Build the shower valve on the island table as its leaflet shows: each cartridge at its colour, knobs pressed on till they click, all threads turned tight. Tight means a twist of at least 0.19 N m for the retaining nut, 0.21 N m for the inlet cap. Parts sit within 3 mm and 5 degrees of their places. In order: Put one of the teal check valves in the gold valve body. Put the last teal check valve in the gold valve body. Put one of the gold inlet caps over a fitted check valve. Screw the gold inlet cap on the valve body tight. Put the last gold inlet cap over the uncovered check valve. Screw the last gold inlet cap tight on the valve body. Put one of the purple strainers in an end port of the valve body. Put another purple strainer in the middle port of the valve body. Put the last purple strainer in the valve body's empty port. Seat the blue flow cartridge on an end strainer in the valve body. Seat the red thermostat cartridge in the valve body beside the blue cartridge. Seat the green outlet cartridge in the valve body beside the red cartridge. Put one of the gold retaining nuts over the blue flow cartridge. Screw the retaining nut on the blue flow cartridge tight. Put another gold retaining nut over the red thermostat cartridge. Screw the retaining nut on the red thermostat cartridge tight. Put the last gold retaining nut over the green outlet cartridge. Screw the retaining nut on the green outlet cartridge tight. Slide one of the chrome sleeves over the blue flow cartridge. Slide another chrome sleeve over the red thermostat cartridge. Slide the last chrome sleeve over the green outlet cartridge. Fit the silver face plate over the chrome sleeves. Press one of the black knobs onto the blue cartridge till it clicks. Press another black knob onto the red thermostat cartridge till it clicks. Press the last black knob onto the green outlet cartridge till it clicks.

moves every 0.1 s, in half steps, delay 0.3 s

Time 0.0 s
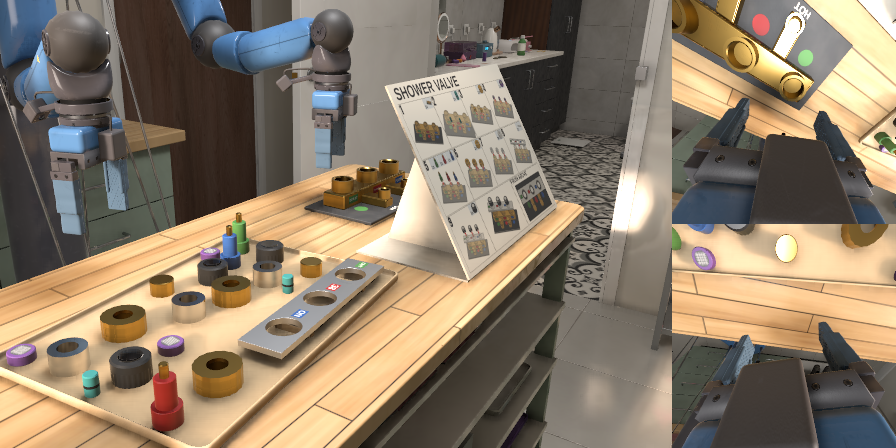C520 R422570450500600500477500403094e378534513 L501570538500600500477500403094e439521588

hold
B503502498
B509506494
B517510490
B525514486
B529517483
B530518481
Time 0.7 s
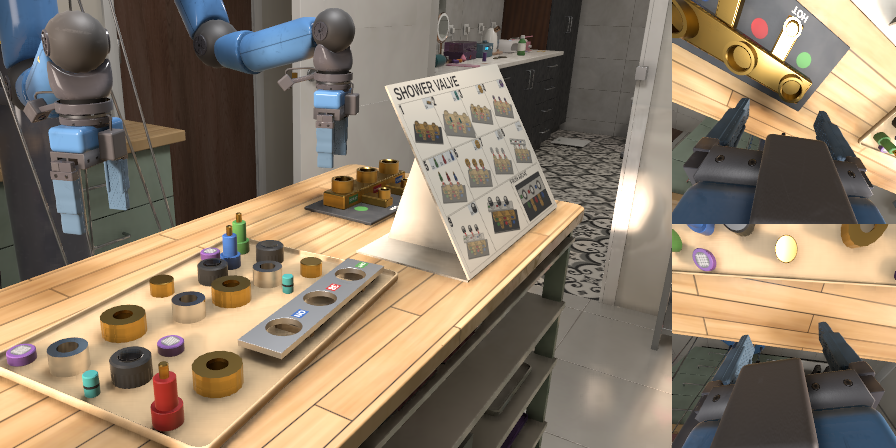C520 R422570450500600500476500403094e379534514 L502569537500600500476500403094e441521588

B528517483
B523514486
B515509490
B507504495
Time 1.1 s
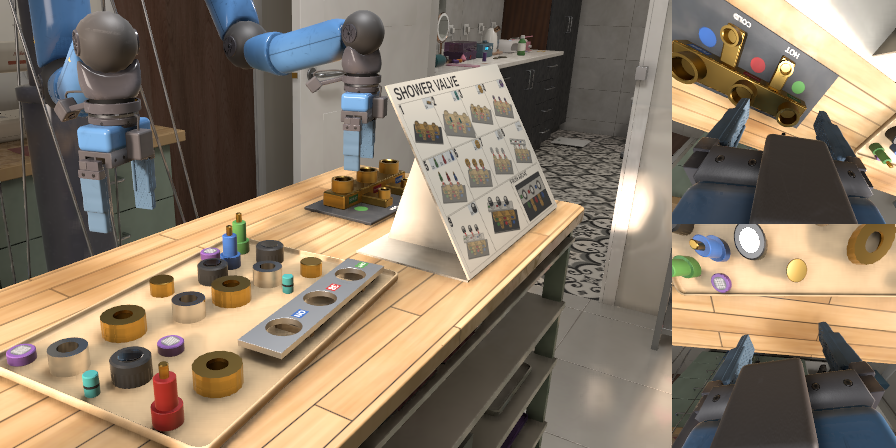C520 R430570452500600500471500404094e390534517 L514570535500600500471500404094e455521589

hold
hold
hold
hold
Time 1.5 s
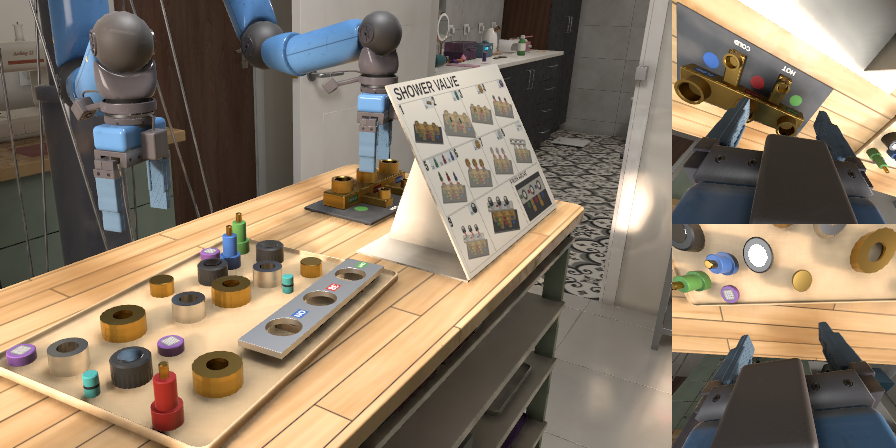C520 R435570453500600500468500405094e396534519 L521570533500600500468500405094e464521588

hold
hold
hold
hold
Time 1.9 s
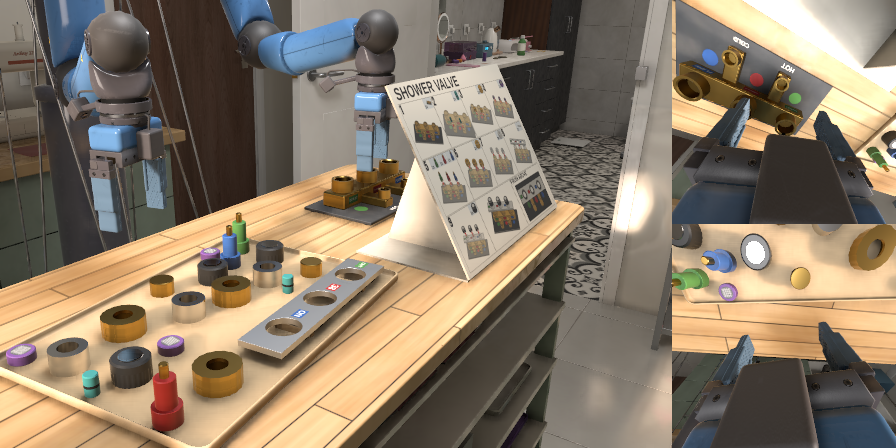C520 R434570453500600500468500405094e396534519 L520570533500600500468500405094e464521588

R518484490499486498500 L507488525500496500500
R542470482496472498500 L520478550500490500500
R549468481492472496500 L534470573500488500500
R546470483491478495500 L538468588500490500500
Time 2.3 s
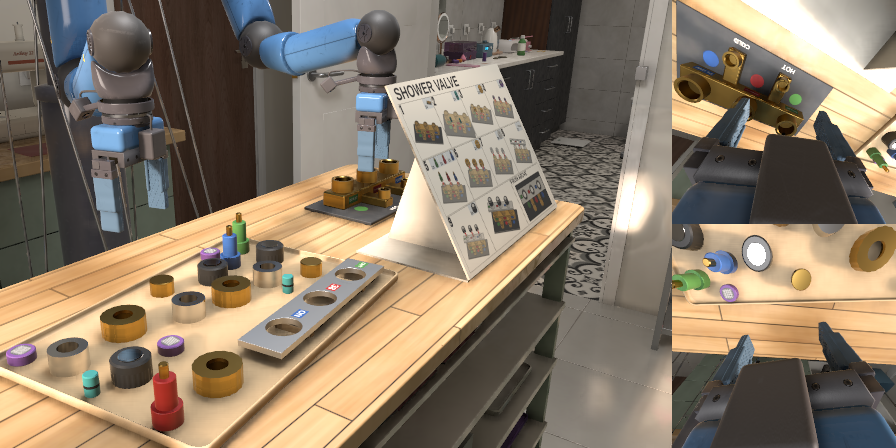C520 R435570453500600500468500405094e396534519 L521570533500600500468500405094e464521588

R543470483491482495500 L539466595500490500500
R545468482492482494500 L539464595500488500500
R559458478489476493500 L537464593499488496500
R577448474487468493500 L539468592498490491500
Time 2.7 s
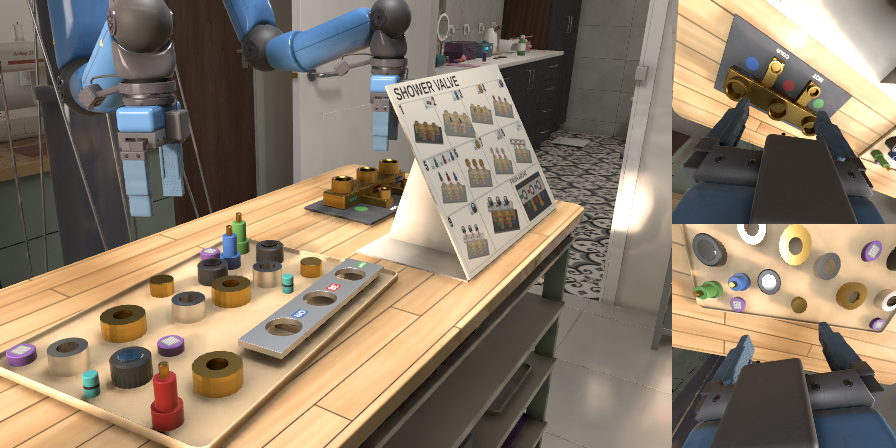C520 R444564449503600495487496401094e400533513 L527564548500600500476500403094e465523595

R587442473485466491500 L543470594497490490500
R588442475485466491500 L544472596497488490500
R588442478487466493500 L544472596500488490500
R587442481488466494500 L543474597501490492500
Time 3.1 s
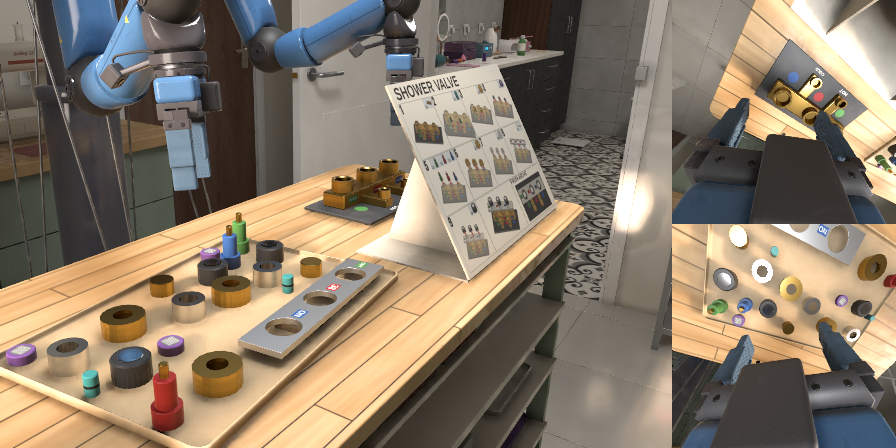C520 R459553443510599487508486401094e407532506 L537555571505600498485498401094e466525603

R587442481489466496500 L543478597501490494500
R587442483489466496500 L541482595502488496500
R588442488490468498500 L540486594503488497500
R589442492489468499500 L539490592503490500500
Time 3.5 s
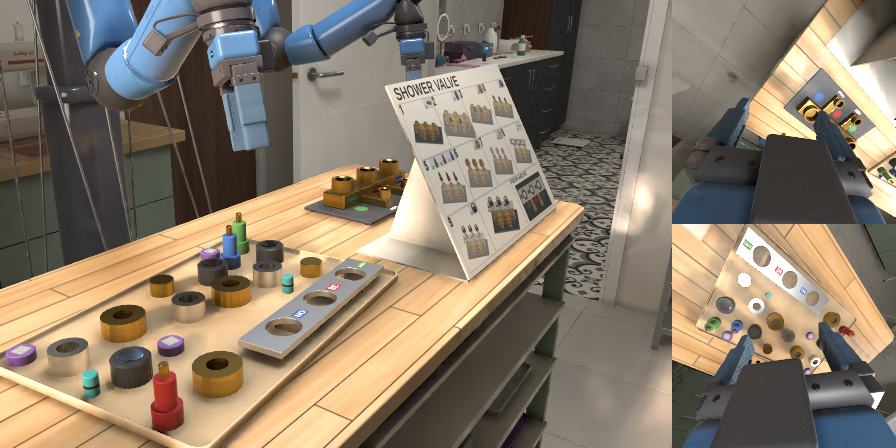C520 R479540438519596481533476409094e418528497 L546550592511599497493498400094e468525611

R589442495490466500500 L531496576501490504500
R588444498493466501500 L520500553501490504500
R589446502494466502500 L510502528503492503500
R588446506494468505500 L502500509
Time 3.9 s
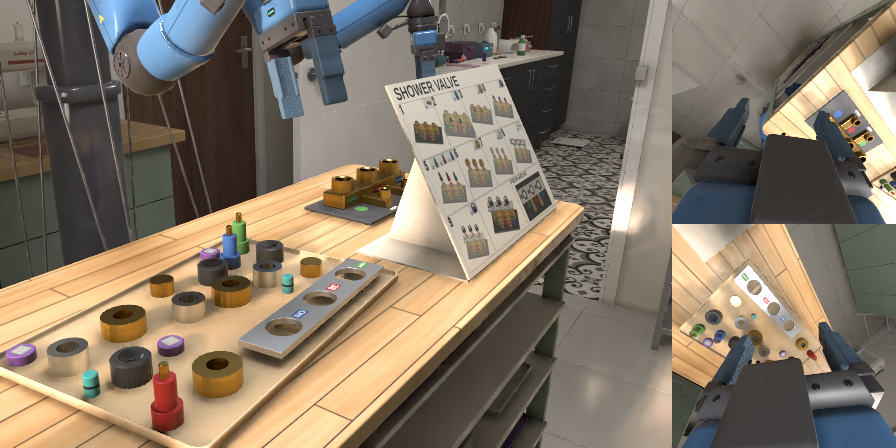C520 R499527436525595479554469422094e433521489 L555547613512599499501499400094e474522617

R587446515495468507500 L497498500500500500500
R586448520498466507500
R585450529500466510500 L500500500
R580454535502468512500
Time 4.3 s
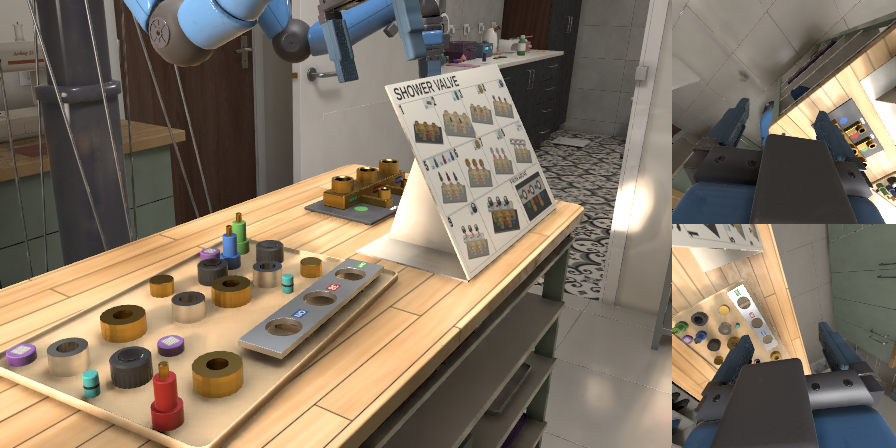C520 R519516437526595482573468440094e448509484 L557547618510600500506499400094e478521620

R563464536502474512500
R545476533503480510500
R535480531503482510500
R534480529503482510500
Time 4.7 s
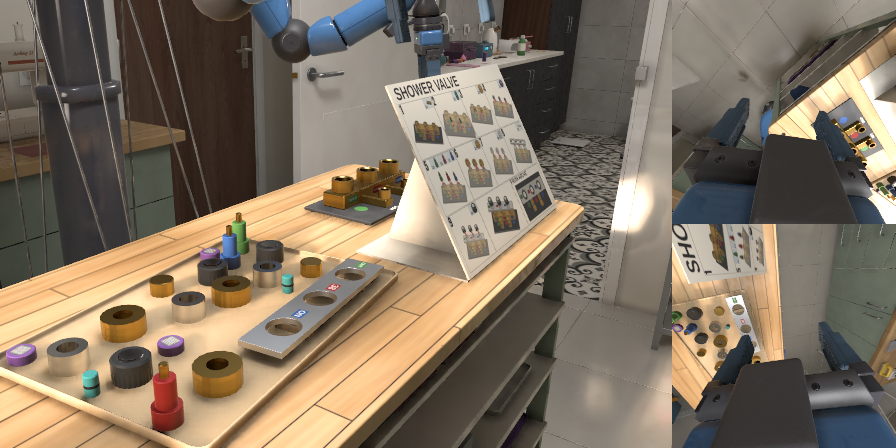C520 R535506442523597488587474458094e463493482 L557547618510600500506499400094e478521620

R532482533506484513500
R529484539507484518500
R528486541508482519500
R531486544507482518500
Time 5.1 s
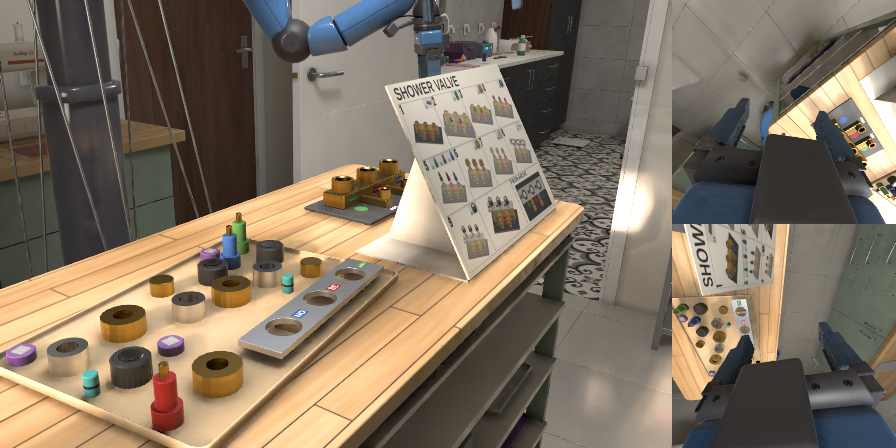C520 R545501450514599494595485472094e471481484 L557547618510600500505499400094e478521620

R536484561504476512500
R542482580501468504500
R539486592500466500500
R533492594499466498500
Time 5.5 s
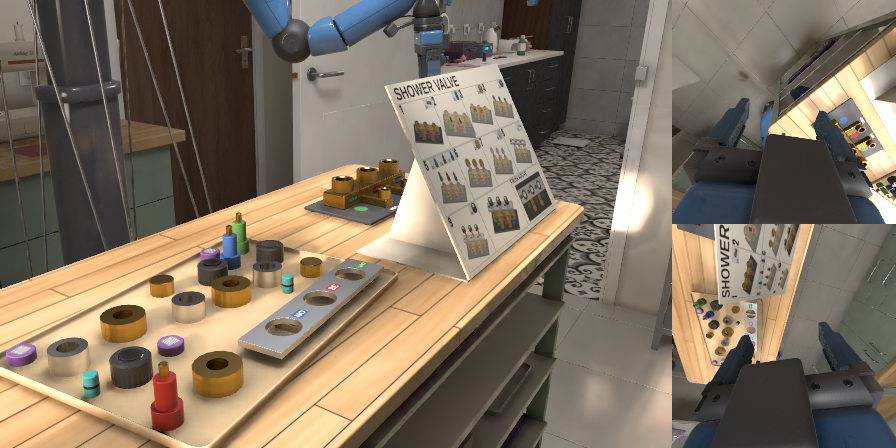C520 R552498460501600500599499485094e479465486 L557547618510600500505499400094e478521620

R524498581499466498500
R515500560502468499500
R508500532502480499500
hold
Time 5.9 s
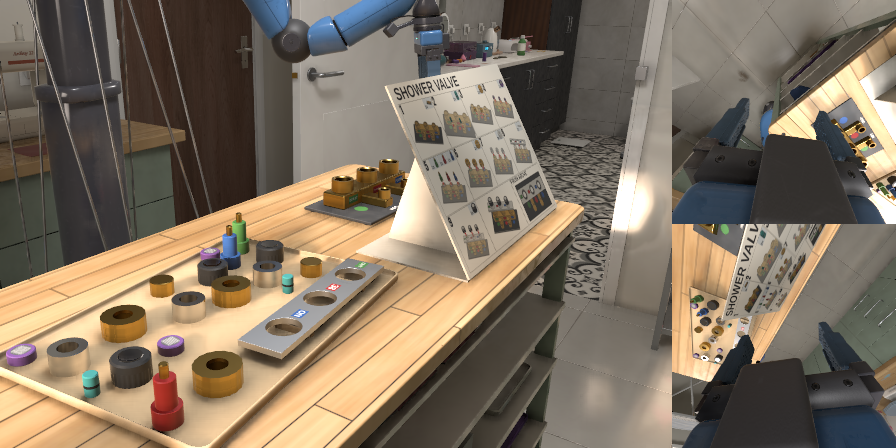C520 R560496479500600500599500512094e484456496 L557547618510600500505499400094e478521620

hold
hold
hold
hold
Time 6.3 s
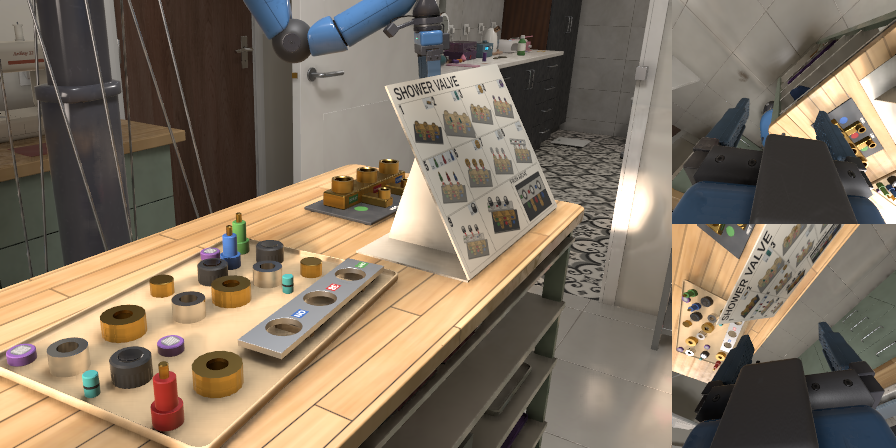C520 R561496485500600500597500524094e485456501 L557547618510600500505499400094e478521620

hold
hold
R491514479500498500460
R483530457500494500460
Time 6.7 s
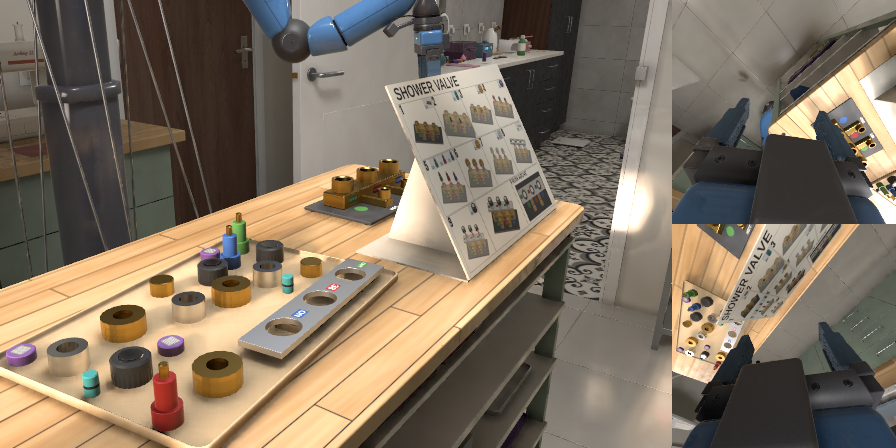C520 R561496485500600500597500523094e485456501 L557547618510600500505499400094e478521620

R474546439501494502460
R464556431500494500500
R456562430500494500460
R453564435500494500460
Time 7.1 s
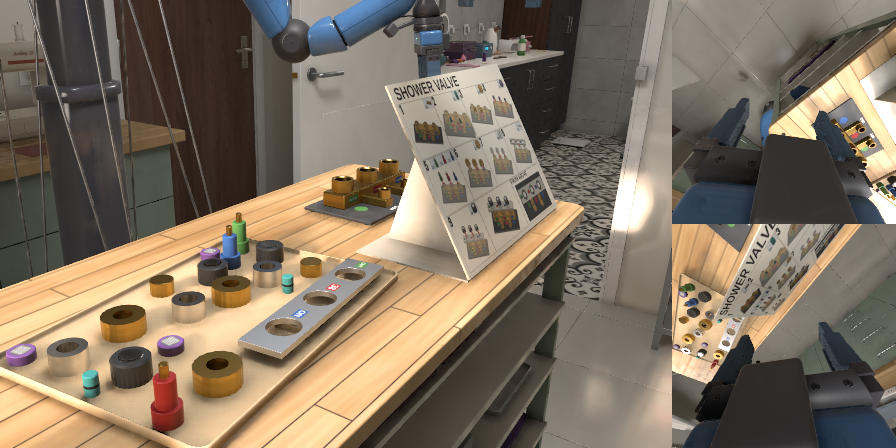C520 R559501479500600500597500526093e484460498 L557547618510600499505499400094e478521620

R449564441500494500471
R445566445498494501500
R443566449498494501500
R441568453500494500500
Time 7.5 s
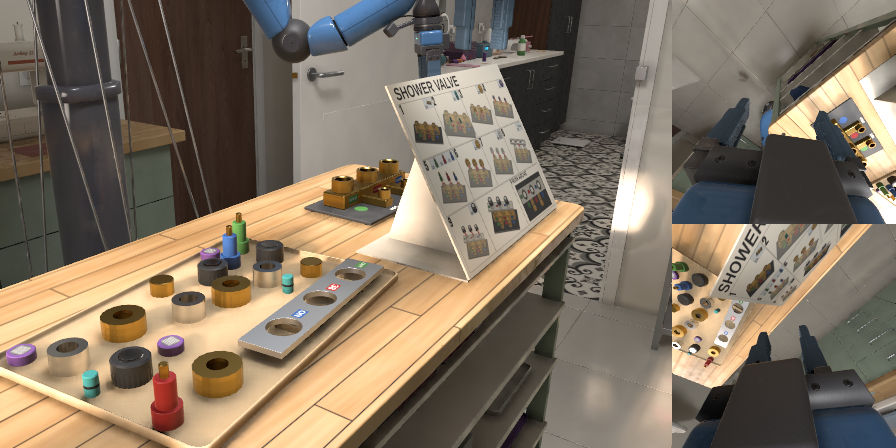C520 R550515464500600500595500531036e478474491 L557547618510600500505499400094e478521620

R436568456500494500500
R433568462500494500500
R432568467500494500500
R430568471500494500500
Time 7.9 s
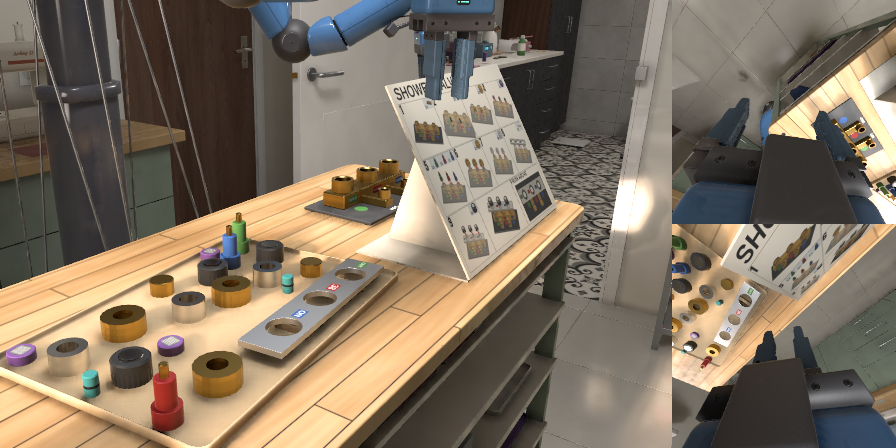C520 R537529453500600500594500535028e468489486 L557547618510600500505499400094e478521620

R429568476500494500500
R428568478500494500500
R426568482498494501500
R425568487498496501500
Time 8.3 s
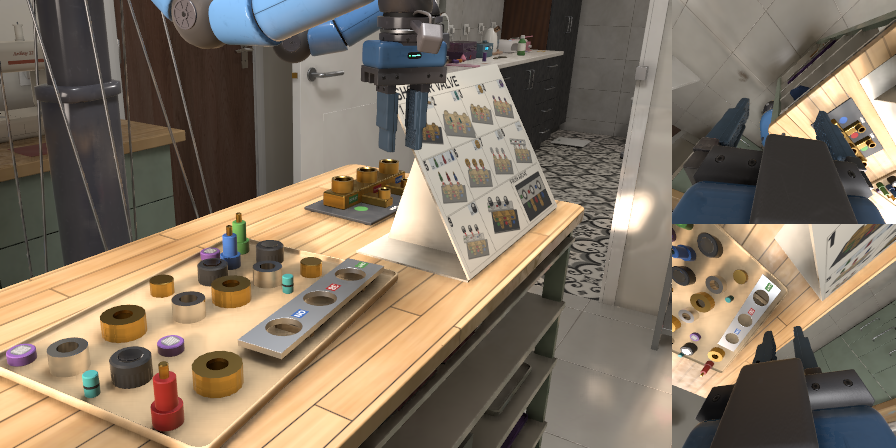C520 R522545446500600500592500539028e456503485 L557547618510600500505499400094e478521620

R426568491500496500500
R425568494500494500500
R427566495500494500500
R433562497500494500500
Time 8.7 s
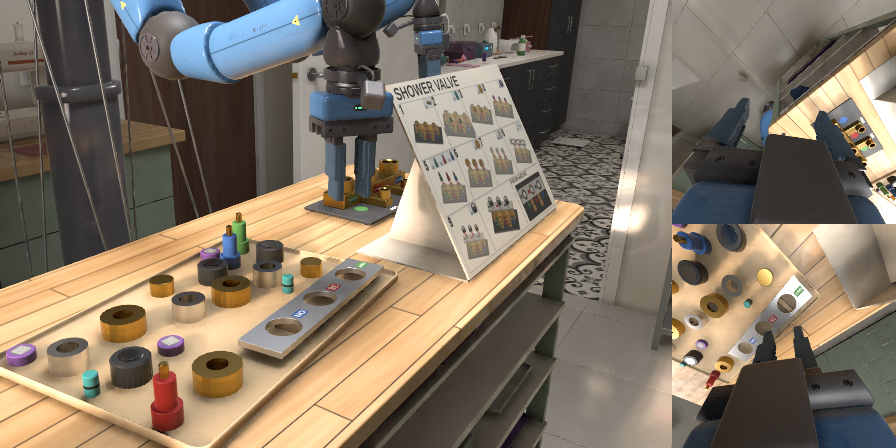C520 R508558443500600500591500542028e443515487 L557547618510600500505499400094e478521620

R449552498500494500500
R466540497500494500500
R482522497
hold
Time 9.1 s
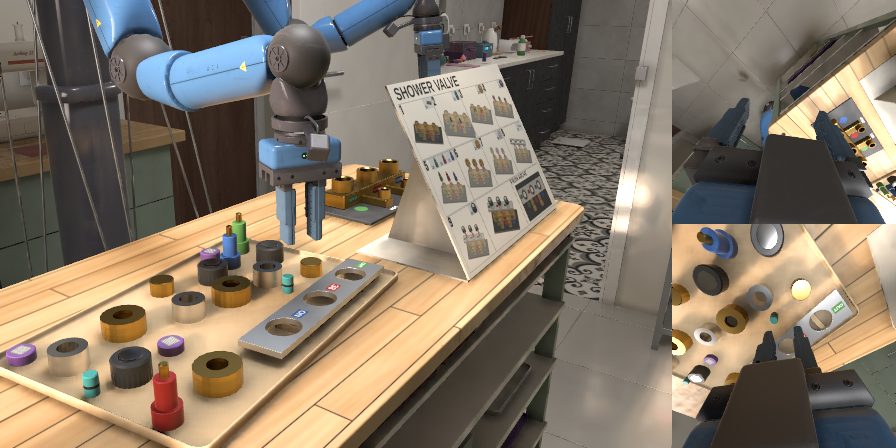C520 R492573442500600500589500546028e430523492 L557547618510600500505499400094e478521620

hold
hold
hold
R502508499
R502518499
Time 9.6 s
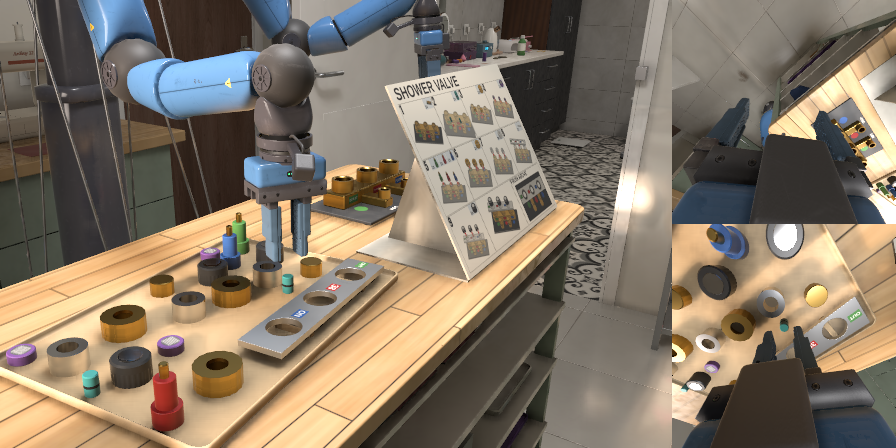C520 R487578441500600500587499549028e426525493 L557547618510600500505499400094e478521620

R502526499
R500530500
R500526500
R498520501
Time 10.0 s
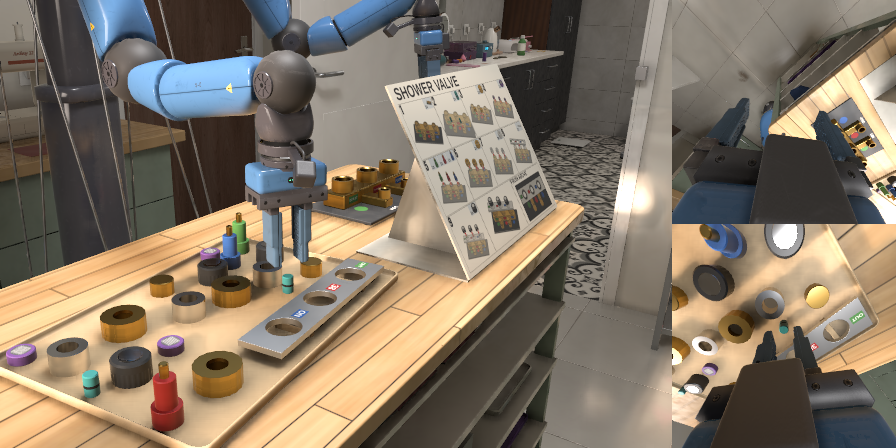C520 R487580441500600500587500549028e427525493 L557547618510600500505499400094e478521620

R500512500
R500508500498500501482
R500504500
R500502500500500500500
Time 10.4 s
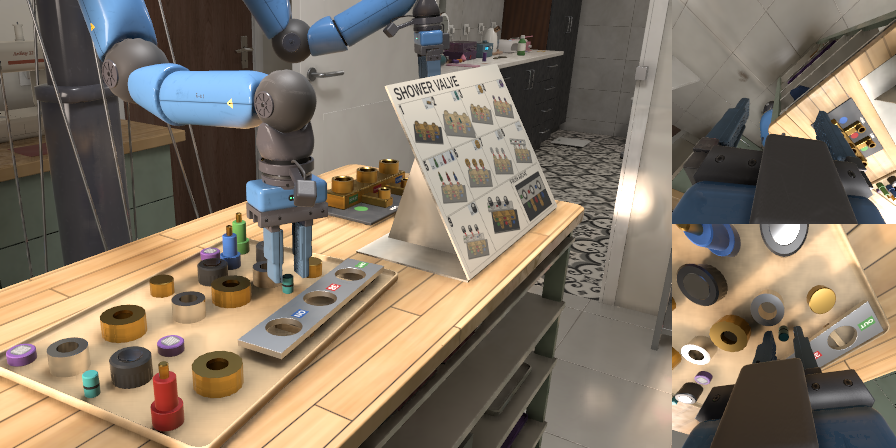C520 R487586441500600500587500549028e427525493 L557547618510600500505499400094e478521620

hold
hold
hold
hold
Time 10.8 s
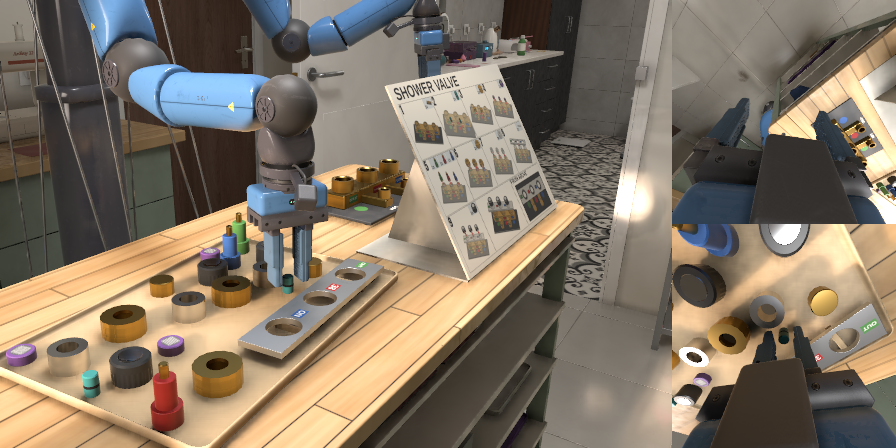C520 R488587441500600500587500549021e427524493 L557547618510600500505499400094e478521620

R500500500500500500495
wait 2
R500474500
R500448503
R495444519500504500500
R494452541501508502500
R496458568501512502500
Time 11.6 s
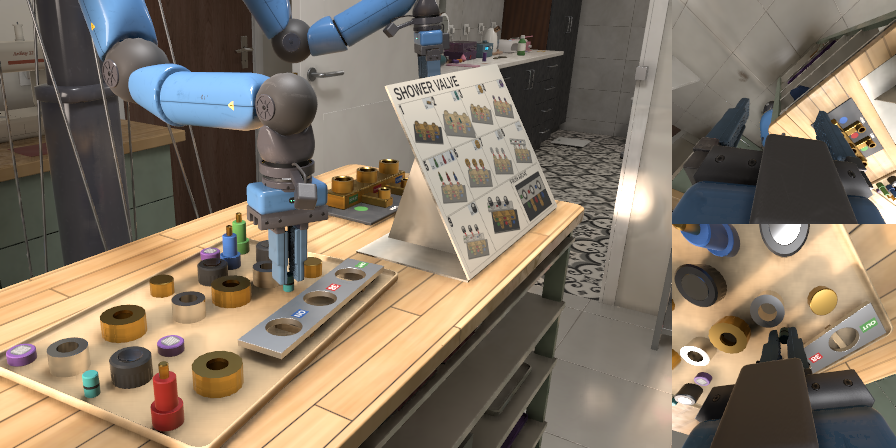C520 R488585441500600500587500549014e427524493 L557547618510600500505499400094e478521620

R499464591501514502500
R504470603500514500500
R509476606500514500500
R516480605503514500500
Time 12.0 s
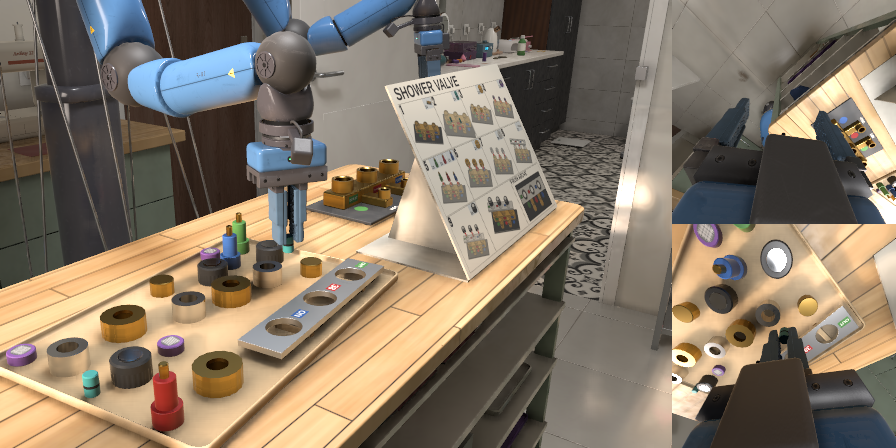C520 R487574449500600500590500544014e424527498 L557547618510600500505499400094e478521620

R522484606503512500500
R527486607503512500500
R532488603500514500500
R538488601500514500500
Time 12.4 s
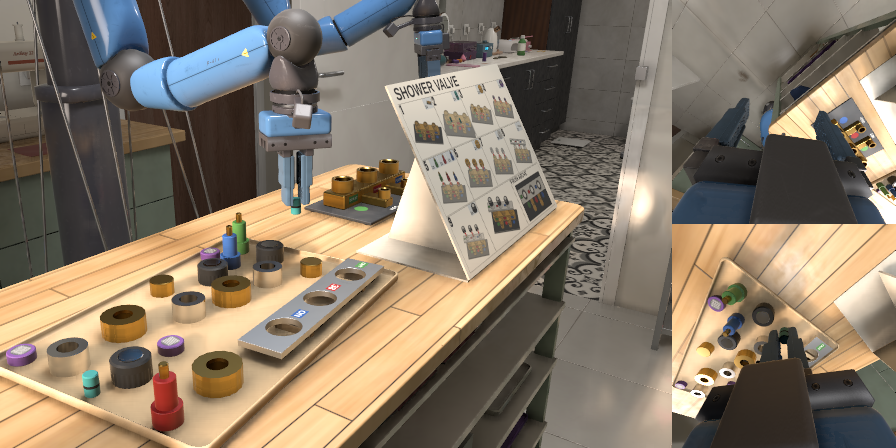C520 R489568472500600499594500534014e420530507 L557547618510600500506499400094e478521620

R545490600503514500500
R549492599503514500500
R551494595502514499500
R557496593502514499500
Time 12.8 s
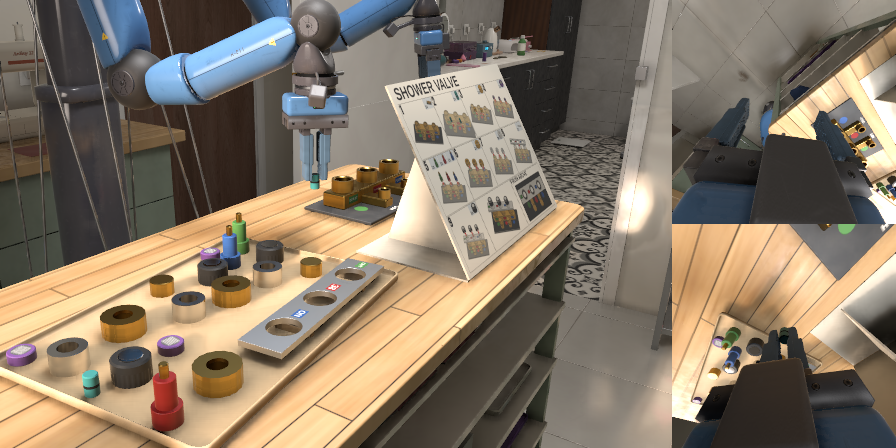C520 R496565494500600499597500525014e422530513 L557547618510600500505499400094e478521620

R560496590502514499500
R563498588500512500500
R568502584500512500500
R571506581502514499500
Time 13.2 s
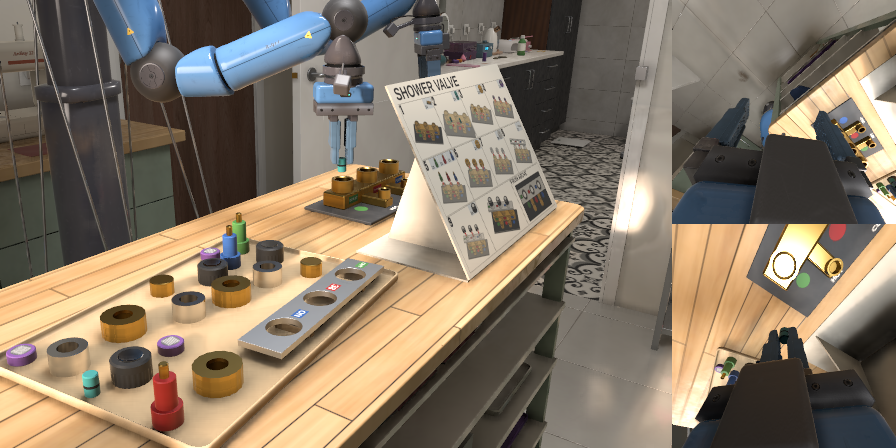C520 R505564513500600500599500516014e431527518 L557547618510600500505499400094e478521620

R574510579502514499500
R573516574502514499500
R568520568500514497500
R551524554500512497500
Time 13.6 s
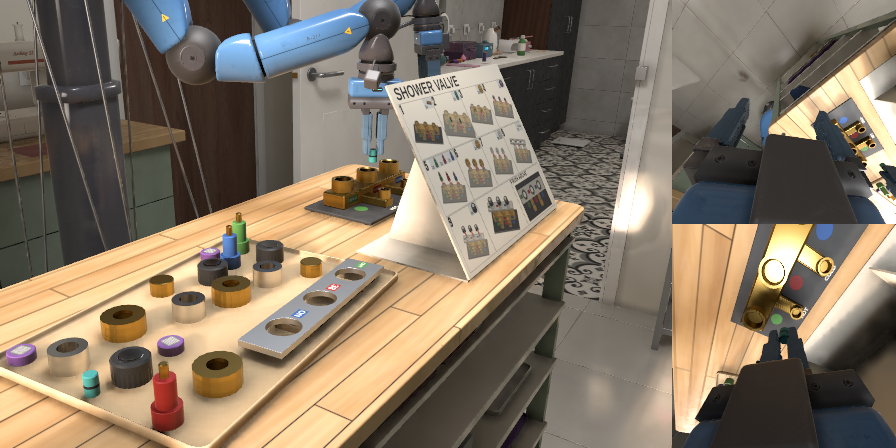C520 R520564532499600500600501506014e444520525 L557547618510600500505499400094e478521620

R535524536500512497500
R517514517502508499500
hold
hold
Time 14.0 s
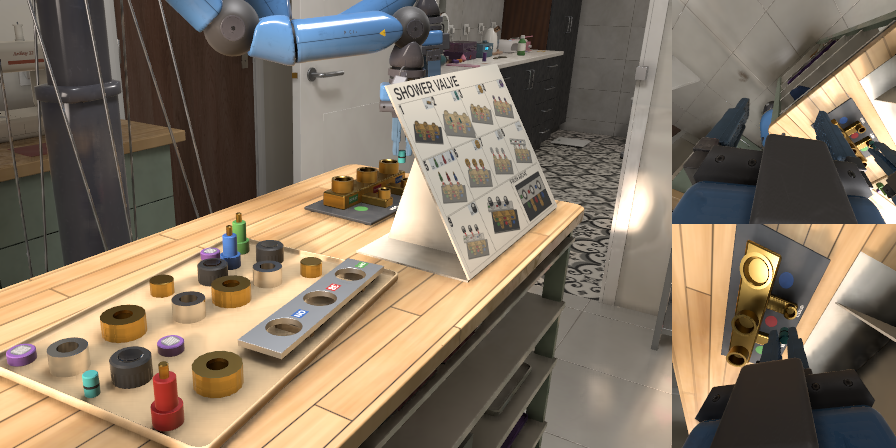C520 R535568548499600500600501495014e458508532 L557547618510600500505499400094e478521620

R499500498
hold
hold
R500508497
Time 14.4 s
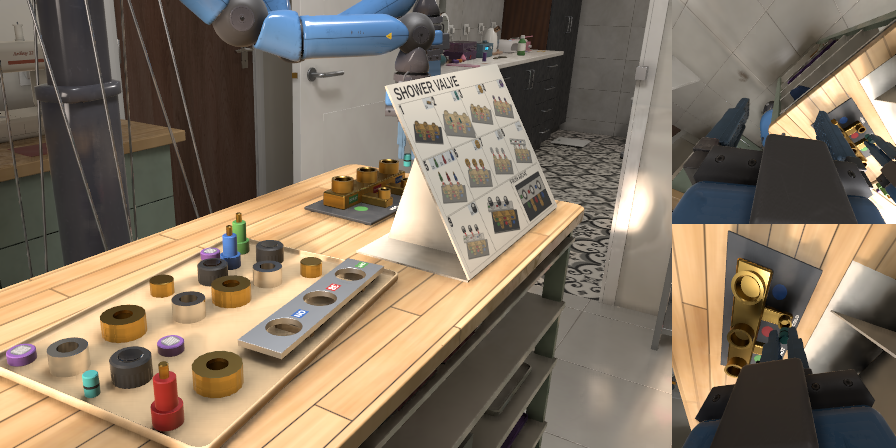C520 R538571551500600500600500490014e461506533 L557547618510600500505499400094e478521620

R499516496
R499524496
R500528497
R500530500
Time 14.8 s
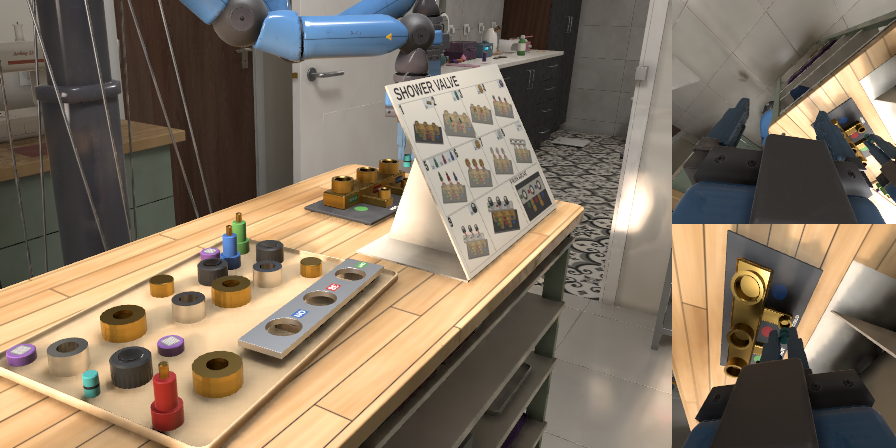C520 R538572551500600500600500491014e461506533 L557547618510600500505499400094e478521620

R500528500
R500524500
R500516500
R498508501
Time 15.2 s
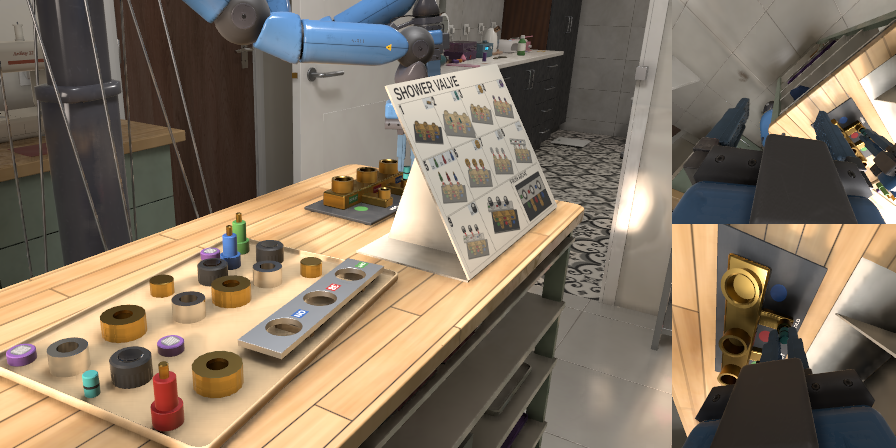C520 R538578550500600500600501491014e462505533 L557547618510600500505499400094e478521620

hold
hold
R499502498500500500510
hold
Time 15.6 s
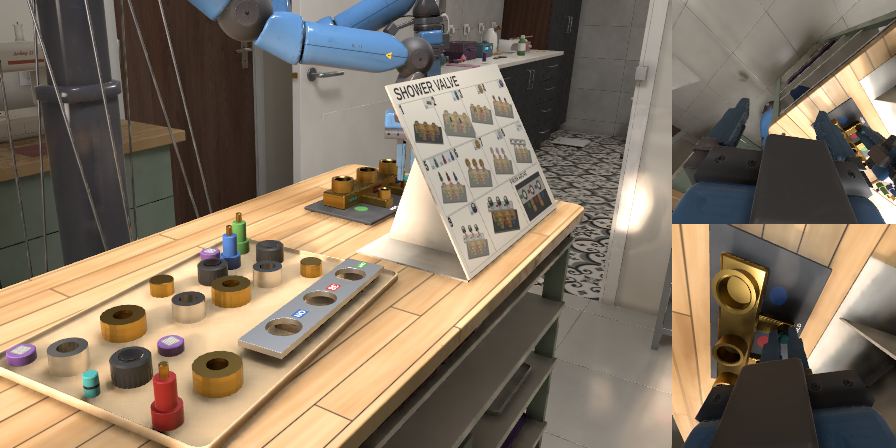C520 R538582550500600500600500491014e463503533 L557547618510600500505499400094e478521620

hold
hold
hold
hold
R499490498
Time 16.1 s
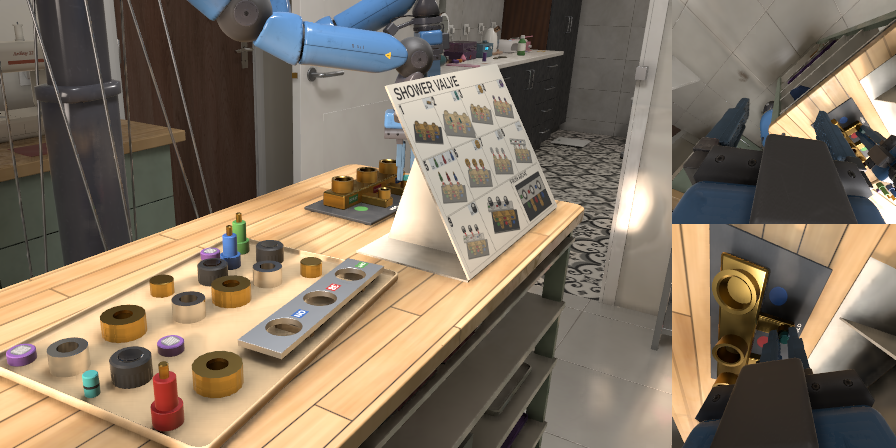C520 R538582550500600500600500491022e462504533 L557547618510600500505499400094e478521620

R496472495500502500500
R484462480500504500500
R460464458500506500500
R443474436500508500504
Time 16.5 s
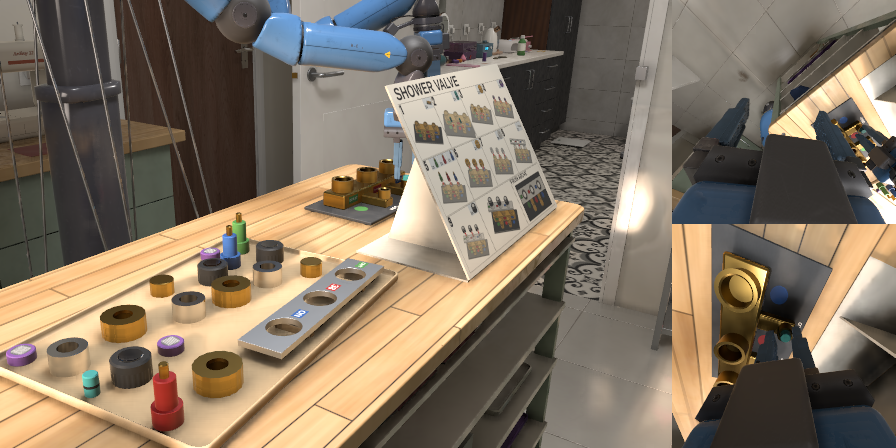C520 R538581550500600500600500491024e462504533 L557547618510600500505499400094e478521620

R433484421498508501500
R431490415498508501500
R434494412500508500500
R437498412501508502500
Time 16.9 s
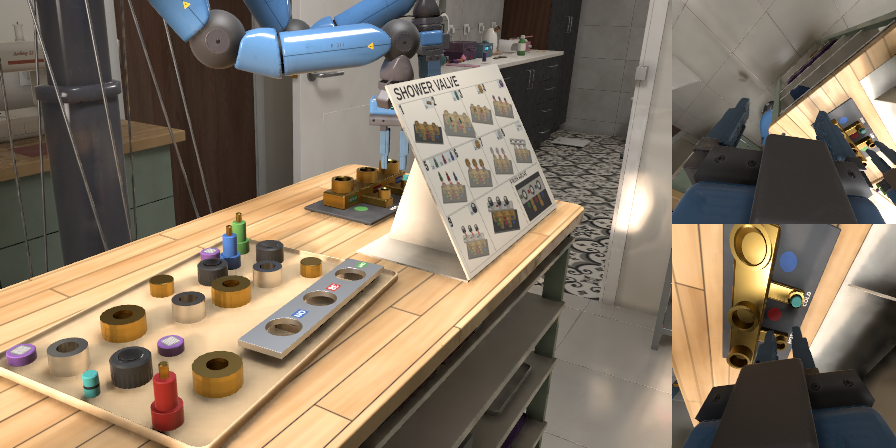C520 R529573540500600500599500485024e452515528 L557547618510600499505499400094e478521620

R438502411500508503500
R438502408498508501500
R440502407498508501500
R441504409498508501500
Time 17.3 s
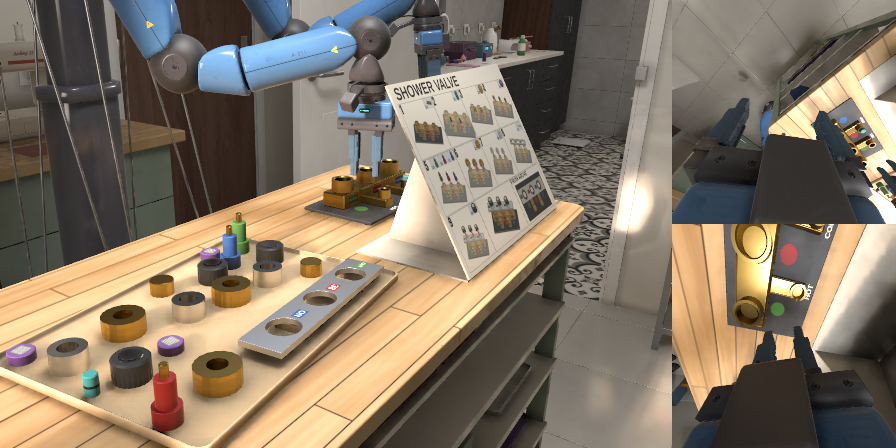C520 R516572523501600501598500480028e437524520 L557547618510600500505499400094e478521620

R443504407498508501500
R444504406500508500500
R446506405500508500500
R449508405498508501500
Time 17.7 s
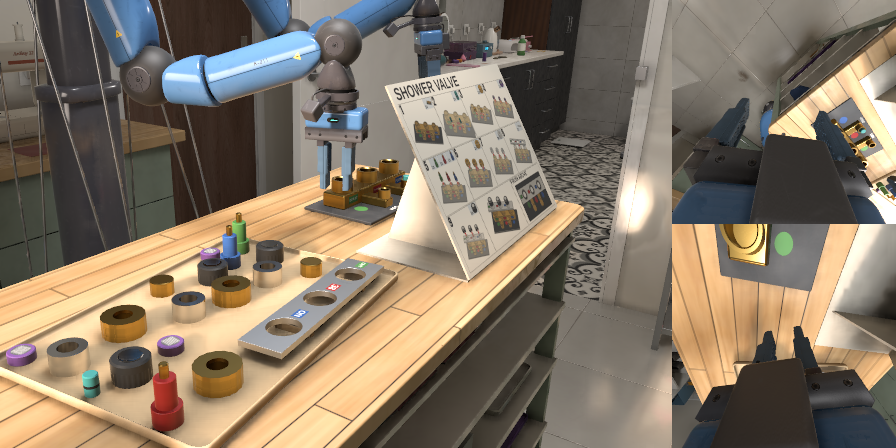C520 R502573500500600500596500473028e425529514 L557547618510600500505499400094e478521620

R449506405498508501500
R449506405498508501500
R450506404498508501500
R452506403498508501500
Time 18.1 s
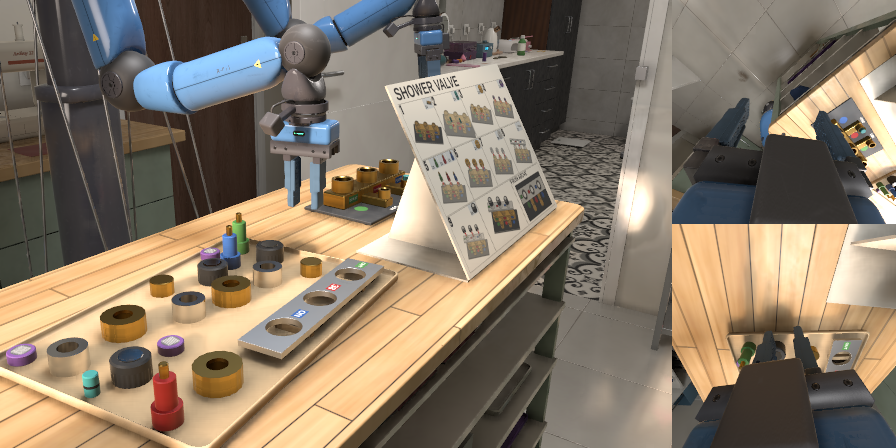C520 R490574480500600501595500468028e418531510 L557547618510600500505499400094e478521620

R453506401498508501500
R453508401500508500500
R453508401499508498500
R456508402497508500500
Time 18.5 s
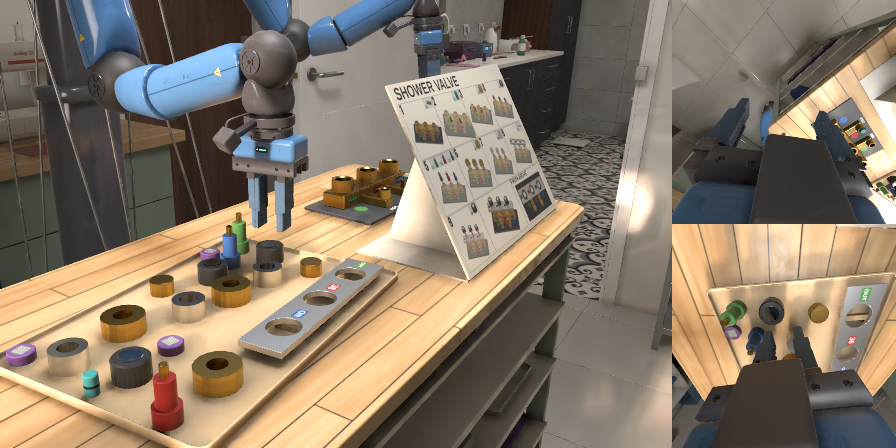C520 R479576458500600501592501462028e416531505 L557547618510600500505499400094e478521620

R456508402498508501500
R455506400498508501500
R456506402498508501500
R458506400497508500500
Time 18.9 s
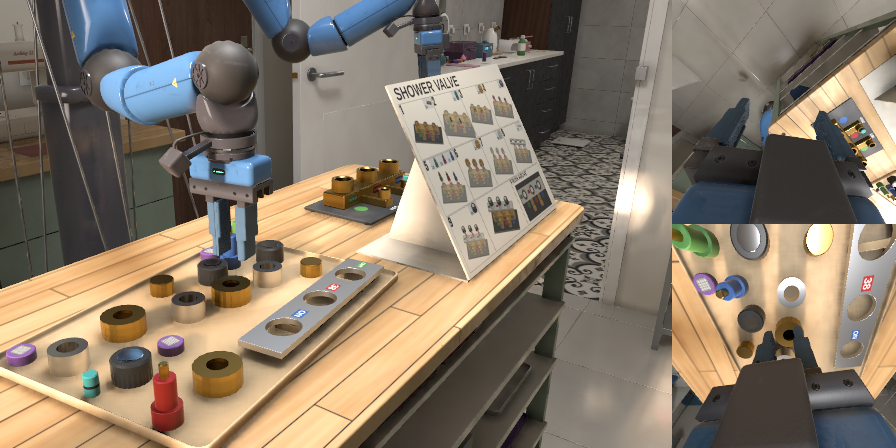C520 R469578437500600501590500456028e416529497 L557547618510600500505499400094e478521620

R458506400497508500500
R456508402500508500500
R456508402500508500500
R456506402498508501500
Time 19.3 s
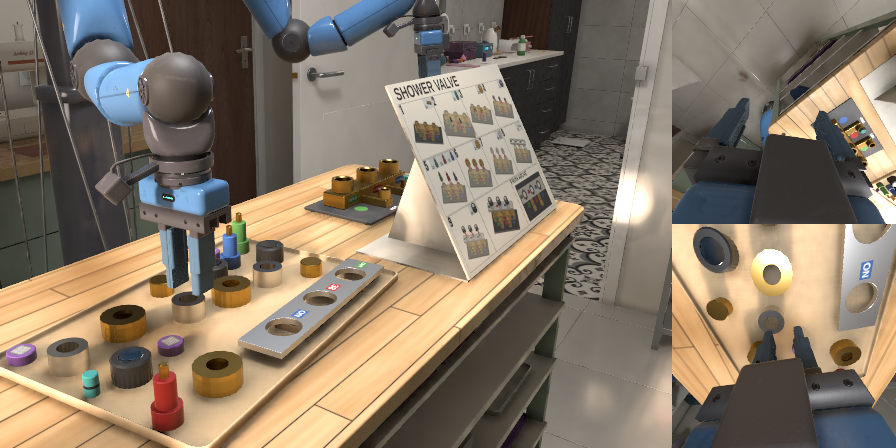C520 R459579415500600500587500451028e418524485 L557547618510600500505499400094e478521620

R456504404498508501500
R460504416497508500500
R469502433497508500500
R480500457500506500500
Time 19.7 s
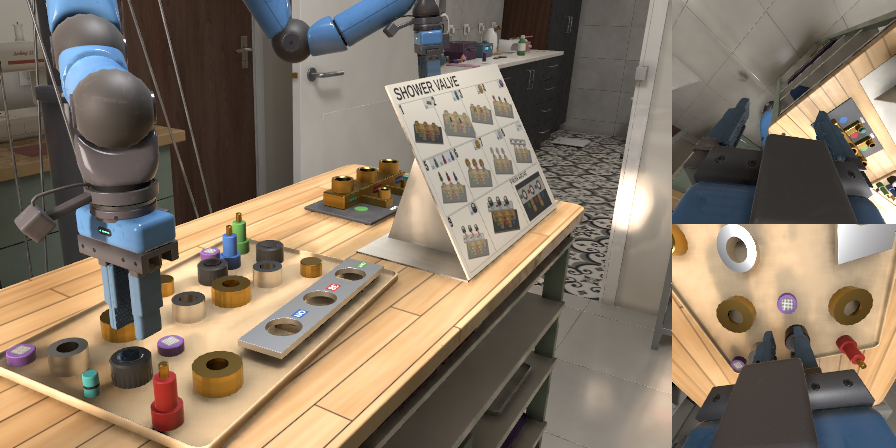C520 R449581393500600501584501446028e419515468 L557547618510600500505499400094e478521620

R490498482
hold
R501500502497500500500
hold
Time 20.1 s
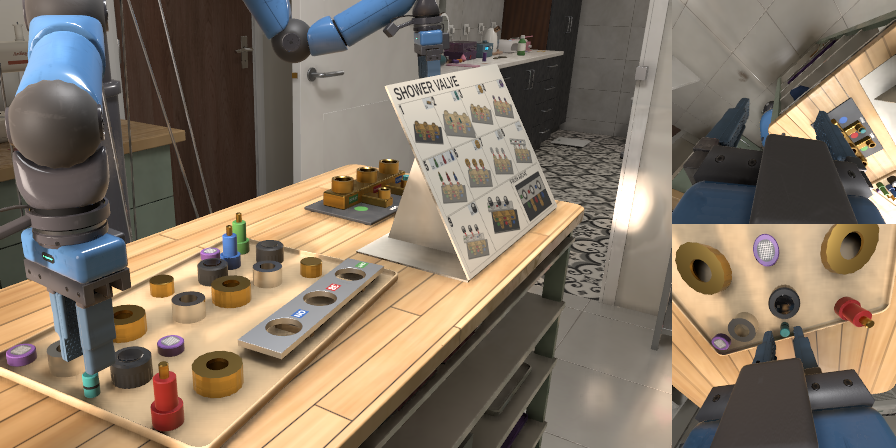C520 R443582381500600501581501442028e418503454 L557547618510600500505499400094e478521620

R500500500
hold
hold
R500506500
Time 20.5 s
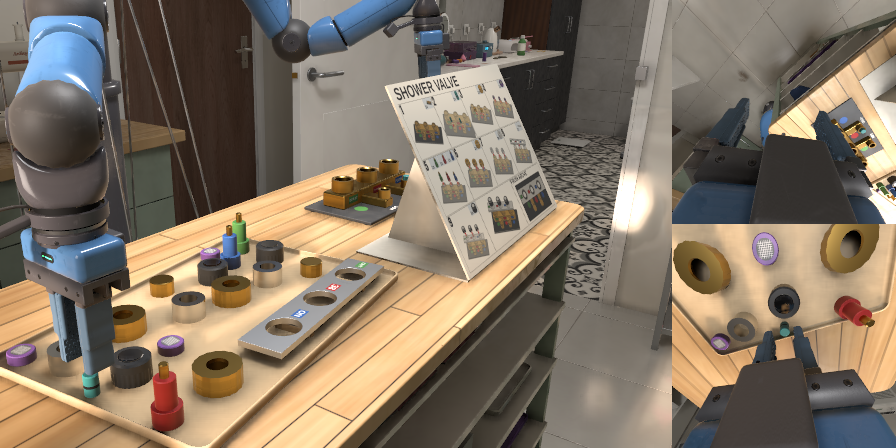C520 R443582381500600500581500442028e418503454 L557547618510600500505499400094e478521620

R500514500
R500518500
R500518500
R500512500
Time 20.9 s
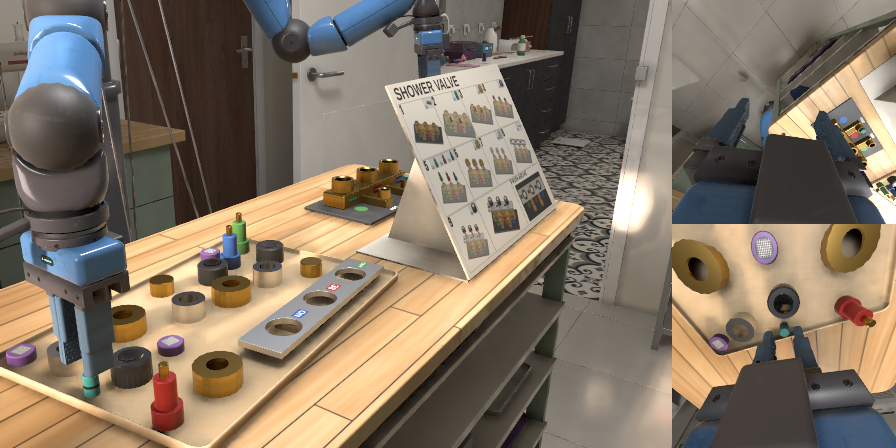C520 R443583381500600500581500442028e418503454 L557547618510600500505499400094e478521620

R502506499500500500481
R500504500
hold
R500502500
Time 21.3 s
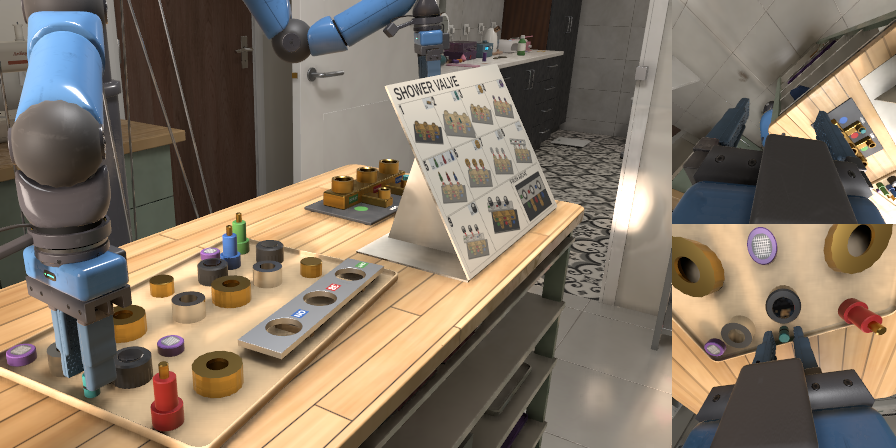C520 R443587381500600500581500442028e419501452 L557547618510600500505499400094e478521620

hold
R500500500
hold
hold
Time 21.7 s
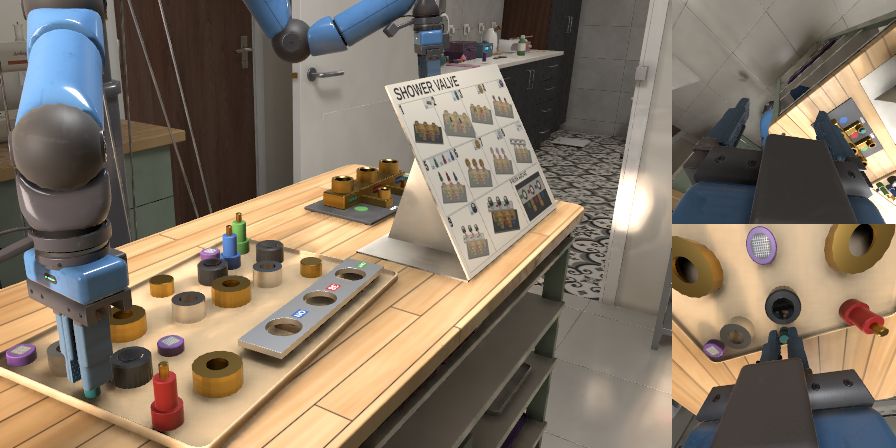C520 R443587381500600500581500442014e419500451 L557547618510600500505499400094e478521620

hold
R500476500
R500452503
R504448520
R510454544
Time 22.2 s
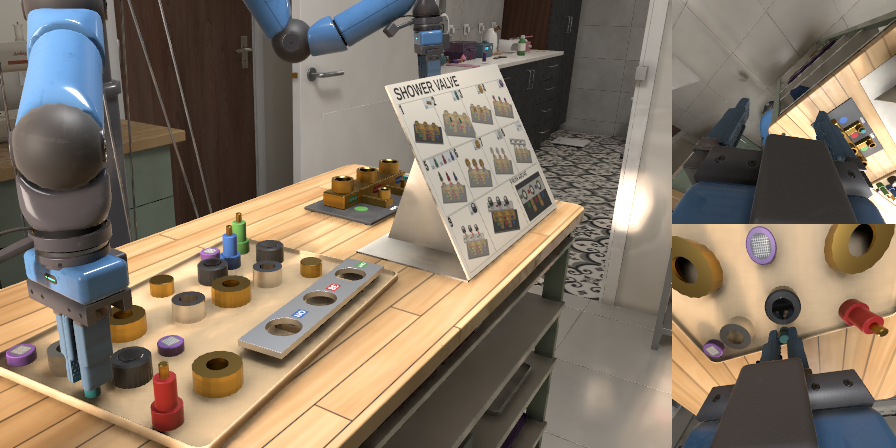C520 R443587381500600500581500442014e419500451 L557547618510600500505499400094e478521620

R520464572
R529472593
R534480602
R535484600
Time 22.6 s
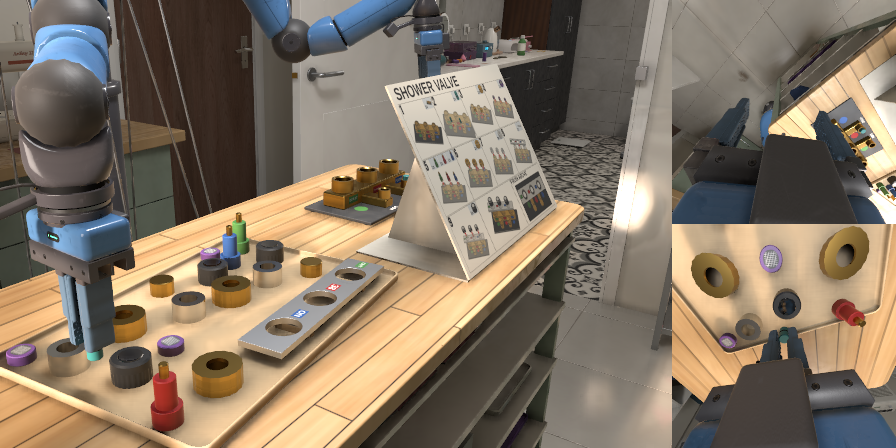C520 R444578383500600499581500442014e417509460 L557547618510600500505499400094e478521620

R538488601
R539490599
R544492598
R545494597
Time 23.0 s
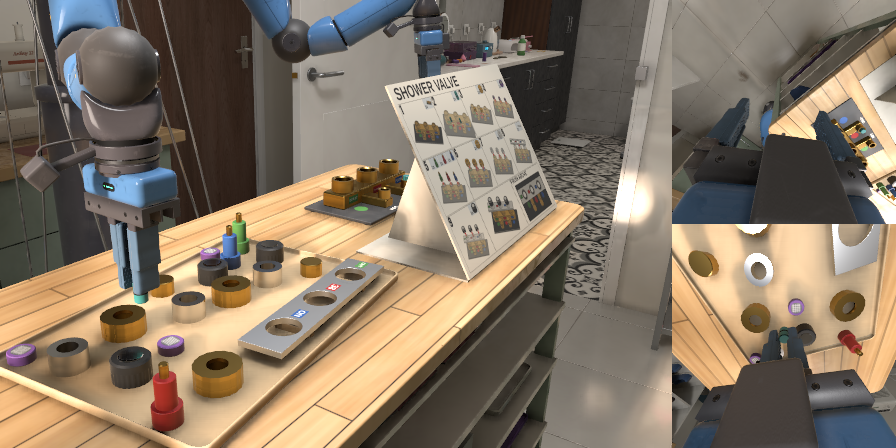C520 R451572406500600499581499442014e416521478 L557547618510600500506499400094e478521620

R547496596
R548496597
R550496596
R550496593
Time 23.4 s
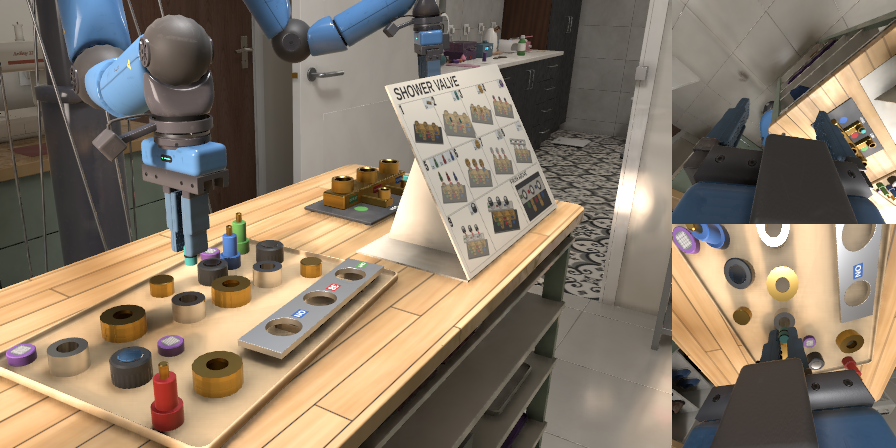C520 R460570427500600499581500442014e416527491 L557547618510600500505499400094e478521620

R553498594
R553500594
R553498591
R556500591
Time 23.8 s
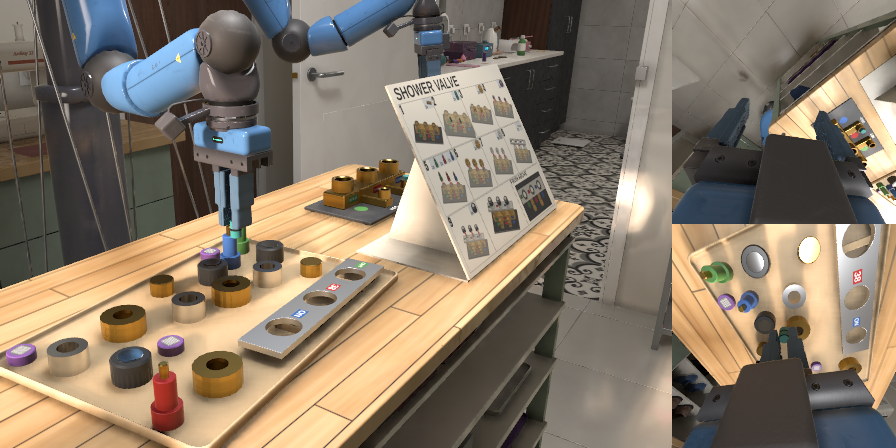C520 R471569448500600499581500442014e415530501 L557547618510600500505499400094e478521620

R558500590
R558500590
R559500589
R559500589502498499500
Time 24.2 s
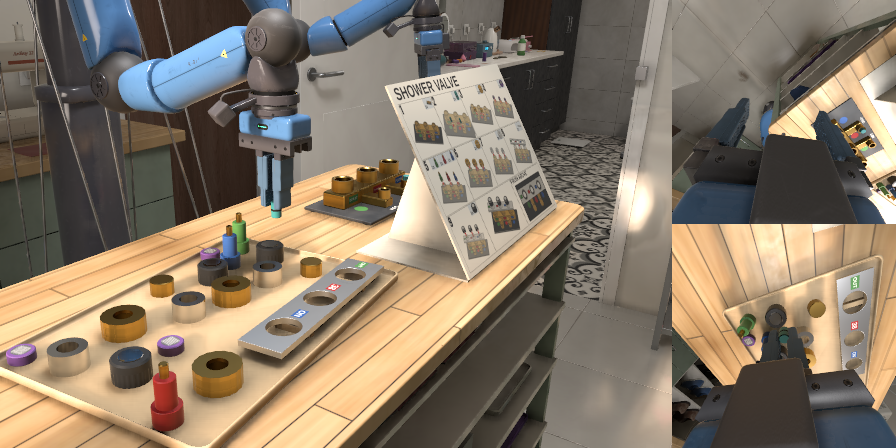C520 R483569468500600499581500442014e417531507 L557547618510600500505499400094e478521620

R561500587
R561502587
R561502587
R561502587
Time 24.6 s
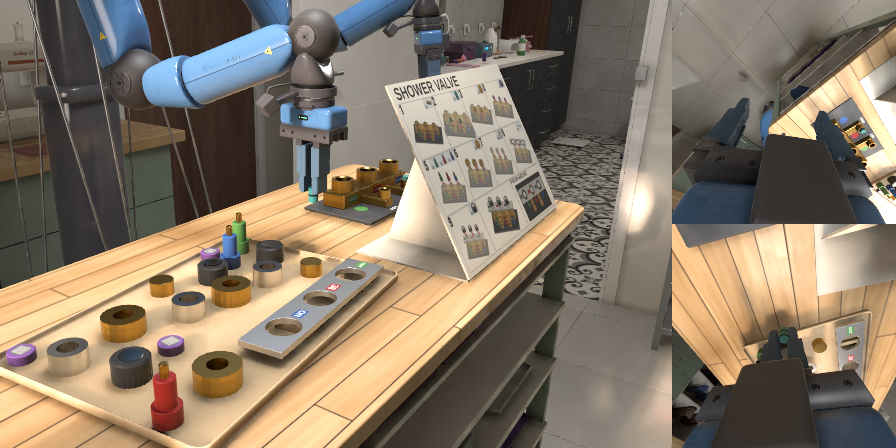C520 R496569487500600500581500442014e422530511 L557547618510600500505499400094e478521620

R561504587
R561504587
R557504585
R552504584
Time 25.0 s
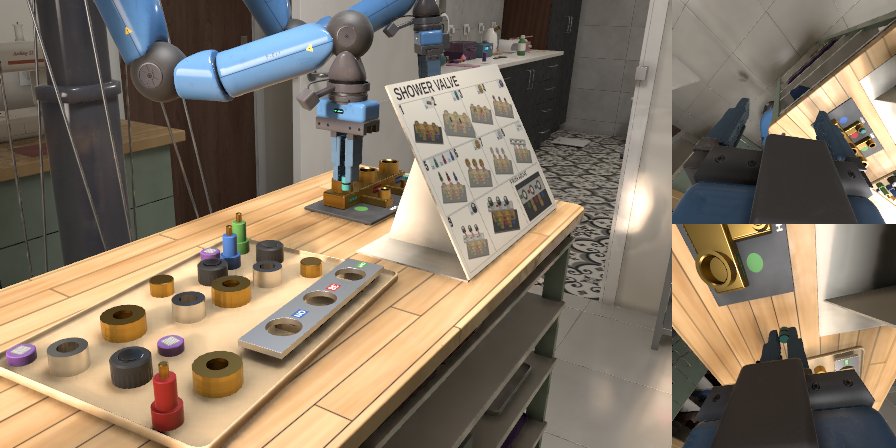C520 R507570504500600500582500442014e431527515 L557547618510600500505499400094e478521620

R541502570
R529502551
R516500526
R505498506
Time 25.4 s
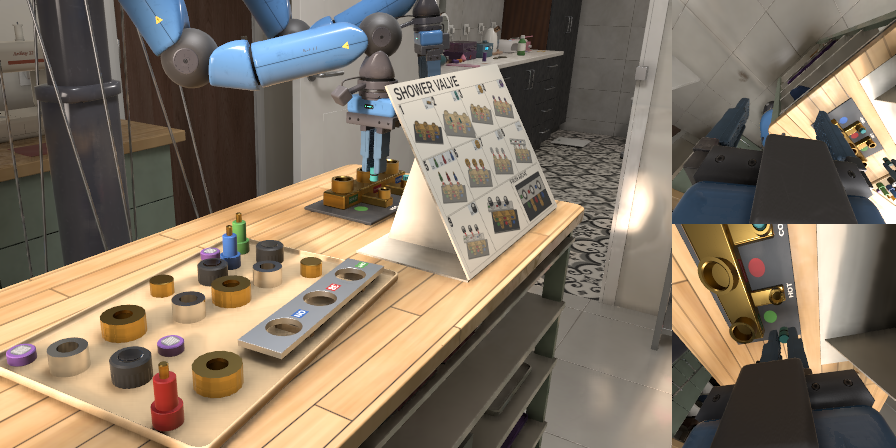C520 R522571526500600500582500442014e443521521 L557547618510600500505499400094e478521620

hold
R499500498
hold
hold
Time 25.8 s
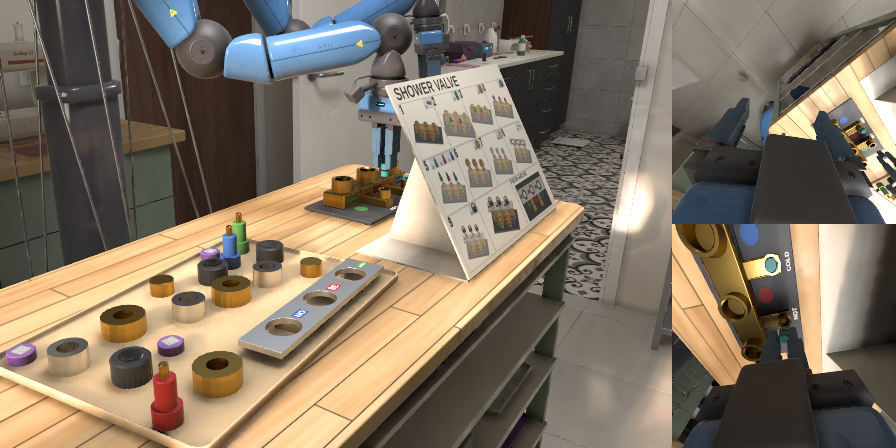C520 R526571533500600500582500442014e447518524 L557547618510600500505499400094e478521620

R500506503
R500516503
R500524503
R500528500
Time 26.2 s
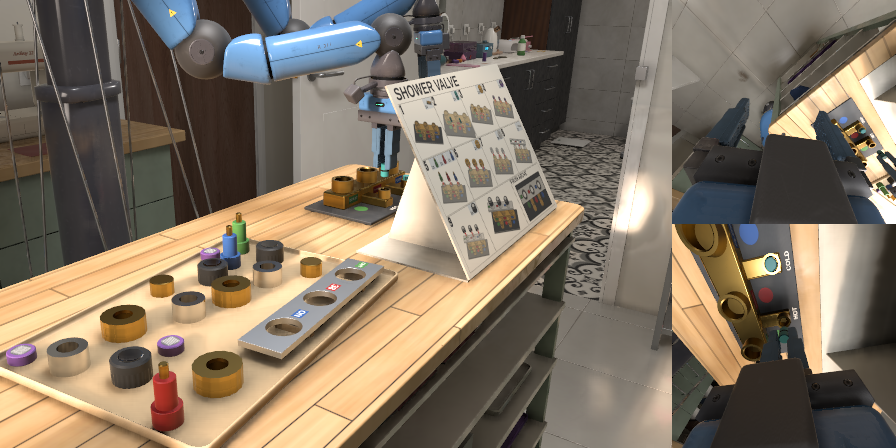C520 R526571532500600500582500442014e446519524 L557547618510600500505499400094e478521620

R500530500
R500528500
R500522500
R500516500
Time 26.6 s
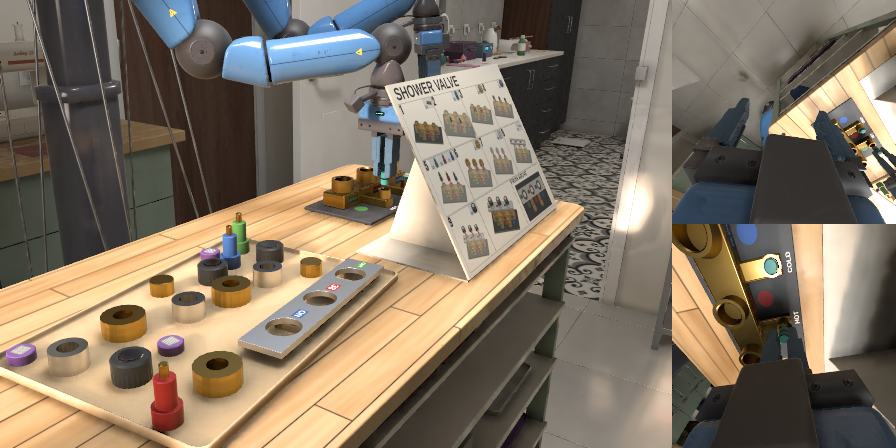C520 R526576533500600500582500442014e446519524 L557547618510600500505499400094e478521620

R499508498
hold
hold
hold
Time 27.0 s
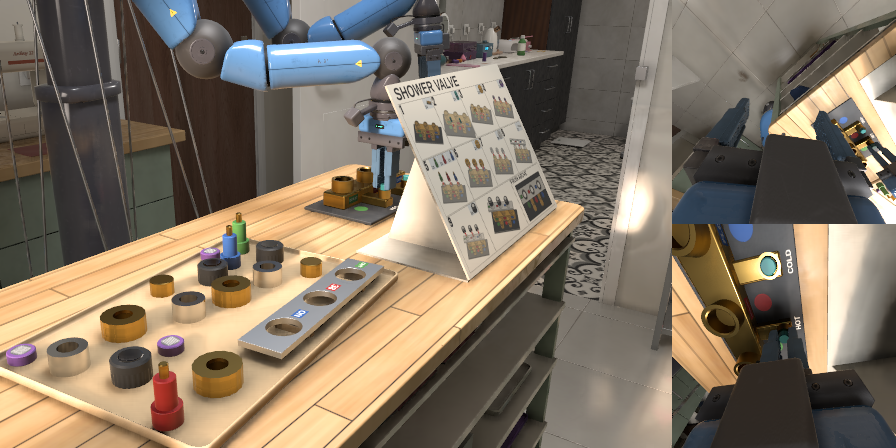C520 R526581533500600500582500442014e447518524 L557547618510600500505499400094e478521620

R498502501500500500510
hold
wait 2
R500500500
hold
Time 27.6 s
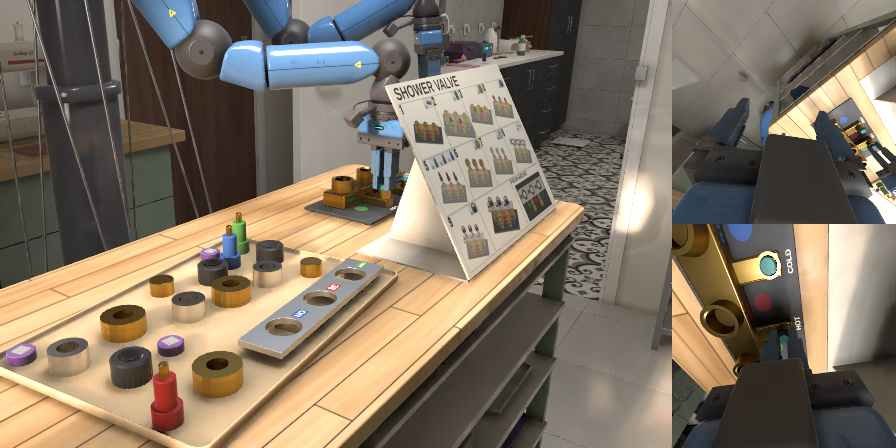C520 R526582533500600500582500442015e446519524 L557547618510600500505499400094e478521620

R499490498500498500500
R496472495500492500500
R482464481500484500500
R460466458500476500500
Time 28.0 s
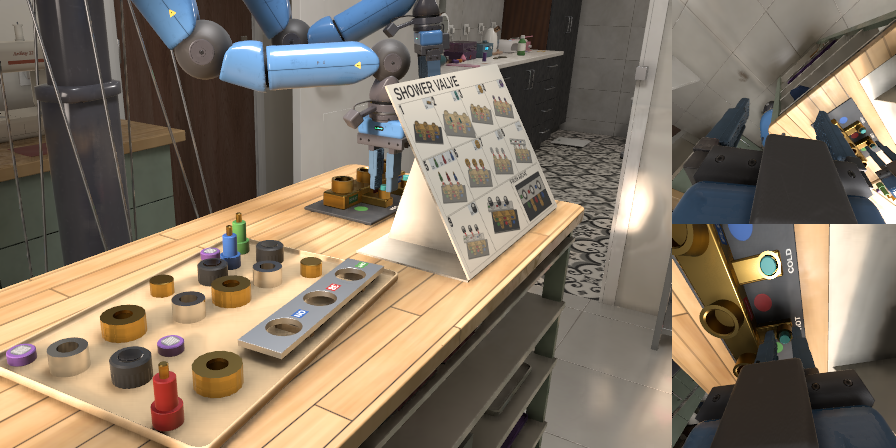C520 R526582533500600500582500442024e446519524 L557547618510600500505499400094e478521620

R444474435500470500521
R439482418498468501500
R440488410500468503500
R444492406501468502500
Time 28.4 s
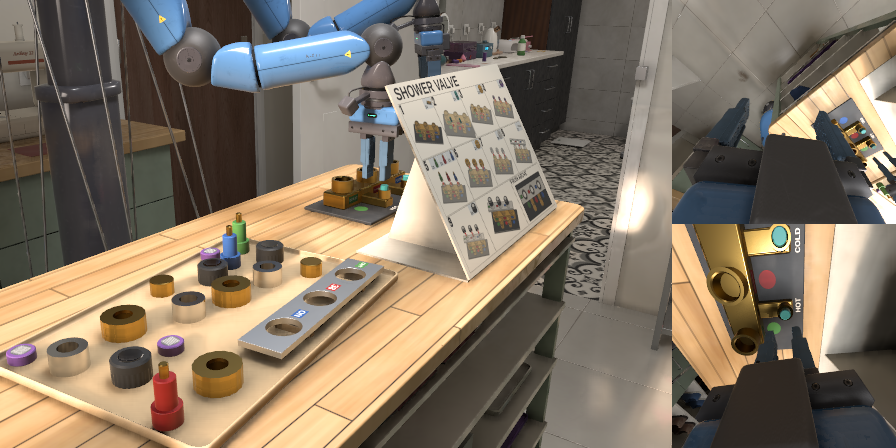C520 R522575528500600500588500452024e442522522 L557547618510600499505499400094e478521620

R452496403500468500500
R456500399498468501500
R461504398498468501500
R465508397498468501500
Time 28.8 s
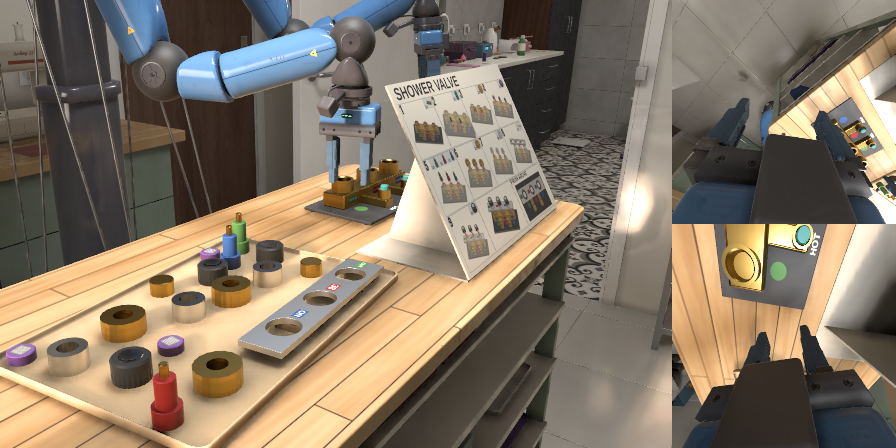C520 R508572507500600501597500478045e430527516 L557547618510600500505499400094e478521620

R471510395498468501500
R477516395500468500500
R482522396499468498500
R486528400497468500500
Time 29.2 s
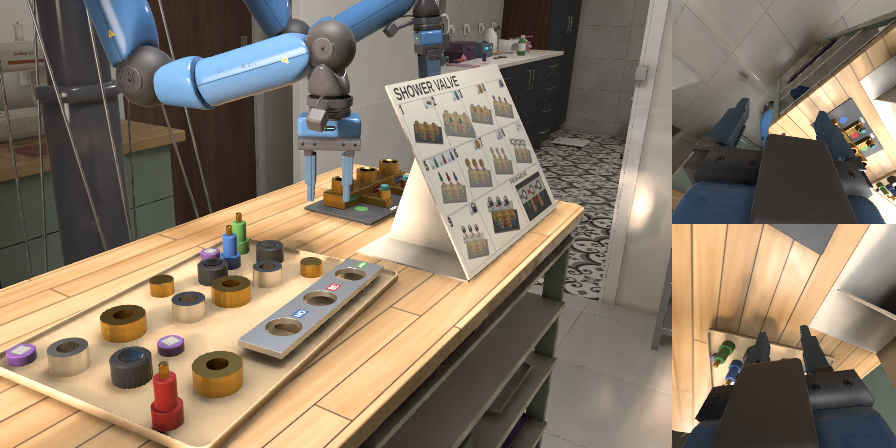C520 R499573484500600500600500502045e425529510 L557547618510600499505499400094e478521620

R490534418498468501500
R492534442500468500500
R495526468499476498500
R498510488497488500500
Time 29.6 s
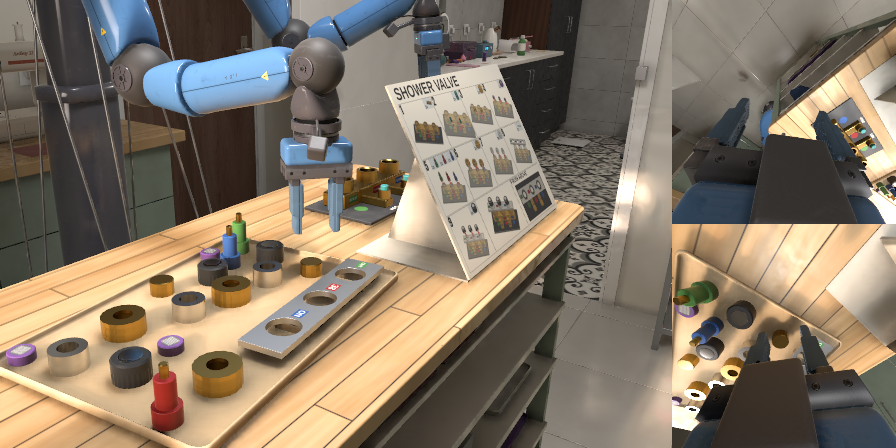C520 R496579462500600500596500526045e426527502 L557547618510600500505499400094e478521620

hold
hold
hold
hold
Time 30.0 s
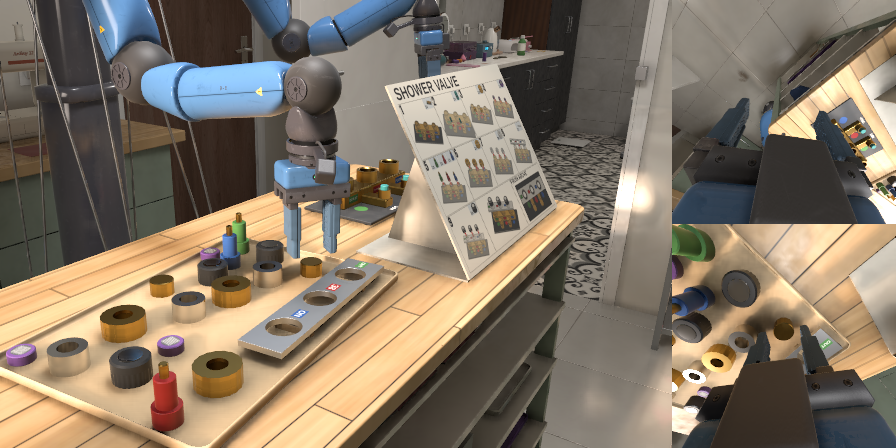C520 R495583456500600500592500540045e428526499 L557547618510600500505499400094e478521620

R499510498
R497520497
R499528498
R500528500
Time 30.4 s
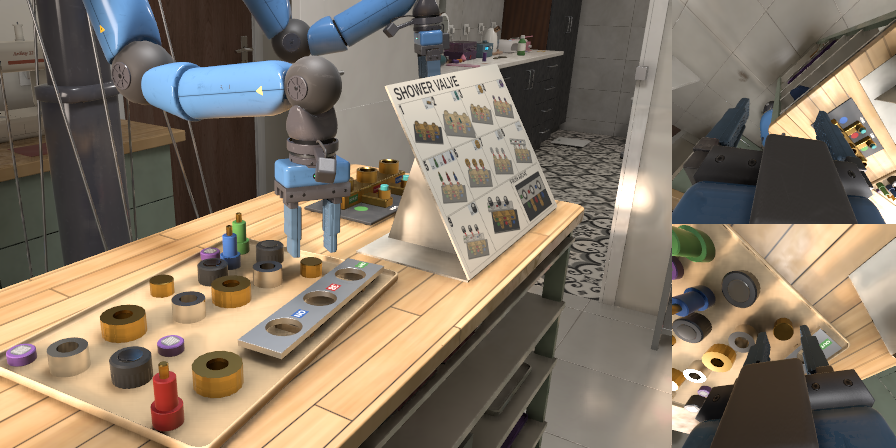C520 R495583456500600500592501540045e428526499 L557547618510600500505499400094e478521620

R500520500
R500510500500500500460
R500504500500500500460
R500502500500500500460
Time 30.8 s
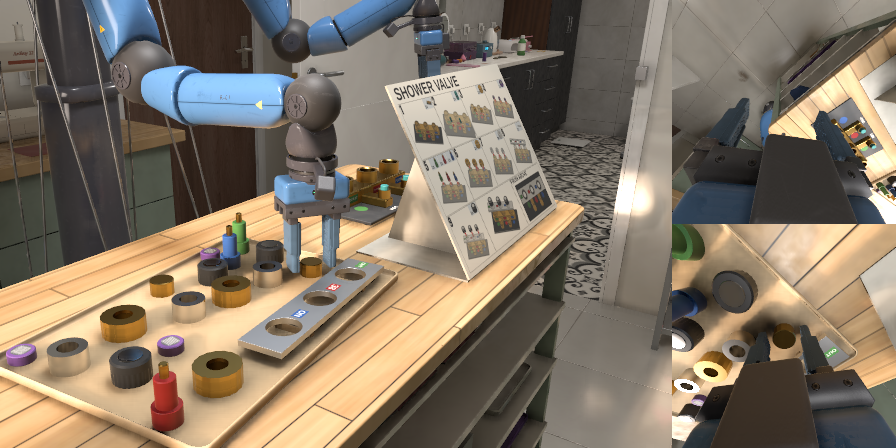C520 R495589456499600500592501540045e428526499 L557547618510600500505499400094e478521620

hold
hold
R500498500500500500468
hold
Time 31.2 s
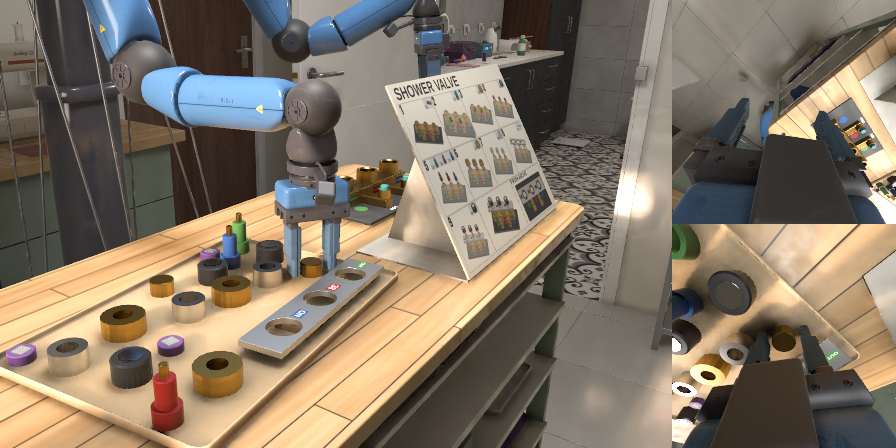C520 R495590456499600500592501540045e428526499 L557547618510600500505499400094e478521620

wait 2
R497478503500502497500
R494456512502504499500
R490450542500508500500
R486454571498512501500
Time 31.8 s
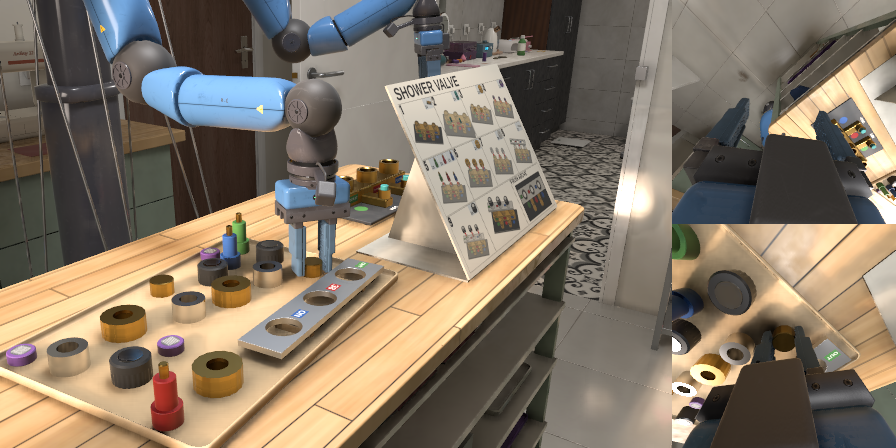C520 R495590456499600500592501540031e428526499 L557547618510600500505499400094e478521620

R488462593500514500500
R496470603501514502500
R506478606501514502500
R516482605501514502500
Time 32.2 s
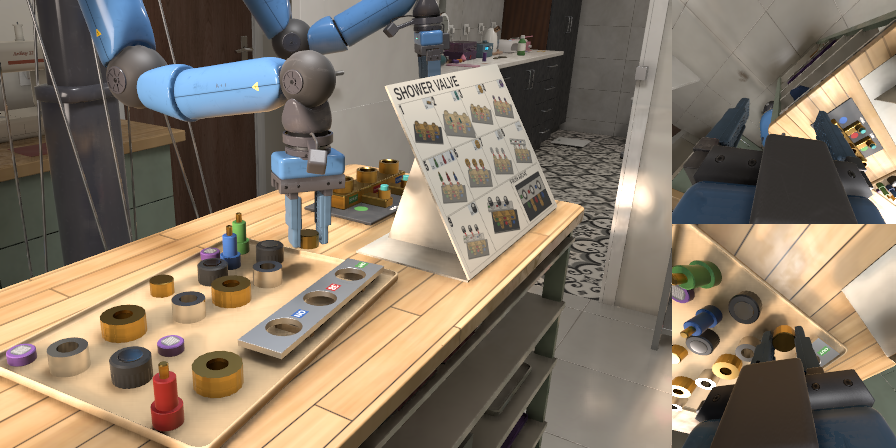C520 R493582462500600500593500536031e423528504 L557547618510600500505499400094e478521620

R528486604503514500500
R536488602502516499500
R545490600500516500500
R553492596500514500500
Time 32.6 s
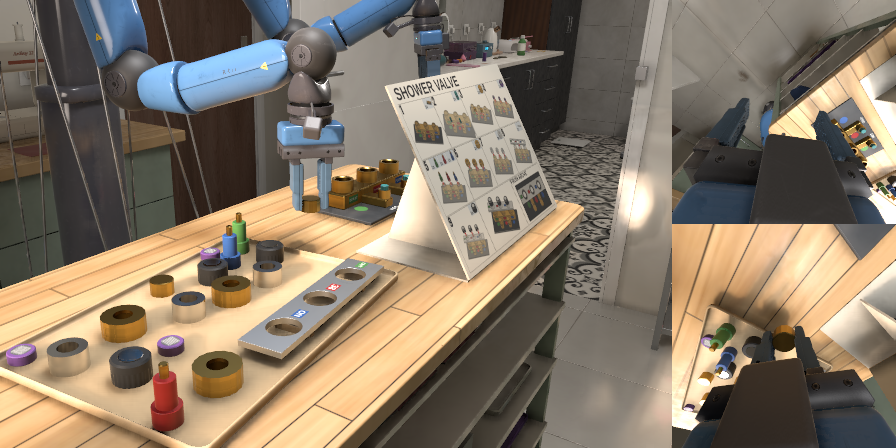C520 R494575487500600499597501524031e419530511 L557547618510600500505499400094e478521620

R559496591502514499500
R563496588502514499500
R568498584502514499500
R571498581502514499500
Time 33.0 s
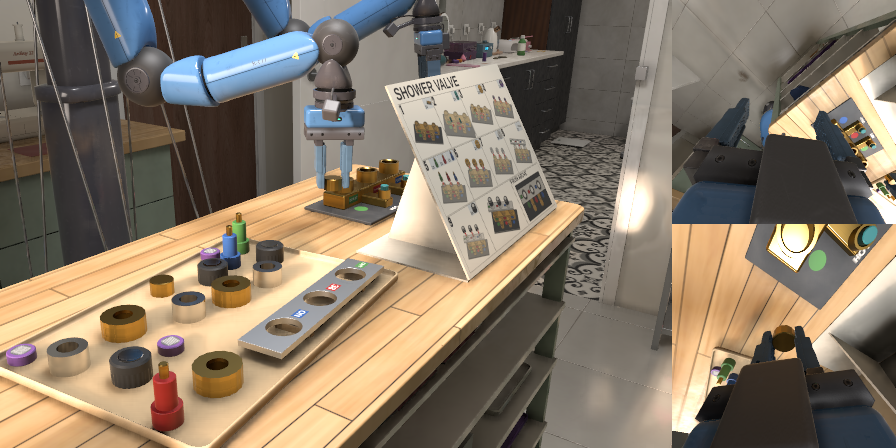C520 R502573506500600499599501514031e425529516 L557547618510600500505499400094e478521620

R574500579502514499500
R574502579500514500500
R572502578500514500500
R566504575502514499500
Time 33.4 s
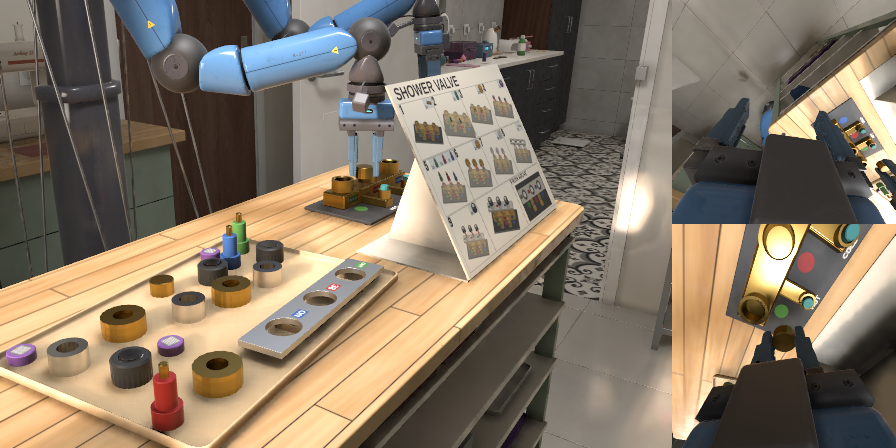C520 R518573527500600500600500502031e439523522 L557547618510600500505499400094e478521620

R550504562502514499500
R533502548500512497500
R516500526500508497500
hold
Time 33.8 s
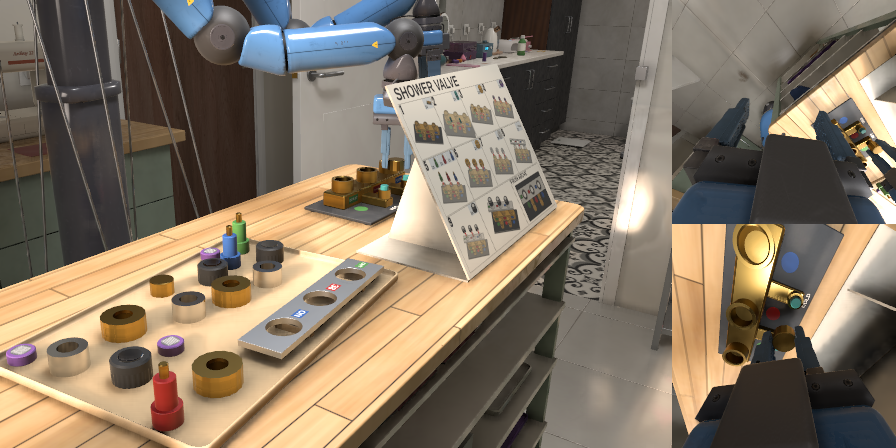C520 R533574544499600500600501491031e455511529 L557547618510600500505499400094e478521620

hold
hold
hold
R500500500
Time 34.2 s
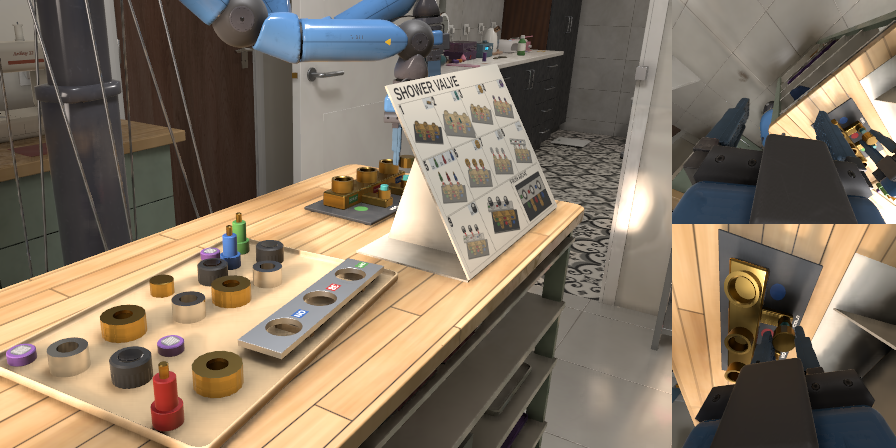C520 R538574551500600500599500485031e460506533 L557547618510600500505499400094e478521620

R500502500
R502506499
R503514500
R502520499
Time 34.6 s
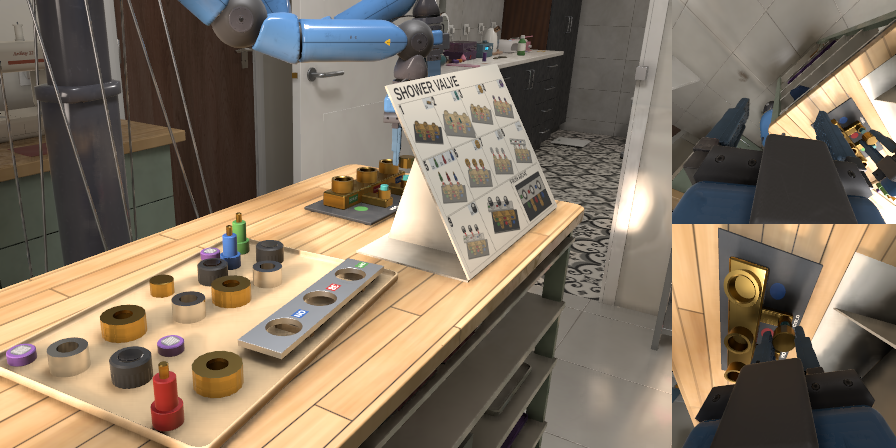C520 R538574550500600500599500485031e460506533 L557547618510600500505499400094e478521620

R500522500
R500522500
R498518501
R500514500
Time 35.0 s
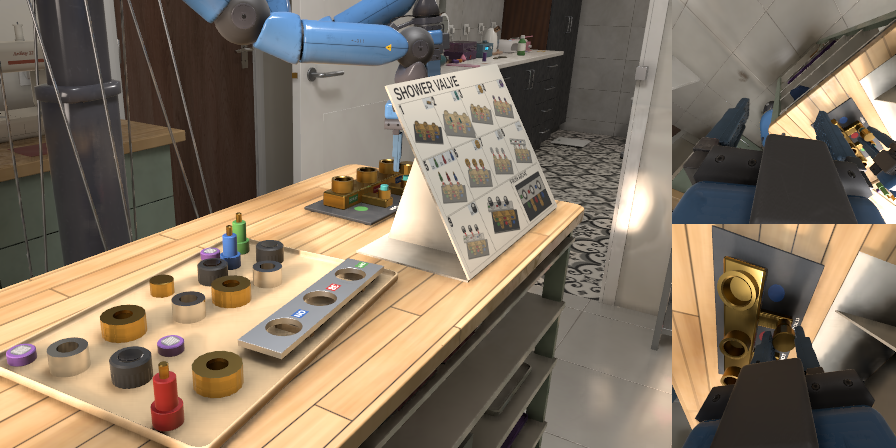C520 R538578550500600500599500485031e461505533 L557547618510600500505499400094e478521620

R500512500
hold
hold
hold
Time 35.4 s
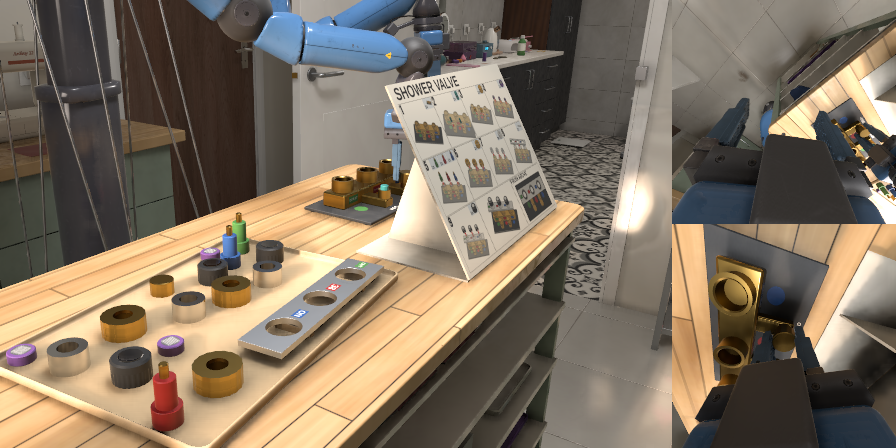C520 R538582550500600500599500485031e462504533 L557547618510600500505499400094e478521620

R500504500500546500500
R500504500500592500500
R500504500500608500500
R500504500500608500500
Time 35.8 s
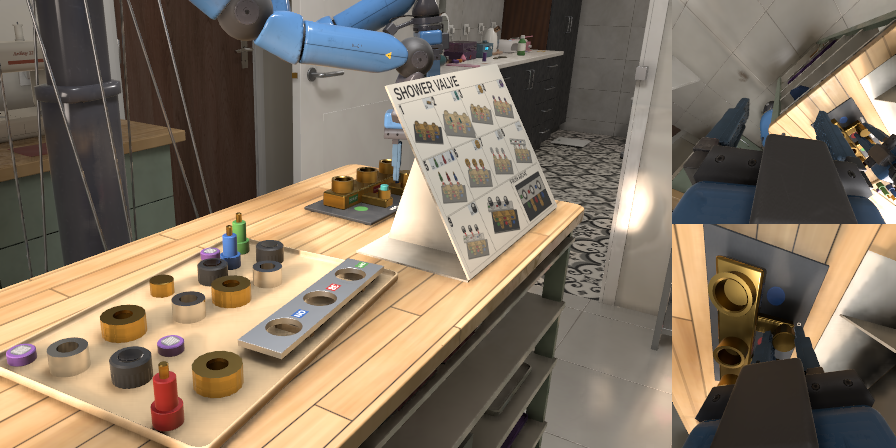C520 R538582550500600500598500481031e463503533 L557547618510600500505499400094e478521620

R500504500500608500500
R502504499500610500500
R502504499500610500500
R502504499500608500500
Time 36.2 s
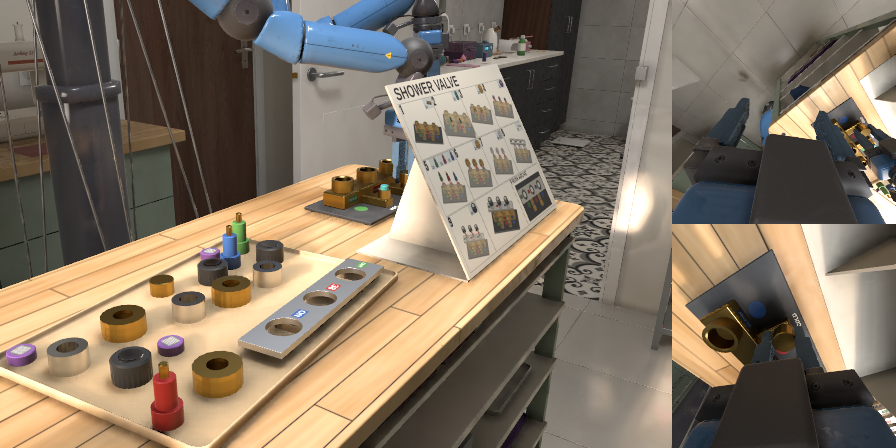C520 R538582550500600500563500422031e463503533 L556547618510600500505499400094e478521620

R502504499500608500500
R502504499500610500500
R502504499500610500500
R502504499500610500500
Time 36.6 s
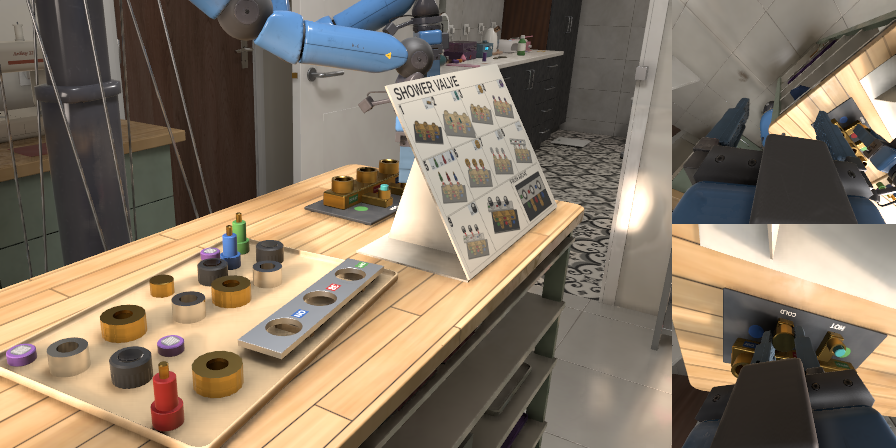C520 R538582550500600500476500403031e463503533 L556547618510600500505499400094e478521620

R500504497500610500500
R500504497500608500500
R500504497500608500500
R500504497500610500500
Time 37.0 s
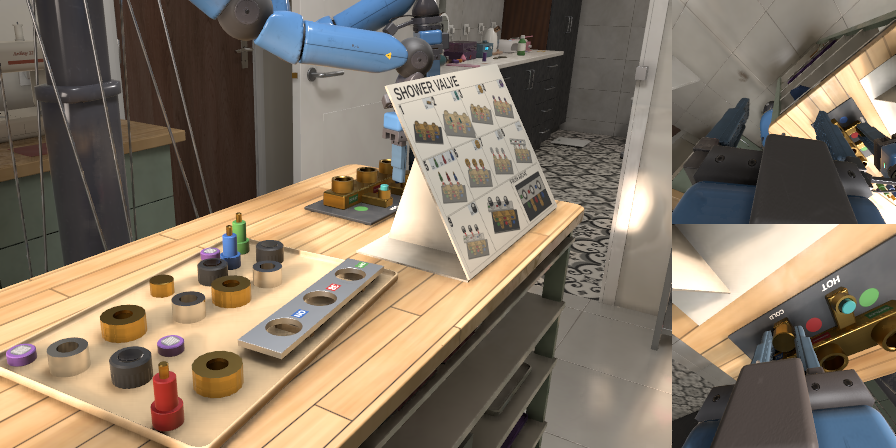C520 R538582551500600500412500452031e463503533 L556547618510600500505499400094e478521620

R500504497500610500500
R500504497500610500500
R500504497500610500500
R500506497500602500510
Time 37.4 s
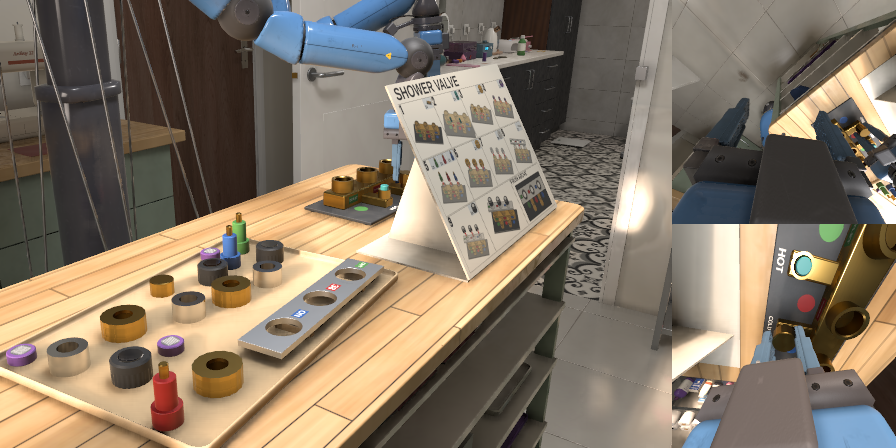C520 R538582551500600500402500521031e463503533 L557547618510600500505499400094e478521620

R499504498500564500508
hold
R499504498500504500500
R502500499500494500500
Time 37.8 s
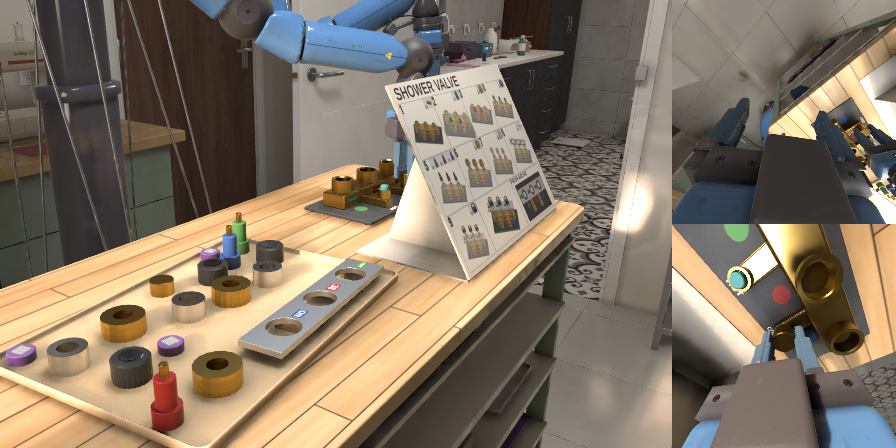C520 R538582551500600500452500588031e463503533 L557547618510600500505499400094e478521620

R500500500500456500500
R498498501500416500500
R497498500500398500500
R499500498500394500500
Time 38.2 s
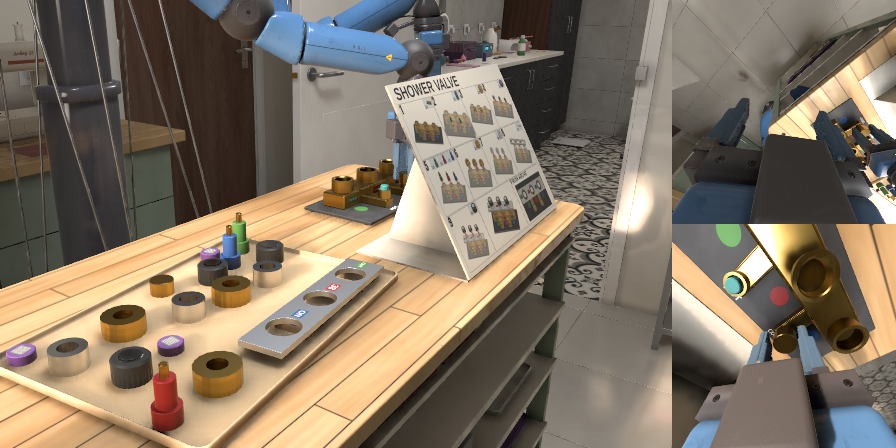C520 R539583550500600500450500586039e463503533 L557547618510600500505499400094e478521620

R500500500500394500500
R500500500500394500500
R500500500500394500500
R500498500500394500500
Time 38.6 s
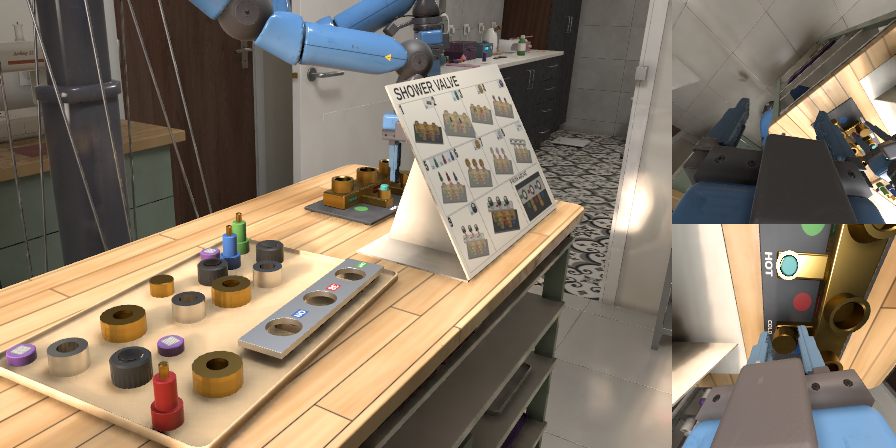C520 R538583550500600500404500527039e463503533 L557547618510600500505499400094e478521620

R500498500500394500500
R500500500500394500500
R500500500500394500500
R500498500500394500500
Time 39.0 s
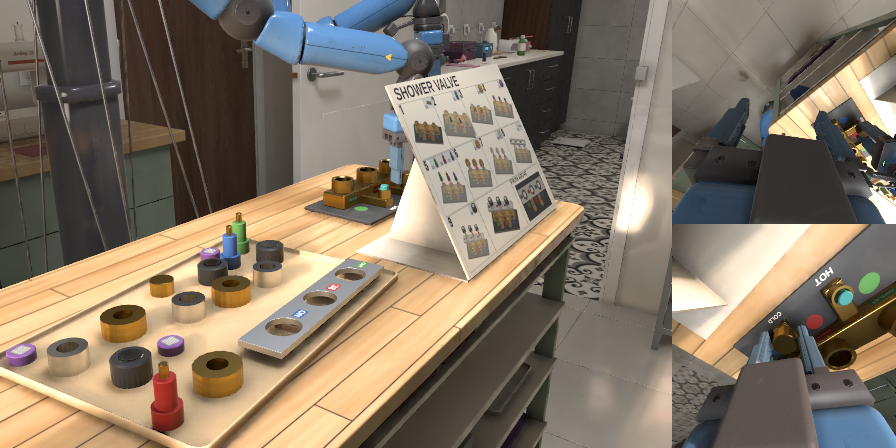C520 R538583550500600500414500450039e463503533 L557547618510600500505499400094e478521620

R497500500500394500500
R497500500500394500500
R500500500500394500500
R500498500500394500500
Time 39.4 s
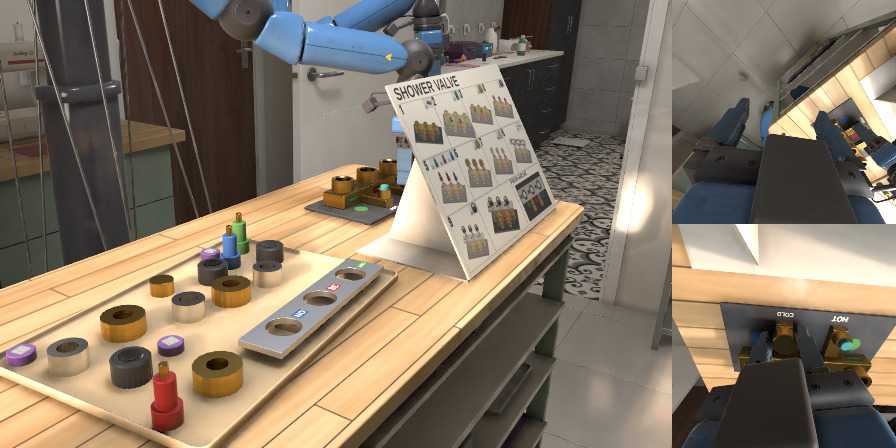C520 R538583550500600500477500403039e463503533 L557547618510600500505499400094e478521620

R500498500500396500500
R500500500498394501500
R500500500500394500500
R500500500500400500461
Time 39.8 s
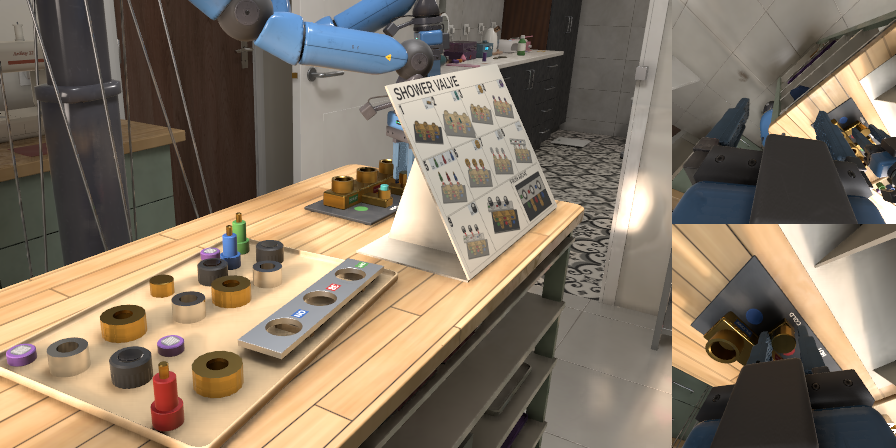C520 R538583550500600500554500416039e463503533 L557547618510600500505499400094e478521620

R499500498500428500500
R500498500500460500500
R498498501500482500500
hold
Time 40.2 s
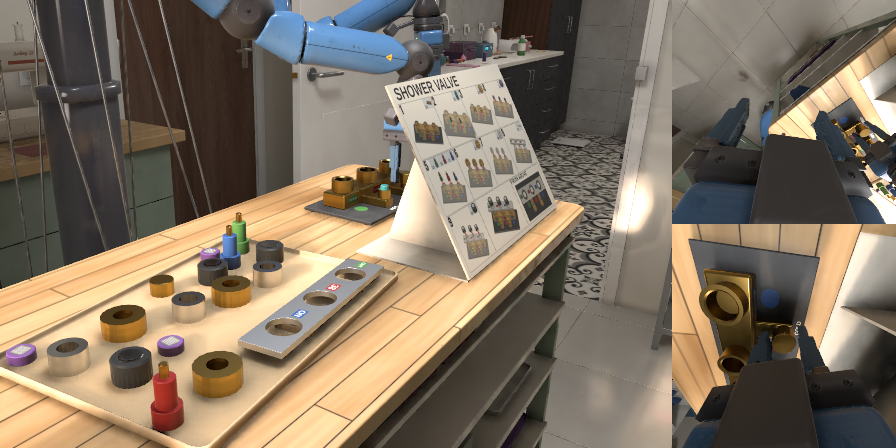C520 R538583550500600500597500476039e463503533 L557547618510600500505499400094e478521620

hold
hold
hold
hold
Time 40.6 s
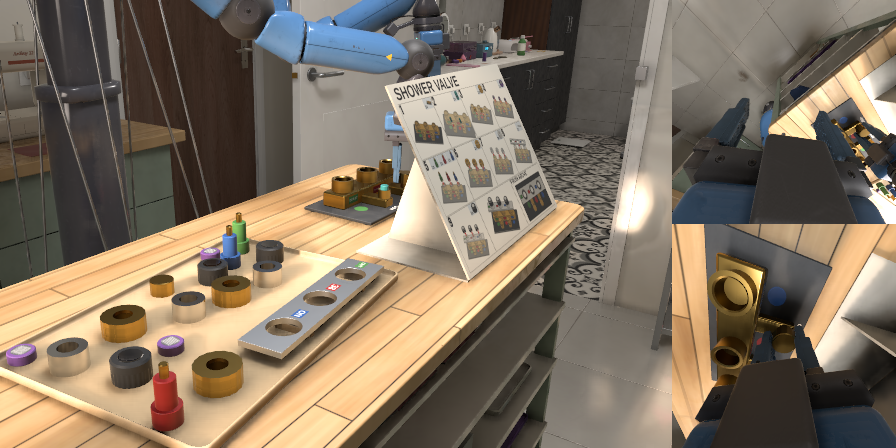C520 R538583550499600500599501488031e463503533 L557547618510600500505499400094e478521620

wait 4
R501498502500546500500
R501498502499592498500
R501498502499608498500
R501498502500608500500
R501498502500608500500
R501498502499610498500
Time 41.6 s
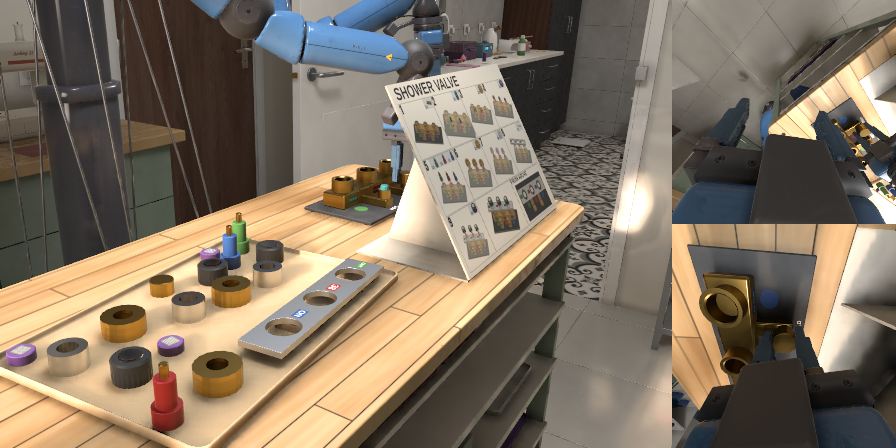C520 R538583550500600500590500456031e463503533 L557547618510600500505499400094e478521620

R503498500499610498500
R503498500500608500500
R502498499500608500500
R502498499498610501500
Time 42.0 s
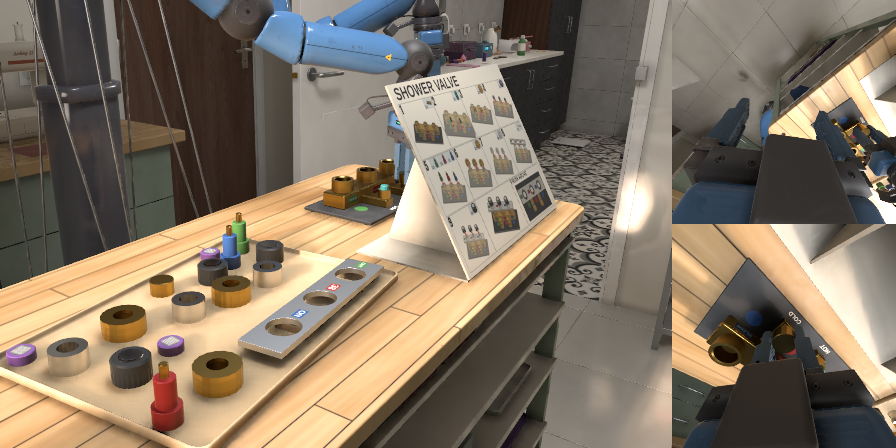C520 R538583550500600500528500404031e463503533 L557547618510600500505499400094e478521620

R502498499498610501500
R502498499499608498500
R502498499499608498500
R502498499498608501500
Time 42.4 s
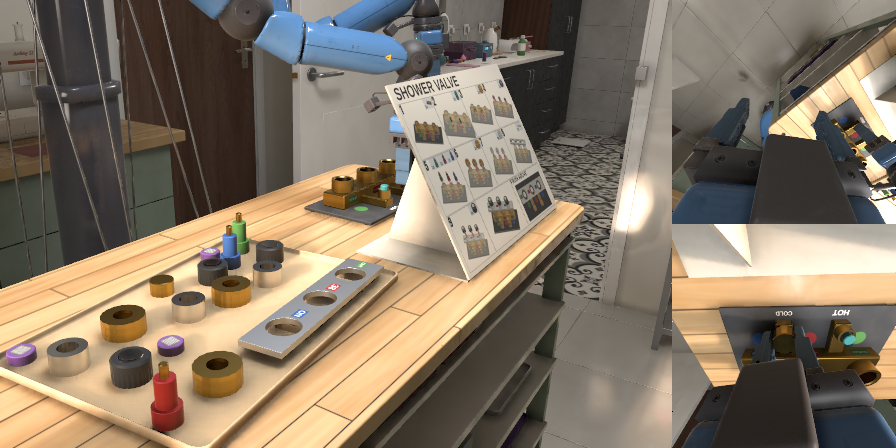C520 R538583551500600500448500414031e463503533 L557547618510600500506499400094e478521620

R502498499498610501500
R500498497498610501500
R500498497498608501500
R499498498498608501500
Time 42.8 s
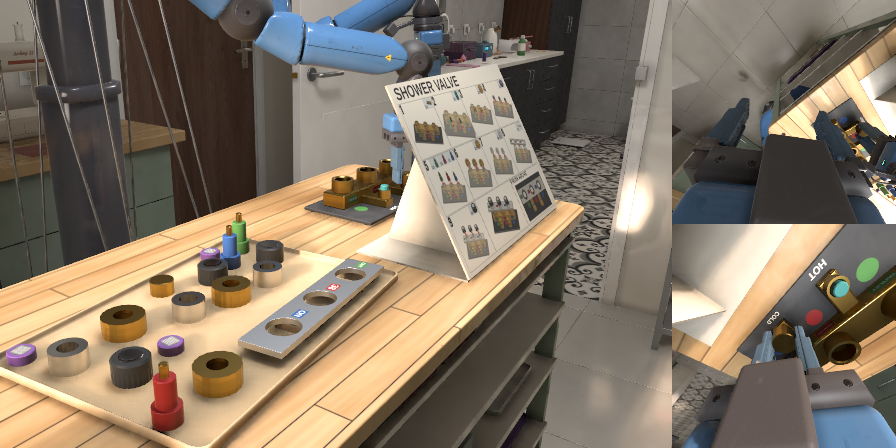C520 R538583551500600501402500480031e463503533 L557547618510600500506499400094e478521620

R499498498498610501500
R499498498500602500510
R499498498500562500508
R499498498498522501500
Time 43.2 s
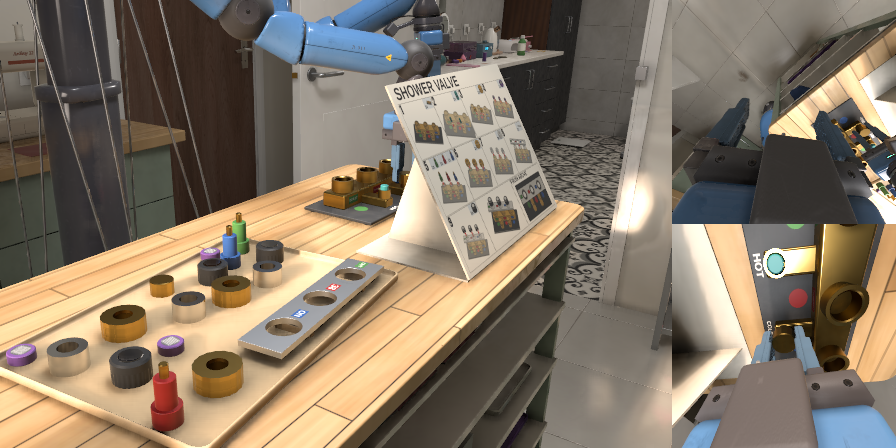C520 R538583551500600500419500559031e463503534 L557547618510600500505499400094e478521620

hold
hold
hold
R498500501500492500500
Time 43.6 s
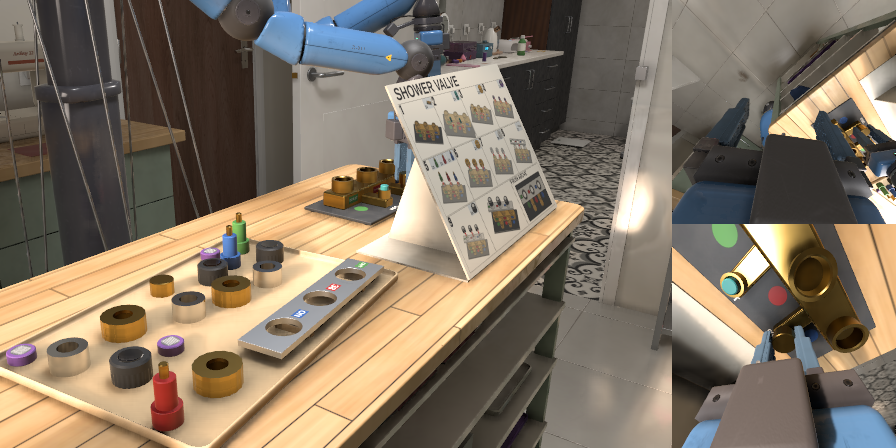C520 R538583551500600500456500590031e463503534 L557547618510600500505499400094e478521620

R498500501500454500500
R498500501500414500500
R500498500500398500500
R500498500500396500500
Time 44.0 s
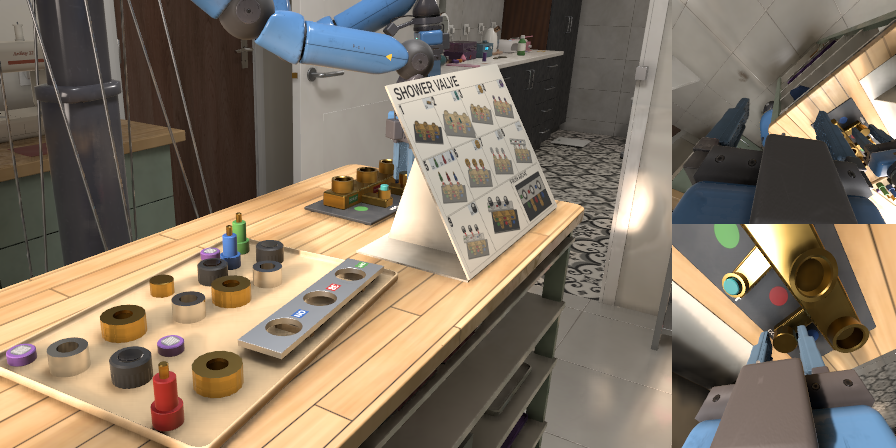C520 R538583550500600500454500589039e463503534 L557547618510600500505499400094e478521620

R499498498500394500500
R499500498501394502500
R500500500501394502500
R500498500500394500500
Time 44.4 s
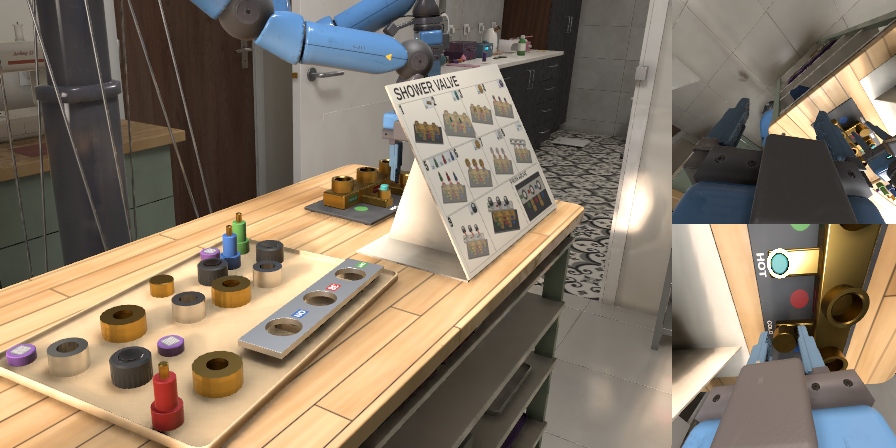C520 R538583551500600500407500537039e463503534 L557547618510600500505499400094e478521620

R498500501500394500500
R498500501500394500500
R500498500500394500500
R499500498500394500500
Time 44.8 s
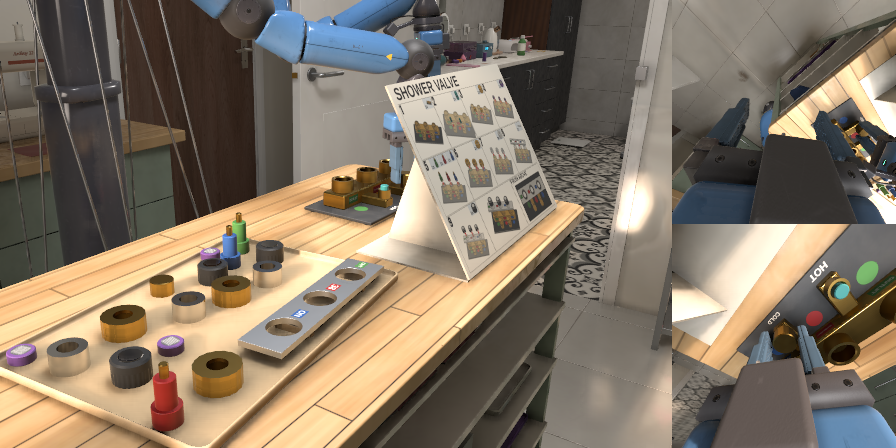C520 R538583550500600500405500468039e463503533 L557547618510600500505499400094e478521620

R500500500500394500500
R500500500500394500500
R500498500500396500500
R500498500500394500500
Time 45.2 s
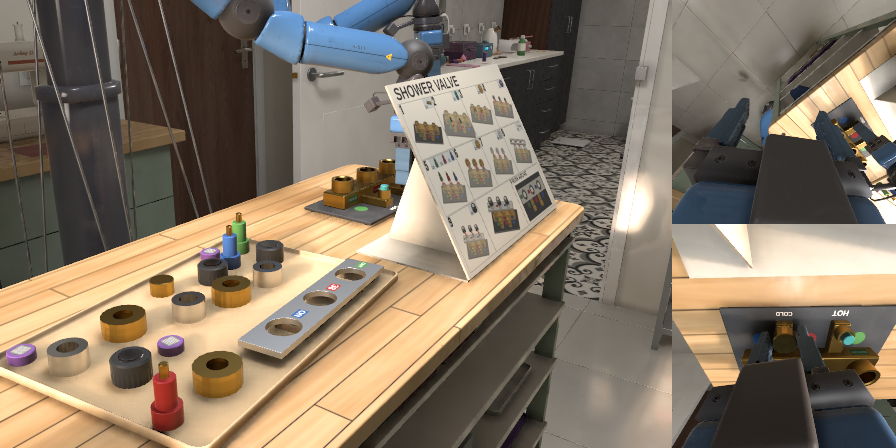C520 R538583550500600500458500409039e463503534 L557547618510600500505499400094e478521620

R500500500500394500500
R500500500500394500500
R499500498500394500500
R500498500500400500461
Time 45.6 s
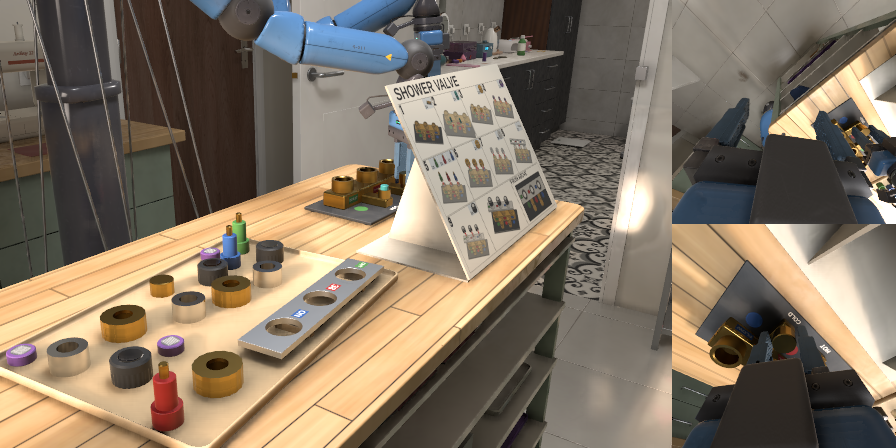C520 R538583550500600500536500407039e463503534 L557547618510600500505499400094e478521620

R498498501500428500500
R498498501500460500500
R499500498500482500500
hold
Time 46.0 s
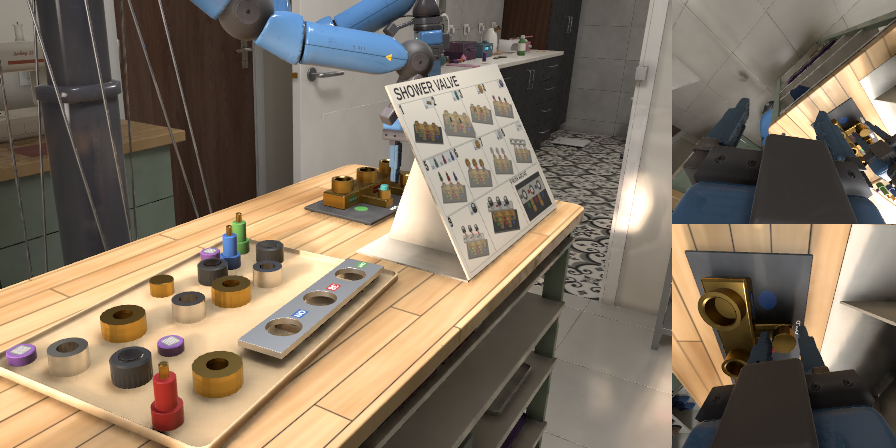C520 R538583550500600500595500469039e463503533 L557547618510600500505499400094e478521620

hold
R500500500
hold
hold
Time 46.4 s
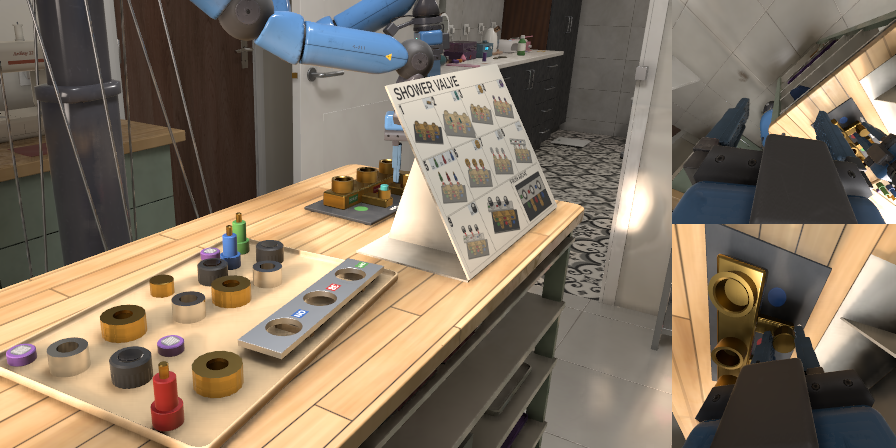C520 R538583551500600500599500488031e463503533 L557547618510600500505499400094e478521620

hold
R500500500500546500500
R500500500500592500500
R500500500500608500500
R500500500500608500500
R500500500500608500500
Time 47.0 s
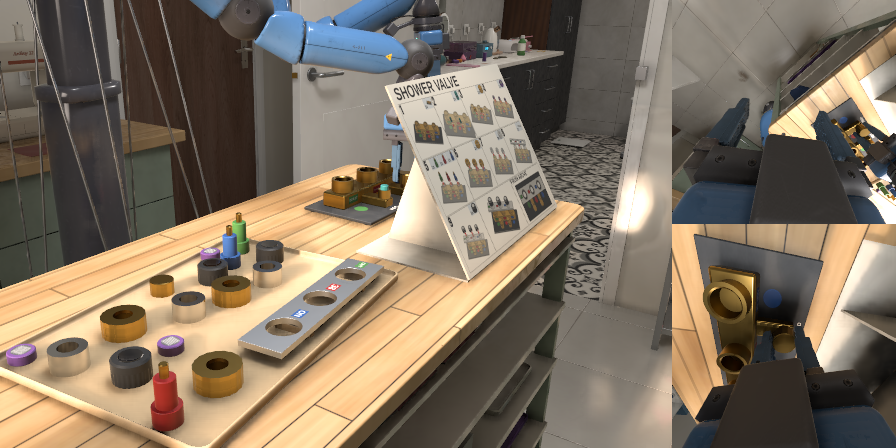C520 R538583551500600500594500465031e463503533 L557547618510600500505499400094e478521620

R500500500500608500500
R500500500500610500500
R500500500500610500500
R500500500500608500500
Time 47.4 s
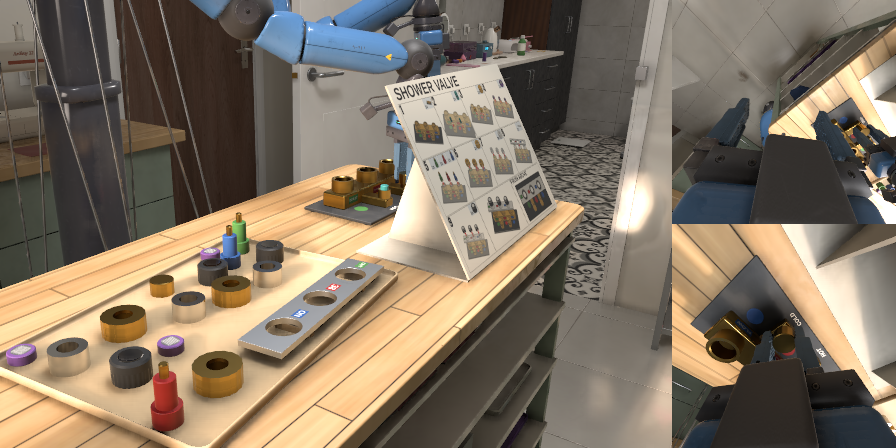C520 R538583550500600500538500407031e463503533 L557547618510600500505499400094e478521620

R500500500500608500500
R500500500500608500500
R500500500500608500500
R500500500500610500500
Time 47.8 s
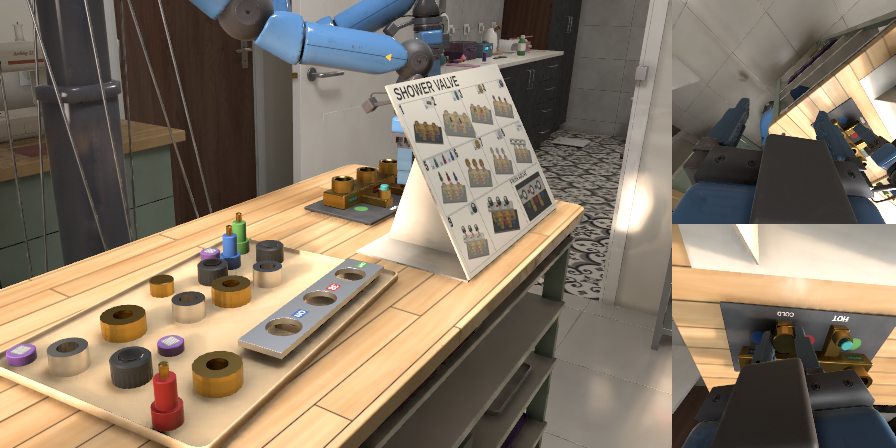C520 R538583550500600500457500410031e463503533 L557547618510600500505499400094e478521620

R500500500500610500500
R500500500500608500500
R500500500500608500500
R500500500500610500500
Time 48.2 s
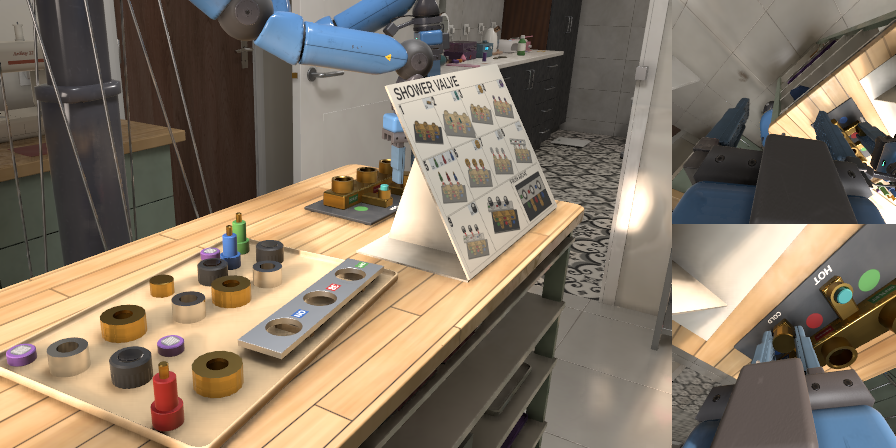C520 R538583550500600500405500470031e463503533 L557547618510600500505499400094e478521620

R500500500500610500500
R500500500500608500500
R500500500500600500510
R500500500500564500508
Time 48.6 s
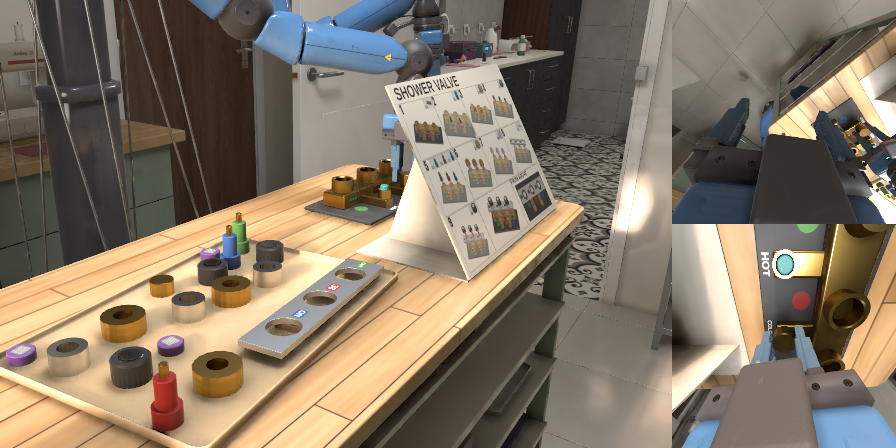C520 R538583550500600500414500550031e463503533 L557547618510600500505499400094e478521620

hold
hold
R500500500500492500500
R500500500500456500500
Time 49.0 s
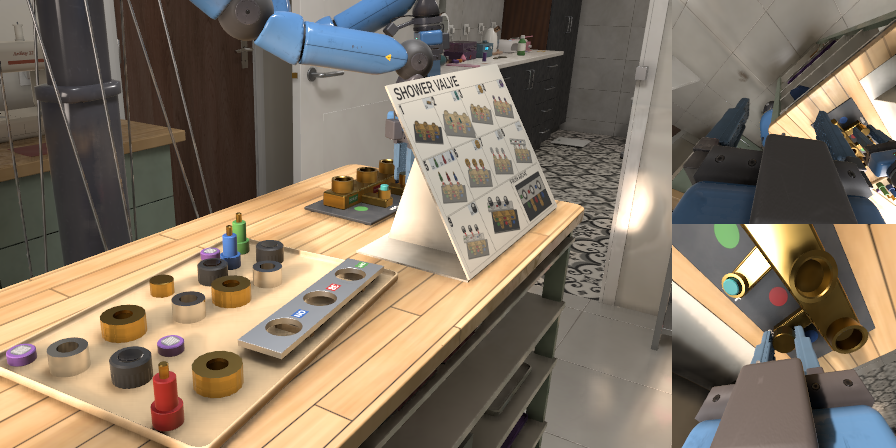C520 R538583550500600500456500590034e463503534 L557547618510600500505499400094e478521620

R500500500500416500500
R500500500500396500500
R500498500500394500500
R498498501500394500500
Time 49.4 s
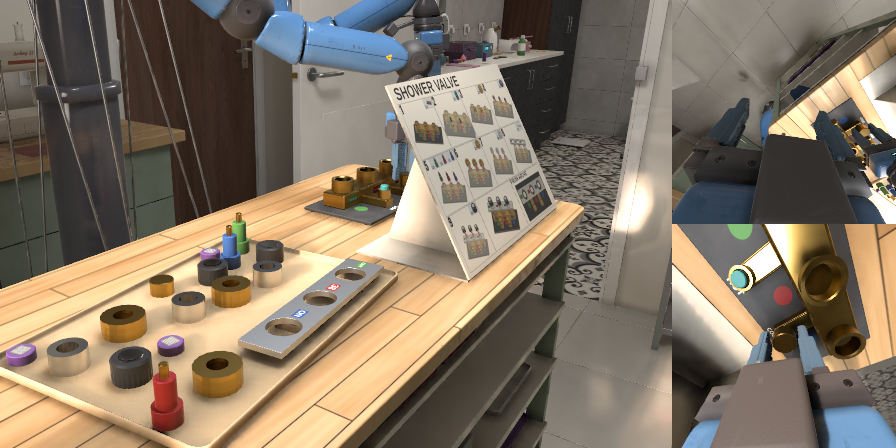C520 R538583550500600500444500583039e463503534 L557547618510600500505499400094e478521620

R497500500501394502500
R499500498501394502500
R502498499500394500500
R500500500500394500500
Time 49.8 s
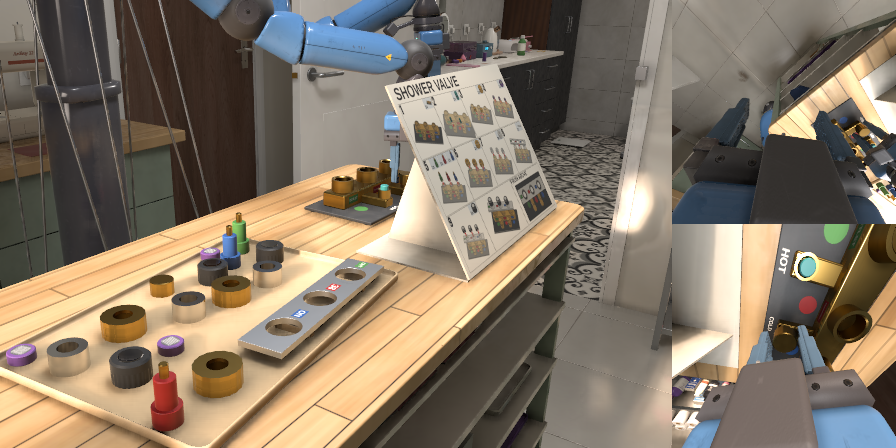C520 R538583551500600500400500508039e463503534 L557547618510600500505499400094e478521620

R498500501500394500500
R498500501500394500500
R500500500500394500500
R500498500500394500500
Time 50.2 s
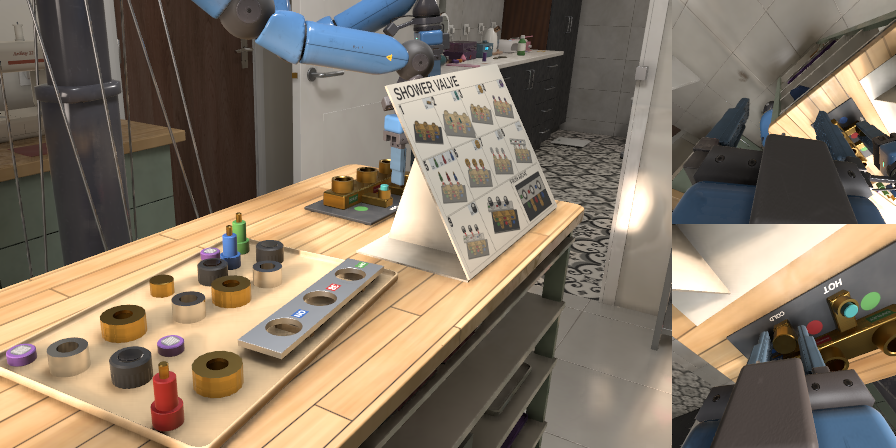C520 R538583550500600500419500441039e464503534 L557547618510600500505499400094e478521620

R500498500500394500500
R499500498500394500500
R500500500500394500500
R498500501500394500500
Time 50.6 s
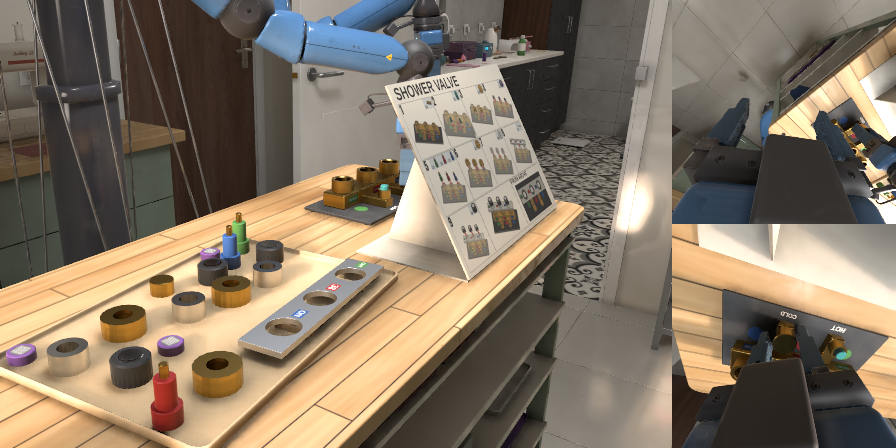C520 R538583550500600500487500401039e463503534 L557547618510600500505499400094e478521620

R498498501500394500500
R499498498500394500500
R500500500500400500461
R500500500500428500500
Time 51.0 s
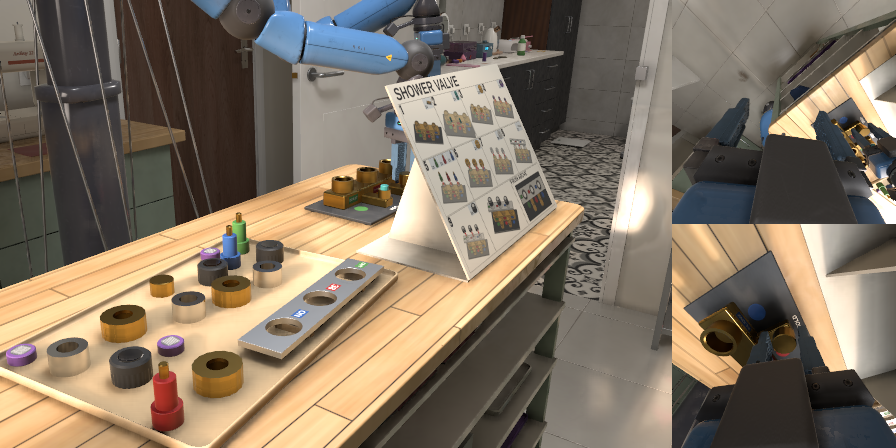C520 R538583551500600500570500428039e463503534 L557547618510600500505499400094e478521620

R500498500500460500500
R500498500500484500500
hold
hold
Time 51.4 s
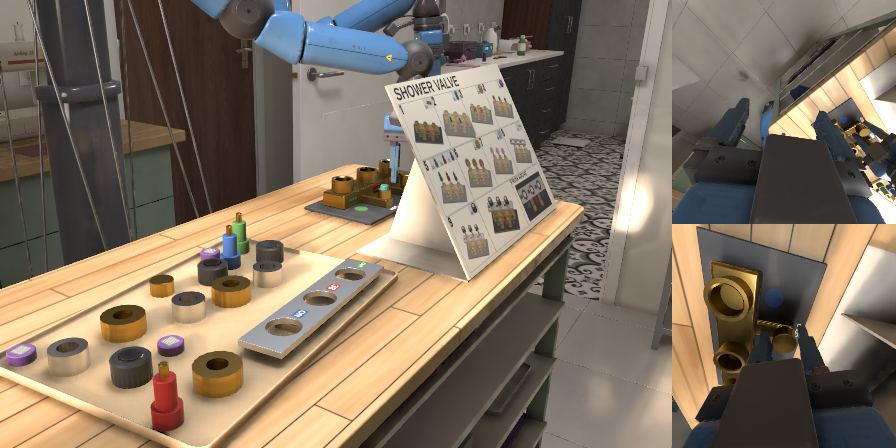C520 R538583550500600500599500483033e463503534 L557547618510600500505499400094e478521620

R500500500500500500500
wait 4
R500502497
hold
hold
hold
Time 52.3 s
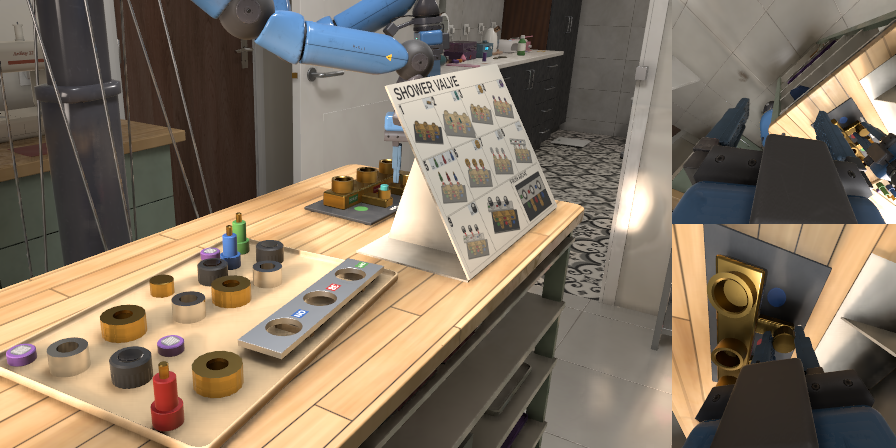C520 R538583551500600500599500487031e463503534 L557547618510600500505499400094e478521620

R502502499500546500500
R502502499500592500500
R502502499500608500500
R500502497500608500500
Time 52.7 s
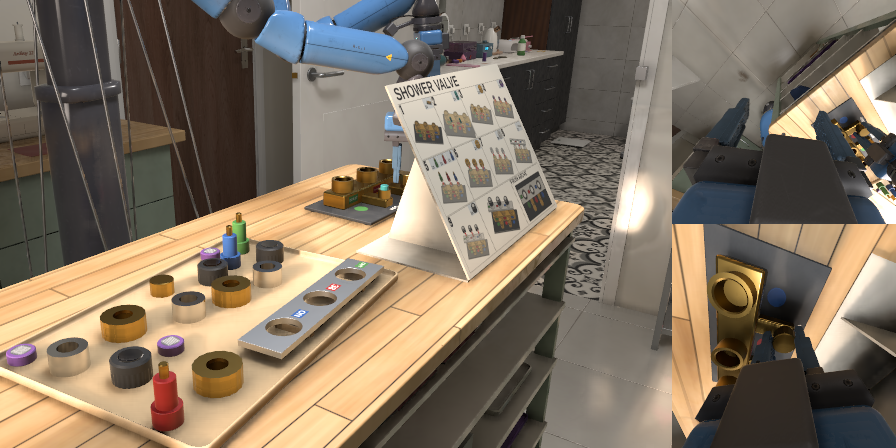C520 R538583551500600500599500483031e464502534 L557547618510600500506499400094e478521620

R499502498500610500500
R499502498500610500500
R499502498500610500500
R499502498498610501500
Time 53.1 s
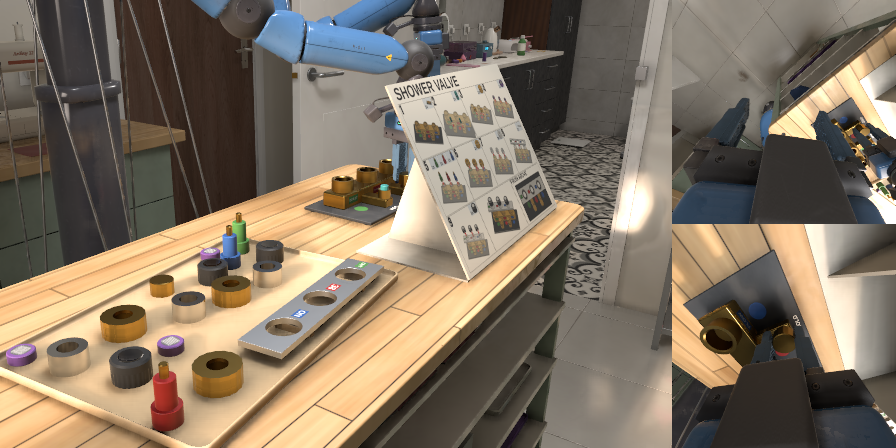C520 R538583550500600500557500418031e464503533 L557547618510600500505499400094e478521620

R499502498498610501500
R500502500500610500500
R500502500500610500500
R499502498498608501500
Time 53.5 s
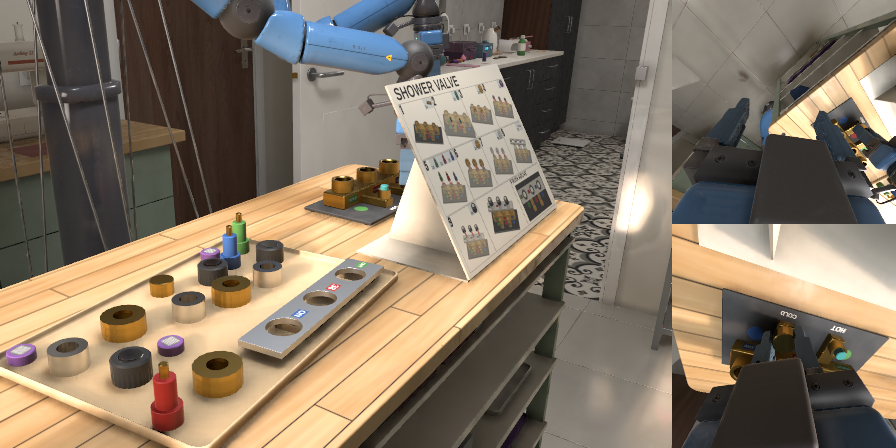C520 R538583550500600500477500403031e463503533 L557547618510600500505499400094e478521620

R499502498498608501500
R500502500500608500500
R500502500500610500500
R500502500500610500500
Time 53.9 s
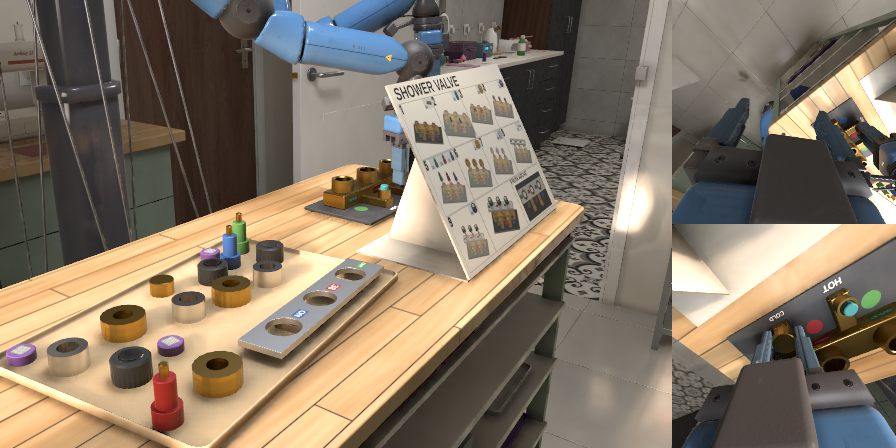C520 R538583550500600500418500443031e463503533 L557547618510600500505499400094e478521620

R500502500500608500500
R500502500500608500500
R500502500500608500500
R500502500500600500510
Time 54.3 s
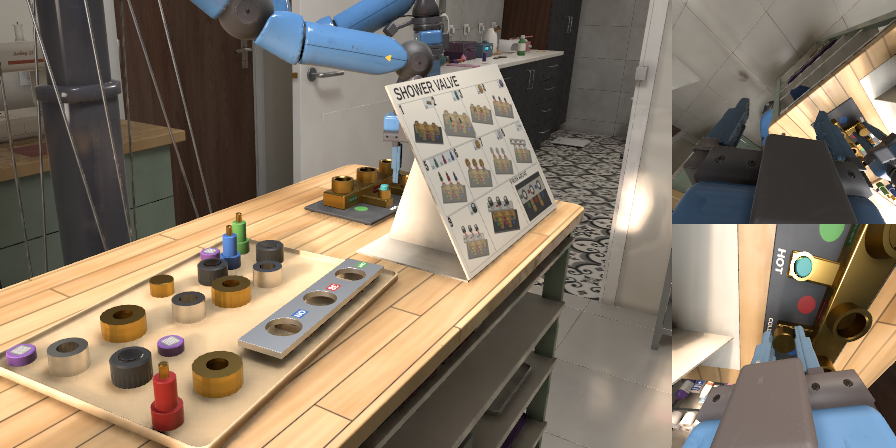C520 R538583550500600500405500532031e463503533 L557547618510600500505499400094e478521620

R502502499500562500508
R502502499500522500500
hold
R498498501500494500500
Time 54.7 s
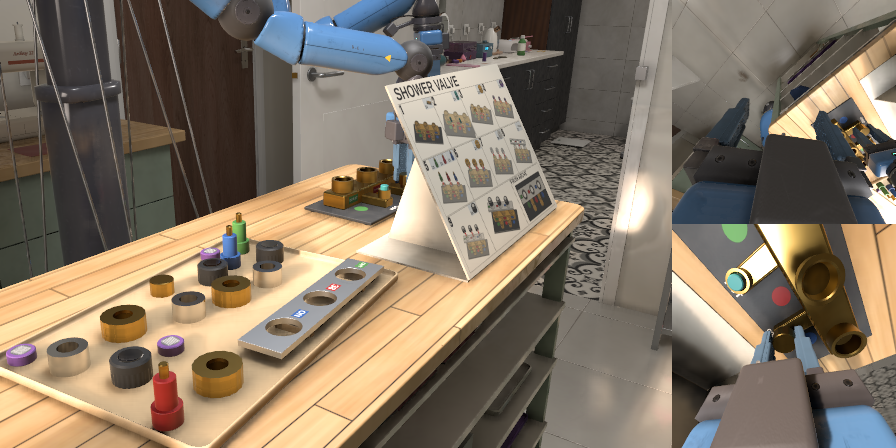C520 R538583550500600500452500588033e463503533 L557547618510600500505499400094e478521620

R498498501500456500500
R498498501500416500500
R500498500500400500500
R499500498500398500500
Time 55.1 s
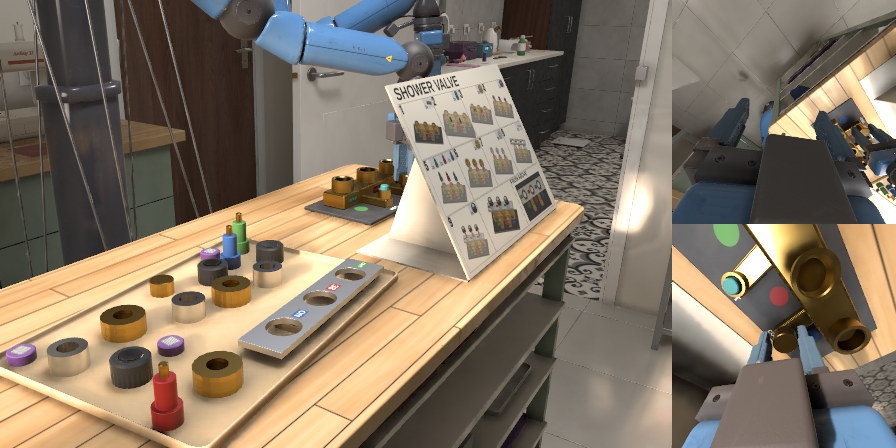C520 R538584550500600500451500587039e463503533 L557547618510600500505499400094e478521620

R500500500500398500500
R500500500500398500500
R500498500500398500500
R499500498500398500500
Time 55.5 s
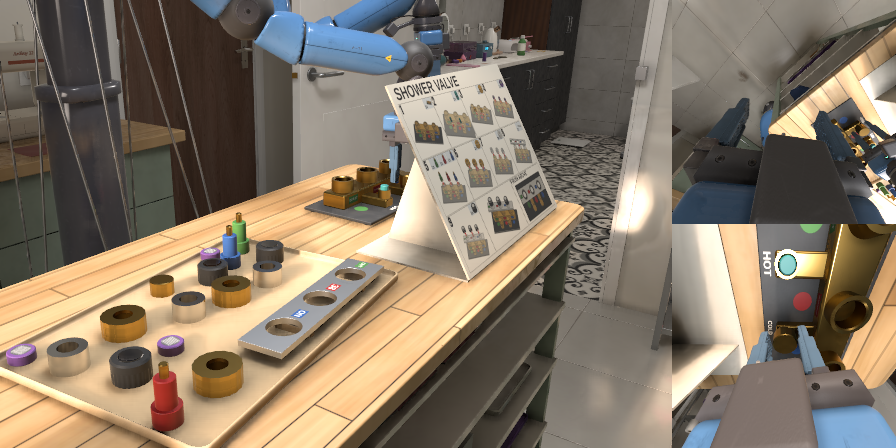C520 R538584550500600500405500530039e463503533 L557547618510600500505499400094e478521620

R500500500500398500500
R498500501500396500500
R498498501500396500500
R499500498500398500500
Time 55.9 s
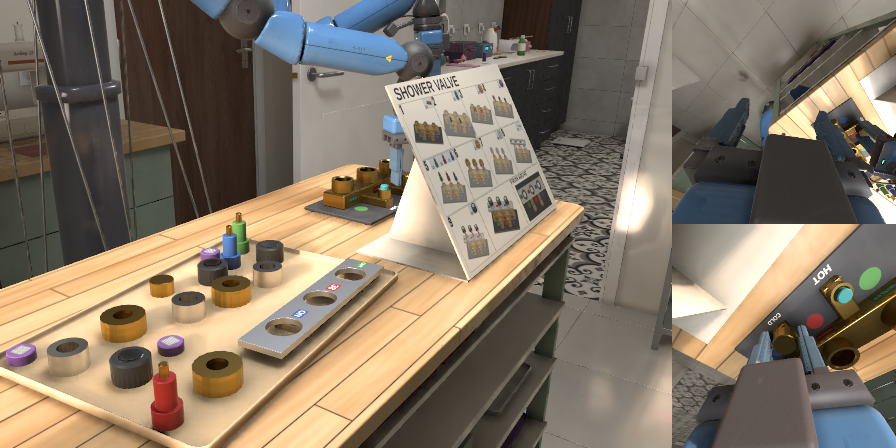C520 R538584550500600500411500454039e463503533 L557547618510600500505499400094e478521620

R500498500500398500500
R500498500500398500500
R500500500500396500500
R500500500500398500500
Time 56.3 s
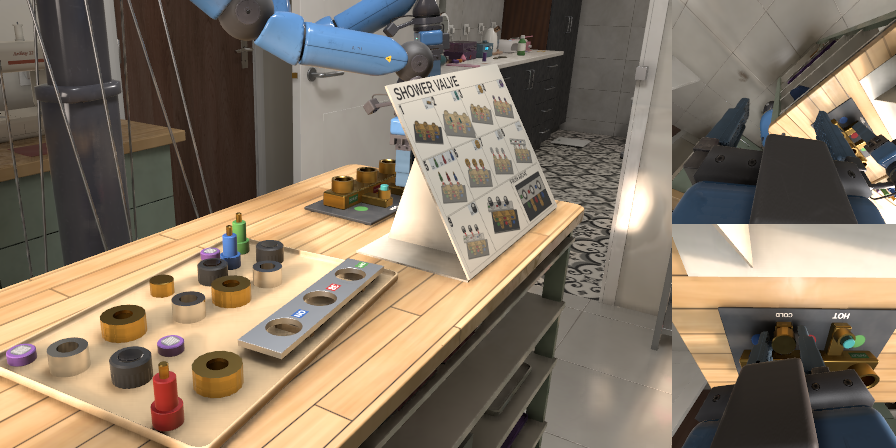C520 R538584550500600500469500405039e463503533 L557547618510600500505499400094e478521620

R500498500500398500500
R498500501500398500500
R498500501500396500500
R499500498500396500500
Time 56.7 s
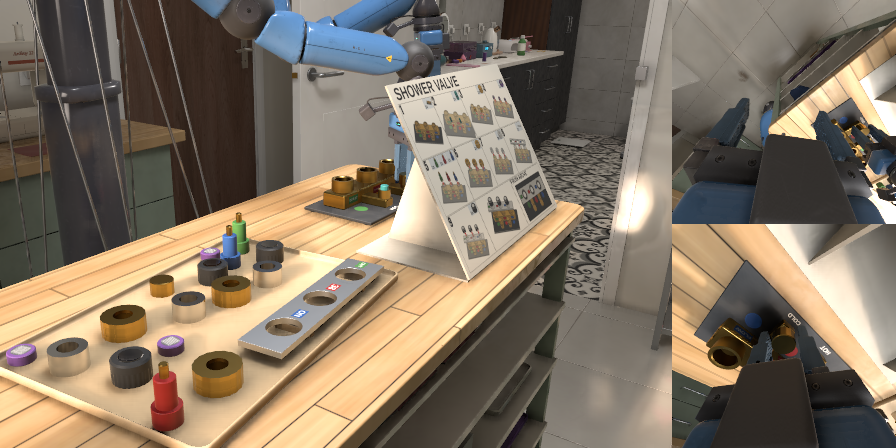C520 R538584550500600500536500407039e464503533 L557547618510600500505499400094e478521620

R499500498500398500500
R500500500500404500461
R500498500499430498500
R500498500499460498500
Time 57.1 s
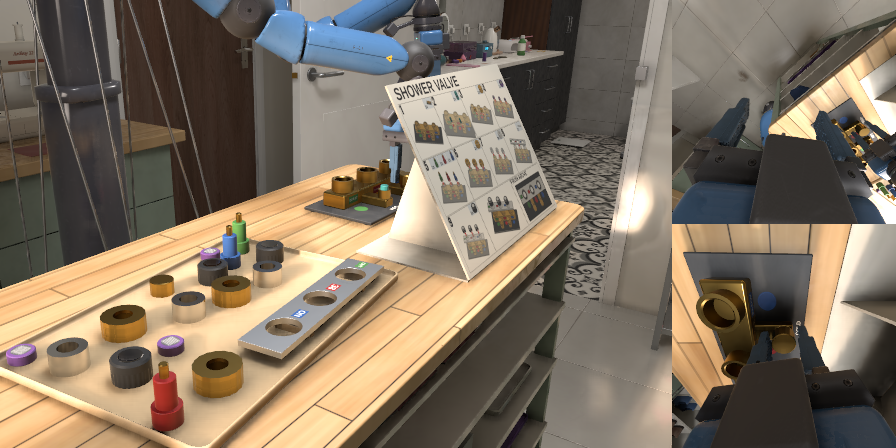C520 R538584550500600500592501460039e464502533 L557547618510600500505499400094e478521620

R498500501500482500500
hold
hold
hold
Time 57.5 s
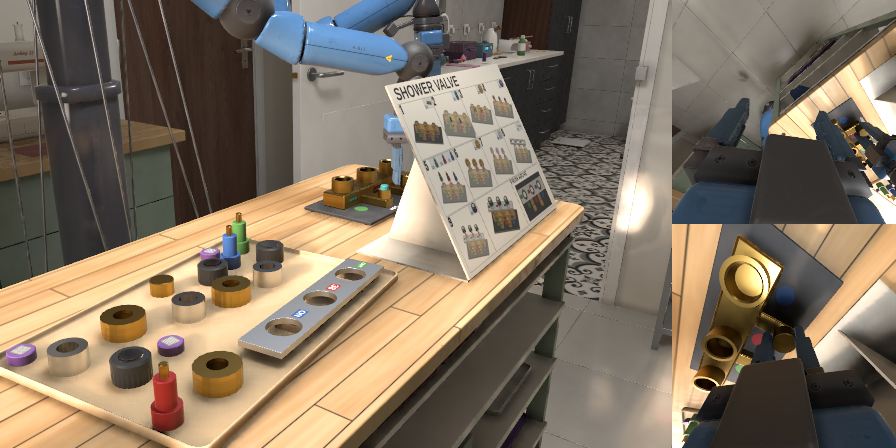C520 R538584550500600500599500514031e463503534 L557547618510600500505499400094e478521620

hold
R500500500500544500500
R500500500500588500500
R500500500500604500500
R500500500500604500500
R500500500500604500500
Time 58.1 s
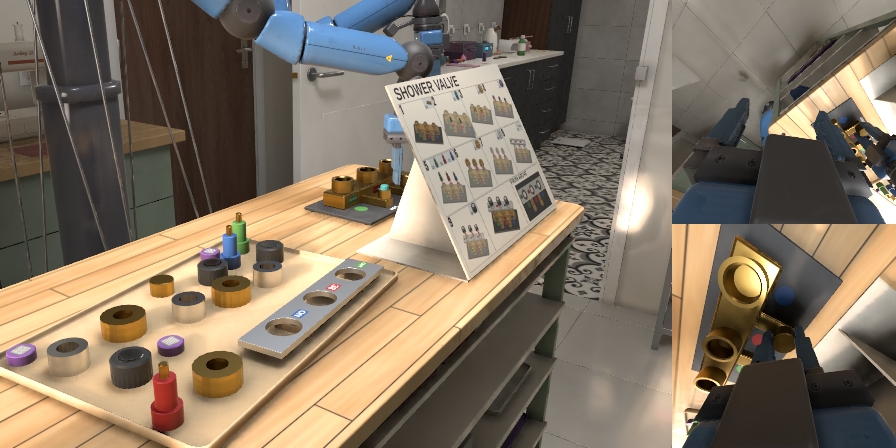C520 R538584550500600500600500501031e463503534 L557547618510600500505499400094e478521620

R501500502500604500500
R503500500500604500500
R503500500500604500500
R502500499500604500500
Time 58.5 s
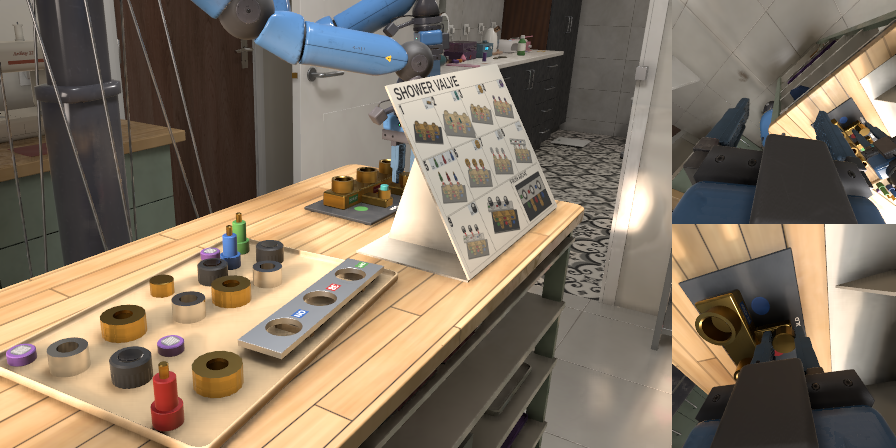C520 R538584550500600500572500430031e463503534 L557547618510600500505499400094e478521620

R502500499500604500500
R502500499500604500500
R502500499500606500500
R502500499500604500500
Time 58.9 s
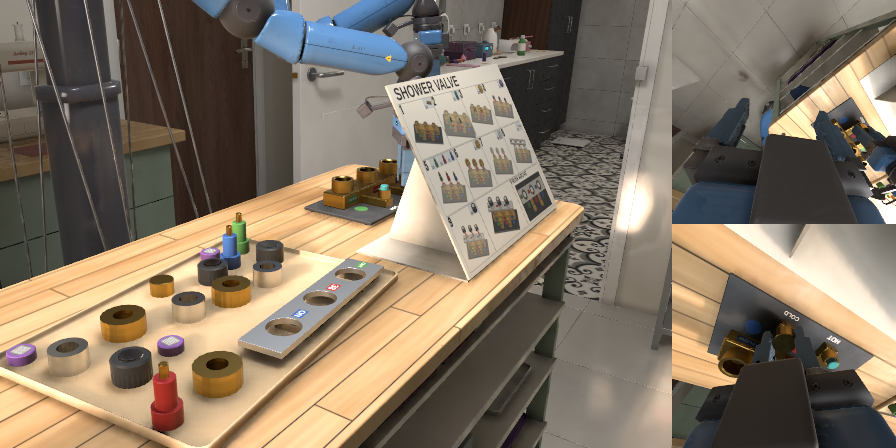C520 R538584550500600500501500400031e464503534 L557547618510600500505499400094e478521620

R502500499500604500500
R502500499500604500500
R500500497498604501500
R500500497498596501500
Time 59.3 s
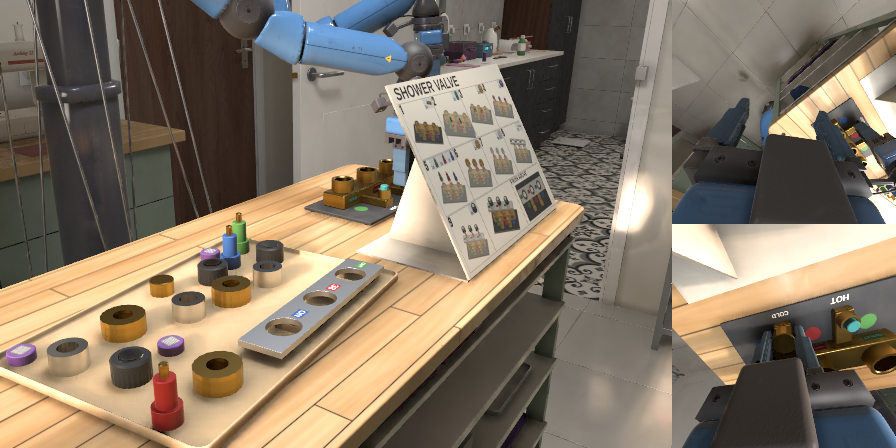C520 R538584551500600500429500430031e463503534 L557547618510600500506499400094e478521620

R500500500500584500500
R500500500500570500500
R500500500500560500500
R500500500500544500500
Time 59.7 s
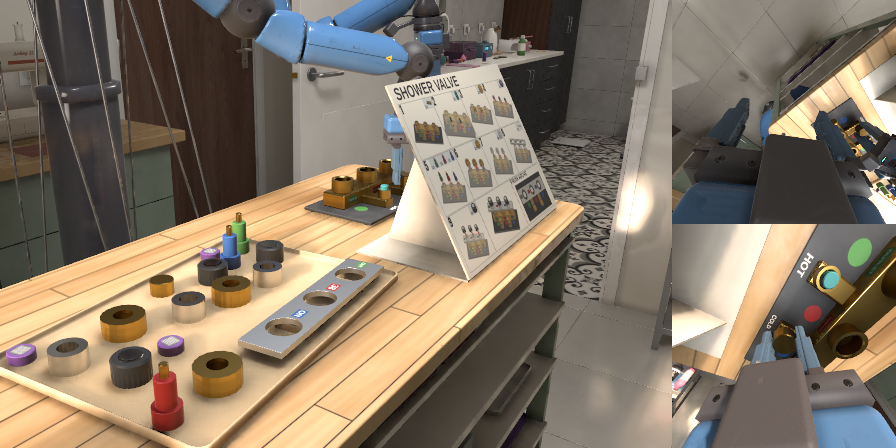C520 R538584550500600500401500489032e464503533 L557547618510600500505499400094e478521620

R500500500500530500500
R502500499500520500500
R502500499500514500500
R500500500500510500500
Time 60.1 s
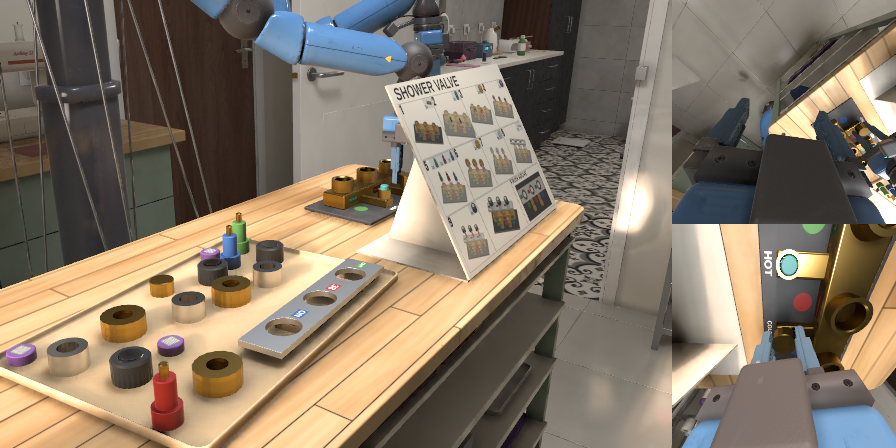C520 R538584550500600500408500539031e463503533 L557547618510600500505499400094e478521620

hold
hold
hold
R500500500500504500500
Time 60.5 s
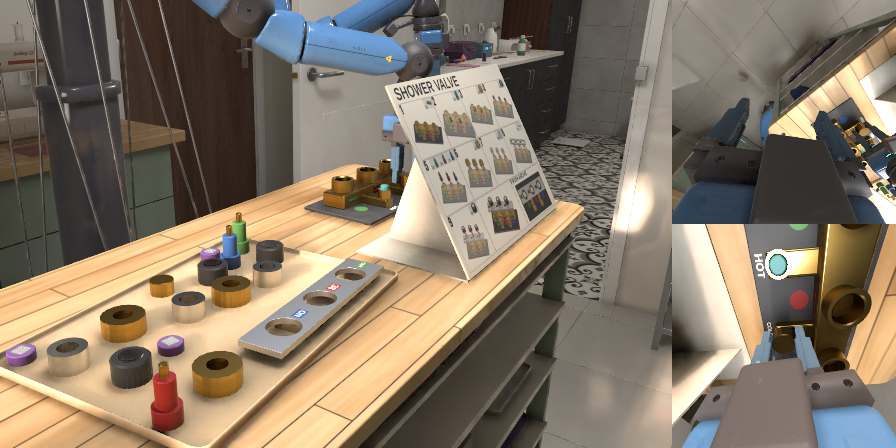C520 R538584550500600500412500548031e464502534 L557547618510600500505499400094e478521620

R500500500500510500500
R502500499500518500500
R502500499500522500500
R502500499500520500500
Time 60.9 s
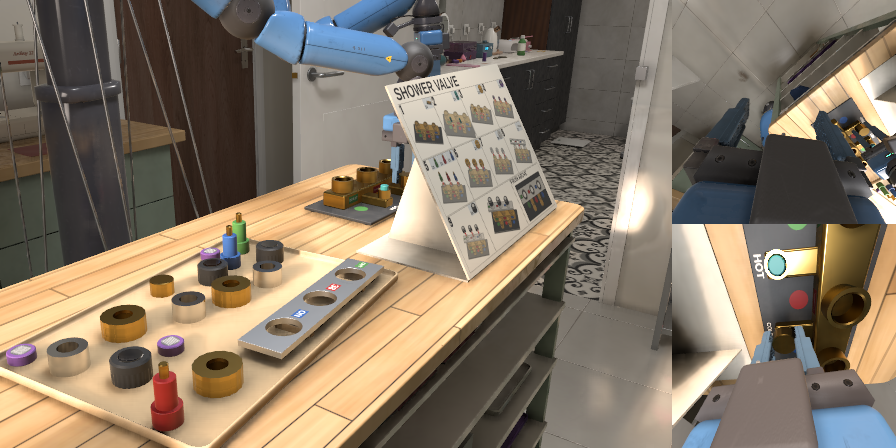C520 R538584550500600500413500549031e463503534 L557547618510600500505499400094e478521620

R500498500500514500500
R500498500500508500500
hold
hold
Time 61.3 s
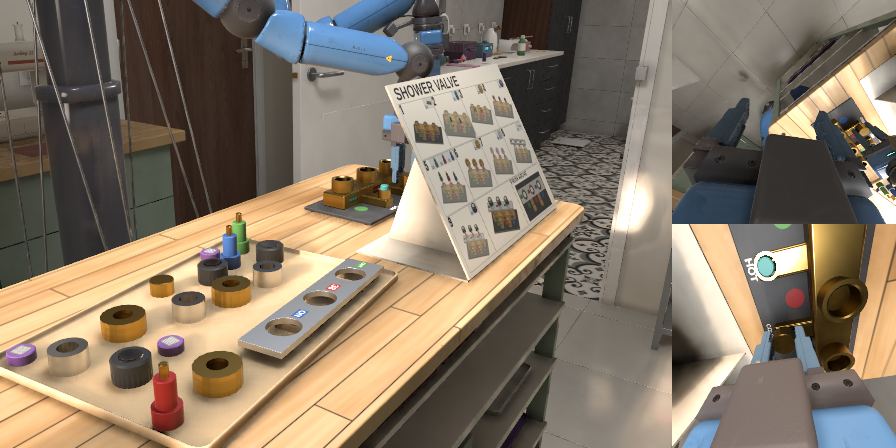C520 R538584550500600500420500560032e464502534 L557547618510600500505499400094e478521620

R502500499500502500510
hold
hold
hold
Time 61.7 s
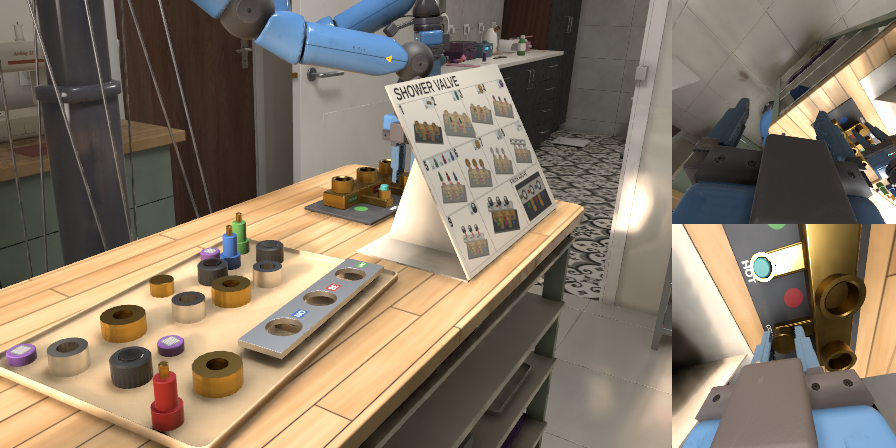C520 R538584550500600500422500562031e464502534 L557547618510600500505499400094e478521620

R500500500500500500500
hold
R497494500
R497476500
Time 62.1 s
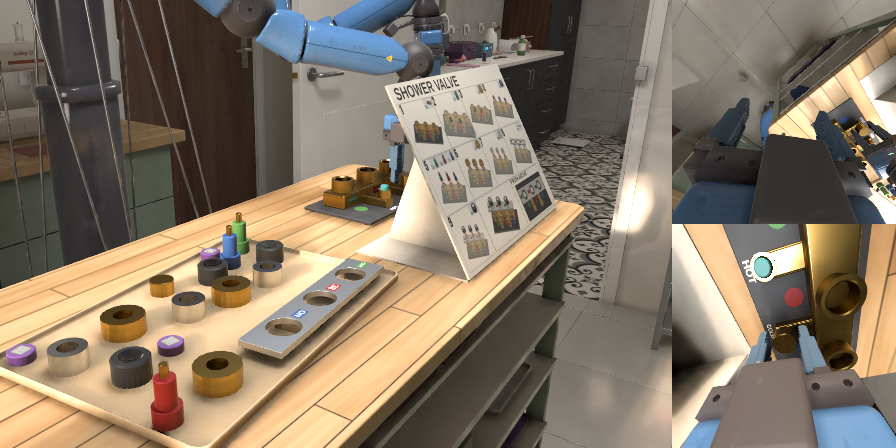C520 R539584550500600500422500563041e464502534 L557547618510600500505499400094e478521620

R496460498500498500500
R485458484500490500500
R471466464500480500504
R453474443500476500500
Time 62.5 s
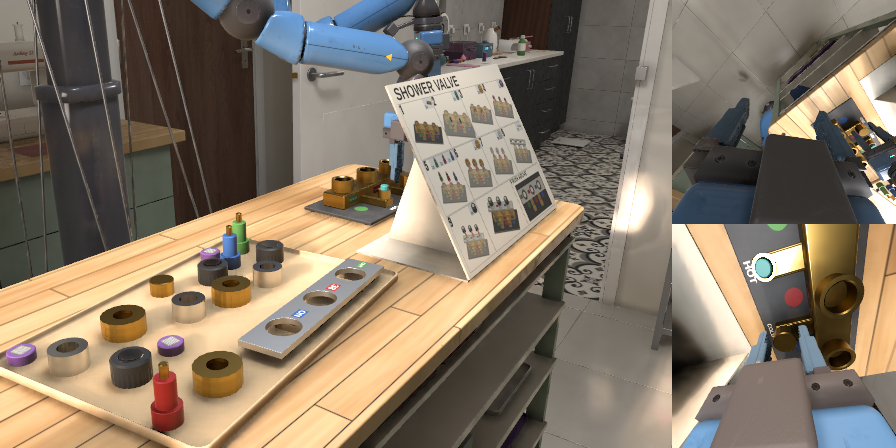C520 R538582550500600500422500562041e463503533 L557547618510600500505499400094e478521620

R439478428498474501500
R430482420498474501500
R430484417500474500500
R430488417501472502500
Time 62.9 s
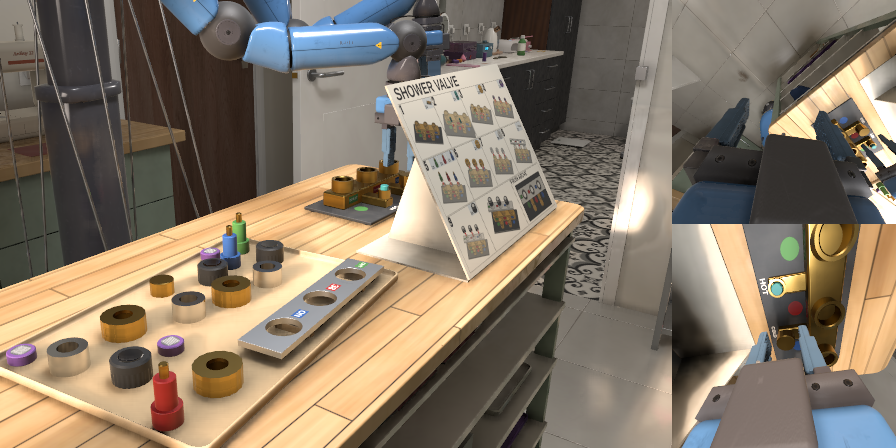C520 R534574545500600500416500554041e454513529 L557547618510600499505499400094e478521620

R432492419500472503500
R432492419498474501500
R430494417498474501500
R429494416498472501500
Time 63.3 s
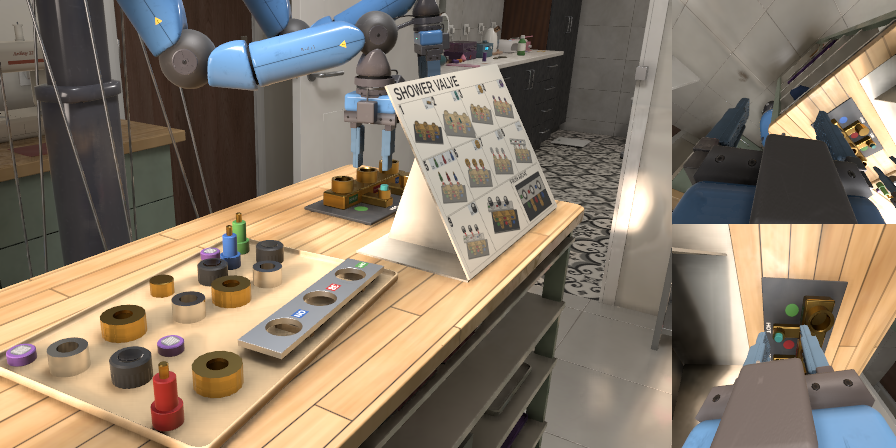C520 R518570526501600501406500534045e438523521 L557547618510600500505499400094e478521620

R430496417498472501500
R430496417498474501500
R430498417500474503500
R432500416500474503500
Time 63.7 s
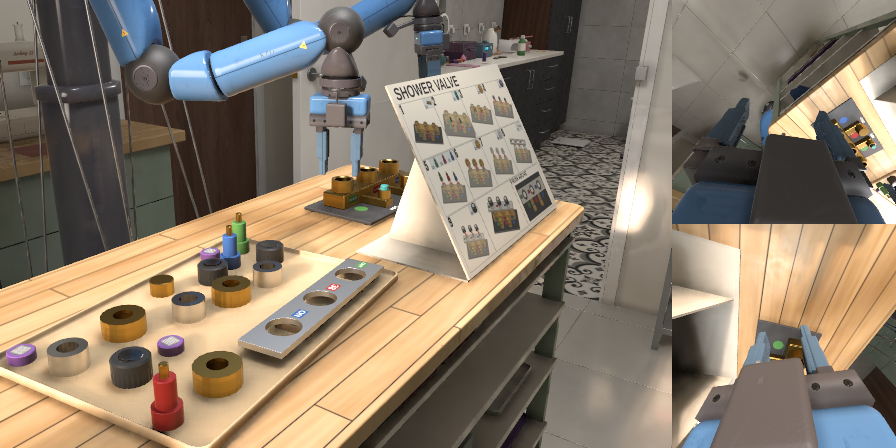C520 R505568510500600500402500517045e425529516 L557547618510600499505499400094e478521620

R430500417498474501500
R430502417500472500500
R430504417500472500500
R430506417498474501500
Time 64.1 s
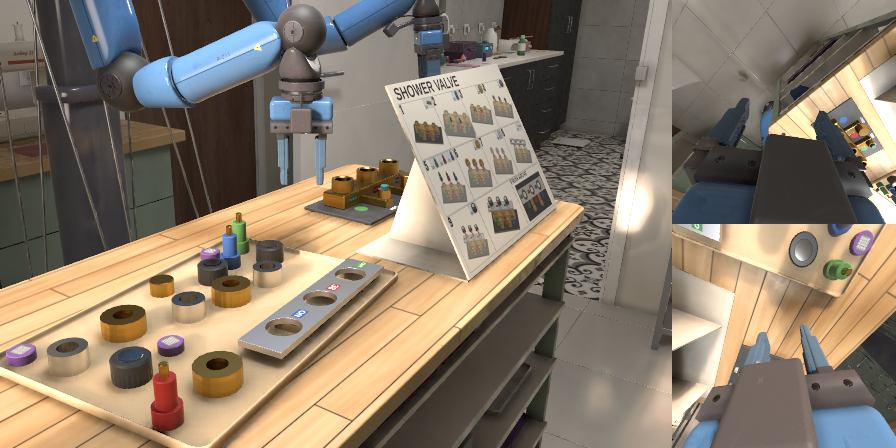C520 R488568490500600501400500495045e415532513 L557547618510600500505499400094e478521620

R430508417498474501500
R432512416498472501500
R432514416498472501500
R433518418498474501500
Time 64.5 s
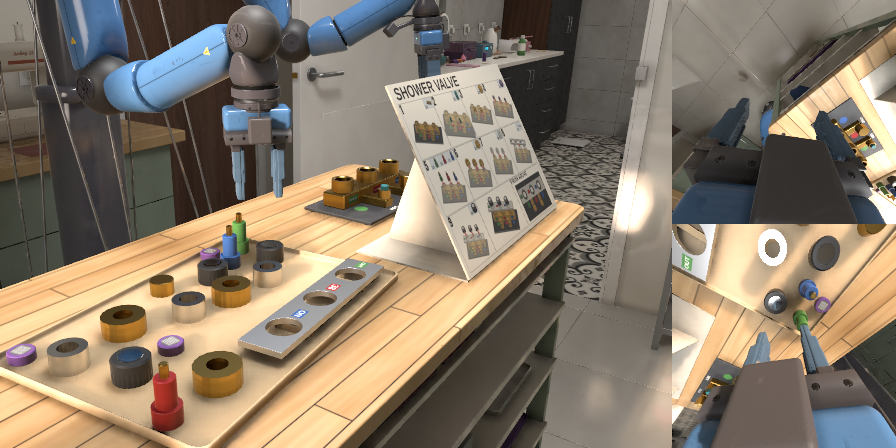C520 R474568474500600501403501477045e407533512 L557547618510600500505499400094e478521620

R433524421498474501500
R435534424498474501500
R443544433498474501500
R462546453498478501500
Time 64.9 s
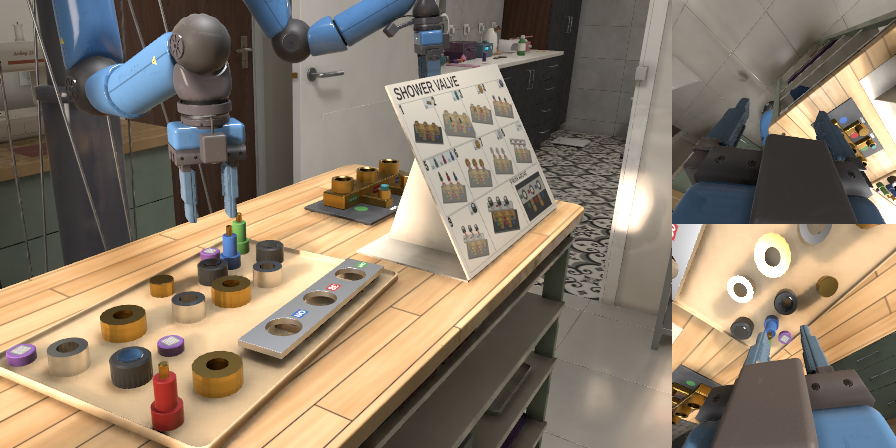C520 R458571454500600501410501456045e405533510 L557547618510600500505499400094e478521620

R479542474498482501500
R490526488
R497510497497496500500
hold
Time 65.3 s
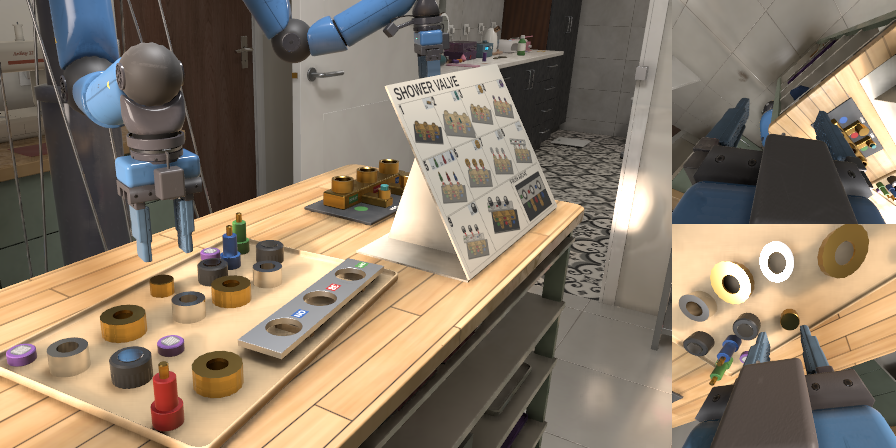C520 R446580441500600501420501440045e404533507 L557547618510600500505499400094e478521620

R500498500500500500500
hold
hold
R502510499
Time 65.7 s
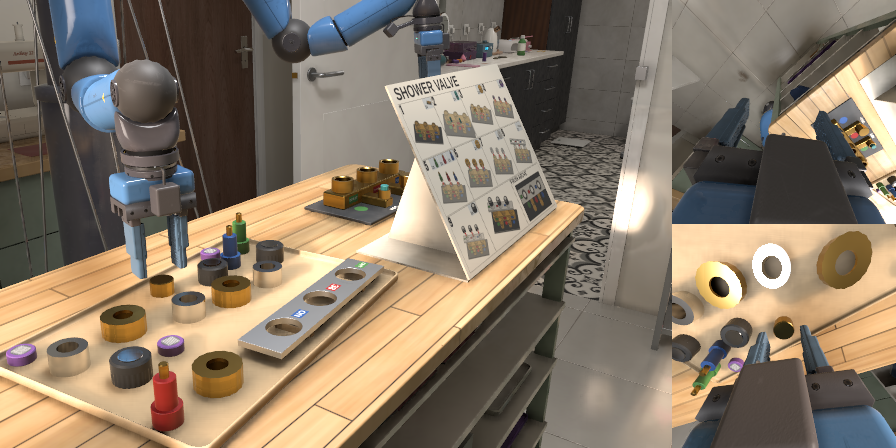C520 R445583439500600500423500436045e404533507 L557547618510600500505499400094e478521620

R503520497
R502528499
R500530500
R498520501
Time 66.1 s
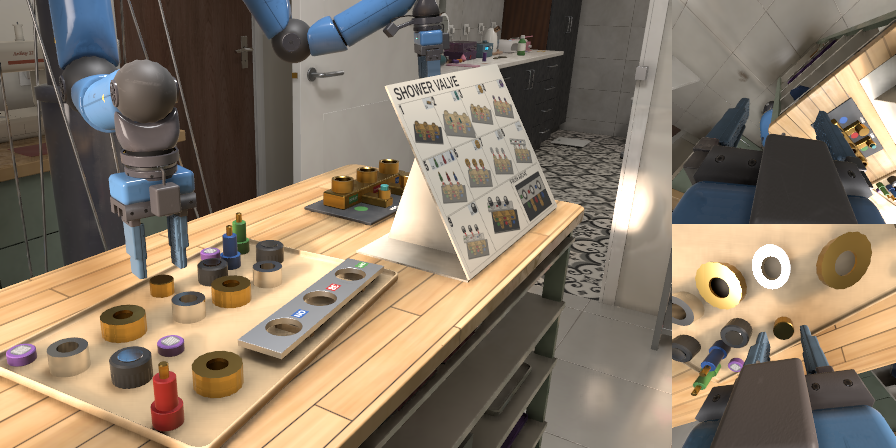C520 R445584439500600500423500436045e404533507 L557547618510600500505499400094e478521620

R500510500500500500460
R500504500500500500460
R500502500500500500460
hold
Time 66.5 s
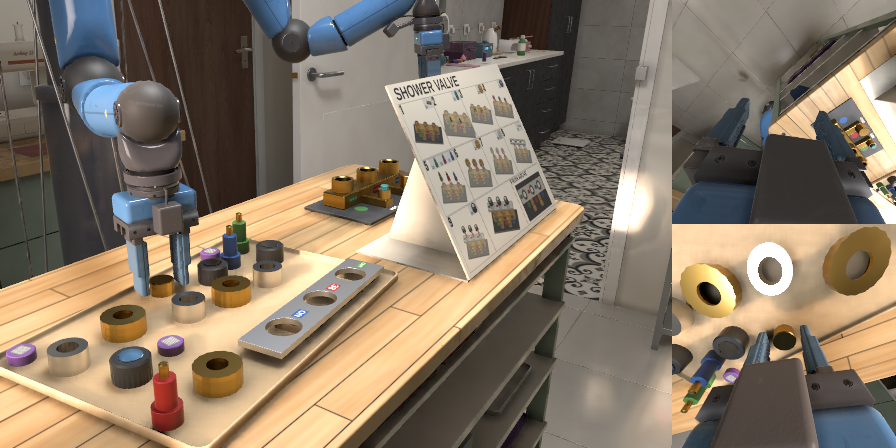C520 R445589439500600500423500436045e404533507 L557547618510600500505499400094e478521620

R500500500500500500468
hold
hold
hold
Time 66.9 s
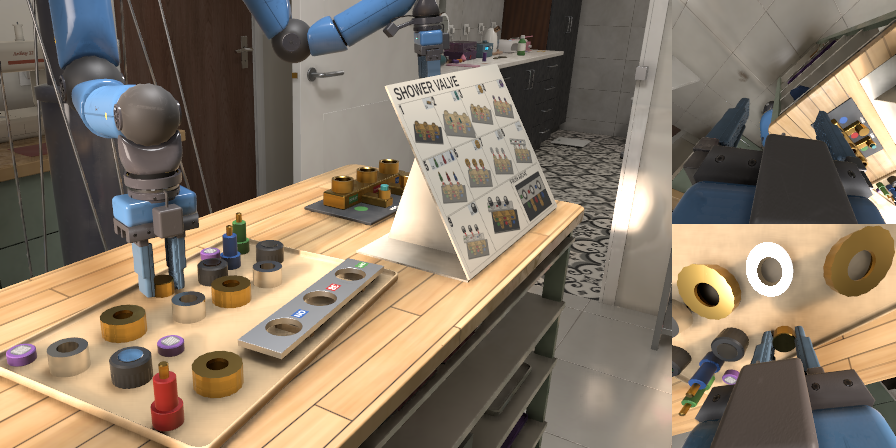C520 R445590439500600500423500436032e404532507 L557547618510600500505499400094e478521620

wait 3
R501476502
R508452506500498500500
R529442517500494500500
R554444531500490500500
R568454545500488500500
R574466556500488500500
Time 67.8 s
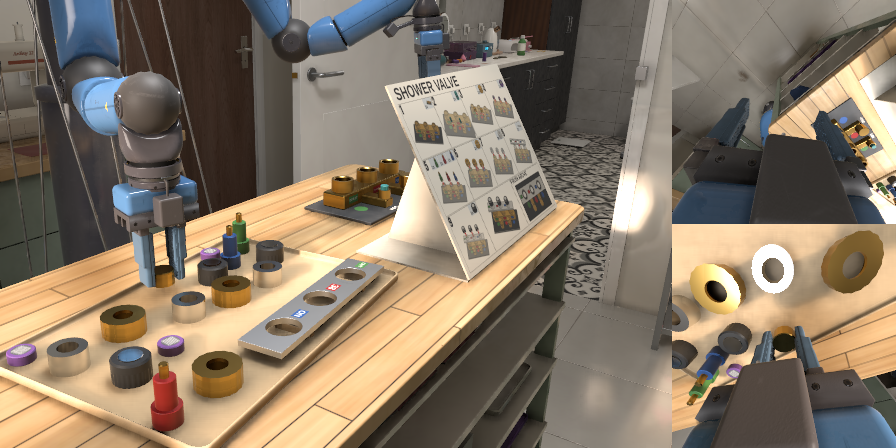C520 R446587439500600500423500436031e404532507 L557547618510600500505499400094e478521620

R576474562502488499500
R576480565502488499500
R574486569502490499500
R571490571502490499500
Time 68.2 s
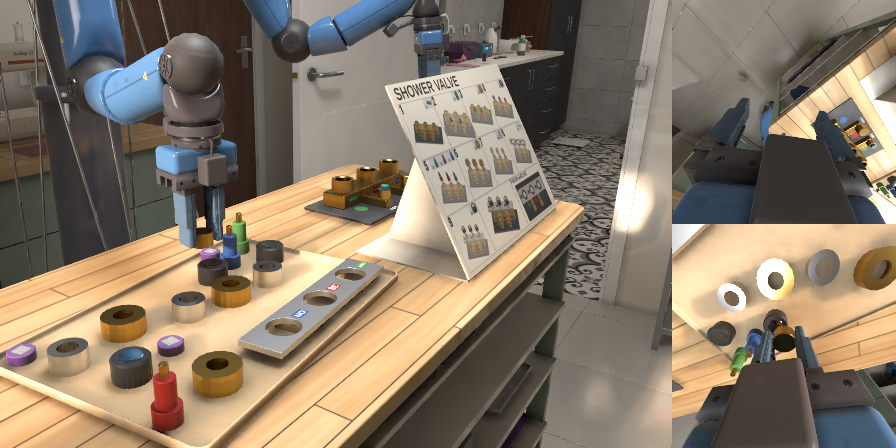C520 R460575449499600499429499430031e407532507 L557547618510600500505499400094e478521620

R571494574502488499500
R569494575502488499500
R566496578500488500500
R563498580500488500500
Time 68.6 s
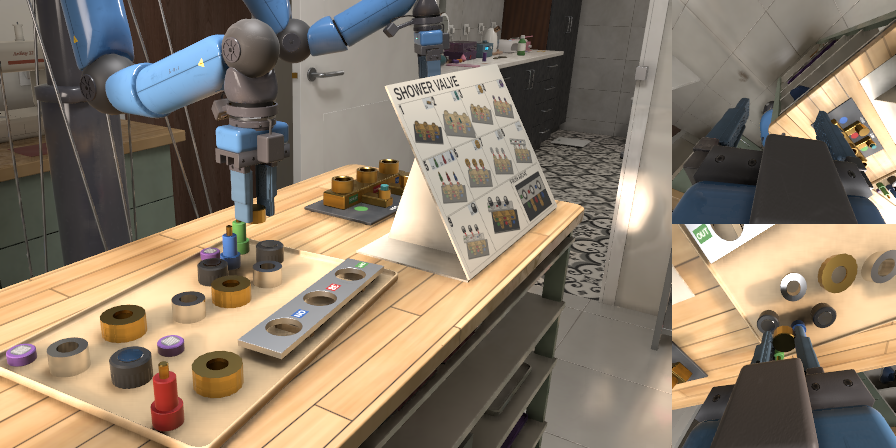C520 R476572464499600500435499424031e412532508 L557547618510600500505499400094e478521620

R561500582502488499500
R560500583502490499500
R560502583502490499500
R557504583502488499500
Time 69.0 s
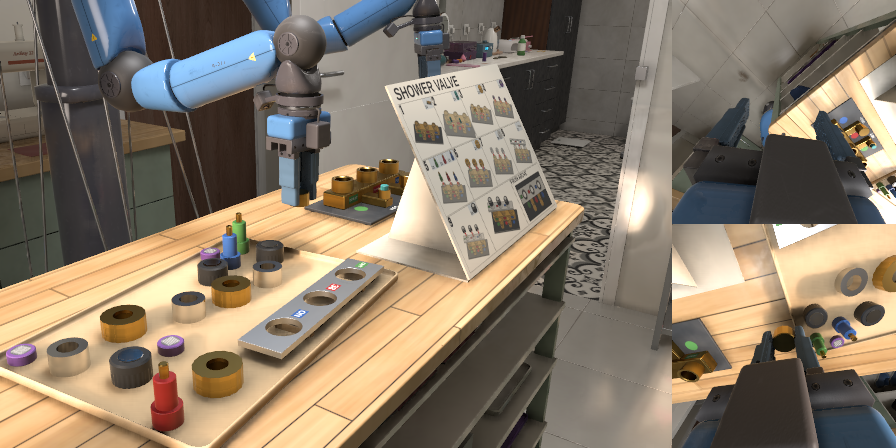C520 R491571481499600499442499418031e419530510 L557547618510600500505499400094e478521620

R555504584502488499500
R555502587502488499500
R554504585500488500500
R554506585500488500500
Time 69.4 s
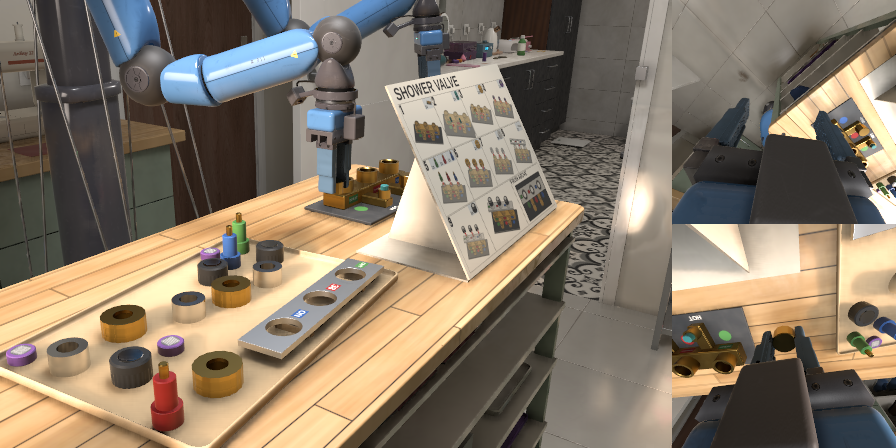C520 R504572499499600500449499414031e427528513 L557547618510600500505499400094e478521620

R554506582502488499500
R552506576502490499500
R542504561502490499500
R533502543502490499500
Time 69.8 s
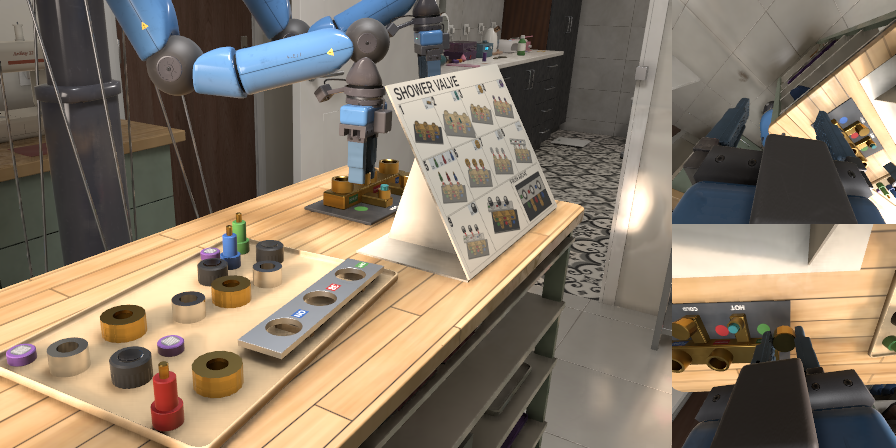C520 R516573518499600500458499409031e437524518 L557547618510600500505499400094e478521620

R518500522502492499500
hold
hold
hold
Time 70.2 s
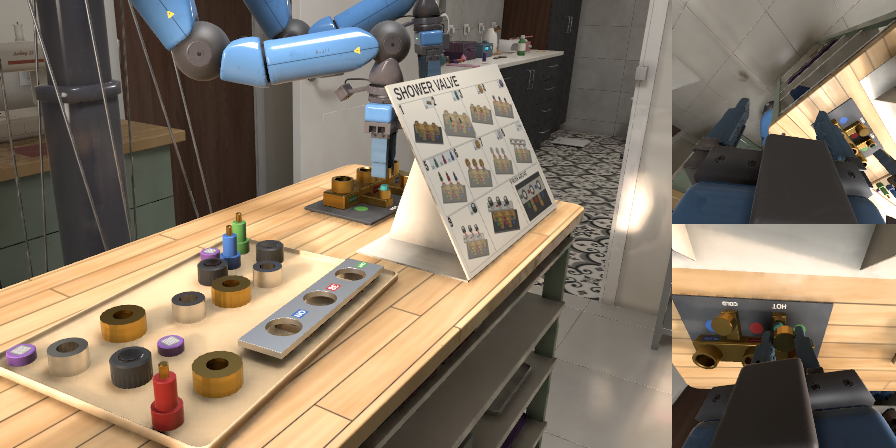C520 R525574531499600500464500407031e446519524 L557547618510600500505499400094e478521620

hold
R500500500
hold
R498506501
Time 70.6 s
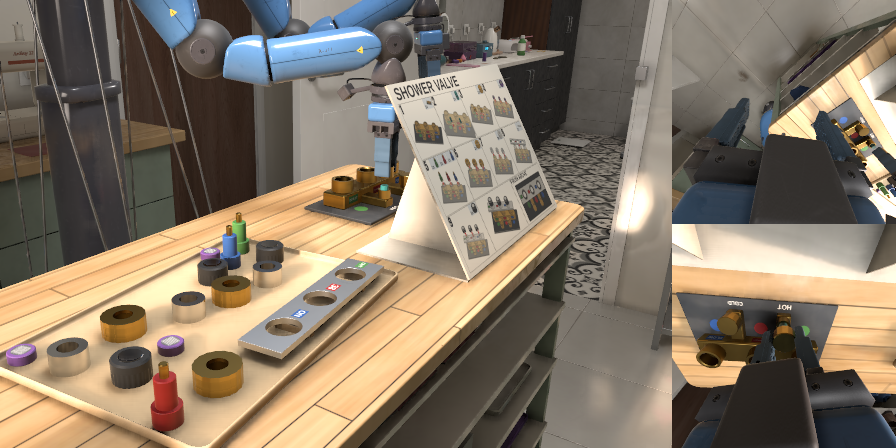C520 R526574532500600501466500406031e447518524 L557547618510600500505499400094e478521620

R498514504
R500522503
R500522500499500498500
R500520500
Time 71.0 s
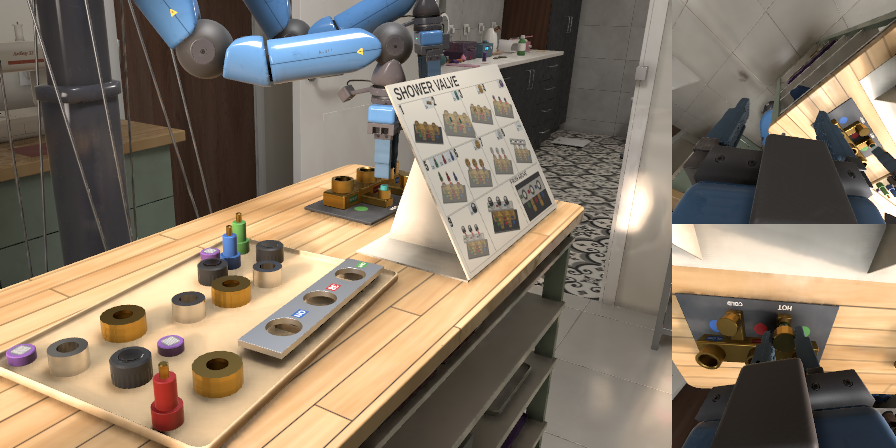C520 R526575533500600501466500406031e447518524 L557547618510600500505499400094e478521620

R498520501
R498516501
R500512500
hold
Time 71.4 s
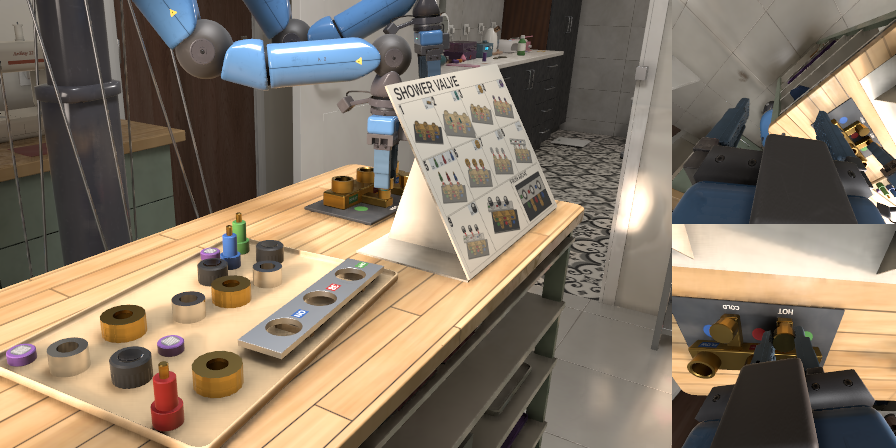C520 R526580533500600500466500406031e447518524 L557547618510600500505499400094e478521620

hold
hold
hold
R500506500500546500500
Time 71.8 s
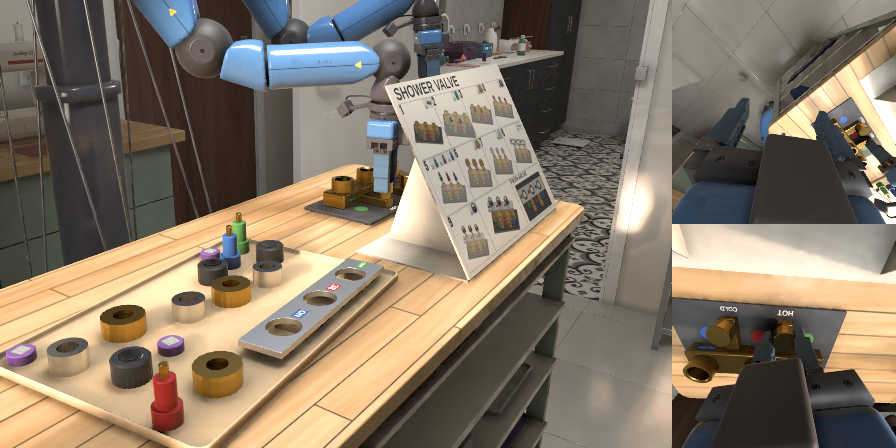C520 R526582533500600500466500406031e447518524 L556547618510600500505499400094e478521620

R500506500500592500500
R500506500500606500500
R500506500500608500500
R500506500500608500500
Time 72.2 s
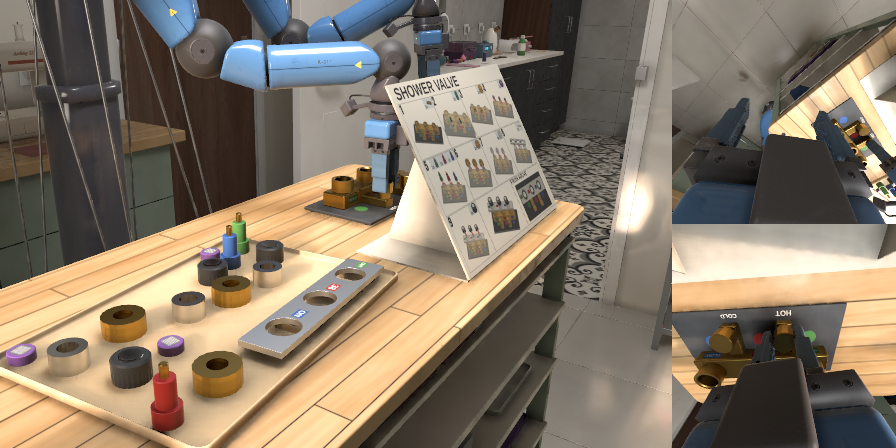C520 R526582533500600500445500416031e447518524 L556547618510600500505499400094e478521620

R500506500500608500500
R500506500500608500500
R500506500500610500500
R500506500500610500500
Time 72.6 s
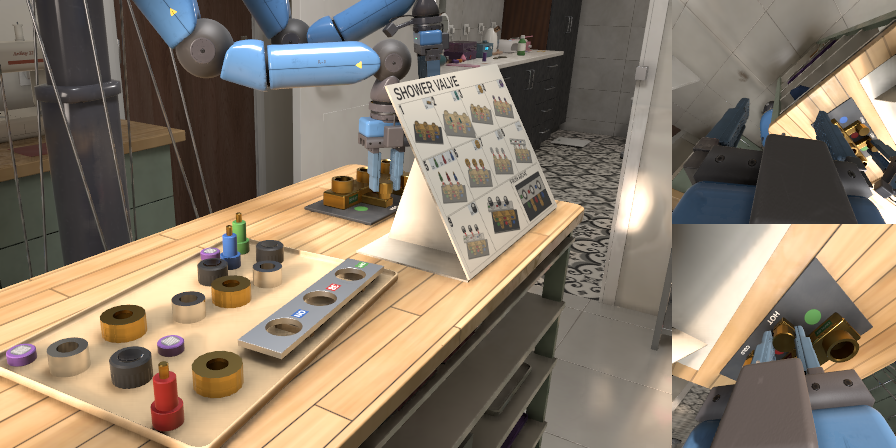C520 R526582533500600500402500482031e447518524 L556547618510600500505499400094e478521620

R501506502500608500500
R501506502500608500500
R501506502500602500510
R500506500500564500508
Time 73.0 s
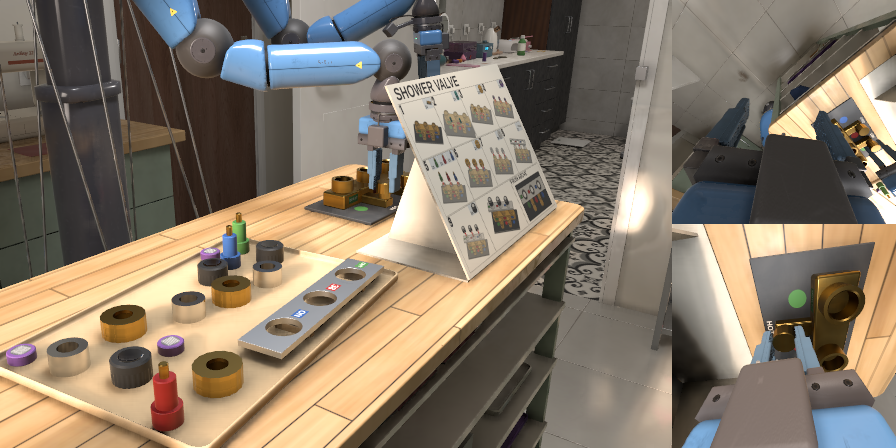C520 R526582533500600500420500559031e447518524 L556547618510600500505499400094e478521620

hold
hold
R500498500500494500500
R500498500500458500500
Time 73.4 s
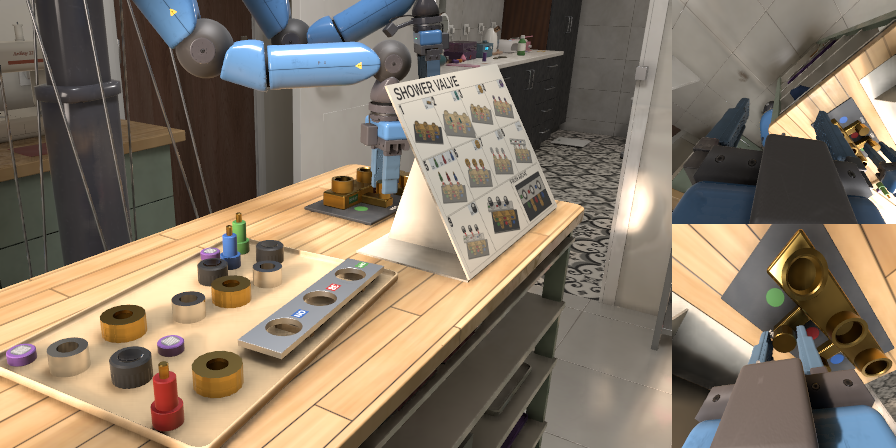C520 R526583533500600500466500594041e447518524 L557547618510600500505499400094e478521620

R498498501500418500500
R498498501500402500500
R500500500500400500500
R500500500500398500500
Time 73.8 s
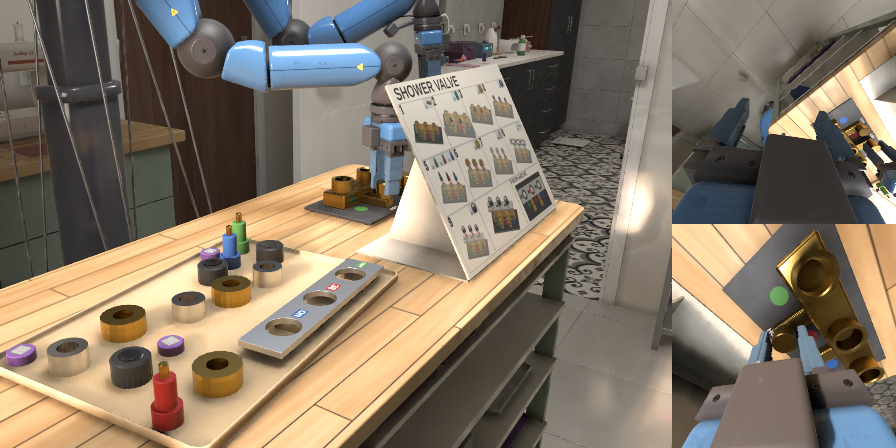C520 R526583533499600500446500584039e447518524 L557547618510600500506499400094e478521620

R500500500500398500500
R500500500500400500500
R499500498500400500500
R499498498500398500500
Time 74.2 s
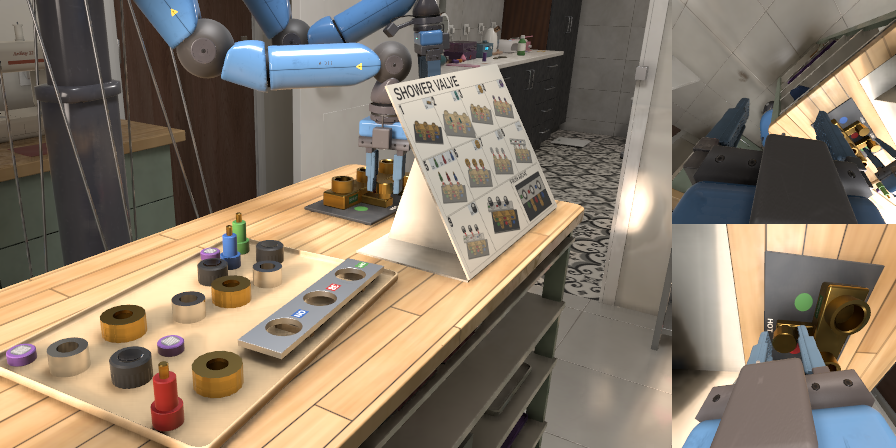C520 R526583533500600500405500532039e447518524 L557547618510600500505499400094e478521620

R500498500501398502500
R500500500501398502500
R500500500500400500500
R498500501500400500500
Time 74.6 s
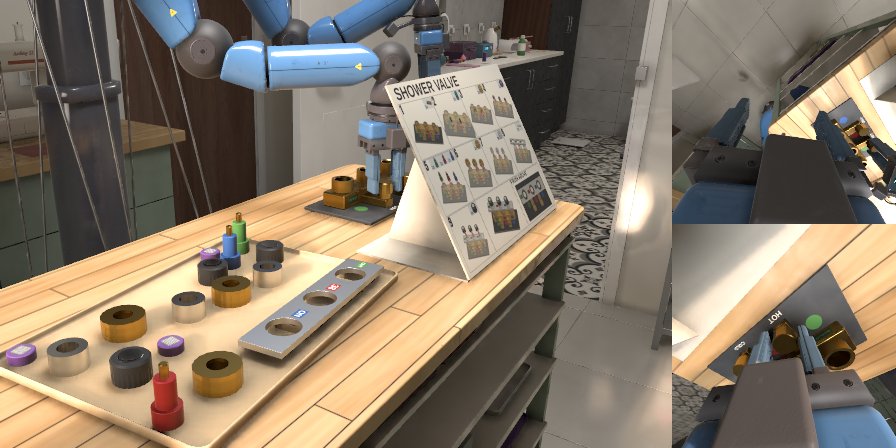C520 R526583533500600500414500449039e447518524 L557547618510600500505499400094e478521620

R498500501500398500500
R500500500500398500500
R500498500500398500500
R500498500500400500500
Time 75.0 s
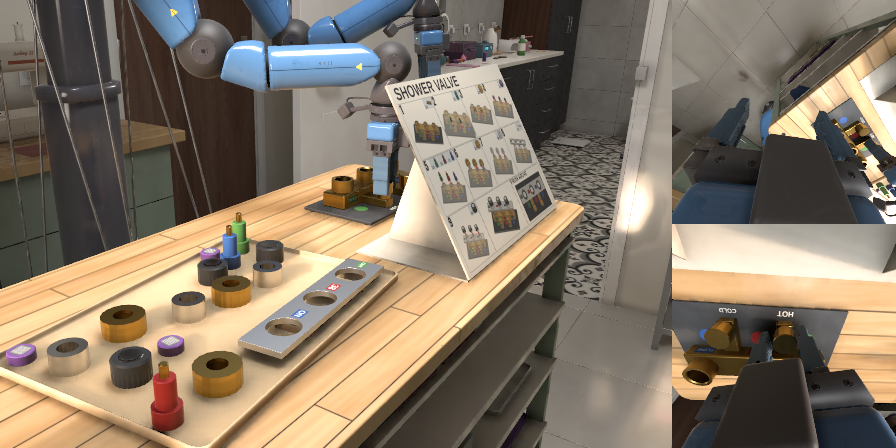C520 R526583533500600500474500403039e447518524 L557547618510600500505499400094e478521620

R500500500500404500461
R500500500500430500500
R500500500500460500500
R500498500500484500500
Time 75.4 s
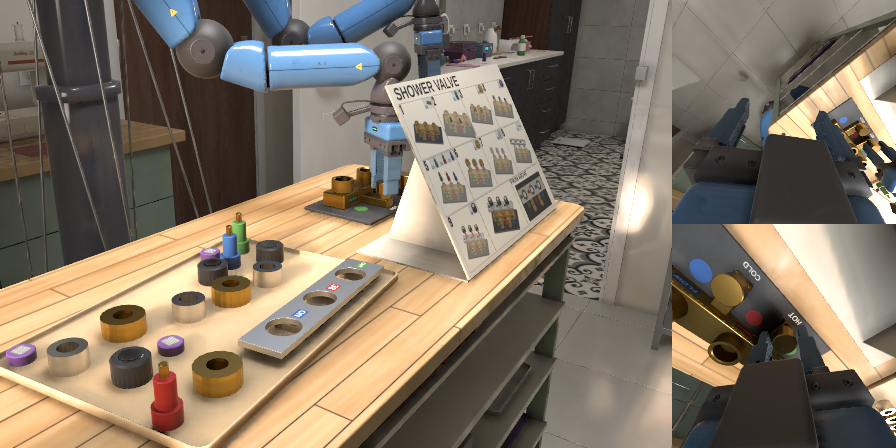C520 R526583533500600500548500412039e447518524 L557547618510600500505499400094e478521620

R500498500500496500500
hold
hold
hold
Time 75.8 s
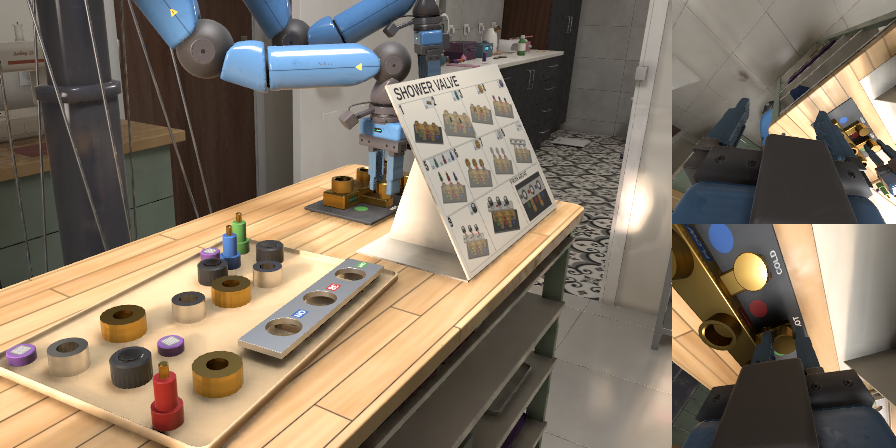C520 R526583533500600500570500429032e447518524 L557547618510600500505499400094e478521620

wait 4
R499496498
hold
hold
hold
R500496500500544500500
R500496500500588500500
R500496500500602500500
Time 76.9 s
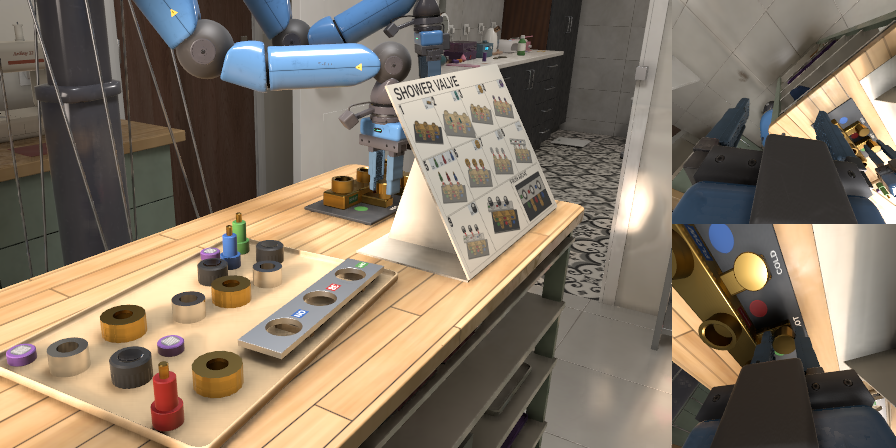C520 R526583533500600500570500429031e447518524 L557547618510600500506499400094e478521620

R500496500500604500500
R500496500500606500500
R500496500500604500500
R500496500500604500500
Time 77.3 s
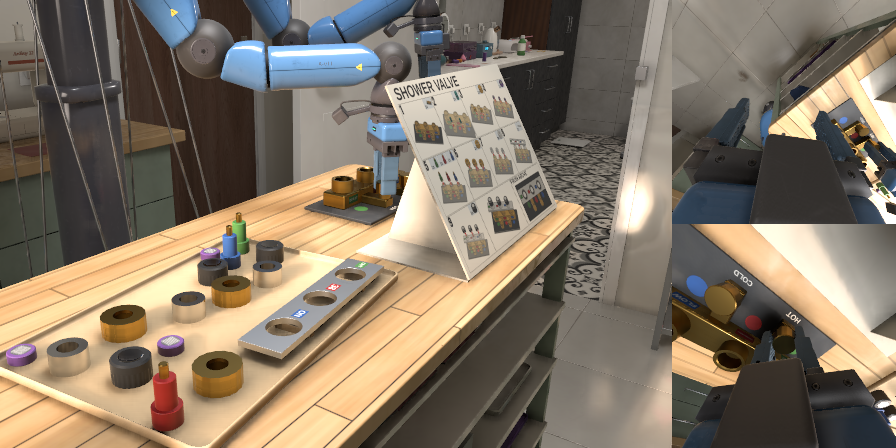C520 R526583533500600500516500401031e447518524 L557547618510600500505499400094e478521620

R500496500500604500500
R500496500500604500500
R500496500500606500500
R500496500500604500500
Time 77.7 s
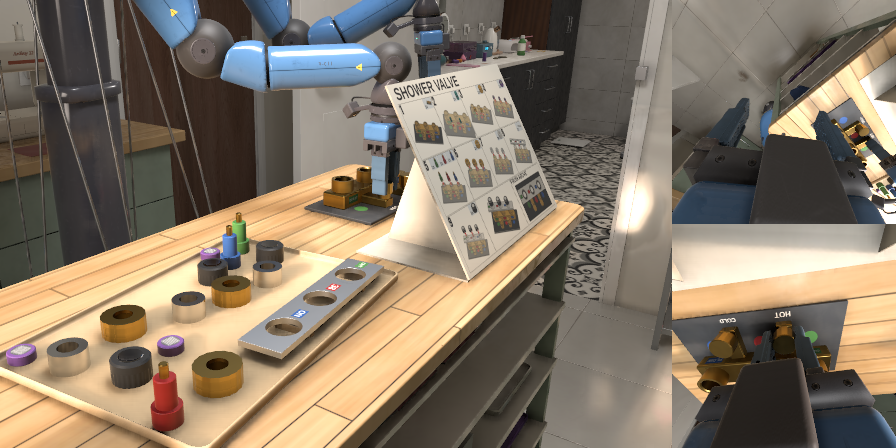C520 R526583533500600500440500420031e447518524 L557547618510600500505499400094e478521620

R500496500500604500500
R501496502500604500500
R501496502500604500500
R501496502500606500500
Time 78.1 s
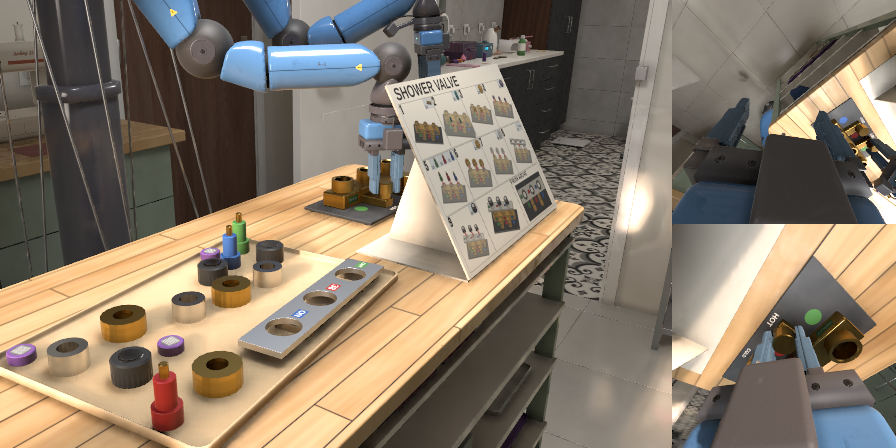C520 R526583533500600500401500486031e447518524 L557547618510600500505499400094e478521620

R501496502500604500500
R501496502500604500500
R501496502500598500510
R501496502500560500508
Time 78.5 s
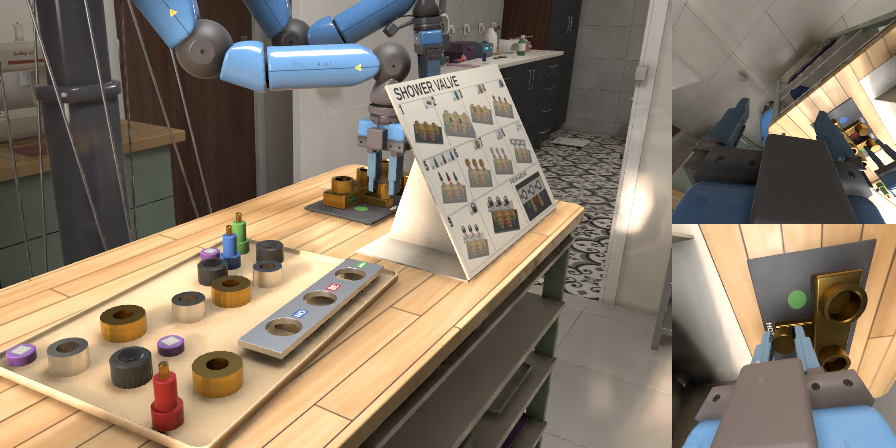C520 R526583533500600500421500561031e447518524 L557547618510600500505499400094e478521620

R503496500500520500500
hold
R501496502500500500500
R497502500
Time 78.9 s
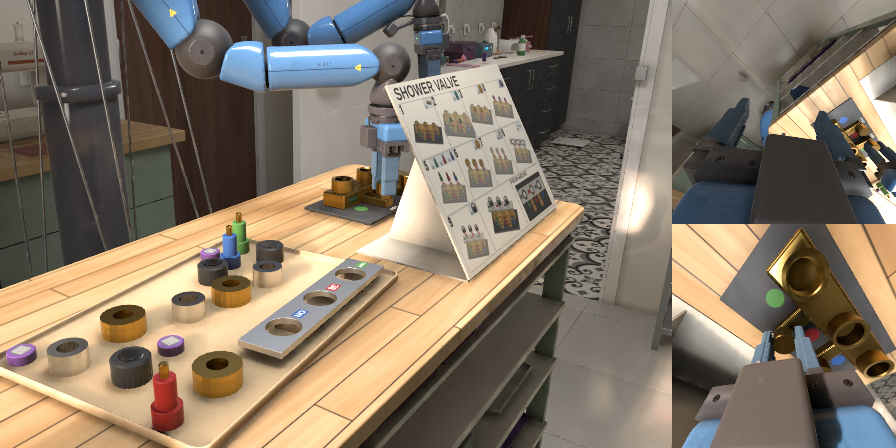C520 R526583533500600500466500594031e447519524 L557547618510600500505499400094e478521620

R497502500500492500500
R497500500500456500500
R497500500500418500500
R500500500500402500500
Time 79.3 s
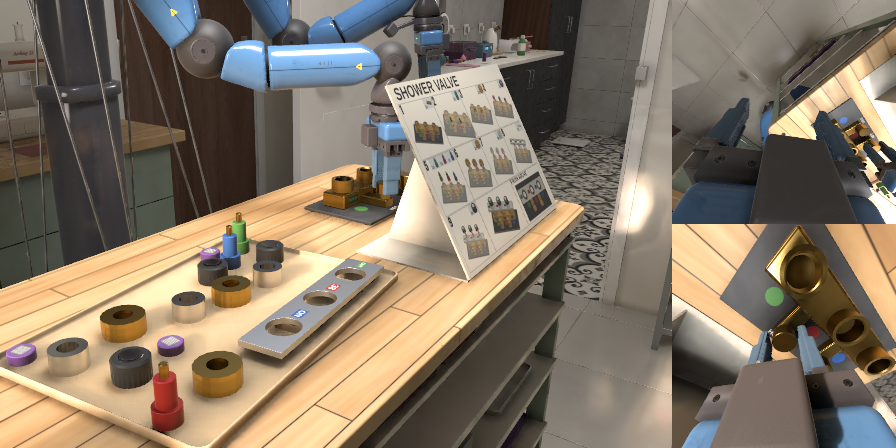C520 R526583533500600500466500594039e447518524 L557547618510600500506499400094e478521620

R500500500500400500500
R500498500500400500500
R500500500500398500500
R500500500500398500500
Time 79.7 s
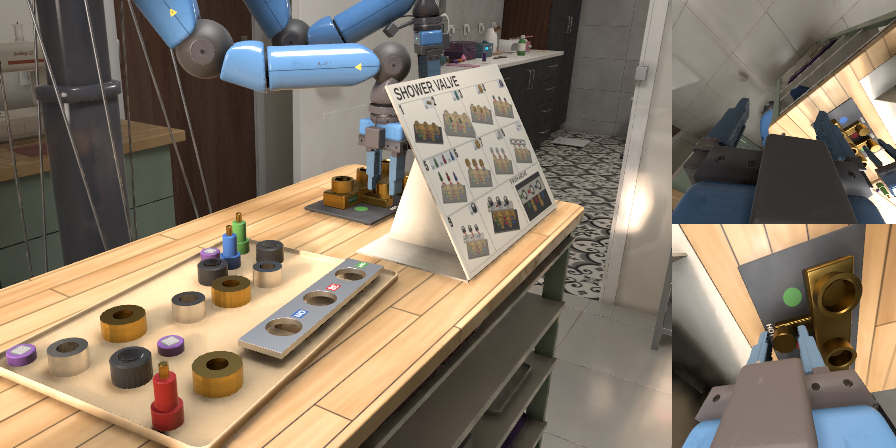C520 R526583533500600500418500558039e447518524 L557547618510600500505499400094e478521620

R500498500500400500500
R500498500500400500500
R498500501500398500500
R498500501500398500500
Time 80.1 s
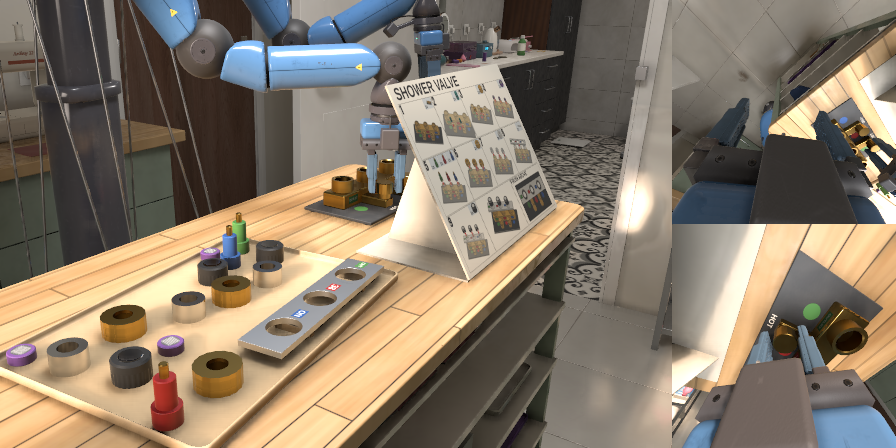C520 R526583533500600500401500485039e447518524 L557547618510600500505499400094e478521620

R500500500500400500500
R499498498500398500500
R499498498500398500500
R500500500500400500500
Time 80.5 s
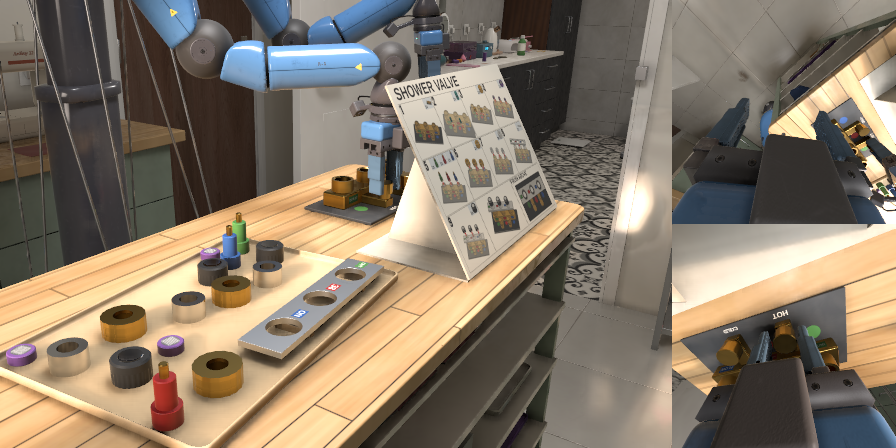C520 R526583533500600500440500420039e447518524 L557547618510600500505499400094e478521620

R500500500500400500500
R500498500500398500500
R500498500500404500461
R500500500500430500500
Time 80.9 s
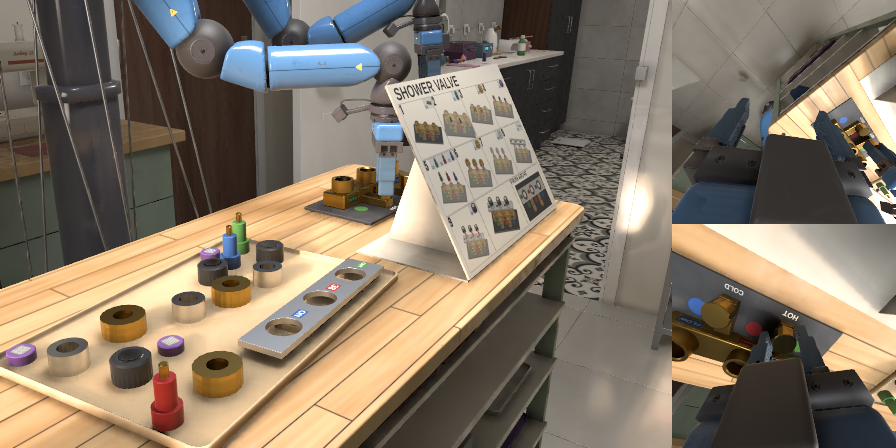C520 R526583533500600500512500401039e447518524 L557547618510600500505499400094e478521620

R498500501500460500500
R498500501500482500500
hold
hold
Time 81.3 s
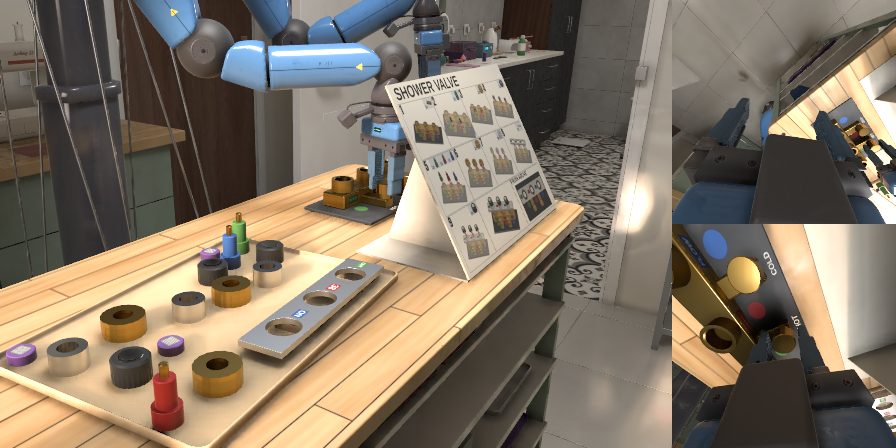C520 R526583533500600500564501423039e447518524 L557547618510600500505499400094e478521620

hold
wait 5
R499500498499544498500
R499500498499588498500
R499500498500604500500
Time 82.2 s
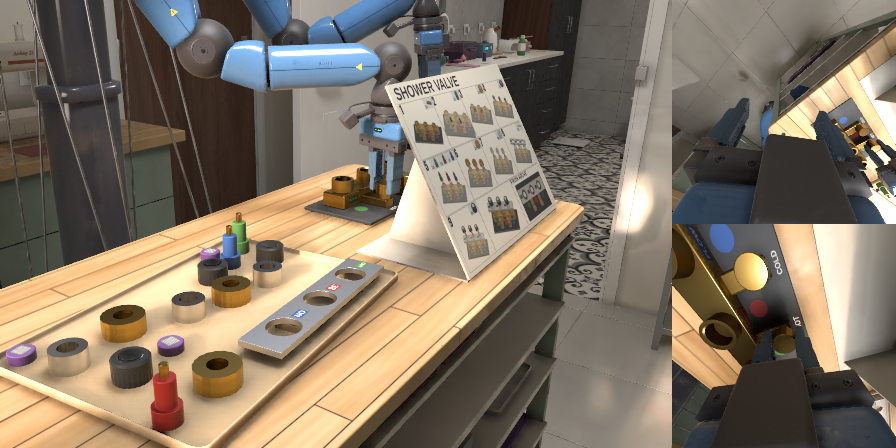C520 R526583533500600501570501429031e447518524 L557547618510600500505499400094e478521620

R497500500500604500500
R498500501498604501500
R498500501498604501500
R498500501500604500500
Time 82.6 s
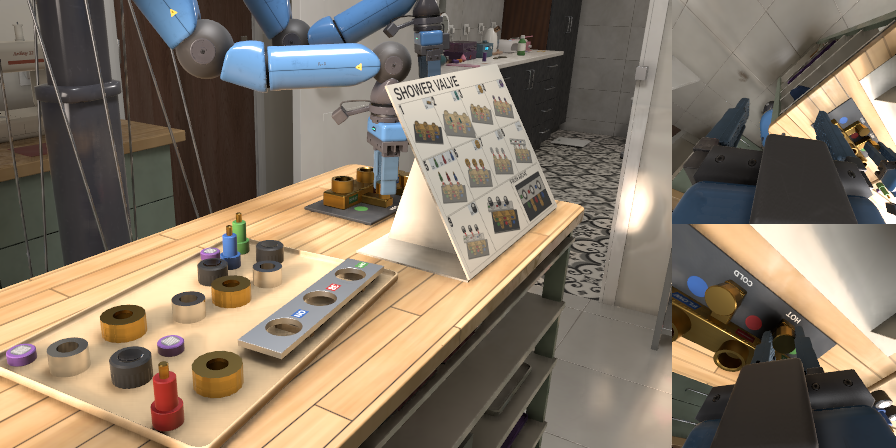C520 R526583533500600500515500401031e447518524 L557547618510600500505499400094e478521620

R498500501500604500500
R498500501500604500500
R498500501500604500500
R498500501500604500500
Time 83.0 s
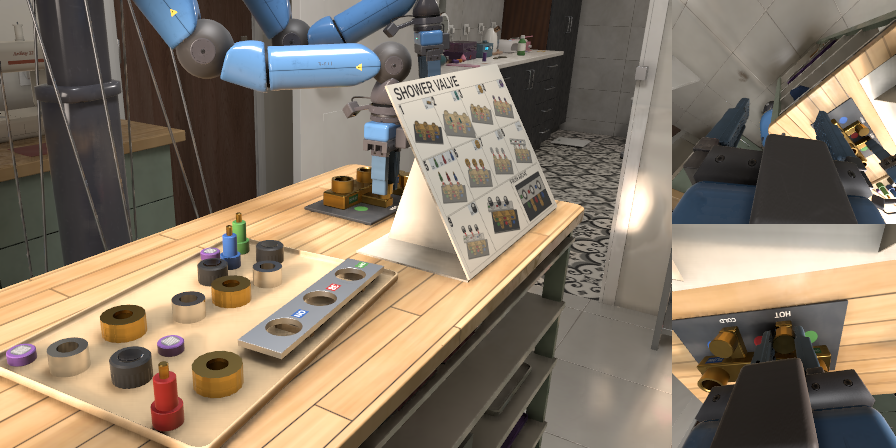C520 R526583533500600500440500420031e447518524 L557547618510600500505499400094e478521620

R498500501500604500500
R498500501500606500500
R498500501500606500500
R500500503500604500500
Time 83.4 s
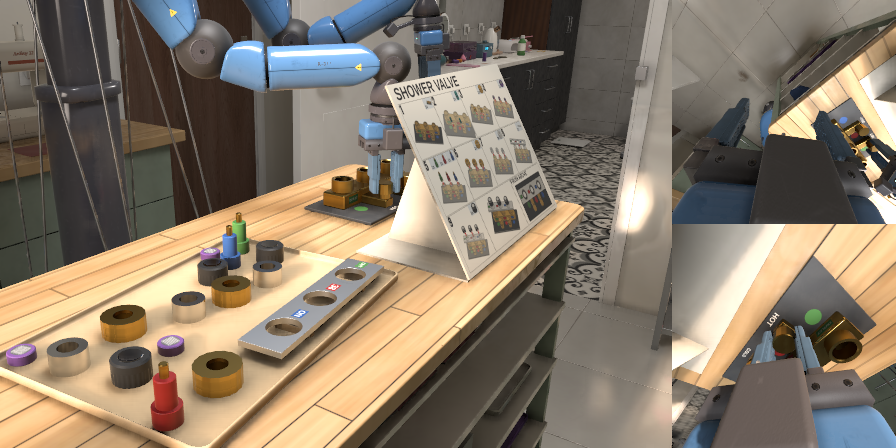C520 R526583533500600500401500486031e447518524 L557547618510600500505499400094e478521620

R500500503500604500500
R501500502500604500500
R501500502500596500510
R501500502500560500508
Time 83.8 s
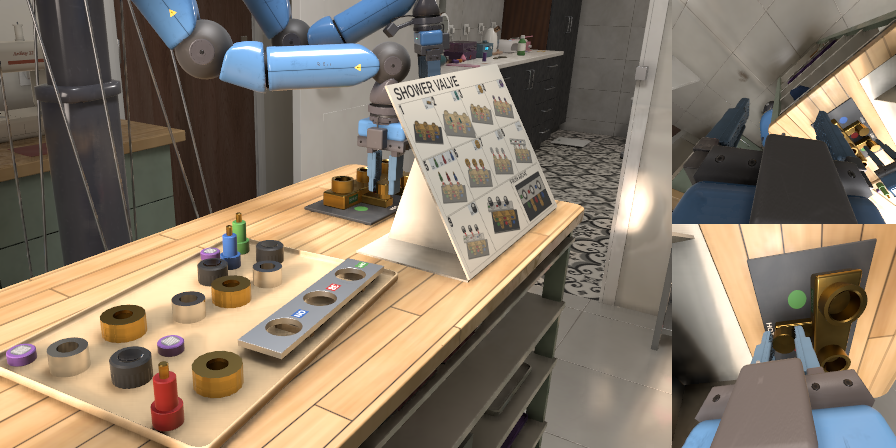C520 R526583533500600500421500561031e446519524 L557547618510600500505499400094e478521620

R501500502500522500500
hold
hold
R500500500
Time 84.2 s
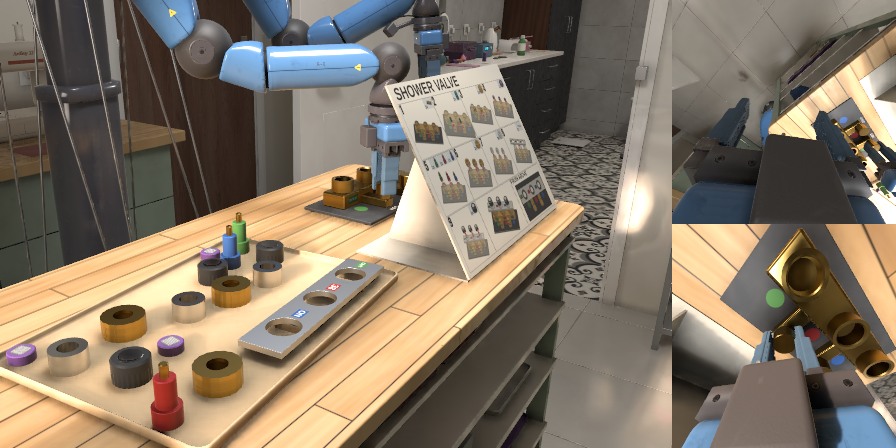C520 R526583533500600500466500594031e446519524 L557547618510600500505499400094e478521620

R500500500500492500500
R499500498500456500500
R499498498500418500500
R500498500500402500500
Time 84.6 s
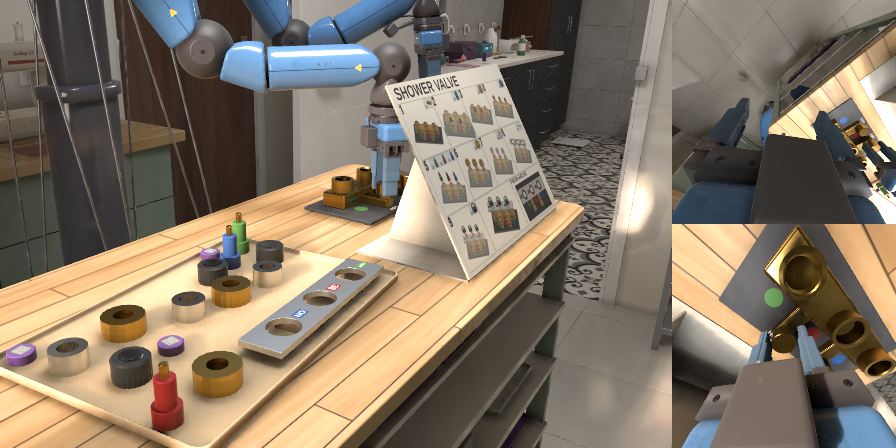C520 R526583533500600500466500594039e447518524 L557547618510600500506499400094e478521620

R500500500500400500500
R500500500500398500500
R500500500500398500500
R500498500500400500500
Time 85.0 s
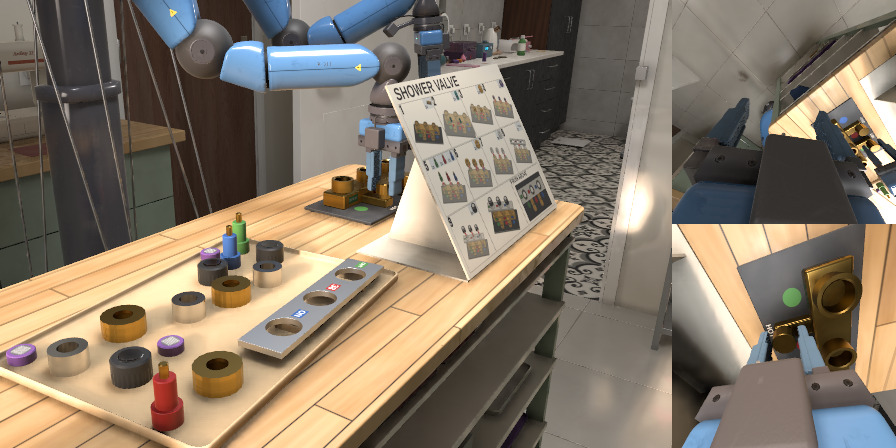C520 R526583533500600500419500558039e447518524 L557547618510600500505499400094e478521620

R500498500500400500500
R500500500500398500500
R498500501500398500500
R498500501500398500500
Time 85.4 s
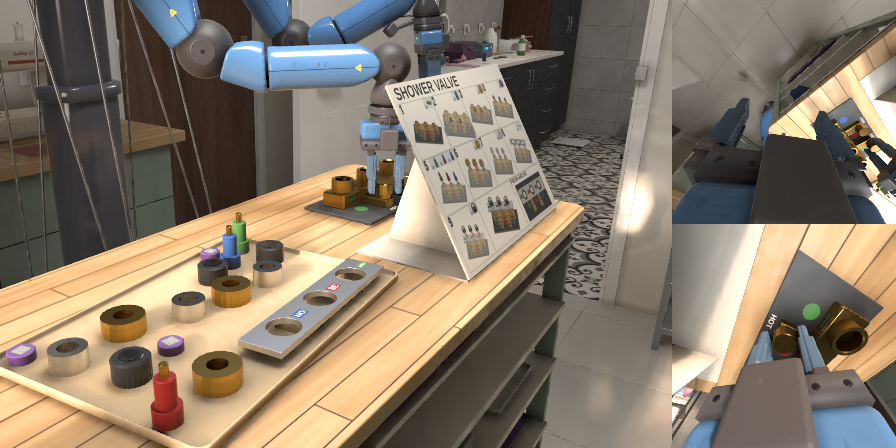C520 R526583533500600500401500485039e447518524 L557547618510600500505499400094e478521620

R500500500500398500500
R500498500500400500500
R499498498500400500500
R499500498500398500500
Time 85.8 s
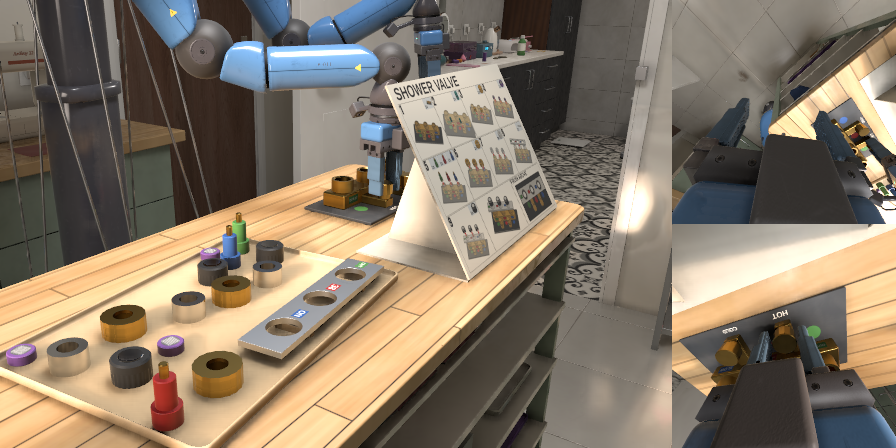C520 R526583533500600500440500420039e447518524 L557547618510600500505499400094e478521620

R500500500500398500500
R500500500500400500500
R500500500500404500461
R500498500500430500500
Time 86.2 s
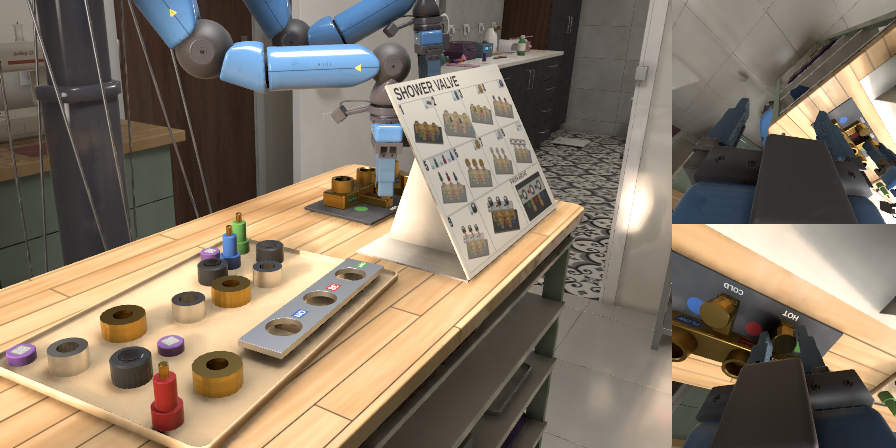C520 R526583533500600500513500401039e447518524 L557547618510600500505499400094e478521620

R500498500500460500500
R498500501500484500500
hold
hold
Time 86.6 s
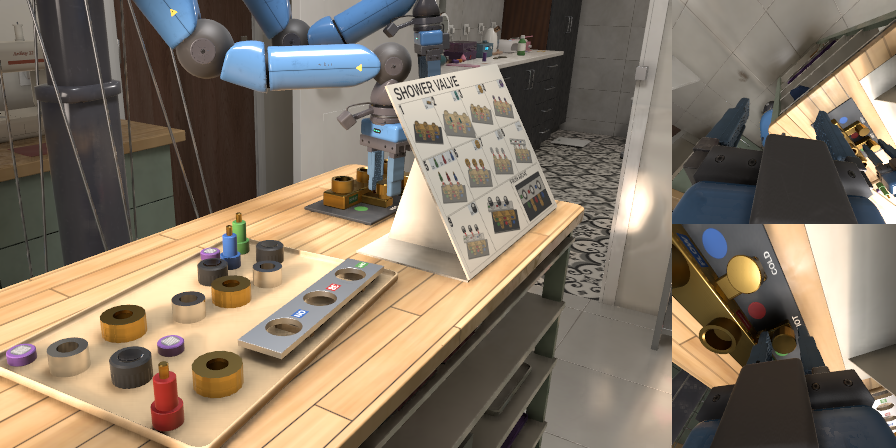C520 R526583533500600501567501426039e447518524 L557547618510600500505499400094e478521620

R500500500499500498500
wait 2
R500500500500544500500
R500500500500588500500
R500500500500602500500
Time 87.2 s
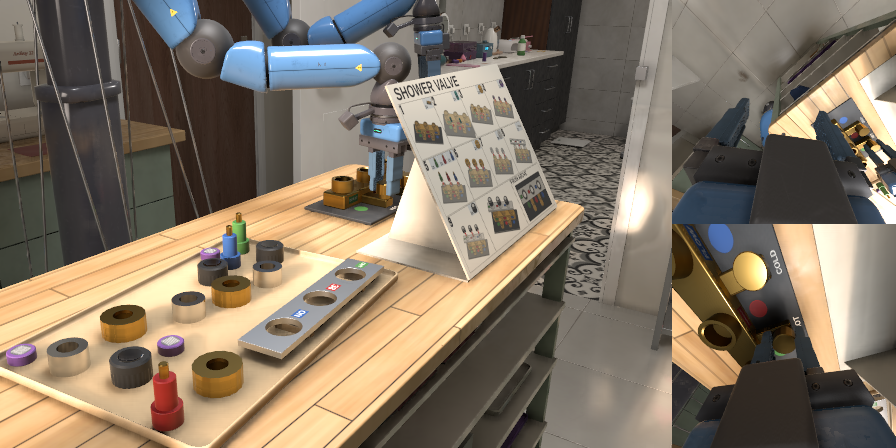C520 R526583533500600500570500428031e447518524 L557547618510600500505499400094e478521620

R500500500500604500500
R498500501500604500500
R498500501500604500500
R498500501498604501500
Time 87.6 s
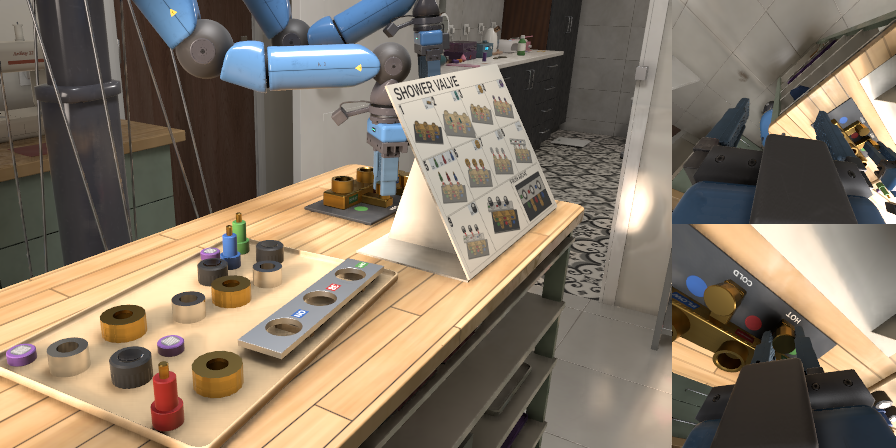C520 R526583533500600500515500401031e447518524 L557547618510600500505499400094e478521620

R498500501500604500500
R498500501500604500500
R498500501500604500500
R498500501500604500500
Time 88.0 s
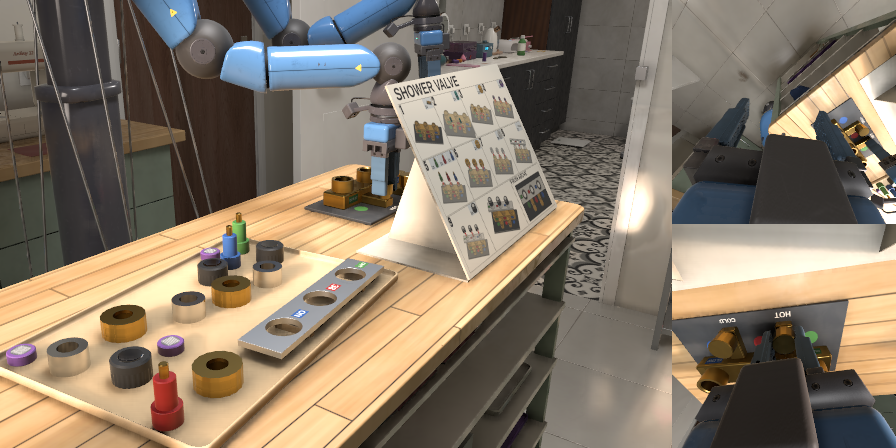C520 R526583533500600500440500420031e447518524 L557547618510600500505499400094e478521620

R498500501500606500500
R498500501500604500500
R498500501500604500500
R500500500500604500500
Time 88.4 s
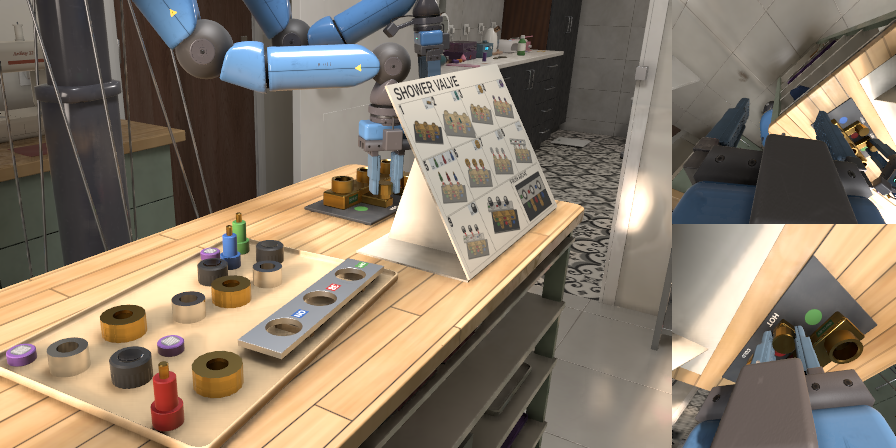C520 R526583533500600500403500476031e447518524 L557547618510600500505499400094e478521620

R500500500500604500500
R500500500500604500500
R500500500500598500510
R500500500500562500508
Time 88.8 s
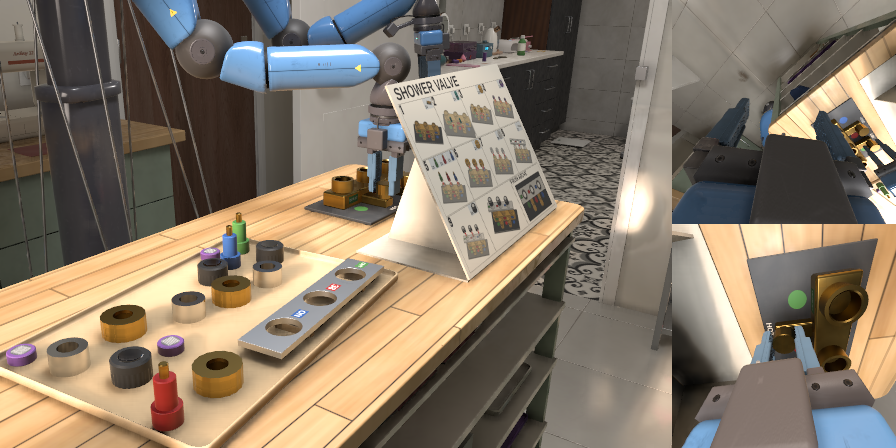C520 R526583533500600500421500561031e447518524 L557547618510600500505499400094e478521620

hold
hold
R500500500500500500500
hold
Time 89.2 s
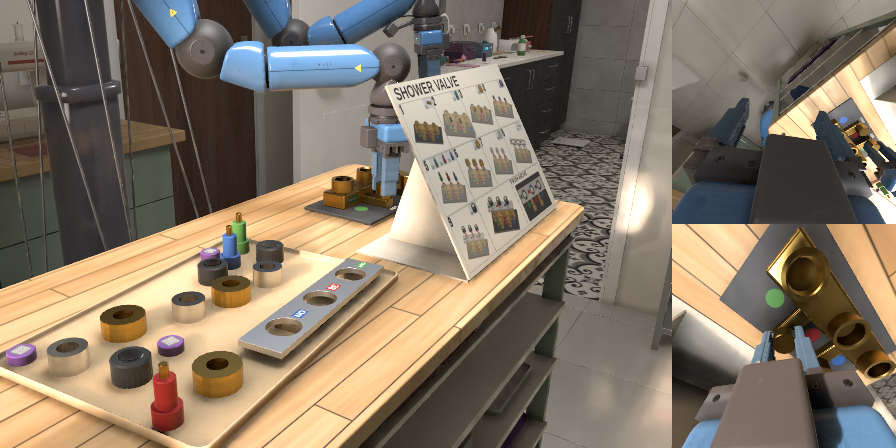C520 R526583533500600500466500594031e447518524 L557547618510600500505499400094e478521620

R500498500500492500500
R500498500500456500500
R500500500500420500500
R498500501500404500500
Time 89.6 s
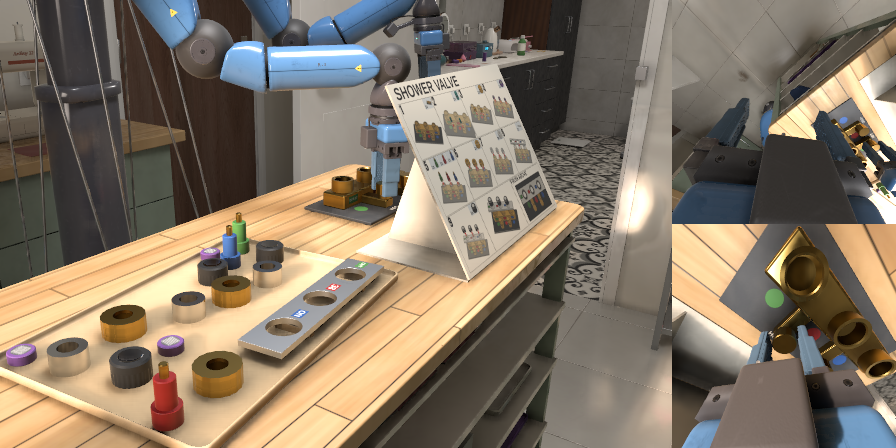C520 R526583533500600500466500594039e447518524 L557547618510600500505499400094e478521620

R498500501500398500500
R500500500500398500500
R500498500500398500500
R500498500500398500500
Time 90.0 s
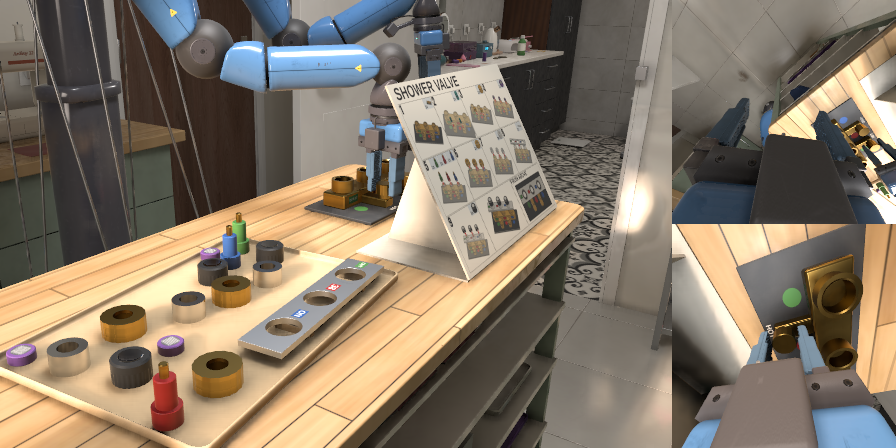C520 R526583533500600500425500566039e447518524 L557547618510600500505499400094e478521620

R500500500500400500500
R500500500500400500500
R500500500500398500500
R500500500500398500500
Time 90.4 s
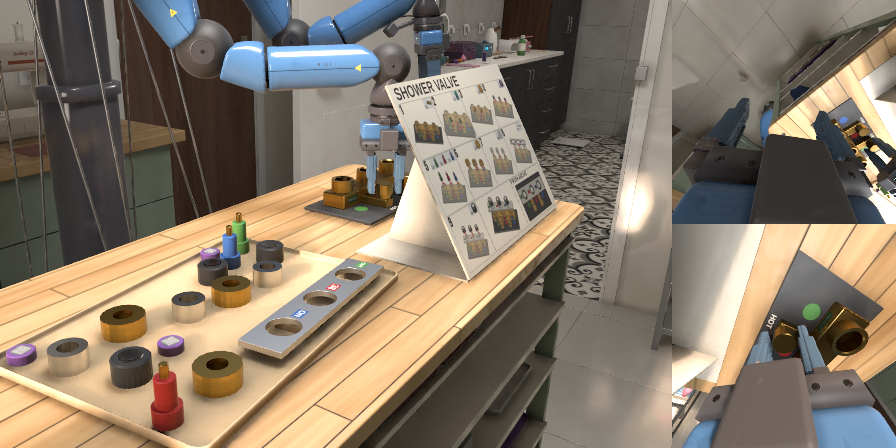C520 R526583533500600500401500485039e447518524 L557547618510600500505499400094e478521620

R497498500500400500500
R497498500500400500500
R500500500498398501500
R500500500498398501500
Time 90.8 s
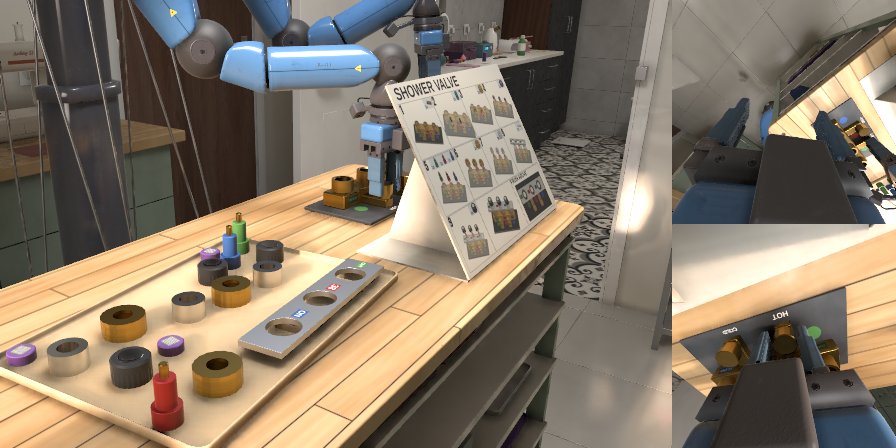C520 R526583533500600500440500420039e447518524 L557547618510600500505499400094e478521620

R500498500500398500500
R500500500500400500500
R500500500500404500461
R500498500500430500500
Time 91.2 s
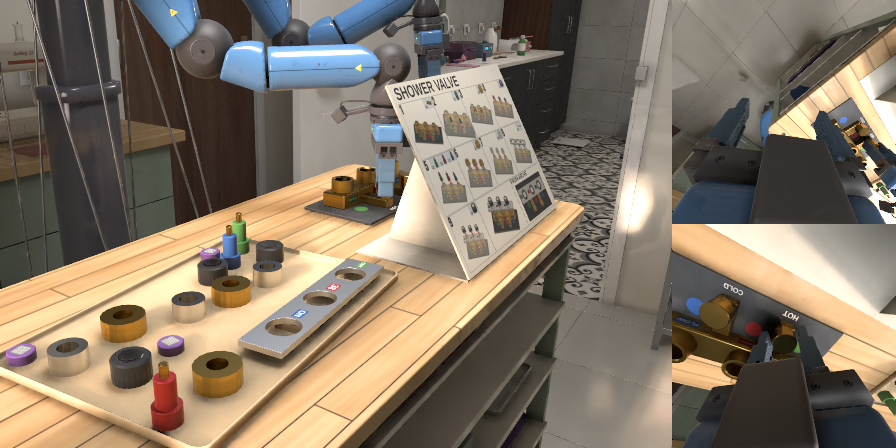C520 R526583533500600500512500401039e447518524 L557547618510600500505499400094e478521620

R500498500500460500500
R500500500500484500500
R500500500500496500500
hold
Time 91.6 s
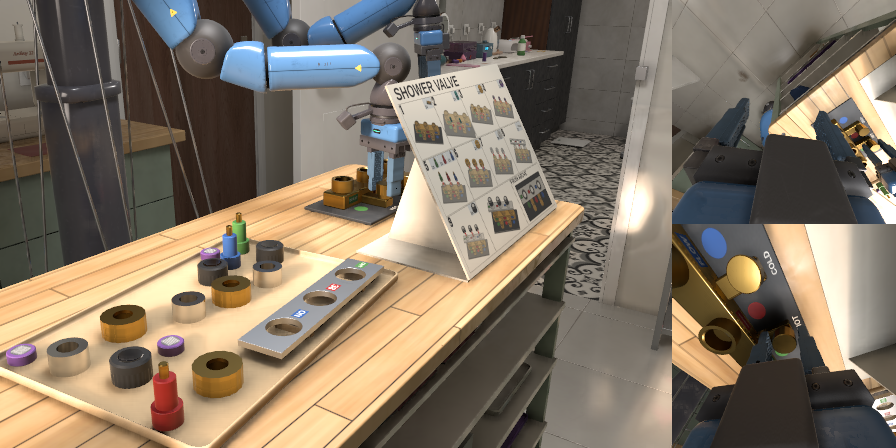C520 R526583533500600500567500425039e447518524 L557547618510600500505499400094e478521620

hold
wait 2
R500500500500544500500
R500500500500588500500
R500500500500604500500
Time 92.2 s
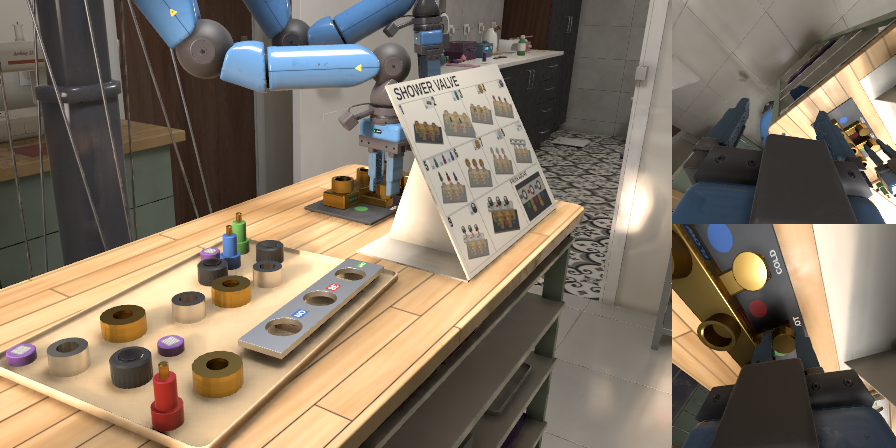C520 R526583533500600500570500428031e447518524 L557547618510600500505499400094e478521620

R500500500500604500500
R500500500500604500500
R500500500500604500500
R498500501500604500500
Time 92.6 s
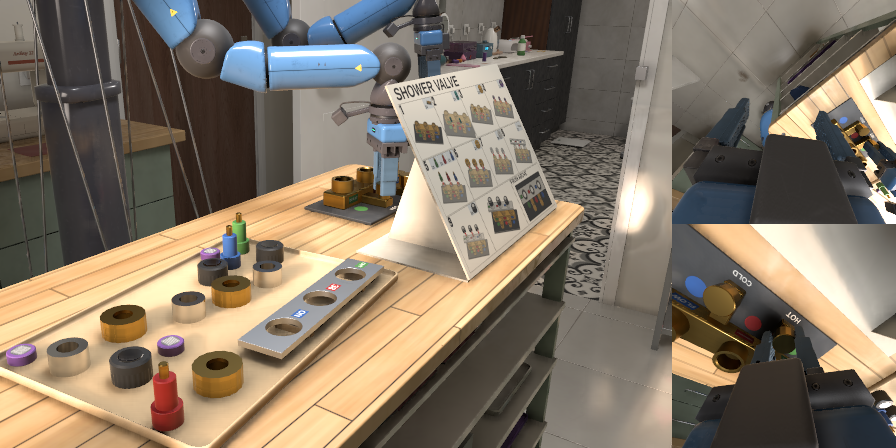C520 R526583533500600500515500401031e447518524 L557547618510600500505499400094e478521620

R498500501500604500500
R498500501500604500500
R498500501500604500500
R500500500500604500500
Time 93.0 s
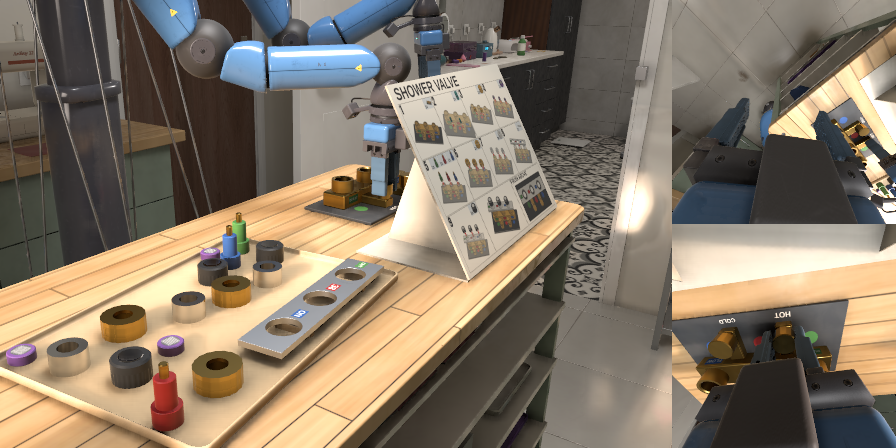C520 R526583533500600500440500420031e447518524 L557547618510600500505499400094e478521620

R500500500500604500500
R500500500500604500500
R500500500500606500500
R500500500500604500500
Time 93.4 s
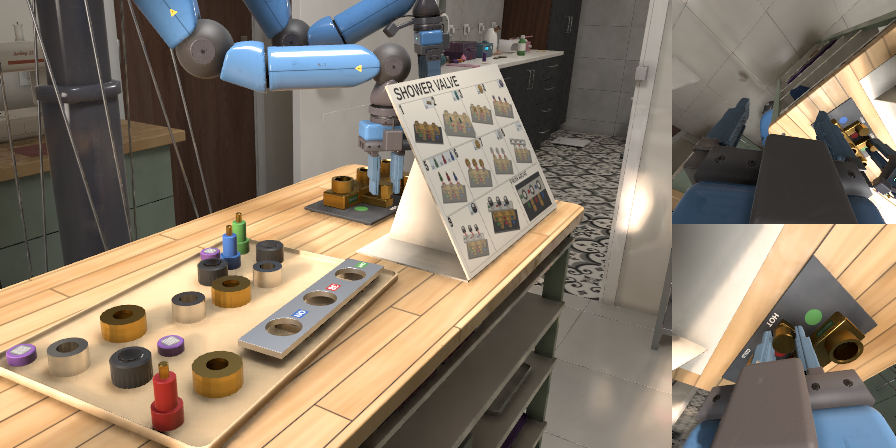C520 R526583533500600500401500486031e447518524 L557547618510600500505499400094e478521620

R500500500500604500500
R500500500500604500500
R500500500500598500510
R500500500500562500508
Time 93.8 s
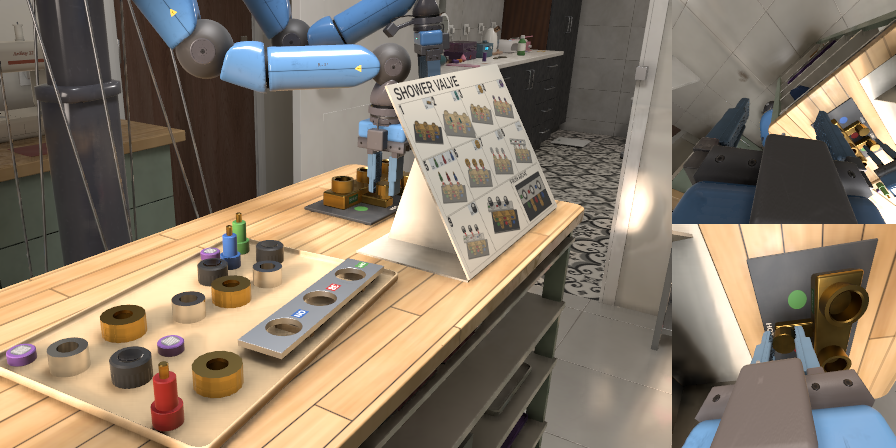C520 R526583533500600500421500561031e447518524 L557547618510600500505499400094e478521620

hold
hold
R500500500500492500500
R498500501500456500500
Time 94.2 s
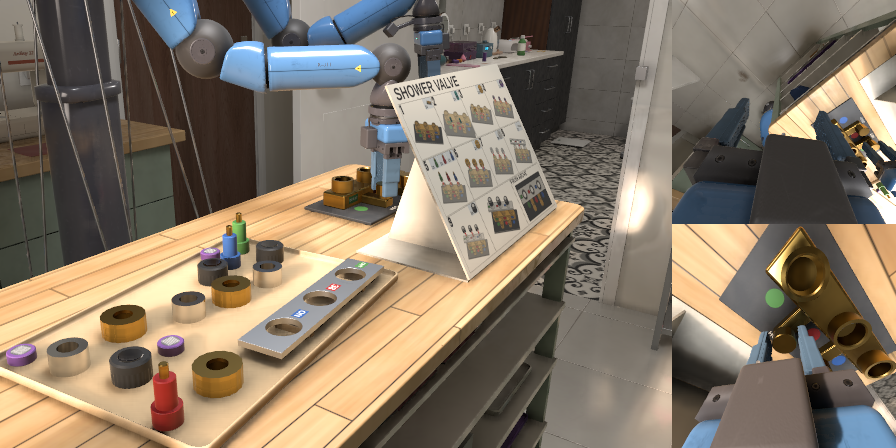C520 R526584533500600500465500594040e447518524 L557547618510600500505499400094e478521620

R498498501500416500500
R500498500500398500500
R500500500500396500500
R500500500500394500500
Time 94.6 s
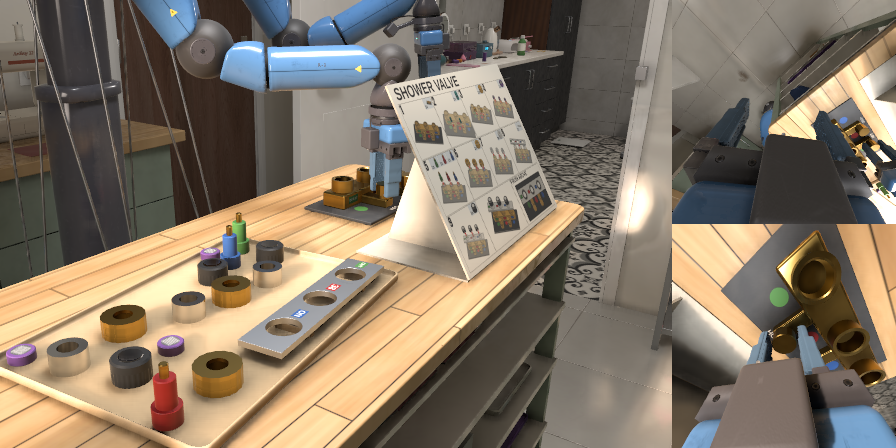C520 R526584533500600500445500584039e447518524 L557547618510600500505499400094e478521620

R500500500500394500500
R500500500500396500500
R500498500500396500500
R500498500500394500500
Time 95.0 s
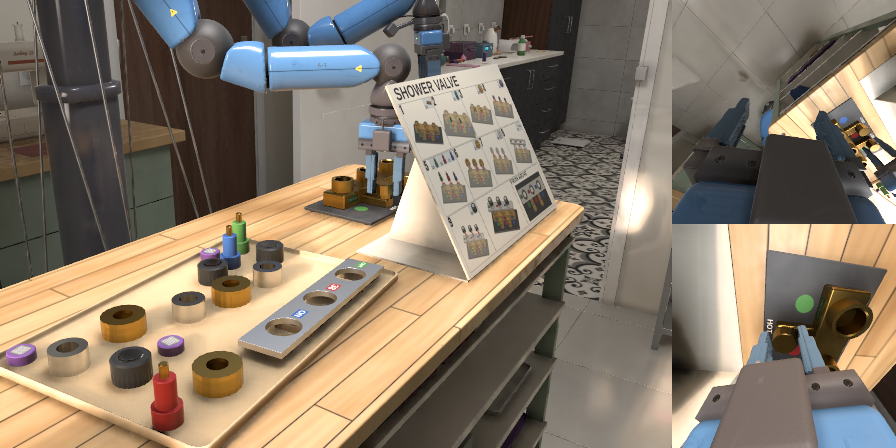C520 R526584533500600500402500519039e447518524 L557547618510600500505499400094e478521620

R498500501500394500500
R498500501500396500500
R500500500500396500500
R499498498500394500500
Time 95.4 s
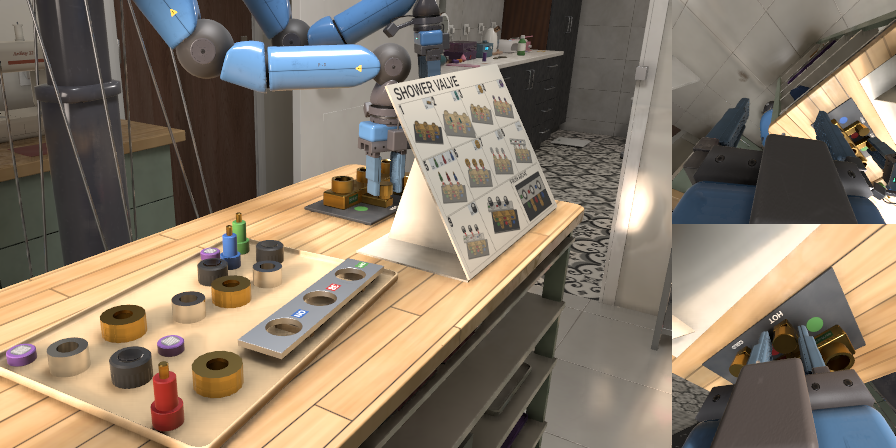C520 R526584533500600500418500443039e447518524 L557547618510600500505499400094e478521620

R499498498500394500500
R500500500500394500500
R500500500500396500500
R500500500500396500500
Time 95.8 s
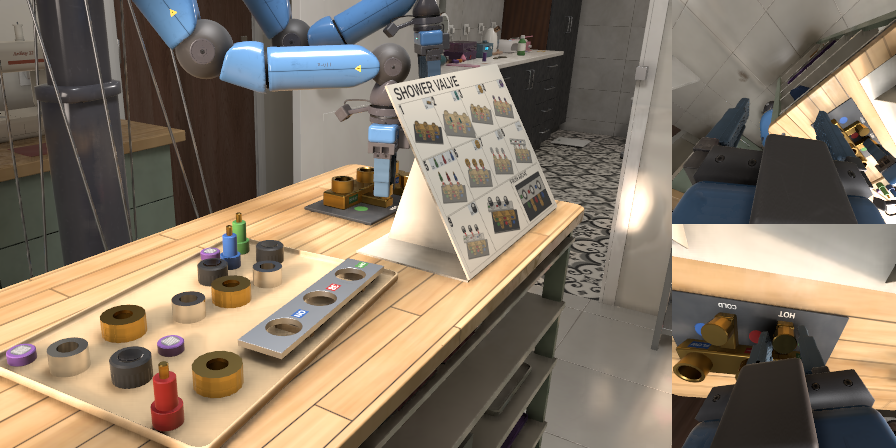C520 R526583533500600500483500401039e447518524 L557547618510600500505499400094e478521620

R500500500500394500500
R500498500500394500500
R500498500500396500500
R500500500500396500500
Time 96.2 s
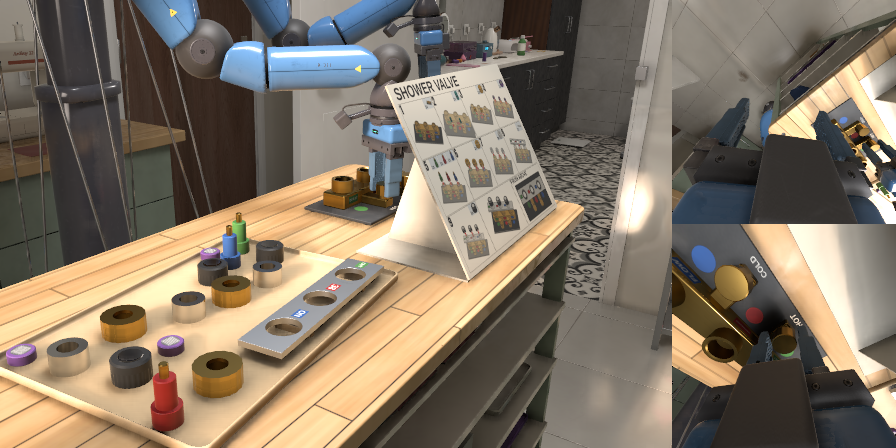C520 R526584533500600500559500419039e447518524 L557547618510600500505499400094e478521620

R498500501500400500461
R498498501499428498500
R500500500499460498500
R499500498500482500500
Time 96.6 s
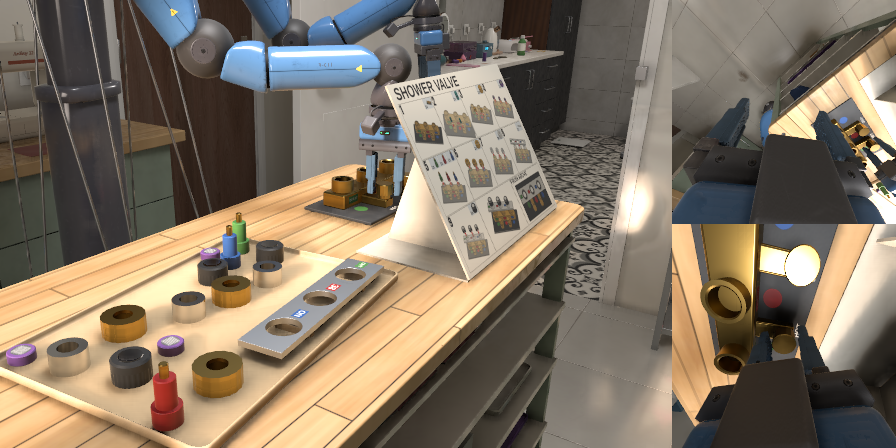C520 R526584533500600500599500486039e447518524 L557547618510600500505499400094e478521620

hold
hold
hold
hold
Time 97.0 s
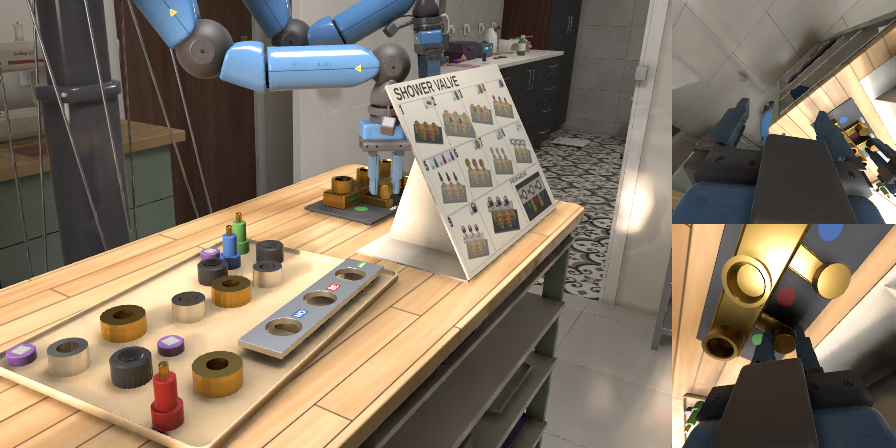C520 R526583533500600500599500514031e447518524 L557547618510600500505499400094e478521620

hold
R500500500500542500500
R500500500500582500500
R500500500500596500500
R499500498500596500500
R499500498500596500500
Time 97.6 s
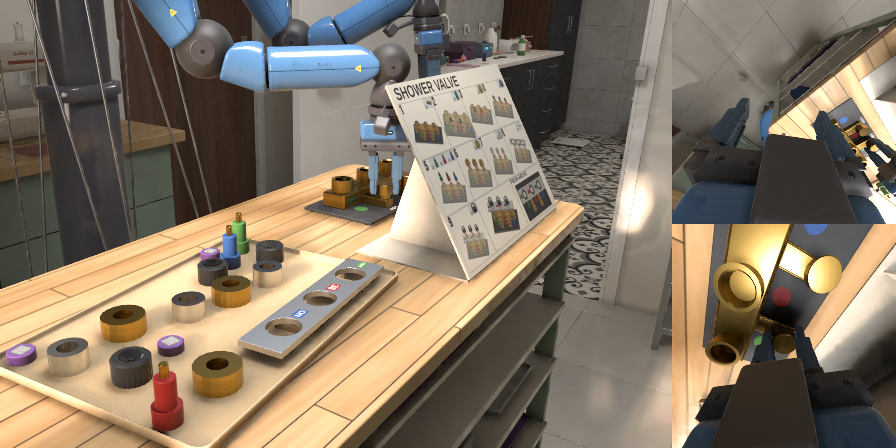C520 R526584533500600500600500492031e447518524 L557547618510600500505499400094e478521620

R499500498500596500500
R499500498500596500500
R499500498500598500500
R497500500500598500500
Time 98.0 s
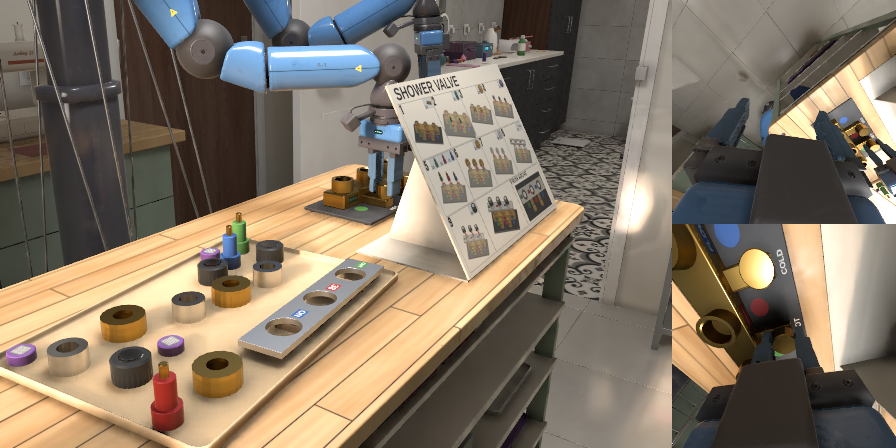C520 R526584533500600500569500428031e447518524 L557547618510600500505499400094e478521620

R498500501500596500500
R498500501500596500500
R498500501500596500500
R498500501500596500500
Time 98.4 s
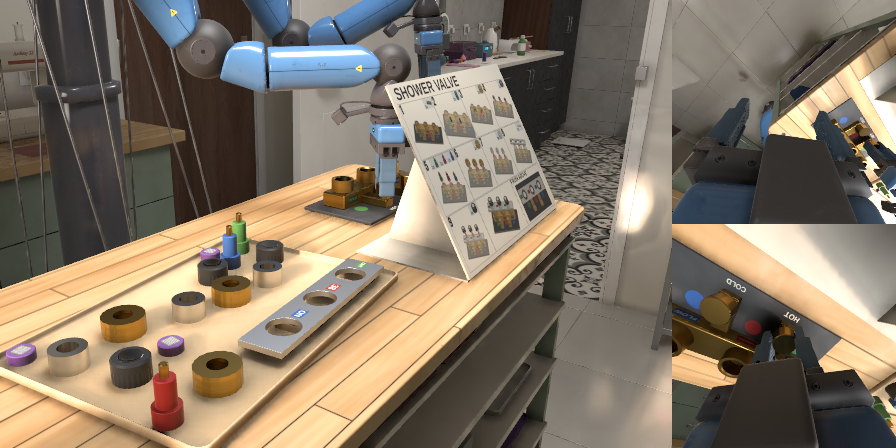C520 R526584533500600500502500400031e447518524 L557547618510600500505499400094e478521620

R498500501500596500500
R498500501500596500500
R498500501500596500500
R500500500500592500500
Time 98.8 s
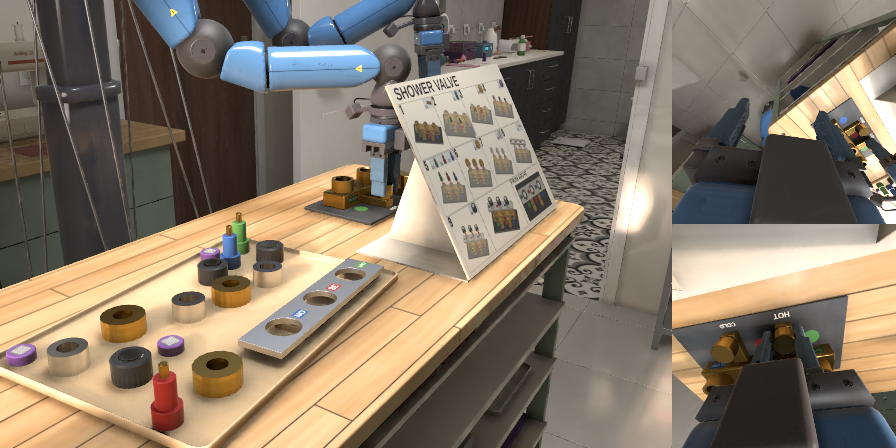C520 R526584533500600500435500424031e447518524 L557547618510600500505499400094e478521620

R500500500500584500500
R500500500500572500500
R500500500500558500500
R499500498500544500500
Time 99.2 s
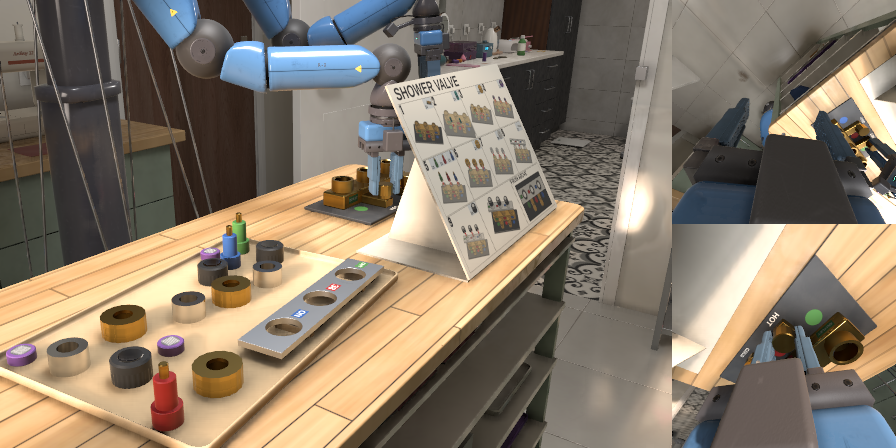C520 R526584533500600500402500482032e447518524 L557547618510600500506499400094e478521620

R499500498500530500500
R500500500500522500500
R500500500500516500500
hold
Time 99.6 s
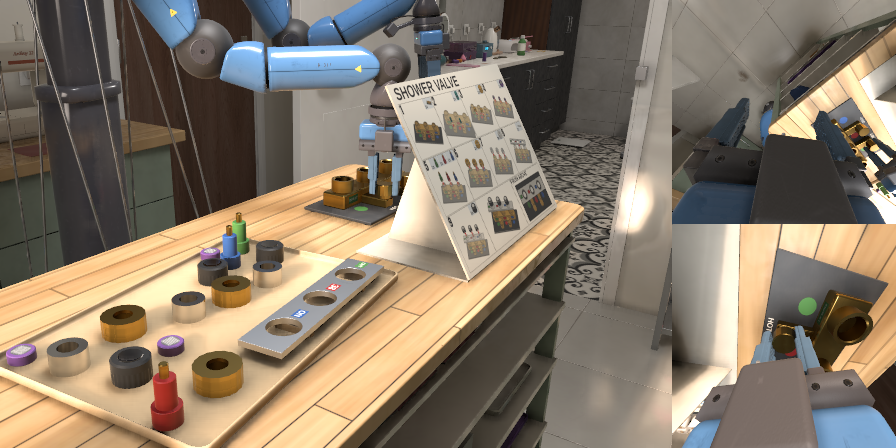C520 R526584533500600500402500520032e447518524 L557547618510600500505499400094e478521620

hold
R500500500500502500510
hold
hold
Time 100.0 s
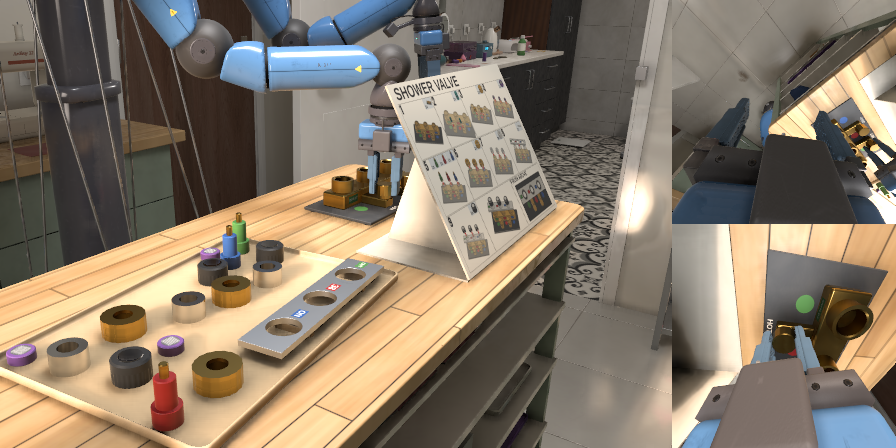C520 R526584533500600500404500528031e447518524 L557547618510600500505499400094e478521620

hold
hold
hold
R500494500
R500476500
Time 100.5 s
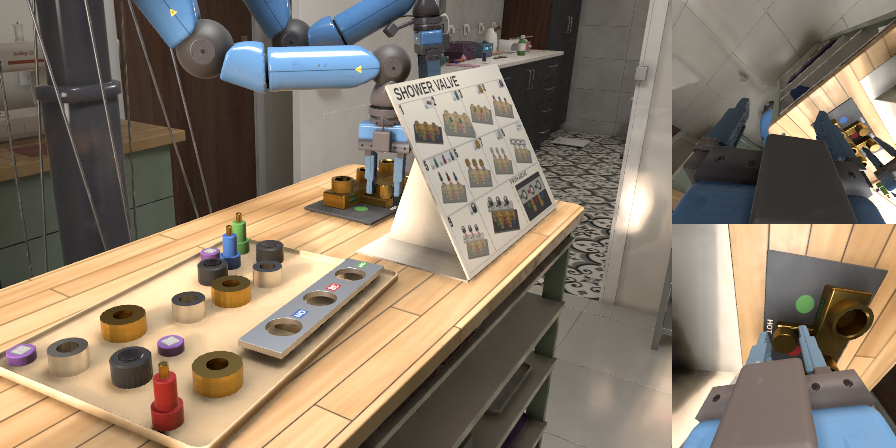C520 R526584533500600500404500529041e447518524 L557547618510600500505499400094e478521620

R496460498
R483460485500498500500
R469470468500496500500
R451482447498494501500
R439488428498492501500
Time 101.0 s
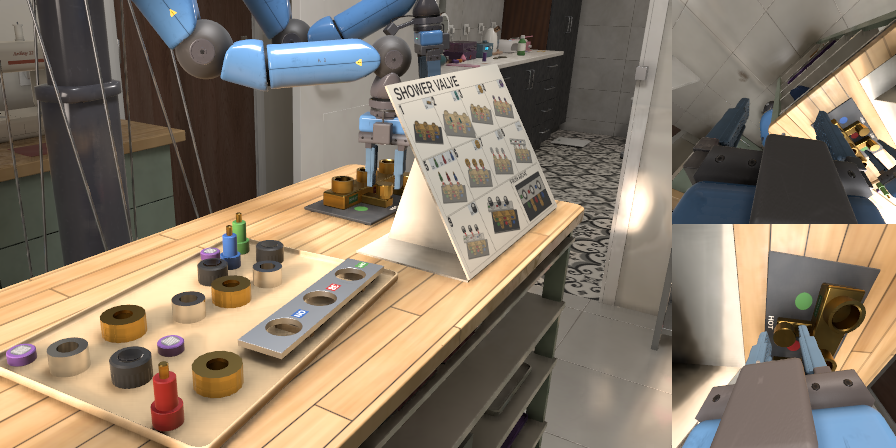C520 R526579533500600500404500529041e446519524 L557547618510600500505499400094e478521620

R436494418500492500500
R436498415501492502500
R438500414500494503500
R441500414498494501500
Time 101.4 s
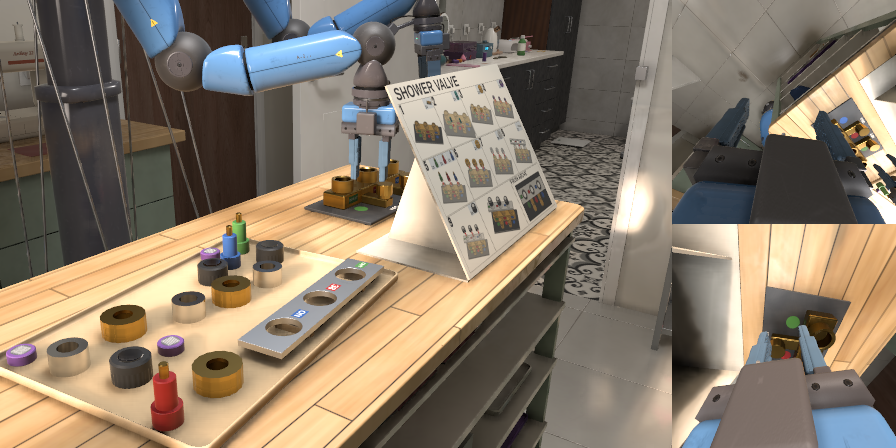C520 R516574522500600500403500525041e437524520 L557547618510600499505499400094e478521620

R442502413498492501500
R445504410500492500500
R447504409500494500500
R447504409498494501500
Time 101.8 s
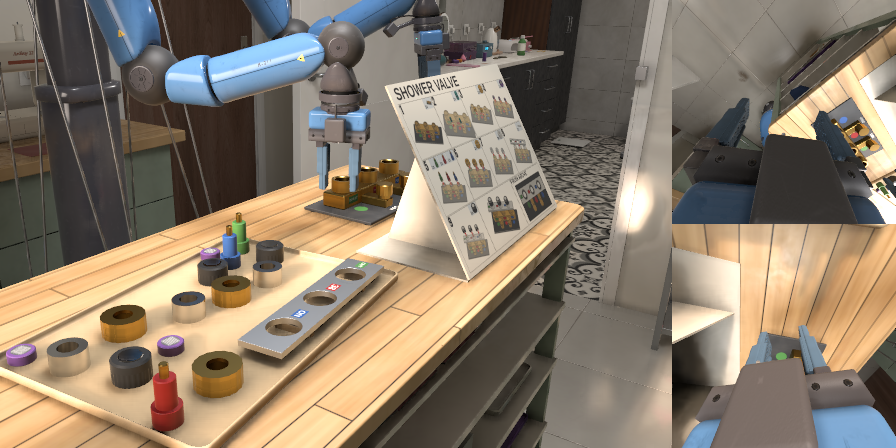C520 R503574503500600500402500519041e425529514 L557547618510600500505499400094e478521620

R448506408498492501500
R453506407498492501500
R454506406498494501500
R456508404498494501500
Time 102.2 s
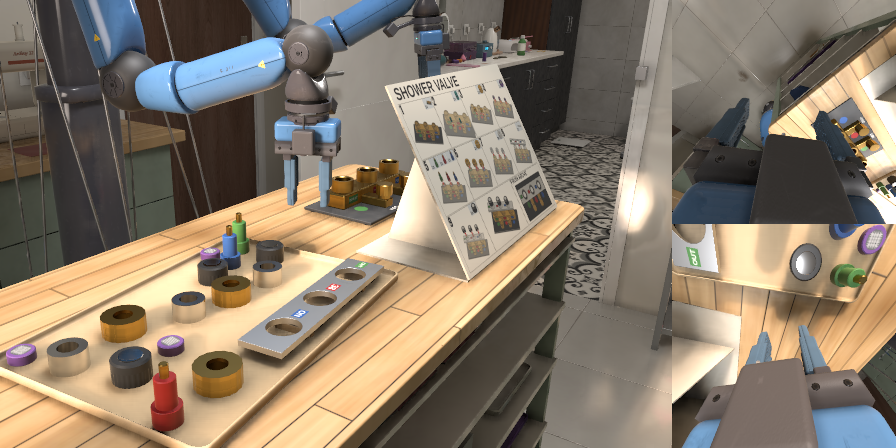C520 R491575483500600501401500514041e417531511 L557547618510600500505499400094e478521620

R457508406498492501500
R459508405499492498500
R460510403499494498500
R459510402498494501500
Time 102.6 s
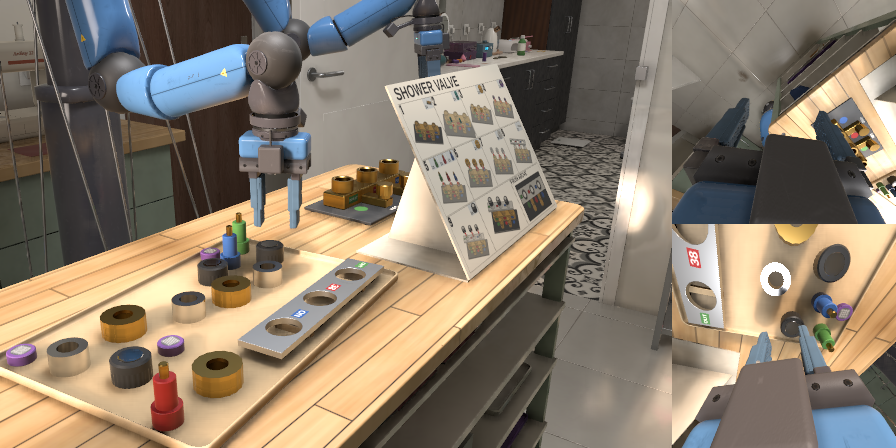C520 R482576465500600501400500509041e415531506 L557547618510600500505499400094e478521620

R462510402498492501500
R465512403498492501500
R465514403498494501500
R465514403498494501500
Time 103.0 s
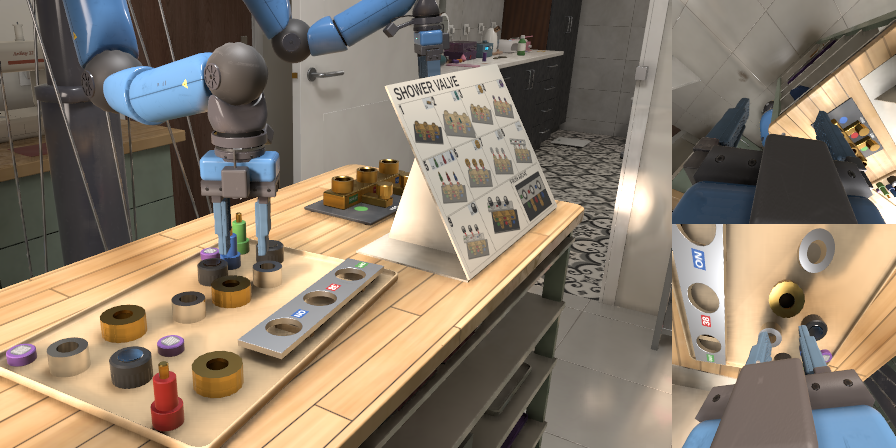C520 R471579442500600501400500503041e416529498 L557547618510600500505499400094e478521620

R464514405499492498500
R467514411499492498500
R472514430498494501500
R478510451498494501500
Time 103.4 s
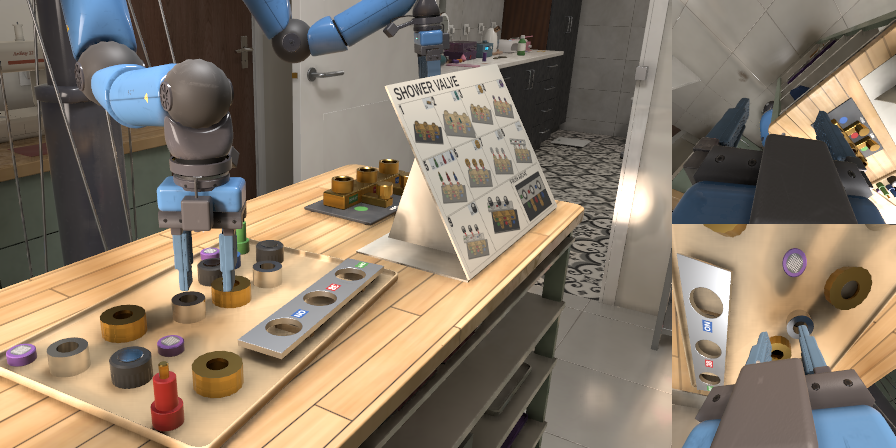C520 R463582420499600501400499498041e419525486 L557547618510600500505499400094e478521620

R489506473
hold
hold
hold
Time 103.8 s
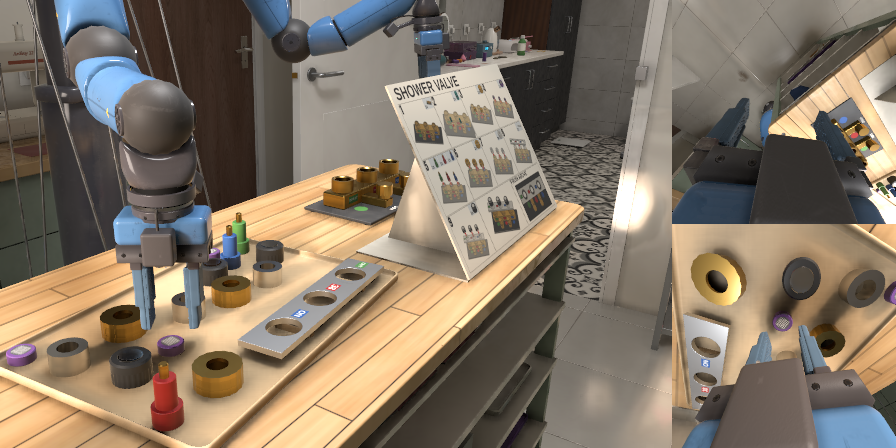C520 R457585405500600501400500492041e420519475 L557547618510600500505499400094e478521620

hold
hold
R503502495
R505504491
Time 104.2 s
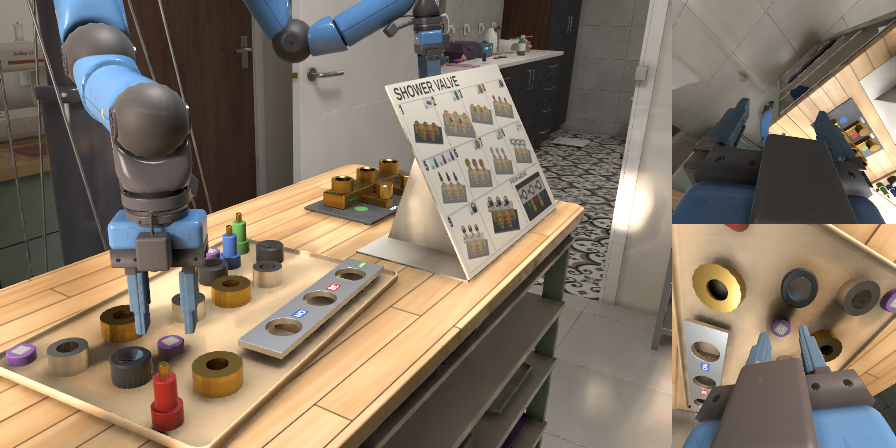C520 R456585404500600500400500492041e420518474 L557547618510600500505499400094e478521620

R504508492
R500512497
R500514500
R500512500
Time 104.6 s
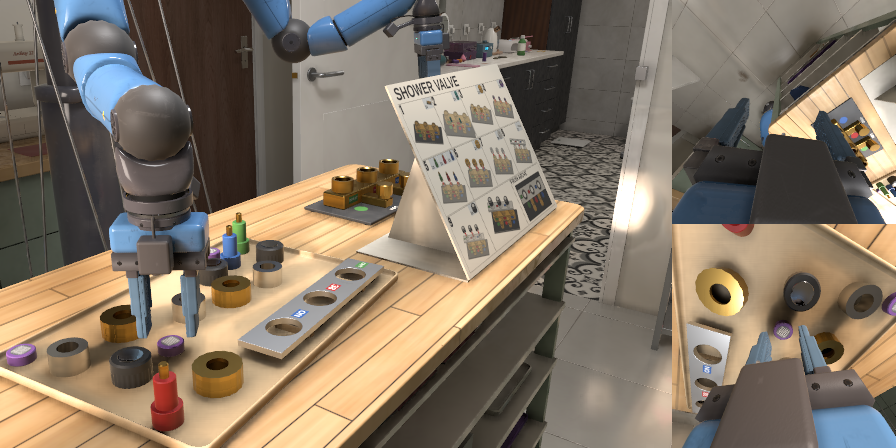C520 R457586402500600500400500492041e421517473 L557547618510600500505499400094e478521620

R500508500
R500506500500498500483
R500504500
hold
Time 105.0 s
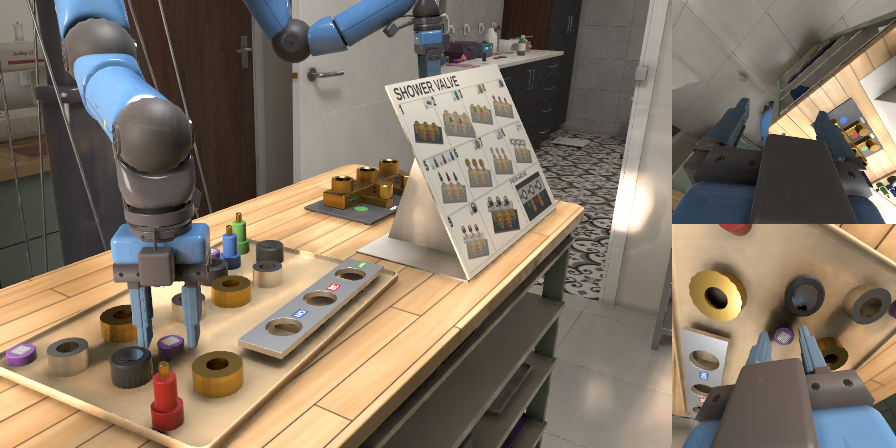C520 R457589402500600500400500492041e421517472 L557547618510600500505499400094e478521620

R500500500
hold
hold
hold
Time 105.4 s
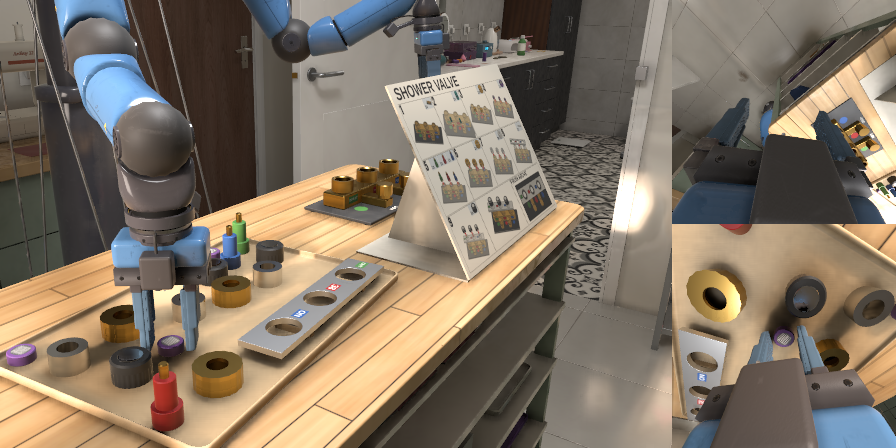C520 R457590402500600500400500491030e421517472 L557547618510600500505499400094e478521620

R500500500500500500495
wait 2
R501480504
R504458512500498500500
R516452539500496500500
R527456568500492500500
R537464586500492500500
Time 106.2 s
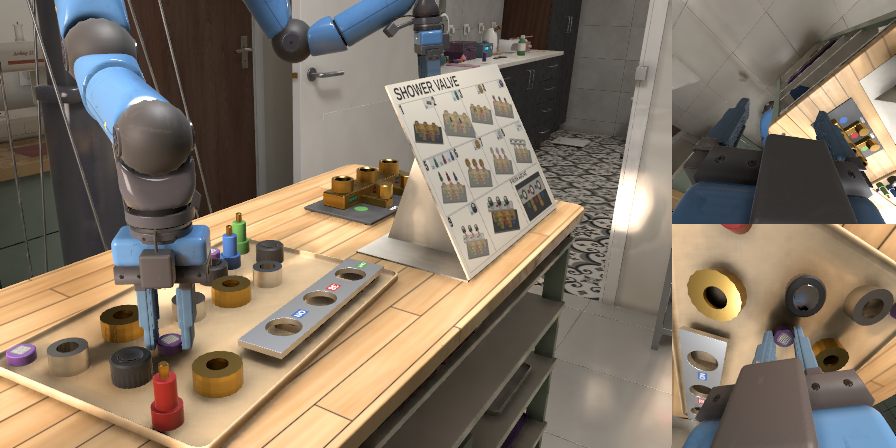C520 R457588402500600500400500491028e421517472 L557547618510600500505499400094e478521620

R541472595502492499500
R542480600503490500500
R542484600501490502500
R544488598501492502500
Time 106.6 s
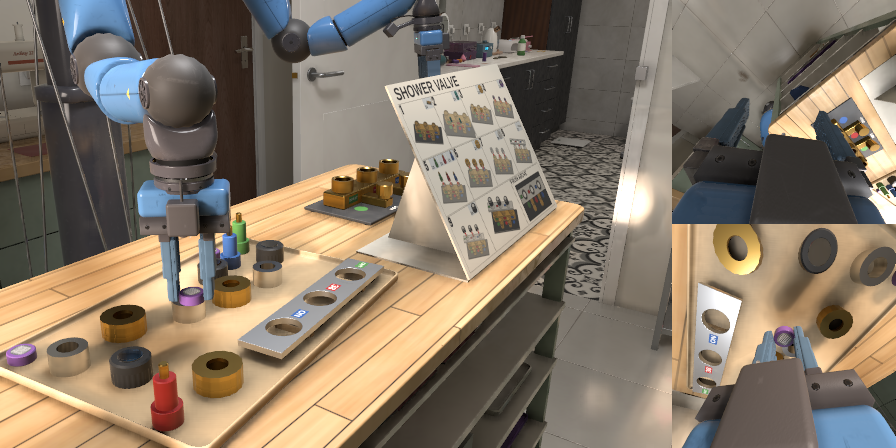C520 R462579412500600499401500487028e420523483 L557547618510600500505499400094e478521620

R544488598502492499500
R542490600502492499500
R542492602503490500500
R544492601503490500500
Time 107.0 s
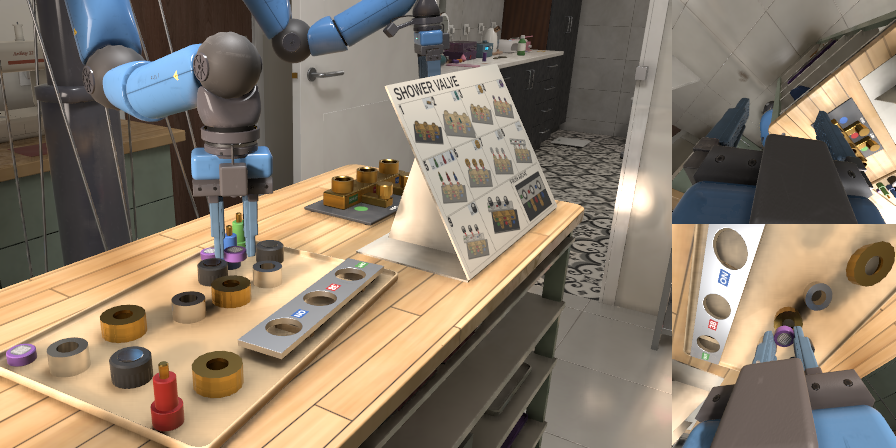C520 R472574436499600499402499480028e419528495 L557547618510600500505499400094e478521620

R544492598500492500500
R544494598500492500500
R542496600502492499500
R544494598502490499500
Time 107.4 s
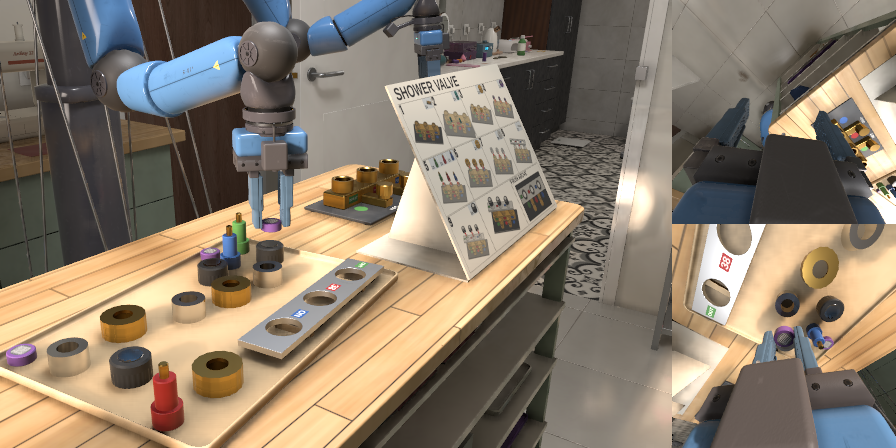C520 R482572458500600500404500473028e418530503 L557547618510600500505499400094e478521620

R544496598502490499500
R544496598502492499500
R544496598503492500500
R545498600501492502500
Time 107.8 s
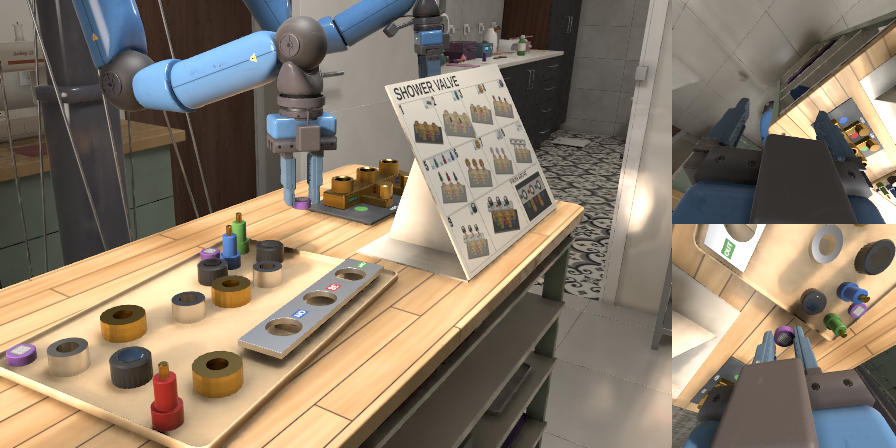C520 R490571477500600499405500468028e419530510 L557547618510600500505499400094e478521620

R544498601500492500500
R544498598502490499500
R543500597502490499500
R544498598502492499500
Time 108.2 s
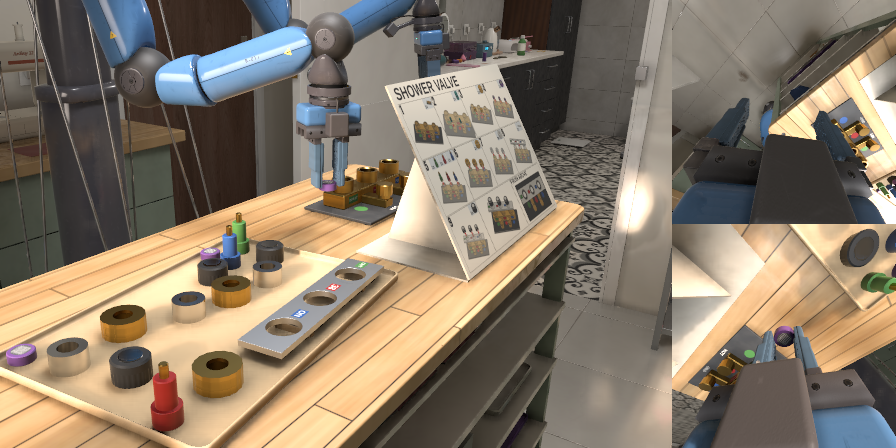C520 R501571502499600500408499461028e424529514 L557547618510600500505499400094e478521620

R542498600502492499500
R542500600502492499500
R544502598502490499500
R544502598500490500500
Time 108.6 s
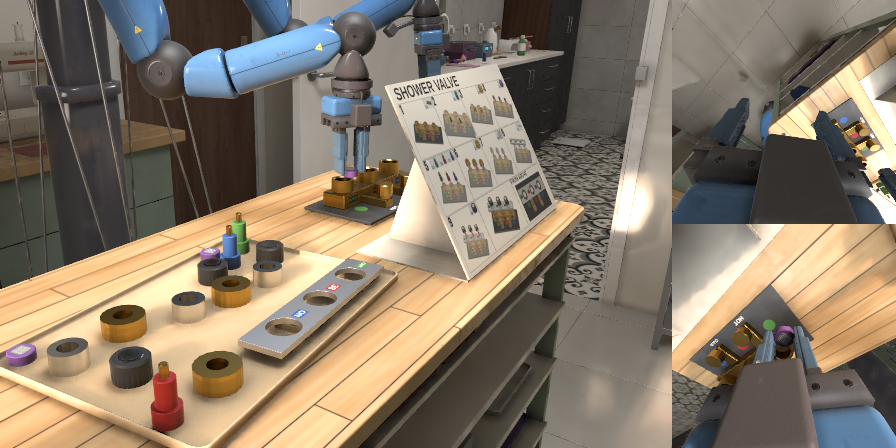C520 R511570523500600499411499455028e432526520 L557547618510600500505499400094e478521620

R544502598500492500500
R543502597502492499500
R540502591502492499500
R533502576502492499500
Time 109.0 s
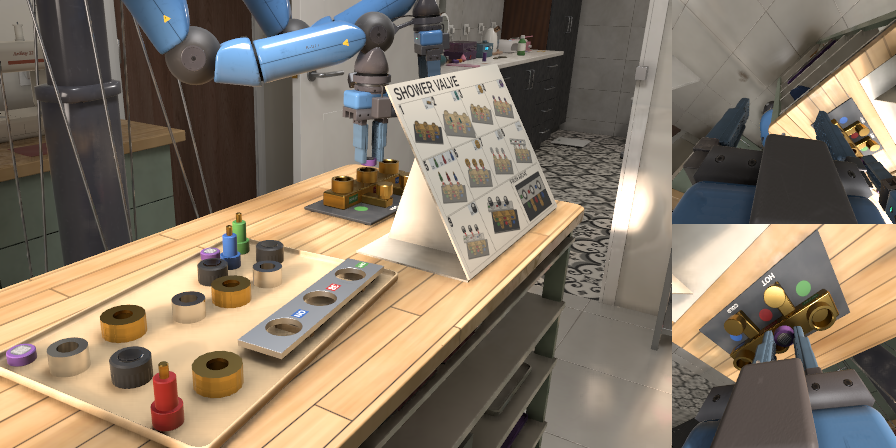C520 R519571543500600500414500449028e443520529 L557547618510600500505499400094e478521620

R524502555502492499500
R513500528502494499500
hold
hold
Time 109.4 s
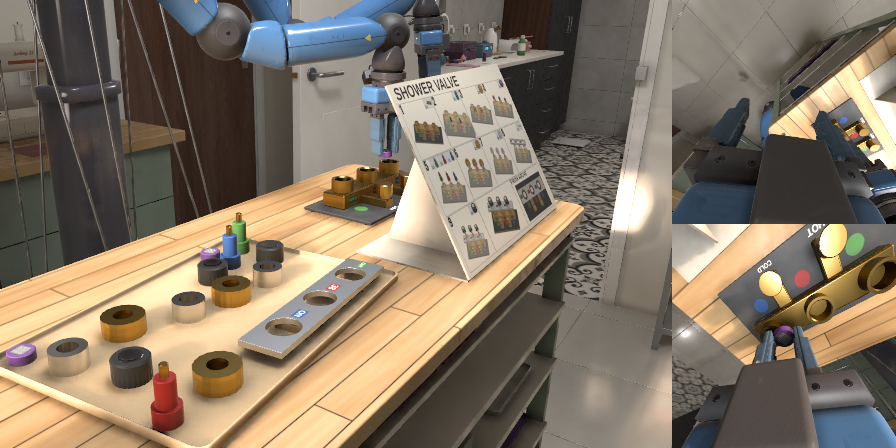C520 R529572565499600499418499443028e453511539 L557547618510600500506499400094e478521620

R499500498
hold
hold
R503508500
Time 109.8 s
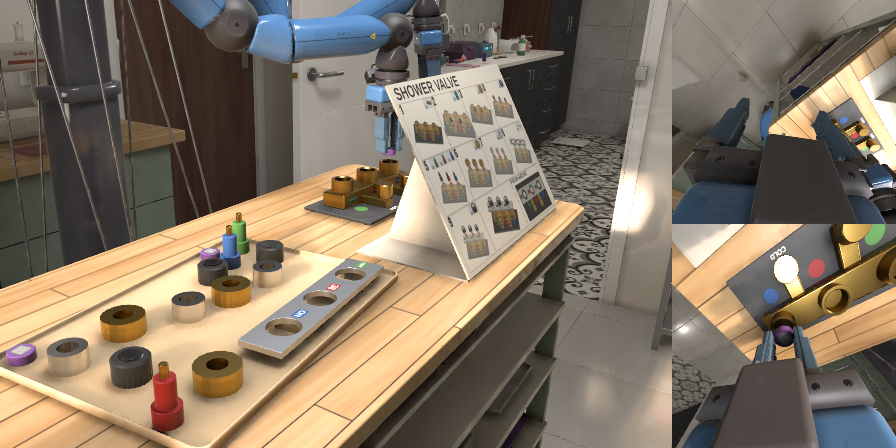C520 R530572569500600500419500441028e455508541 L557547618510600500505499400094e478521620

R503514500
R502518499
R500516500
R500514500
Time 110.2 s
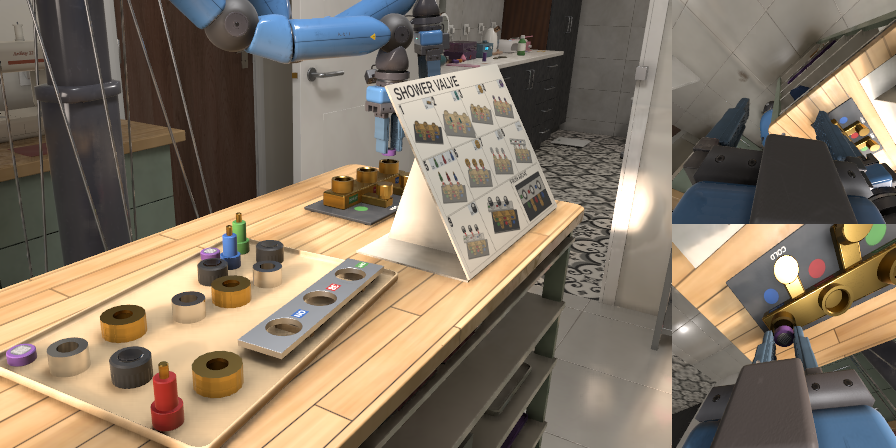C520 R530572569500600500419500441028e456508541 L557547618510600500505499400094e478521620

R500510500
R500504500
hold
R500500500
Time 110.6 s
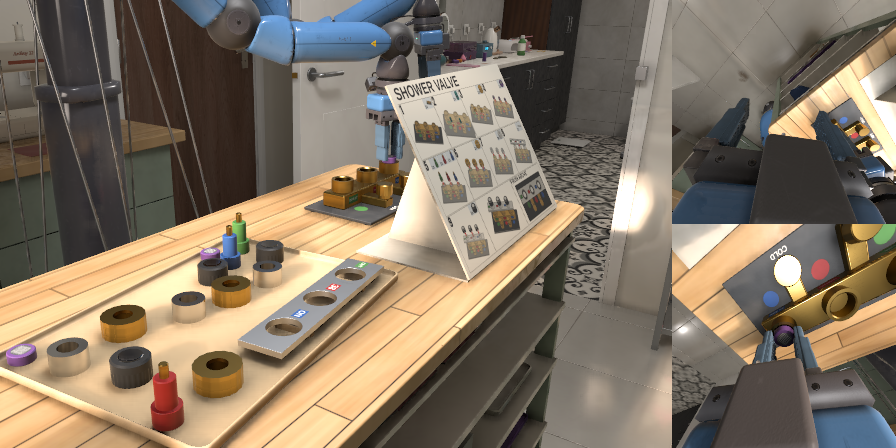C520 R531576569500600500419500441028e456507541 L557547618510600500505499400094e478521620

hold
R500500500500500500511
hold
hold
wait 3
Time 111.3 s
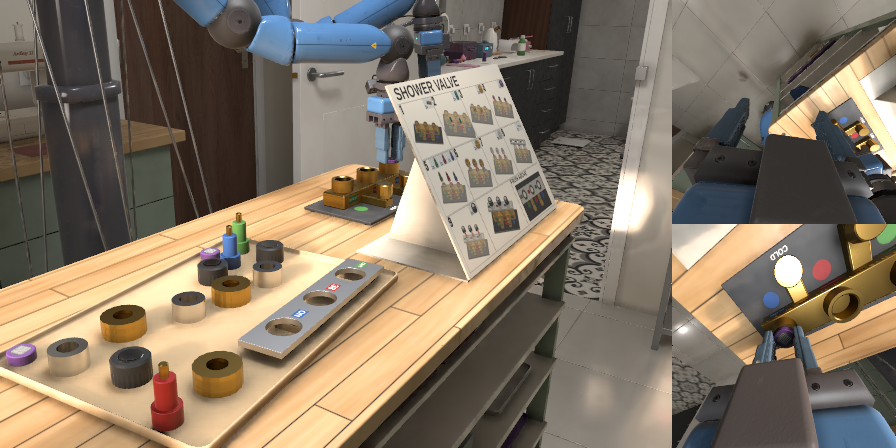C520 R531577569500600500419500441028e457507541 L557547618510600500505499400094e478521620

R499496498
R494484492500498500500
R486472483500496500500
R468468461500492500500
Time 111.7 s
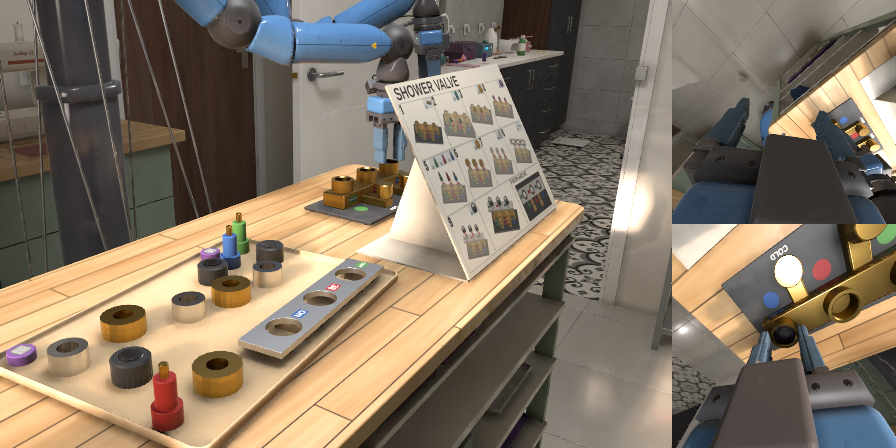C520 R531577569500600500419500441039e457507541 L557547618510600500505499400094e478521620

R451470437500490500500
R441474421500490500500
R439478418498492501500
R436482418498492501500
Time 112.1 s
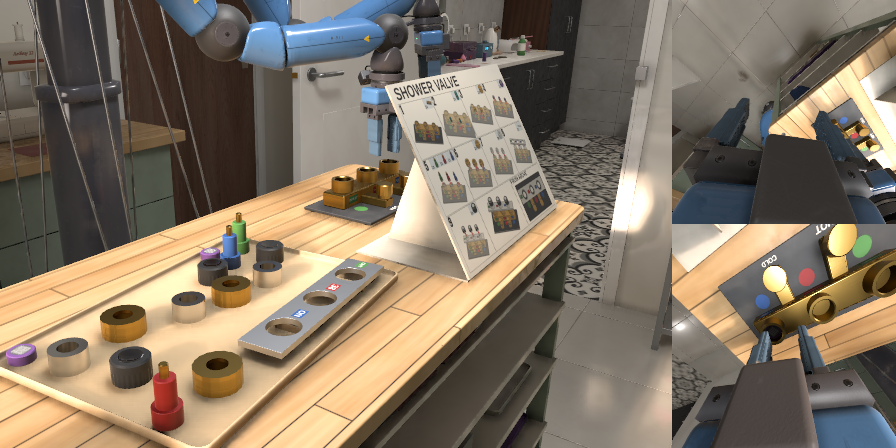C520 R526571563500600500422500438039e452512538 L557547618510600499505499400094e478521620

R437486420500490503500
R439488418500490503500
R438488417498490501500
R436490415499490498500
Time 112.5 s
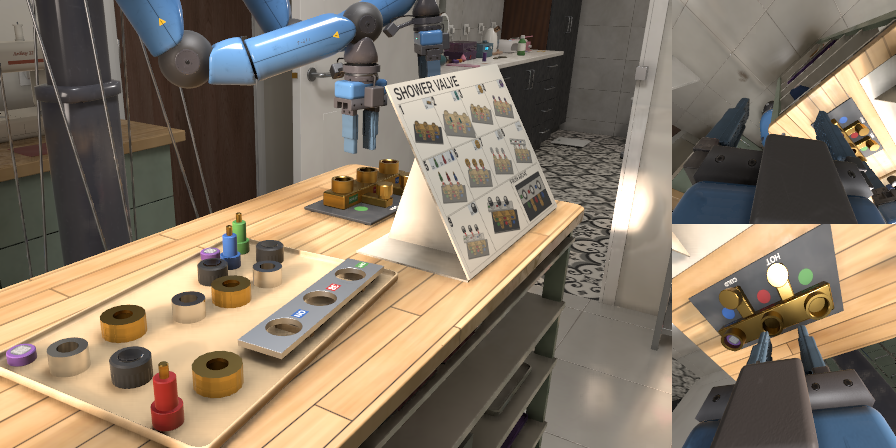C520 R514567547501600500426501433039e438523529 L557547618510600500505499400094e478521620

R438490417499490496500
R438492417499490496500
R438494417498490494500
R438496417496490495500
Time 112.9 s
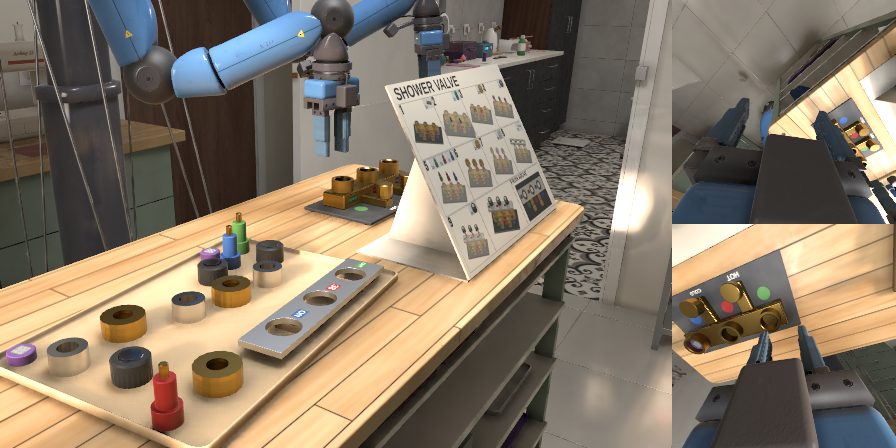C520 R499564527502600500432501427039e424529521 L557547618510600499505499400094e478521620

R439498416496492498500
R439502416497492500500
R438504417496490501500
R435506416497490503500
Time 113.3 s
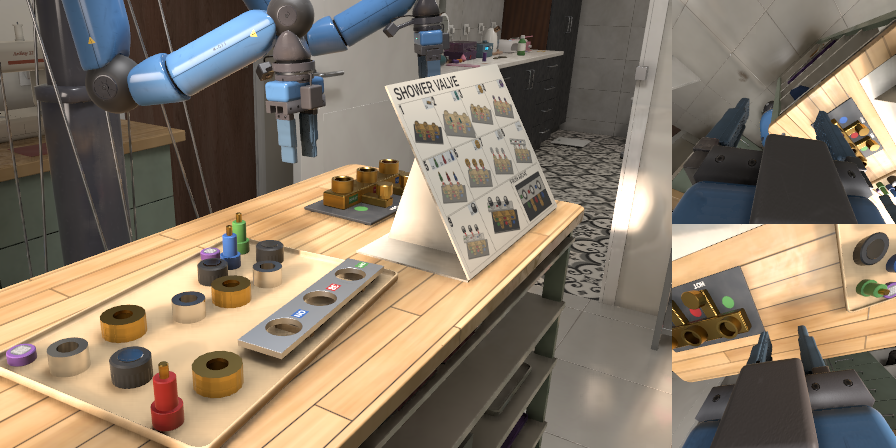C520 R486562509506600500437504422039e410533517 L557547618510600500505499400094e478521620

R435508416498490504500
R438514417498490507500
R439522418499490508500
R441534424501490507500
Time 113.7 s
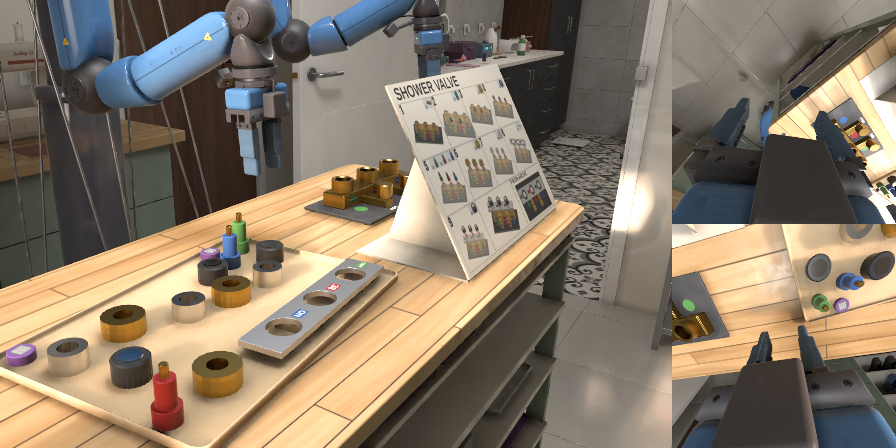C520 R472563491506600499443503418039e400533518 L557547618510600500505499400094e478521620

R447542435501492507500
R463546455501492504500
R480542475498494501500
R492526491
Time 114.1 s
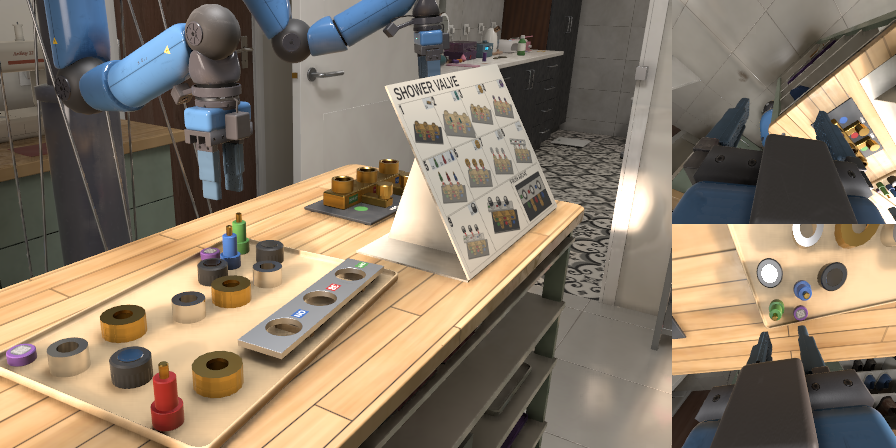C520 R459569474501600500450501414039e397534519 L557547618510600500505499400094e478521620

hold
hold
hold
hold
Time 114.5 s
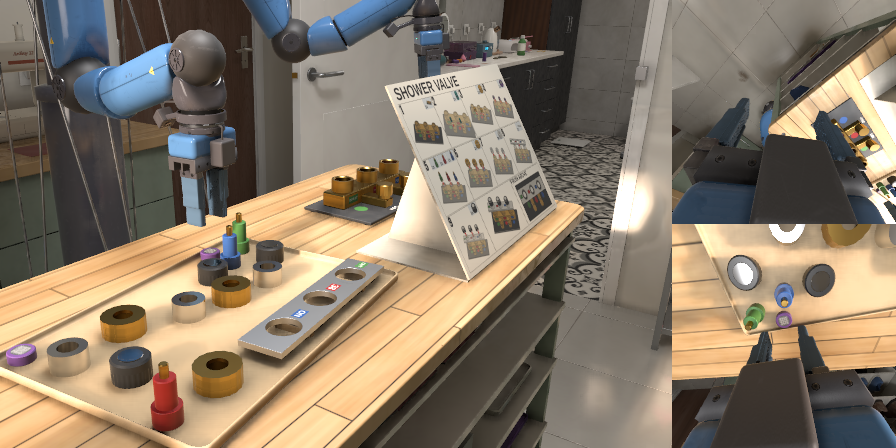C520 R455576469500600500452500412039e396534520 L557547618510600500505499400094e478521620

R500510497500486500504
R502522496500474500500
R502538499500482500500
R500550500
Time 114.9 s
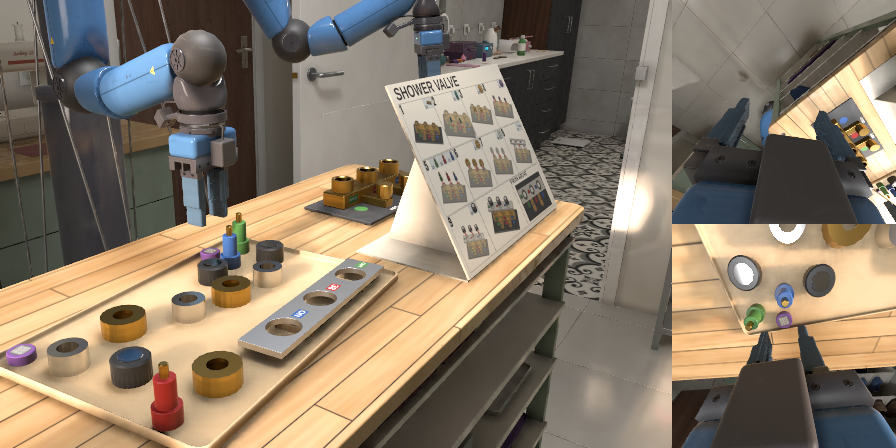C520 R456576469500600500453500411039e395534520 L557547618510600500505499400094e478521620

R498548501
R498536501500500500500
R500520500
R500510500500500500481
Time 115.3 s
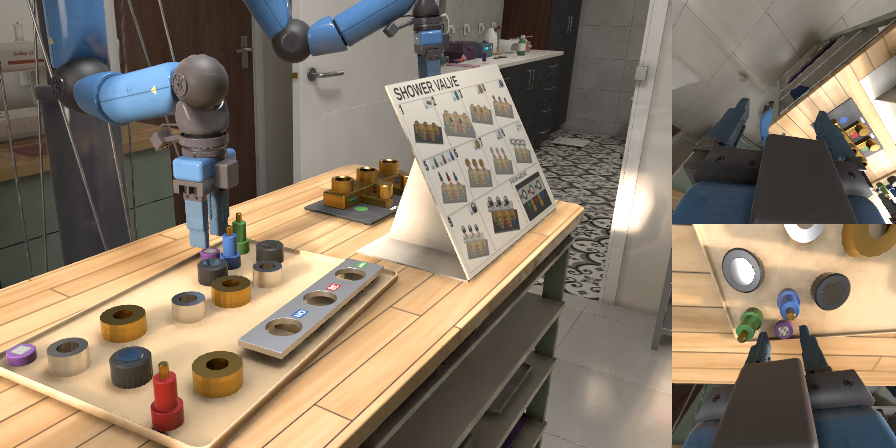C520 R456585469500600500463500407043e395534520 L557547618510600500505499400094e478521620

R500504500
hold
hold
R500500500
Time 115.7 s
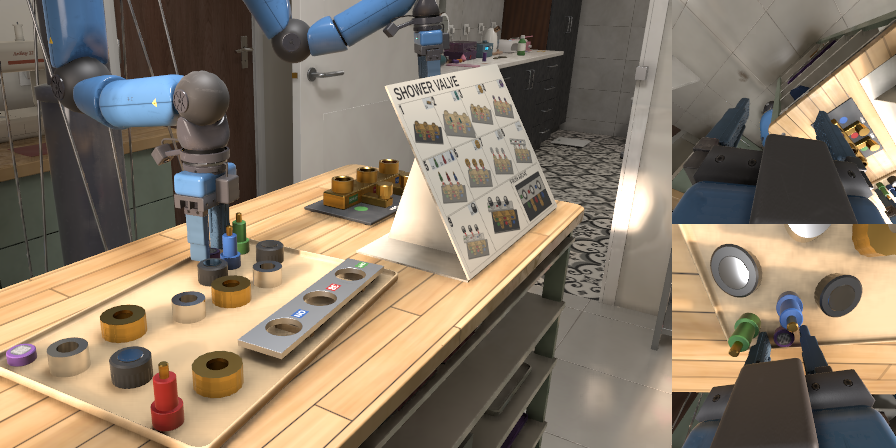C520 R456589469500600500464500407043e395534520 L557547618510600500505499400094e478521620

hold
R500500500500500500495
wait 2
R498478504
R499456514
R500448541
R501450571500502500500
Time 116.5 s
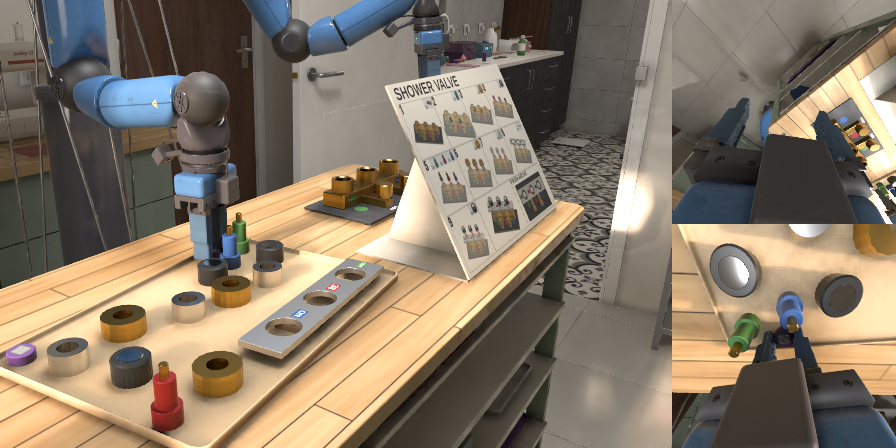C520 R456590469500600500463500407028e395534520 L557547618510600500505499400094e478521620

R508458589
R517466597
R530474600503502500500
R539480599
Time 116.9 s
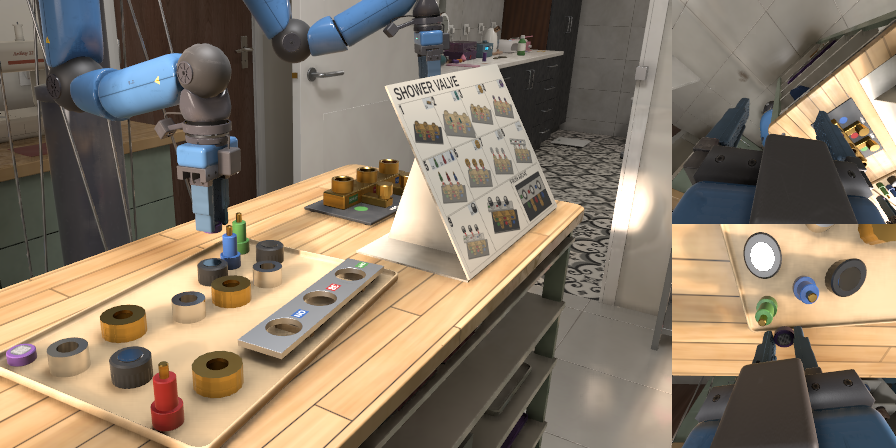C520 R456580478500600499463499407029e391533523 L557547618510600500505499400094e478521620

R549486595503502500500
R558488590
R565488586502502499500
R572490583502502499500
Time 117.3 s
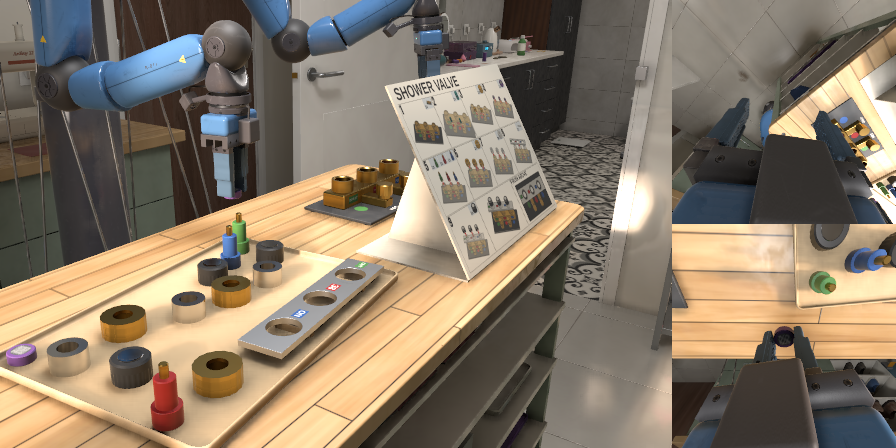C520 R462573499500600499462499408028e387533521 L557547618510600500506499400094e478521620

R579494578
R582496572502502499500
R585496567
R590498563502502499500
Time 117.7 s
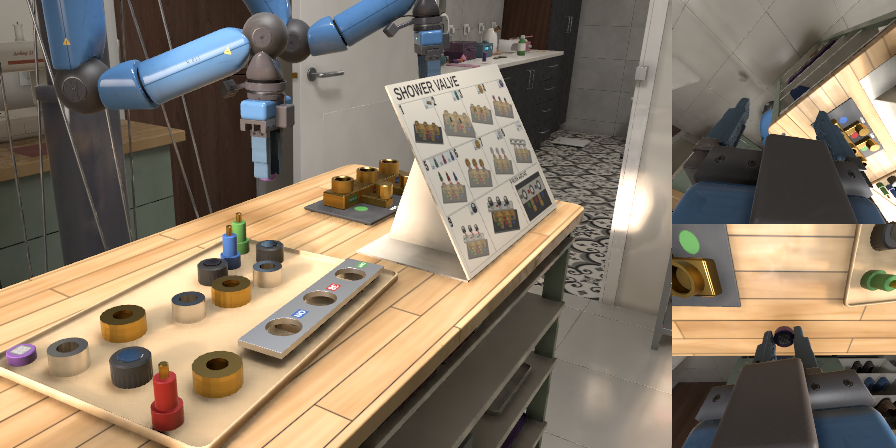C520 R475571518500600499460499408028e398534519 L557547618510600500505499400094e478521620

R592500562
R590500561502502499500
R588502560
R582504560500502500500
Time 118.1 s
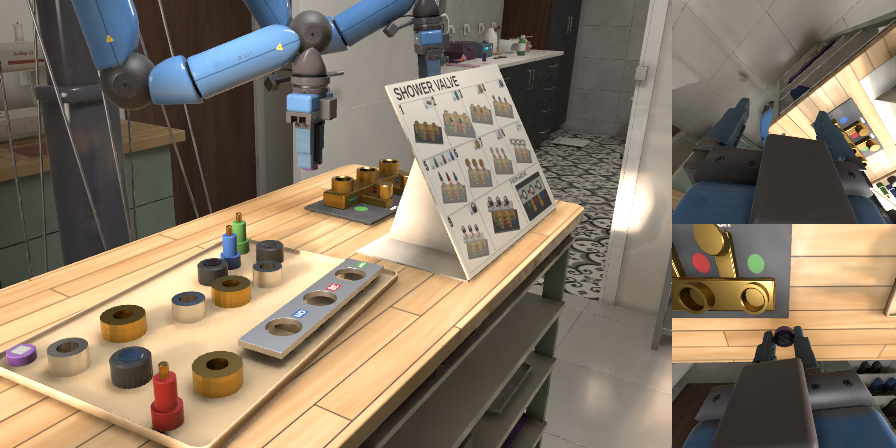C520 R494570533500600500459499409028e417531522 L557547618510600500505499400094e478521620

R564504551
R544502539
R523502522
R508500506502502499500
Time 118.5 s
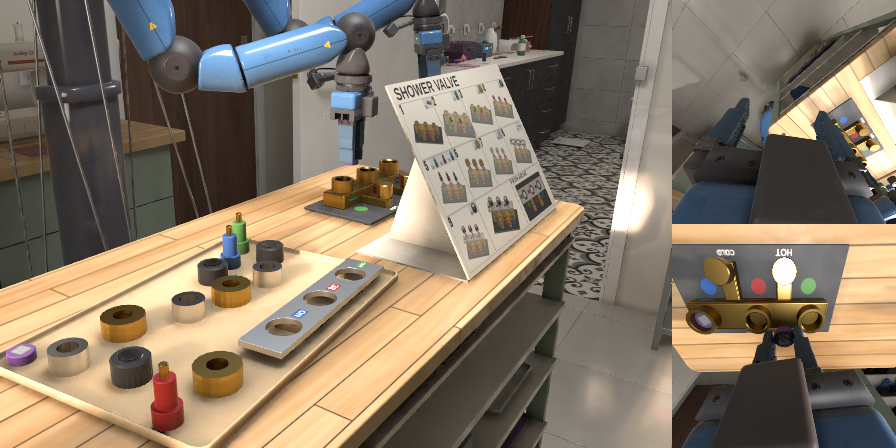C520 R512571546499600500458499409028e436524528 L557547618510600500505499400094e478521620

hold
hold
hold
hold
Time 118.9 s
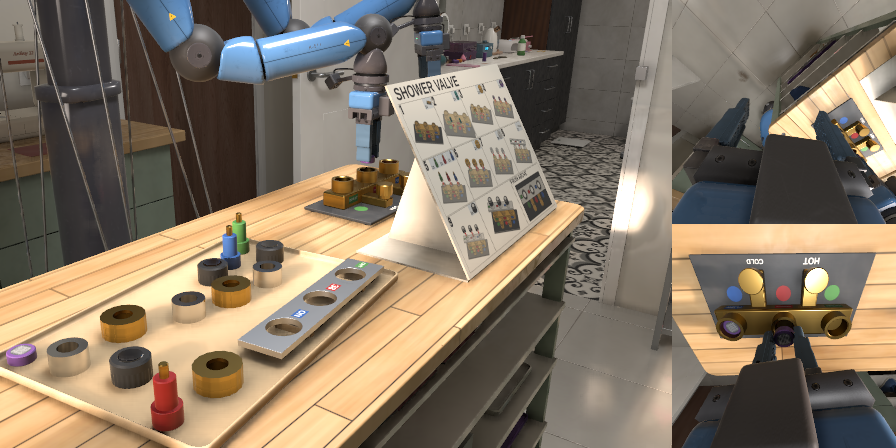C520 R519572551499600500457500410028e442521531 L557547618510600500505499400094e478521620

R498508501
R498516501
R500518500
R500516500
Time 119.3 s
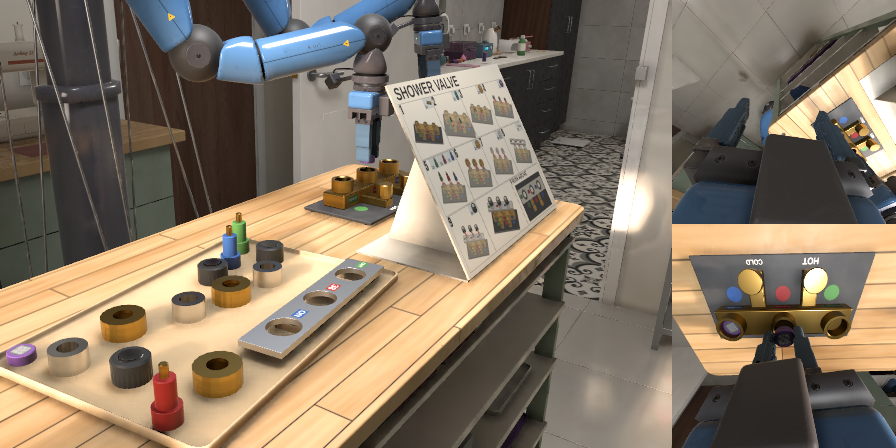C520 R518572551500600500457500410028e442521531 L557547618510600500505499400094e478521620

R500514500
R500512500
hold
hold
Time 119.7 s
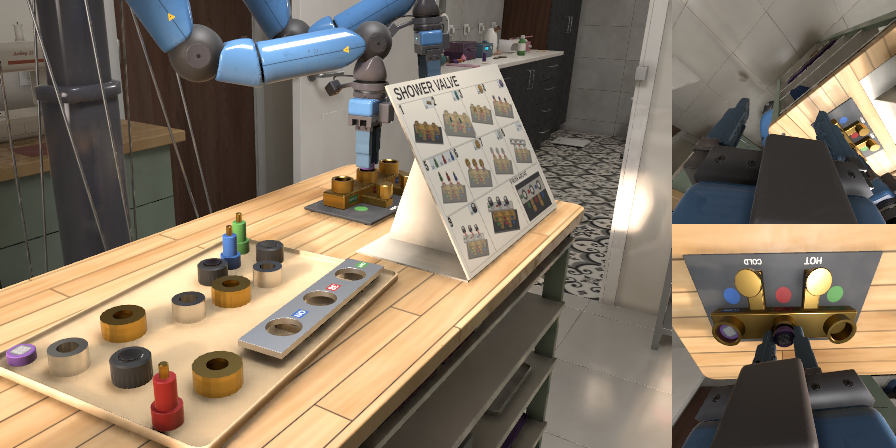C520 R518575551499600500457500410028e442521531 L557547618510600500505499400094e478521620

hold
R498500501500500500511
hold
hold
hold
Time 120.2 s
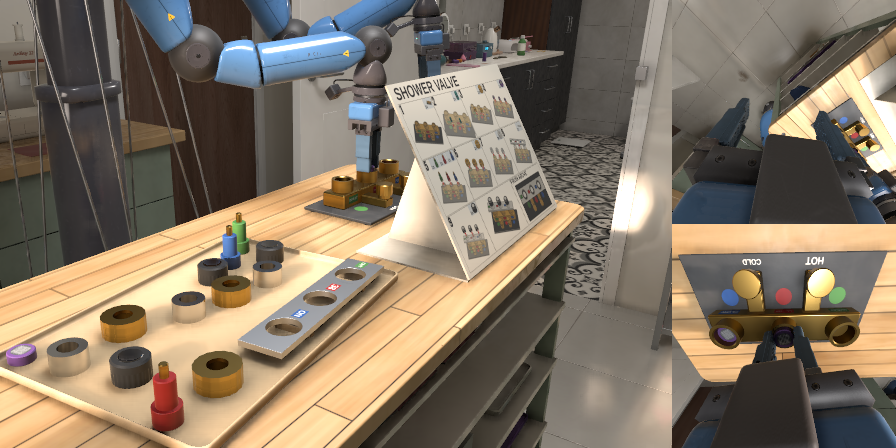C520 R519577551500600500457500410028e442521531 L557547618510600500505499400094e478521620

hold
hold
R496490495500498500500
R490474490500496500500
R474466475499494498500
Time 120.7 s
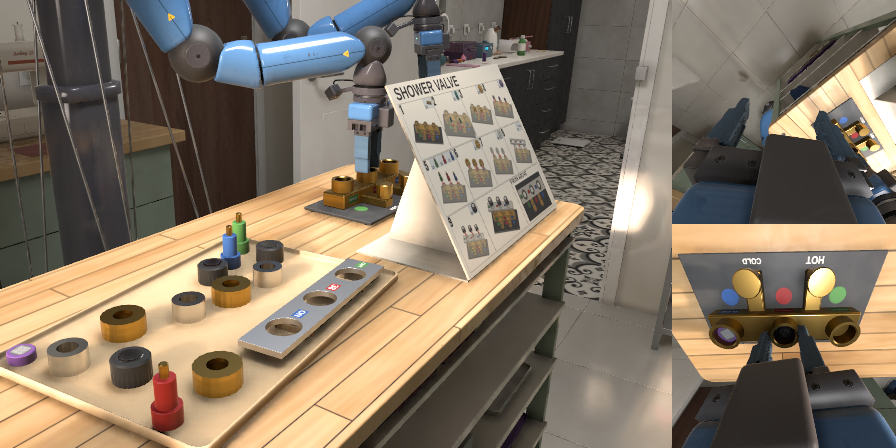C520 R518577551500600500457500410039e442521531 L557547618510600500505499400094e478521620

R451470449500490500500
R435480429500488500497
R430486420500490500500
R428492417498490501500
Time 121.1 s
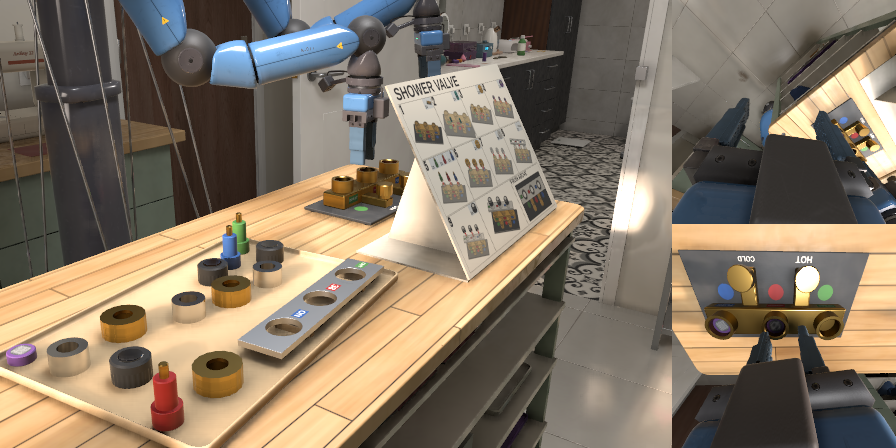C520 R514572547500600500461500408039e439523529 L557547618510600500505499400094e478521620

R430496417498488501500
R432498416498488501500
R432500413500490503500
R434502412500490500500
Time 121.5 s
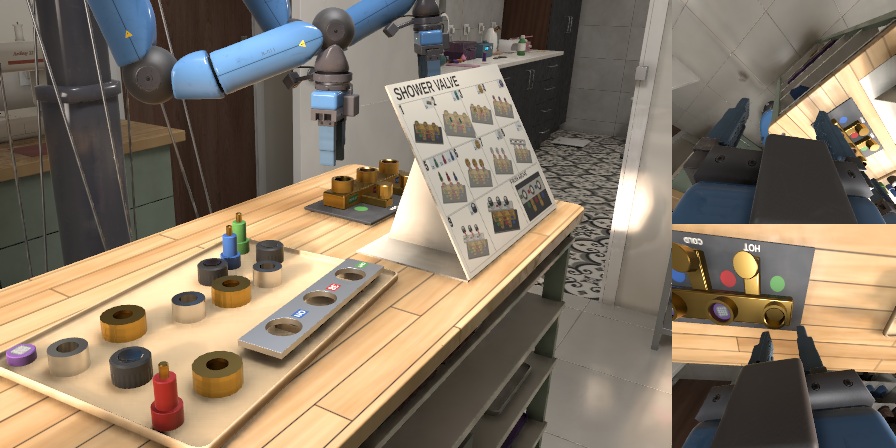C520 R499569530500600500468500405036e424529522 L557547618510600500505499400094e478521620

R435504411500488500500
R437504410498488501500
R438506408498490501500
R438506408498490501500
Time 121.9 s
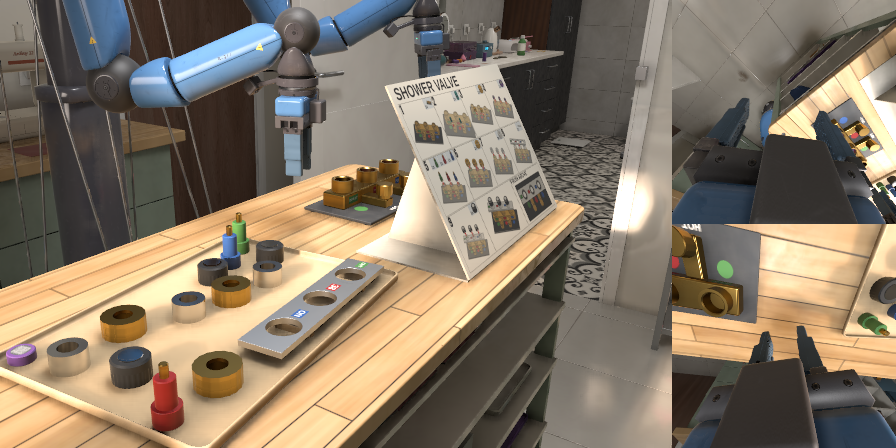C520 R485569511501600501476501403036e410533518 L557547618510600499505499400094e478521620

R438506408498490501500
R441508409498488501500
R443508407498488501500
R443508405498490501500
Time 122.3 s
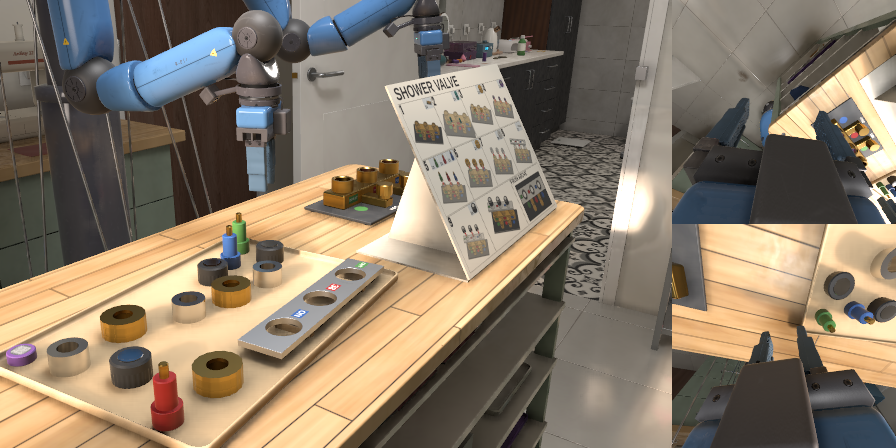C520 R473570494501600501484501401036e400533517 L557547618510600500505499400094e478521620

R445510403497490500500
R446510405496488501500
R446510405497488503500
R447510404498490501500
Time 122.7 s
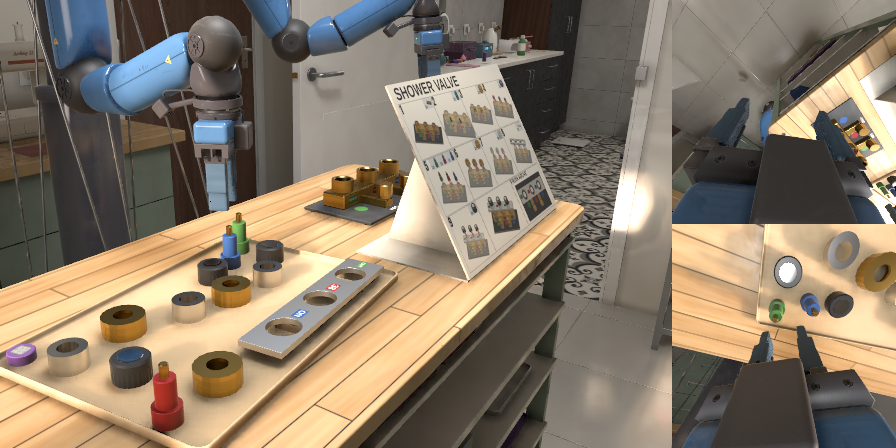C520 R459572471500600501493501400036e398534518 L557547618510600499505499400094e478521620

R449512402498490501500
R451512401498490501500
R451512401498488501500
R449512402498488501500
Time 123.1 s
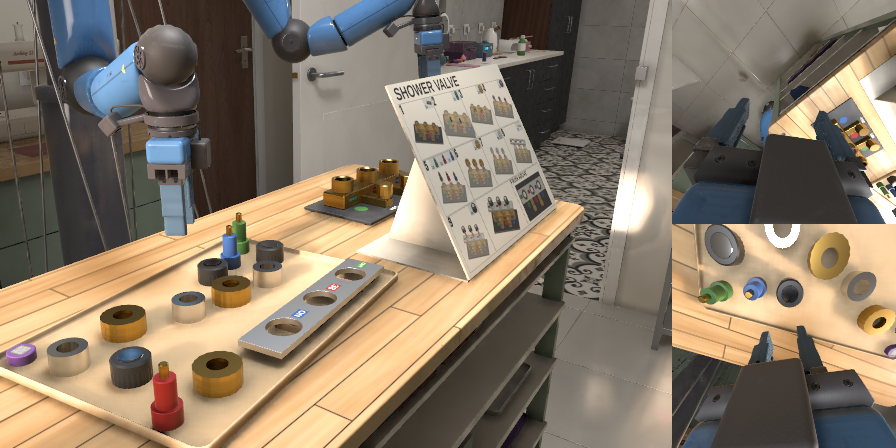C520 R448574451500600501501501400036e400533514 L557547618510600499505499400094e478521620

R451512401498490501500
R451512401498490501500
R451514401497488500500
R452516403497488500500
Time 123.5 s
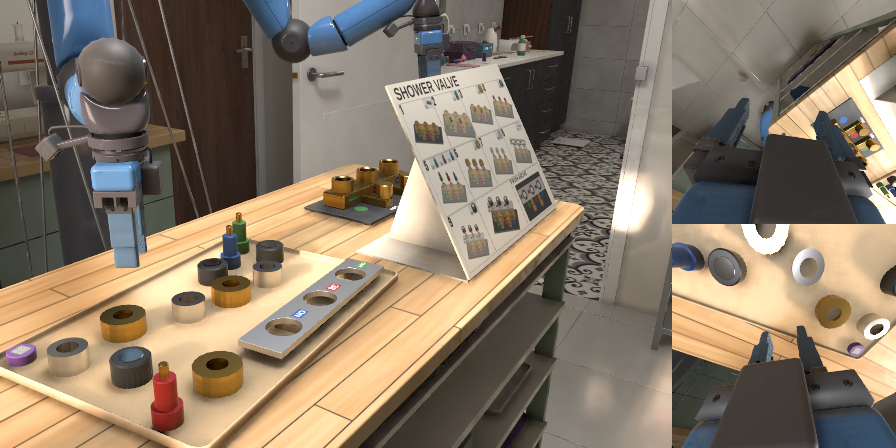C520 R437577430500600501510501400036e404532503 L557547618510600500505499400094e478521620

R451516405498490501500
R456514417498490501500
R465512435500488500500
R477508459500492500500
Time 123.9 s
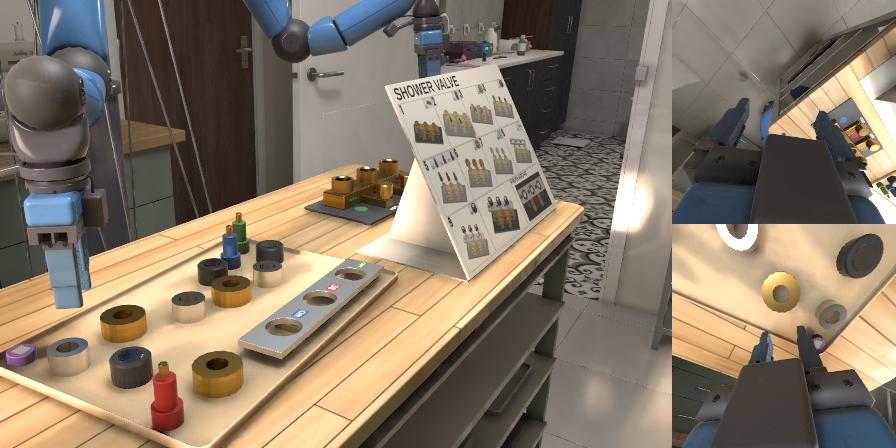C520 R427580409500600500518500402036e406528488 L557547618510600500505499400094e478521620

R489502483
hold
hold
hold
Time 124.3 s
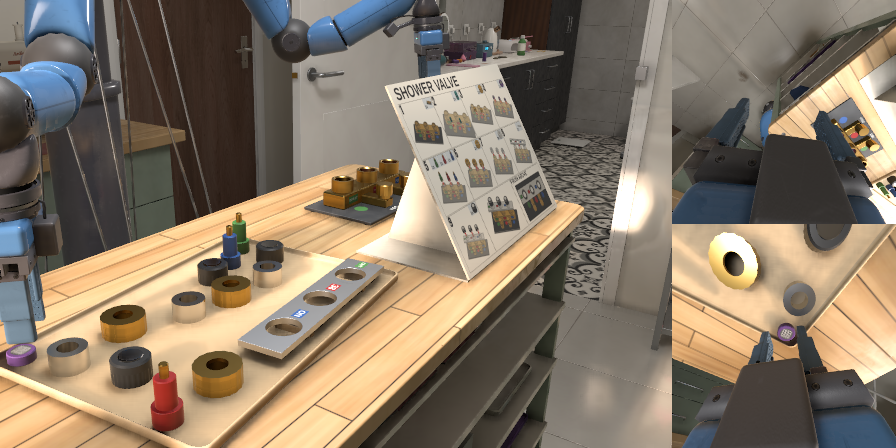C520 R420583397500600501524501403036e405522475 L557547618510600500505499400094e478521620

hold
hold
R502510499500506500500
R503520497500512500500
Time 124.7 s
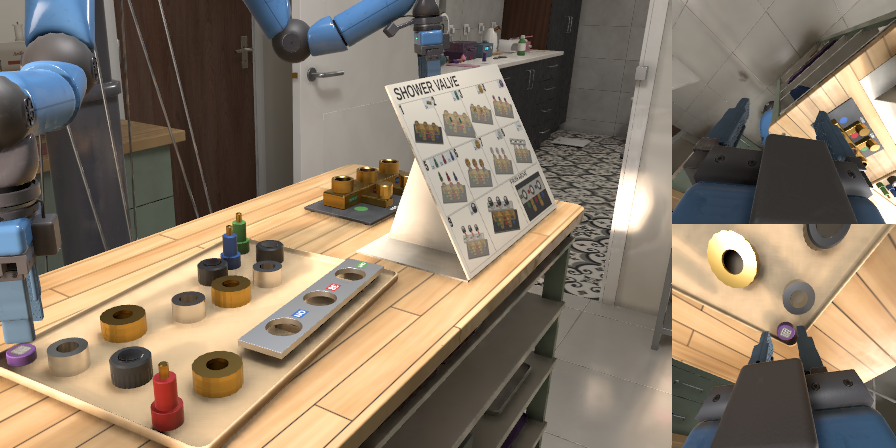C520 R420583397500600500524500403036e405522475 L557547618510600500505499400094e478521620

R502526499
R502528499
R500520500
R500510500500500500488
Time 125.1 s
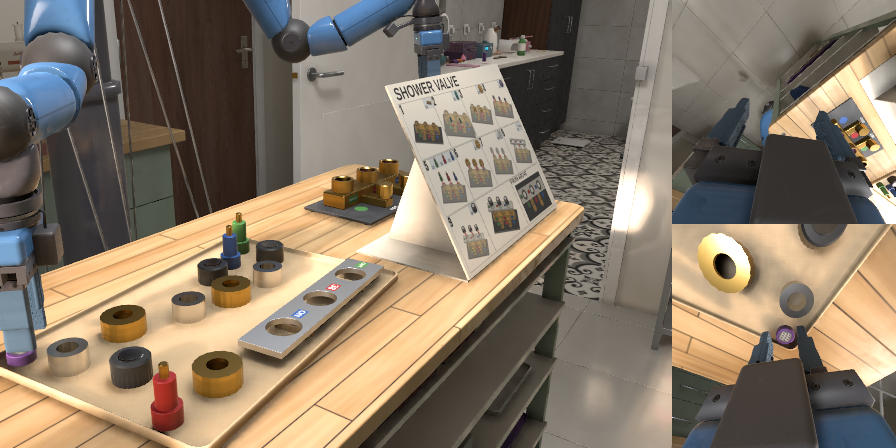C520 R420586396500600501519501402036e405522475 L557547618510600500505499400094e478521620

R499504498
R499502498
hold
hold
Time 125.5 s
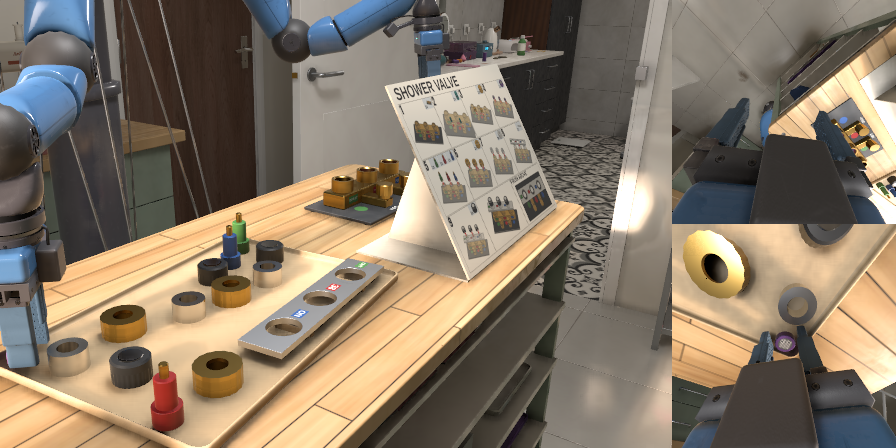C520 R421590396500600501519501402036e405521474 L557547618510600500505499400094e478521620

hold
hold
R500500500500500500495
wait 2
R501478504499502498500
R503458513
R510454538500504500500
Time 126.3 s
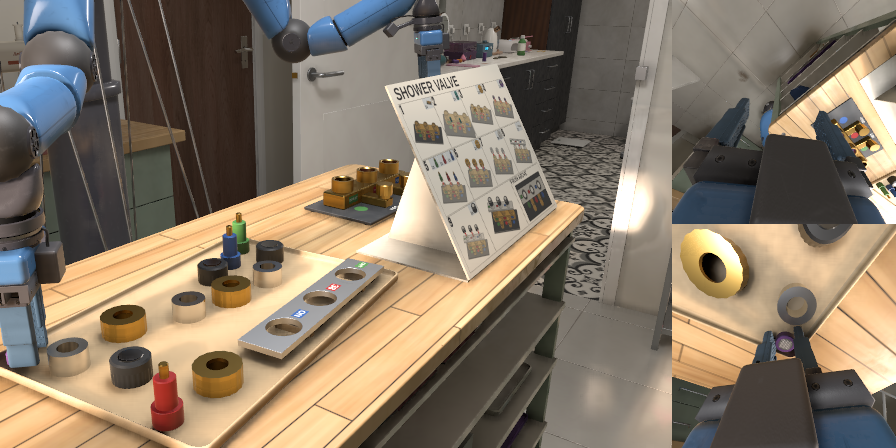C520 R420590396500600501519501402028e405521474 L557547618510600500505499400094e478521620

R522456565501508502500
R531462586501510502500
R537472593500508500500
R541480595502508499500
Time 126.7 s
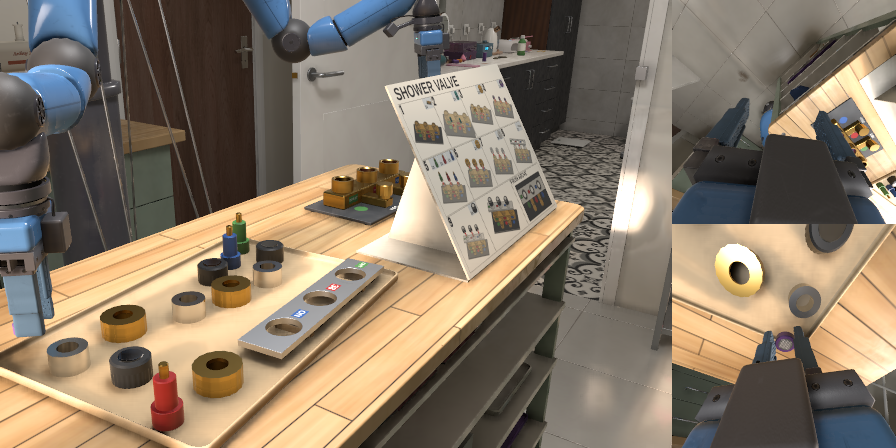C520 R422582402500600500516500401028e405524478 L557547618510600500505499400094e478521620

R543484594503508500500
R546486594503508500500
R547488593502510499500
R552490592502510499500
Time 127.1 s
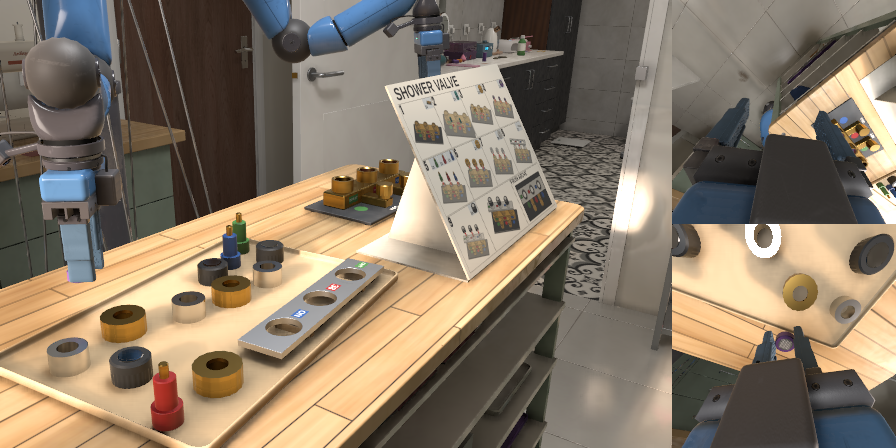C520 R430575422500600499510499400028e405530494 L557547618510600500506499400094e478521620

R553492591502508499500
R554492592502508499500
R556492591502508499500
R556494588503508500500
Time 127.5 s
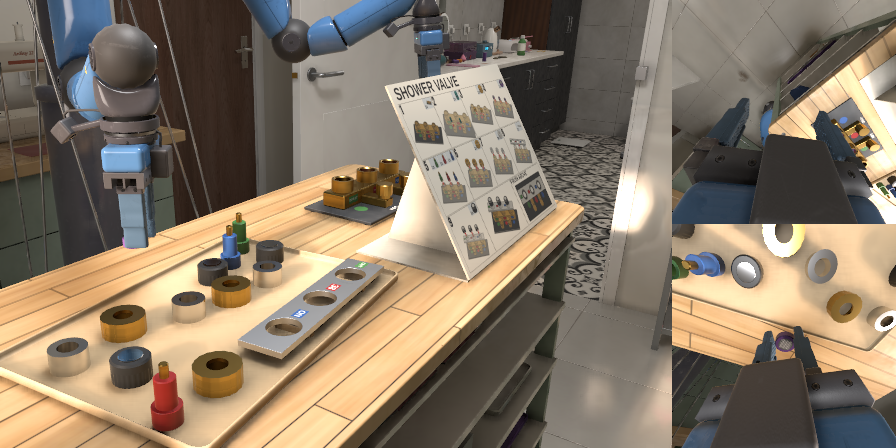C520 R441573442500600499503499400028e403533508 L557547618510600500505499400094e478521620

R558496587503510500500
R561498587502510499500
R561498587502508499500
R562498586502508499500
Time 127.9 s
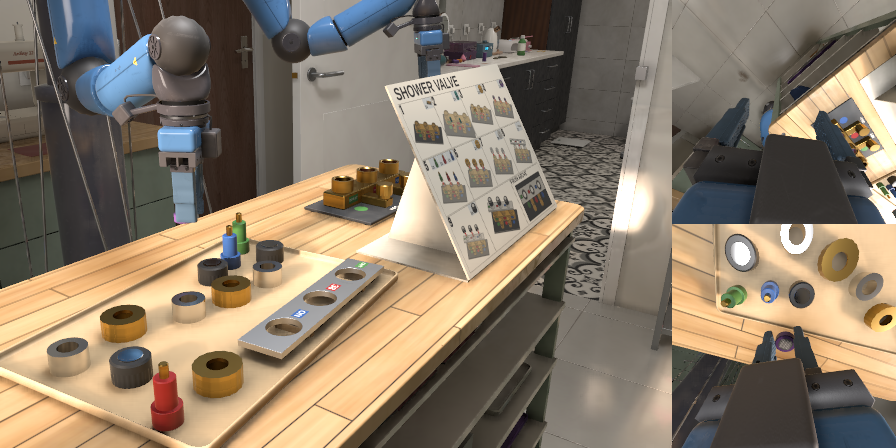C520 R453571461500600500497500400028e400533516 L557547618510600500505499400094e478521620

R565498586502508499500
R565498586502508499500
R565500584502510499500
R567500582502510499500
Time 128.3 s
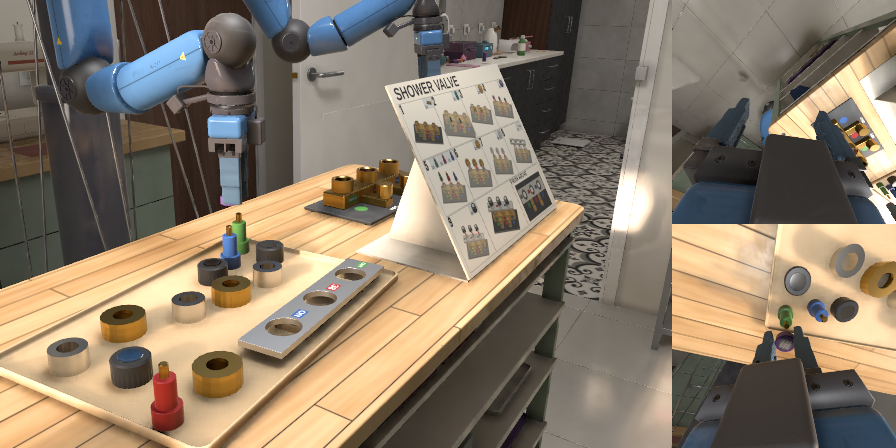C520 R467571480500600499490499401028e399534517 L557547618510600500505499400094e478521620

R567500582501508502500
R567500582500508500500
R568502584502508499500
R568502584502508499500
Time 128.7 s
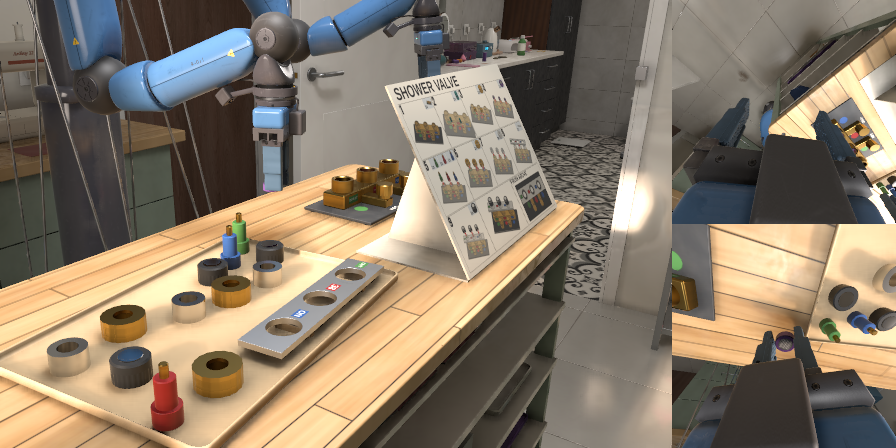C520 R481570498500600499483499401028e405533516 L557547618510600500505499400094e478521620

R565502584502510499500
R564504582502510499500
R562504579502508499500
R549502566502508499500
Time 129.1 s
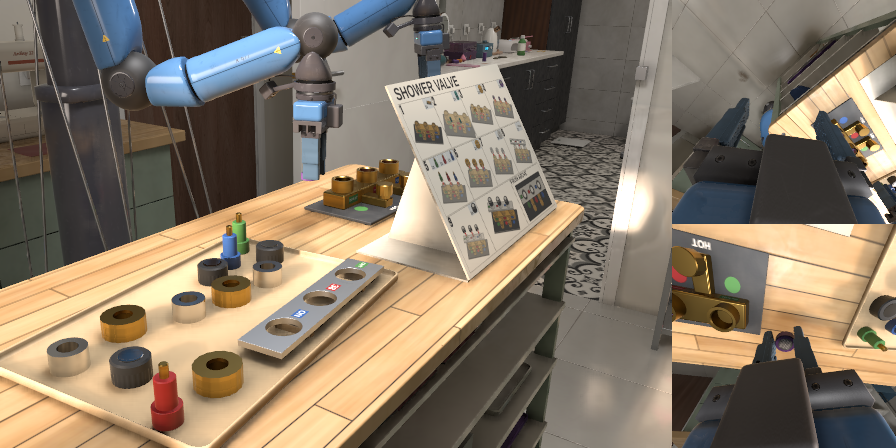C520 R493571513500600499478499402028e416531518 L557547618510600500505499400094e478521620

R533502550502508499500
R517502527
R505500509500502500500
hold
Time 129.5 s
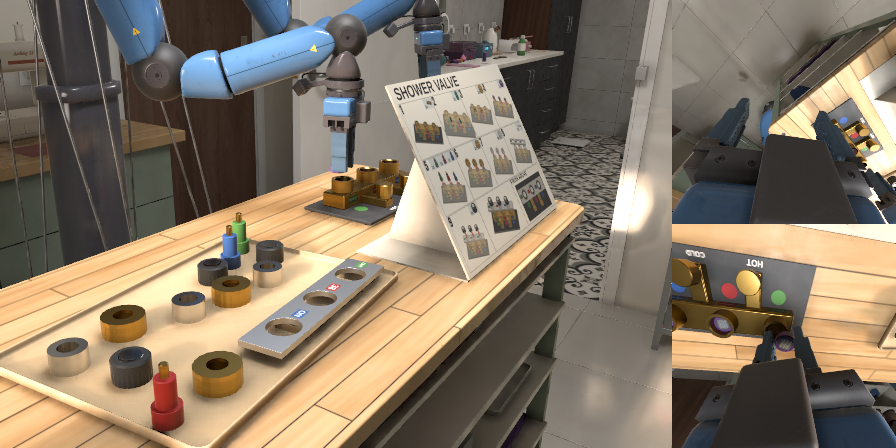C520 R507572531500600500471500404028e428528522 L557547618510600500505499400094e478521620

hold
hold
hold
R500508500
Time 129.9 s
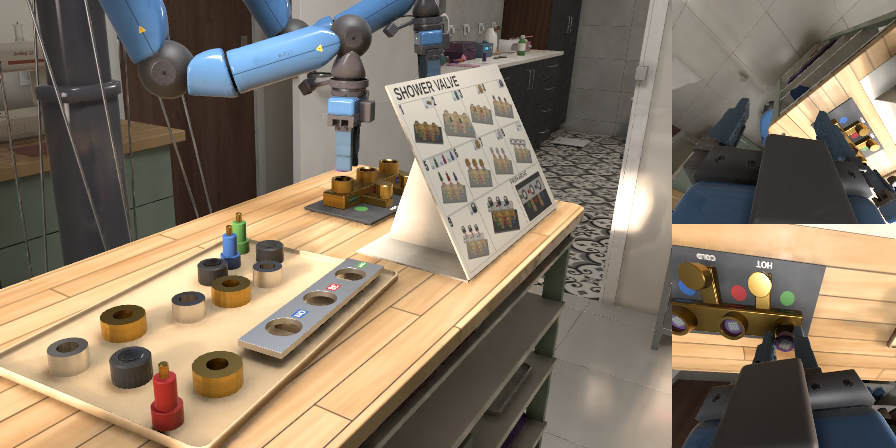C520 R508572533500600500469500405028e430527523 L557547618510600500505499400094e478521620

R500516500
R500518500
R500518500
R500514500
R500510500
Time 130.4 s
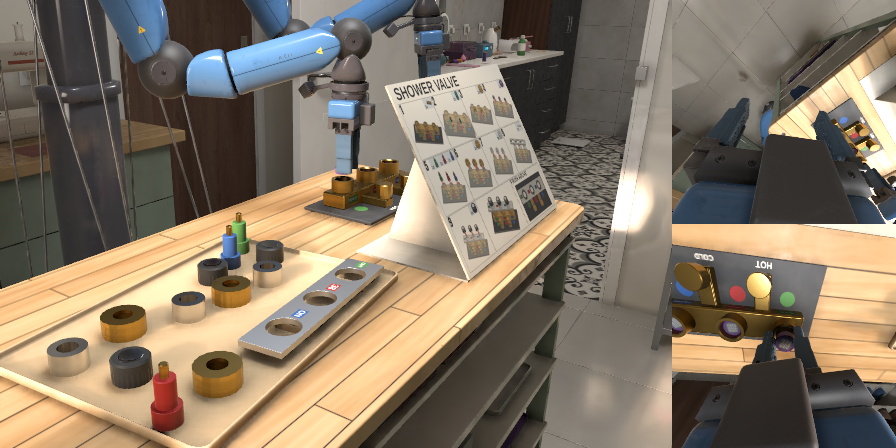C520 R508574533500600500469500405028e430527523 L557547618510600500505499400094e478521620

R498506501
hold
hold
R502500499
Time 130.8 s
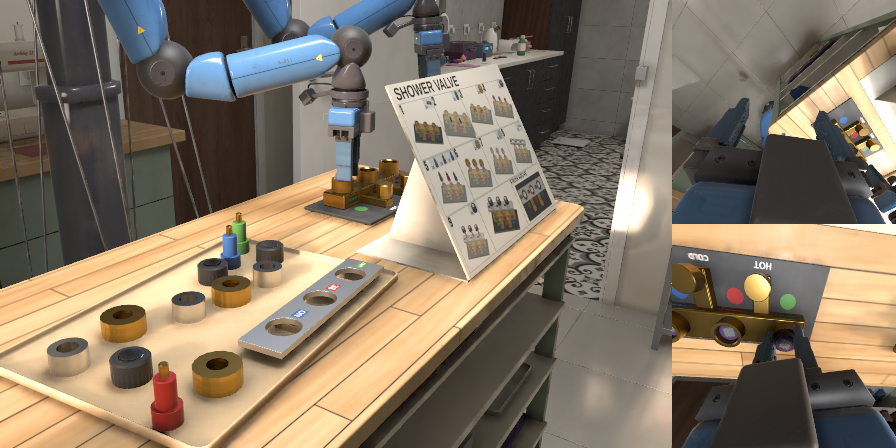C520 R508577533500600500469500405028e430527523 L557547618510600500505499400094e478521620

hold
hold
R500500500500500500511
hold
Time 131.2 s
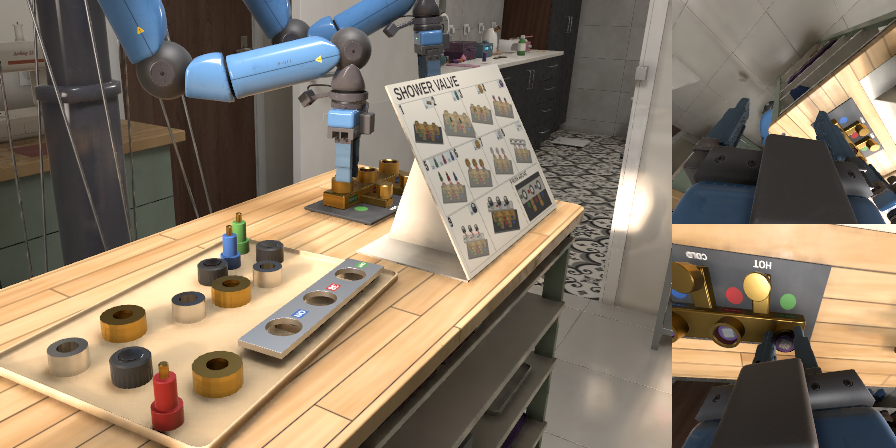C520 R508577533500600500469500405028e430527523 L557547618510600500505499400094e478521620

hold
hold
R497490497500504500500
R492474491500510500500
R482466471500516500500
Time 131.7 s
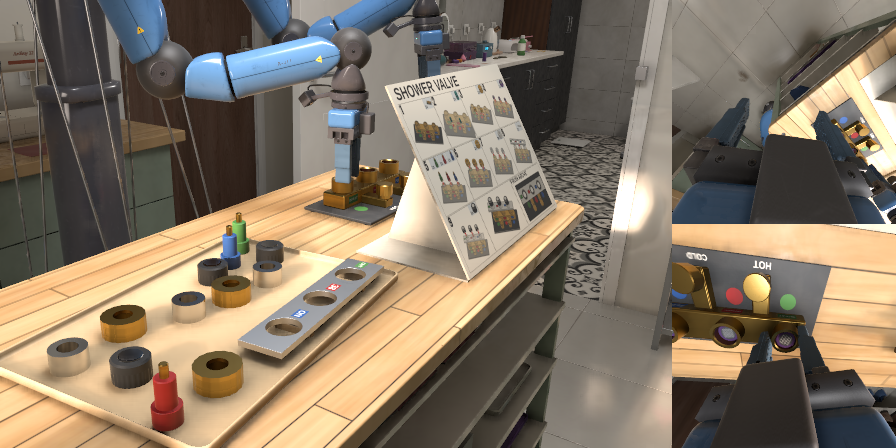C520 R508577533500600500469500405039e430527523 L557547618510600500505499400094e478521620

R467468444500524500500
R454476424500528500495
R448484416500528500500
R445490413500530500500
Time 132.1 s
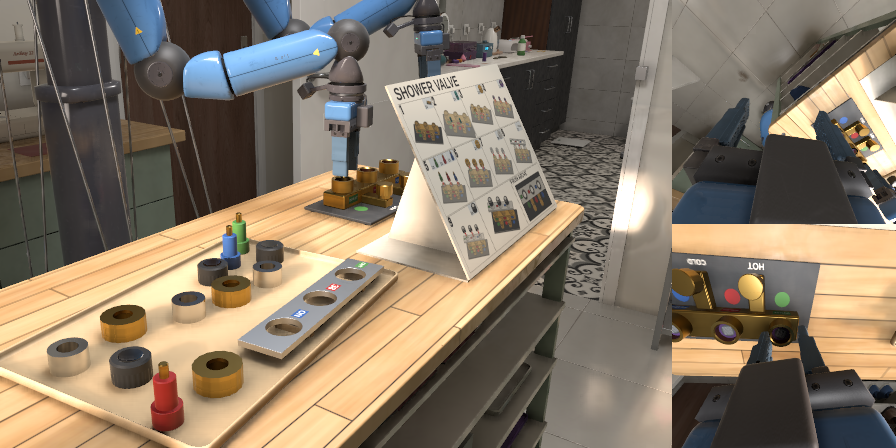C520 R507573530500600500462500407039e428528522 L557547618510600500505499400094e478521620

R445496413498530501500
R447500412498530501500
R447502412498530501500
R447502412498530501500
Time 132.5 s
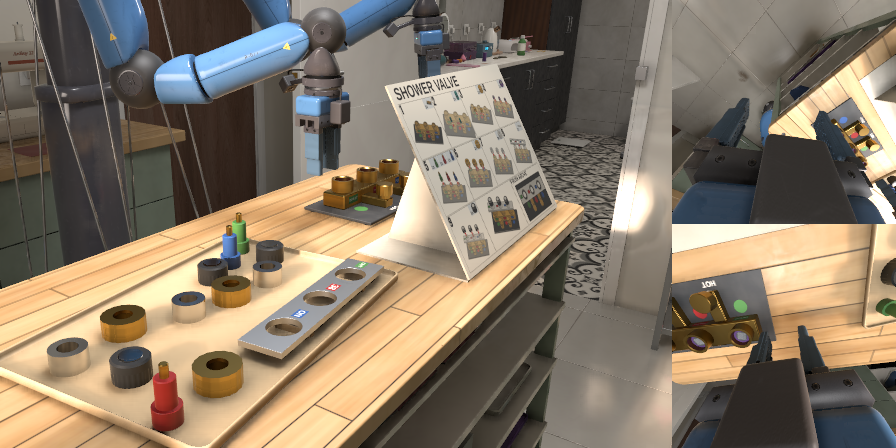C520 R496569513501600501443501418035e419531517 L557547618510600500505499400094e478521620

R447504412498528501500
R445506413500528500500
R447506412500530500500
R448508414498530501500
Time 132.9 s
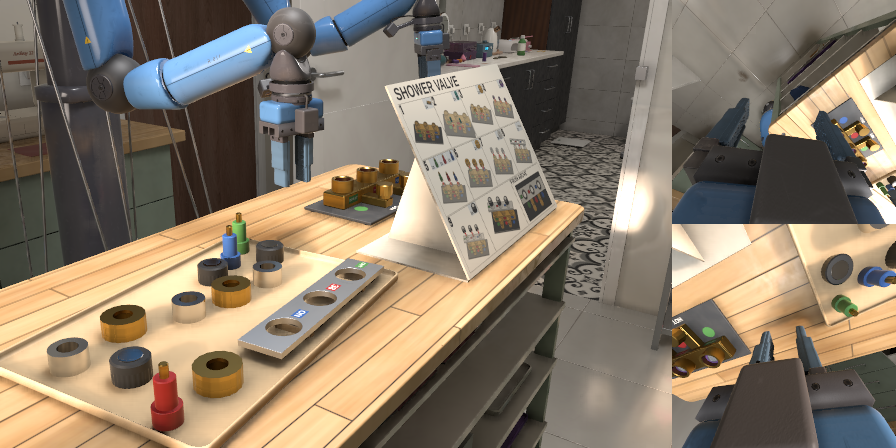C520 R484569493500600500426500433034e410532515 L557547618510600499505499400094e478521620

R450510417498530501500
R456510427498530501500
R467508444498528501500
R479506465498522501500
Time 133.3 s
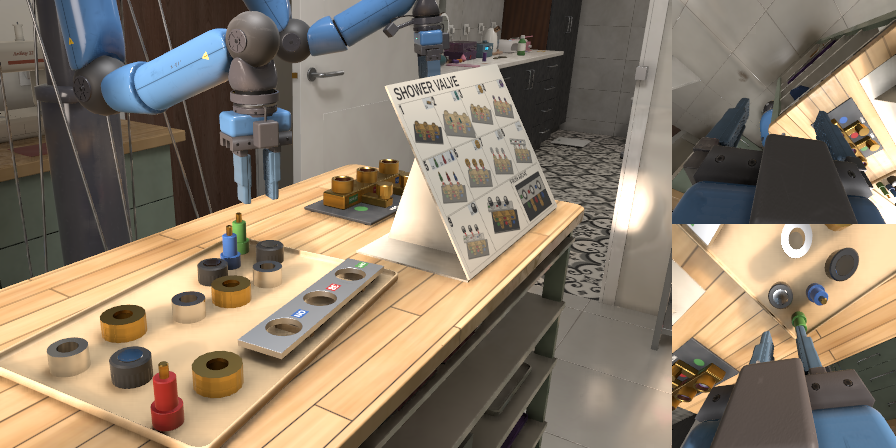C520 R472570474500600501413501451034e406533513 L557547618510600500505499400094e478521620

R490502485
hold
hold
hold
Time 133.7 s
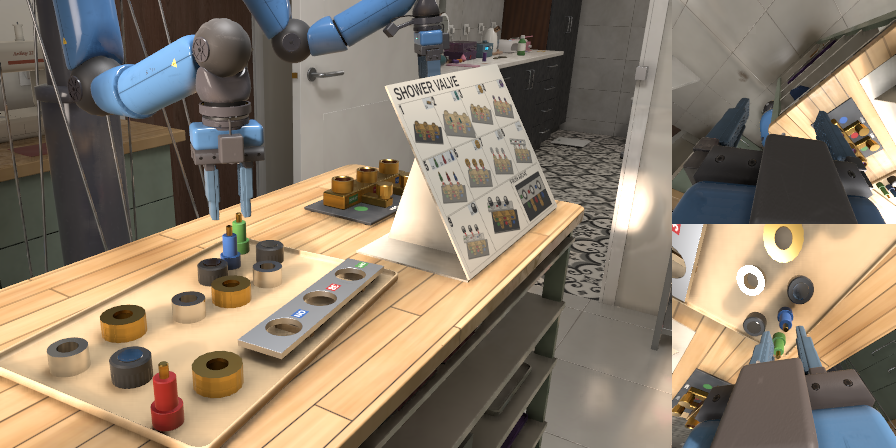C520 R465572462500600501405500470034e405533511 L557547618510600500505499400094e478521620

hold
R500510500
R501522502
R501536502
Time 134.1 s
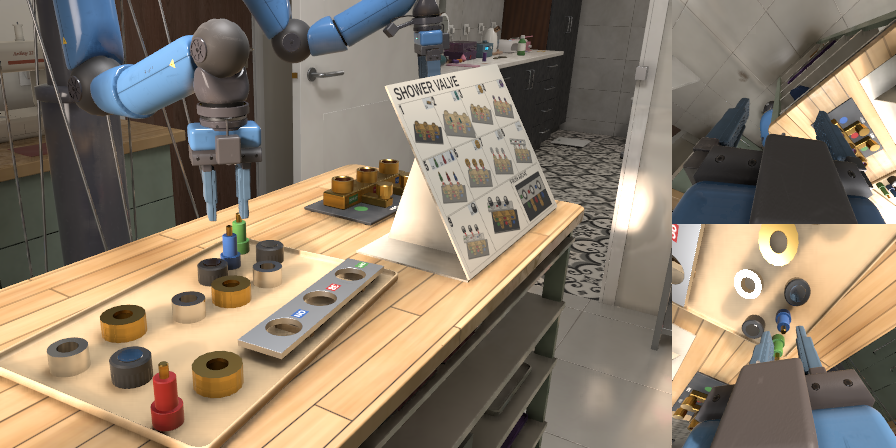C520 R464572462500600500404500470034e405533511 L557547618510600500505499400094e478521620

R500546500
R500544500
R500534500
R500522500
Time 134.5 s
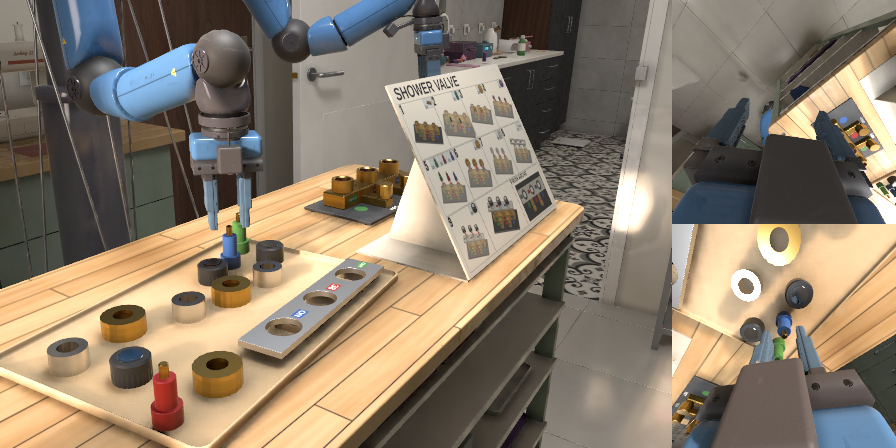C520 R465577462500600501404500470034e405533512 L557547618510600500505499400094e478521620

R500510500499500498481
R500504500
R498502501
hold
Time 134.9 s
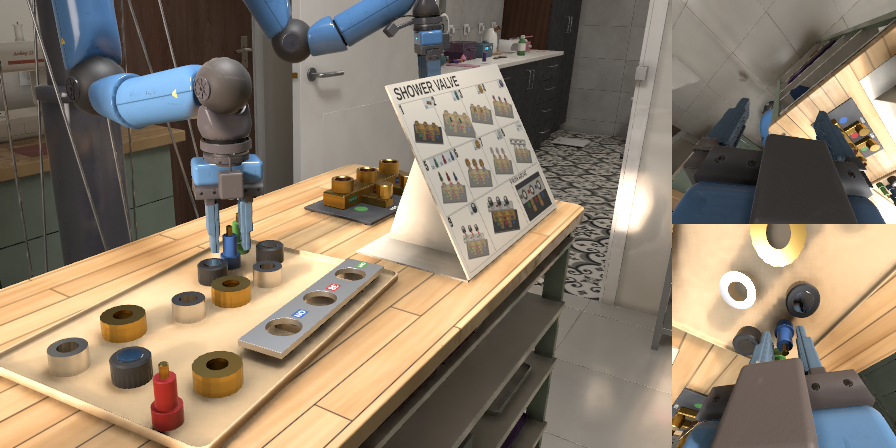C520 R465585462500600500404500470034e404533512 L557547618510600500505499400094e478521620

hold
R500500500
R500500500500500500494
hold
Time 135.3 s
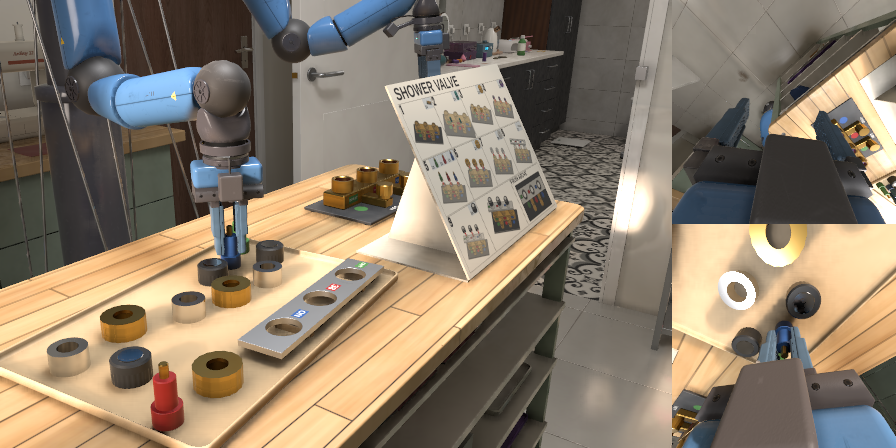C520 R465585462500600500404500470020e404533513 L557547618510600500505499400094e478521620

hold
R500478500
R505456503
R524448519500496500500
R543452537501494502500
R559460553501492502500
R567468567500492500500
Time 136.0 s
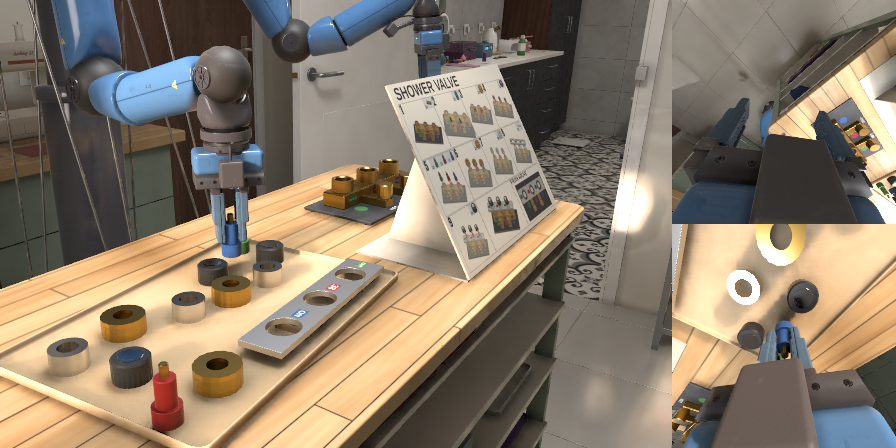C520 R465581462501600500404500470020e404533513 L557547618510600500505499400094e478521620

R568476574500492500500
R566482578502492499500
R564484582502492499500
R561486584502492499500
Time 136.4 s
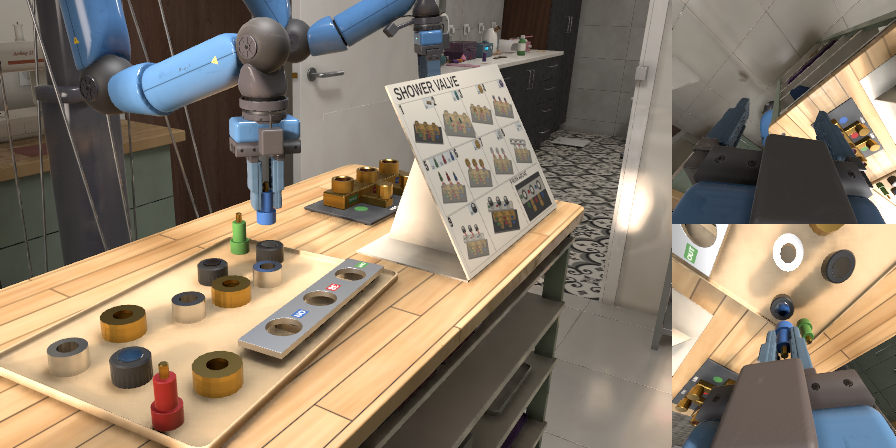C520 R477572473500600499406499465020e410532511 L557547618510600500505499400094e478521620

R559488586502492499500
R556490588502492499500
R552492589500492500500
R552494589500492500500
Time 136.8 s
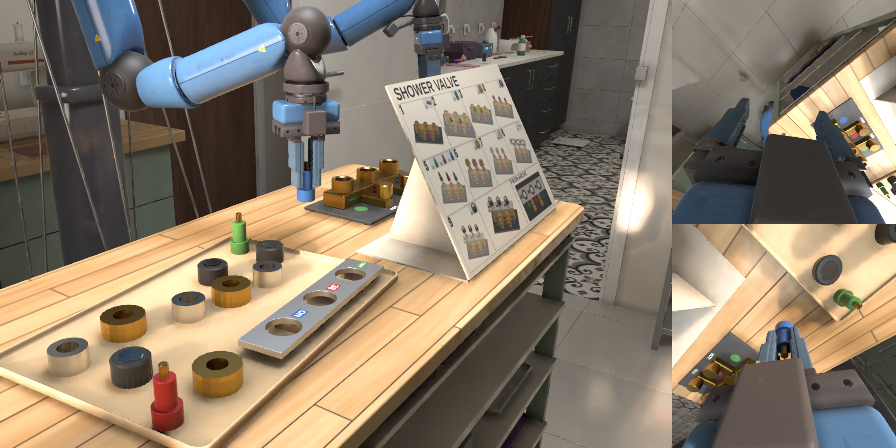C520 R493568493500600500409500459020e417531513 L557547618510600500505499400094e478521620

R550494591502492499500
R547494593502492499500
R546496594502492499500
R543498594502492499500
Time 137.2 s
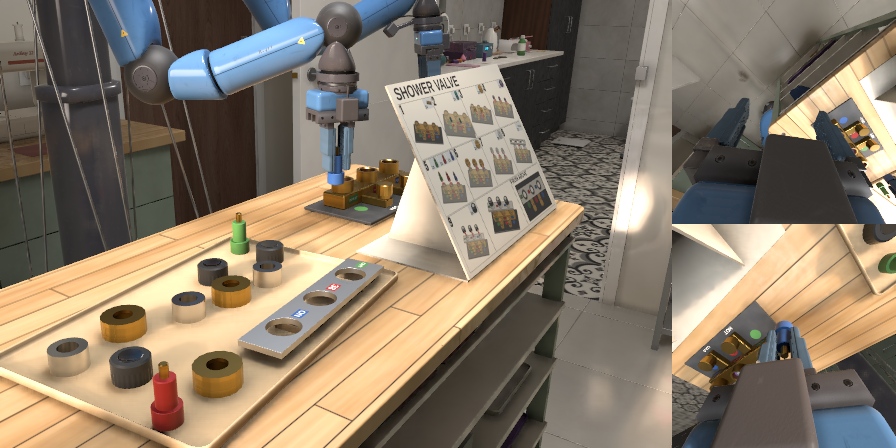C520 R504566513499600499412499453020e426529516 L557547618510600500505499400094e478521620

R543498594502490499500
R541498595500490500500
R541500595500492500500
R541502595502492499500
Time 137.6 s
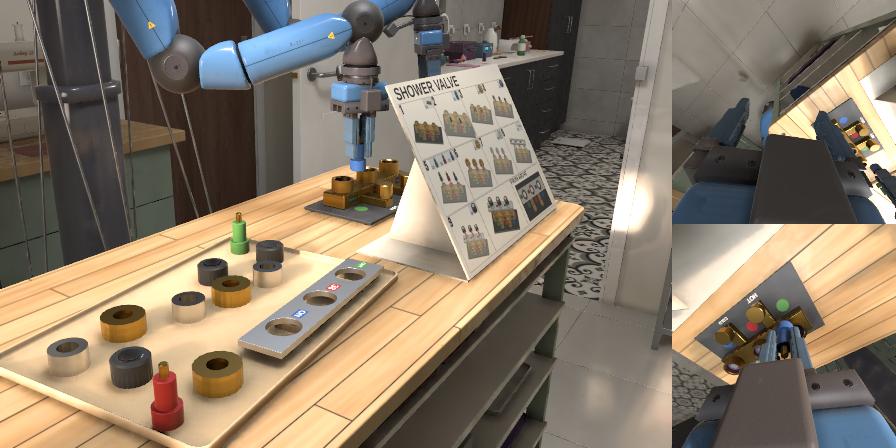C520 R513566531500600500414500449020e436525523 L557547618510600500505499400094e478521620

R542502592502492499500
R539502587502492499500
R534502568502492499500
R526502548502492499500
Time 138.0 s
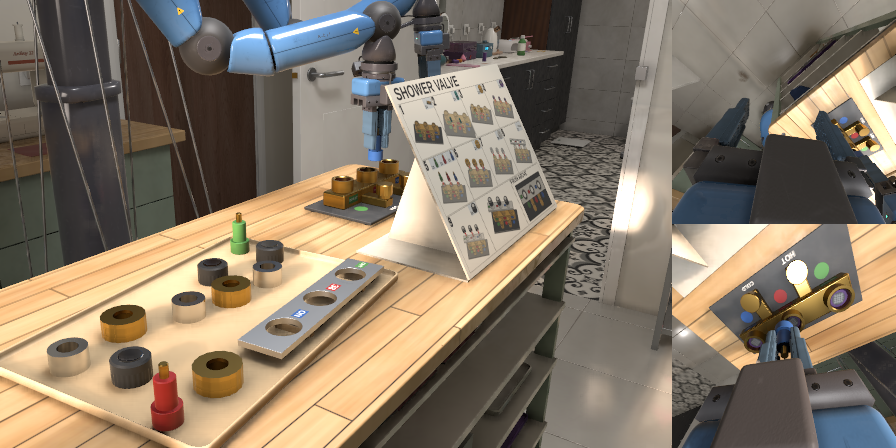C520 R522566552500600499418499443020e446518532 L557547618510600500505499400094e478521620

R515502524
R505500506
hold
hold
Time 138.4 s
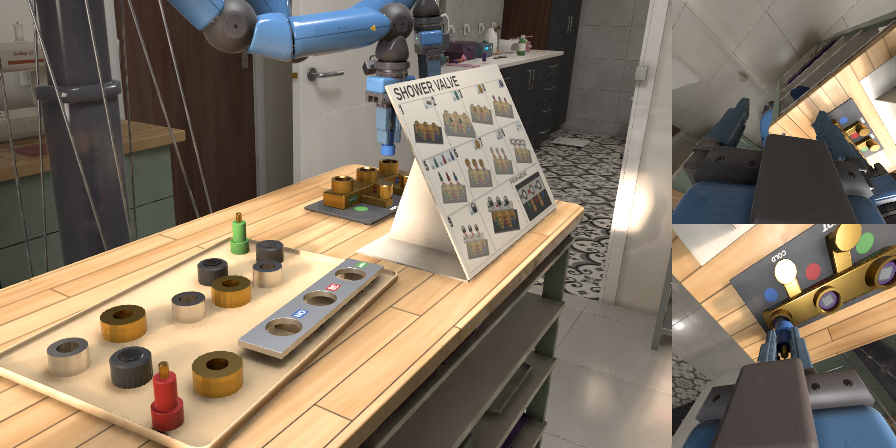C520 R530567568500600500422500437020e455509540 L557547618510600500505499400094e478521620

hold
hold
R500508500
R500516500
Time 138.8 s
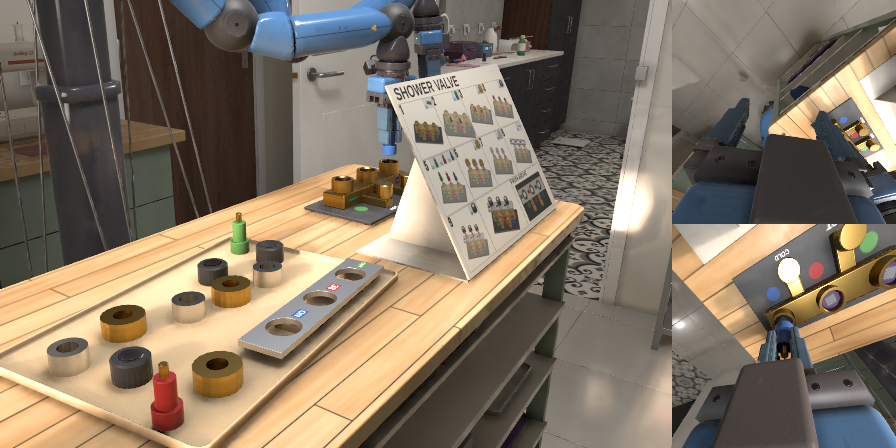C520 R531567568500600500422500437020e456508541 L557547618510600500505499400094e478521620

R500520500
R500524500
R500522500
R500516500
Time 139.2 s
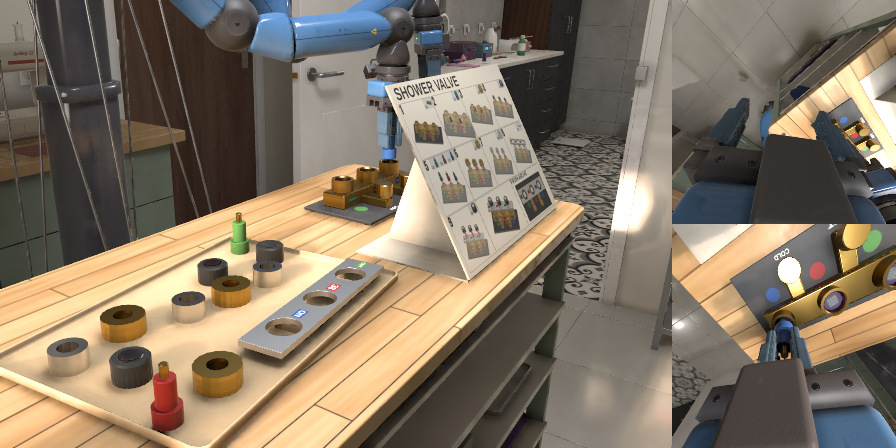C520 R531570569500600500422500437020e456508541 L557547618510600500505499400094e478521620

hold
R500502500
hold
hold
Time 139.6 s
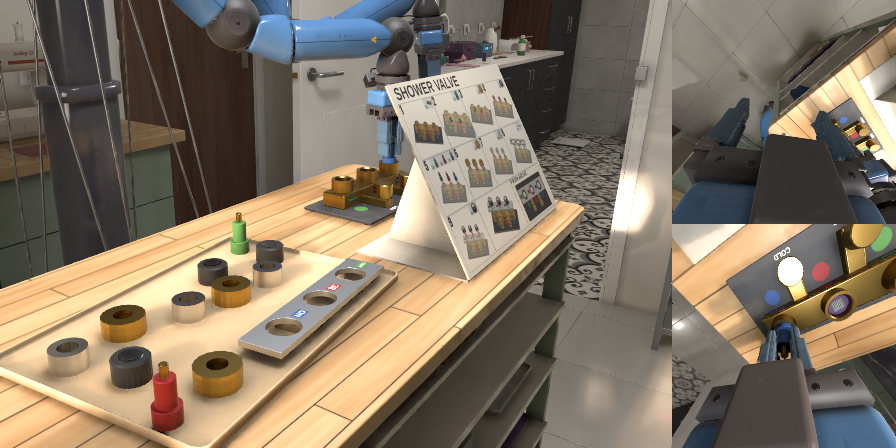C520 R531574569500600500422500437020e456508541 L557547618510600500505499400094e478521620

R500500500
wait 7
R500500500500500500510
hold
hold
hold
R500492500
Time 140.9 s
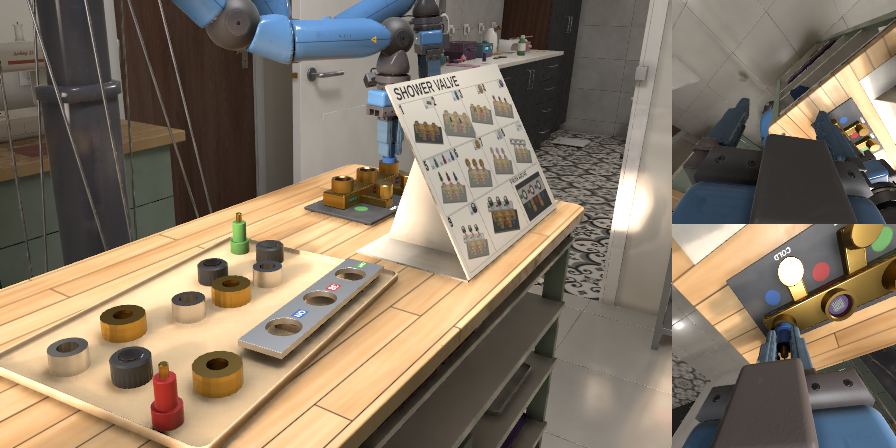C520 R531574569500600500422500437020e456508541 L557547618510600500505499400094e478521620

R500468500
R499442498
R498426494
R493422482
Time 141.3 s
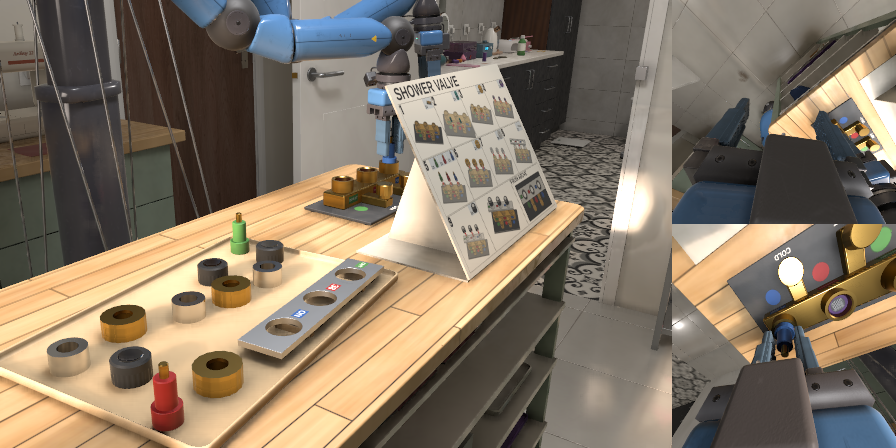C520 R531572569500600500422500437030e456508541 L557547618510600500505499400094e478521620

R483428454
R475442425500498500504
R470456409501498494500
R469464402501498489500
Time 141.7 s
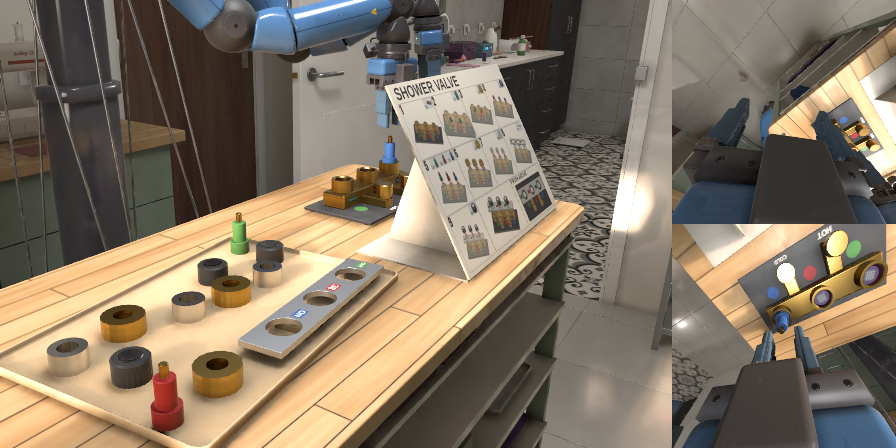C520 R530556566501600500422501437030e455509540 L557547618510600500505499400094e478521620

R471470397502498483500
R471474397501500479500
R471478397499500480500
R470482396497500484500
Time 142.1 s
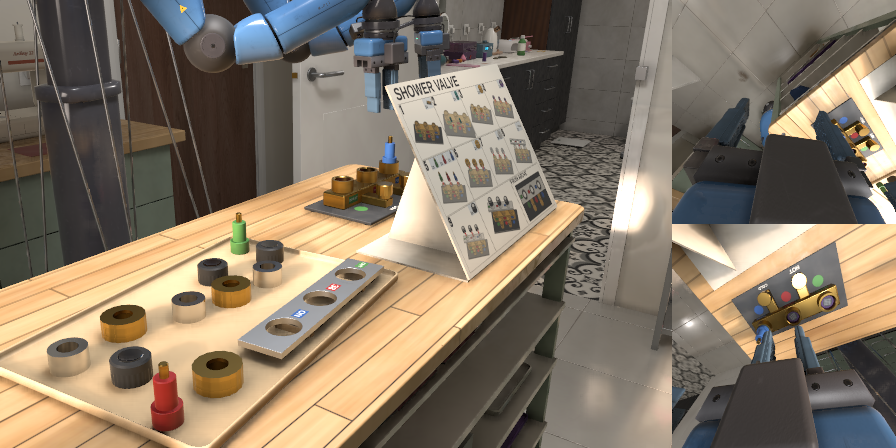C520 R524547546507600502423507436034e448517531 L557547618510600500505499400094e478521620

R470484396494500487500
R468484394493500488500
R467484393492500491500
R467486393491500492500
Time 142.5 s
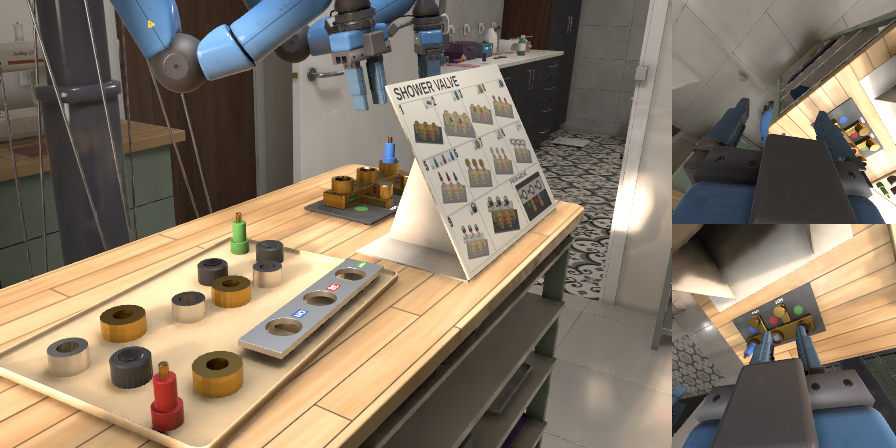C520 R517542523522598501425517436034e437524521 L557547618510600499505499400094e478521620

R467488393488500494500
R465490394489500496500
R465490394489500499500
R465490394490500500500
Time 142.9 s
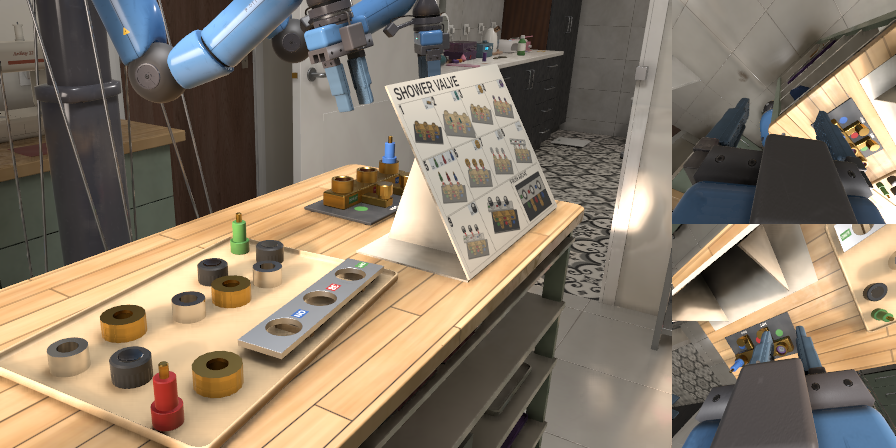C520 R510538500529596496427519435034e429527514 L557547618510600500505499400094e478521620

R467490393490500500500
R466490391490502503500
R464492393488502504500
R464492395491500505500
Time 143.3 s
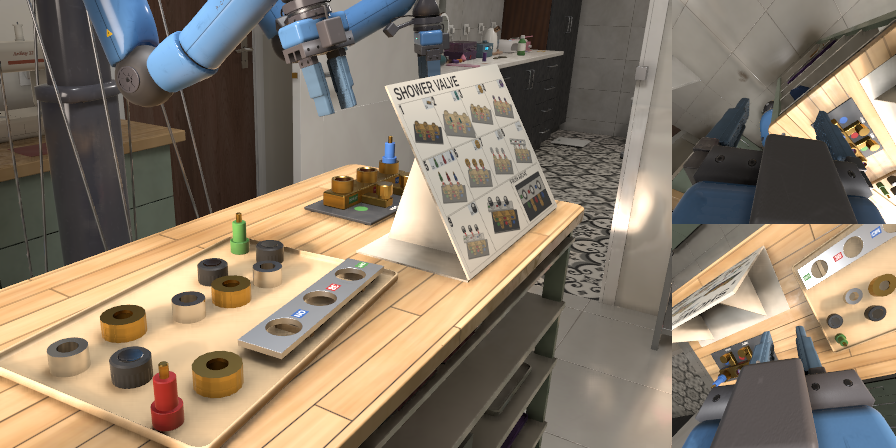C520 R503536477530595489427516433034e426528508 L557547618510600499505499400094e478521620

R464492395492500506500
R464492395494502508500
R464494395495502509500
R462494397498500510500
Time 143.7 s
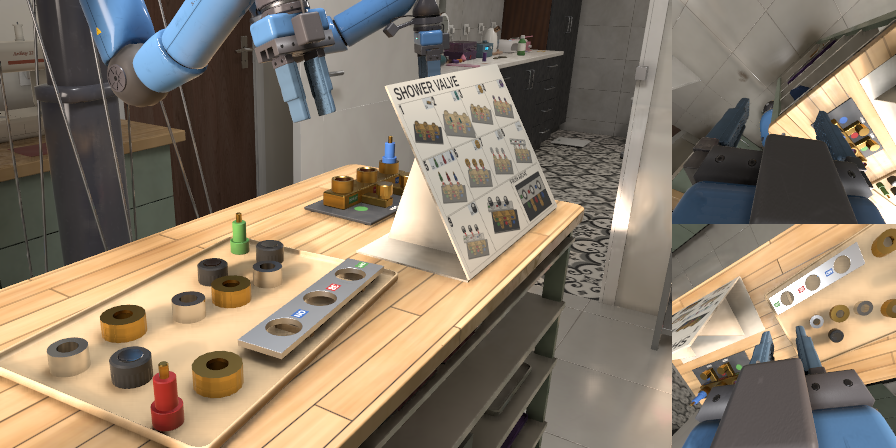C520 R495534453527595483427509433034e425527500 L557547618510600500505499400094e478521620

R462494397499500511500
R462494397500500510500
R462496397503500510500
R461496398506500513500
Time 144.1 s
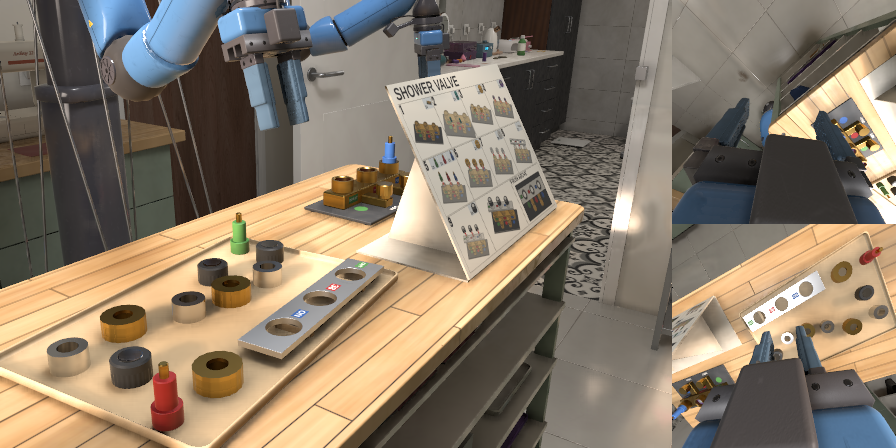C520 R487533430521596481426502433034e428523490 L557547618510600500505499400094e478521620

R461496401510500515500
R462496402515500516500
R464498405521500516500
R465498410521498516500
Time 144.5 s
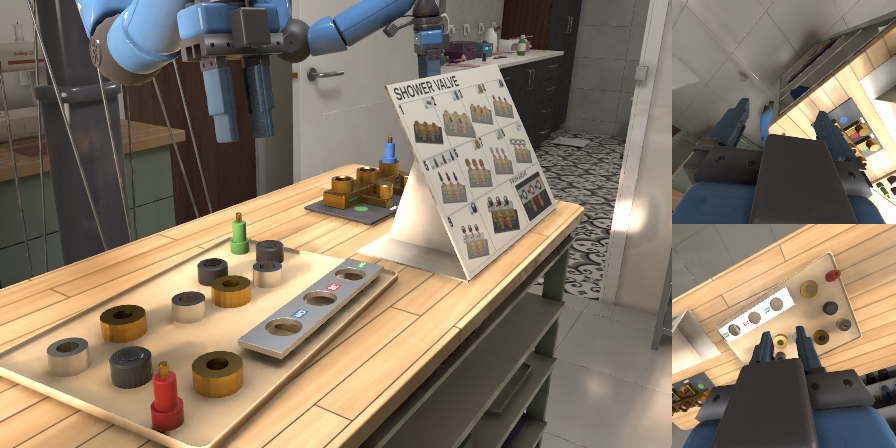C520 R479533411513598483426499433034e430515475 L557547618510600500505499400094e478521620

R467496408513498510500
R467496406
R472496417
R478496435
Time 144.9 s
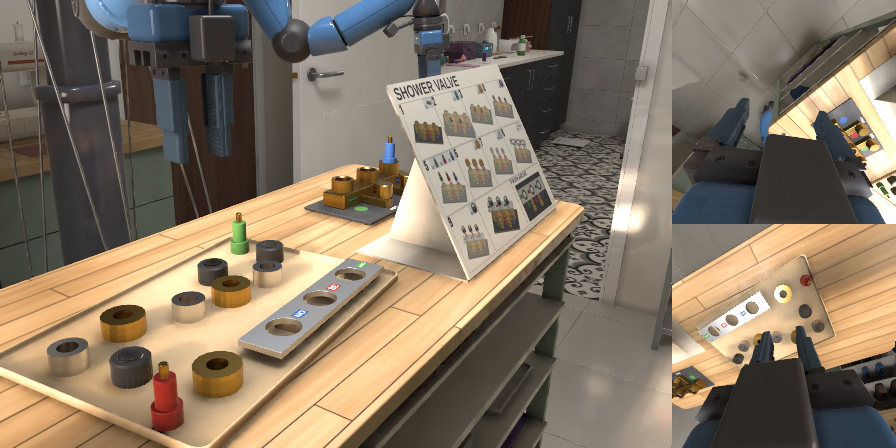C520 R470532387500600500427500432034e433498456 L557547618510600500505499400094e478521620

R488498463
hold
R504500499
hold
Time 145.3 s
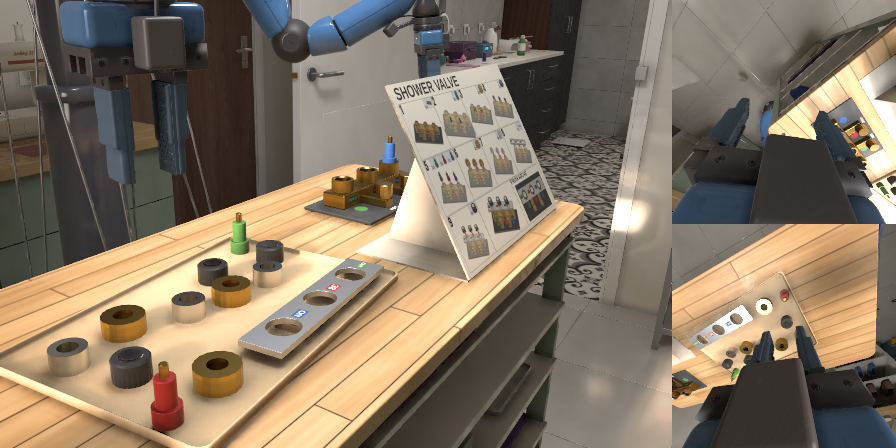C520 R464532370500600501427500432034e431480443 L557547618510600500505499400094e478521620

hold
hold
R500506500 L498504501
R500516500e500516500 L498516501e500518500
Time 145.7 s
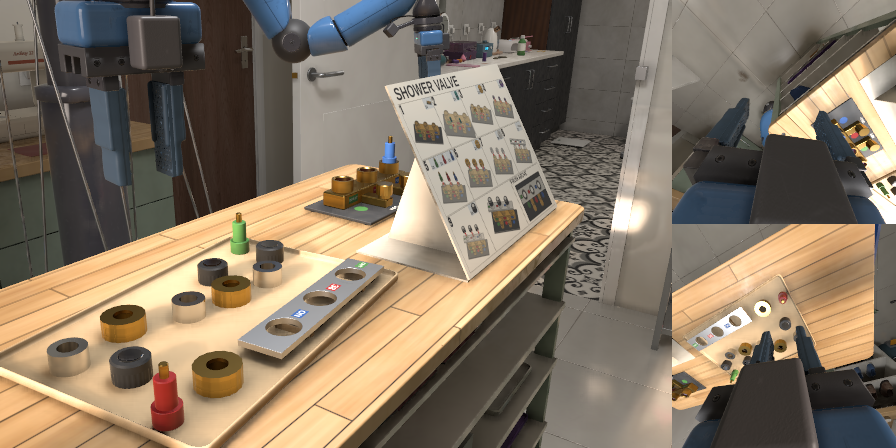C520 R464532370500600500427500432034e431478442 L557547618510600500505499400094e478521620

R500528503e500532500 L500530500e500532500
R501538502e500540500 L500540500e500540500
R502548499e500540500 L502548499e497542500
R500548500e500542500 L500548500e497544500
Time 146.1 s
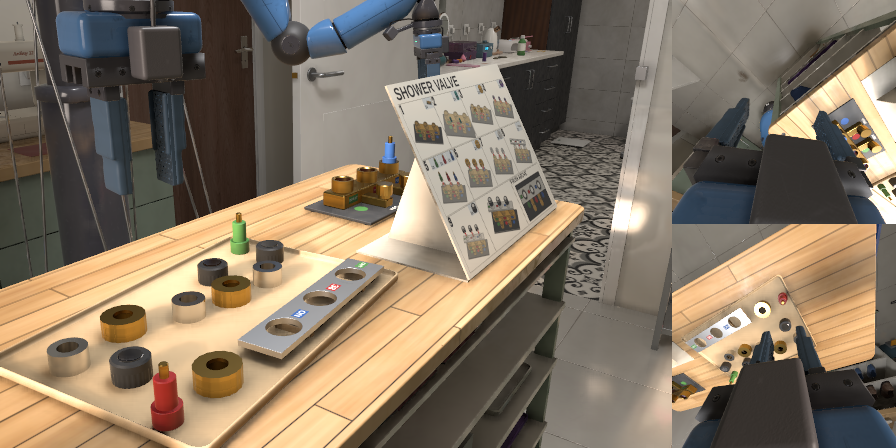C520 R464535370500600500427500432034e431480443 L556550618510600500505499400094e477522620

R498544501e500542500 L500544500e499542498
R498540501e500540500 L498540501e500540500
R498538501e500538500 L498536501e500540500
R500538500e500538500 L500536500e500540500
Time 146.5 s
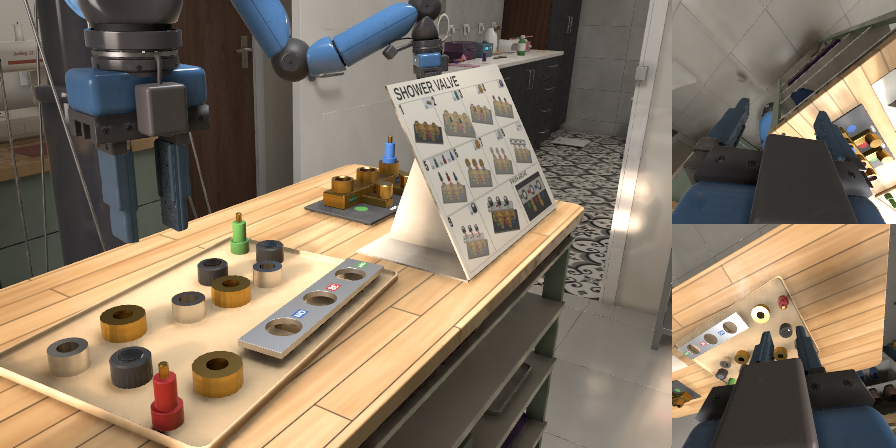C520 R465545370500600500427500432034e431489443 L557560618510600500505499400094e477531620

R500538500e500538500 L500538500e500540500
R500536500e500538500 L500538500e500538500
R500536500e500538500 L500536500e500538500
R500536500e500538500 L500536500e502538499
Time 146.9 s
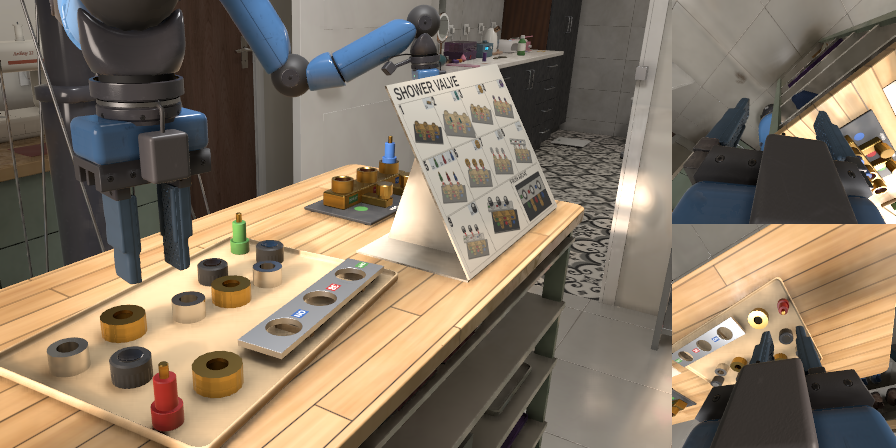C520 R465554370500600500427500432034e431498443 L557569618510600500505499400094e477540620

R500538500e500538500 L500538500e500540500
R500538500e500538500 L500538500e500540500
R500538500e500540500 L500538500e500540500
R500536500e500540500 L500536500e500540500
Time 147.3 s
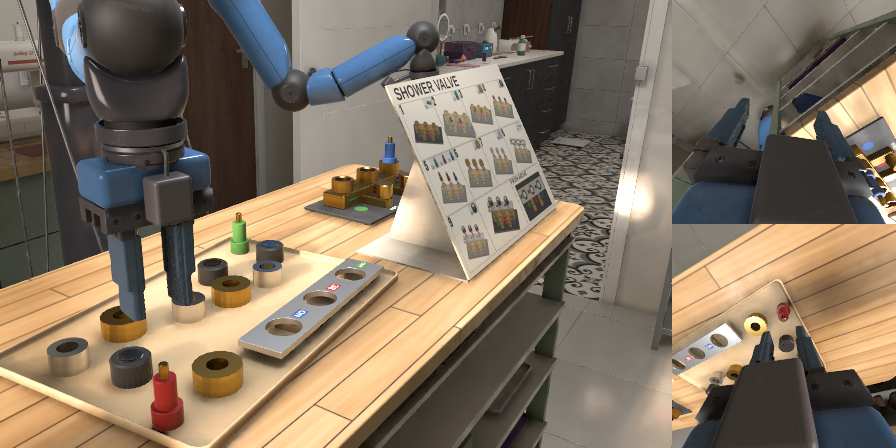C520 R465562370500600500427500432034e431506443 L557578618510600500505499400094e477548620

R498530501e500540500 L500530500e503538500
R498518501e500530500 L498518501e504530499
L498506501
hold
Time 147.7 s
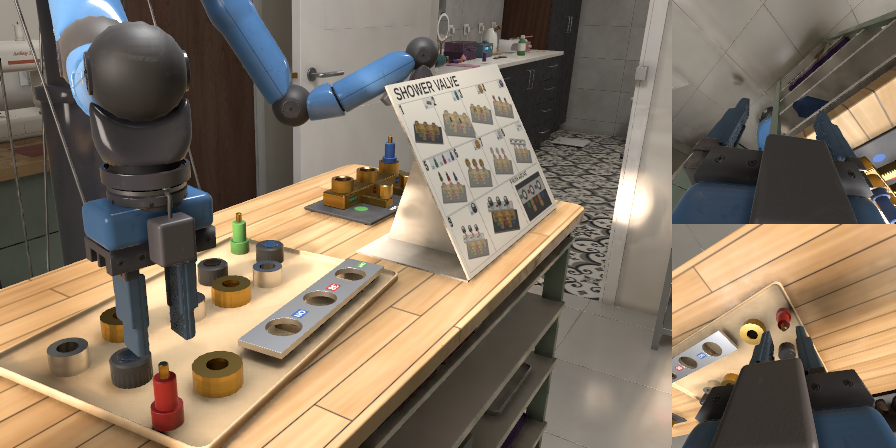C520 R465571370500600500427500432034e431515443 L557586618510600500505499400094e477557620

hold
hold
hold
R500510500
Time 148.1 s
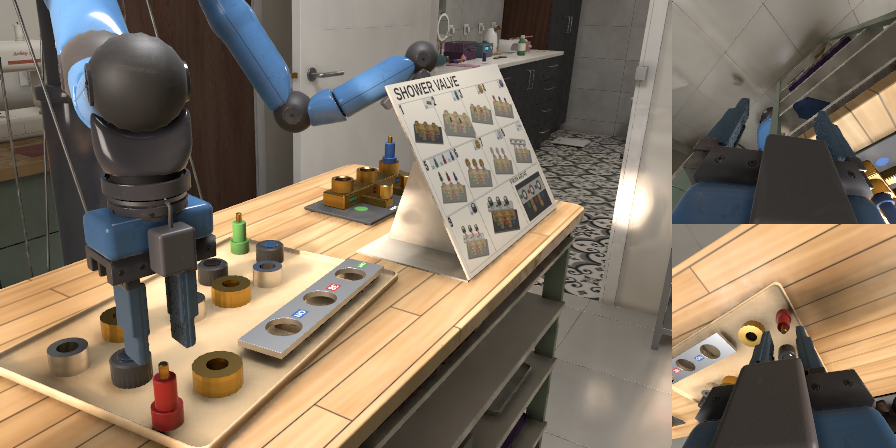C520 R465572370500600500427500432034e431519443 L557587618510600500505499400094e478561620

R500522500
R498538501
R498548501
R500546500
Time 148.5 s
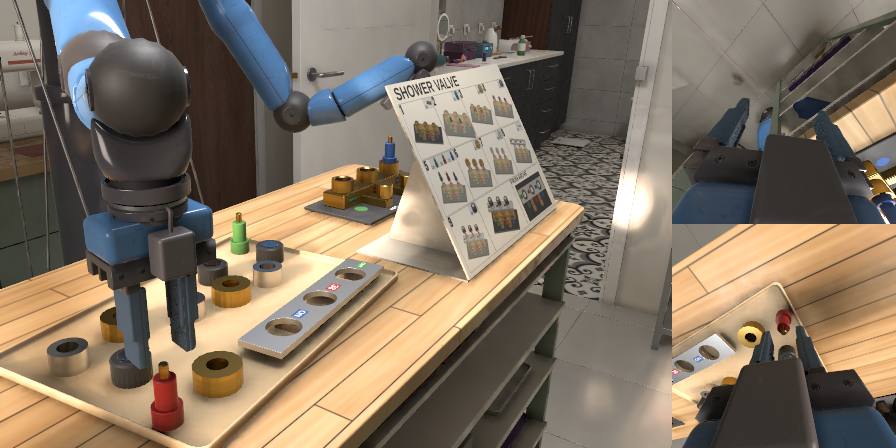C520 R465573370500600500427500432034e431519443 L557587618510600500505499400094e478561620

R500534500
R500520500
R500510500500498500481
R500504500
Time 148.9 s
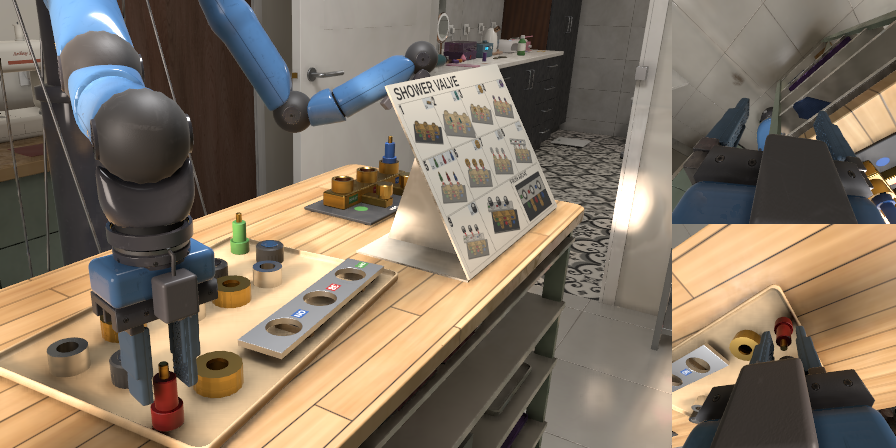C520 R464583370500600500427500432034e431519443 L557587618510600500505499400094e478561620

hold
hold
hold
R500502500
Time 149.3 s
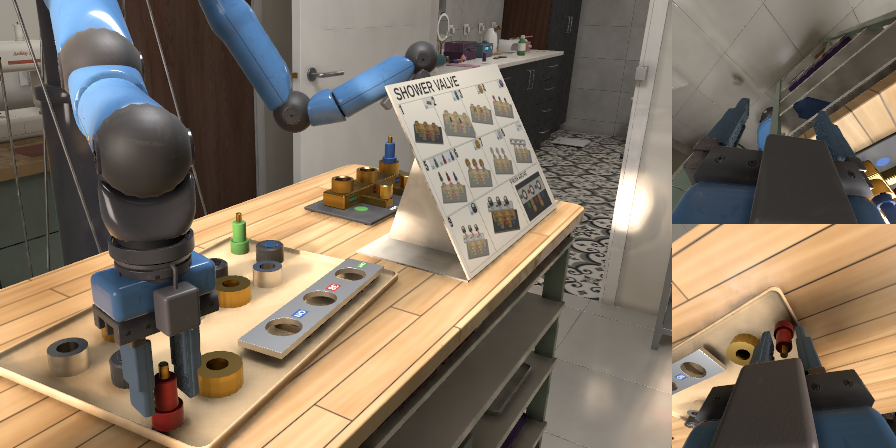C520 R465585370500600500428500431033e432518442 L557587618510600500505499400094e478561620

hold
R500502500500500500494
hold
hold
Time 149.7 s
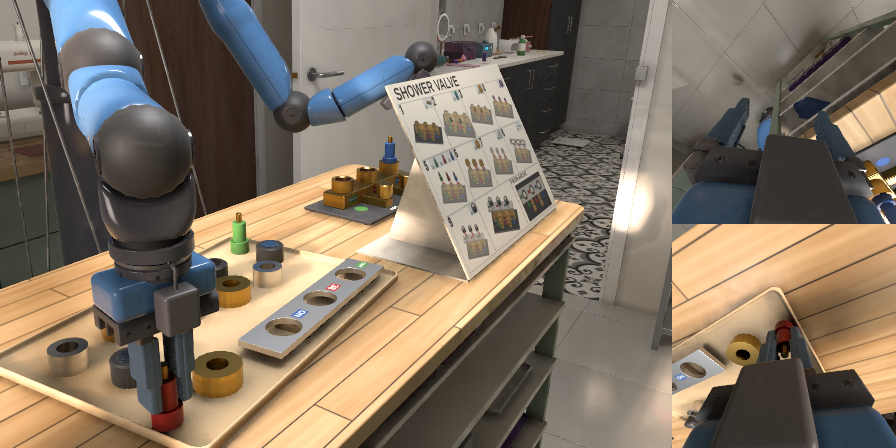C520 R465585370500600500428500431020e432518442 L557587618510600500505499400094e478561620

R500498500 L500496500
R500490500e498490501 L500488500e500488500
R500476500e500474500 L500476500e500474500
R498462501e499462498 L500464500e500464500
R498452501e498462501 L498454501e502458499
R498446501e498462501 L498448501e503456500
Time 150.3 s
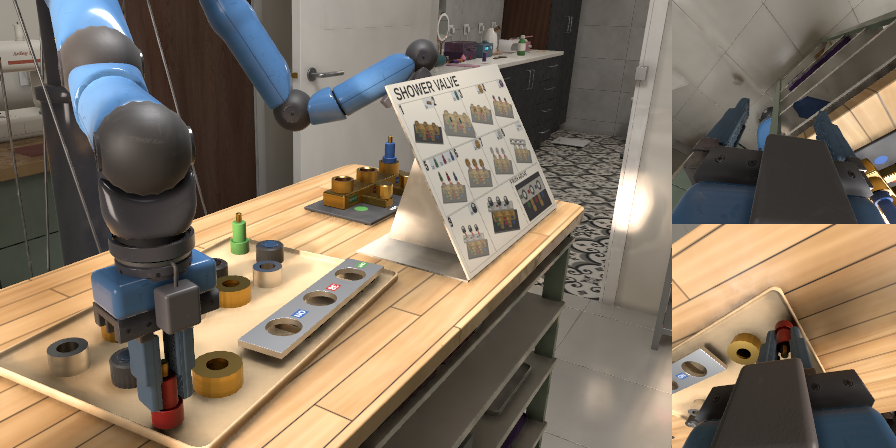C520 R465584370500600500428500431020e432518443 L557585618510600500505499400094e478560620

R498450501e498460501 L500450500e503456500
R500456500e500456500 L500456500e500458500
R500456500e500458500 L500458500e500458500
R500454500e500458500 L500458500e500458500
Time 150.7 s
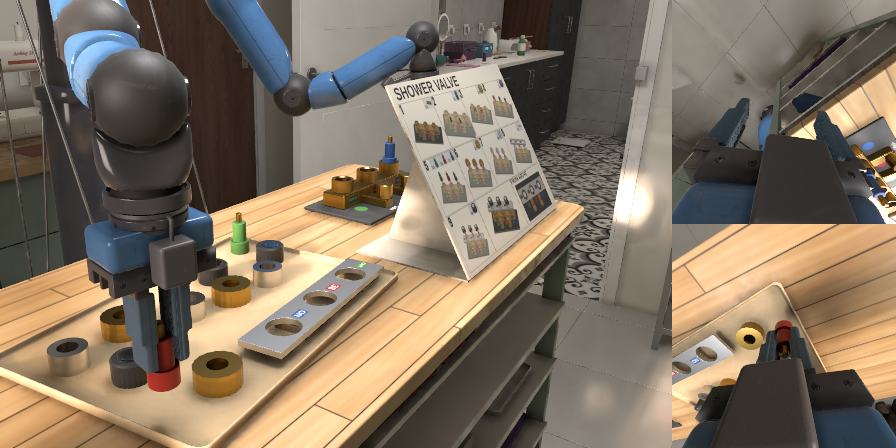C520 R464573370500600500428500431020e431510443 L557575618510600500505499400094e478551620

R500456500e500456500 L500458500e500458500
R500458500e499458498 L498458501e500460500
R498460501e500460500 L498460501e500460500
R498460501e500460500 L500458500e500458500
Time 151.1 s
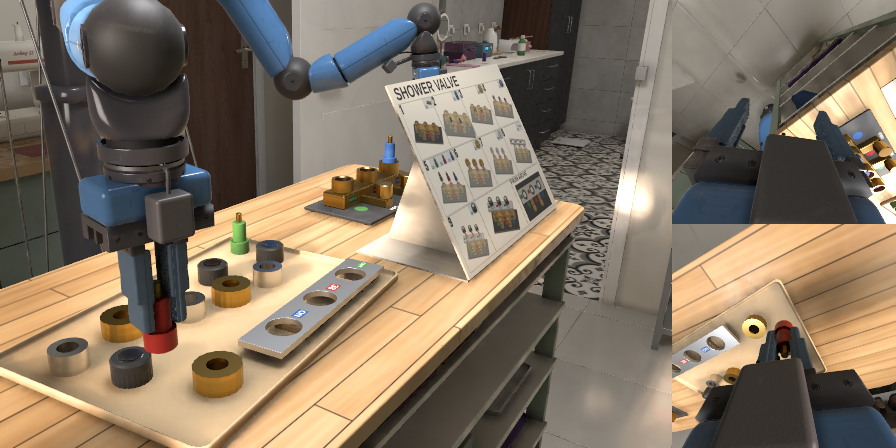C520 R465564370500600500428500431020e431500443 L557566618510600500505499400094e478542620

R500458500e500458500 L500458500e500458500
R500458500e500458500 L500460500e500460500
R500460500e500458500 L498462501e500460500
R498464501e500458500 L498464501e497462500
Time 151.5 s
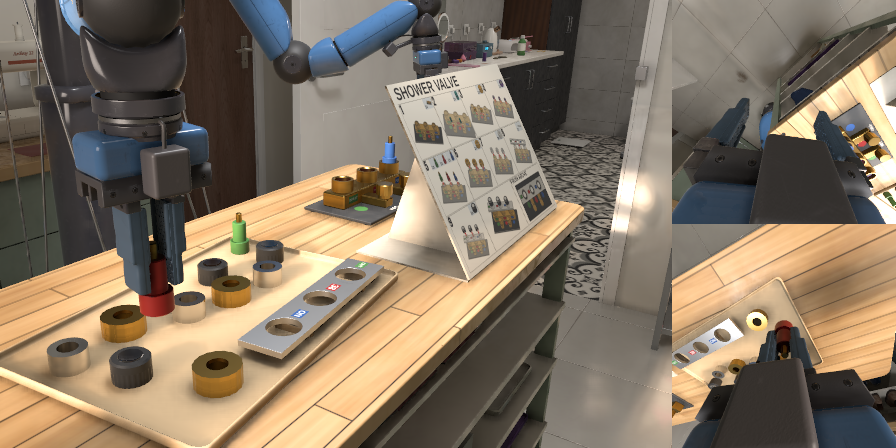C520 R464556370500600500428500431020e431491443 L557558618510600500505499400094e478533620

R498472501e499456498 L500472500e494462499
R500484500e499472498 L500484500
hold
hold
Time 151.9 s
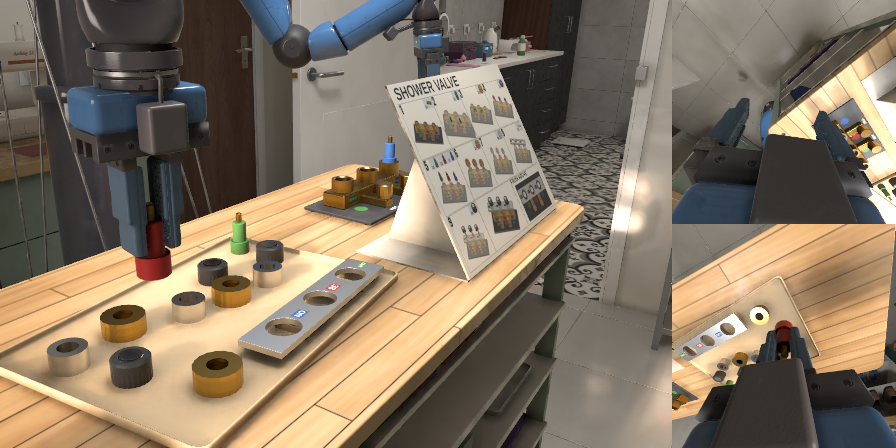C520 R464547370500600500428500431020e431482443 L557549618510600500505499400094e478524620

hold
hold
hold
R506500526
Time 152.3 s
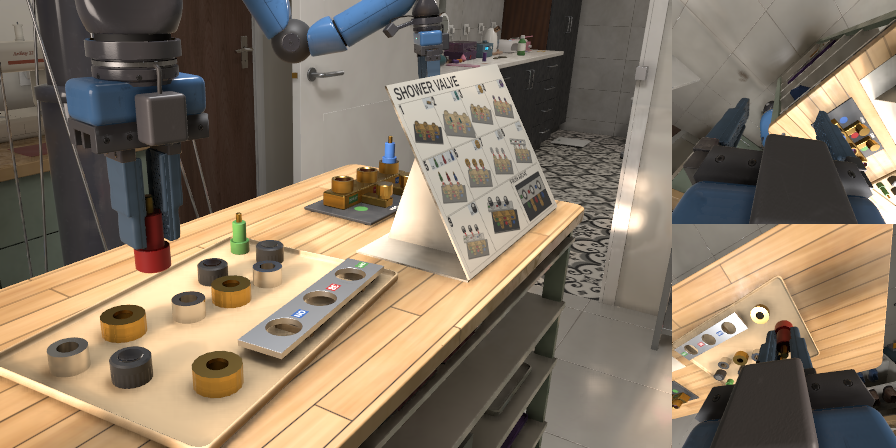C520 R464546370500600500428500431020e431478442 L557547618510600500505499400094e477521620

R516506554
R523512579
R527510594502500499500
R530512604
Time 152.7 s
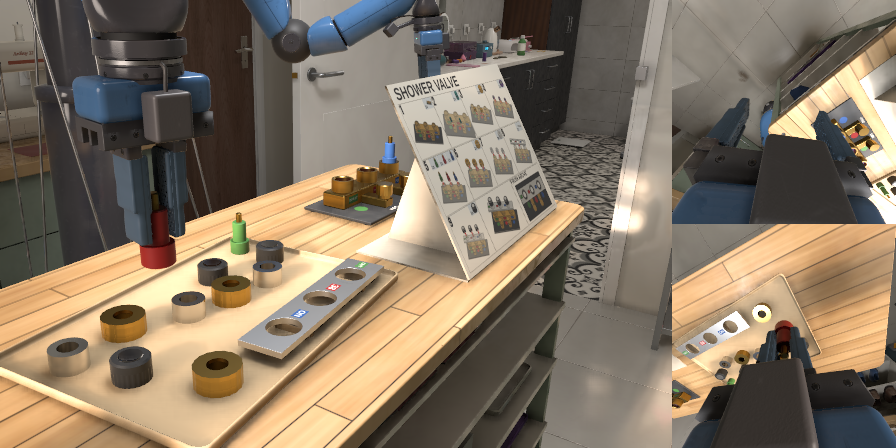C520 R465545372500600500428500431020e431482444 L557547618510600500505499400094e478521620

R532514606
R530514604
R529514603
R529514603
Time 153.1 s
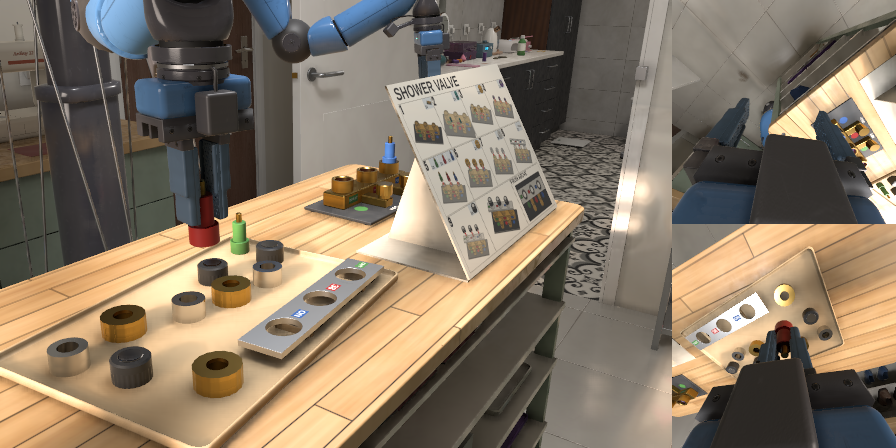C520 R472548394501600500428500431020e431503459 L557547618510600500506499400094e478521620

R530512604 L500500500
R532512603499500498500
R532514603496500495500
R532512603
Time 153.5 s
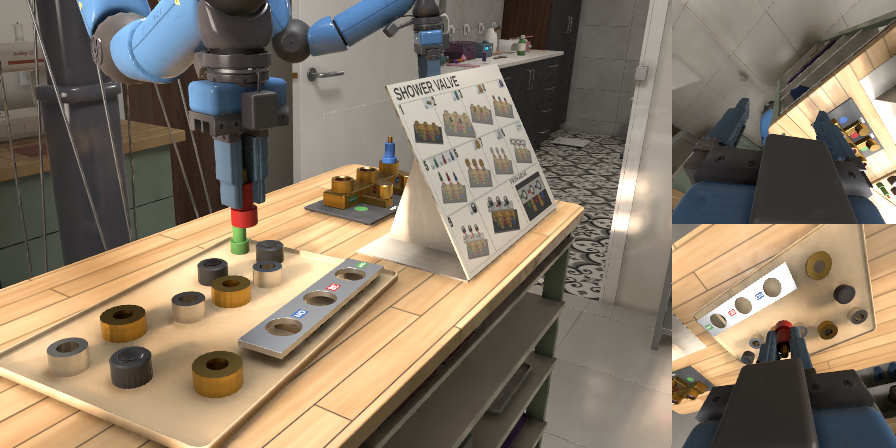C520 R478551414500600500428500431020e430515475 L557547618510600500505499400094e478521620

R531512601499498496500
R531512601
R531512601500500497500
R532512603
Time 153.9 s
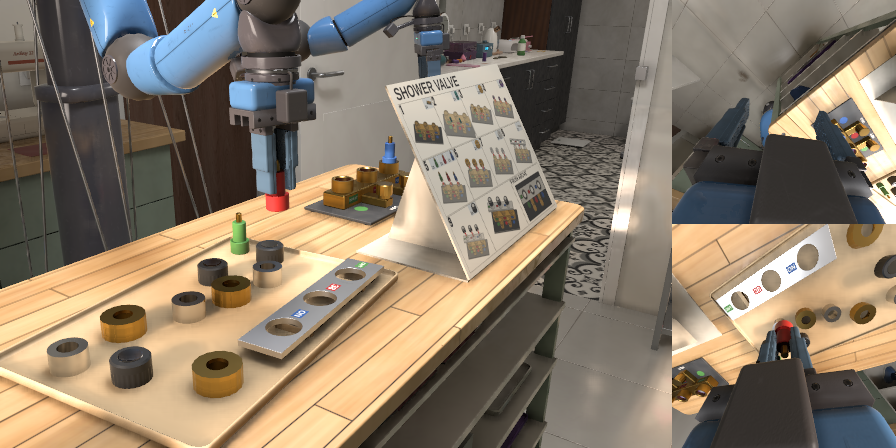C520 R486554439503600497428500431020e428523489 L557547618510600500505499400094e478521620

R530512604
R529510603503500500500
R529512603504500502500
R531512601504498502500
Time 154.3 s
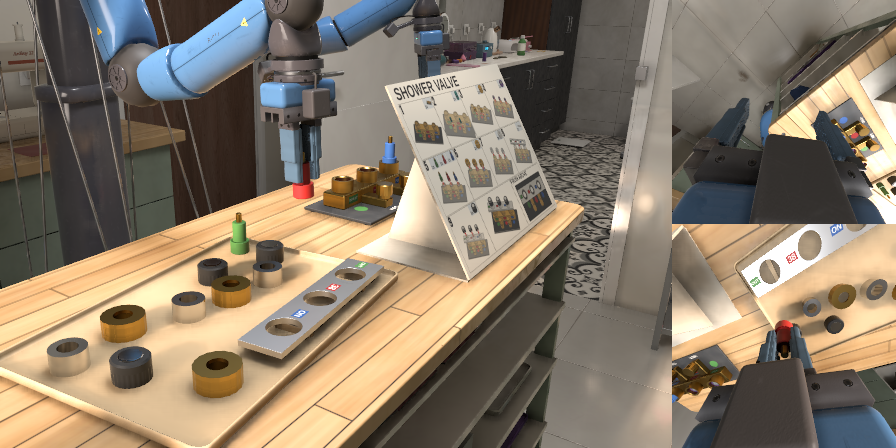C520 R491557459504600497428501431020e426527500 L557547618510600500505499400094e478521620

R529512603504498502500
R529510603504500505500
R529510603
R531510601503500503500
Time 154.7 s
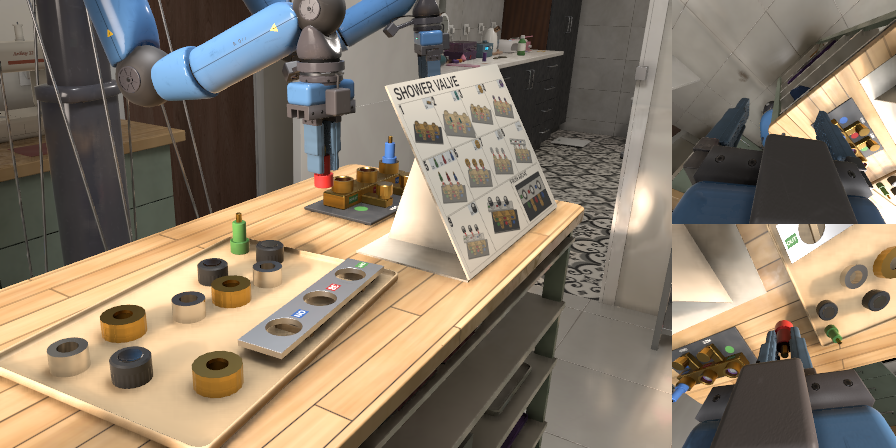C520 R499560484503600499428501430020e426528508 L557547618510600500505499400094e478521620

R531510601
R531508601
R531508601
R531508601
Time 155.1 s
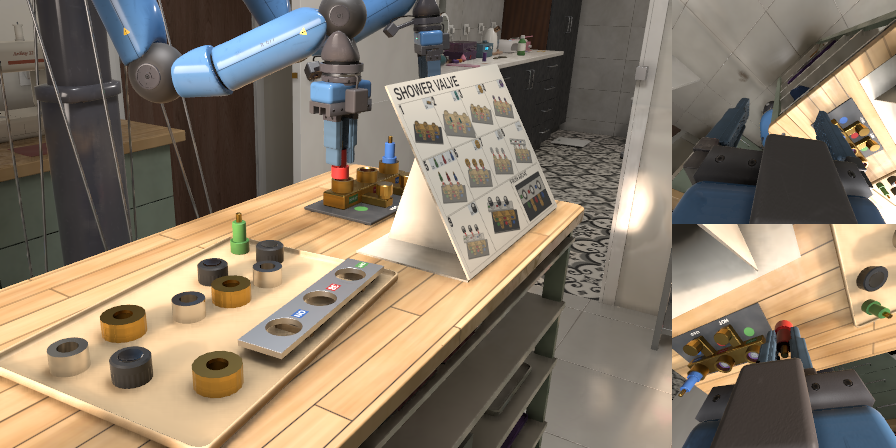C520 R505562504500600500428500430020e429528514 L557547618510600500505499400094e478521620

R531508601
R530508600502498499500
R529506595
R524504581
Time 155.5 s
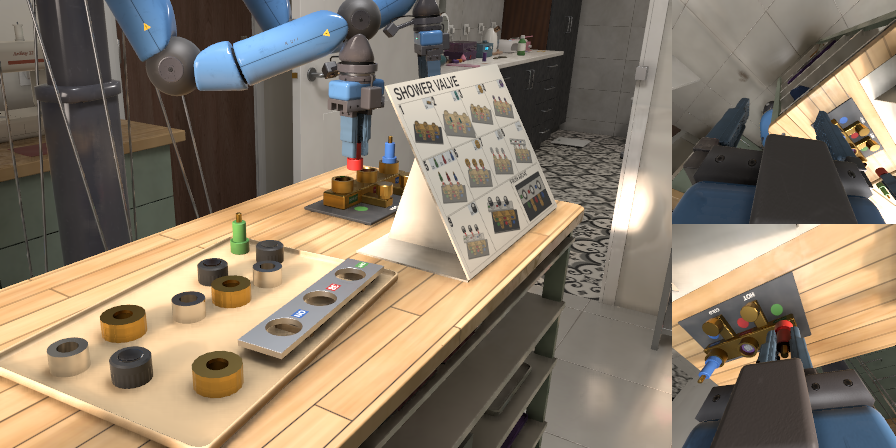C520 R511564526500600500428500430020e434525521 L557547618510600500505499400094e478521620

R519502562
R509500534
hold
R499500498
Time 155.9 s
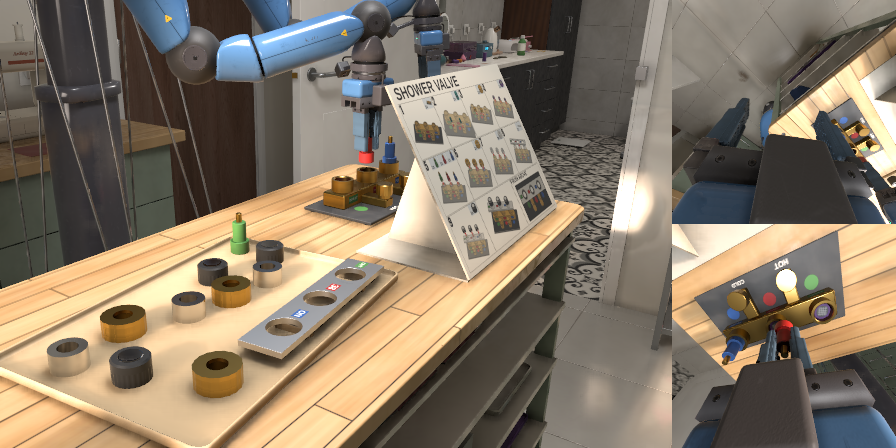C520 R518566548500600500429500430020e441522529 L557547618510600500505499400094e478521620

hold
hold
hold
R498506501
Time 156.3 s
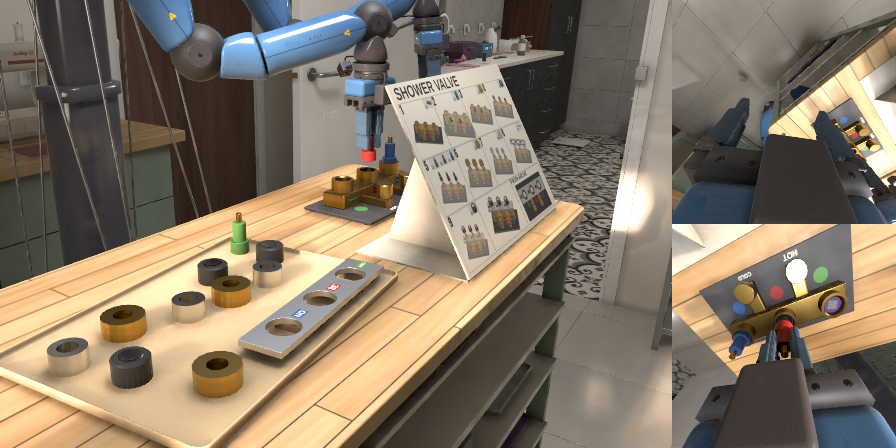C520 R519566551500600501429501430020e442520531 L557547618510600500505499400094e478521620

R497514503498500501500
R496520501
R498522501
R500520500
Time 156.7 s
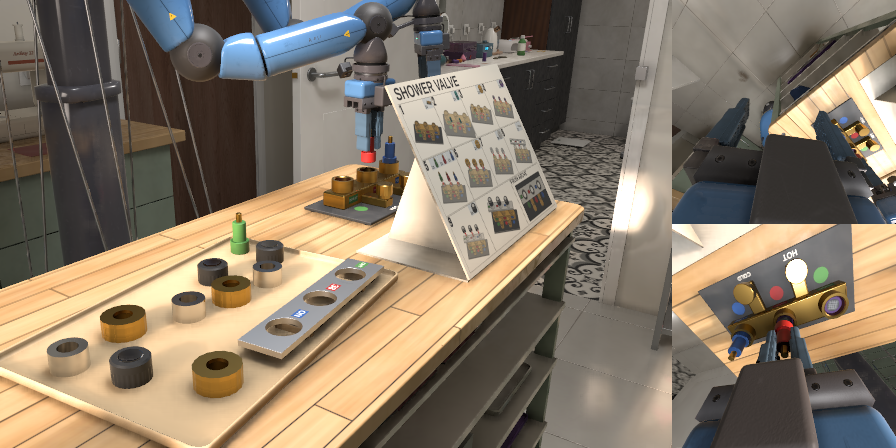C520 R519567551500600500429500430020e442520531 L557547618510600500505499400094e478521620

R500516500
R500514500
R500512500
hold
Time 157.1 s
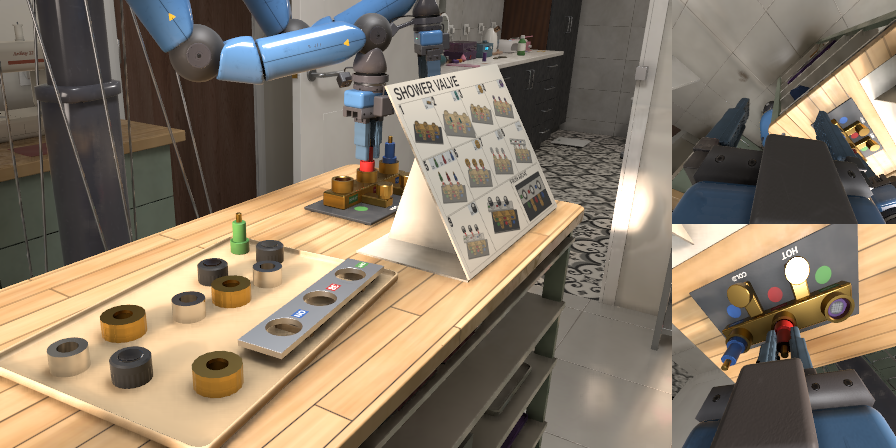C520 R518572551500600500429500430020e442521531 L557547618510600500505499400094e478521620

hold
R500500500
hold
hold
hold
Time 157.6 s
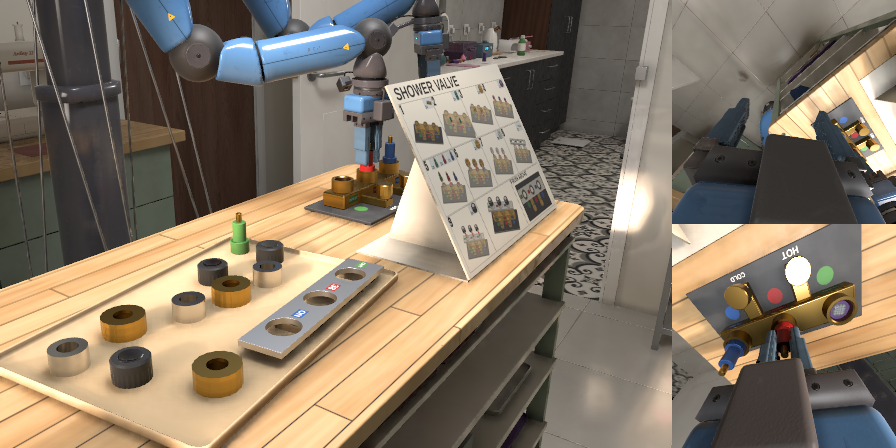C520 R518574551500600500429500430020e442521531 L557547618510600500505499400094e478521620

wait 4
R500500500500500500510
hold
hold
hold
R500494500
R500472500
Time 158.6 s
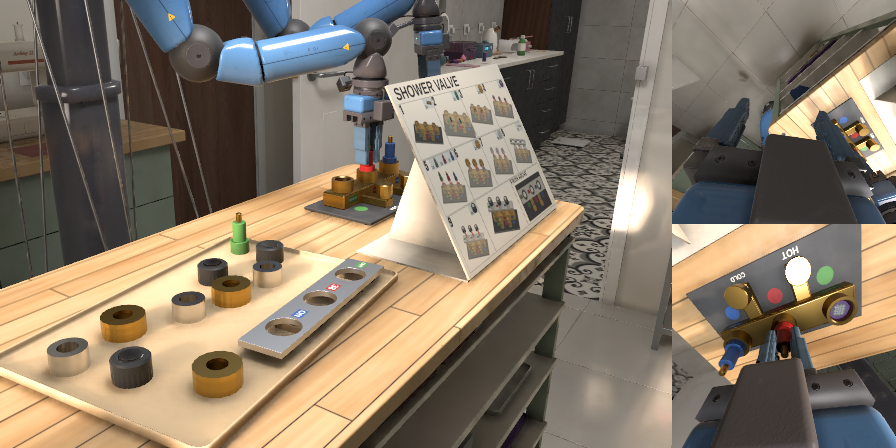C520 R518574551500600500429500430028e442521531 L557547618510600500505499400094e478521620

R499450498
R496444498
R492448491
R478464469
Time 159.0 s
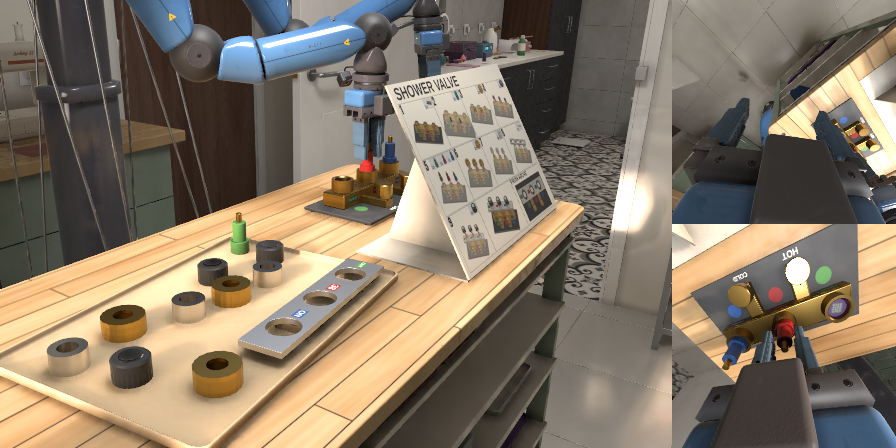C520 R519571551500600500429500430030e442521531 L557547618510600500505499400094e478521620

R461482446500500500504
R449496428
R443504417499498498500
R441510414500498497500
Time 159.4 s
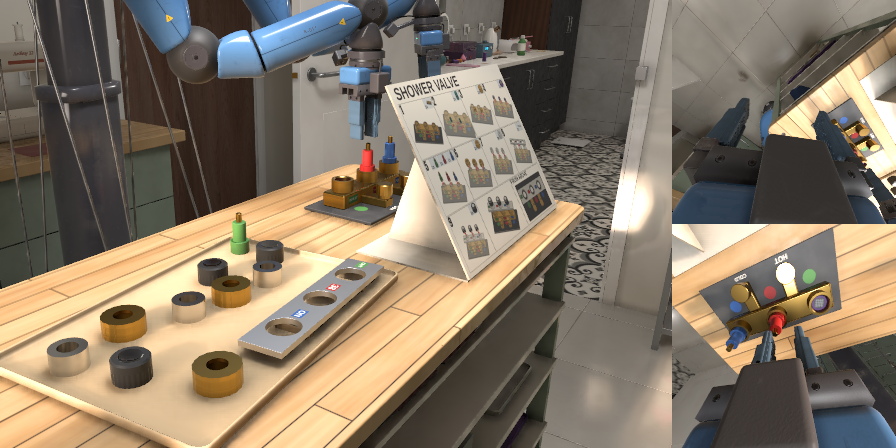C520 R515560547500600500429500430030e441521530 L557547618510600499505499400094e478521620

R442514416500500497500
R440516417499500498500
R442516419
R443516417498498501500
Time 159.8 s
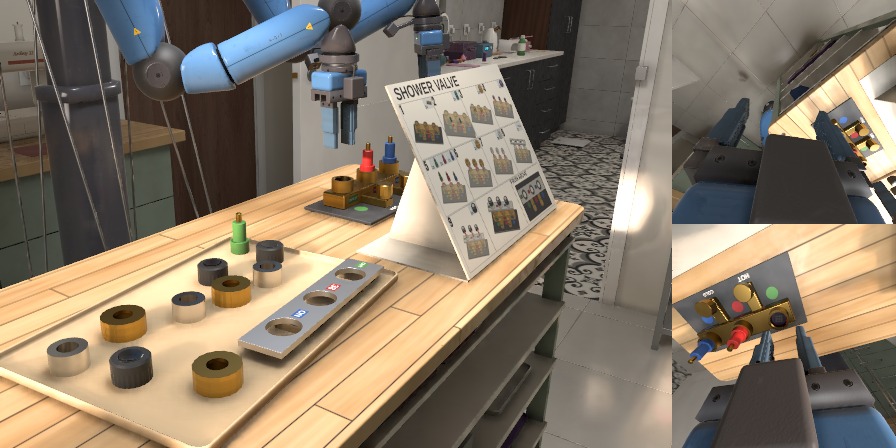C520 R503561529502600501429502429034e428528522 L557547618510600500505499400094e478521620

R442516416498498504500
R440518417
R440518417498500504500
R442518416
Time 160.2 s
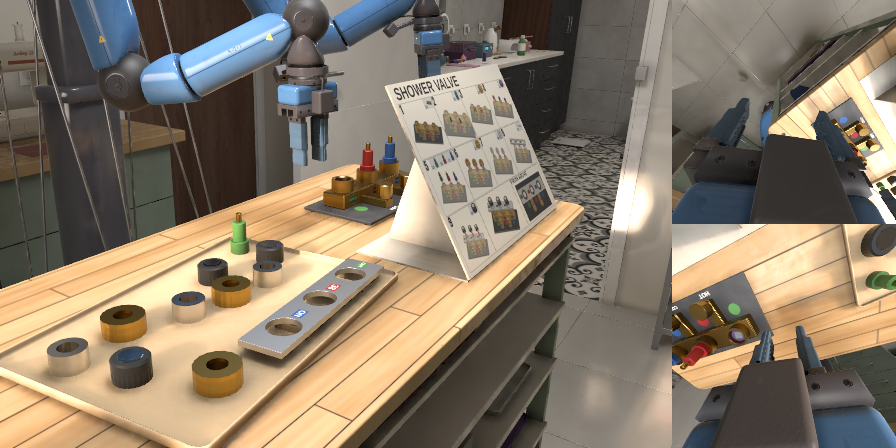C520 R490565511502600500430502429034e415532517 L557547618510600499505499400094e478521620

R443518417
R444516419
R448514424498498501500
R456512440
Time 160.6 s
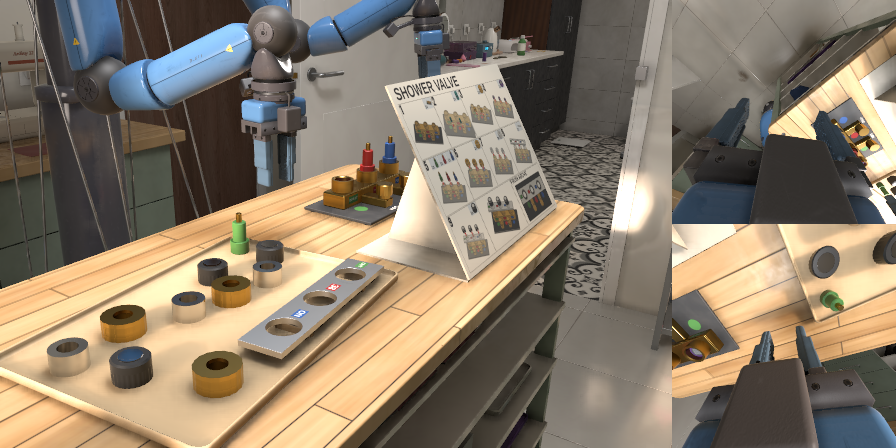C520 R477569492500600500430500428034e405533516 L557547618510600500505499400094e478521620

R472508459
R488504479
hold
R500500500
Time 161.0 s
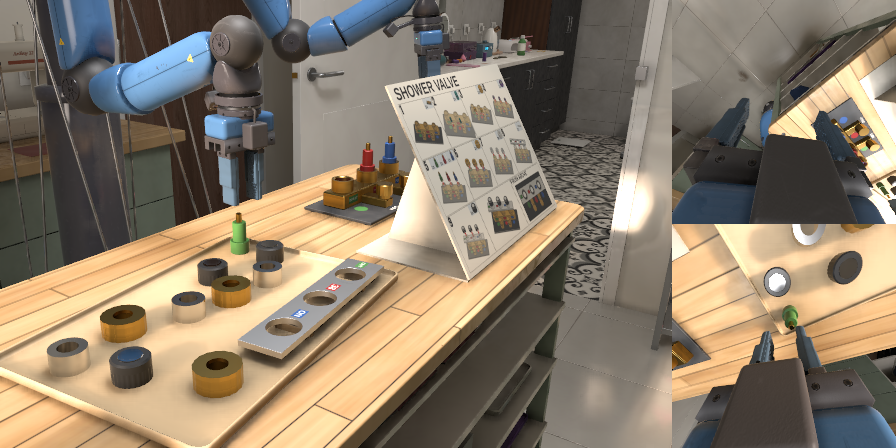C520 R467571479500600500431500428034e400534517 L557547618510600500505499400094e478521620

R500500500500500500500
hold
hold
R500508500
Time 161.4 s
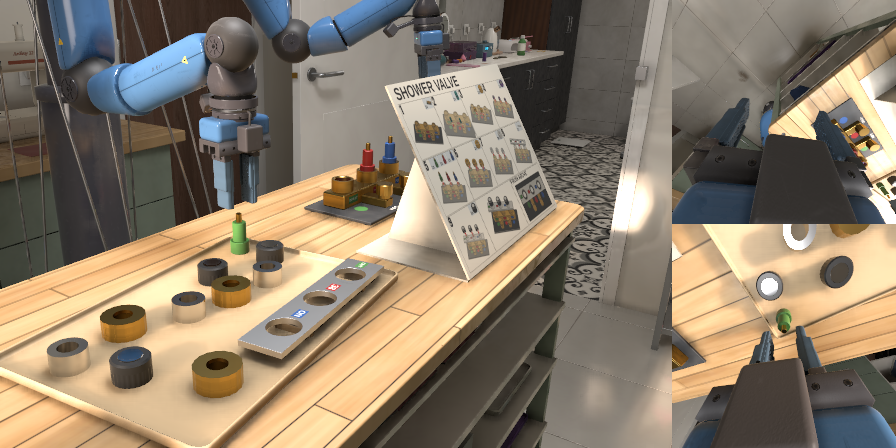C520 R466572476500600500431500428034e400534517 L557547618510600500505499400094e478521620

R500520500
R500538500
R500548500
R500544500
R500534500
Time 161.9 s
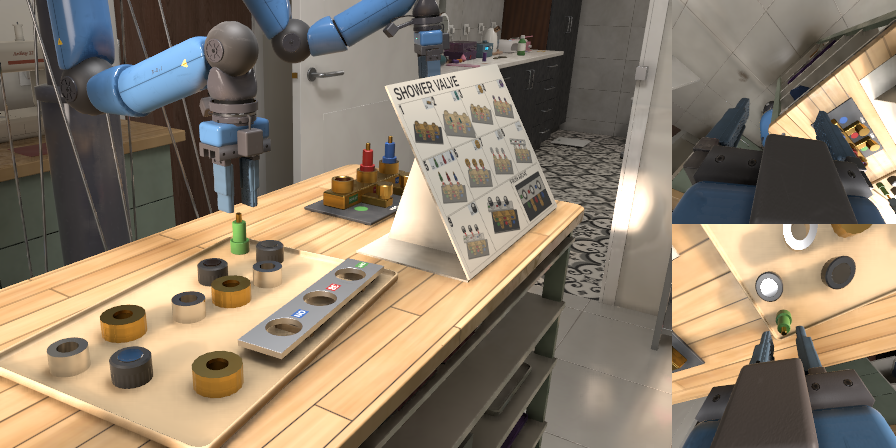C520 R466573476500600500431500428034e400534517 L557547618510600500505499400094e478521620

R500520500
R500510500500500500481
R500504500
R500502500
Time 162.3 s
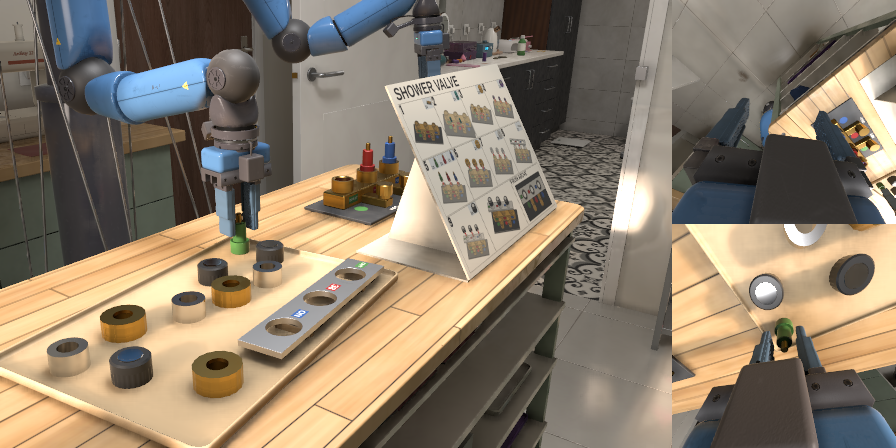C520 R466584476500600500431500428034e398534518 L557547618510600500505499400094e478521620

hold
hold
hold
hold
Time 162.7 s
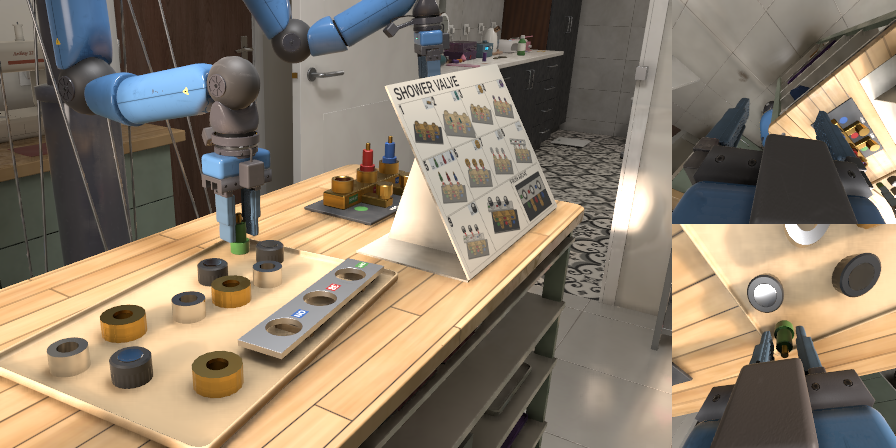C520 R466585476500600500431500428034e398534518 L557547618510600500505499400094e478521620

hold
R501474502500500500494
R506450508
R521440529
R536440553
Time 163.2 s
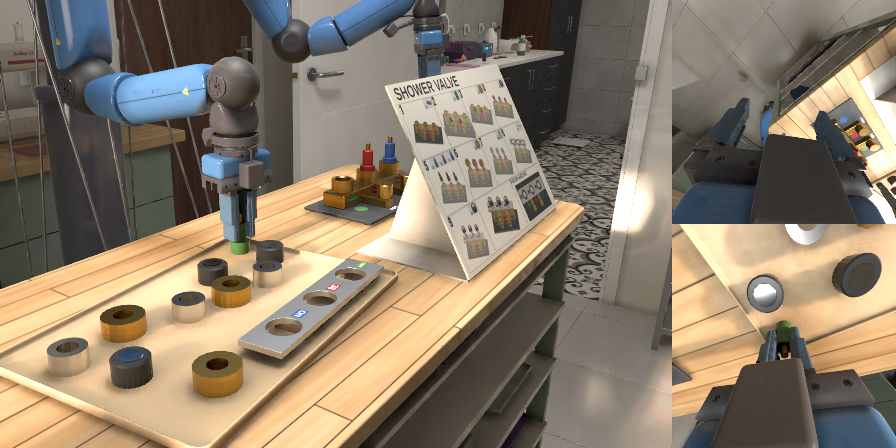C520 R466585476500600500431500428020e398534518 L557547618510600500505499400094e478521620

R547450570
R556464578
R560474583502500499500
R558482584
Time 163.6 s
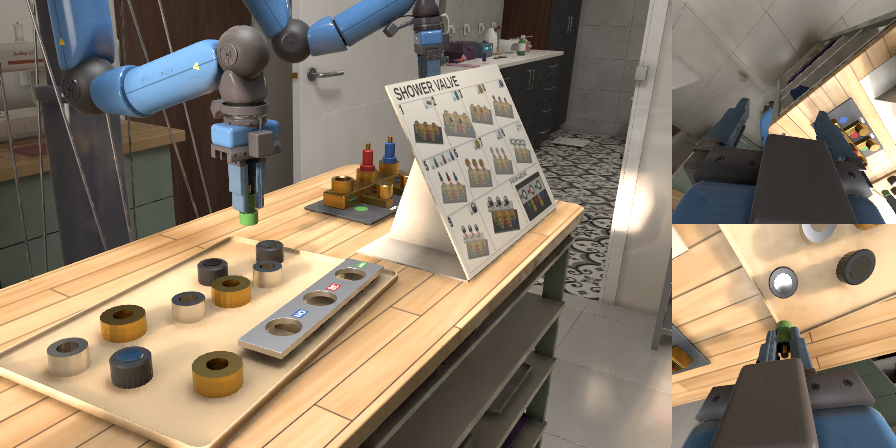C520 R470573482500600499431500428020e401534517 L557547618510600500505499400094e478521620

R558486584
R559490586
R561494587
R561498587
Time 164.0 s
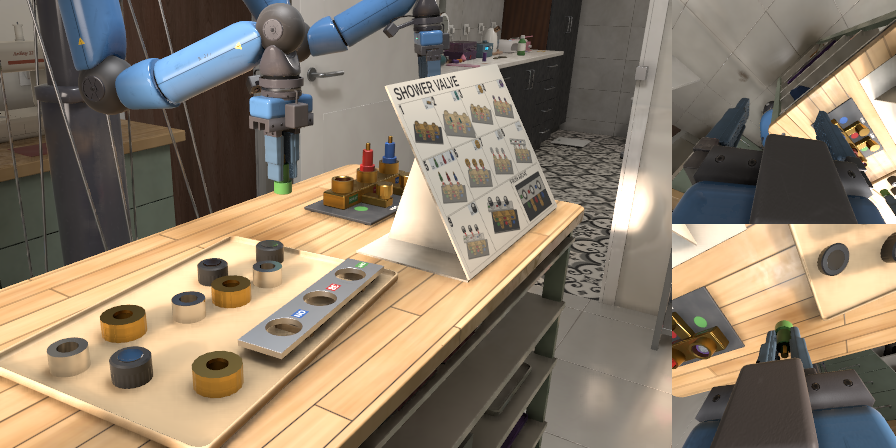C520 R481567498500600499431500428020e408533516 L557547618510600500505499400094e478521620

R558502584
R554506580
R545506564
R531506544
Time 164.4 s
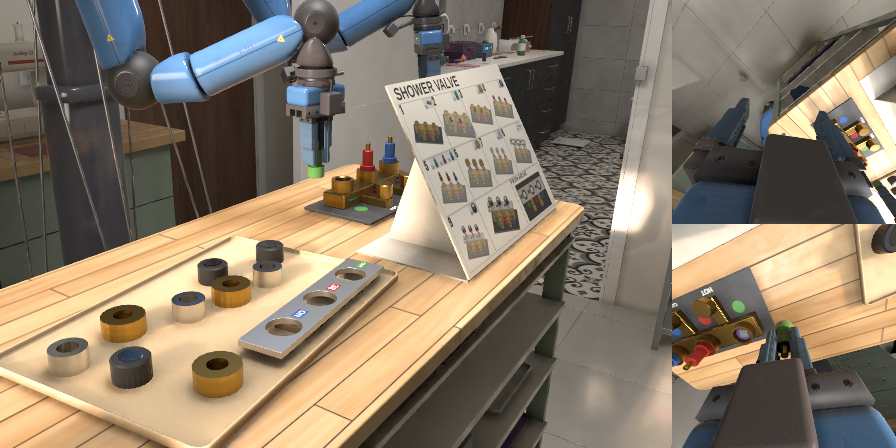C520 R496566519500600499431500428020e420531519 L557547618510600500505499400094e478521620

R516504523
hold
hold
hold
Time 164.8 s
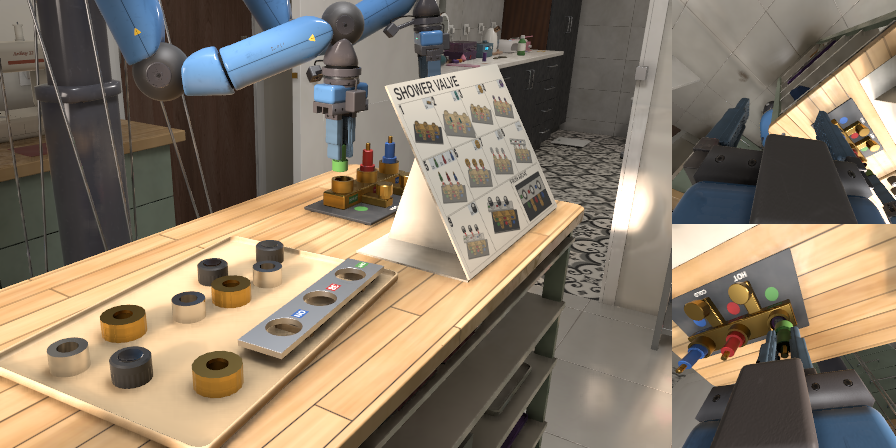C520 R505567533500600500431500428020e429528523 L557547618510600500505499400094e478521620

hold
hold
R501508502
R501516502
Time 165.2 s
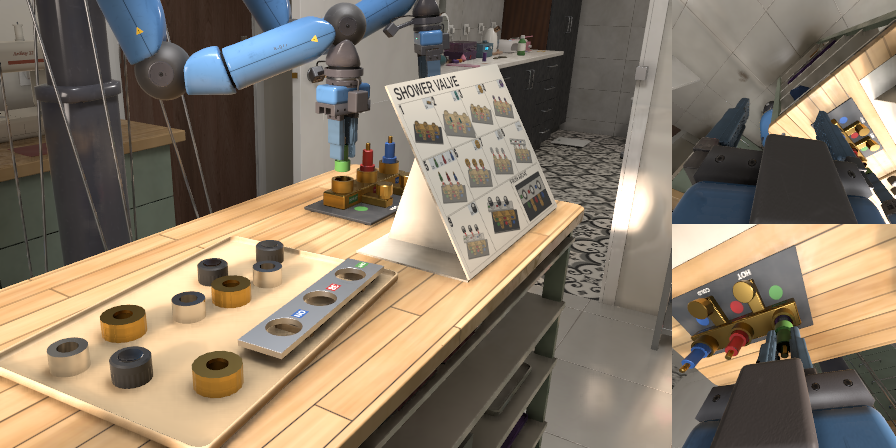C520 R506567534500600500431500428020e429528523 L557547618510600500505499400094e478521620

R501522502
R500524500
R500522500
R497518500
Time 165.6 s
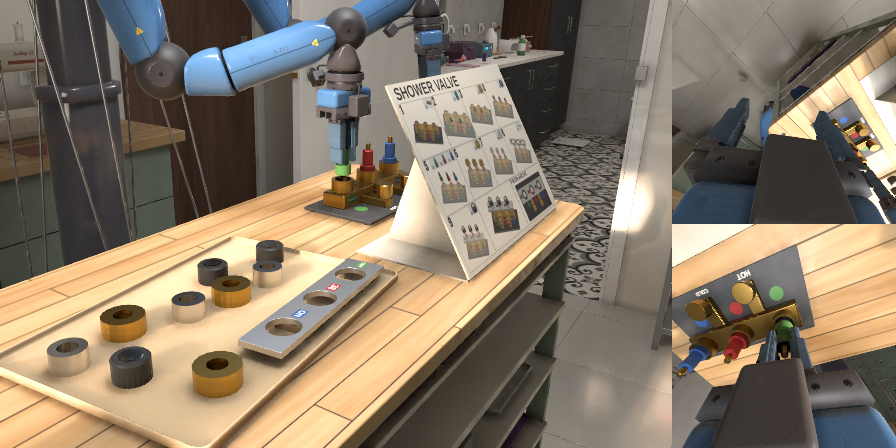C520 R506570534500600500431500428020e429528523 L557547618510600500505499400094e478521620

hold
R500502500
hold
hold
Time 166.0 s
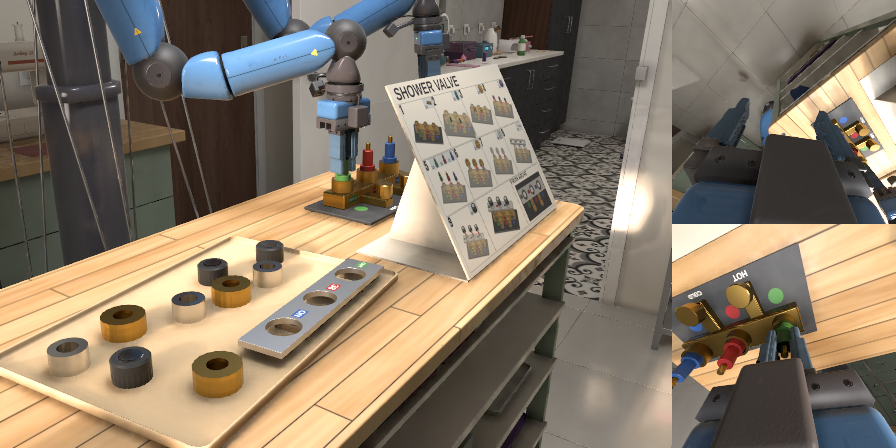C520 R506574534500600500431500428020e428528523 L557547618510600500505499400094e478521620

R500500500
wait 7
R500500500500500500510
hold
hold
hold
hold
hold
R500492500
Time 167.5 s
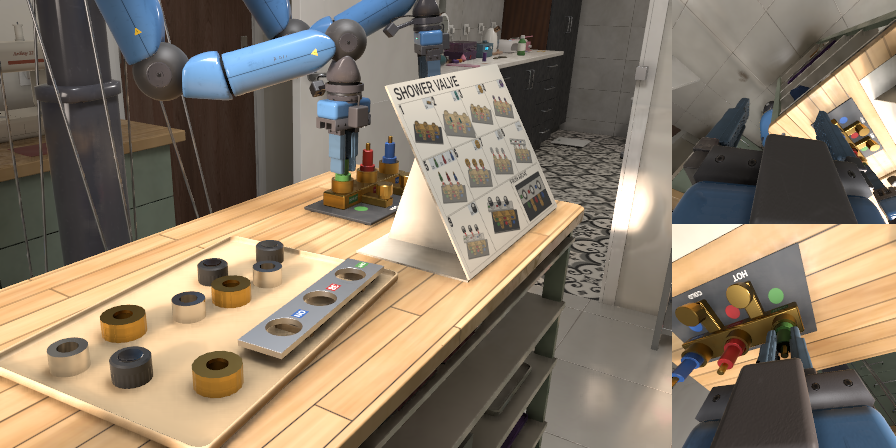C520 R506574534500600500431500428024e428528523 L557547618510600500505499400094e478521620

R500470500
R500448500
R499438498
R495444491500498497500
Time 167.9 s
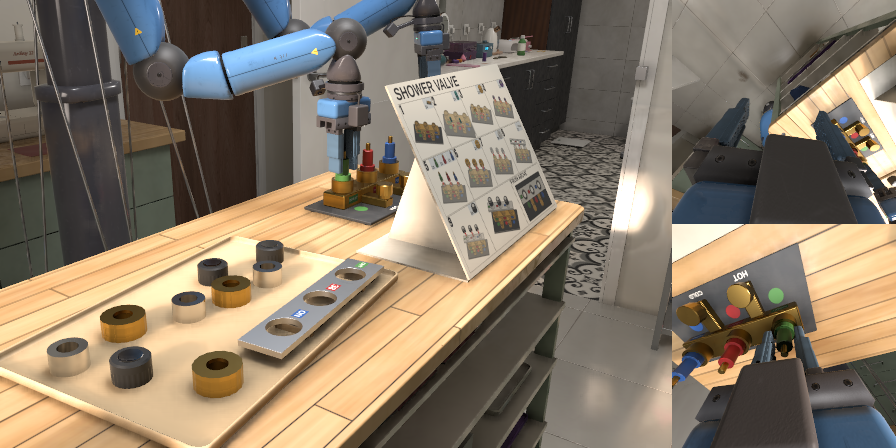C520 R506573534500600500431500428030e428528523 L557547618510600500505499400094e478521620

R484468467501496494500
R469492443501496494535
R458504423499496496500
R454512411497494500500
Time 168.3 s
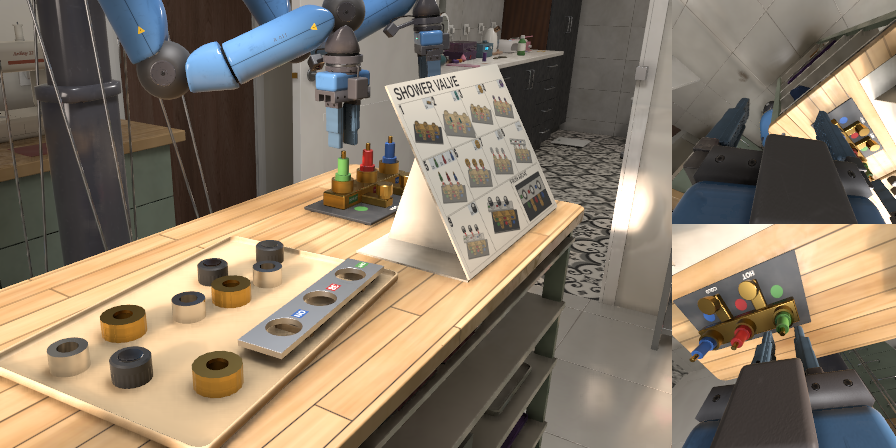C520 R506561532502600500432502427030e430527523 L557547618510600500505499400094e478521620

R451516408497494503500
R450518409498494504500
R451518411499494506500
R451518411499494506500
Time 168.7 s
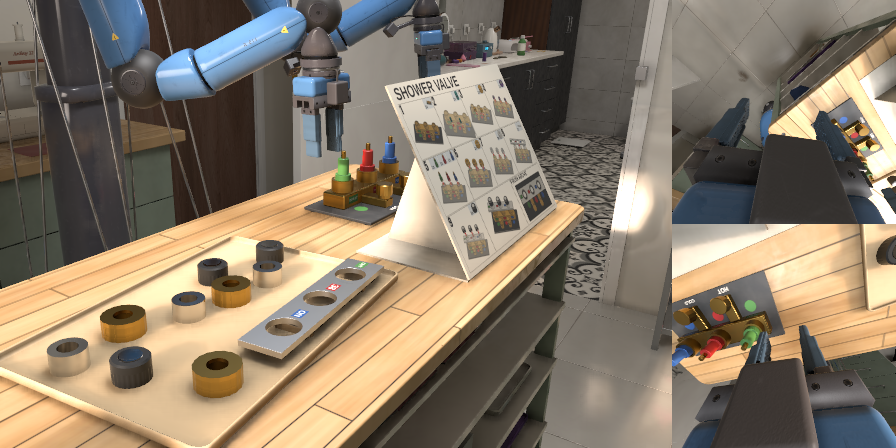C520 R497562515504600500435503424050e420531518 L557547618510600500505499400094e478521620

R450518409
R448520408500496503500
R450520409500494503500
R451520408498494501500
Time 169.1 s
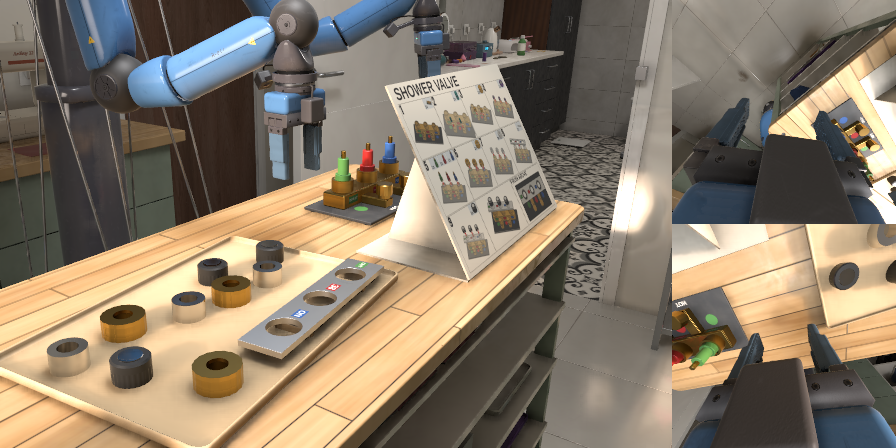C520 R486566495501600500438501422065e413532515 L557547618510600499505499400094e478521620

R453520407498494501500
R452520410498494501500
R452520410497494500500
R451520408
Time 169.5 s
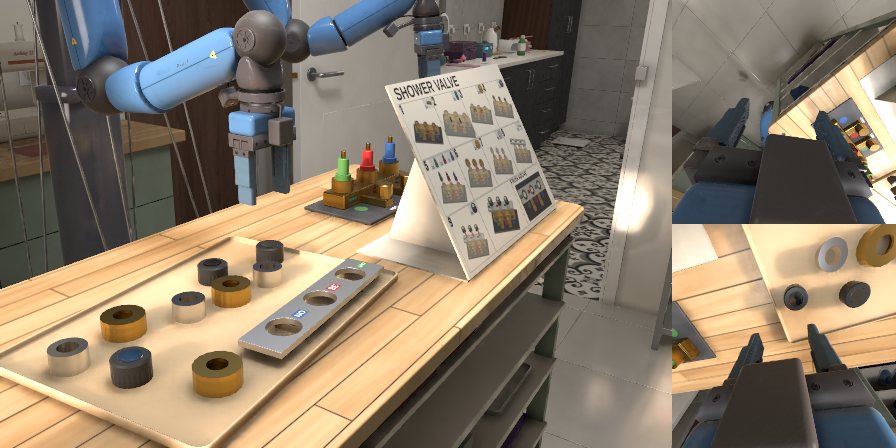C520 R476570478500600501441501420065e408533513 L557547618510600500505499400094e478521620

R451518408498496501500
R453518407498494501500
R453518407498494501500
R453516407498494501500
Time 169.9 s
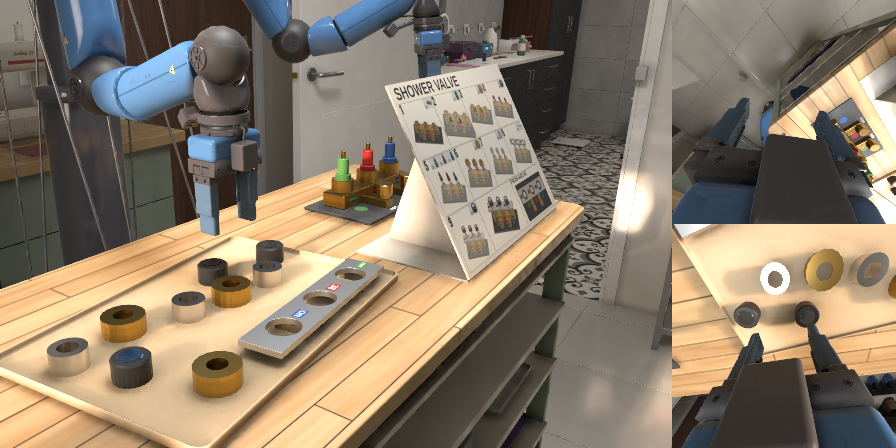C520 R464575456500600501444501417065e407533510 L557547618510600499505499400094e478521620

R451516408498494501500
R451516408497494500500
R452514410497496500500
R456510414498496501500
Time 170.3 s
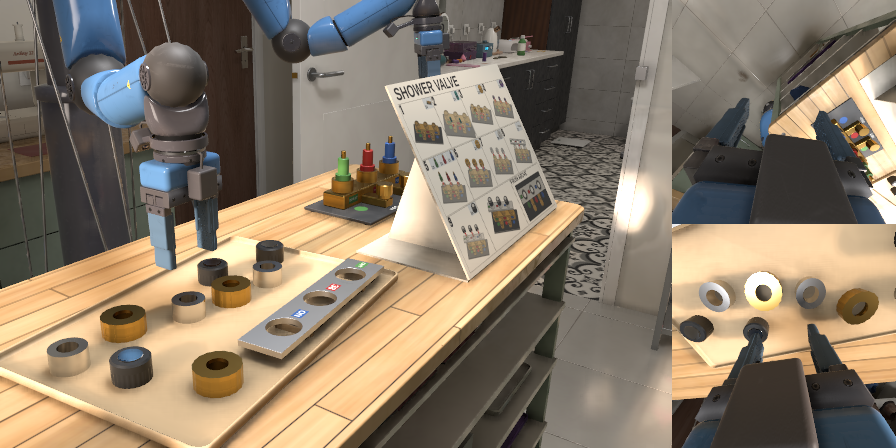C520 R453578436500600501448501415065e409531502 L557547618510600500505499400094e478521620

R463508429498494501500
R474504449498494501500
R487502474
hold
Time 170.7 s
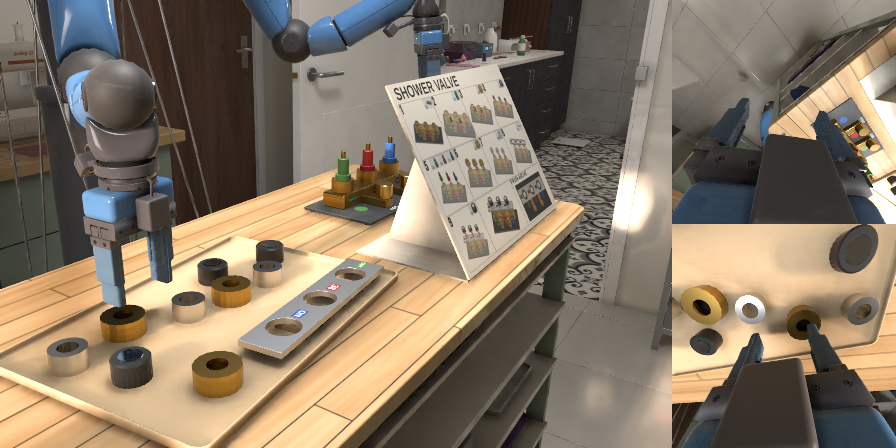C520 R443581417500600500451500413065e410528491 L557547618510600500505499400094e478521620

hold
hold
hold
hold
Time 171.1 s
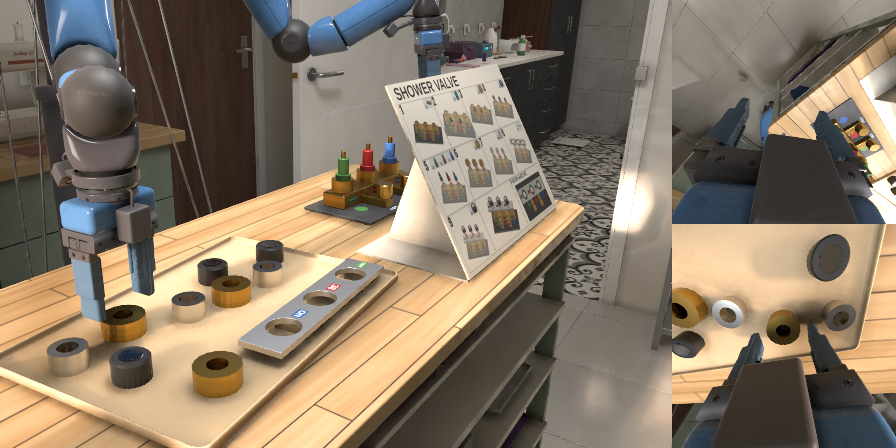C520 R441582412500600500453500412065e410526486 L557547618510600500505499400094e478521620

R502508499
R502520499
R502528499
R500532500
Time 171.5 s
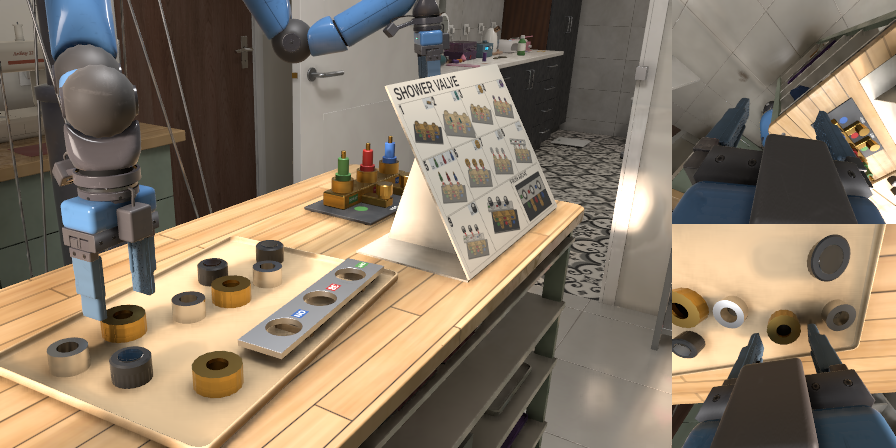C520 R441582412499600500453499412065e410526486 L557547618510600500505499400094e478521620

R500522500
R500512500499500498479
hold
R498502501
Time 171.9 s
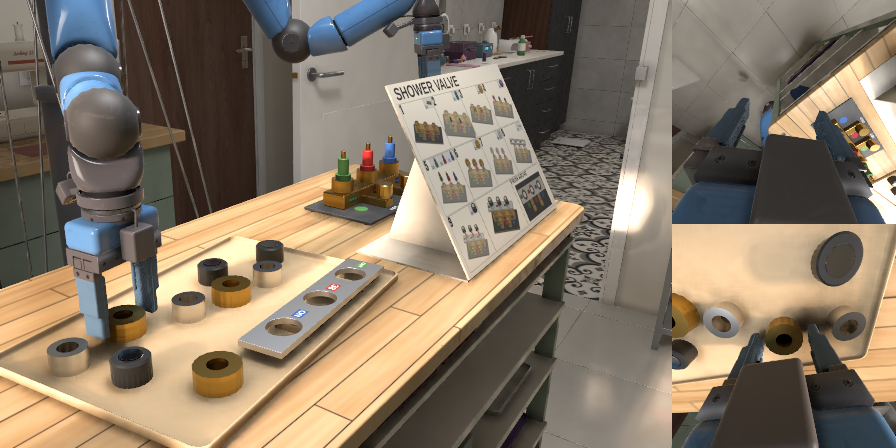C520 R441589412499600500453500412065e411526486 L557547618510600500505499400094e478521620

hold
hold
hold
R500500500502500499491
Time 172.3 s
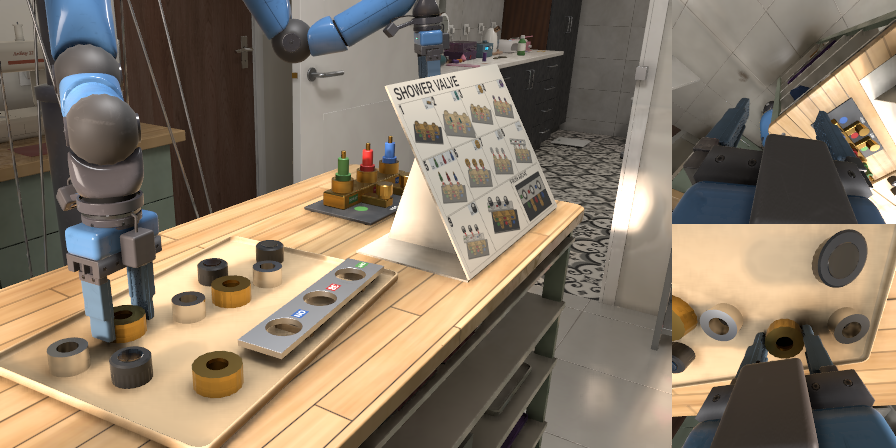C520 R441590412500600499453499412051e410526486 L557547618510600500505499400094e478521620

hold
R500500500500500500500
hold
hold
R501476504500496500500
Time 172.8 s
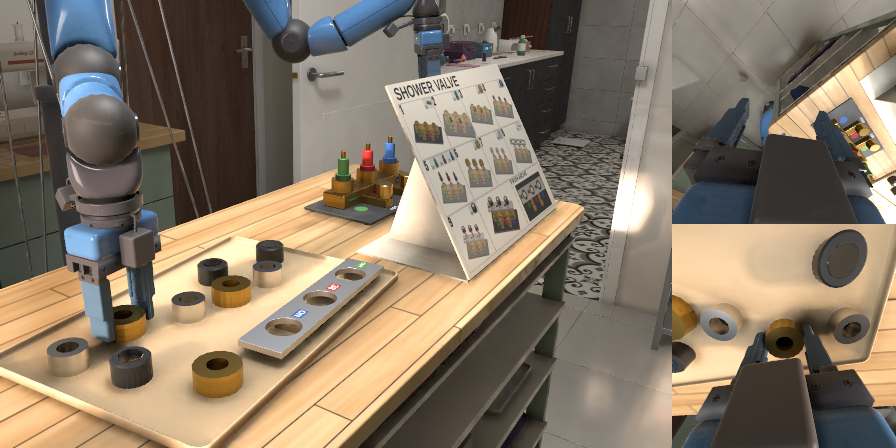C520 R441589412500600500453500412051e410526486 L557547618510600500505499400094e478521620

R506452513500488500500
R521440535500474500500
R535440562501462502500
R543446578501456502500
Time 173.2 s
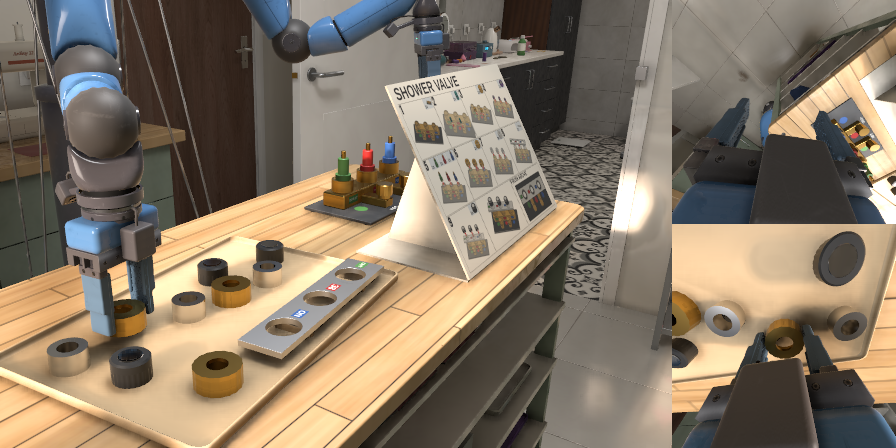C520 R441586413500600499455500411051e410527486 L557547618510600500505499400094e478521620

R548456587502456499500
R550464591502456499500
R552470589500456500500
R553474591501456502500
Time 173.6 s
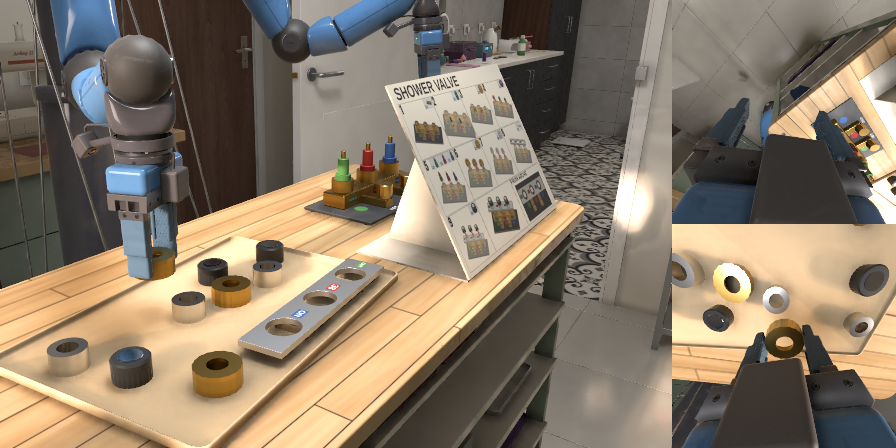C520 R449574426500600499483499402051e410529494 L557547618510600500506499400094e478521620

R553476594503456500500
R553478594500456497500
R554480592496456495500
R554482592496456495500
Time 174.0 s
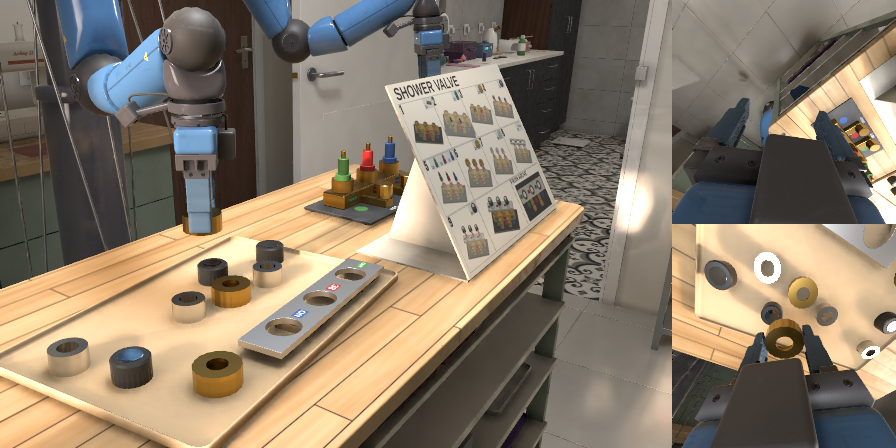C520 R461568446500600499516499401051e410531503 L557547618510600500505499400094e478521620

R556482594498454494500
R556484594498454494500
R556486594498456494500
R556486594499456496500
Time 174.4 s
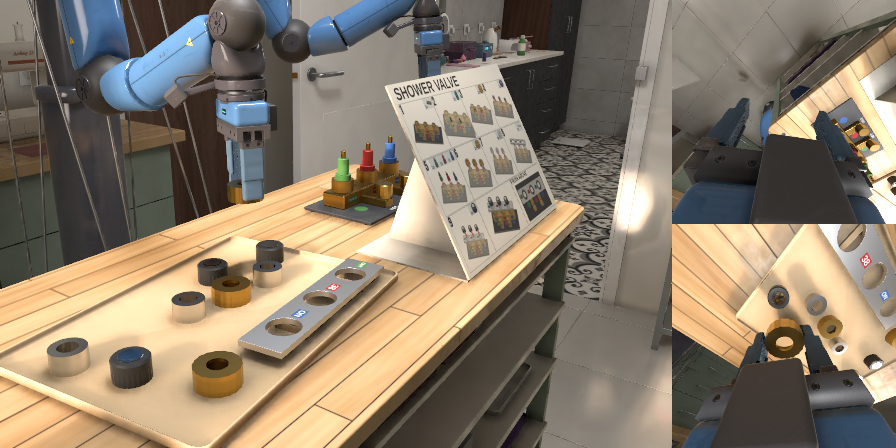C520 R473563466503600497547496412051e409532510 L557547618510600500505499400094e478521620

R556486594499456496500
R554488595500456497500
R554490595499456498500
R555490597499456498500
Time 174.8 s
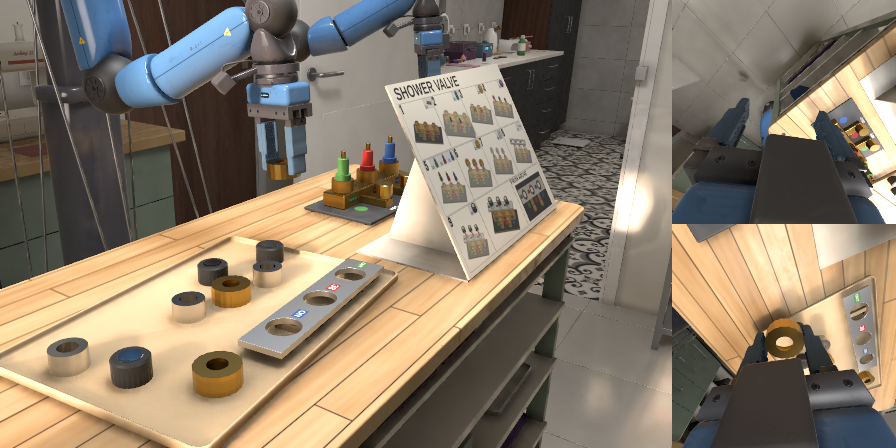C520 R483561484507600497571493430051e410532513 L557547618510600500505499400094e478521620

R555492597500456500500
R555492597501456502500
R554492595501456504500
R554494595499454506500
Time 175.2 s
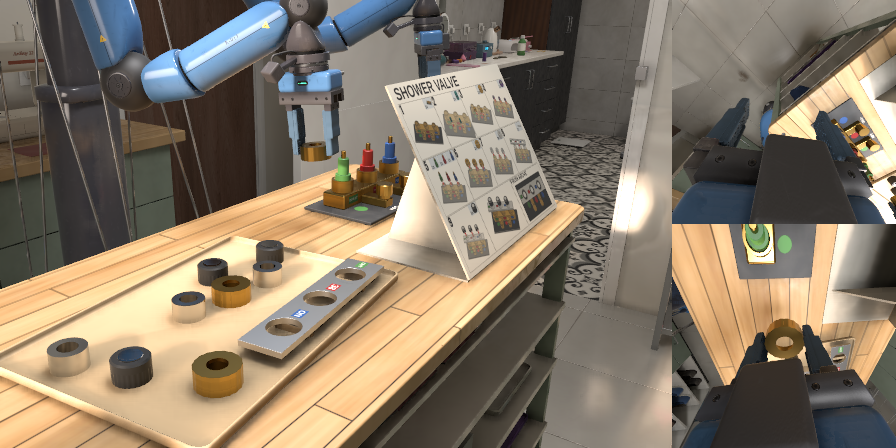C520 R496558508509600498592491461051e417531516 L557547618510600500505499400094e478521620

R553494596498454507500
R553496596499456508500
R551498595499456508500
R553500594499456506500
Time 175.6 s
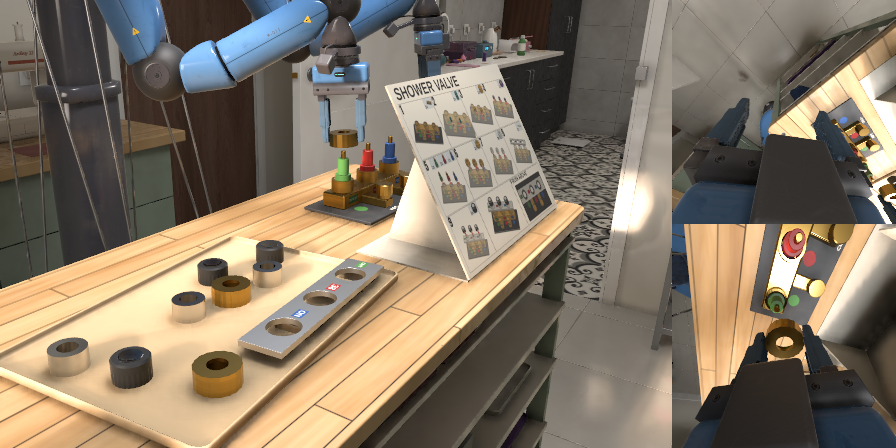C520 R508557528505600500600495494051e429528521 L557547618510600500505499400094e478521620

R554500595500456500500
R553502594502456499500
R551506588502456499500
R541508570502456499500
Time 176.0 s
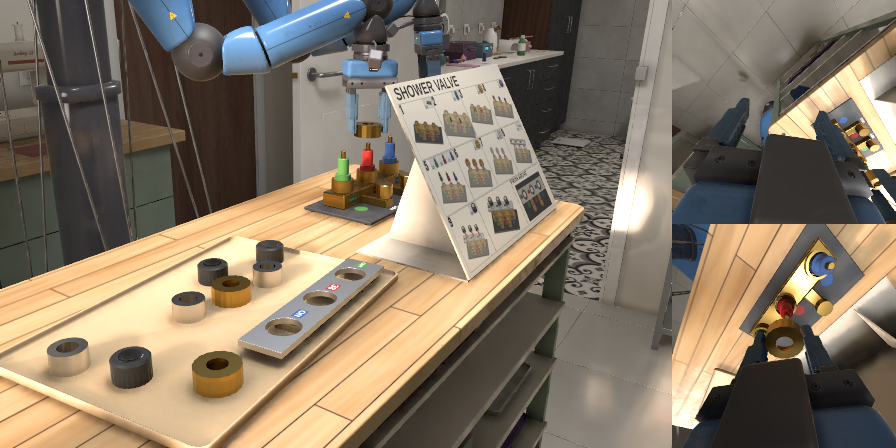C520 R519558549499600499596501528051e443520530 L557547618510600500505499400094e478521620

R529508551502460499500
R516504529502476499500
hold
hold
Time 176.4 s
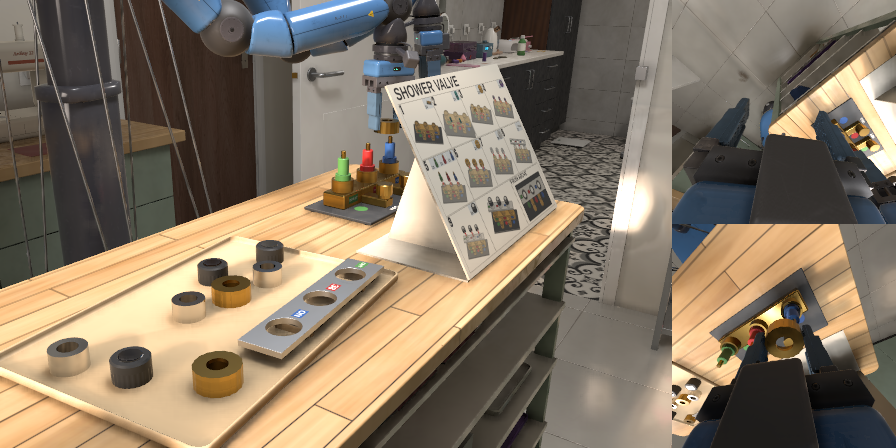C520 R529559566499600500582501558051e454510539 L557547618510600500505499400094e478521620

hold
R500498500
hold
R500500500500498500500
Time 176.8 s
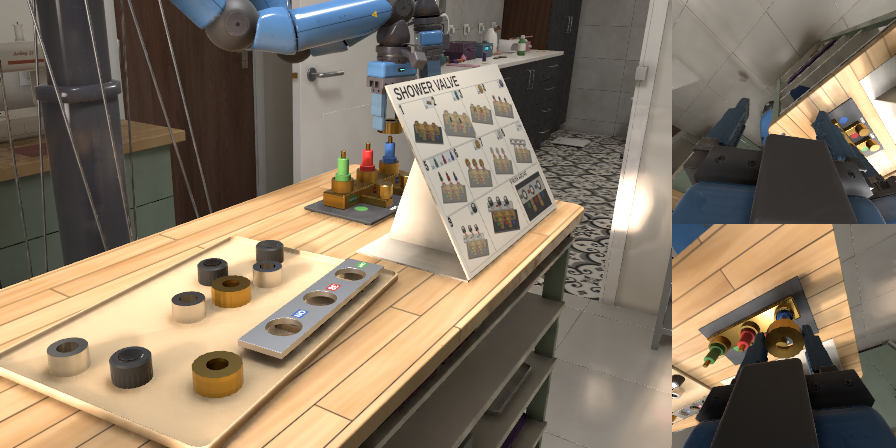C520 R530560569500600500578500563051e456508541 L557547618510600500505499400094e478521620

R500506500
R500514500
R500526500
R500536500
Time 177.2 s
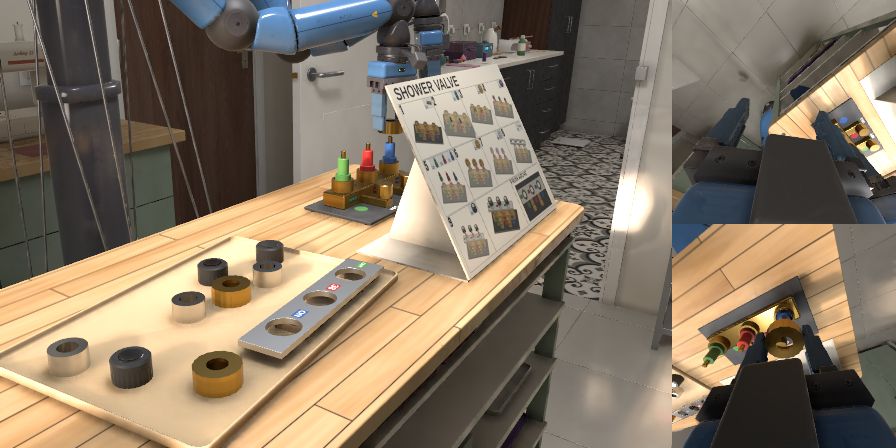C520 R530560569500600500577500564051e456508541 L557547618510600500505499400094e478521620

R500542500
R500542500
R500538500
R500530500
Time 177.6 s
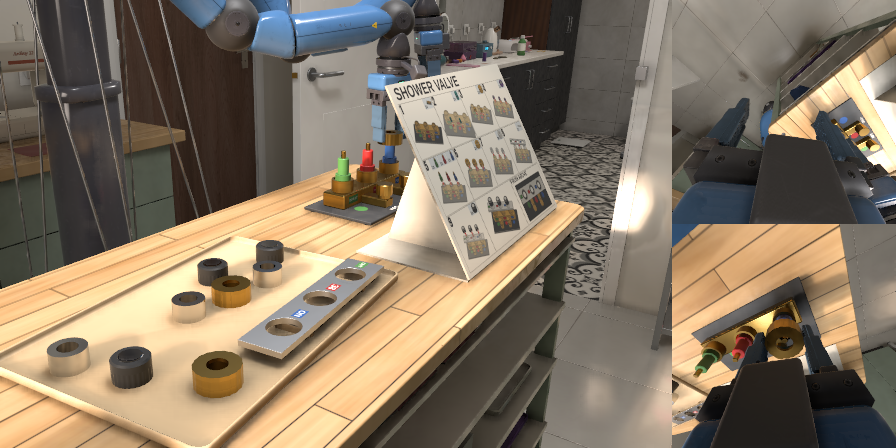C520 R531567569500600500577500564051e456508541 L557547618510600500505499400094e478521620

R500522500
R498516501
R498508501
hold
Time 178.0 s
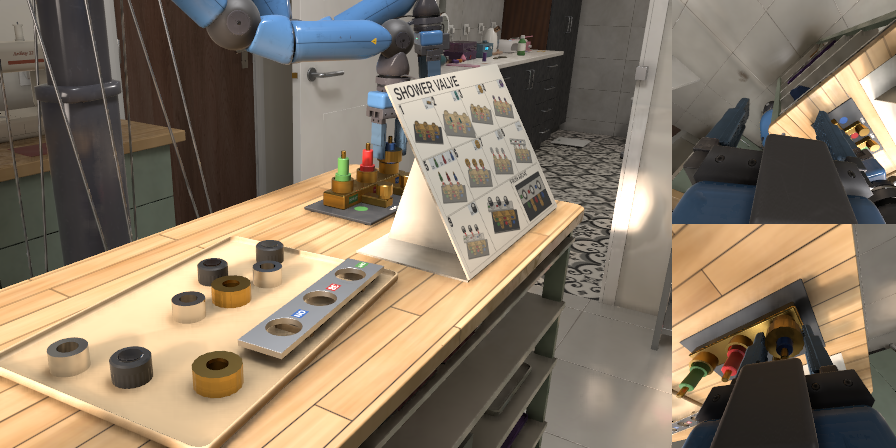C520 R531575569500600500577500564051e456508541 L557547618510600500505499400094e478521620

hold
R500504500499544498500
R500504500499590498500
R500504500500606500500
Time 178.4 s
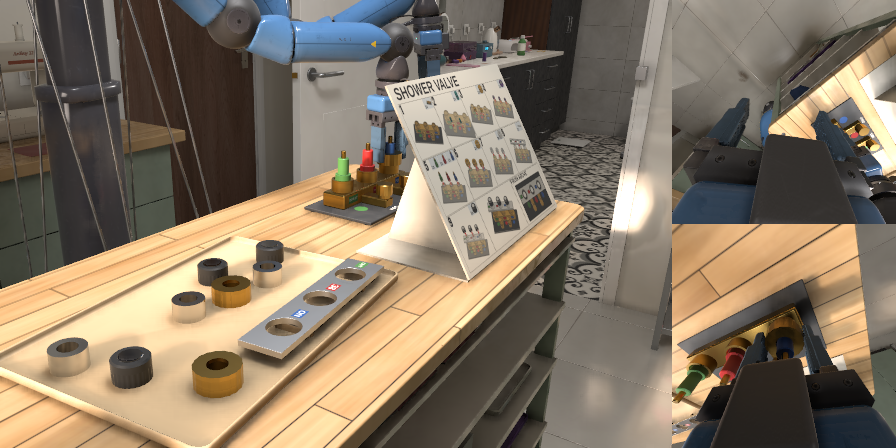C520 R530576569500600500577500564051e457507541 L557547618510600500505499400094e478521620

R500504500500606500500
R500504500500606500500
R500504500500606500500
R500504500499606498500
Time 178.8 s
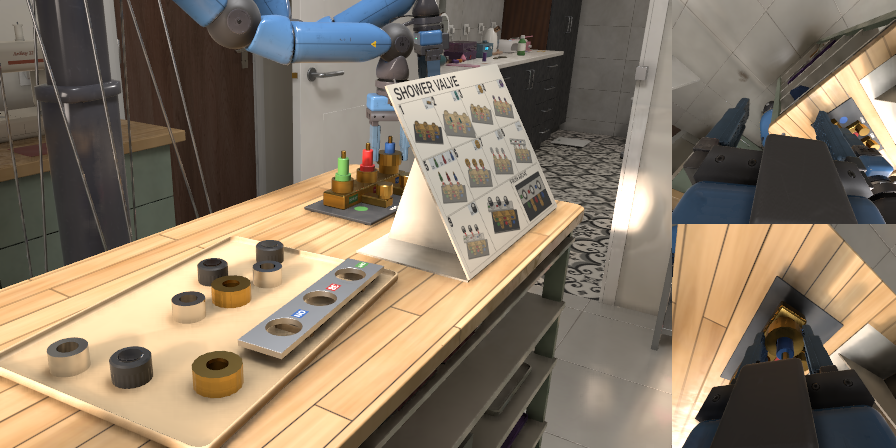C520 R531576569500600500600500506051e457507541 L557547618510600500505499400094e478521620

R498504501499606498500
R498504501499608498500
R498504501499606498500
R498504501499606498500
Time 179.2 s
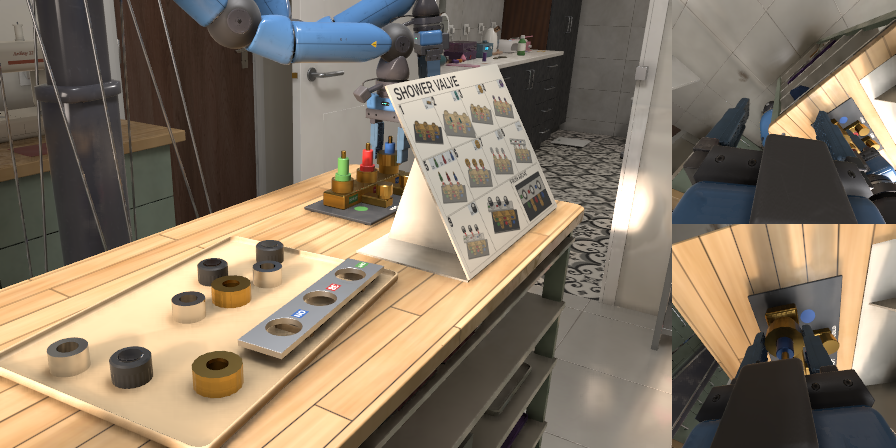C520 R531577569500600500574500433051e457507541 L557547618510600500505499400094e478521620

R498504501499606498500
R498504501499606498500
R498504501500606500500
R498504501500608500500
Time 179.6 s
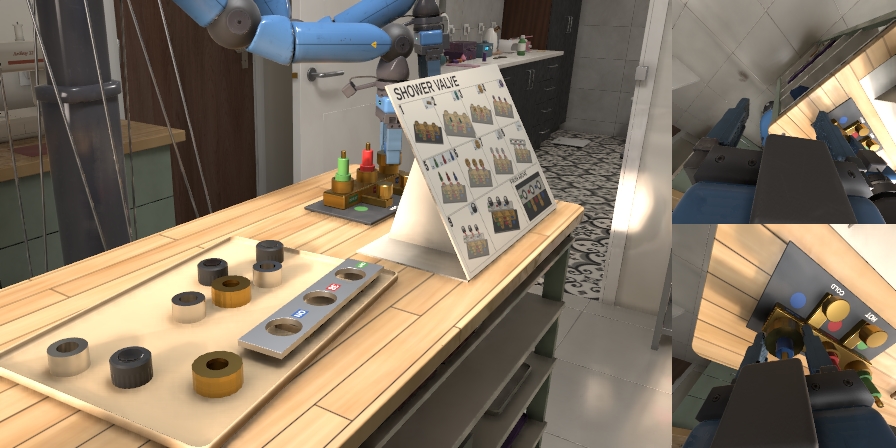C520 R531577569500600500504500400051e457507541 L557547618510600500505499400094e478521620

R497504503500608500500
R497504503500606500500
R498504504500606500500
R498504504500606500500
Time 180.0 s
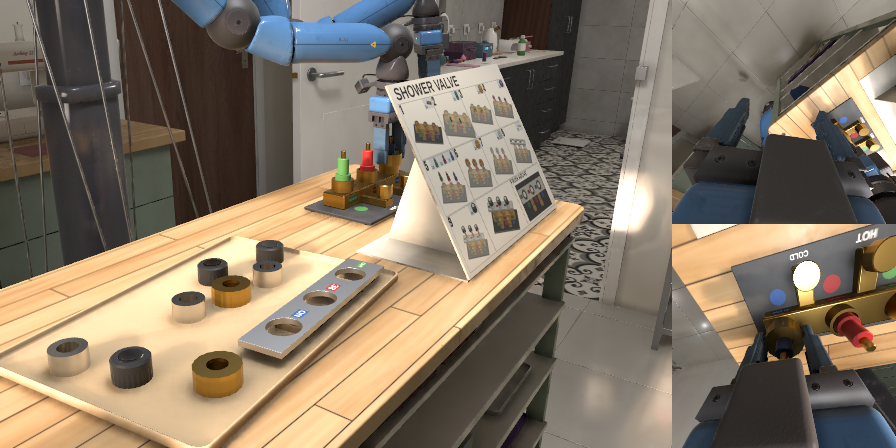C520 R531577568500600500431500428051e456508541 L557547618510600500505499400094e478521620

R500504503500606500500
R500504503500606500500
R500504503500606500500
R500504503500608500500
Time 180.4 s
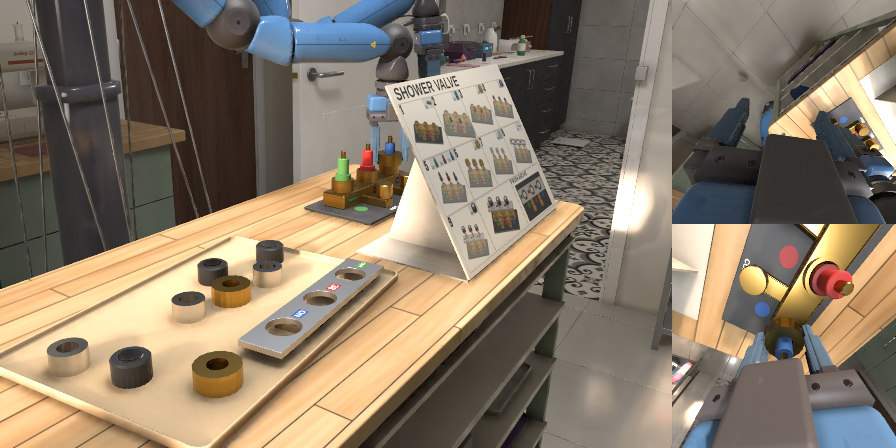C520 R531577568500600500400500499051e456508541 L557547618510600500505499400094e478521620

R500504503500600500510
R500504503500562500508
hold
R500504503500504500500
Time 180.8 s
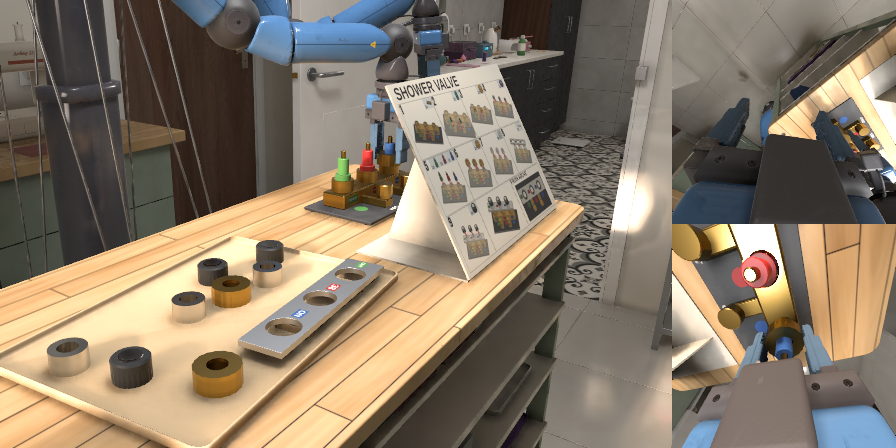C520 R530577568500600500423500564051e457507541 L556547618510600500505499400094e478521620

hold
hold
R500498500500492500500
R499500498500454500500
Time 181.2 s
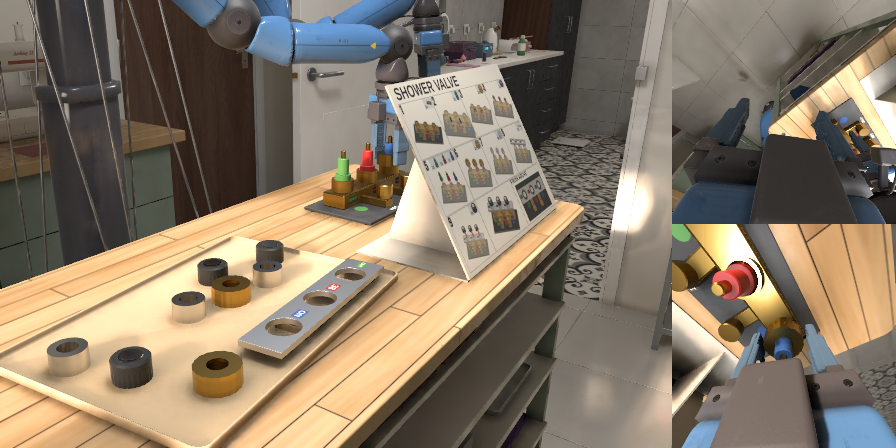C520 R531577569500600500444500583059e456507541 L557547618510600500506499400094e478521620

R499500498500414500500
R500500500500398500500
R500498500500394500500
R500500500500392500500
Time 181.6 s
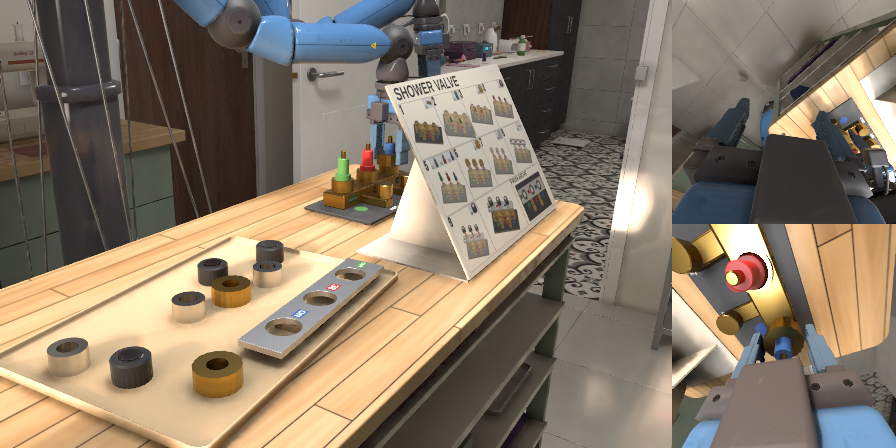C520 R531577569500600500425500567059e457507541 L557547618510600500505499400094e478521620

R500500500500392500500
R500498500500394500500
R498498501500394500500
R497500500500392500500
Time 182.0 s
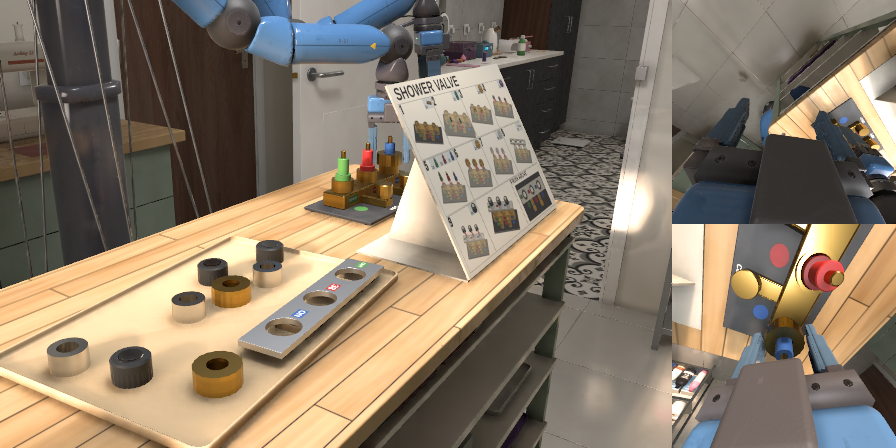C520 R531578569500600500400500492059e456508541 L557547618510600500505499400094e478521620

R500500500500392500500
R500500500498394501500
R500500500498394501500
R500500500500392500500
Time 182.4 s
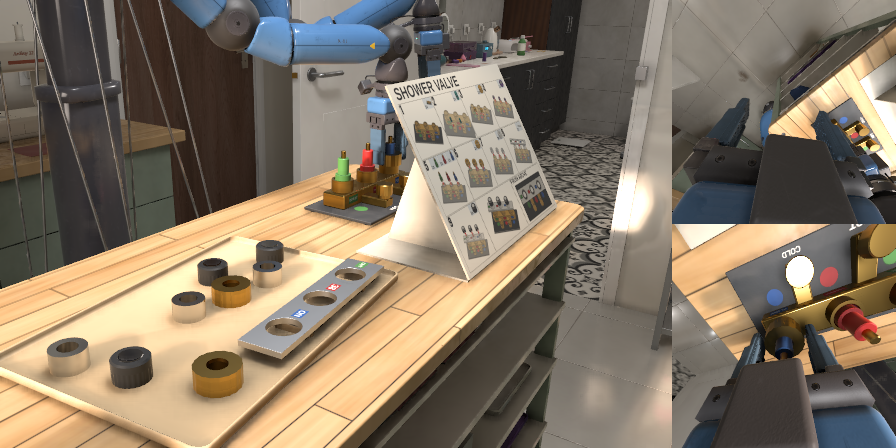C520 R530577569501600500438500422059e456508541 L557547618510600500505499400094e478521620

R500498500500392500500
R499498498500392500500
R500498500500392500500
R498500501500394500500
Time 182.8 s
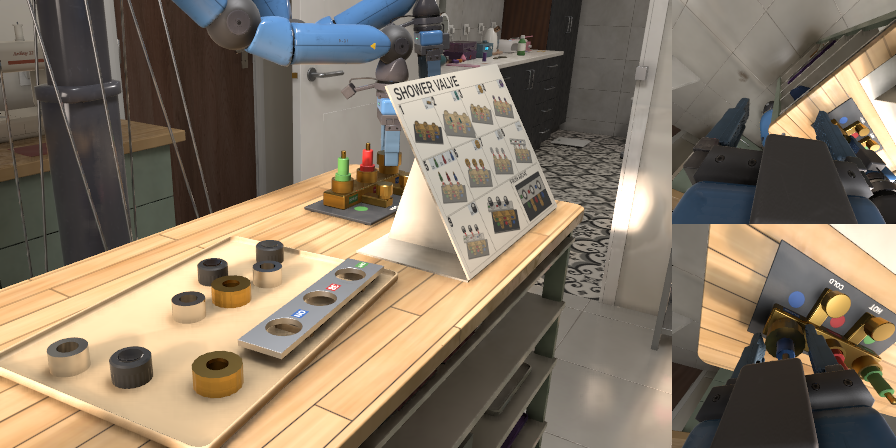C520 R531577569500600500514500401059e456508541 L557547618510600500505499400094e478521620

R498500501500394500500
R500500500498392501500
R500500500498392501500
R500498500500392500500
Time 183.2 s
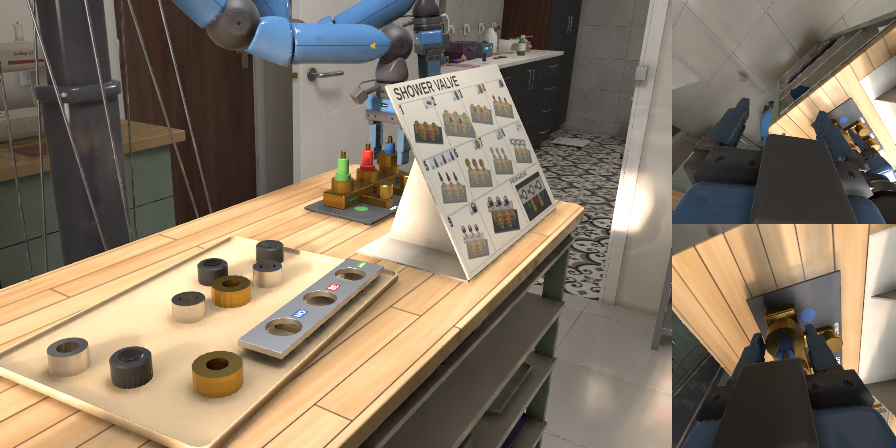C520 R531577569500600500582500442059e456508541 L557547618510600500505499400094e478521620

R499500498500392500500
R499500498500394500500
R500500500500400500485
R500500500500428500500
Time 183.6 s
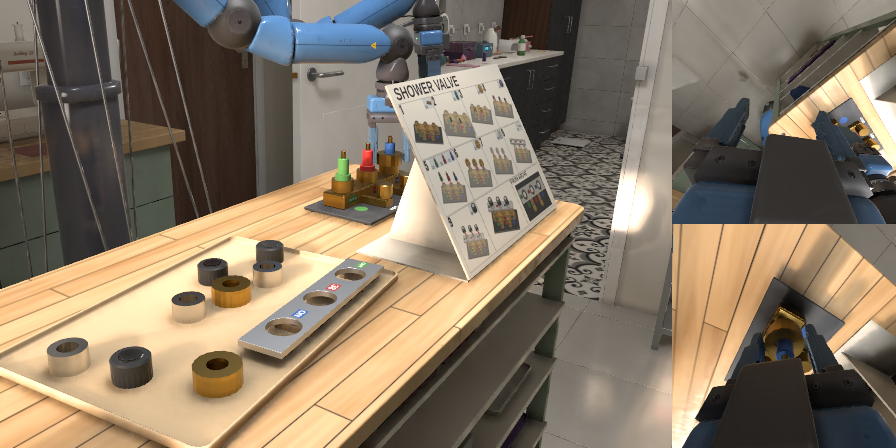C520 R531577569500600500599500511059e457507541 L557547618510600500505499400094e478521620

R500498500500458500500
R498498501500482500500
hold
hold
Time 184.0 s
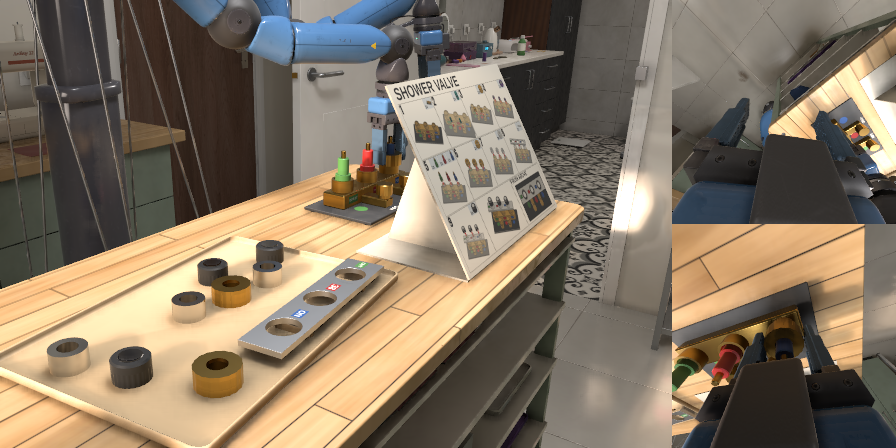C520 R531577569500600500567500575052e457507541 L557547618510600500505499400094e478521620

hold
R500498500502500499490
hold
hold
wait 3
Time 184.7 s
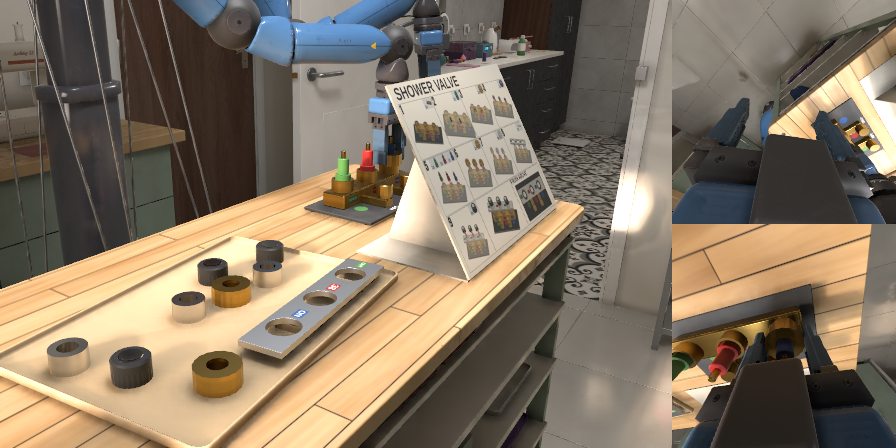C520 R531577569500600500563500578052e456508541 L557547618510600500505499400094e478521620

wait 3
R501498502500546500500
R501498502500592500500
R500498500502610499500
R500498500502610499500
R500498500499608498500
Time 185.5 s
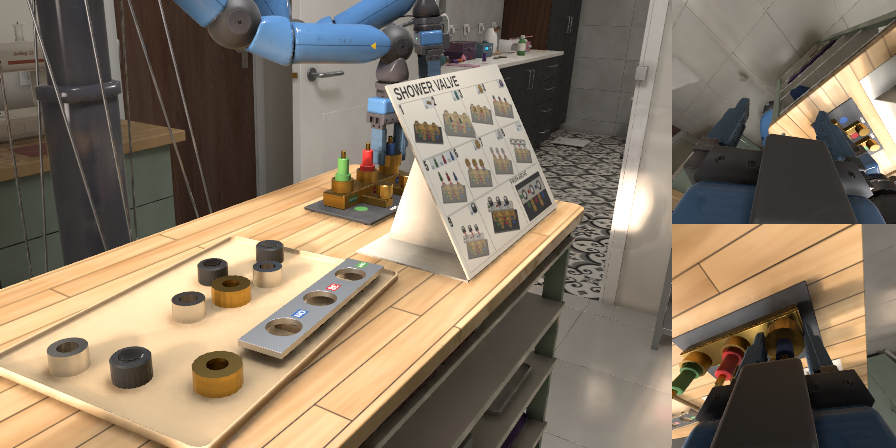C520 R531577569500600500573501568052e457507541 L557547618510600500505499400094e478521620

R500498500499610498500
R500498500499610498500
R498498501500610497500
R498498501499610498500
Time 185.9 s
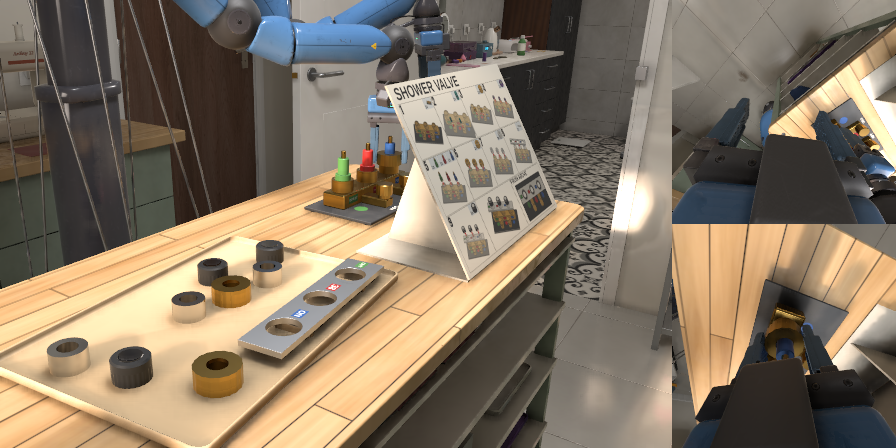C520 R531578569500600500598500482052e457507541 L557547618510600500505499400094e478521620

R498498501499608498500
R498498501499608498500
R498498501499610498500
R498498501499610498500
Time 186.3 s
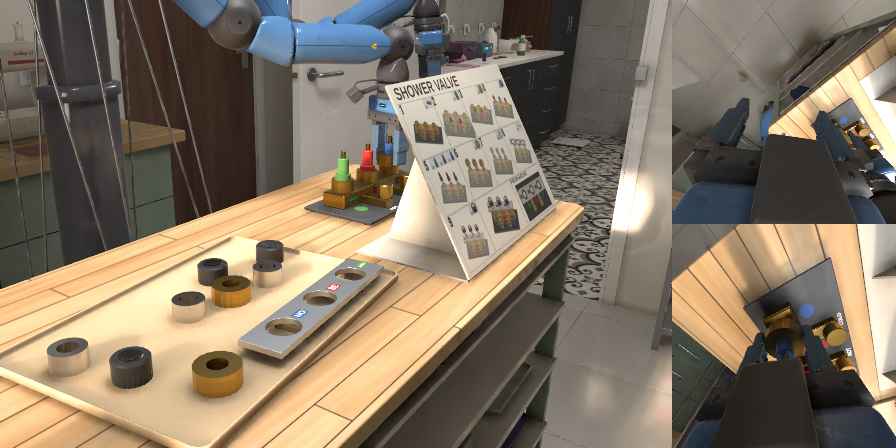C520 R531578569500600500553500415052e457507541 L557547618510600500505499400094e478521620

R498498501500610500500
R498498501500610500500
R498498501500608500500
R498498501500610500500
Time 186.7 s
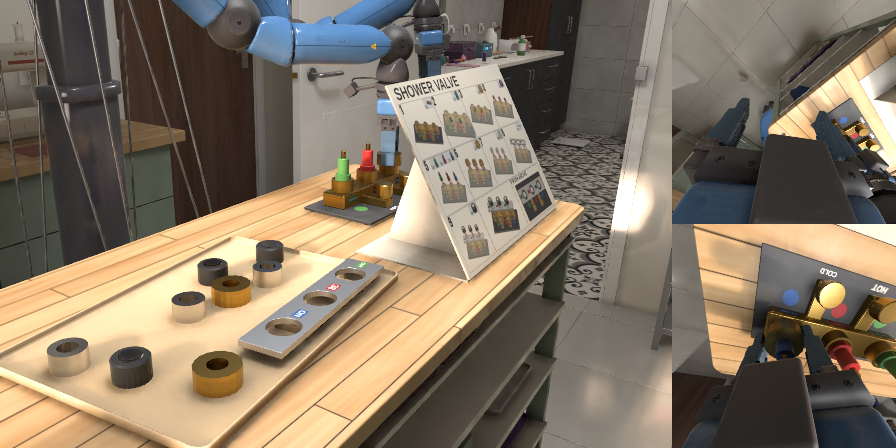C520 R531578569500600500472500404052e456508541 L557547618510600500505499400094e478521620

R498498501500610500500
R498498501500610500500
R500498503500610500500
R500498503500608500500
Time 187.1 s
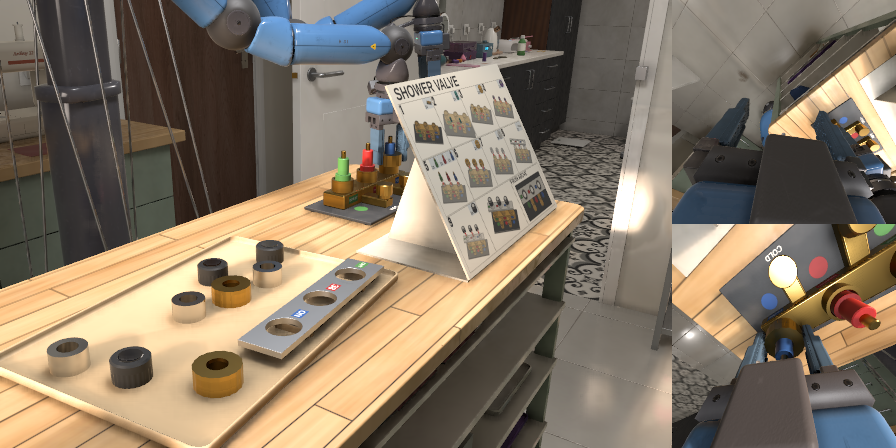C520 R531578569500600500410500456052e456508541 L557547618510600500505499400094e478521620

R500498503500608500500
R500498503500610500500
R500498503500602500510
R500498503500564500507
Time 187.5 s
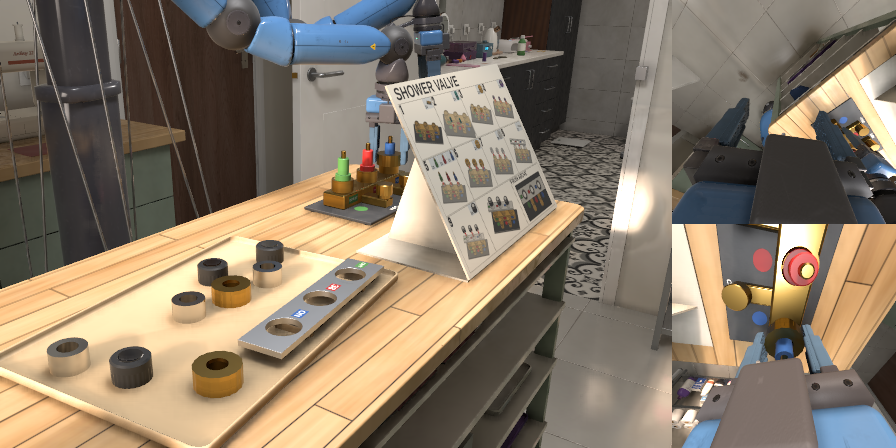C520 R531578569500600500404500526052e456508541 L557547618510600500505499400094e478521620

hold
R500498500500504500500
R499500498500492500500
R499500498500454500500
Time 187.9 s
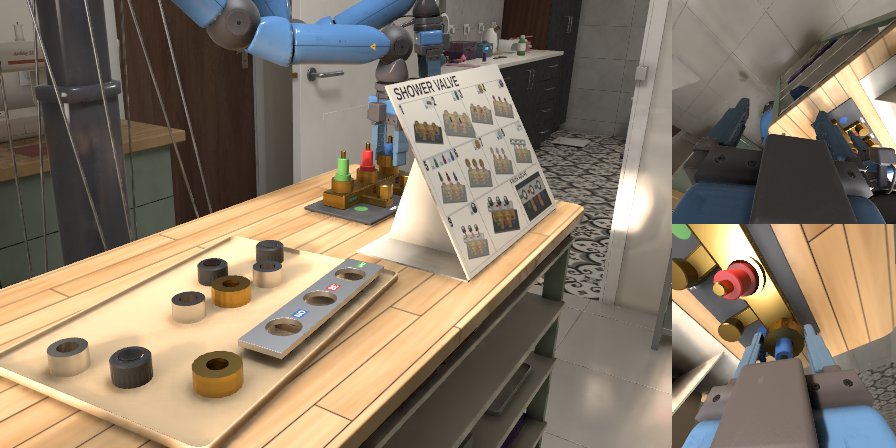C520 R531578569500600500443500582062e456508541 L557547618510600500505499400094e478521620

R500498500500414500500
R500498500500396500500
R500500500500394500500
R500500500500394500500
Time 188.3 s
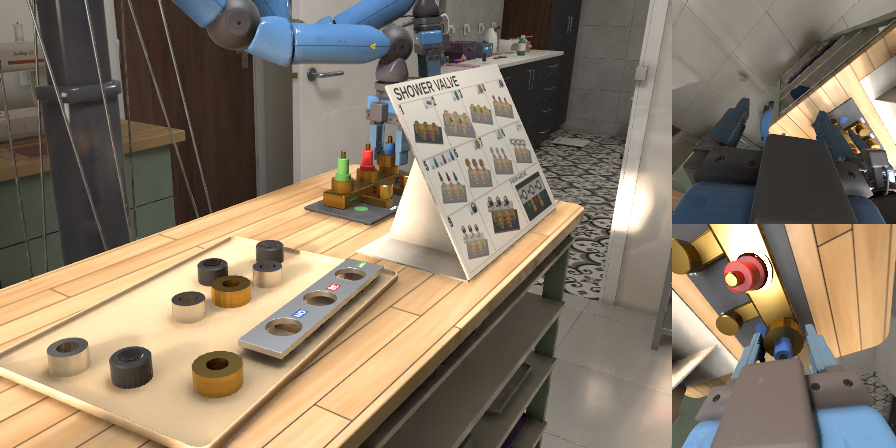C520 R531578569500600500426500567059e456508541 L557547618510600500506499400094e478521620

R500498500500392500500
R500498500500392500500
R497500500500392500500
R499500498500392500500
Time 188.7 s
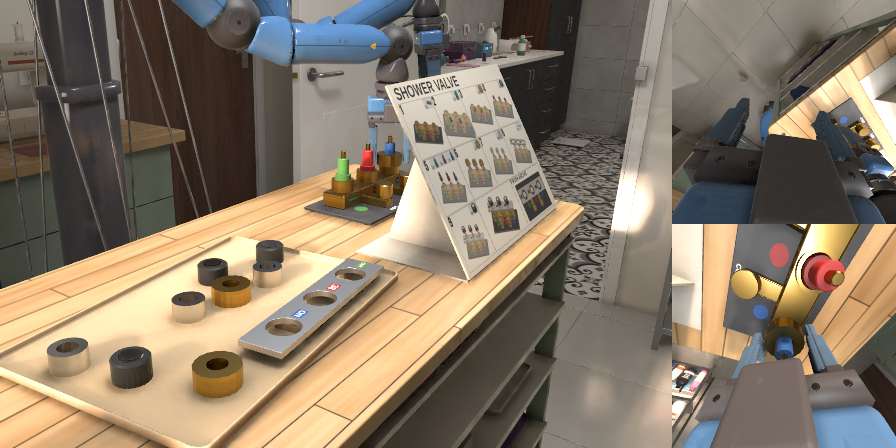C520 R531578569500600500400500502059e456508541 L557547618510600500505499400094e478521620

R500500500498394501500
R500498500500394500500
R498500501500392500500
R499500498500392500500
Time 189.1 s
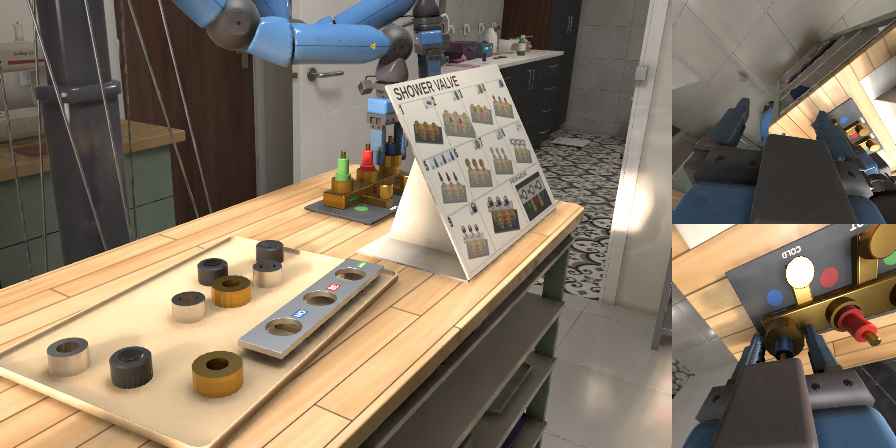C520 R531577569500600500430500428059e456508541 L557547618510600500505499400094e478521620

R500498500500394500500
R500500500500394500500
R500500500500392500500
R500498500500392500500
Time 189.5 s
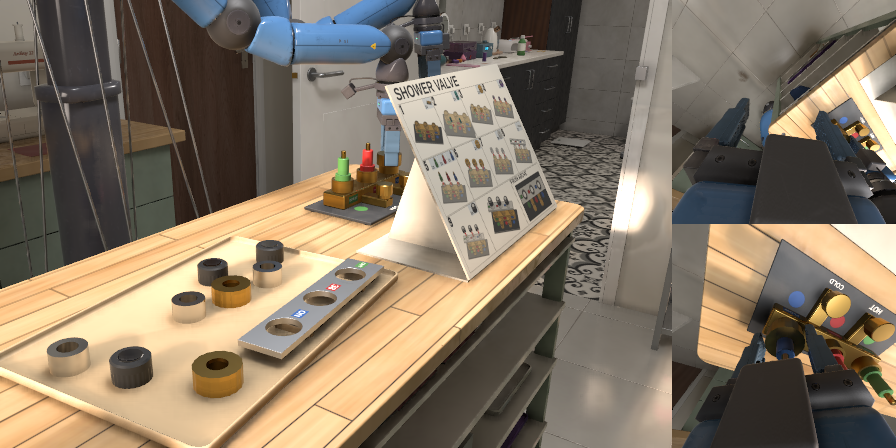C520 R531577569500600500515500401059e456508541 L557547618510600500505499400094e478521620

R500498500500394500500
R498500501500394500500
R498500501499392498500
R500500500499392498500
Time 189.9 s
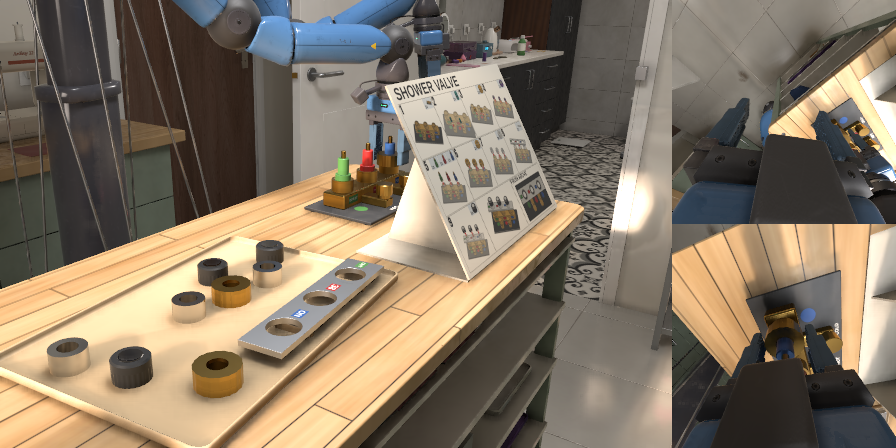C520 R531577569500600500582500443059e457507541 L557547618510600500505499400094e478521620

R499500498500392500500
R499498498500394500500
R500498500500400500485
R500500500500426500500
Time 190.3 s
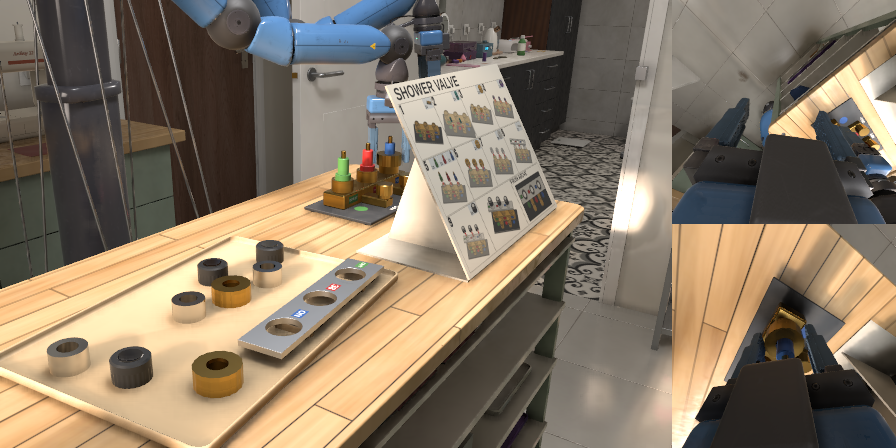C520 R531578569500600500598500521059e456508541 L557547618510600500505499400094e478521620

R500500500500458500500
R500500500500484500500
R500498500500496500500
hold
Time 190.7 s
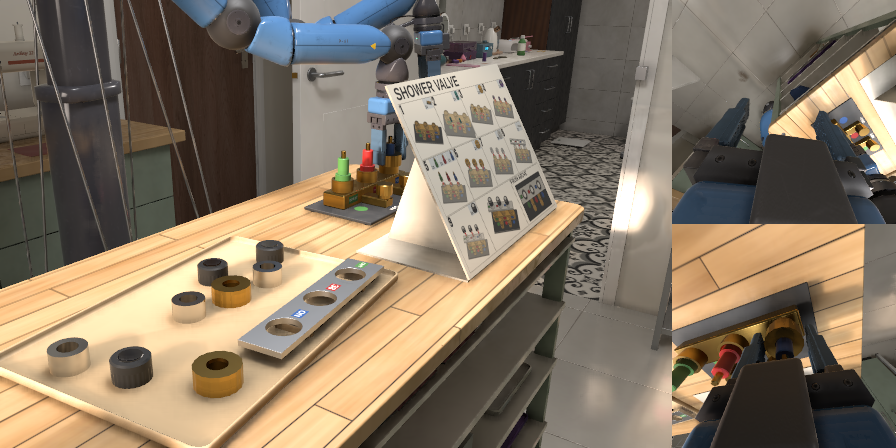C520 R531578569500600500566500575052e456508541 L557547618510600500505499400094e478521620

R500498500500500500492
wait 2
R500498500500546500500
R500498500500592500500
R500498500500608500500
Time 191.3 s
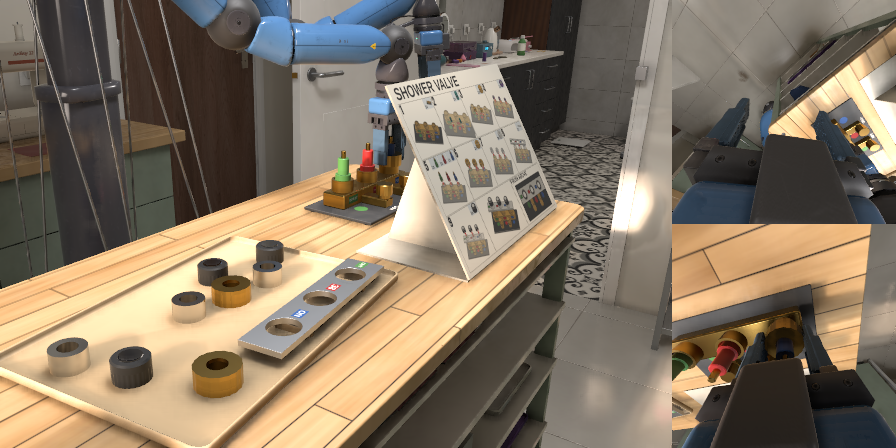C520 R531578569500600500563500578051e456508541 L557547618510600500505499400094e478521620

R500498500500610500500
R500498500500610500500
R500498500500610500500
R500498500500610500500
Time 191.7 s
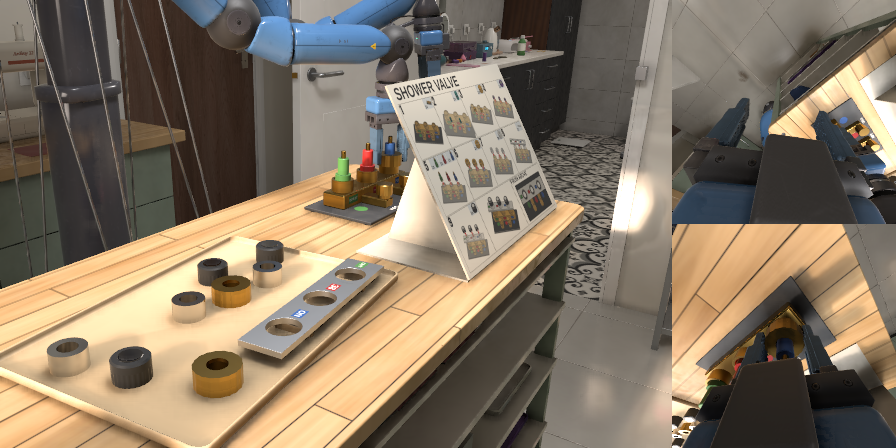C520 R531578569500600500594500533051e456508541 L557547618510600500505499400094e478521620

R498498501500608500500
R498498501500608500500
R498498501500610500500
R498498501500610500500
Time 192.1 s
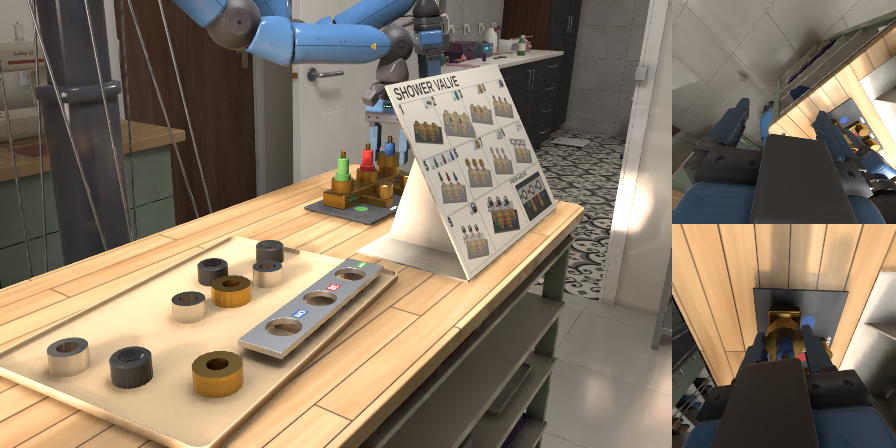C520 R531578569500600500592500462051e457507541 L557547618510600500505499400094e478521620

R498498501500610500500
R498498501500610500500
R498498501500610500500
R498498501500610500500
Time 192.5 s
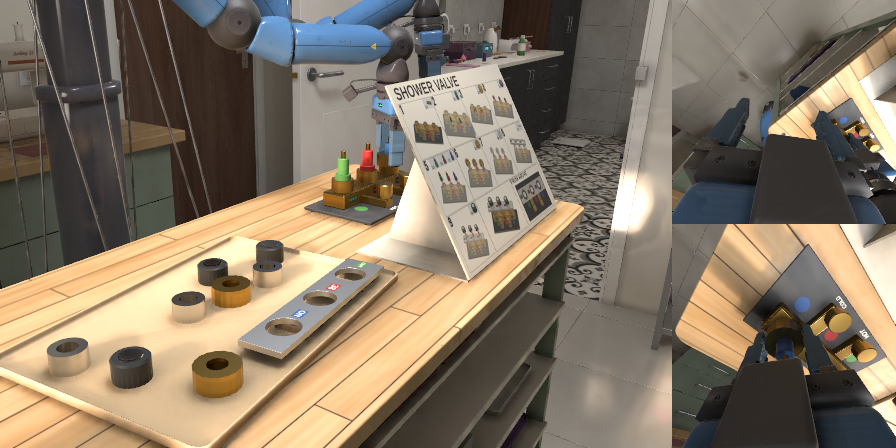C520 R531578569500600500524500403051e456508541 L557547618510600500505499400094e478521620

R498498501500610500500
R498498501500608500500
R498498501500608500500
R498498501500610500500
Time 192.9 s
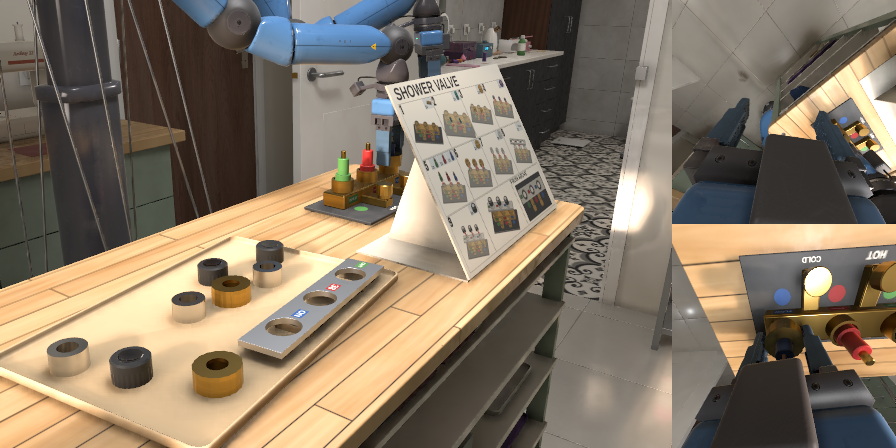C520 R531578569500600500453500412051e456508541 L557547618510600500505499400094e478521620

R500498503500610500500
R500498503500610500500
R500498503500610500500
R500498503500610500500
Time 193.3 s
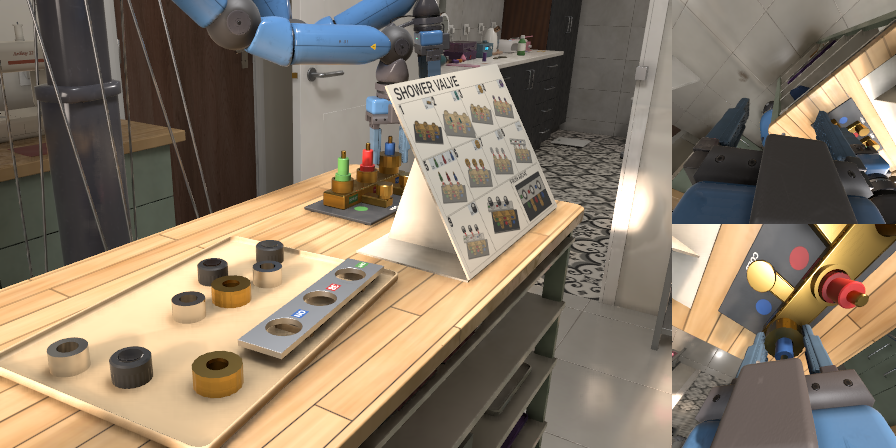C520 R531578569500600500401500485051e456508541 L557547618510600500505499400094e478521620

R500498503500602500510
R500498503500562500508
R500498503500522500500
hold
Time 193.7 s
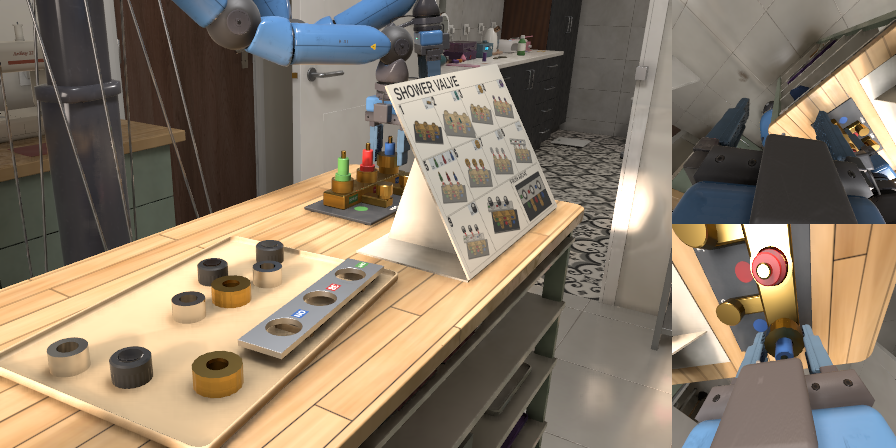C520 R531578569500600500423500563051e456507541 L557547618510600500505499400094e478521620

hold
R500500500
R499500498500492500500
R499500498500454500500
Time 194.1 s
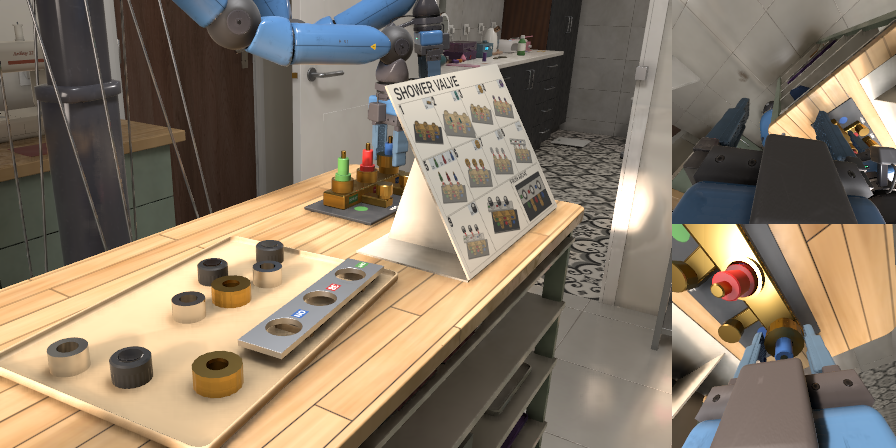C520 R531578569500600500444500583059e457507541 L557547618510600500505499400094e478521620

R499500498500414500500
R500500500500396500500
R500500500500394500500
R500498500500394500500
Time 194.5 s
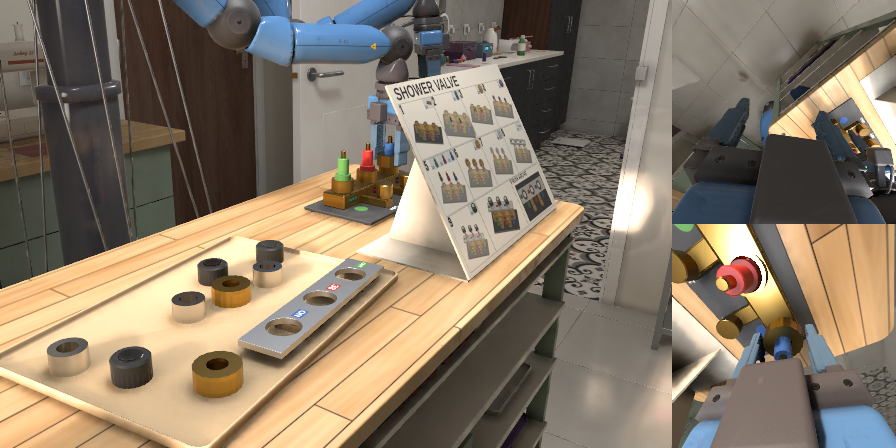C520 R531578569500600500438500578059e457507541 L557547618510600500506499400094e478521620

R500498500500394500500
R500500500500392500500
R500500500500392500500
R500500500500394500500
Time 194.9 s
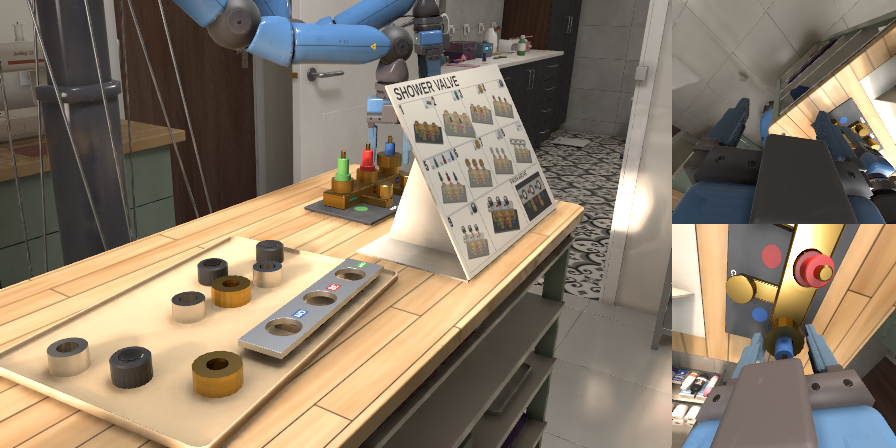C520 R531578569500600500400500502059e457507541 L557547618510600500505499400094e478521620

R499500498500394500500
R497498500500392500500
R498498501500392500500
R500500500500394500500
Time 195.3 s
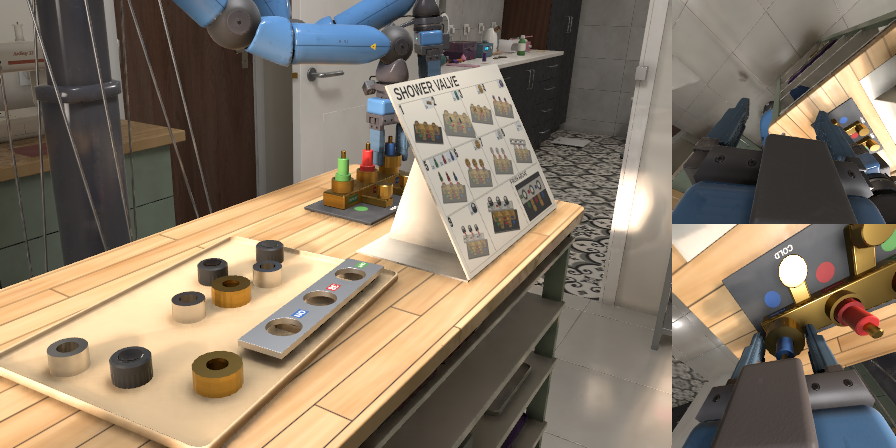C520 R531578569500600500430500429059e457507541 L557547618510600500505499400094e478521620

R500500500498394501500
R500500500498394501500
R500498500500392500500
R500498500500392500500
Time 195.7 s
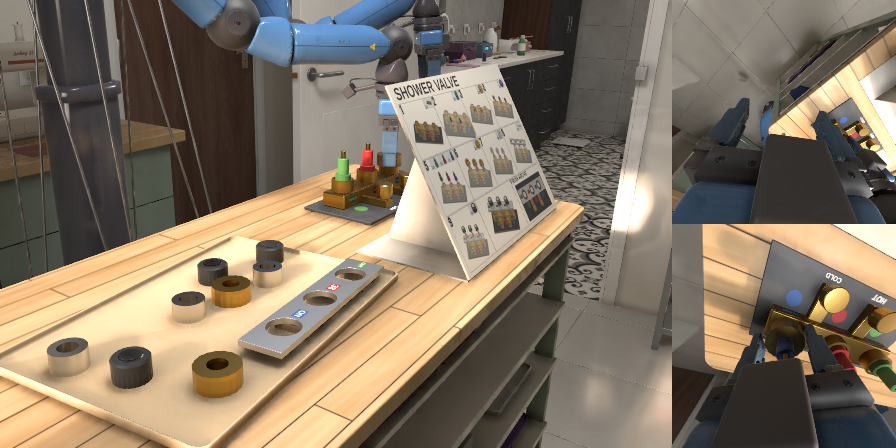C520 R531578569500600500504500400059e456508541 L557547618510600500505499400094e478521620

R500500500500394500500
R500500500500394500500
R499498498500394500500
R500498500500392500500
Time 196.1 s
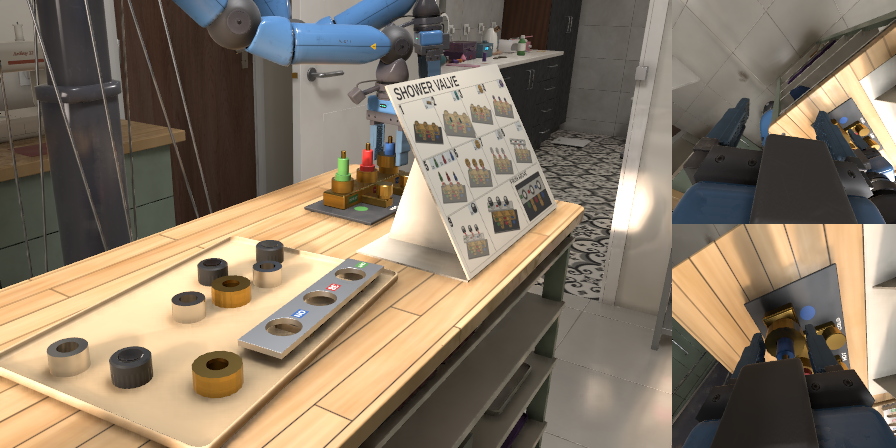C520 R531578569500600500575500434059e457507541 L557547618510600500505499400094e478521620

R498500501500392500500
R498500501500394500500
R500500500500394500500
R500500500500392500500
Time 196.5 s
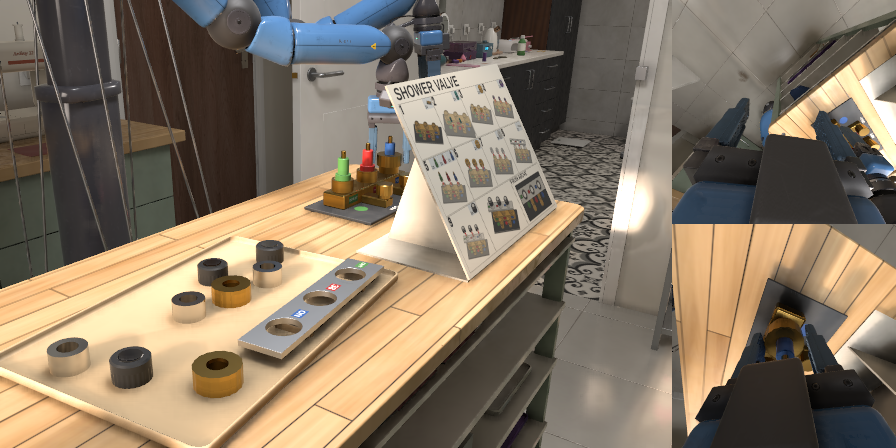C520 R531578569500600500600500499059e457507541 L557547618510600500505499400094e478521620

R500498500500392500500
R499498498500394500500
R500500500500398500485
R500500500500426500500
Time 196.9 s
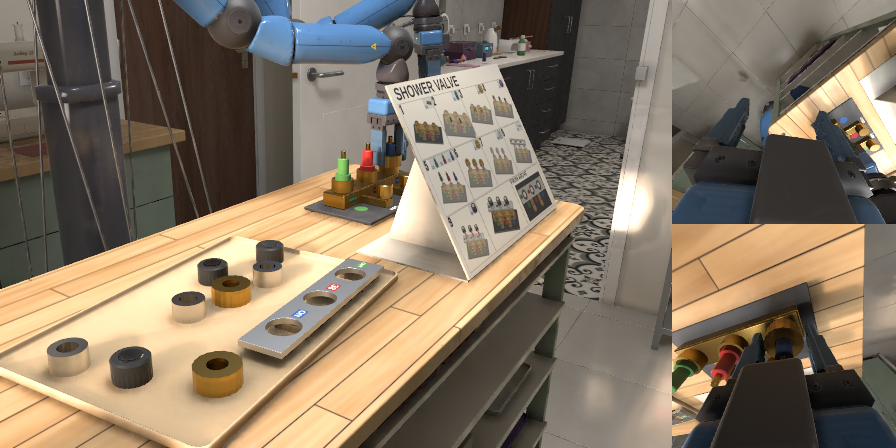C520 R531578569500600500569500572059e457507541 L557547618510600500505499400094e478521620

R500498500500460500500
R499500498500484500500
hold
R498500501
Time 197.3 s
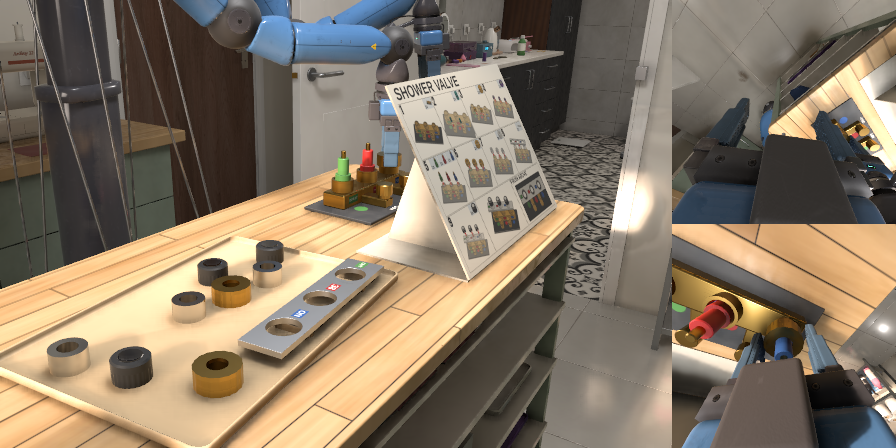C520 R531578569500600500495500600059e457507541 L557547618510600500505499400094e478521620

hold
hold
R498500501500500500490
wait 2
R498500501500544500500
R498500501500588500500
R498500501500604500500
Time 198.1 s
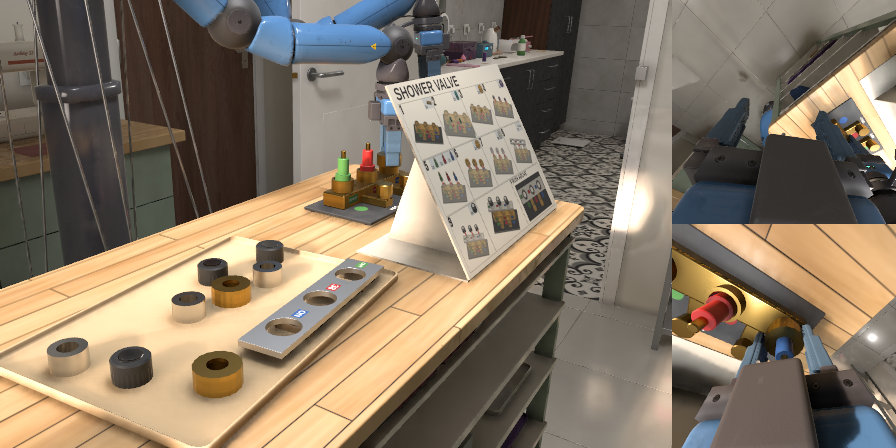C520 R531578569500600500488500599051e457507541 L557547618510600500505499400094e478521620

R498500501500606500500
R498500501500606500500
R498500501500606500500
R498500501500606500500
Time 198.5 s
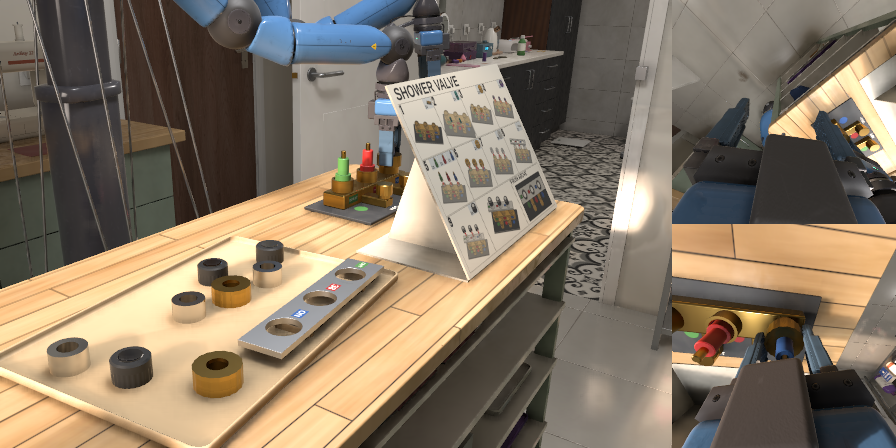C520 R531578569500600500539500592051e457507541 L557547618510600500505499400094e478521620

R500500503499604498500
R500500503499604498500
R500500503500606500500
R500500503502606499500
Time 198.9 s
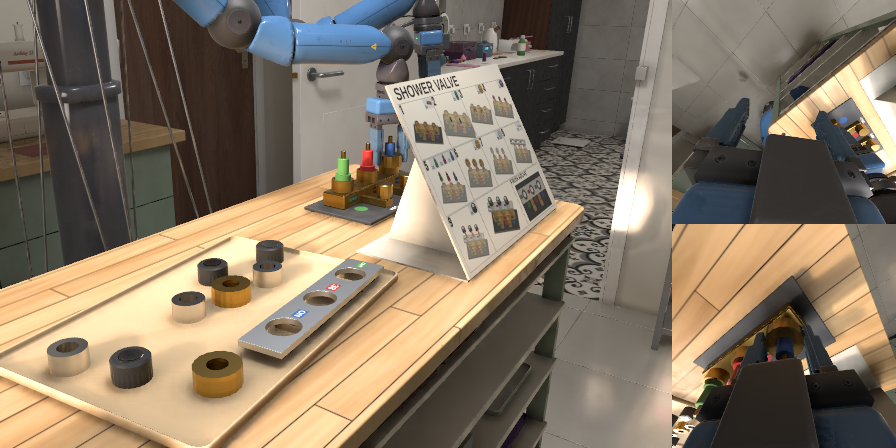C520 R531578569500600500593500537051e457507541 L557547618510600500505499400094e478521620

R500500503502606499500
R500500503499606498500
R500500503499606498500
R500500503499606498500
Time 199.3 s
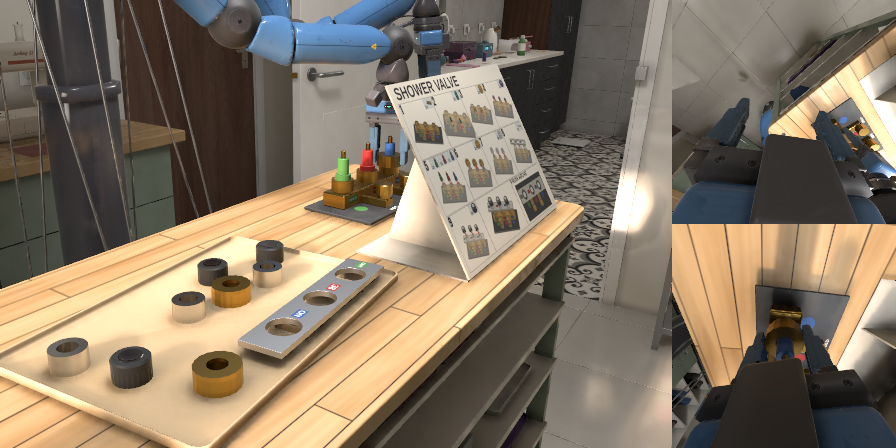C520 R531578569500600500595500469051e457507541 L557547618510600500505499400094e478521620

R500500503499606498500
R501500502499606498500
R501500502499606498500
R501500502499606498500
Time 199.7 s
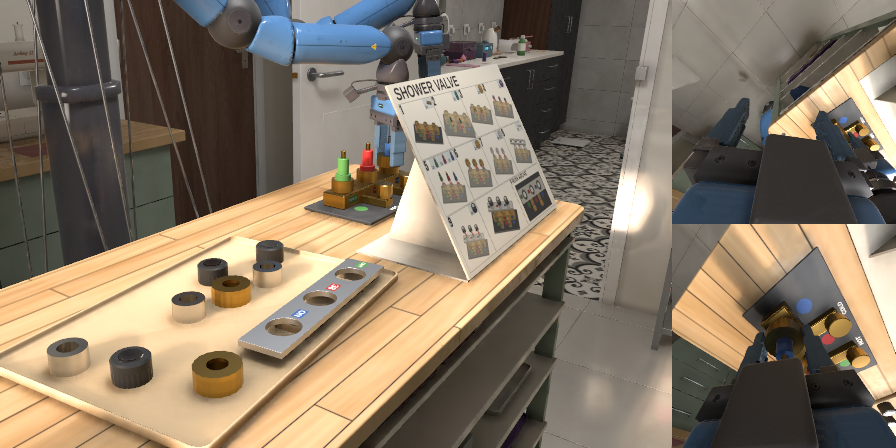C520 R531578569499600500535500406051e457507541 L557547618510600500505499400094e478521620

R501500502499604498500
R500500500500604500500
R500500500500604500500
R500500500500596500500
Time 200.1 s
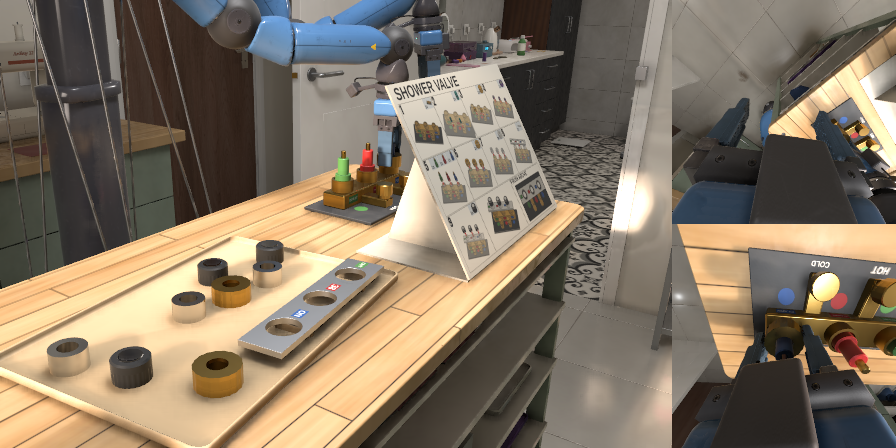C520 R531578569500600500457500410051e457507541 L557547618510600500505499400094e478521620

R500500500500586500500
R500500500500574500500
R500500500500560500500
R500498500500544500500
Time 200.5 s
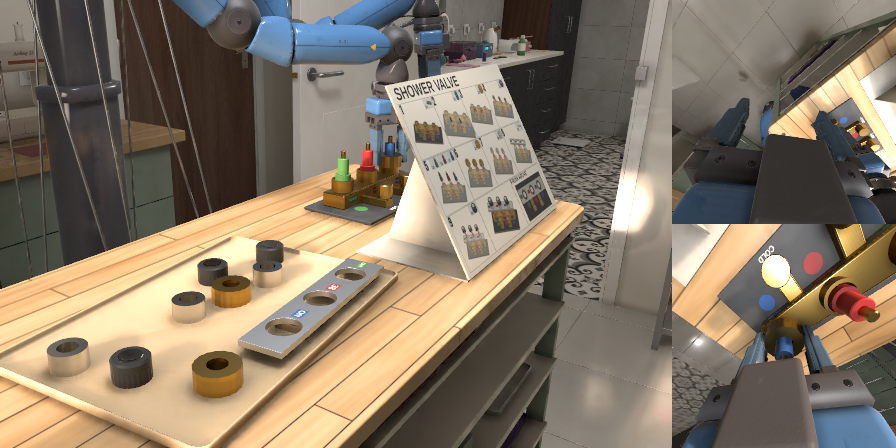C520 R531578569500600500408500462052e457507541 L557547618510600500506499400094e478521620

R500498500500532500500
R500498500500524500500
R500498500500518500500
hold
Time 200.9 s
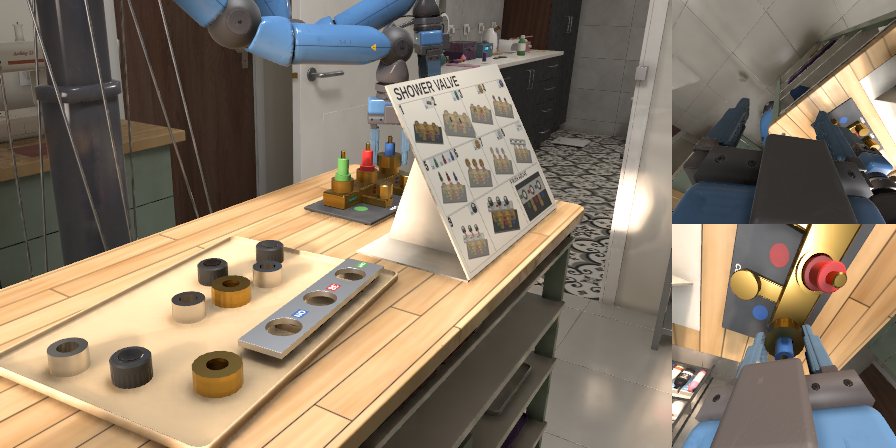C520 R531578569500600500400500502051e457507541 L557547618510600500505499400094e478521620

hold
R499498498500504500510
R499498498500504500509
hold
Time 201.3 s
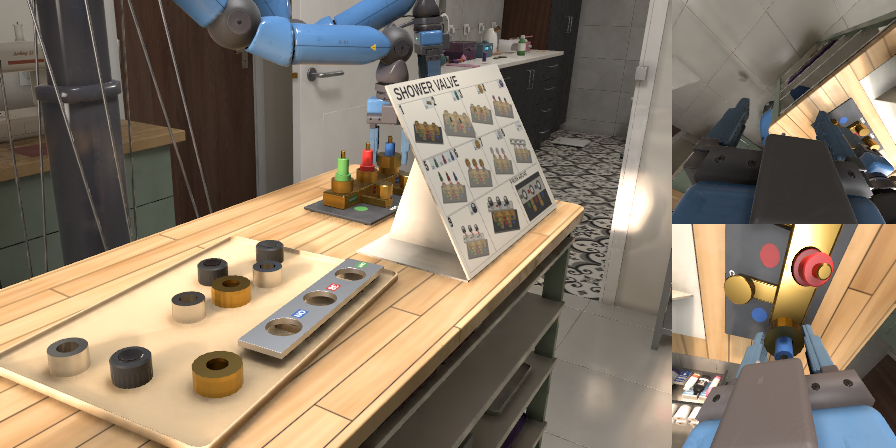C520 R531578569500600500401500515052e457507541 L557547618510600500506499400094e478521620

hold
hold
hold
R500496500
R500472500
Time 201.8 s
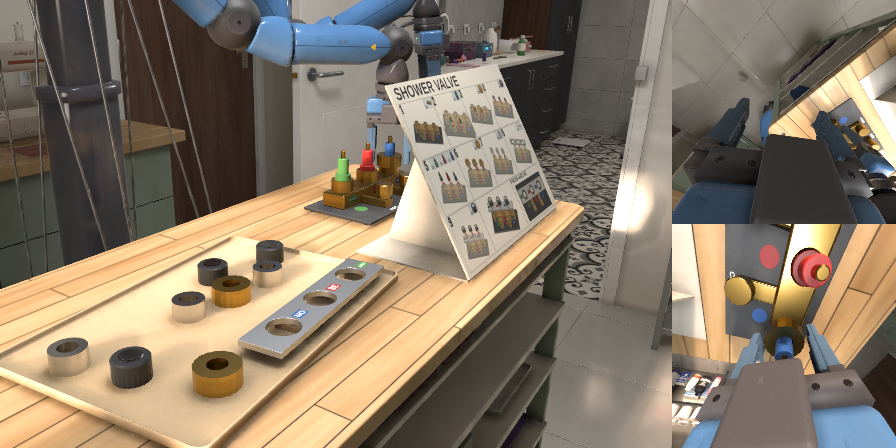C520 R531578569500600500401500516061e456508541 L557547618510600500505499400094e478521620

R500444500
R498428501
R493428495
R483448473498496501500
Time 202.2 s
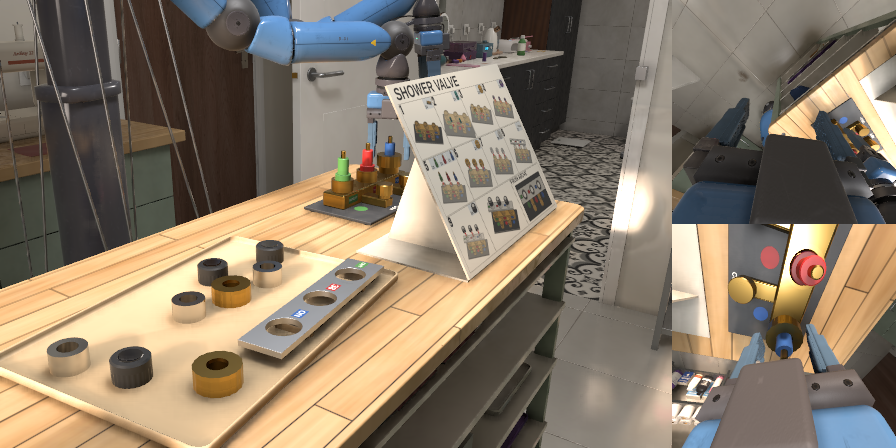C520 R531574569500600500401500516061e456508541 L557547618510600500505499400094e478521620

R471472449498492501504
R459486425500490500500
R452492410500488500500
R451498401498488501500
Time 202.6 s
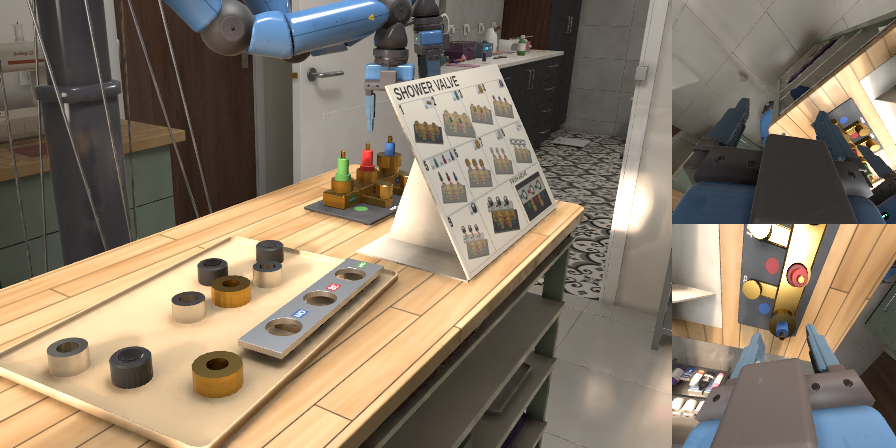C520 R528560565500600500401500514061e454510539 L557547618510600499505499400094e478521620

R452500400498490501500
R456502399498490501500
R459502399498490501500
R461504398500490500500
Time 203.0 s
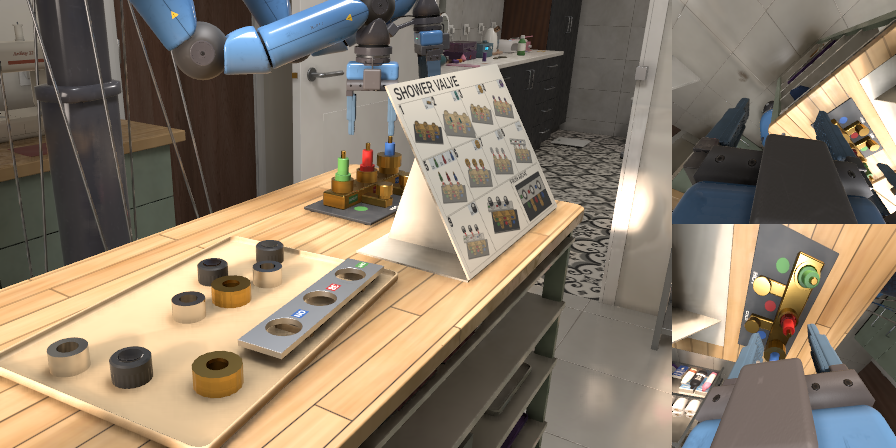C520 R518559545501600500400501506065e444520530 L557547618510600500505499400094e478521620

R464504398499490496500
R464504398499490496500
R462504397497490497500
R465506397497490500500
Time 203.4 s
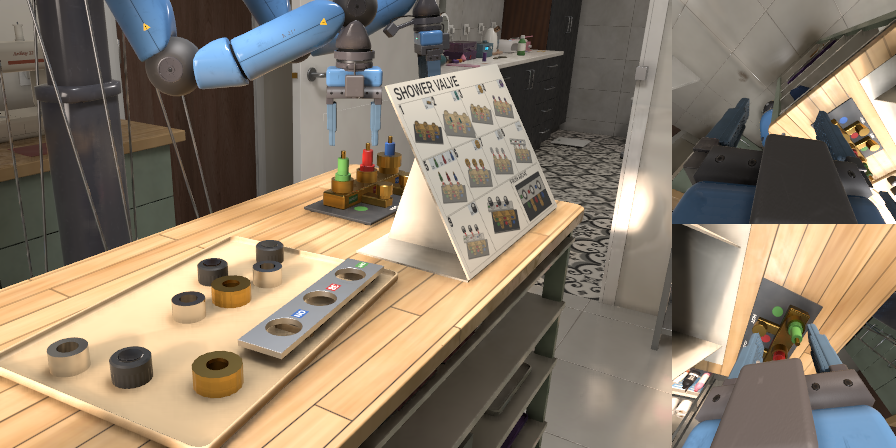C520 R510559523502600500400502499065e434525521 L557547618510600499505499400094e478521620

R468506397497490500500
R470504396498490501500
R470506396498490504500
R470506396498490504500
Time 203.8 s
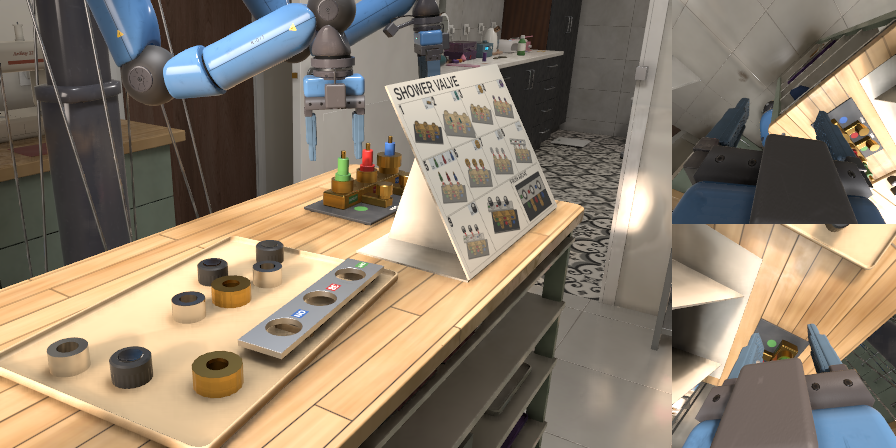C520 R502560501504600500400504491065e426529514 L557547618510600500505499400094e478521620

R470506396498490504500
R471504395500490503500
R474504395501490504500
R475506396500490503500
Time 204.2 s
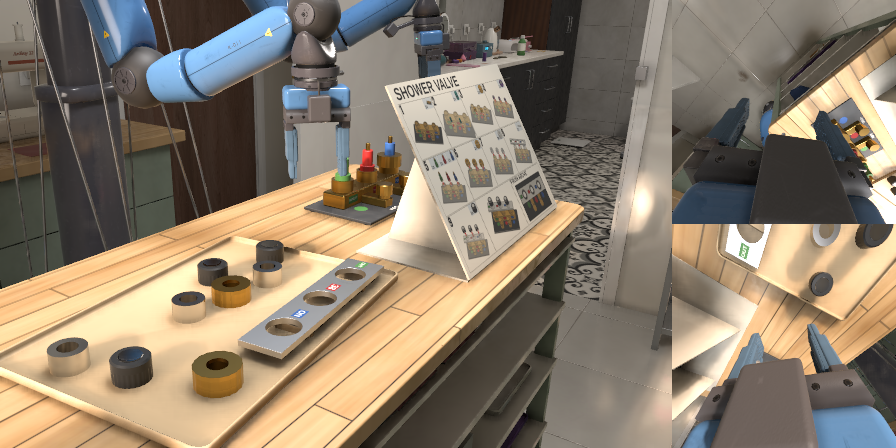C520 R495561478502600500401502483065e424529508 L557547618510600500505499400094e478521620

R477506395498490501500
R477506395497490500500
R477504395497490500500
R478506394498490501500
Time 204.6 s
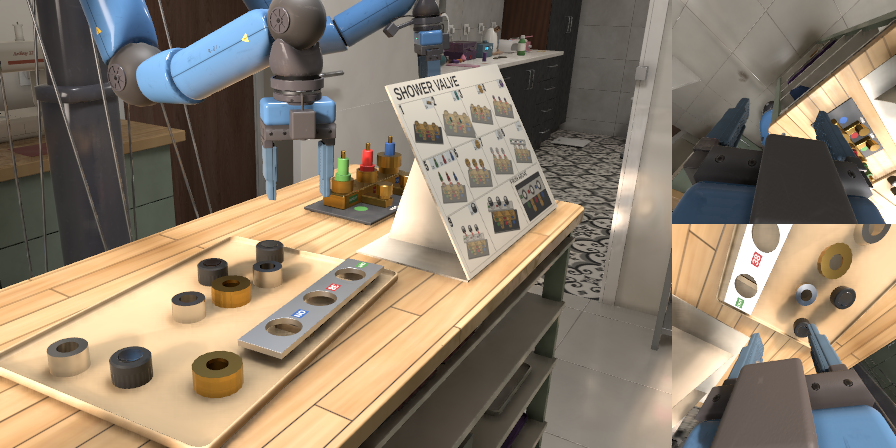C520 R489563455500600501403500476065e426527499 L557547618510600500505499400094e478521620

R478506394500490500500
R478506394499490498500
R478504394497490500500
R480504396498490501500
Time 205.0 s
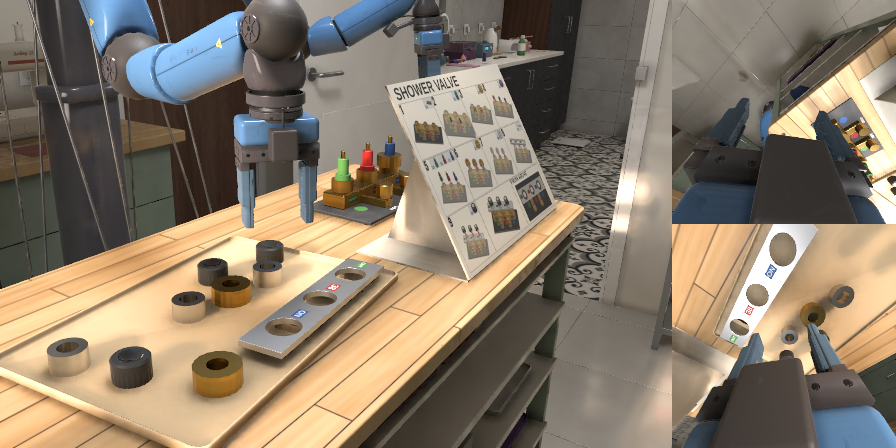C520 R484564432500600500405500468065e429522488 L557547618510600500505499400094e478521620

R478506397500490500500
R476506398499490498500
R477504402497490500500
R480502418497490500500
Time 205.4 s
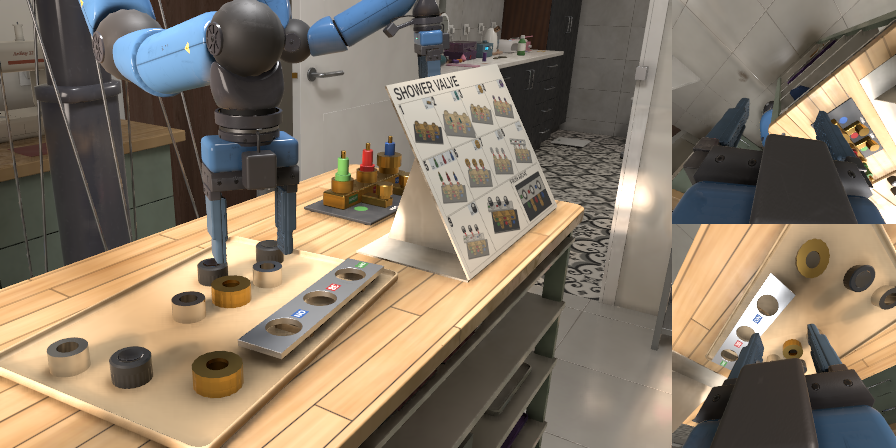C520 R479566408500600501408500461065e431514474 L557547618510600500505499400094e478521620

R485502440499490498500
R493500469
R498498491
R501498502498500501500
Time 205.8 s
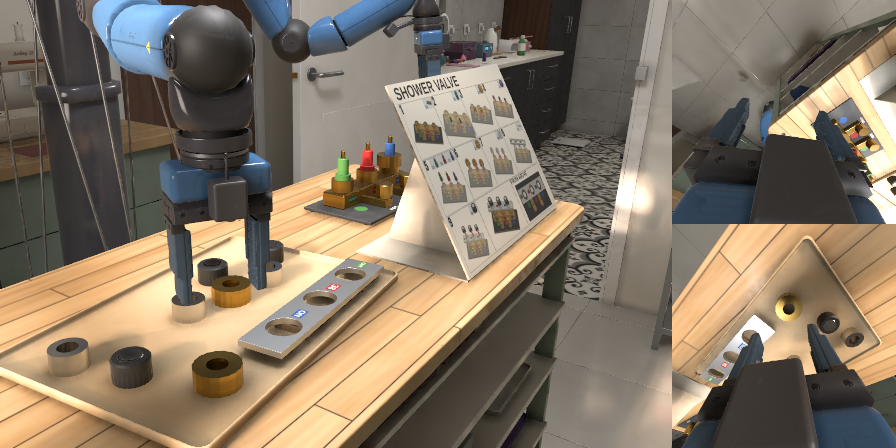C520 R474567389500600500411500454065e433500458 L557547618510600500505499400094e478521620

R501498502
R500500500
R500510500e500508500 L500510500e500510500
R500526500e500526500 L500526500e500526500
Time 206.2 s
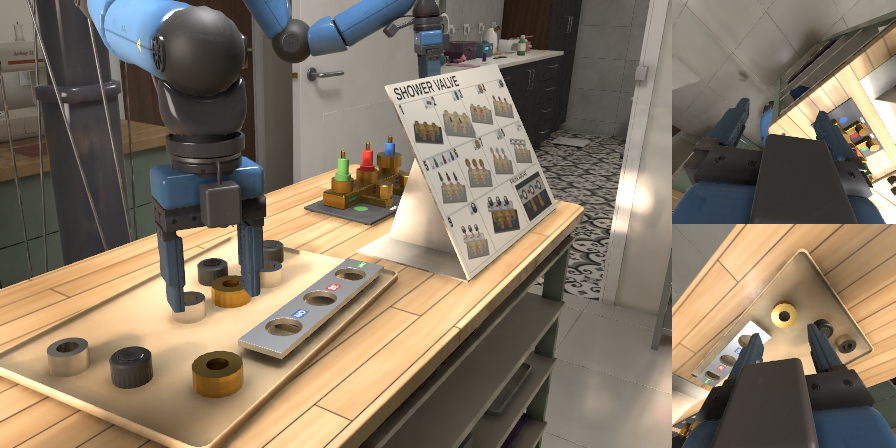C520 R474567386500600500412500452065e434495454 L557547618510600500505499400094e478521620

R500540500e502538499 L498540501e497540500
R500548500e500538497 L500548500e497544500
R502548499e500536497 L500548500e497542500
R500542500e502538499 L500542500e500540500
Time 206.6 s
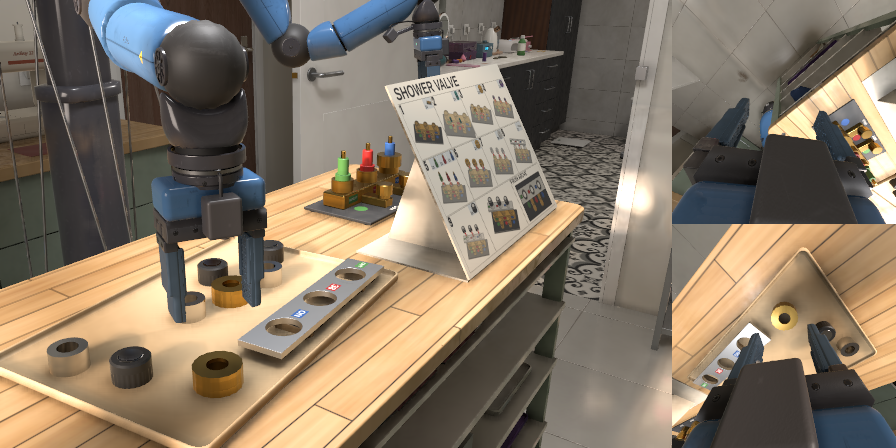C520 R474571386500600500412500452065e434498454 L557551618510600500505499400094e478523620

R500528500e498544501 L500528500e503538500
Re497532503 L500510500e504524499
hold
hold
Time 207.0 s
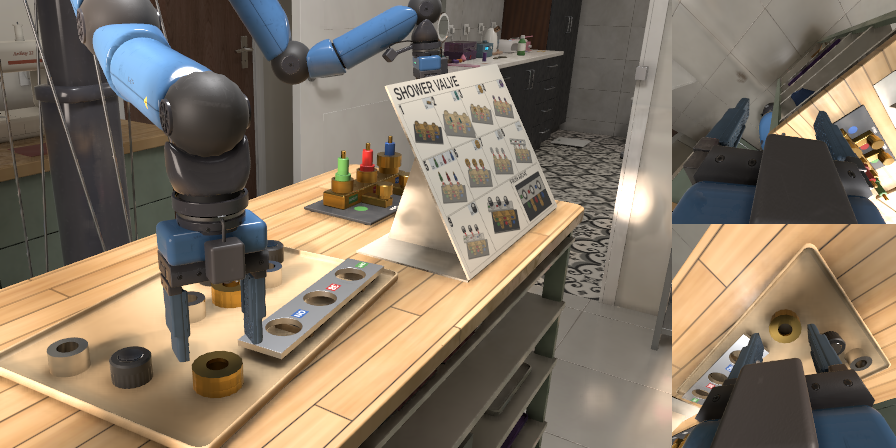C520 R474581386500600500412500452065e434506454 L557562618510600500505499400094e477533620

R498502501
hold
R498502501
R498510501
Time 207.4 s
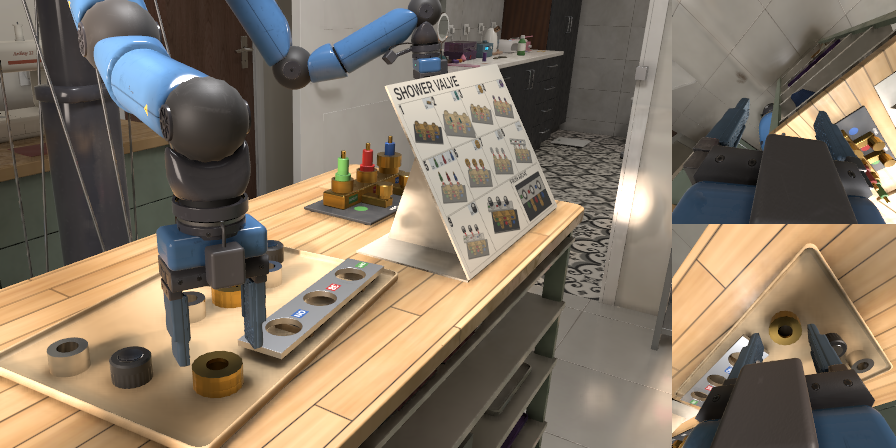C520 R474582386500600500412500452065e434510454 L557562618510600500505499400094e478536620

R496520501
R496528501
R498534501
R500524500
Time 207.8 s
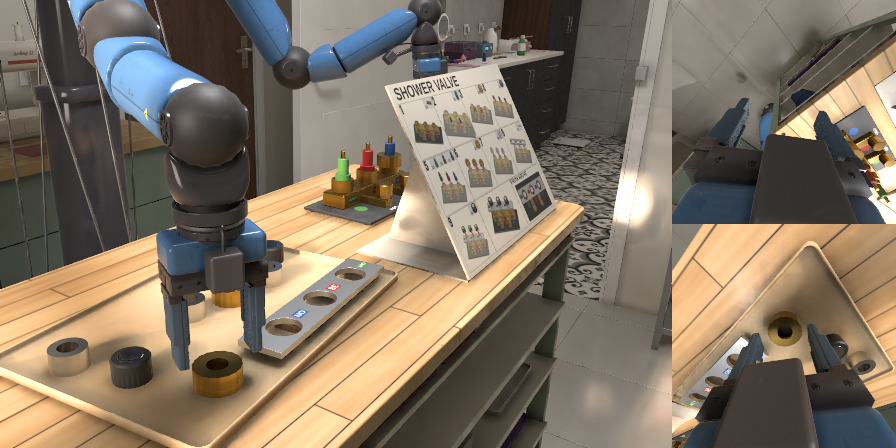C520 R474584386500600500412500452065e434510454 L557562618510600500505499400094e478536620

R500512500500500500479
R500506500
hold
hold
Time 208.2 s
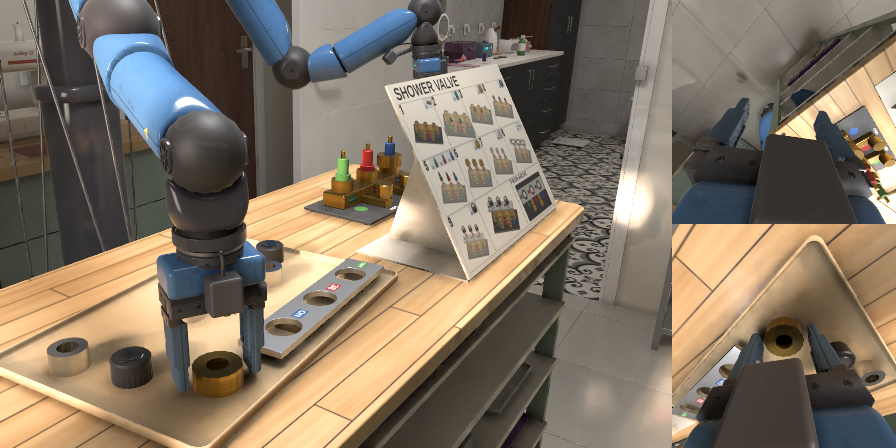C520 R473589386500600500412500452065e435507453 L557562618510600500505499400094e478536620

hold
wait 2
R500496500500500500490e500496500 L498496501
R500482500e499482498 L498482501e500484500
R500464500e498470501 L500466500e500468500
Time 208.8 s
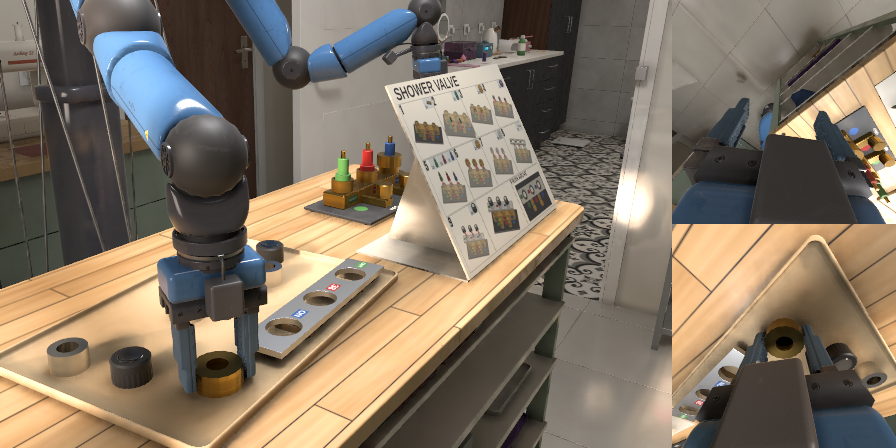C520 R473590386500600500412500452052e435506452 L557562618510600500505499400094e478536620

R498450501e495468504 L500452500e502458499
R498446501e495470507 L498450501e503456500
R498452501e497464503 L498454501e502458499
R498462501e500456497 L498464501e497460500
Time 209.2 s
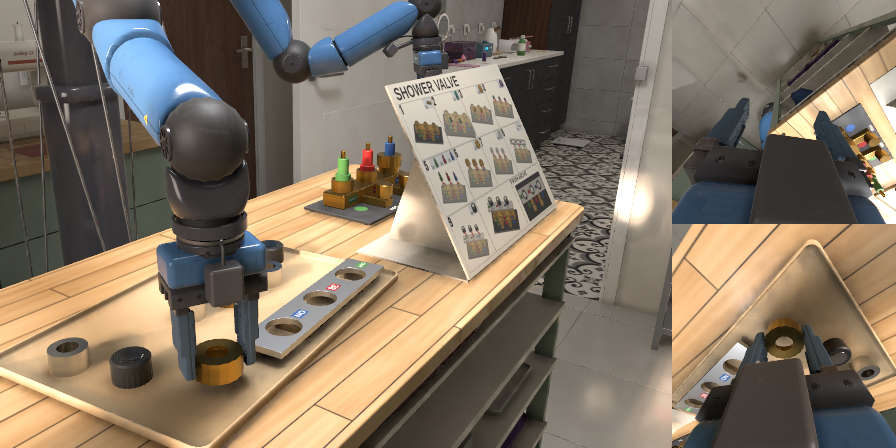C520 R474585386500600500412500452052e435503452 L557557618510600500505499400094e478532620

R500476500e502450493 L500478500e494466499
L500492500
hold
hold
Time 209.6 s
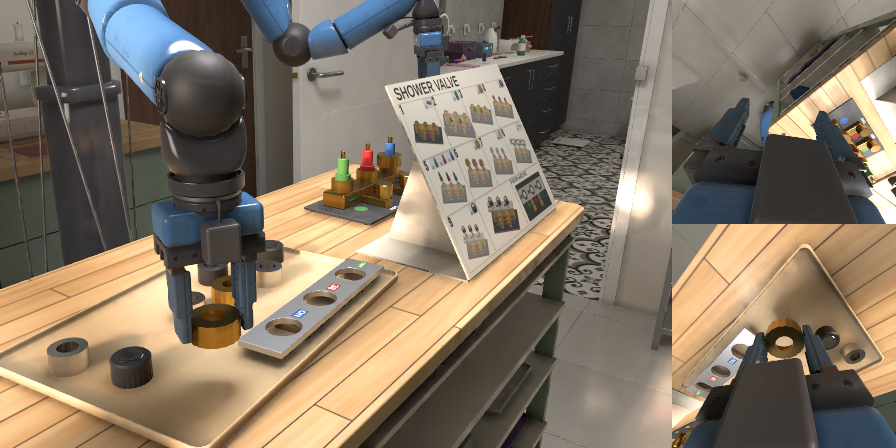C520 R473575386500600500412500452052e435495453 L557548618510600500505499400094e478523620

hold
hold
R501494520500496500500
R502492540502492499500
R501490556502490499500
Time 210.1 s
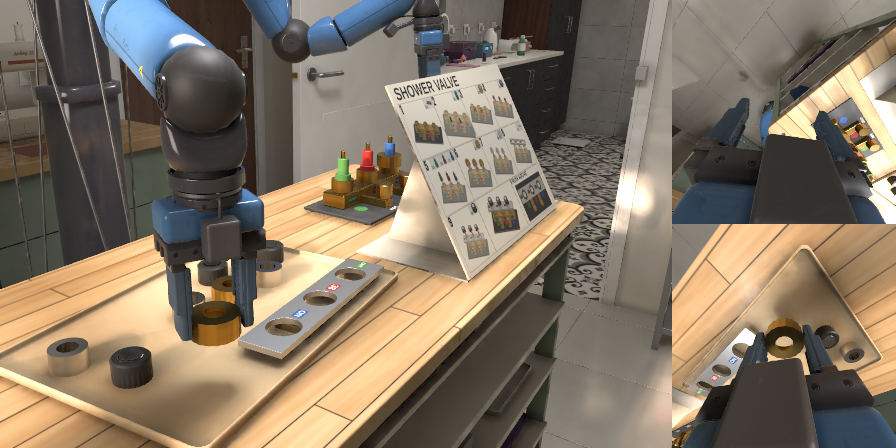C520 R473575386500600500412500452052e435491452 L557547618510600500505499400094e478521620

R505486573500488500500
R508484592500488500500
R510484601500488500500
R512484604500486500500
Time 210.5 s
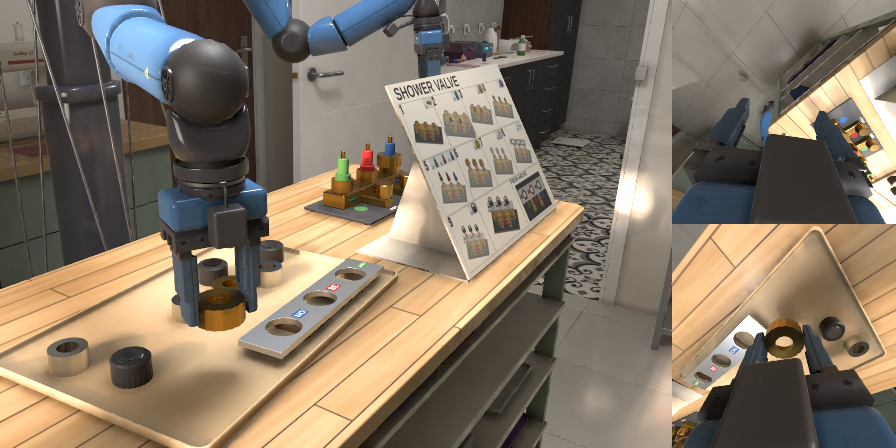C520 R474574393501600500415501448052e432503461 L557547618510600500505499400094e478521620

R514484602501486502500
R516484603503486500500
R519484603503486500500
R521486602500486500500
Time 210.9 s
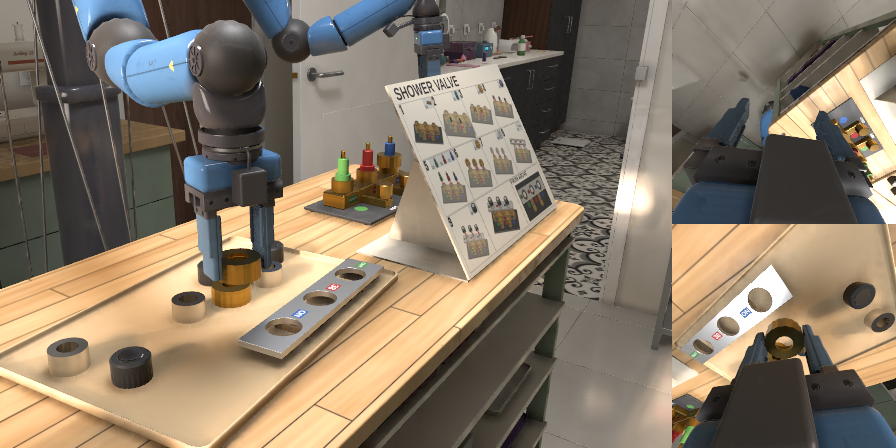C520 R476570414501600499420500440052e427518478 L557547618510600500506499400094e478521620

R524486602500486500500
R525484601501486502500
R525484601503486500500
R526486602502486499500
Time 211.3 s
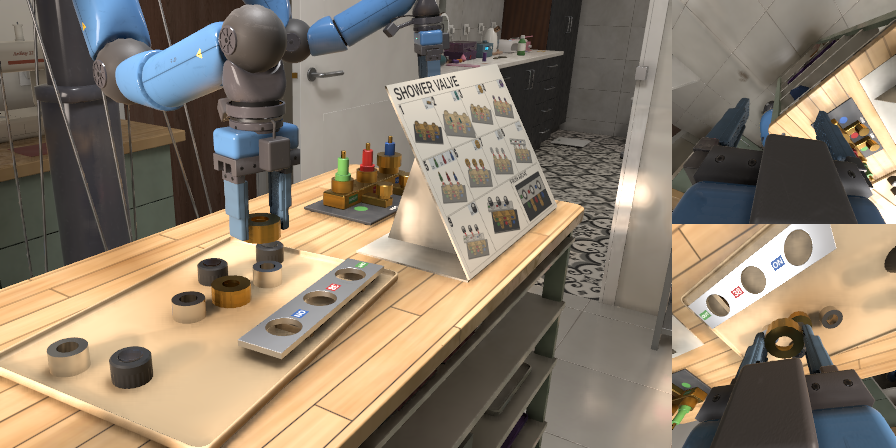C520 R480567437500600500427500432052e424525492 L557547618510600500505499400094e478521620

R530488600500488497500
R531488598500488497500
R532486600499486496500
R532486600499486496500
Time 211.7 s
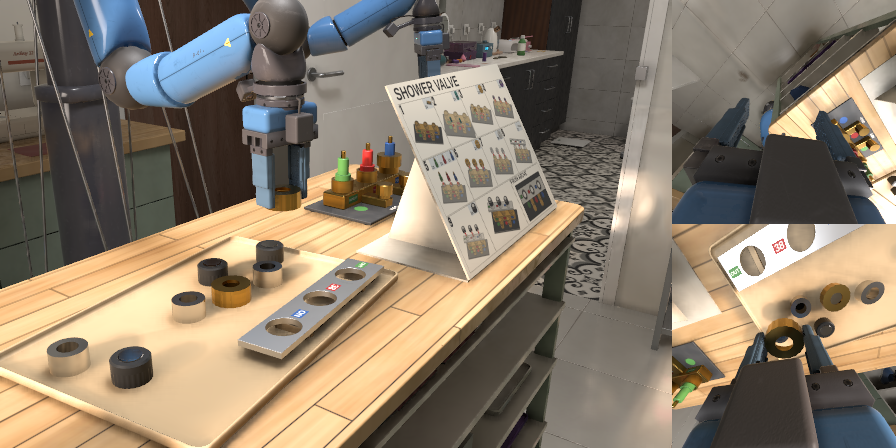C520 R485564456500600500434500425052e422528502 L557547618510600500505499400094e478521620

R534488599499486496500
R537490599501486494500
R537490599502486496500
R537490599502486499500
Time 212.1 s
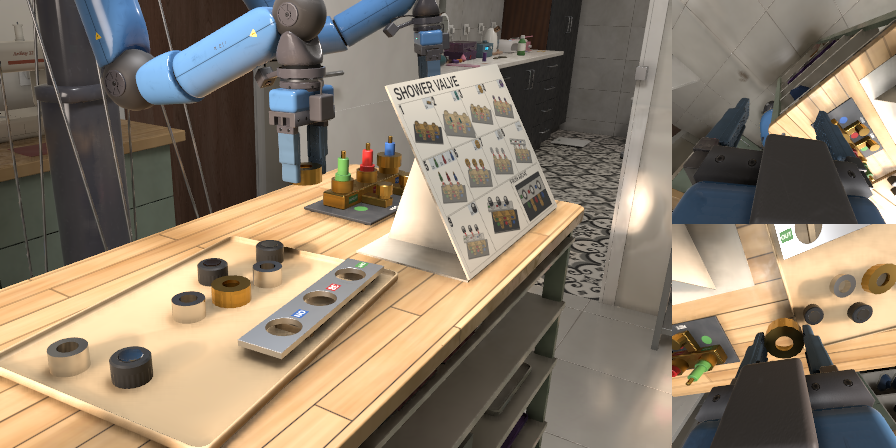C520 R492561481503600499442501418052e421530509 L557547618510600500505499400094e478521620

R538490598502486499500
R538492598503486500500
R538492598503486503500
R538494598501486504500
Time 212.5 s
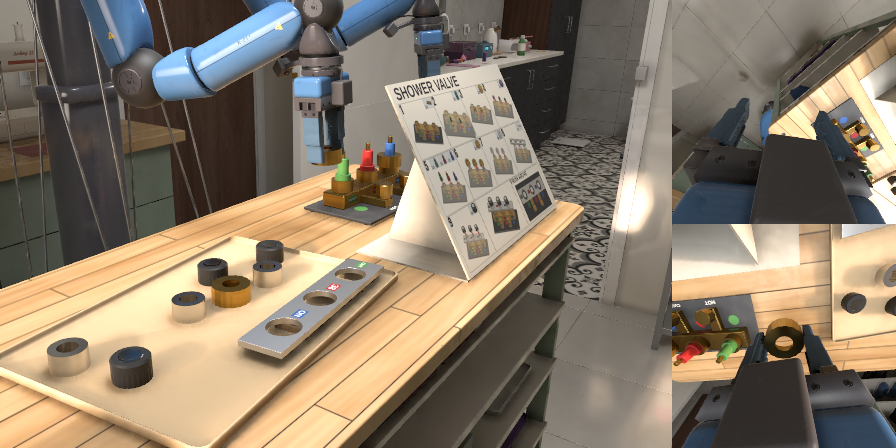C520 R500559502506600499451502413052e423529514 L557547618510600500505499400094e478521620

R538496598499486506500
R537498596501488507500
R536500595501488504500
R534504586501486502500
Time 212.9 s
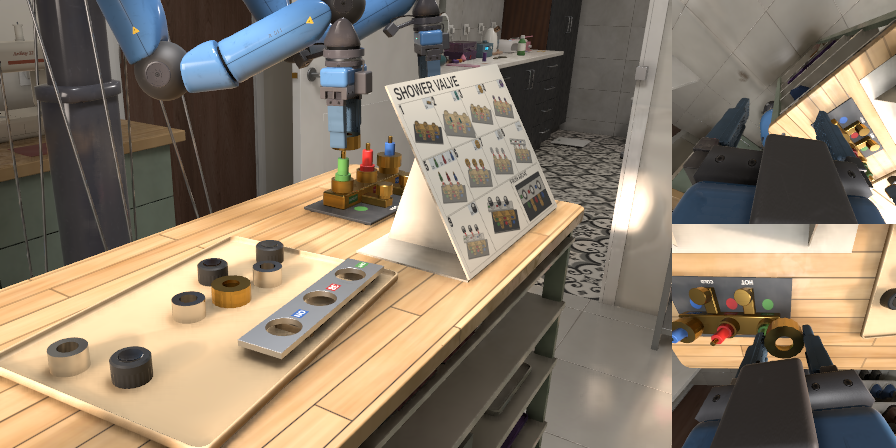C520 R508558524504600500461501408052e431527520 L557547618510600500505499400094e478521620

R526506569502486499500
R518506550502488499500
R507502525502492499500
R501498507
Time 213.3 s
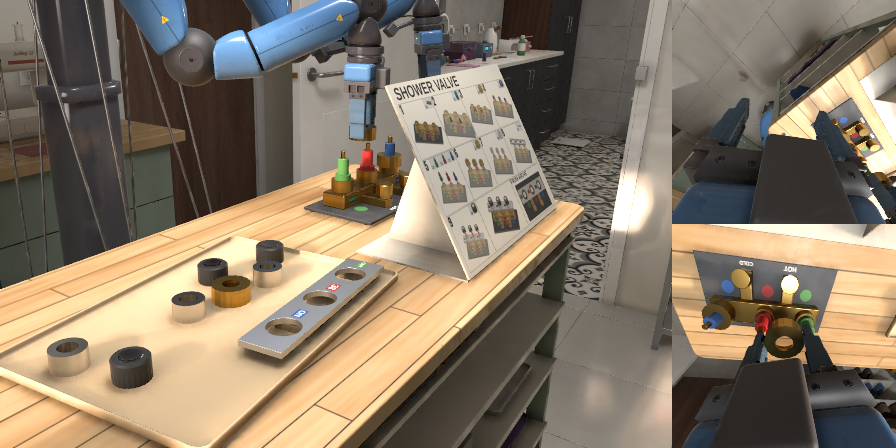C520 R516558544500600500470500404052e441521528 L557547618510600500505499400094e478521620

hold
hold
hold
R500500500
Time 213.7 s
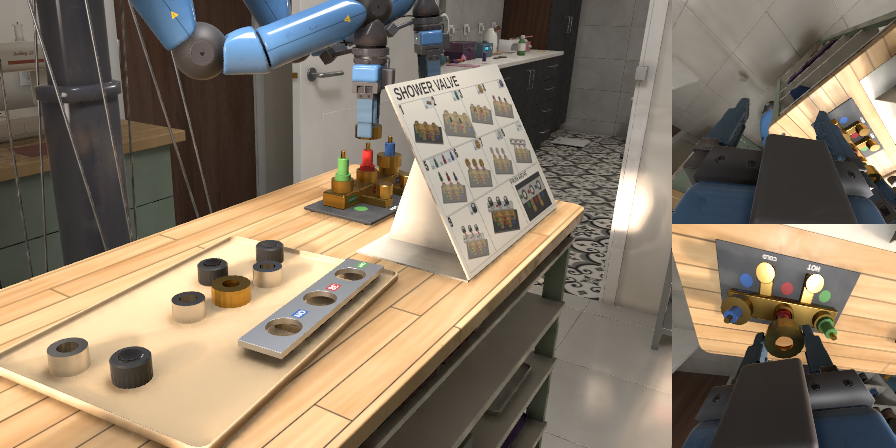C520 R518559551500600501476501403052e443520531 L557547618510600500505499400094e478521620

R500506500
R498516501
R498528501497500500500
R498538501
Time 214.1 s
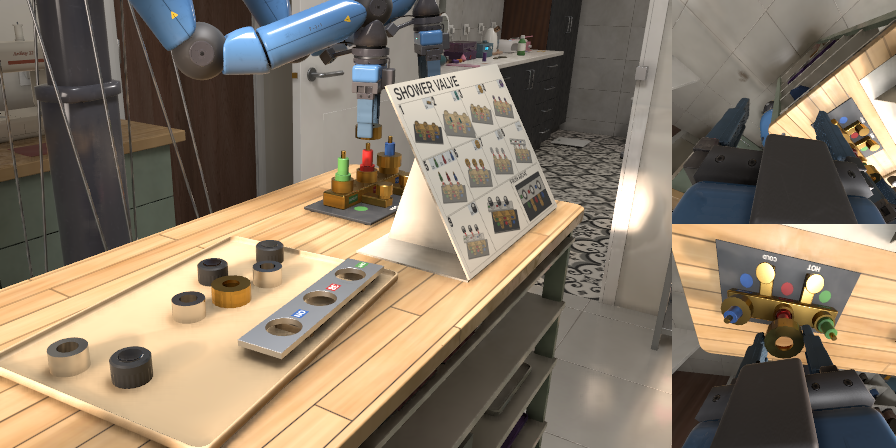C520 R518560551500600501476501403052e443520531 L557547618510600500505499400094e478521620

R500544500500500500500
R500544500
R500540500
R498534501
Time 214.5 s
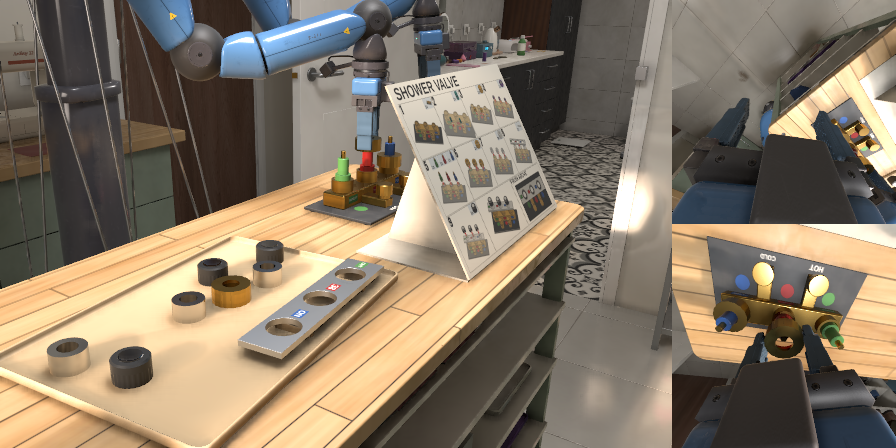C520 R518566551500600499476499403052e442520531 L557547618510600500505499400094e478521620

R497526500
R499516498
R500508500
hold
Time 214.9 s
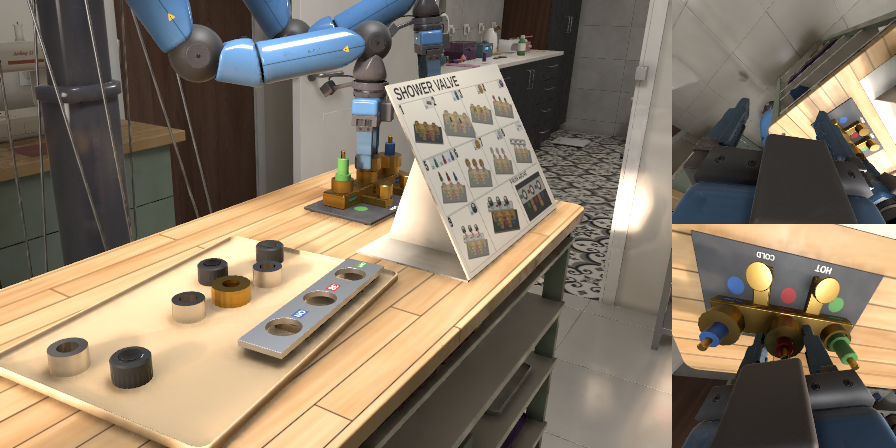C520 R518576551500600500476500403052e442521531 L557547618510600500505499400094e478521620

hold
hold
R502504499500544500500
R502504499500590500500
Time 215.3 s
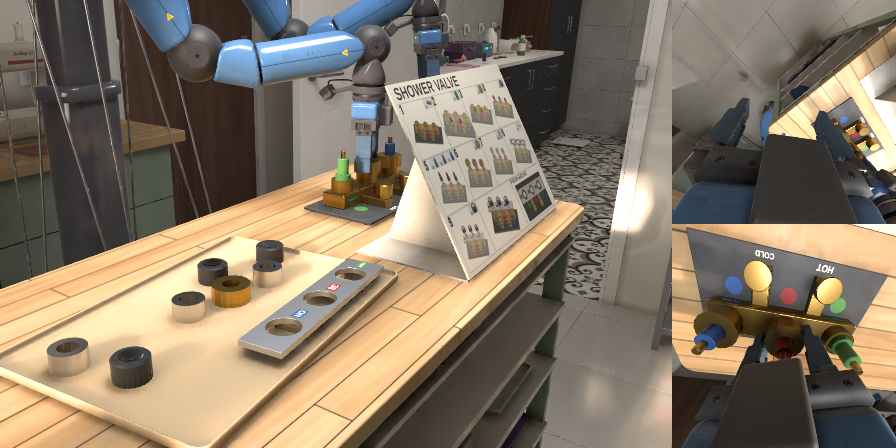C520 R518577551500600500476500403052e441521531 L556547618510600500505499400094e478521620

R502504499500606500500
R502504499500606500500
R502504499500606500500
R502504499499606498500
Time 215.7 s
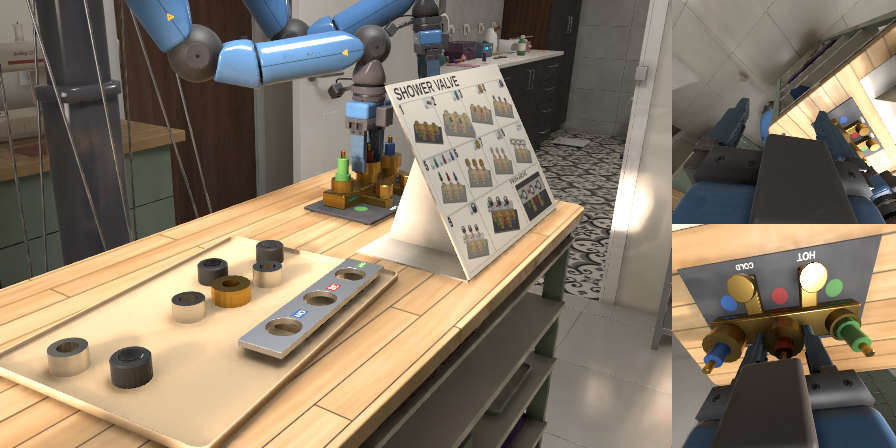C520 R518577551500600500446500416052e441521531 L556547618510600500505499400094e478521620

R500504497499606498500
R500504497500606500500
R500504497502608499500
R499504498500608497500
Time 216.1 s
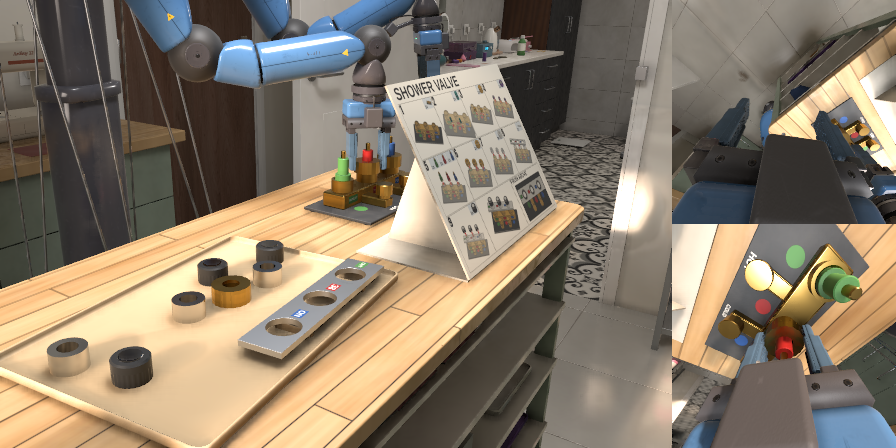C520 R518577551500600500401500489052e442521531 L556547618510600500505499400094e478521620

R499504498499606498500
R499504498500600500510
R499504498500564500508
hold
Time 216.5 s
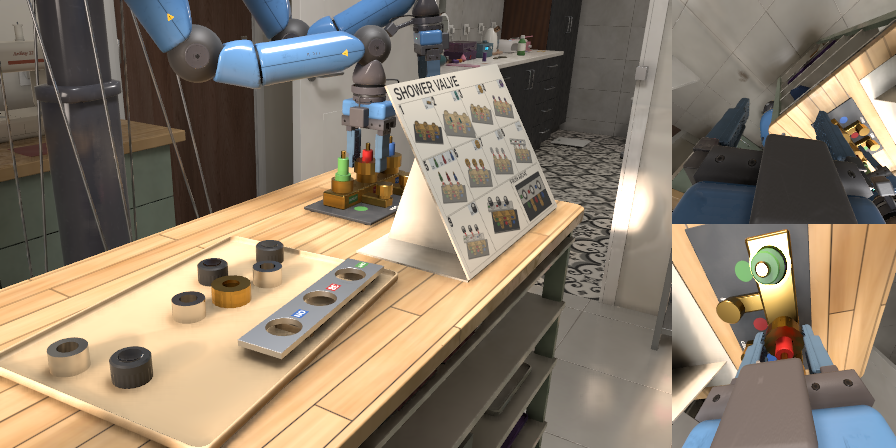C520 R518577551500600500423500564052e441521531 L557547618510600500505499400094e478521620

hold
R499504498
hold
R500498500500494500500
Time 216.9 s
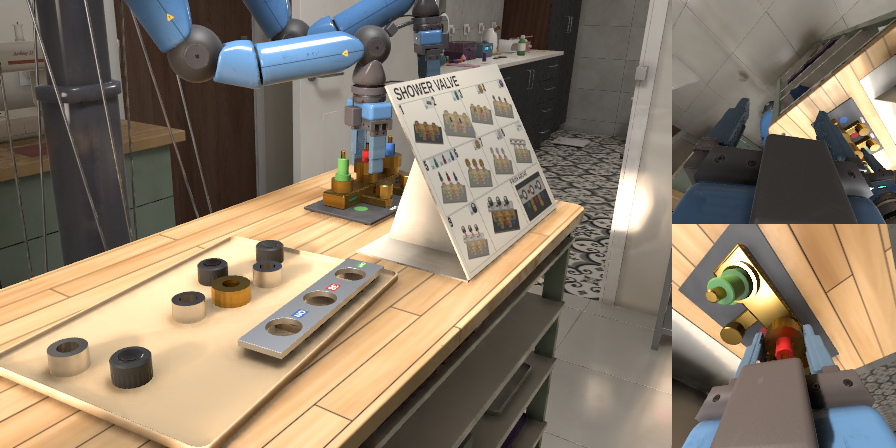C520 R518577551500600500452500588060e441521530 L557547618510600500505499400094e478521620

R500498500500458500500
R500500500500418500500
R500500500500402500500
R500500500500400500500
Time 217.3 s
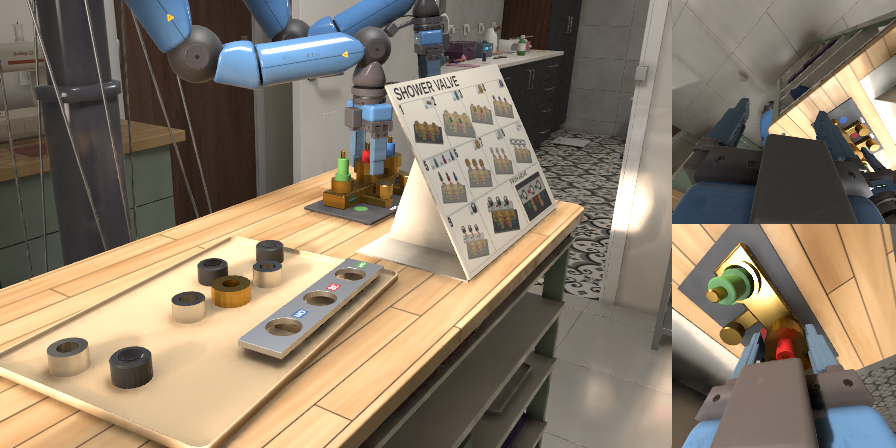C520 R518578551500600500447500585060e441521530 L557547618510600500505499400094e478521620

R500498500500398500500
R498498501500398500500
R498500501500400500500
R499500498500398500500
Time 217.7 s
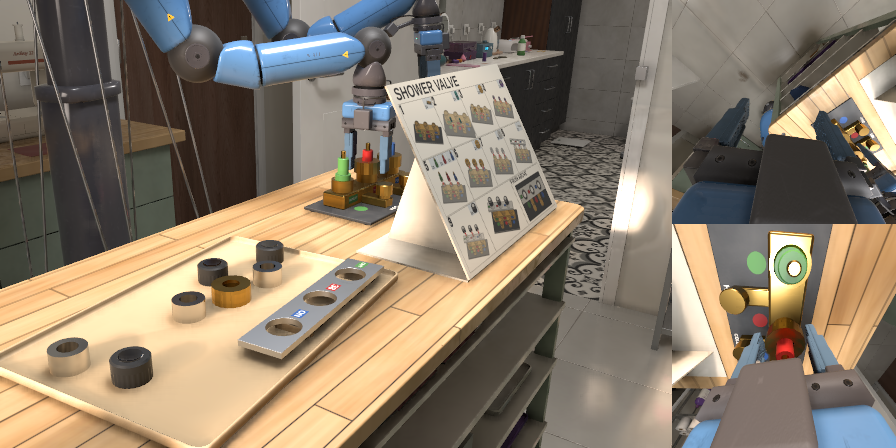C520 R519578551500600500404500527060e441521530 L557547618510600500505499400094e478521620

R499500498500398500500
R500500500500400500500
R500500500500398500500
R500498500500398500500
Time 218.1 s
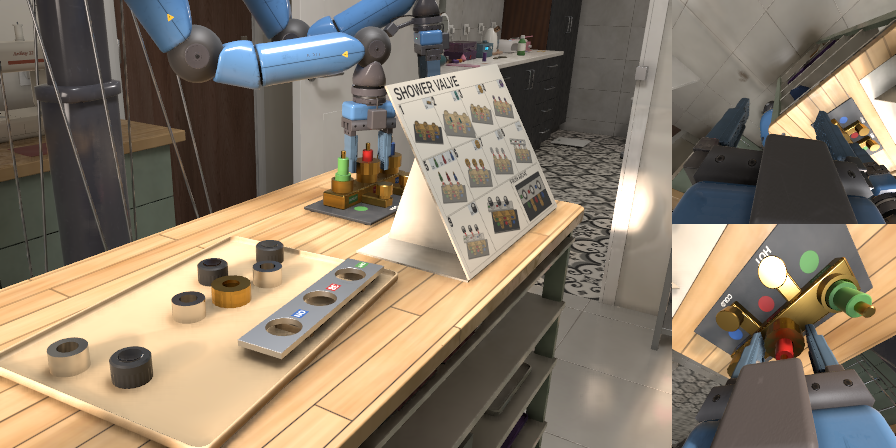C520 R518578551500600500412500452060e441521531 L557547618510600500505499400094e478521620

R500498500500398500500
R500500500500400500500
R498500501500400500500
R498500501500398500500
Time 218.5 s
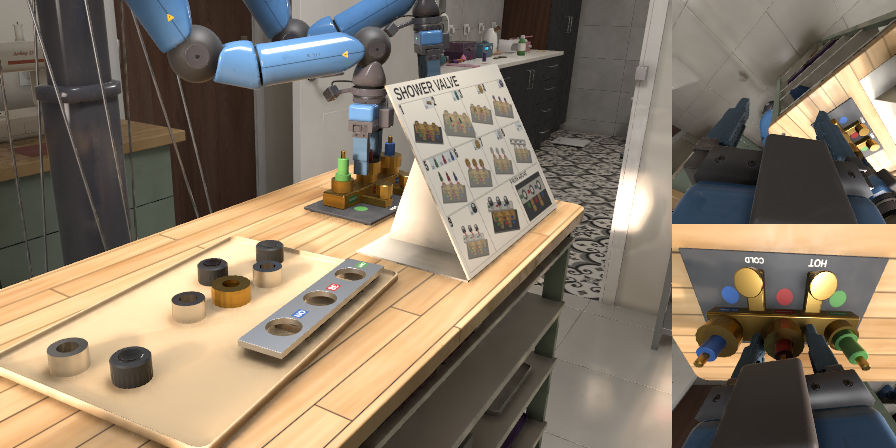C520 R518578551500600500471500404060e441521530 L557547618510600500505499400094e478521620

R500500500500398500500
R500500500500398500500
R500498500499398498500
R499498498499400498500
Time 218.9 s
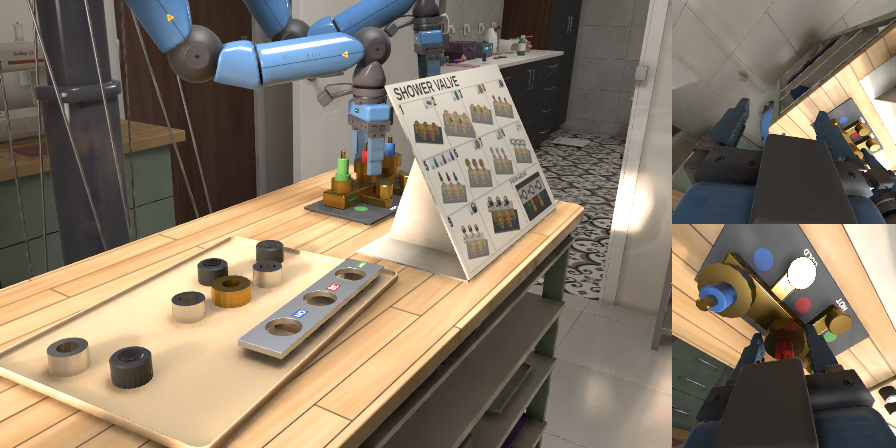C520 R518578551500600500546500411060e441521531 L557547618510600500505499400094e478521620

R499500498500400500500
R500500500500404500485
R500498500500430500500
R500498500500460500500
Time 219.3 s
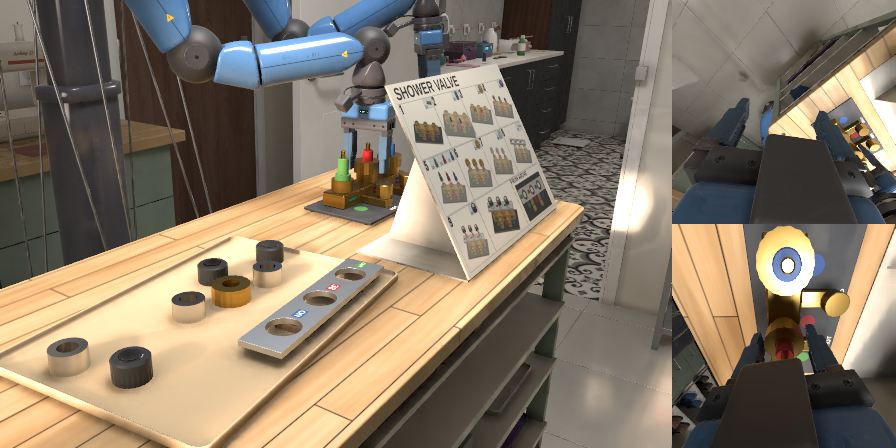C520 R518578551500600500595500468060e441521530 L557547618510600500505499400094e478521620

R500500500500482500500
hold
hold
hold
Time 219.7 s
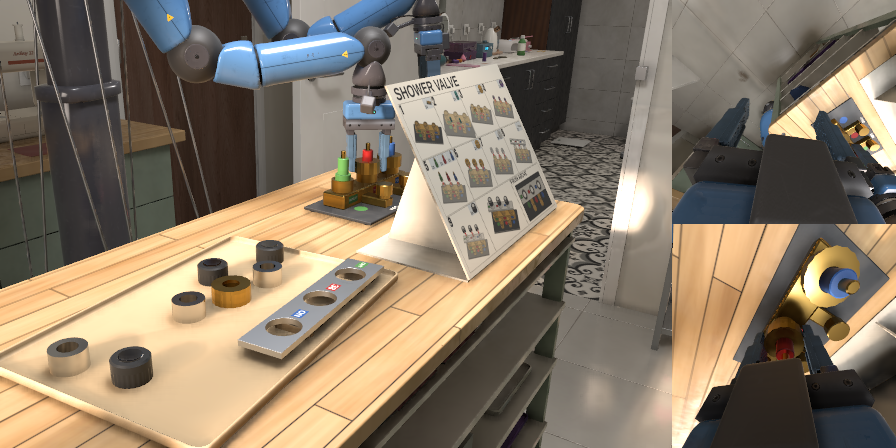C520 R518578551500600500599500513052e441521530 L557547618510600500505499400094e478521620

R500500500500500500490
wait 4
R500502500
hold
hold
R500502500500544500500
R500502500500588500500
R500502500500604500500
R500502500500606500500
R500502500500606500500
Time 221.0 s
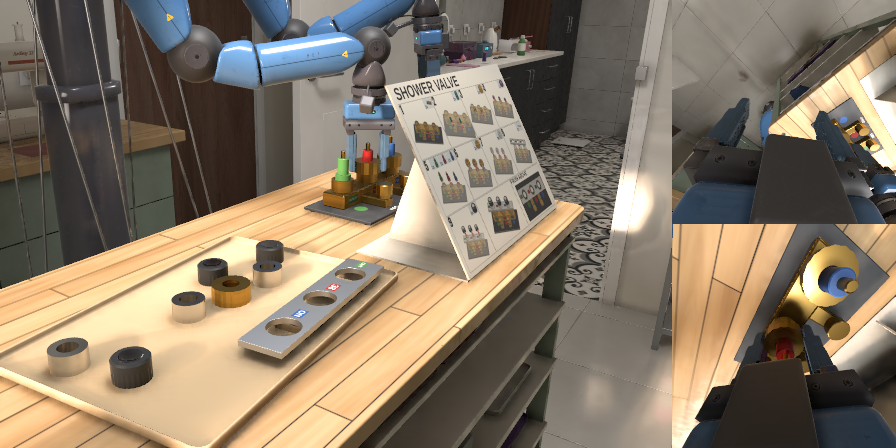C520 R518578551500600500600500501052e441521530 L557547618510600500505499400094e478521620

R500502500500606500500
R501502502500606500500
R500502500500604500500
R502502499500604500500
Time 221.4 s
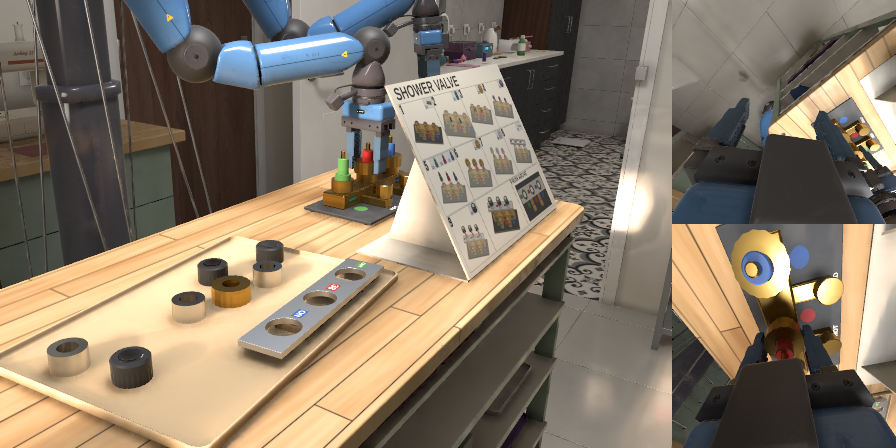C520 R518578551500600500572500430052e441521530 L556547618510600500505499400094e478521620

R502502499500604500500
R502502499500606500500
R502502499500606500500
R502502499500604500500
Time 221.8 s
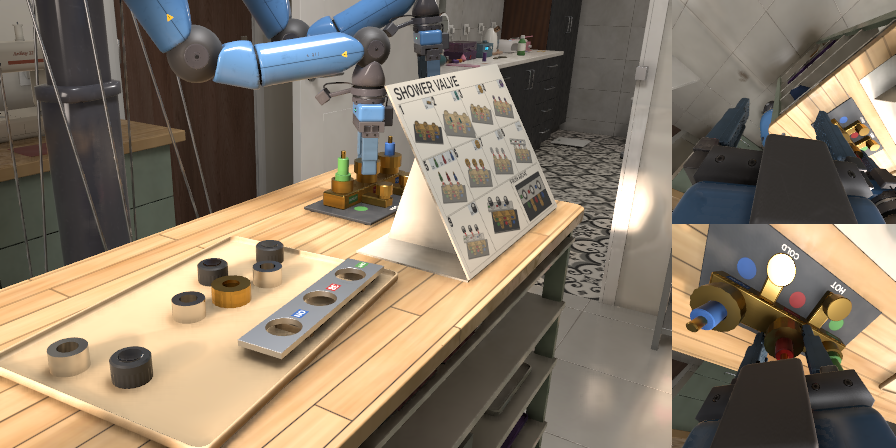C520 R518578551500600500501500400052e441521531 L556547618510600500505499400094e478521620

R502502499500604500500
R502502499500604500500
R502502499500604500500
R500502497500604500500
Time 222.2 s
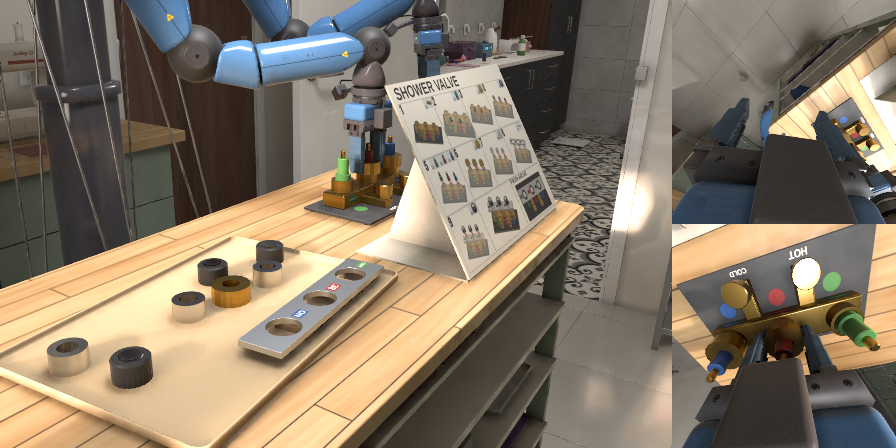C520 R518578551500600500429500429052e441521531 L556547618510600500505499400094e478521620

R500502497500604500500
R500502497499604498500
R500502497499604498500
R499502498499606498500
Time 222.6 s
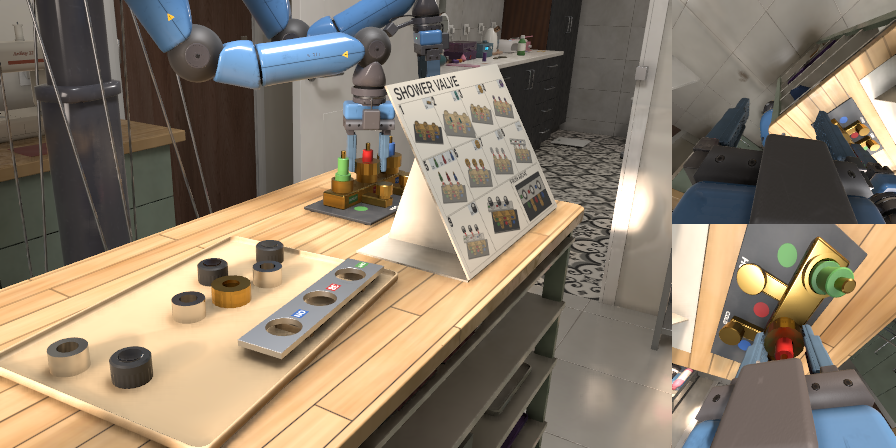C520 R518578551500600500400500501052e441521531 L557547618510600500505499400094e478521620

R499502498499598498510
R499502498499560498508
hold
hold
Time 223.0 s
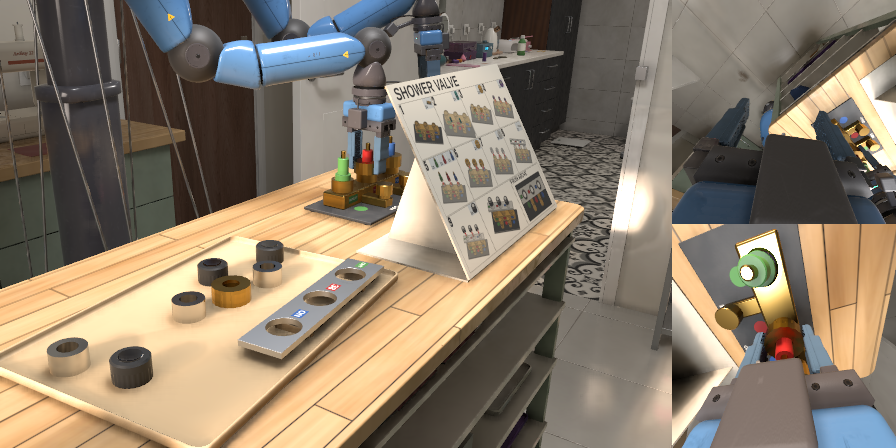C520 R518578551500600500424500564052e441521531 L557547618510600500505499400094e478521620

R499502498499500498500
hold
R500498500500492500500
R501498502500456500500
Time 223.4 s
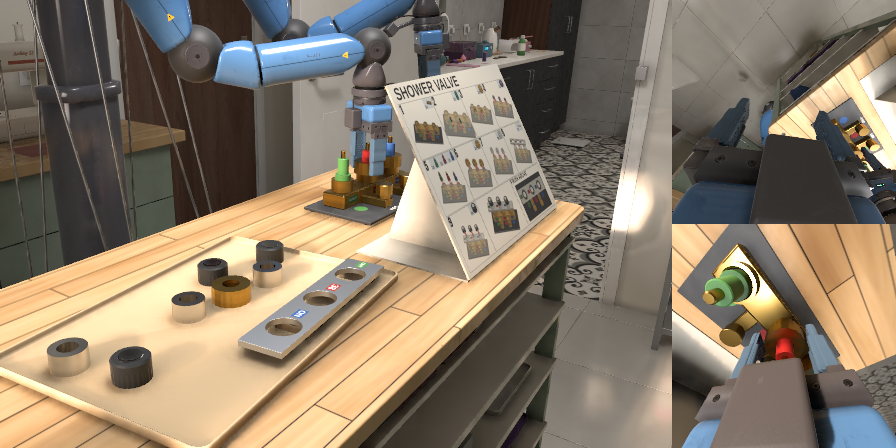C520 R518578551500600500452500588062e441521531 L557547618510600500505499400094e478521620

R501500502500420500500
R500500500500402500500
R499498498500398500500
R499498498500398500500
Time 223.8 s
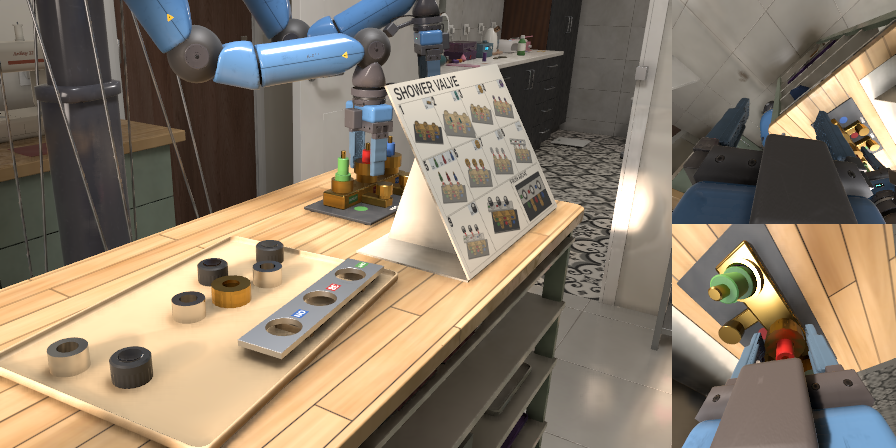C520 R518578551500600500440500580060e441521531 L557547618510600500505499400094e478521620

R500500500500400500500
R500500500500400500500
R500500500500398500500
R500500500500398500500
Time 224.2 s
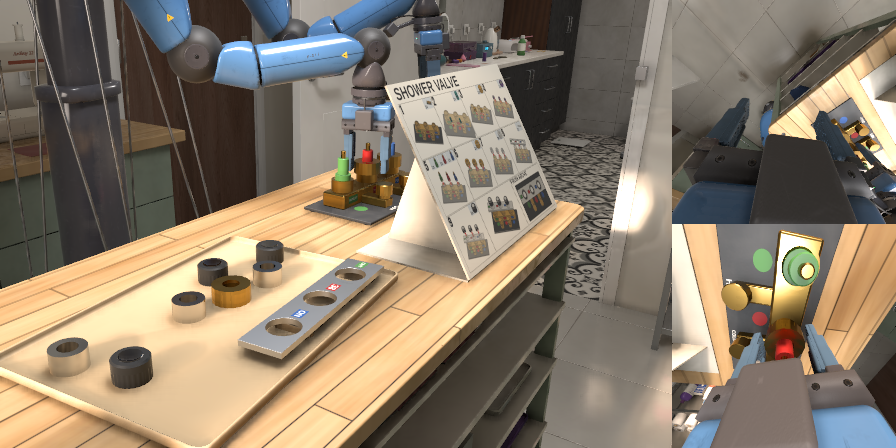C520 R518578551500600500401500517060e441521530 L557547618510600500505499400094e478521620

R498500501498398501500
R498498501498398501500
R500498500500398500500
R500500500500400500500
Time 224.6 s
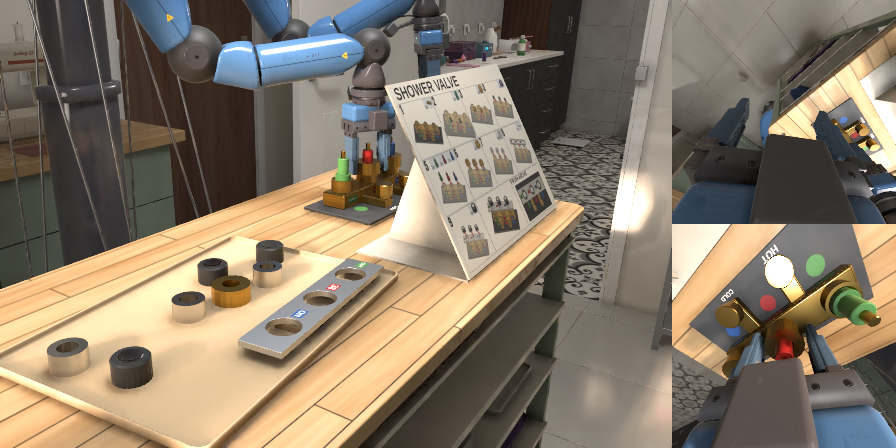C520 R518578551500600500417500444060e441521530 L557547618510600500505499400094e478521620

R500500500500400500500
R500500500500398500500
R500498500500398500500
R499500498500398500500
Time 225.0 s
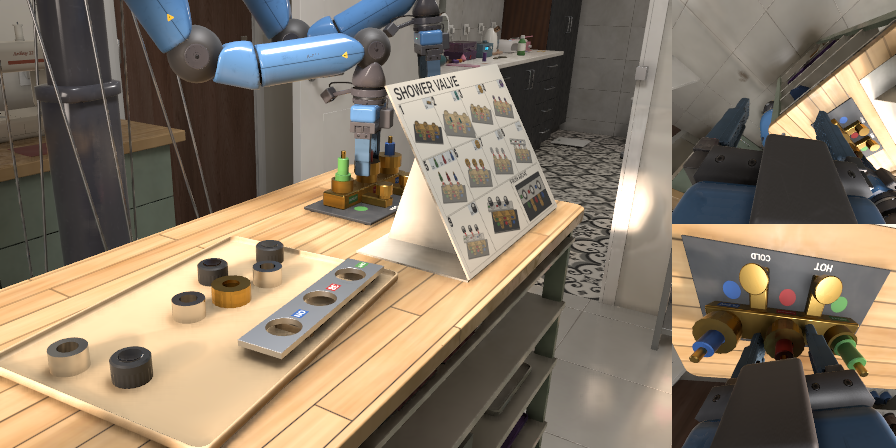C520 R518578551500600500480500402060e441521531 L557547618510600500505499400094e478521620

R500500500500398500500
R500500500498400501500
R500498500498400501500
R498498501500398500500
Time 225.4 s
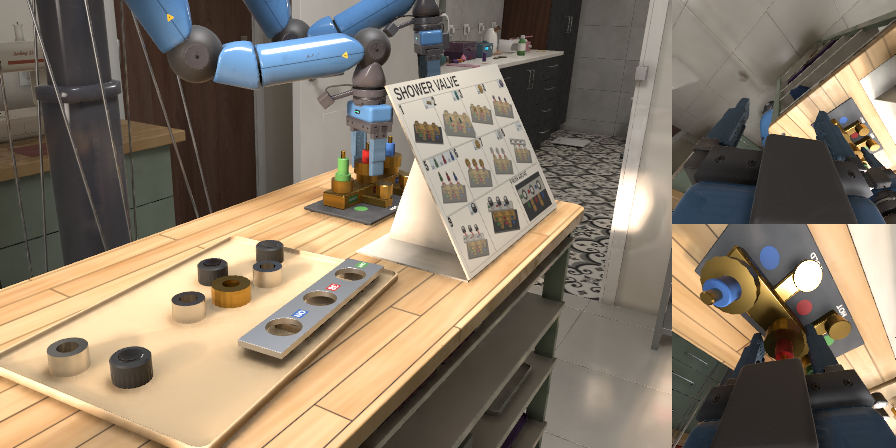C520 R518578551500600500546500411060e441521530 L557547618510600500505499400094e478521620

R498500501500402500485
R499500498500430500500
R500500500500462500500
R500500500500484500500
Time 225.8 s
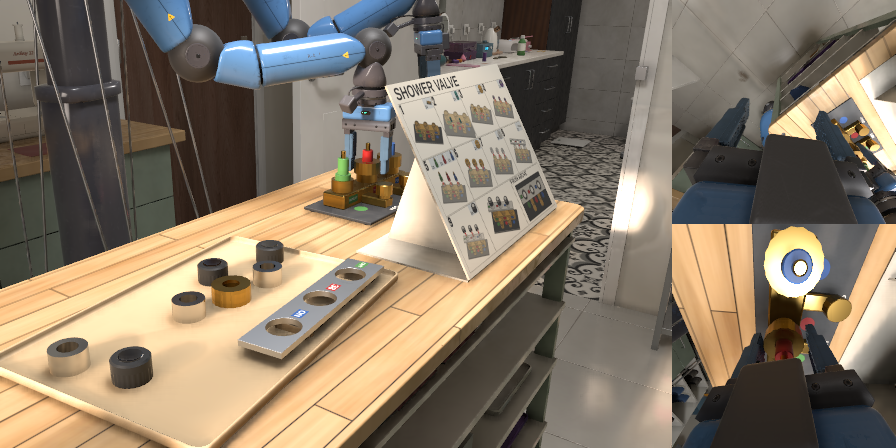C520 R519578551500600500597500478060e441521531 L557547618510600500505499400094e478521620

R500500500
hold
hold
R500500500500500500490
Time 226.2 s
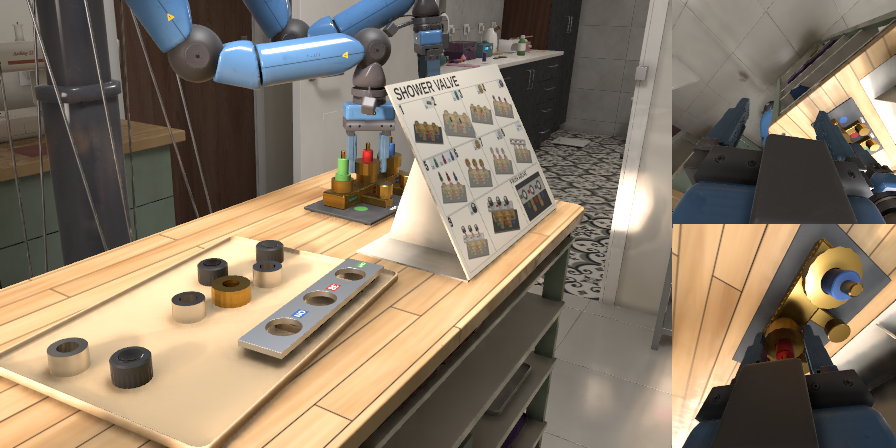C520 R518578551500600500599500513052e441521531 L557547618510600500505499400094e478521620

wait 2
R500500500500544500500
R500500500500588500500
R500500500500602500500
R500500500499602498500
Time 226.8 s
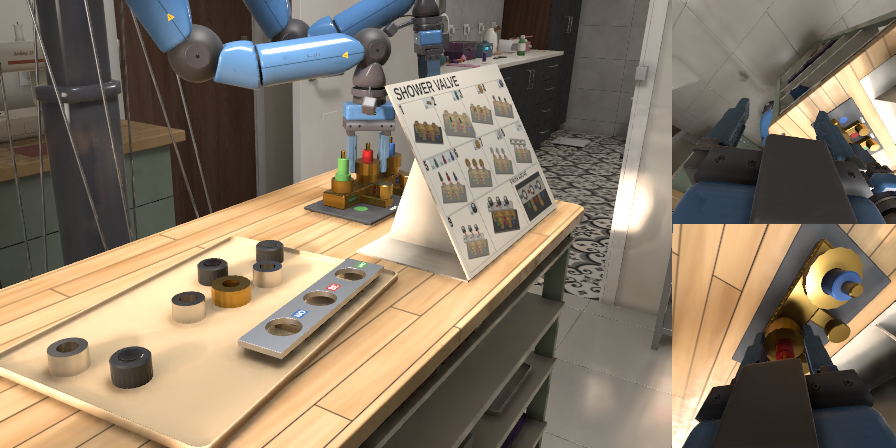C520 R518578551500600500600500509052e441521531 L557547618510600500505499400094e478521620

R500500500499604498500
R500500500499604498500
R500500500499604498500
R500500500499604498500
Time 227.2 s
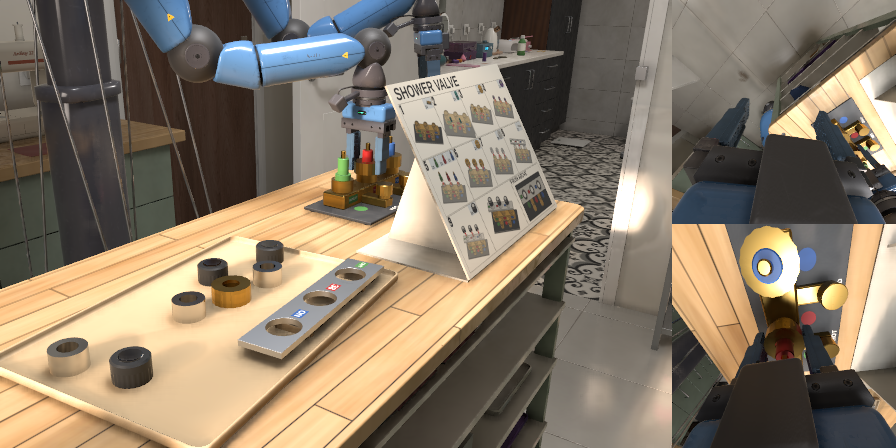C520 R518578551500600500578500437052e441521531 L557547618510600500505499400094e478521620

R500500500499604498500
R502500499499604498500
R502500499499604498500
R502500499499604498500
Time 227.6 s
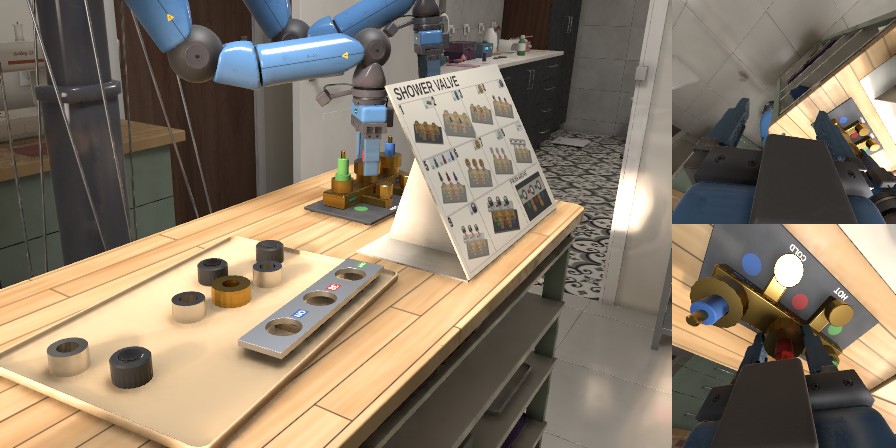C520 R518578551500600500510500401052e441521531 L557547618510600500505499400094e478521620

R502500499499604498500
R502500499500604500500
R502500499500604500500
R502500499500604500500
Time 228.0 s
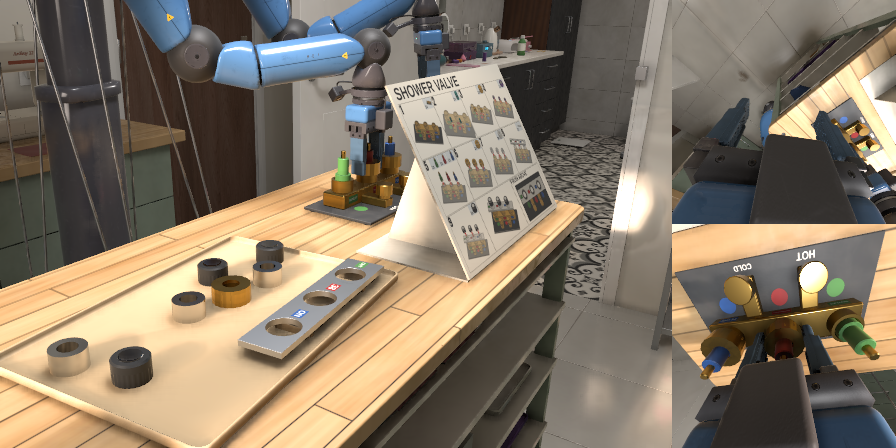C520 R518578551500600500436500423052e441521530 L557547618510600500505499400094e478521620

R500500500500604500500
R500500500500604500500
R499500498500604500500
R499500498500604500500
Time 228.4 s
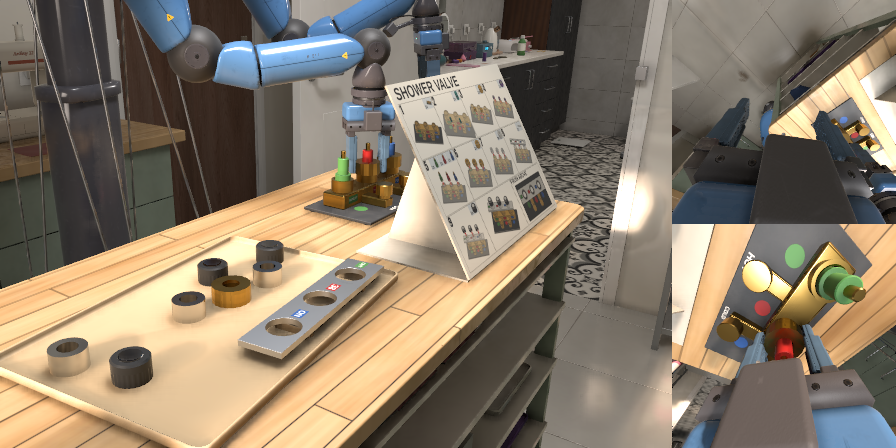C520 R518578551500600500402500481052e441521531 L557547618510600500505499400094e478521620

R499500498500604500500
R499500498500598500510
R499500498500560500508
R499500498500520500500
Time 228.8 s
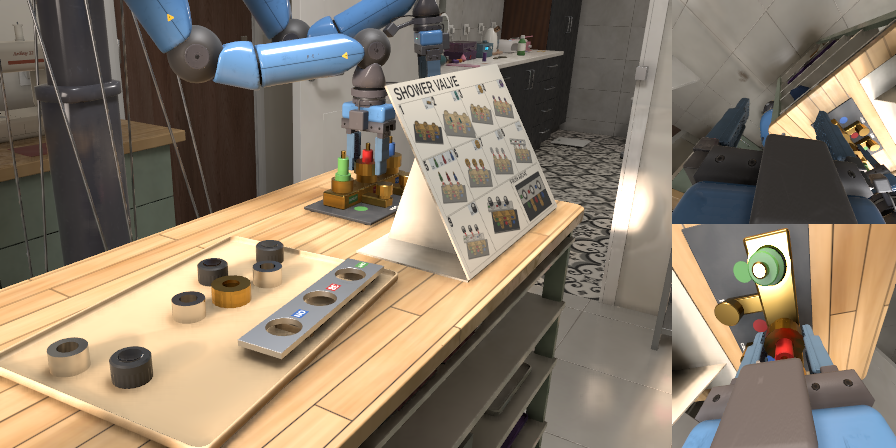C520 R518578551500600500418500557052e441521531 L557547618510600500505499400094e478521620

hold
R500498500500494500500
R501498502500458500500
R501500502500418500500
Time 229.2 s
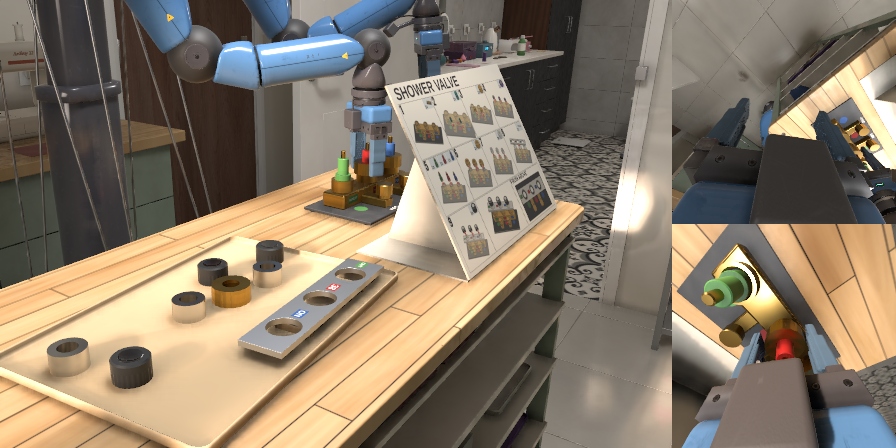C520 R518578551500600500452500588060e441521530 L557547618510600500505499400094e478521620

R498500501500400500500
R500500500500398500500
R500500500500398500500
R500498500500400500500
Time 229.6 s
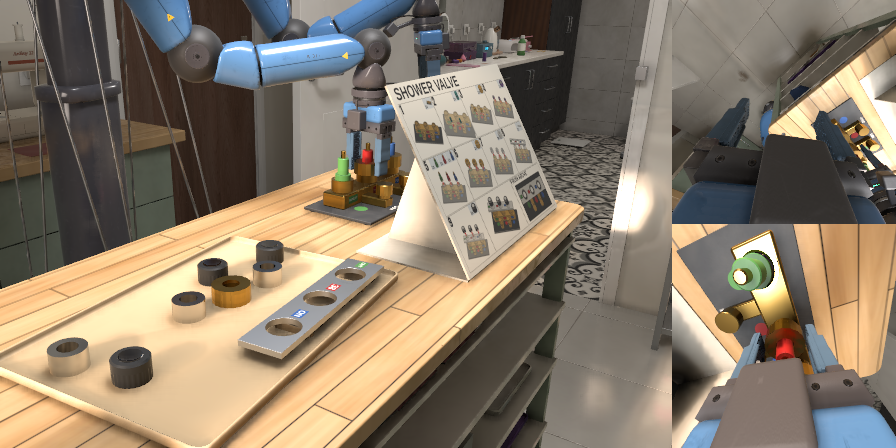C520 R519578551500600500421500561060e441521531 L557547618510600500505499400094e478521620

R499498498500398500500
R499500498500398500500
R498500501500398500500
R498500501500398500500
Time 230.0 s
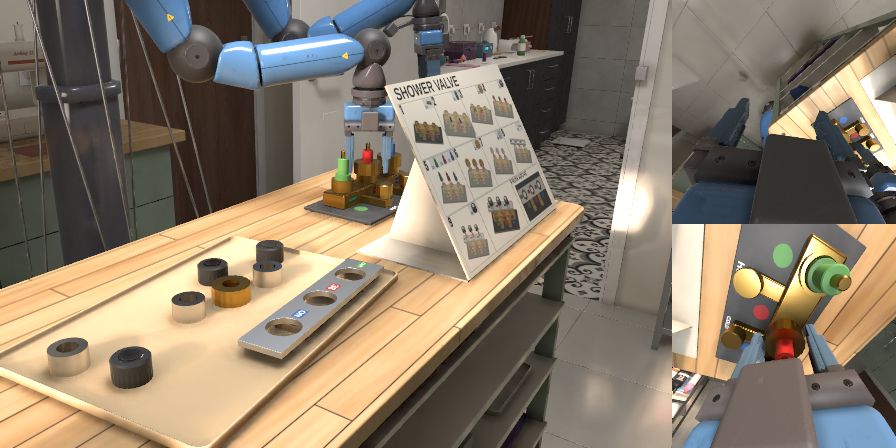C520 R519578551500600500401500489060e441521531 L557547618510600500505499400094e478521620

R500500500498400501500
R500498500498400501500
R500498500500398500500
R500500500500398500500
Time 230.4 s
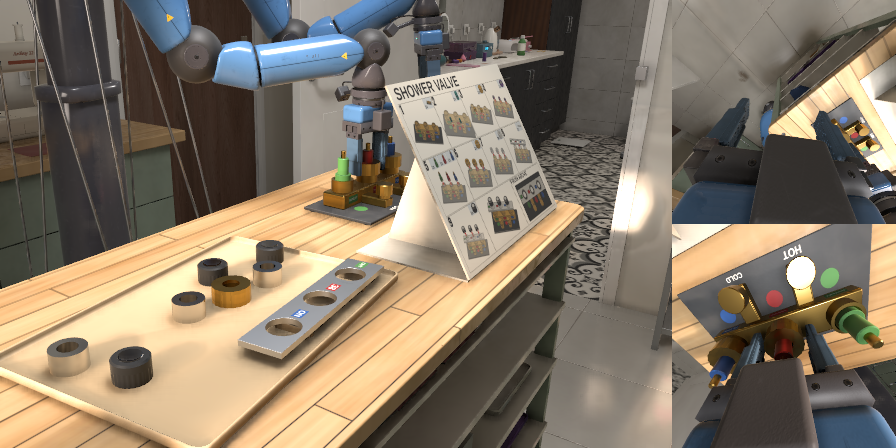C520 R518578551500600500437500422060e441521530 L557547618510600500505499400094e478521620

R500500500500398500500
R500498500500398500500
R500500500500400500500
R500500500500400500500
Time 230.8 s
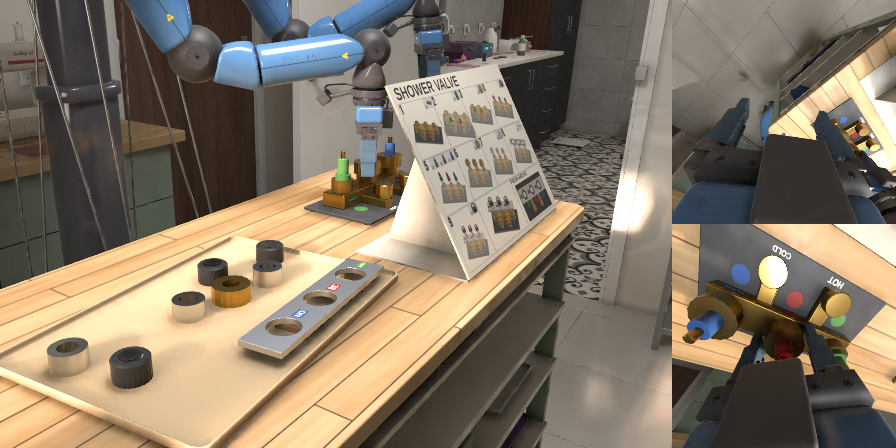C520 R518578551500600500509500400060e441521531 L557547618510600500505499400094e478521620

R500500500500398500500
R500498500500398500500
R499498498500400500500
R499500498500404500484
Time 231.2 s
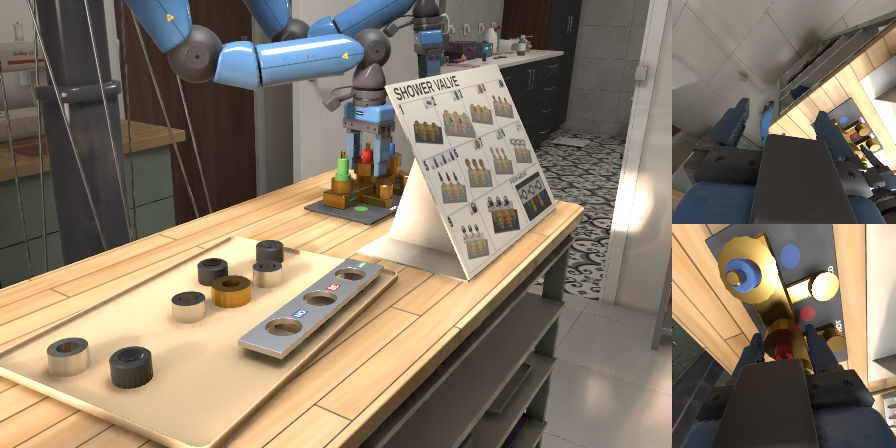C520 R519578551500600500576500435060e441521531 L557547618510600500505499400094e478521620

R498500501500430500500
R498500501499460498500
R500498500499482498500
R500500500500496500500
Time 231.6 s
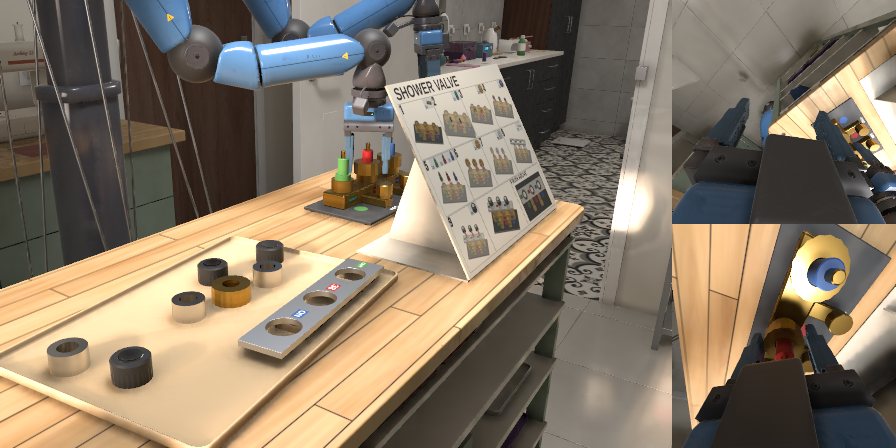C520 R518578551500600500600500502060e441521530 L557547618510600500505499400094e478521620

hold
hold
hold
hold
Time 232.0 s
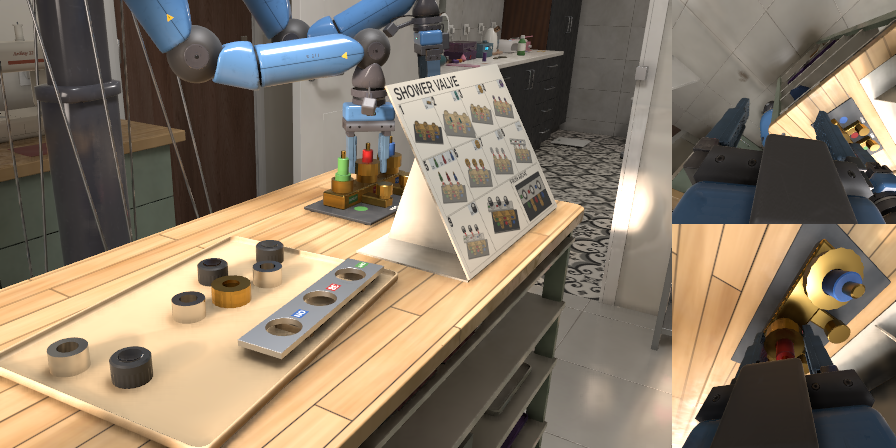C520 R518578551500600500599500514052e441521531 L557547618510600500505499400094e478521620

R500500500500544500500
R500500500500588500500
R500500500500602500500
R500500500500604500500
R500500500500604500500
R500500500500604500500
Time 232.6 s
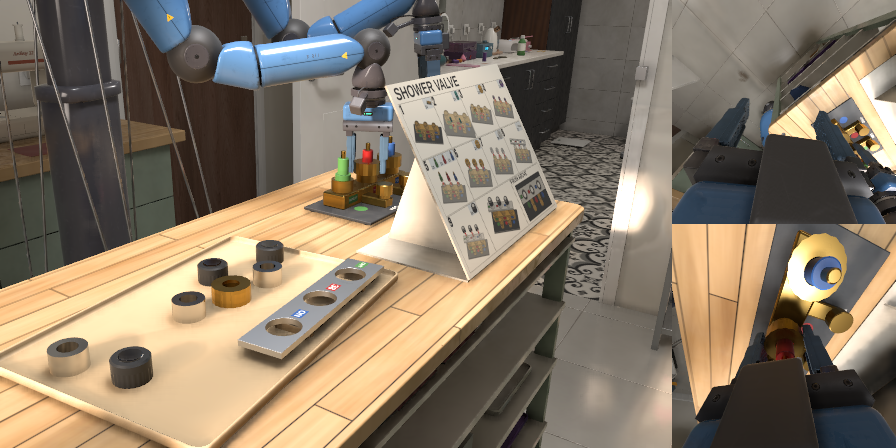C520 R518578551500600500598500481052e441521531 L557547618510600500505499400094e478521620

R500500500500604500500
R500500500502604499500
R500500500502604499500
R500500500500604500500
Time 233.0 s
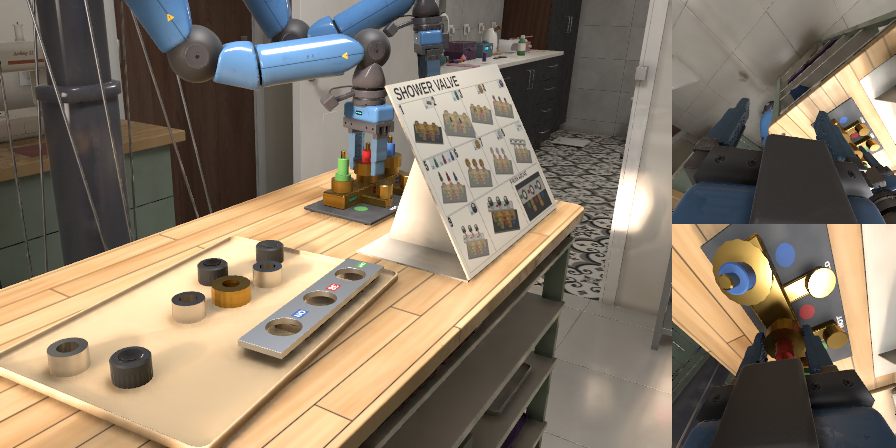C520 R518578551500600500556500417052e441521531 L557547618510600500505499400094e478521620

R500500500500604500500
R500500500500604500500
R500500500500604500500
R500500500500604500500
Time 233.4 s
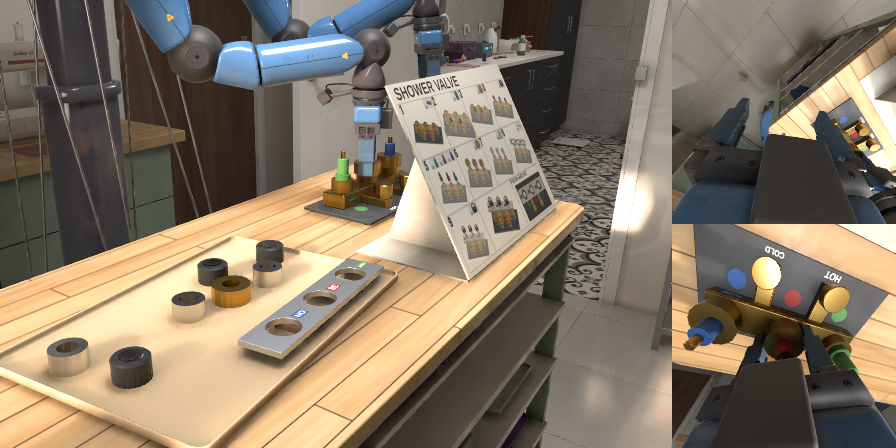C520 R518578551500600500480500402052e441521531 L557547618510600500505499400094e478521620

R500500500500604500500
R500500500500604500500
R500500500499604498500
R500500500499604498500
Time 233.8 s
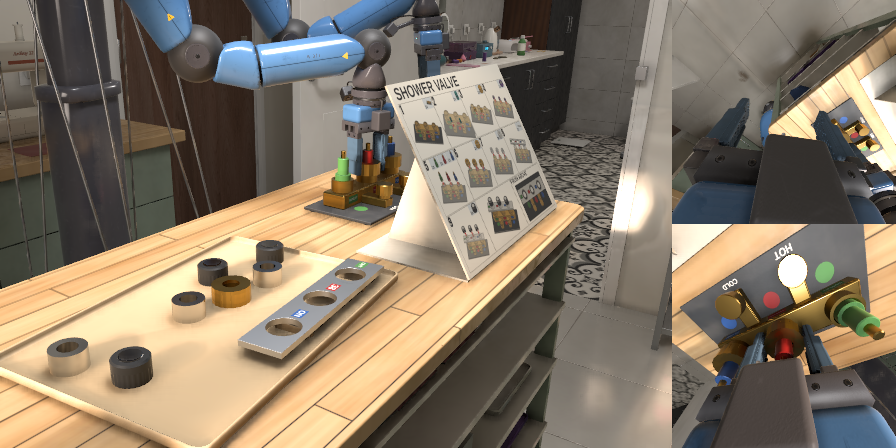C520 R518579551500600500417500445052e441521531 L557547618510600500505499400094e478521620

R500500500500604497500
R500500500500604497500
R500500500499604498500
R500500500499596498510
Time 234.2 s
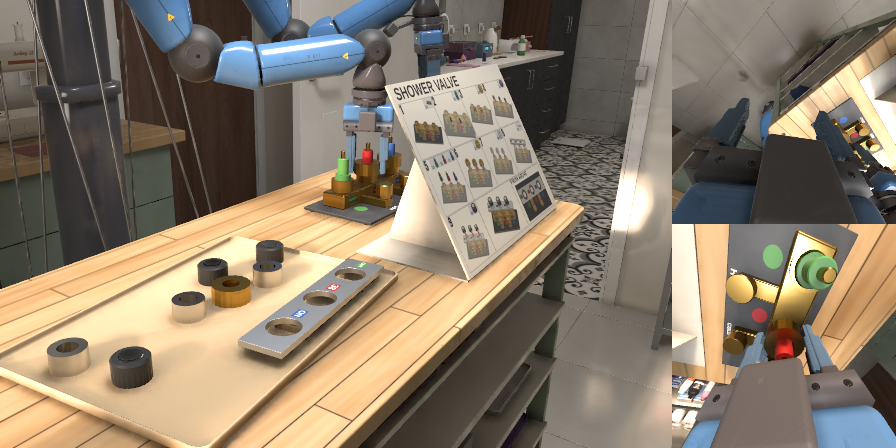C520 R518579551500600500401500511052e441521531 L557547618510600500505499400094e478521620

R500500500499560498507
R500500500499522498500
hold
R499498498500492500500
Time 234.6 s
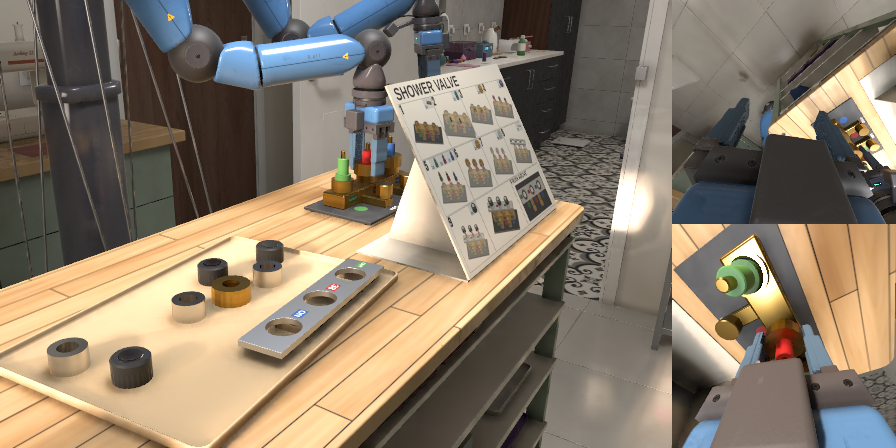C520 R518579551500600500444500583052e441521531 L557547618510600500505499400094e478521620

R499498498500454500500
R500500500500414500500
R500500500500396500500
R500500500500392500500
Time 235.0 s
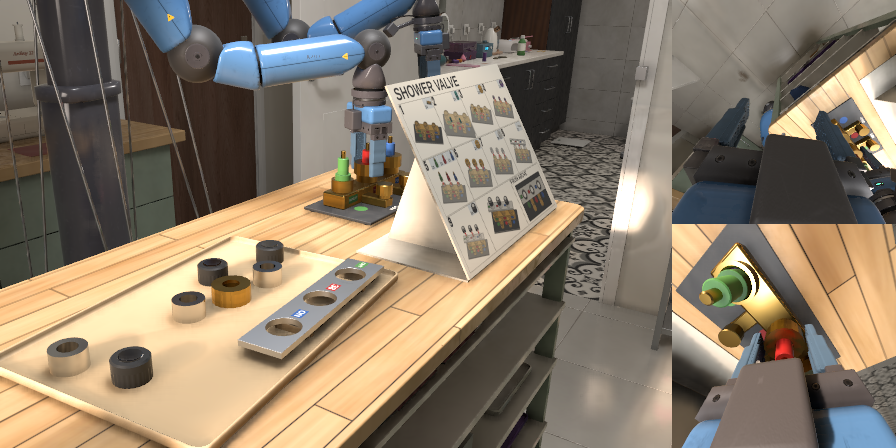C520 R518579551500600500450500587059e441521531 L557547618510600500505499400094e478521620

R500500500500392500500
R500500500500394500500
R500498500500394500500
R500498500500394500500
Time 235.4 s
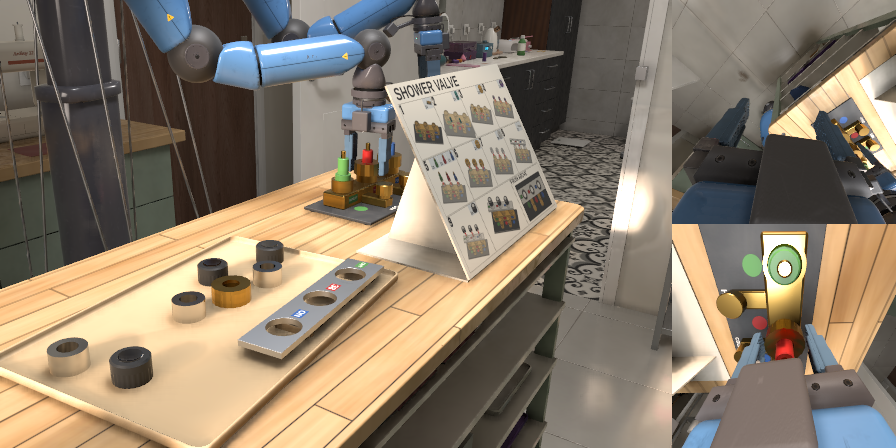C520 R518579551500600500405500532059e441521531 L557547618510600500505499400094e478521620

R500500500500392500500
R500500500500392500500
R497500500498394501500
R497498500498394501500
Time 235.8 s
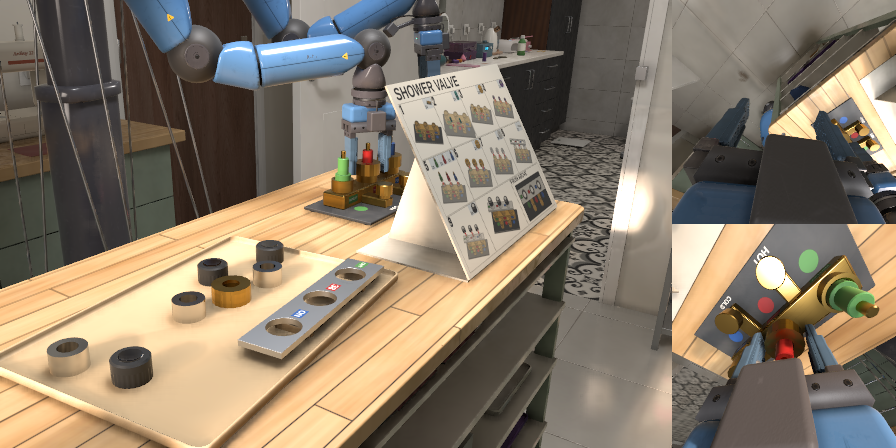C520 R519579551500600500411500454059e441521531 L557547618510600500505499400094e478521620

R500498500500392500500
R500500500500392500500
R500500500500394500500
R500500500500394500500
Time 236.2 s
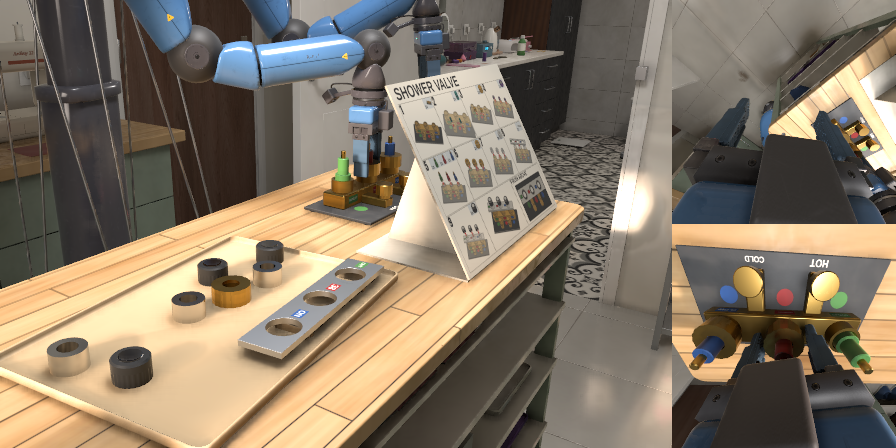C520 R518579551500600500473500404059e441521531 L557547618510600500505499400094e478521620

R500500500500394500500
R500500500500394500500
R500498500500392500500
R500498500500392500500
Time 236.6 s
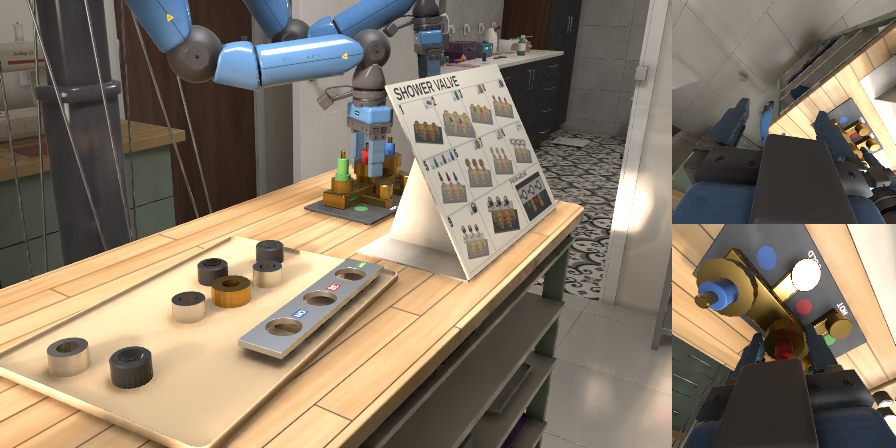C520 R518579551500600500552500414059e441521530 L557547618510600500505499400094e478521620

R500500500500394500500
R500500500500394500500
R500498500499394498500
R497498500499392498500
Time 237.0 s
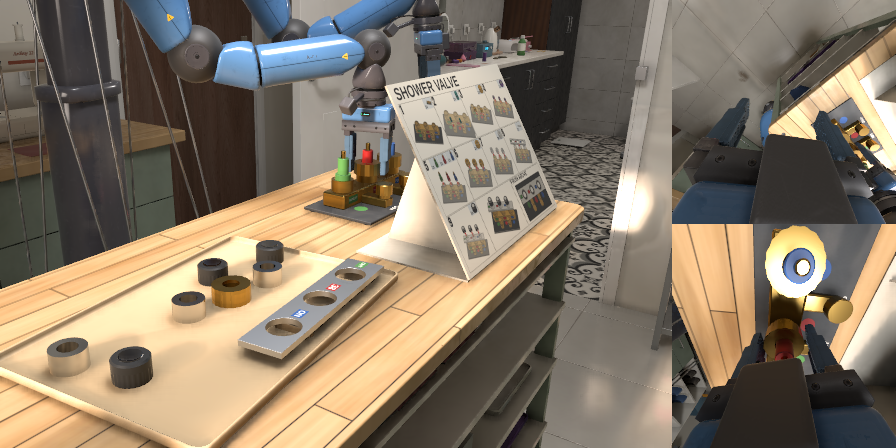C520 R519579551500600500598500479059e441521530 L557547618510600500505499400094e478521620

R497500500500392500500
R500500500498394501500
R500500500500394500500
R500500500500398500485
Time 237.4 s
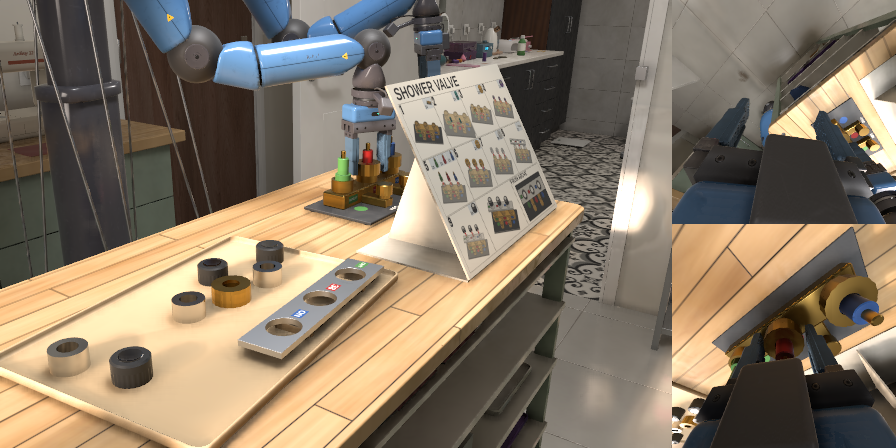C520 R518579551500600500582500557059e441521530 L557547618510600500505499400094e478521620

R500500500500428500500
R500498500500460500500
R500498500500482500500
hold
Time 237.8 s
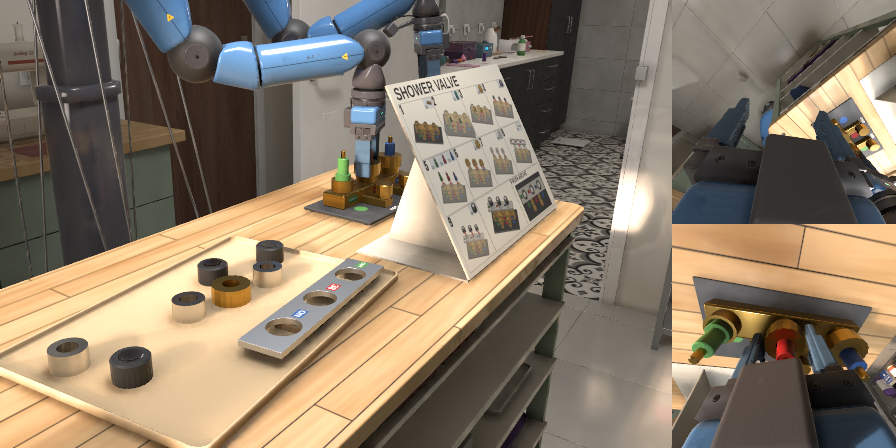C520 R518579551500600500517500599059e441521531 L557547618510600500505499400094e478521620

hold
hold
R500498500500500500490
hold
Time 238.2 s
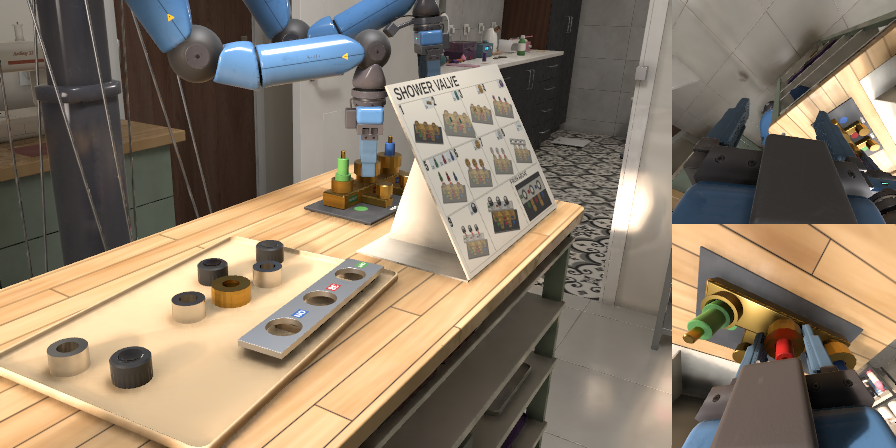C520 R518579551500600500498500600052e441521531 L557547618510600500505499400094e478521620

hold
hold
hold
R499496498
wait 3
R499496498500546500500
R499496498500592500500
R499496498500608500500
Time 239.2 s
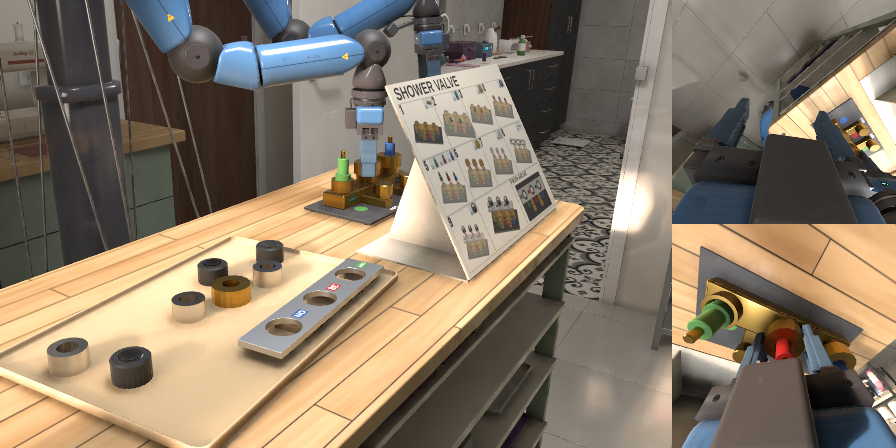C520 R518579551500600500498500600052e441521531 L557547618510600500505499400094e478521620

R500496500500608500500
R500496500500608500500
R500496500500608500500
R500496500500610500500
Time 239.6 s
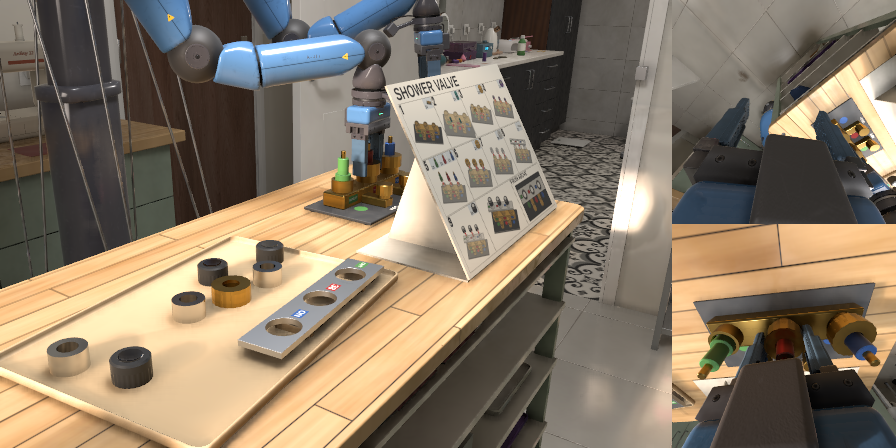C520 R518579551500600500559500581052e441521531 L557547618510600500505499400094e478521620

R500496500500610500500
R500496500500608500500
R500496500500608500500
R500496500500608500500
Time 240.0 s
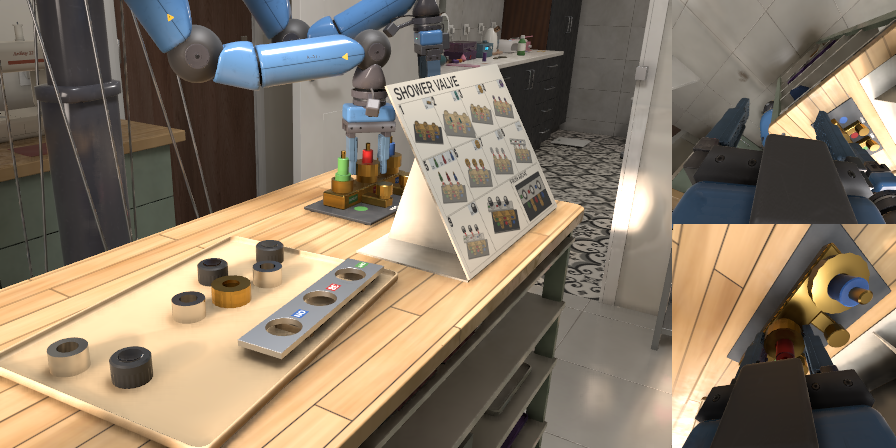C520 R518579551500600500599500511052e441521531 L557547618510600500505499400094e478521620

R500496500500608500500
R500496500500610500500
R500496500500610500500
R500496500500608500500
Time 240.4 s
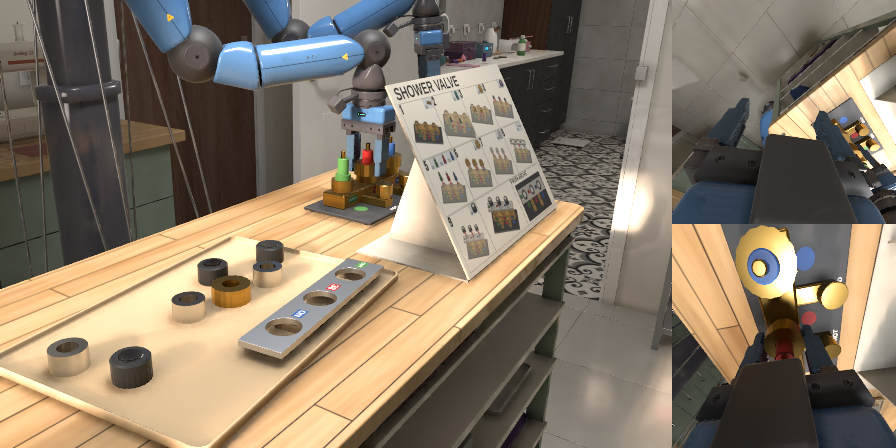C520 R518579551500600500576500435052e441521530 L557547618510600500505499400094e478521620

R502496499500608500500
R502496499500610500500
R502496499500608500500
R502496499500596500500
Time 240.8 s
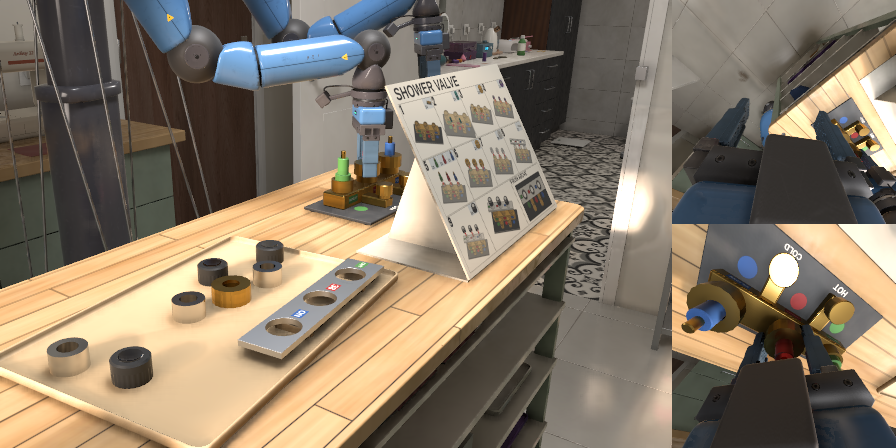C520 R518579551500600500503500400052e441521530 L557547618510600500505499400094e478521620

R502496499500584500500
R498498501498572501500
R500498500500560500500
R498498501499546498500
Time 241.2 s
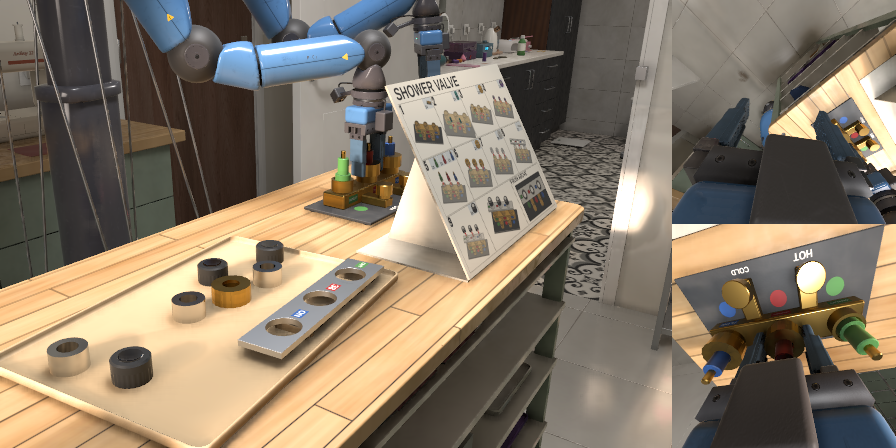C520 R518579551500600500435500424052e441521530 L557547618510600500505499400094e478521620

R498500501500534500500
R500500500500524500500
R500500500500516500500
hold
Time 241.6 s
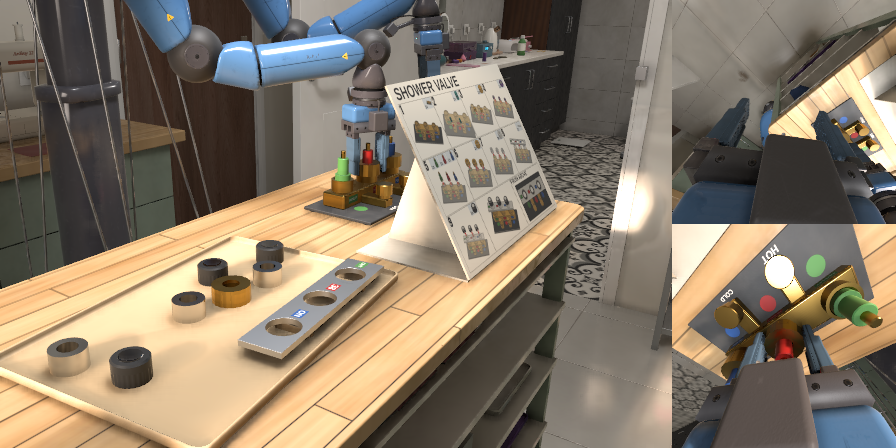C520 R518579551500600500411500454052e441521531 L557547618510600500505499400094e478521620

hold
R500500500500502500510
hold
hold
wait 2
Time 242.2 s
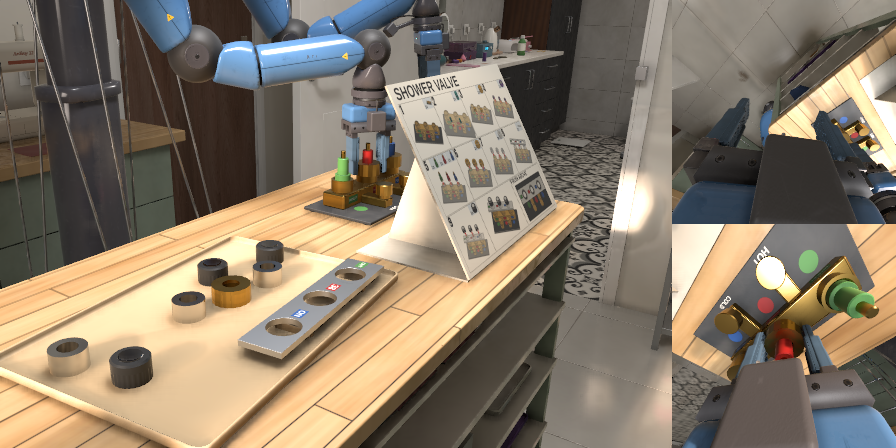C520 R518579551500600500407500462051e441521531 L557547618510600500505499400094e478521620

hold
R500494500
R497470500
R497442500
R500428500
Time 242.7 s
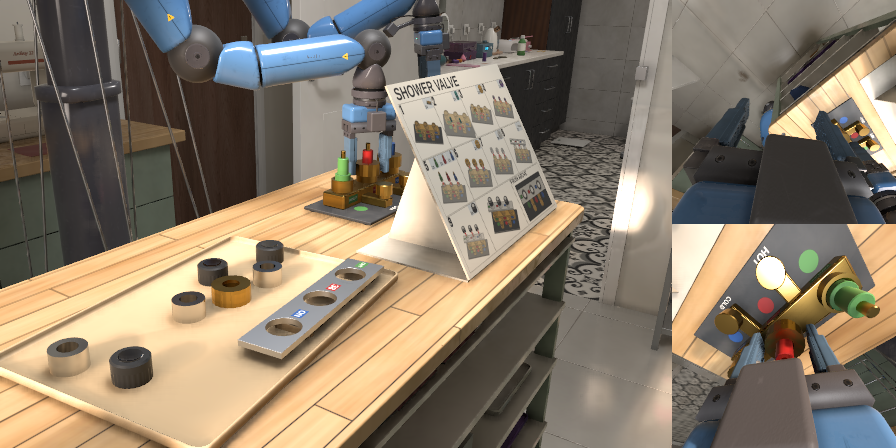C520 R519579551500600500407500463061e441521531 L557547618510600500505499400094e478521620

R499428496
R488446476500502500500
R479470452500504500504
R468488426500506503500
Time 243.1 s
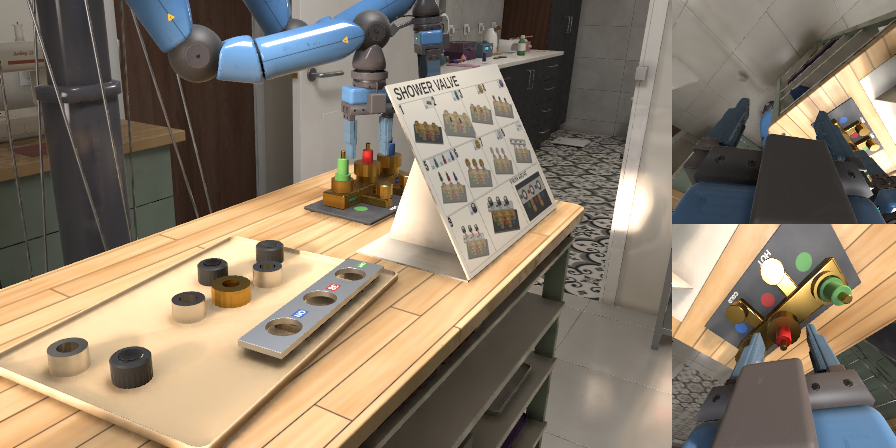C520 R518568551500600500407500463061e442521531 L557547618510600500505499400094e478521620

R461496408500506500500
R458502400
R458506400499504498500
R459508402499506498500
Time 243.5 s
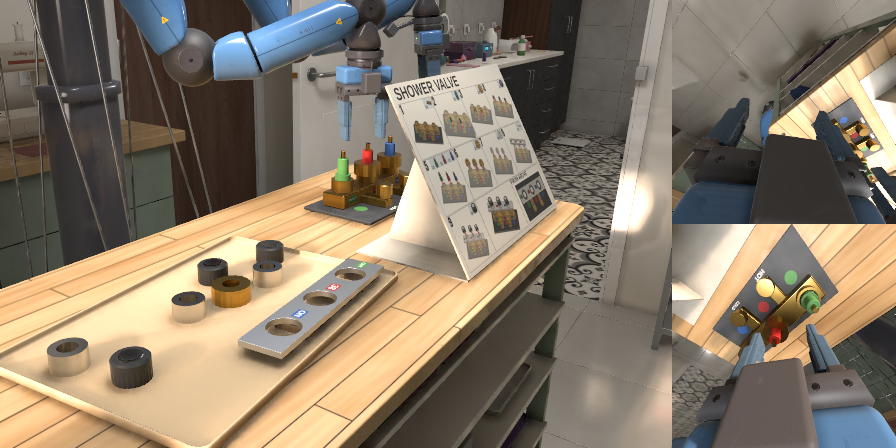C520 R514560541500600500406500466061e439523527 L557547618510600499505499400094e478521620

R459508402499506498500
R459510402499506498500
R459512402498506501500
R457514403498506504500
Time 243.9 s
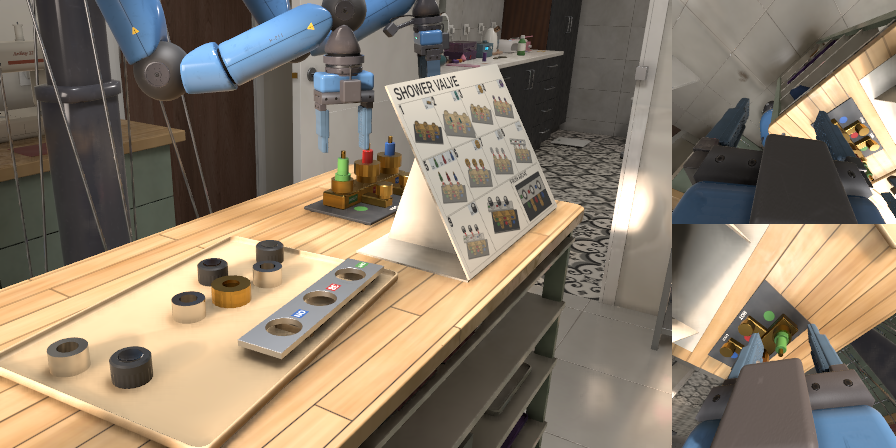C520 R505561519502600500405502469065e428528519 L557547618510600500505499400094e478521620

R456514402498504504500
R459516402500504503500
R459518402500506503500
R457520403498506501500
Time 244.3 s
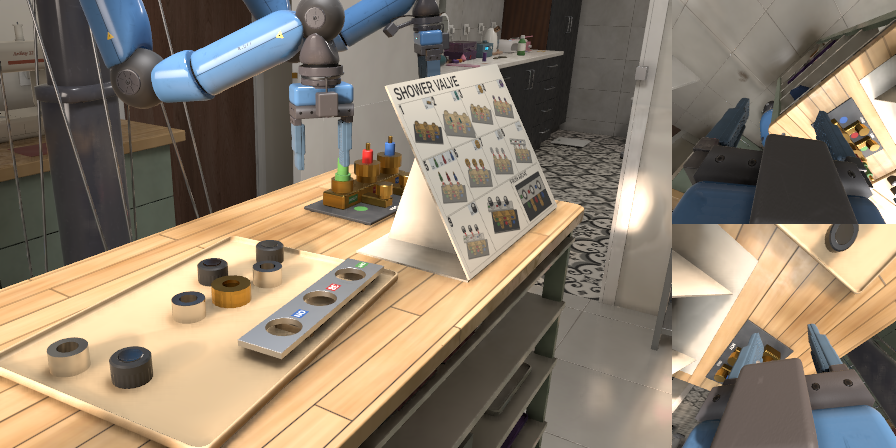C520 R496563498502600500404502473065e421530514 L557547618510600500505499400094e478521620

R459520402498506501500
R460522403500506500500
R460522403499504498500
R459526405497504500500
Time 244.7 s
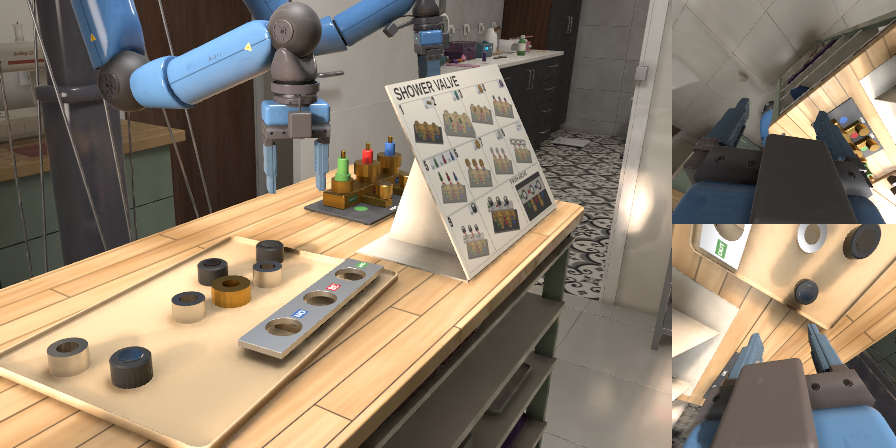C520 R487567476500600500403500477065e417531509 L557547618510600500505499400094e478521620

R460528403498506501500
R463532407498506501500
R466536414498506501500
R473536435497506500500
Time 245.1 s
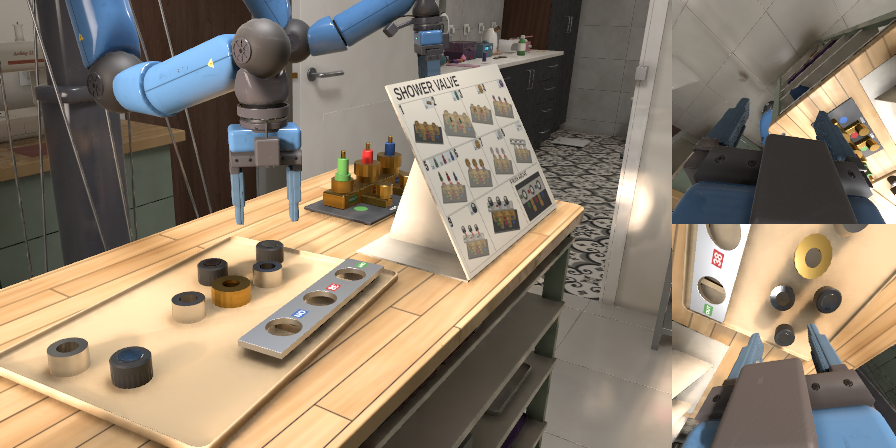C520 R478573455501600500402501480065e416530503 L557547618510600500505499400094e478521620

R482530455
R492516478
R498502494500502500500
hold
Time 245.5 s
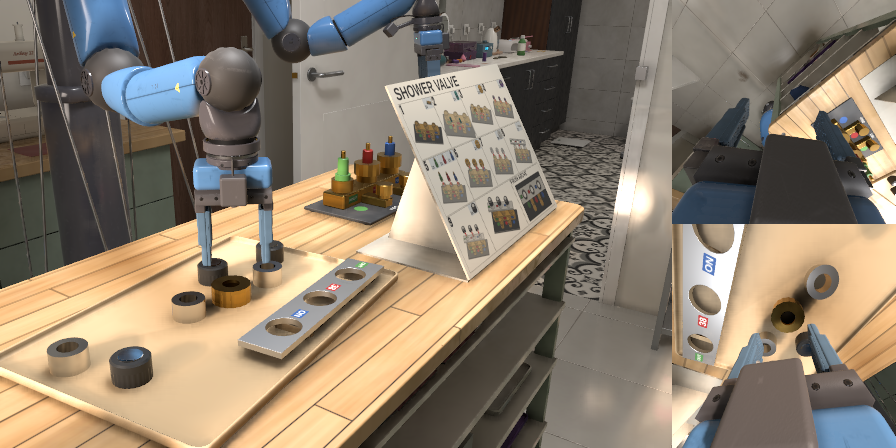C520 R471579439500600501401500485065e417528496 L557547618510600500505499400094e478521620

hold
hold
hold
R500500500
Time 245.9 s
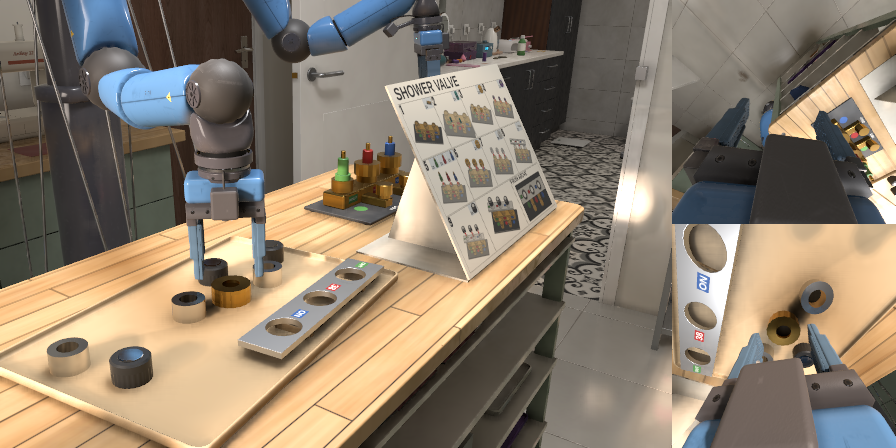C520 R469582435500600500401500486065e417528495 L557547618510600500505499400094e478521620

hold
R500500500
hold
R500500500
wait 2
R501510502
R501520502
R500528500
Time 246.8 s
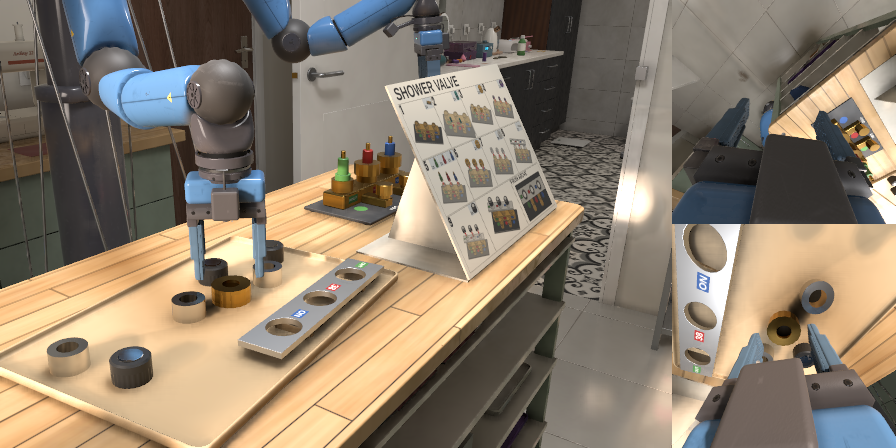C520 R469582435500600500401500486065e417528495 L557547618510600500505499400094e478521620

R500530500
R500522500
R500510500500500500479
R500504500
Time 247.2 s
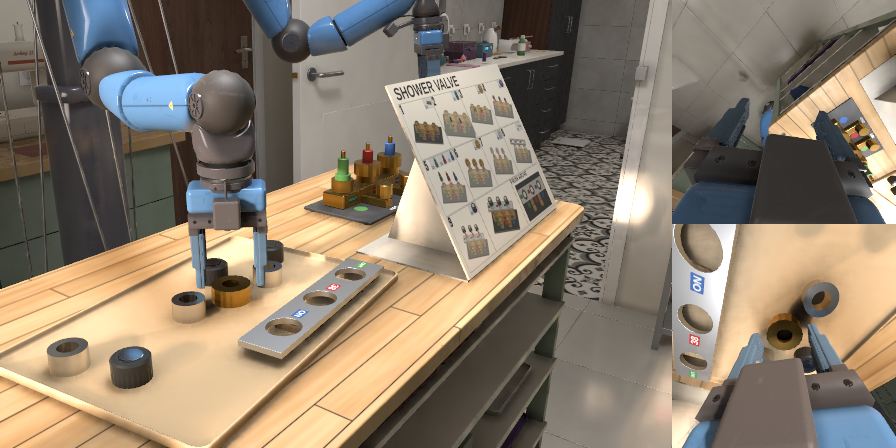C520 R469586435500600500401500486065e417528495 L557547618510600500505499400094e478521620

R500502500
hold
hold
hold
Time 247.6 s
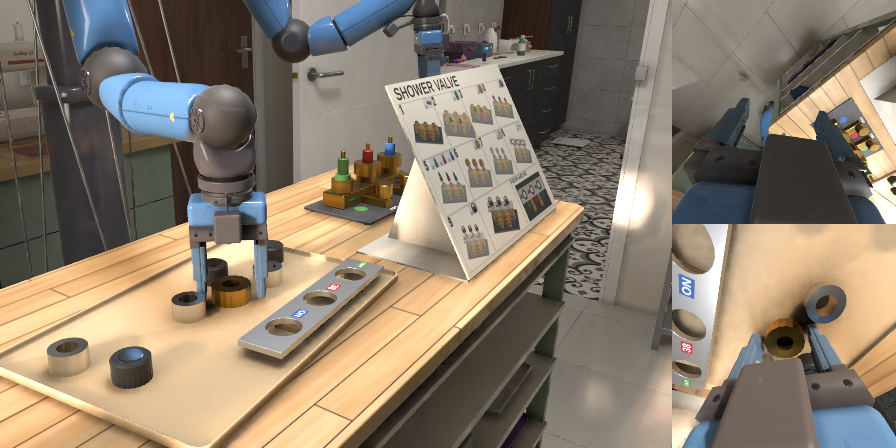C520 R469590435500600500401500486065e417528495 L557547618510600500505499400094e478521620

hold
R500474503500498500490
R503446510500494500500
R512430534500484500500
R520426559500476500500
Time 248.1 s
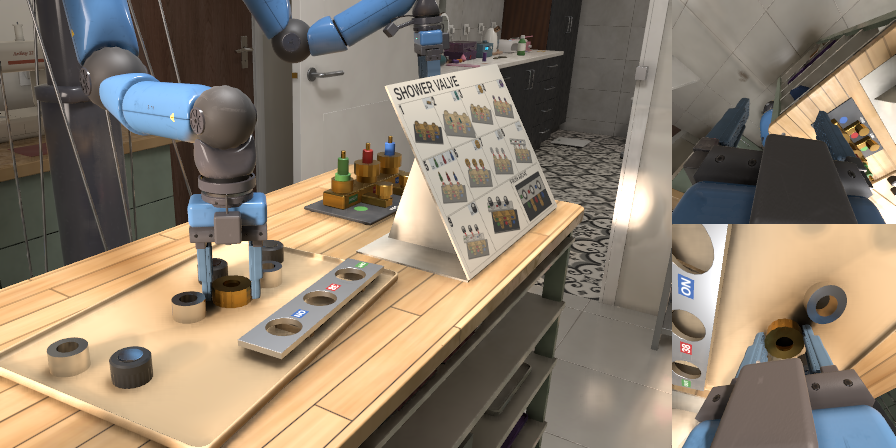C520 R469589435500600500401500486052e417528495 L557547618510600500505499400094e478521620

R529434577500472500500
R532448587500472500500
R534460593500472500500
R534466596500470500500
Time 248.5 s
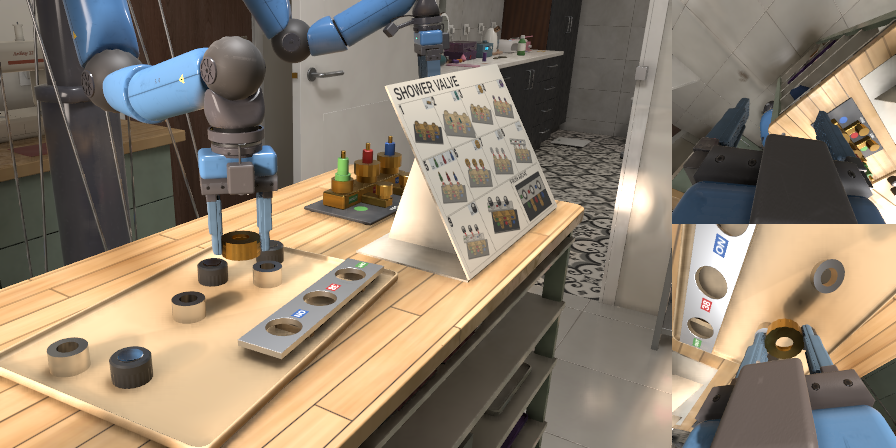C520 R473574444500600500404500473052e416529498 L557547618510600500505499400094e478521620

R537472596500470497500
R538476598499472496500
R539478599498472494500
R539480599498470494500
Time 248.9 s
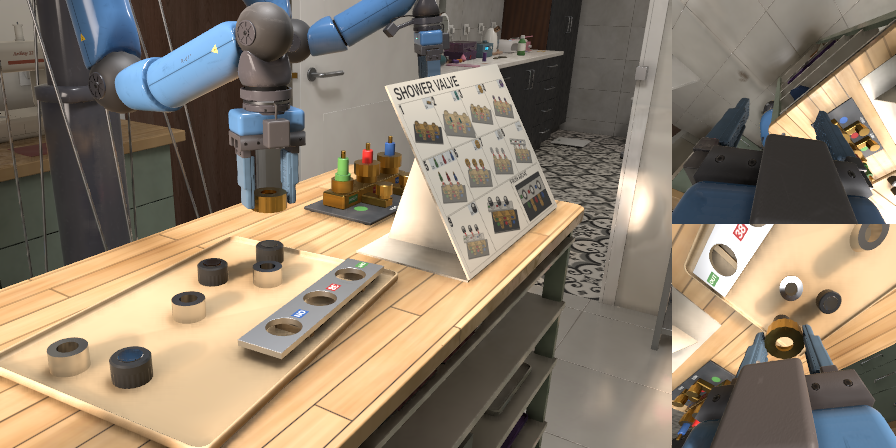C520 R480566464501600499412500452052e416531505 L557547618510600500505499400094e478521620

R538484601501470494500
R538488601501472494500
R538490601500472497500
R538490601502470499500
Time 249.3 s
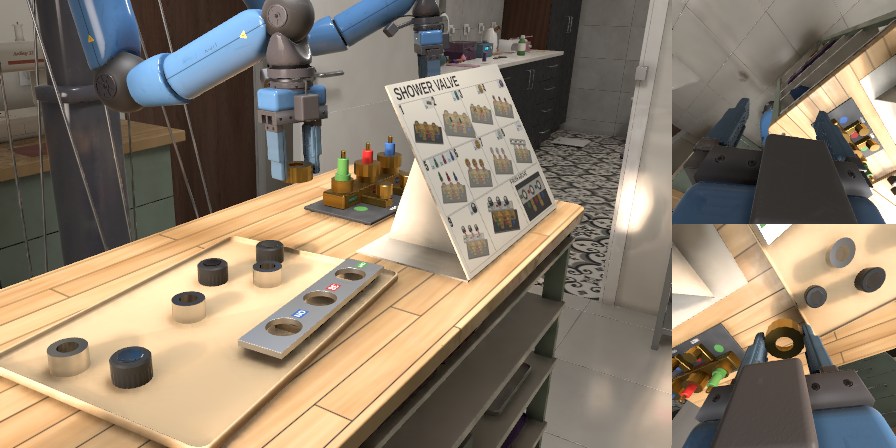C520 R489562486505600497425502434052e415531511 L557547618510600500505499400094e478521620

R539494602502470499500
R539496602501472502500
R537498599501472504500
R533500594501472504500
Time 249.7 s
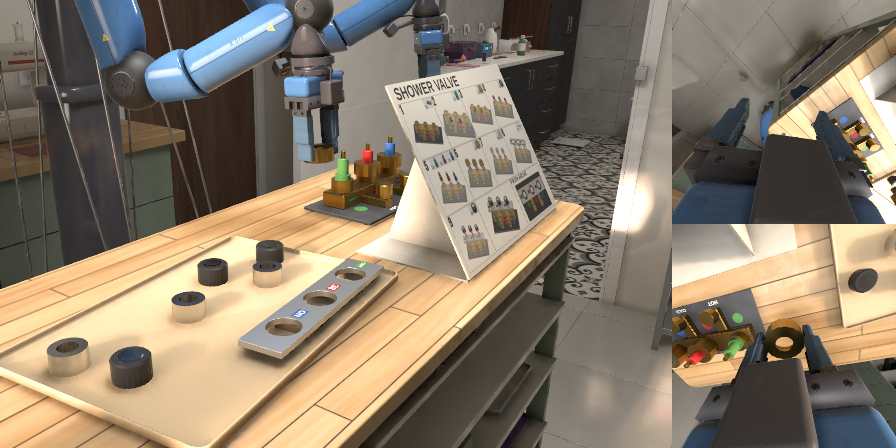C520 R497560508507600499441503419052e418531516 L557547618510600500505499400094e478521620

R526502577499470506500
R519504555499472506500
R510502528500484503500
hold
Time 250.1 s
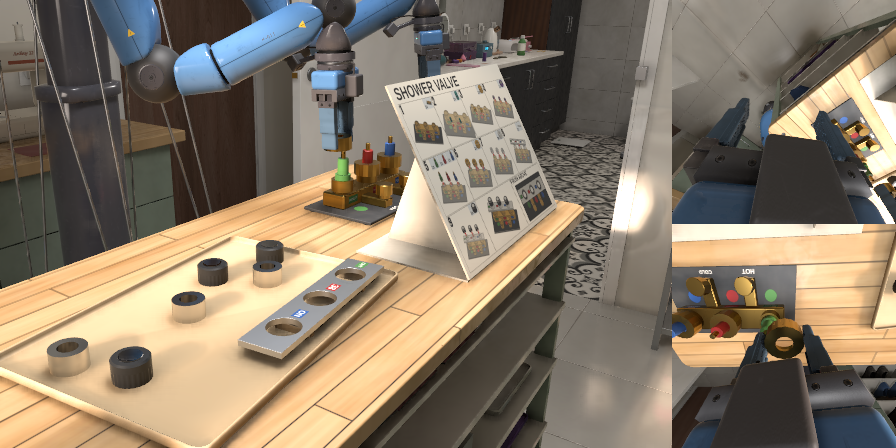C520 R504560526504600500457502410052e426529521 L557547618510600500505499400094e478521620

R500498500
hold
hold
hold
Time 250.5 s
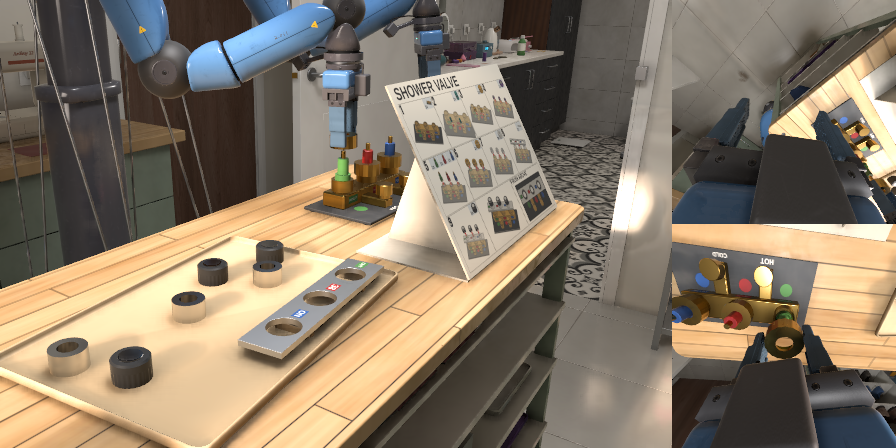C520 R506560534502600499469500405052e430527523 L557547618510600500505499400094e478521620

R500506503501500502500
R500516503501500504500
R498528501
R497536500
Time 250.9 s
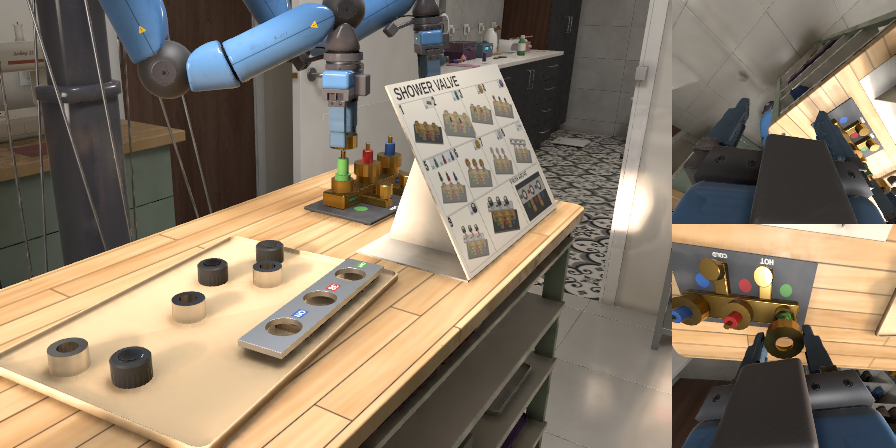C520 R506561534502600500469500405052e430527523 L557547618510600500505499400094e478521620

R497540500
R500540500
R500536500
R500532500
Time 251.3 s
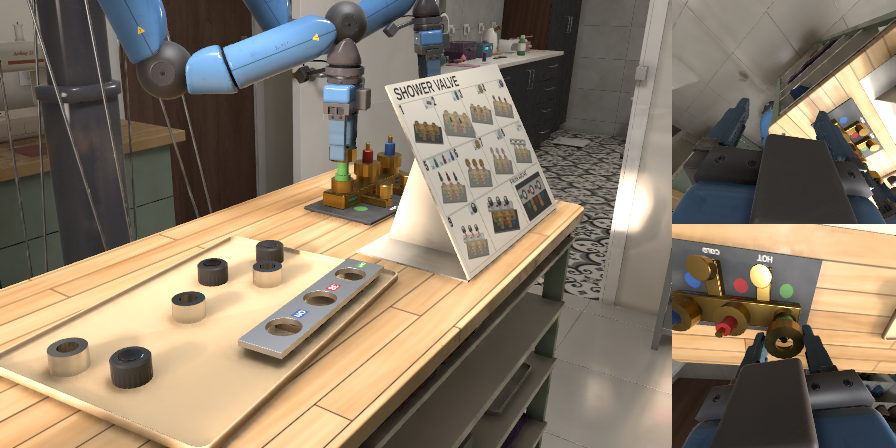C520 R506568534500600500469500405052e430527523 L557547618510600500505499400094e478521620

R500524500
R498516501
R498508501
hold
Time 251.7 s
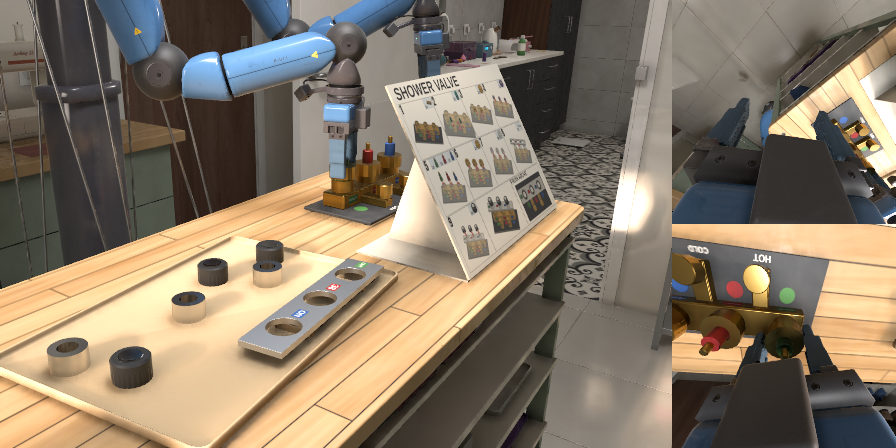C520 R506575534500600500469500405052e428528523 L557547618510600500505499400094e478521620

R500504500
hold
R500504500500506500500
R500504500500544500500
R500504500500586500500
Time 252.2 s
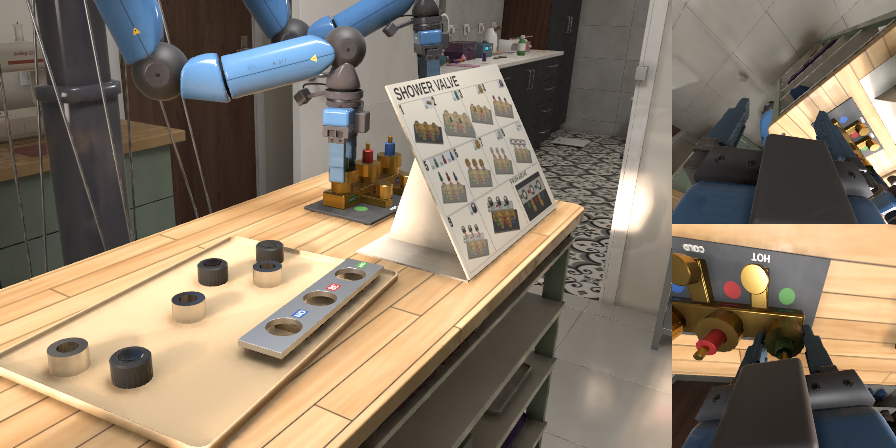C520 R506577534500600500469500405052e428528523 L556547618510600500505499400094e478521620

R500504500500606500500
R500504500500608500500
R500504500500608500500
R500504500500608500500
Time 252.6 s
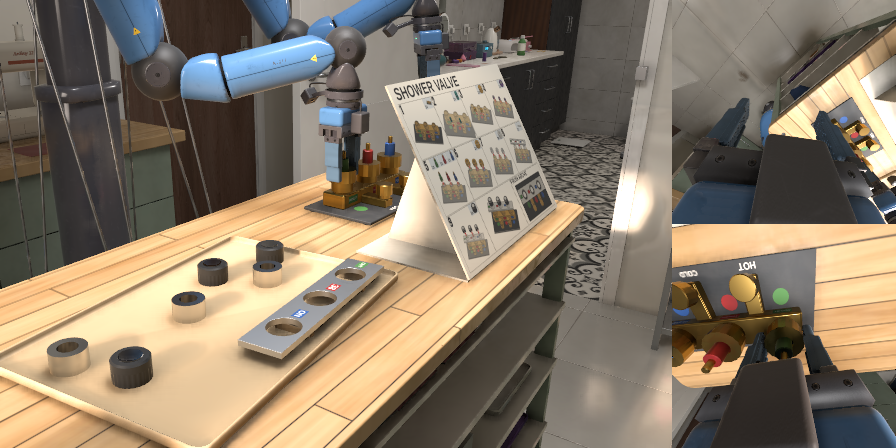C520 R506577534500600500440500420052e428528523 L556547618510600500505499400094e478521620

R500504500500608500500
R501504502500608500500
R501504502500608500500
R501504502500608500500
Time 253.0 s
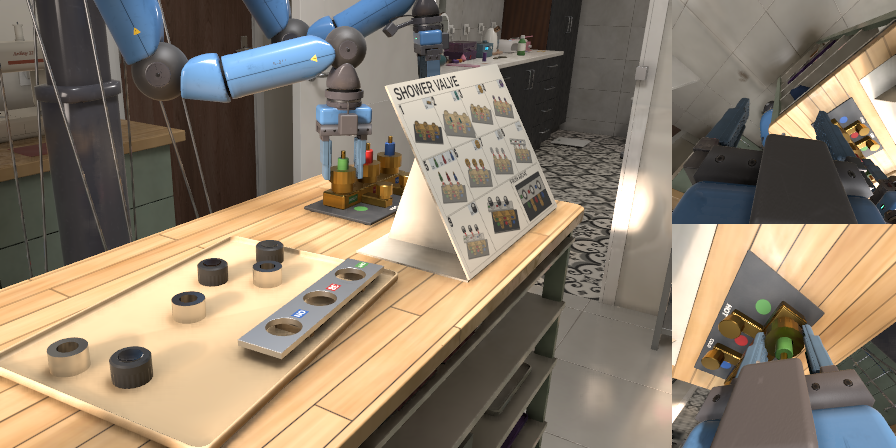C520 R506577534500600500401500489052e428528523 L556547618510600500505499400094e478521620

R500504500500610500500
R500504500500602500510
R500504500500564500508
hold
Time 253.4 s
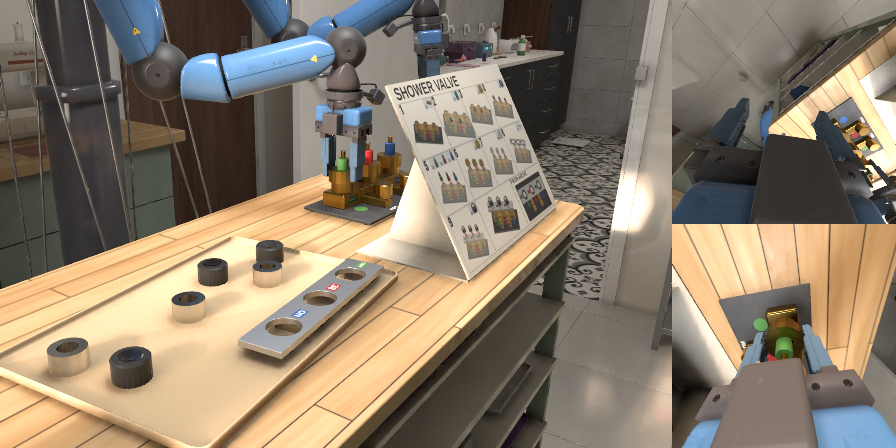C520 R506577534500600500424500565052e428528523 L556547618510600500505499400094e478521620

R500504500
R500500500500494500500
R498498501500458500500
R498498501500418500500
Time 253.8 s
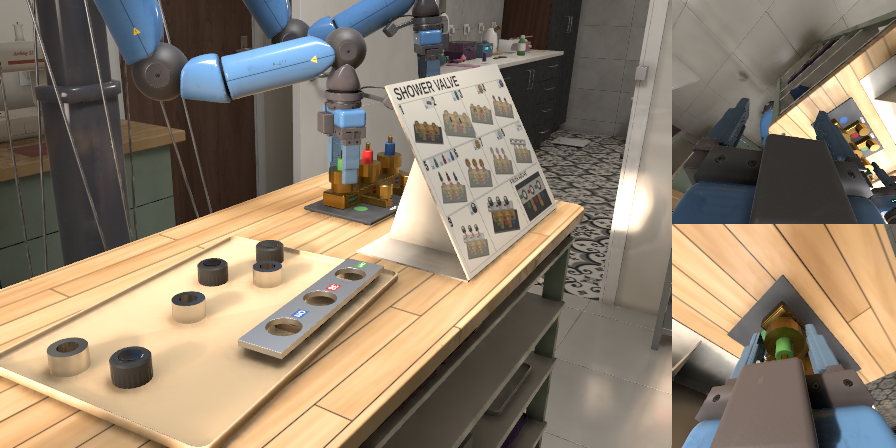C520 R506577534500600500463500593060e428528523 L557547618510600500506499400094e478521620

R500500500500402500500
R500500500500400500500
R500500500500398500500
R500500500500398500500
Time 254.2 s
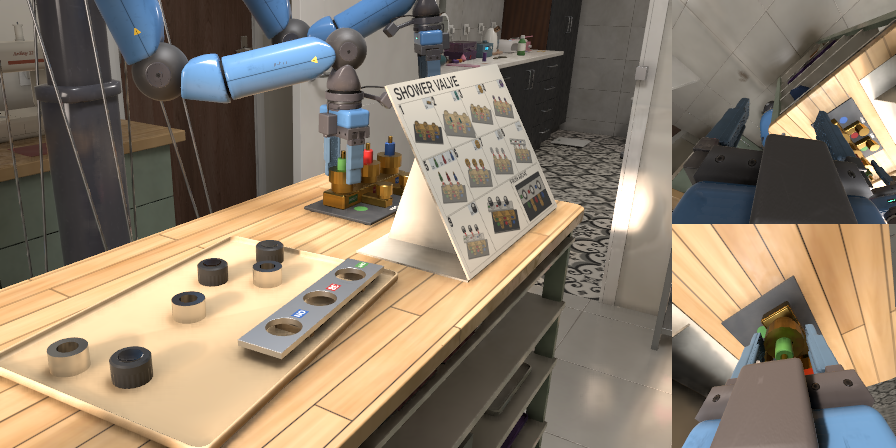C520 R506577534500600500436500577060e428528523 L557547618510600500505499400094e478521620

R500500500500400500500
R500498500500400500500
R497498500500398500500
R499500498500398500500
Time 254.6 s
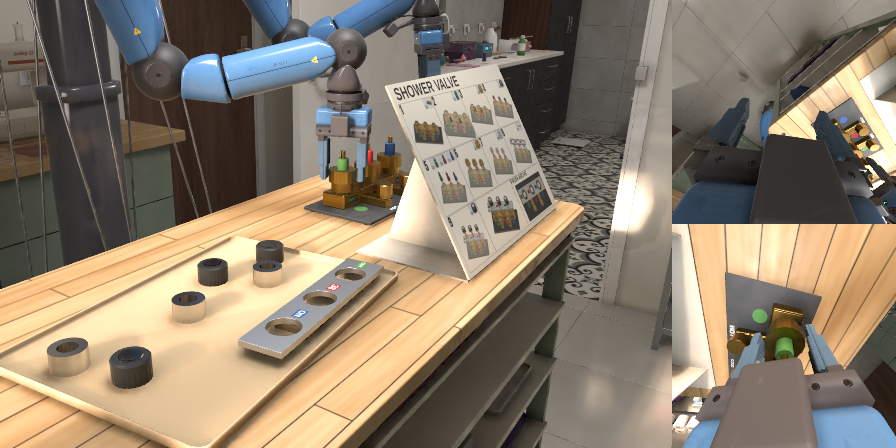C520 R506578534500600500401500510060e428528523 L557547618510600500505499400094e478521620

R500500500500400500500
R500500500500400500500
R500500500500398500500
R500500500500398500500
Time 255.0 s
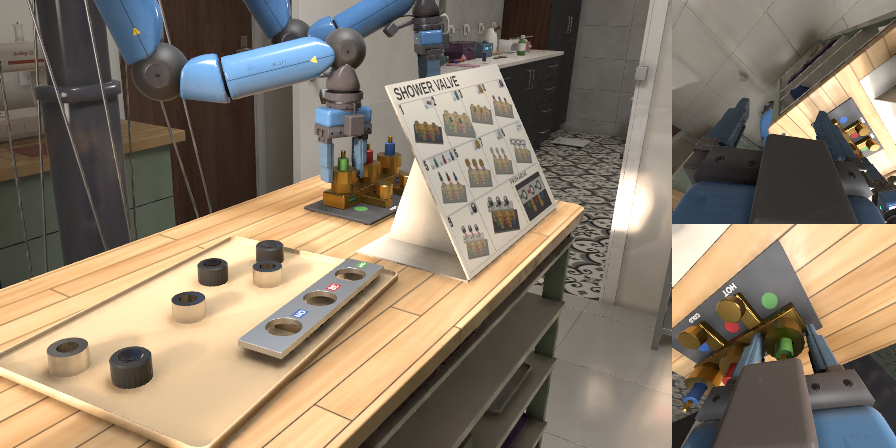C520 R506577534500600500416500446060e427528523 L557547618510600500505499400094e478521620

R500498500500400500500
R500498500500398500500
R500500500500398500500
R498500501500400500500
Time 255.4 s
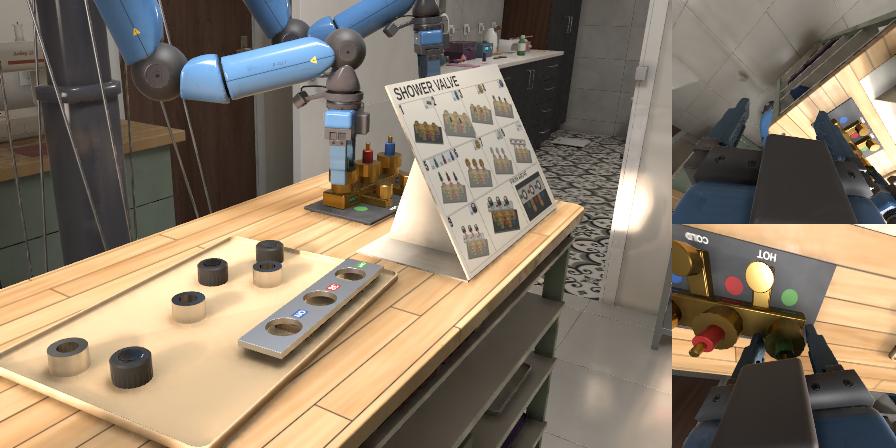C520 R506578534500600500487500401060e427528523 L557547618510600500505499400094e478521620

R498500501500400500500
R500500500498398501500
R500500500498398501500
R500498500500404500485
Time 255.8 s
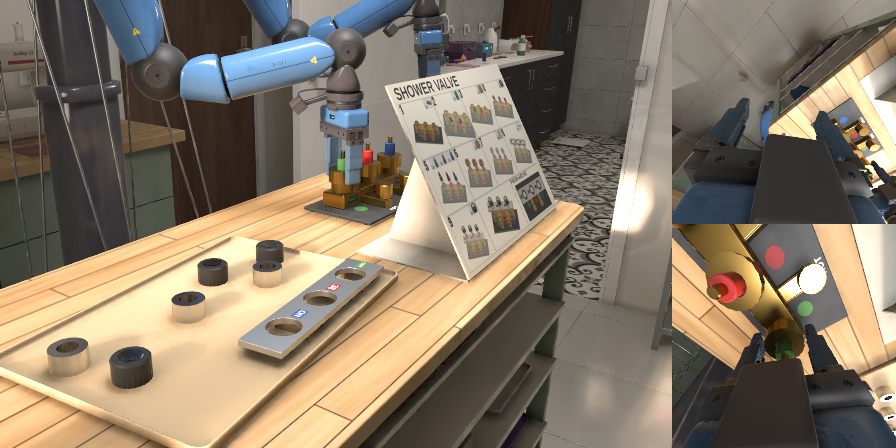C520 R506578534500600500560500420060e427528523 L557547618510600500505499400094e478521620

R499498498500432500500
R499500498500460500500
R498500501500482500500
hold
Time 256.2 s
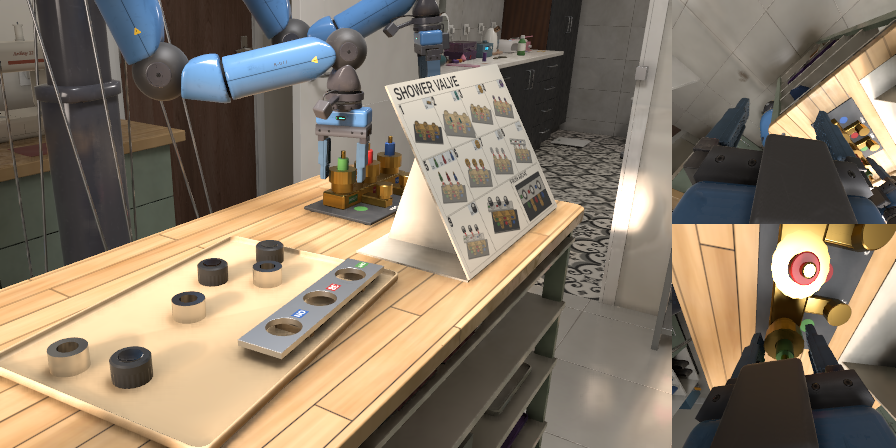C520 R506578534500600500598500483060e428528523 L557547618510600500505499400094e478521620

R500500500
hold
hold
hold
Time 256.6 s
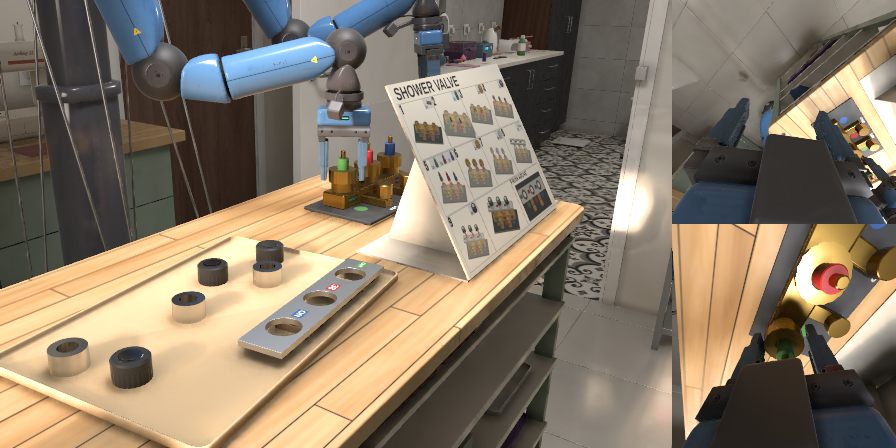C520 R506577534500600500600500501060e428528523 L557547618510600500505499400094e478521620

hold
hold
R500498500502544499500
R500498500500588500490
R500498500499602498500
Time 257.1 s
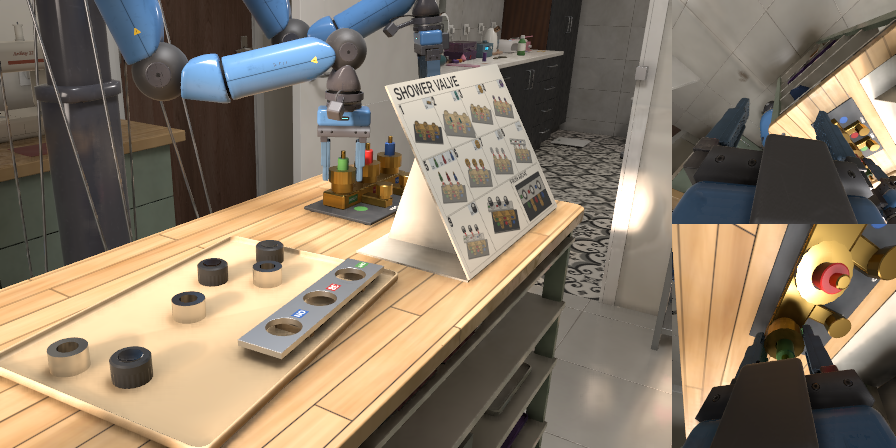C520 R506578534499600500600501501052e428528523 L557547618510600500505499400094e478521620

R500498500499604498500
R500498500499604498500
R500498500499604498500
R500498500499604498500
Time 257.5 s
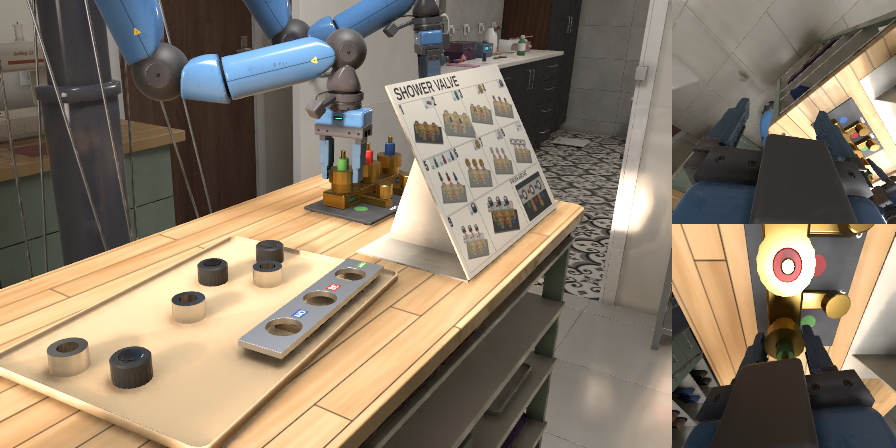C520 R506578534500600500591500460052e428528523 L557547618510600500505499400094e478521620

R500498500500602500500
R500498500500604500500
R500498500500604500500
R500498500500604500500
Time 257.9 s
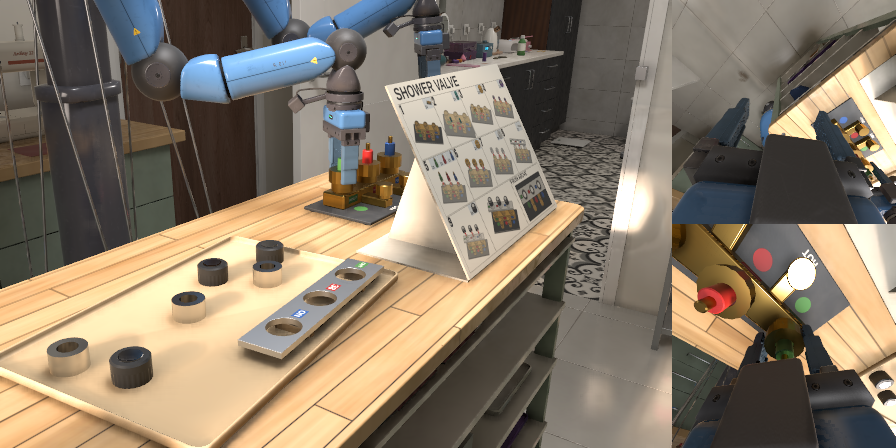C520 R506578534500600500526500404052e428528523 L557547618510600500505499400094e478521620

R500498500498604501500
R500498500498602501500
R500498500500604500500
R500498500498604501500
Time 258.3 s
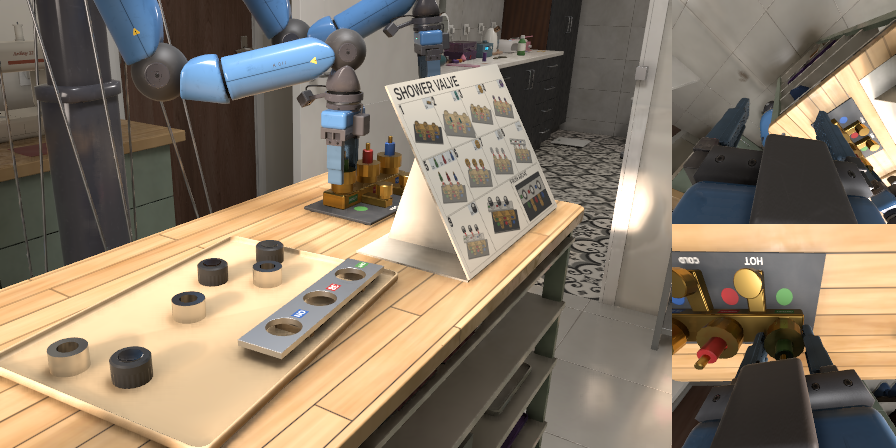C520 R506578534500600501450501413052e427528523 L557547618510600500505499400094e478521620

R500498500498604501500
R501498502500604500500
R501498502500602500500
R501498502500604500500
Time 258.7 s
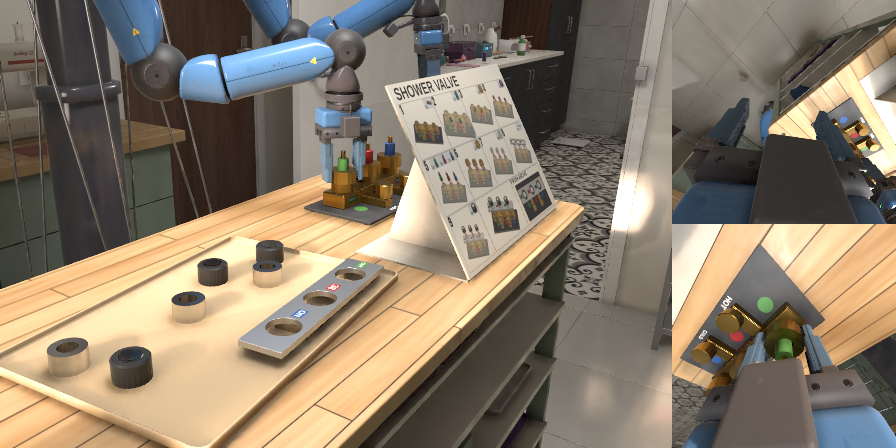C520 R506578534500600500403500474052e427528523 L557547618510600500505499400094e478521620

R501498502500604500500
R501498502500604500500
R501498502500596500510
R501498502500560500508
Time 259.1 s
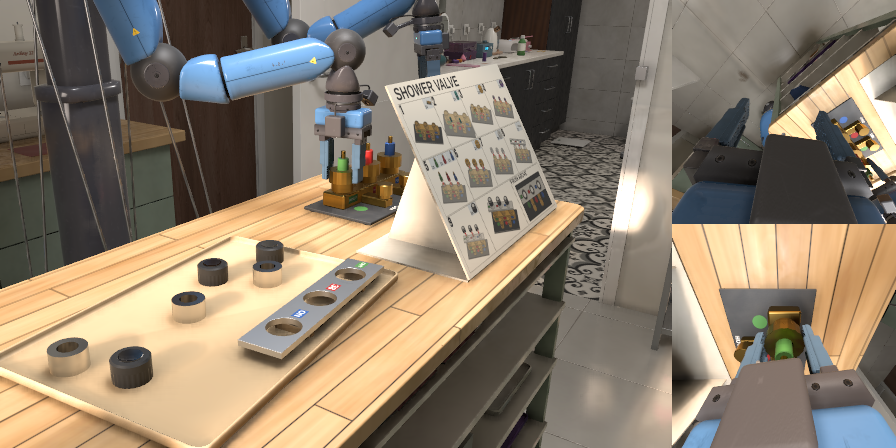C520 R506578534500600500414500550052e427528523 L557547618510600500505499400094e478521620

hold
hold
R498500501501492502500
R497502500500458500500
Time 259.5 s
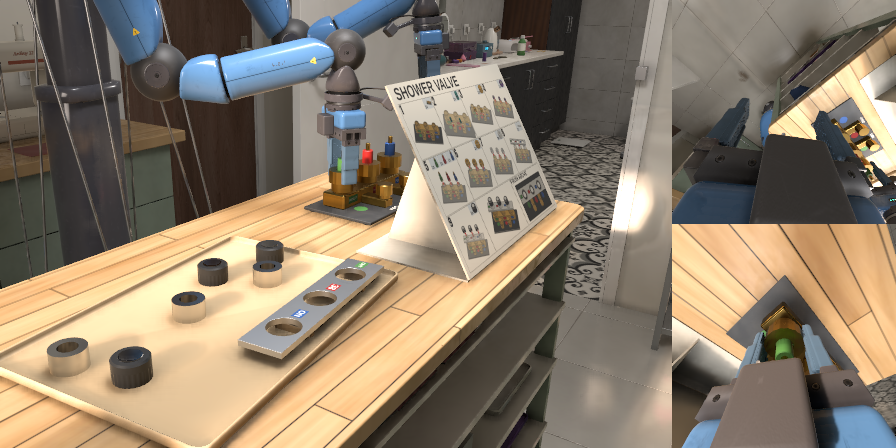C520 R506578534500600500462500592052e427528523 L557547618510600500505499400094e478521620

R499500498500420500500
R499500498500402500500
R500500500500400500500
R500500500500398500500
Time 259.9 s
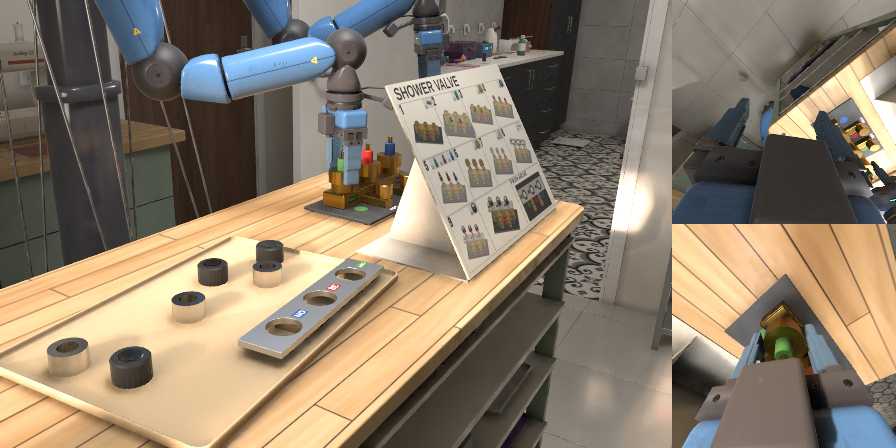C520 R506578534500600500450500587060e427528523 L557547618510600500506499400094e478521620

R500498500500398500500
R500498500500400500500
R498500501500400500500
R498500501500398500500
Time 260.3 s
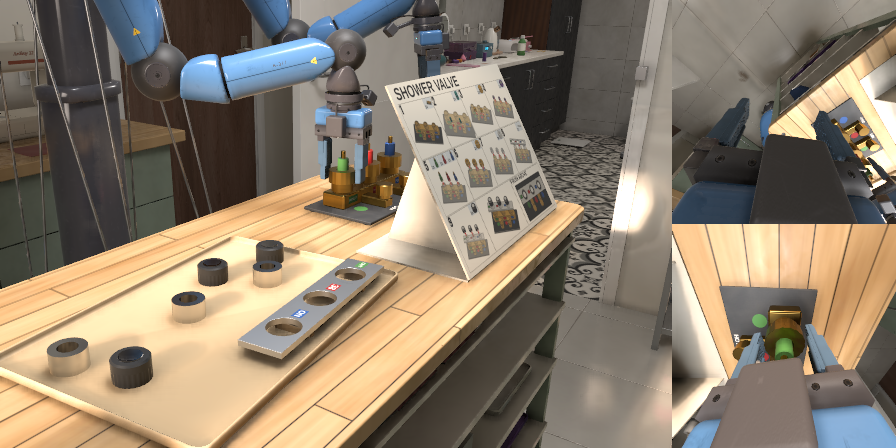C520 R506578534500600500408500538060e428528523 L557547618510600500505499400094e478521620

R499500498500398500500
R500500500500398500500
R500500500500400500500
R500498500500400500500
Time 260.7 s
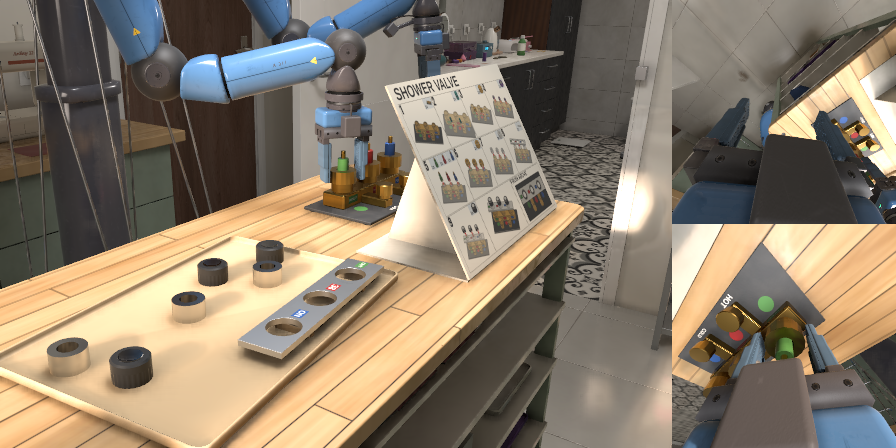C520 R506578534500600500407500463060e427528523 L557547618510600500505499400094e478521620

R500498500500400500500
R500500500500398500500
R500500500500398500500
R500498500500400500500
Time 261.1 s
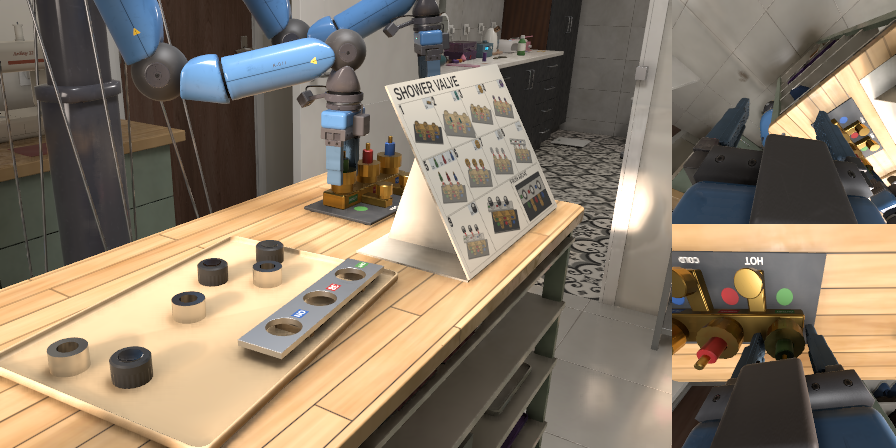C520 R506578534500600500468500405060e427528523 L557547618510600500505499400094e478521620

R500498500500400500500
R499500498500398500500
R497500500499398498500
R498500501499398498500
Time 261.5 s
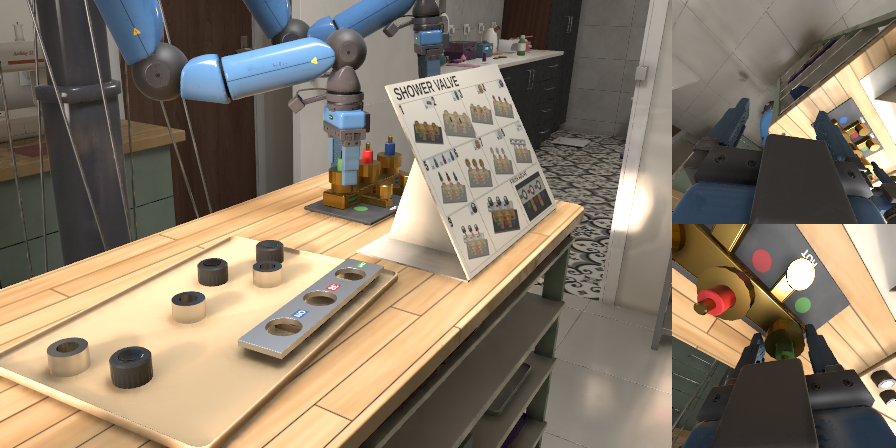C520 R506578534500600500534500406060e428528523 L557547618510600500505499400094e478521620

R500500500500404500485
R500500500500432500500
R500500500500460500500
R500498500500482500500
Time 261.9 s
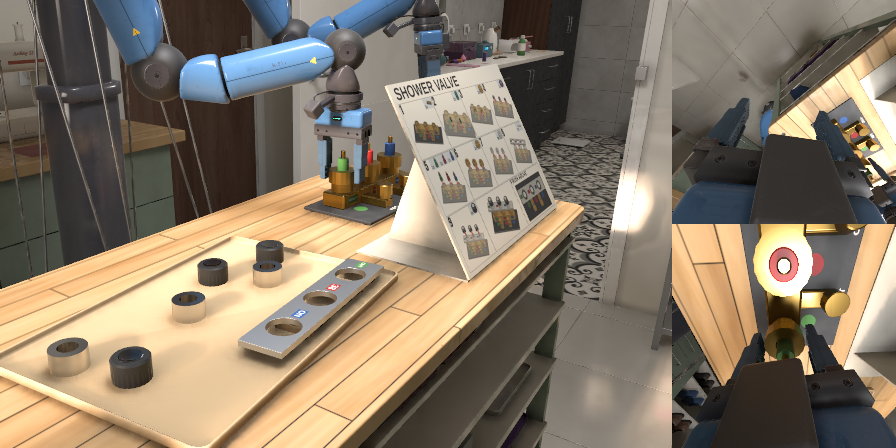C520 R506578534500600500594500466060e427528523 L557547618510600500505499400094e478521620

hold
hold
hold
R500498500500500500490
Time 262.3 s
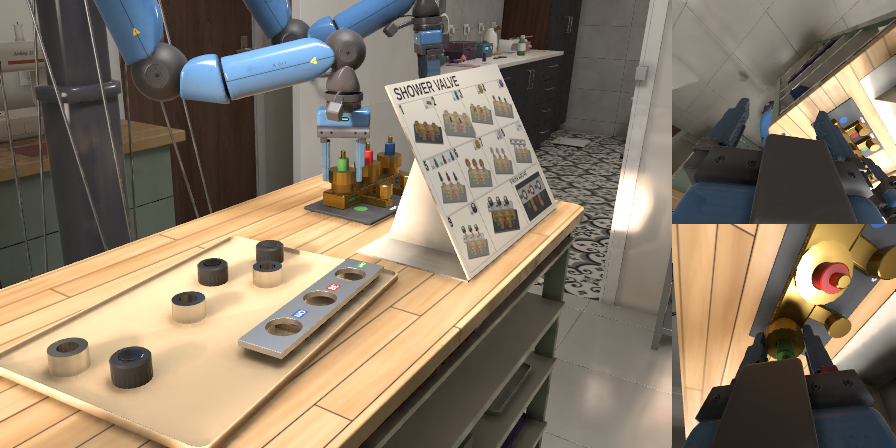C520 R506578534500600500600500501052e427528523 L557547618510600500505499400094e478521620

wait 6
R500498500500544500500
R500498500500588500500
R500498500500602500500
R500498500500604500500
R500498500500604500500
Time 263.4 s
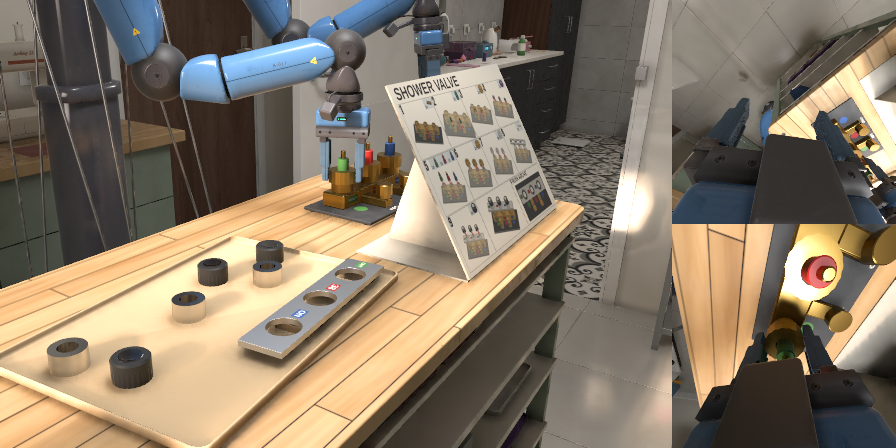C520 R506578534500600500598500478052e427528523 L557547618510600500505499400094e478521620

R500498500500604500500
R500498500500604500500
R500498500500604500500
R500498500500604500500
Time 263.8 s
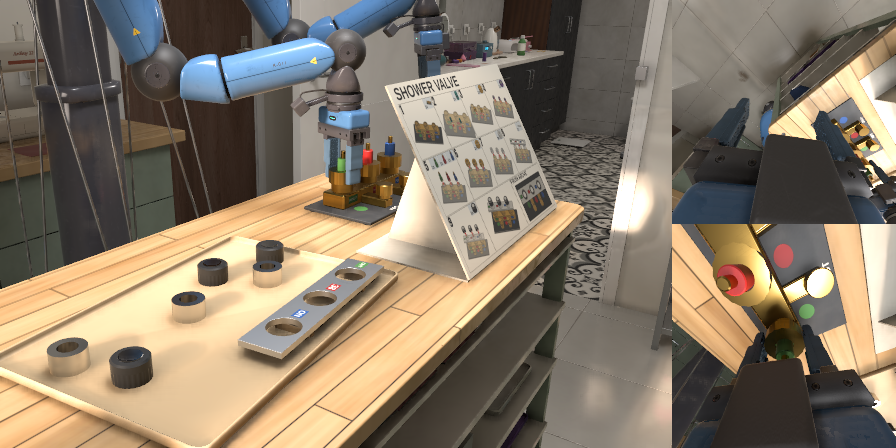C520 R506578534500600500553500415052e427528523 L557547618510600500505499400094e478521620

R500498500500604500500
R500498500500604500500
R500498500500602500500
R500498500500602500500
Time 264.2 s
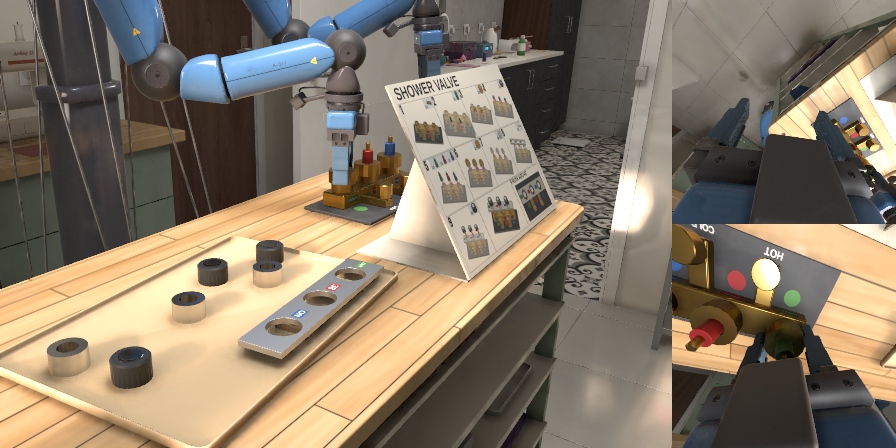C520 R506578534500600500477500403052e427528523 L557547618510600500505499400094e478521620

R500498500500604500500
R500498500500604500500
R500498500500604500500
R500498500500604500500
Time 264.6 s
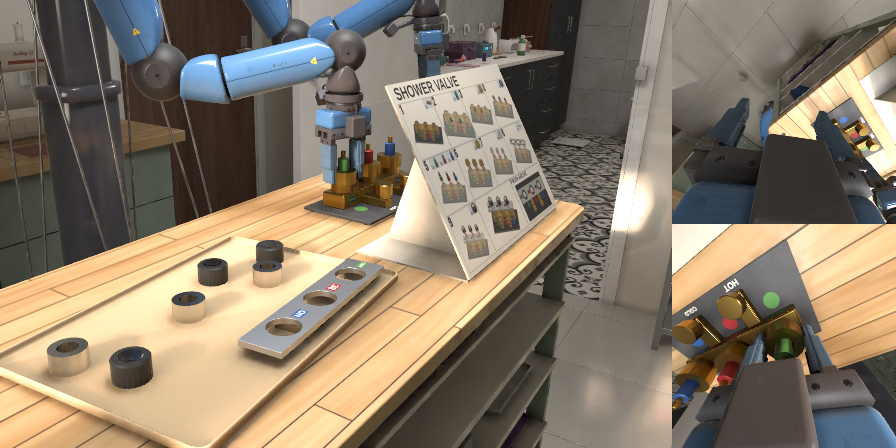C520 R506578534500600500421500439052e427528523 L557547618510600500505499400094e478521620

R501498502500604500500
R501498502500604500500
R501498502500604500500
R501498502500604500500
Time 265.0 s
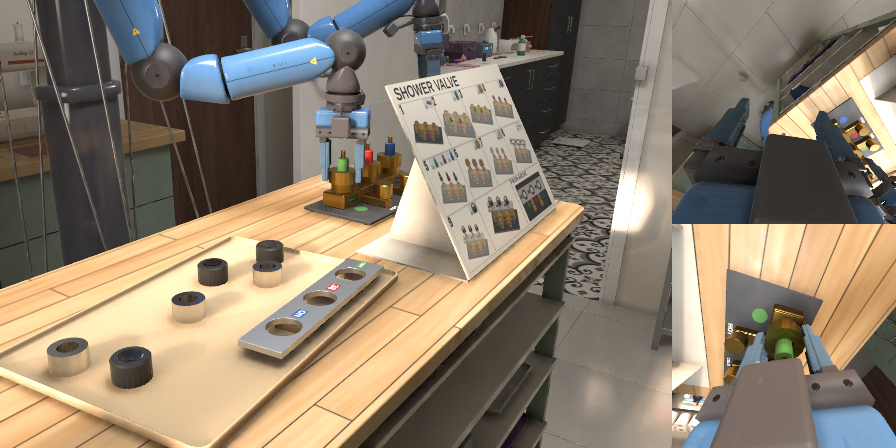C520 R506578534500600500403500523052e427528523 L557547618510600500505499400094e478521620

R501498502500596500510
R501498502500560500508
hold
hold
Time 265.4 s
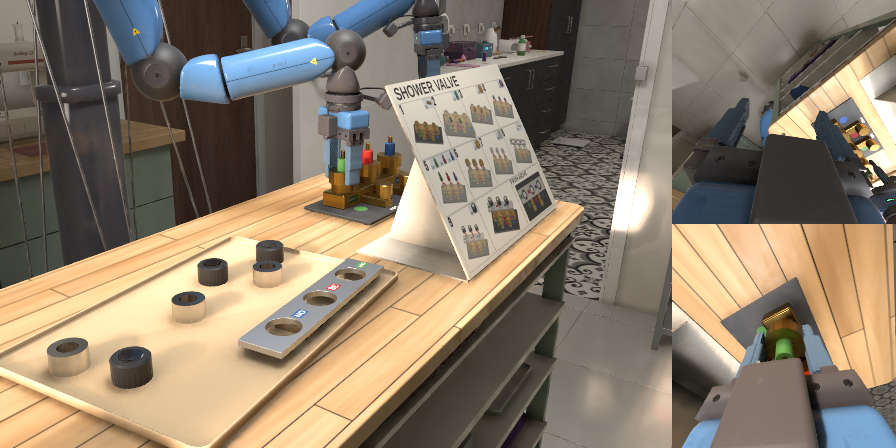C520 R506578534500600500447500585052e427528523 L557547618510600500505499400094e478521620

R498500501500492500500
R497500500500458500500
R499500498500420500500
R499500498500402500500
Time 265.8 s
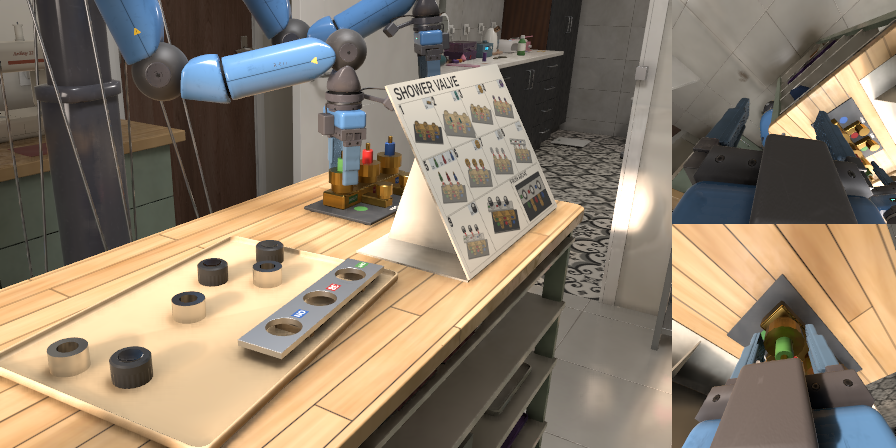C520 R506578534500600500463500593060e428528523 L557547618510600500506499400094e478521620

R500498500500398500500
R500498500500398500500
R500500500500398500500
R498500501500400500500
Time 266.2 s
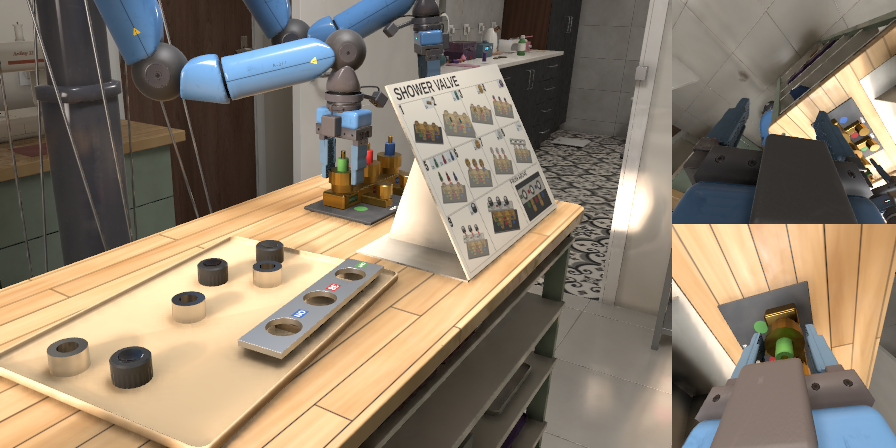C520 R506578534500600500417500555060e428528523 L557547618510600500505499400094e478521620

R498500501500400500500
R499500498500400500500
R499500498500398500500
R500498500500398500500
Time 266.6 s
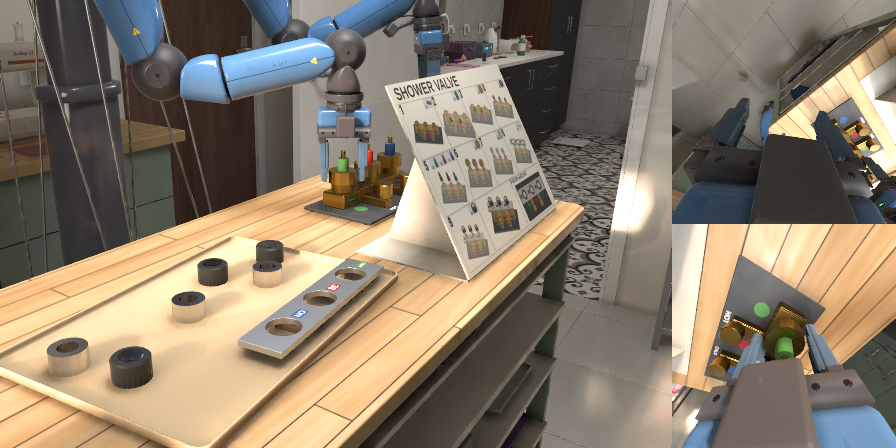C520 R506578534500600500402500482060e427528523 L557547618510600500505499400094e478521620

R500498500500400500500
R500500500500400500500
R500500500500398500500
R500500500500398500500
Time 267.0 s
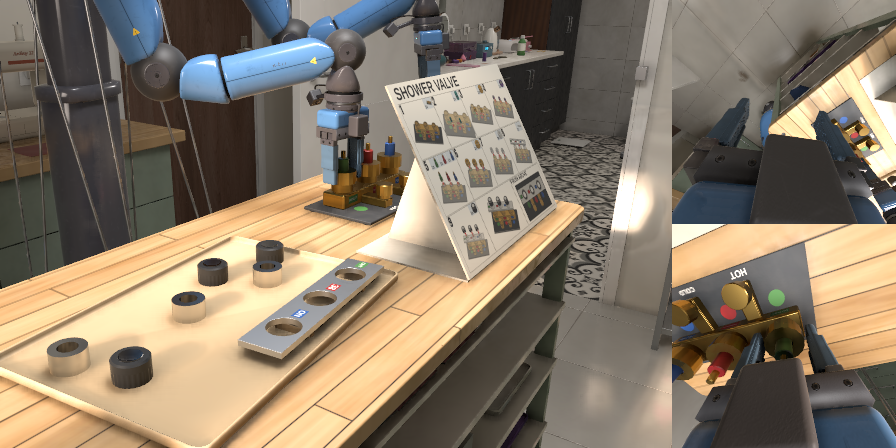C520 R506578534500600500443500418060e427528523 L557547618510600500505499400094e478521620

R500498500500400500500
R500498500500400500500
R500500500500400500500
R498500501500398500500
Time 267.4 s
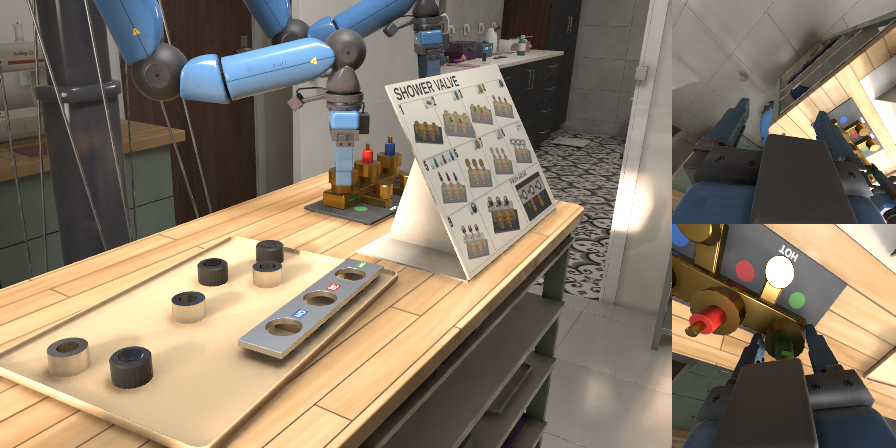C520 R506578534500600500516500401060e427528523 L557547618510600500505499400094e478521620

R500500500499398498500
R500500500499398498500
R497500500500404500485
R497498500500430500500
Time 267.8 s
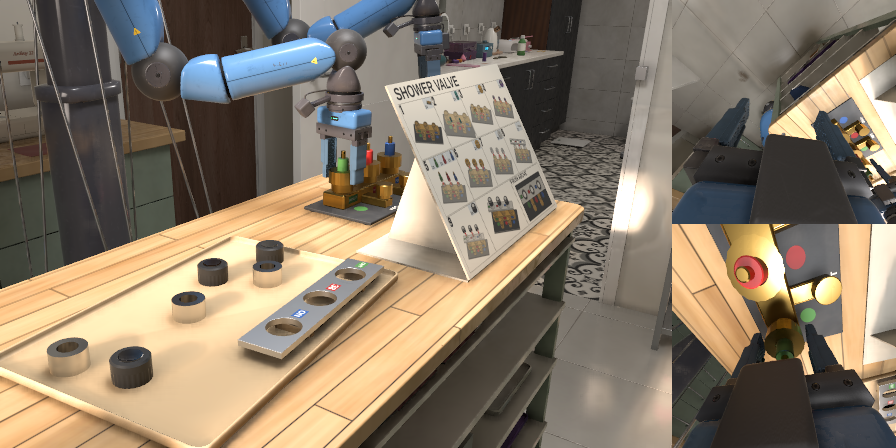C520 R506578534500600500580500440060e428528523 L557547618510600500505499400094e478521620

R500498500500462500500
R500500500500484500500
R500500500
hold
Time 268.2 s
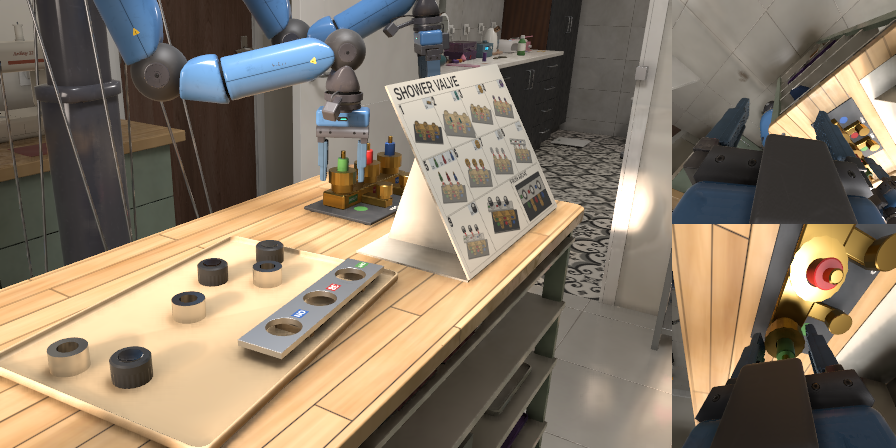C520 R506578534500600500600500496060e427528523 L557547618510600500505499400094e478521620

hold
hold
R500500500500500500490
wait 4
R500502500
hold
hold
R500502500500544500500
R500502500500588500500
R500502500500602500500
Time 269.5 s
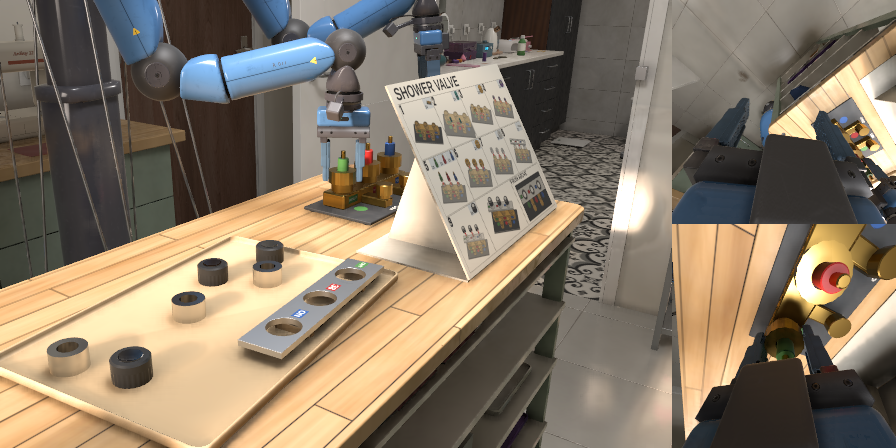C520 R506578534500600500600500501052e428528523 L557547618510600500505499400094e478521620

R500502500500604500500
R500502500500606500500
R500502500500606500500
R500502500500604500500
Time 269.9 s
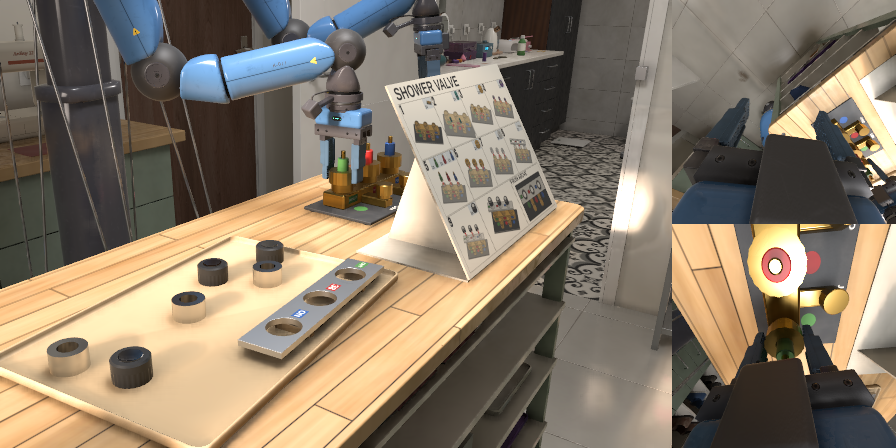C520 R506578534500600500582500443052e427528523 L557547618510600500505499400094e478521620

R500502500500604500500
R500502500500606500500
R500502500500606500500
R500502500500604500500
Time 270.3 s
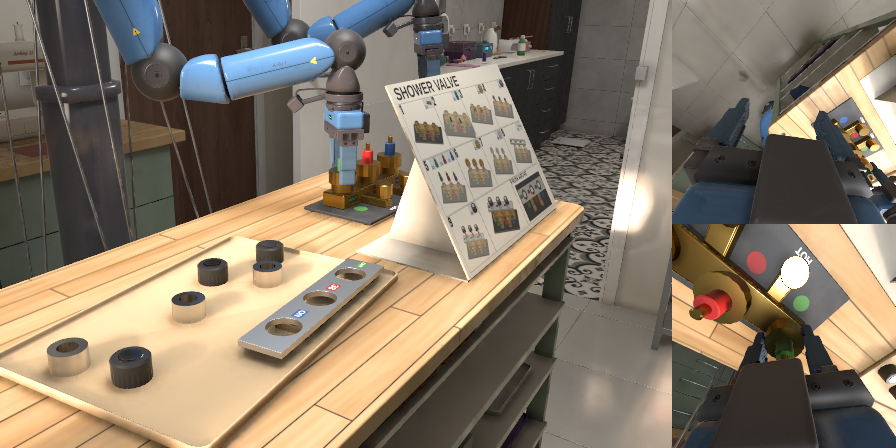C520 R506578534500600500527500404052e427528523 L557547618510600500505499400094e478521620

R500502500500604500500
R500502500500606500500
R500502500500606500500
R500502500500604500500
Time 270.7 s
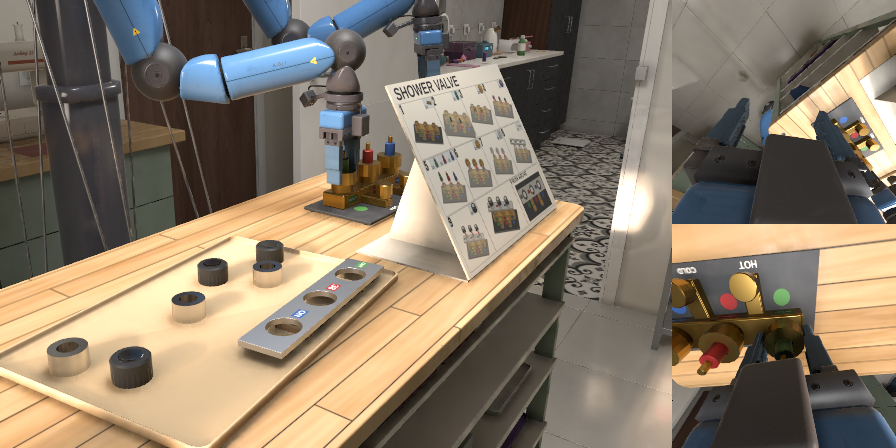C520 R506578534500600500443500418052e427528523 L557547618510600500505499400094e478521620

R500502500500604500500
R500502500500606500500
R500502500500606500500
R500502500500606500500
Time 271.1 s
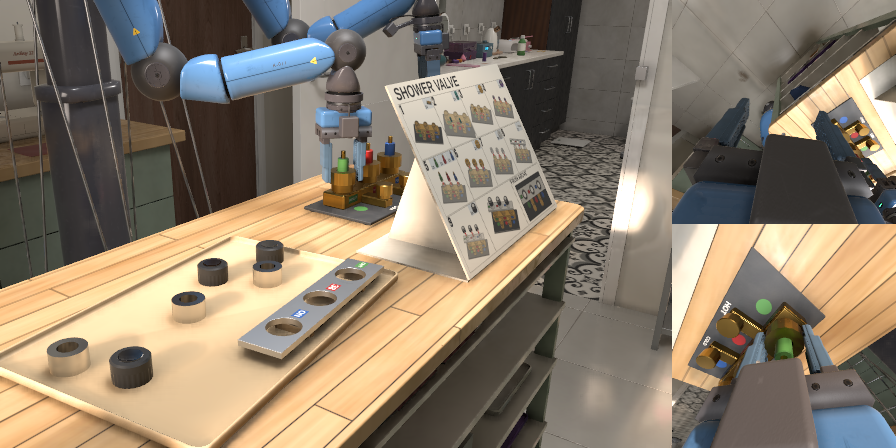C520 R506578534500600500401500483052e427528523 L557547618510600500505499400094e478521620

R500502500500604500500
R500502500500604500500
R501502502500598500510
R501502502500562500507
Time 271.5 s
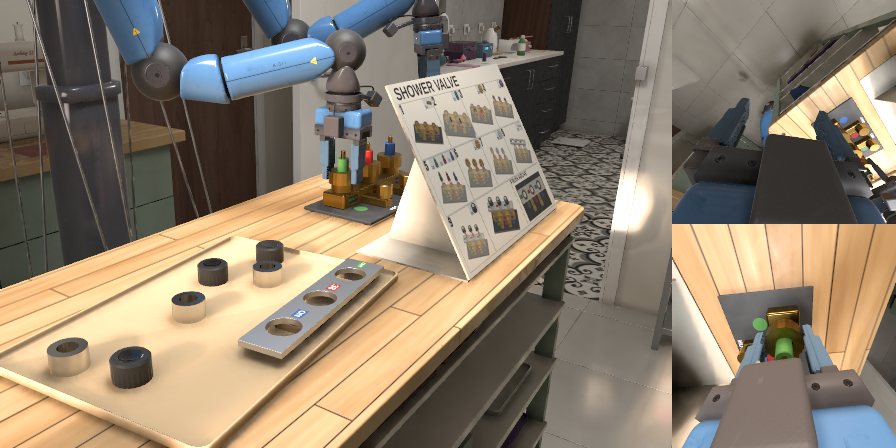C520 R506578534500600500419500558052e428528523 L557547618510600500505499400094e478521620

hold
R500502500500504500500
hold
hold
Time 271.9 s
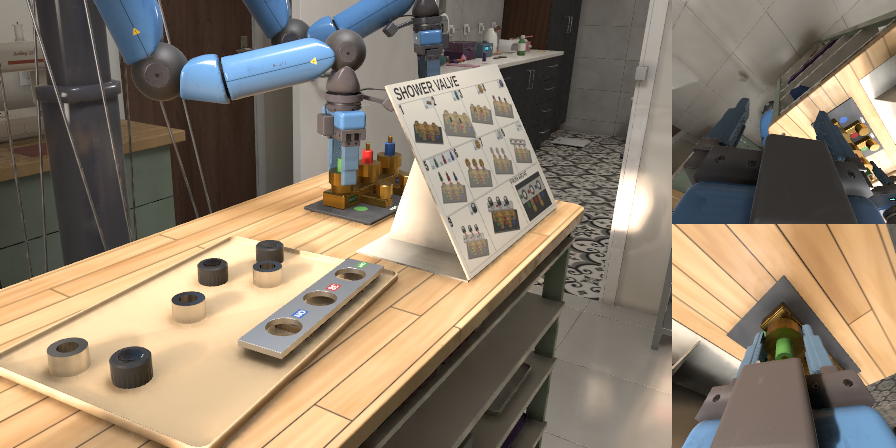C520 R506578534500600500462500593052e428528523 L556547618510600500505499400094e478521620

R500498500500492500500
R500498500500454500500
R500500500500416500500
R500500500500398500500
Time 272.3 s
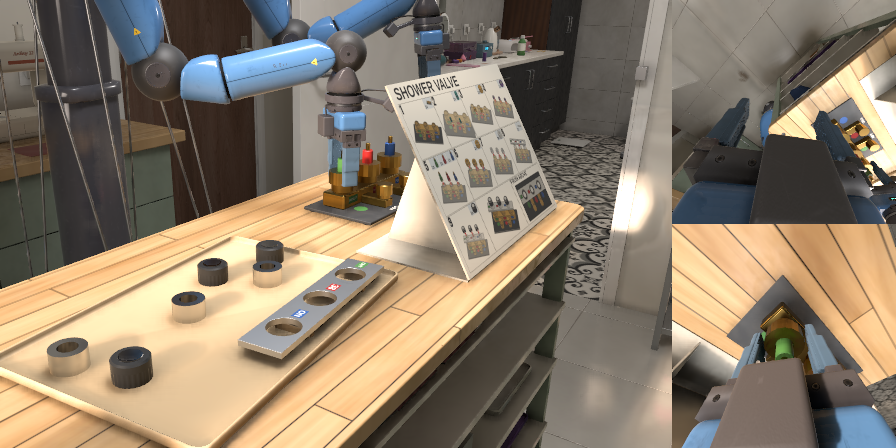C520 R506578534500600500462500593059e428528523 L557547618510600500505499400094e478521620

R500500500500392500500
R498500501500392500500
R498500501500394500500
R500498500500394500500
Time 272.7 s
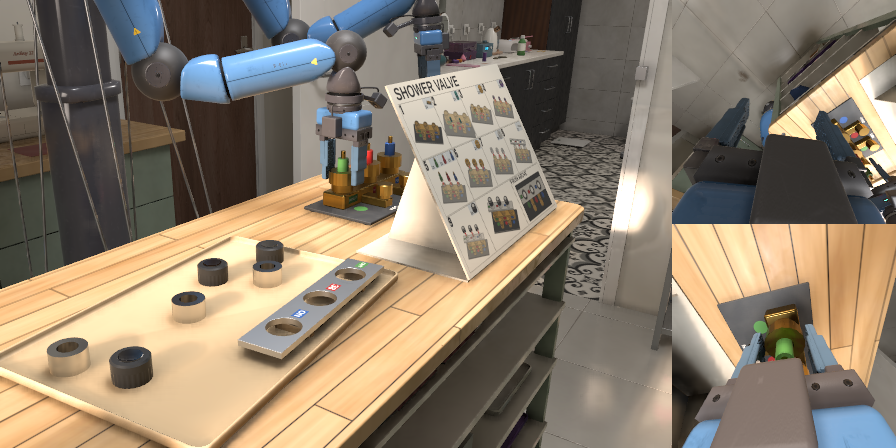C520 R506578534500600500415500552059e428528523 L557547618510600500505499400094e478521620

R500498500500392500500
R500500500500392500500
R500500500500394500500
R500500500501394502500
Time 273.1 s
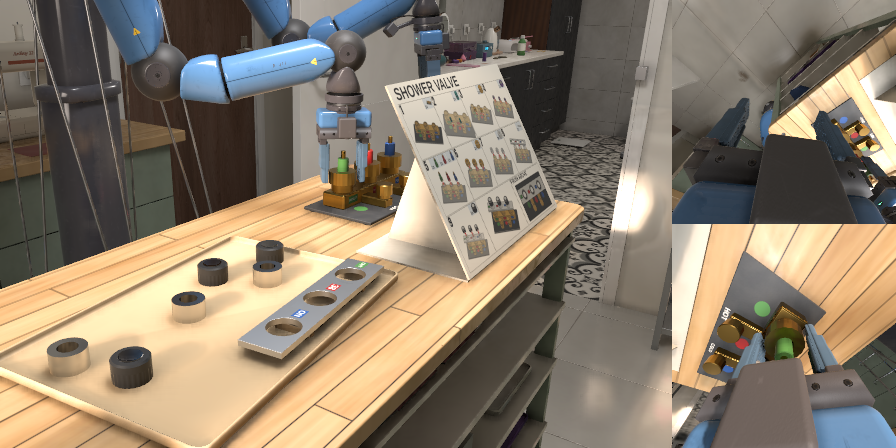C520 R506578534500600500401500484059e427528523 L557547618510600500505499400094e478521620

R499500498501394502500
R499500498500394500500
R498498501500392500500
R498498501500392500500
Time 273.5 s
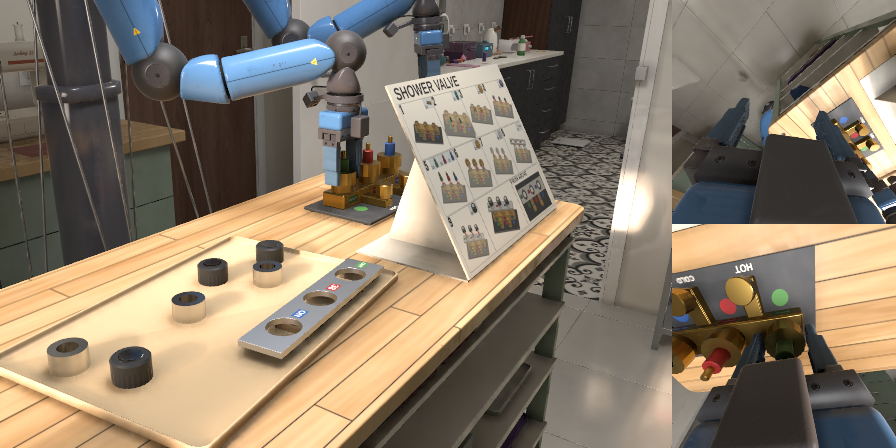C520 R506578534500600500453500412059e428528523 L557547618510600500505499400094e478521620

R500500500500394500500
R500500500500394500500
R500498500500392500500
R500500500500392500500
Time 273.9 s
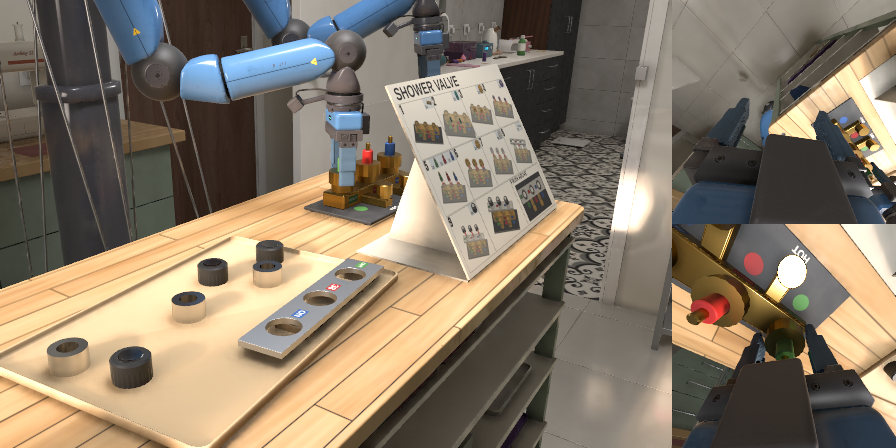C520 R506578534500600500532500405059e427528523 L557547618510600500505499400094e478521620

R500500500500394500500
R500500500500394500500
R500498500500392500500
R500498500500392500500
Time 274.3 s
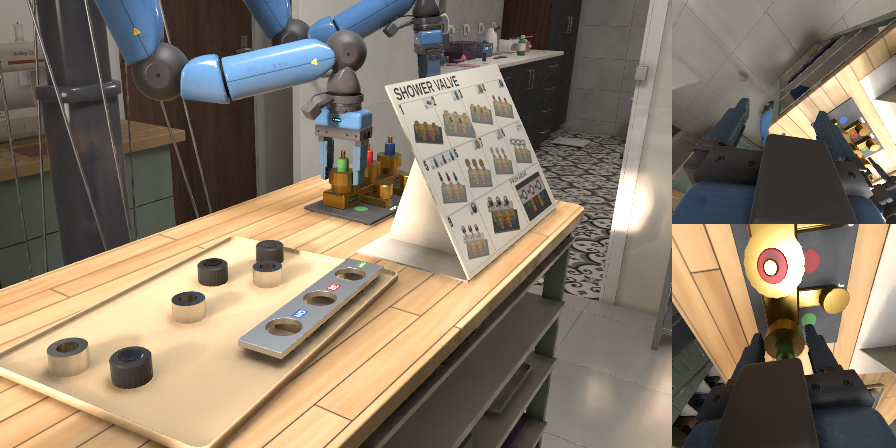C520 R506579534500600500591500458059e428528523 L557547618510600500505499400094e478521620

R500500500502394499500
R500500500502394499500
R497500500500394500500
R497500500499394498500
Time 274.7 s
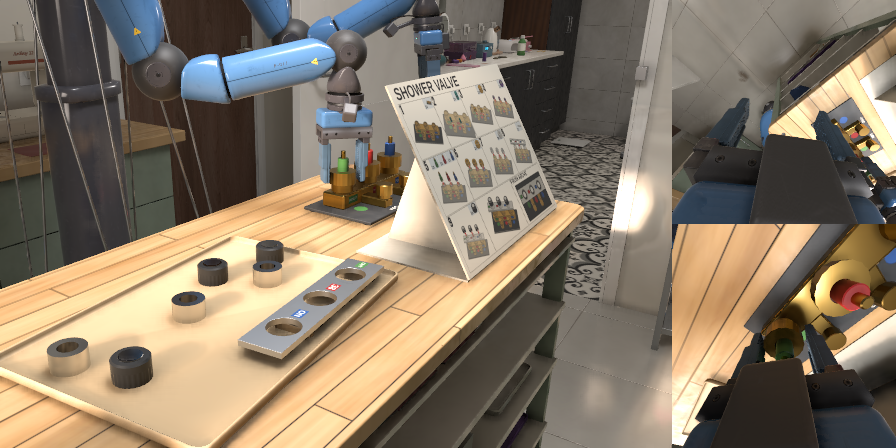C520 R506578534499600500596501528059e428528523 L557547618510600500505499400094e478521620

R500500500500398500485
R500498500500426500500
R500498500500460500500
R500500500500484500500
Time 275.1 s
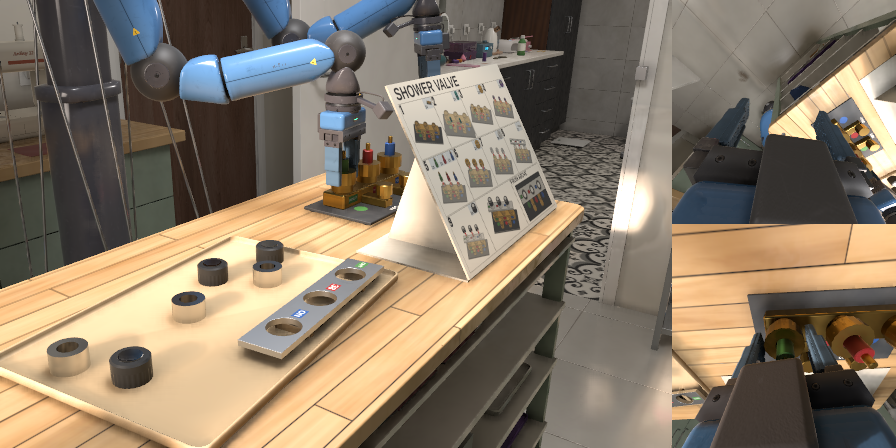C520 R506579534500600500537500593059e427528523 L557547618510600500505499400094e478521620

hold
hold
hold
hold
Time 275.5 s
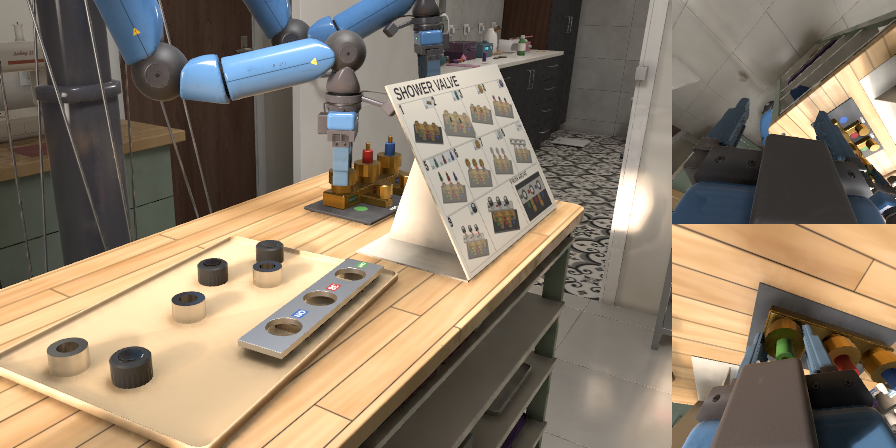C520 R506578534500600500510500599052e427528523 L557547618510600500505499400094e478521620

R500500500500546500490
R500500500500592500500
R500500500500606500500
R500500500500606500500
R500500500500608500500
R500500500500610500500
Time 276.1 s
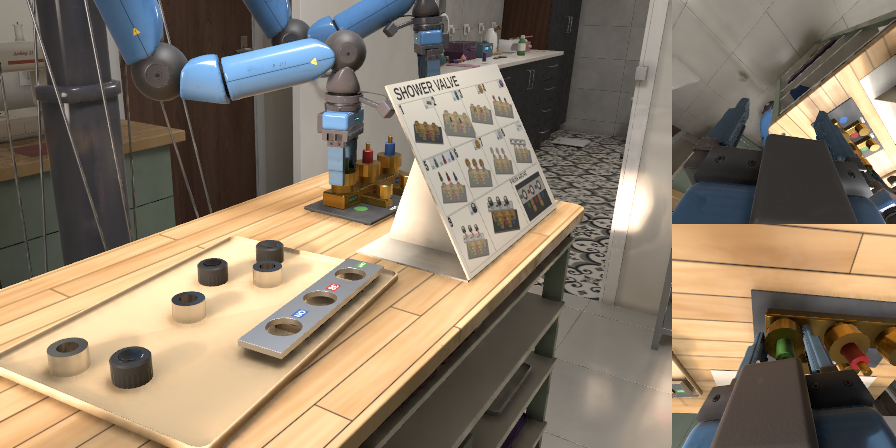C520 R506578534500600500534500594052e428528523 L557547618510600500505499400094e478521620

R500500500500608500500
R500500500500608500500
R500500500500608500500
R500500500500608500500
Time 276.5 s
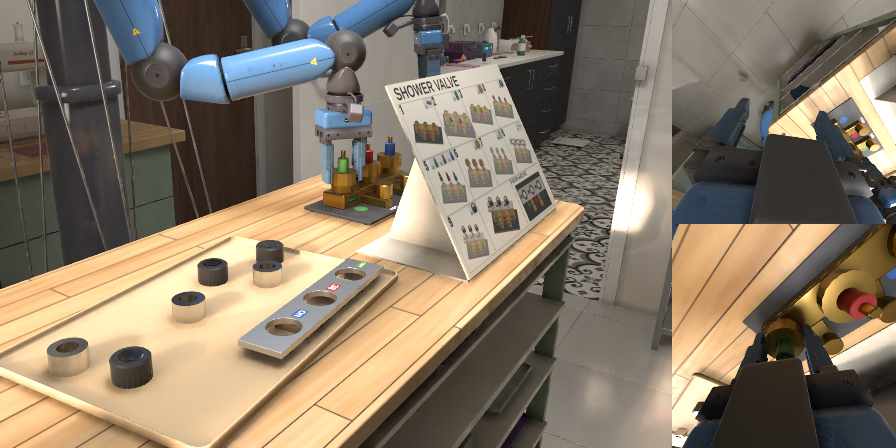C520 R506578534500600500595500530052e427528523 L557547618510600500505499400094e478521620

R500500500500608500500
R500500500500608500500
R500500500500610500500
R500500500500610500500
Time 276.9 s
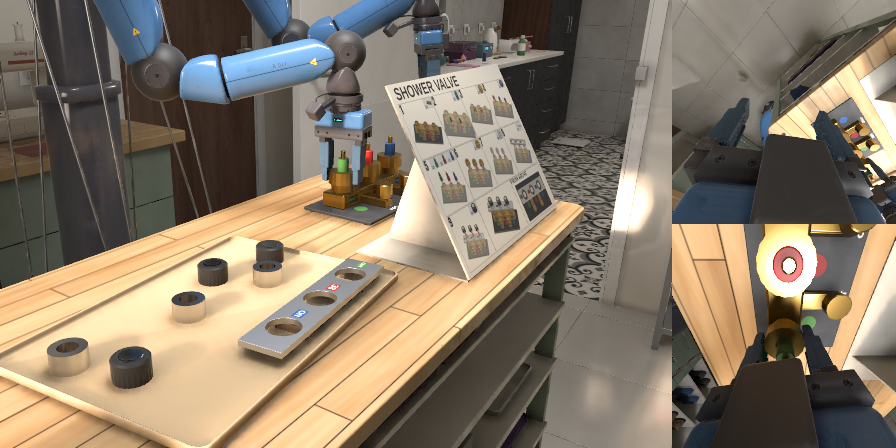C520 R506578534500600500587500451052e427528523 L557547618510600500505499400094e478521620

R500500500500608500500
R500500500500608500500
R500500500500608500500
R500500500500606500500
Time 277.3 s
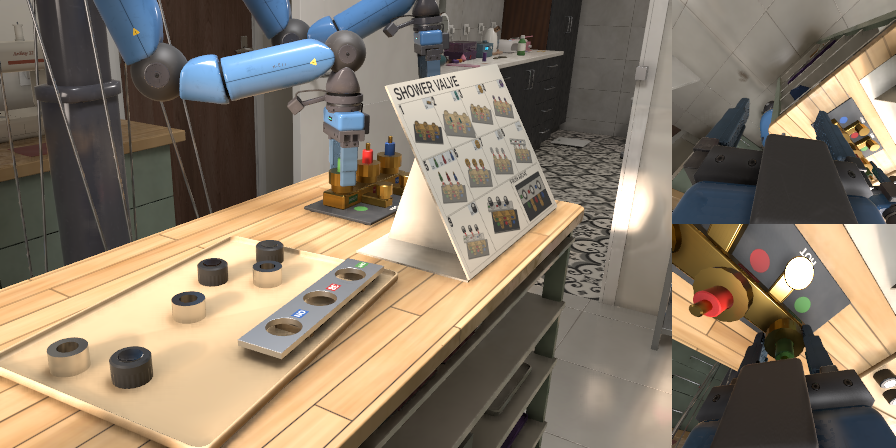C520 R506579534500600500522500403052e427528523 L557547618510600500505499400094e478521620

R500500500500598500500
R500500500500586500500
R500500500502572499500
R502500499500560500500
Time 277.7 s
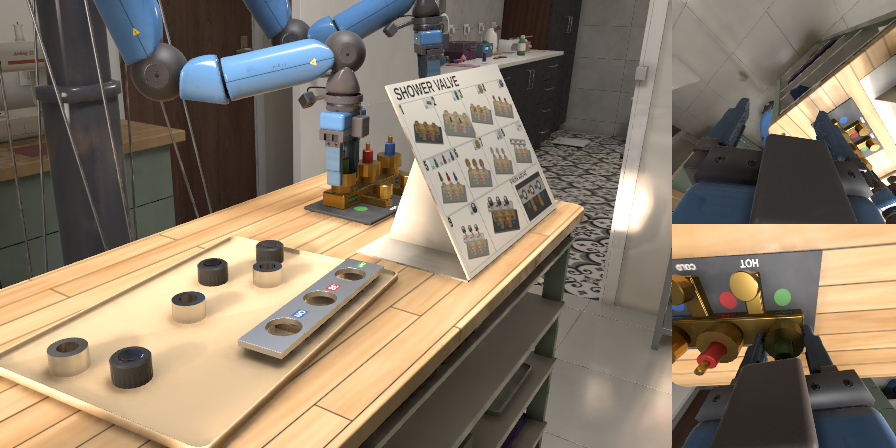C520 R506579534500600500445500416052e427528523 L557547618510600500505499400094e478521620

R500500500500546500500
R500500500500534500500
R500500500500522500500
R500500500500514500500
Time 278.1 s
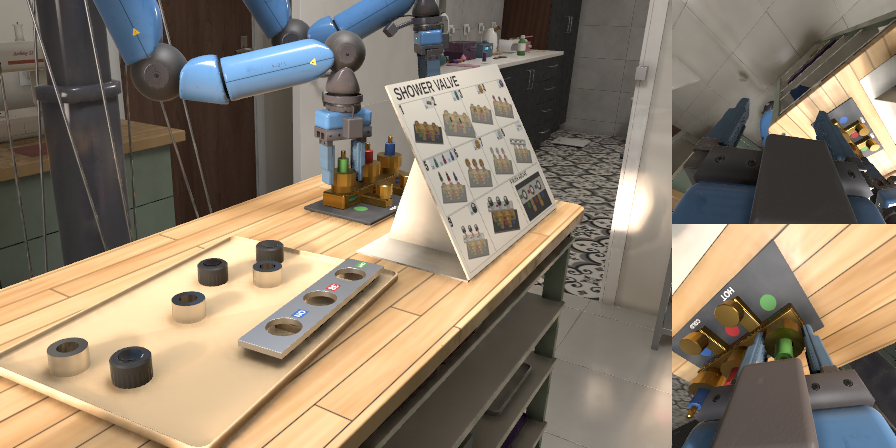C520 R506579534500600500411500455052e427528523 L557547618510600500505499400094e478521620

hold
hold
R500500500500506500515
hold
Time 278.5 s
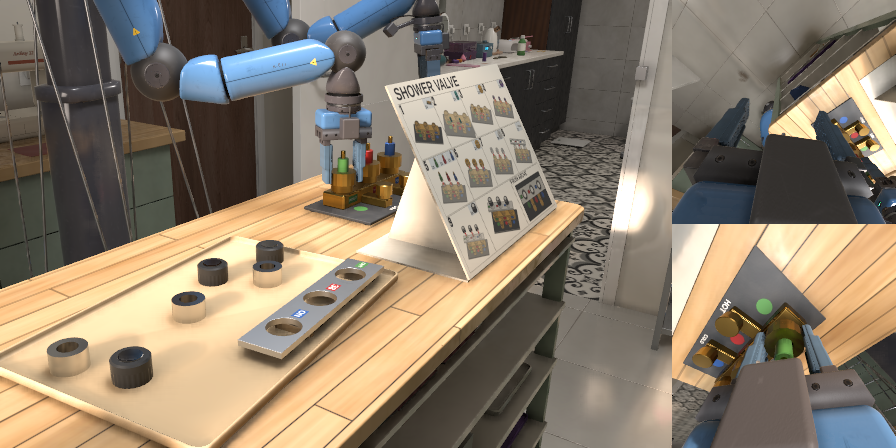C520 R506579534500600500405500470051e427528523 L557547618510600500505499400094e478521620

hold
hold
hold
hold
R500498500500506500500
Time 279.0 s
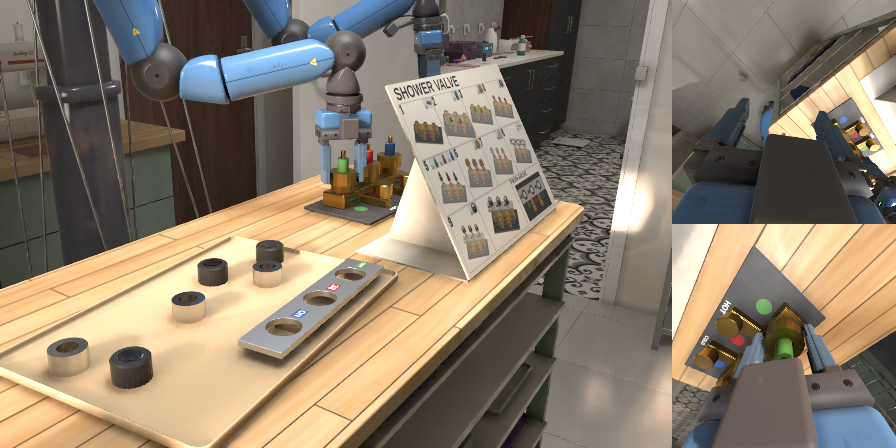C520 R506579534500600500404500472064e427528523 L557547618510600500505499400094e478521620

R500498500500534500500
R500500500500562500500
R498500501500574500500
R498500501500576500500
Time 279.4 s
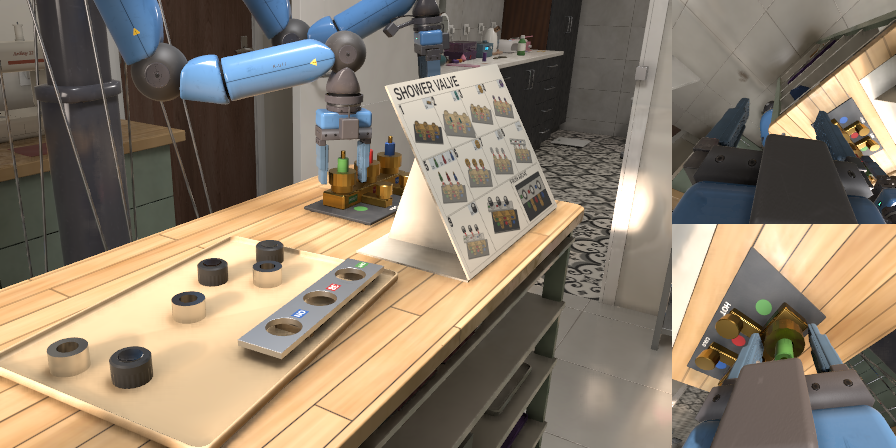C520 R506579534500600500403500475066e427528523 L557547618510600500505499400094e478521620

R500500500500578500500
R503500503500572500500
R511498517500544500500
R522498534
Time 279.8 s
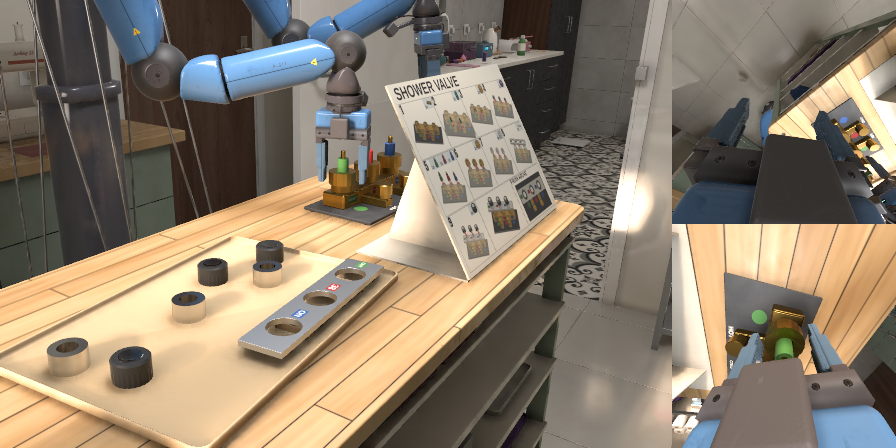C520 R506579534500600500403500526066e427528523 L557547618510600500505499400094e478521620

R535500549500502500500
R539500558
R538498557
R532498546
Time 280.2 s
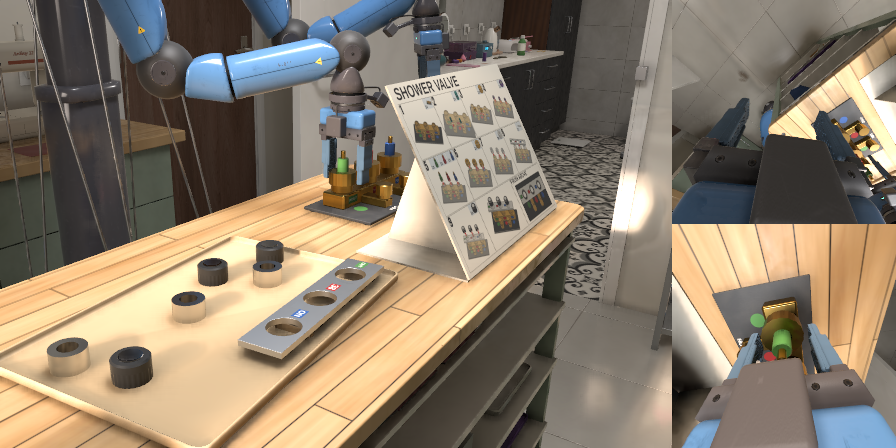C520 R509579538500600500418500557066e430527524 L557547618510600500505499400094e478521620

R521498529
R510498515
hold
R501500502
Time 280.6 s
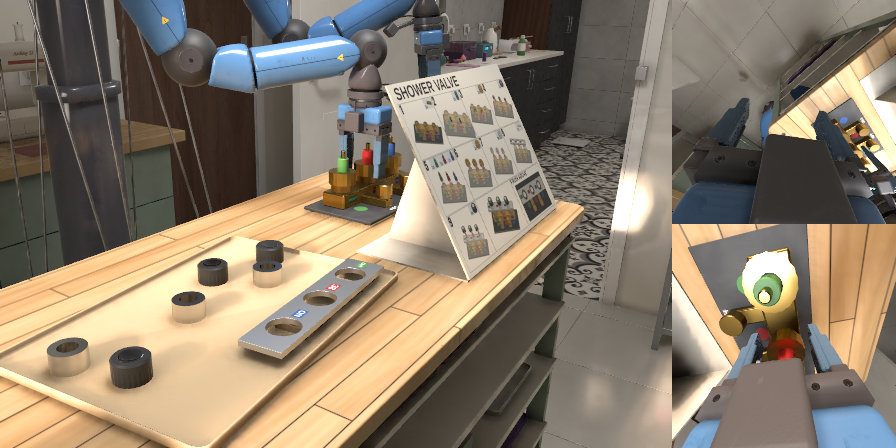C520 R517579549499600500418500558066e440522530 L557547618510600500505499400094e478521620

R500500500502500499478
hold
hold
hold
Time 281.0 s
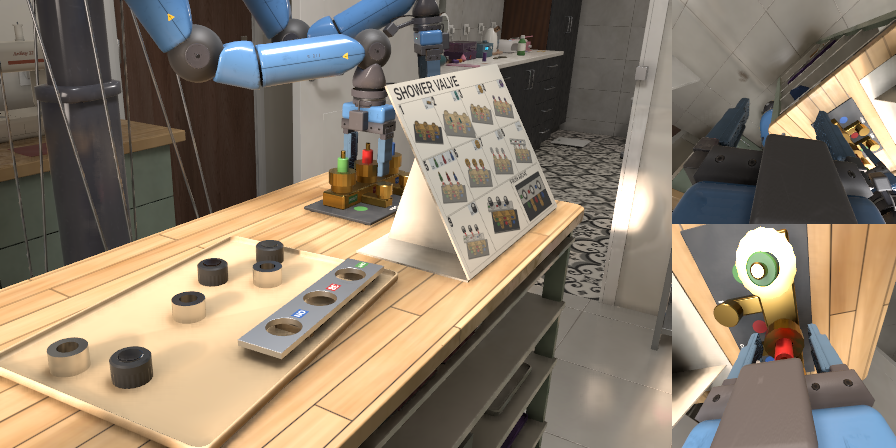C520 R518579551499600500418500557066e441521531 L557547618510600500505499400094e478521620

hold
hold
hold
R500500500500500500490
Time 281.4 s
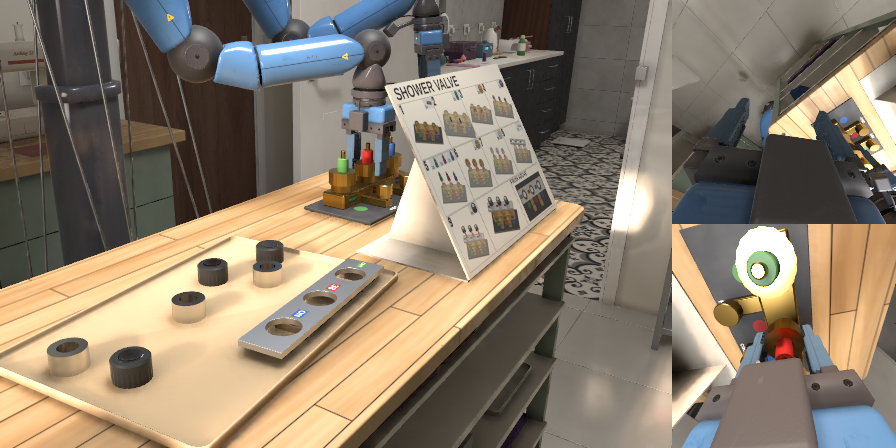C520 R518579551500600500418500558052e441521530 L557547618510600500505499400094e478521620

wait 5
R500500500500524500500
R500500500500544500500
R498500501500544500500
R498500501500532500500
R498500501498522501500
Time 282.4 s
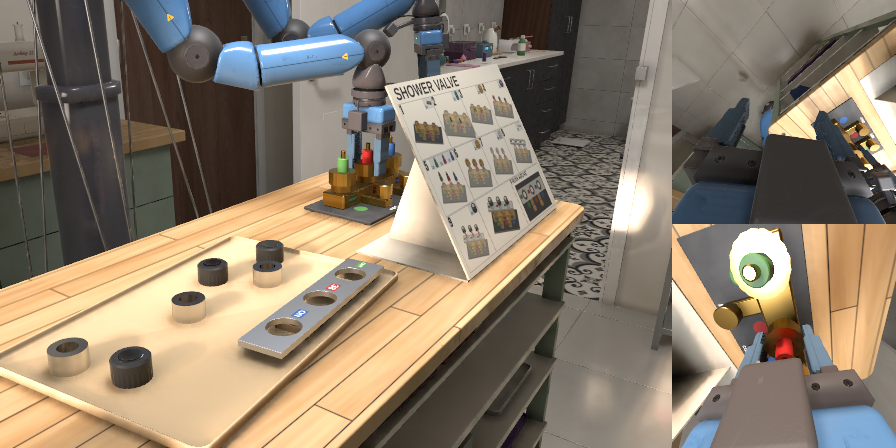C520 R518579551500600501425500566052e441521531 L557547618510600500505499400094e478521620

R498500501498518501500
R498498501500512500500
hold
hold
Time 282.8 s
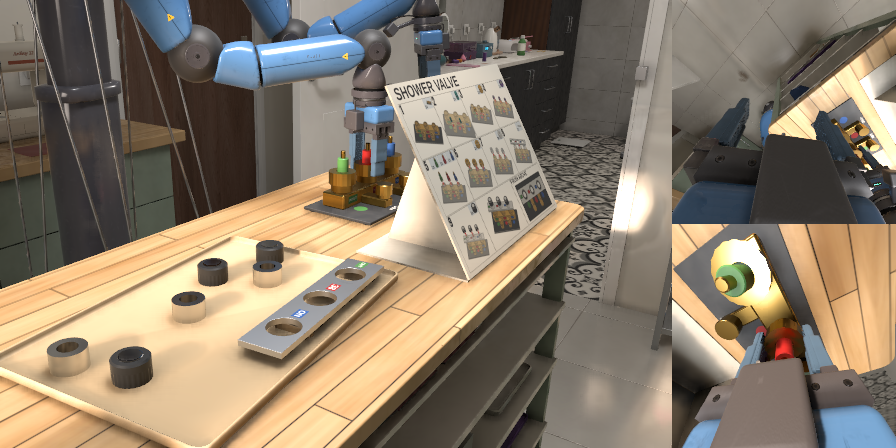C520 R518579551500600500438500579052e441521531 L557547618510600500505499400094e478521620

R497498500500506500510
hold
R497498500500504500500
hold
hold
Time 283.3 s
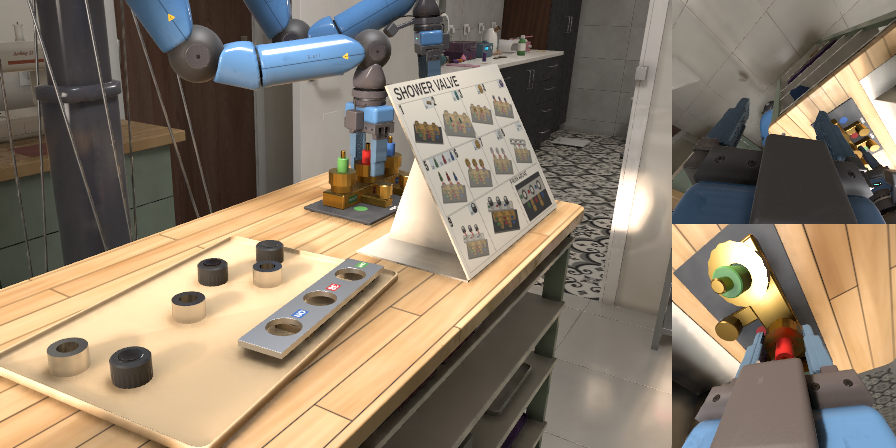C520 R519579551500600500440500580052e441521531 L557547618510600500505499400094e478521620

R500500500
R500496500
R500470500
R500442500
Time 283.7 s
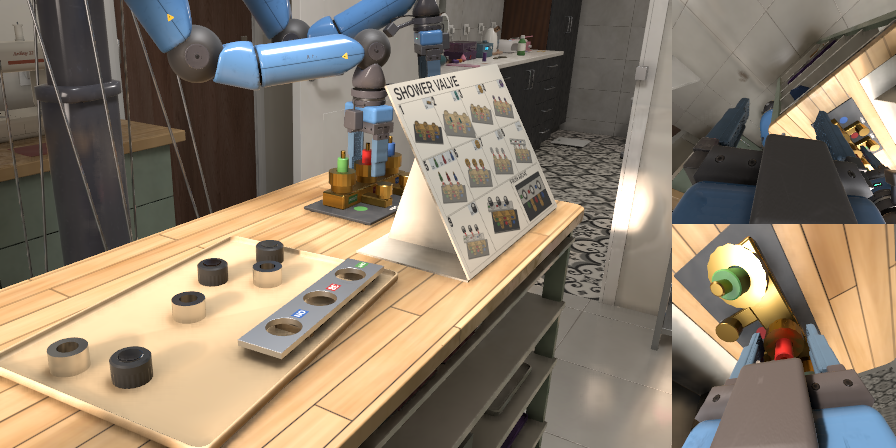C520 R518579551500600500442500581062e441521531 L557547618510600500505499400094e478521620

R500426500
R496426495
R481448480
R463474458500500500493
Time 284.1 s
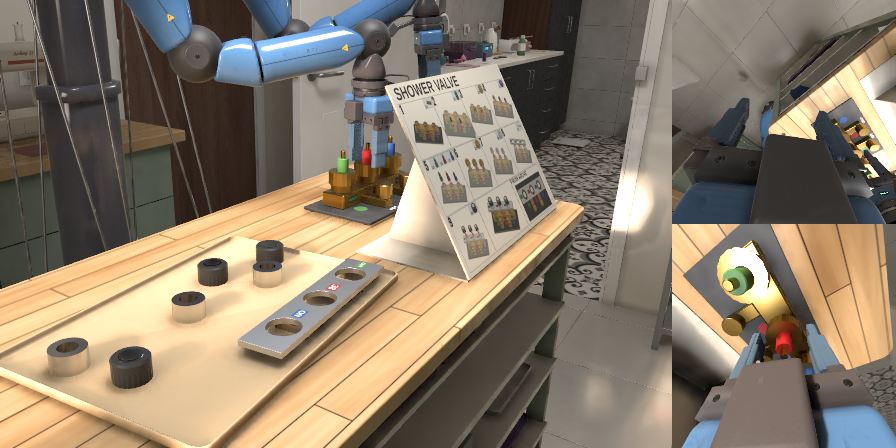C520 R518572551500600500442500581062e441521531 L557547618510600500505499400094e478521620

R449494434
R439502416500500500500
R437506410500500497500
R440510410499500496500
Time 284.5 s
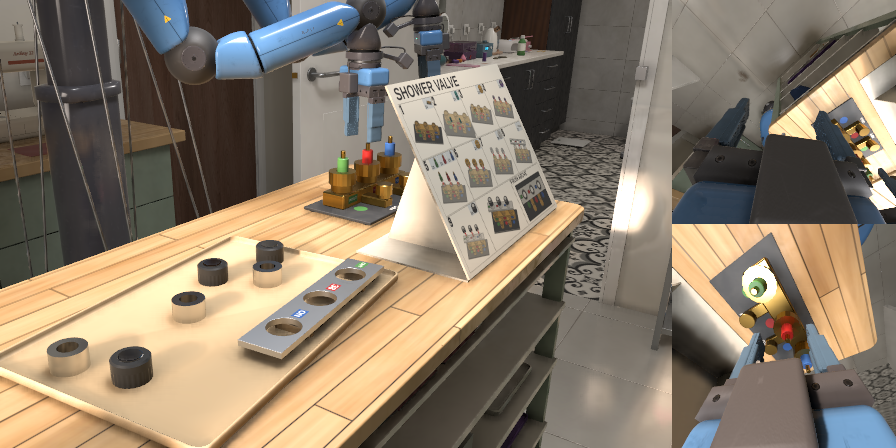C520 R516561548500600500442500581062e439523529 L557547618510600499505499400094e478521620

R443512407
R444512406
R447514406
R450516404
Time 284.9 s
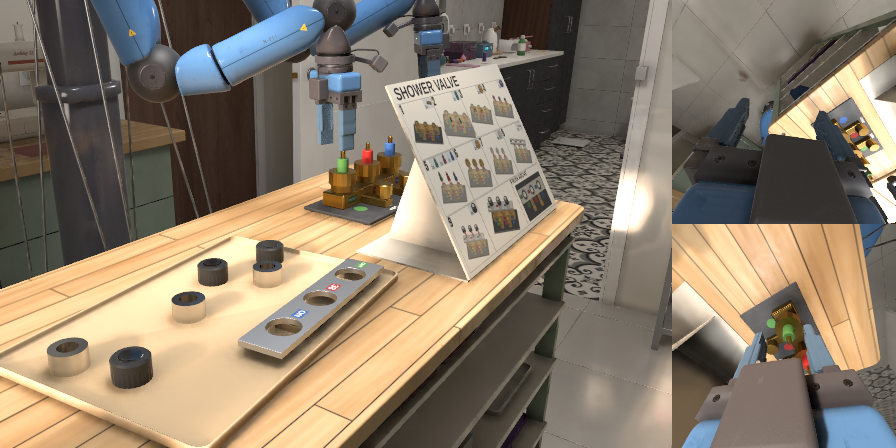C520 R501562528503600501442501581055e424529521 L557547618510600500505499400094e478521620

R452518403498500504500
R453518401498500507500
R455518400
R456518399
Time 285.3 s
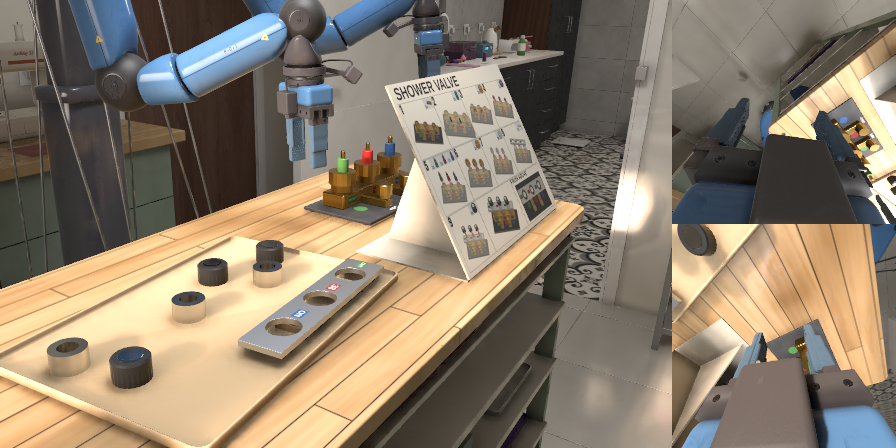C520 R490564507503600501442501581055e413532517 L557547618510600499505499400094e478521620

R459518399
R462518399
R464520398
R465520397
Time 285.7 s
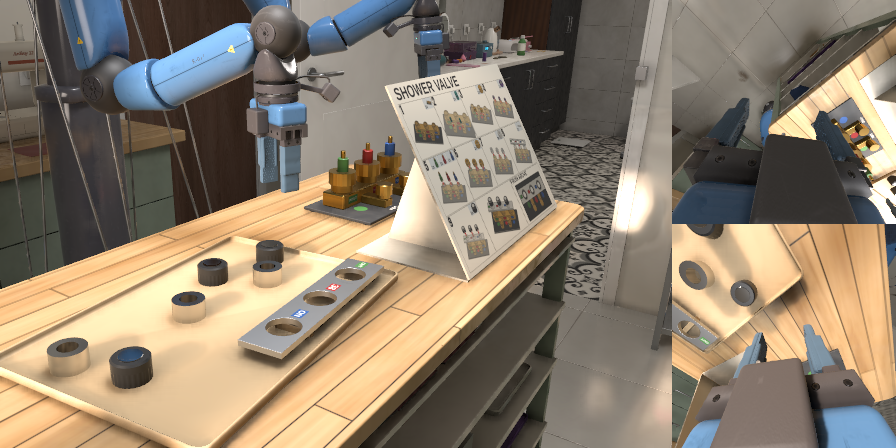C520 R481568488500600500442500581055e408533514 L557547618510600500505499400094e478521620

R465520397
R467522396
R468522394
R470522396
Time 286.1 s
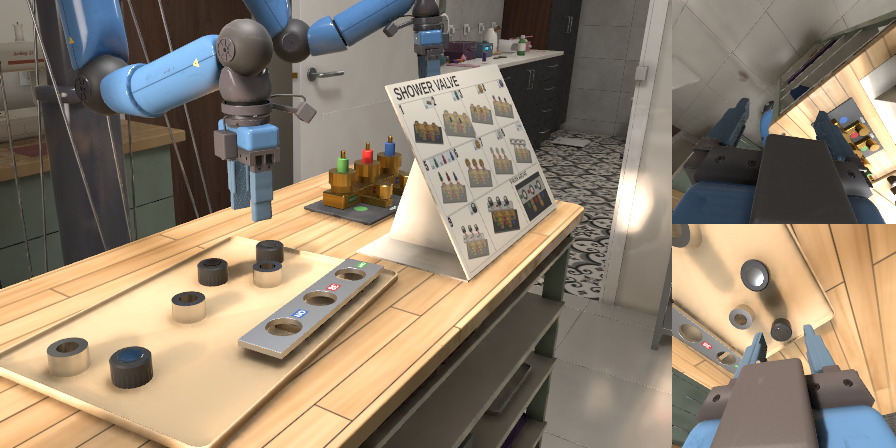C520 R471573463500600500442500581055e409532510 L557547618510600500505499400094e478521620

R469522399
R470522403
R474520421
R482516443
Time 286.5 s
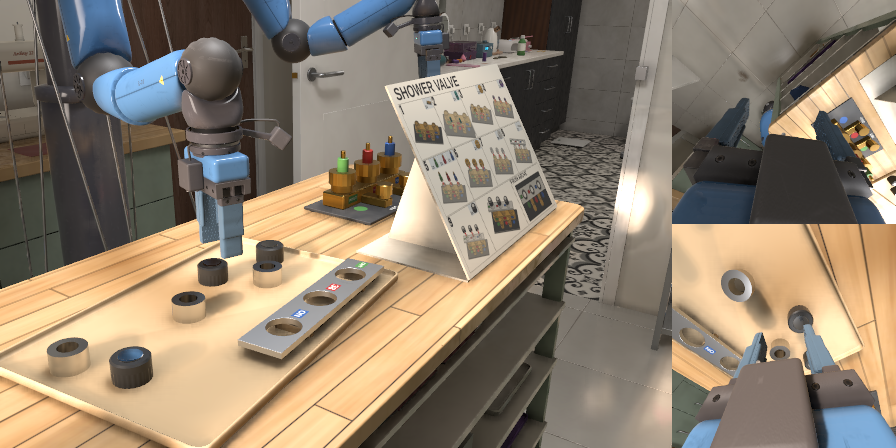C520 R464578441500600500442500581055e412530501 L557547618510600500505499400094e478521620

R490508469
hold
hold
hold
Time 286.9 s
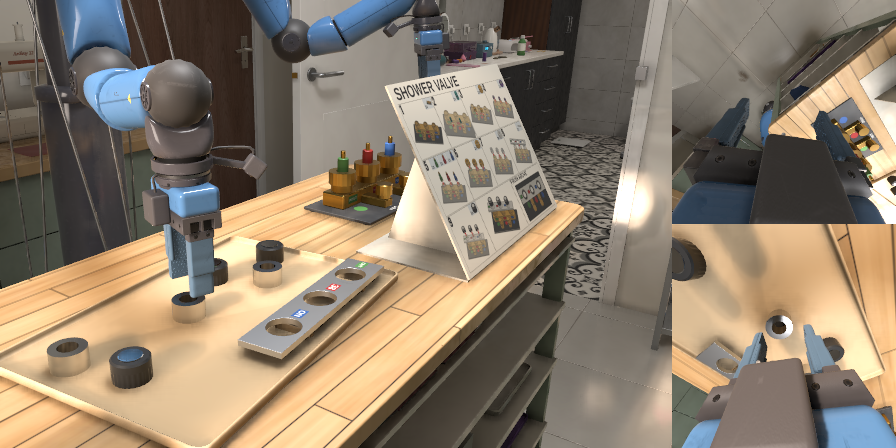C520 R458582424500600500442500581055e415527491 L557547618510600500505499400094e478521620

hold
hold
R500510500
R500520500501500502500
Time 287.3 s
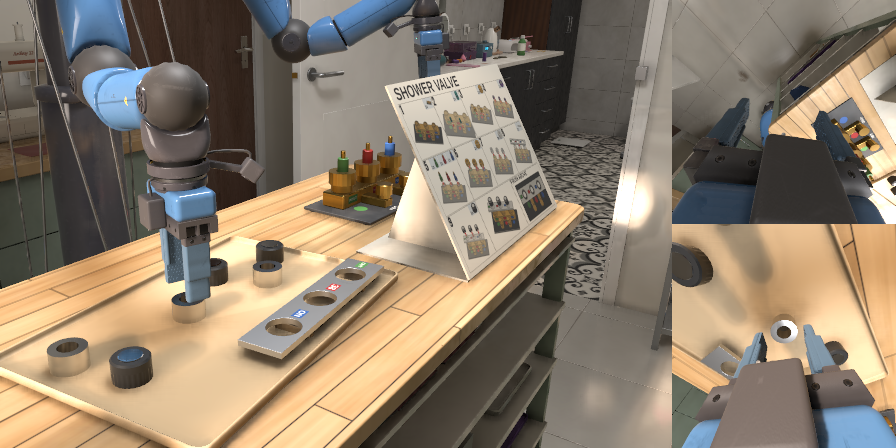C520 R458582423500600500442500581055e415527490 L557547618510600500505499400094e478521620

R500528500
R500532500
R500524500
R500512500499500498481
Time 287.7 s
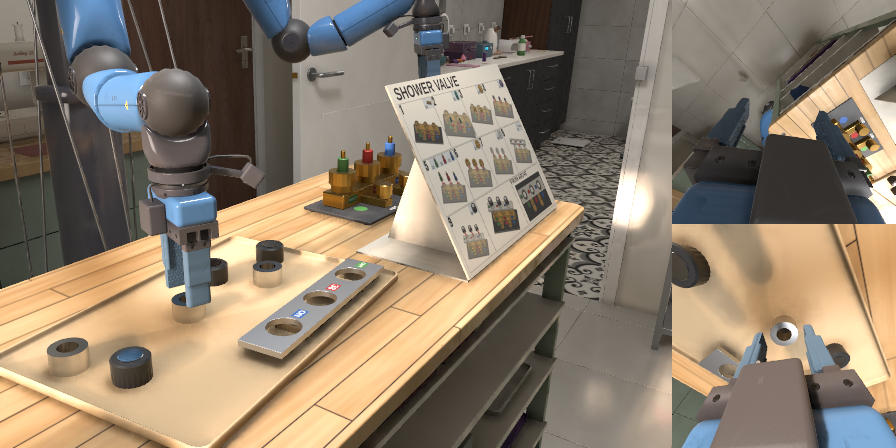C520 R458584423500600500442500581055e415527490 L557547618510600500505499400094e478521620

R500504500
R500502500500500500500
hold
hold
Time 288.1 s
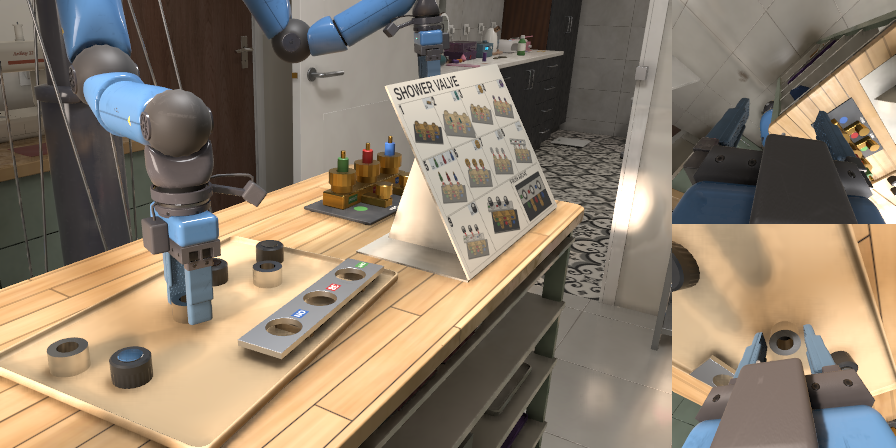C520 R458590423500600500442500581055e415527490 L557547618510600500505499400094e478521620

hold
hold
R498500501500500500494
hold
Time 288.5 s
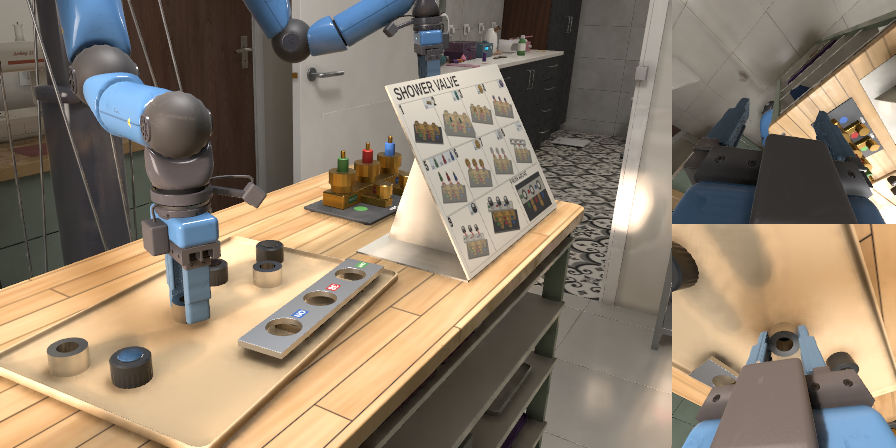C520 R458590423500600500442500581040e415527490 L557547618510600500505499400094e478521620

hold
R501476504
R504452512
R516440533
R529440558
R539446577
R541456585
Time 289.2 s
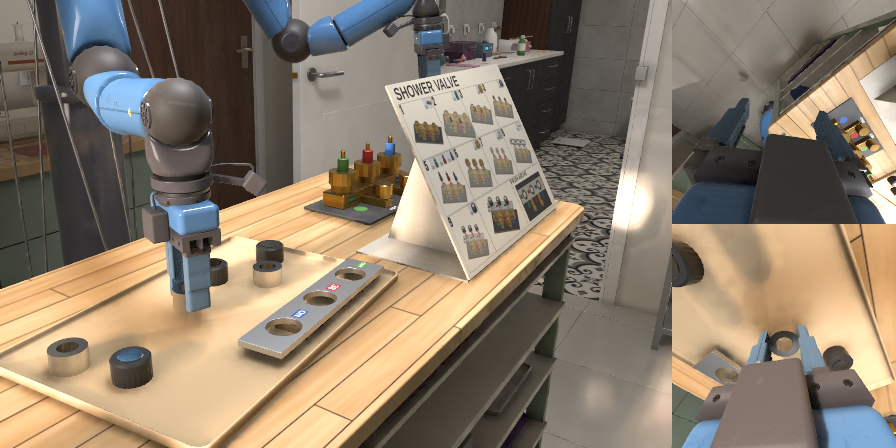C520 R458586423500600500442500581040e415527491 L557547618510600500505499400094e478521620

R543464588
R545470590
R546474591
R547476593502498499500
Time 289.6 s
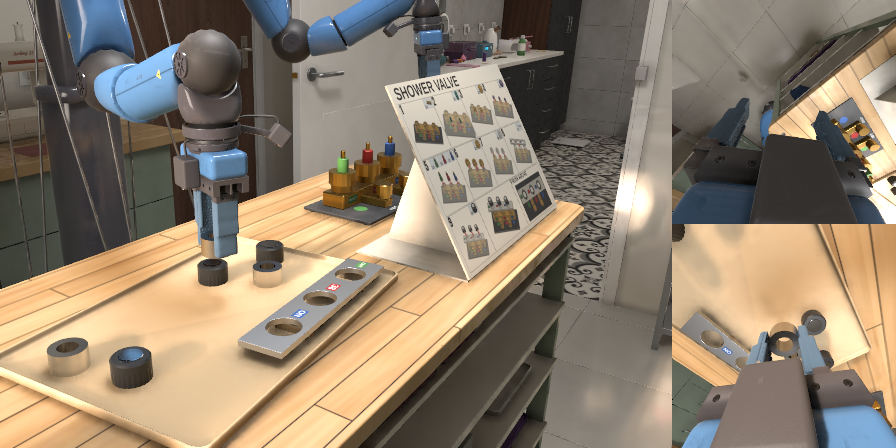C520 R466573439500600499442500581040e415529498 L557547618510600500506499400094e478521620

R546478594
R546480594500500497500
R549482595499500496500
R549482595499498493500
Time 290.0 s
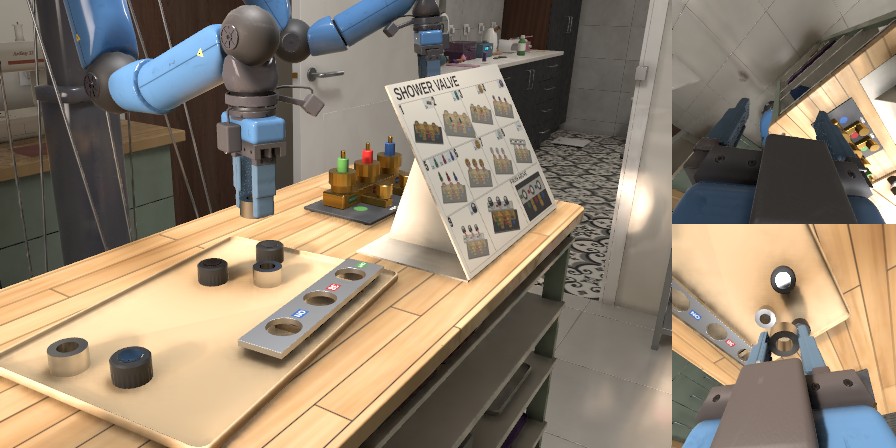C520 R476567459500600499441500581040e415531505 L557547618510600500505499400094e478521620

R549484595
R549486595501500494500
R549488595
R549488595502500496500
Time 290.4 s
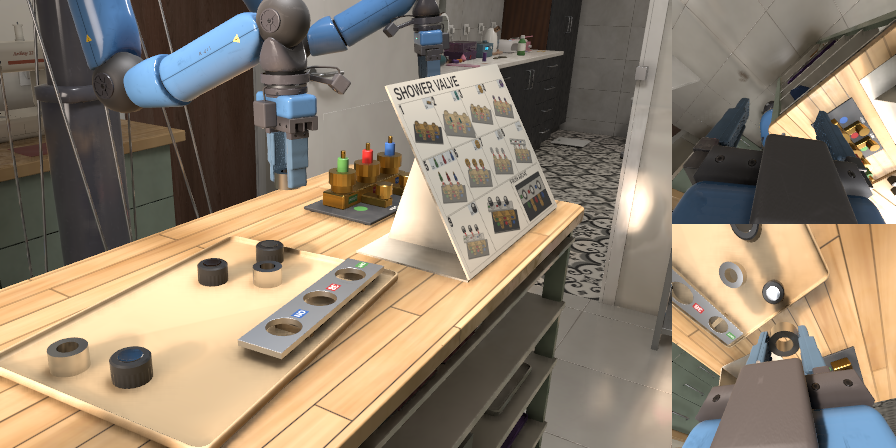C520 R486563479503600498441503581040e416531510 L557547618510600500505499400094e478521620

R549490595503498497500
R547490596503498500500
R547490596504500502500
R546492594503500503500
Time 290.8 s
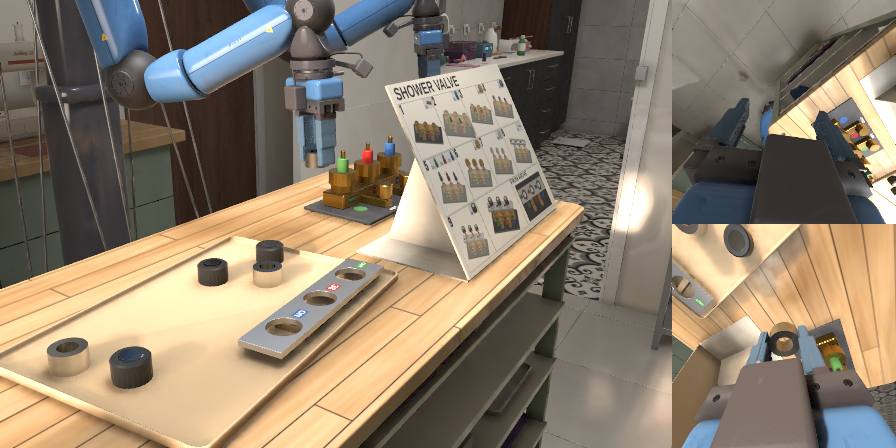C520 R497560500506600498441505581040e420530514 L557547618510600500505499400094e478521620

R546494594502500506500
R546496594501500507500
R546496594501498504500
R546498594501498502500
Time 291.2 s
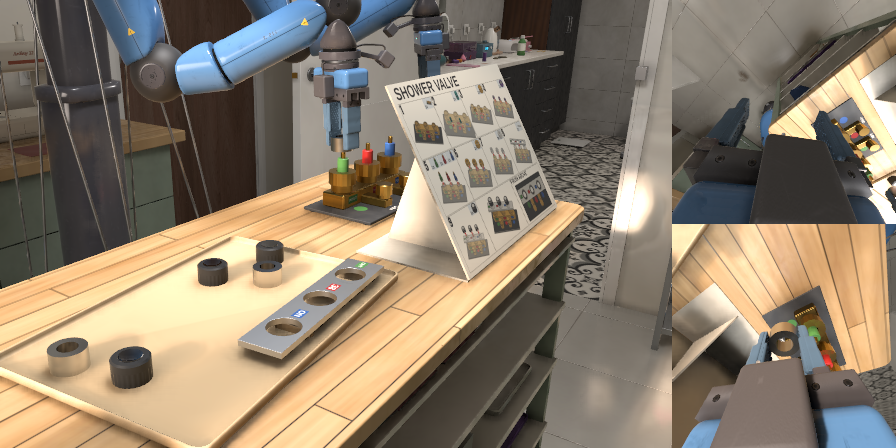C520 R507558521504600500440503580040e430527519 L557547618510600500505499400094e478521620

R546500594
R546502594500500500500
R544504593
R542506587
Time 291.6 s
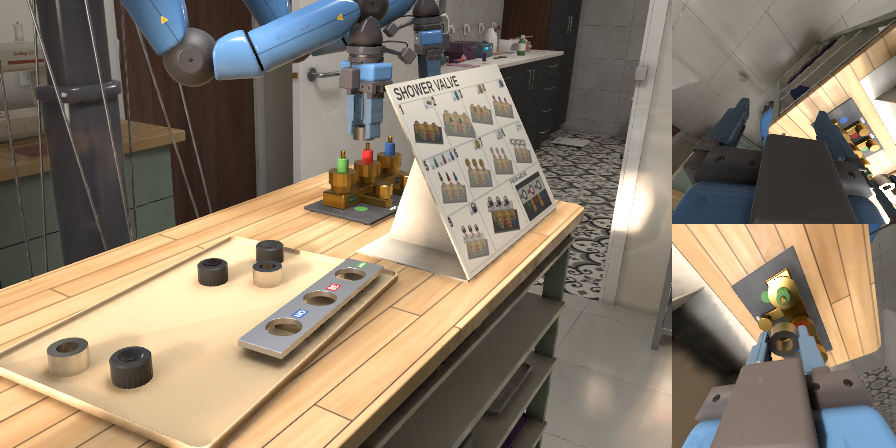C520 R517558542500600500440500580040e442521527 L557547618510600500505499400094e478521620

R536508569
R525508549
R512506524
hold
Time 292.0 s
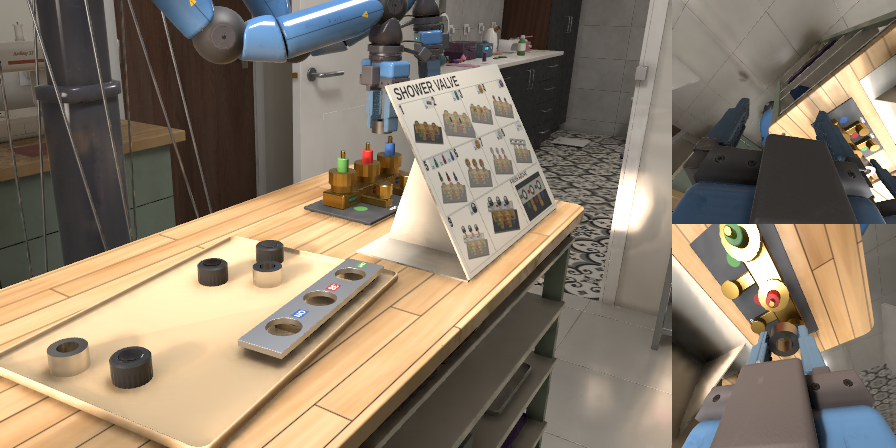C520 R527559562499600499440500580040e452512537 L557547618510600500505499400094e478521620

R499500498
hold
hold
hold
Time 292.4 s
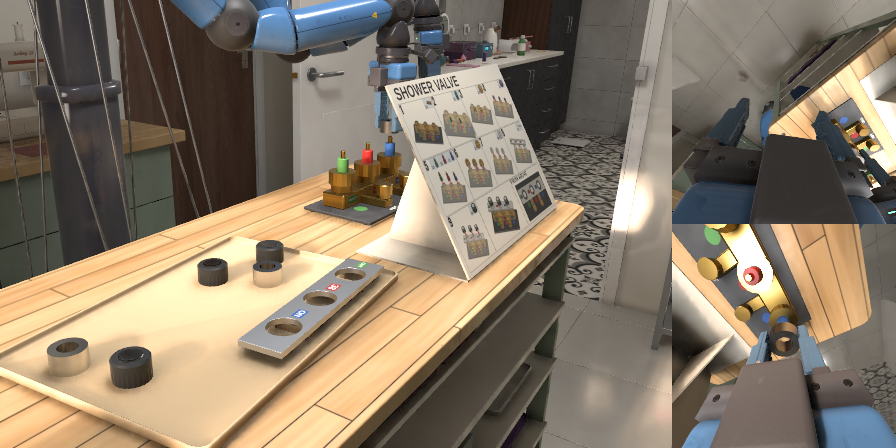C520 R530560569500600500440500580040e456508541 L557547618510600500505499400094e478521620

R503506500
R506516501
R504528499
R502536499
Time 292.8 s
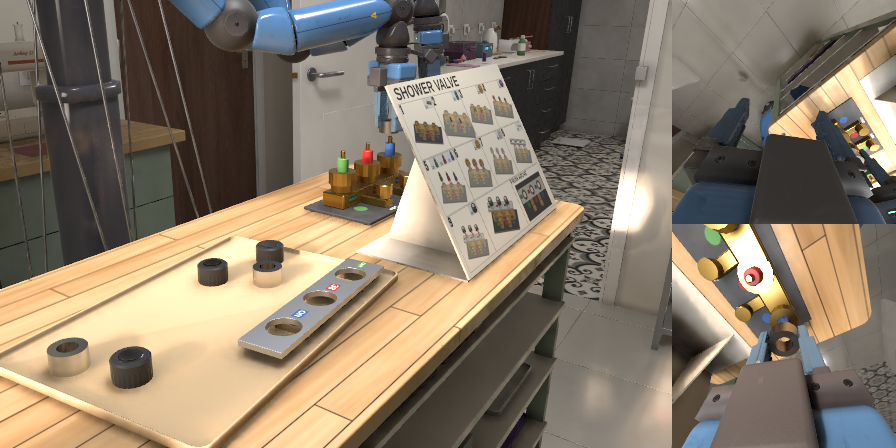C520 R530560569500600500440500580040e456508541 L557547618510600500505499400094e478521620

R500536500
R500532500
R500524500
R500516500
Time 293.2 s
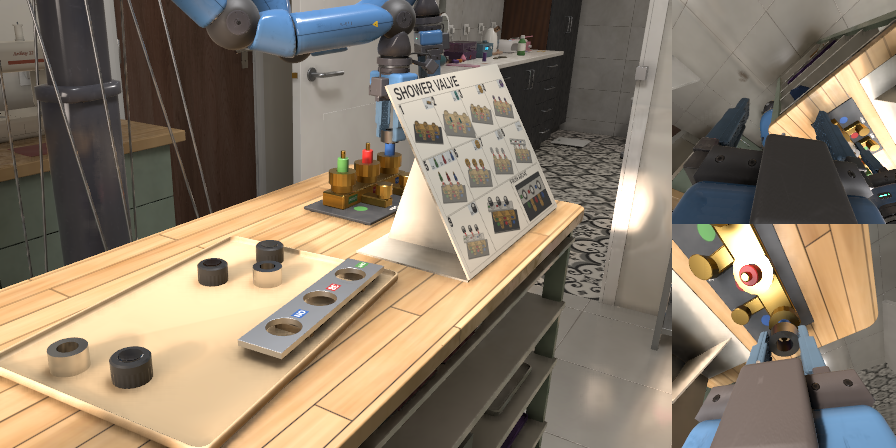C520 R531566569500600500440500580040e456508541 L557547618510600500505499400094e478521620

R498508501
hold
hold
hold
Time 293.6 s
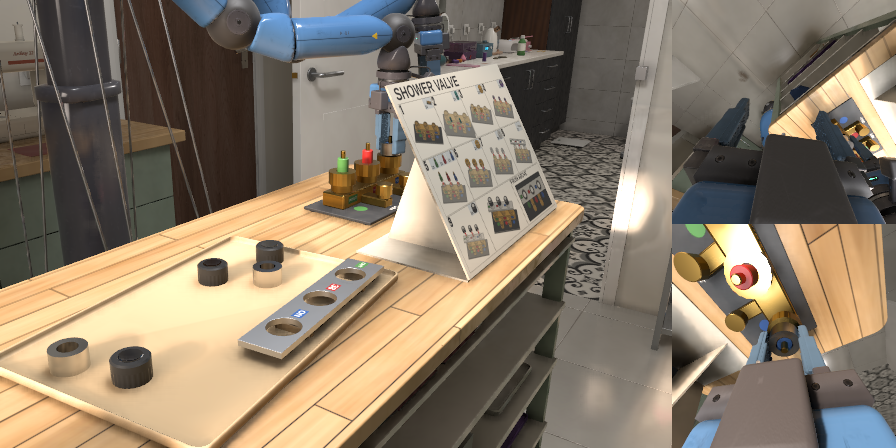C520 R531572569500600500440500580040e456507541 L557547618510600500505499400094e478521620

R500502500500498500510
hold
R500502500500500500500
hold
hold
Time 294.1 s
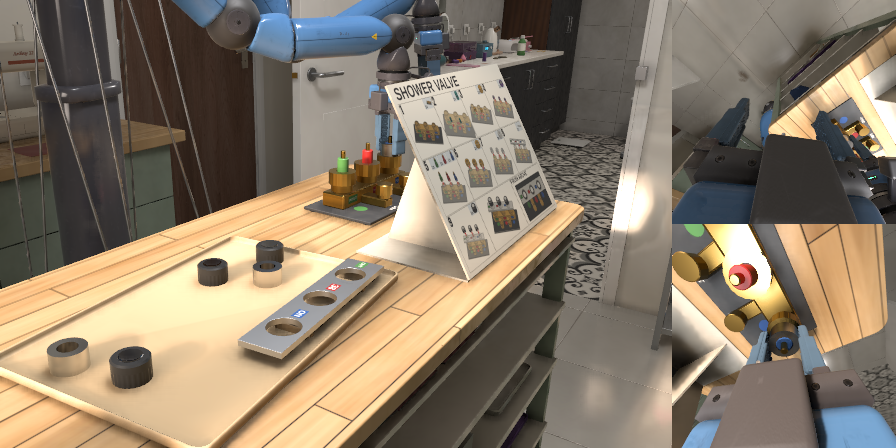C520 R531572569500600500440500580040e456507541 L557547618510600500505499400094e478521620

hold
R499482498
R499454498
R499438498
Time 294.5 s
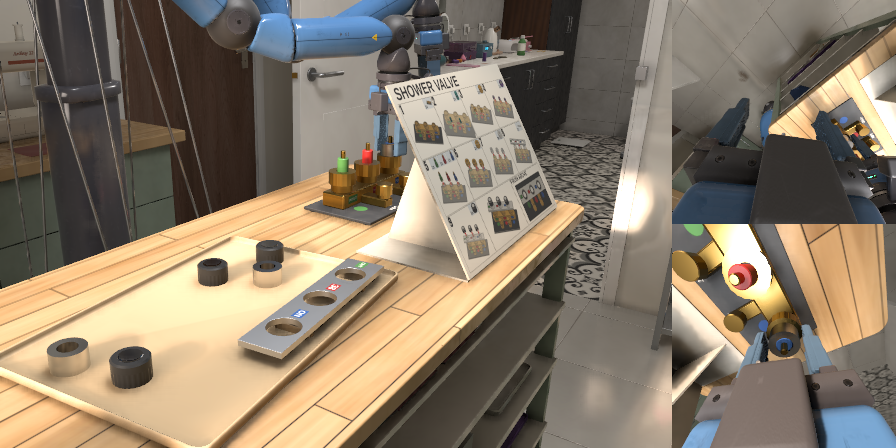C520 R531573569500600500439500580050e456507541 L557547618510600500505499400094e478521620

R497436497
R491450479
R478472451
R467490424500502500504
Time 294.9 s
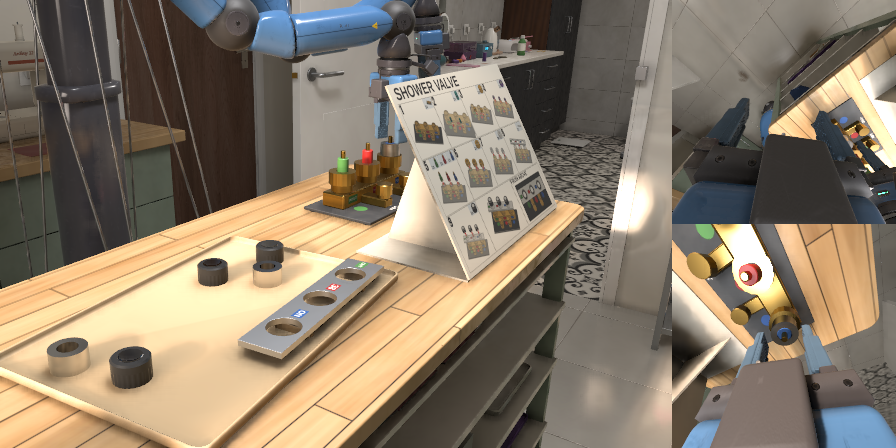C520 R531566569500600500439500580050e456508541 L557547618510600500505499400094e478521620

R460500406
R456506399
R456508399500500503500
R458510400
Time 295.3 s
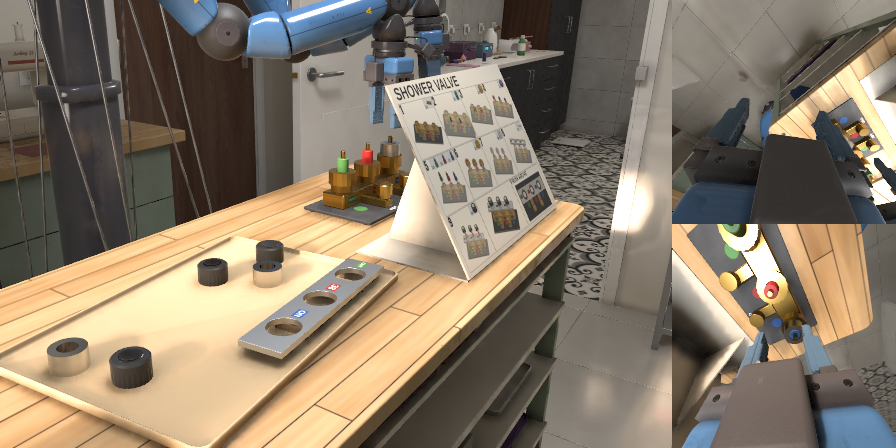C520 R528557562500600500439500580050e451513536 L557547618510600499505499400094e478521620

R458514400
R456516402498502501500
R456514402
R458514400
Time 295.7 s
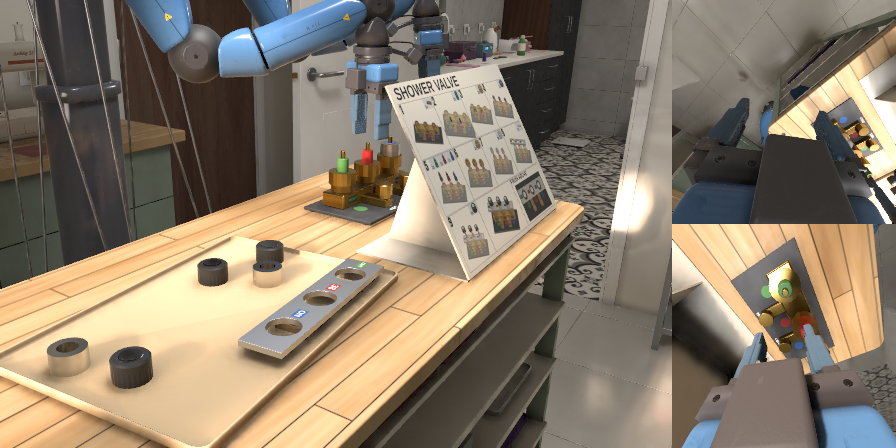C520 R518558537500600501440500580054e442521525 L557547618510600500505499400094e478521620

R458516400
R458518400
R459520402
R457520403500502500500
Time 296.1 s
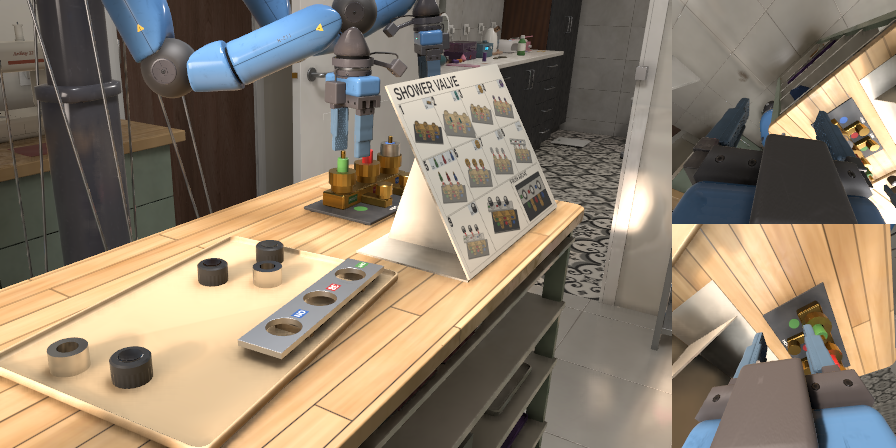C520 R508562515500600500441500581054e432526517 L557547618510600499505499400094e478521620

R457520403
R457522403
R459524402
R459526402497502500500
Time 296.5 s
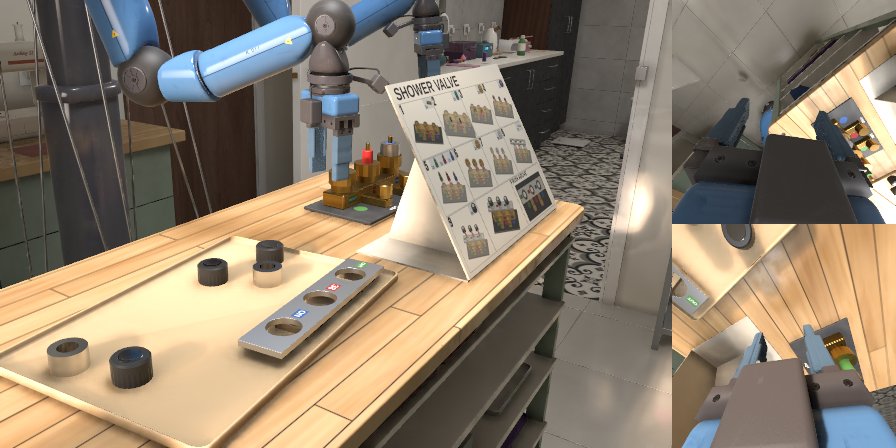C520 R499566493500600501441499581054e424529512 L557547618510600500505499400094e478521620

R459530405
R460534409
R461536411
R468534423
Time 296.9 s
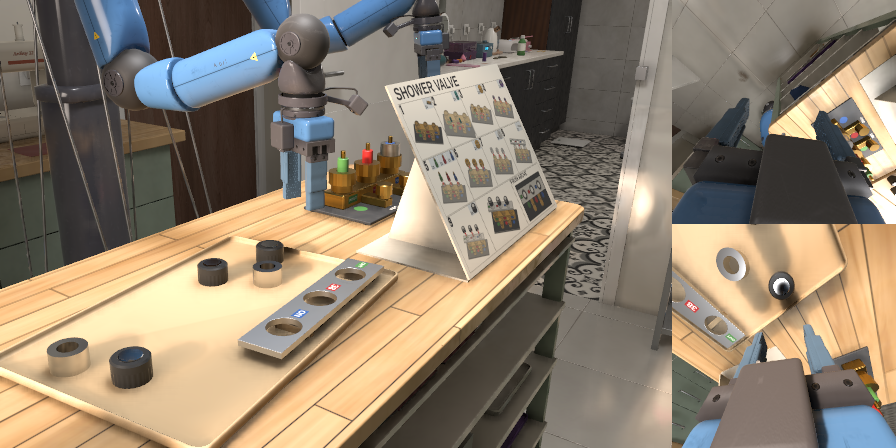C520 R490571472500600501442499581054e420530507 L557547618510600500505499400094e478521620

R477532444
R486522467498502501500
R496510488
hold
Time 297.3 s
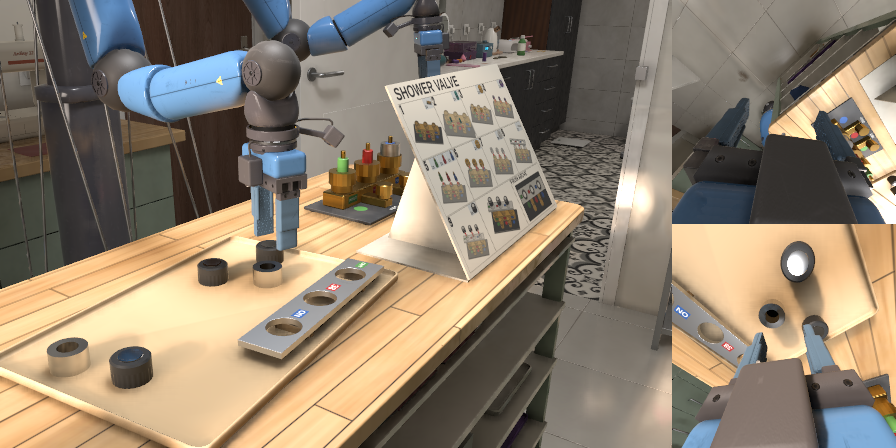C520 R481579453500600501442500582054e419529501 L557547618510600500505499400094e478521620

hold
hold
hold
hold
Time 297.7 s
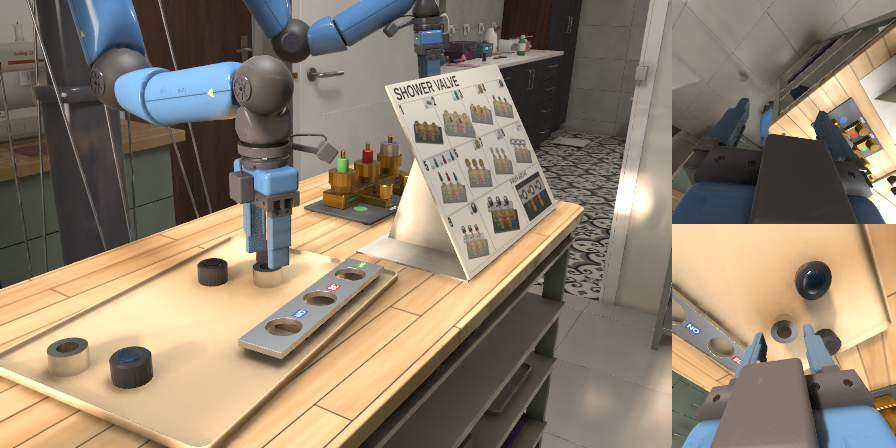C520 R480582448500600500443500582054e419529500 L557547618510600500505499400094e478521620

R500510500
R500520500
R498528501
R500532500
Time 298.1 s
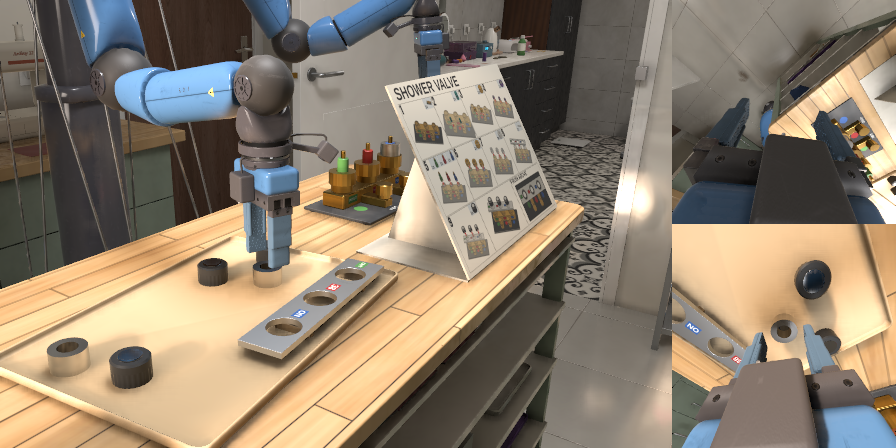C520 R480582448500600500443500582054e419529500 L557547618510600500505499400094e478521620

R500524500
R499512498500500500481
R499504498
R500502500
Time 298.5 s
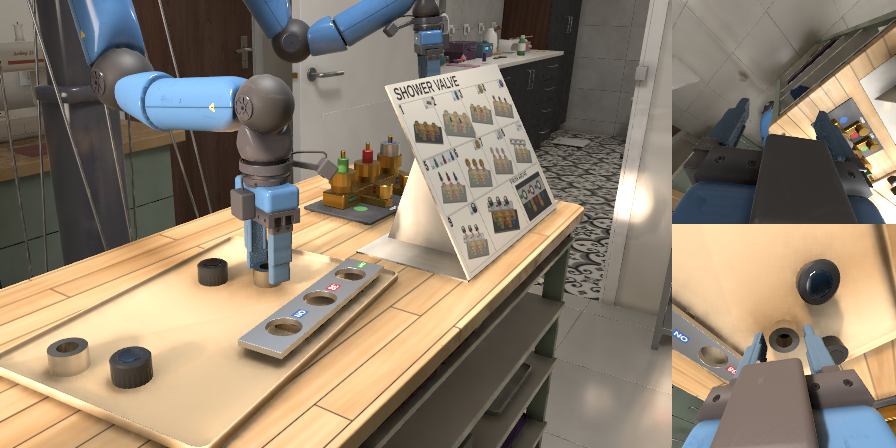C520 R480589449499600500443500582054e419529500 L557547618510600500505499400094e478521620

hold
hold
hold
hold
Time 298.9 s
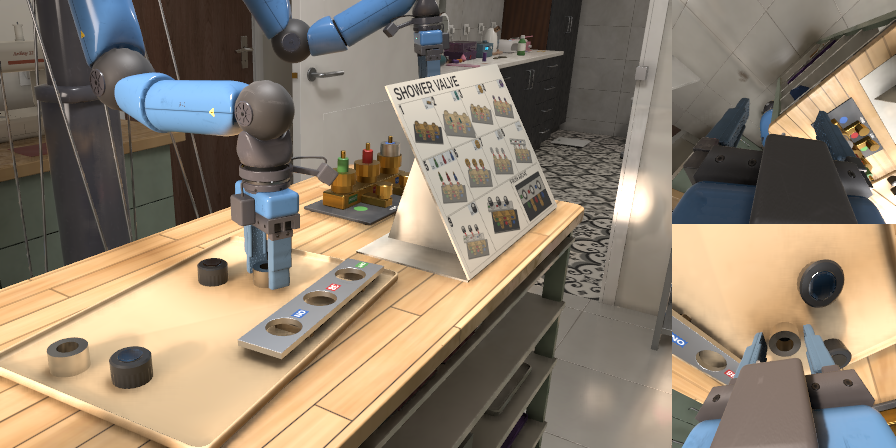C520 R480590448499600500443500582054e419529500 L557547618510600500505499400094e478521620

hold
R498500501500500500495
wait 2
R501472504
R504444512
R513430536
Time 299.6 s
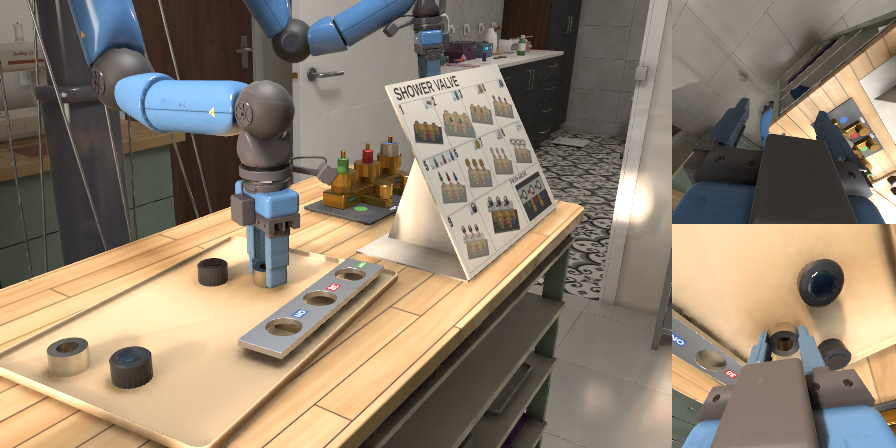C520 R480590448499600500443500582040e419529500 L557547618510600500505499400094e478521620

R522430562
R530438581500502500500
R535448590
R536460595
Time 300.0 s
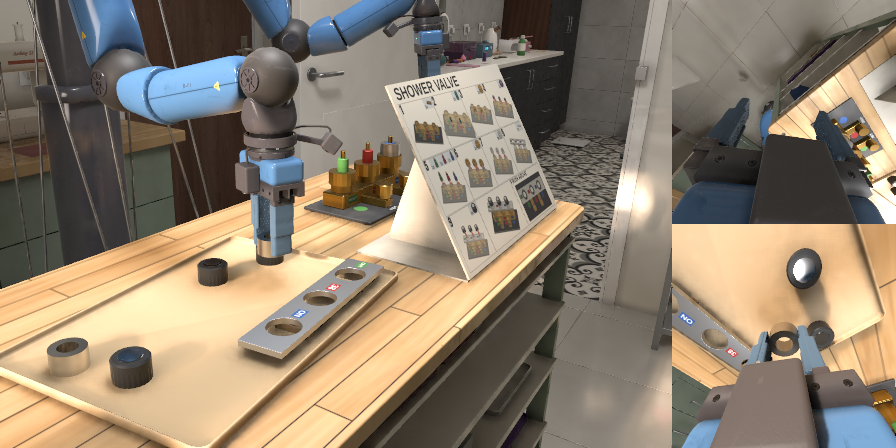C520 R482578454500600500443500582040e419529501 L557547618510600500505499400094e478521620

R537468599503502500500
R538472601
R539476602502502499500
R539480602500502497500
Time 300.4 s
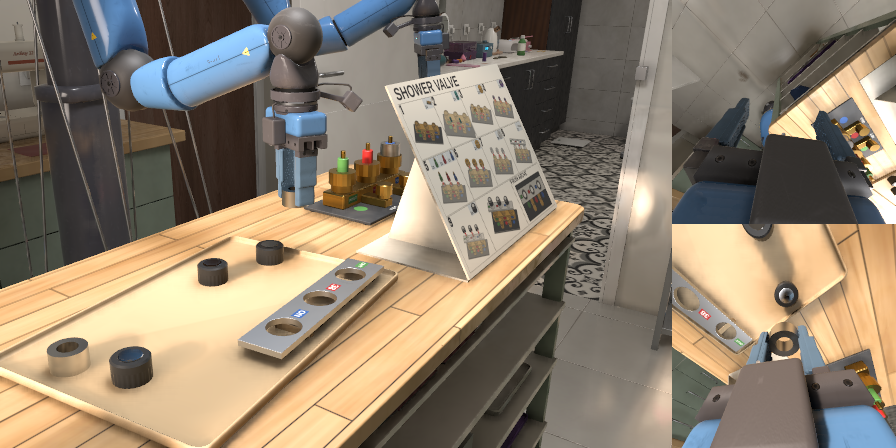C520 R489568474500600499444500583040e420530507 L557547618510600500506499400094e478521620

R539482602501502494500
R540484604
R540486604
R539490602
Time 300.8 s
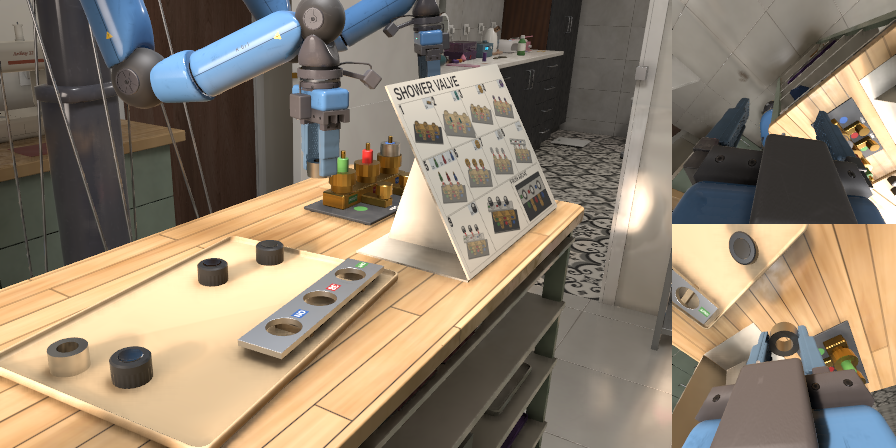C520 R498563496501600499445501584040e423529512 L557547618510600500505499400094e478521620

R538492603501502502500
R538494603503502503500
R538496603503502503500
R538498601
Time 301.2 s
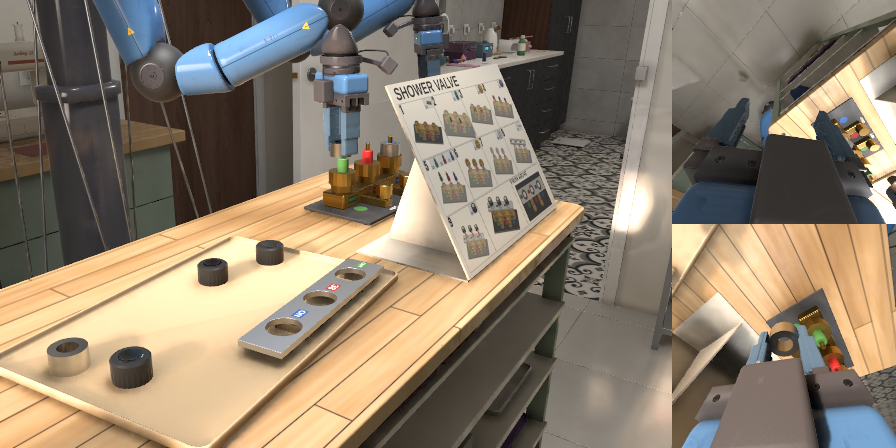C520 R505560516502600499445502584040e429528518 L557547618510600500505499400094e478521620

R537500596
R529502580500502500500
R520504556
R511502530
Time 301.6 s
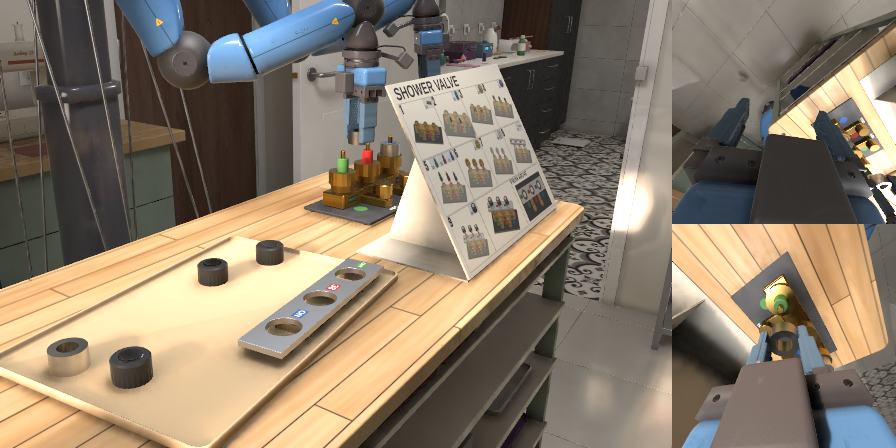C520 R515560541500600500447500585040e438523526 L557547618510600500505499400094e478521620

hold
hold
hold
hold
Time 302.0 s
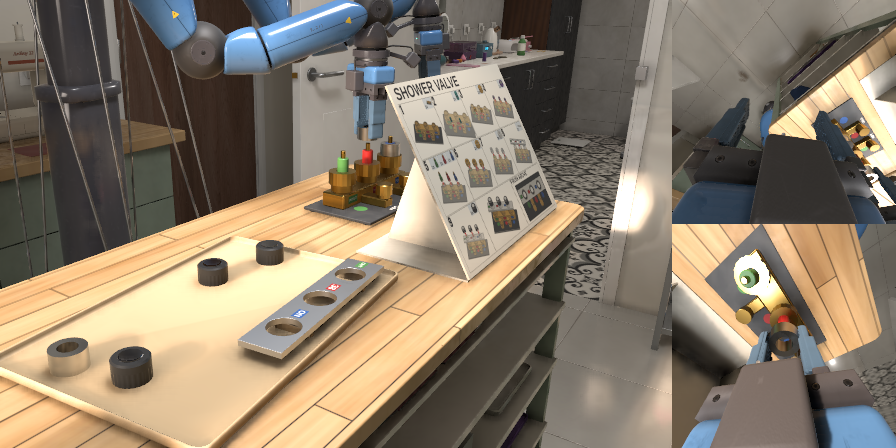C520 R518560552499600500448500585040e443520531 L557547618510600500505499400094e478521620

hold
R500506500
R500516500
R500528500
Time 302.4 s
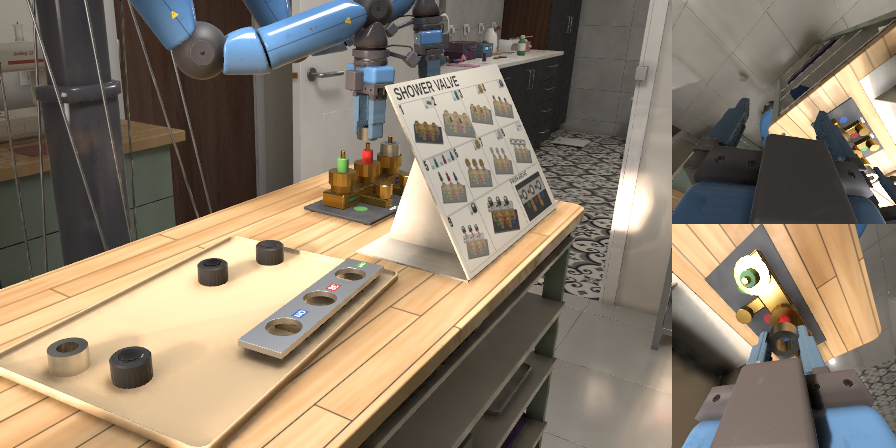C520 R518560551500600500448500585040e443520531 L557547618510600500505499400094e478521620

R500536500
R500538500
R500534500
R500524500
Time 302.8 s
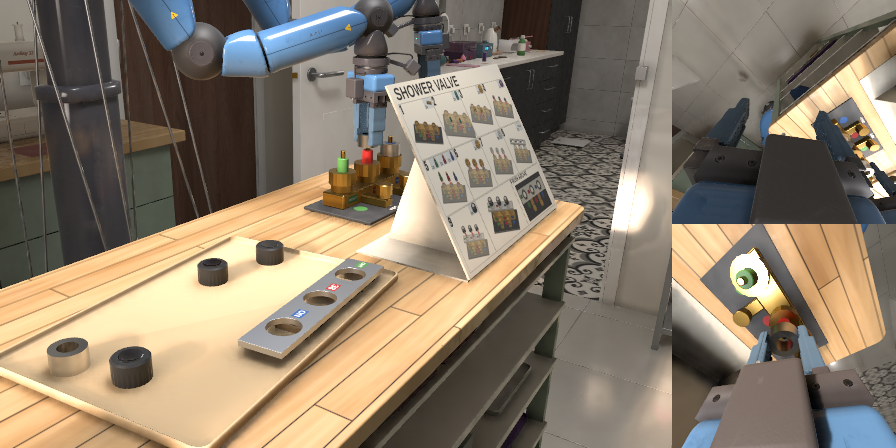C520 R519565551499600500447500585040e443520531 L557547618510600500505499400094e478521620

R497516500
R497508500
hold
hold
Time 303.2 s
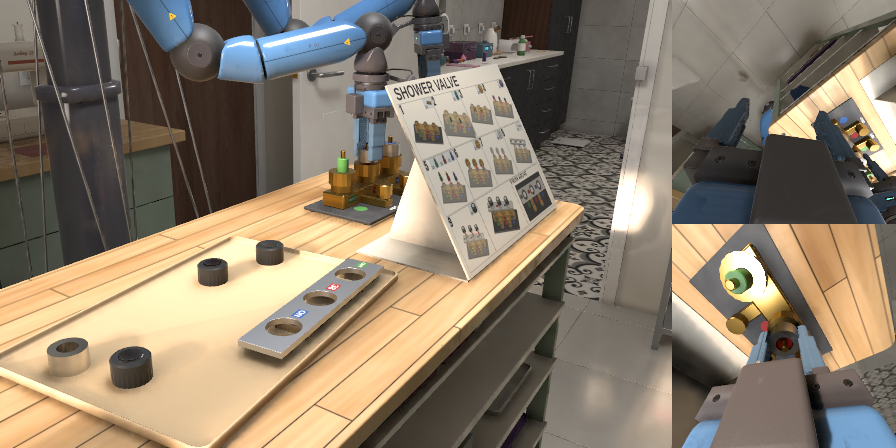C520 R519572551500600500447500585040e442520531 L557547618510600500505499400094e478521620

R500502500500500500510
hold
hold
hold
hold
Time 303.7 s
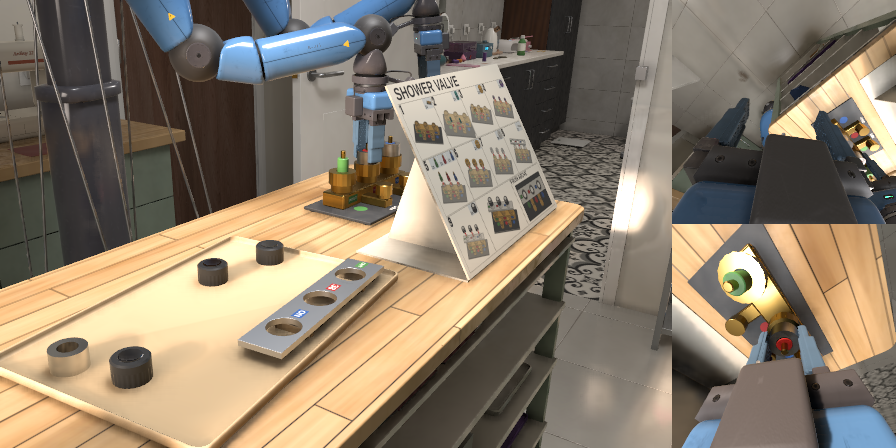C520 R518572551500600500447500585040e442521531 L557547618510600500505499400094e478521620

hold
R500484500
R500456500
R499442498
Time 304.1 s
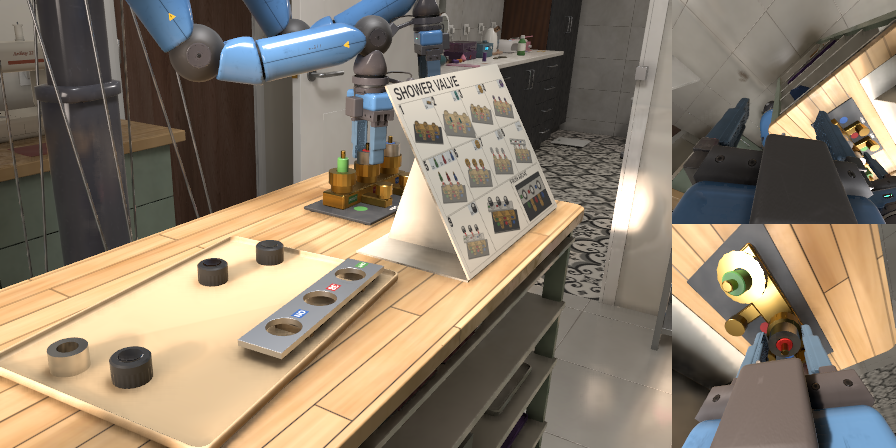C520 R519573551500600500447500585050e442521531 L557547618510600500505499400094e478521620

R495446494500498500500
R487460474500494500500
R471478446500490500500
R457496422500488500504
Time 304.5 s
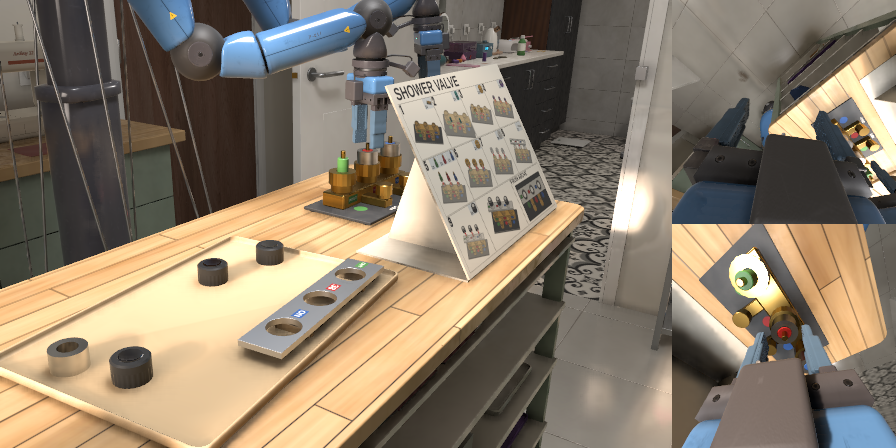C520 R518564551500600500447500585050e442520531 L557547618510600500505499400094e478521620

R450504409502488499500
R449506405500488497500
R450508407499486496500
R450510407497486497500
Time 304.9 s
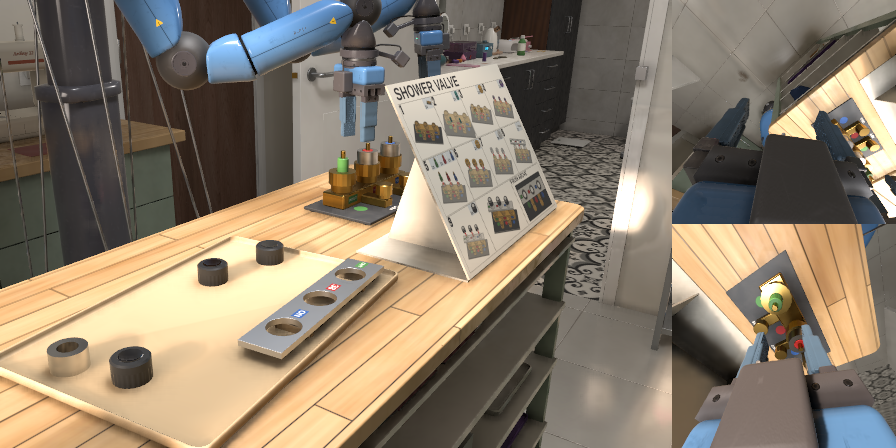C520 R513559541500600500442500581050e437524526 L557547618510600499505499400094e478521620

R450510407497488500500
R450510407497488500500
R449512405497488500500
R447512406497488503500
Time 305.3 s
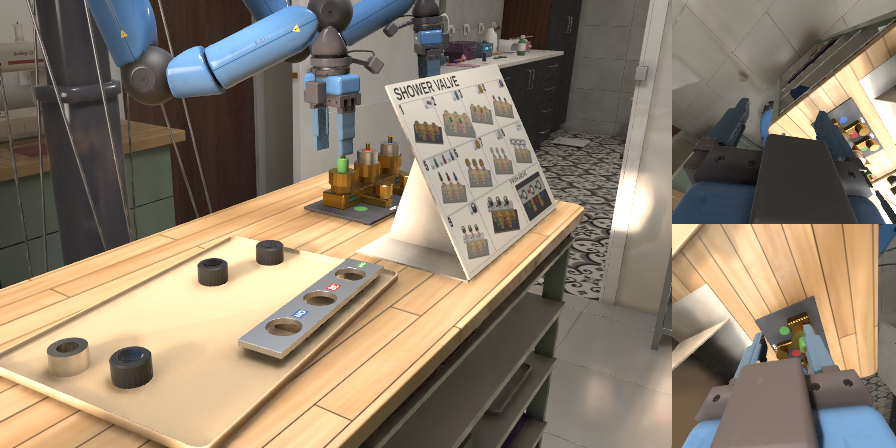C520 R500561517503600500433502574054e424529519 L557547618510600500505499400094e478521620

R447512406498488504500
R450512407498488504500
R448514408499488506500
R450514407501488504500
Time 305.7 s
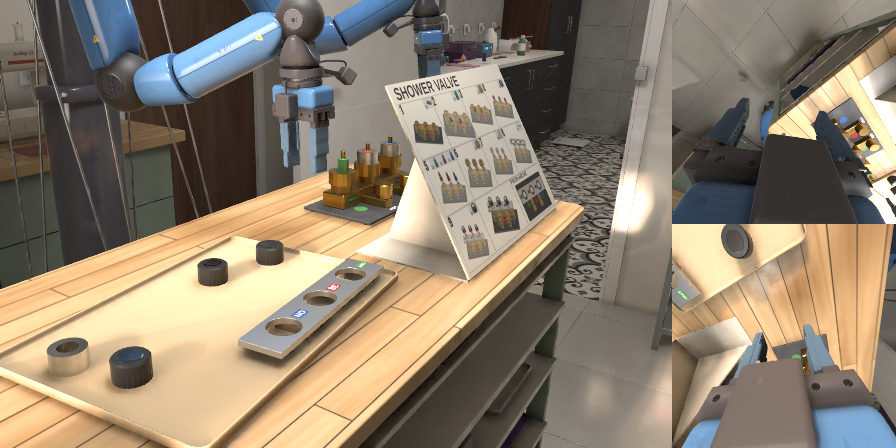C520 R490564499503600500427503569054e415532515 L557547618510600500505499400094e478521620

R449514405500488503500
R449514405498488501500
R450514407498488501500
R450514407498486501500
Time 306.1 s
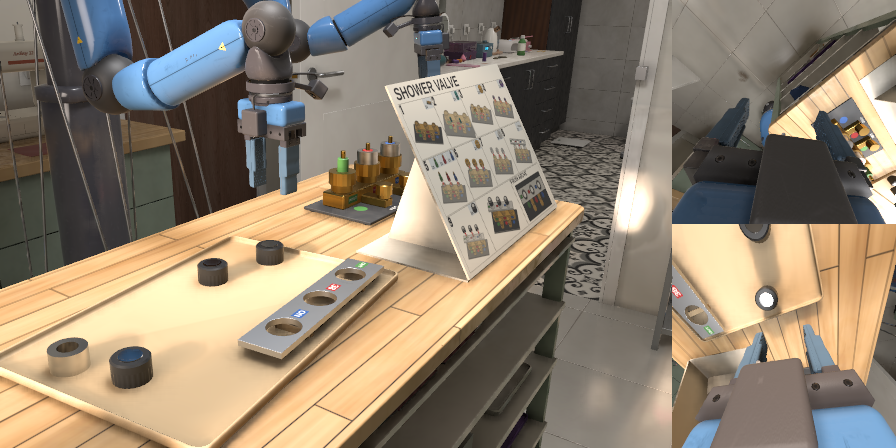C520 R478567476500600501420500561054e410532512 L557547618510600499505499400094e478521620

R449514405498486501500
R450514404498488501500
R451516405497488500500
R451516405497488500500
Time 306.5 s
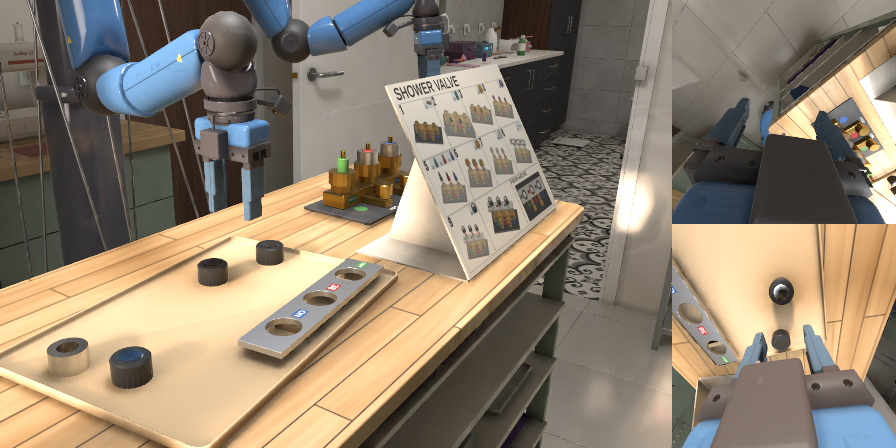C520 R466570456500600501415500552054e409532508 L557547618510600500505499400094e478521620

R449514405498488501500
R449514405500488500500
R451516405500488500500
R451518405498488501500
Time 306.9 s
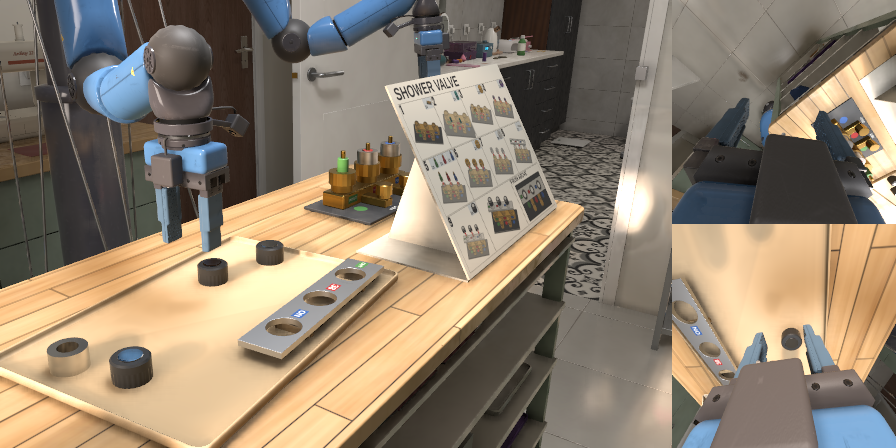C520 R455574435500600500410500544054e410531501 L557547618510600500505499400094e478521620

R450518404498488501500
R451516405497488500500
R451516408497488500500
R458516420498486501500
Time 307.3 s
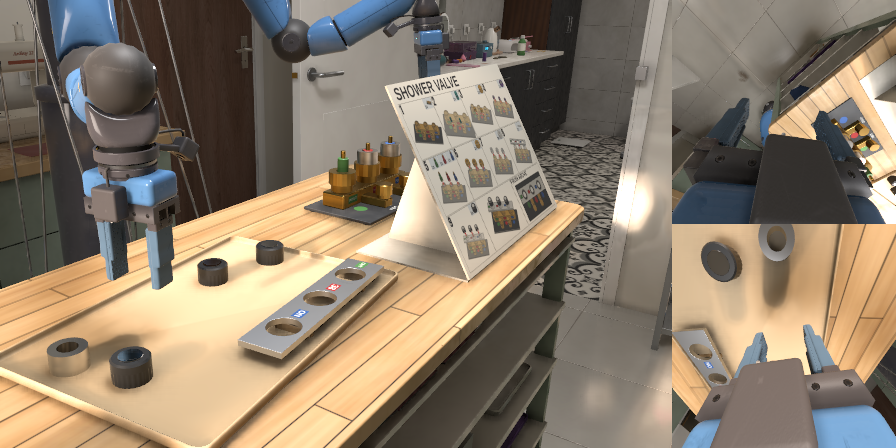C520 R444577415500600501407500536054e411527488 L557547618510600500505499400094e478521620

R467512437498486501500
R480508460498490501500
R493502482
hold
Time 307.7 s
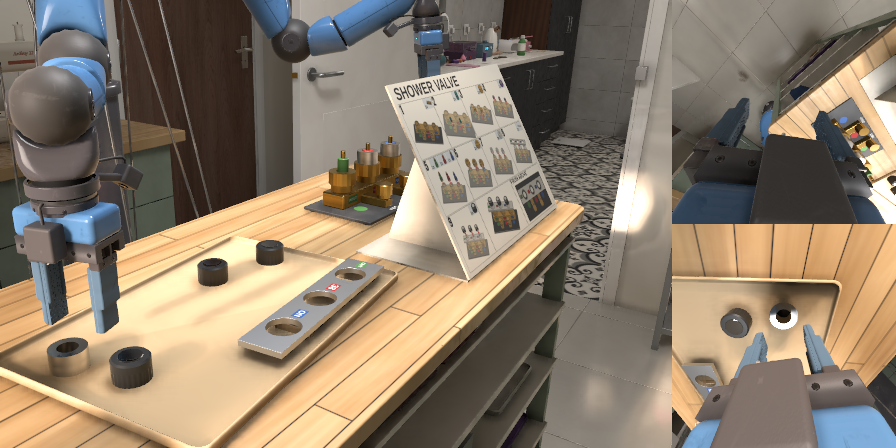C520 R434581397500600501403500526054e411521474 L557547618510600500505499400094e478521620

hold
hold
hold
hold
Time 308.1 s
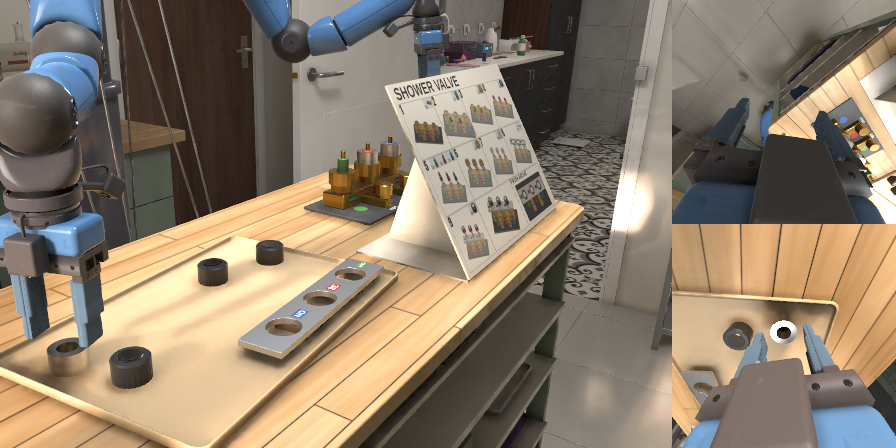C520 R432582393500600500403500523054e411518469 L557547618510600500505499400094e478521620

R500510500
R501520502
R501530502
R500534500
R500526500
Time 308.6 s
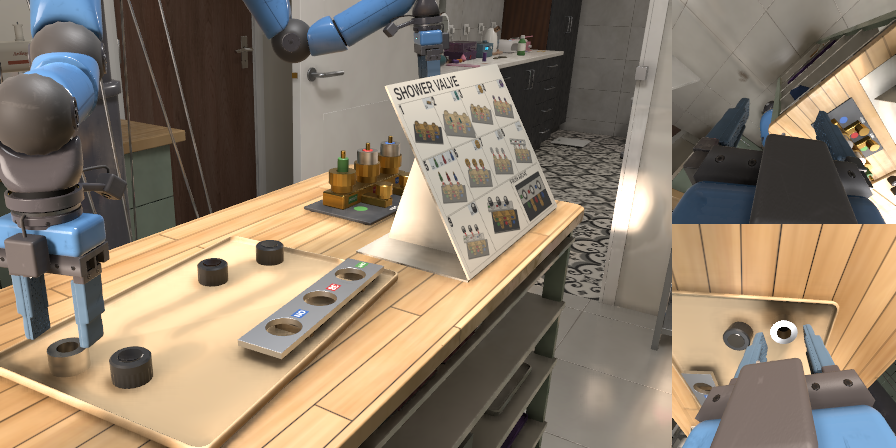C520 R432582393500600500403500523054e411518470 L557547618510600500505499400094e478521620

R500512500499500498482
R498504501
hold
R500500500
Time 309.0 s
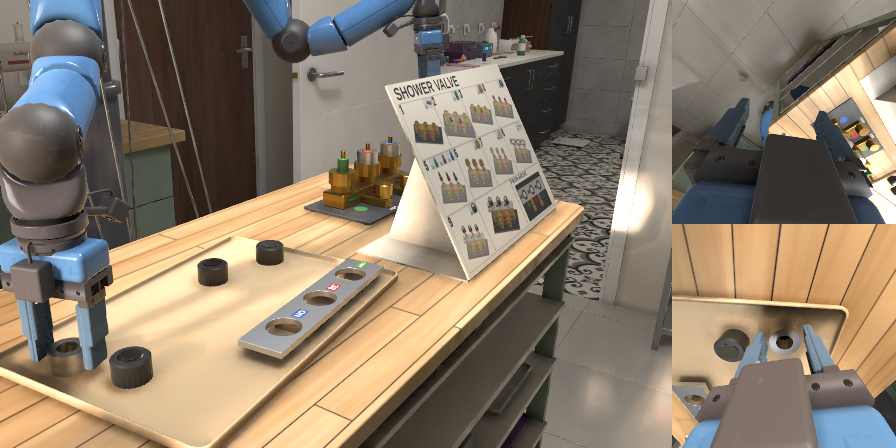C520 R433589393499600500403499523054e411517469 L557547618510600500505499400094e478521620

hold
hold
hold
hold
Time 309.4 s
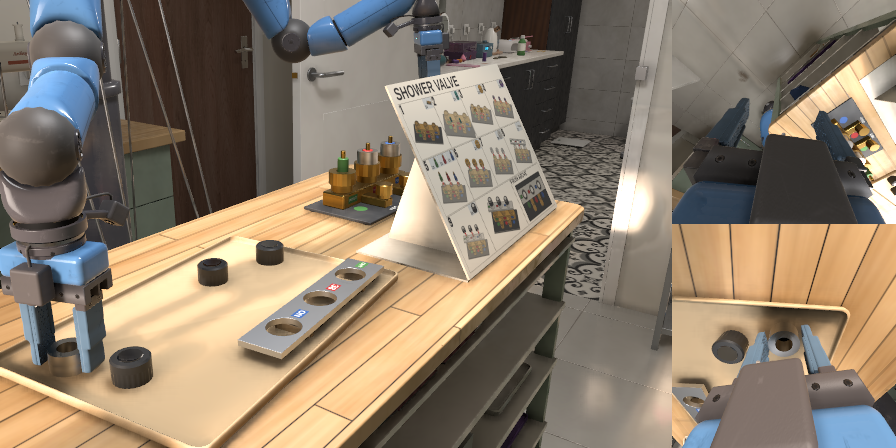C520 R432590393500600500403500523048e411518469 L557547618510600500505499400094e478521620

R500500500500500500495
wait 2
R503478503500498500500
R509454511500496500500
R528444534500492500500
R547446555502486499500
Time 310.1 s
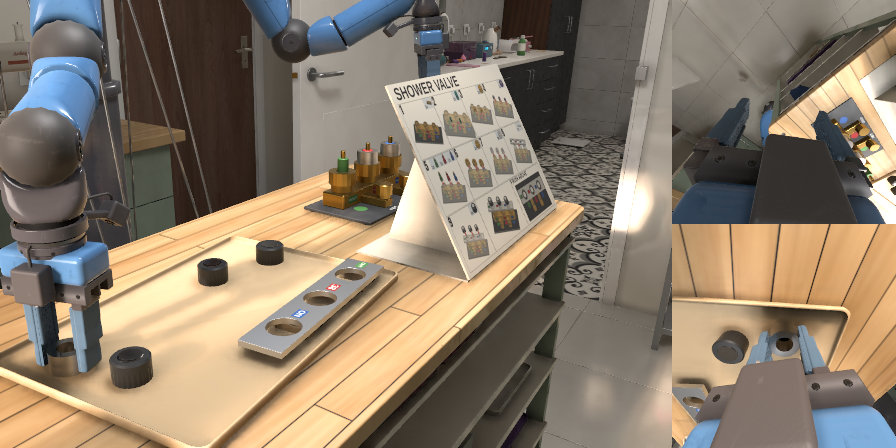C520 R433590393500600500403500523040e411517469 L557547618510600500505499400094e478521620

R559454573503484500500
R564460582501484502500
R562466586501484502500
R561470587502484499500
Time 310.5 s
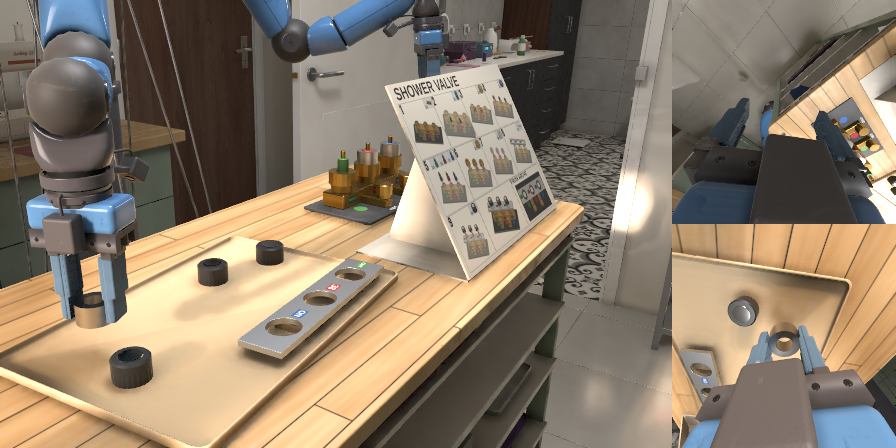C520 R438579400500600499401501517040e412521476 L557547618510600500505499400094e478521620

R559474591502484499500
R557476593503486500500
R556476594503486500500
R557478595502484499500
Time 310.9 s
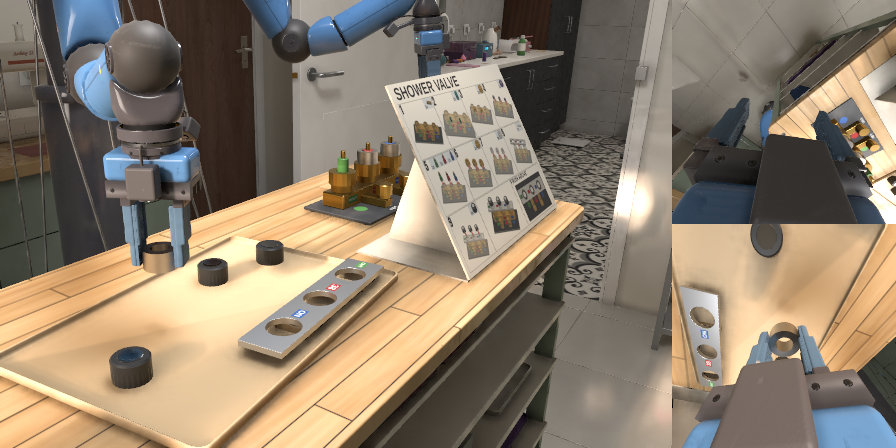C520 R454571420500600499400500503040e414526487 L557547618510600500505499400094e478521620

R555480597500484500500
R553482596499484498500
R553484596498484494500
R551486598498484494500
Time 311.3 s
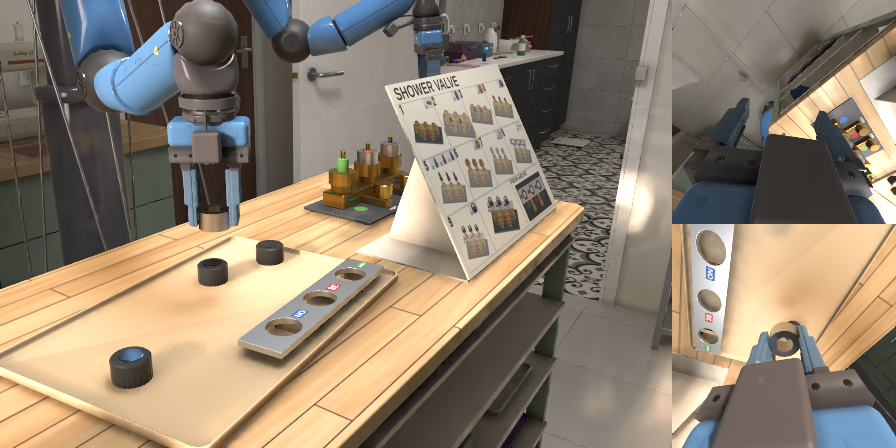C520 R466565441500600499400500492040e415529497 L557547618510600500505499400094e478521620

R549486599498486494500
R548486600499486493500
R546488601499484493500
R546490601501484494500
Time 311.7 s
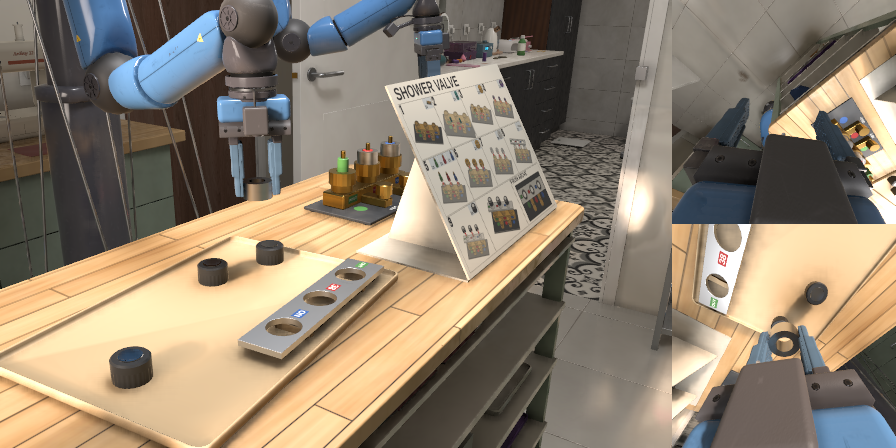C520 R477562462503600497402502480040e414531506 L557547618510600500505499400094e478521620

R545490603502484496500
R543492604502484496500
R542494605503484497500
R540496607503484500500
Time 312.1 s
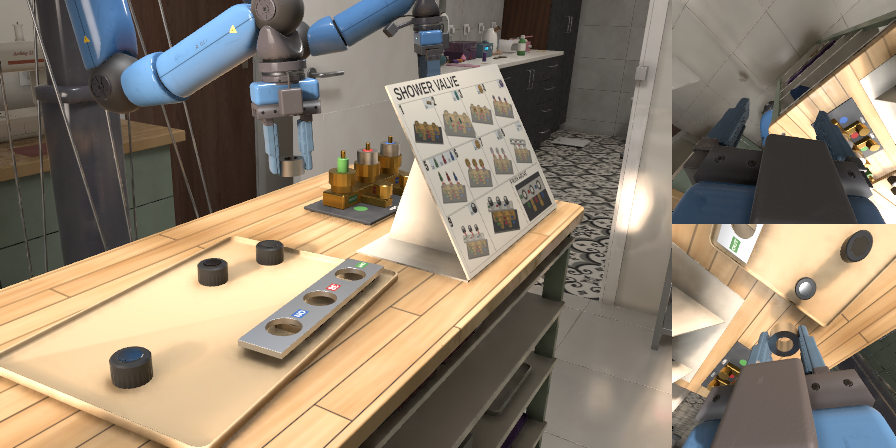C520 R486560481508600496405506470040e413532512 L557547618510600500505499400094e478521620

R540498607503484500500
R539500605503484503500
R538504603502486506500
R537506599502486509500
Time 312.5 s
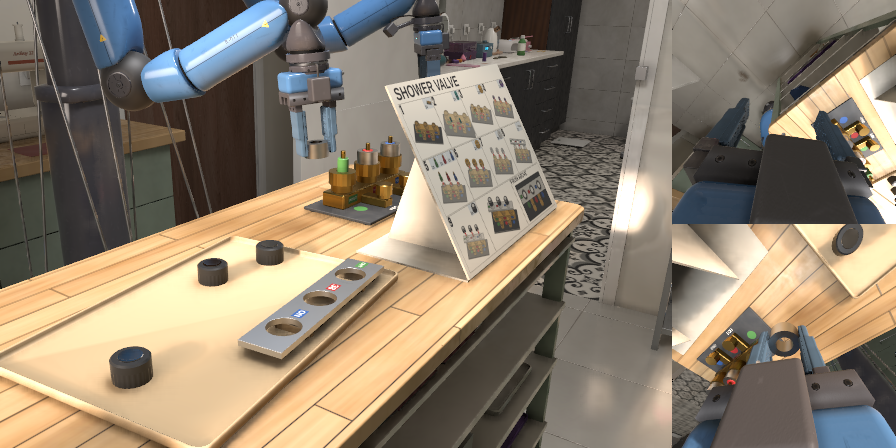C520 R496558507509600498410507457040e417531516 L557547618510600500505499400094e478521620

R532508580502484509500
R523510556501484507500
R511506530
hold
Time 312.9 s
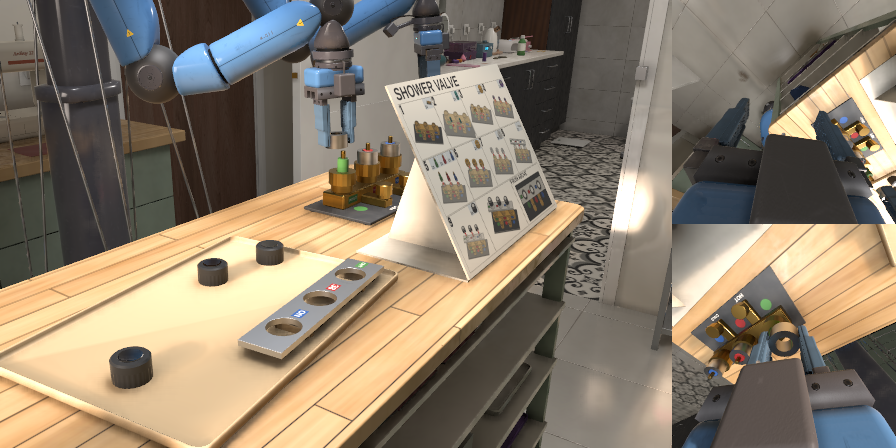C520 R503559526505600500414504449040e426529521 L557547618510600500505499400094e478521620

hold
hold
hold
hold
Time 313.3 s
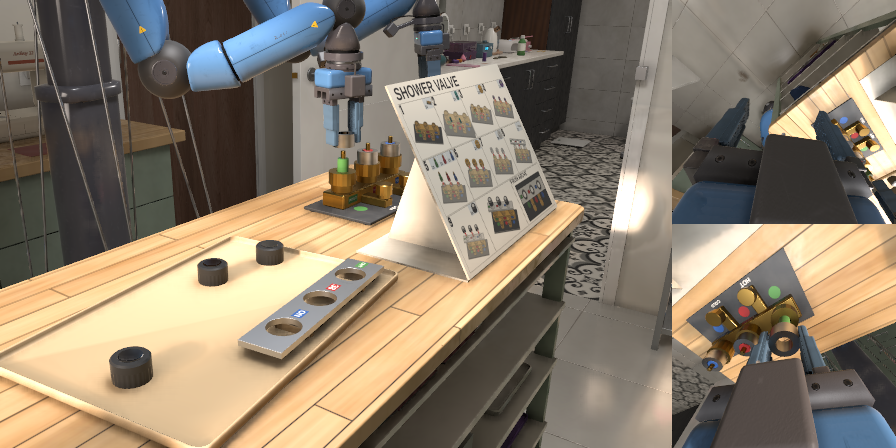C520 R506560534502600500418501443040e430527523 L557547618510600500505499400094e478521620

R500508503500500503500
R500516503
R500528503
R498538501
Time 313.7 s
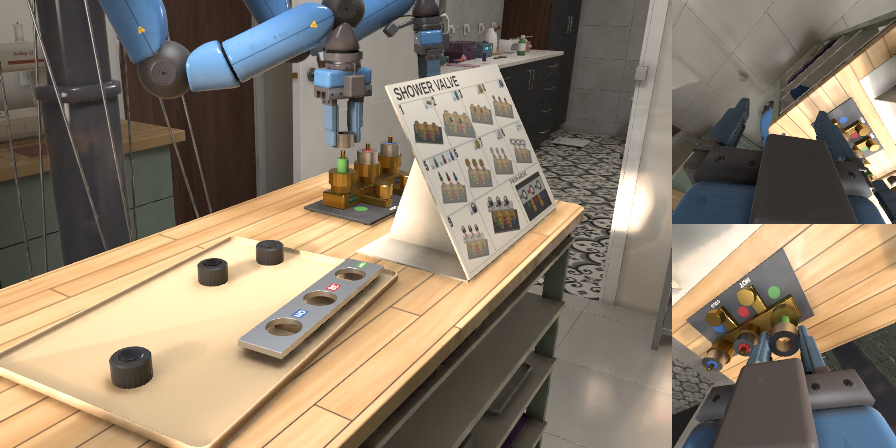C520 R506560534501600500418501443040e430527523 L557547618510600500505499400094e478521620

R499538498
R500532500500500500500
R500524500
R500518500
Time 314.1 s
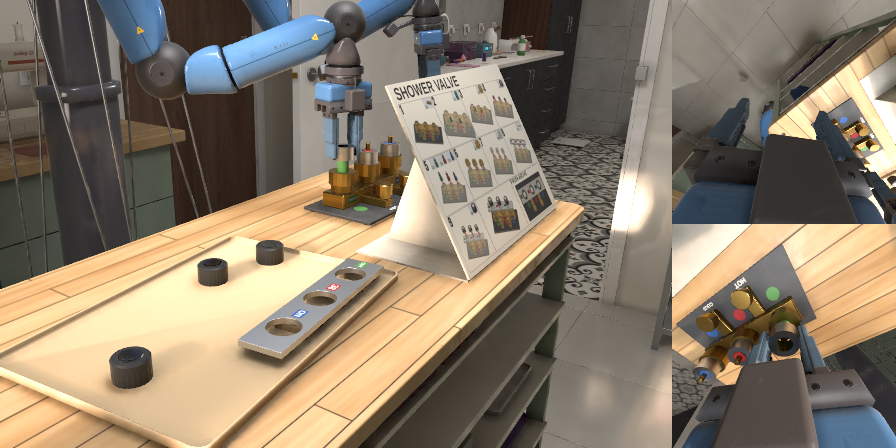C520 R506567534500600500418500443040e429527523 L557547618510600500505499400094e478521620

hold
hold
R500502500500500500511
hold
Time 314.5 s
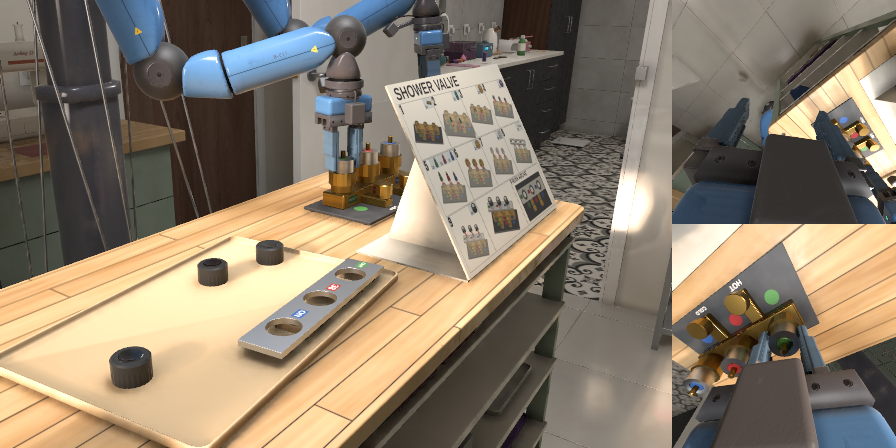C520 R506572534500600500418500443040e428528523 L557547618510600500505499400094e478521620

hold
hold
R500496500
R498472501
R499446498
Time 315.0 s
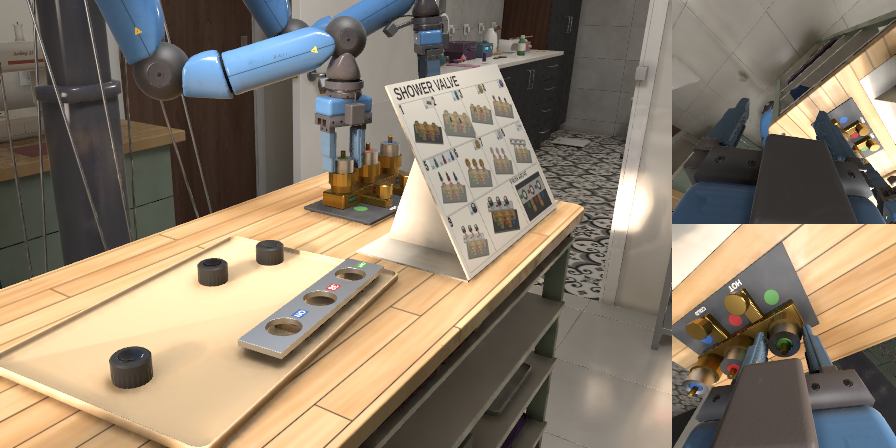C520 R506573534500600500418500443051e428528523 L557547618510600500505499400094e478521620

R498440494500504497500
R494450487502508496500
R483476460502516496500
R472500430500524497520
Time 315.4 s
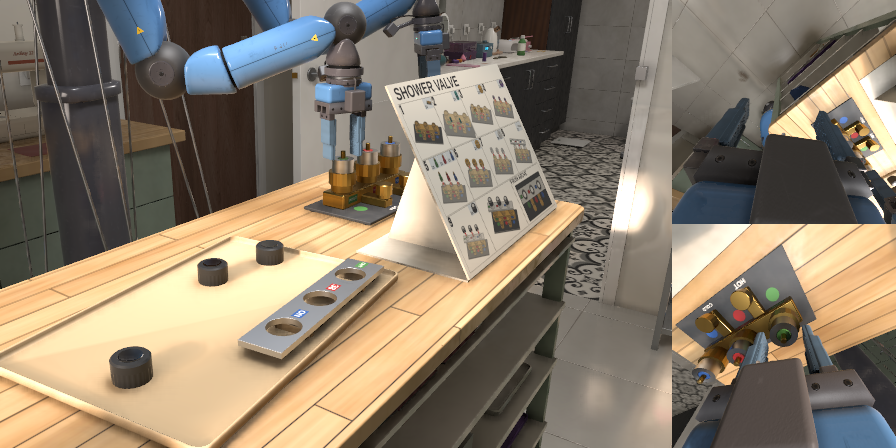C520 R506565534501600500418501443051e429527523 L557547618510600500505499400094e478521620

R467514408500528503500
R469520402499528506500
R475524399499528506500
R479526398500528503500
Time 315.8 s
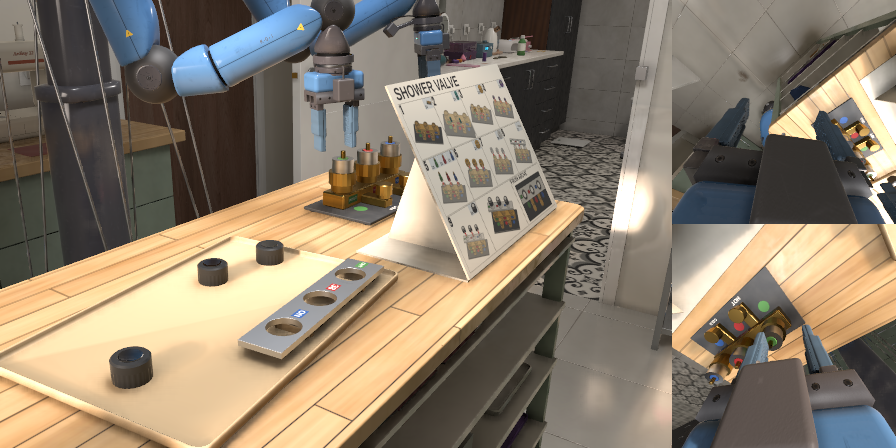C520 R502561523503600501411503456051e425529520 L557547618510600499505499400094e478521620

R485526396498528501500
R491528397498526501500
R495526396498526501500
R497526394497528500500
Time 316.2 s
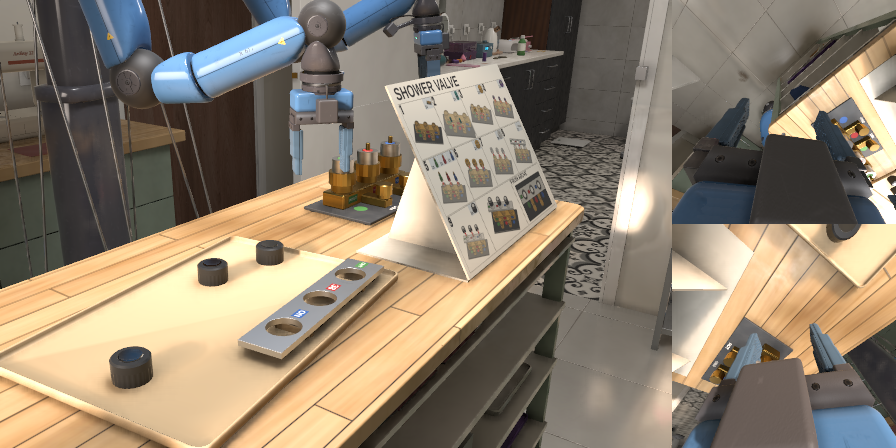C520 R497566503500600501404500473071e421530515 L557547618510600500505499400094e478521620

R501526396499528498500
R505526395499528498500
R508526396497526500500
R508524396498526501500
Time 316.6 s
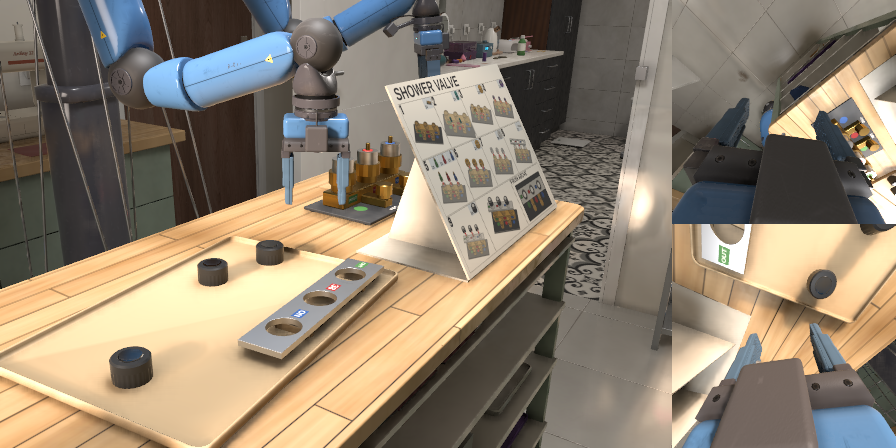C520 R495573478500600501400500497071e423529509 L557547618510600500505499400094e478521620

R511522396500528500500
R511522396499528498500
R509520397497528500500
R509516403497528500500
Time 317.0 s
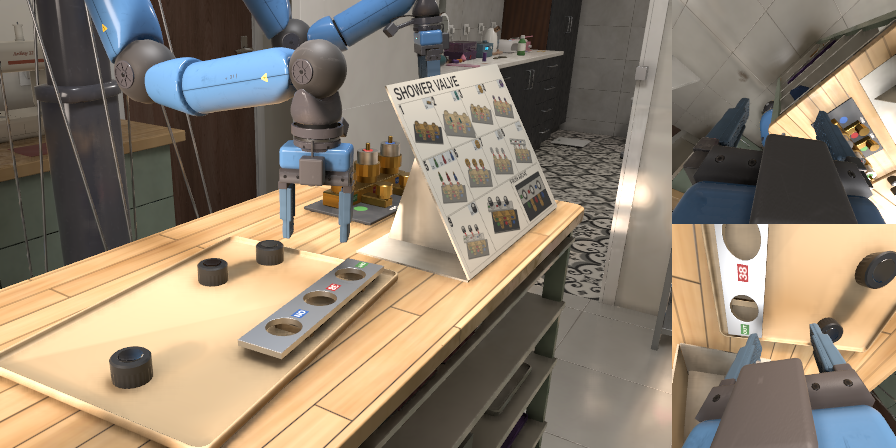C520 R497578455499600501402499517071e429525499 L557547618510600500505499400094e478521620

R507510420499526498500
R502506442499524498500
R502502470497516500500
R501500492
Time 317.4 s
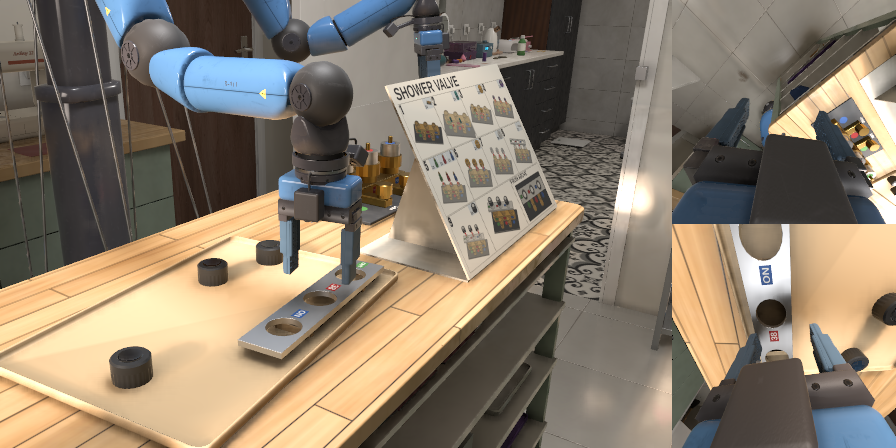C520 R498583433500600501407499538071e437517486 L557547618510600500505499400094e478521620

hold
hold
hold
hold
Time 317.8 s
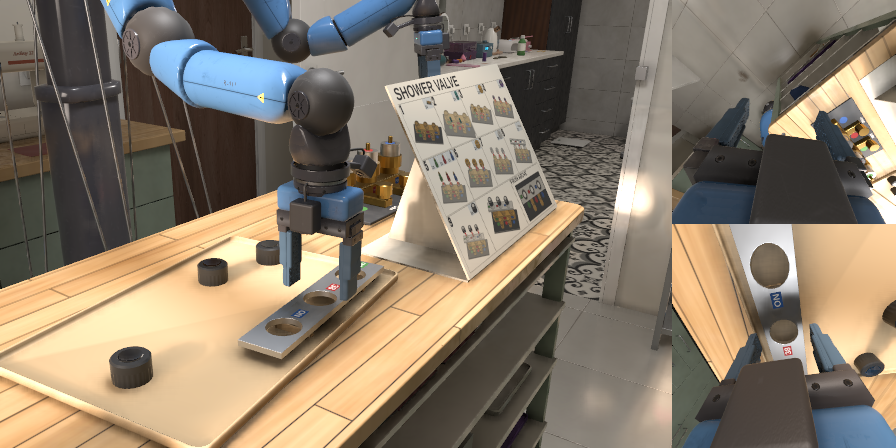C520 R498584427500600500411500547071e440513480 L557547618510600500505499400094e478521620

R500506500500500500497
R500514500
R500516500
R500516500
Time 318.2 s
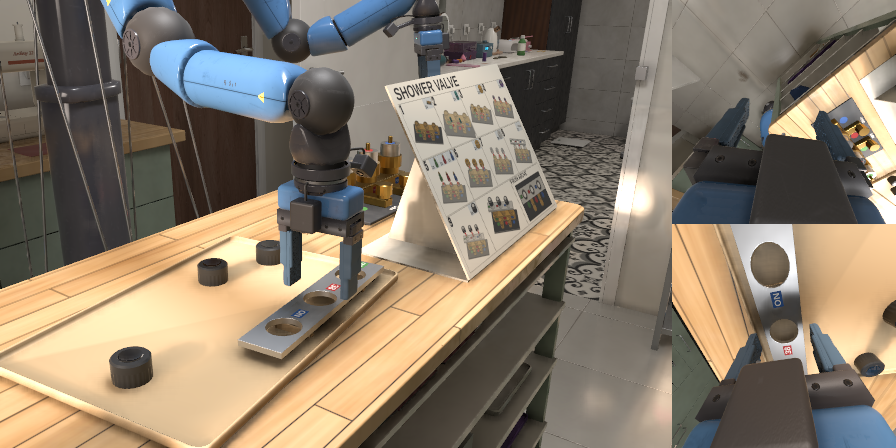C520 R499584427500600500411500546071e440513480 L557547618510600500505499400094e478521620

R500512500
R500508500500500500460
R500504500500500500460
R498502501500500500490
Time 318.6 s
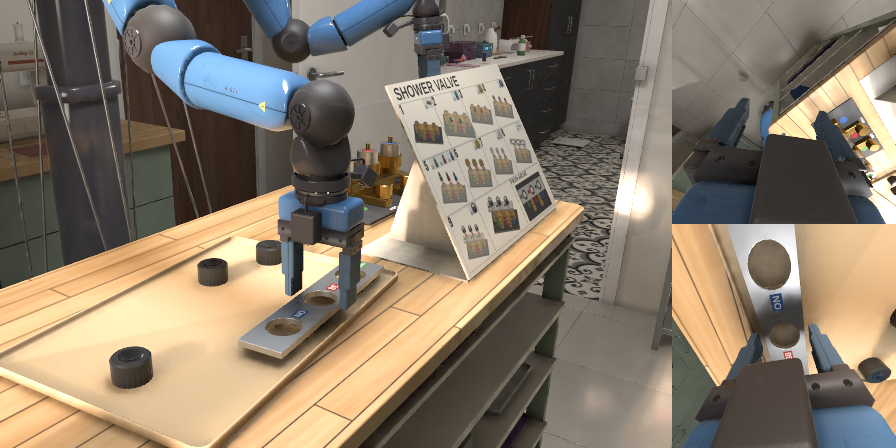C520 R499587427500600500411500546068e440512480 L557547618510600500505499400094e478521620

R498502501500500500490
R500502500500500500490
hold
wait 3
R494482502500494500500
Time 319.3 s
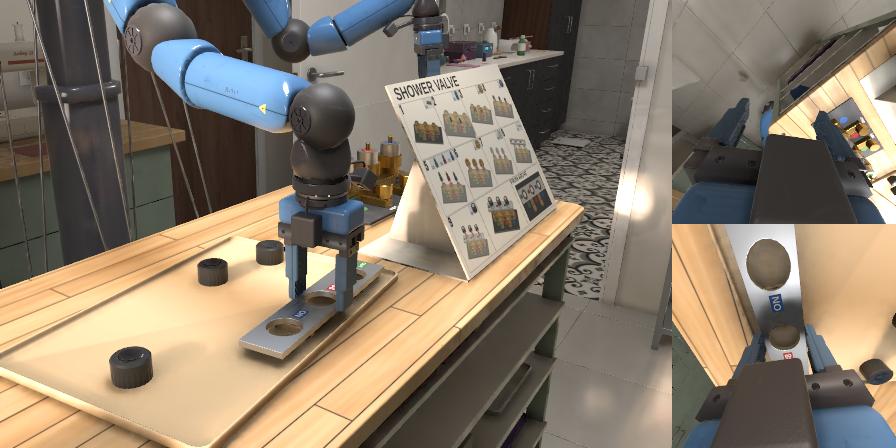C520 R499588427500600500411500546057e441512479 L557547618510600500505499400094e478521620

R488462507500484500500
R468450524500468500500
R444448543500452500500
R429454558501446502500
R426462568501446502500
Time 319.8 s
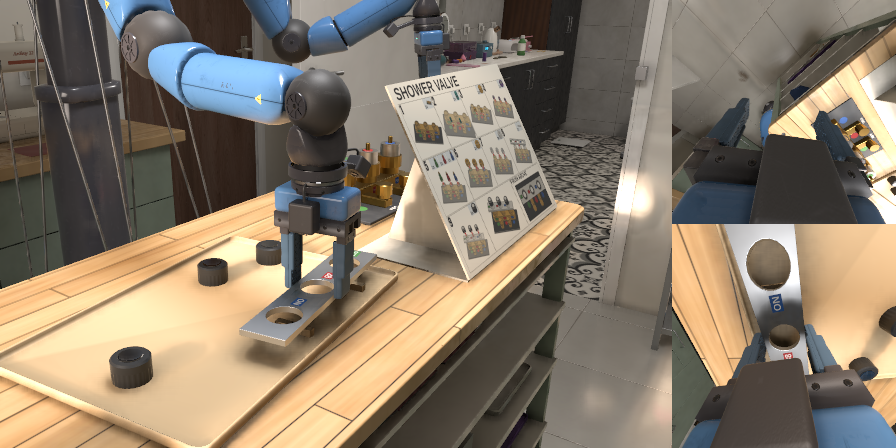C520 R497583428500600500408500538057e439514481 L557547618510600500505499400094e478521620

R428468574501444502500
R432472578501444502500
R440474585501446502500
R449476590501444502500
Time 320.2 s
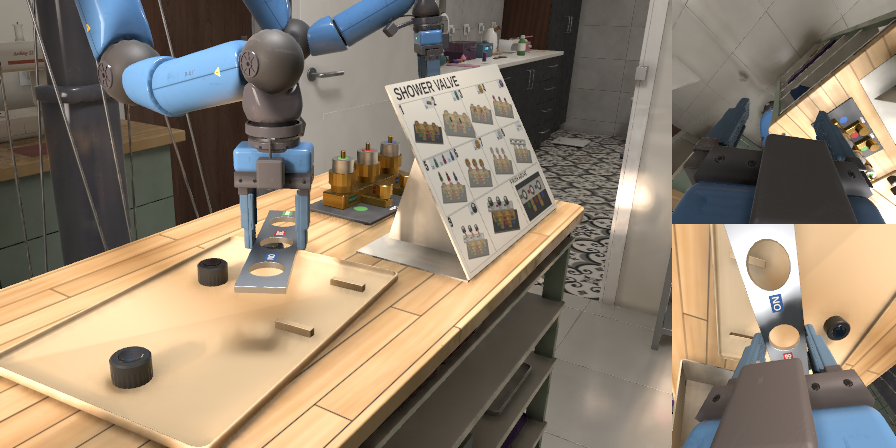C520 R482573442500600499400500499057e425525493 L557547618510600500505499400094e478521620

R459478595499444498500
R470478599497446497500
R486480604496444495500
R502482604496444495500
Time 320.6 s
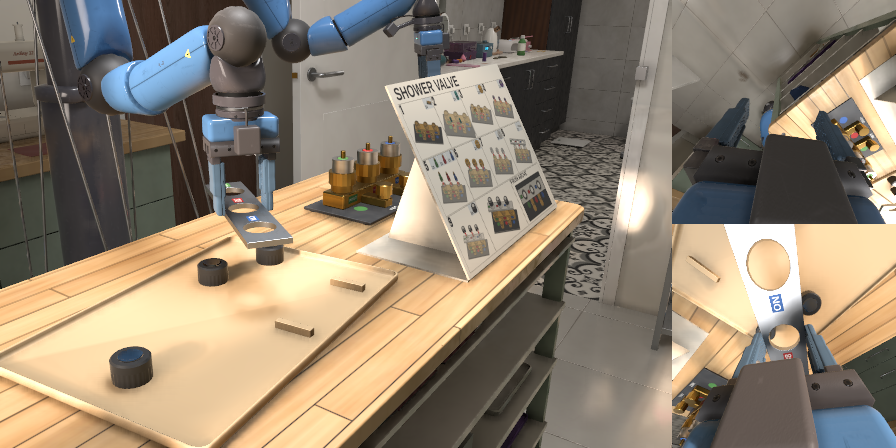C520 R471568458500600499407500462057e411532507 L557547618510600500505499400094e478521620

R516484603499446496500
R529486603499446496500
R544488598499444496500
R553490594499444496500
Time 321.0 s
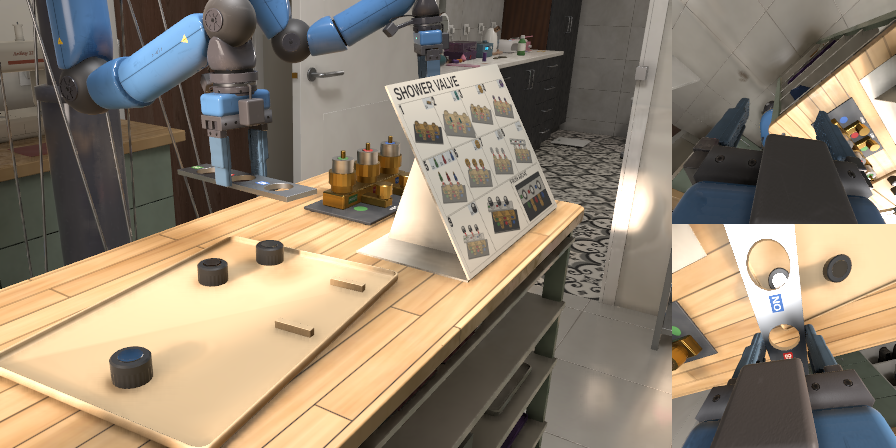C520 R468563483505600497435501424057e399533517 L556547618510600500505499400094e478521620

R562492592499444498500
R568492587500444500500
R572494583500444500500
R576496580498446501500
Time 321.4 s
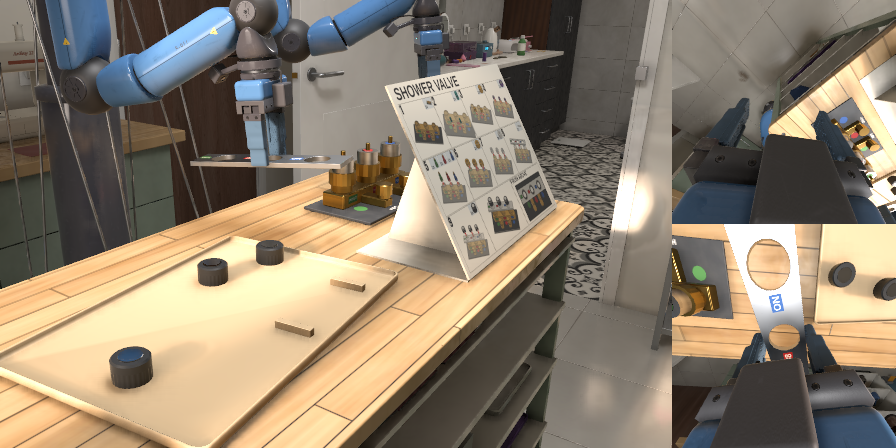C520 R477561504509600498471500404057e399534518 L557547618510600500505499400094e478521620

R577496579498446504500
R577496576499444506500
R577496576499444508500
R576498578499444511500
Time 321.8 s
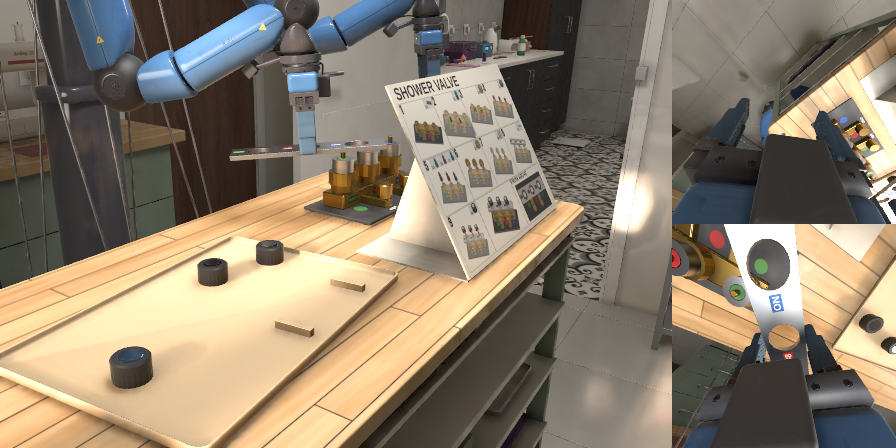C520 R493560521507600500513499401057e412532519 L557547618510600500505499400094e478521620

R572500578498444507500
R565502576500446503500
R547502567502446499500
R527500553502448499500
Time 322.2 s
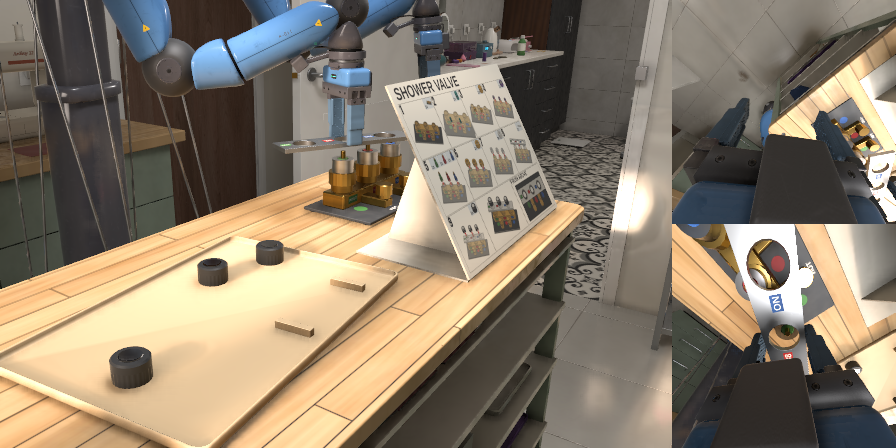C520 R509560538500600500553500415057e432526524 L557547618510600500505499400094e478521620

R511498530502468499500
hold
hold
R502500499
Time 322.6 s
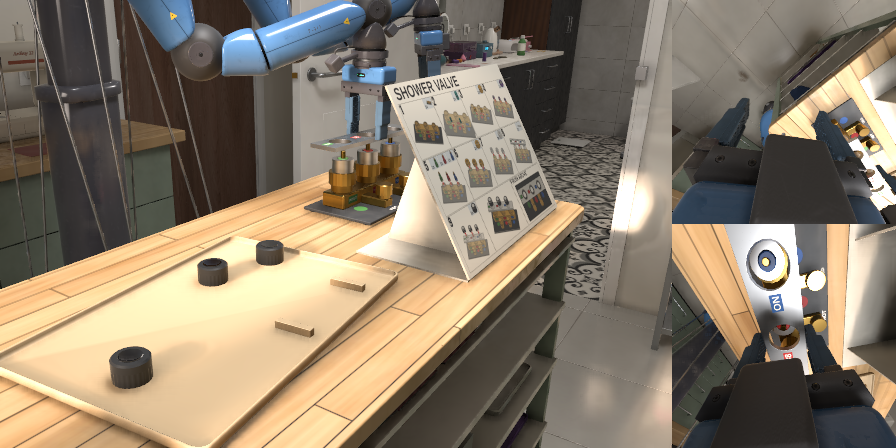C520 R518561551499600500581500441057e443520531 L557547618510600500505499400094e478521620

hold
hold
R498508504495500494500
R497518505490500488500
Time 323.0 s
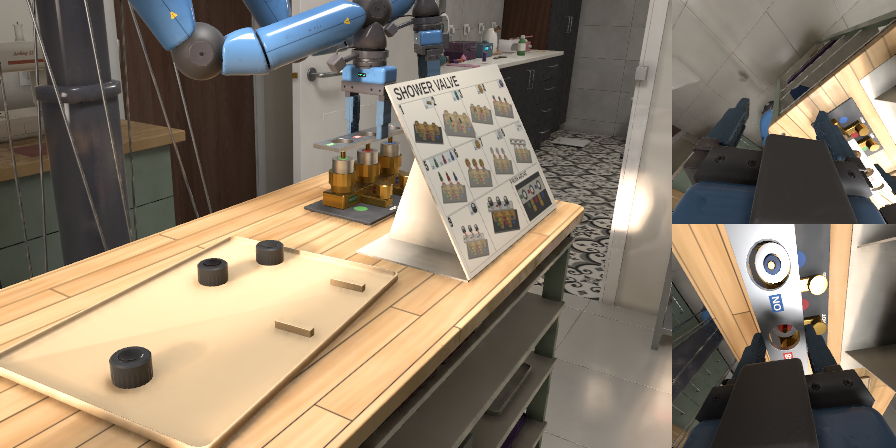C520 R518561551500600500582500442057e443520531 L557547618510600500505499400094e478521620

R494520505489500483500
R494518502489500483500
R496514501492500491500
R498510501497500497500
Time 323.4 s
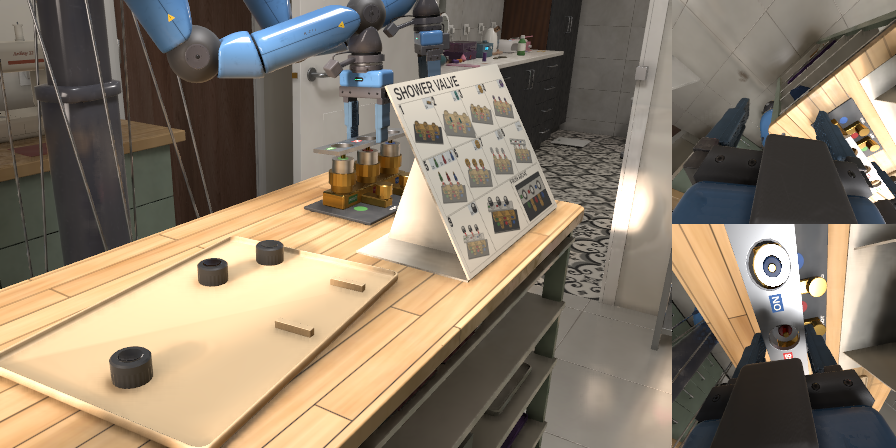C520 R518563552506600496581493442057e441521532 L557547618510600500505499400094e478521620

R502506499
R505504496
R507502497
R505500496
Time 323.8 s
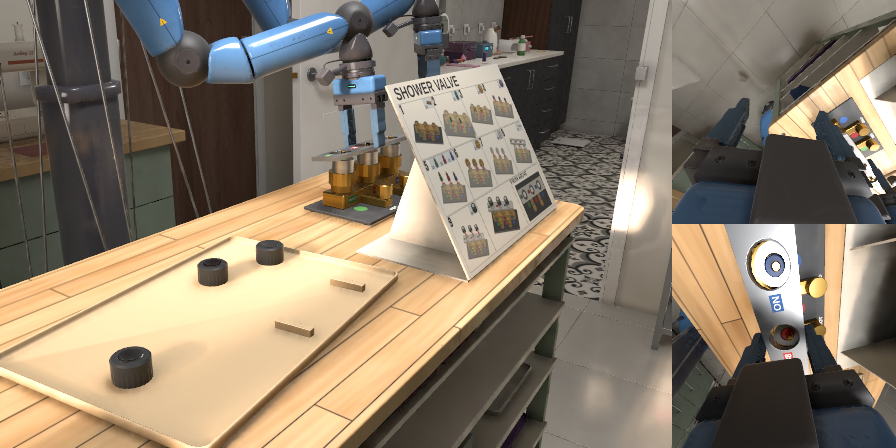C520 R517566552512599491581485443057e436523532 L557547618510600500505499400094e478521620

R505500496
hold
R502500499
R500502500
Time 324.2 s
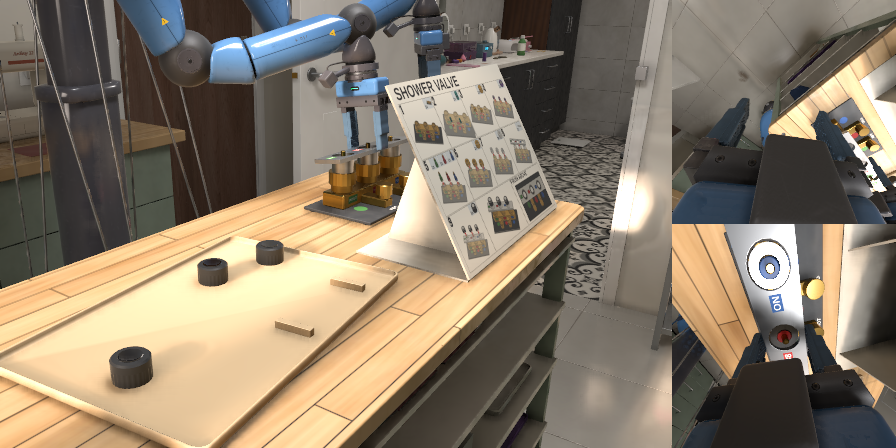C520 R519567551512599491581485443057e437523532 L557547618510600500505499400094e478521620

R499504498501500502500
R497504500504500505500
R498502501506500508500
R498502501509500511500
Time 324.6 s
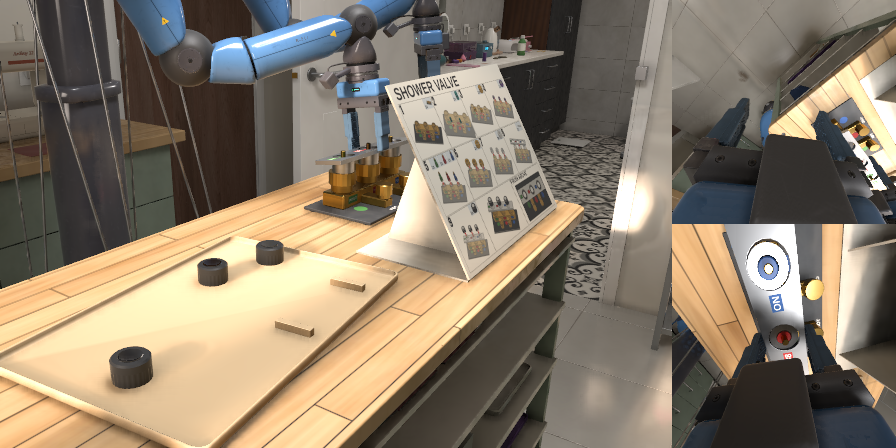C520 R519567551512599492581486443057e437523532 L557547618510600500505499400094e478521620

R498502501509500514500
R498502501509500514500
hold
hold
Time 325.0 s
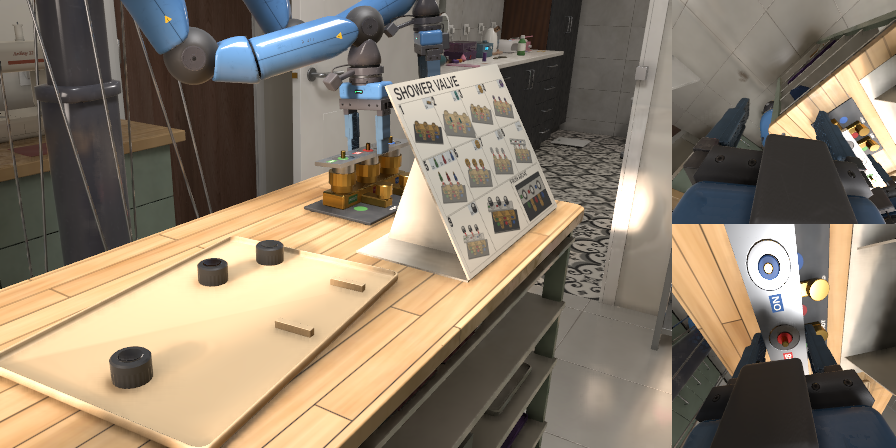C520 R519569551505600497581494442057e439522531 L557547618510600500505499400094e478521620

hold
hold
hold
R500506500
R500512500
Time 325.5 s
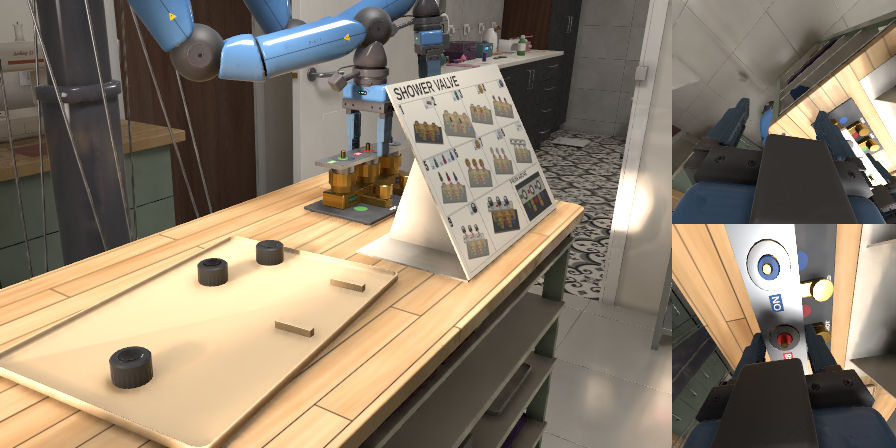C520 R519569551500600500582500442057e442520531 L557547618510600500505499400094e478521620

R499514498
R499512498
R500510500
R500506500
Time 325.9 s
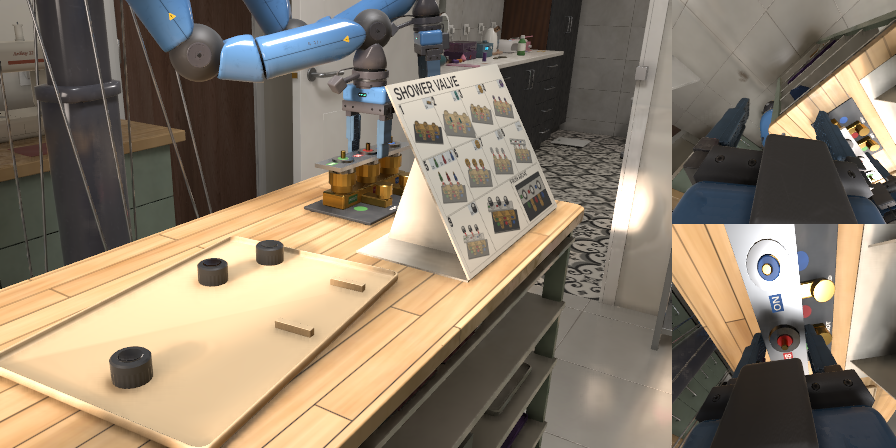C520 R519570552500600500582500442057e442521531 L557547618510600500505499400094e478521620

R498502501
hold
hold
R500502500
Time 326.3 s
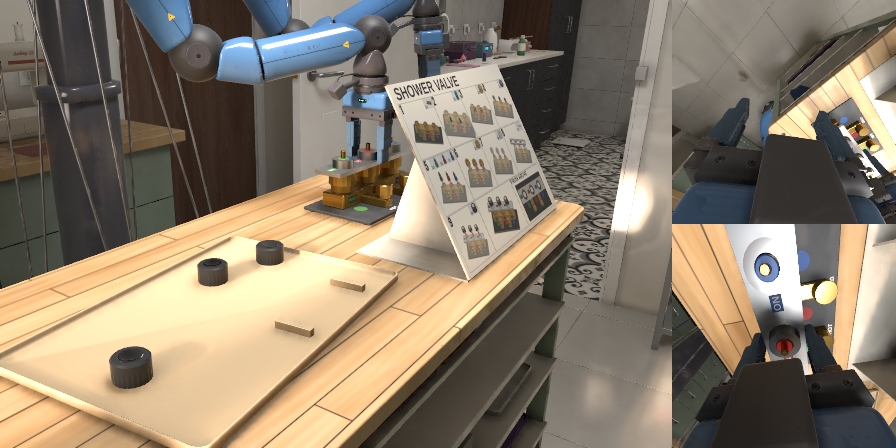C520 R519573551500600500582500442057e442521531 L557547618510600500505499400094e478521620

hold
R500498500500500500500
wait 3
R500500500500500500510
hold
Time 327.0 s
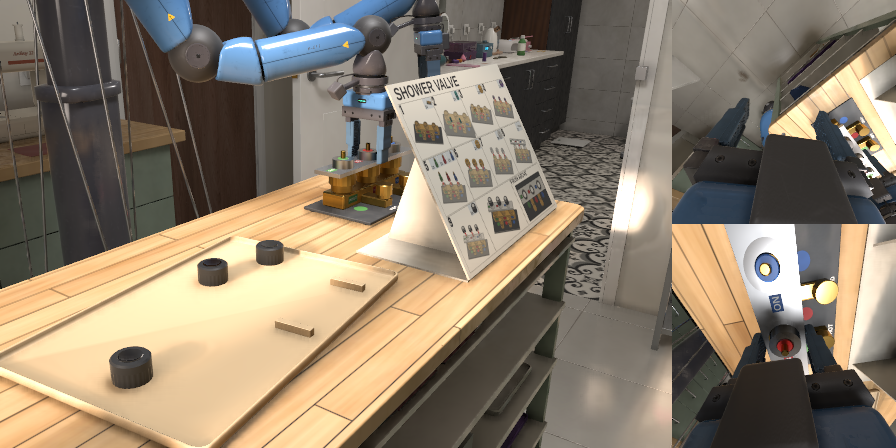C520 R519573552500600500581500442057e442521531 L557547618510600500505499400094e478521620

hold
hold
R500498500
R497478500
R497454500
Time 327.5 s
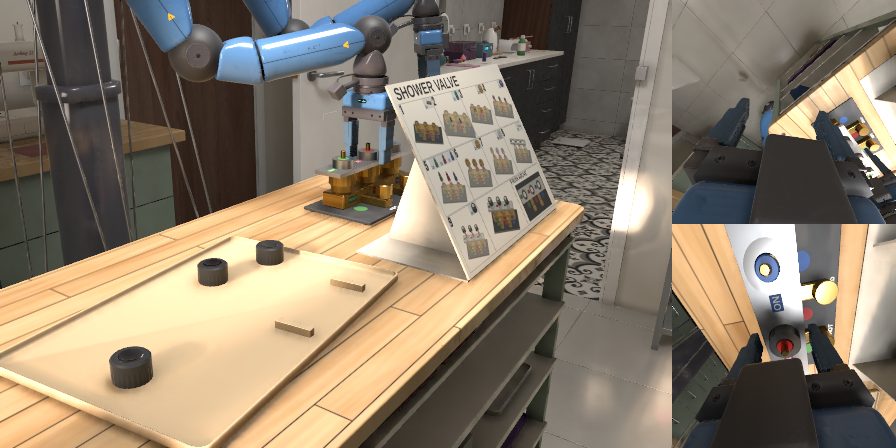C520 R519573552500600500581500442067e442521531 L557547618510600500505499400094e478521620

R497442497
R497444493
R488464469498504501500
R476484439498508501488
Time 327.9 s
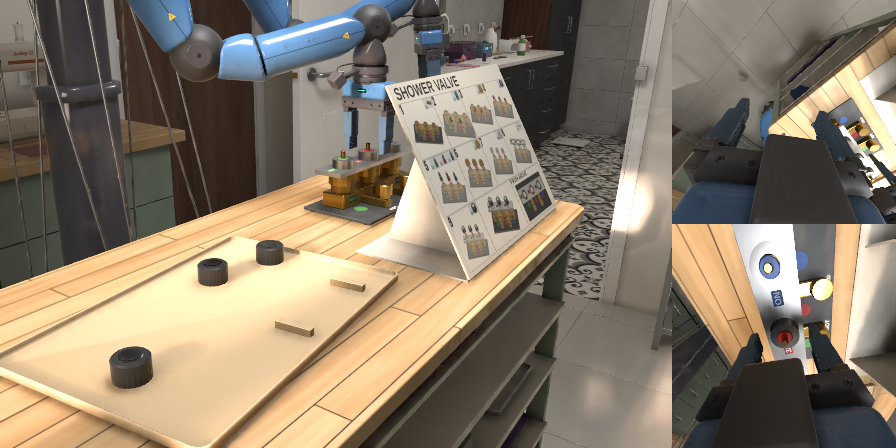C520 R518566551500600500581500442067e442521531 L557547618510600500505499400094e478521620

R466498417500510500500
R460502406500510500500
R459506402500510500500
R460508403499510498500
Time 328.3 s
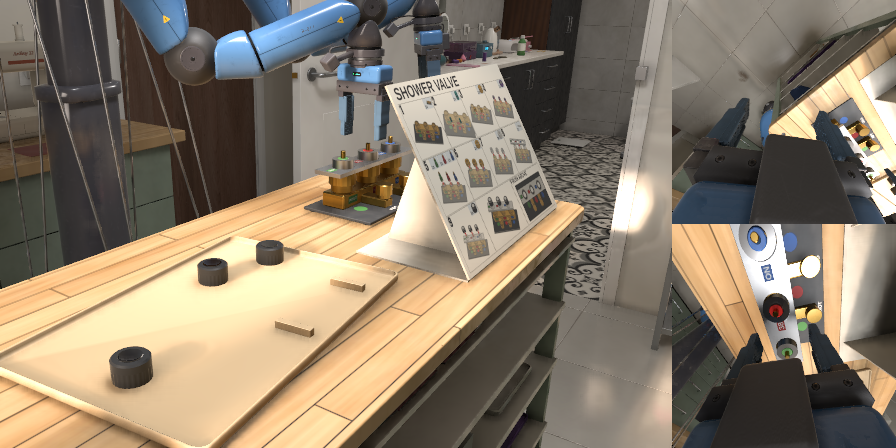C520 R515559542500600500579500439067e440522528 L557547618510600499505499400094e478521620

R460510403499510498500
R460510403499510498500
R460510403500510500500
R459510405498510501500
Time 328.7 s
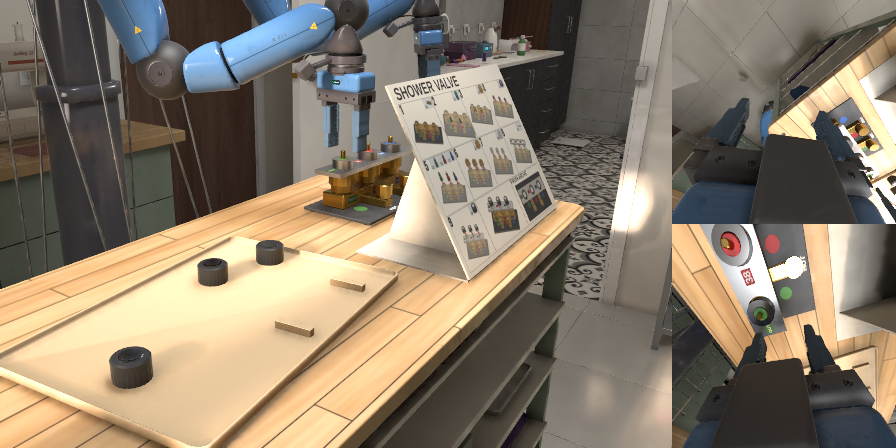C520 R506561521501600500574499433055e431527520 L557547618510600500505499400094e478521620

R457512403500510503500
R459512402500510503500
R460512403500510503500
R460512403498510501500
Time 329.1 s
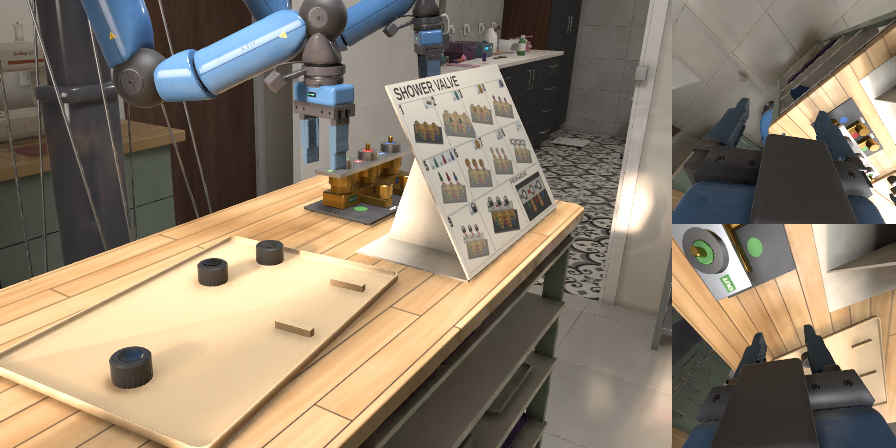C520 R497563500501600500569499428055e422530514 L557547618510600500505499400094e478521620

R460512403498510501500
R459512405498510501500
R460514403497510500500
R460514403497508500500
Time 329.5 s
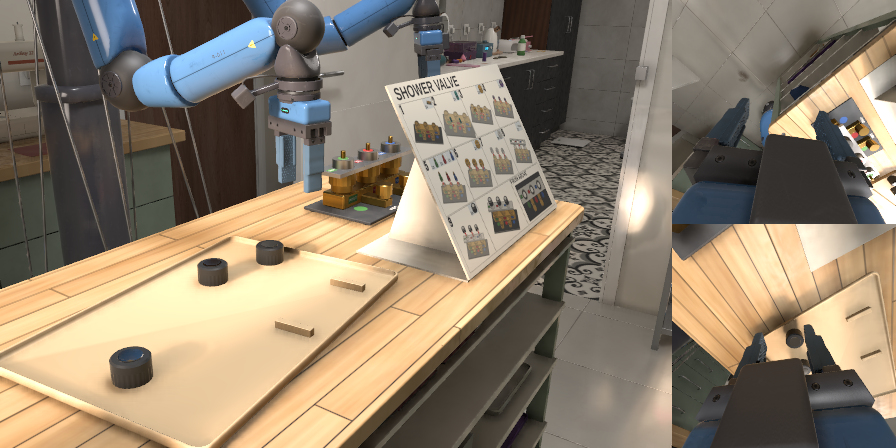C520 R488566478500600501563501423055e418530510 L557547618510600500505499400094e478521620

R460512403498508501500
R460514403498510501500
R460514403498510501500
R462514402497510500500
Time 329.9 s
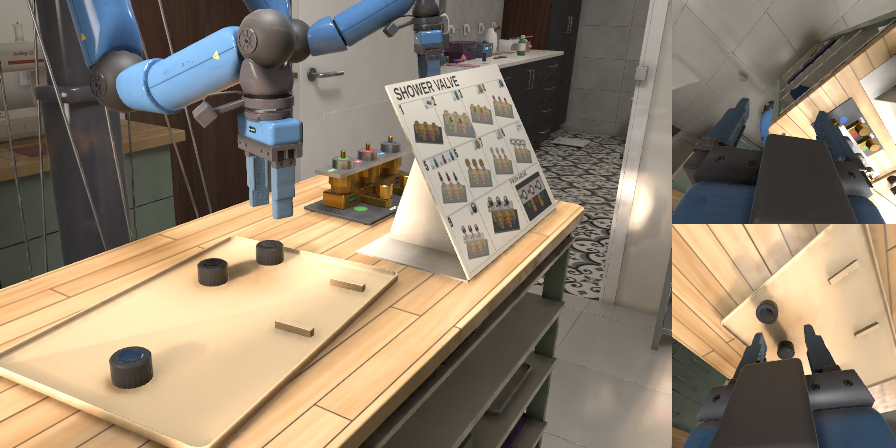C520 R480569460500600501558500419055e417530504 L557547618510600500505499400094e478521620

R462514402499510498500
R460514403500510500500
R460516403498510501500
R460516403498510501500
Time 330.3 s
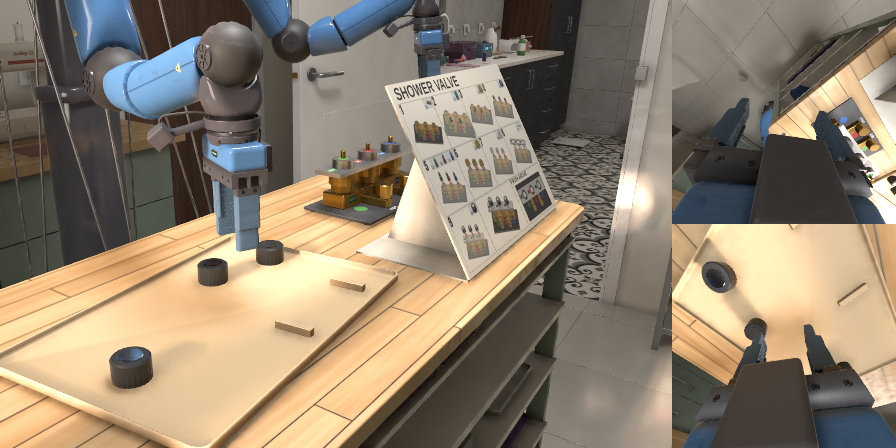C520 R470572436500600500551500414055e418528496 L557547618510600500505499400094e478521620

R461516405497510500500
R463516404497510500500
R461516405498510501500
R462516409500510500500
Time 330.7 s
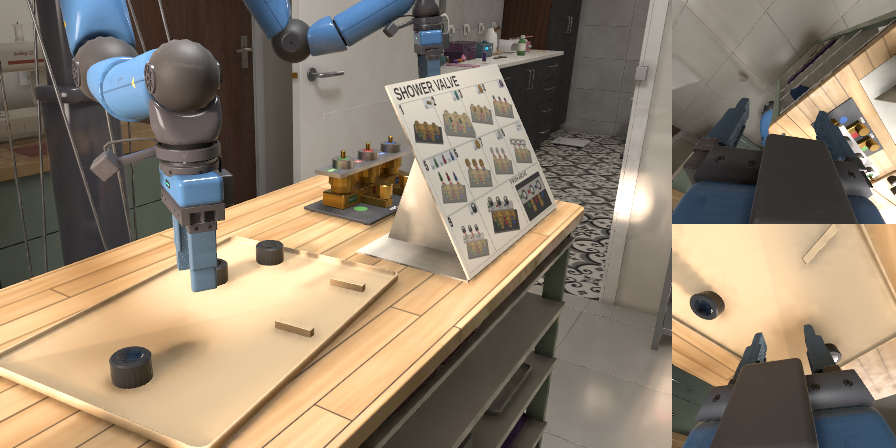C520 R462576417500600501546501411055e419523484 L557547618510600500505499400094e478521620

R469514424499510498500
R479512442497508500500
R489506468498506501500
R497500490
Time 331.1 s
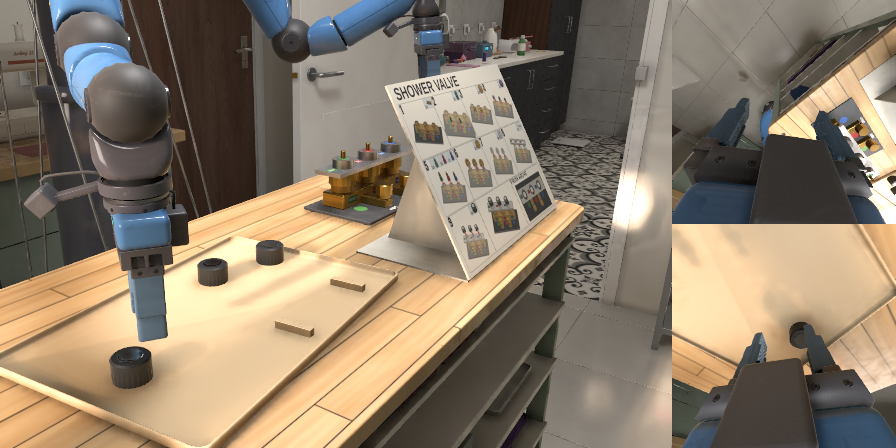C520 R454580397500600501539501408055e420515468 L557547618510600500505499400094e478521620

hold
hold
hold
hold
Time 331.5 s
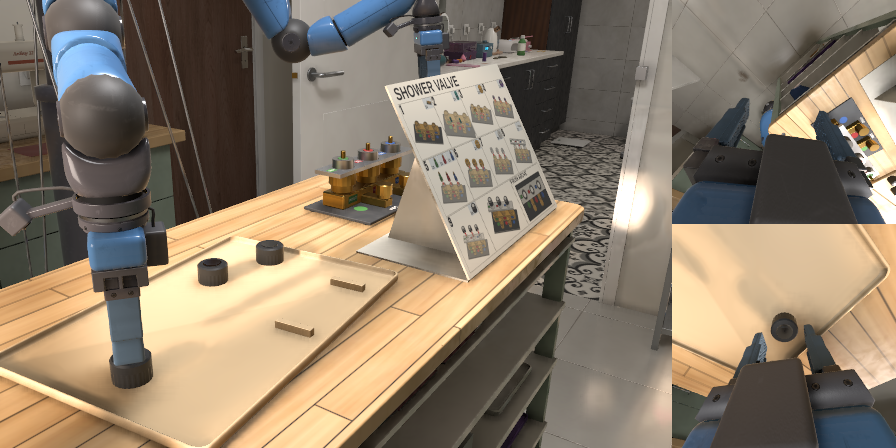C520 R450582389500600501534501406055e421509461 L557547618510600500505499400094e478521620

R500510497
R500520497
R499530498
R500534500
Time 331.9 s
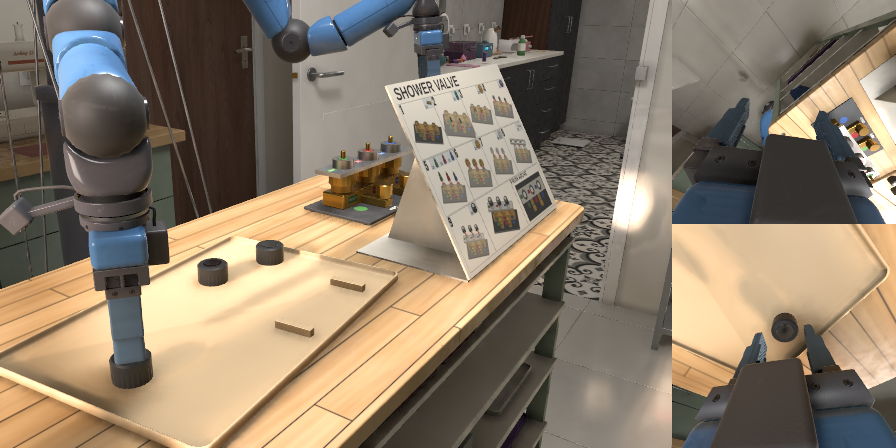C520 R451582389500600500534500406055e421509461 L557547618510600500505499400094e478521620

R500524500
R500512500499500498479
R500506500
hold
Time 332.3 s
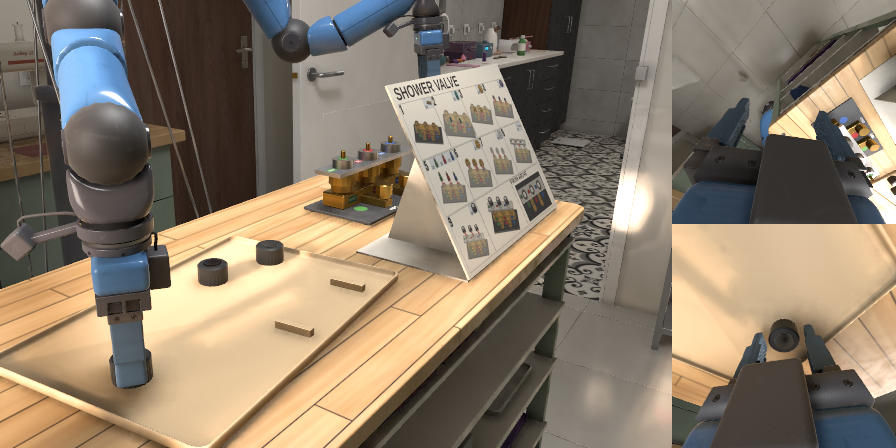C520 R451588388500600501534501406055e421507459 L557547618510600500505499400094e478521620

hold
hold
hold
hold
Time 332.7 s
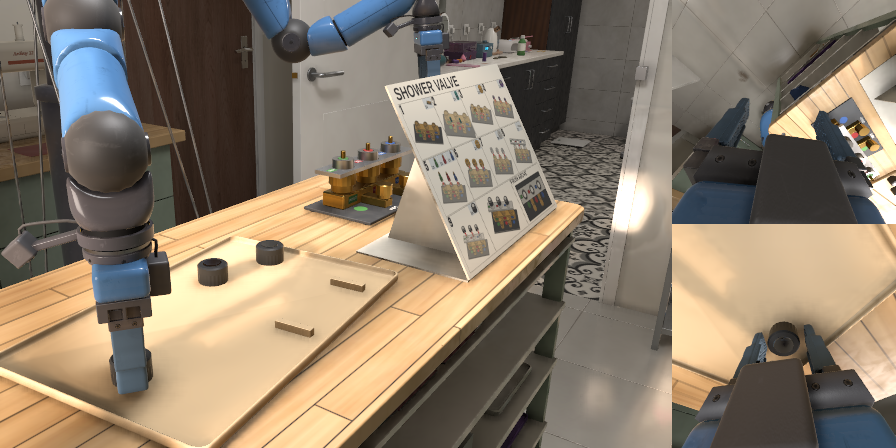C520 R451590388500600500534500406049e422506458 L557547618510600500505499400094e478521620

R498500501500500500492
hold
hold
R501478504
R506456511500502500500
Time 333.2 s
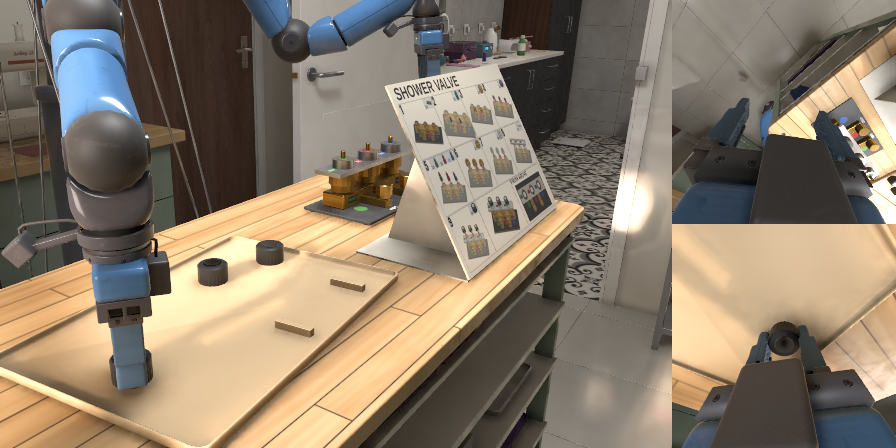C520 R451590388500600500534500406041e421506459 L557547618510600500505499400094e478521620

R516444533500506500500
R526442561500508500500
R534450580501508502500
R539458589501510502500
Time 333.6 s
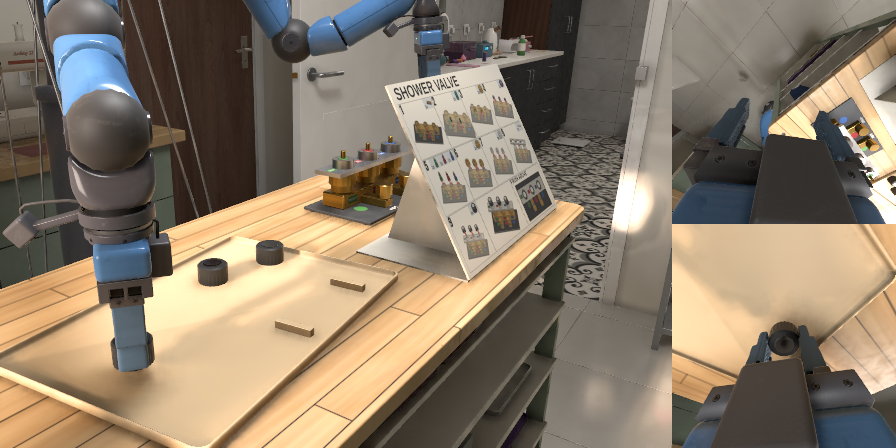C520 R451585389500600500534500406041e421509461 L557547618510600500505499400094e478521620

R540466591502510499500
R542472592502510499500
R543476594503510500500
R541476595501508502500
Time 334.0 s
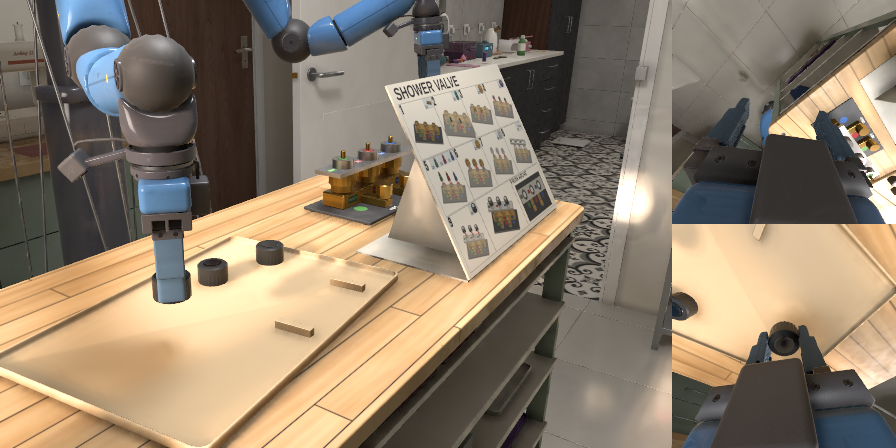C520 R459573408500600499527499404041e420519476 L557547618510600500506499400094e478521620

R541478595500508500500
R541480595502510499500
R543482597503510500500
R544484596502510499500
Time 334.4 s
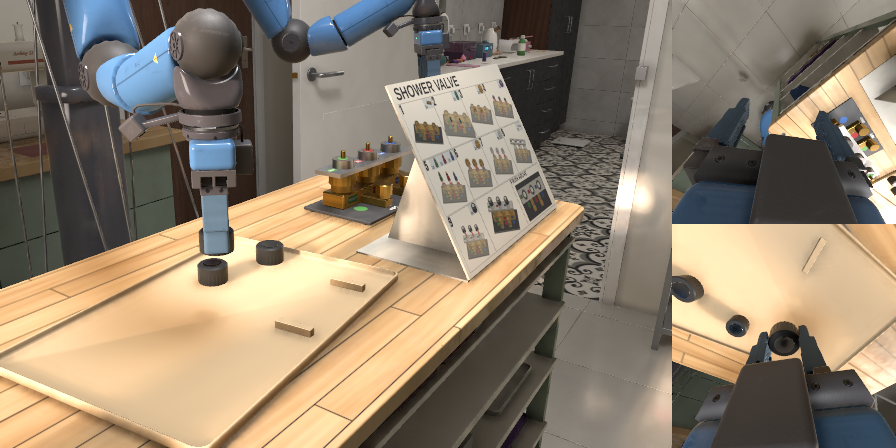C520 R468568428500600499520499402041e420525488 L557547618510600500505499400094e478521620

R543486594500510497500
R543486594500510497500
R544486596499508496500
R544488596498508494500
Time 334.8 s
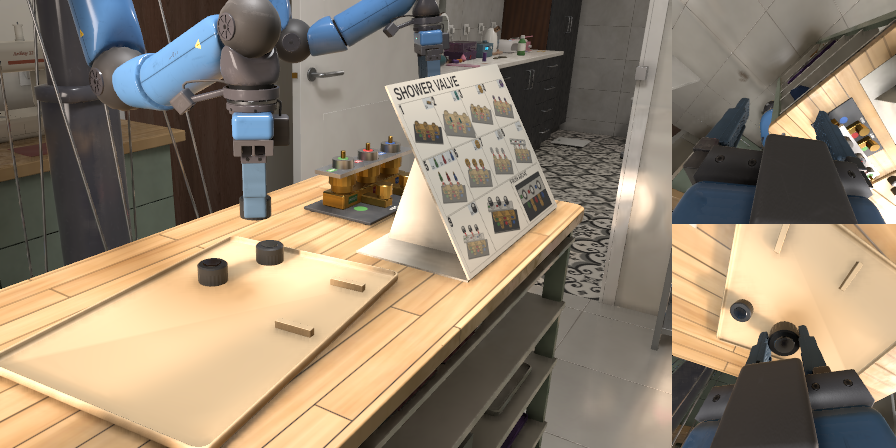C520 R477564449500600499513499401041e419528498 L557547618510600500505499400094e478521620

R545488597499510493500
R544490596501510494500
R544490596502508496500
R544490596503508497500
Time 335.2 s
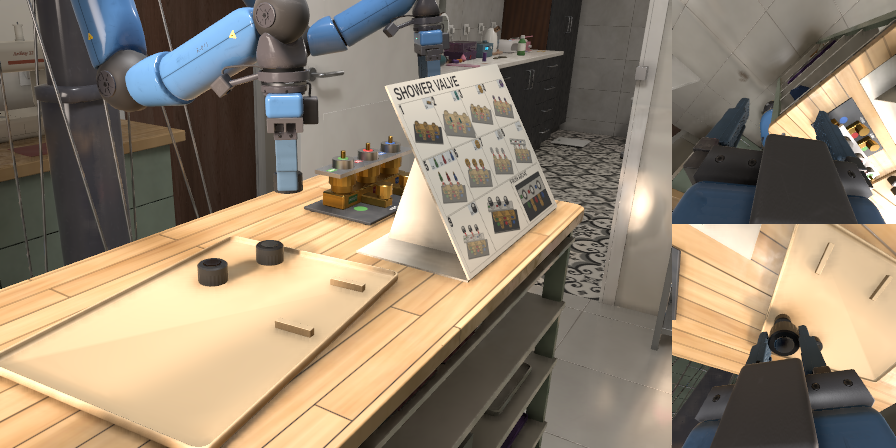C520 R487561470503600497506497400041e419530506 L557547618510600500505499400094e478521620

R544490596503510497500
R544492596503510497500
R543494597504510499500
R543494597503508500500
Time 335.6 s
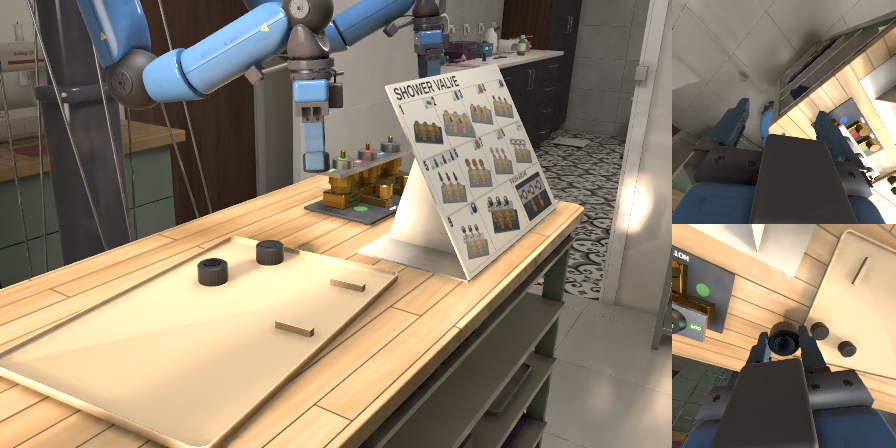C520 R496559491506600498499498400041e421530511 L557547618510600500505499400094e478521620

R543494597504508502500
R543494597504510505500
R543496597502510506500
R541498595501508507500
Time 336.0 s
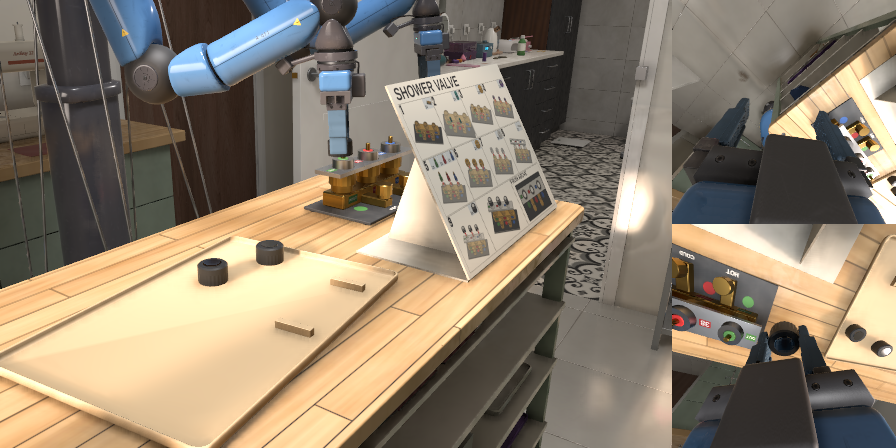C520 R505558509506600499492499400041e427528516 L557547618510600500505499400094e478521620

R541498595501508504500
R541498595501510502500
R541500595501510502500
R541502595502508499500
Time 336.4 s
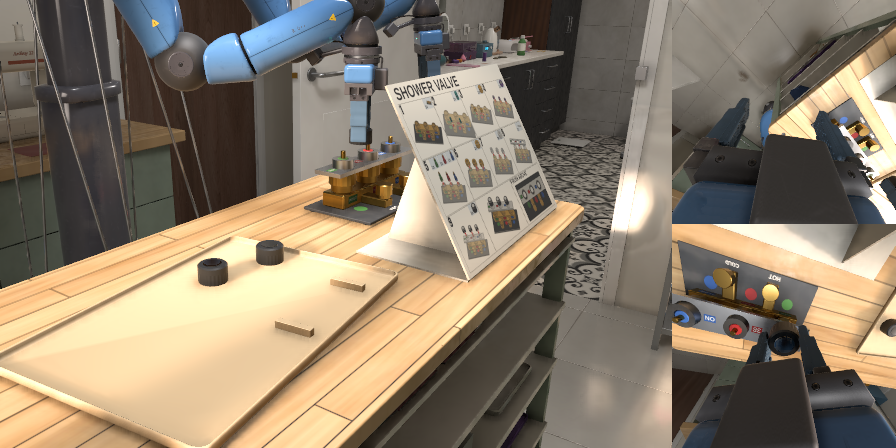C520 R515557533500600499485499401041e438524523 L557547618510600500505499400094e478521620

R543506594502508499500
R539508589502510499500
R532506572502510499500
R523506551502508499500
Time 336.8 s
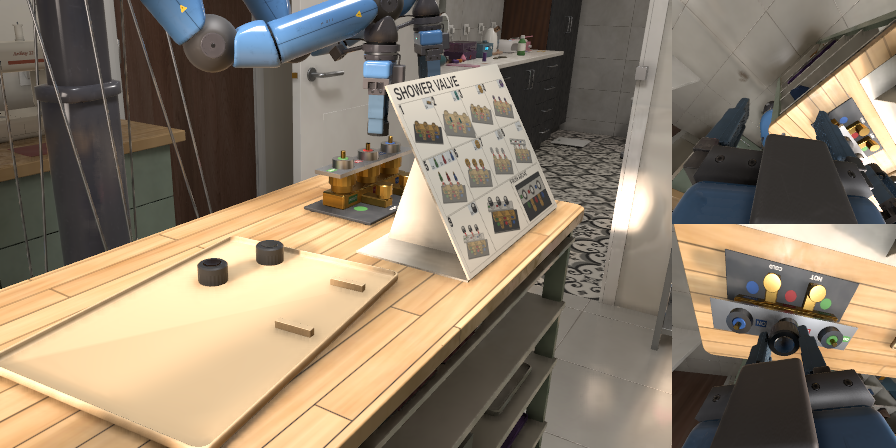C520 R523558551499600500478499402041e448517532 L557547618510600500505499400094e478521620

R511504527
hold
hold
hold
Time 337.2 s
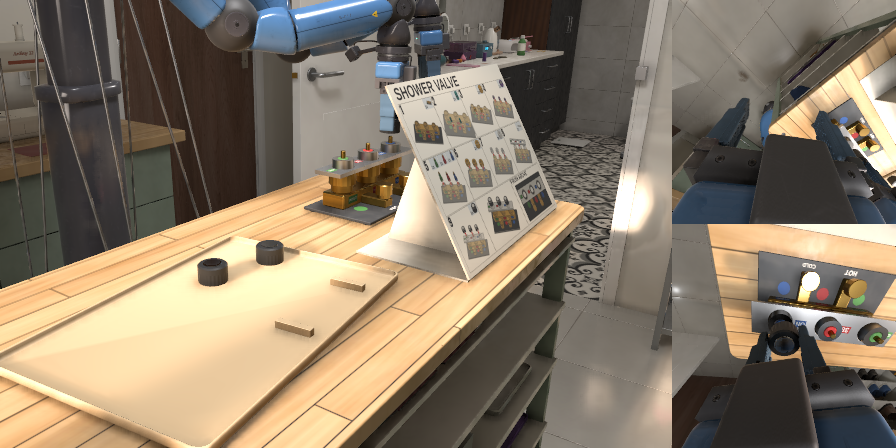C520 R530560568499600500472500404041e456508540 L557547618510600500505499400094e478521620

hold
hold
R501504502
R504510502
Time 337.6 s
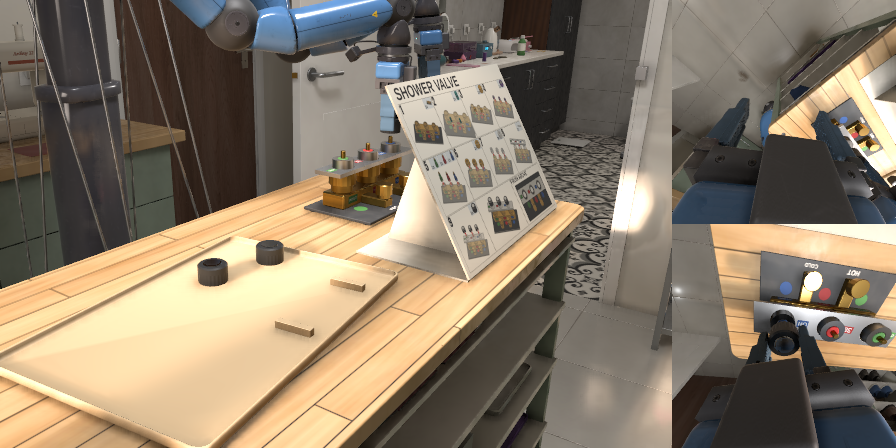C520 R530560568500600500471500404041e456508541 L557547618510600500505499400094e478521620

R504514502
R500518500
R500518500
R500516500
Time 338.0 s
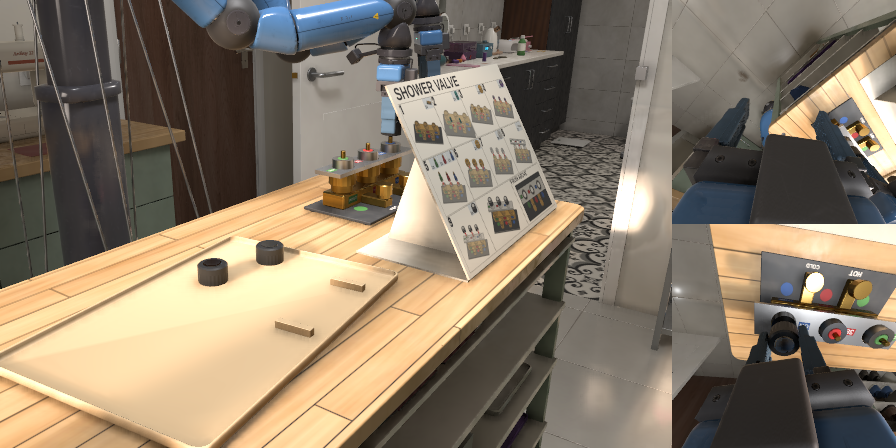C520 R531561569500600500471500404041e456508541 L557547618510600500505499400094e478521620

R500514500
R500516500
R500520500
R500524500
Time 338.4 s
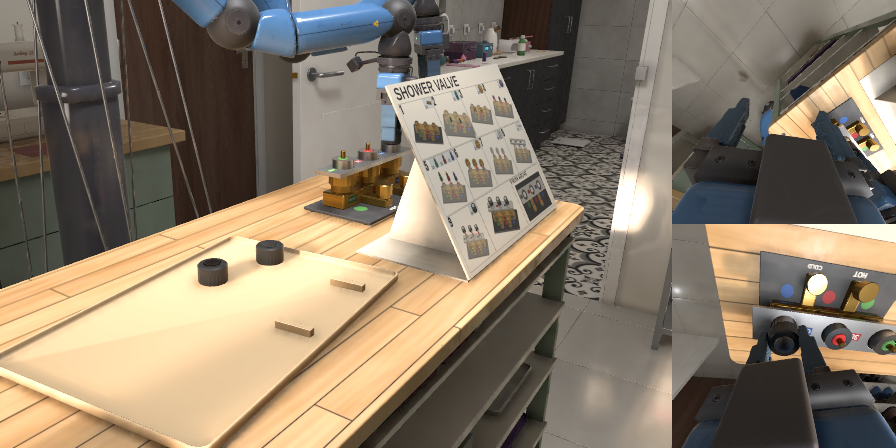C520 R531565569500600500471500404041e456508541 L557547618510600500505499400094e478521620

R500524500
R500522500500500500500
R500514500
R500506500
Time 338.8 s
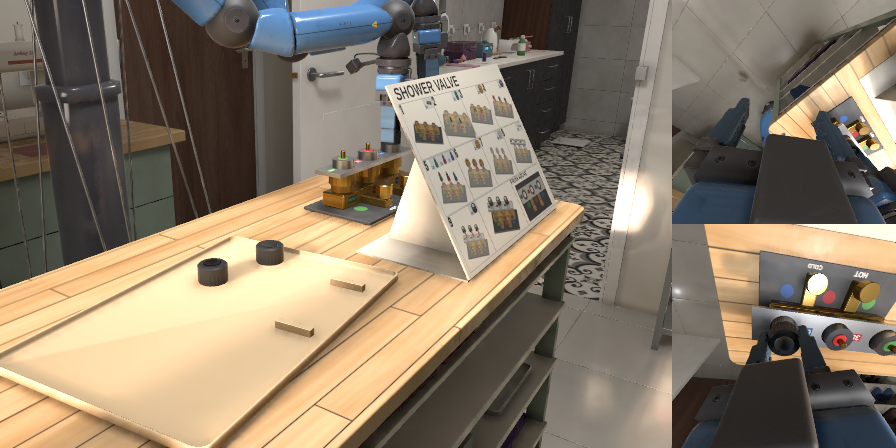C520 R531566569500600500471500404041e457507541 L556547618510599500505499400094e477521620

R500500500
R500494500
hold
hold
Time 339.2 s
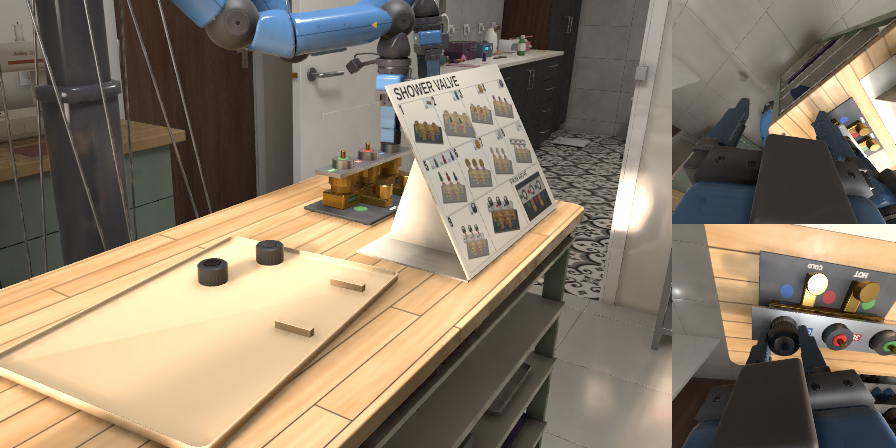C520 R531566569500600500471500404041e456508541 L556547618510600500505499400094e477521620

R501494502500500500510
hold
hold
hold
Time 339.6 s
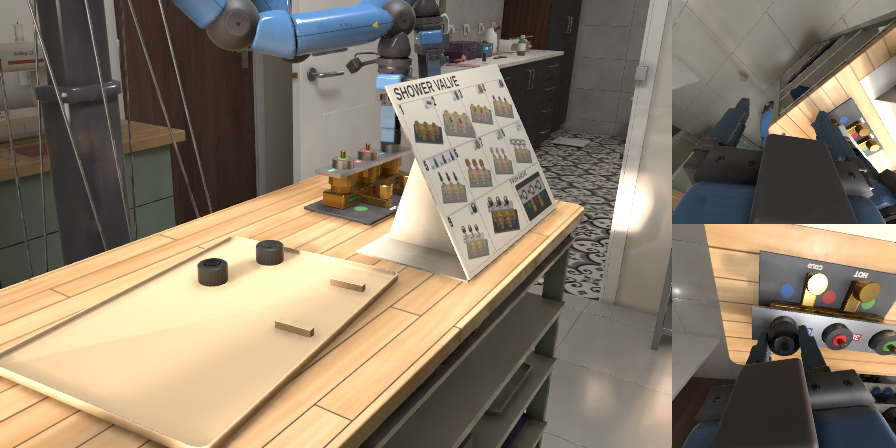C520 R531566569500600500471500404041e456508541 L557547618510600500505499400094e478521620

hold
hold
R499498498
R499480498
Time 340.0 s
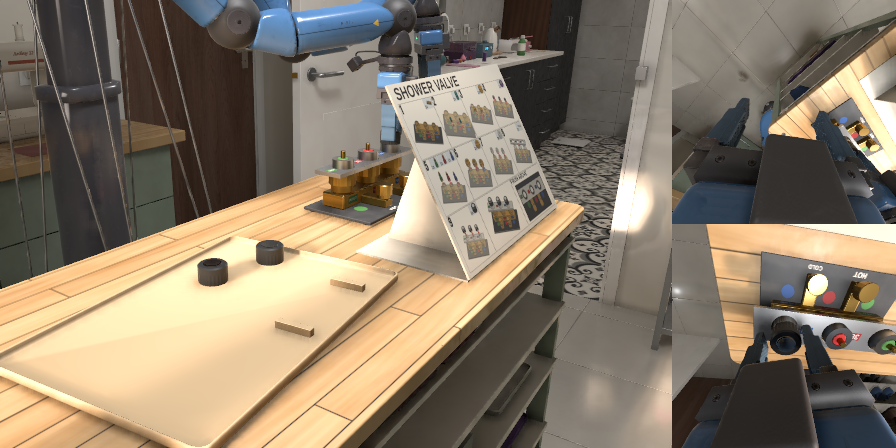C520 R531565569500600500471500404051e457507541 L557547618510600500505499400094e478521620

R498462494
R494464477500502500500
R487478452500502500504
R475492425500502500500
R467502406
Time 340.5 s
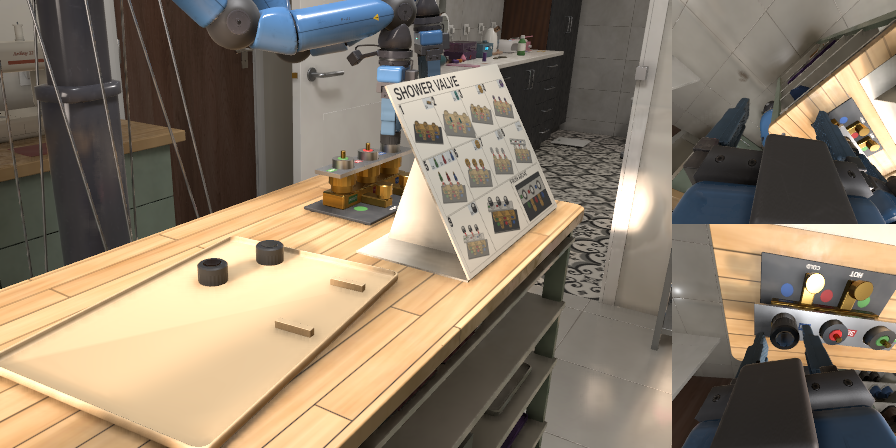C520 R531561568500600500471500404051e456508541 L557547618510600500505499400094e478521620

R462508399
R459512399498502501500
R456514402
R453514404500502500500
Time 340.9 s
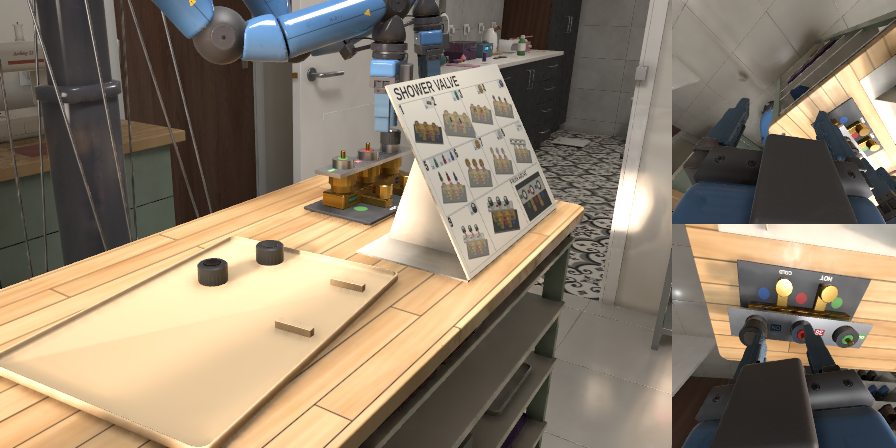C520 R526558553500600500470500405055e450515533 L557547618510600499505499400094e478521620

R451516405500502500500
R450518407498502501500
R449518405498502501500
R447518406
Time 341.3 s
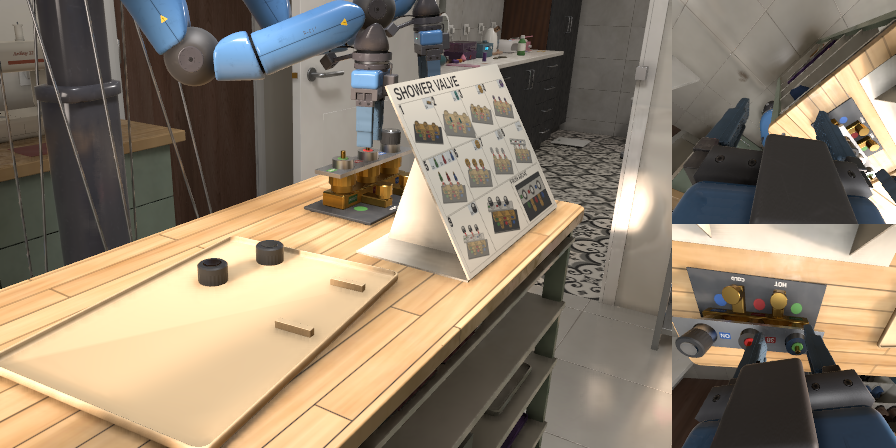C520 R517561532500600501469501405055e440522523 L557547618510600500505499400094e478521620

R445520410498502501500
R442520413
R441520414500502500500
R439520413
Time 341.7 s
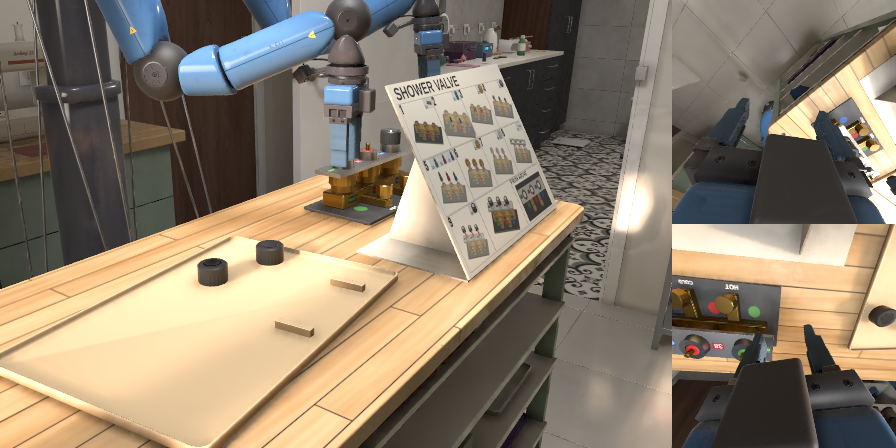C520 R507564513500600500468501405055e429528516 L557547618510600500505499400094e478521620

R439522413498502501500
R438522414
R438522417498502501500
R436522418
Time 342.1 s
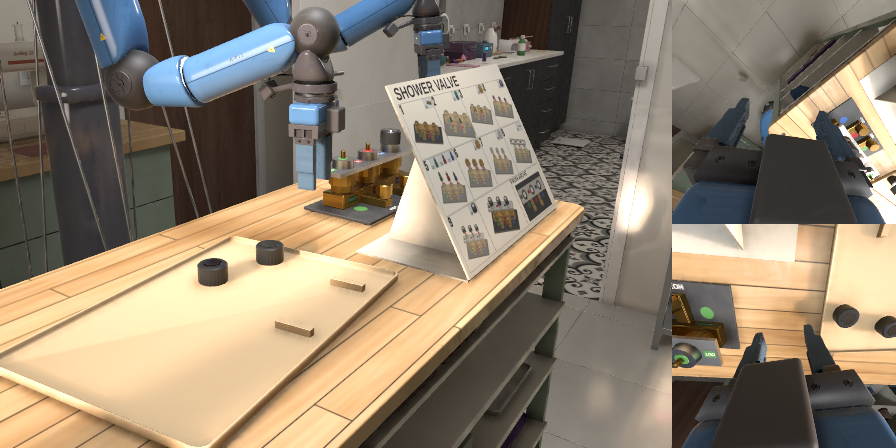C520 R493569492500600501466501406055e418531512 L557547618510600499505499400094e478521620

R435524416497502500500
R433524418
R436524421500502500500
R441524424
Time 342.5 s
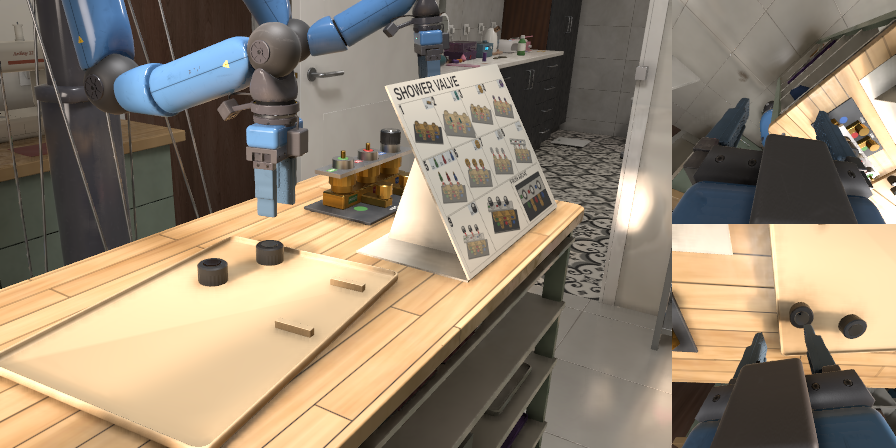C520 R479574473500600501465501406055e411532511 L557547618510600500505499400094e478521620

R455520436498502501500
R469516453
R484508474
hold
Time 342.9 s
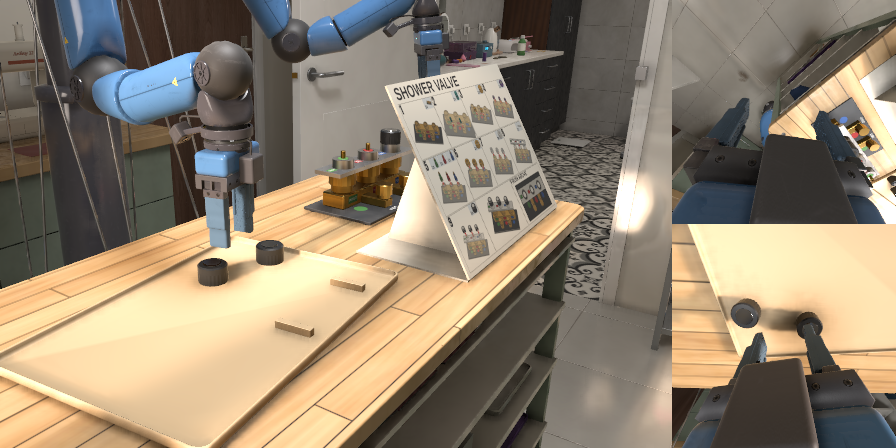C520 R465579456501600501464501407055e407532509 L557547618510600500505499400094e478521620

hold
hold
R500500500500502500500
hold
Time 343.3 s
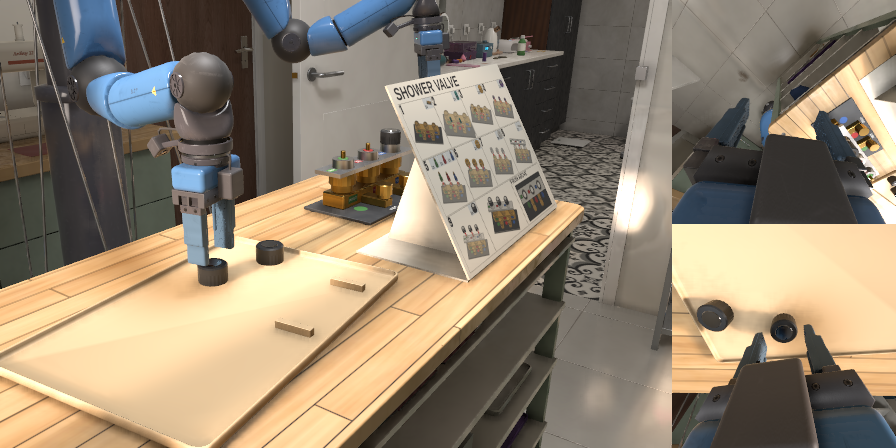C520 R461582449500600500463500407055e407532507 L557547618510600500505499400094e478521620

hold
R498508501
R498520501
R498532501
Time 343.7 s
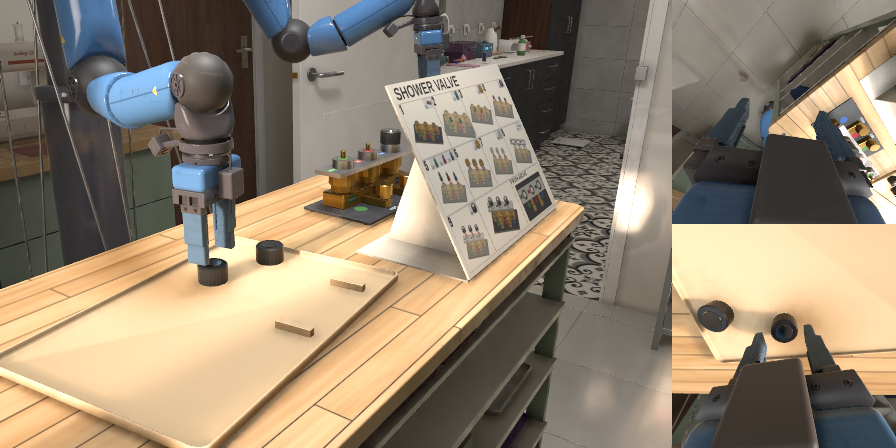C520 R461582449500600500462500407055e407532507 L557547618510600500505499400094e478521620

R498536501
R500526500
R500512500499500498480
R500504500
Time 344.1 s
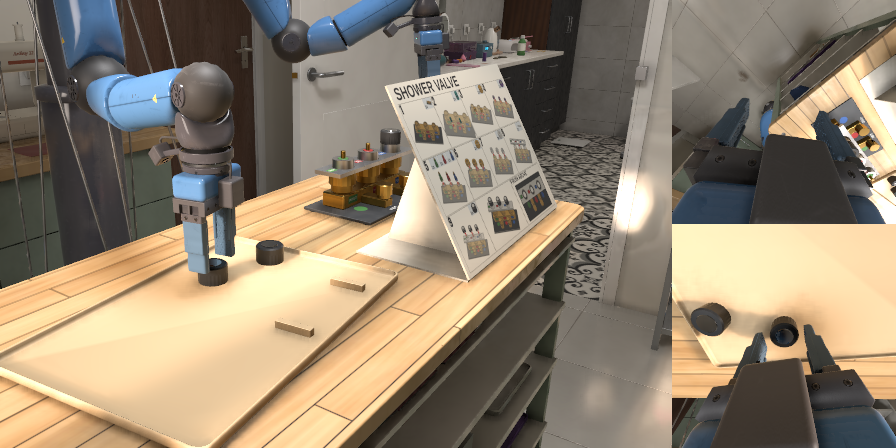C520 R461585449500600500462500407055e407532508 L557547618510600500505499400094e478521620

hold
R500500500
hold
hold
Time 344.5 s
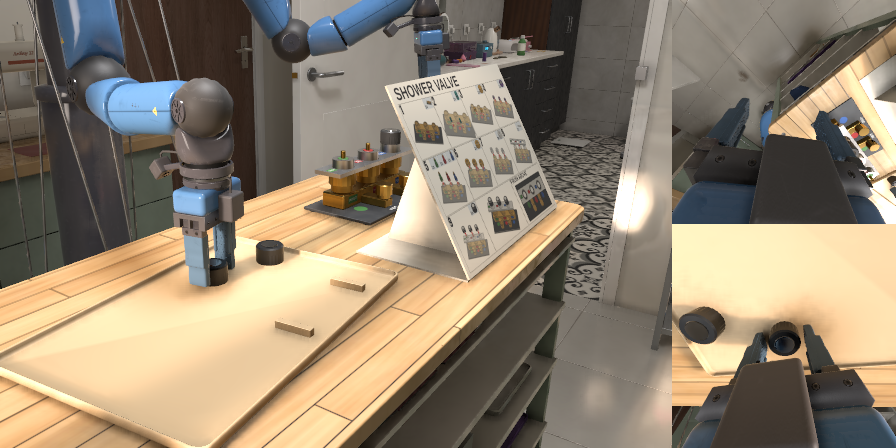C520 R460590449500600500462500407047e406532508 L557547618510600500505499400094e478521620

R500500500500500500493
R500500500500500500504
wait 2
R501474502
R505446509
R518432532
R530432556
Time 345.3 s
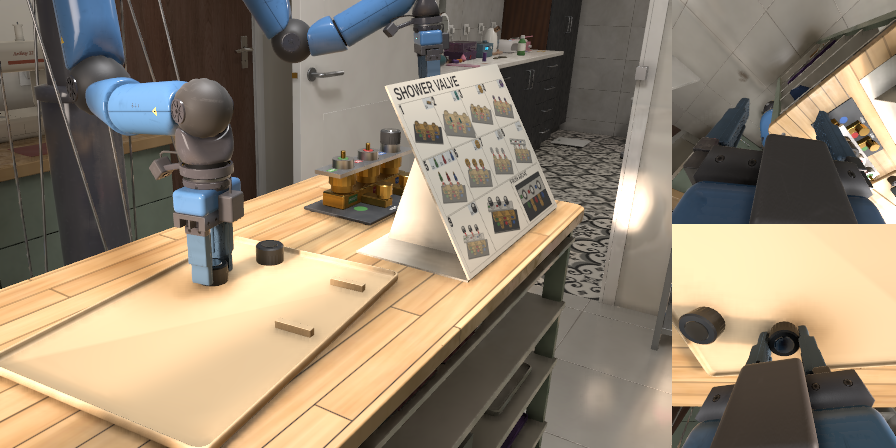C520 R460589449500600500462500407041e406532508 L557547618510600500505499400094e478521620

R540440571501502502500
R546452581
R549462586
R551468588
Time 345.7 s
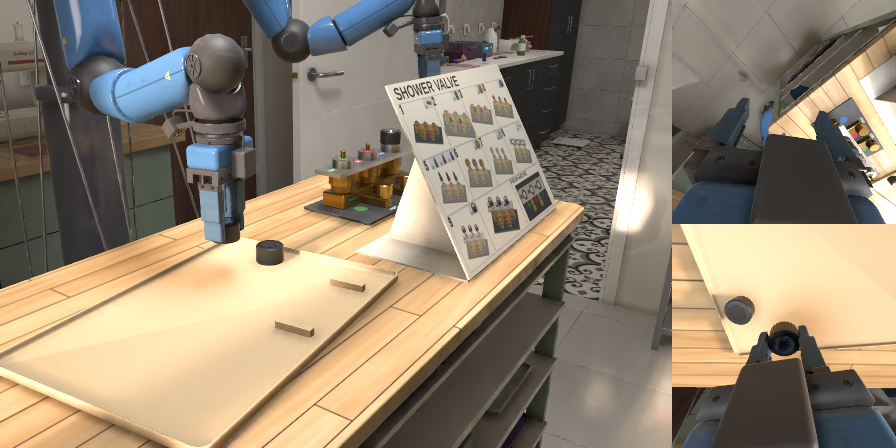C520 R465575458500600499462500407041e406533510 L557547618510600500505499400094e478521620

R553472588499502496500
R555476590499502493500
R554478592501502492500
R554480592
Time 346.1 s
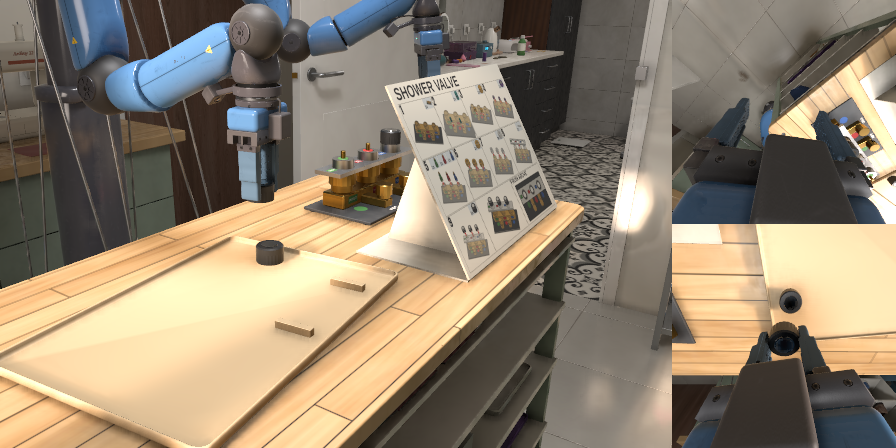C520 R476567477500600499461499408041e408533512 L557547618510600500505499400094e478521620

R553484594501500494500
R553488594502502496500
R554488592503502497500
R554490592
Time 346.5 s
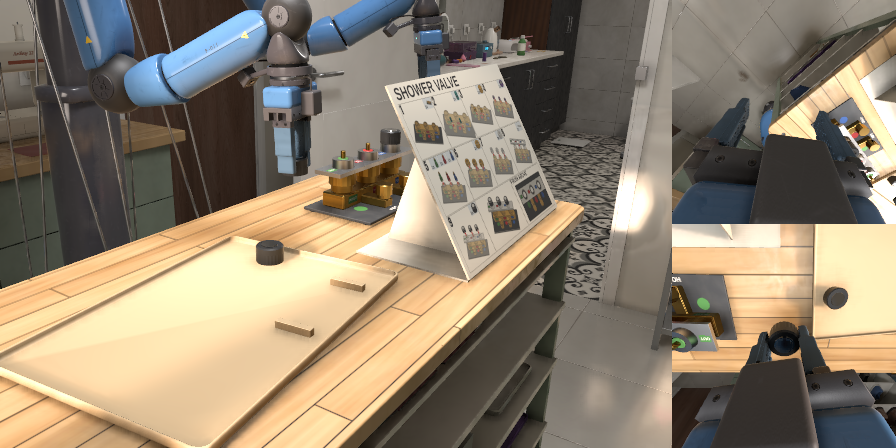C520 R488562497505600498460500408041e412532514 L557547618510600500506499400094e478521620

R553492594504500502500
R551494595504502505500
R551496595501502507500
R551498595501502507500
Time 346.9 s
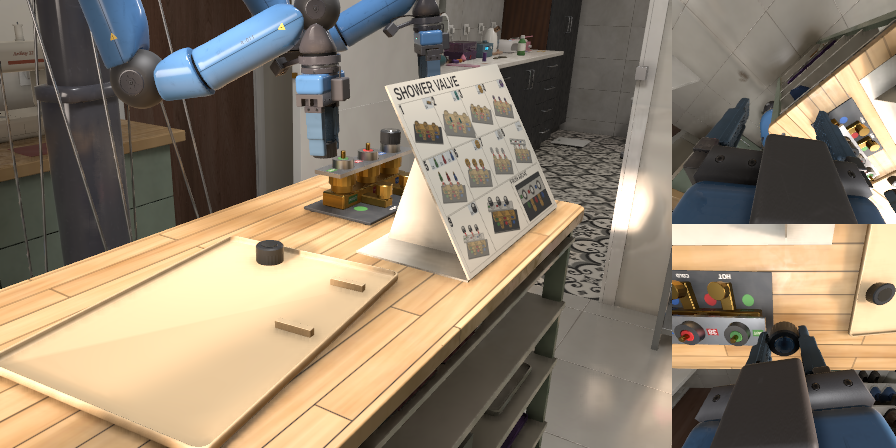C520 R499560517506600499460502409041e420530518 L557547618510600500505499400094e478521620

R550500591501502504500
R548502585
R540502571
R529502551
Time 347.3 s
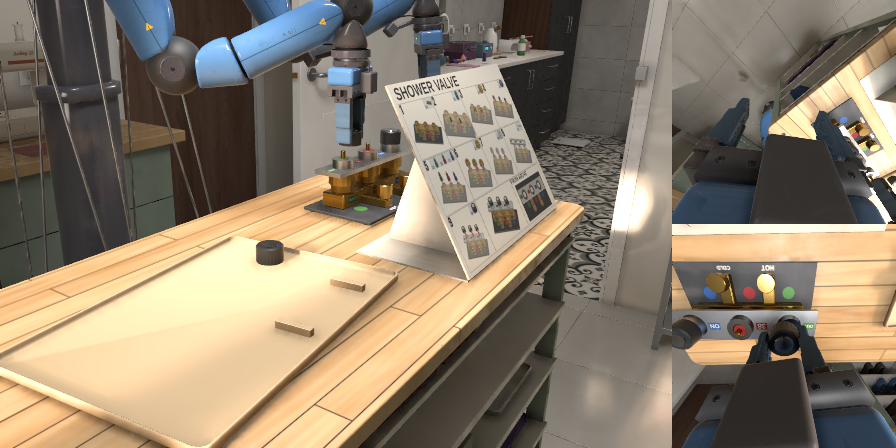C520 R511559537500600500458500409041e434526524 L557547618510600500505499400094e478521620

R514502527
R503500507
hold
hold
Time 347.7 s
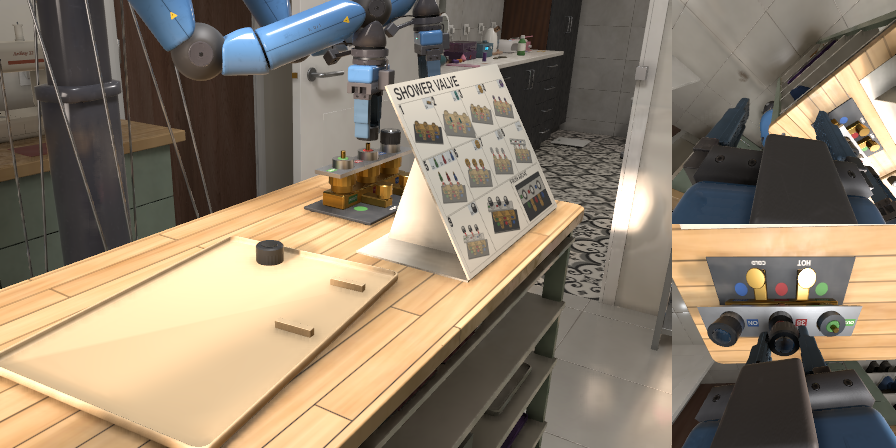C520 R518560550500600500458500409041e443520531 L557547618510600500505499400094e478521620

hold
hold
R501504502
R501510502
R500514500
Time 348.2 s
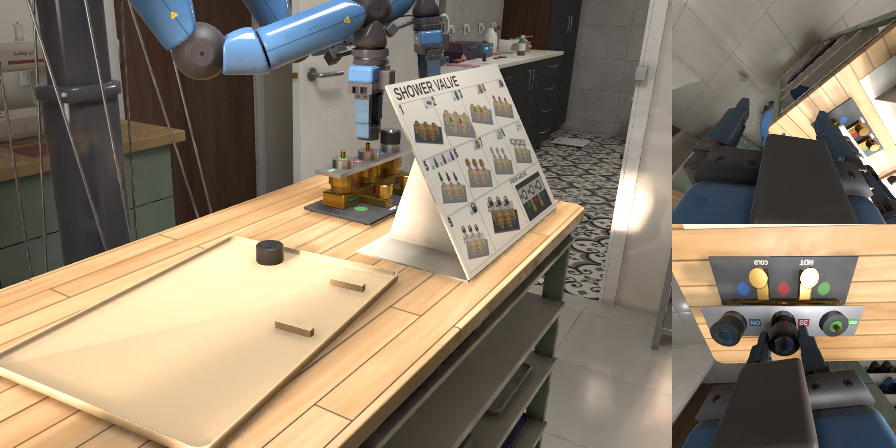C520 R518560551501600500458500409041e443520531 L557547618510600500505499400094e478521620

R499518498
R499518498
R500516500
R498516501
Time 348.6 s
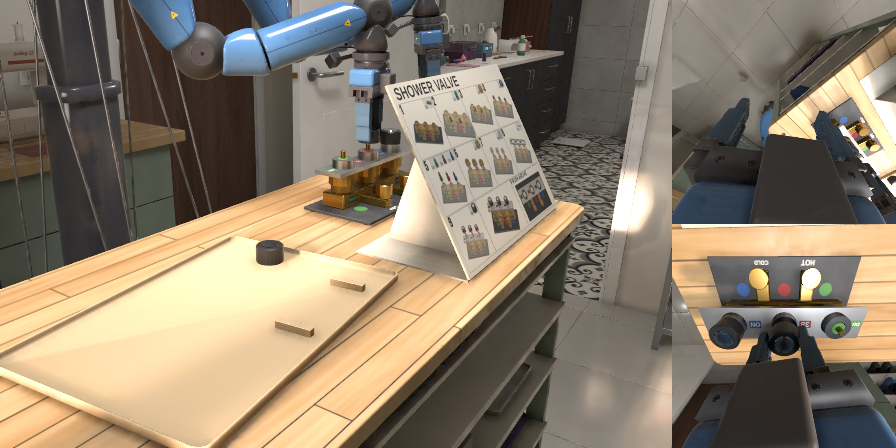C520 R519562552500600500458500409041e443520531 L557547618510600500505499400094e478521620

R498516501
R500518500
R500524500
hold
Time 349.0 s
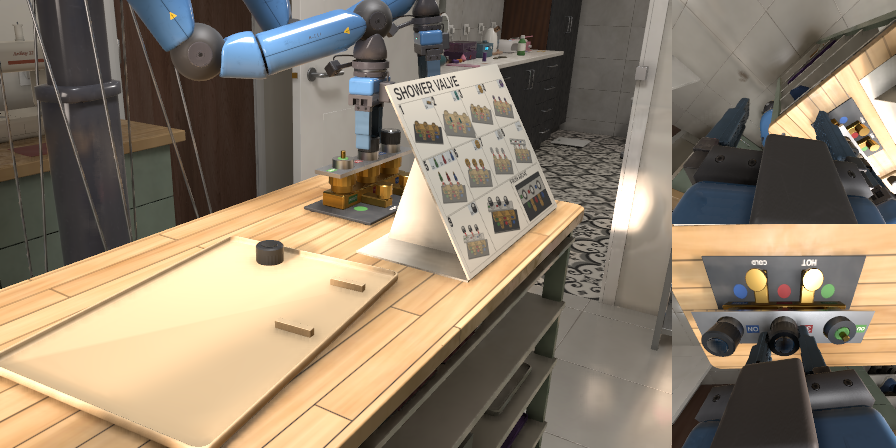C520 R519566551500600500458500409041e442520531 L557547618510600500505499400094e478521620

hold
R500512500
R500504500
R500498500
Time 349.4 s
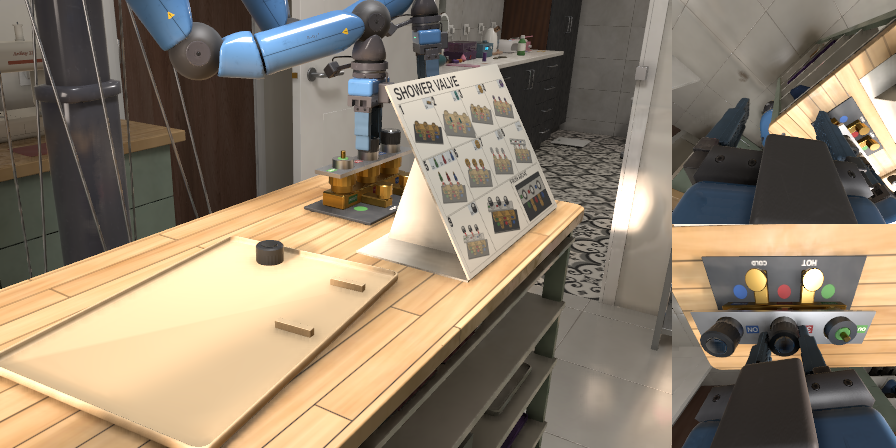C520 R519566551501600500458500409041e442520531 L556547618510599500505499400094e477521620

R498492501501500502500
R498492501
hold
hold
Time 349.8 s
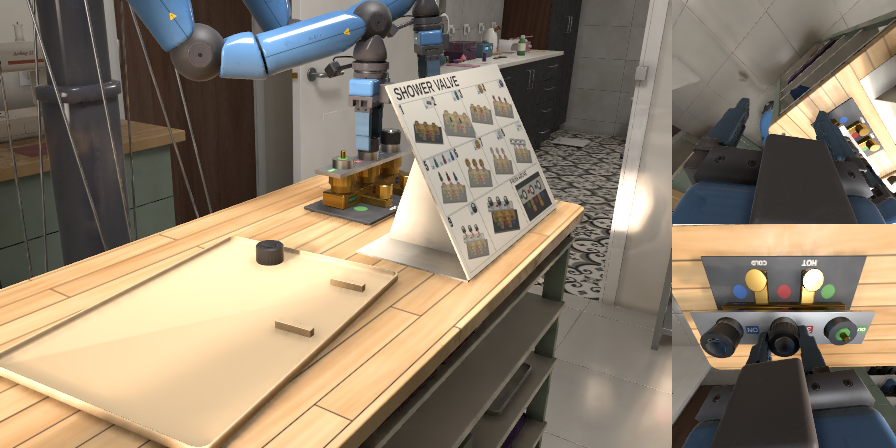C520 R519566551500600500458500409041e442520531 L557547618510600500505499400094e478521620

R497498500
hold
hold
hold
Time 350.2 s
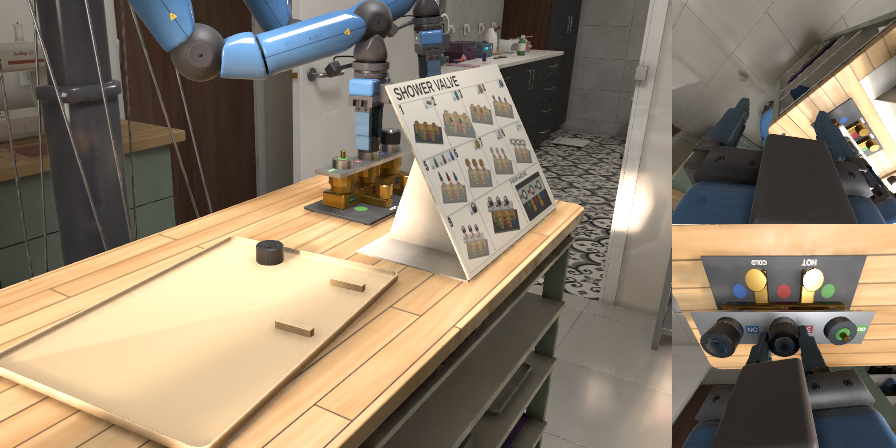C520 R519566551500600500458500409041e442520531 L557547618510600500505499400094e478521620

R500498500500500500500
hold
hold
hold
R500500500500500500510
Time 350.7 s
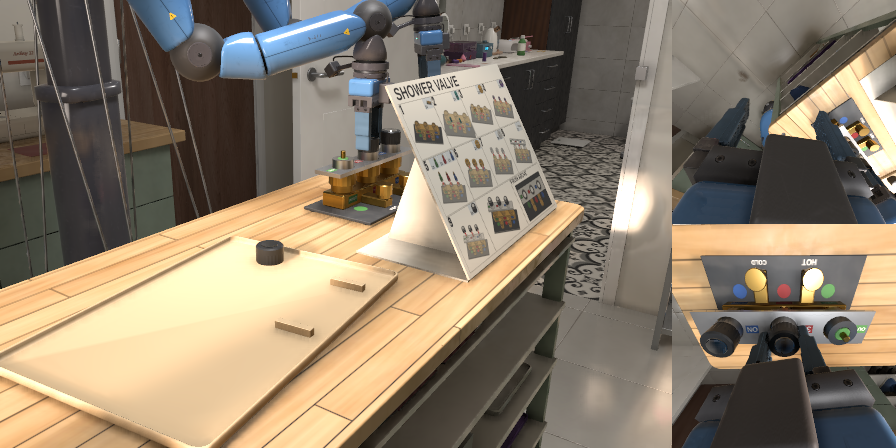C520 R519566551500600500458500409041e442520531 L557547618510600500505499400094e478521620

hold
hold
hold
R497494500
R497472500
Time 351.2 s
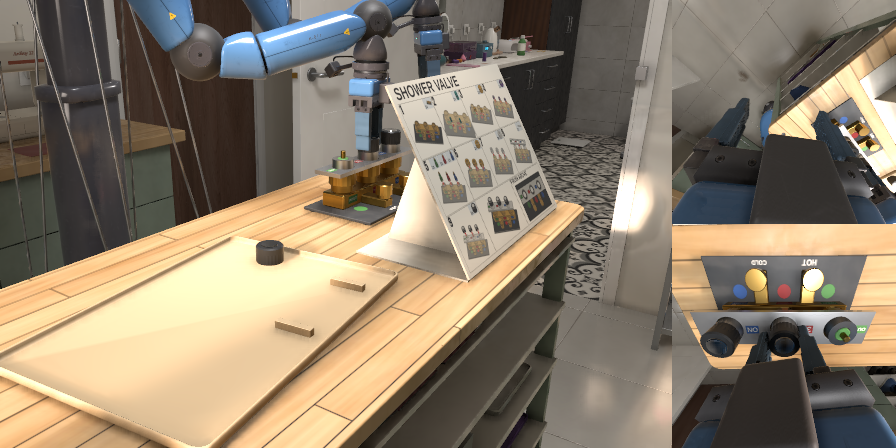C520 R519566551500600500458500409048e442520531 L557547618510600500505499400094e478521620

R497454497500498500500
R490460482500490500500
R481474461500482500504
R470488434499478498500
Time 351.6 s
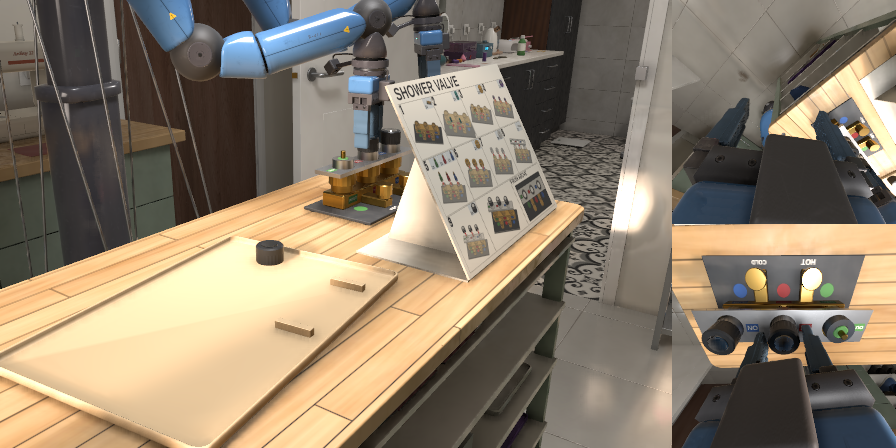C520 R518563551500600500458500409051e442520531 L557547618510600500505499400094e478521620

R462500418499476496500
R457508409499476496500
R457512409499476496500
R457514412499476498500
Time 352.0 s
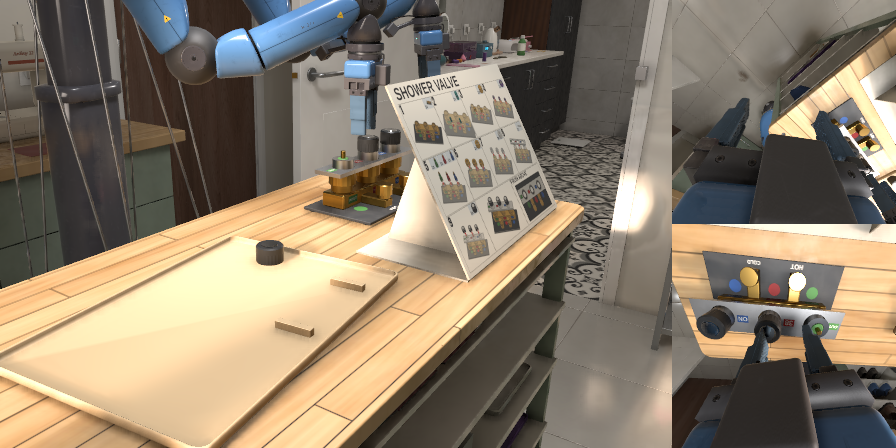C520 R516557545501600500467501406051e439522527 L557547618510600499505499400094e478521620

R457516412498476501500
R457520412497476503500
R457522412497476505500
R457522412498476507500
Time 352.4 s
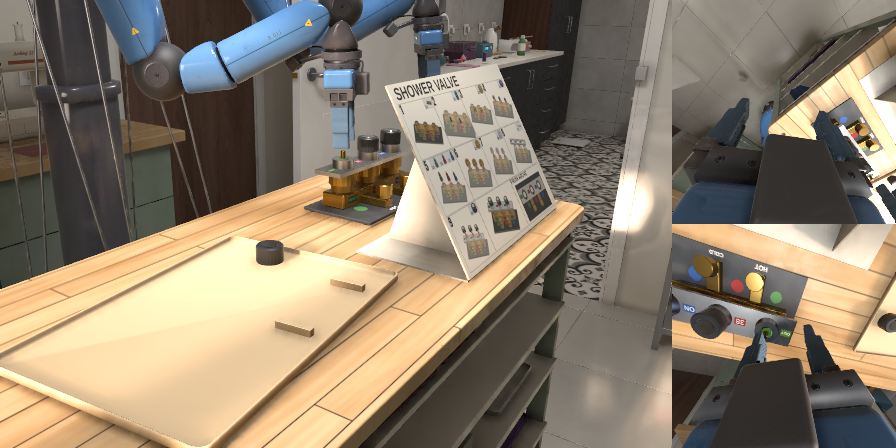C520 R505559523504600501487501401055e428528520 L557547618510600500505499400094e478521620

R457524412499476506500
R458526413500476503500
R458530413498476501500
R459534415498476501500
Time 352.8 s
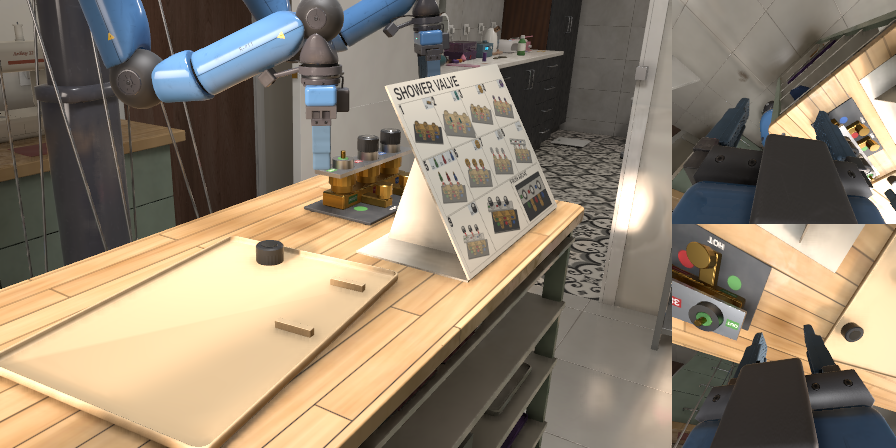C520 R496564504501600500506500400055e420530515 L557547618510600499505499400094e478521620

R459536418498476501500
R463538422497476500500
R466542430499476498500
R476538448500476500500
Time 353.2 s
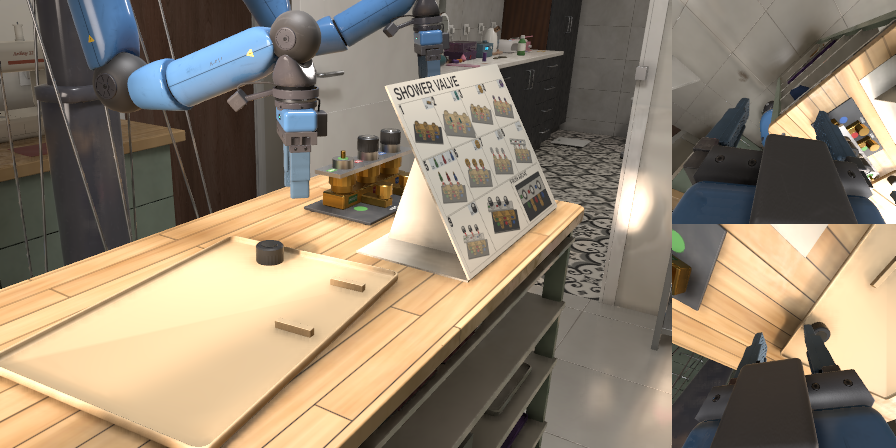C520 R486571485500600501524501403055e414532512 L557547618510600500505499400094e478521620

R484530467498478501500
R493516485497486500500
hold
hold
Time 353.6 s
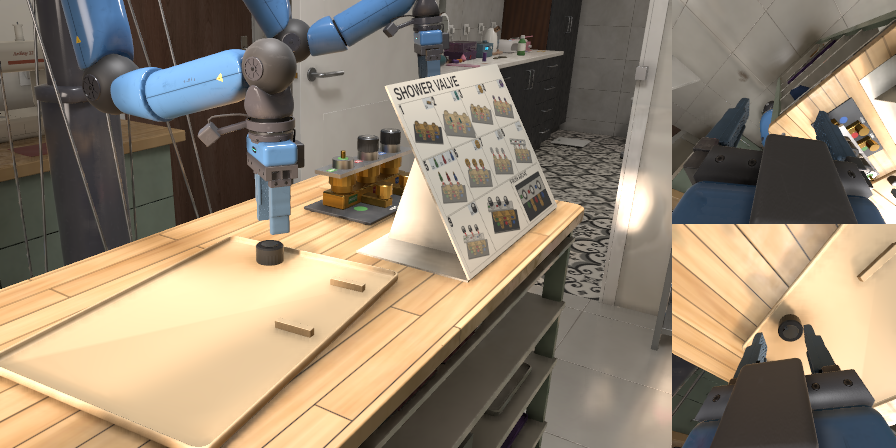C520 R479579470500600501541501409055e411532510 L557547618510600500505499400094e478521620

hold
R500500500
hold
R500502500
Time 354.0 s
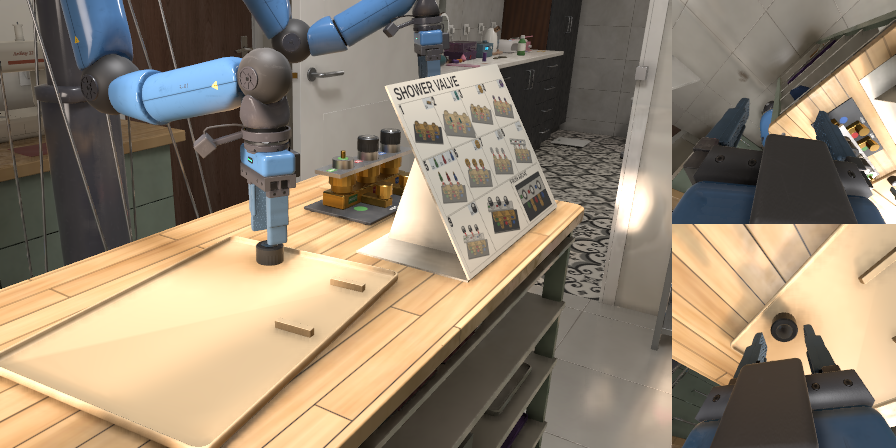C520 R478581468500600500547500412055e411532510 L557547618510600500505499400094e478521620

R500510500
R500520500
R500532500
R500536500
R500524500
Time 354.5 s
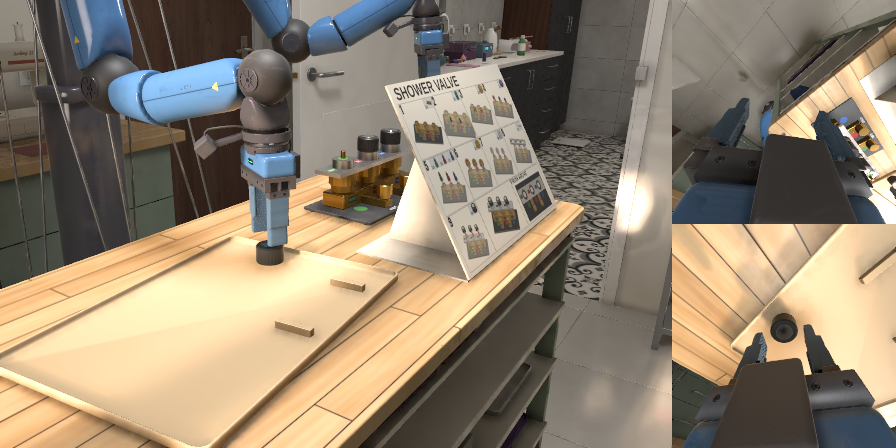C520 R478582468500600500547500412055e411532510 L557547618510600500505499400094e478521620

R500510500500500500480
R500504500
R500502500
hold
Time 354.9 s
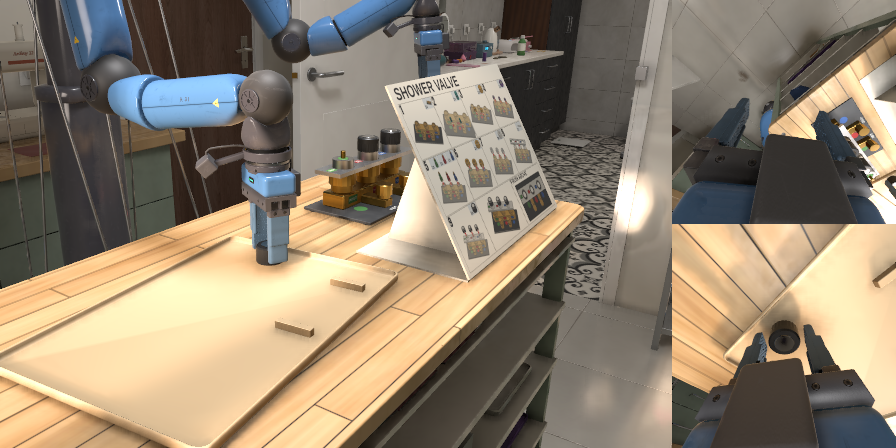C520 R478589468500600500547500412055e411532510 L557547618510600500505499400094e478521620

hold
hold
R500500500500500500493
hold
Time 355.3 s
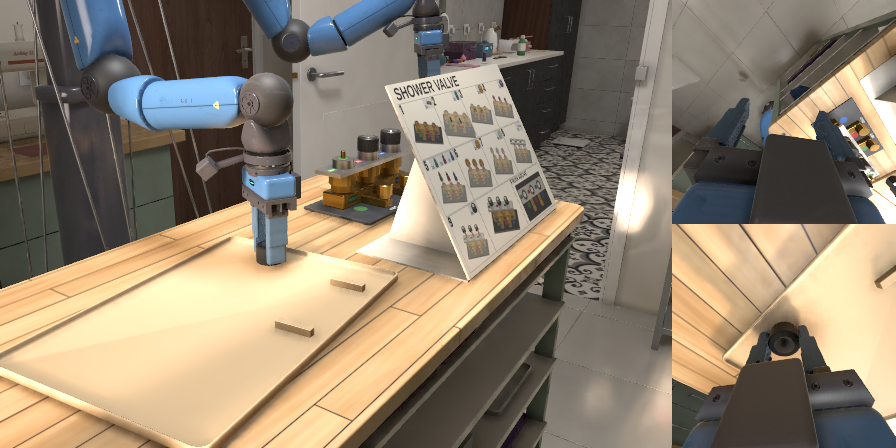C520 R478590468500600500547500412041e411532510 L557547618510600500505499400094e478521620

hold
R500476500
R502450506500502500500
R509432524500510500500
R516424541500518500500
R524430558500522500500
R530442571501522502500
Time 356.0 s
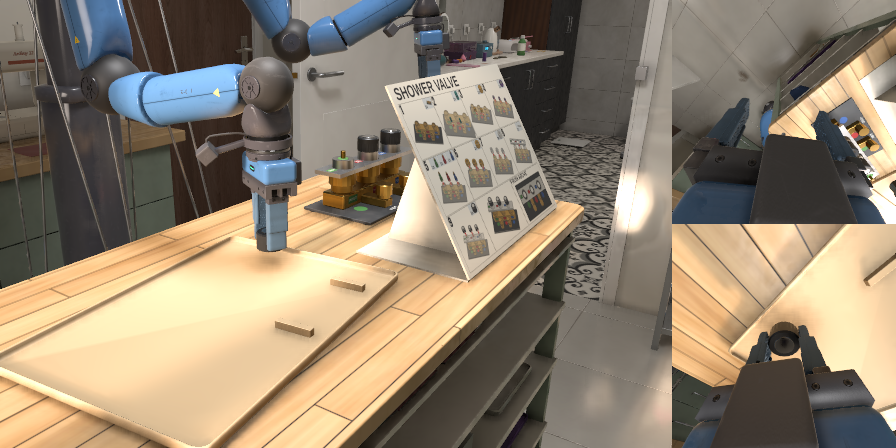C520 R479583469500600500545500411041e411532510 L557547618510600500505499400094e478521620

R534452580502522499500
R537460583502522496500
R537468586501524494500
R539474589501524492500
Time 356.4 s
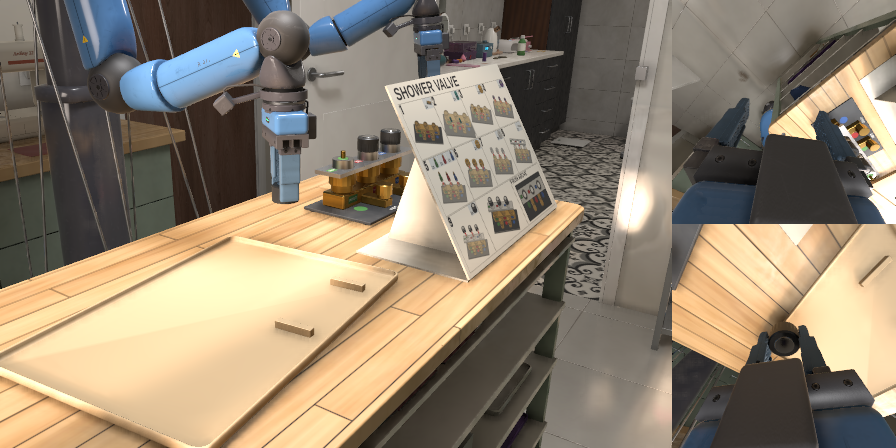C520 R485568482500600499530499405041e413532511 L557547618510600500506499400094e478521620

R539480589502522493500
R539482589503522495500
R538488591503524497500
R539492592504524499500
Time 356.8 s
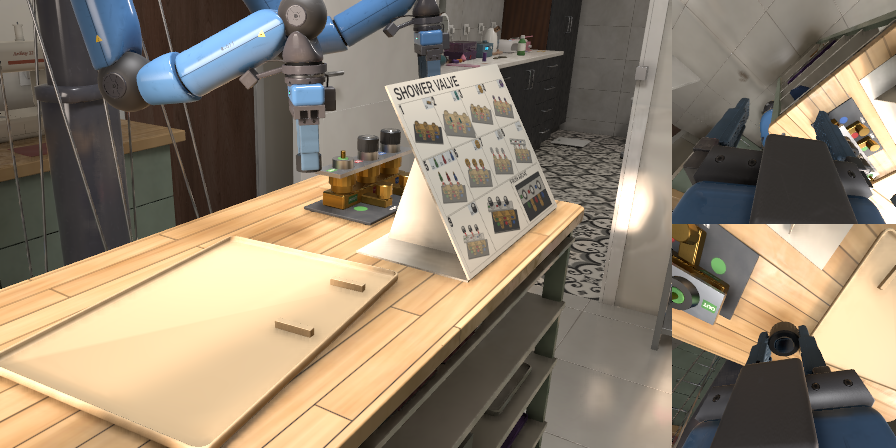C520 R493562501505600499513498401041e416531515 L557547618510600500505499400094e478521620

R536496589504522502500
R533500582504522505500
R525502565502522506500
R517504546501520504500
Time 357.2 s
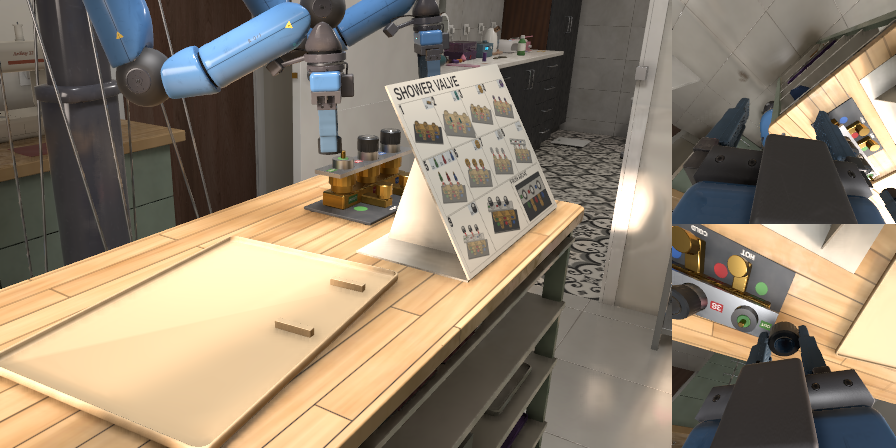C520 R501559521506600500495500400041e422530519 L557547618510600500505499400094e478521620

R509502524501514502500
R502500506
R500500500501500502500
hold
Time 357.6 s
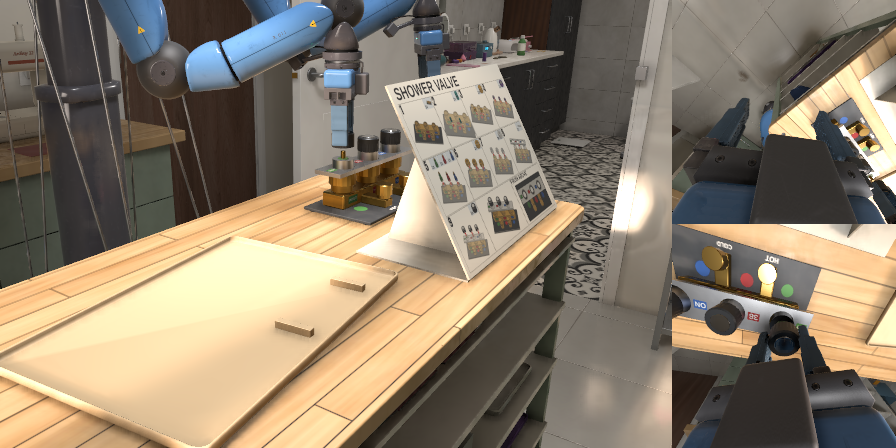C520 R506560534502600500480500402041e430527523 L557547618510600500505499400094e478521620

hold
hold
R497504500498500501500
R496510501500500503500
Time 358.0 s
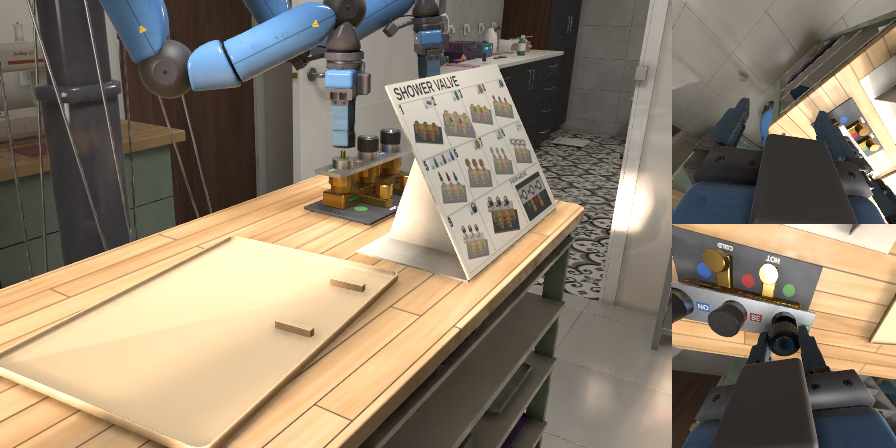C520 R506560534501600500479501402041e431527523 L557547618510600500505499400094e478521620

R497516500
R499518498
R500516500
R500516500
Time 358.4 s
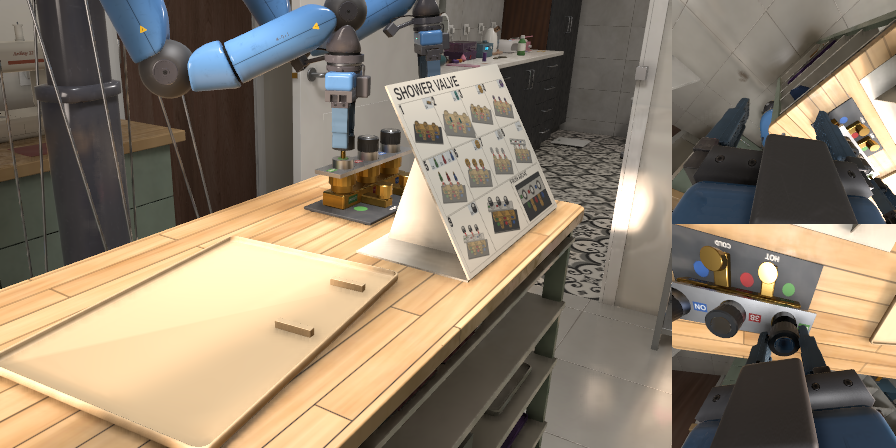C520 R506562534500600500479500402041e431527523 L557547618510600500505499400094e478521620

R498516501
R498516501
R499520498
R499524498
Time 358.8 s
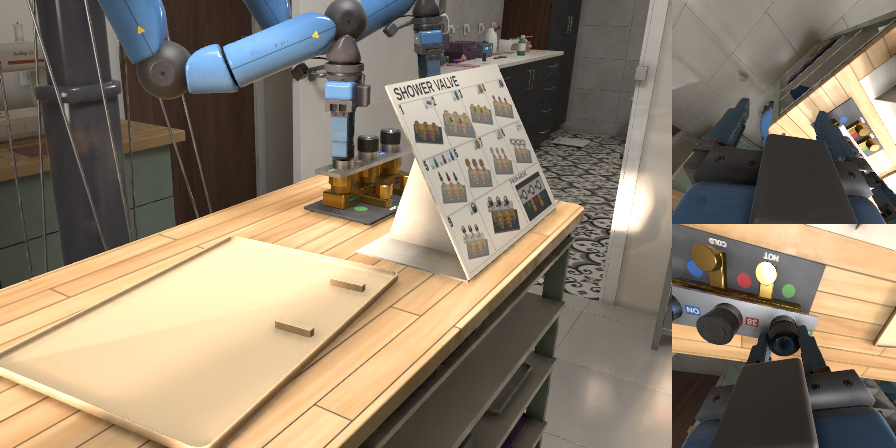C520 R506566534500600500479500402041e430527523 L557547618510600500505499400094e478521620

hold
hold
R499514498
R497506500
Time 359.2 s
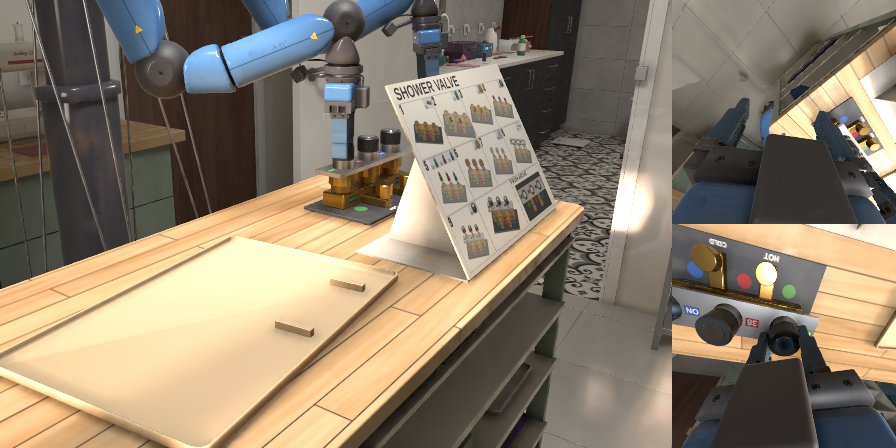C520 R506566534501600500479500402041e429527523 L556547618510599499505499400094e477521620

R497500500
R497494500
hold
R500494500
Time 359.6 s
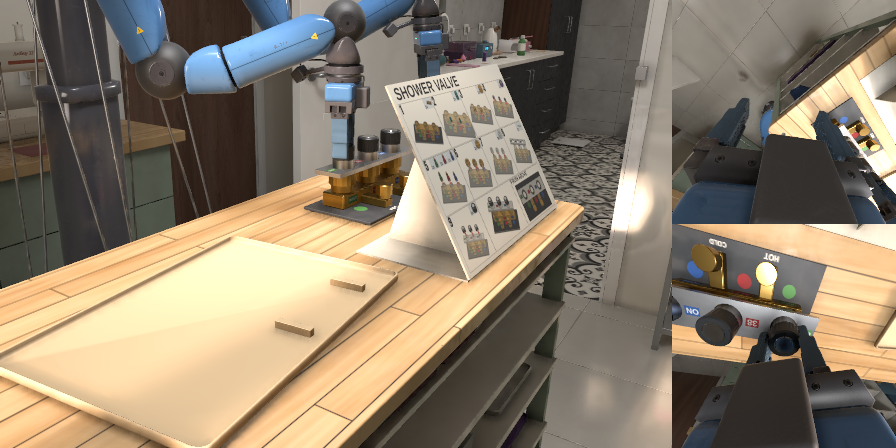C520 R506566534501600500479500402041e429527523 L557547618510600500505499400094e477521620

hold
hold
R498498501
hold
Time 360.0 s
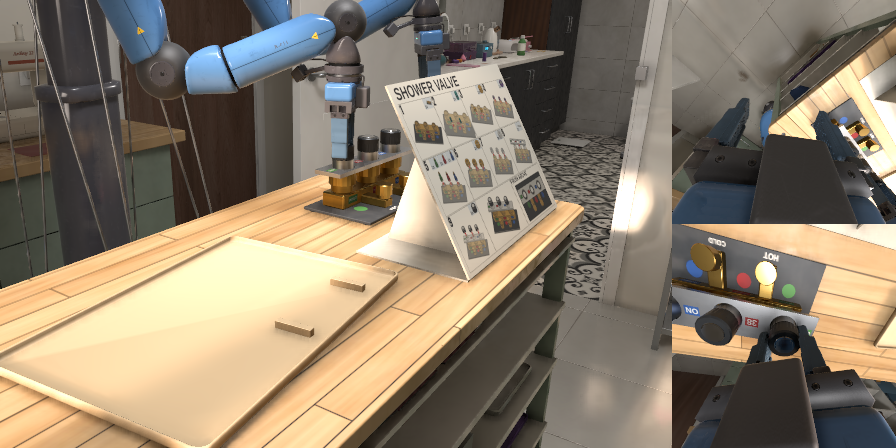C520 R506566534500600500479500402041e429527523 L557547618510600500505499400094e478521620

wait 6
R500498500500500500510
hold
hold
hold
hold
R500486500500500497500
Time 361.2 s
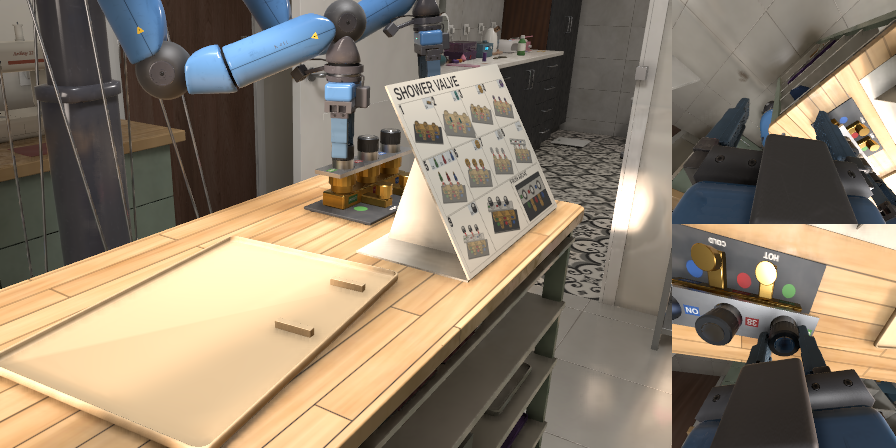C520 R506566534500600500479500402045e429527523 L557547618510600500505499400094e478521620

R500462500501500494500
R499454486501500492500
R493464467500500490540
R486482439499500493540
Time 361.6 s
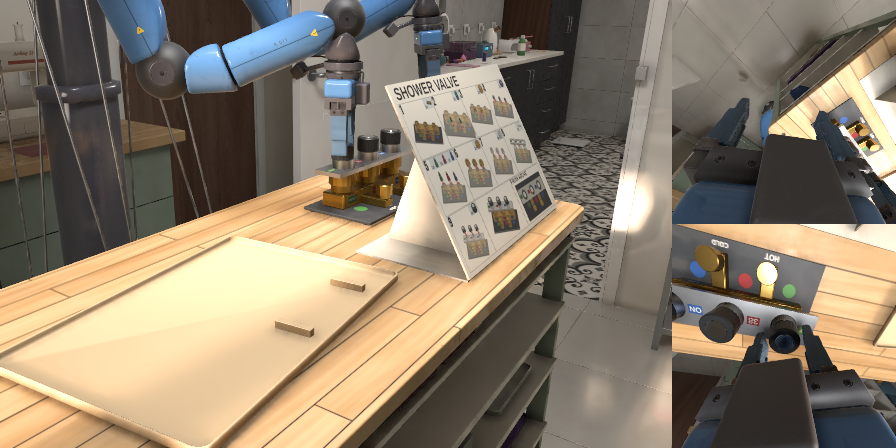C520 R506563534502600500479501402051e429527523 L557547618510600500505499400094e478521620

R479500414499500496540
R475512399498500501540
R474516398498500504533
R474518398497500505500
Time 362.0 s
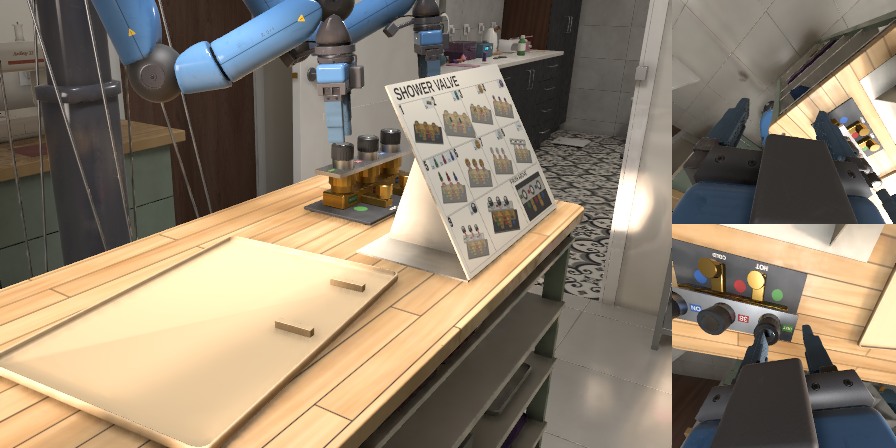C520 R504557524508600500479502402053e427528521 L557547618510600499505499400094e478521620

R472520399498500507500
R472518402499500508500
R474514405499500506500
R479510417499500506500
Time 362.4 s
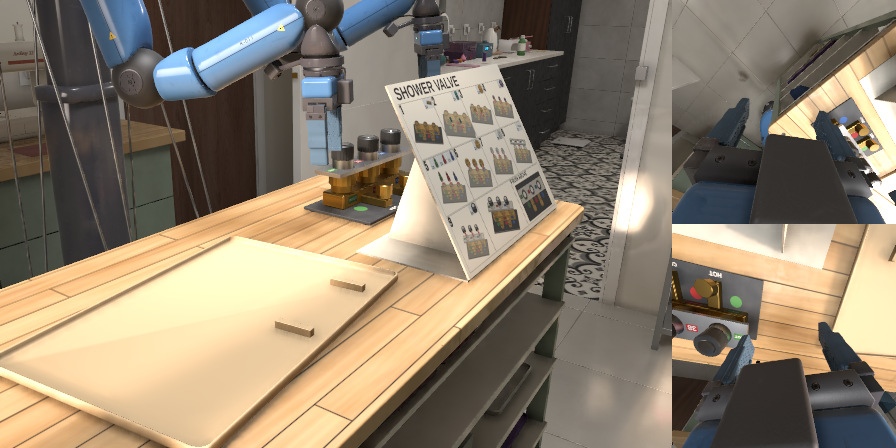C520 R498560502505600499479501402094e422530515 L557547618510600500505499400094e478521620

R484506436
R490502462
hold
hold
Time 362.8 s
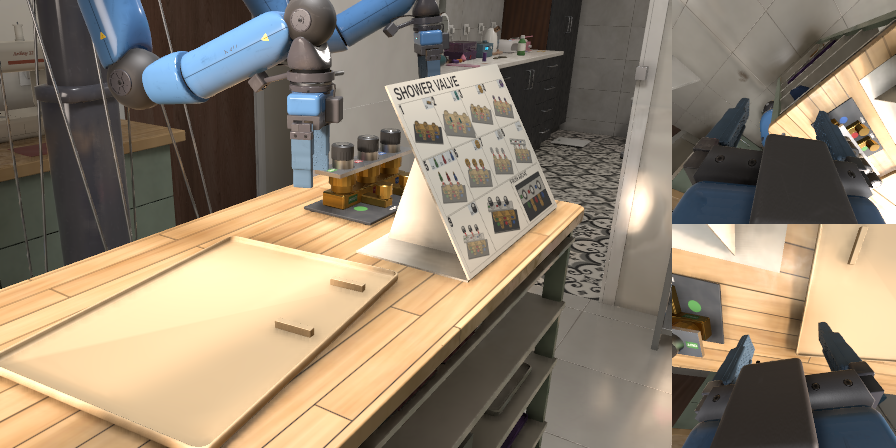C520 R493563482501600500479500402094e422530510 L557547618510600500505499400094e478521620

R501498502
hold
hold
hold
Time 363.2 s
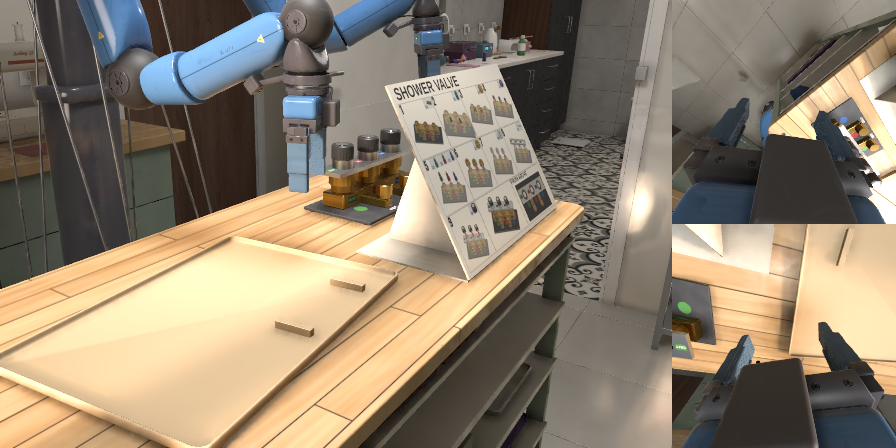C520 R492564479500600500479500402094e422529508 L557547618510600500505499400094e478521620

R500498500
hold
hold
hold
hold
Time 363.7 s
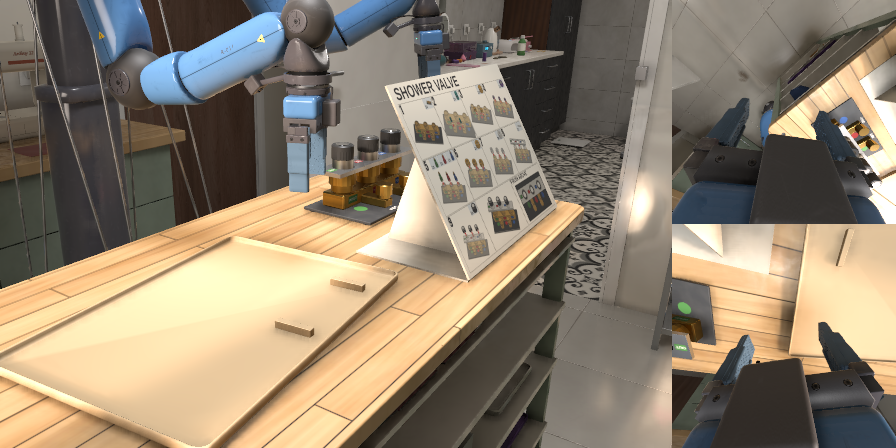C520 R493563479500600500479500402094e422529508 L557547618510600500505499400094e478521620

hold
hold
hold
hold
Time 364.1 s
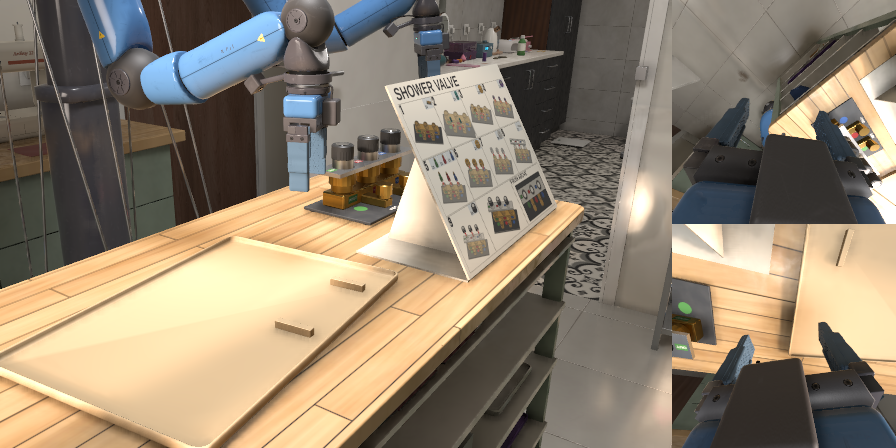C520 R493563479500600500479500402094e422529508 L557547618510600500505499400094e478521620

hold
hold
hold
hold
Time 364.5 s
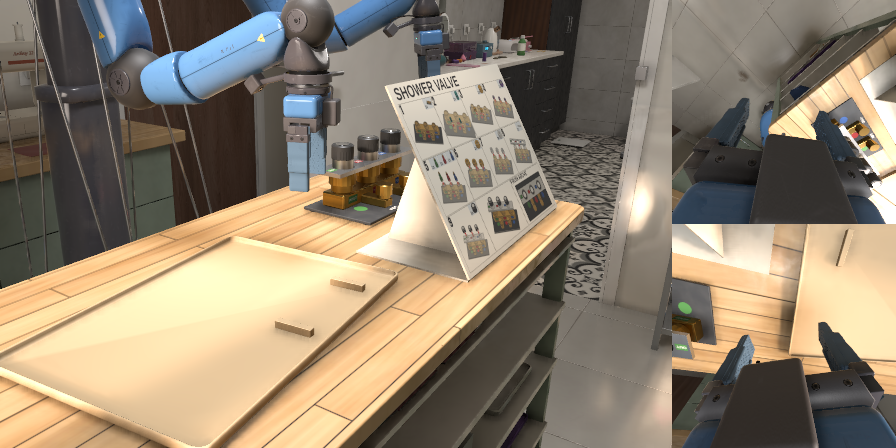C520 R493563479500600500479500402094e422529508 L557547618510600500505499400094e478521620

done
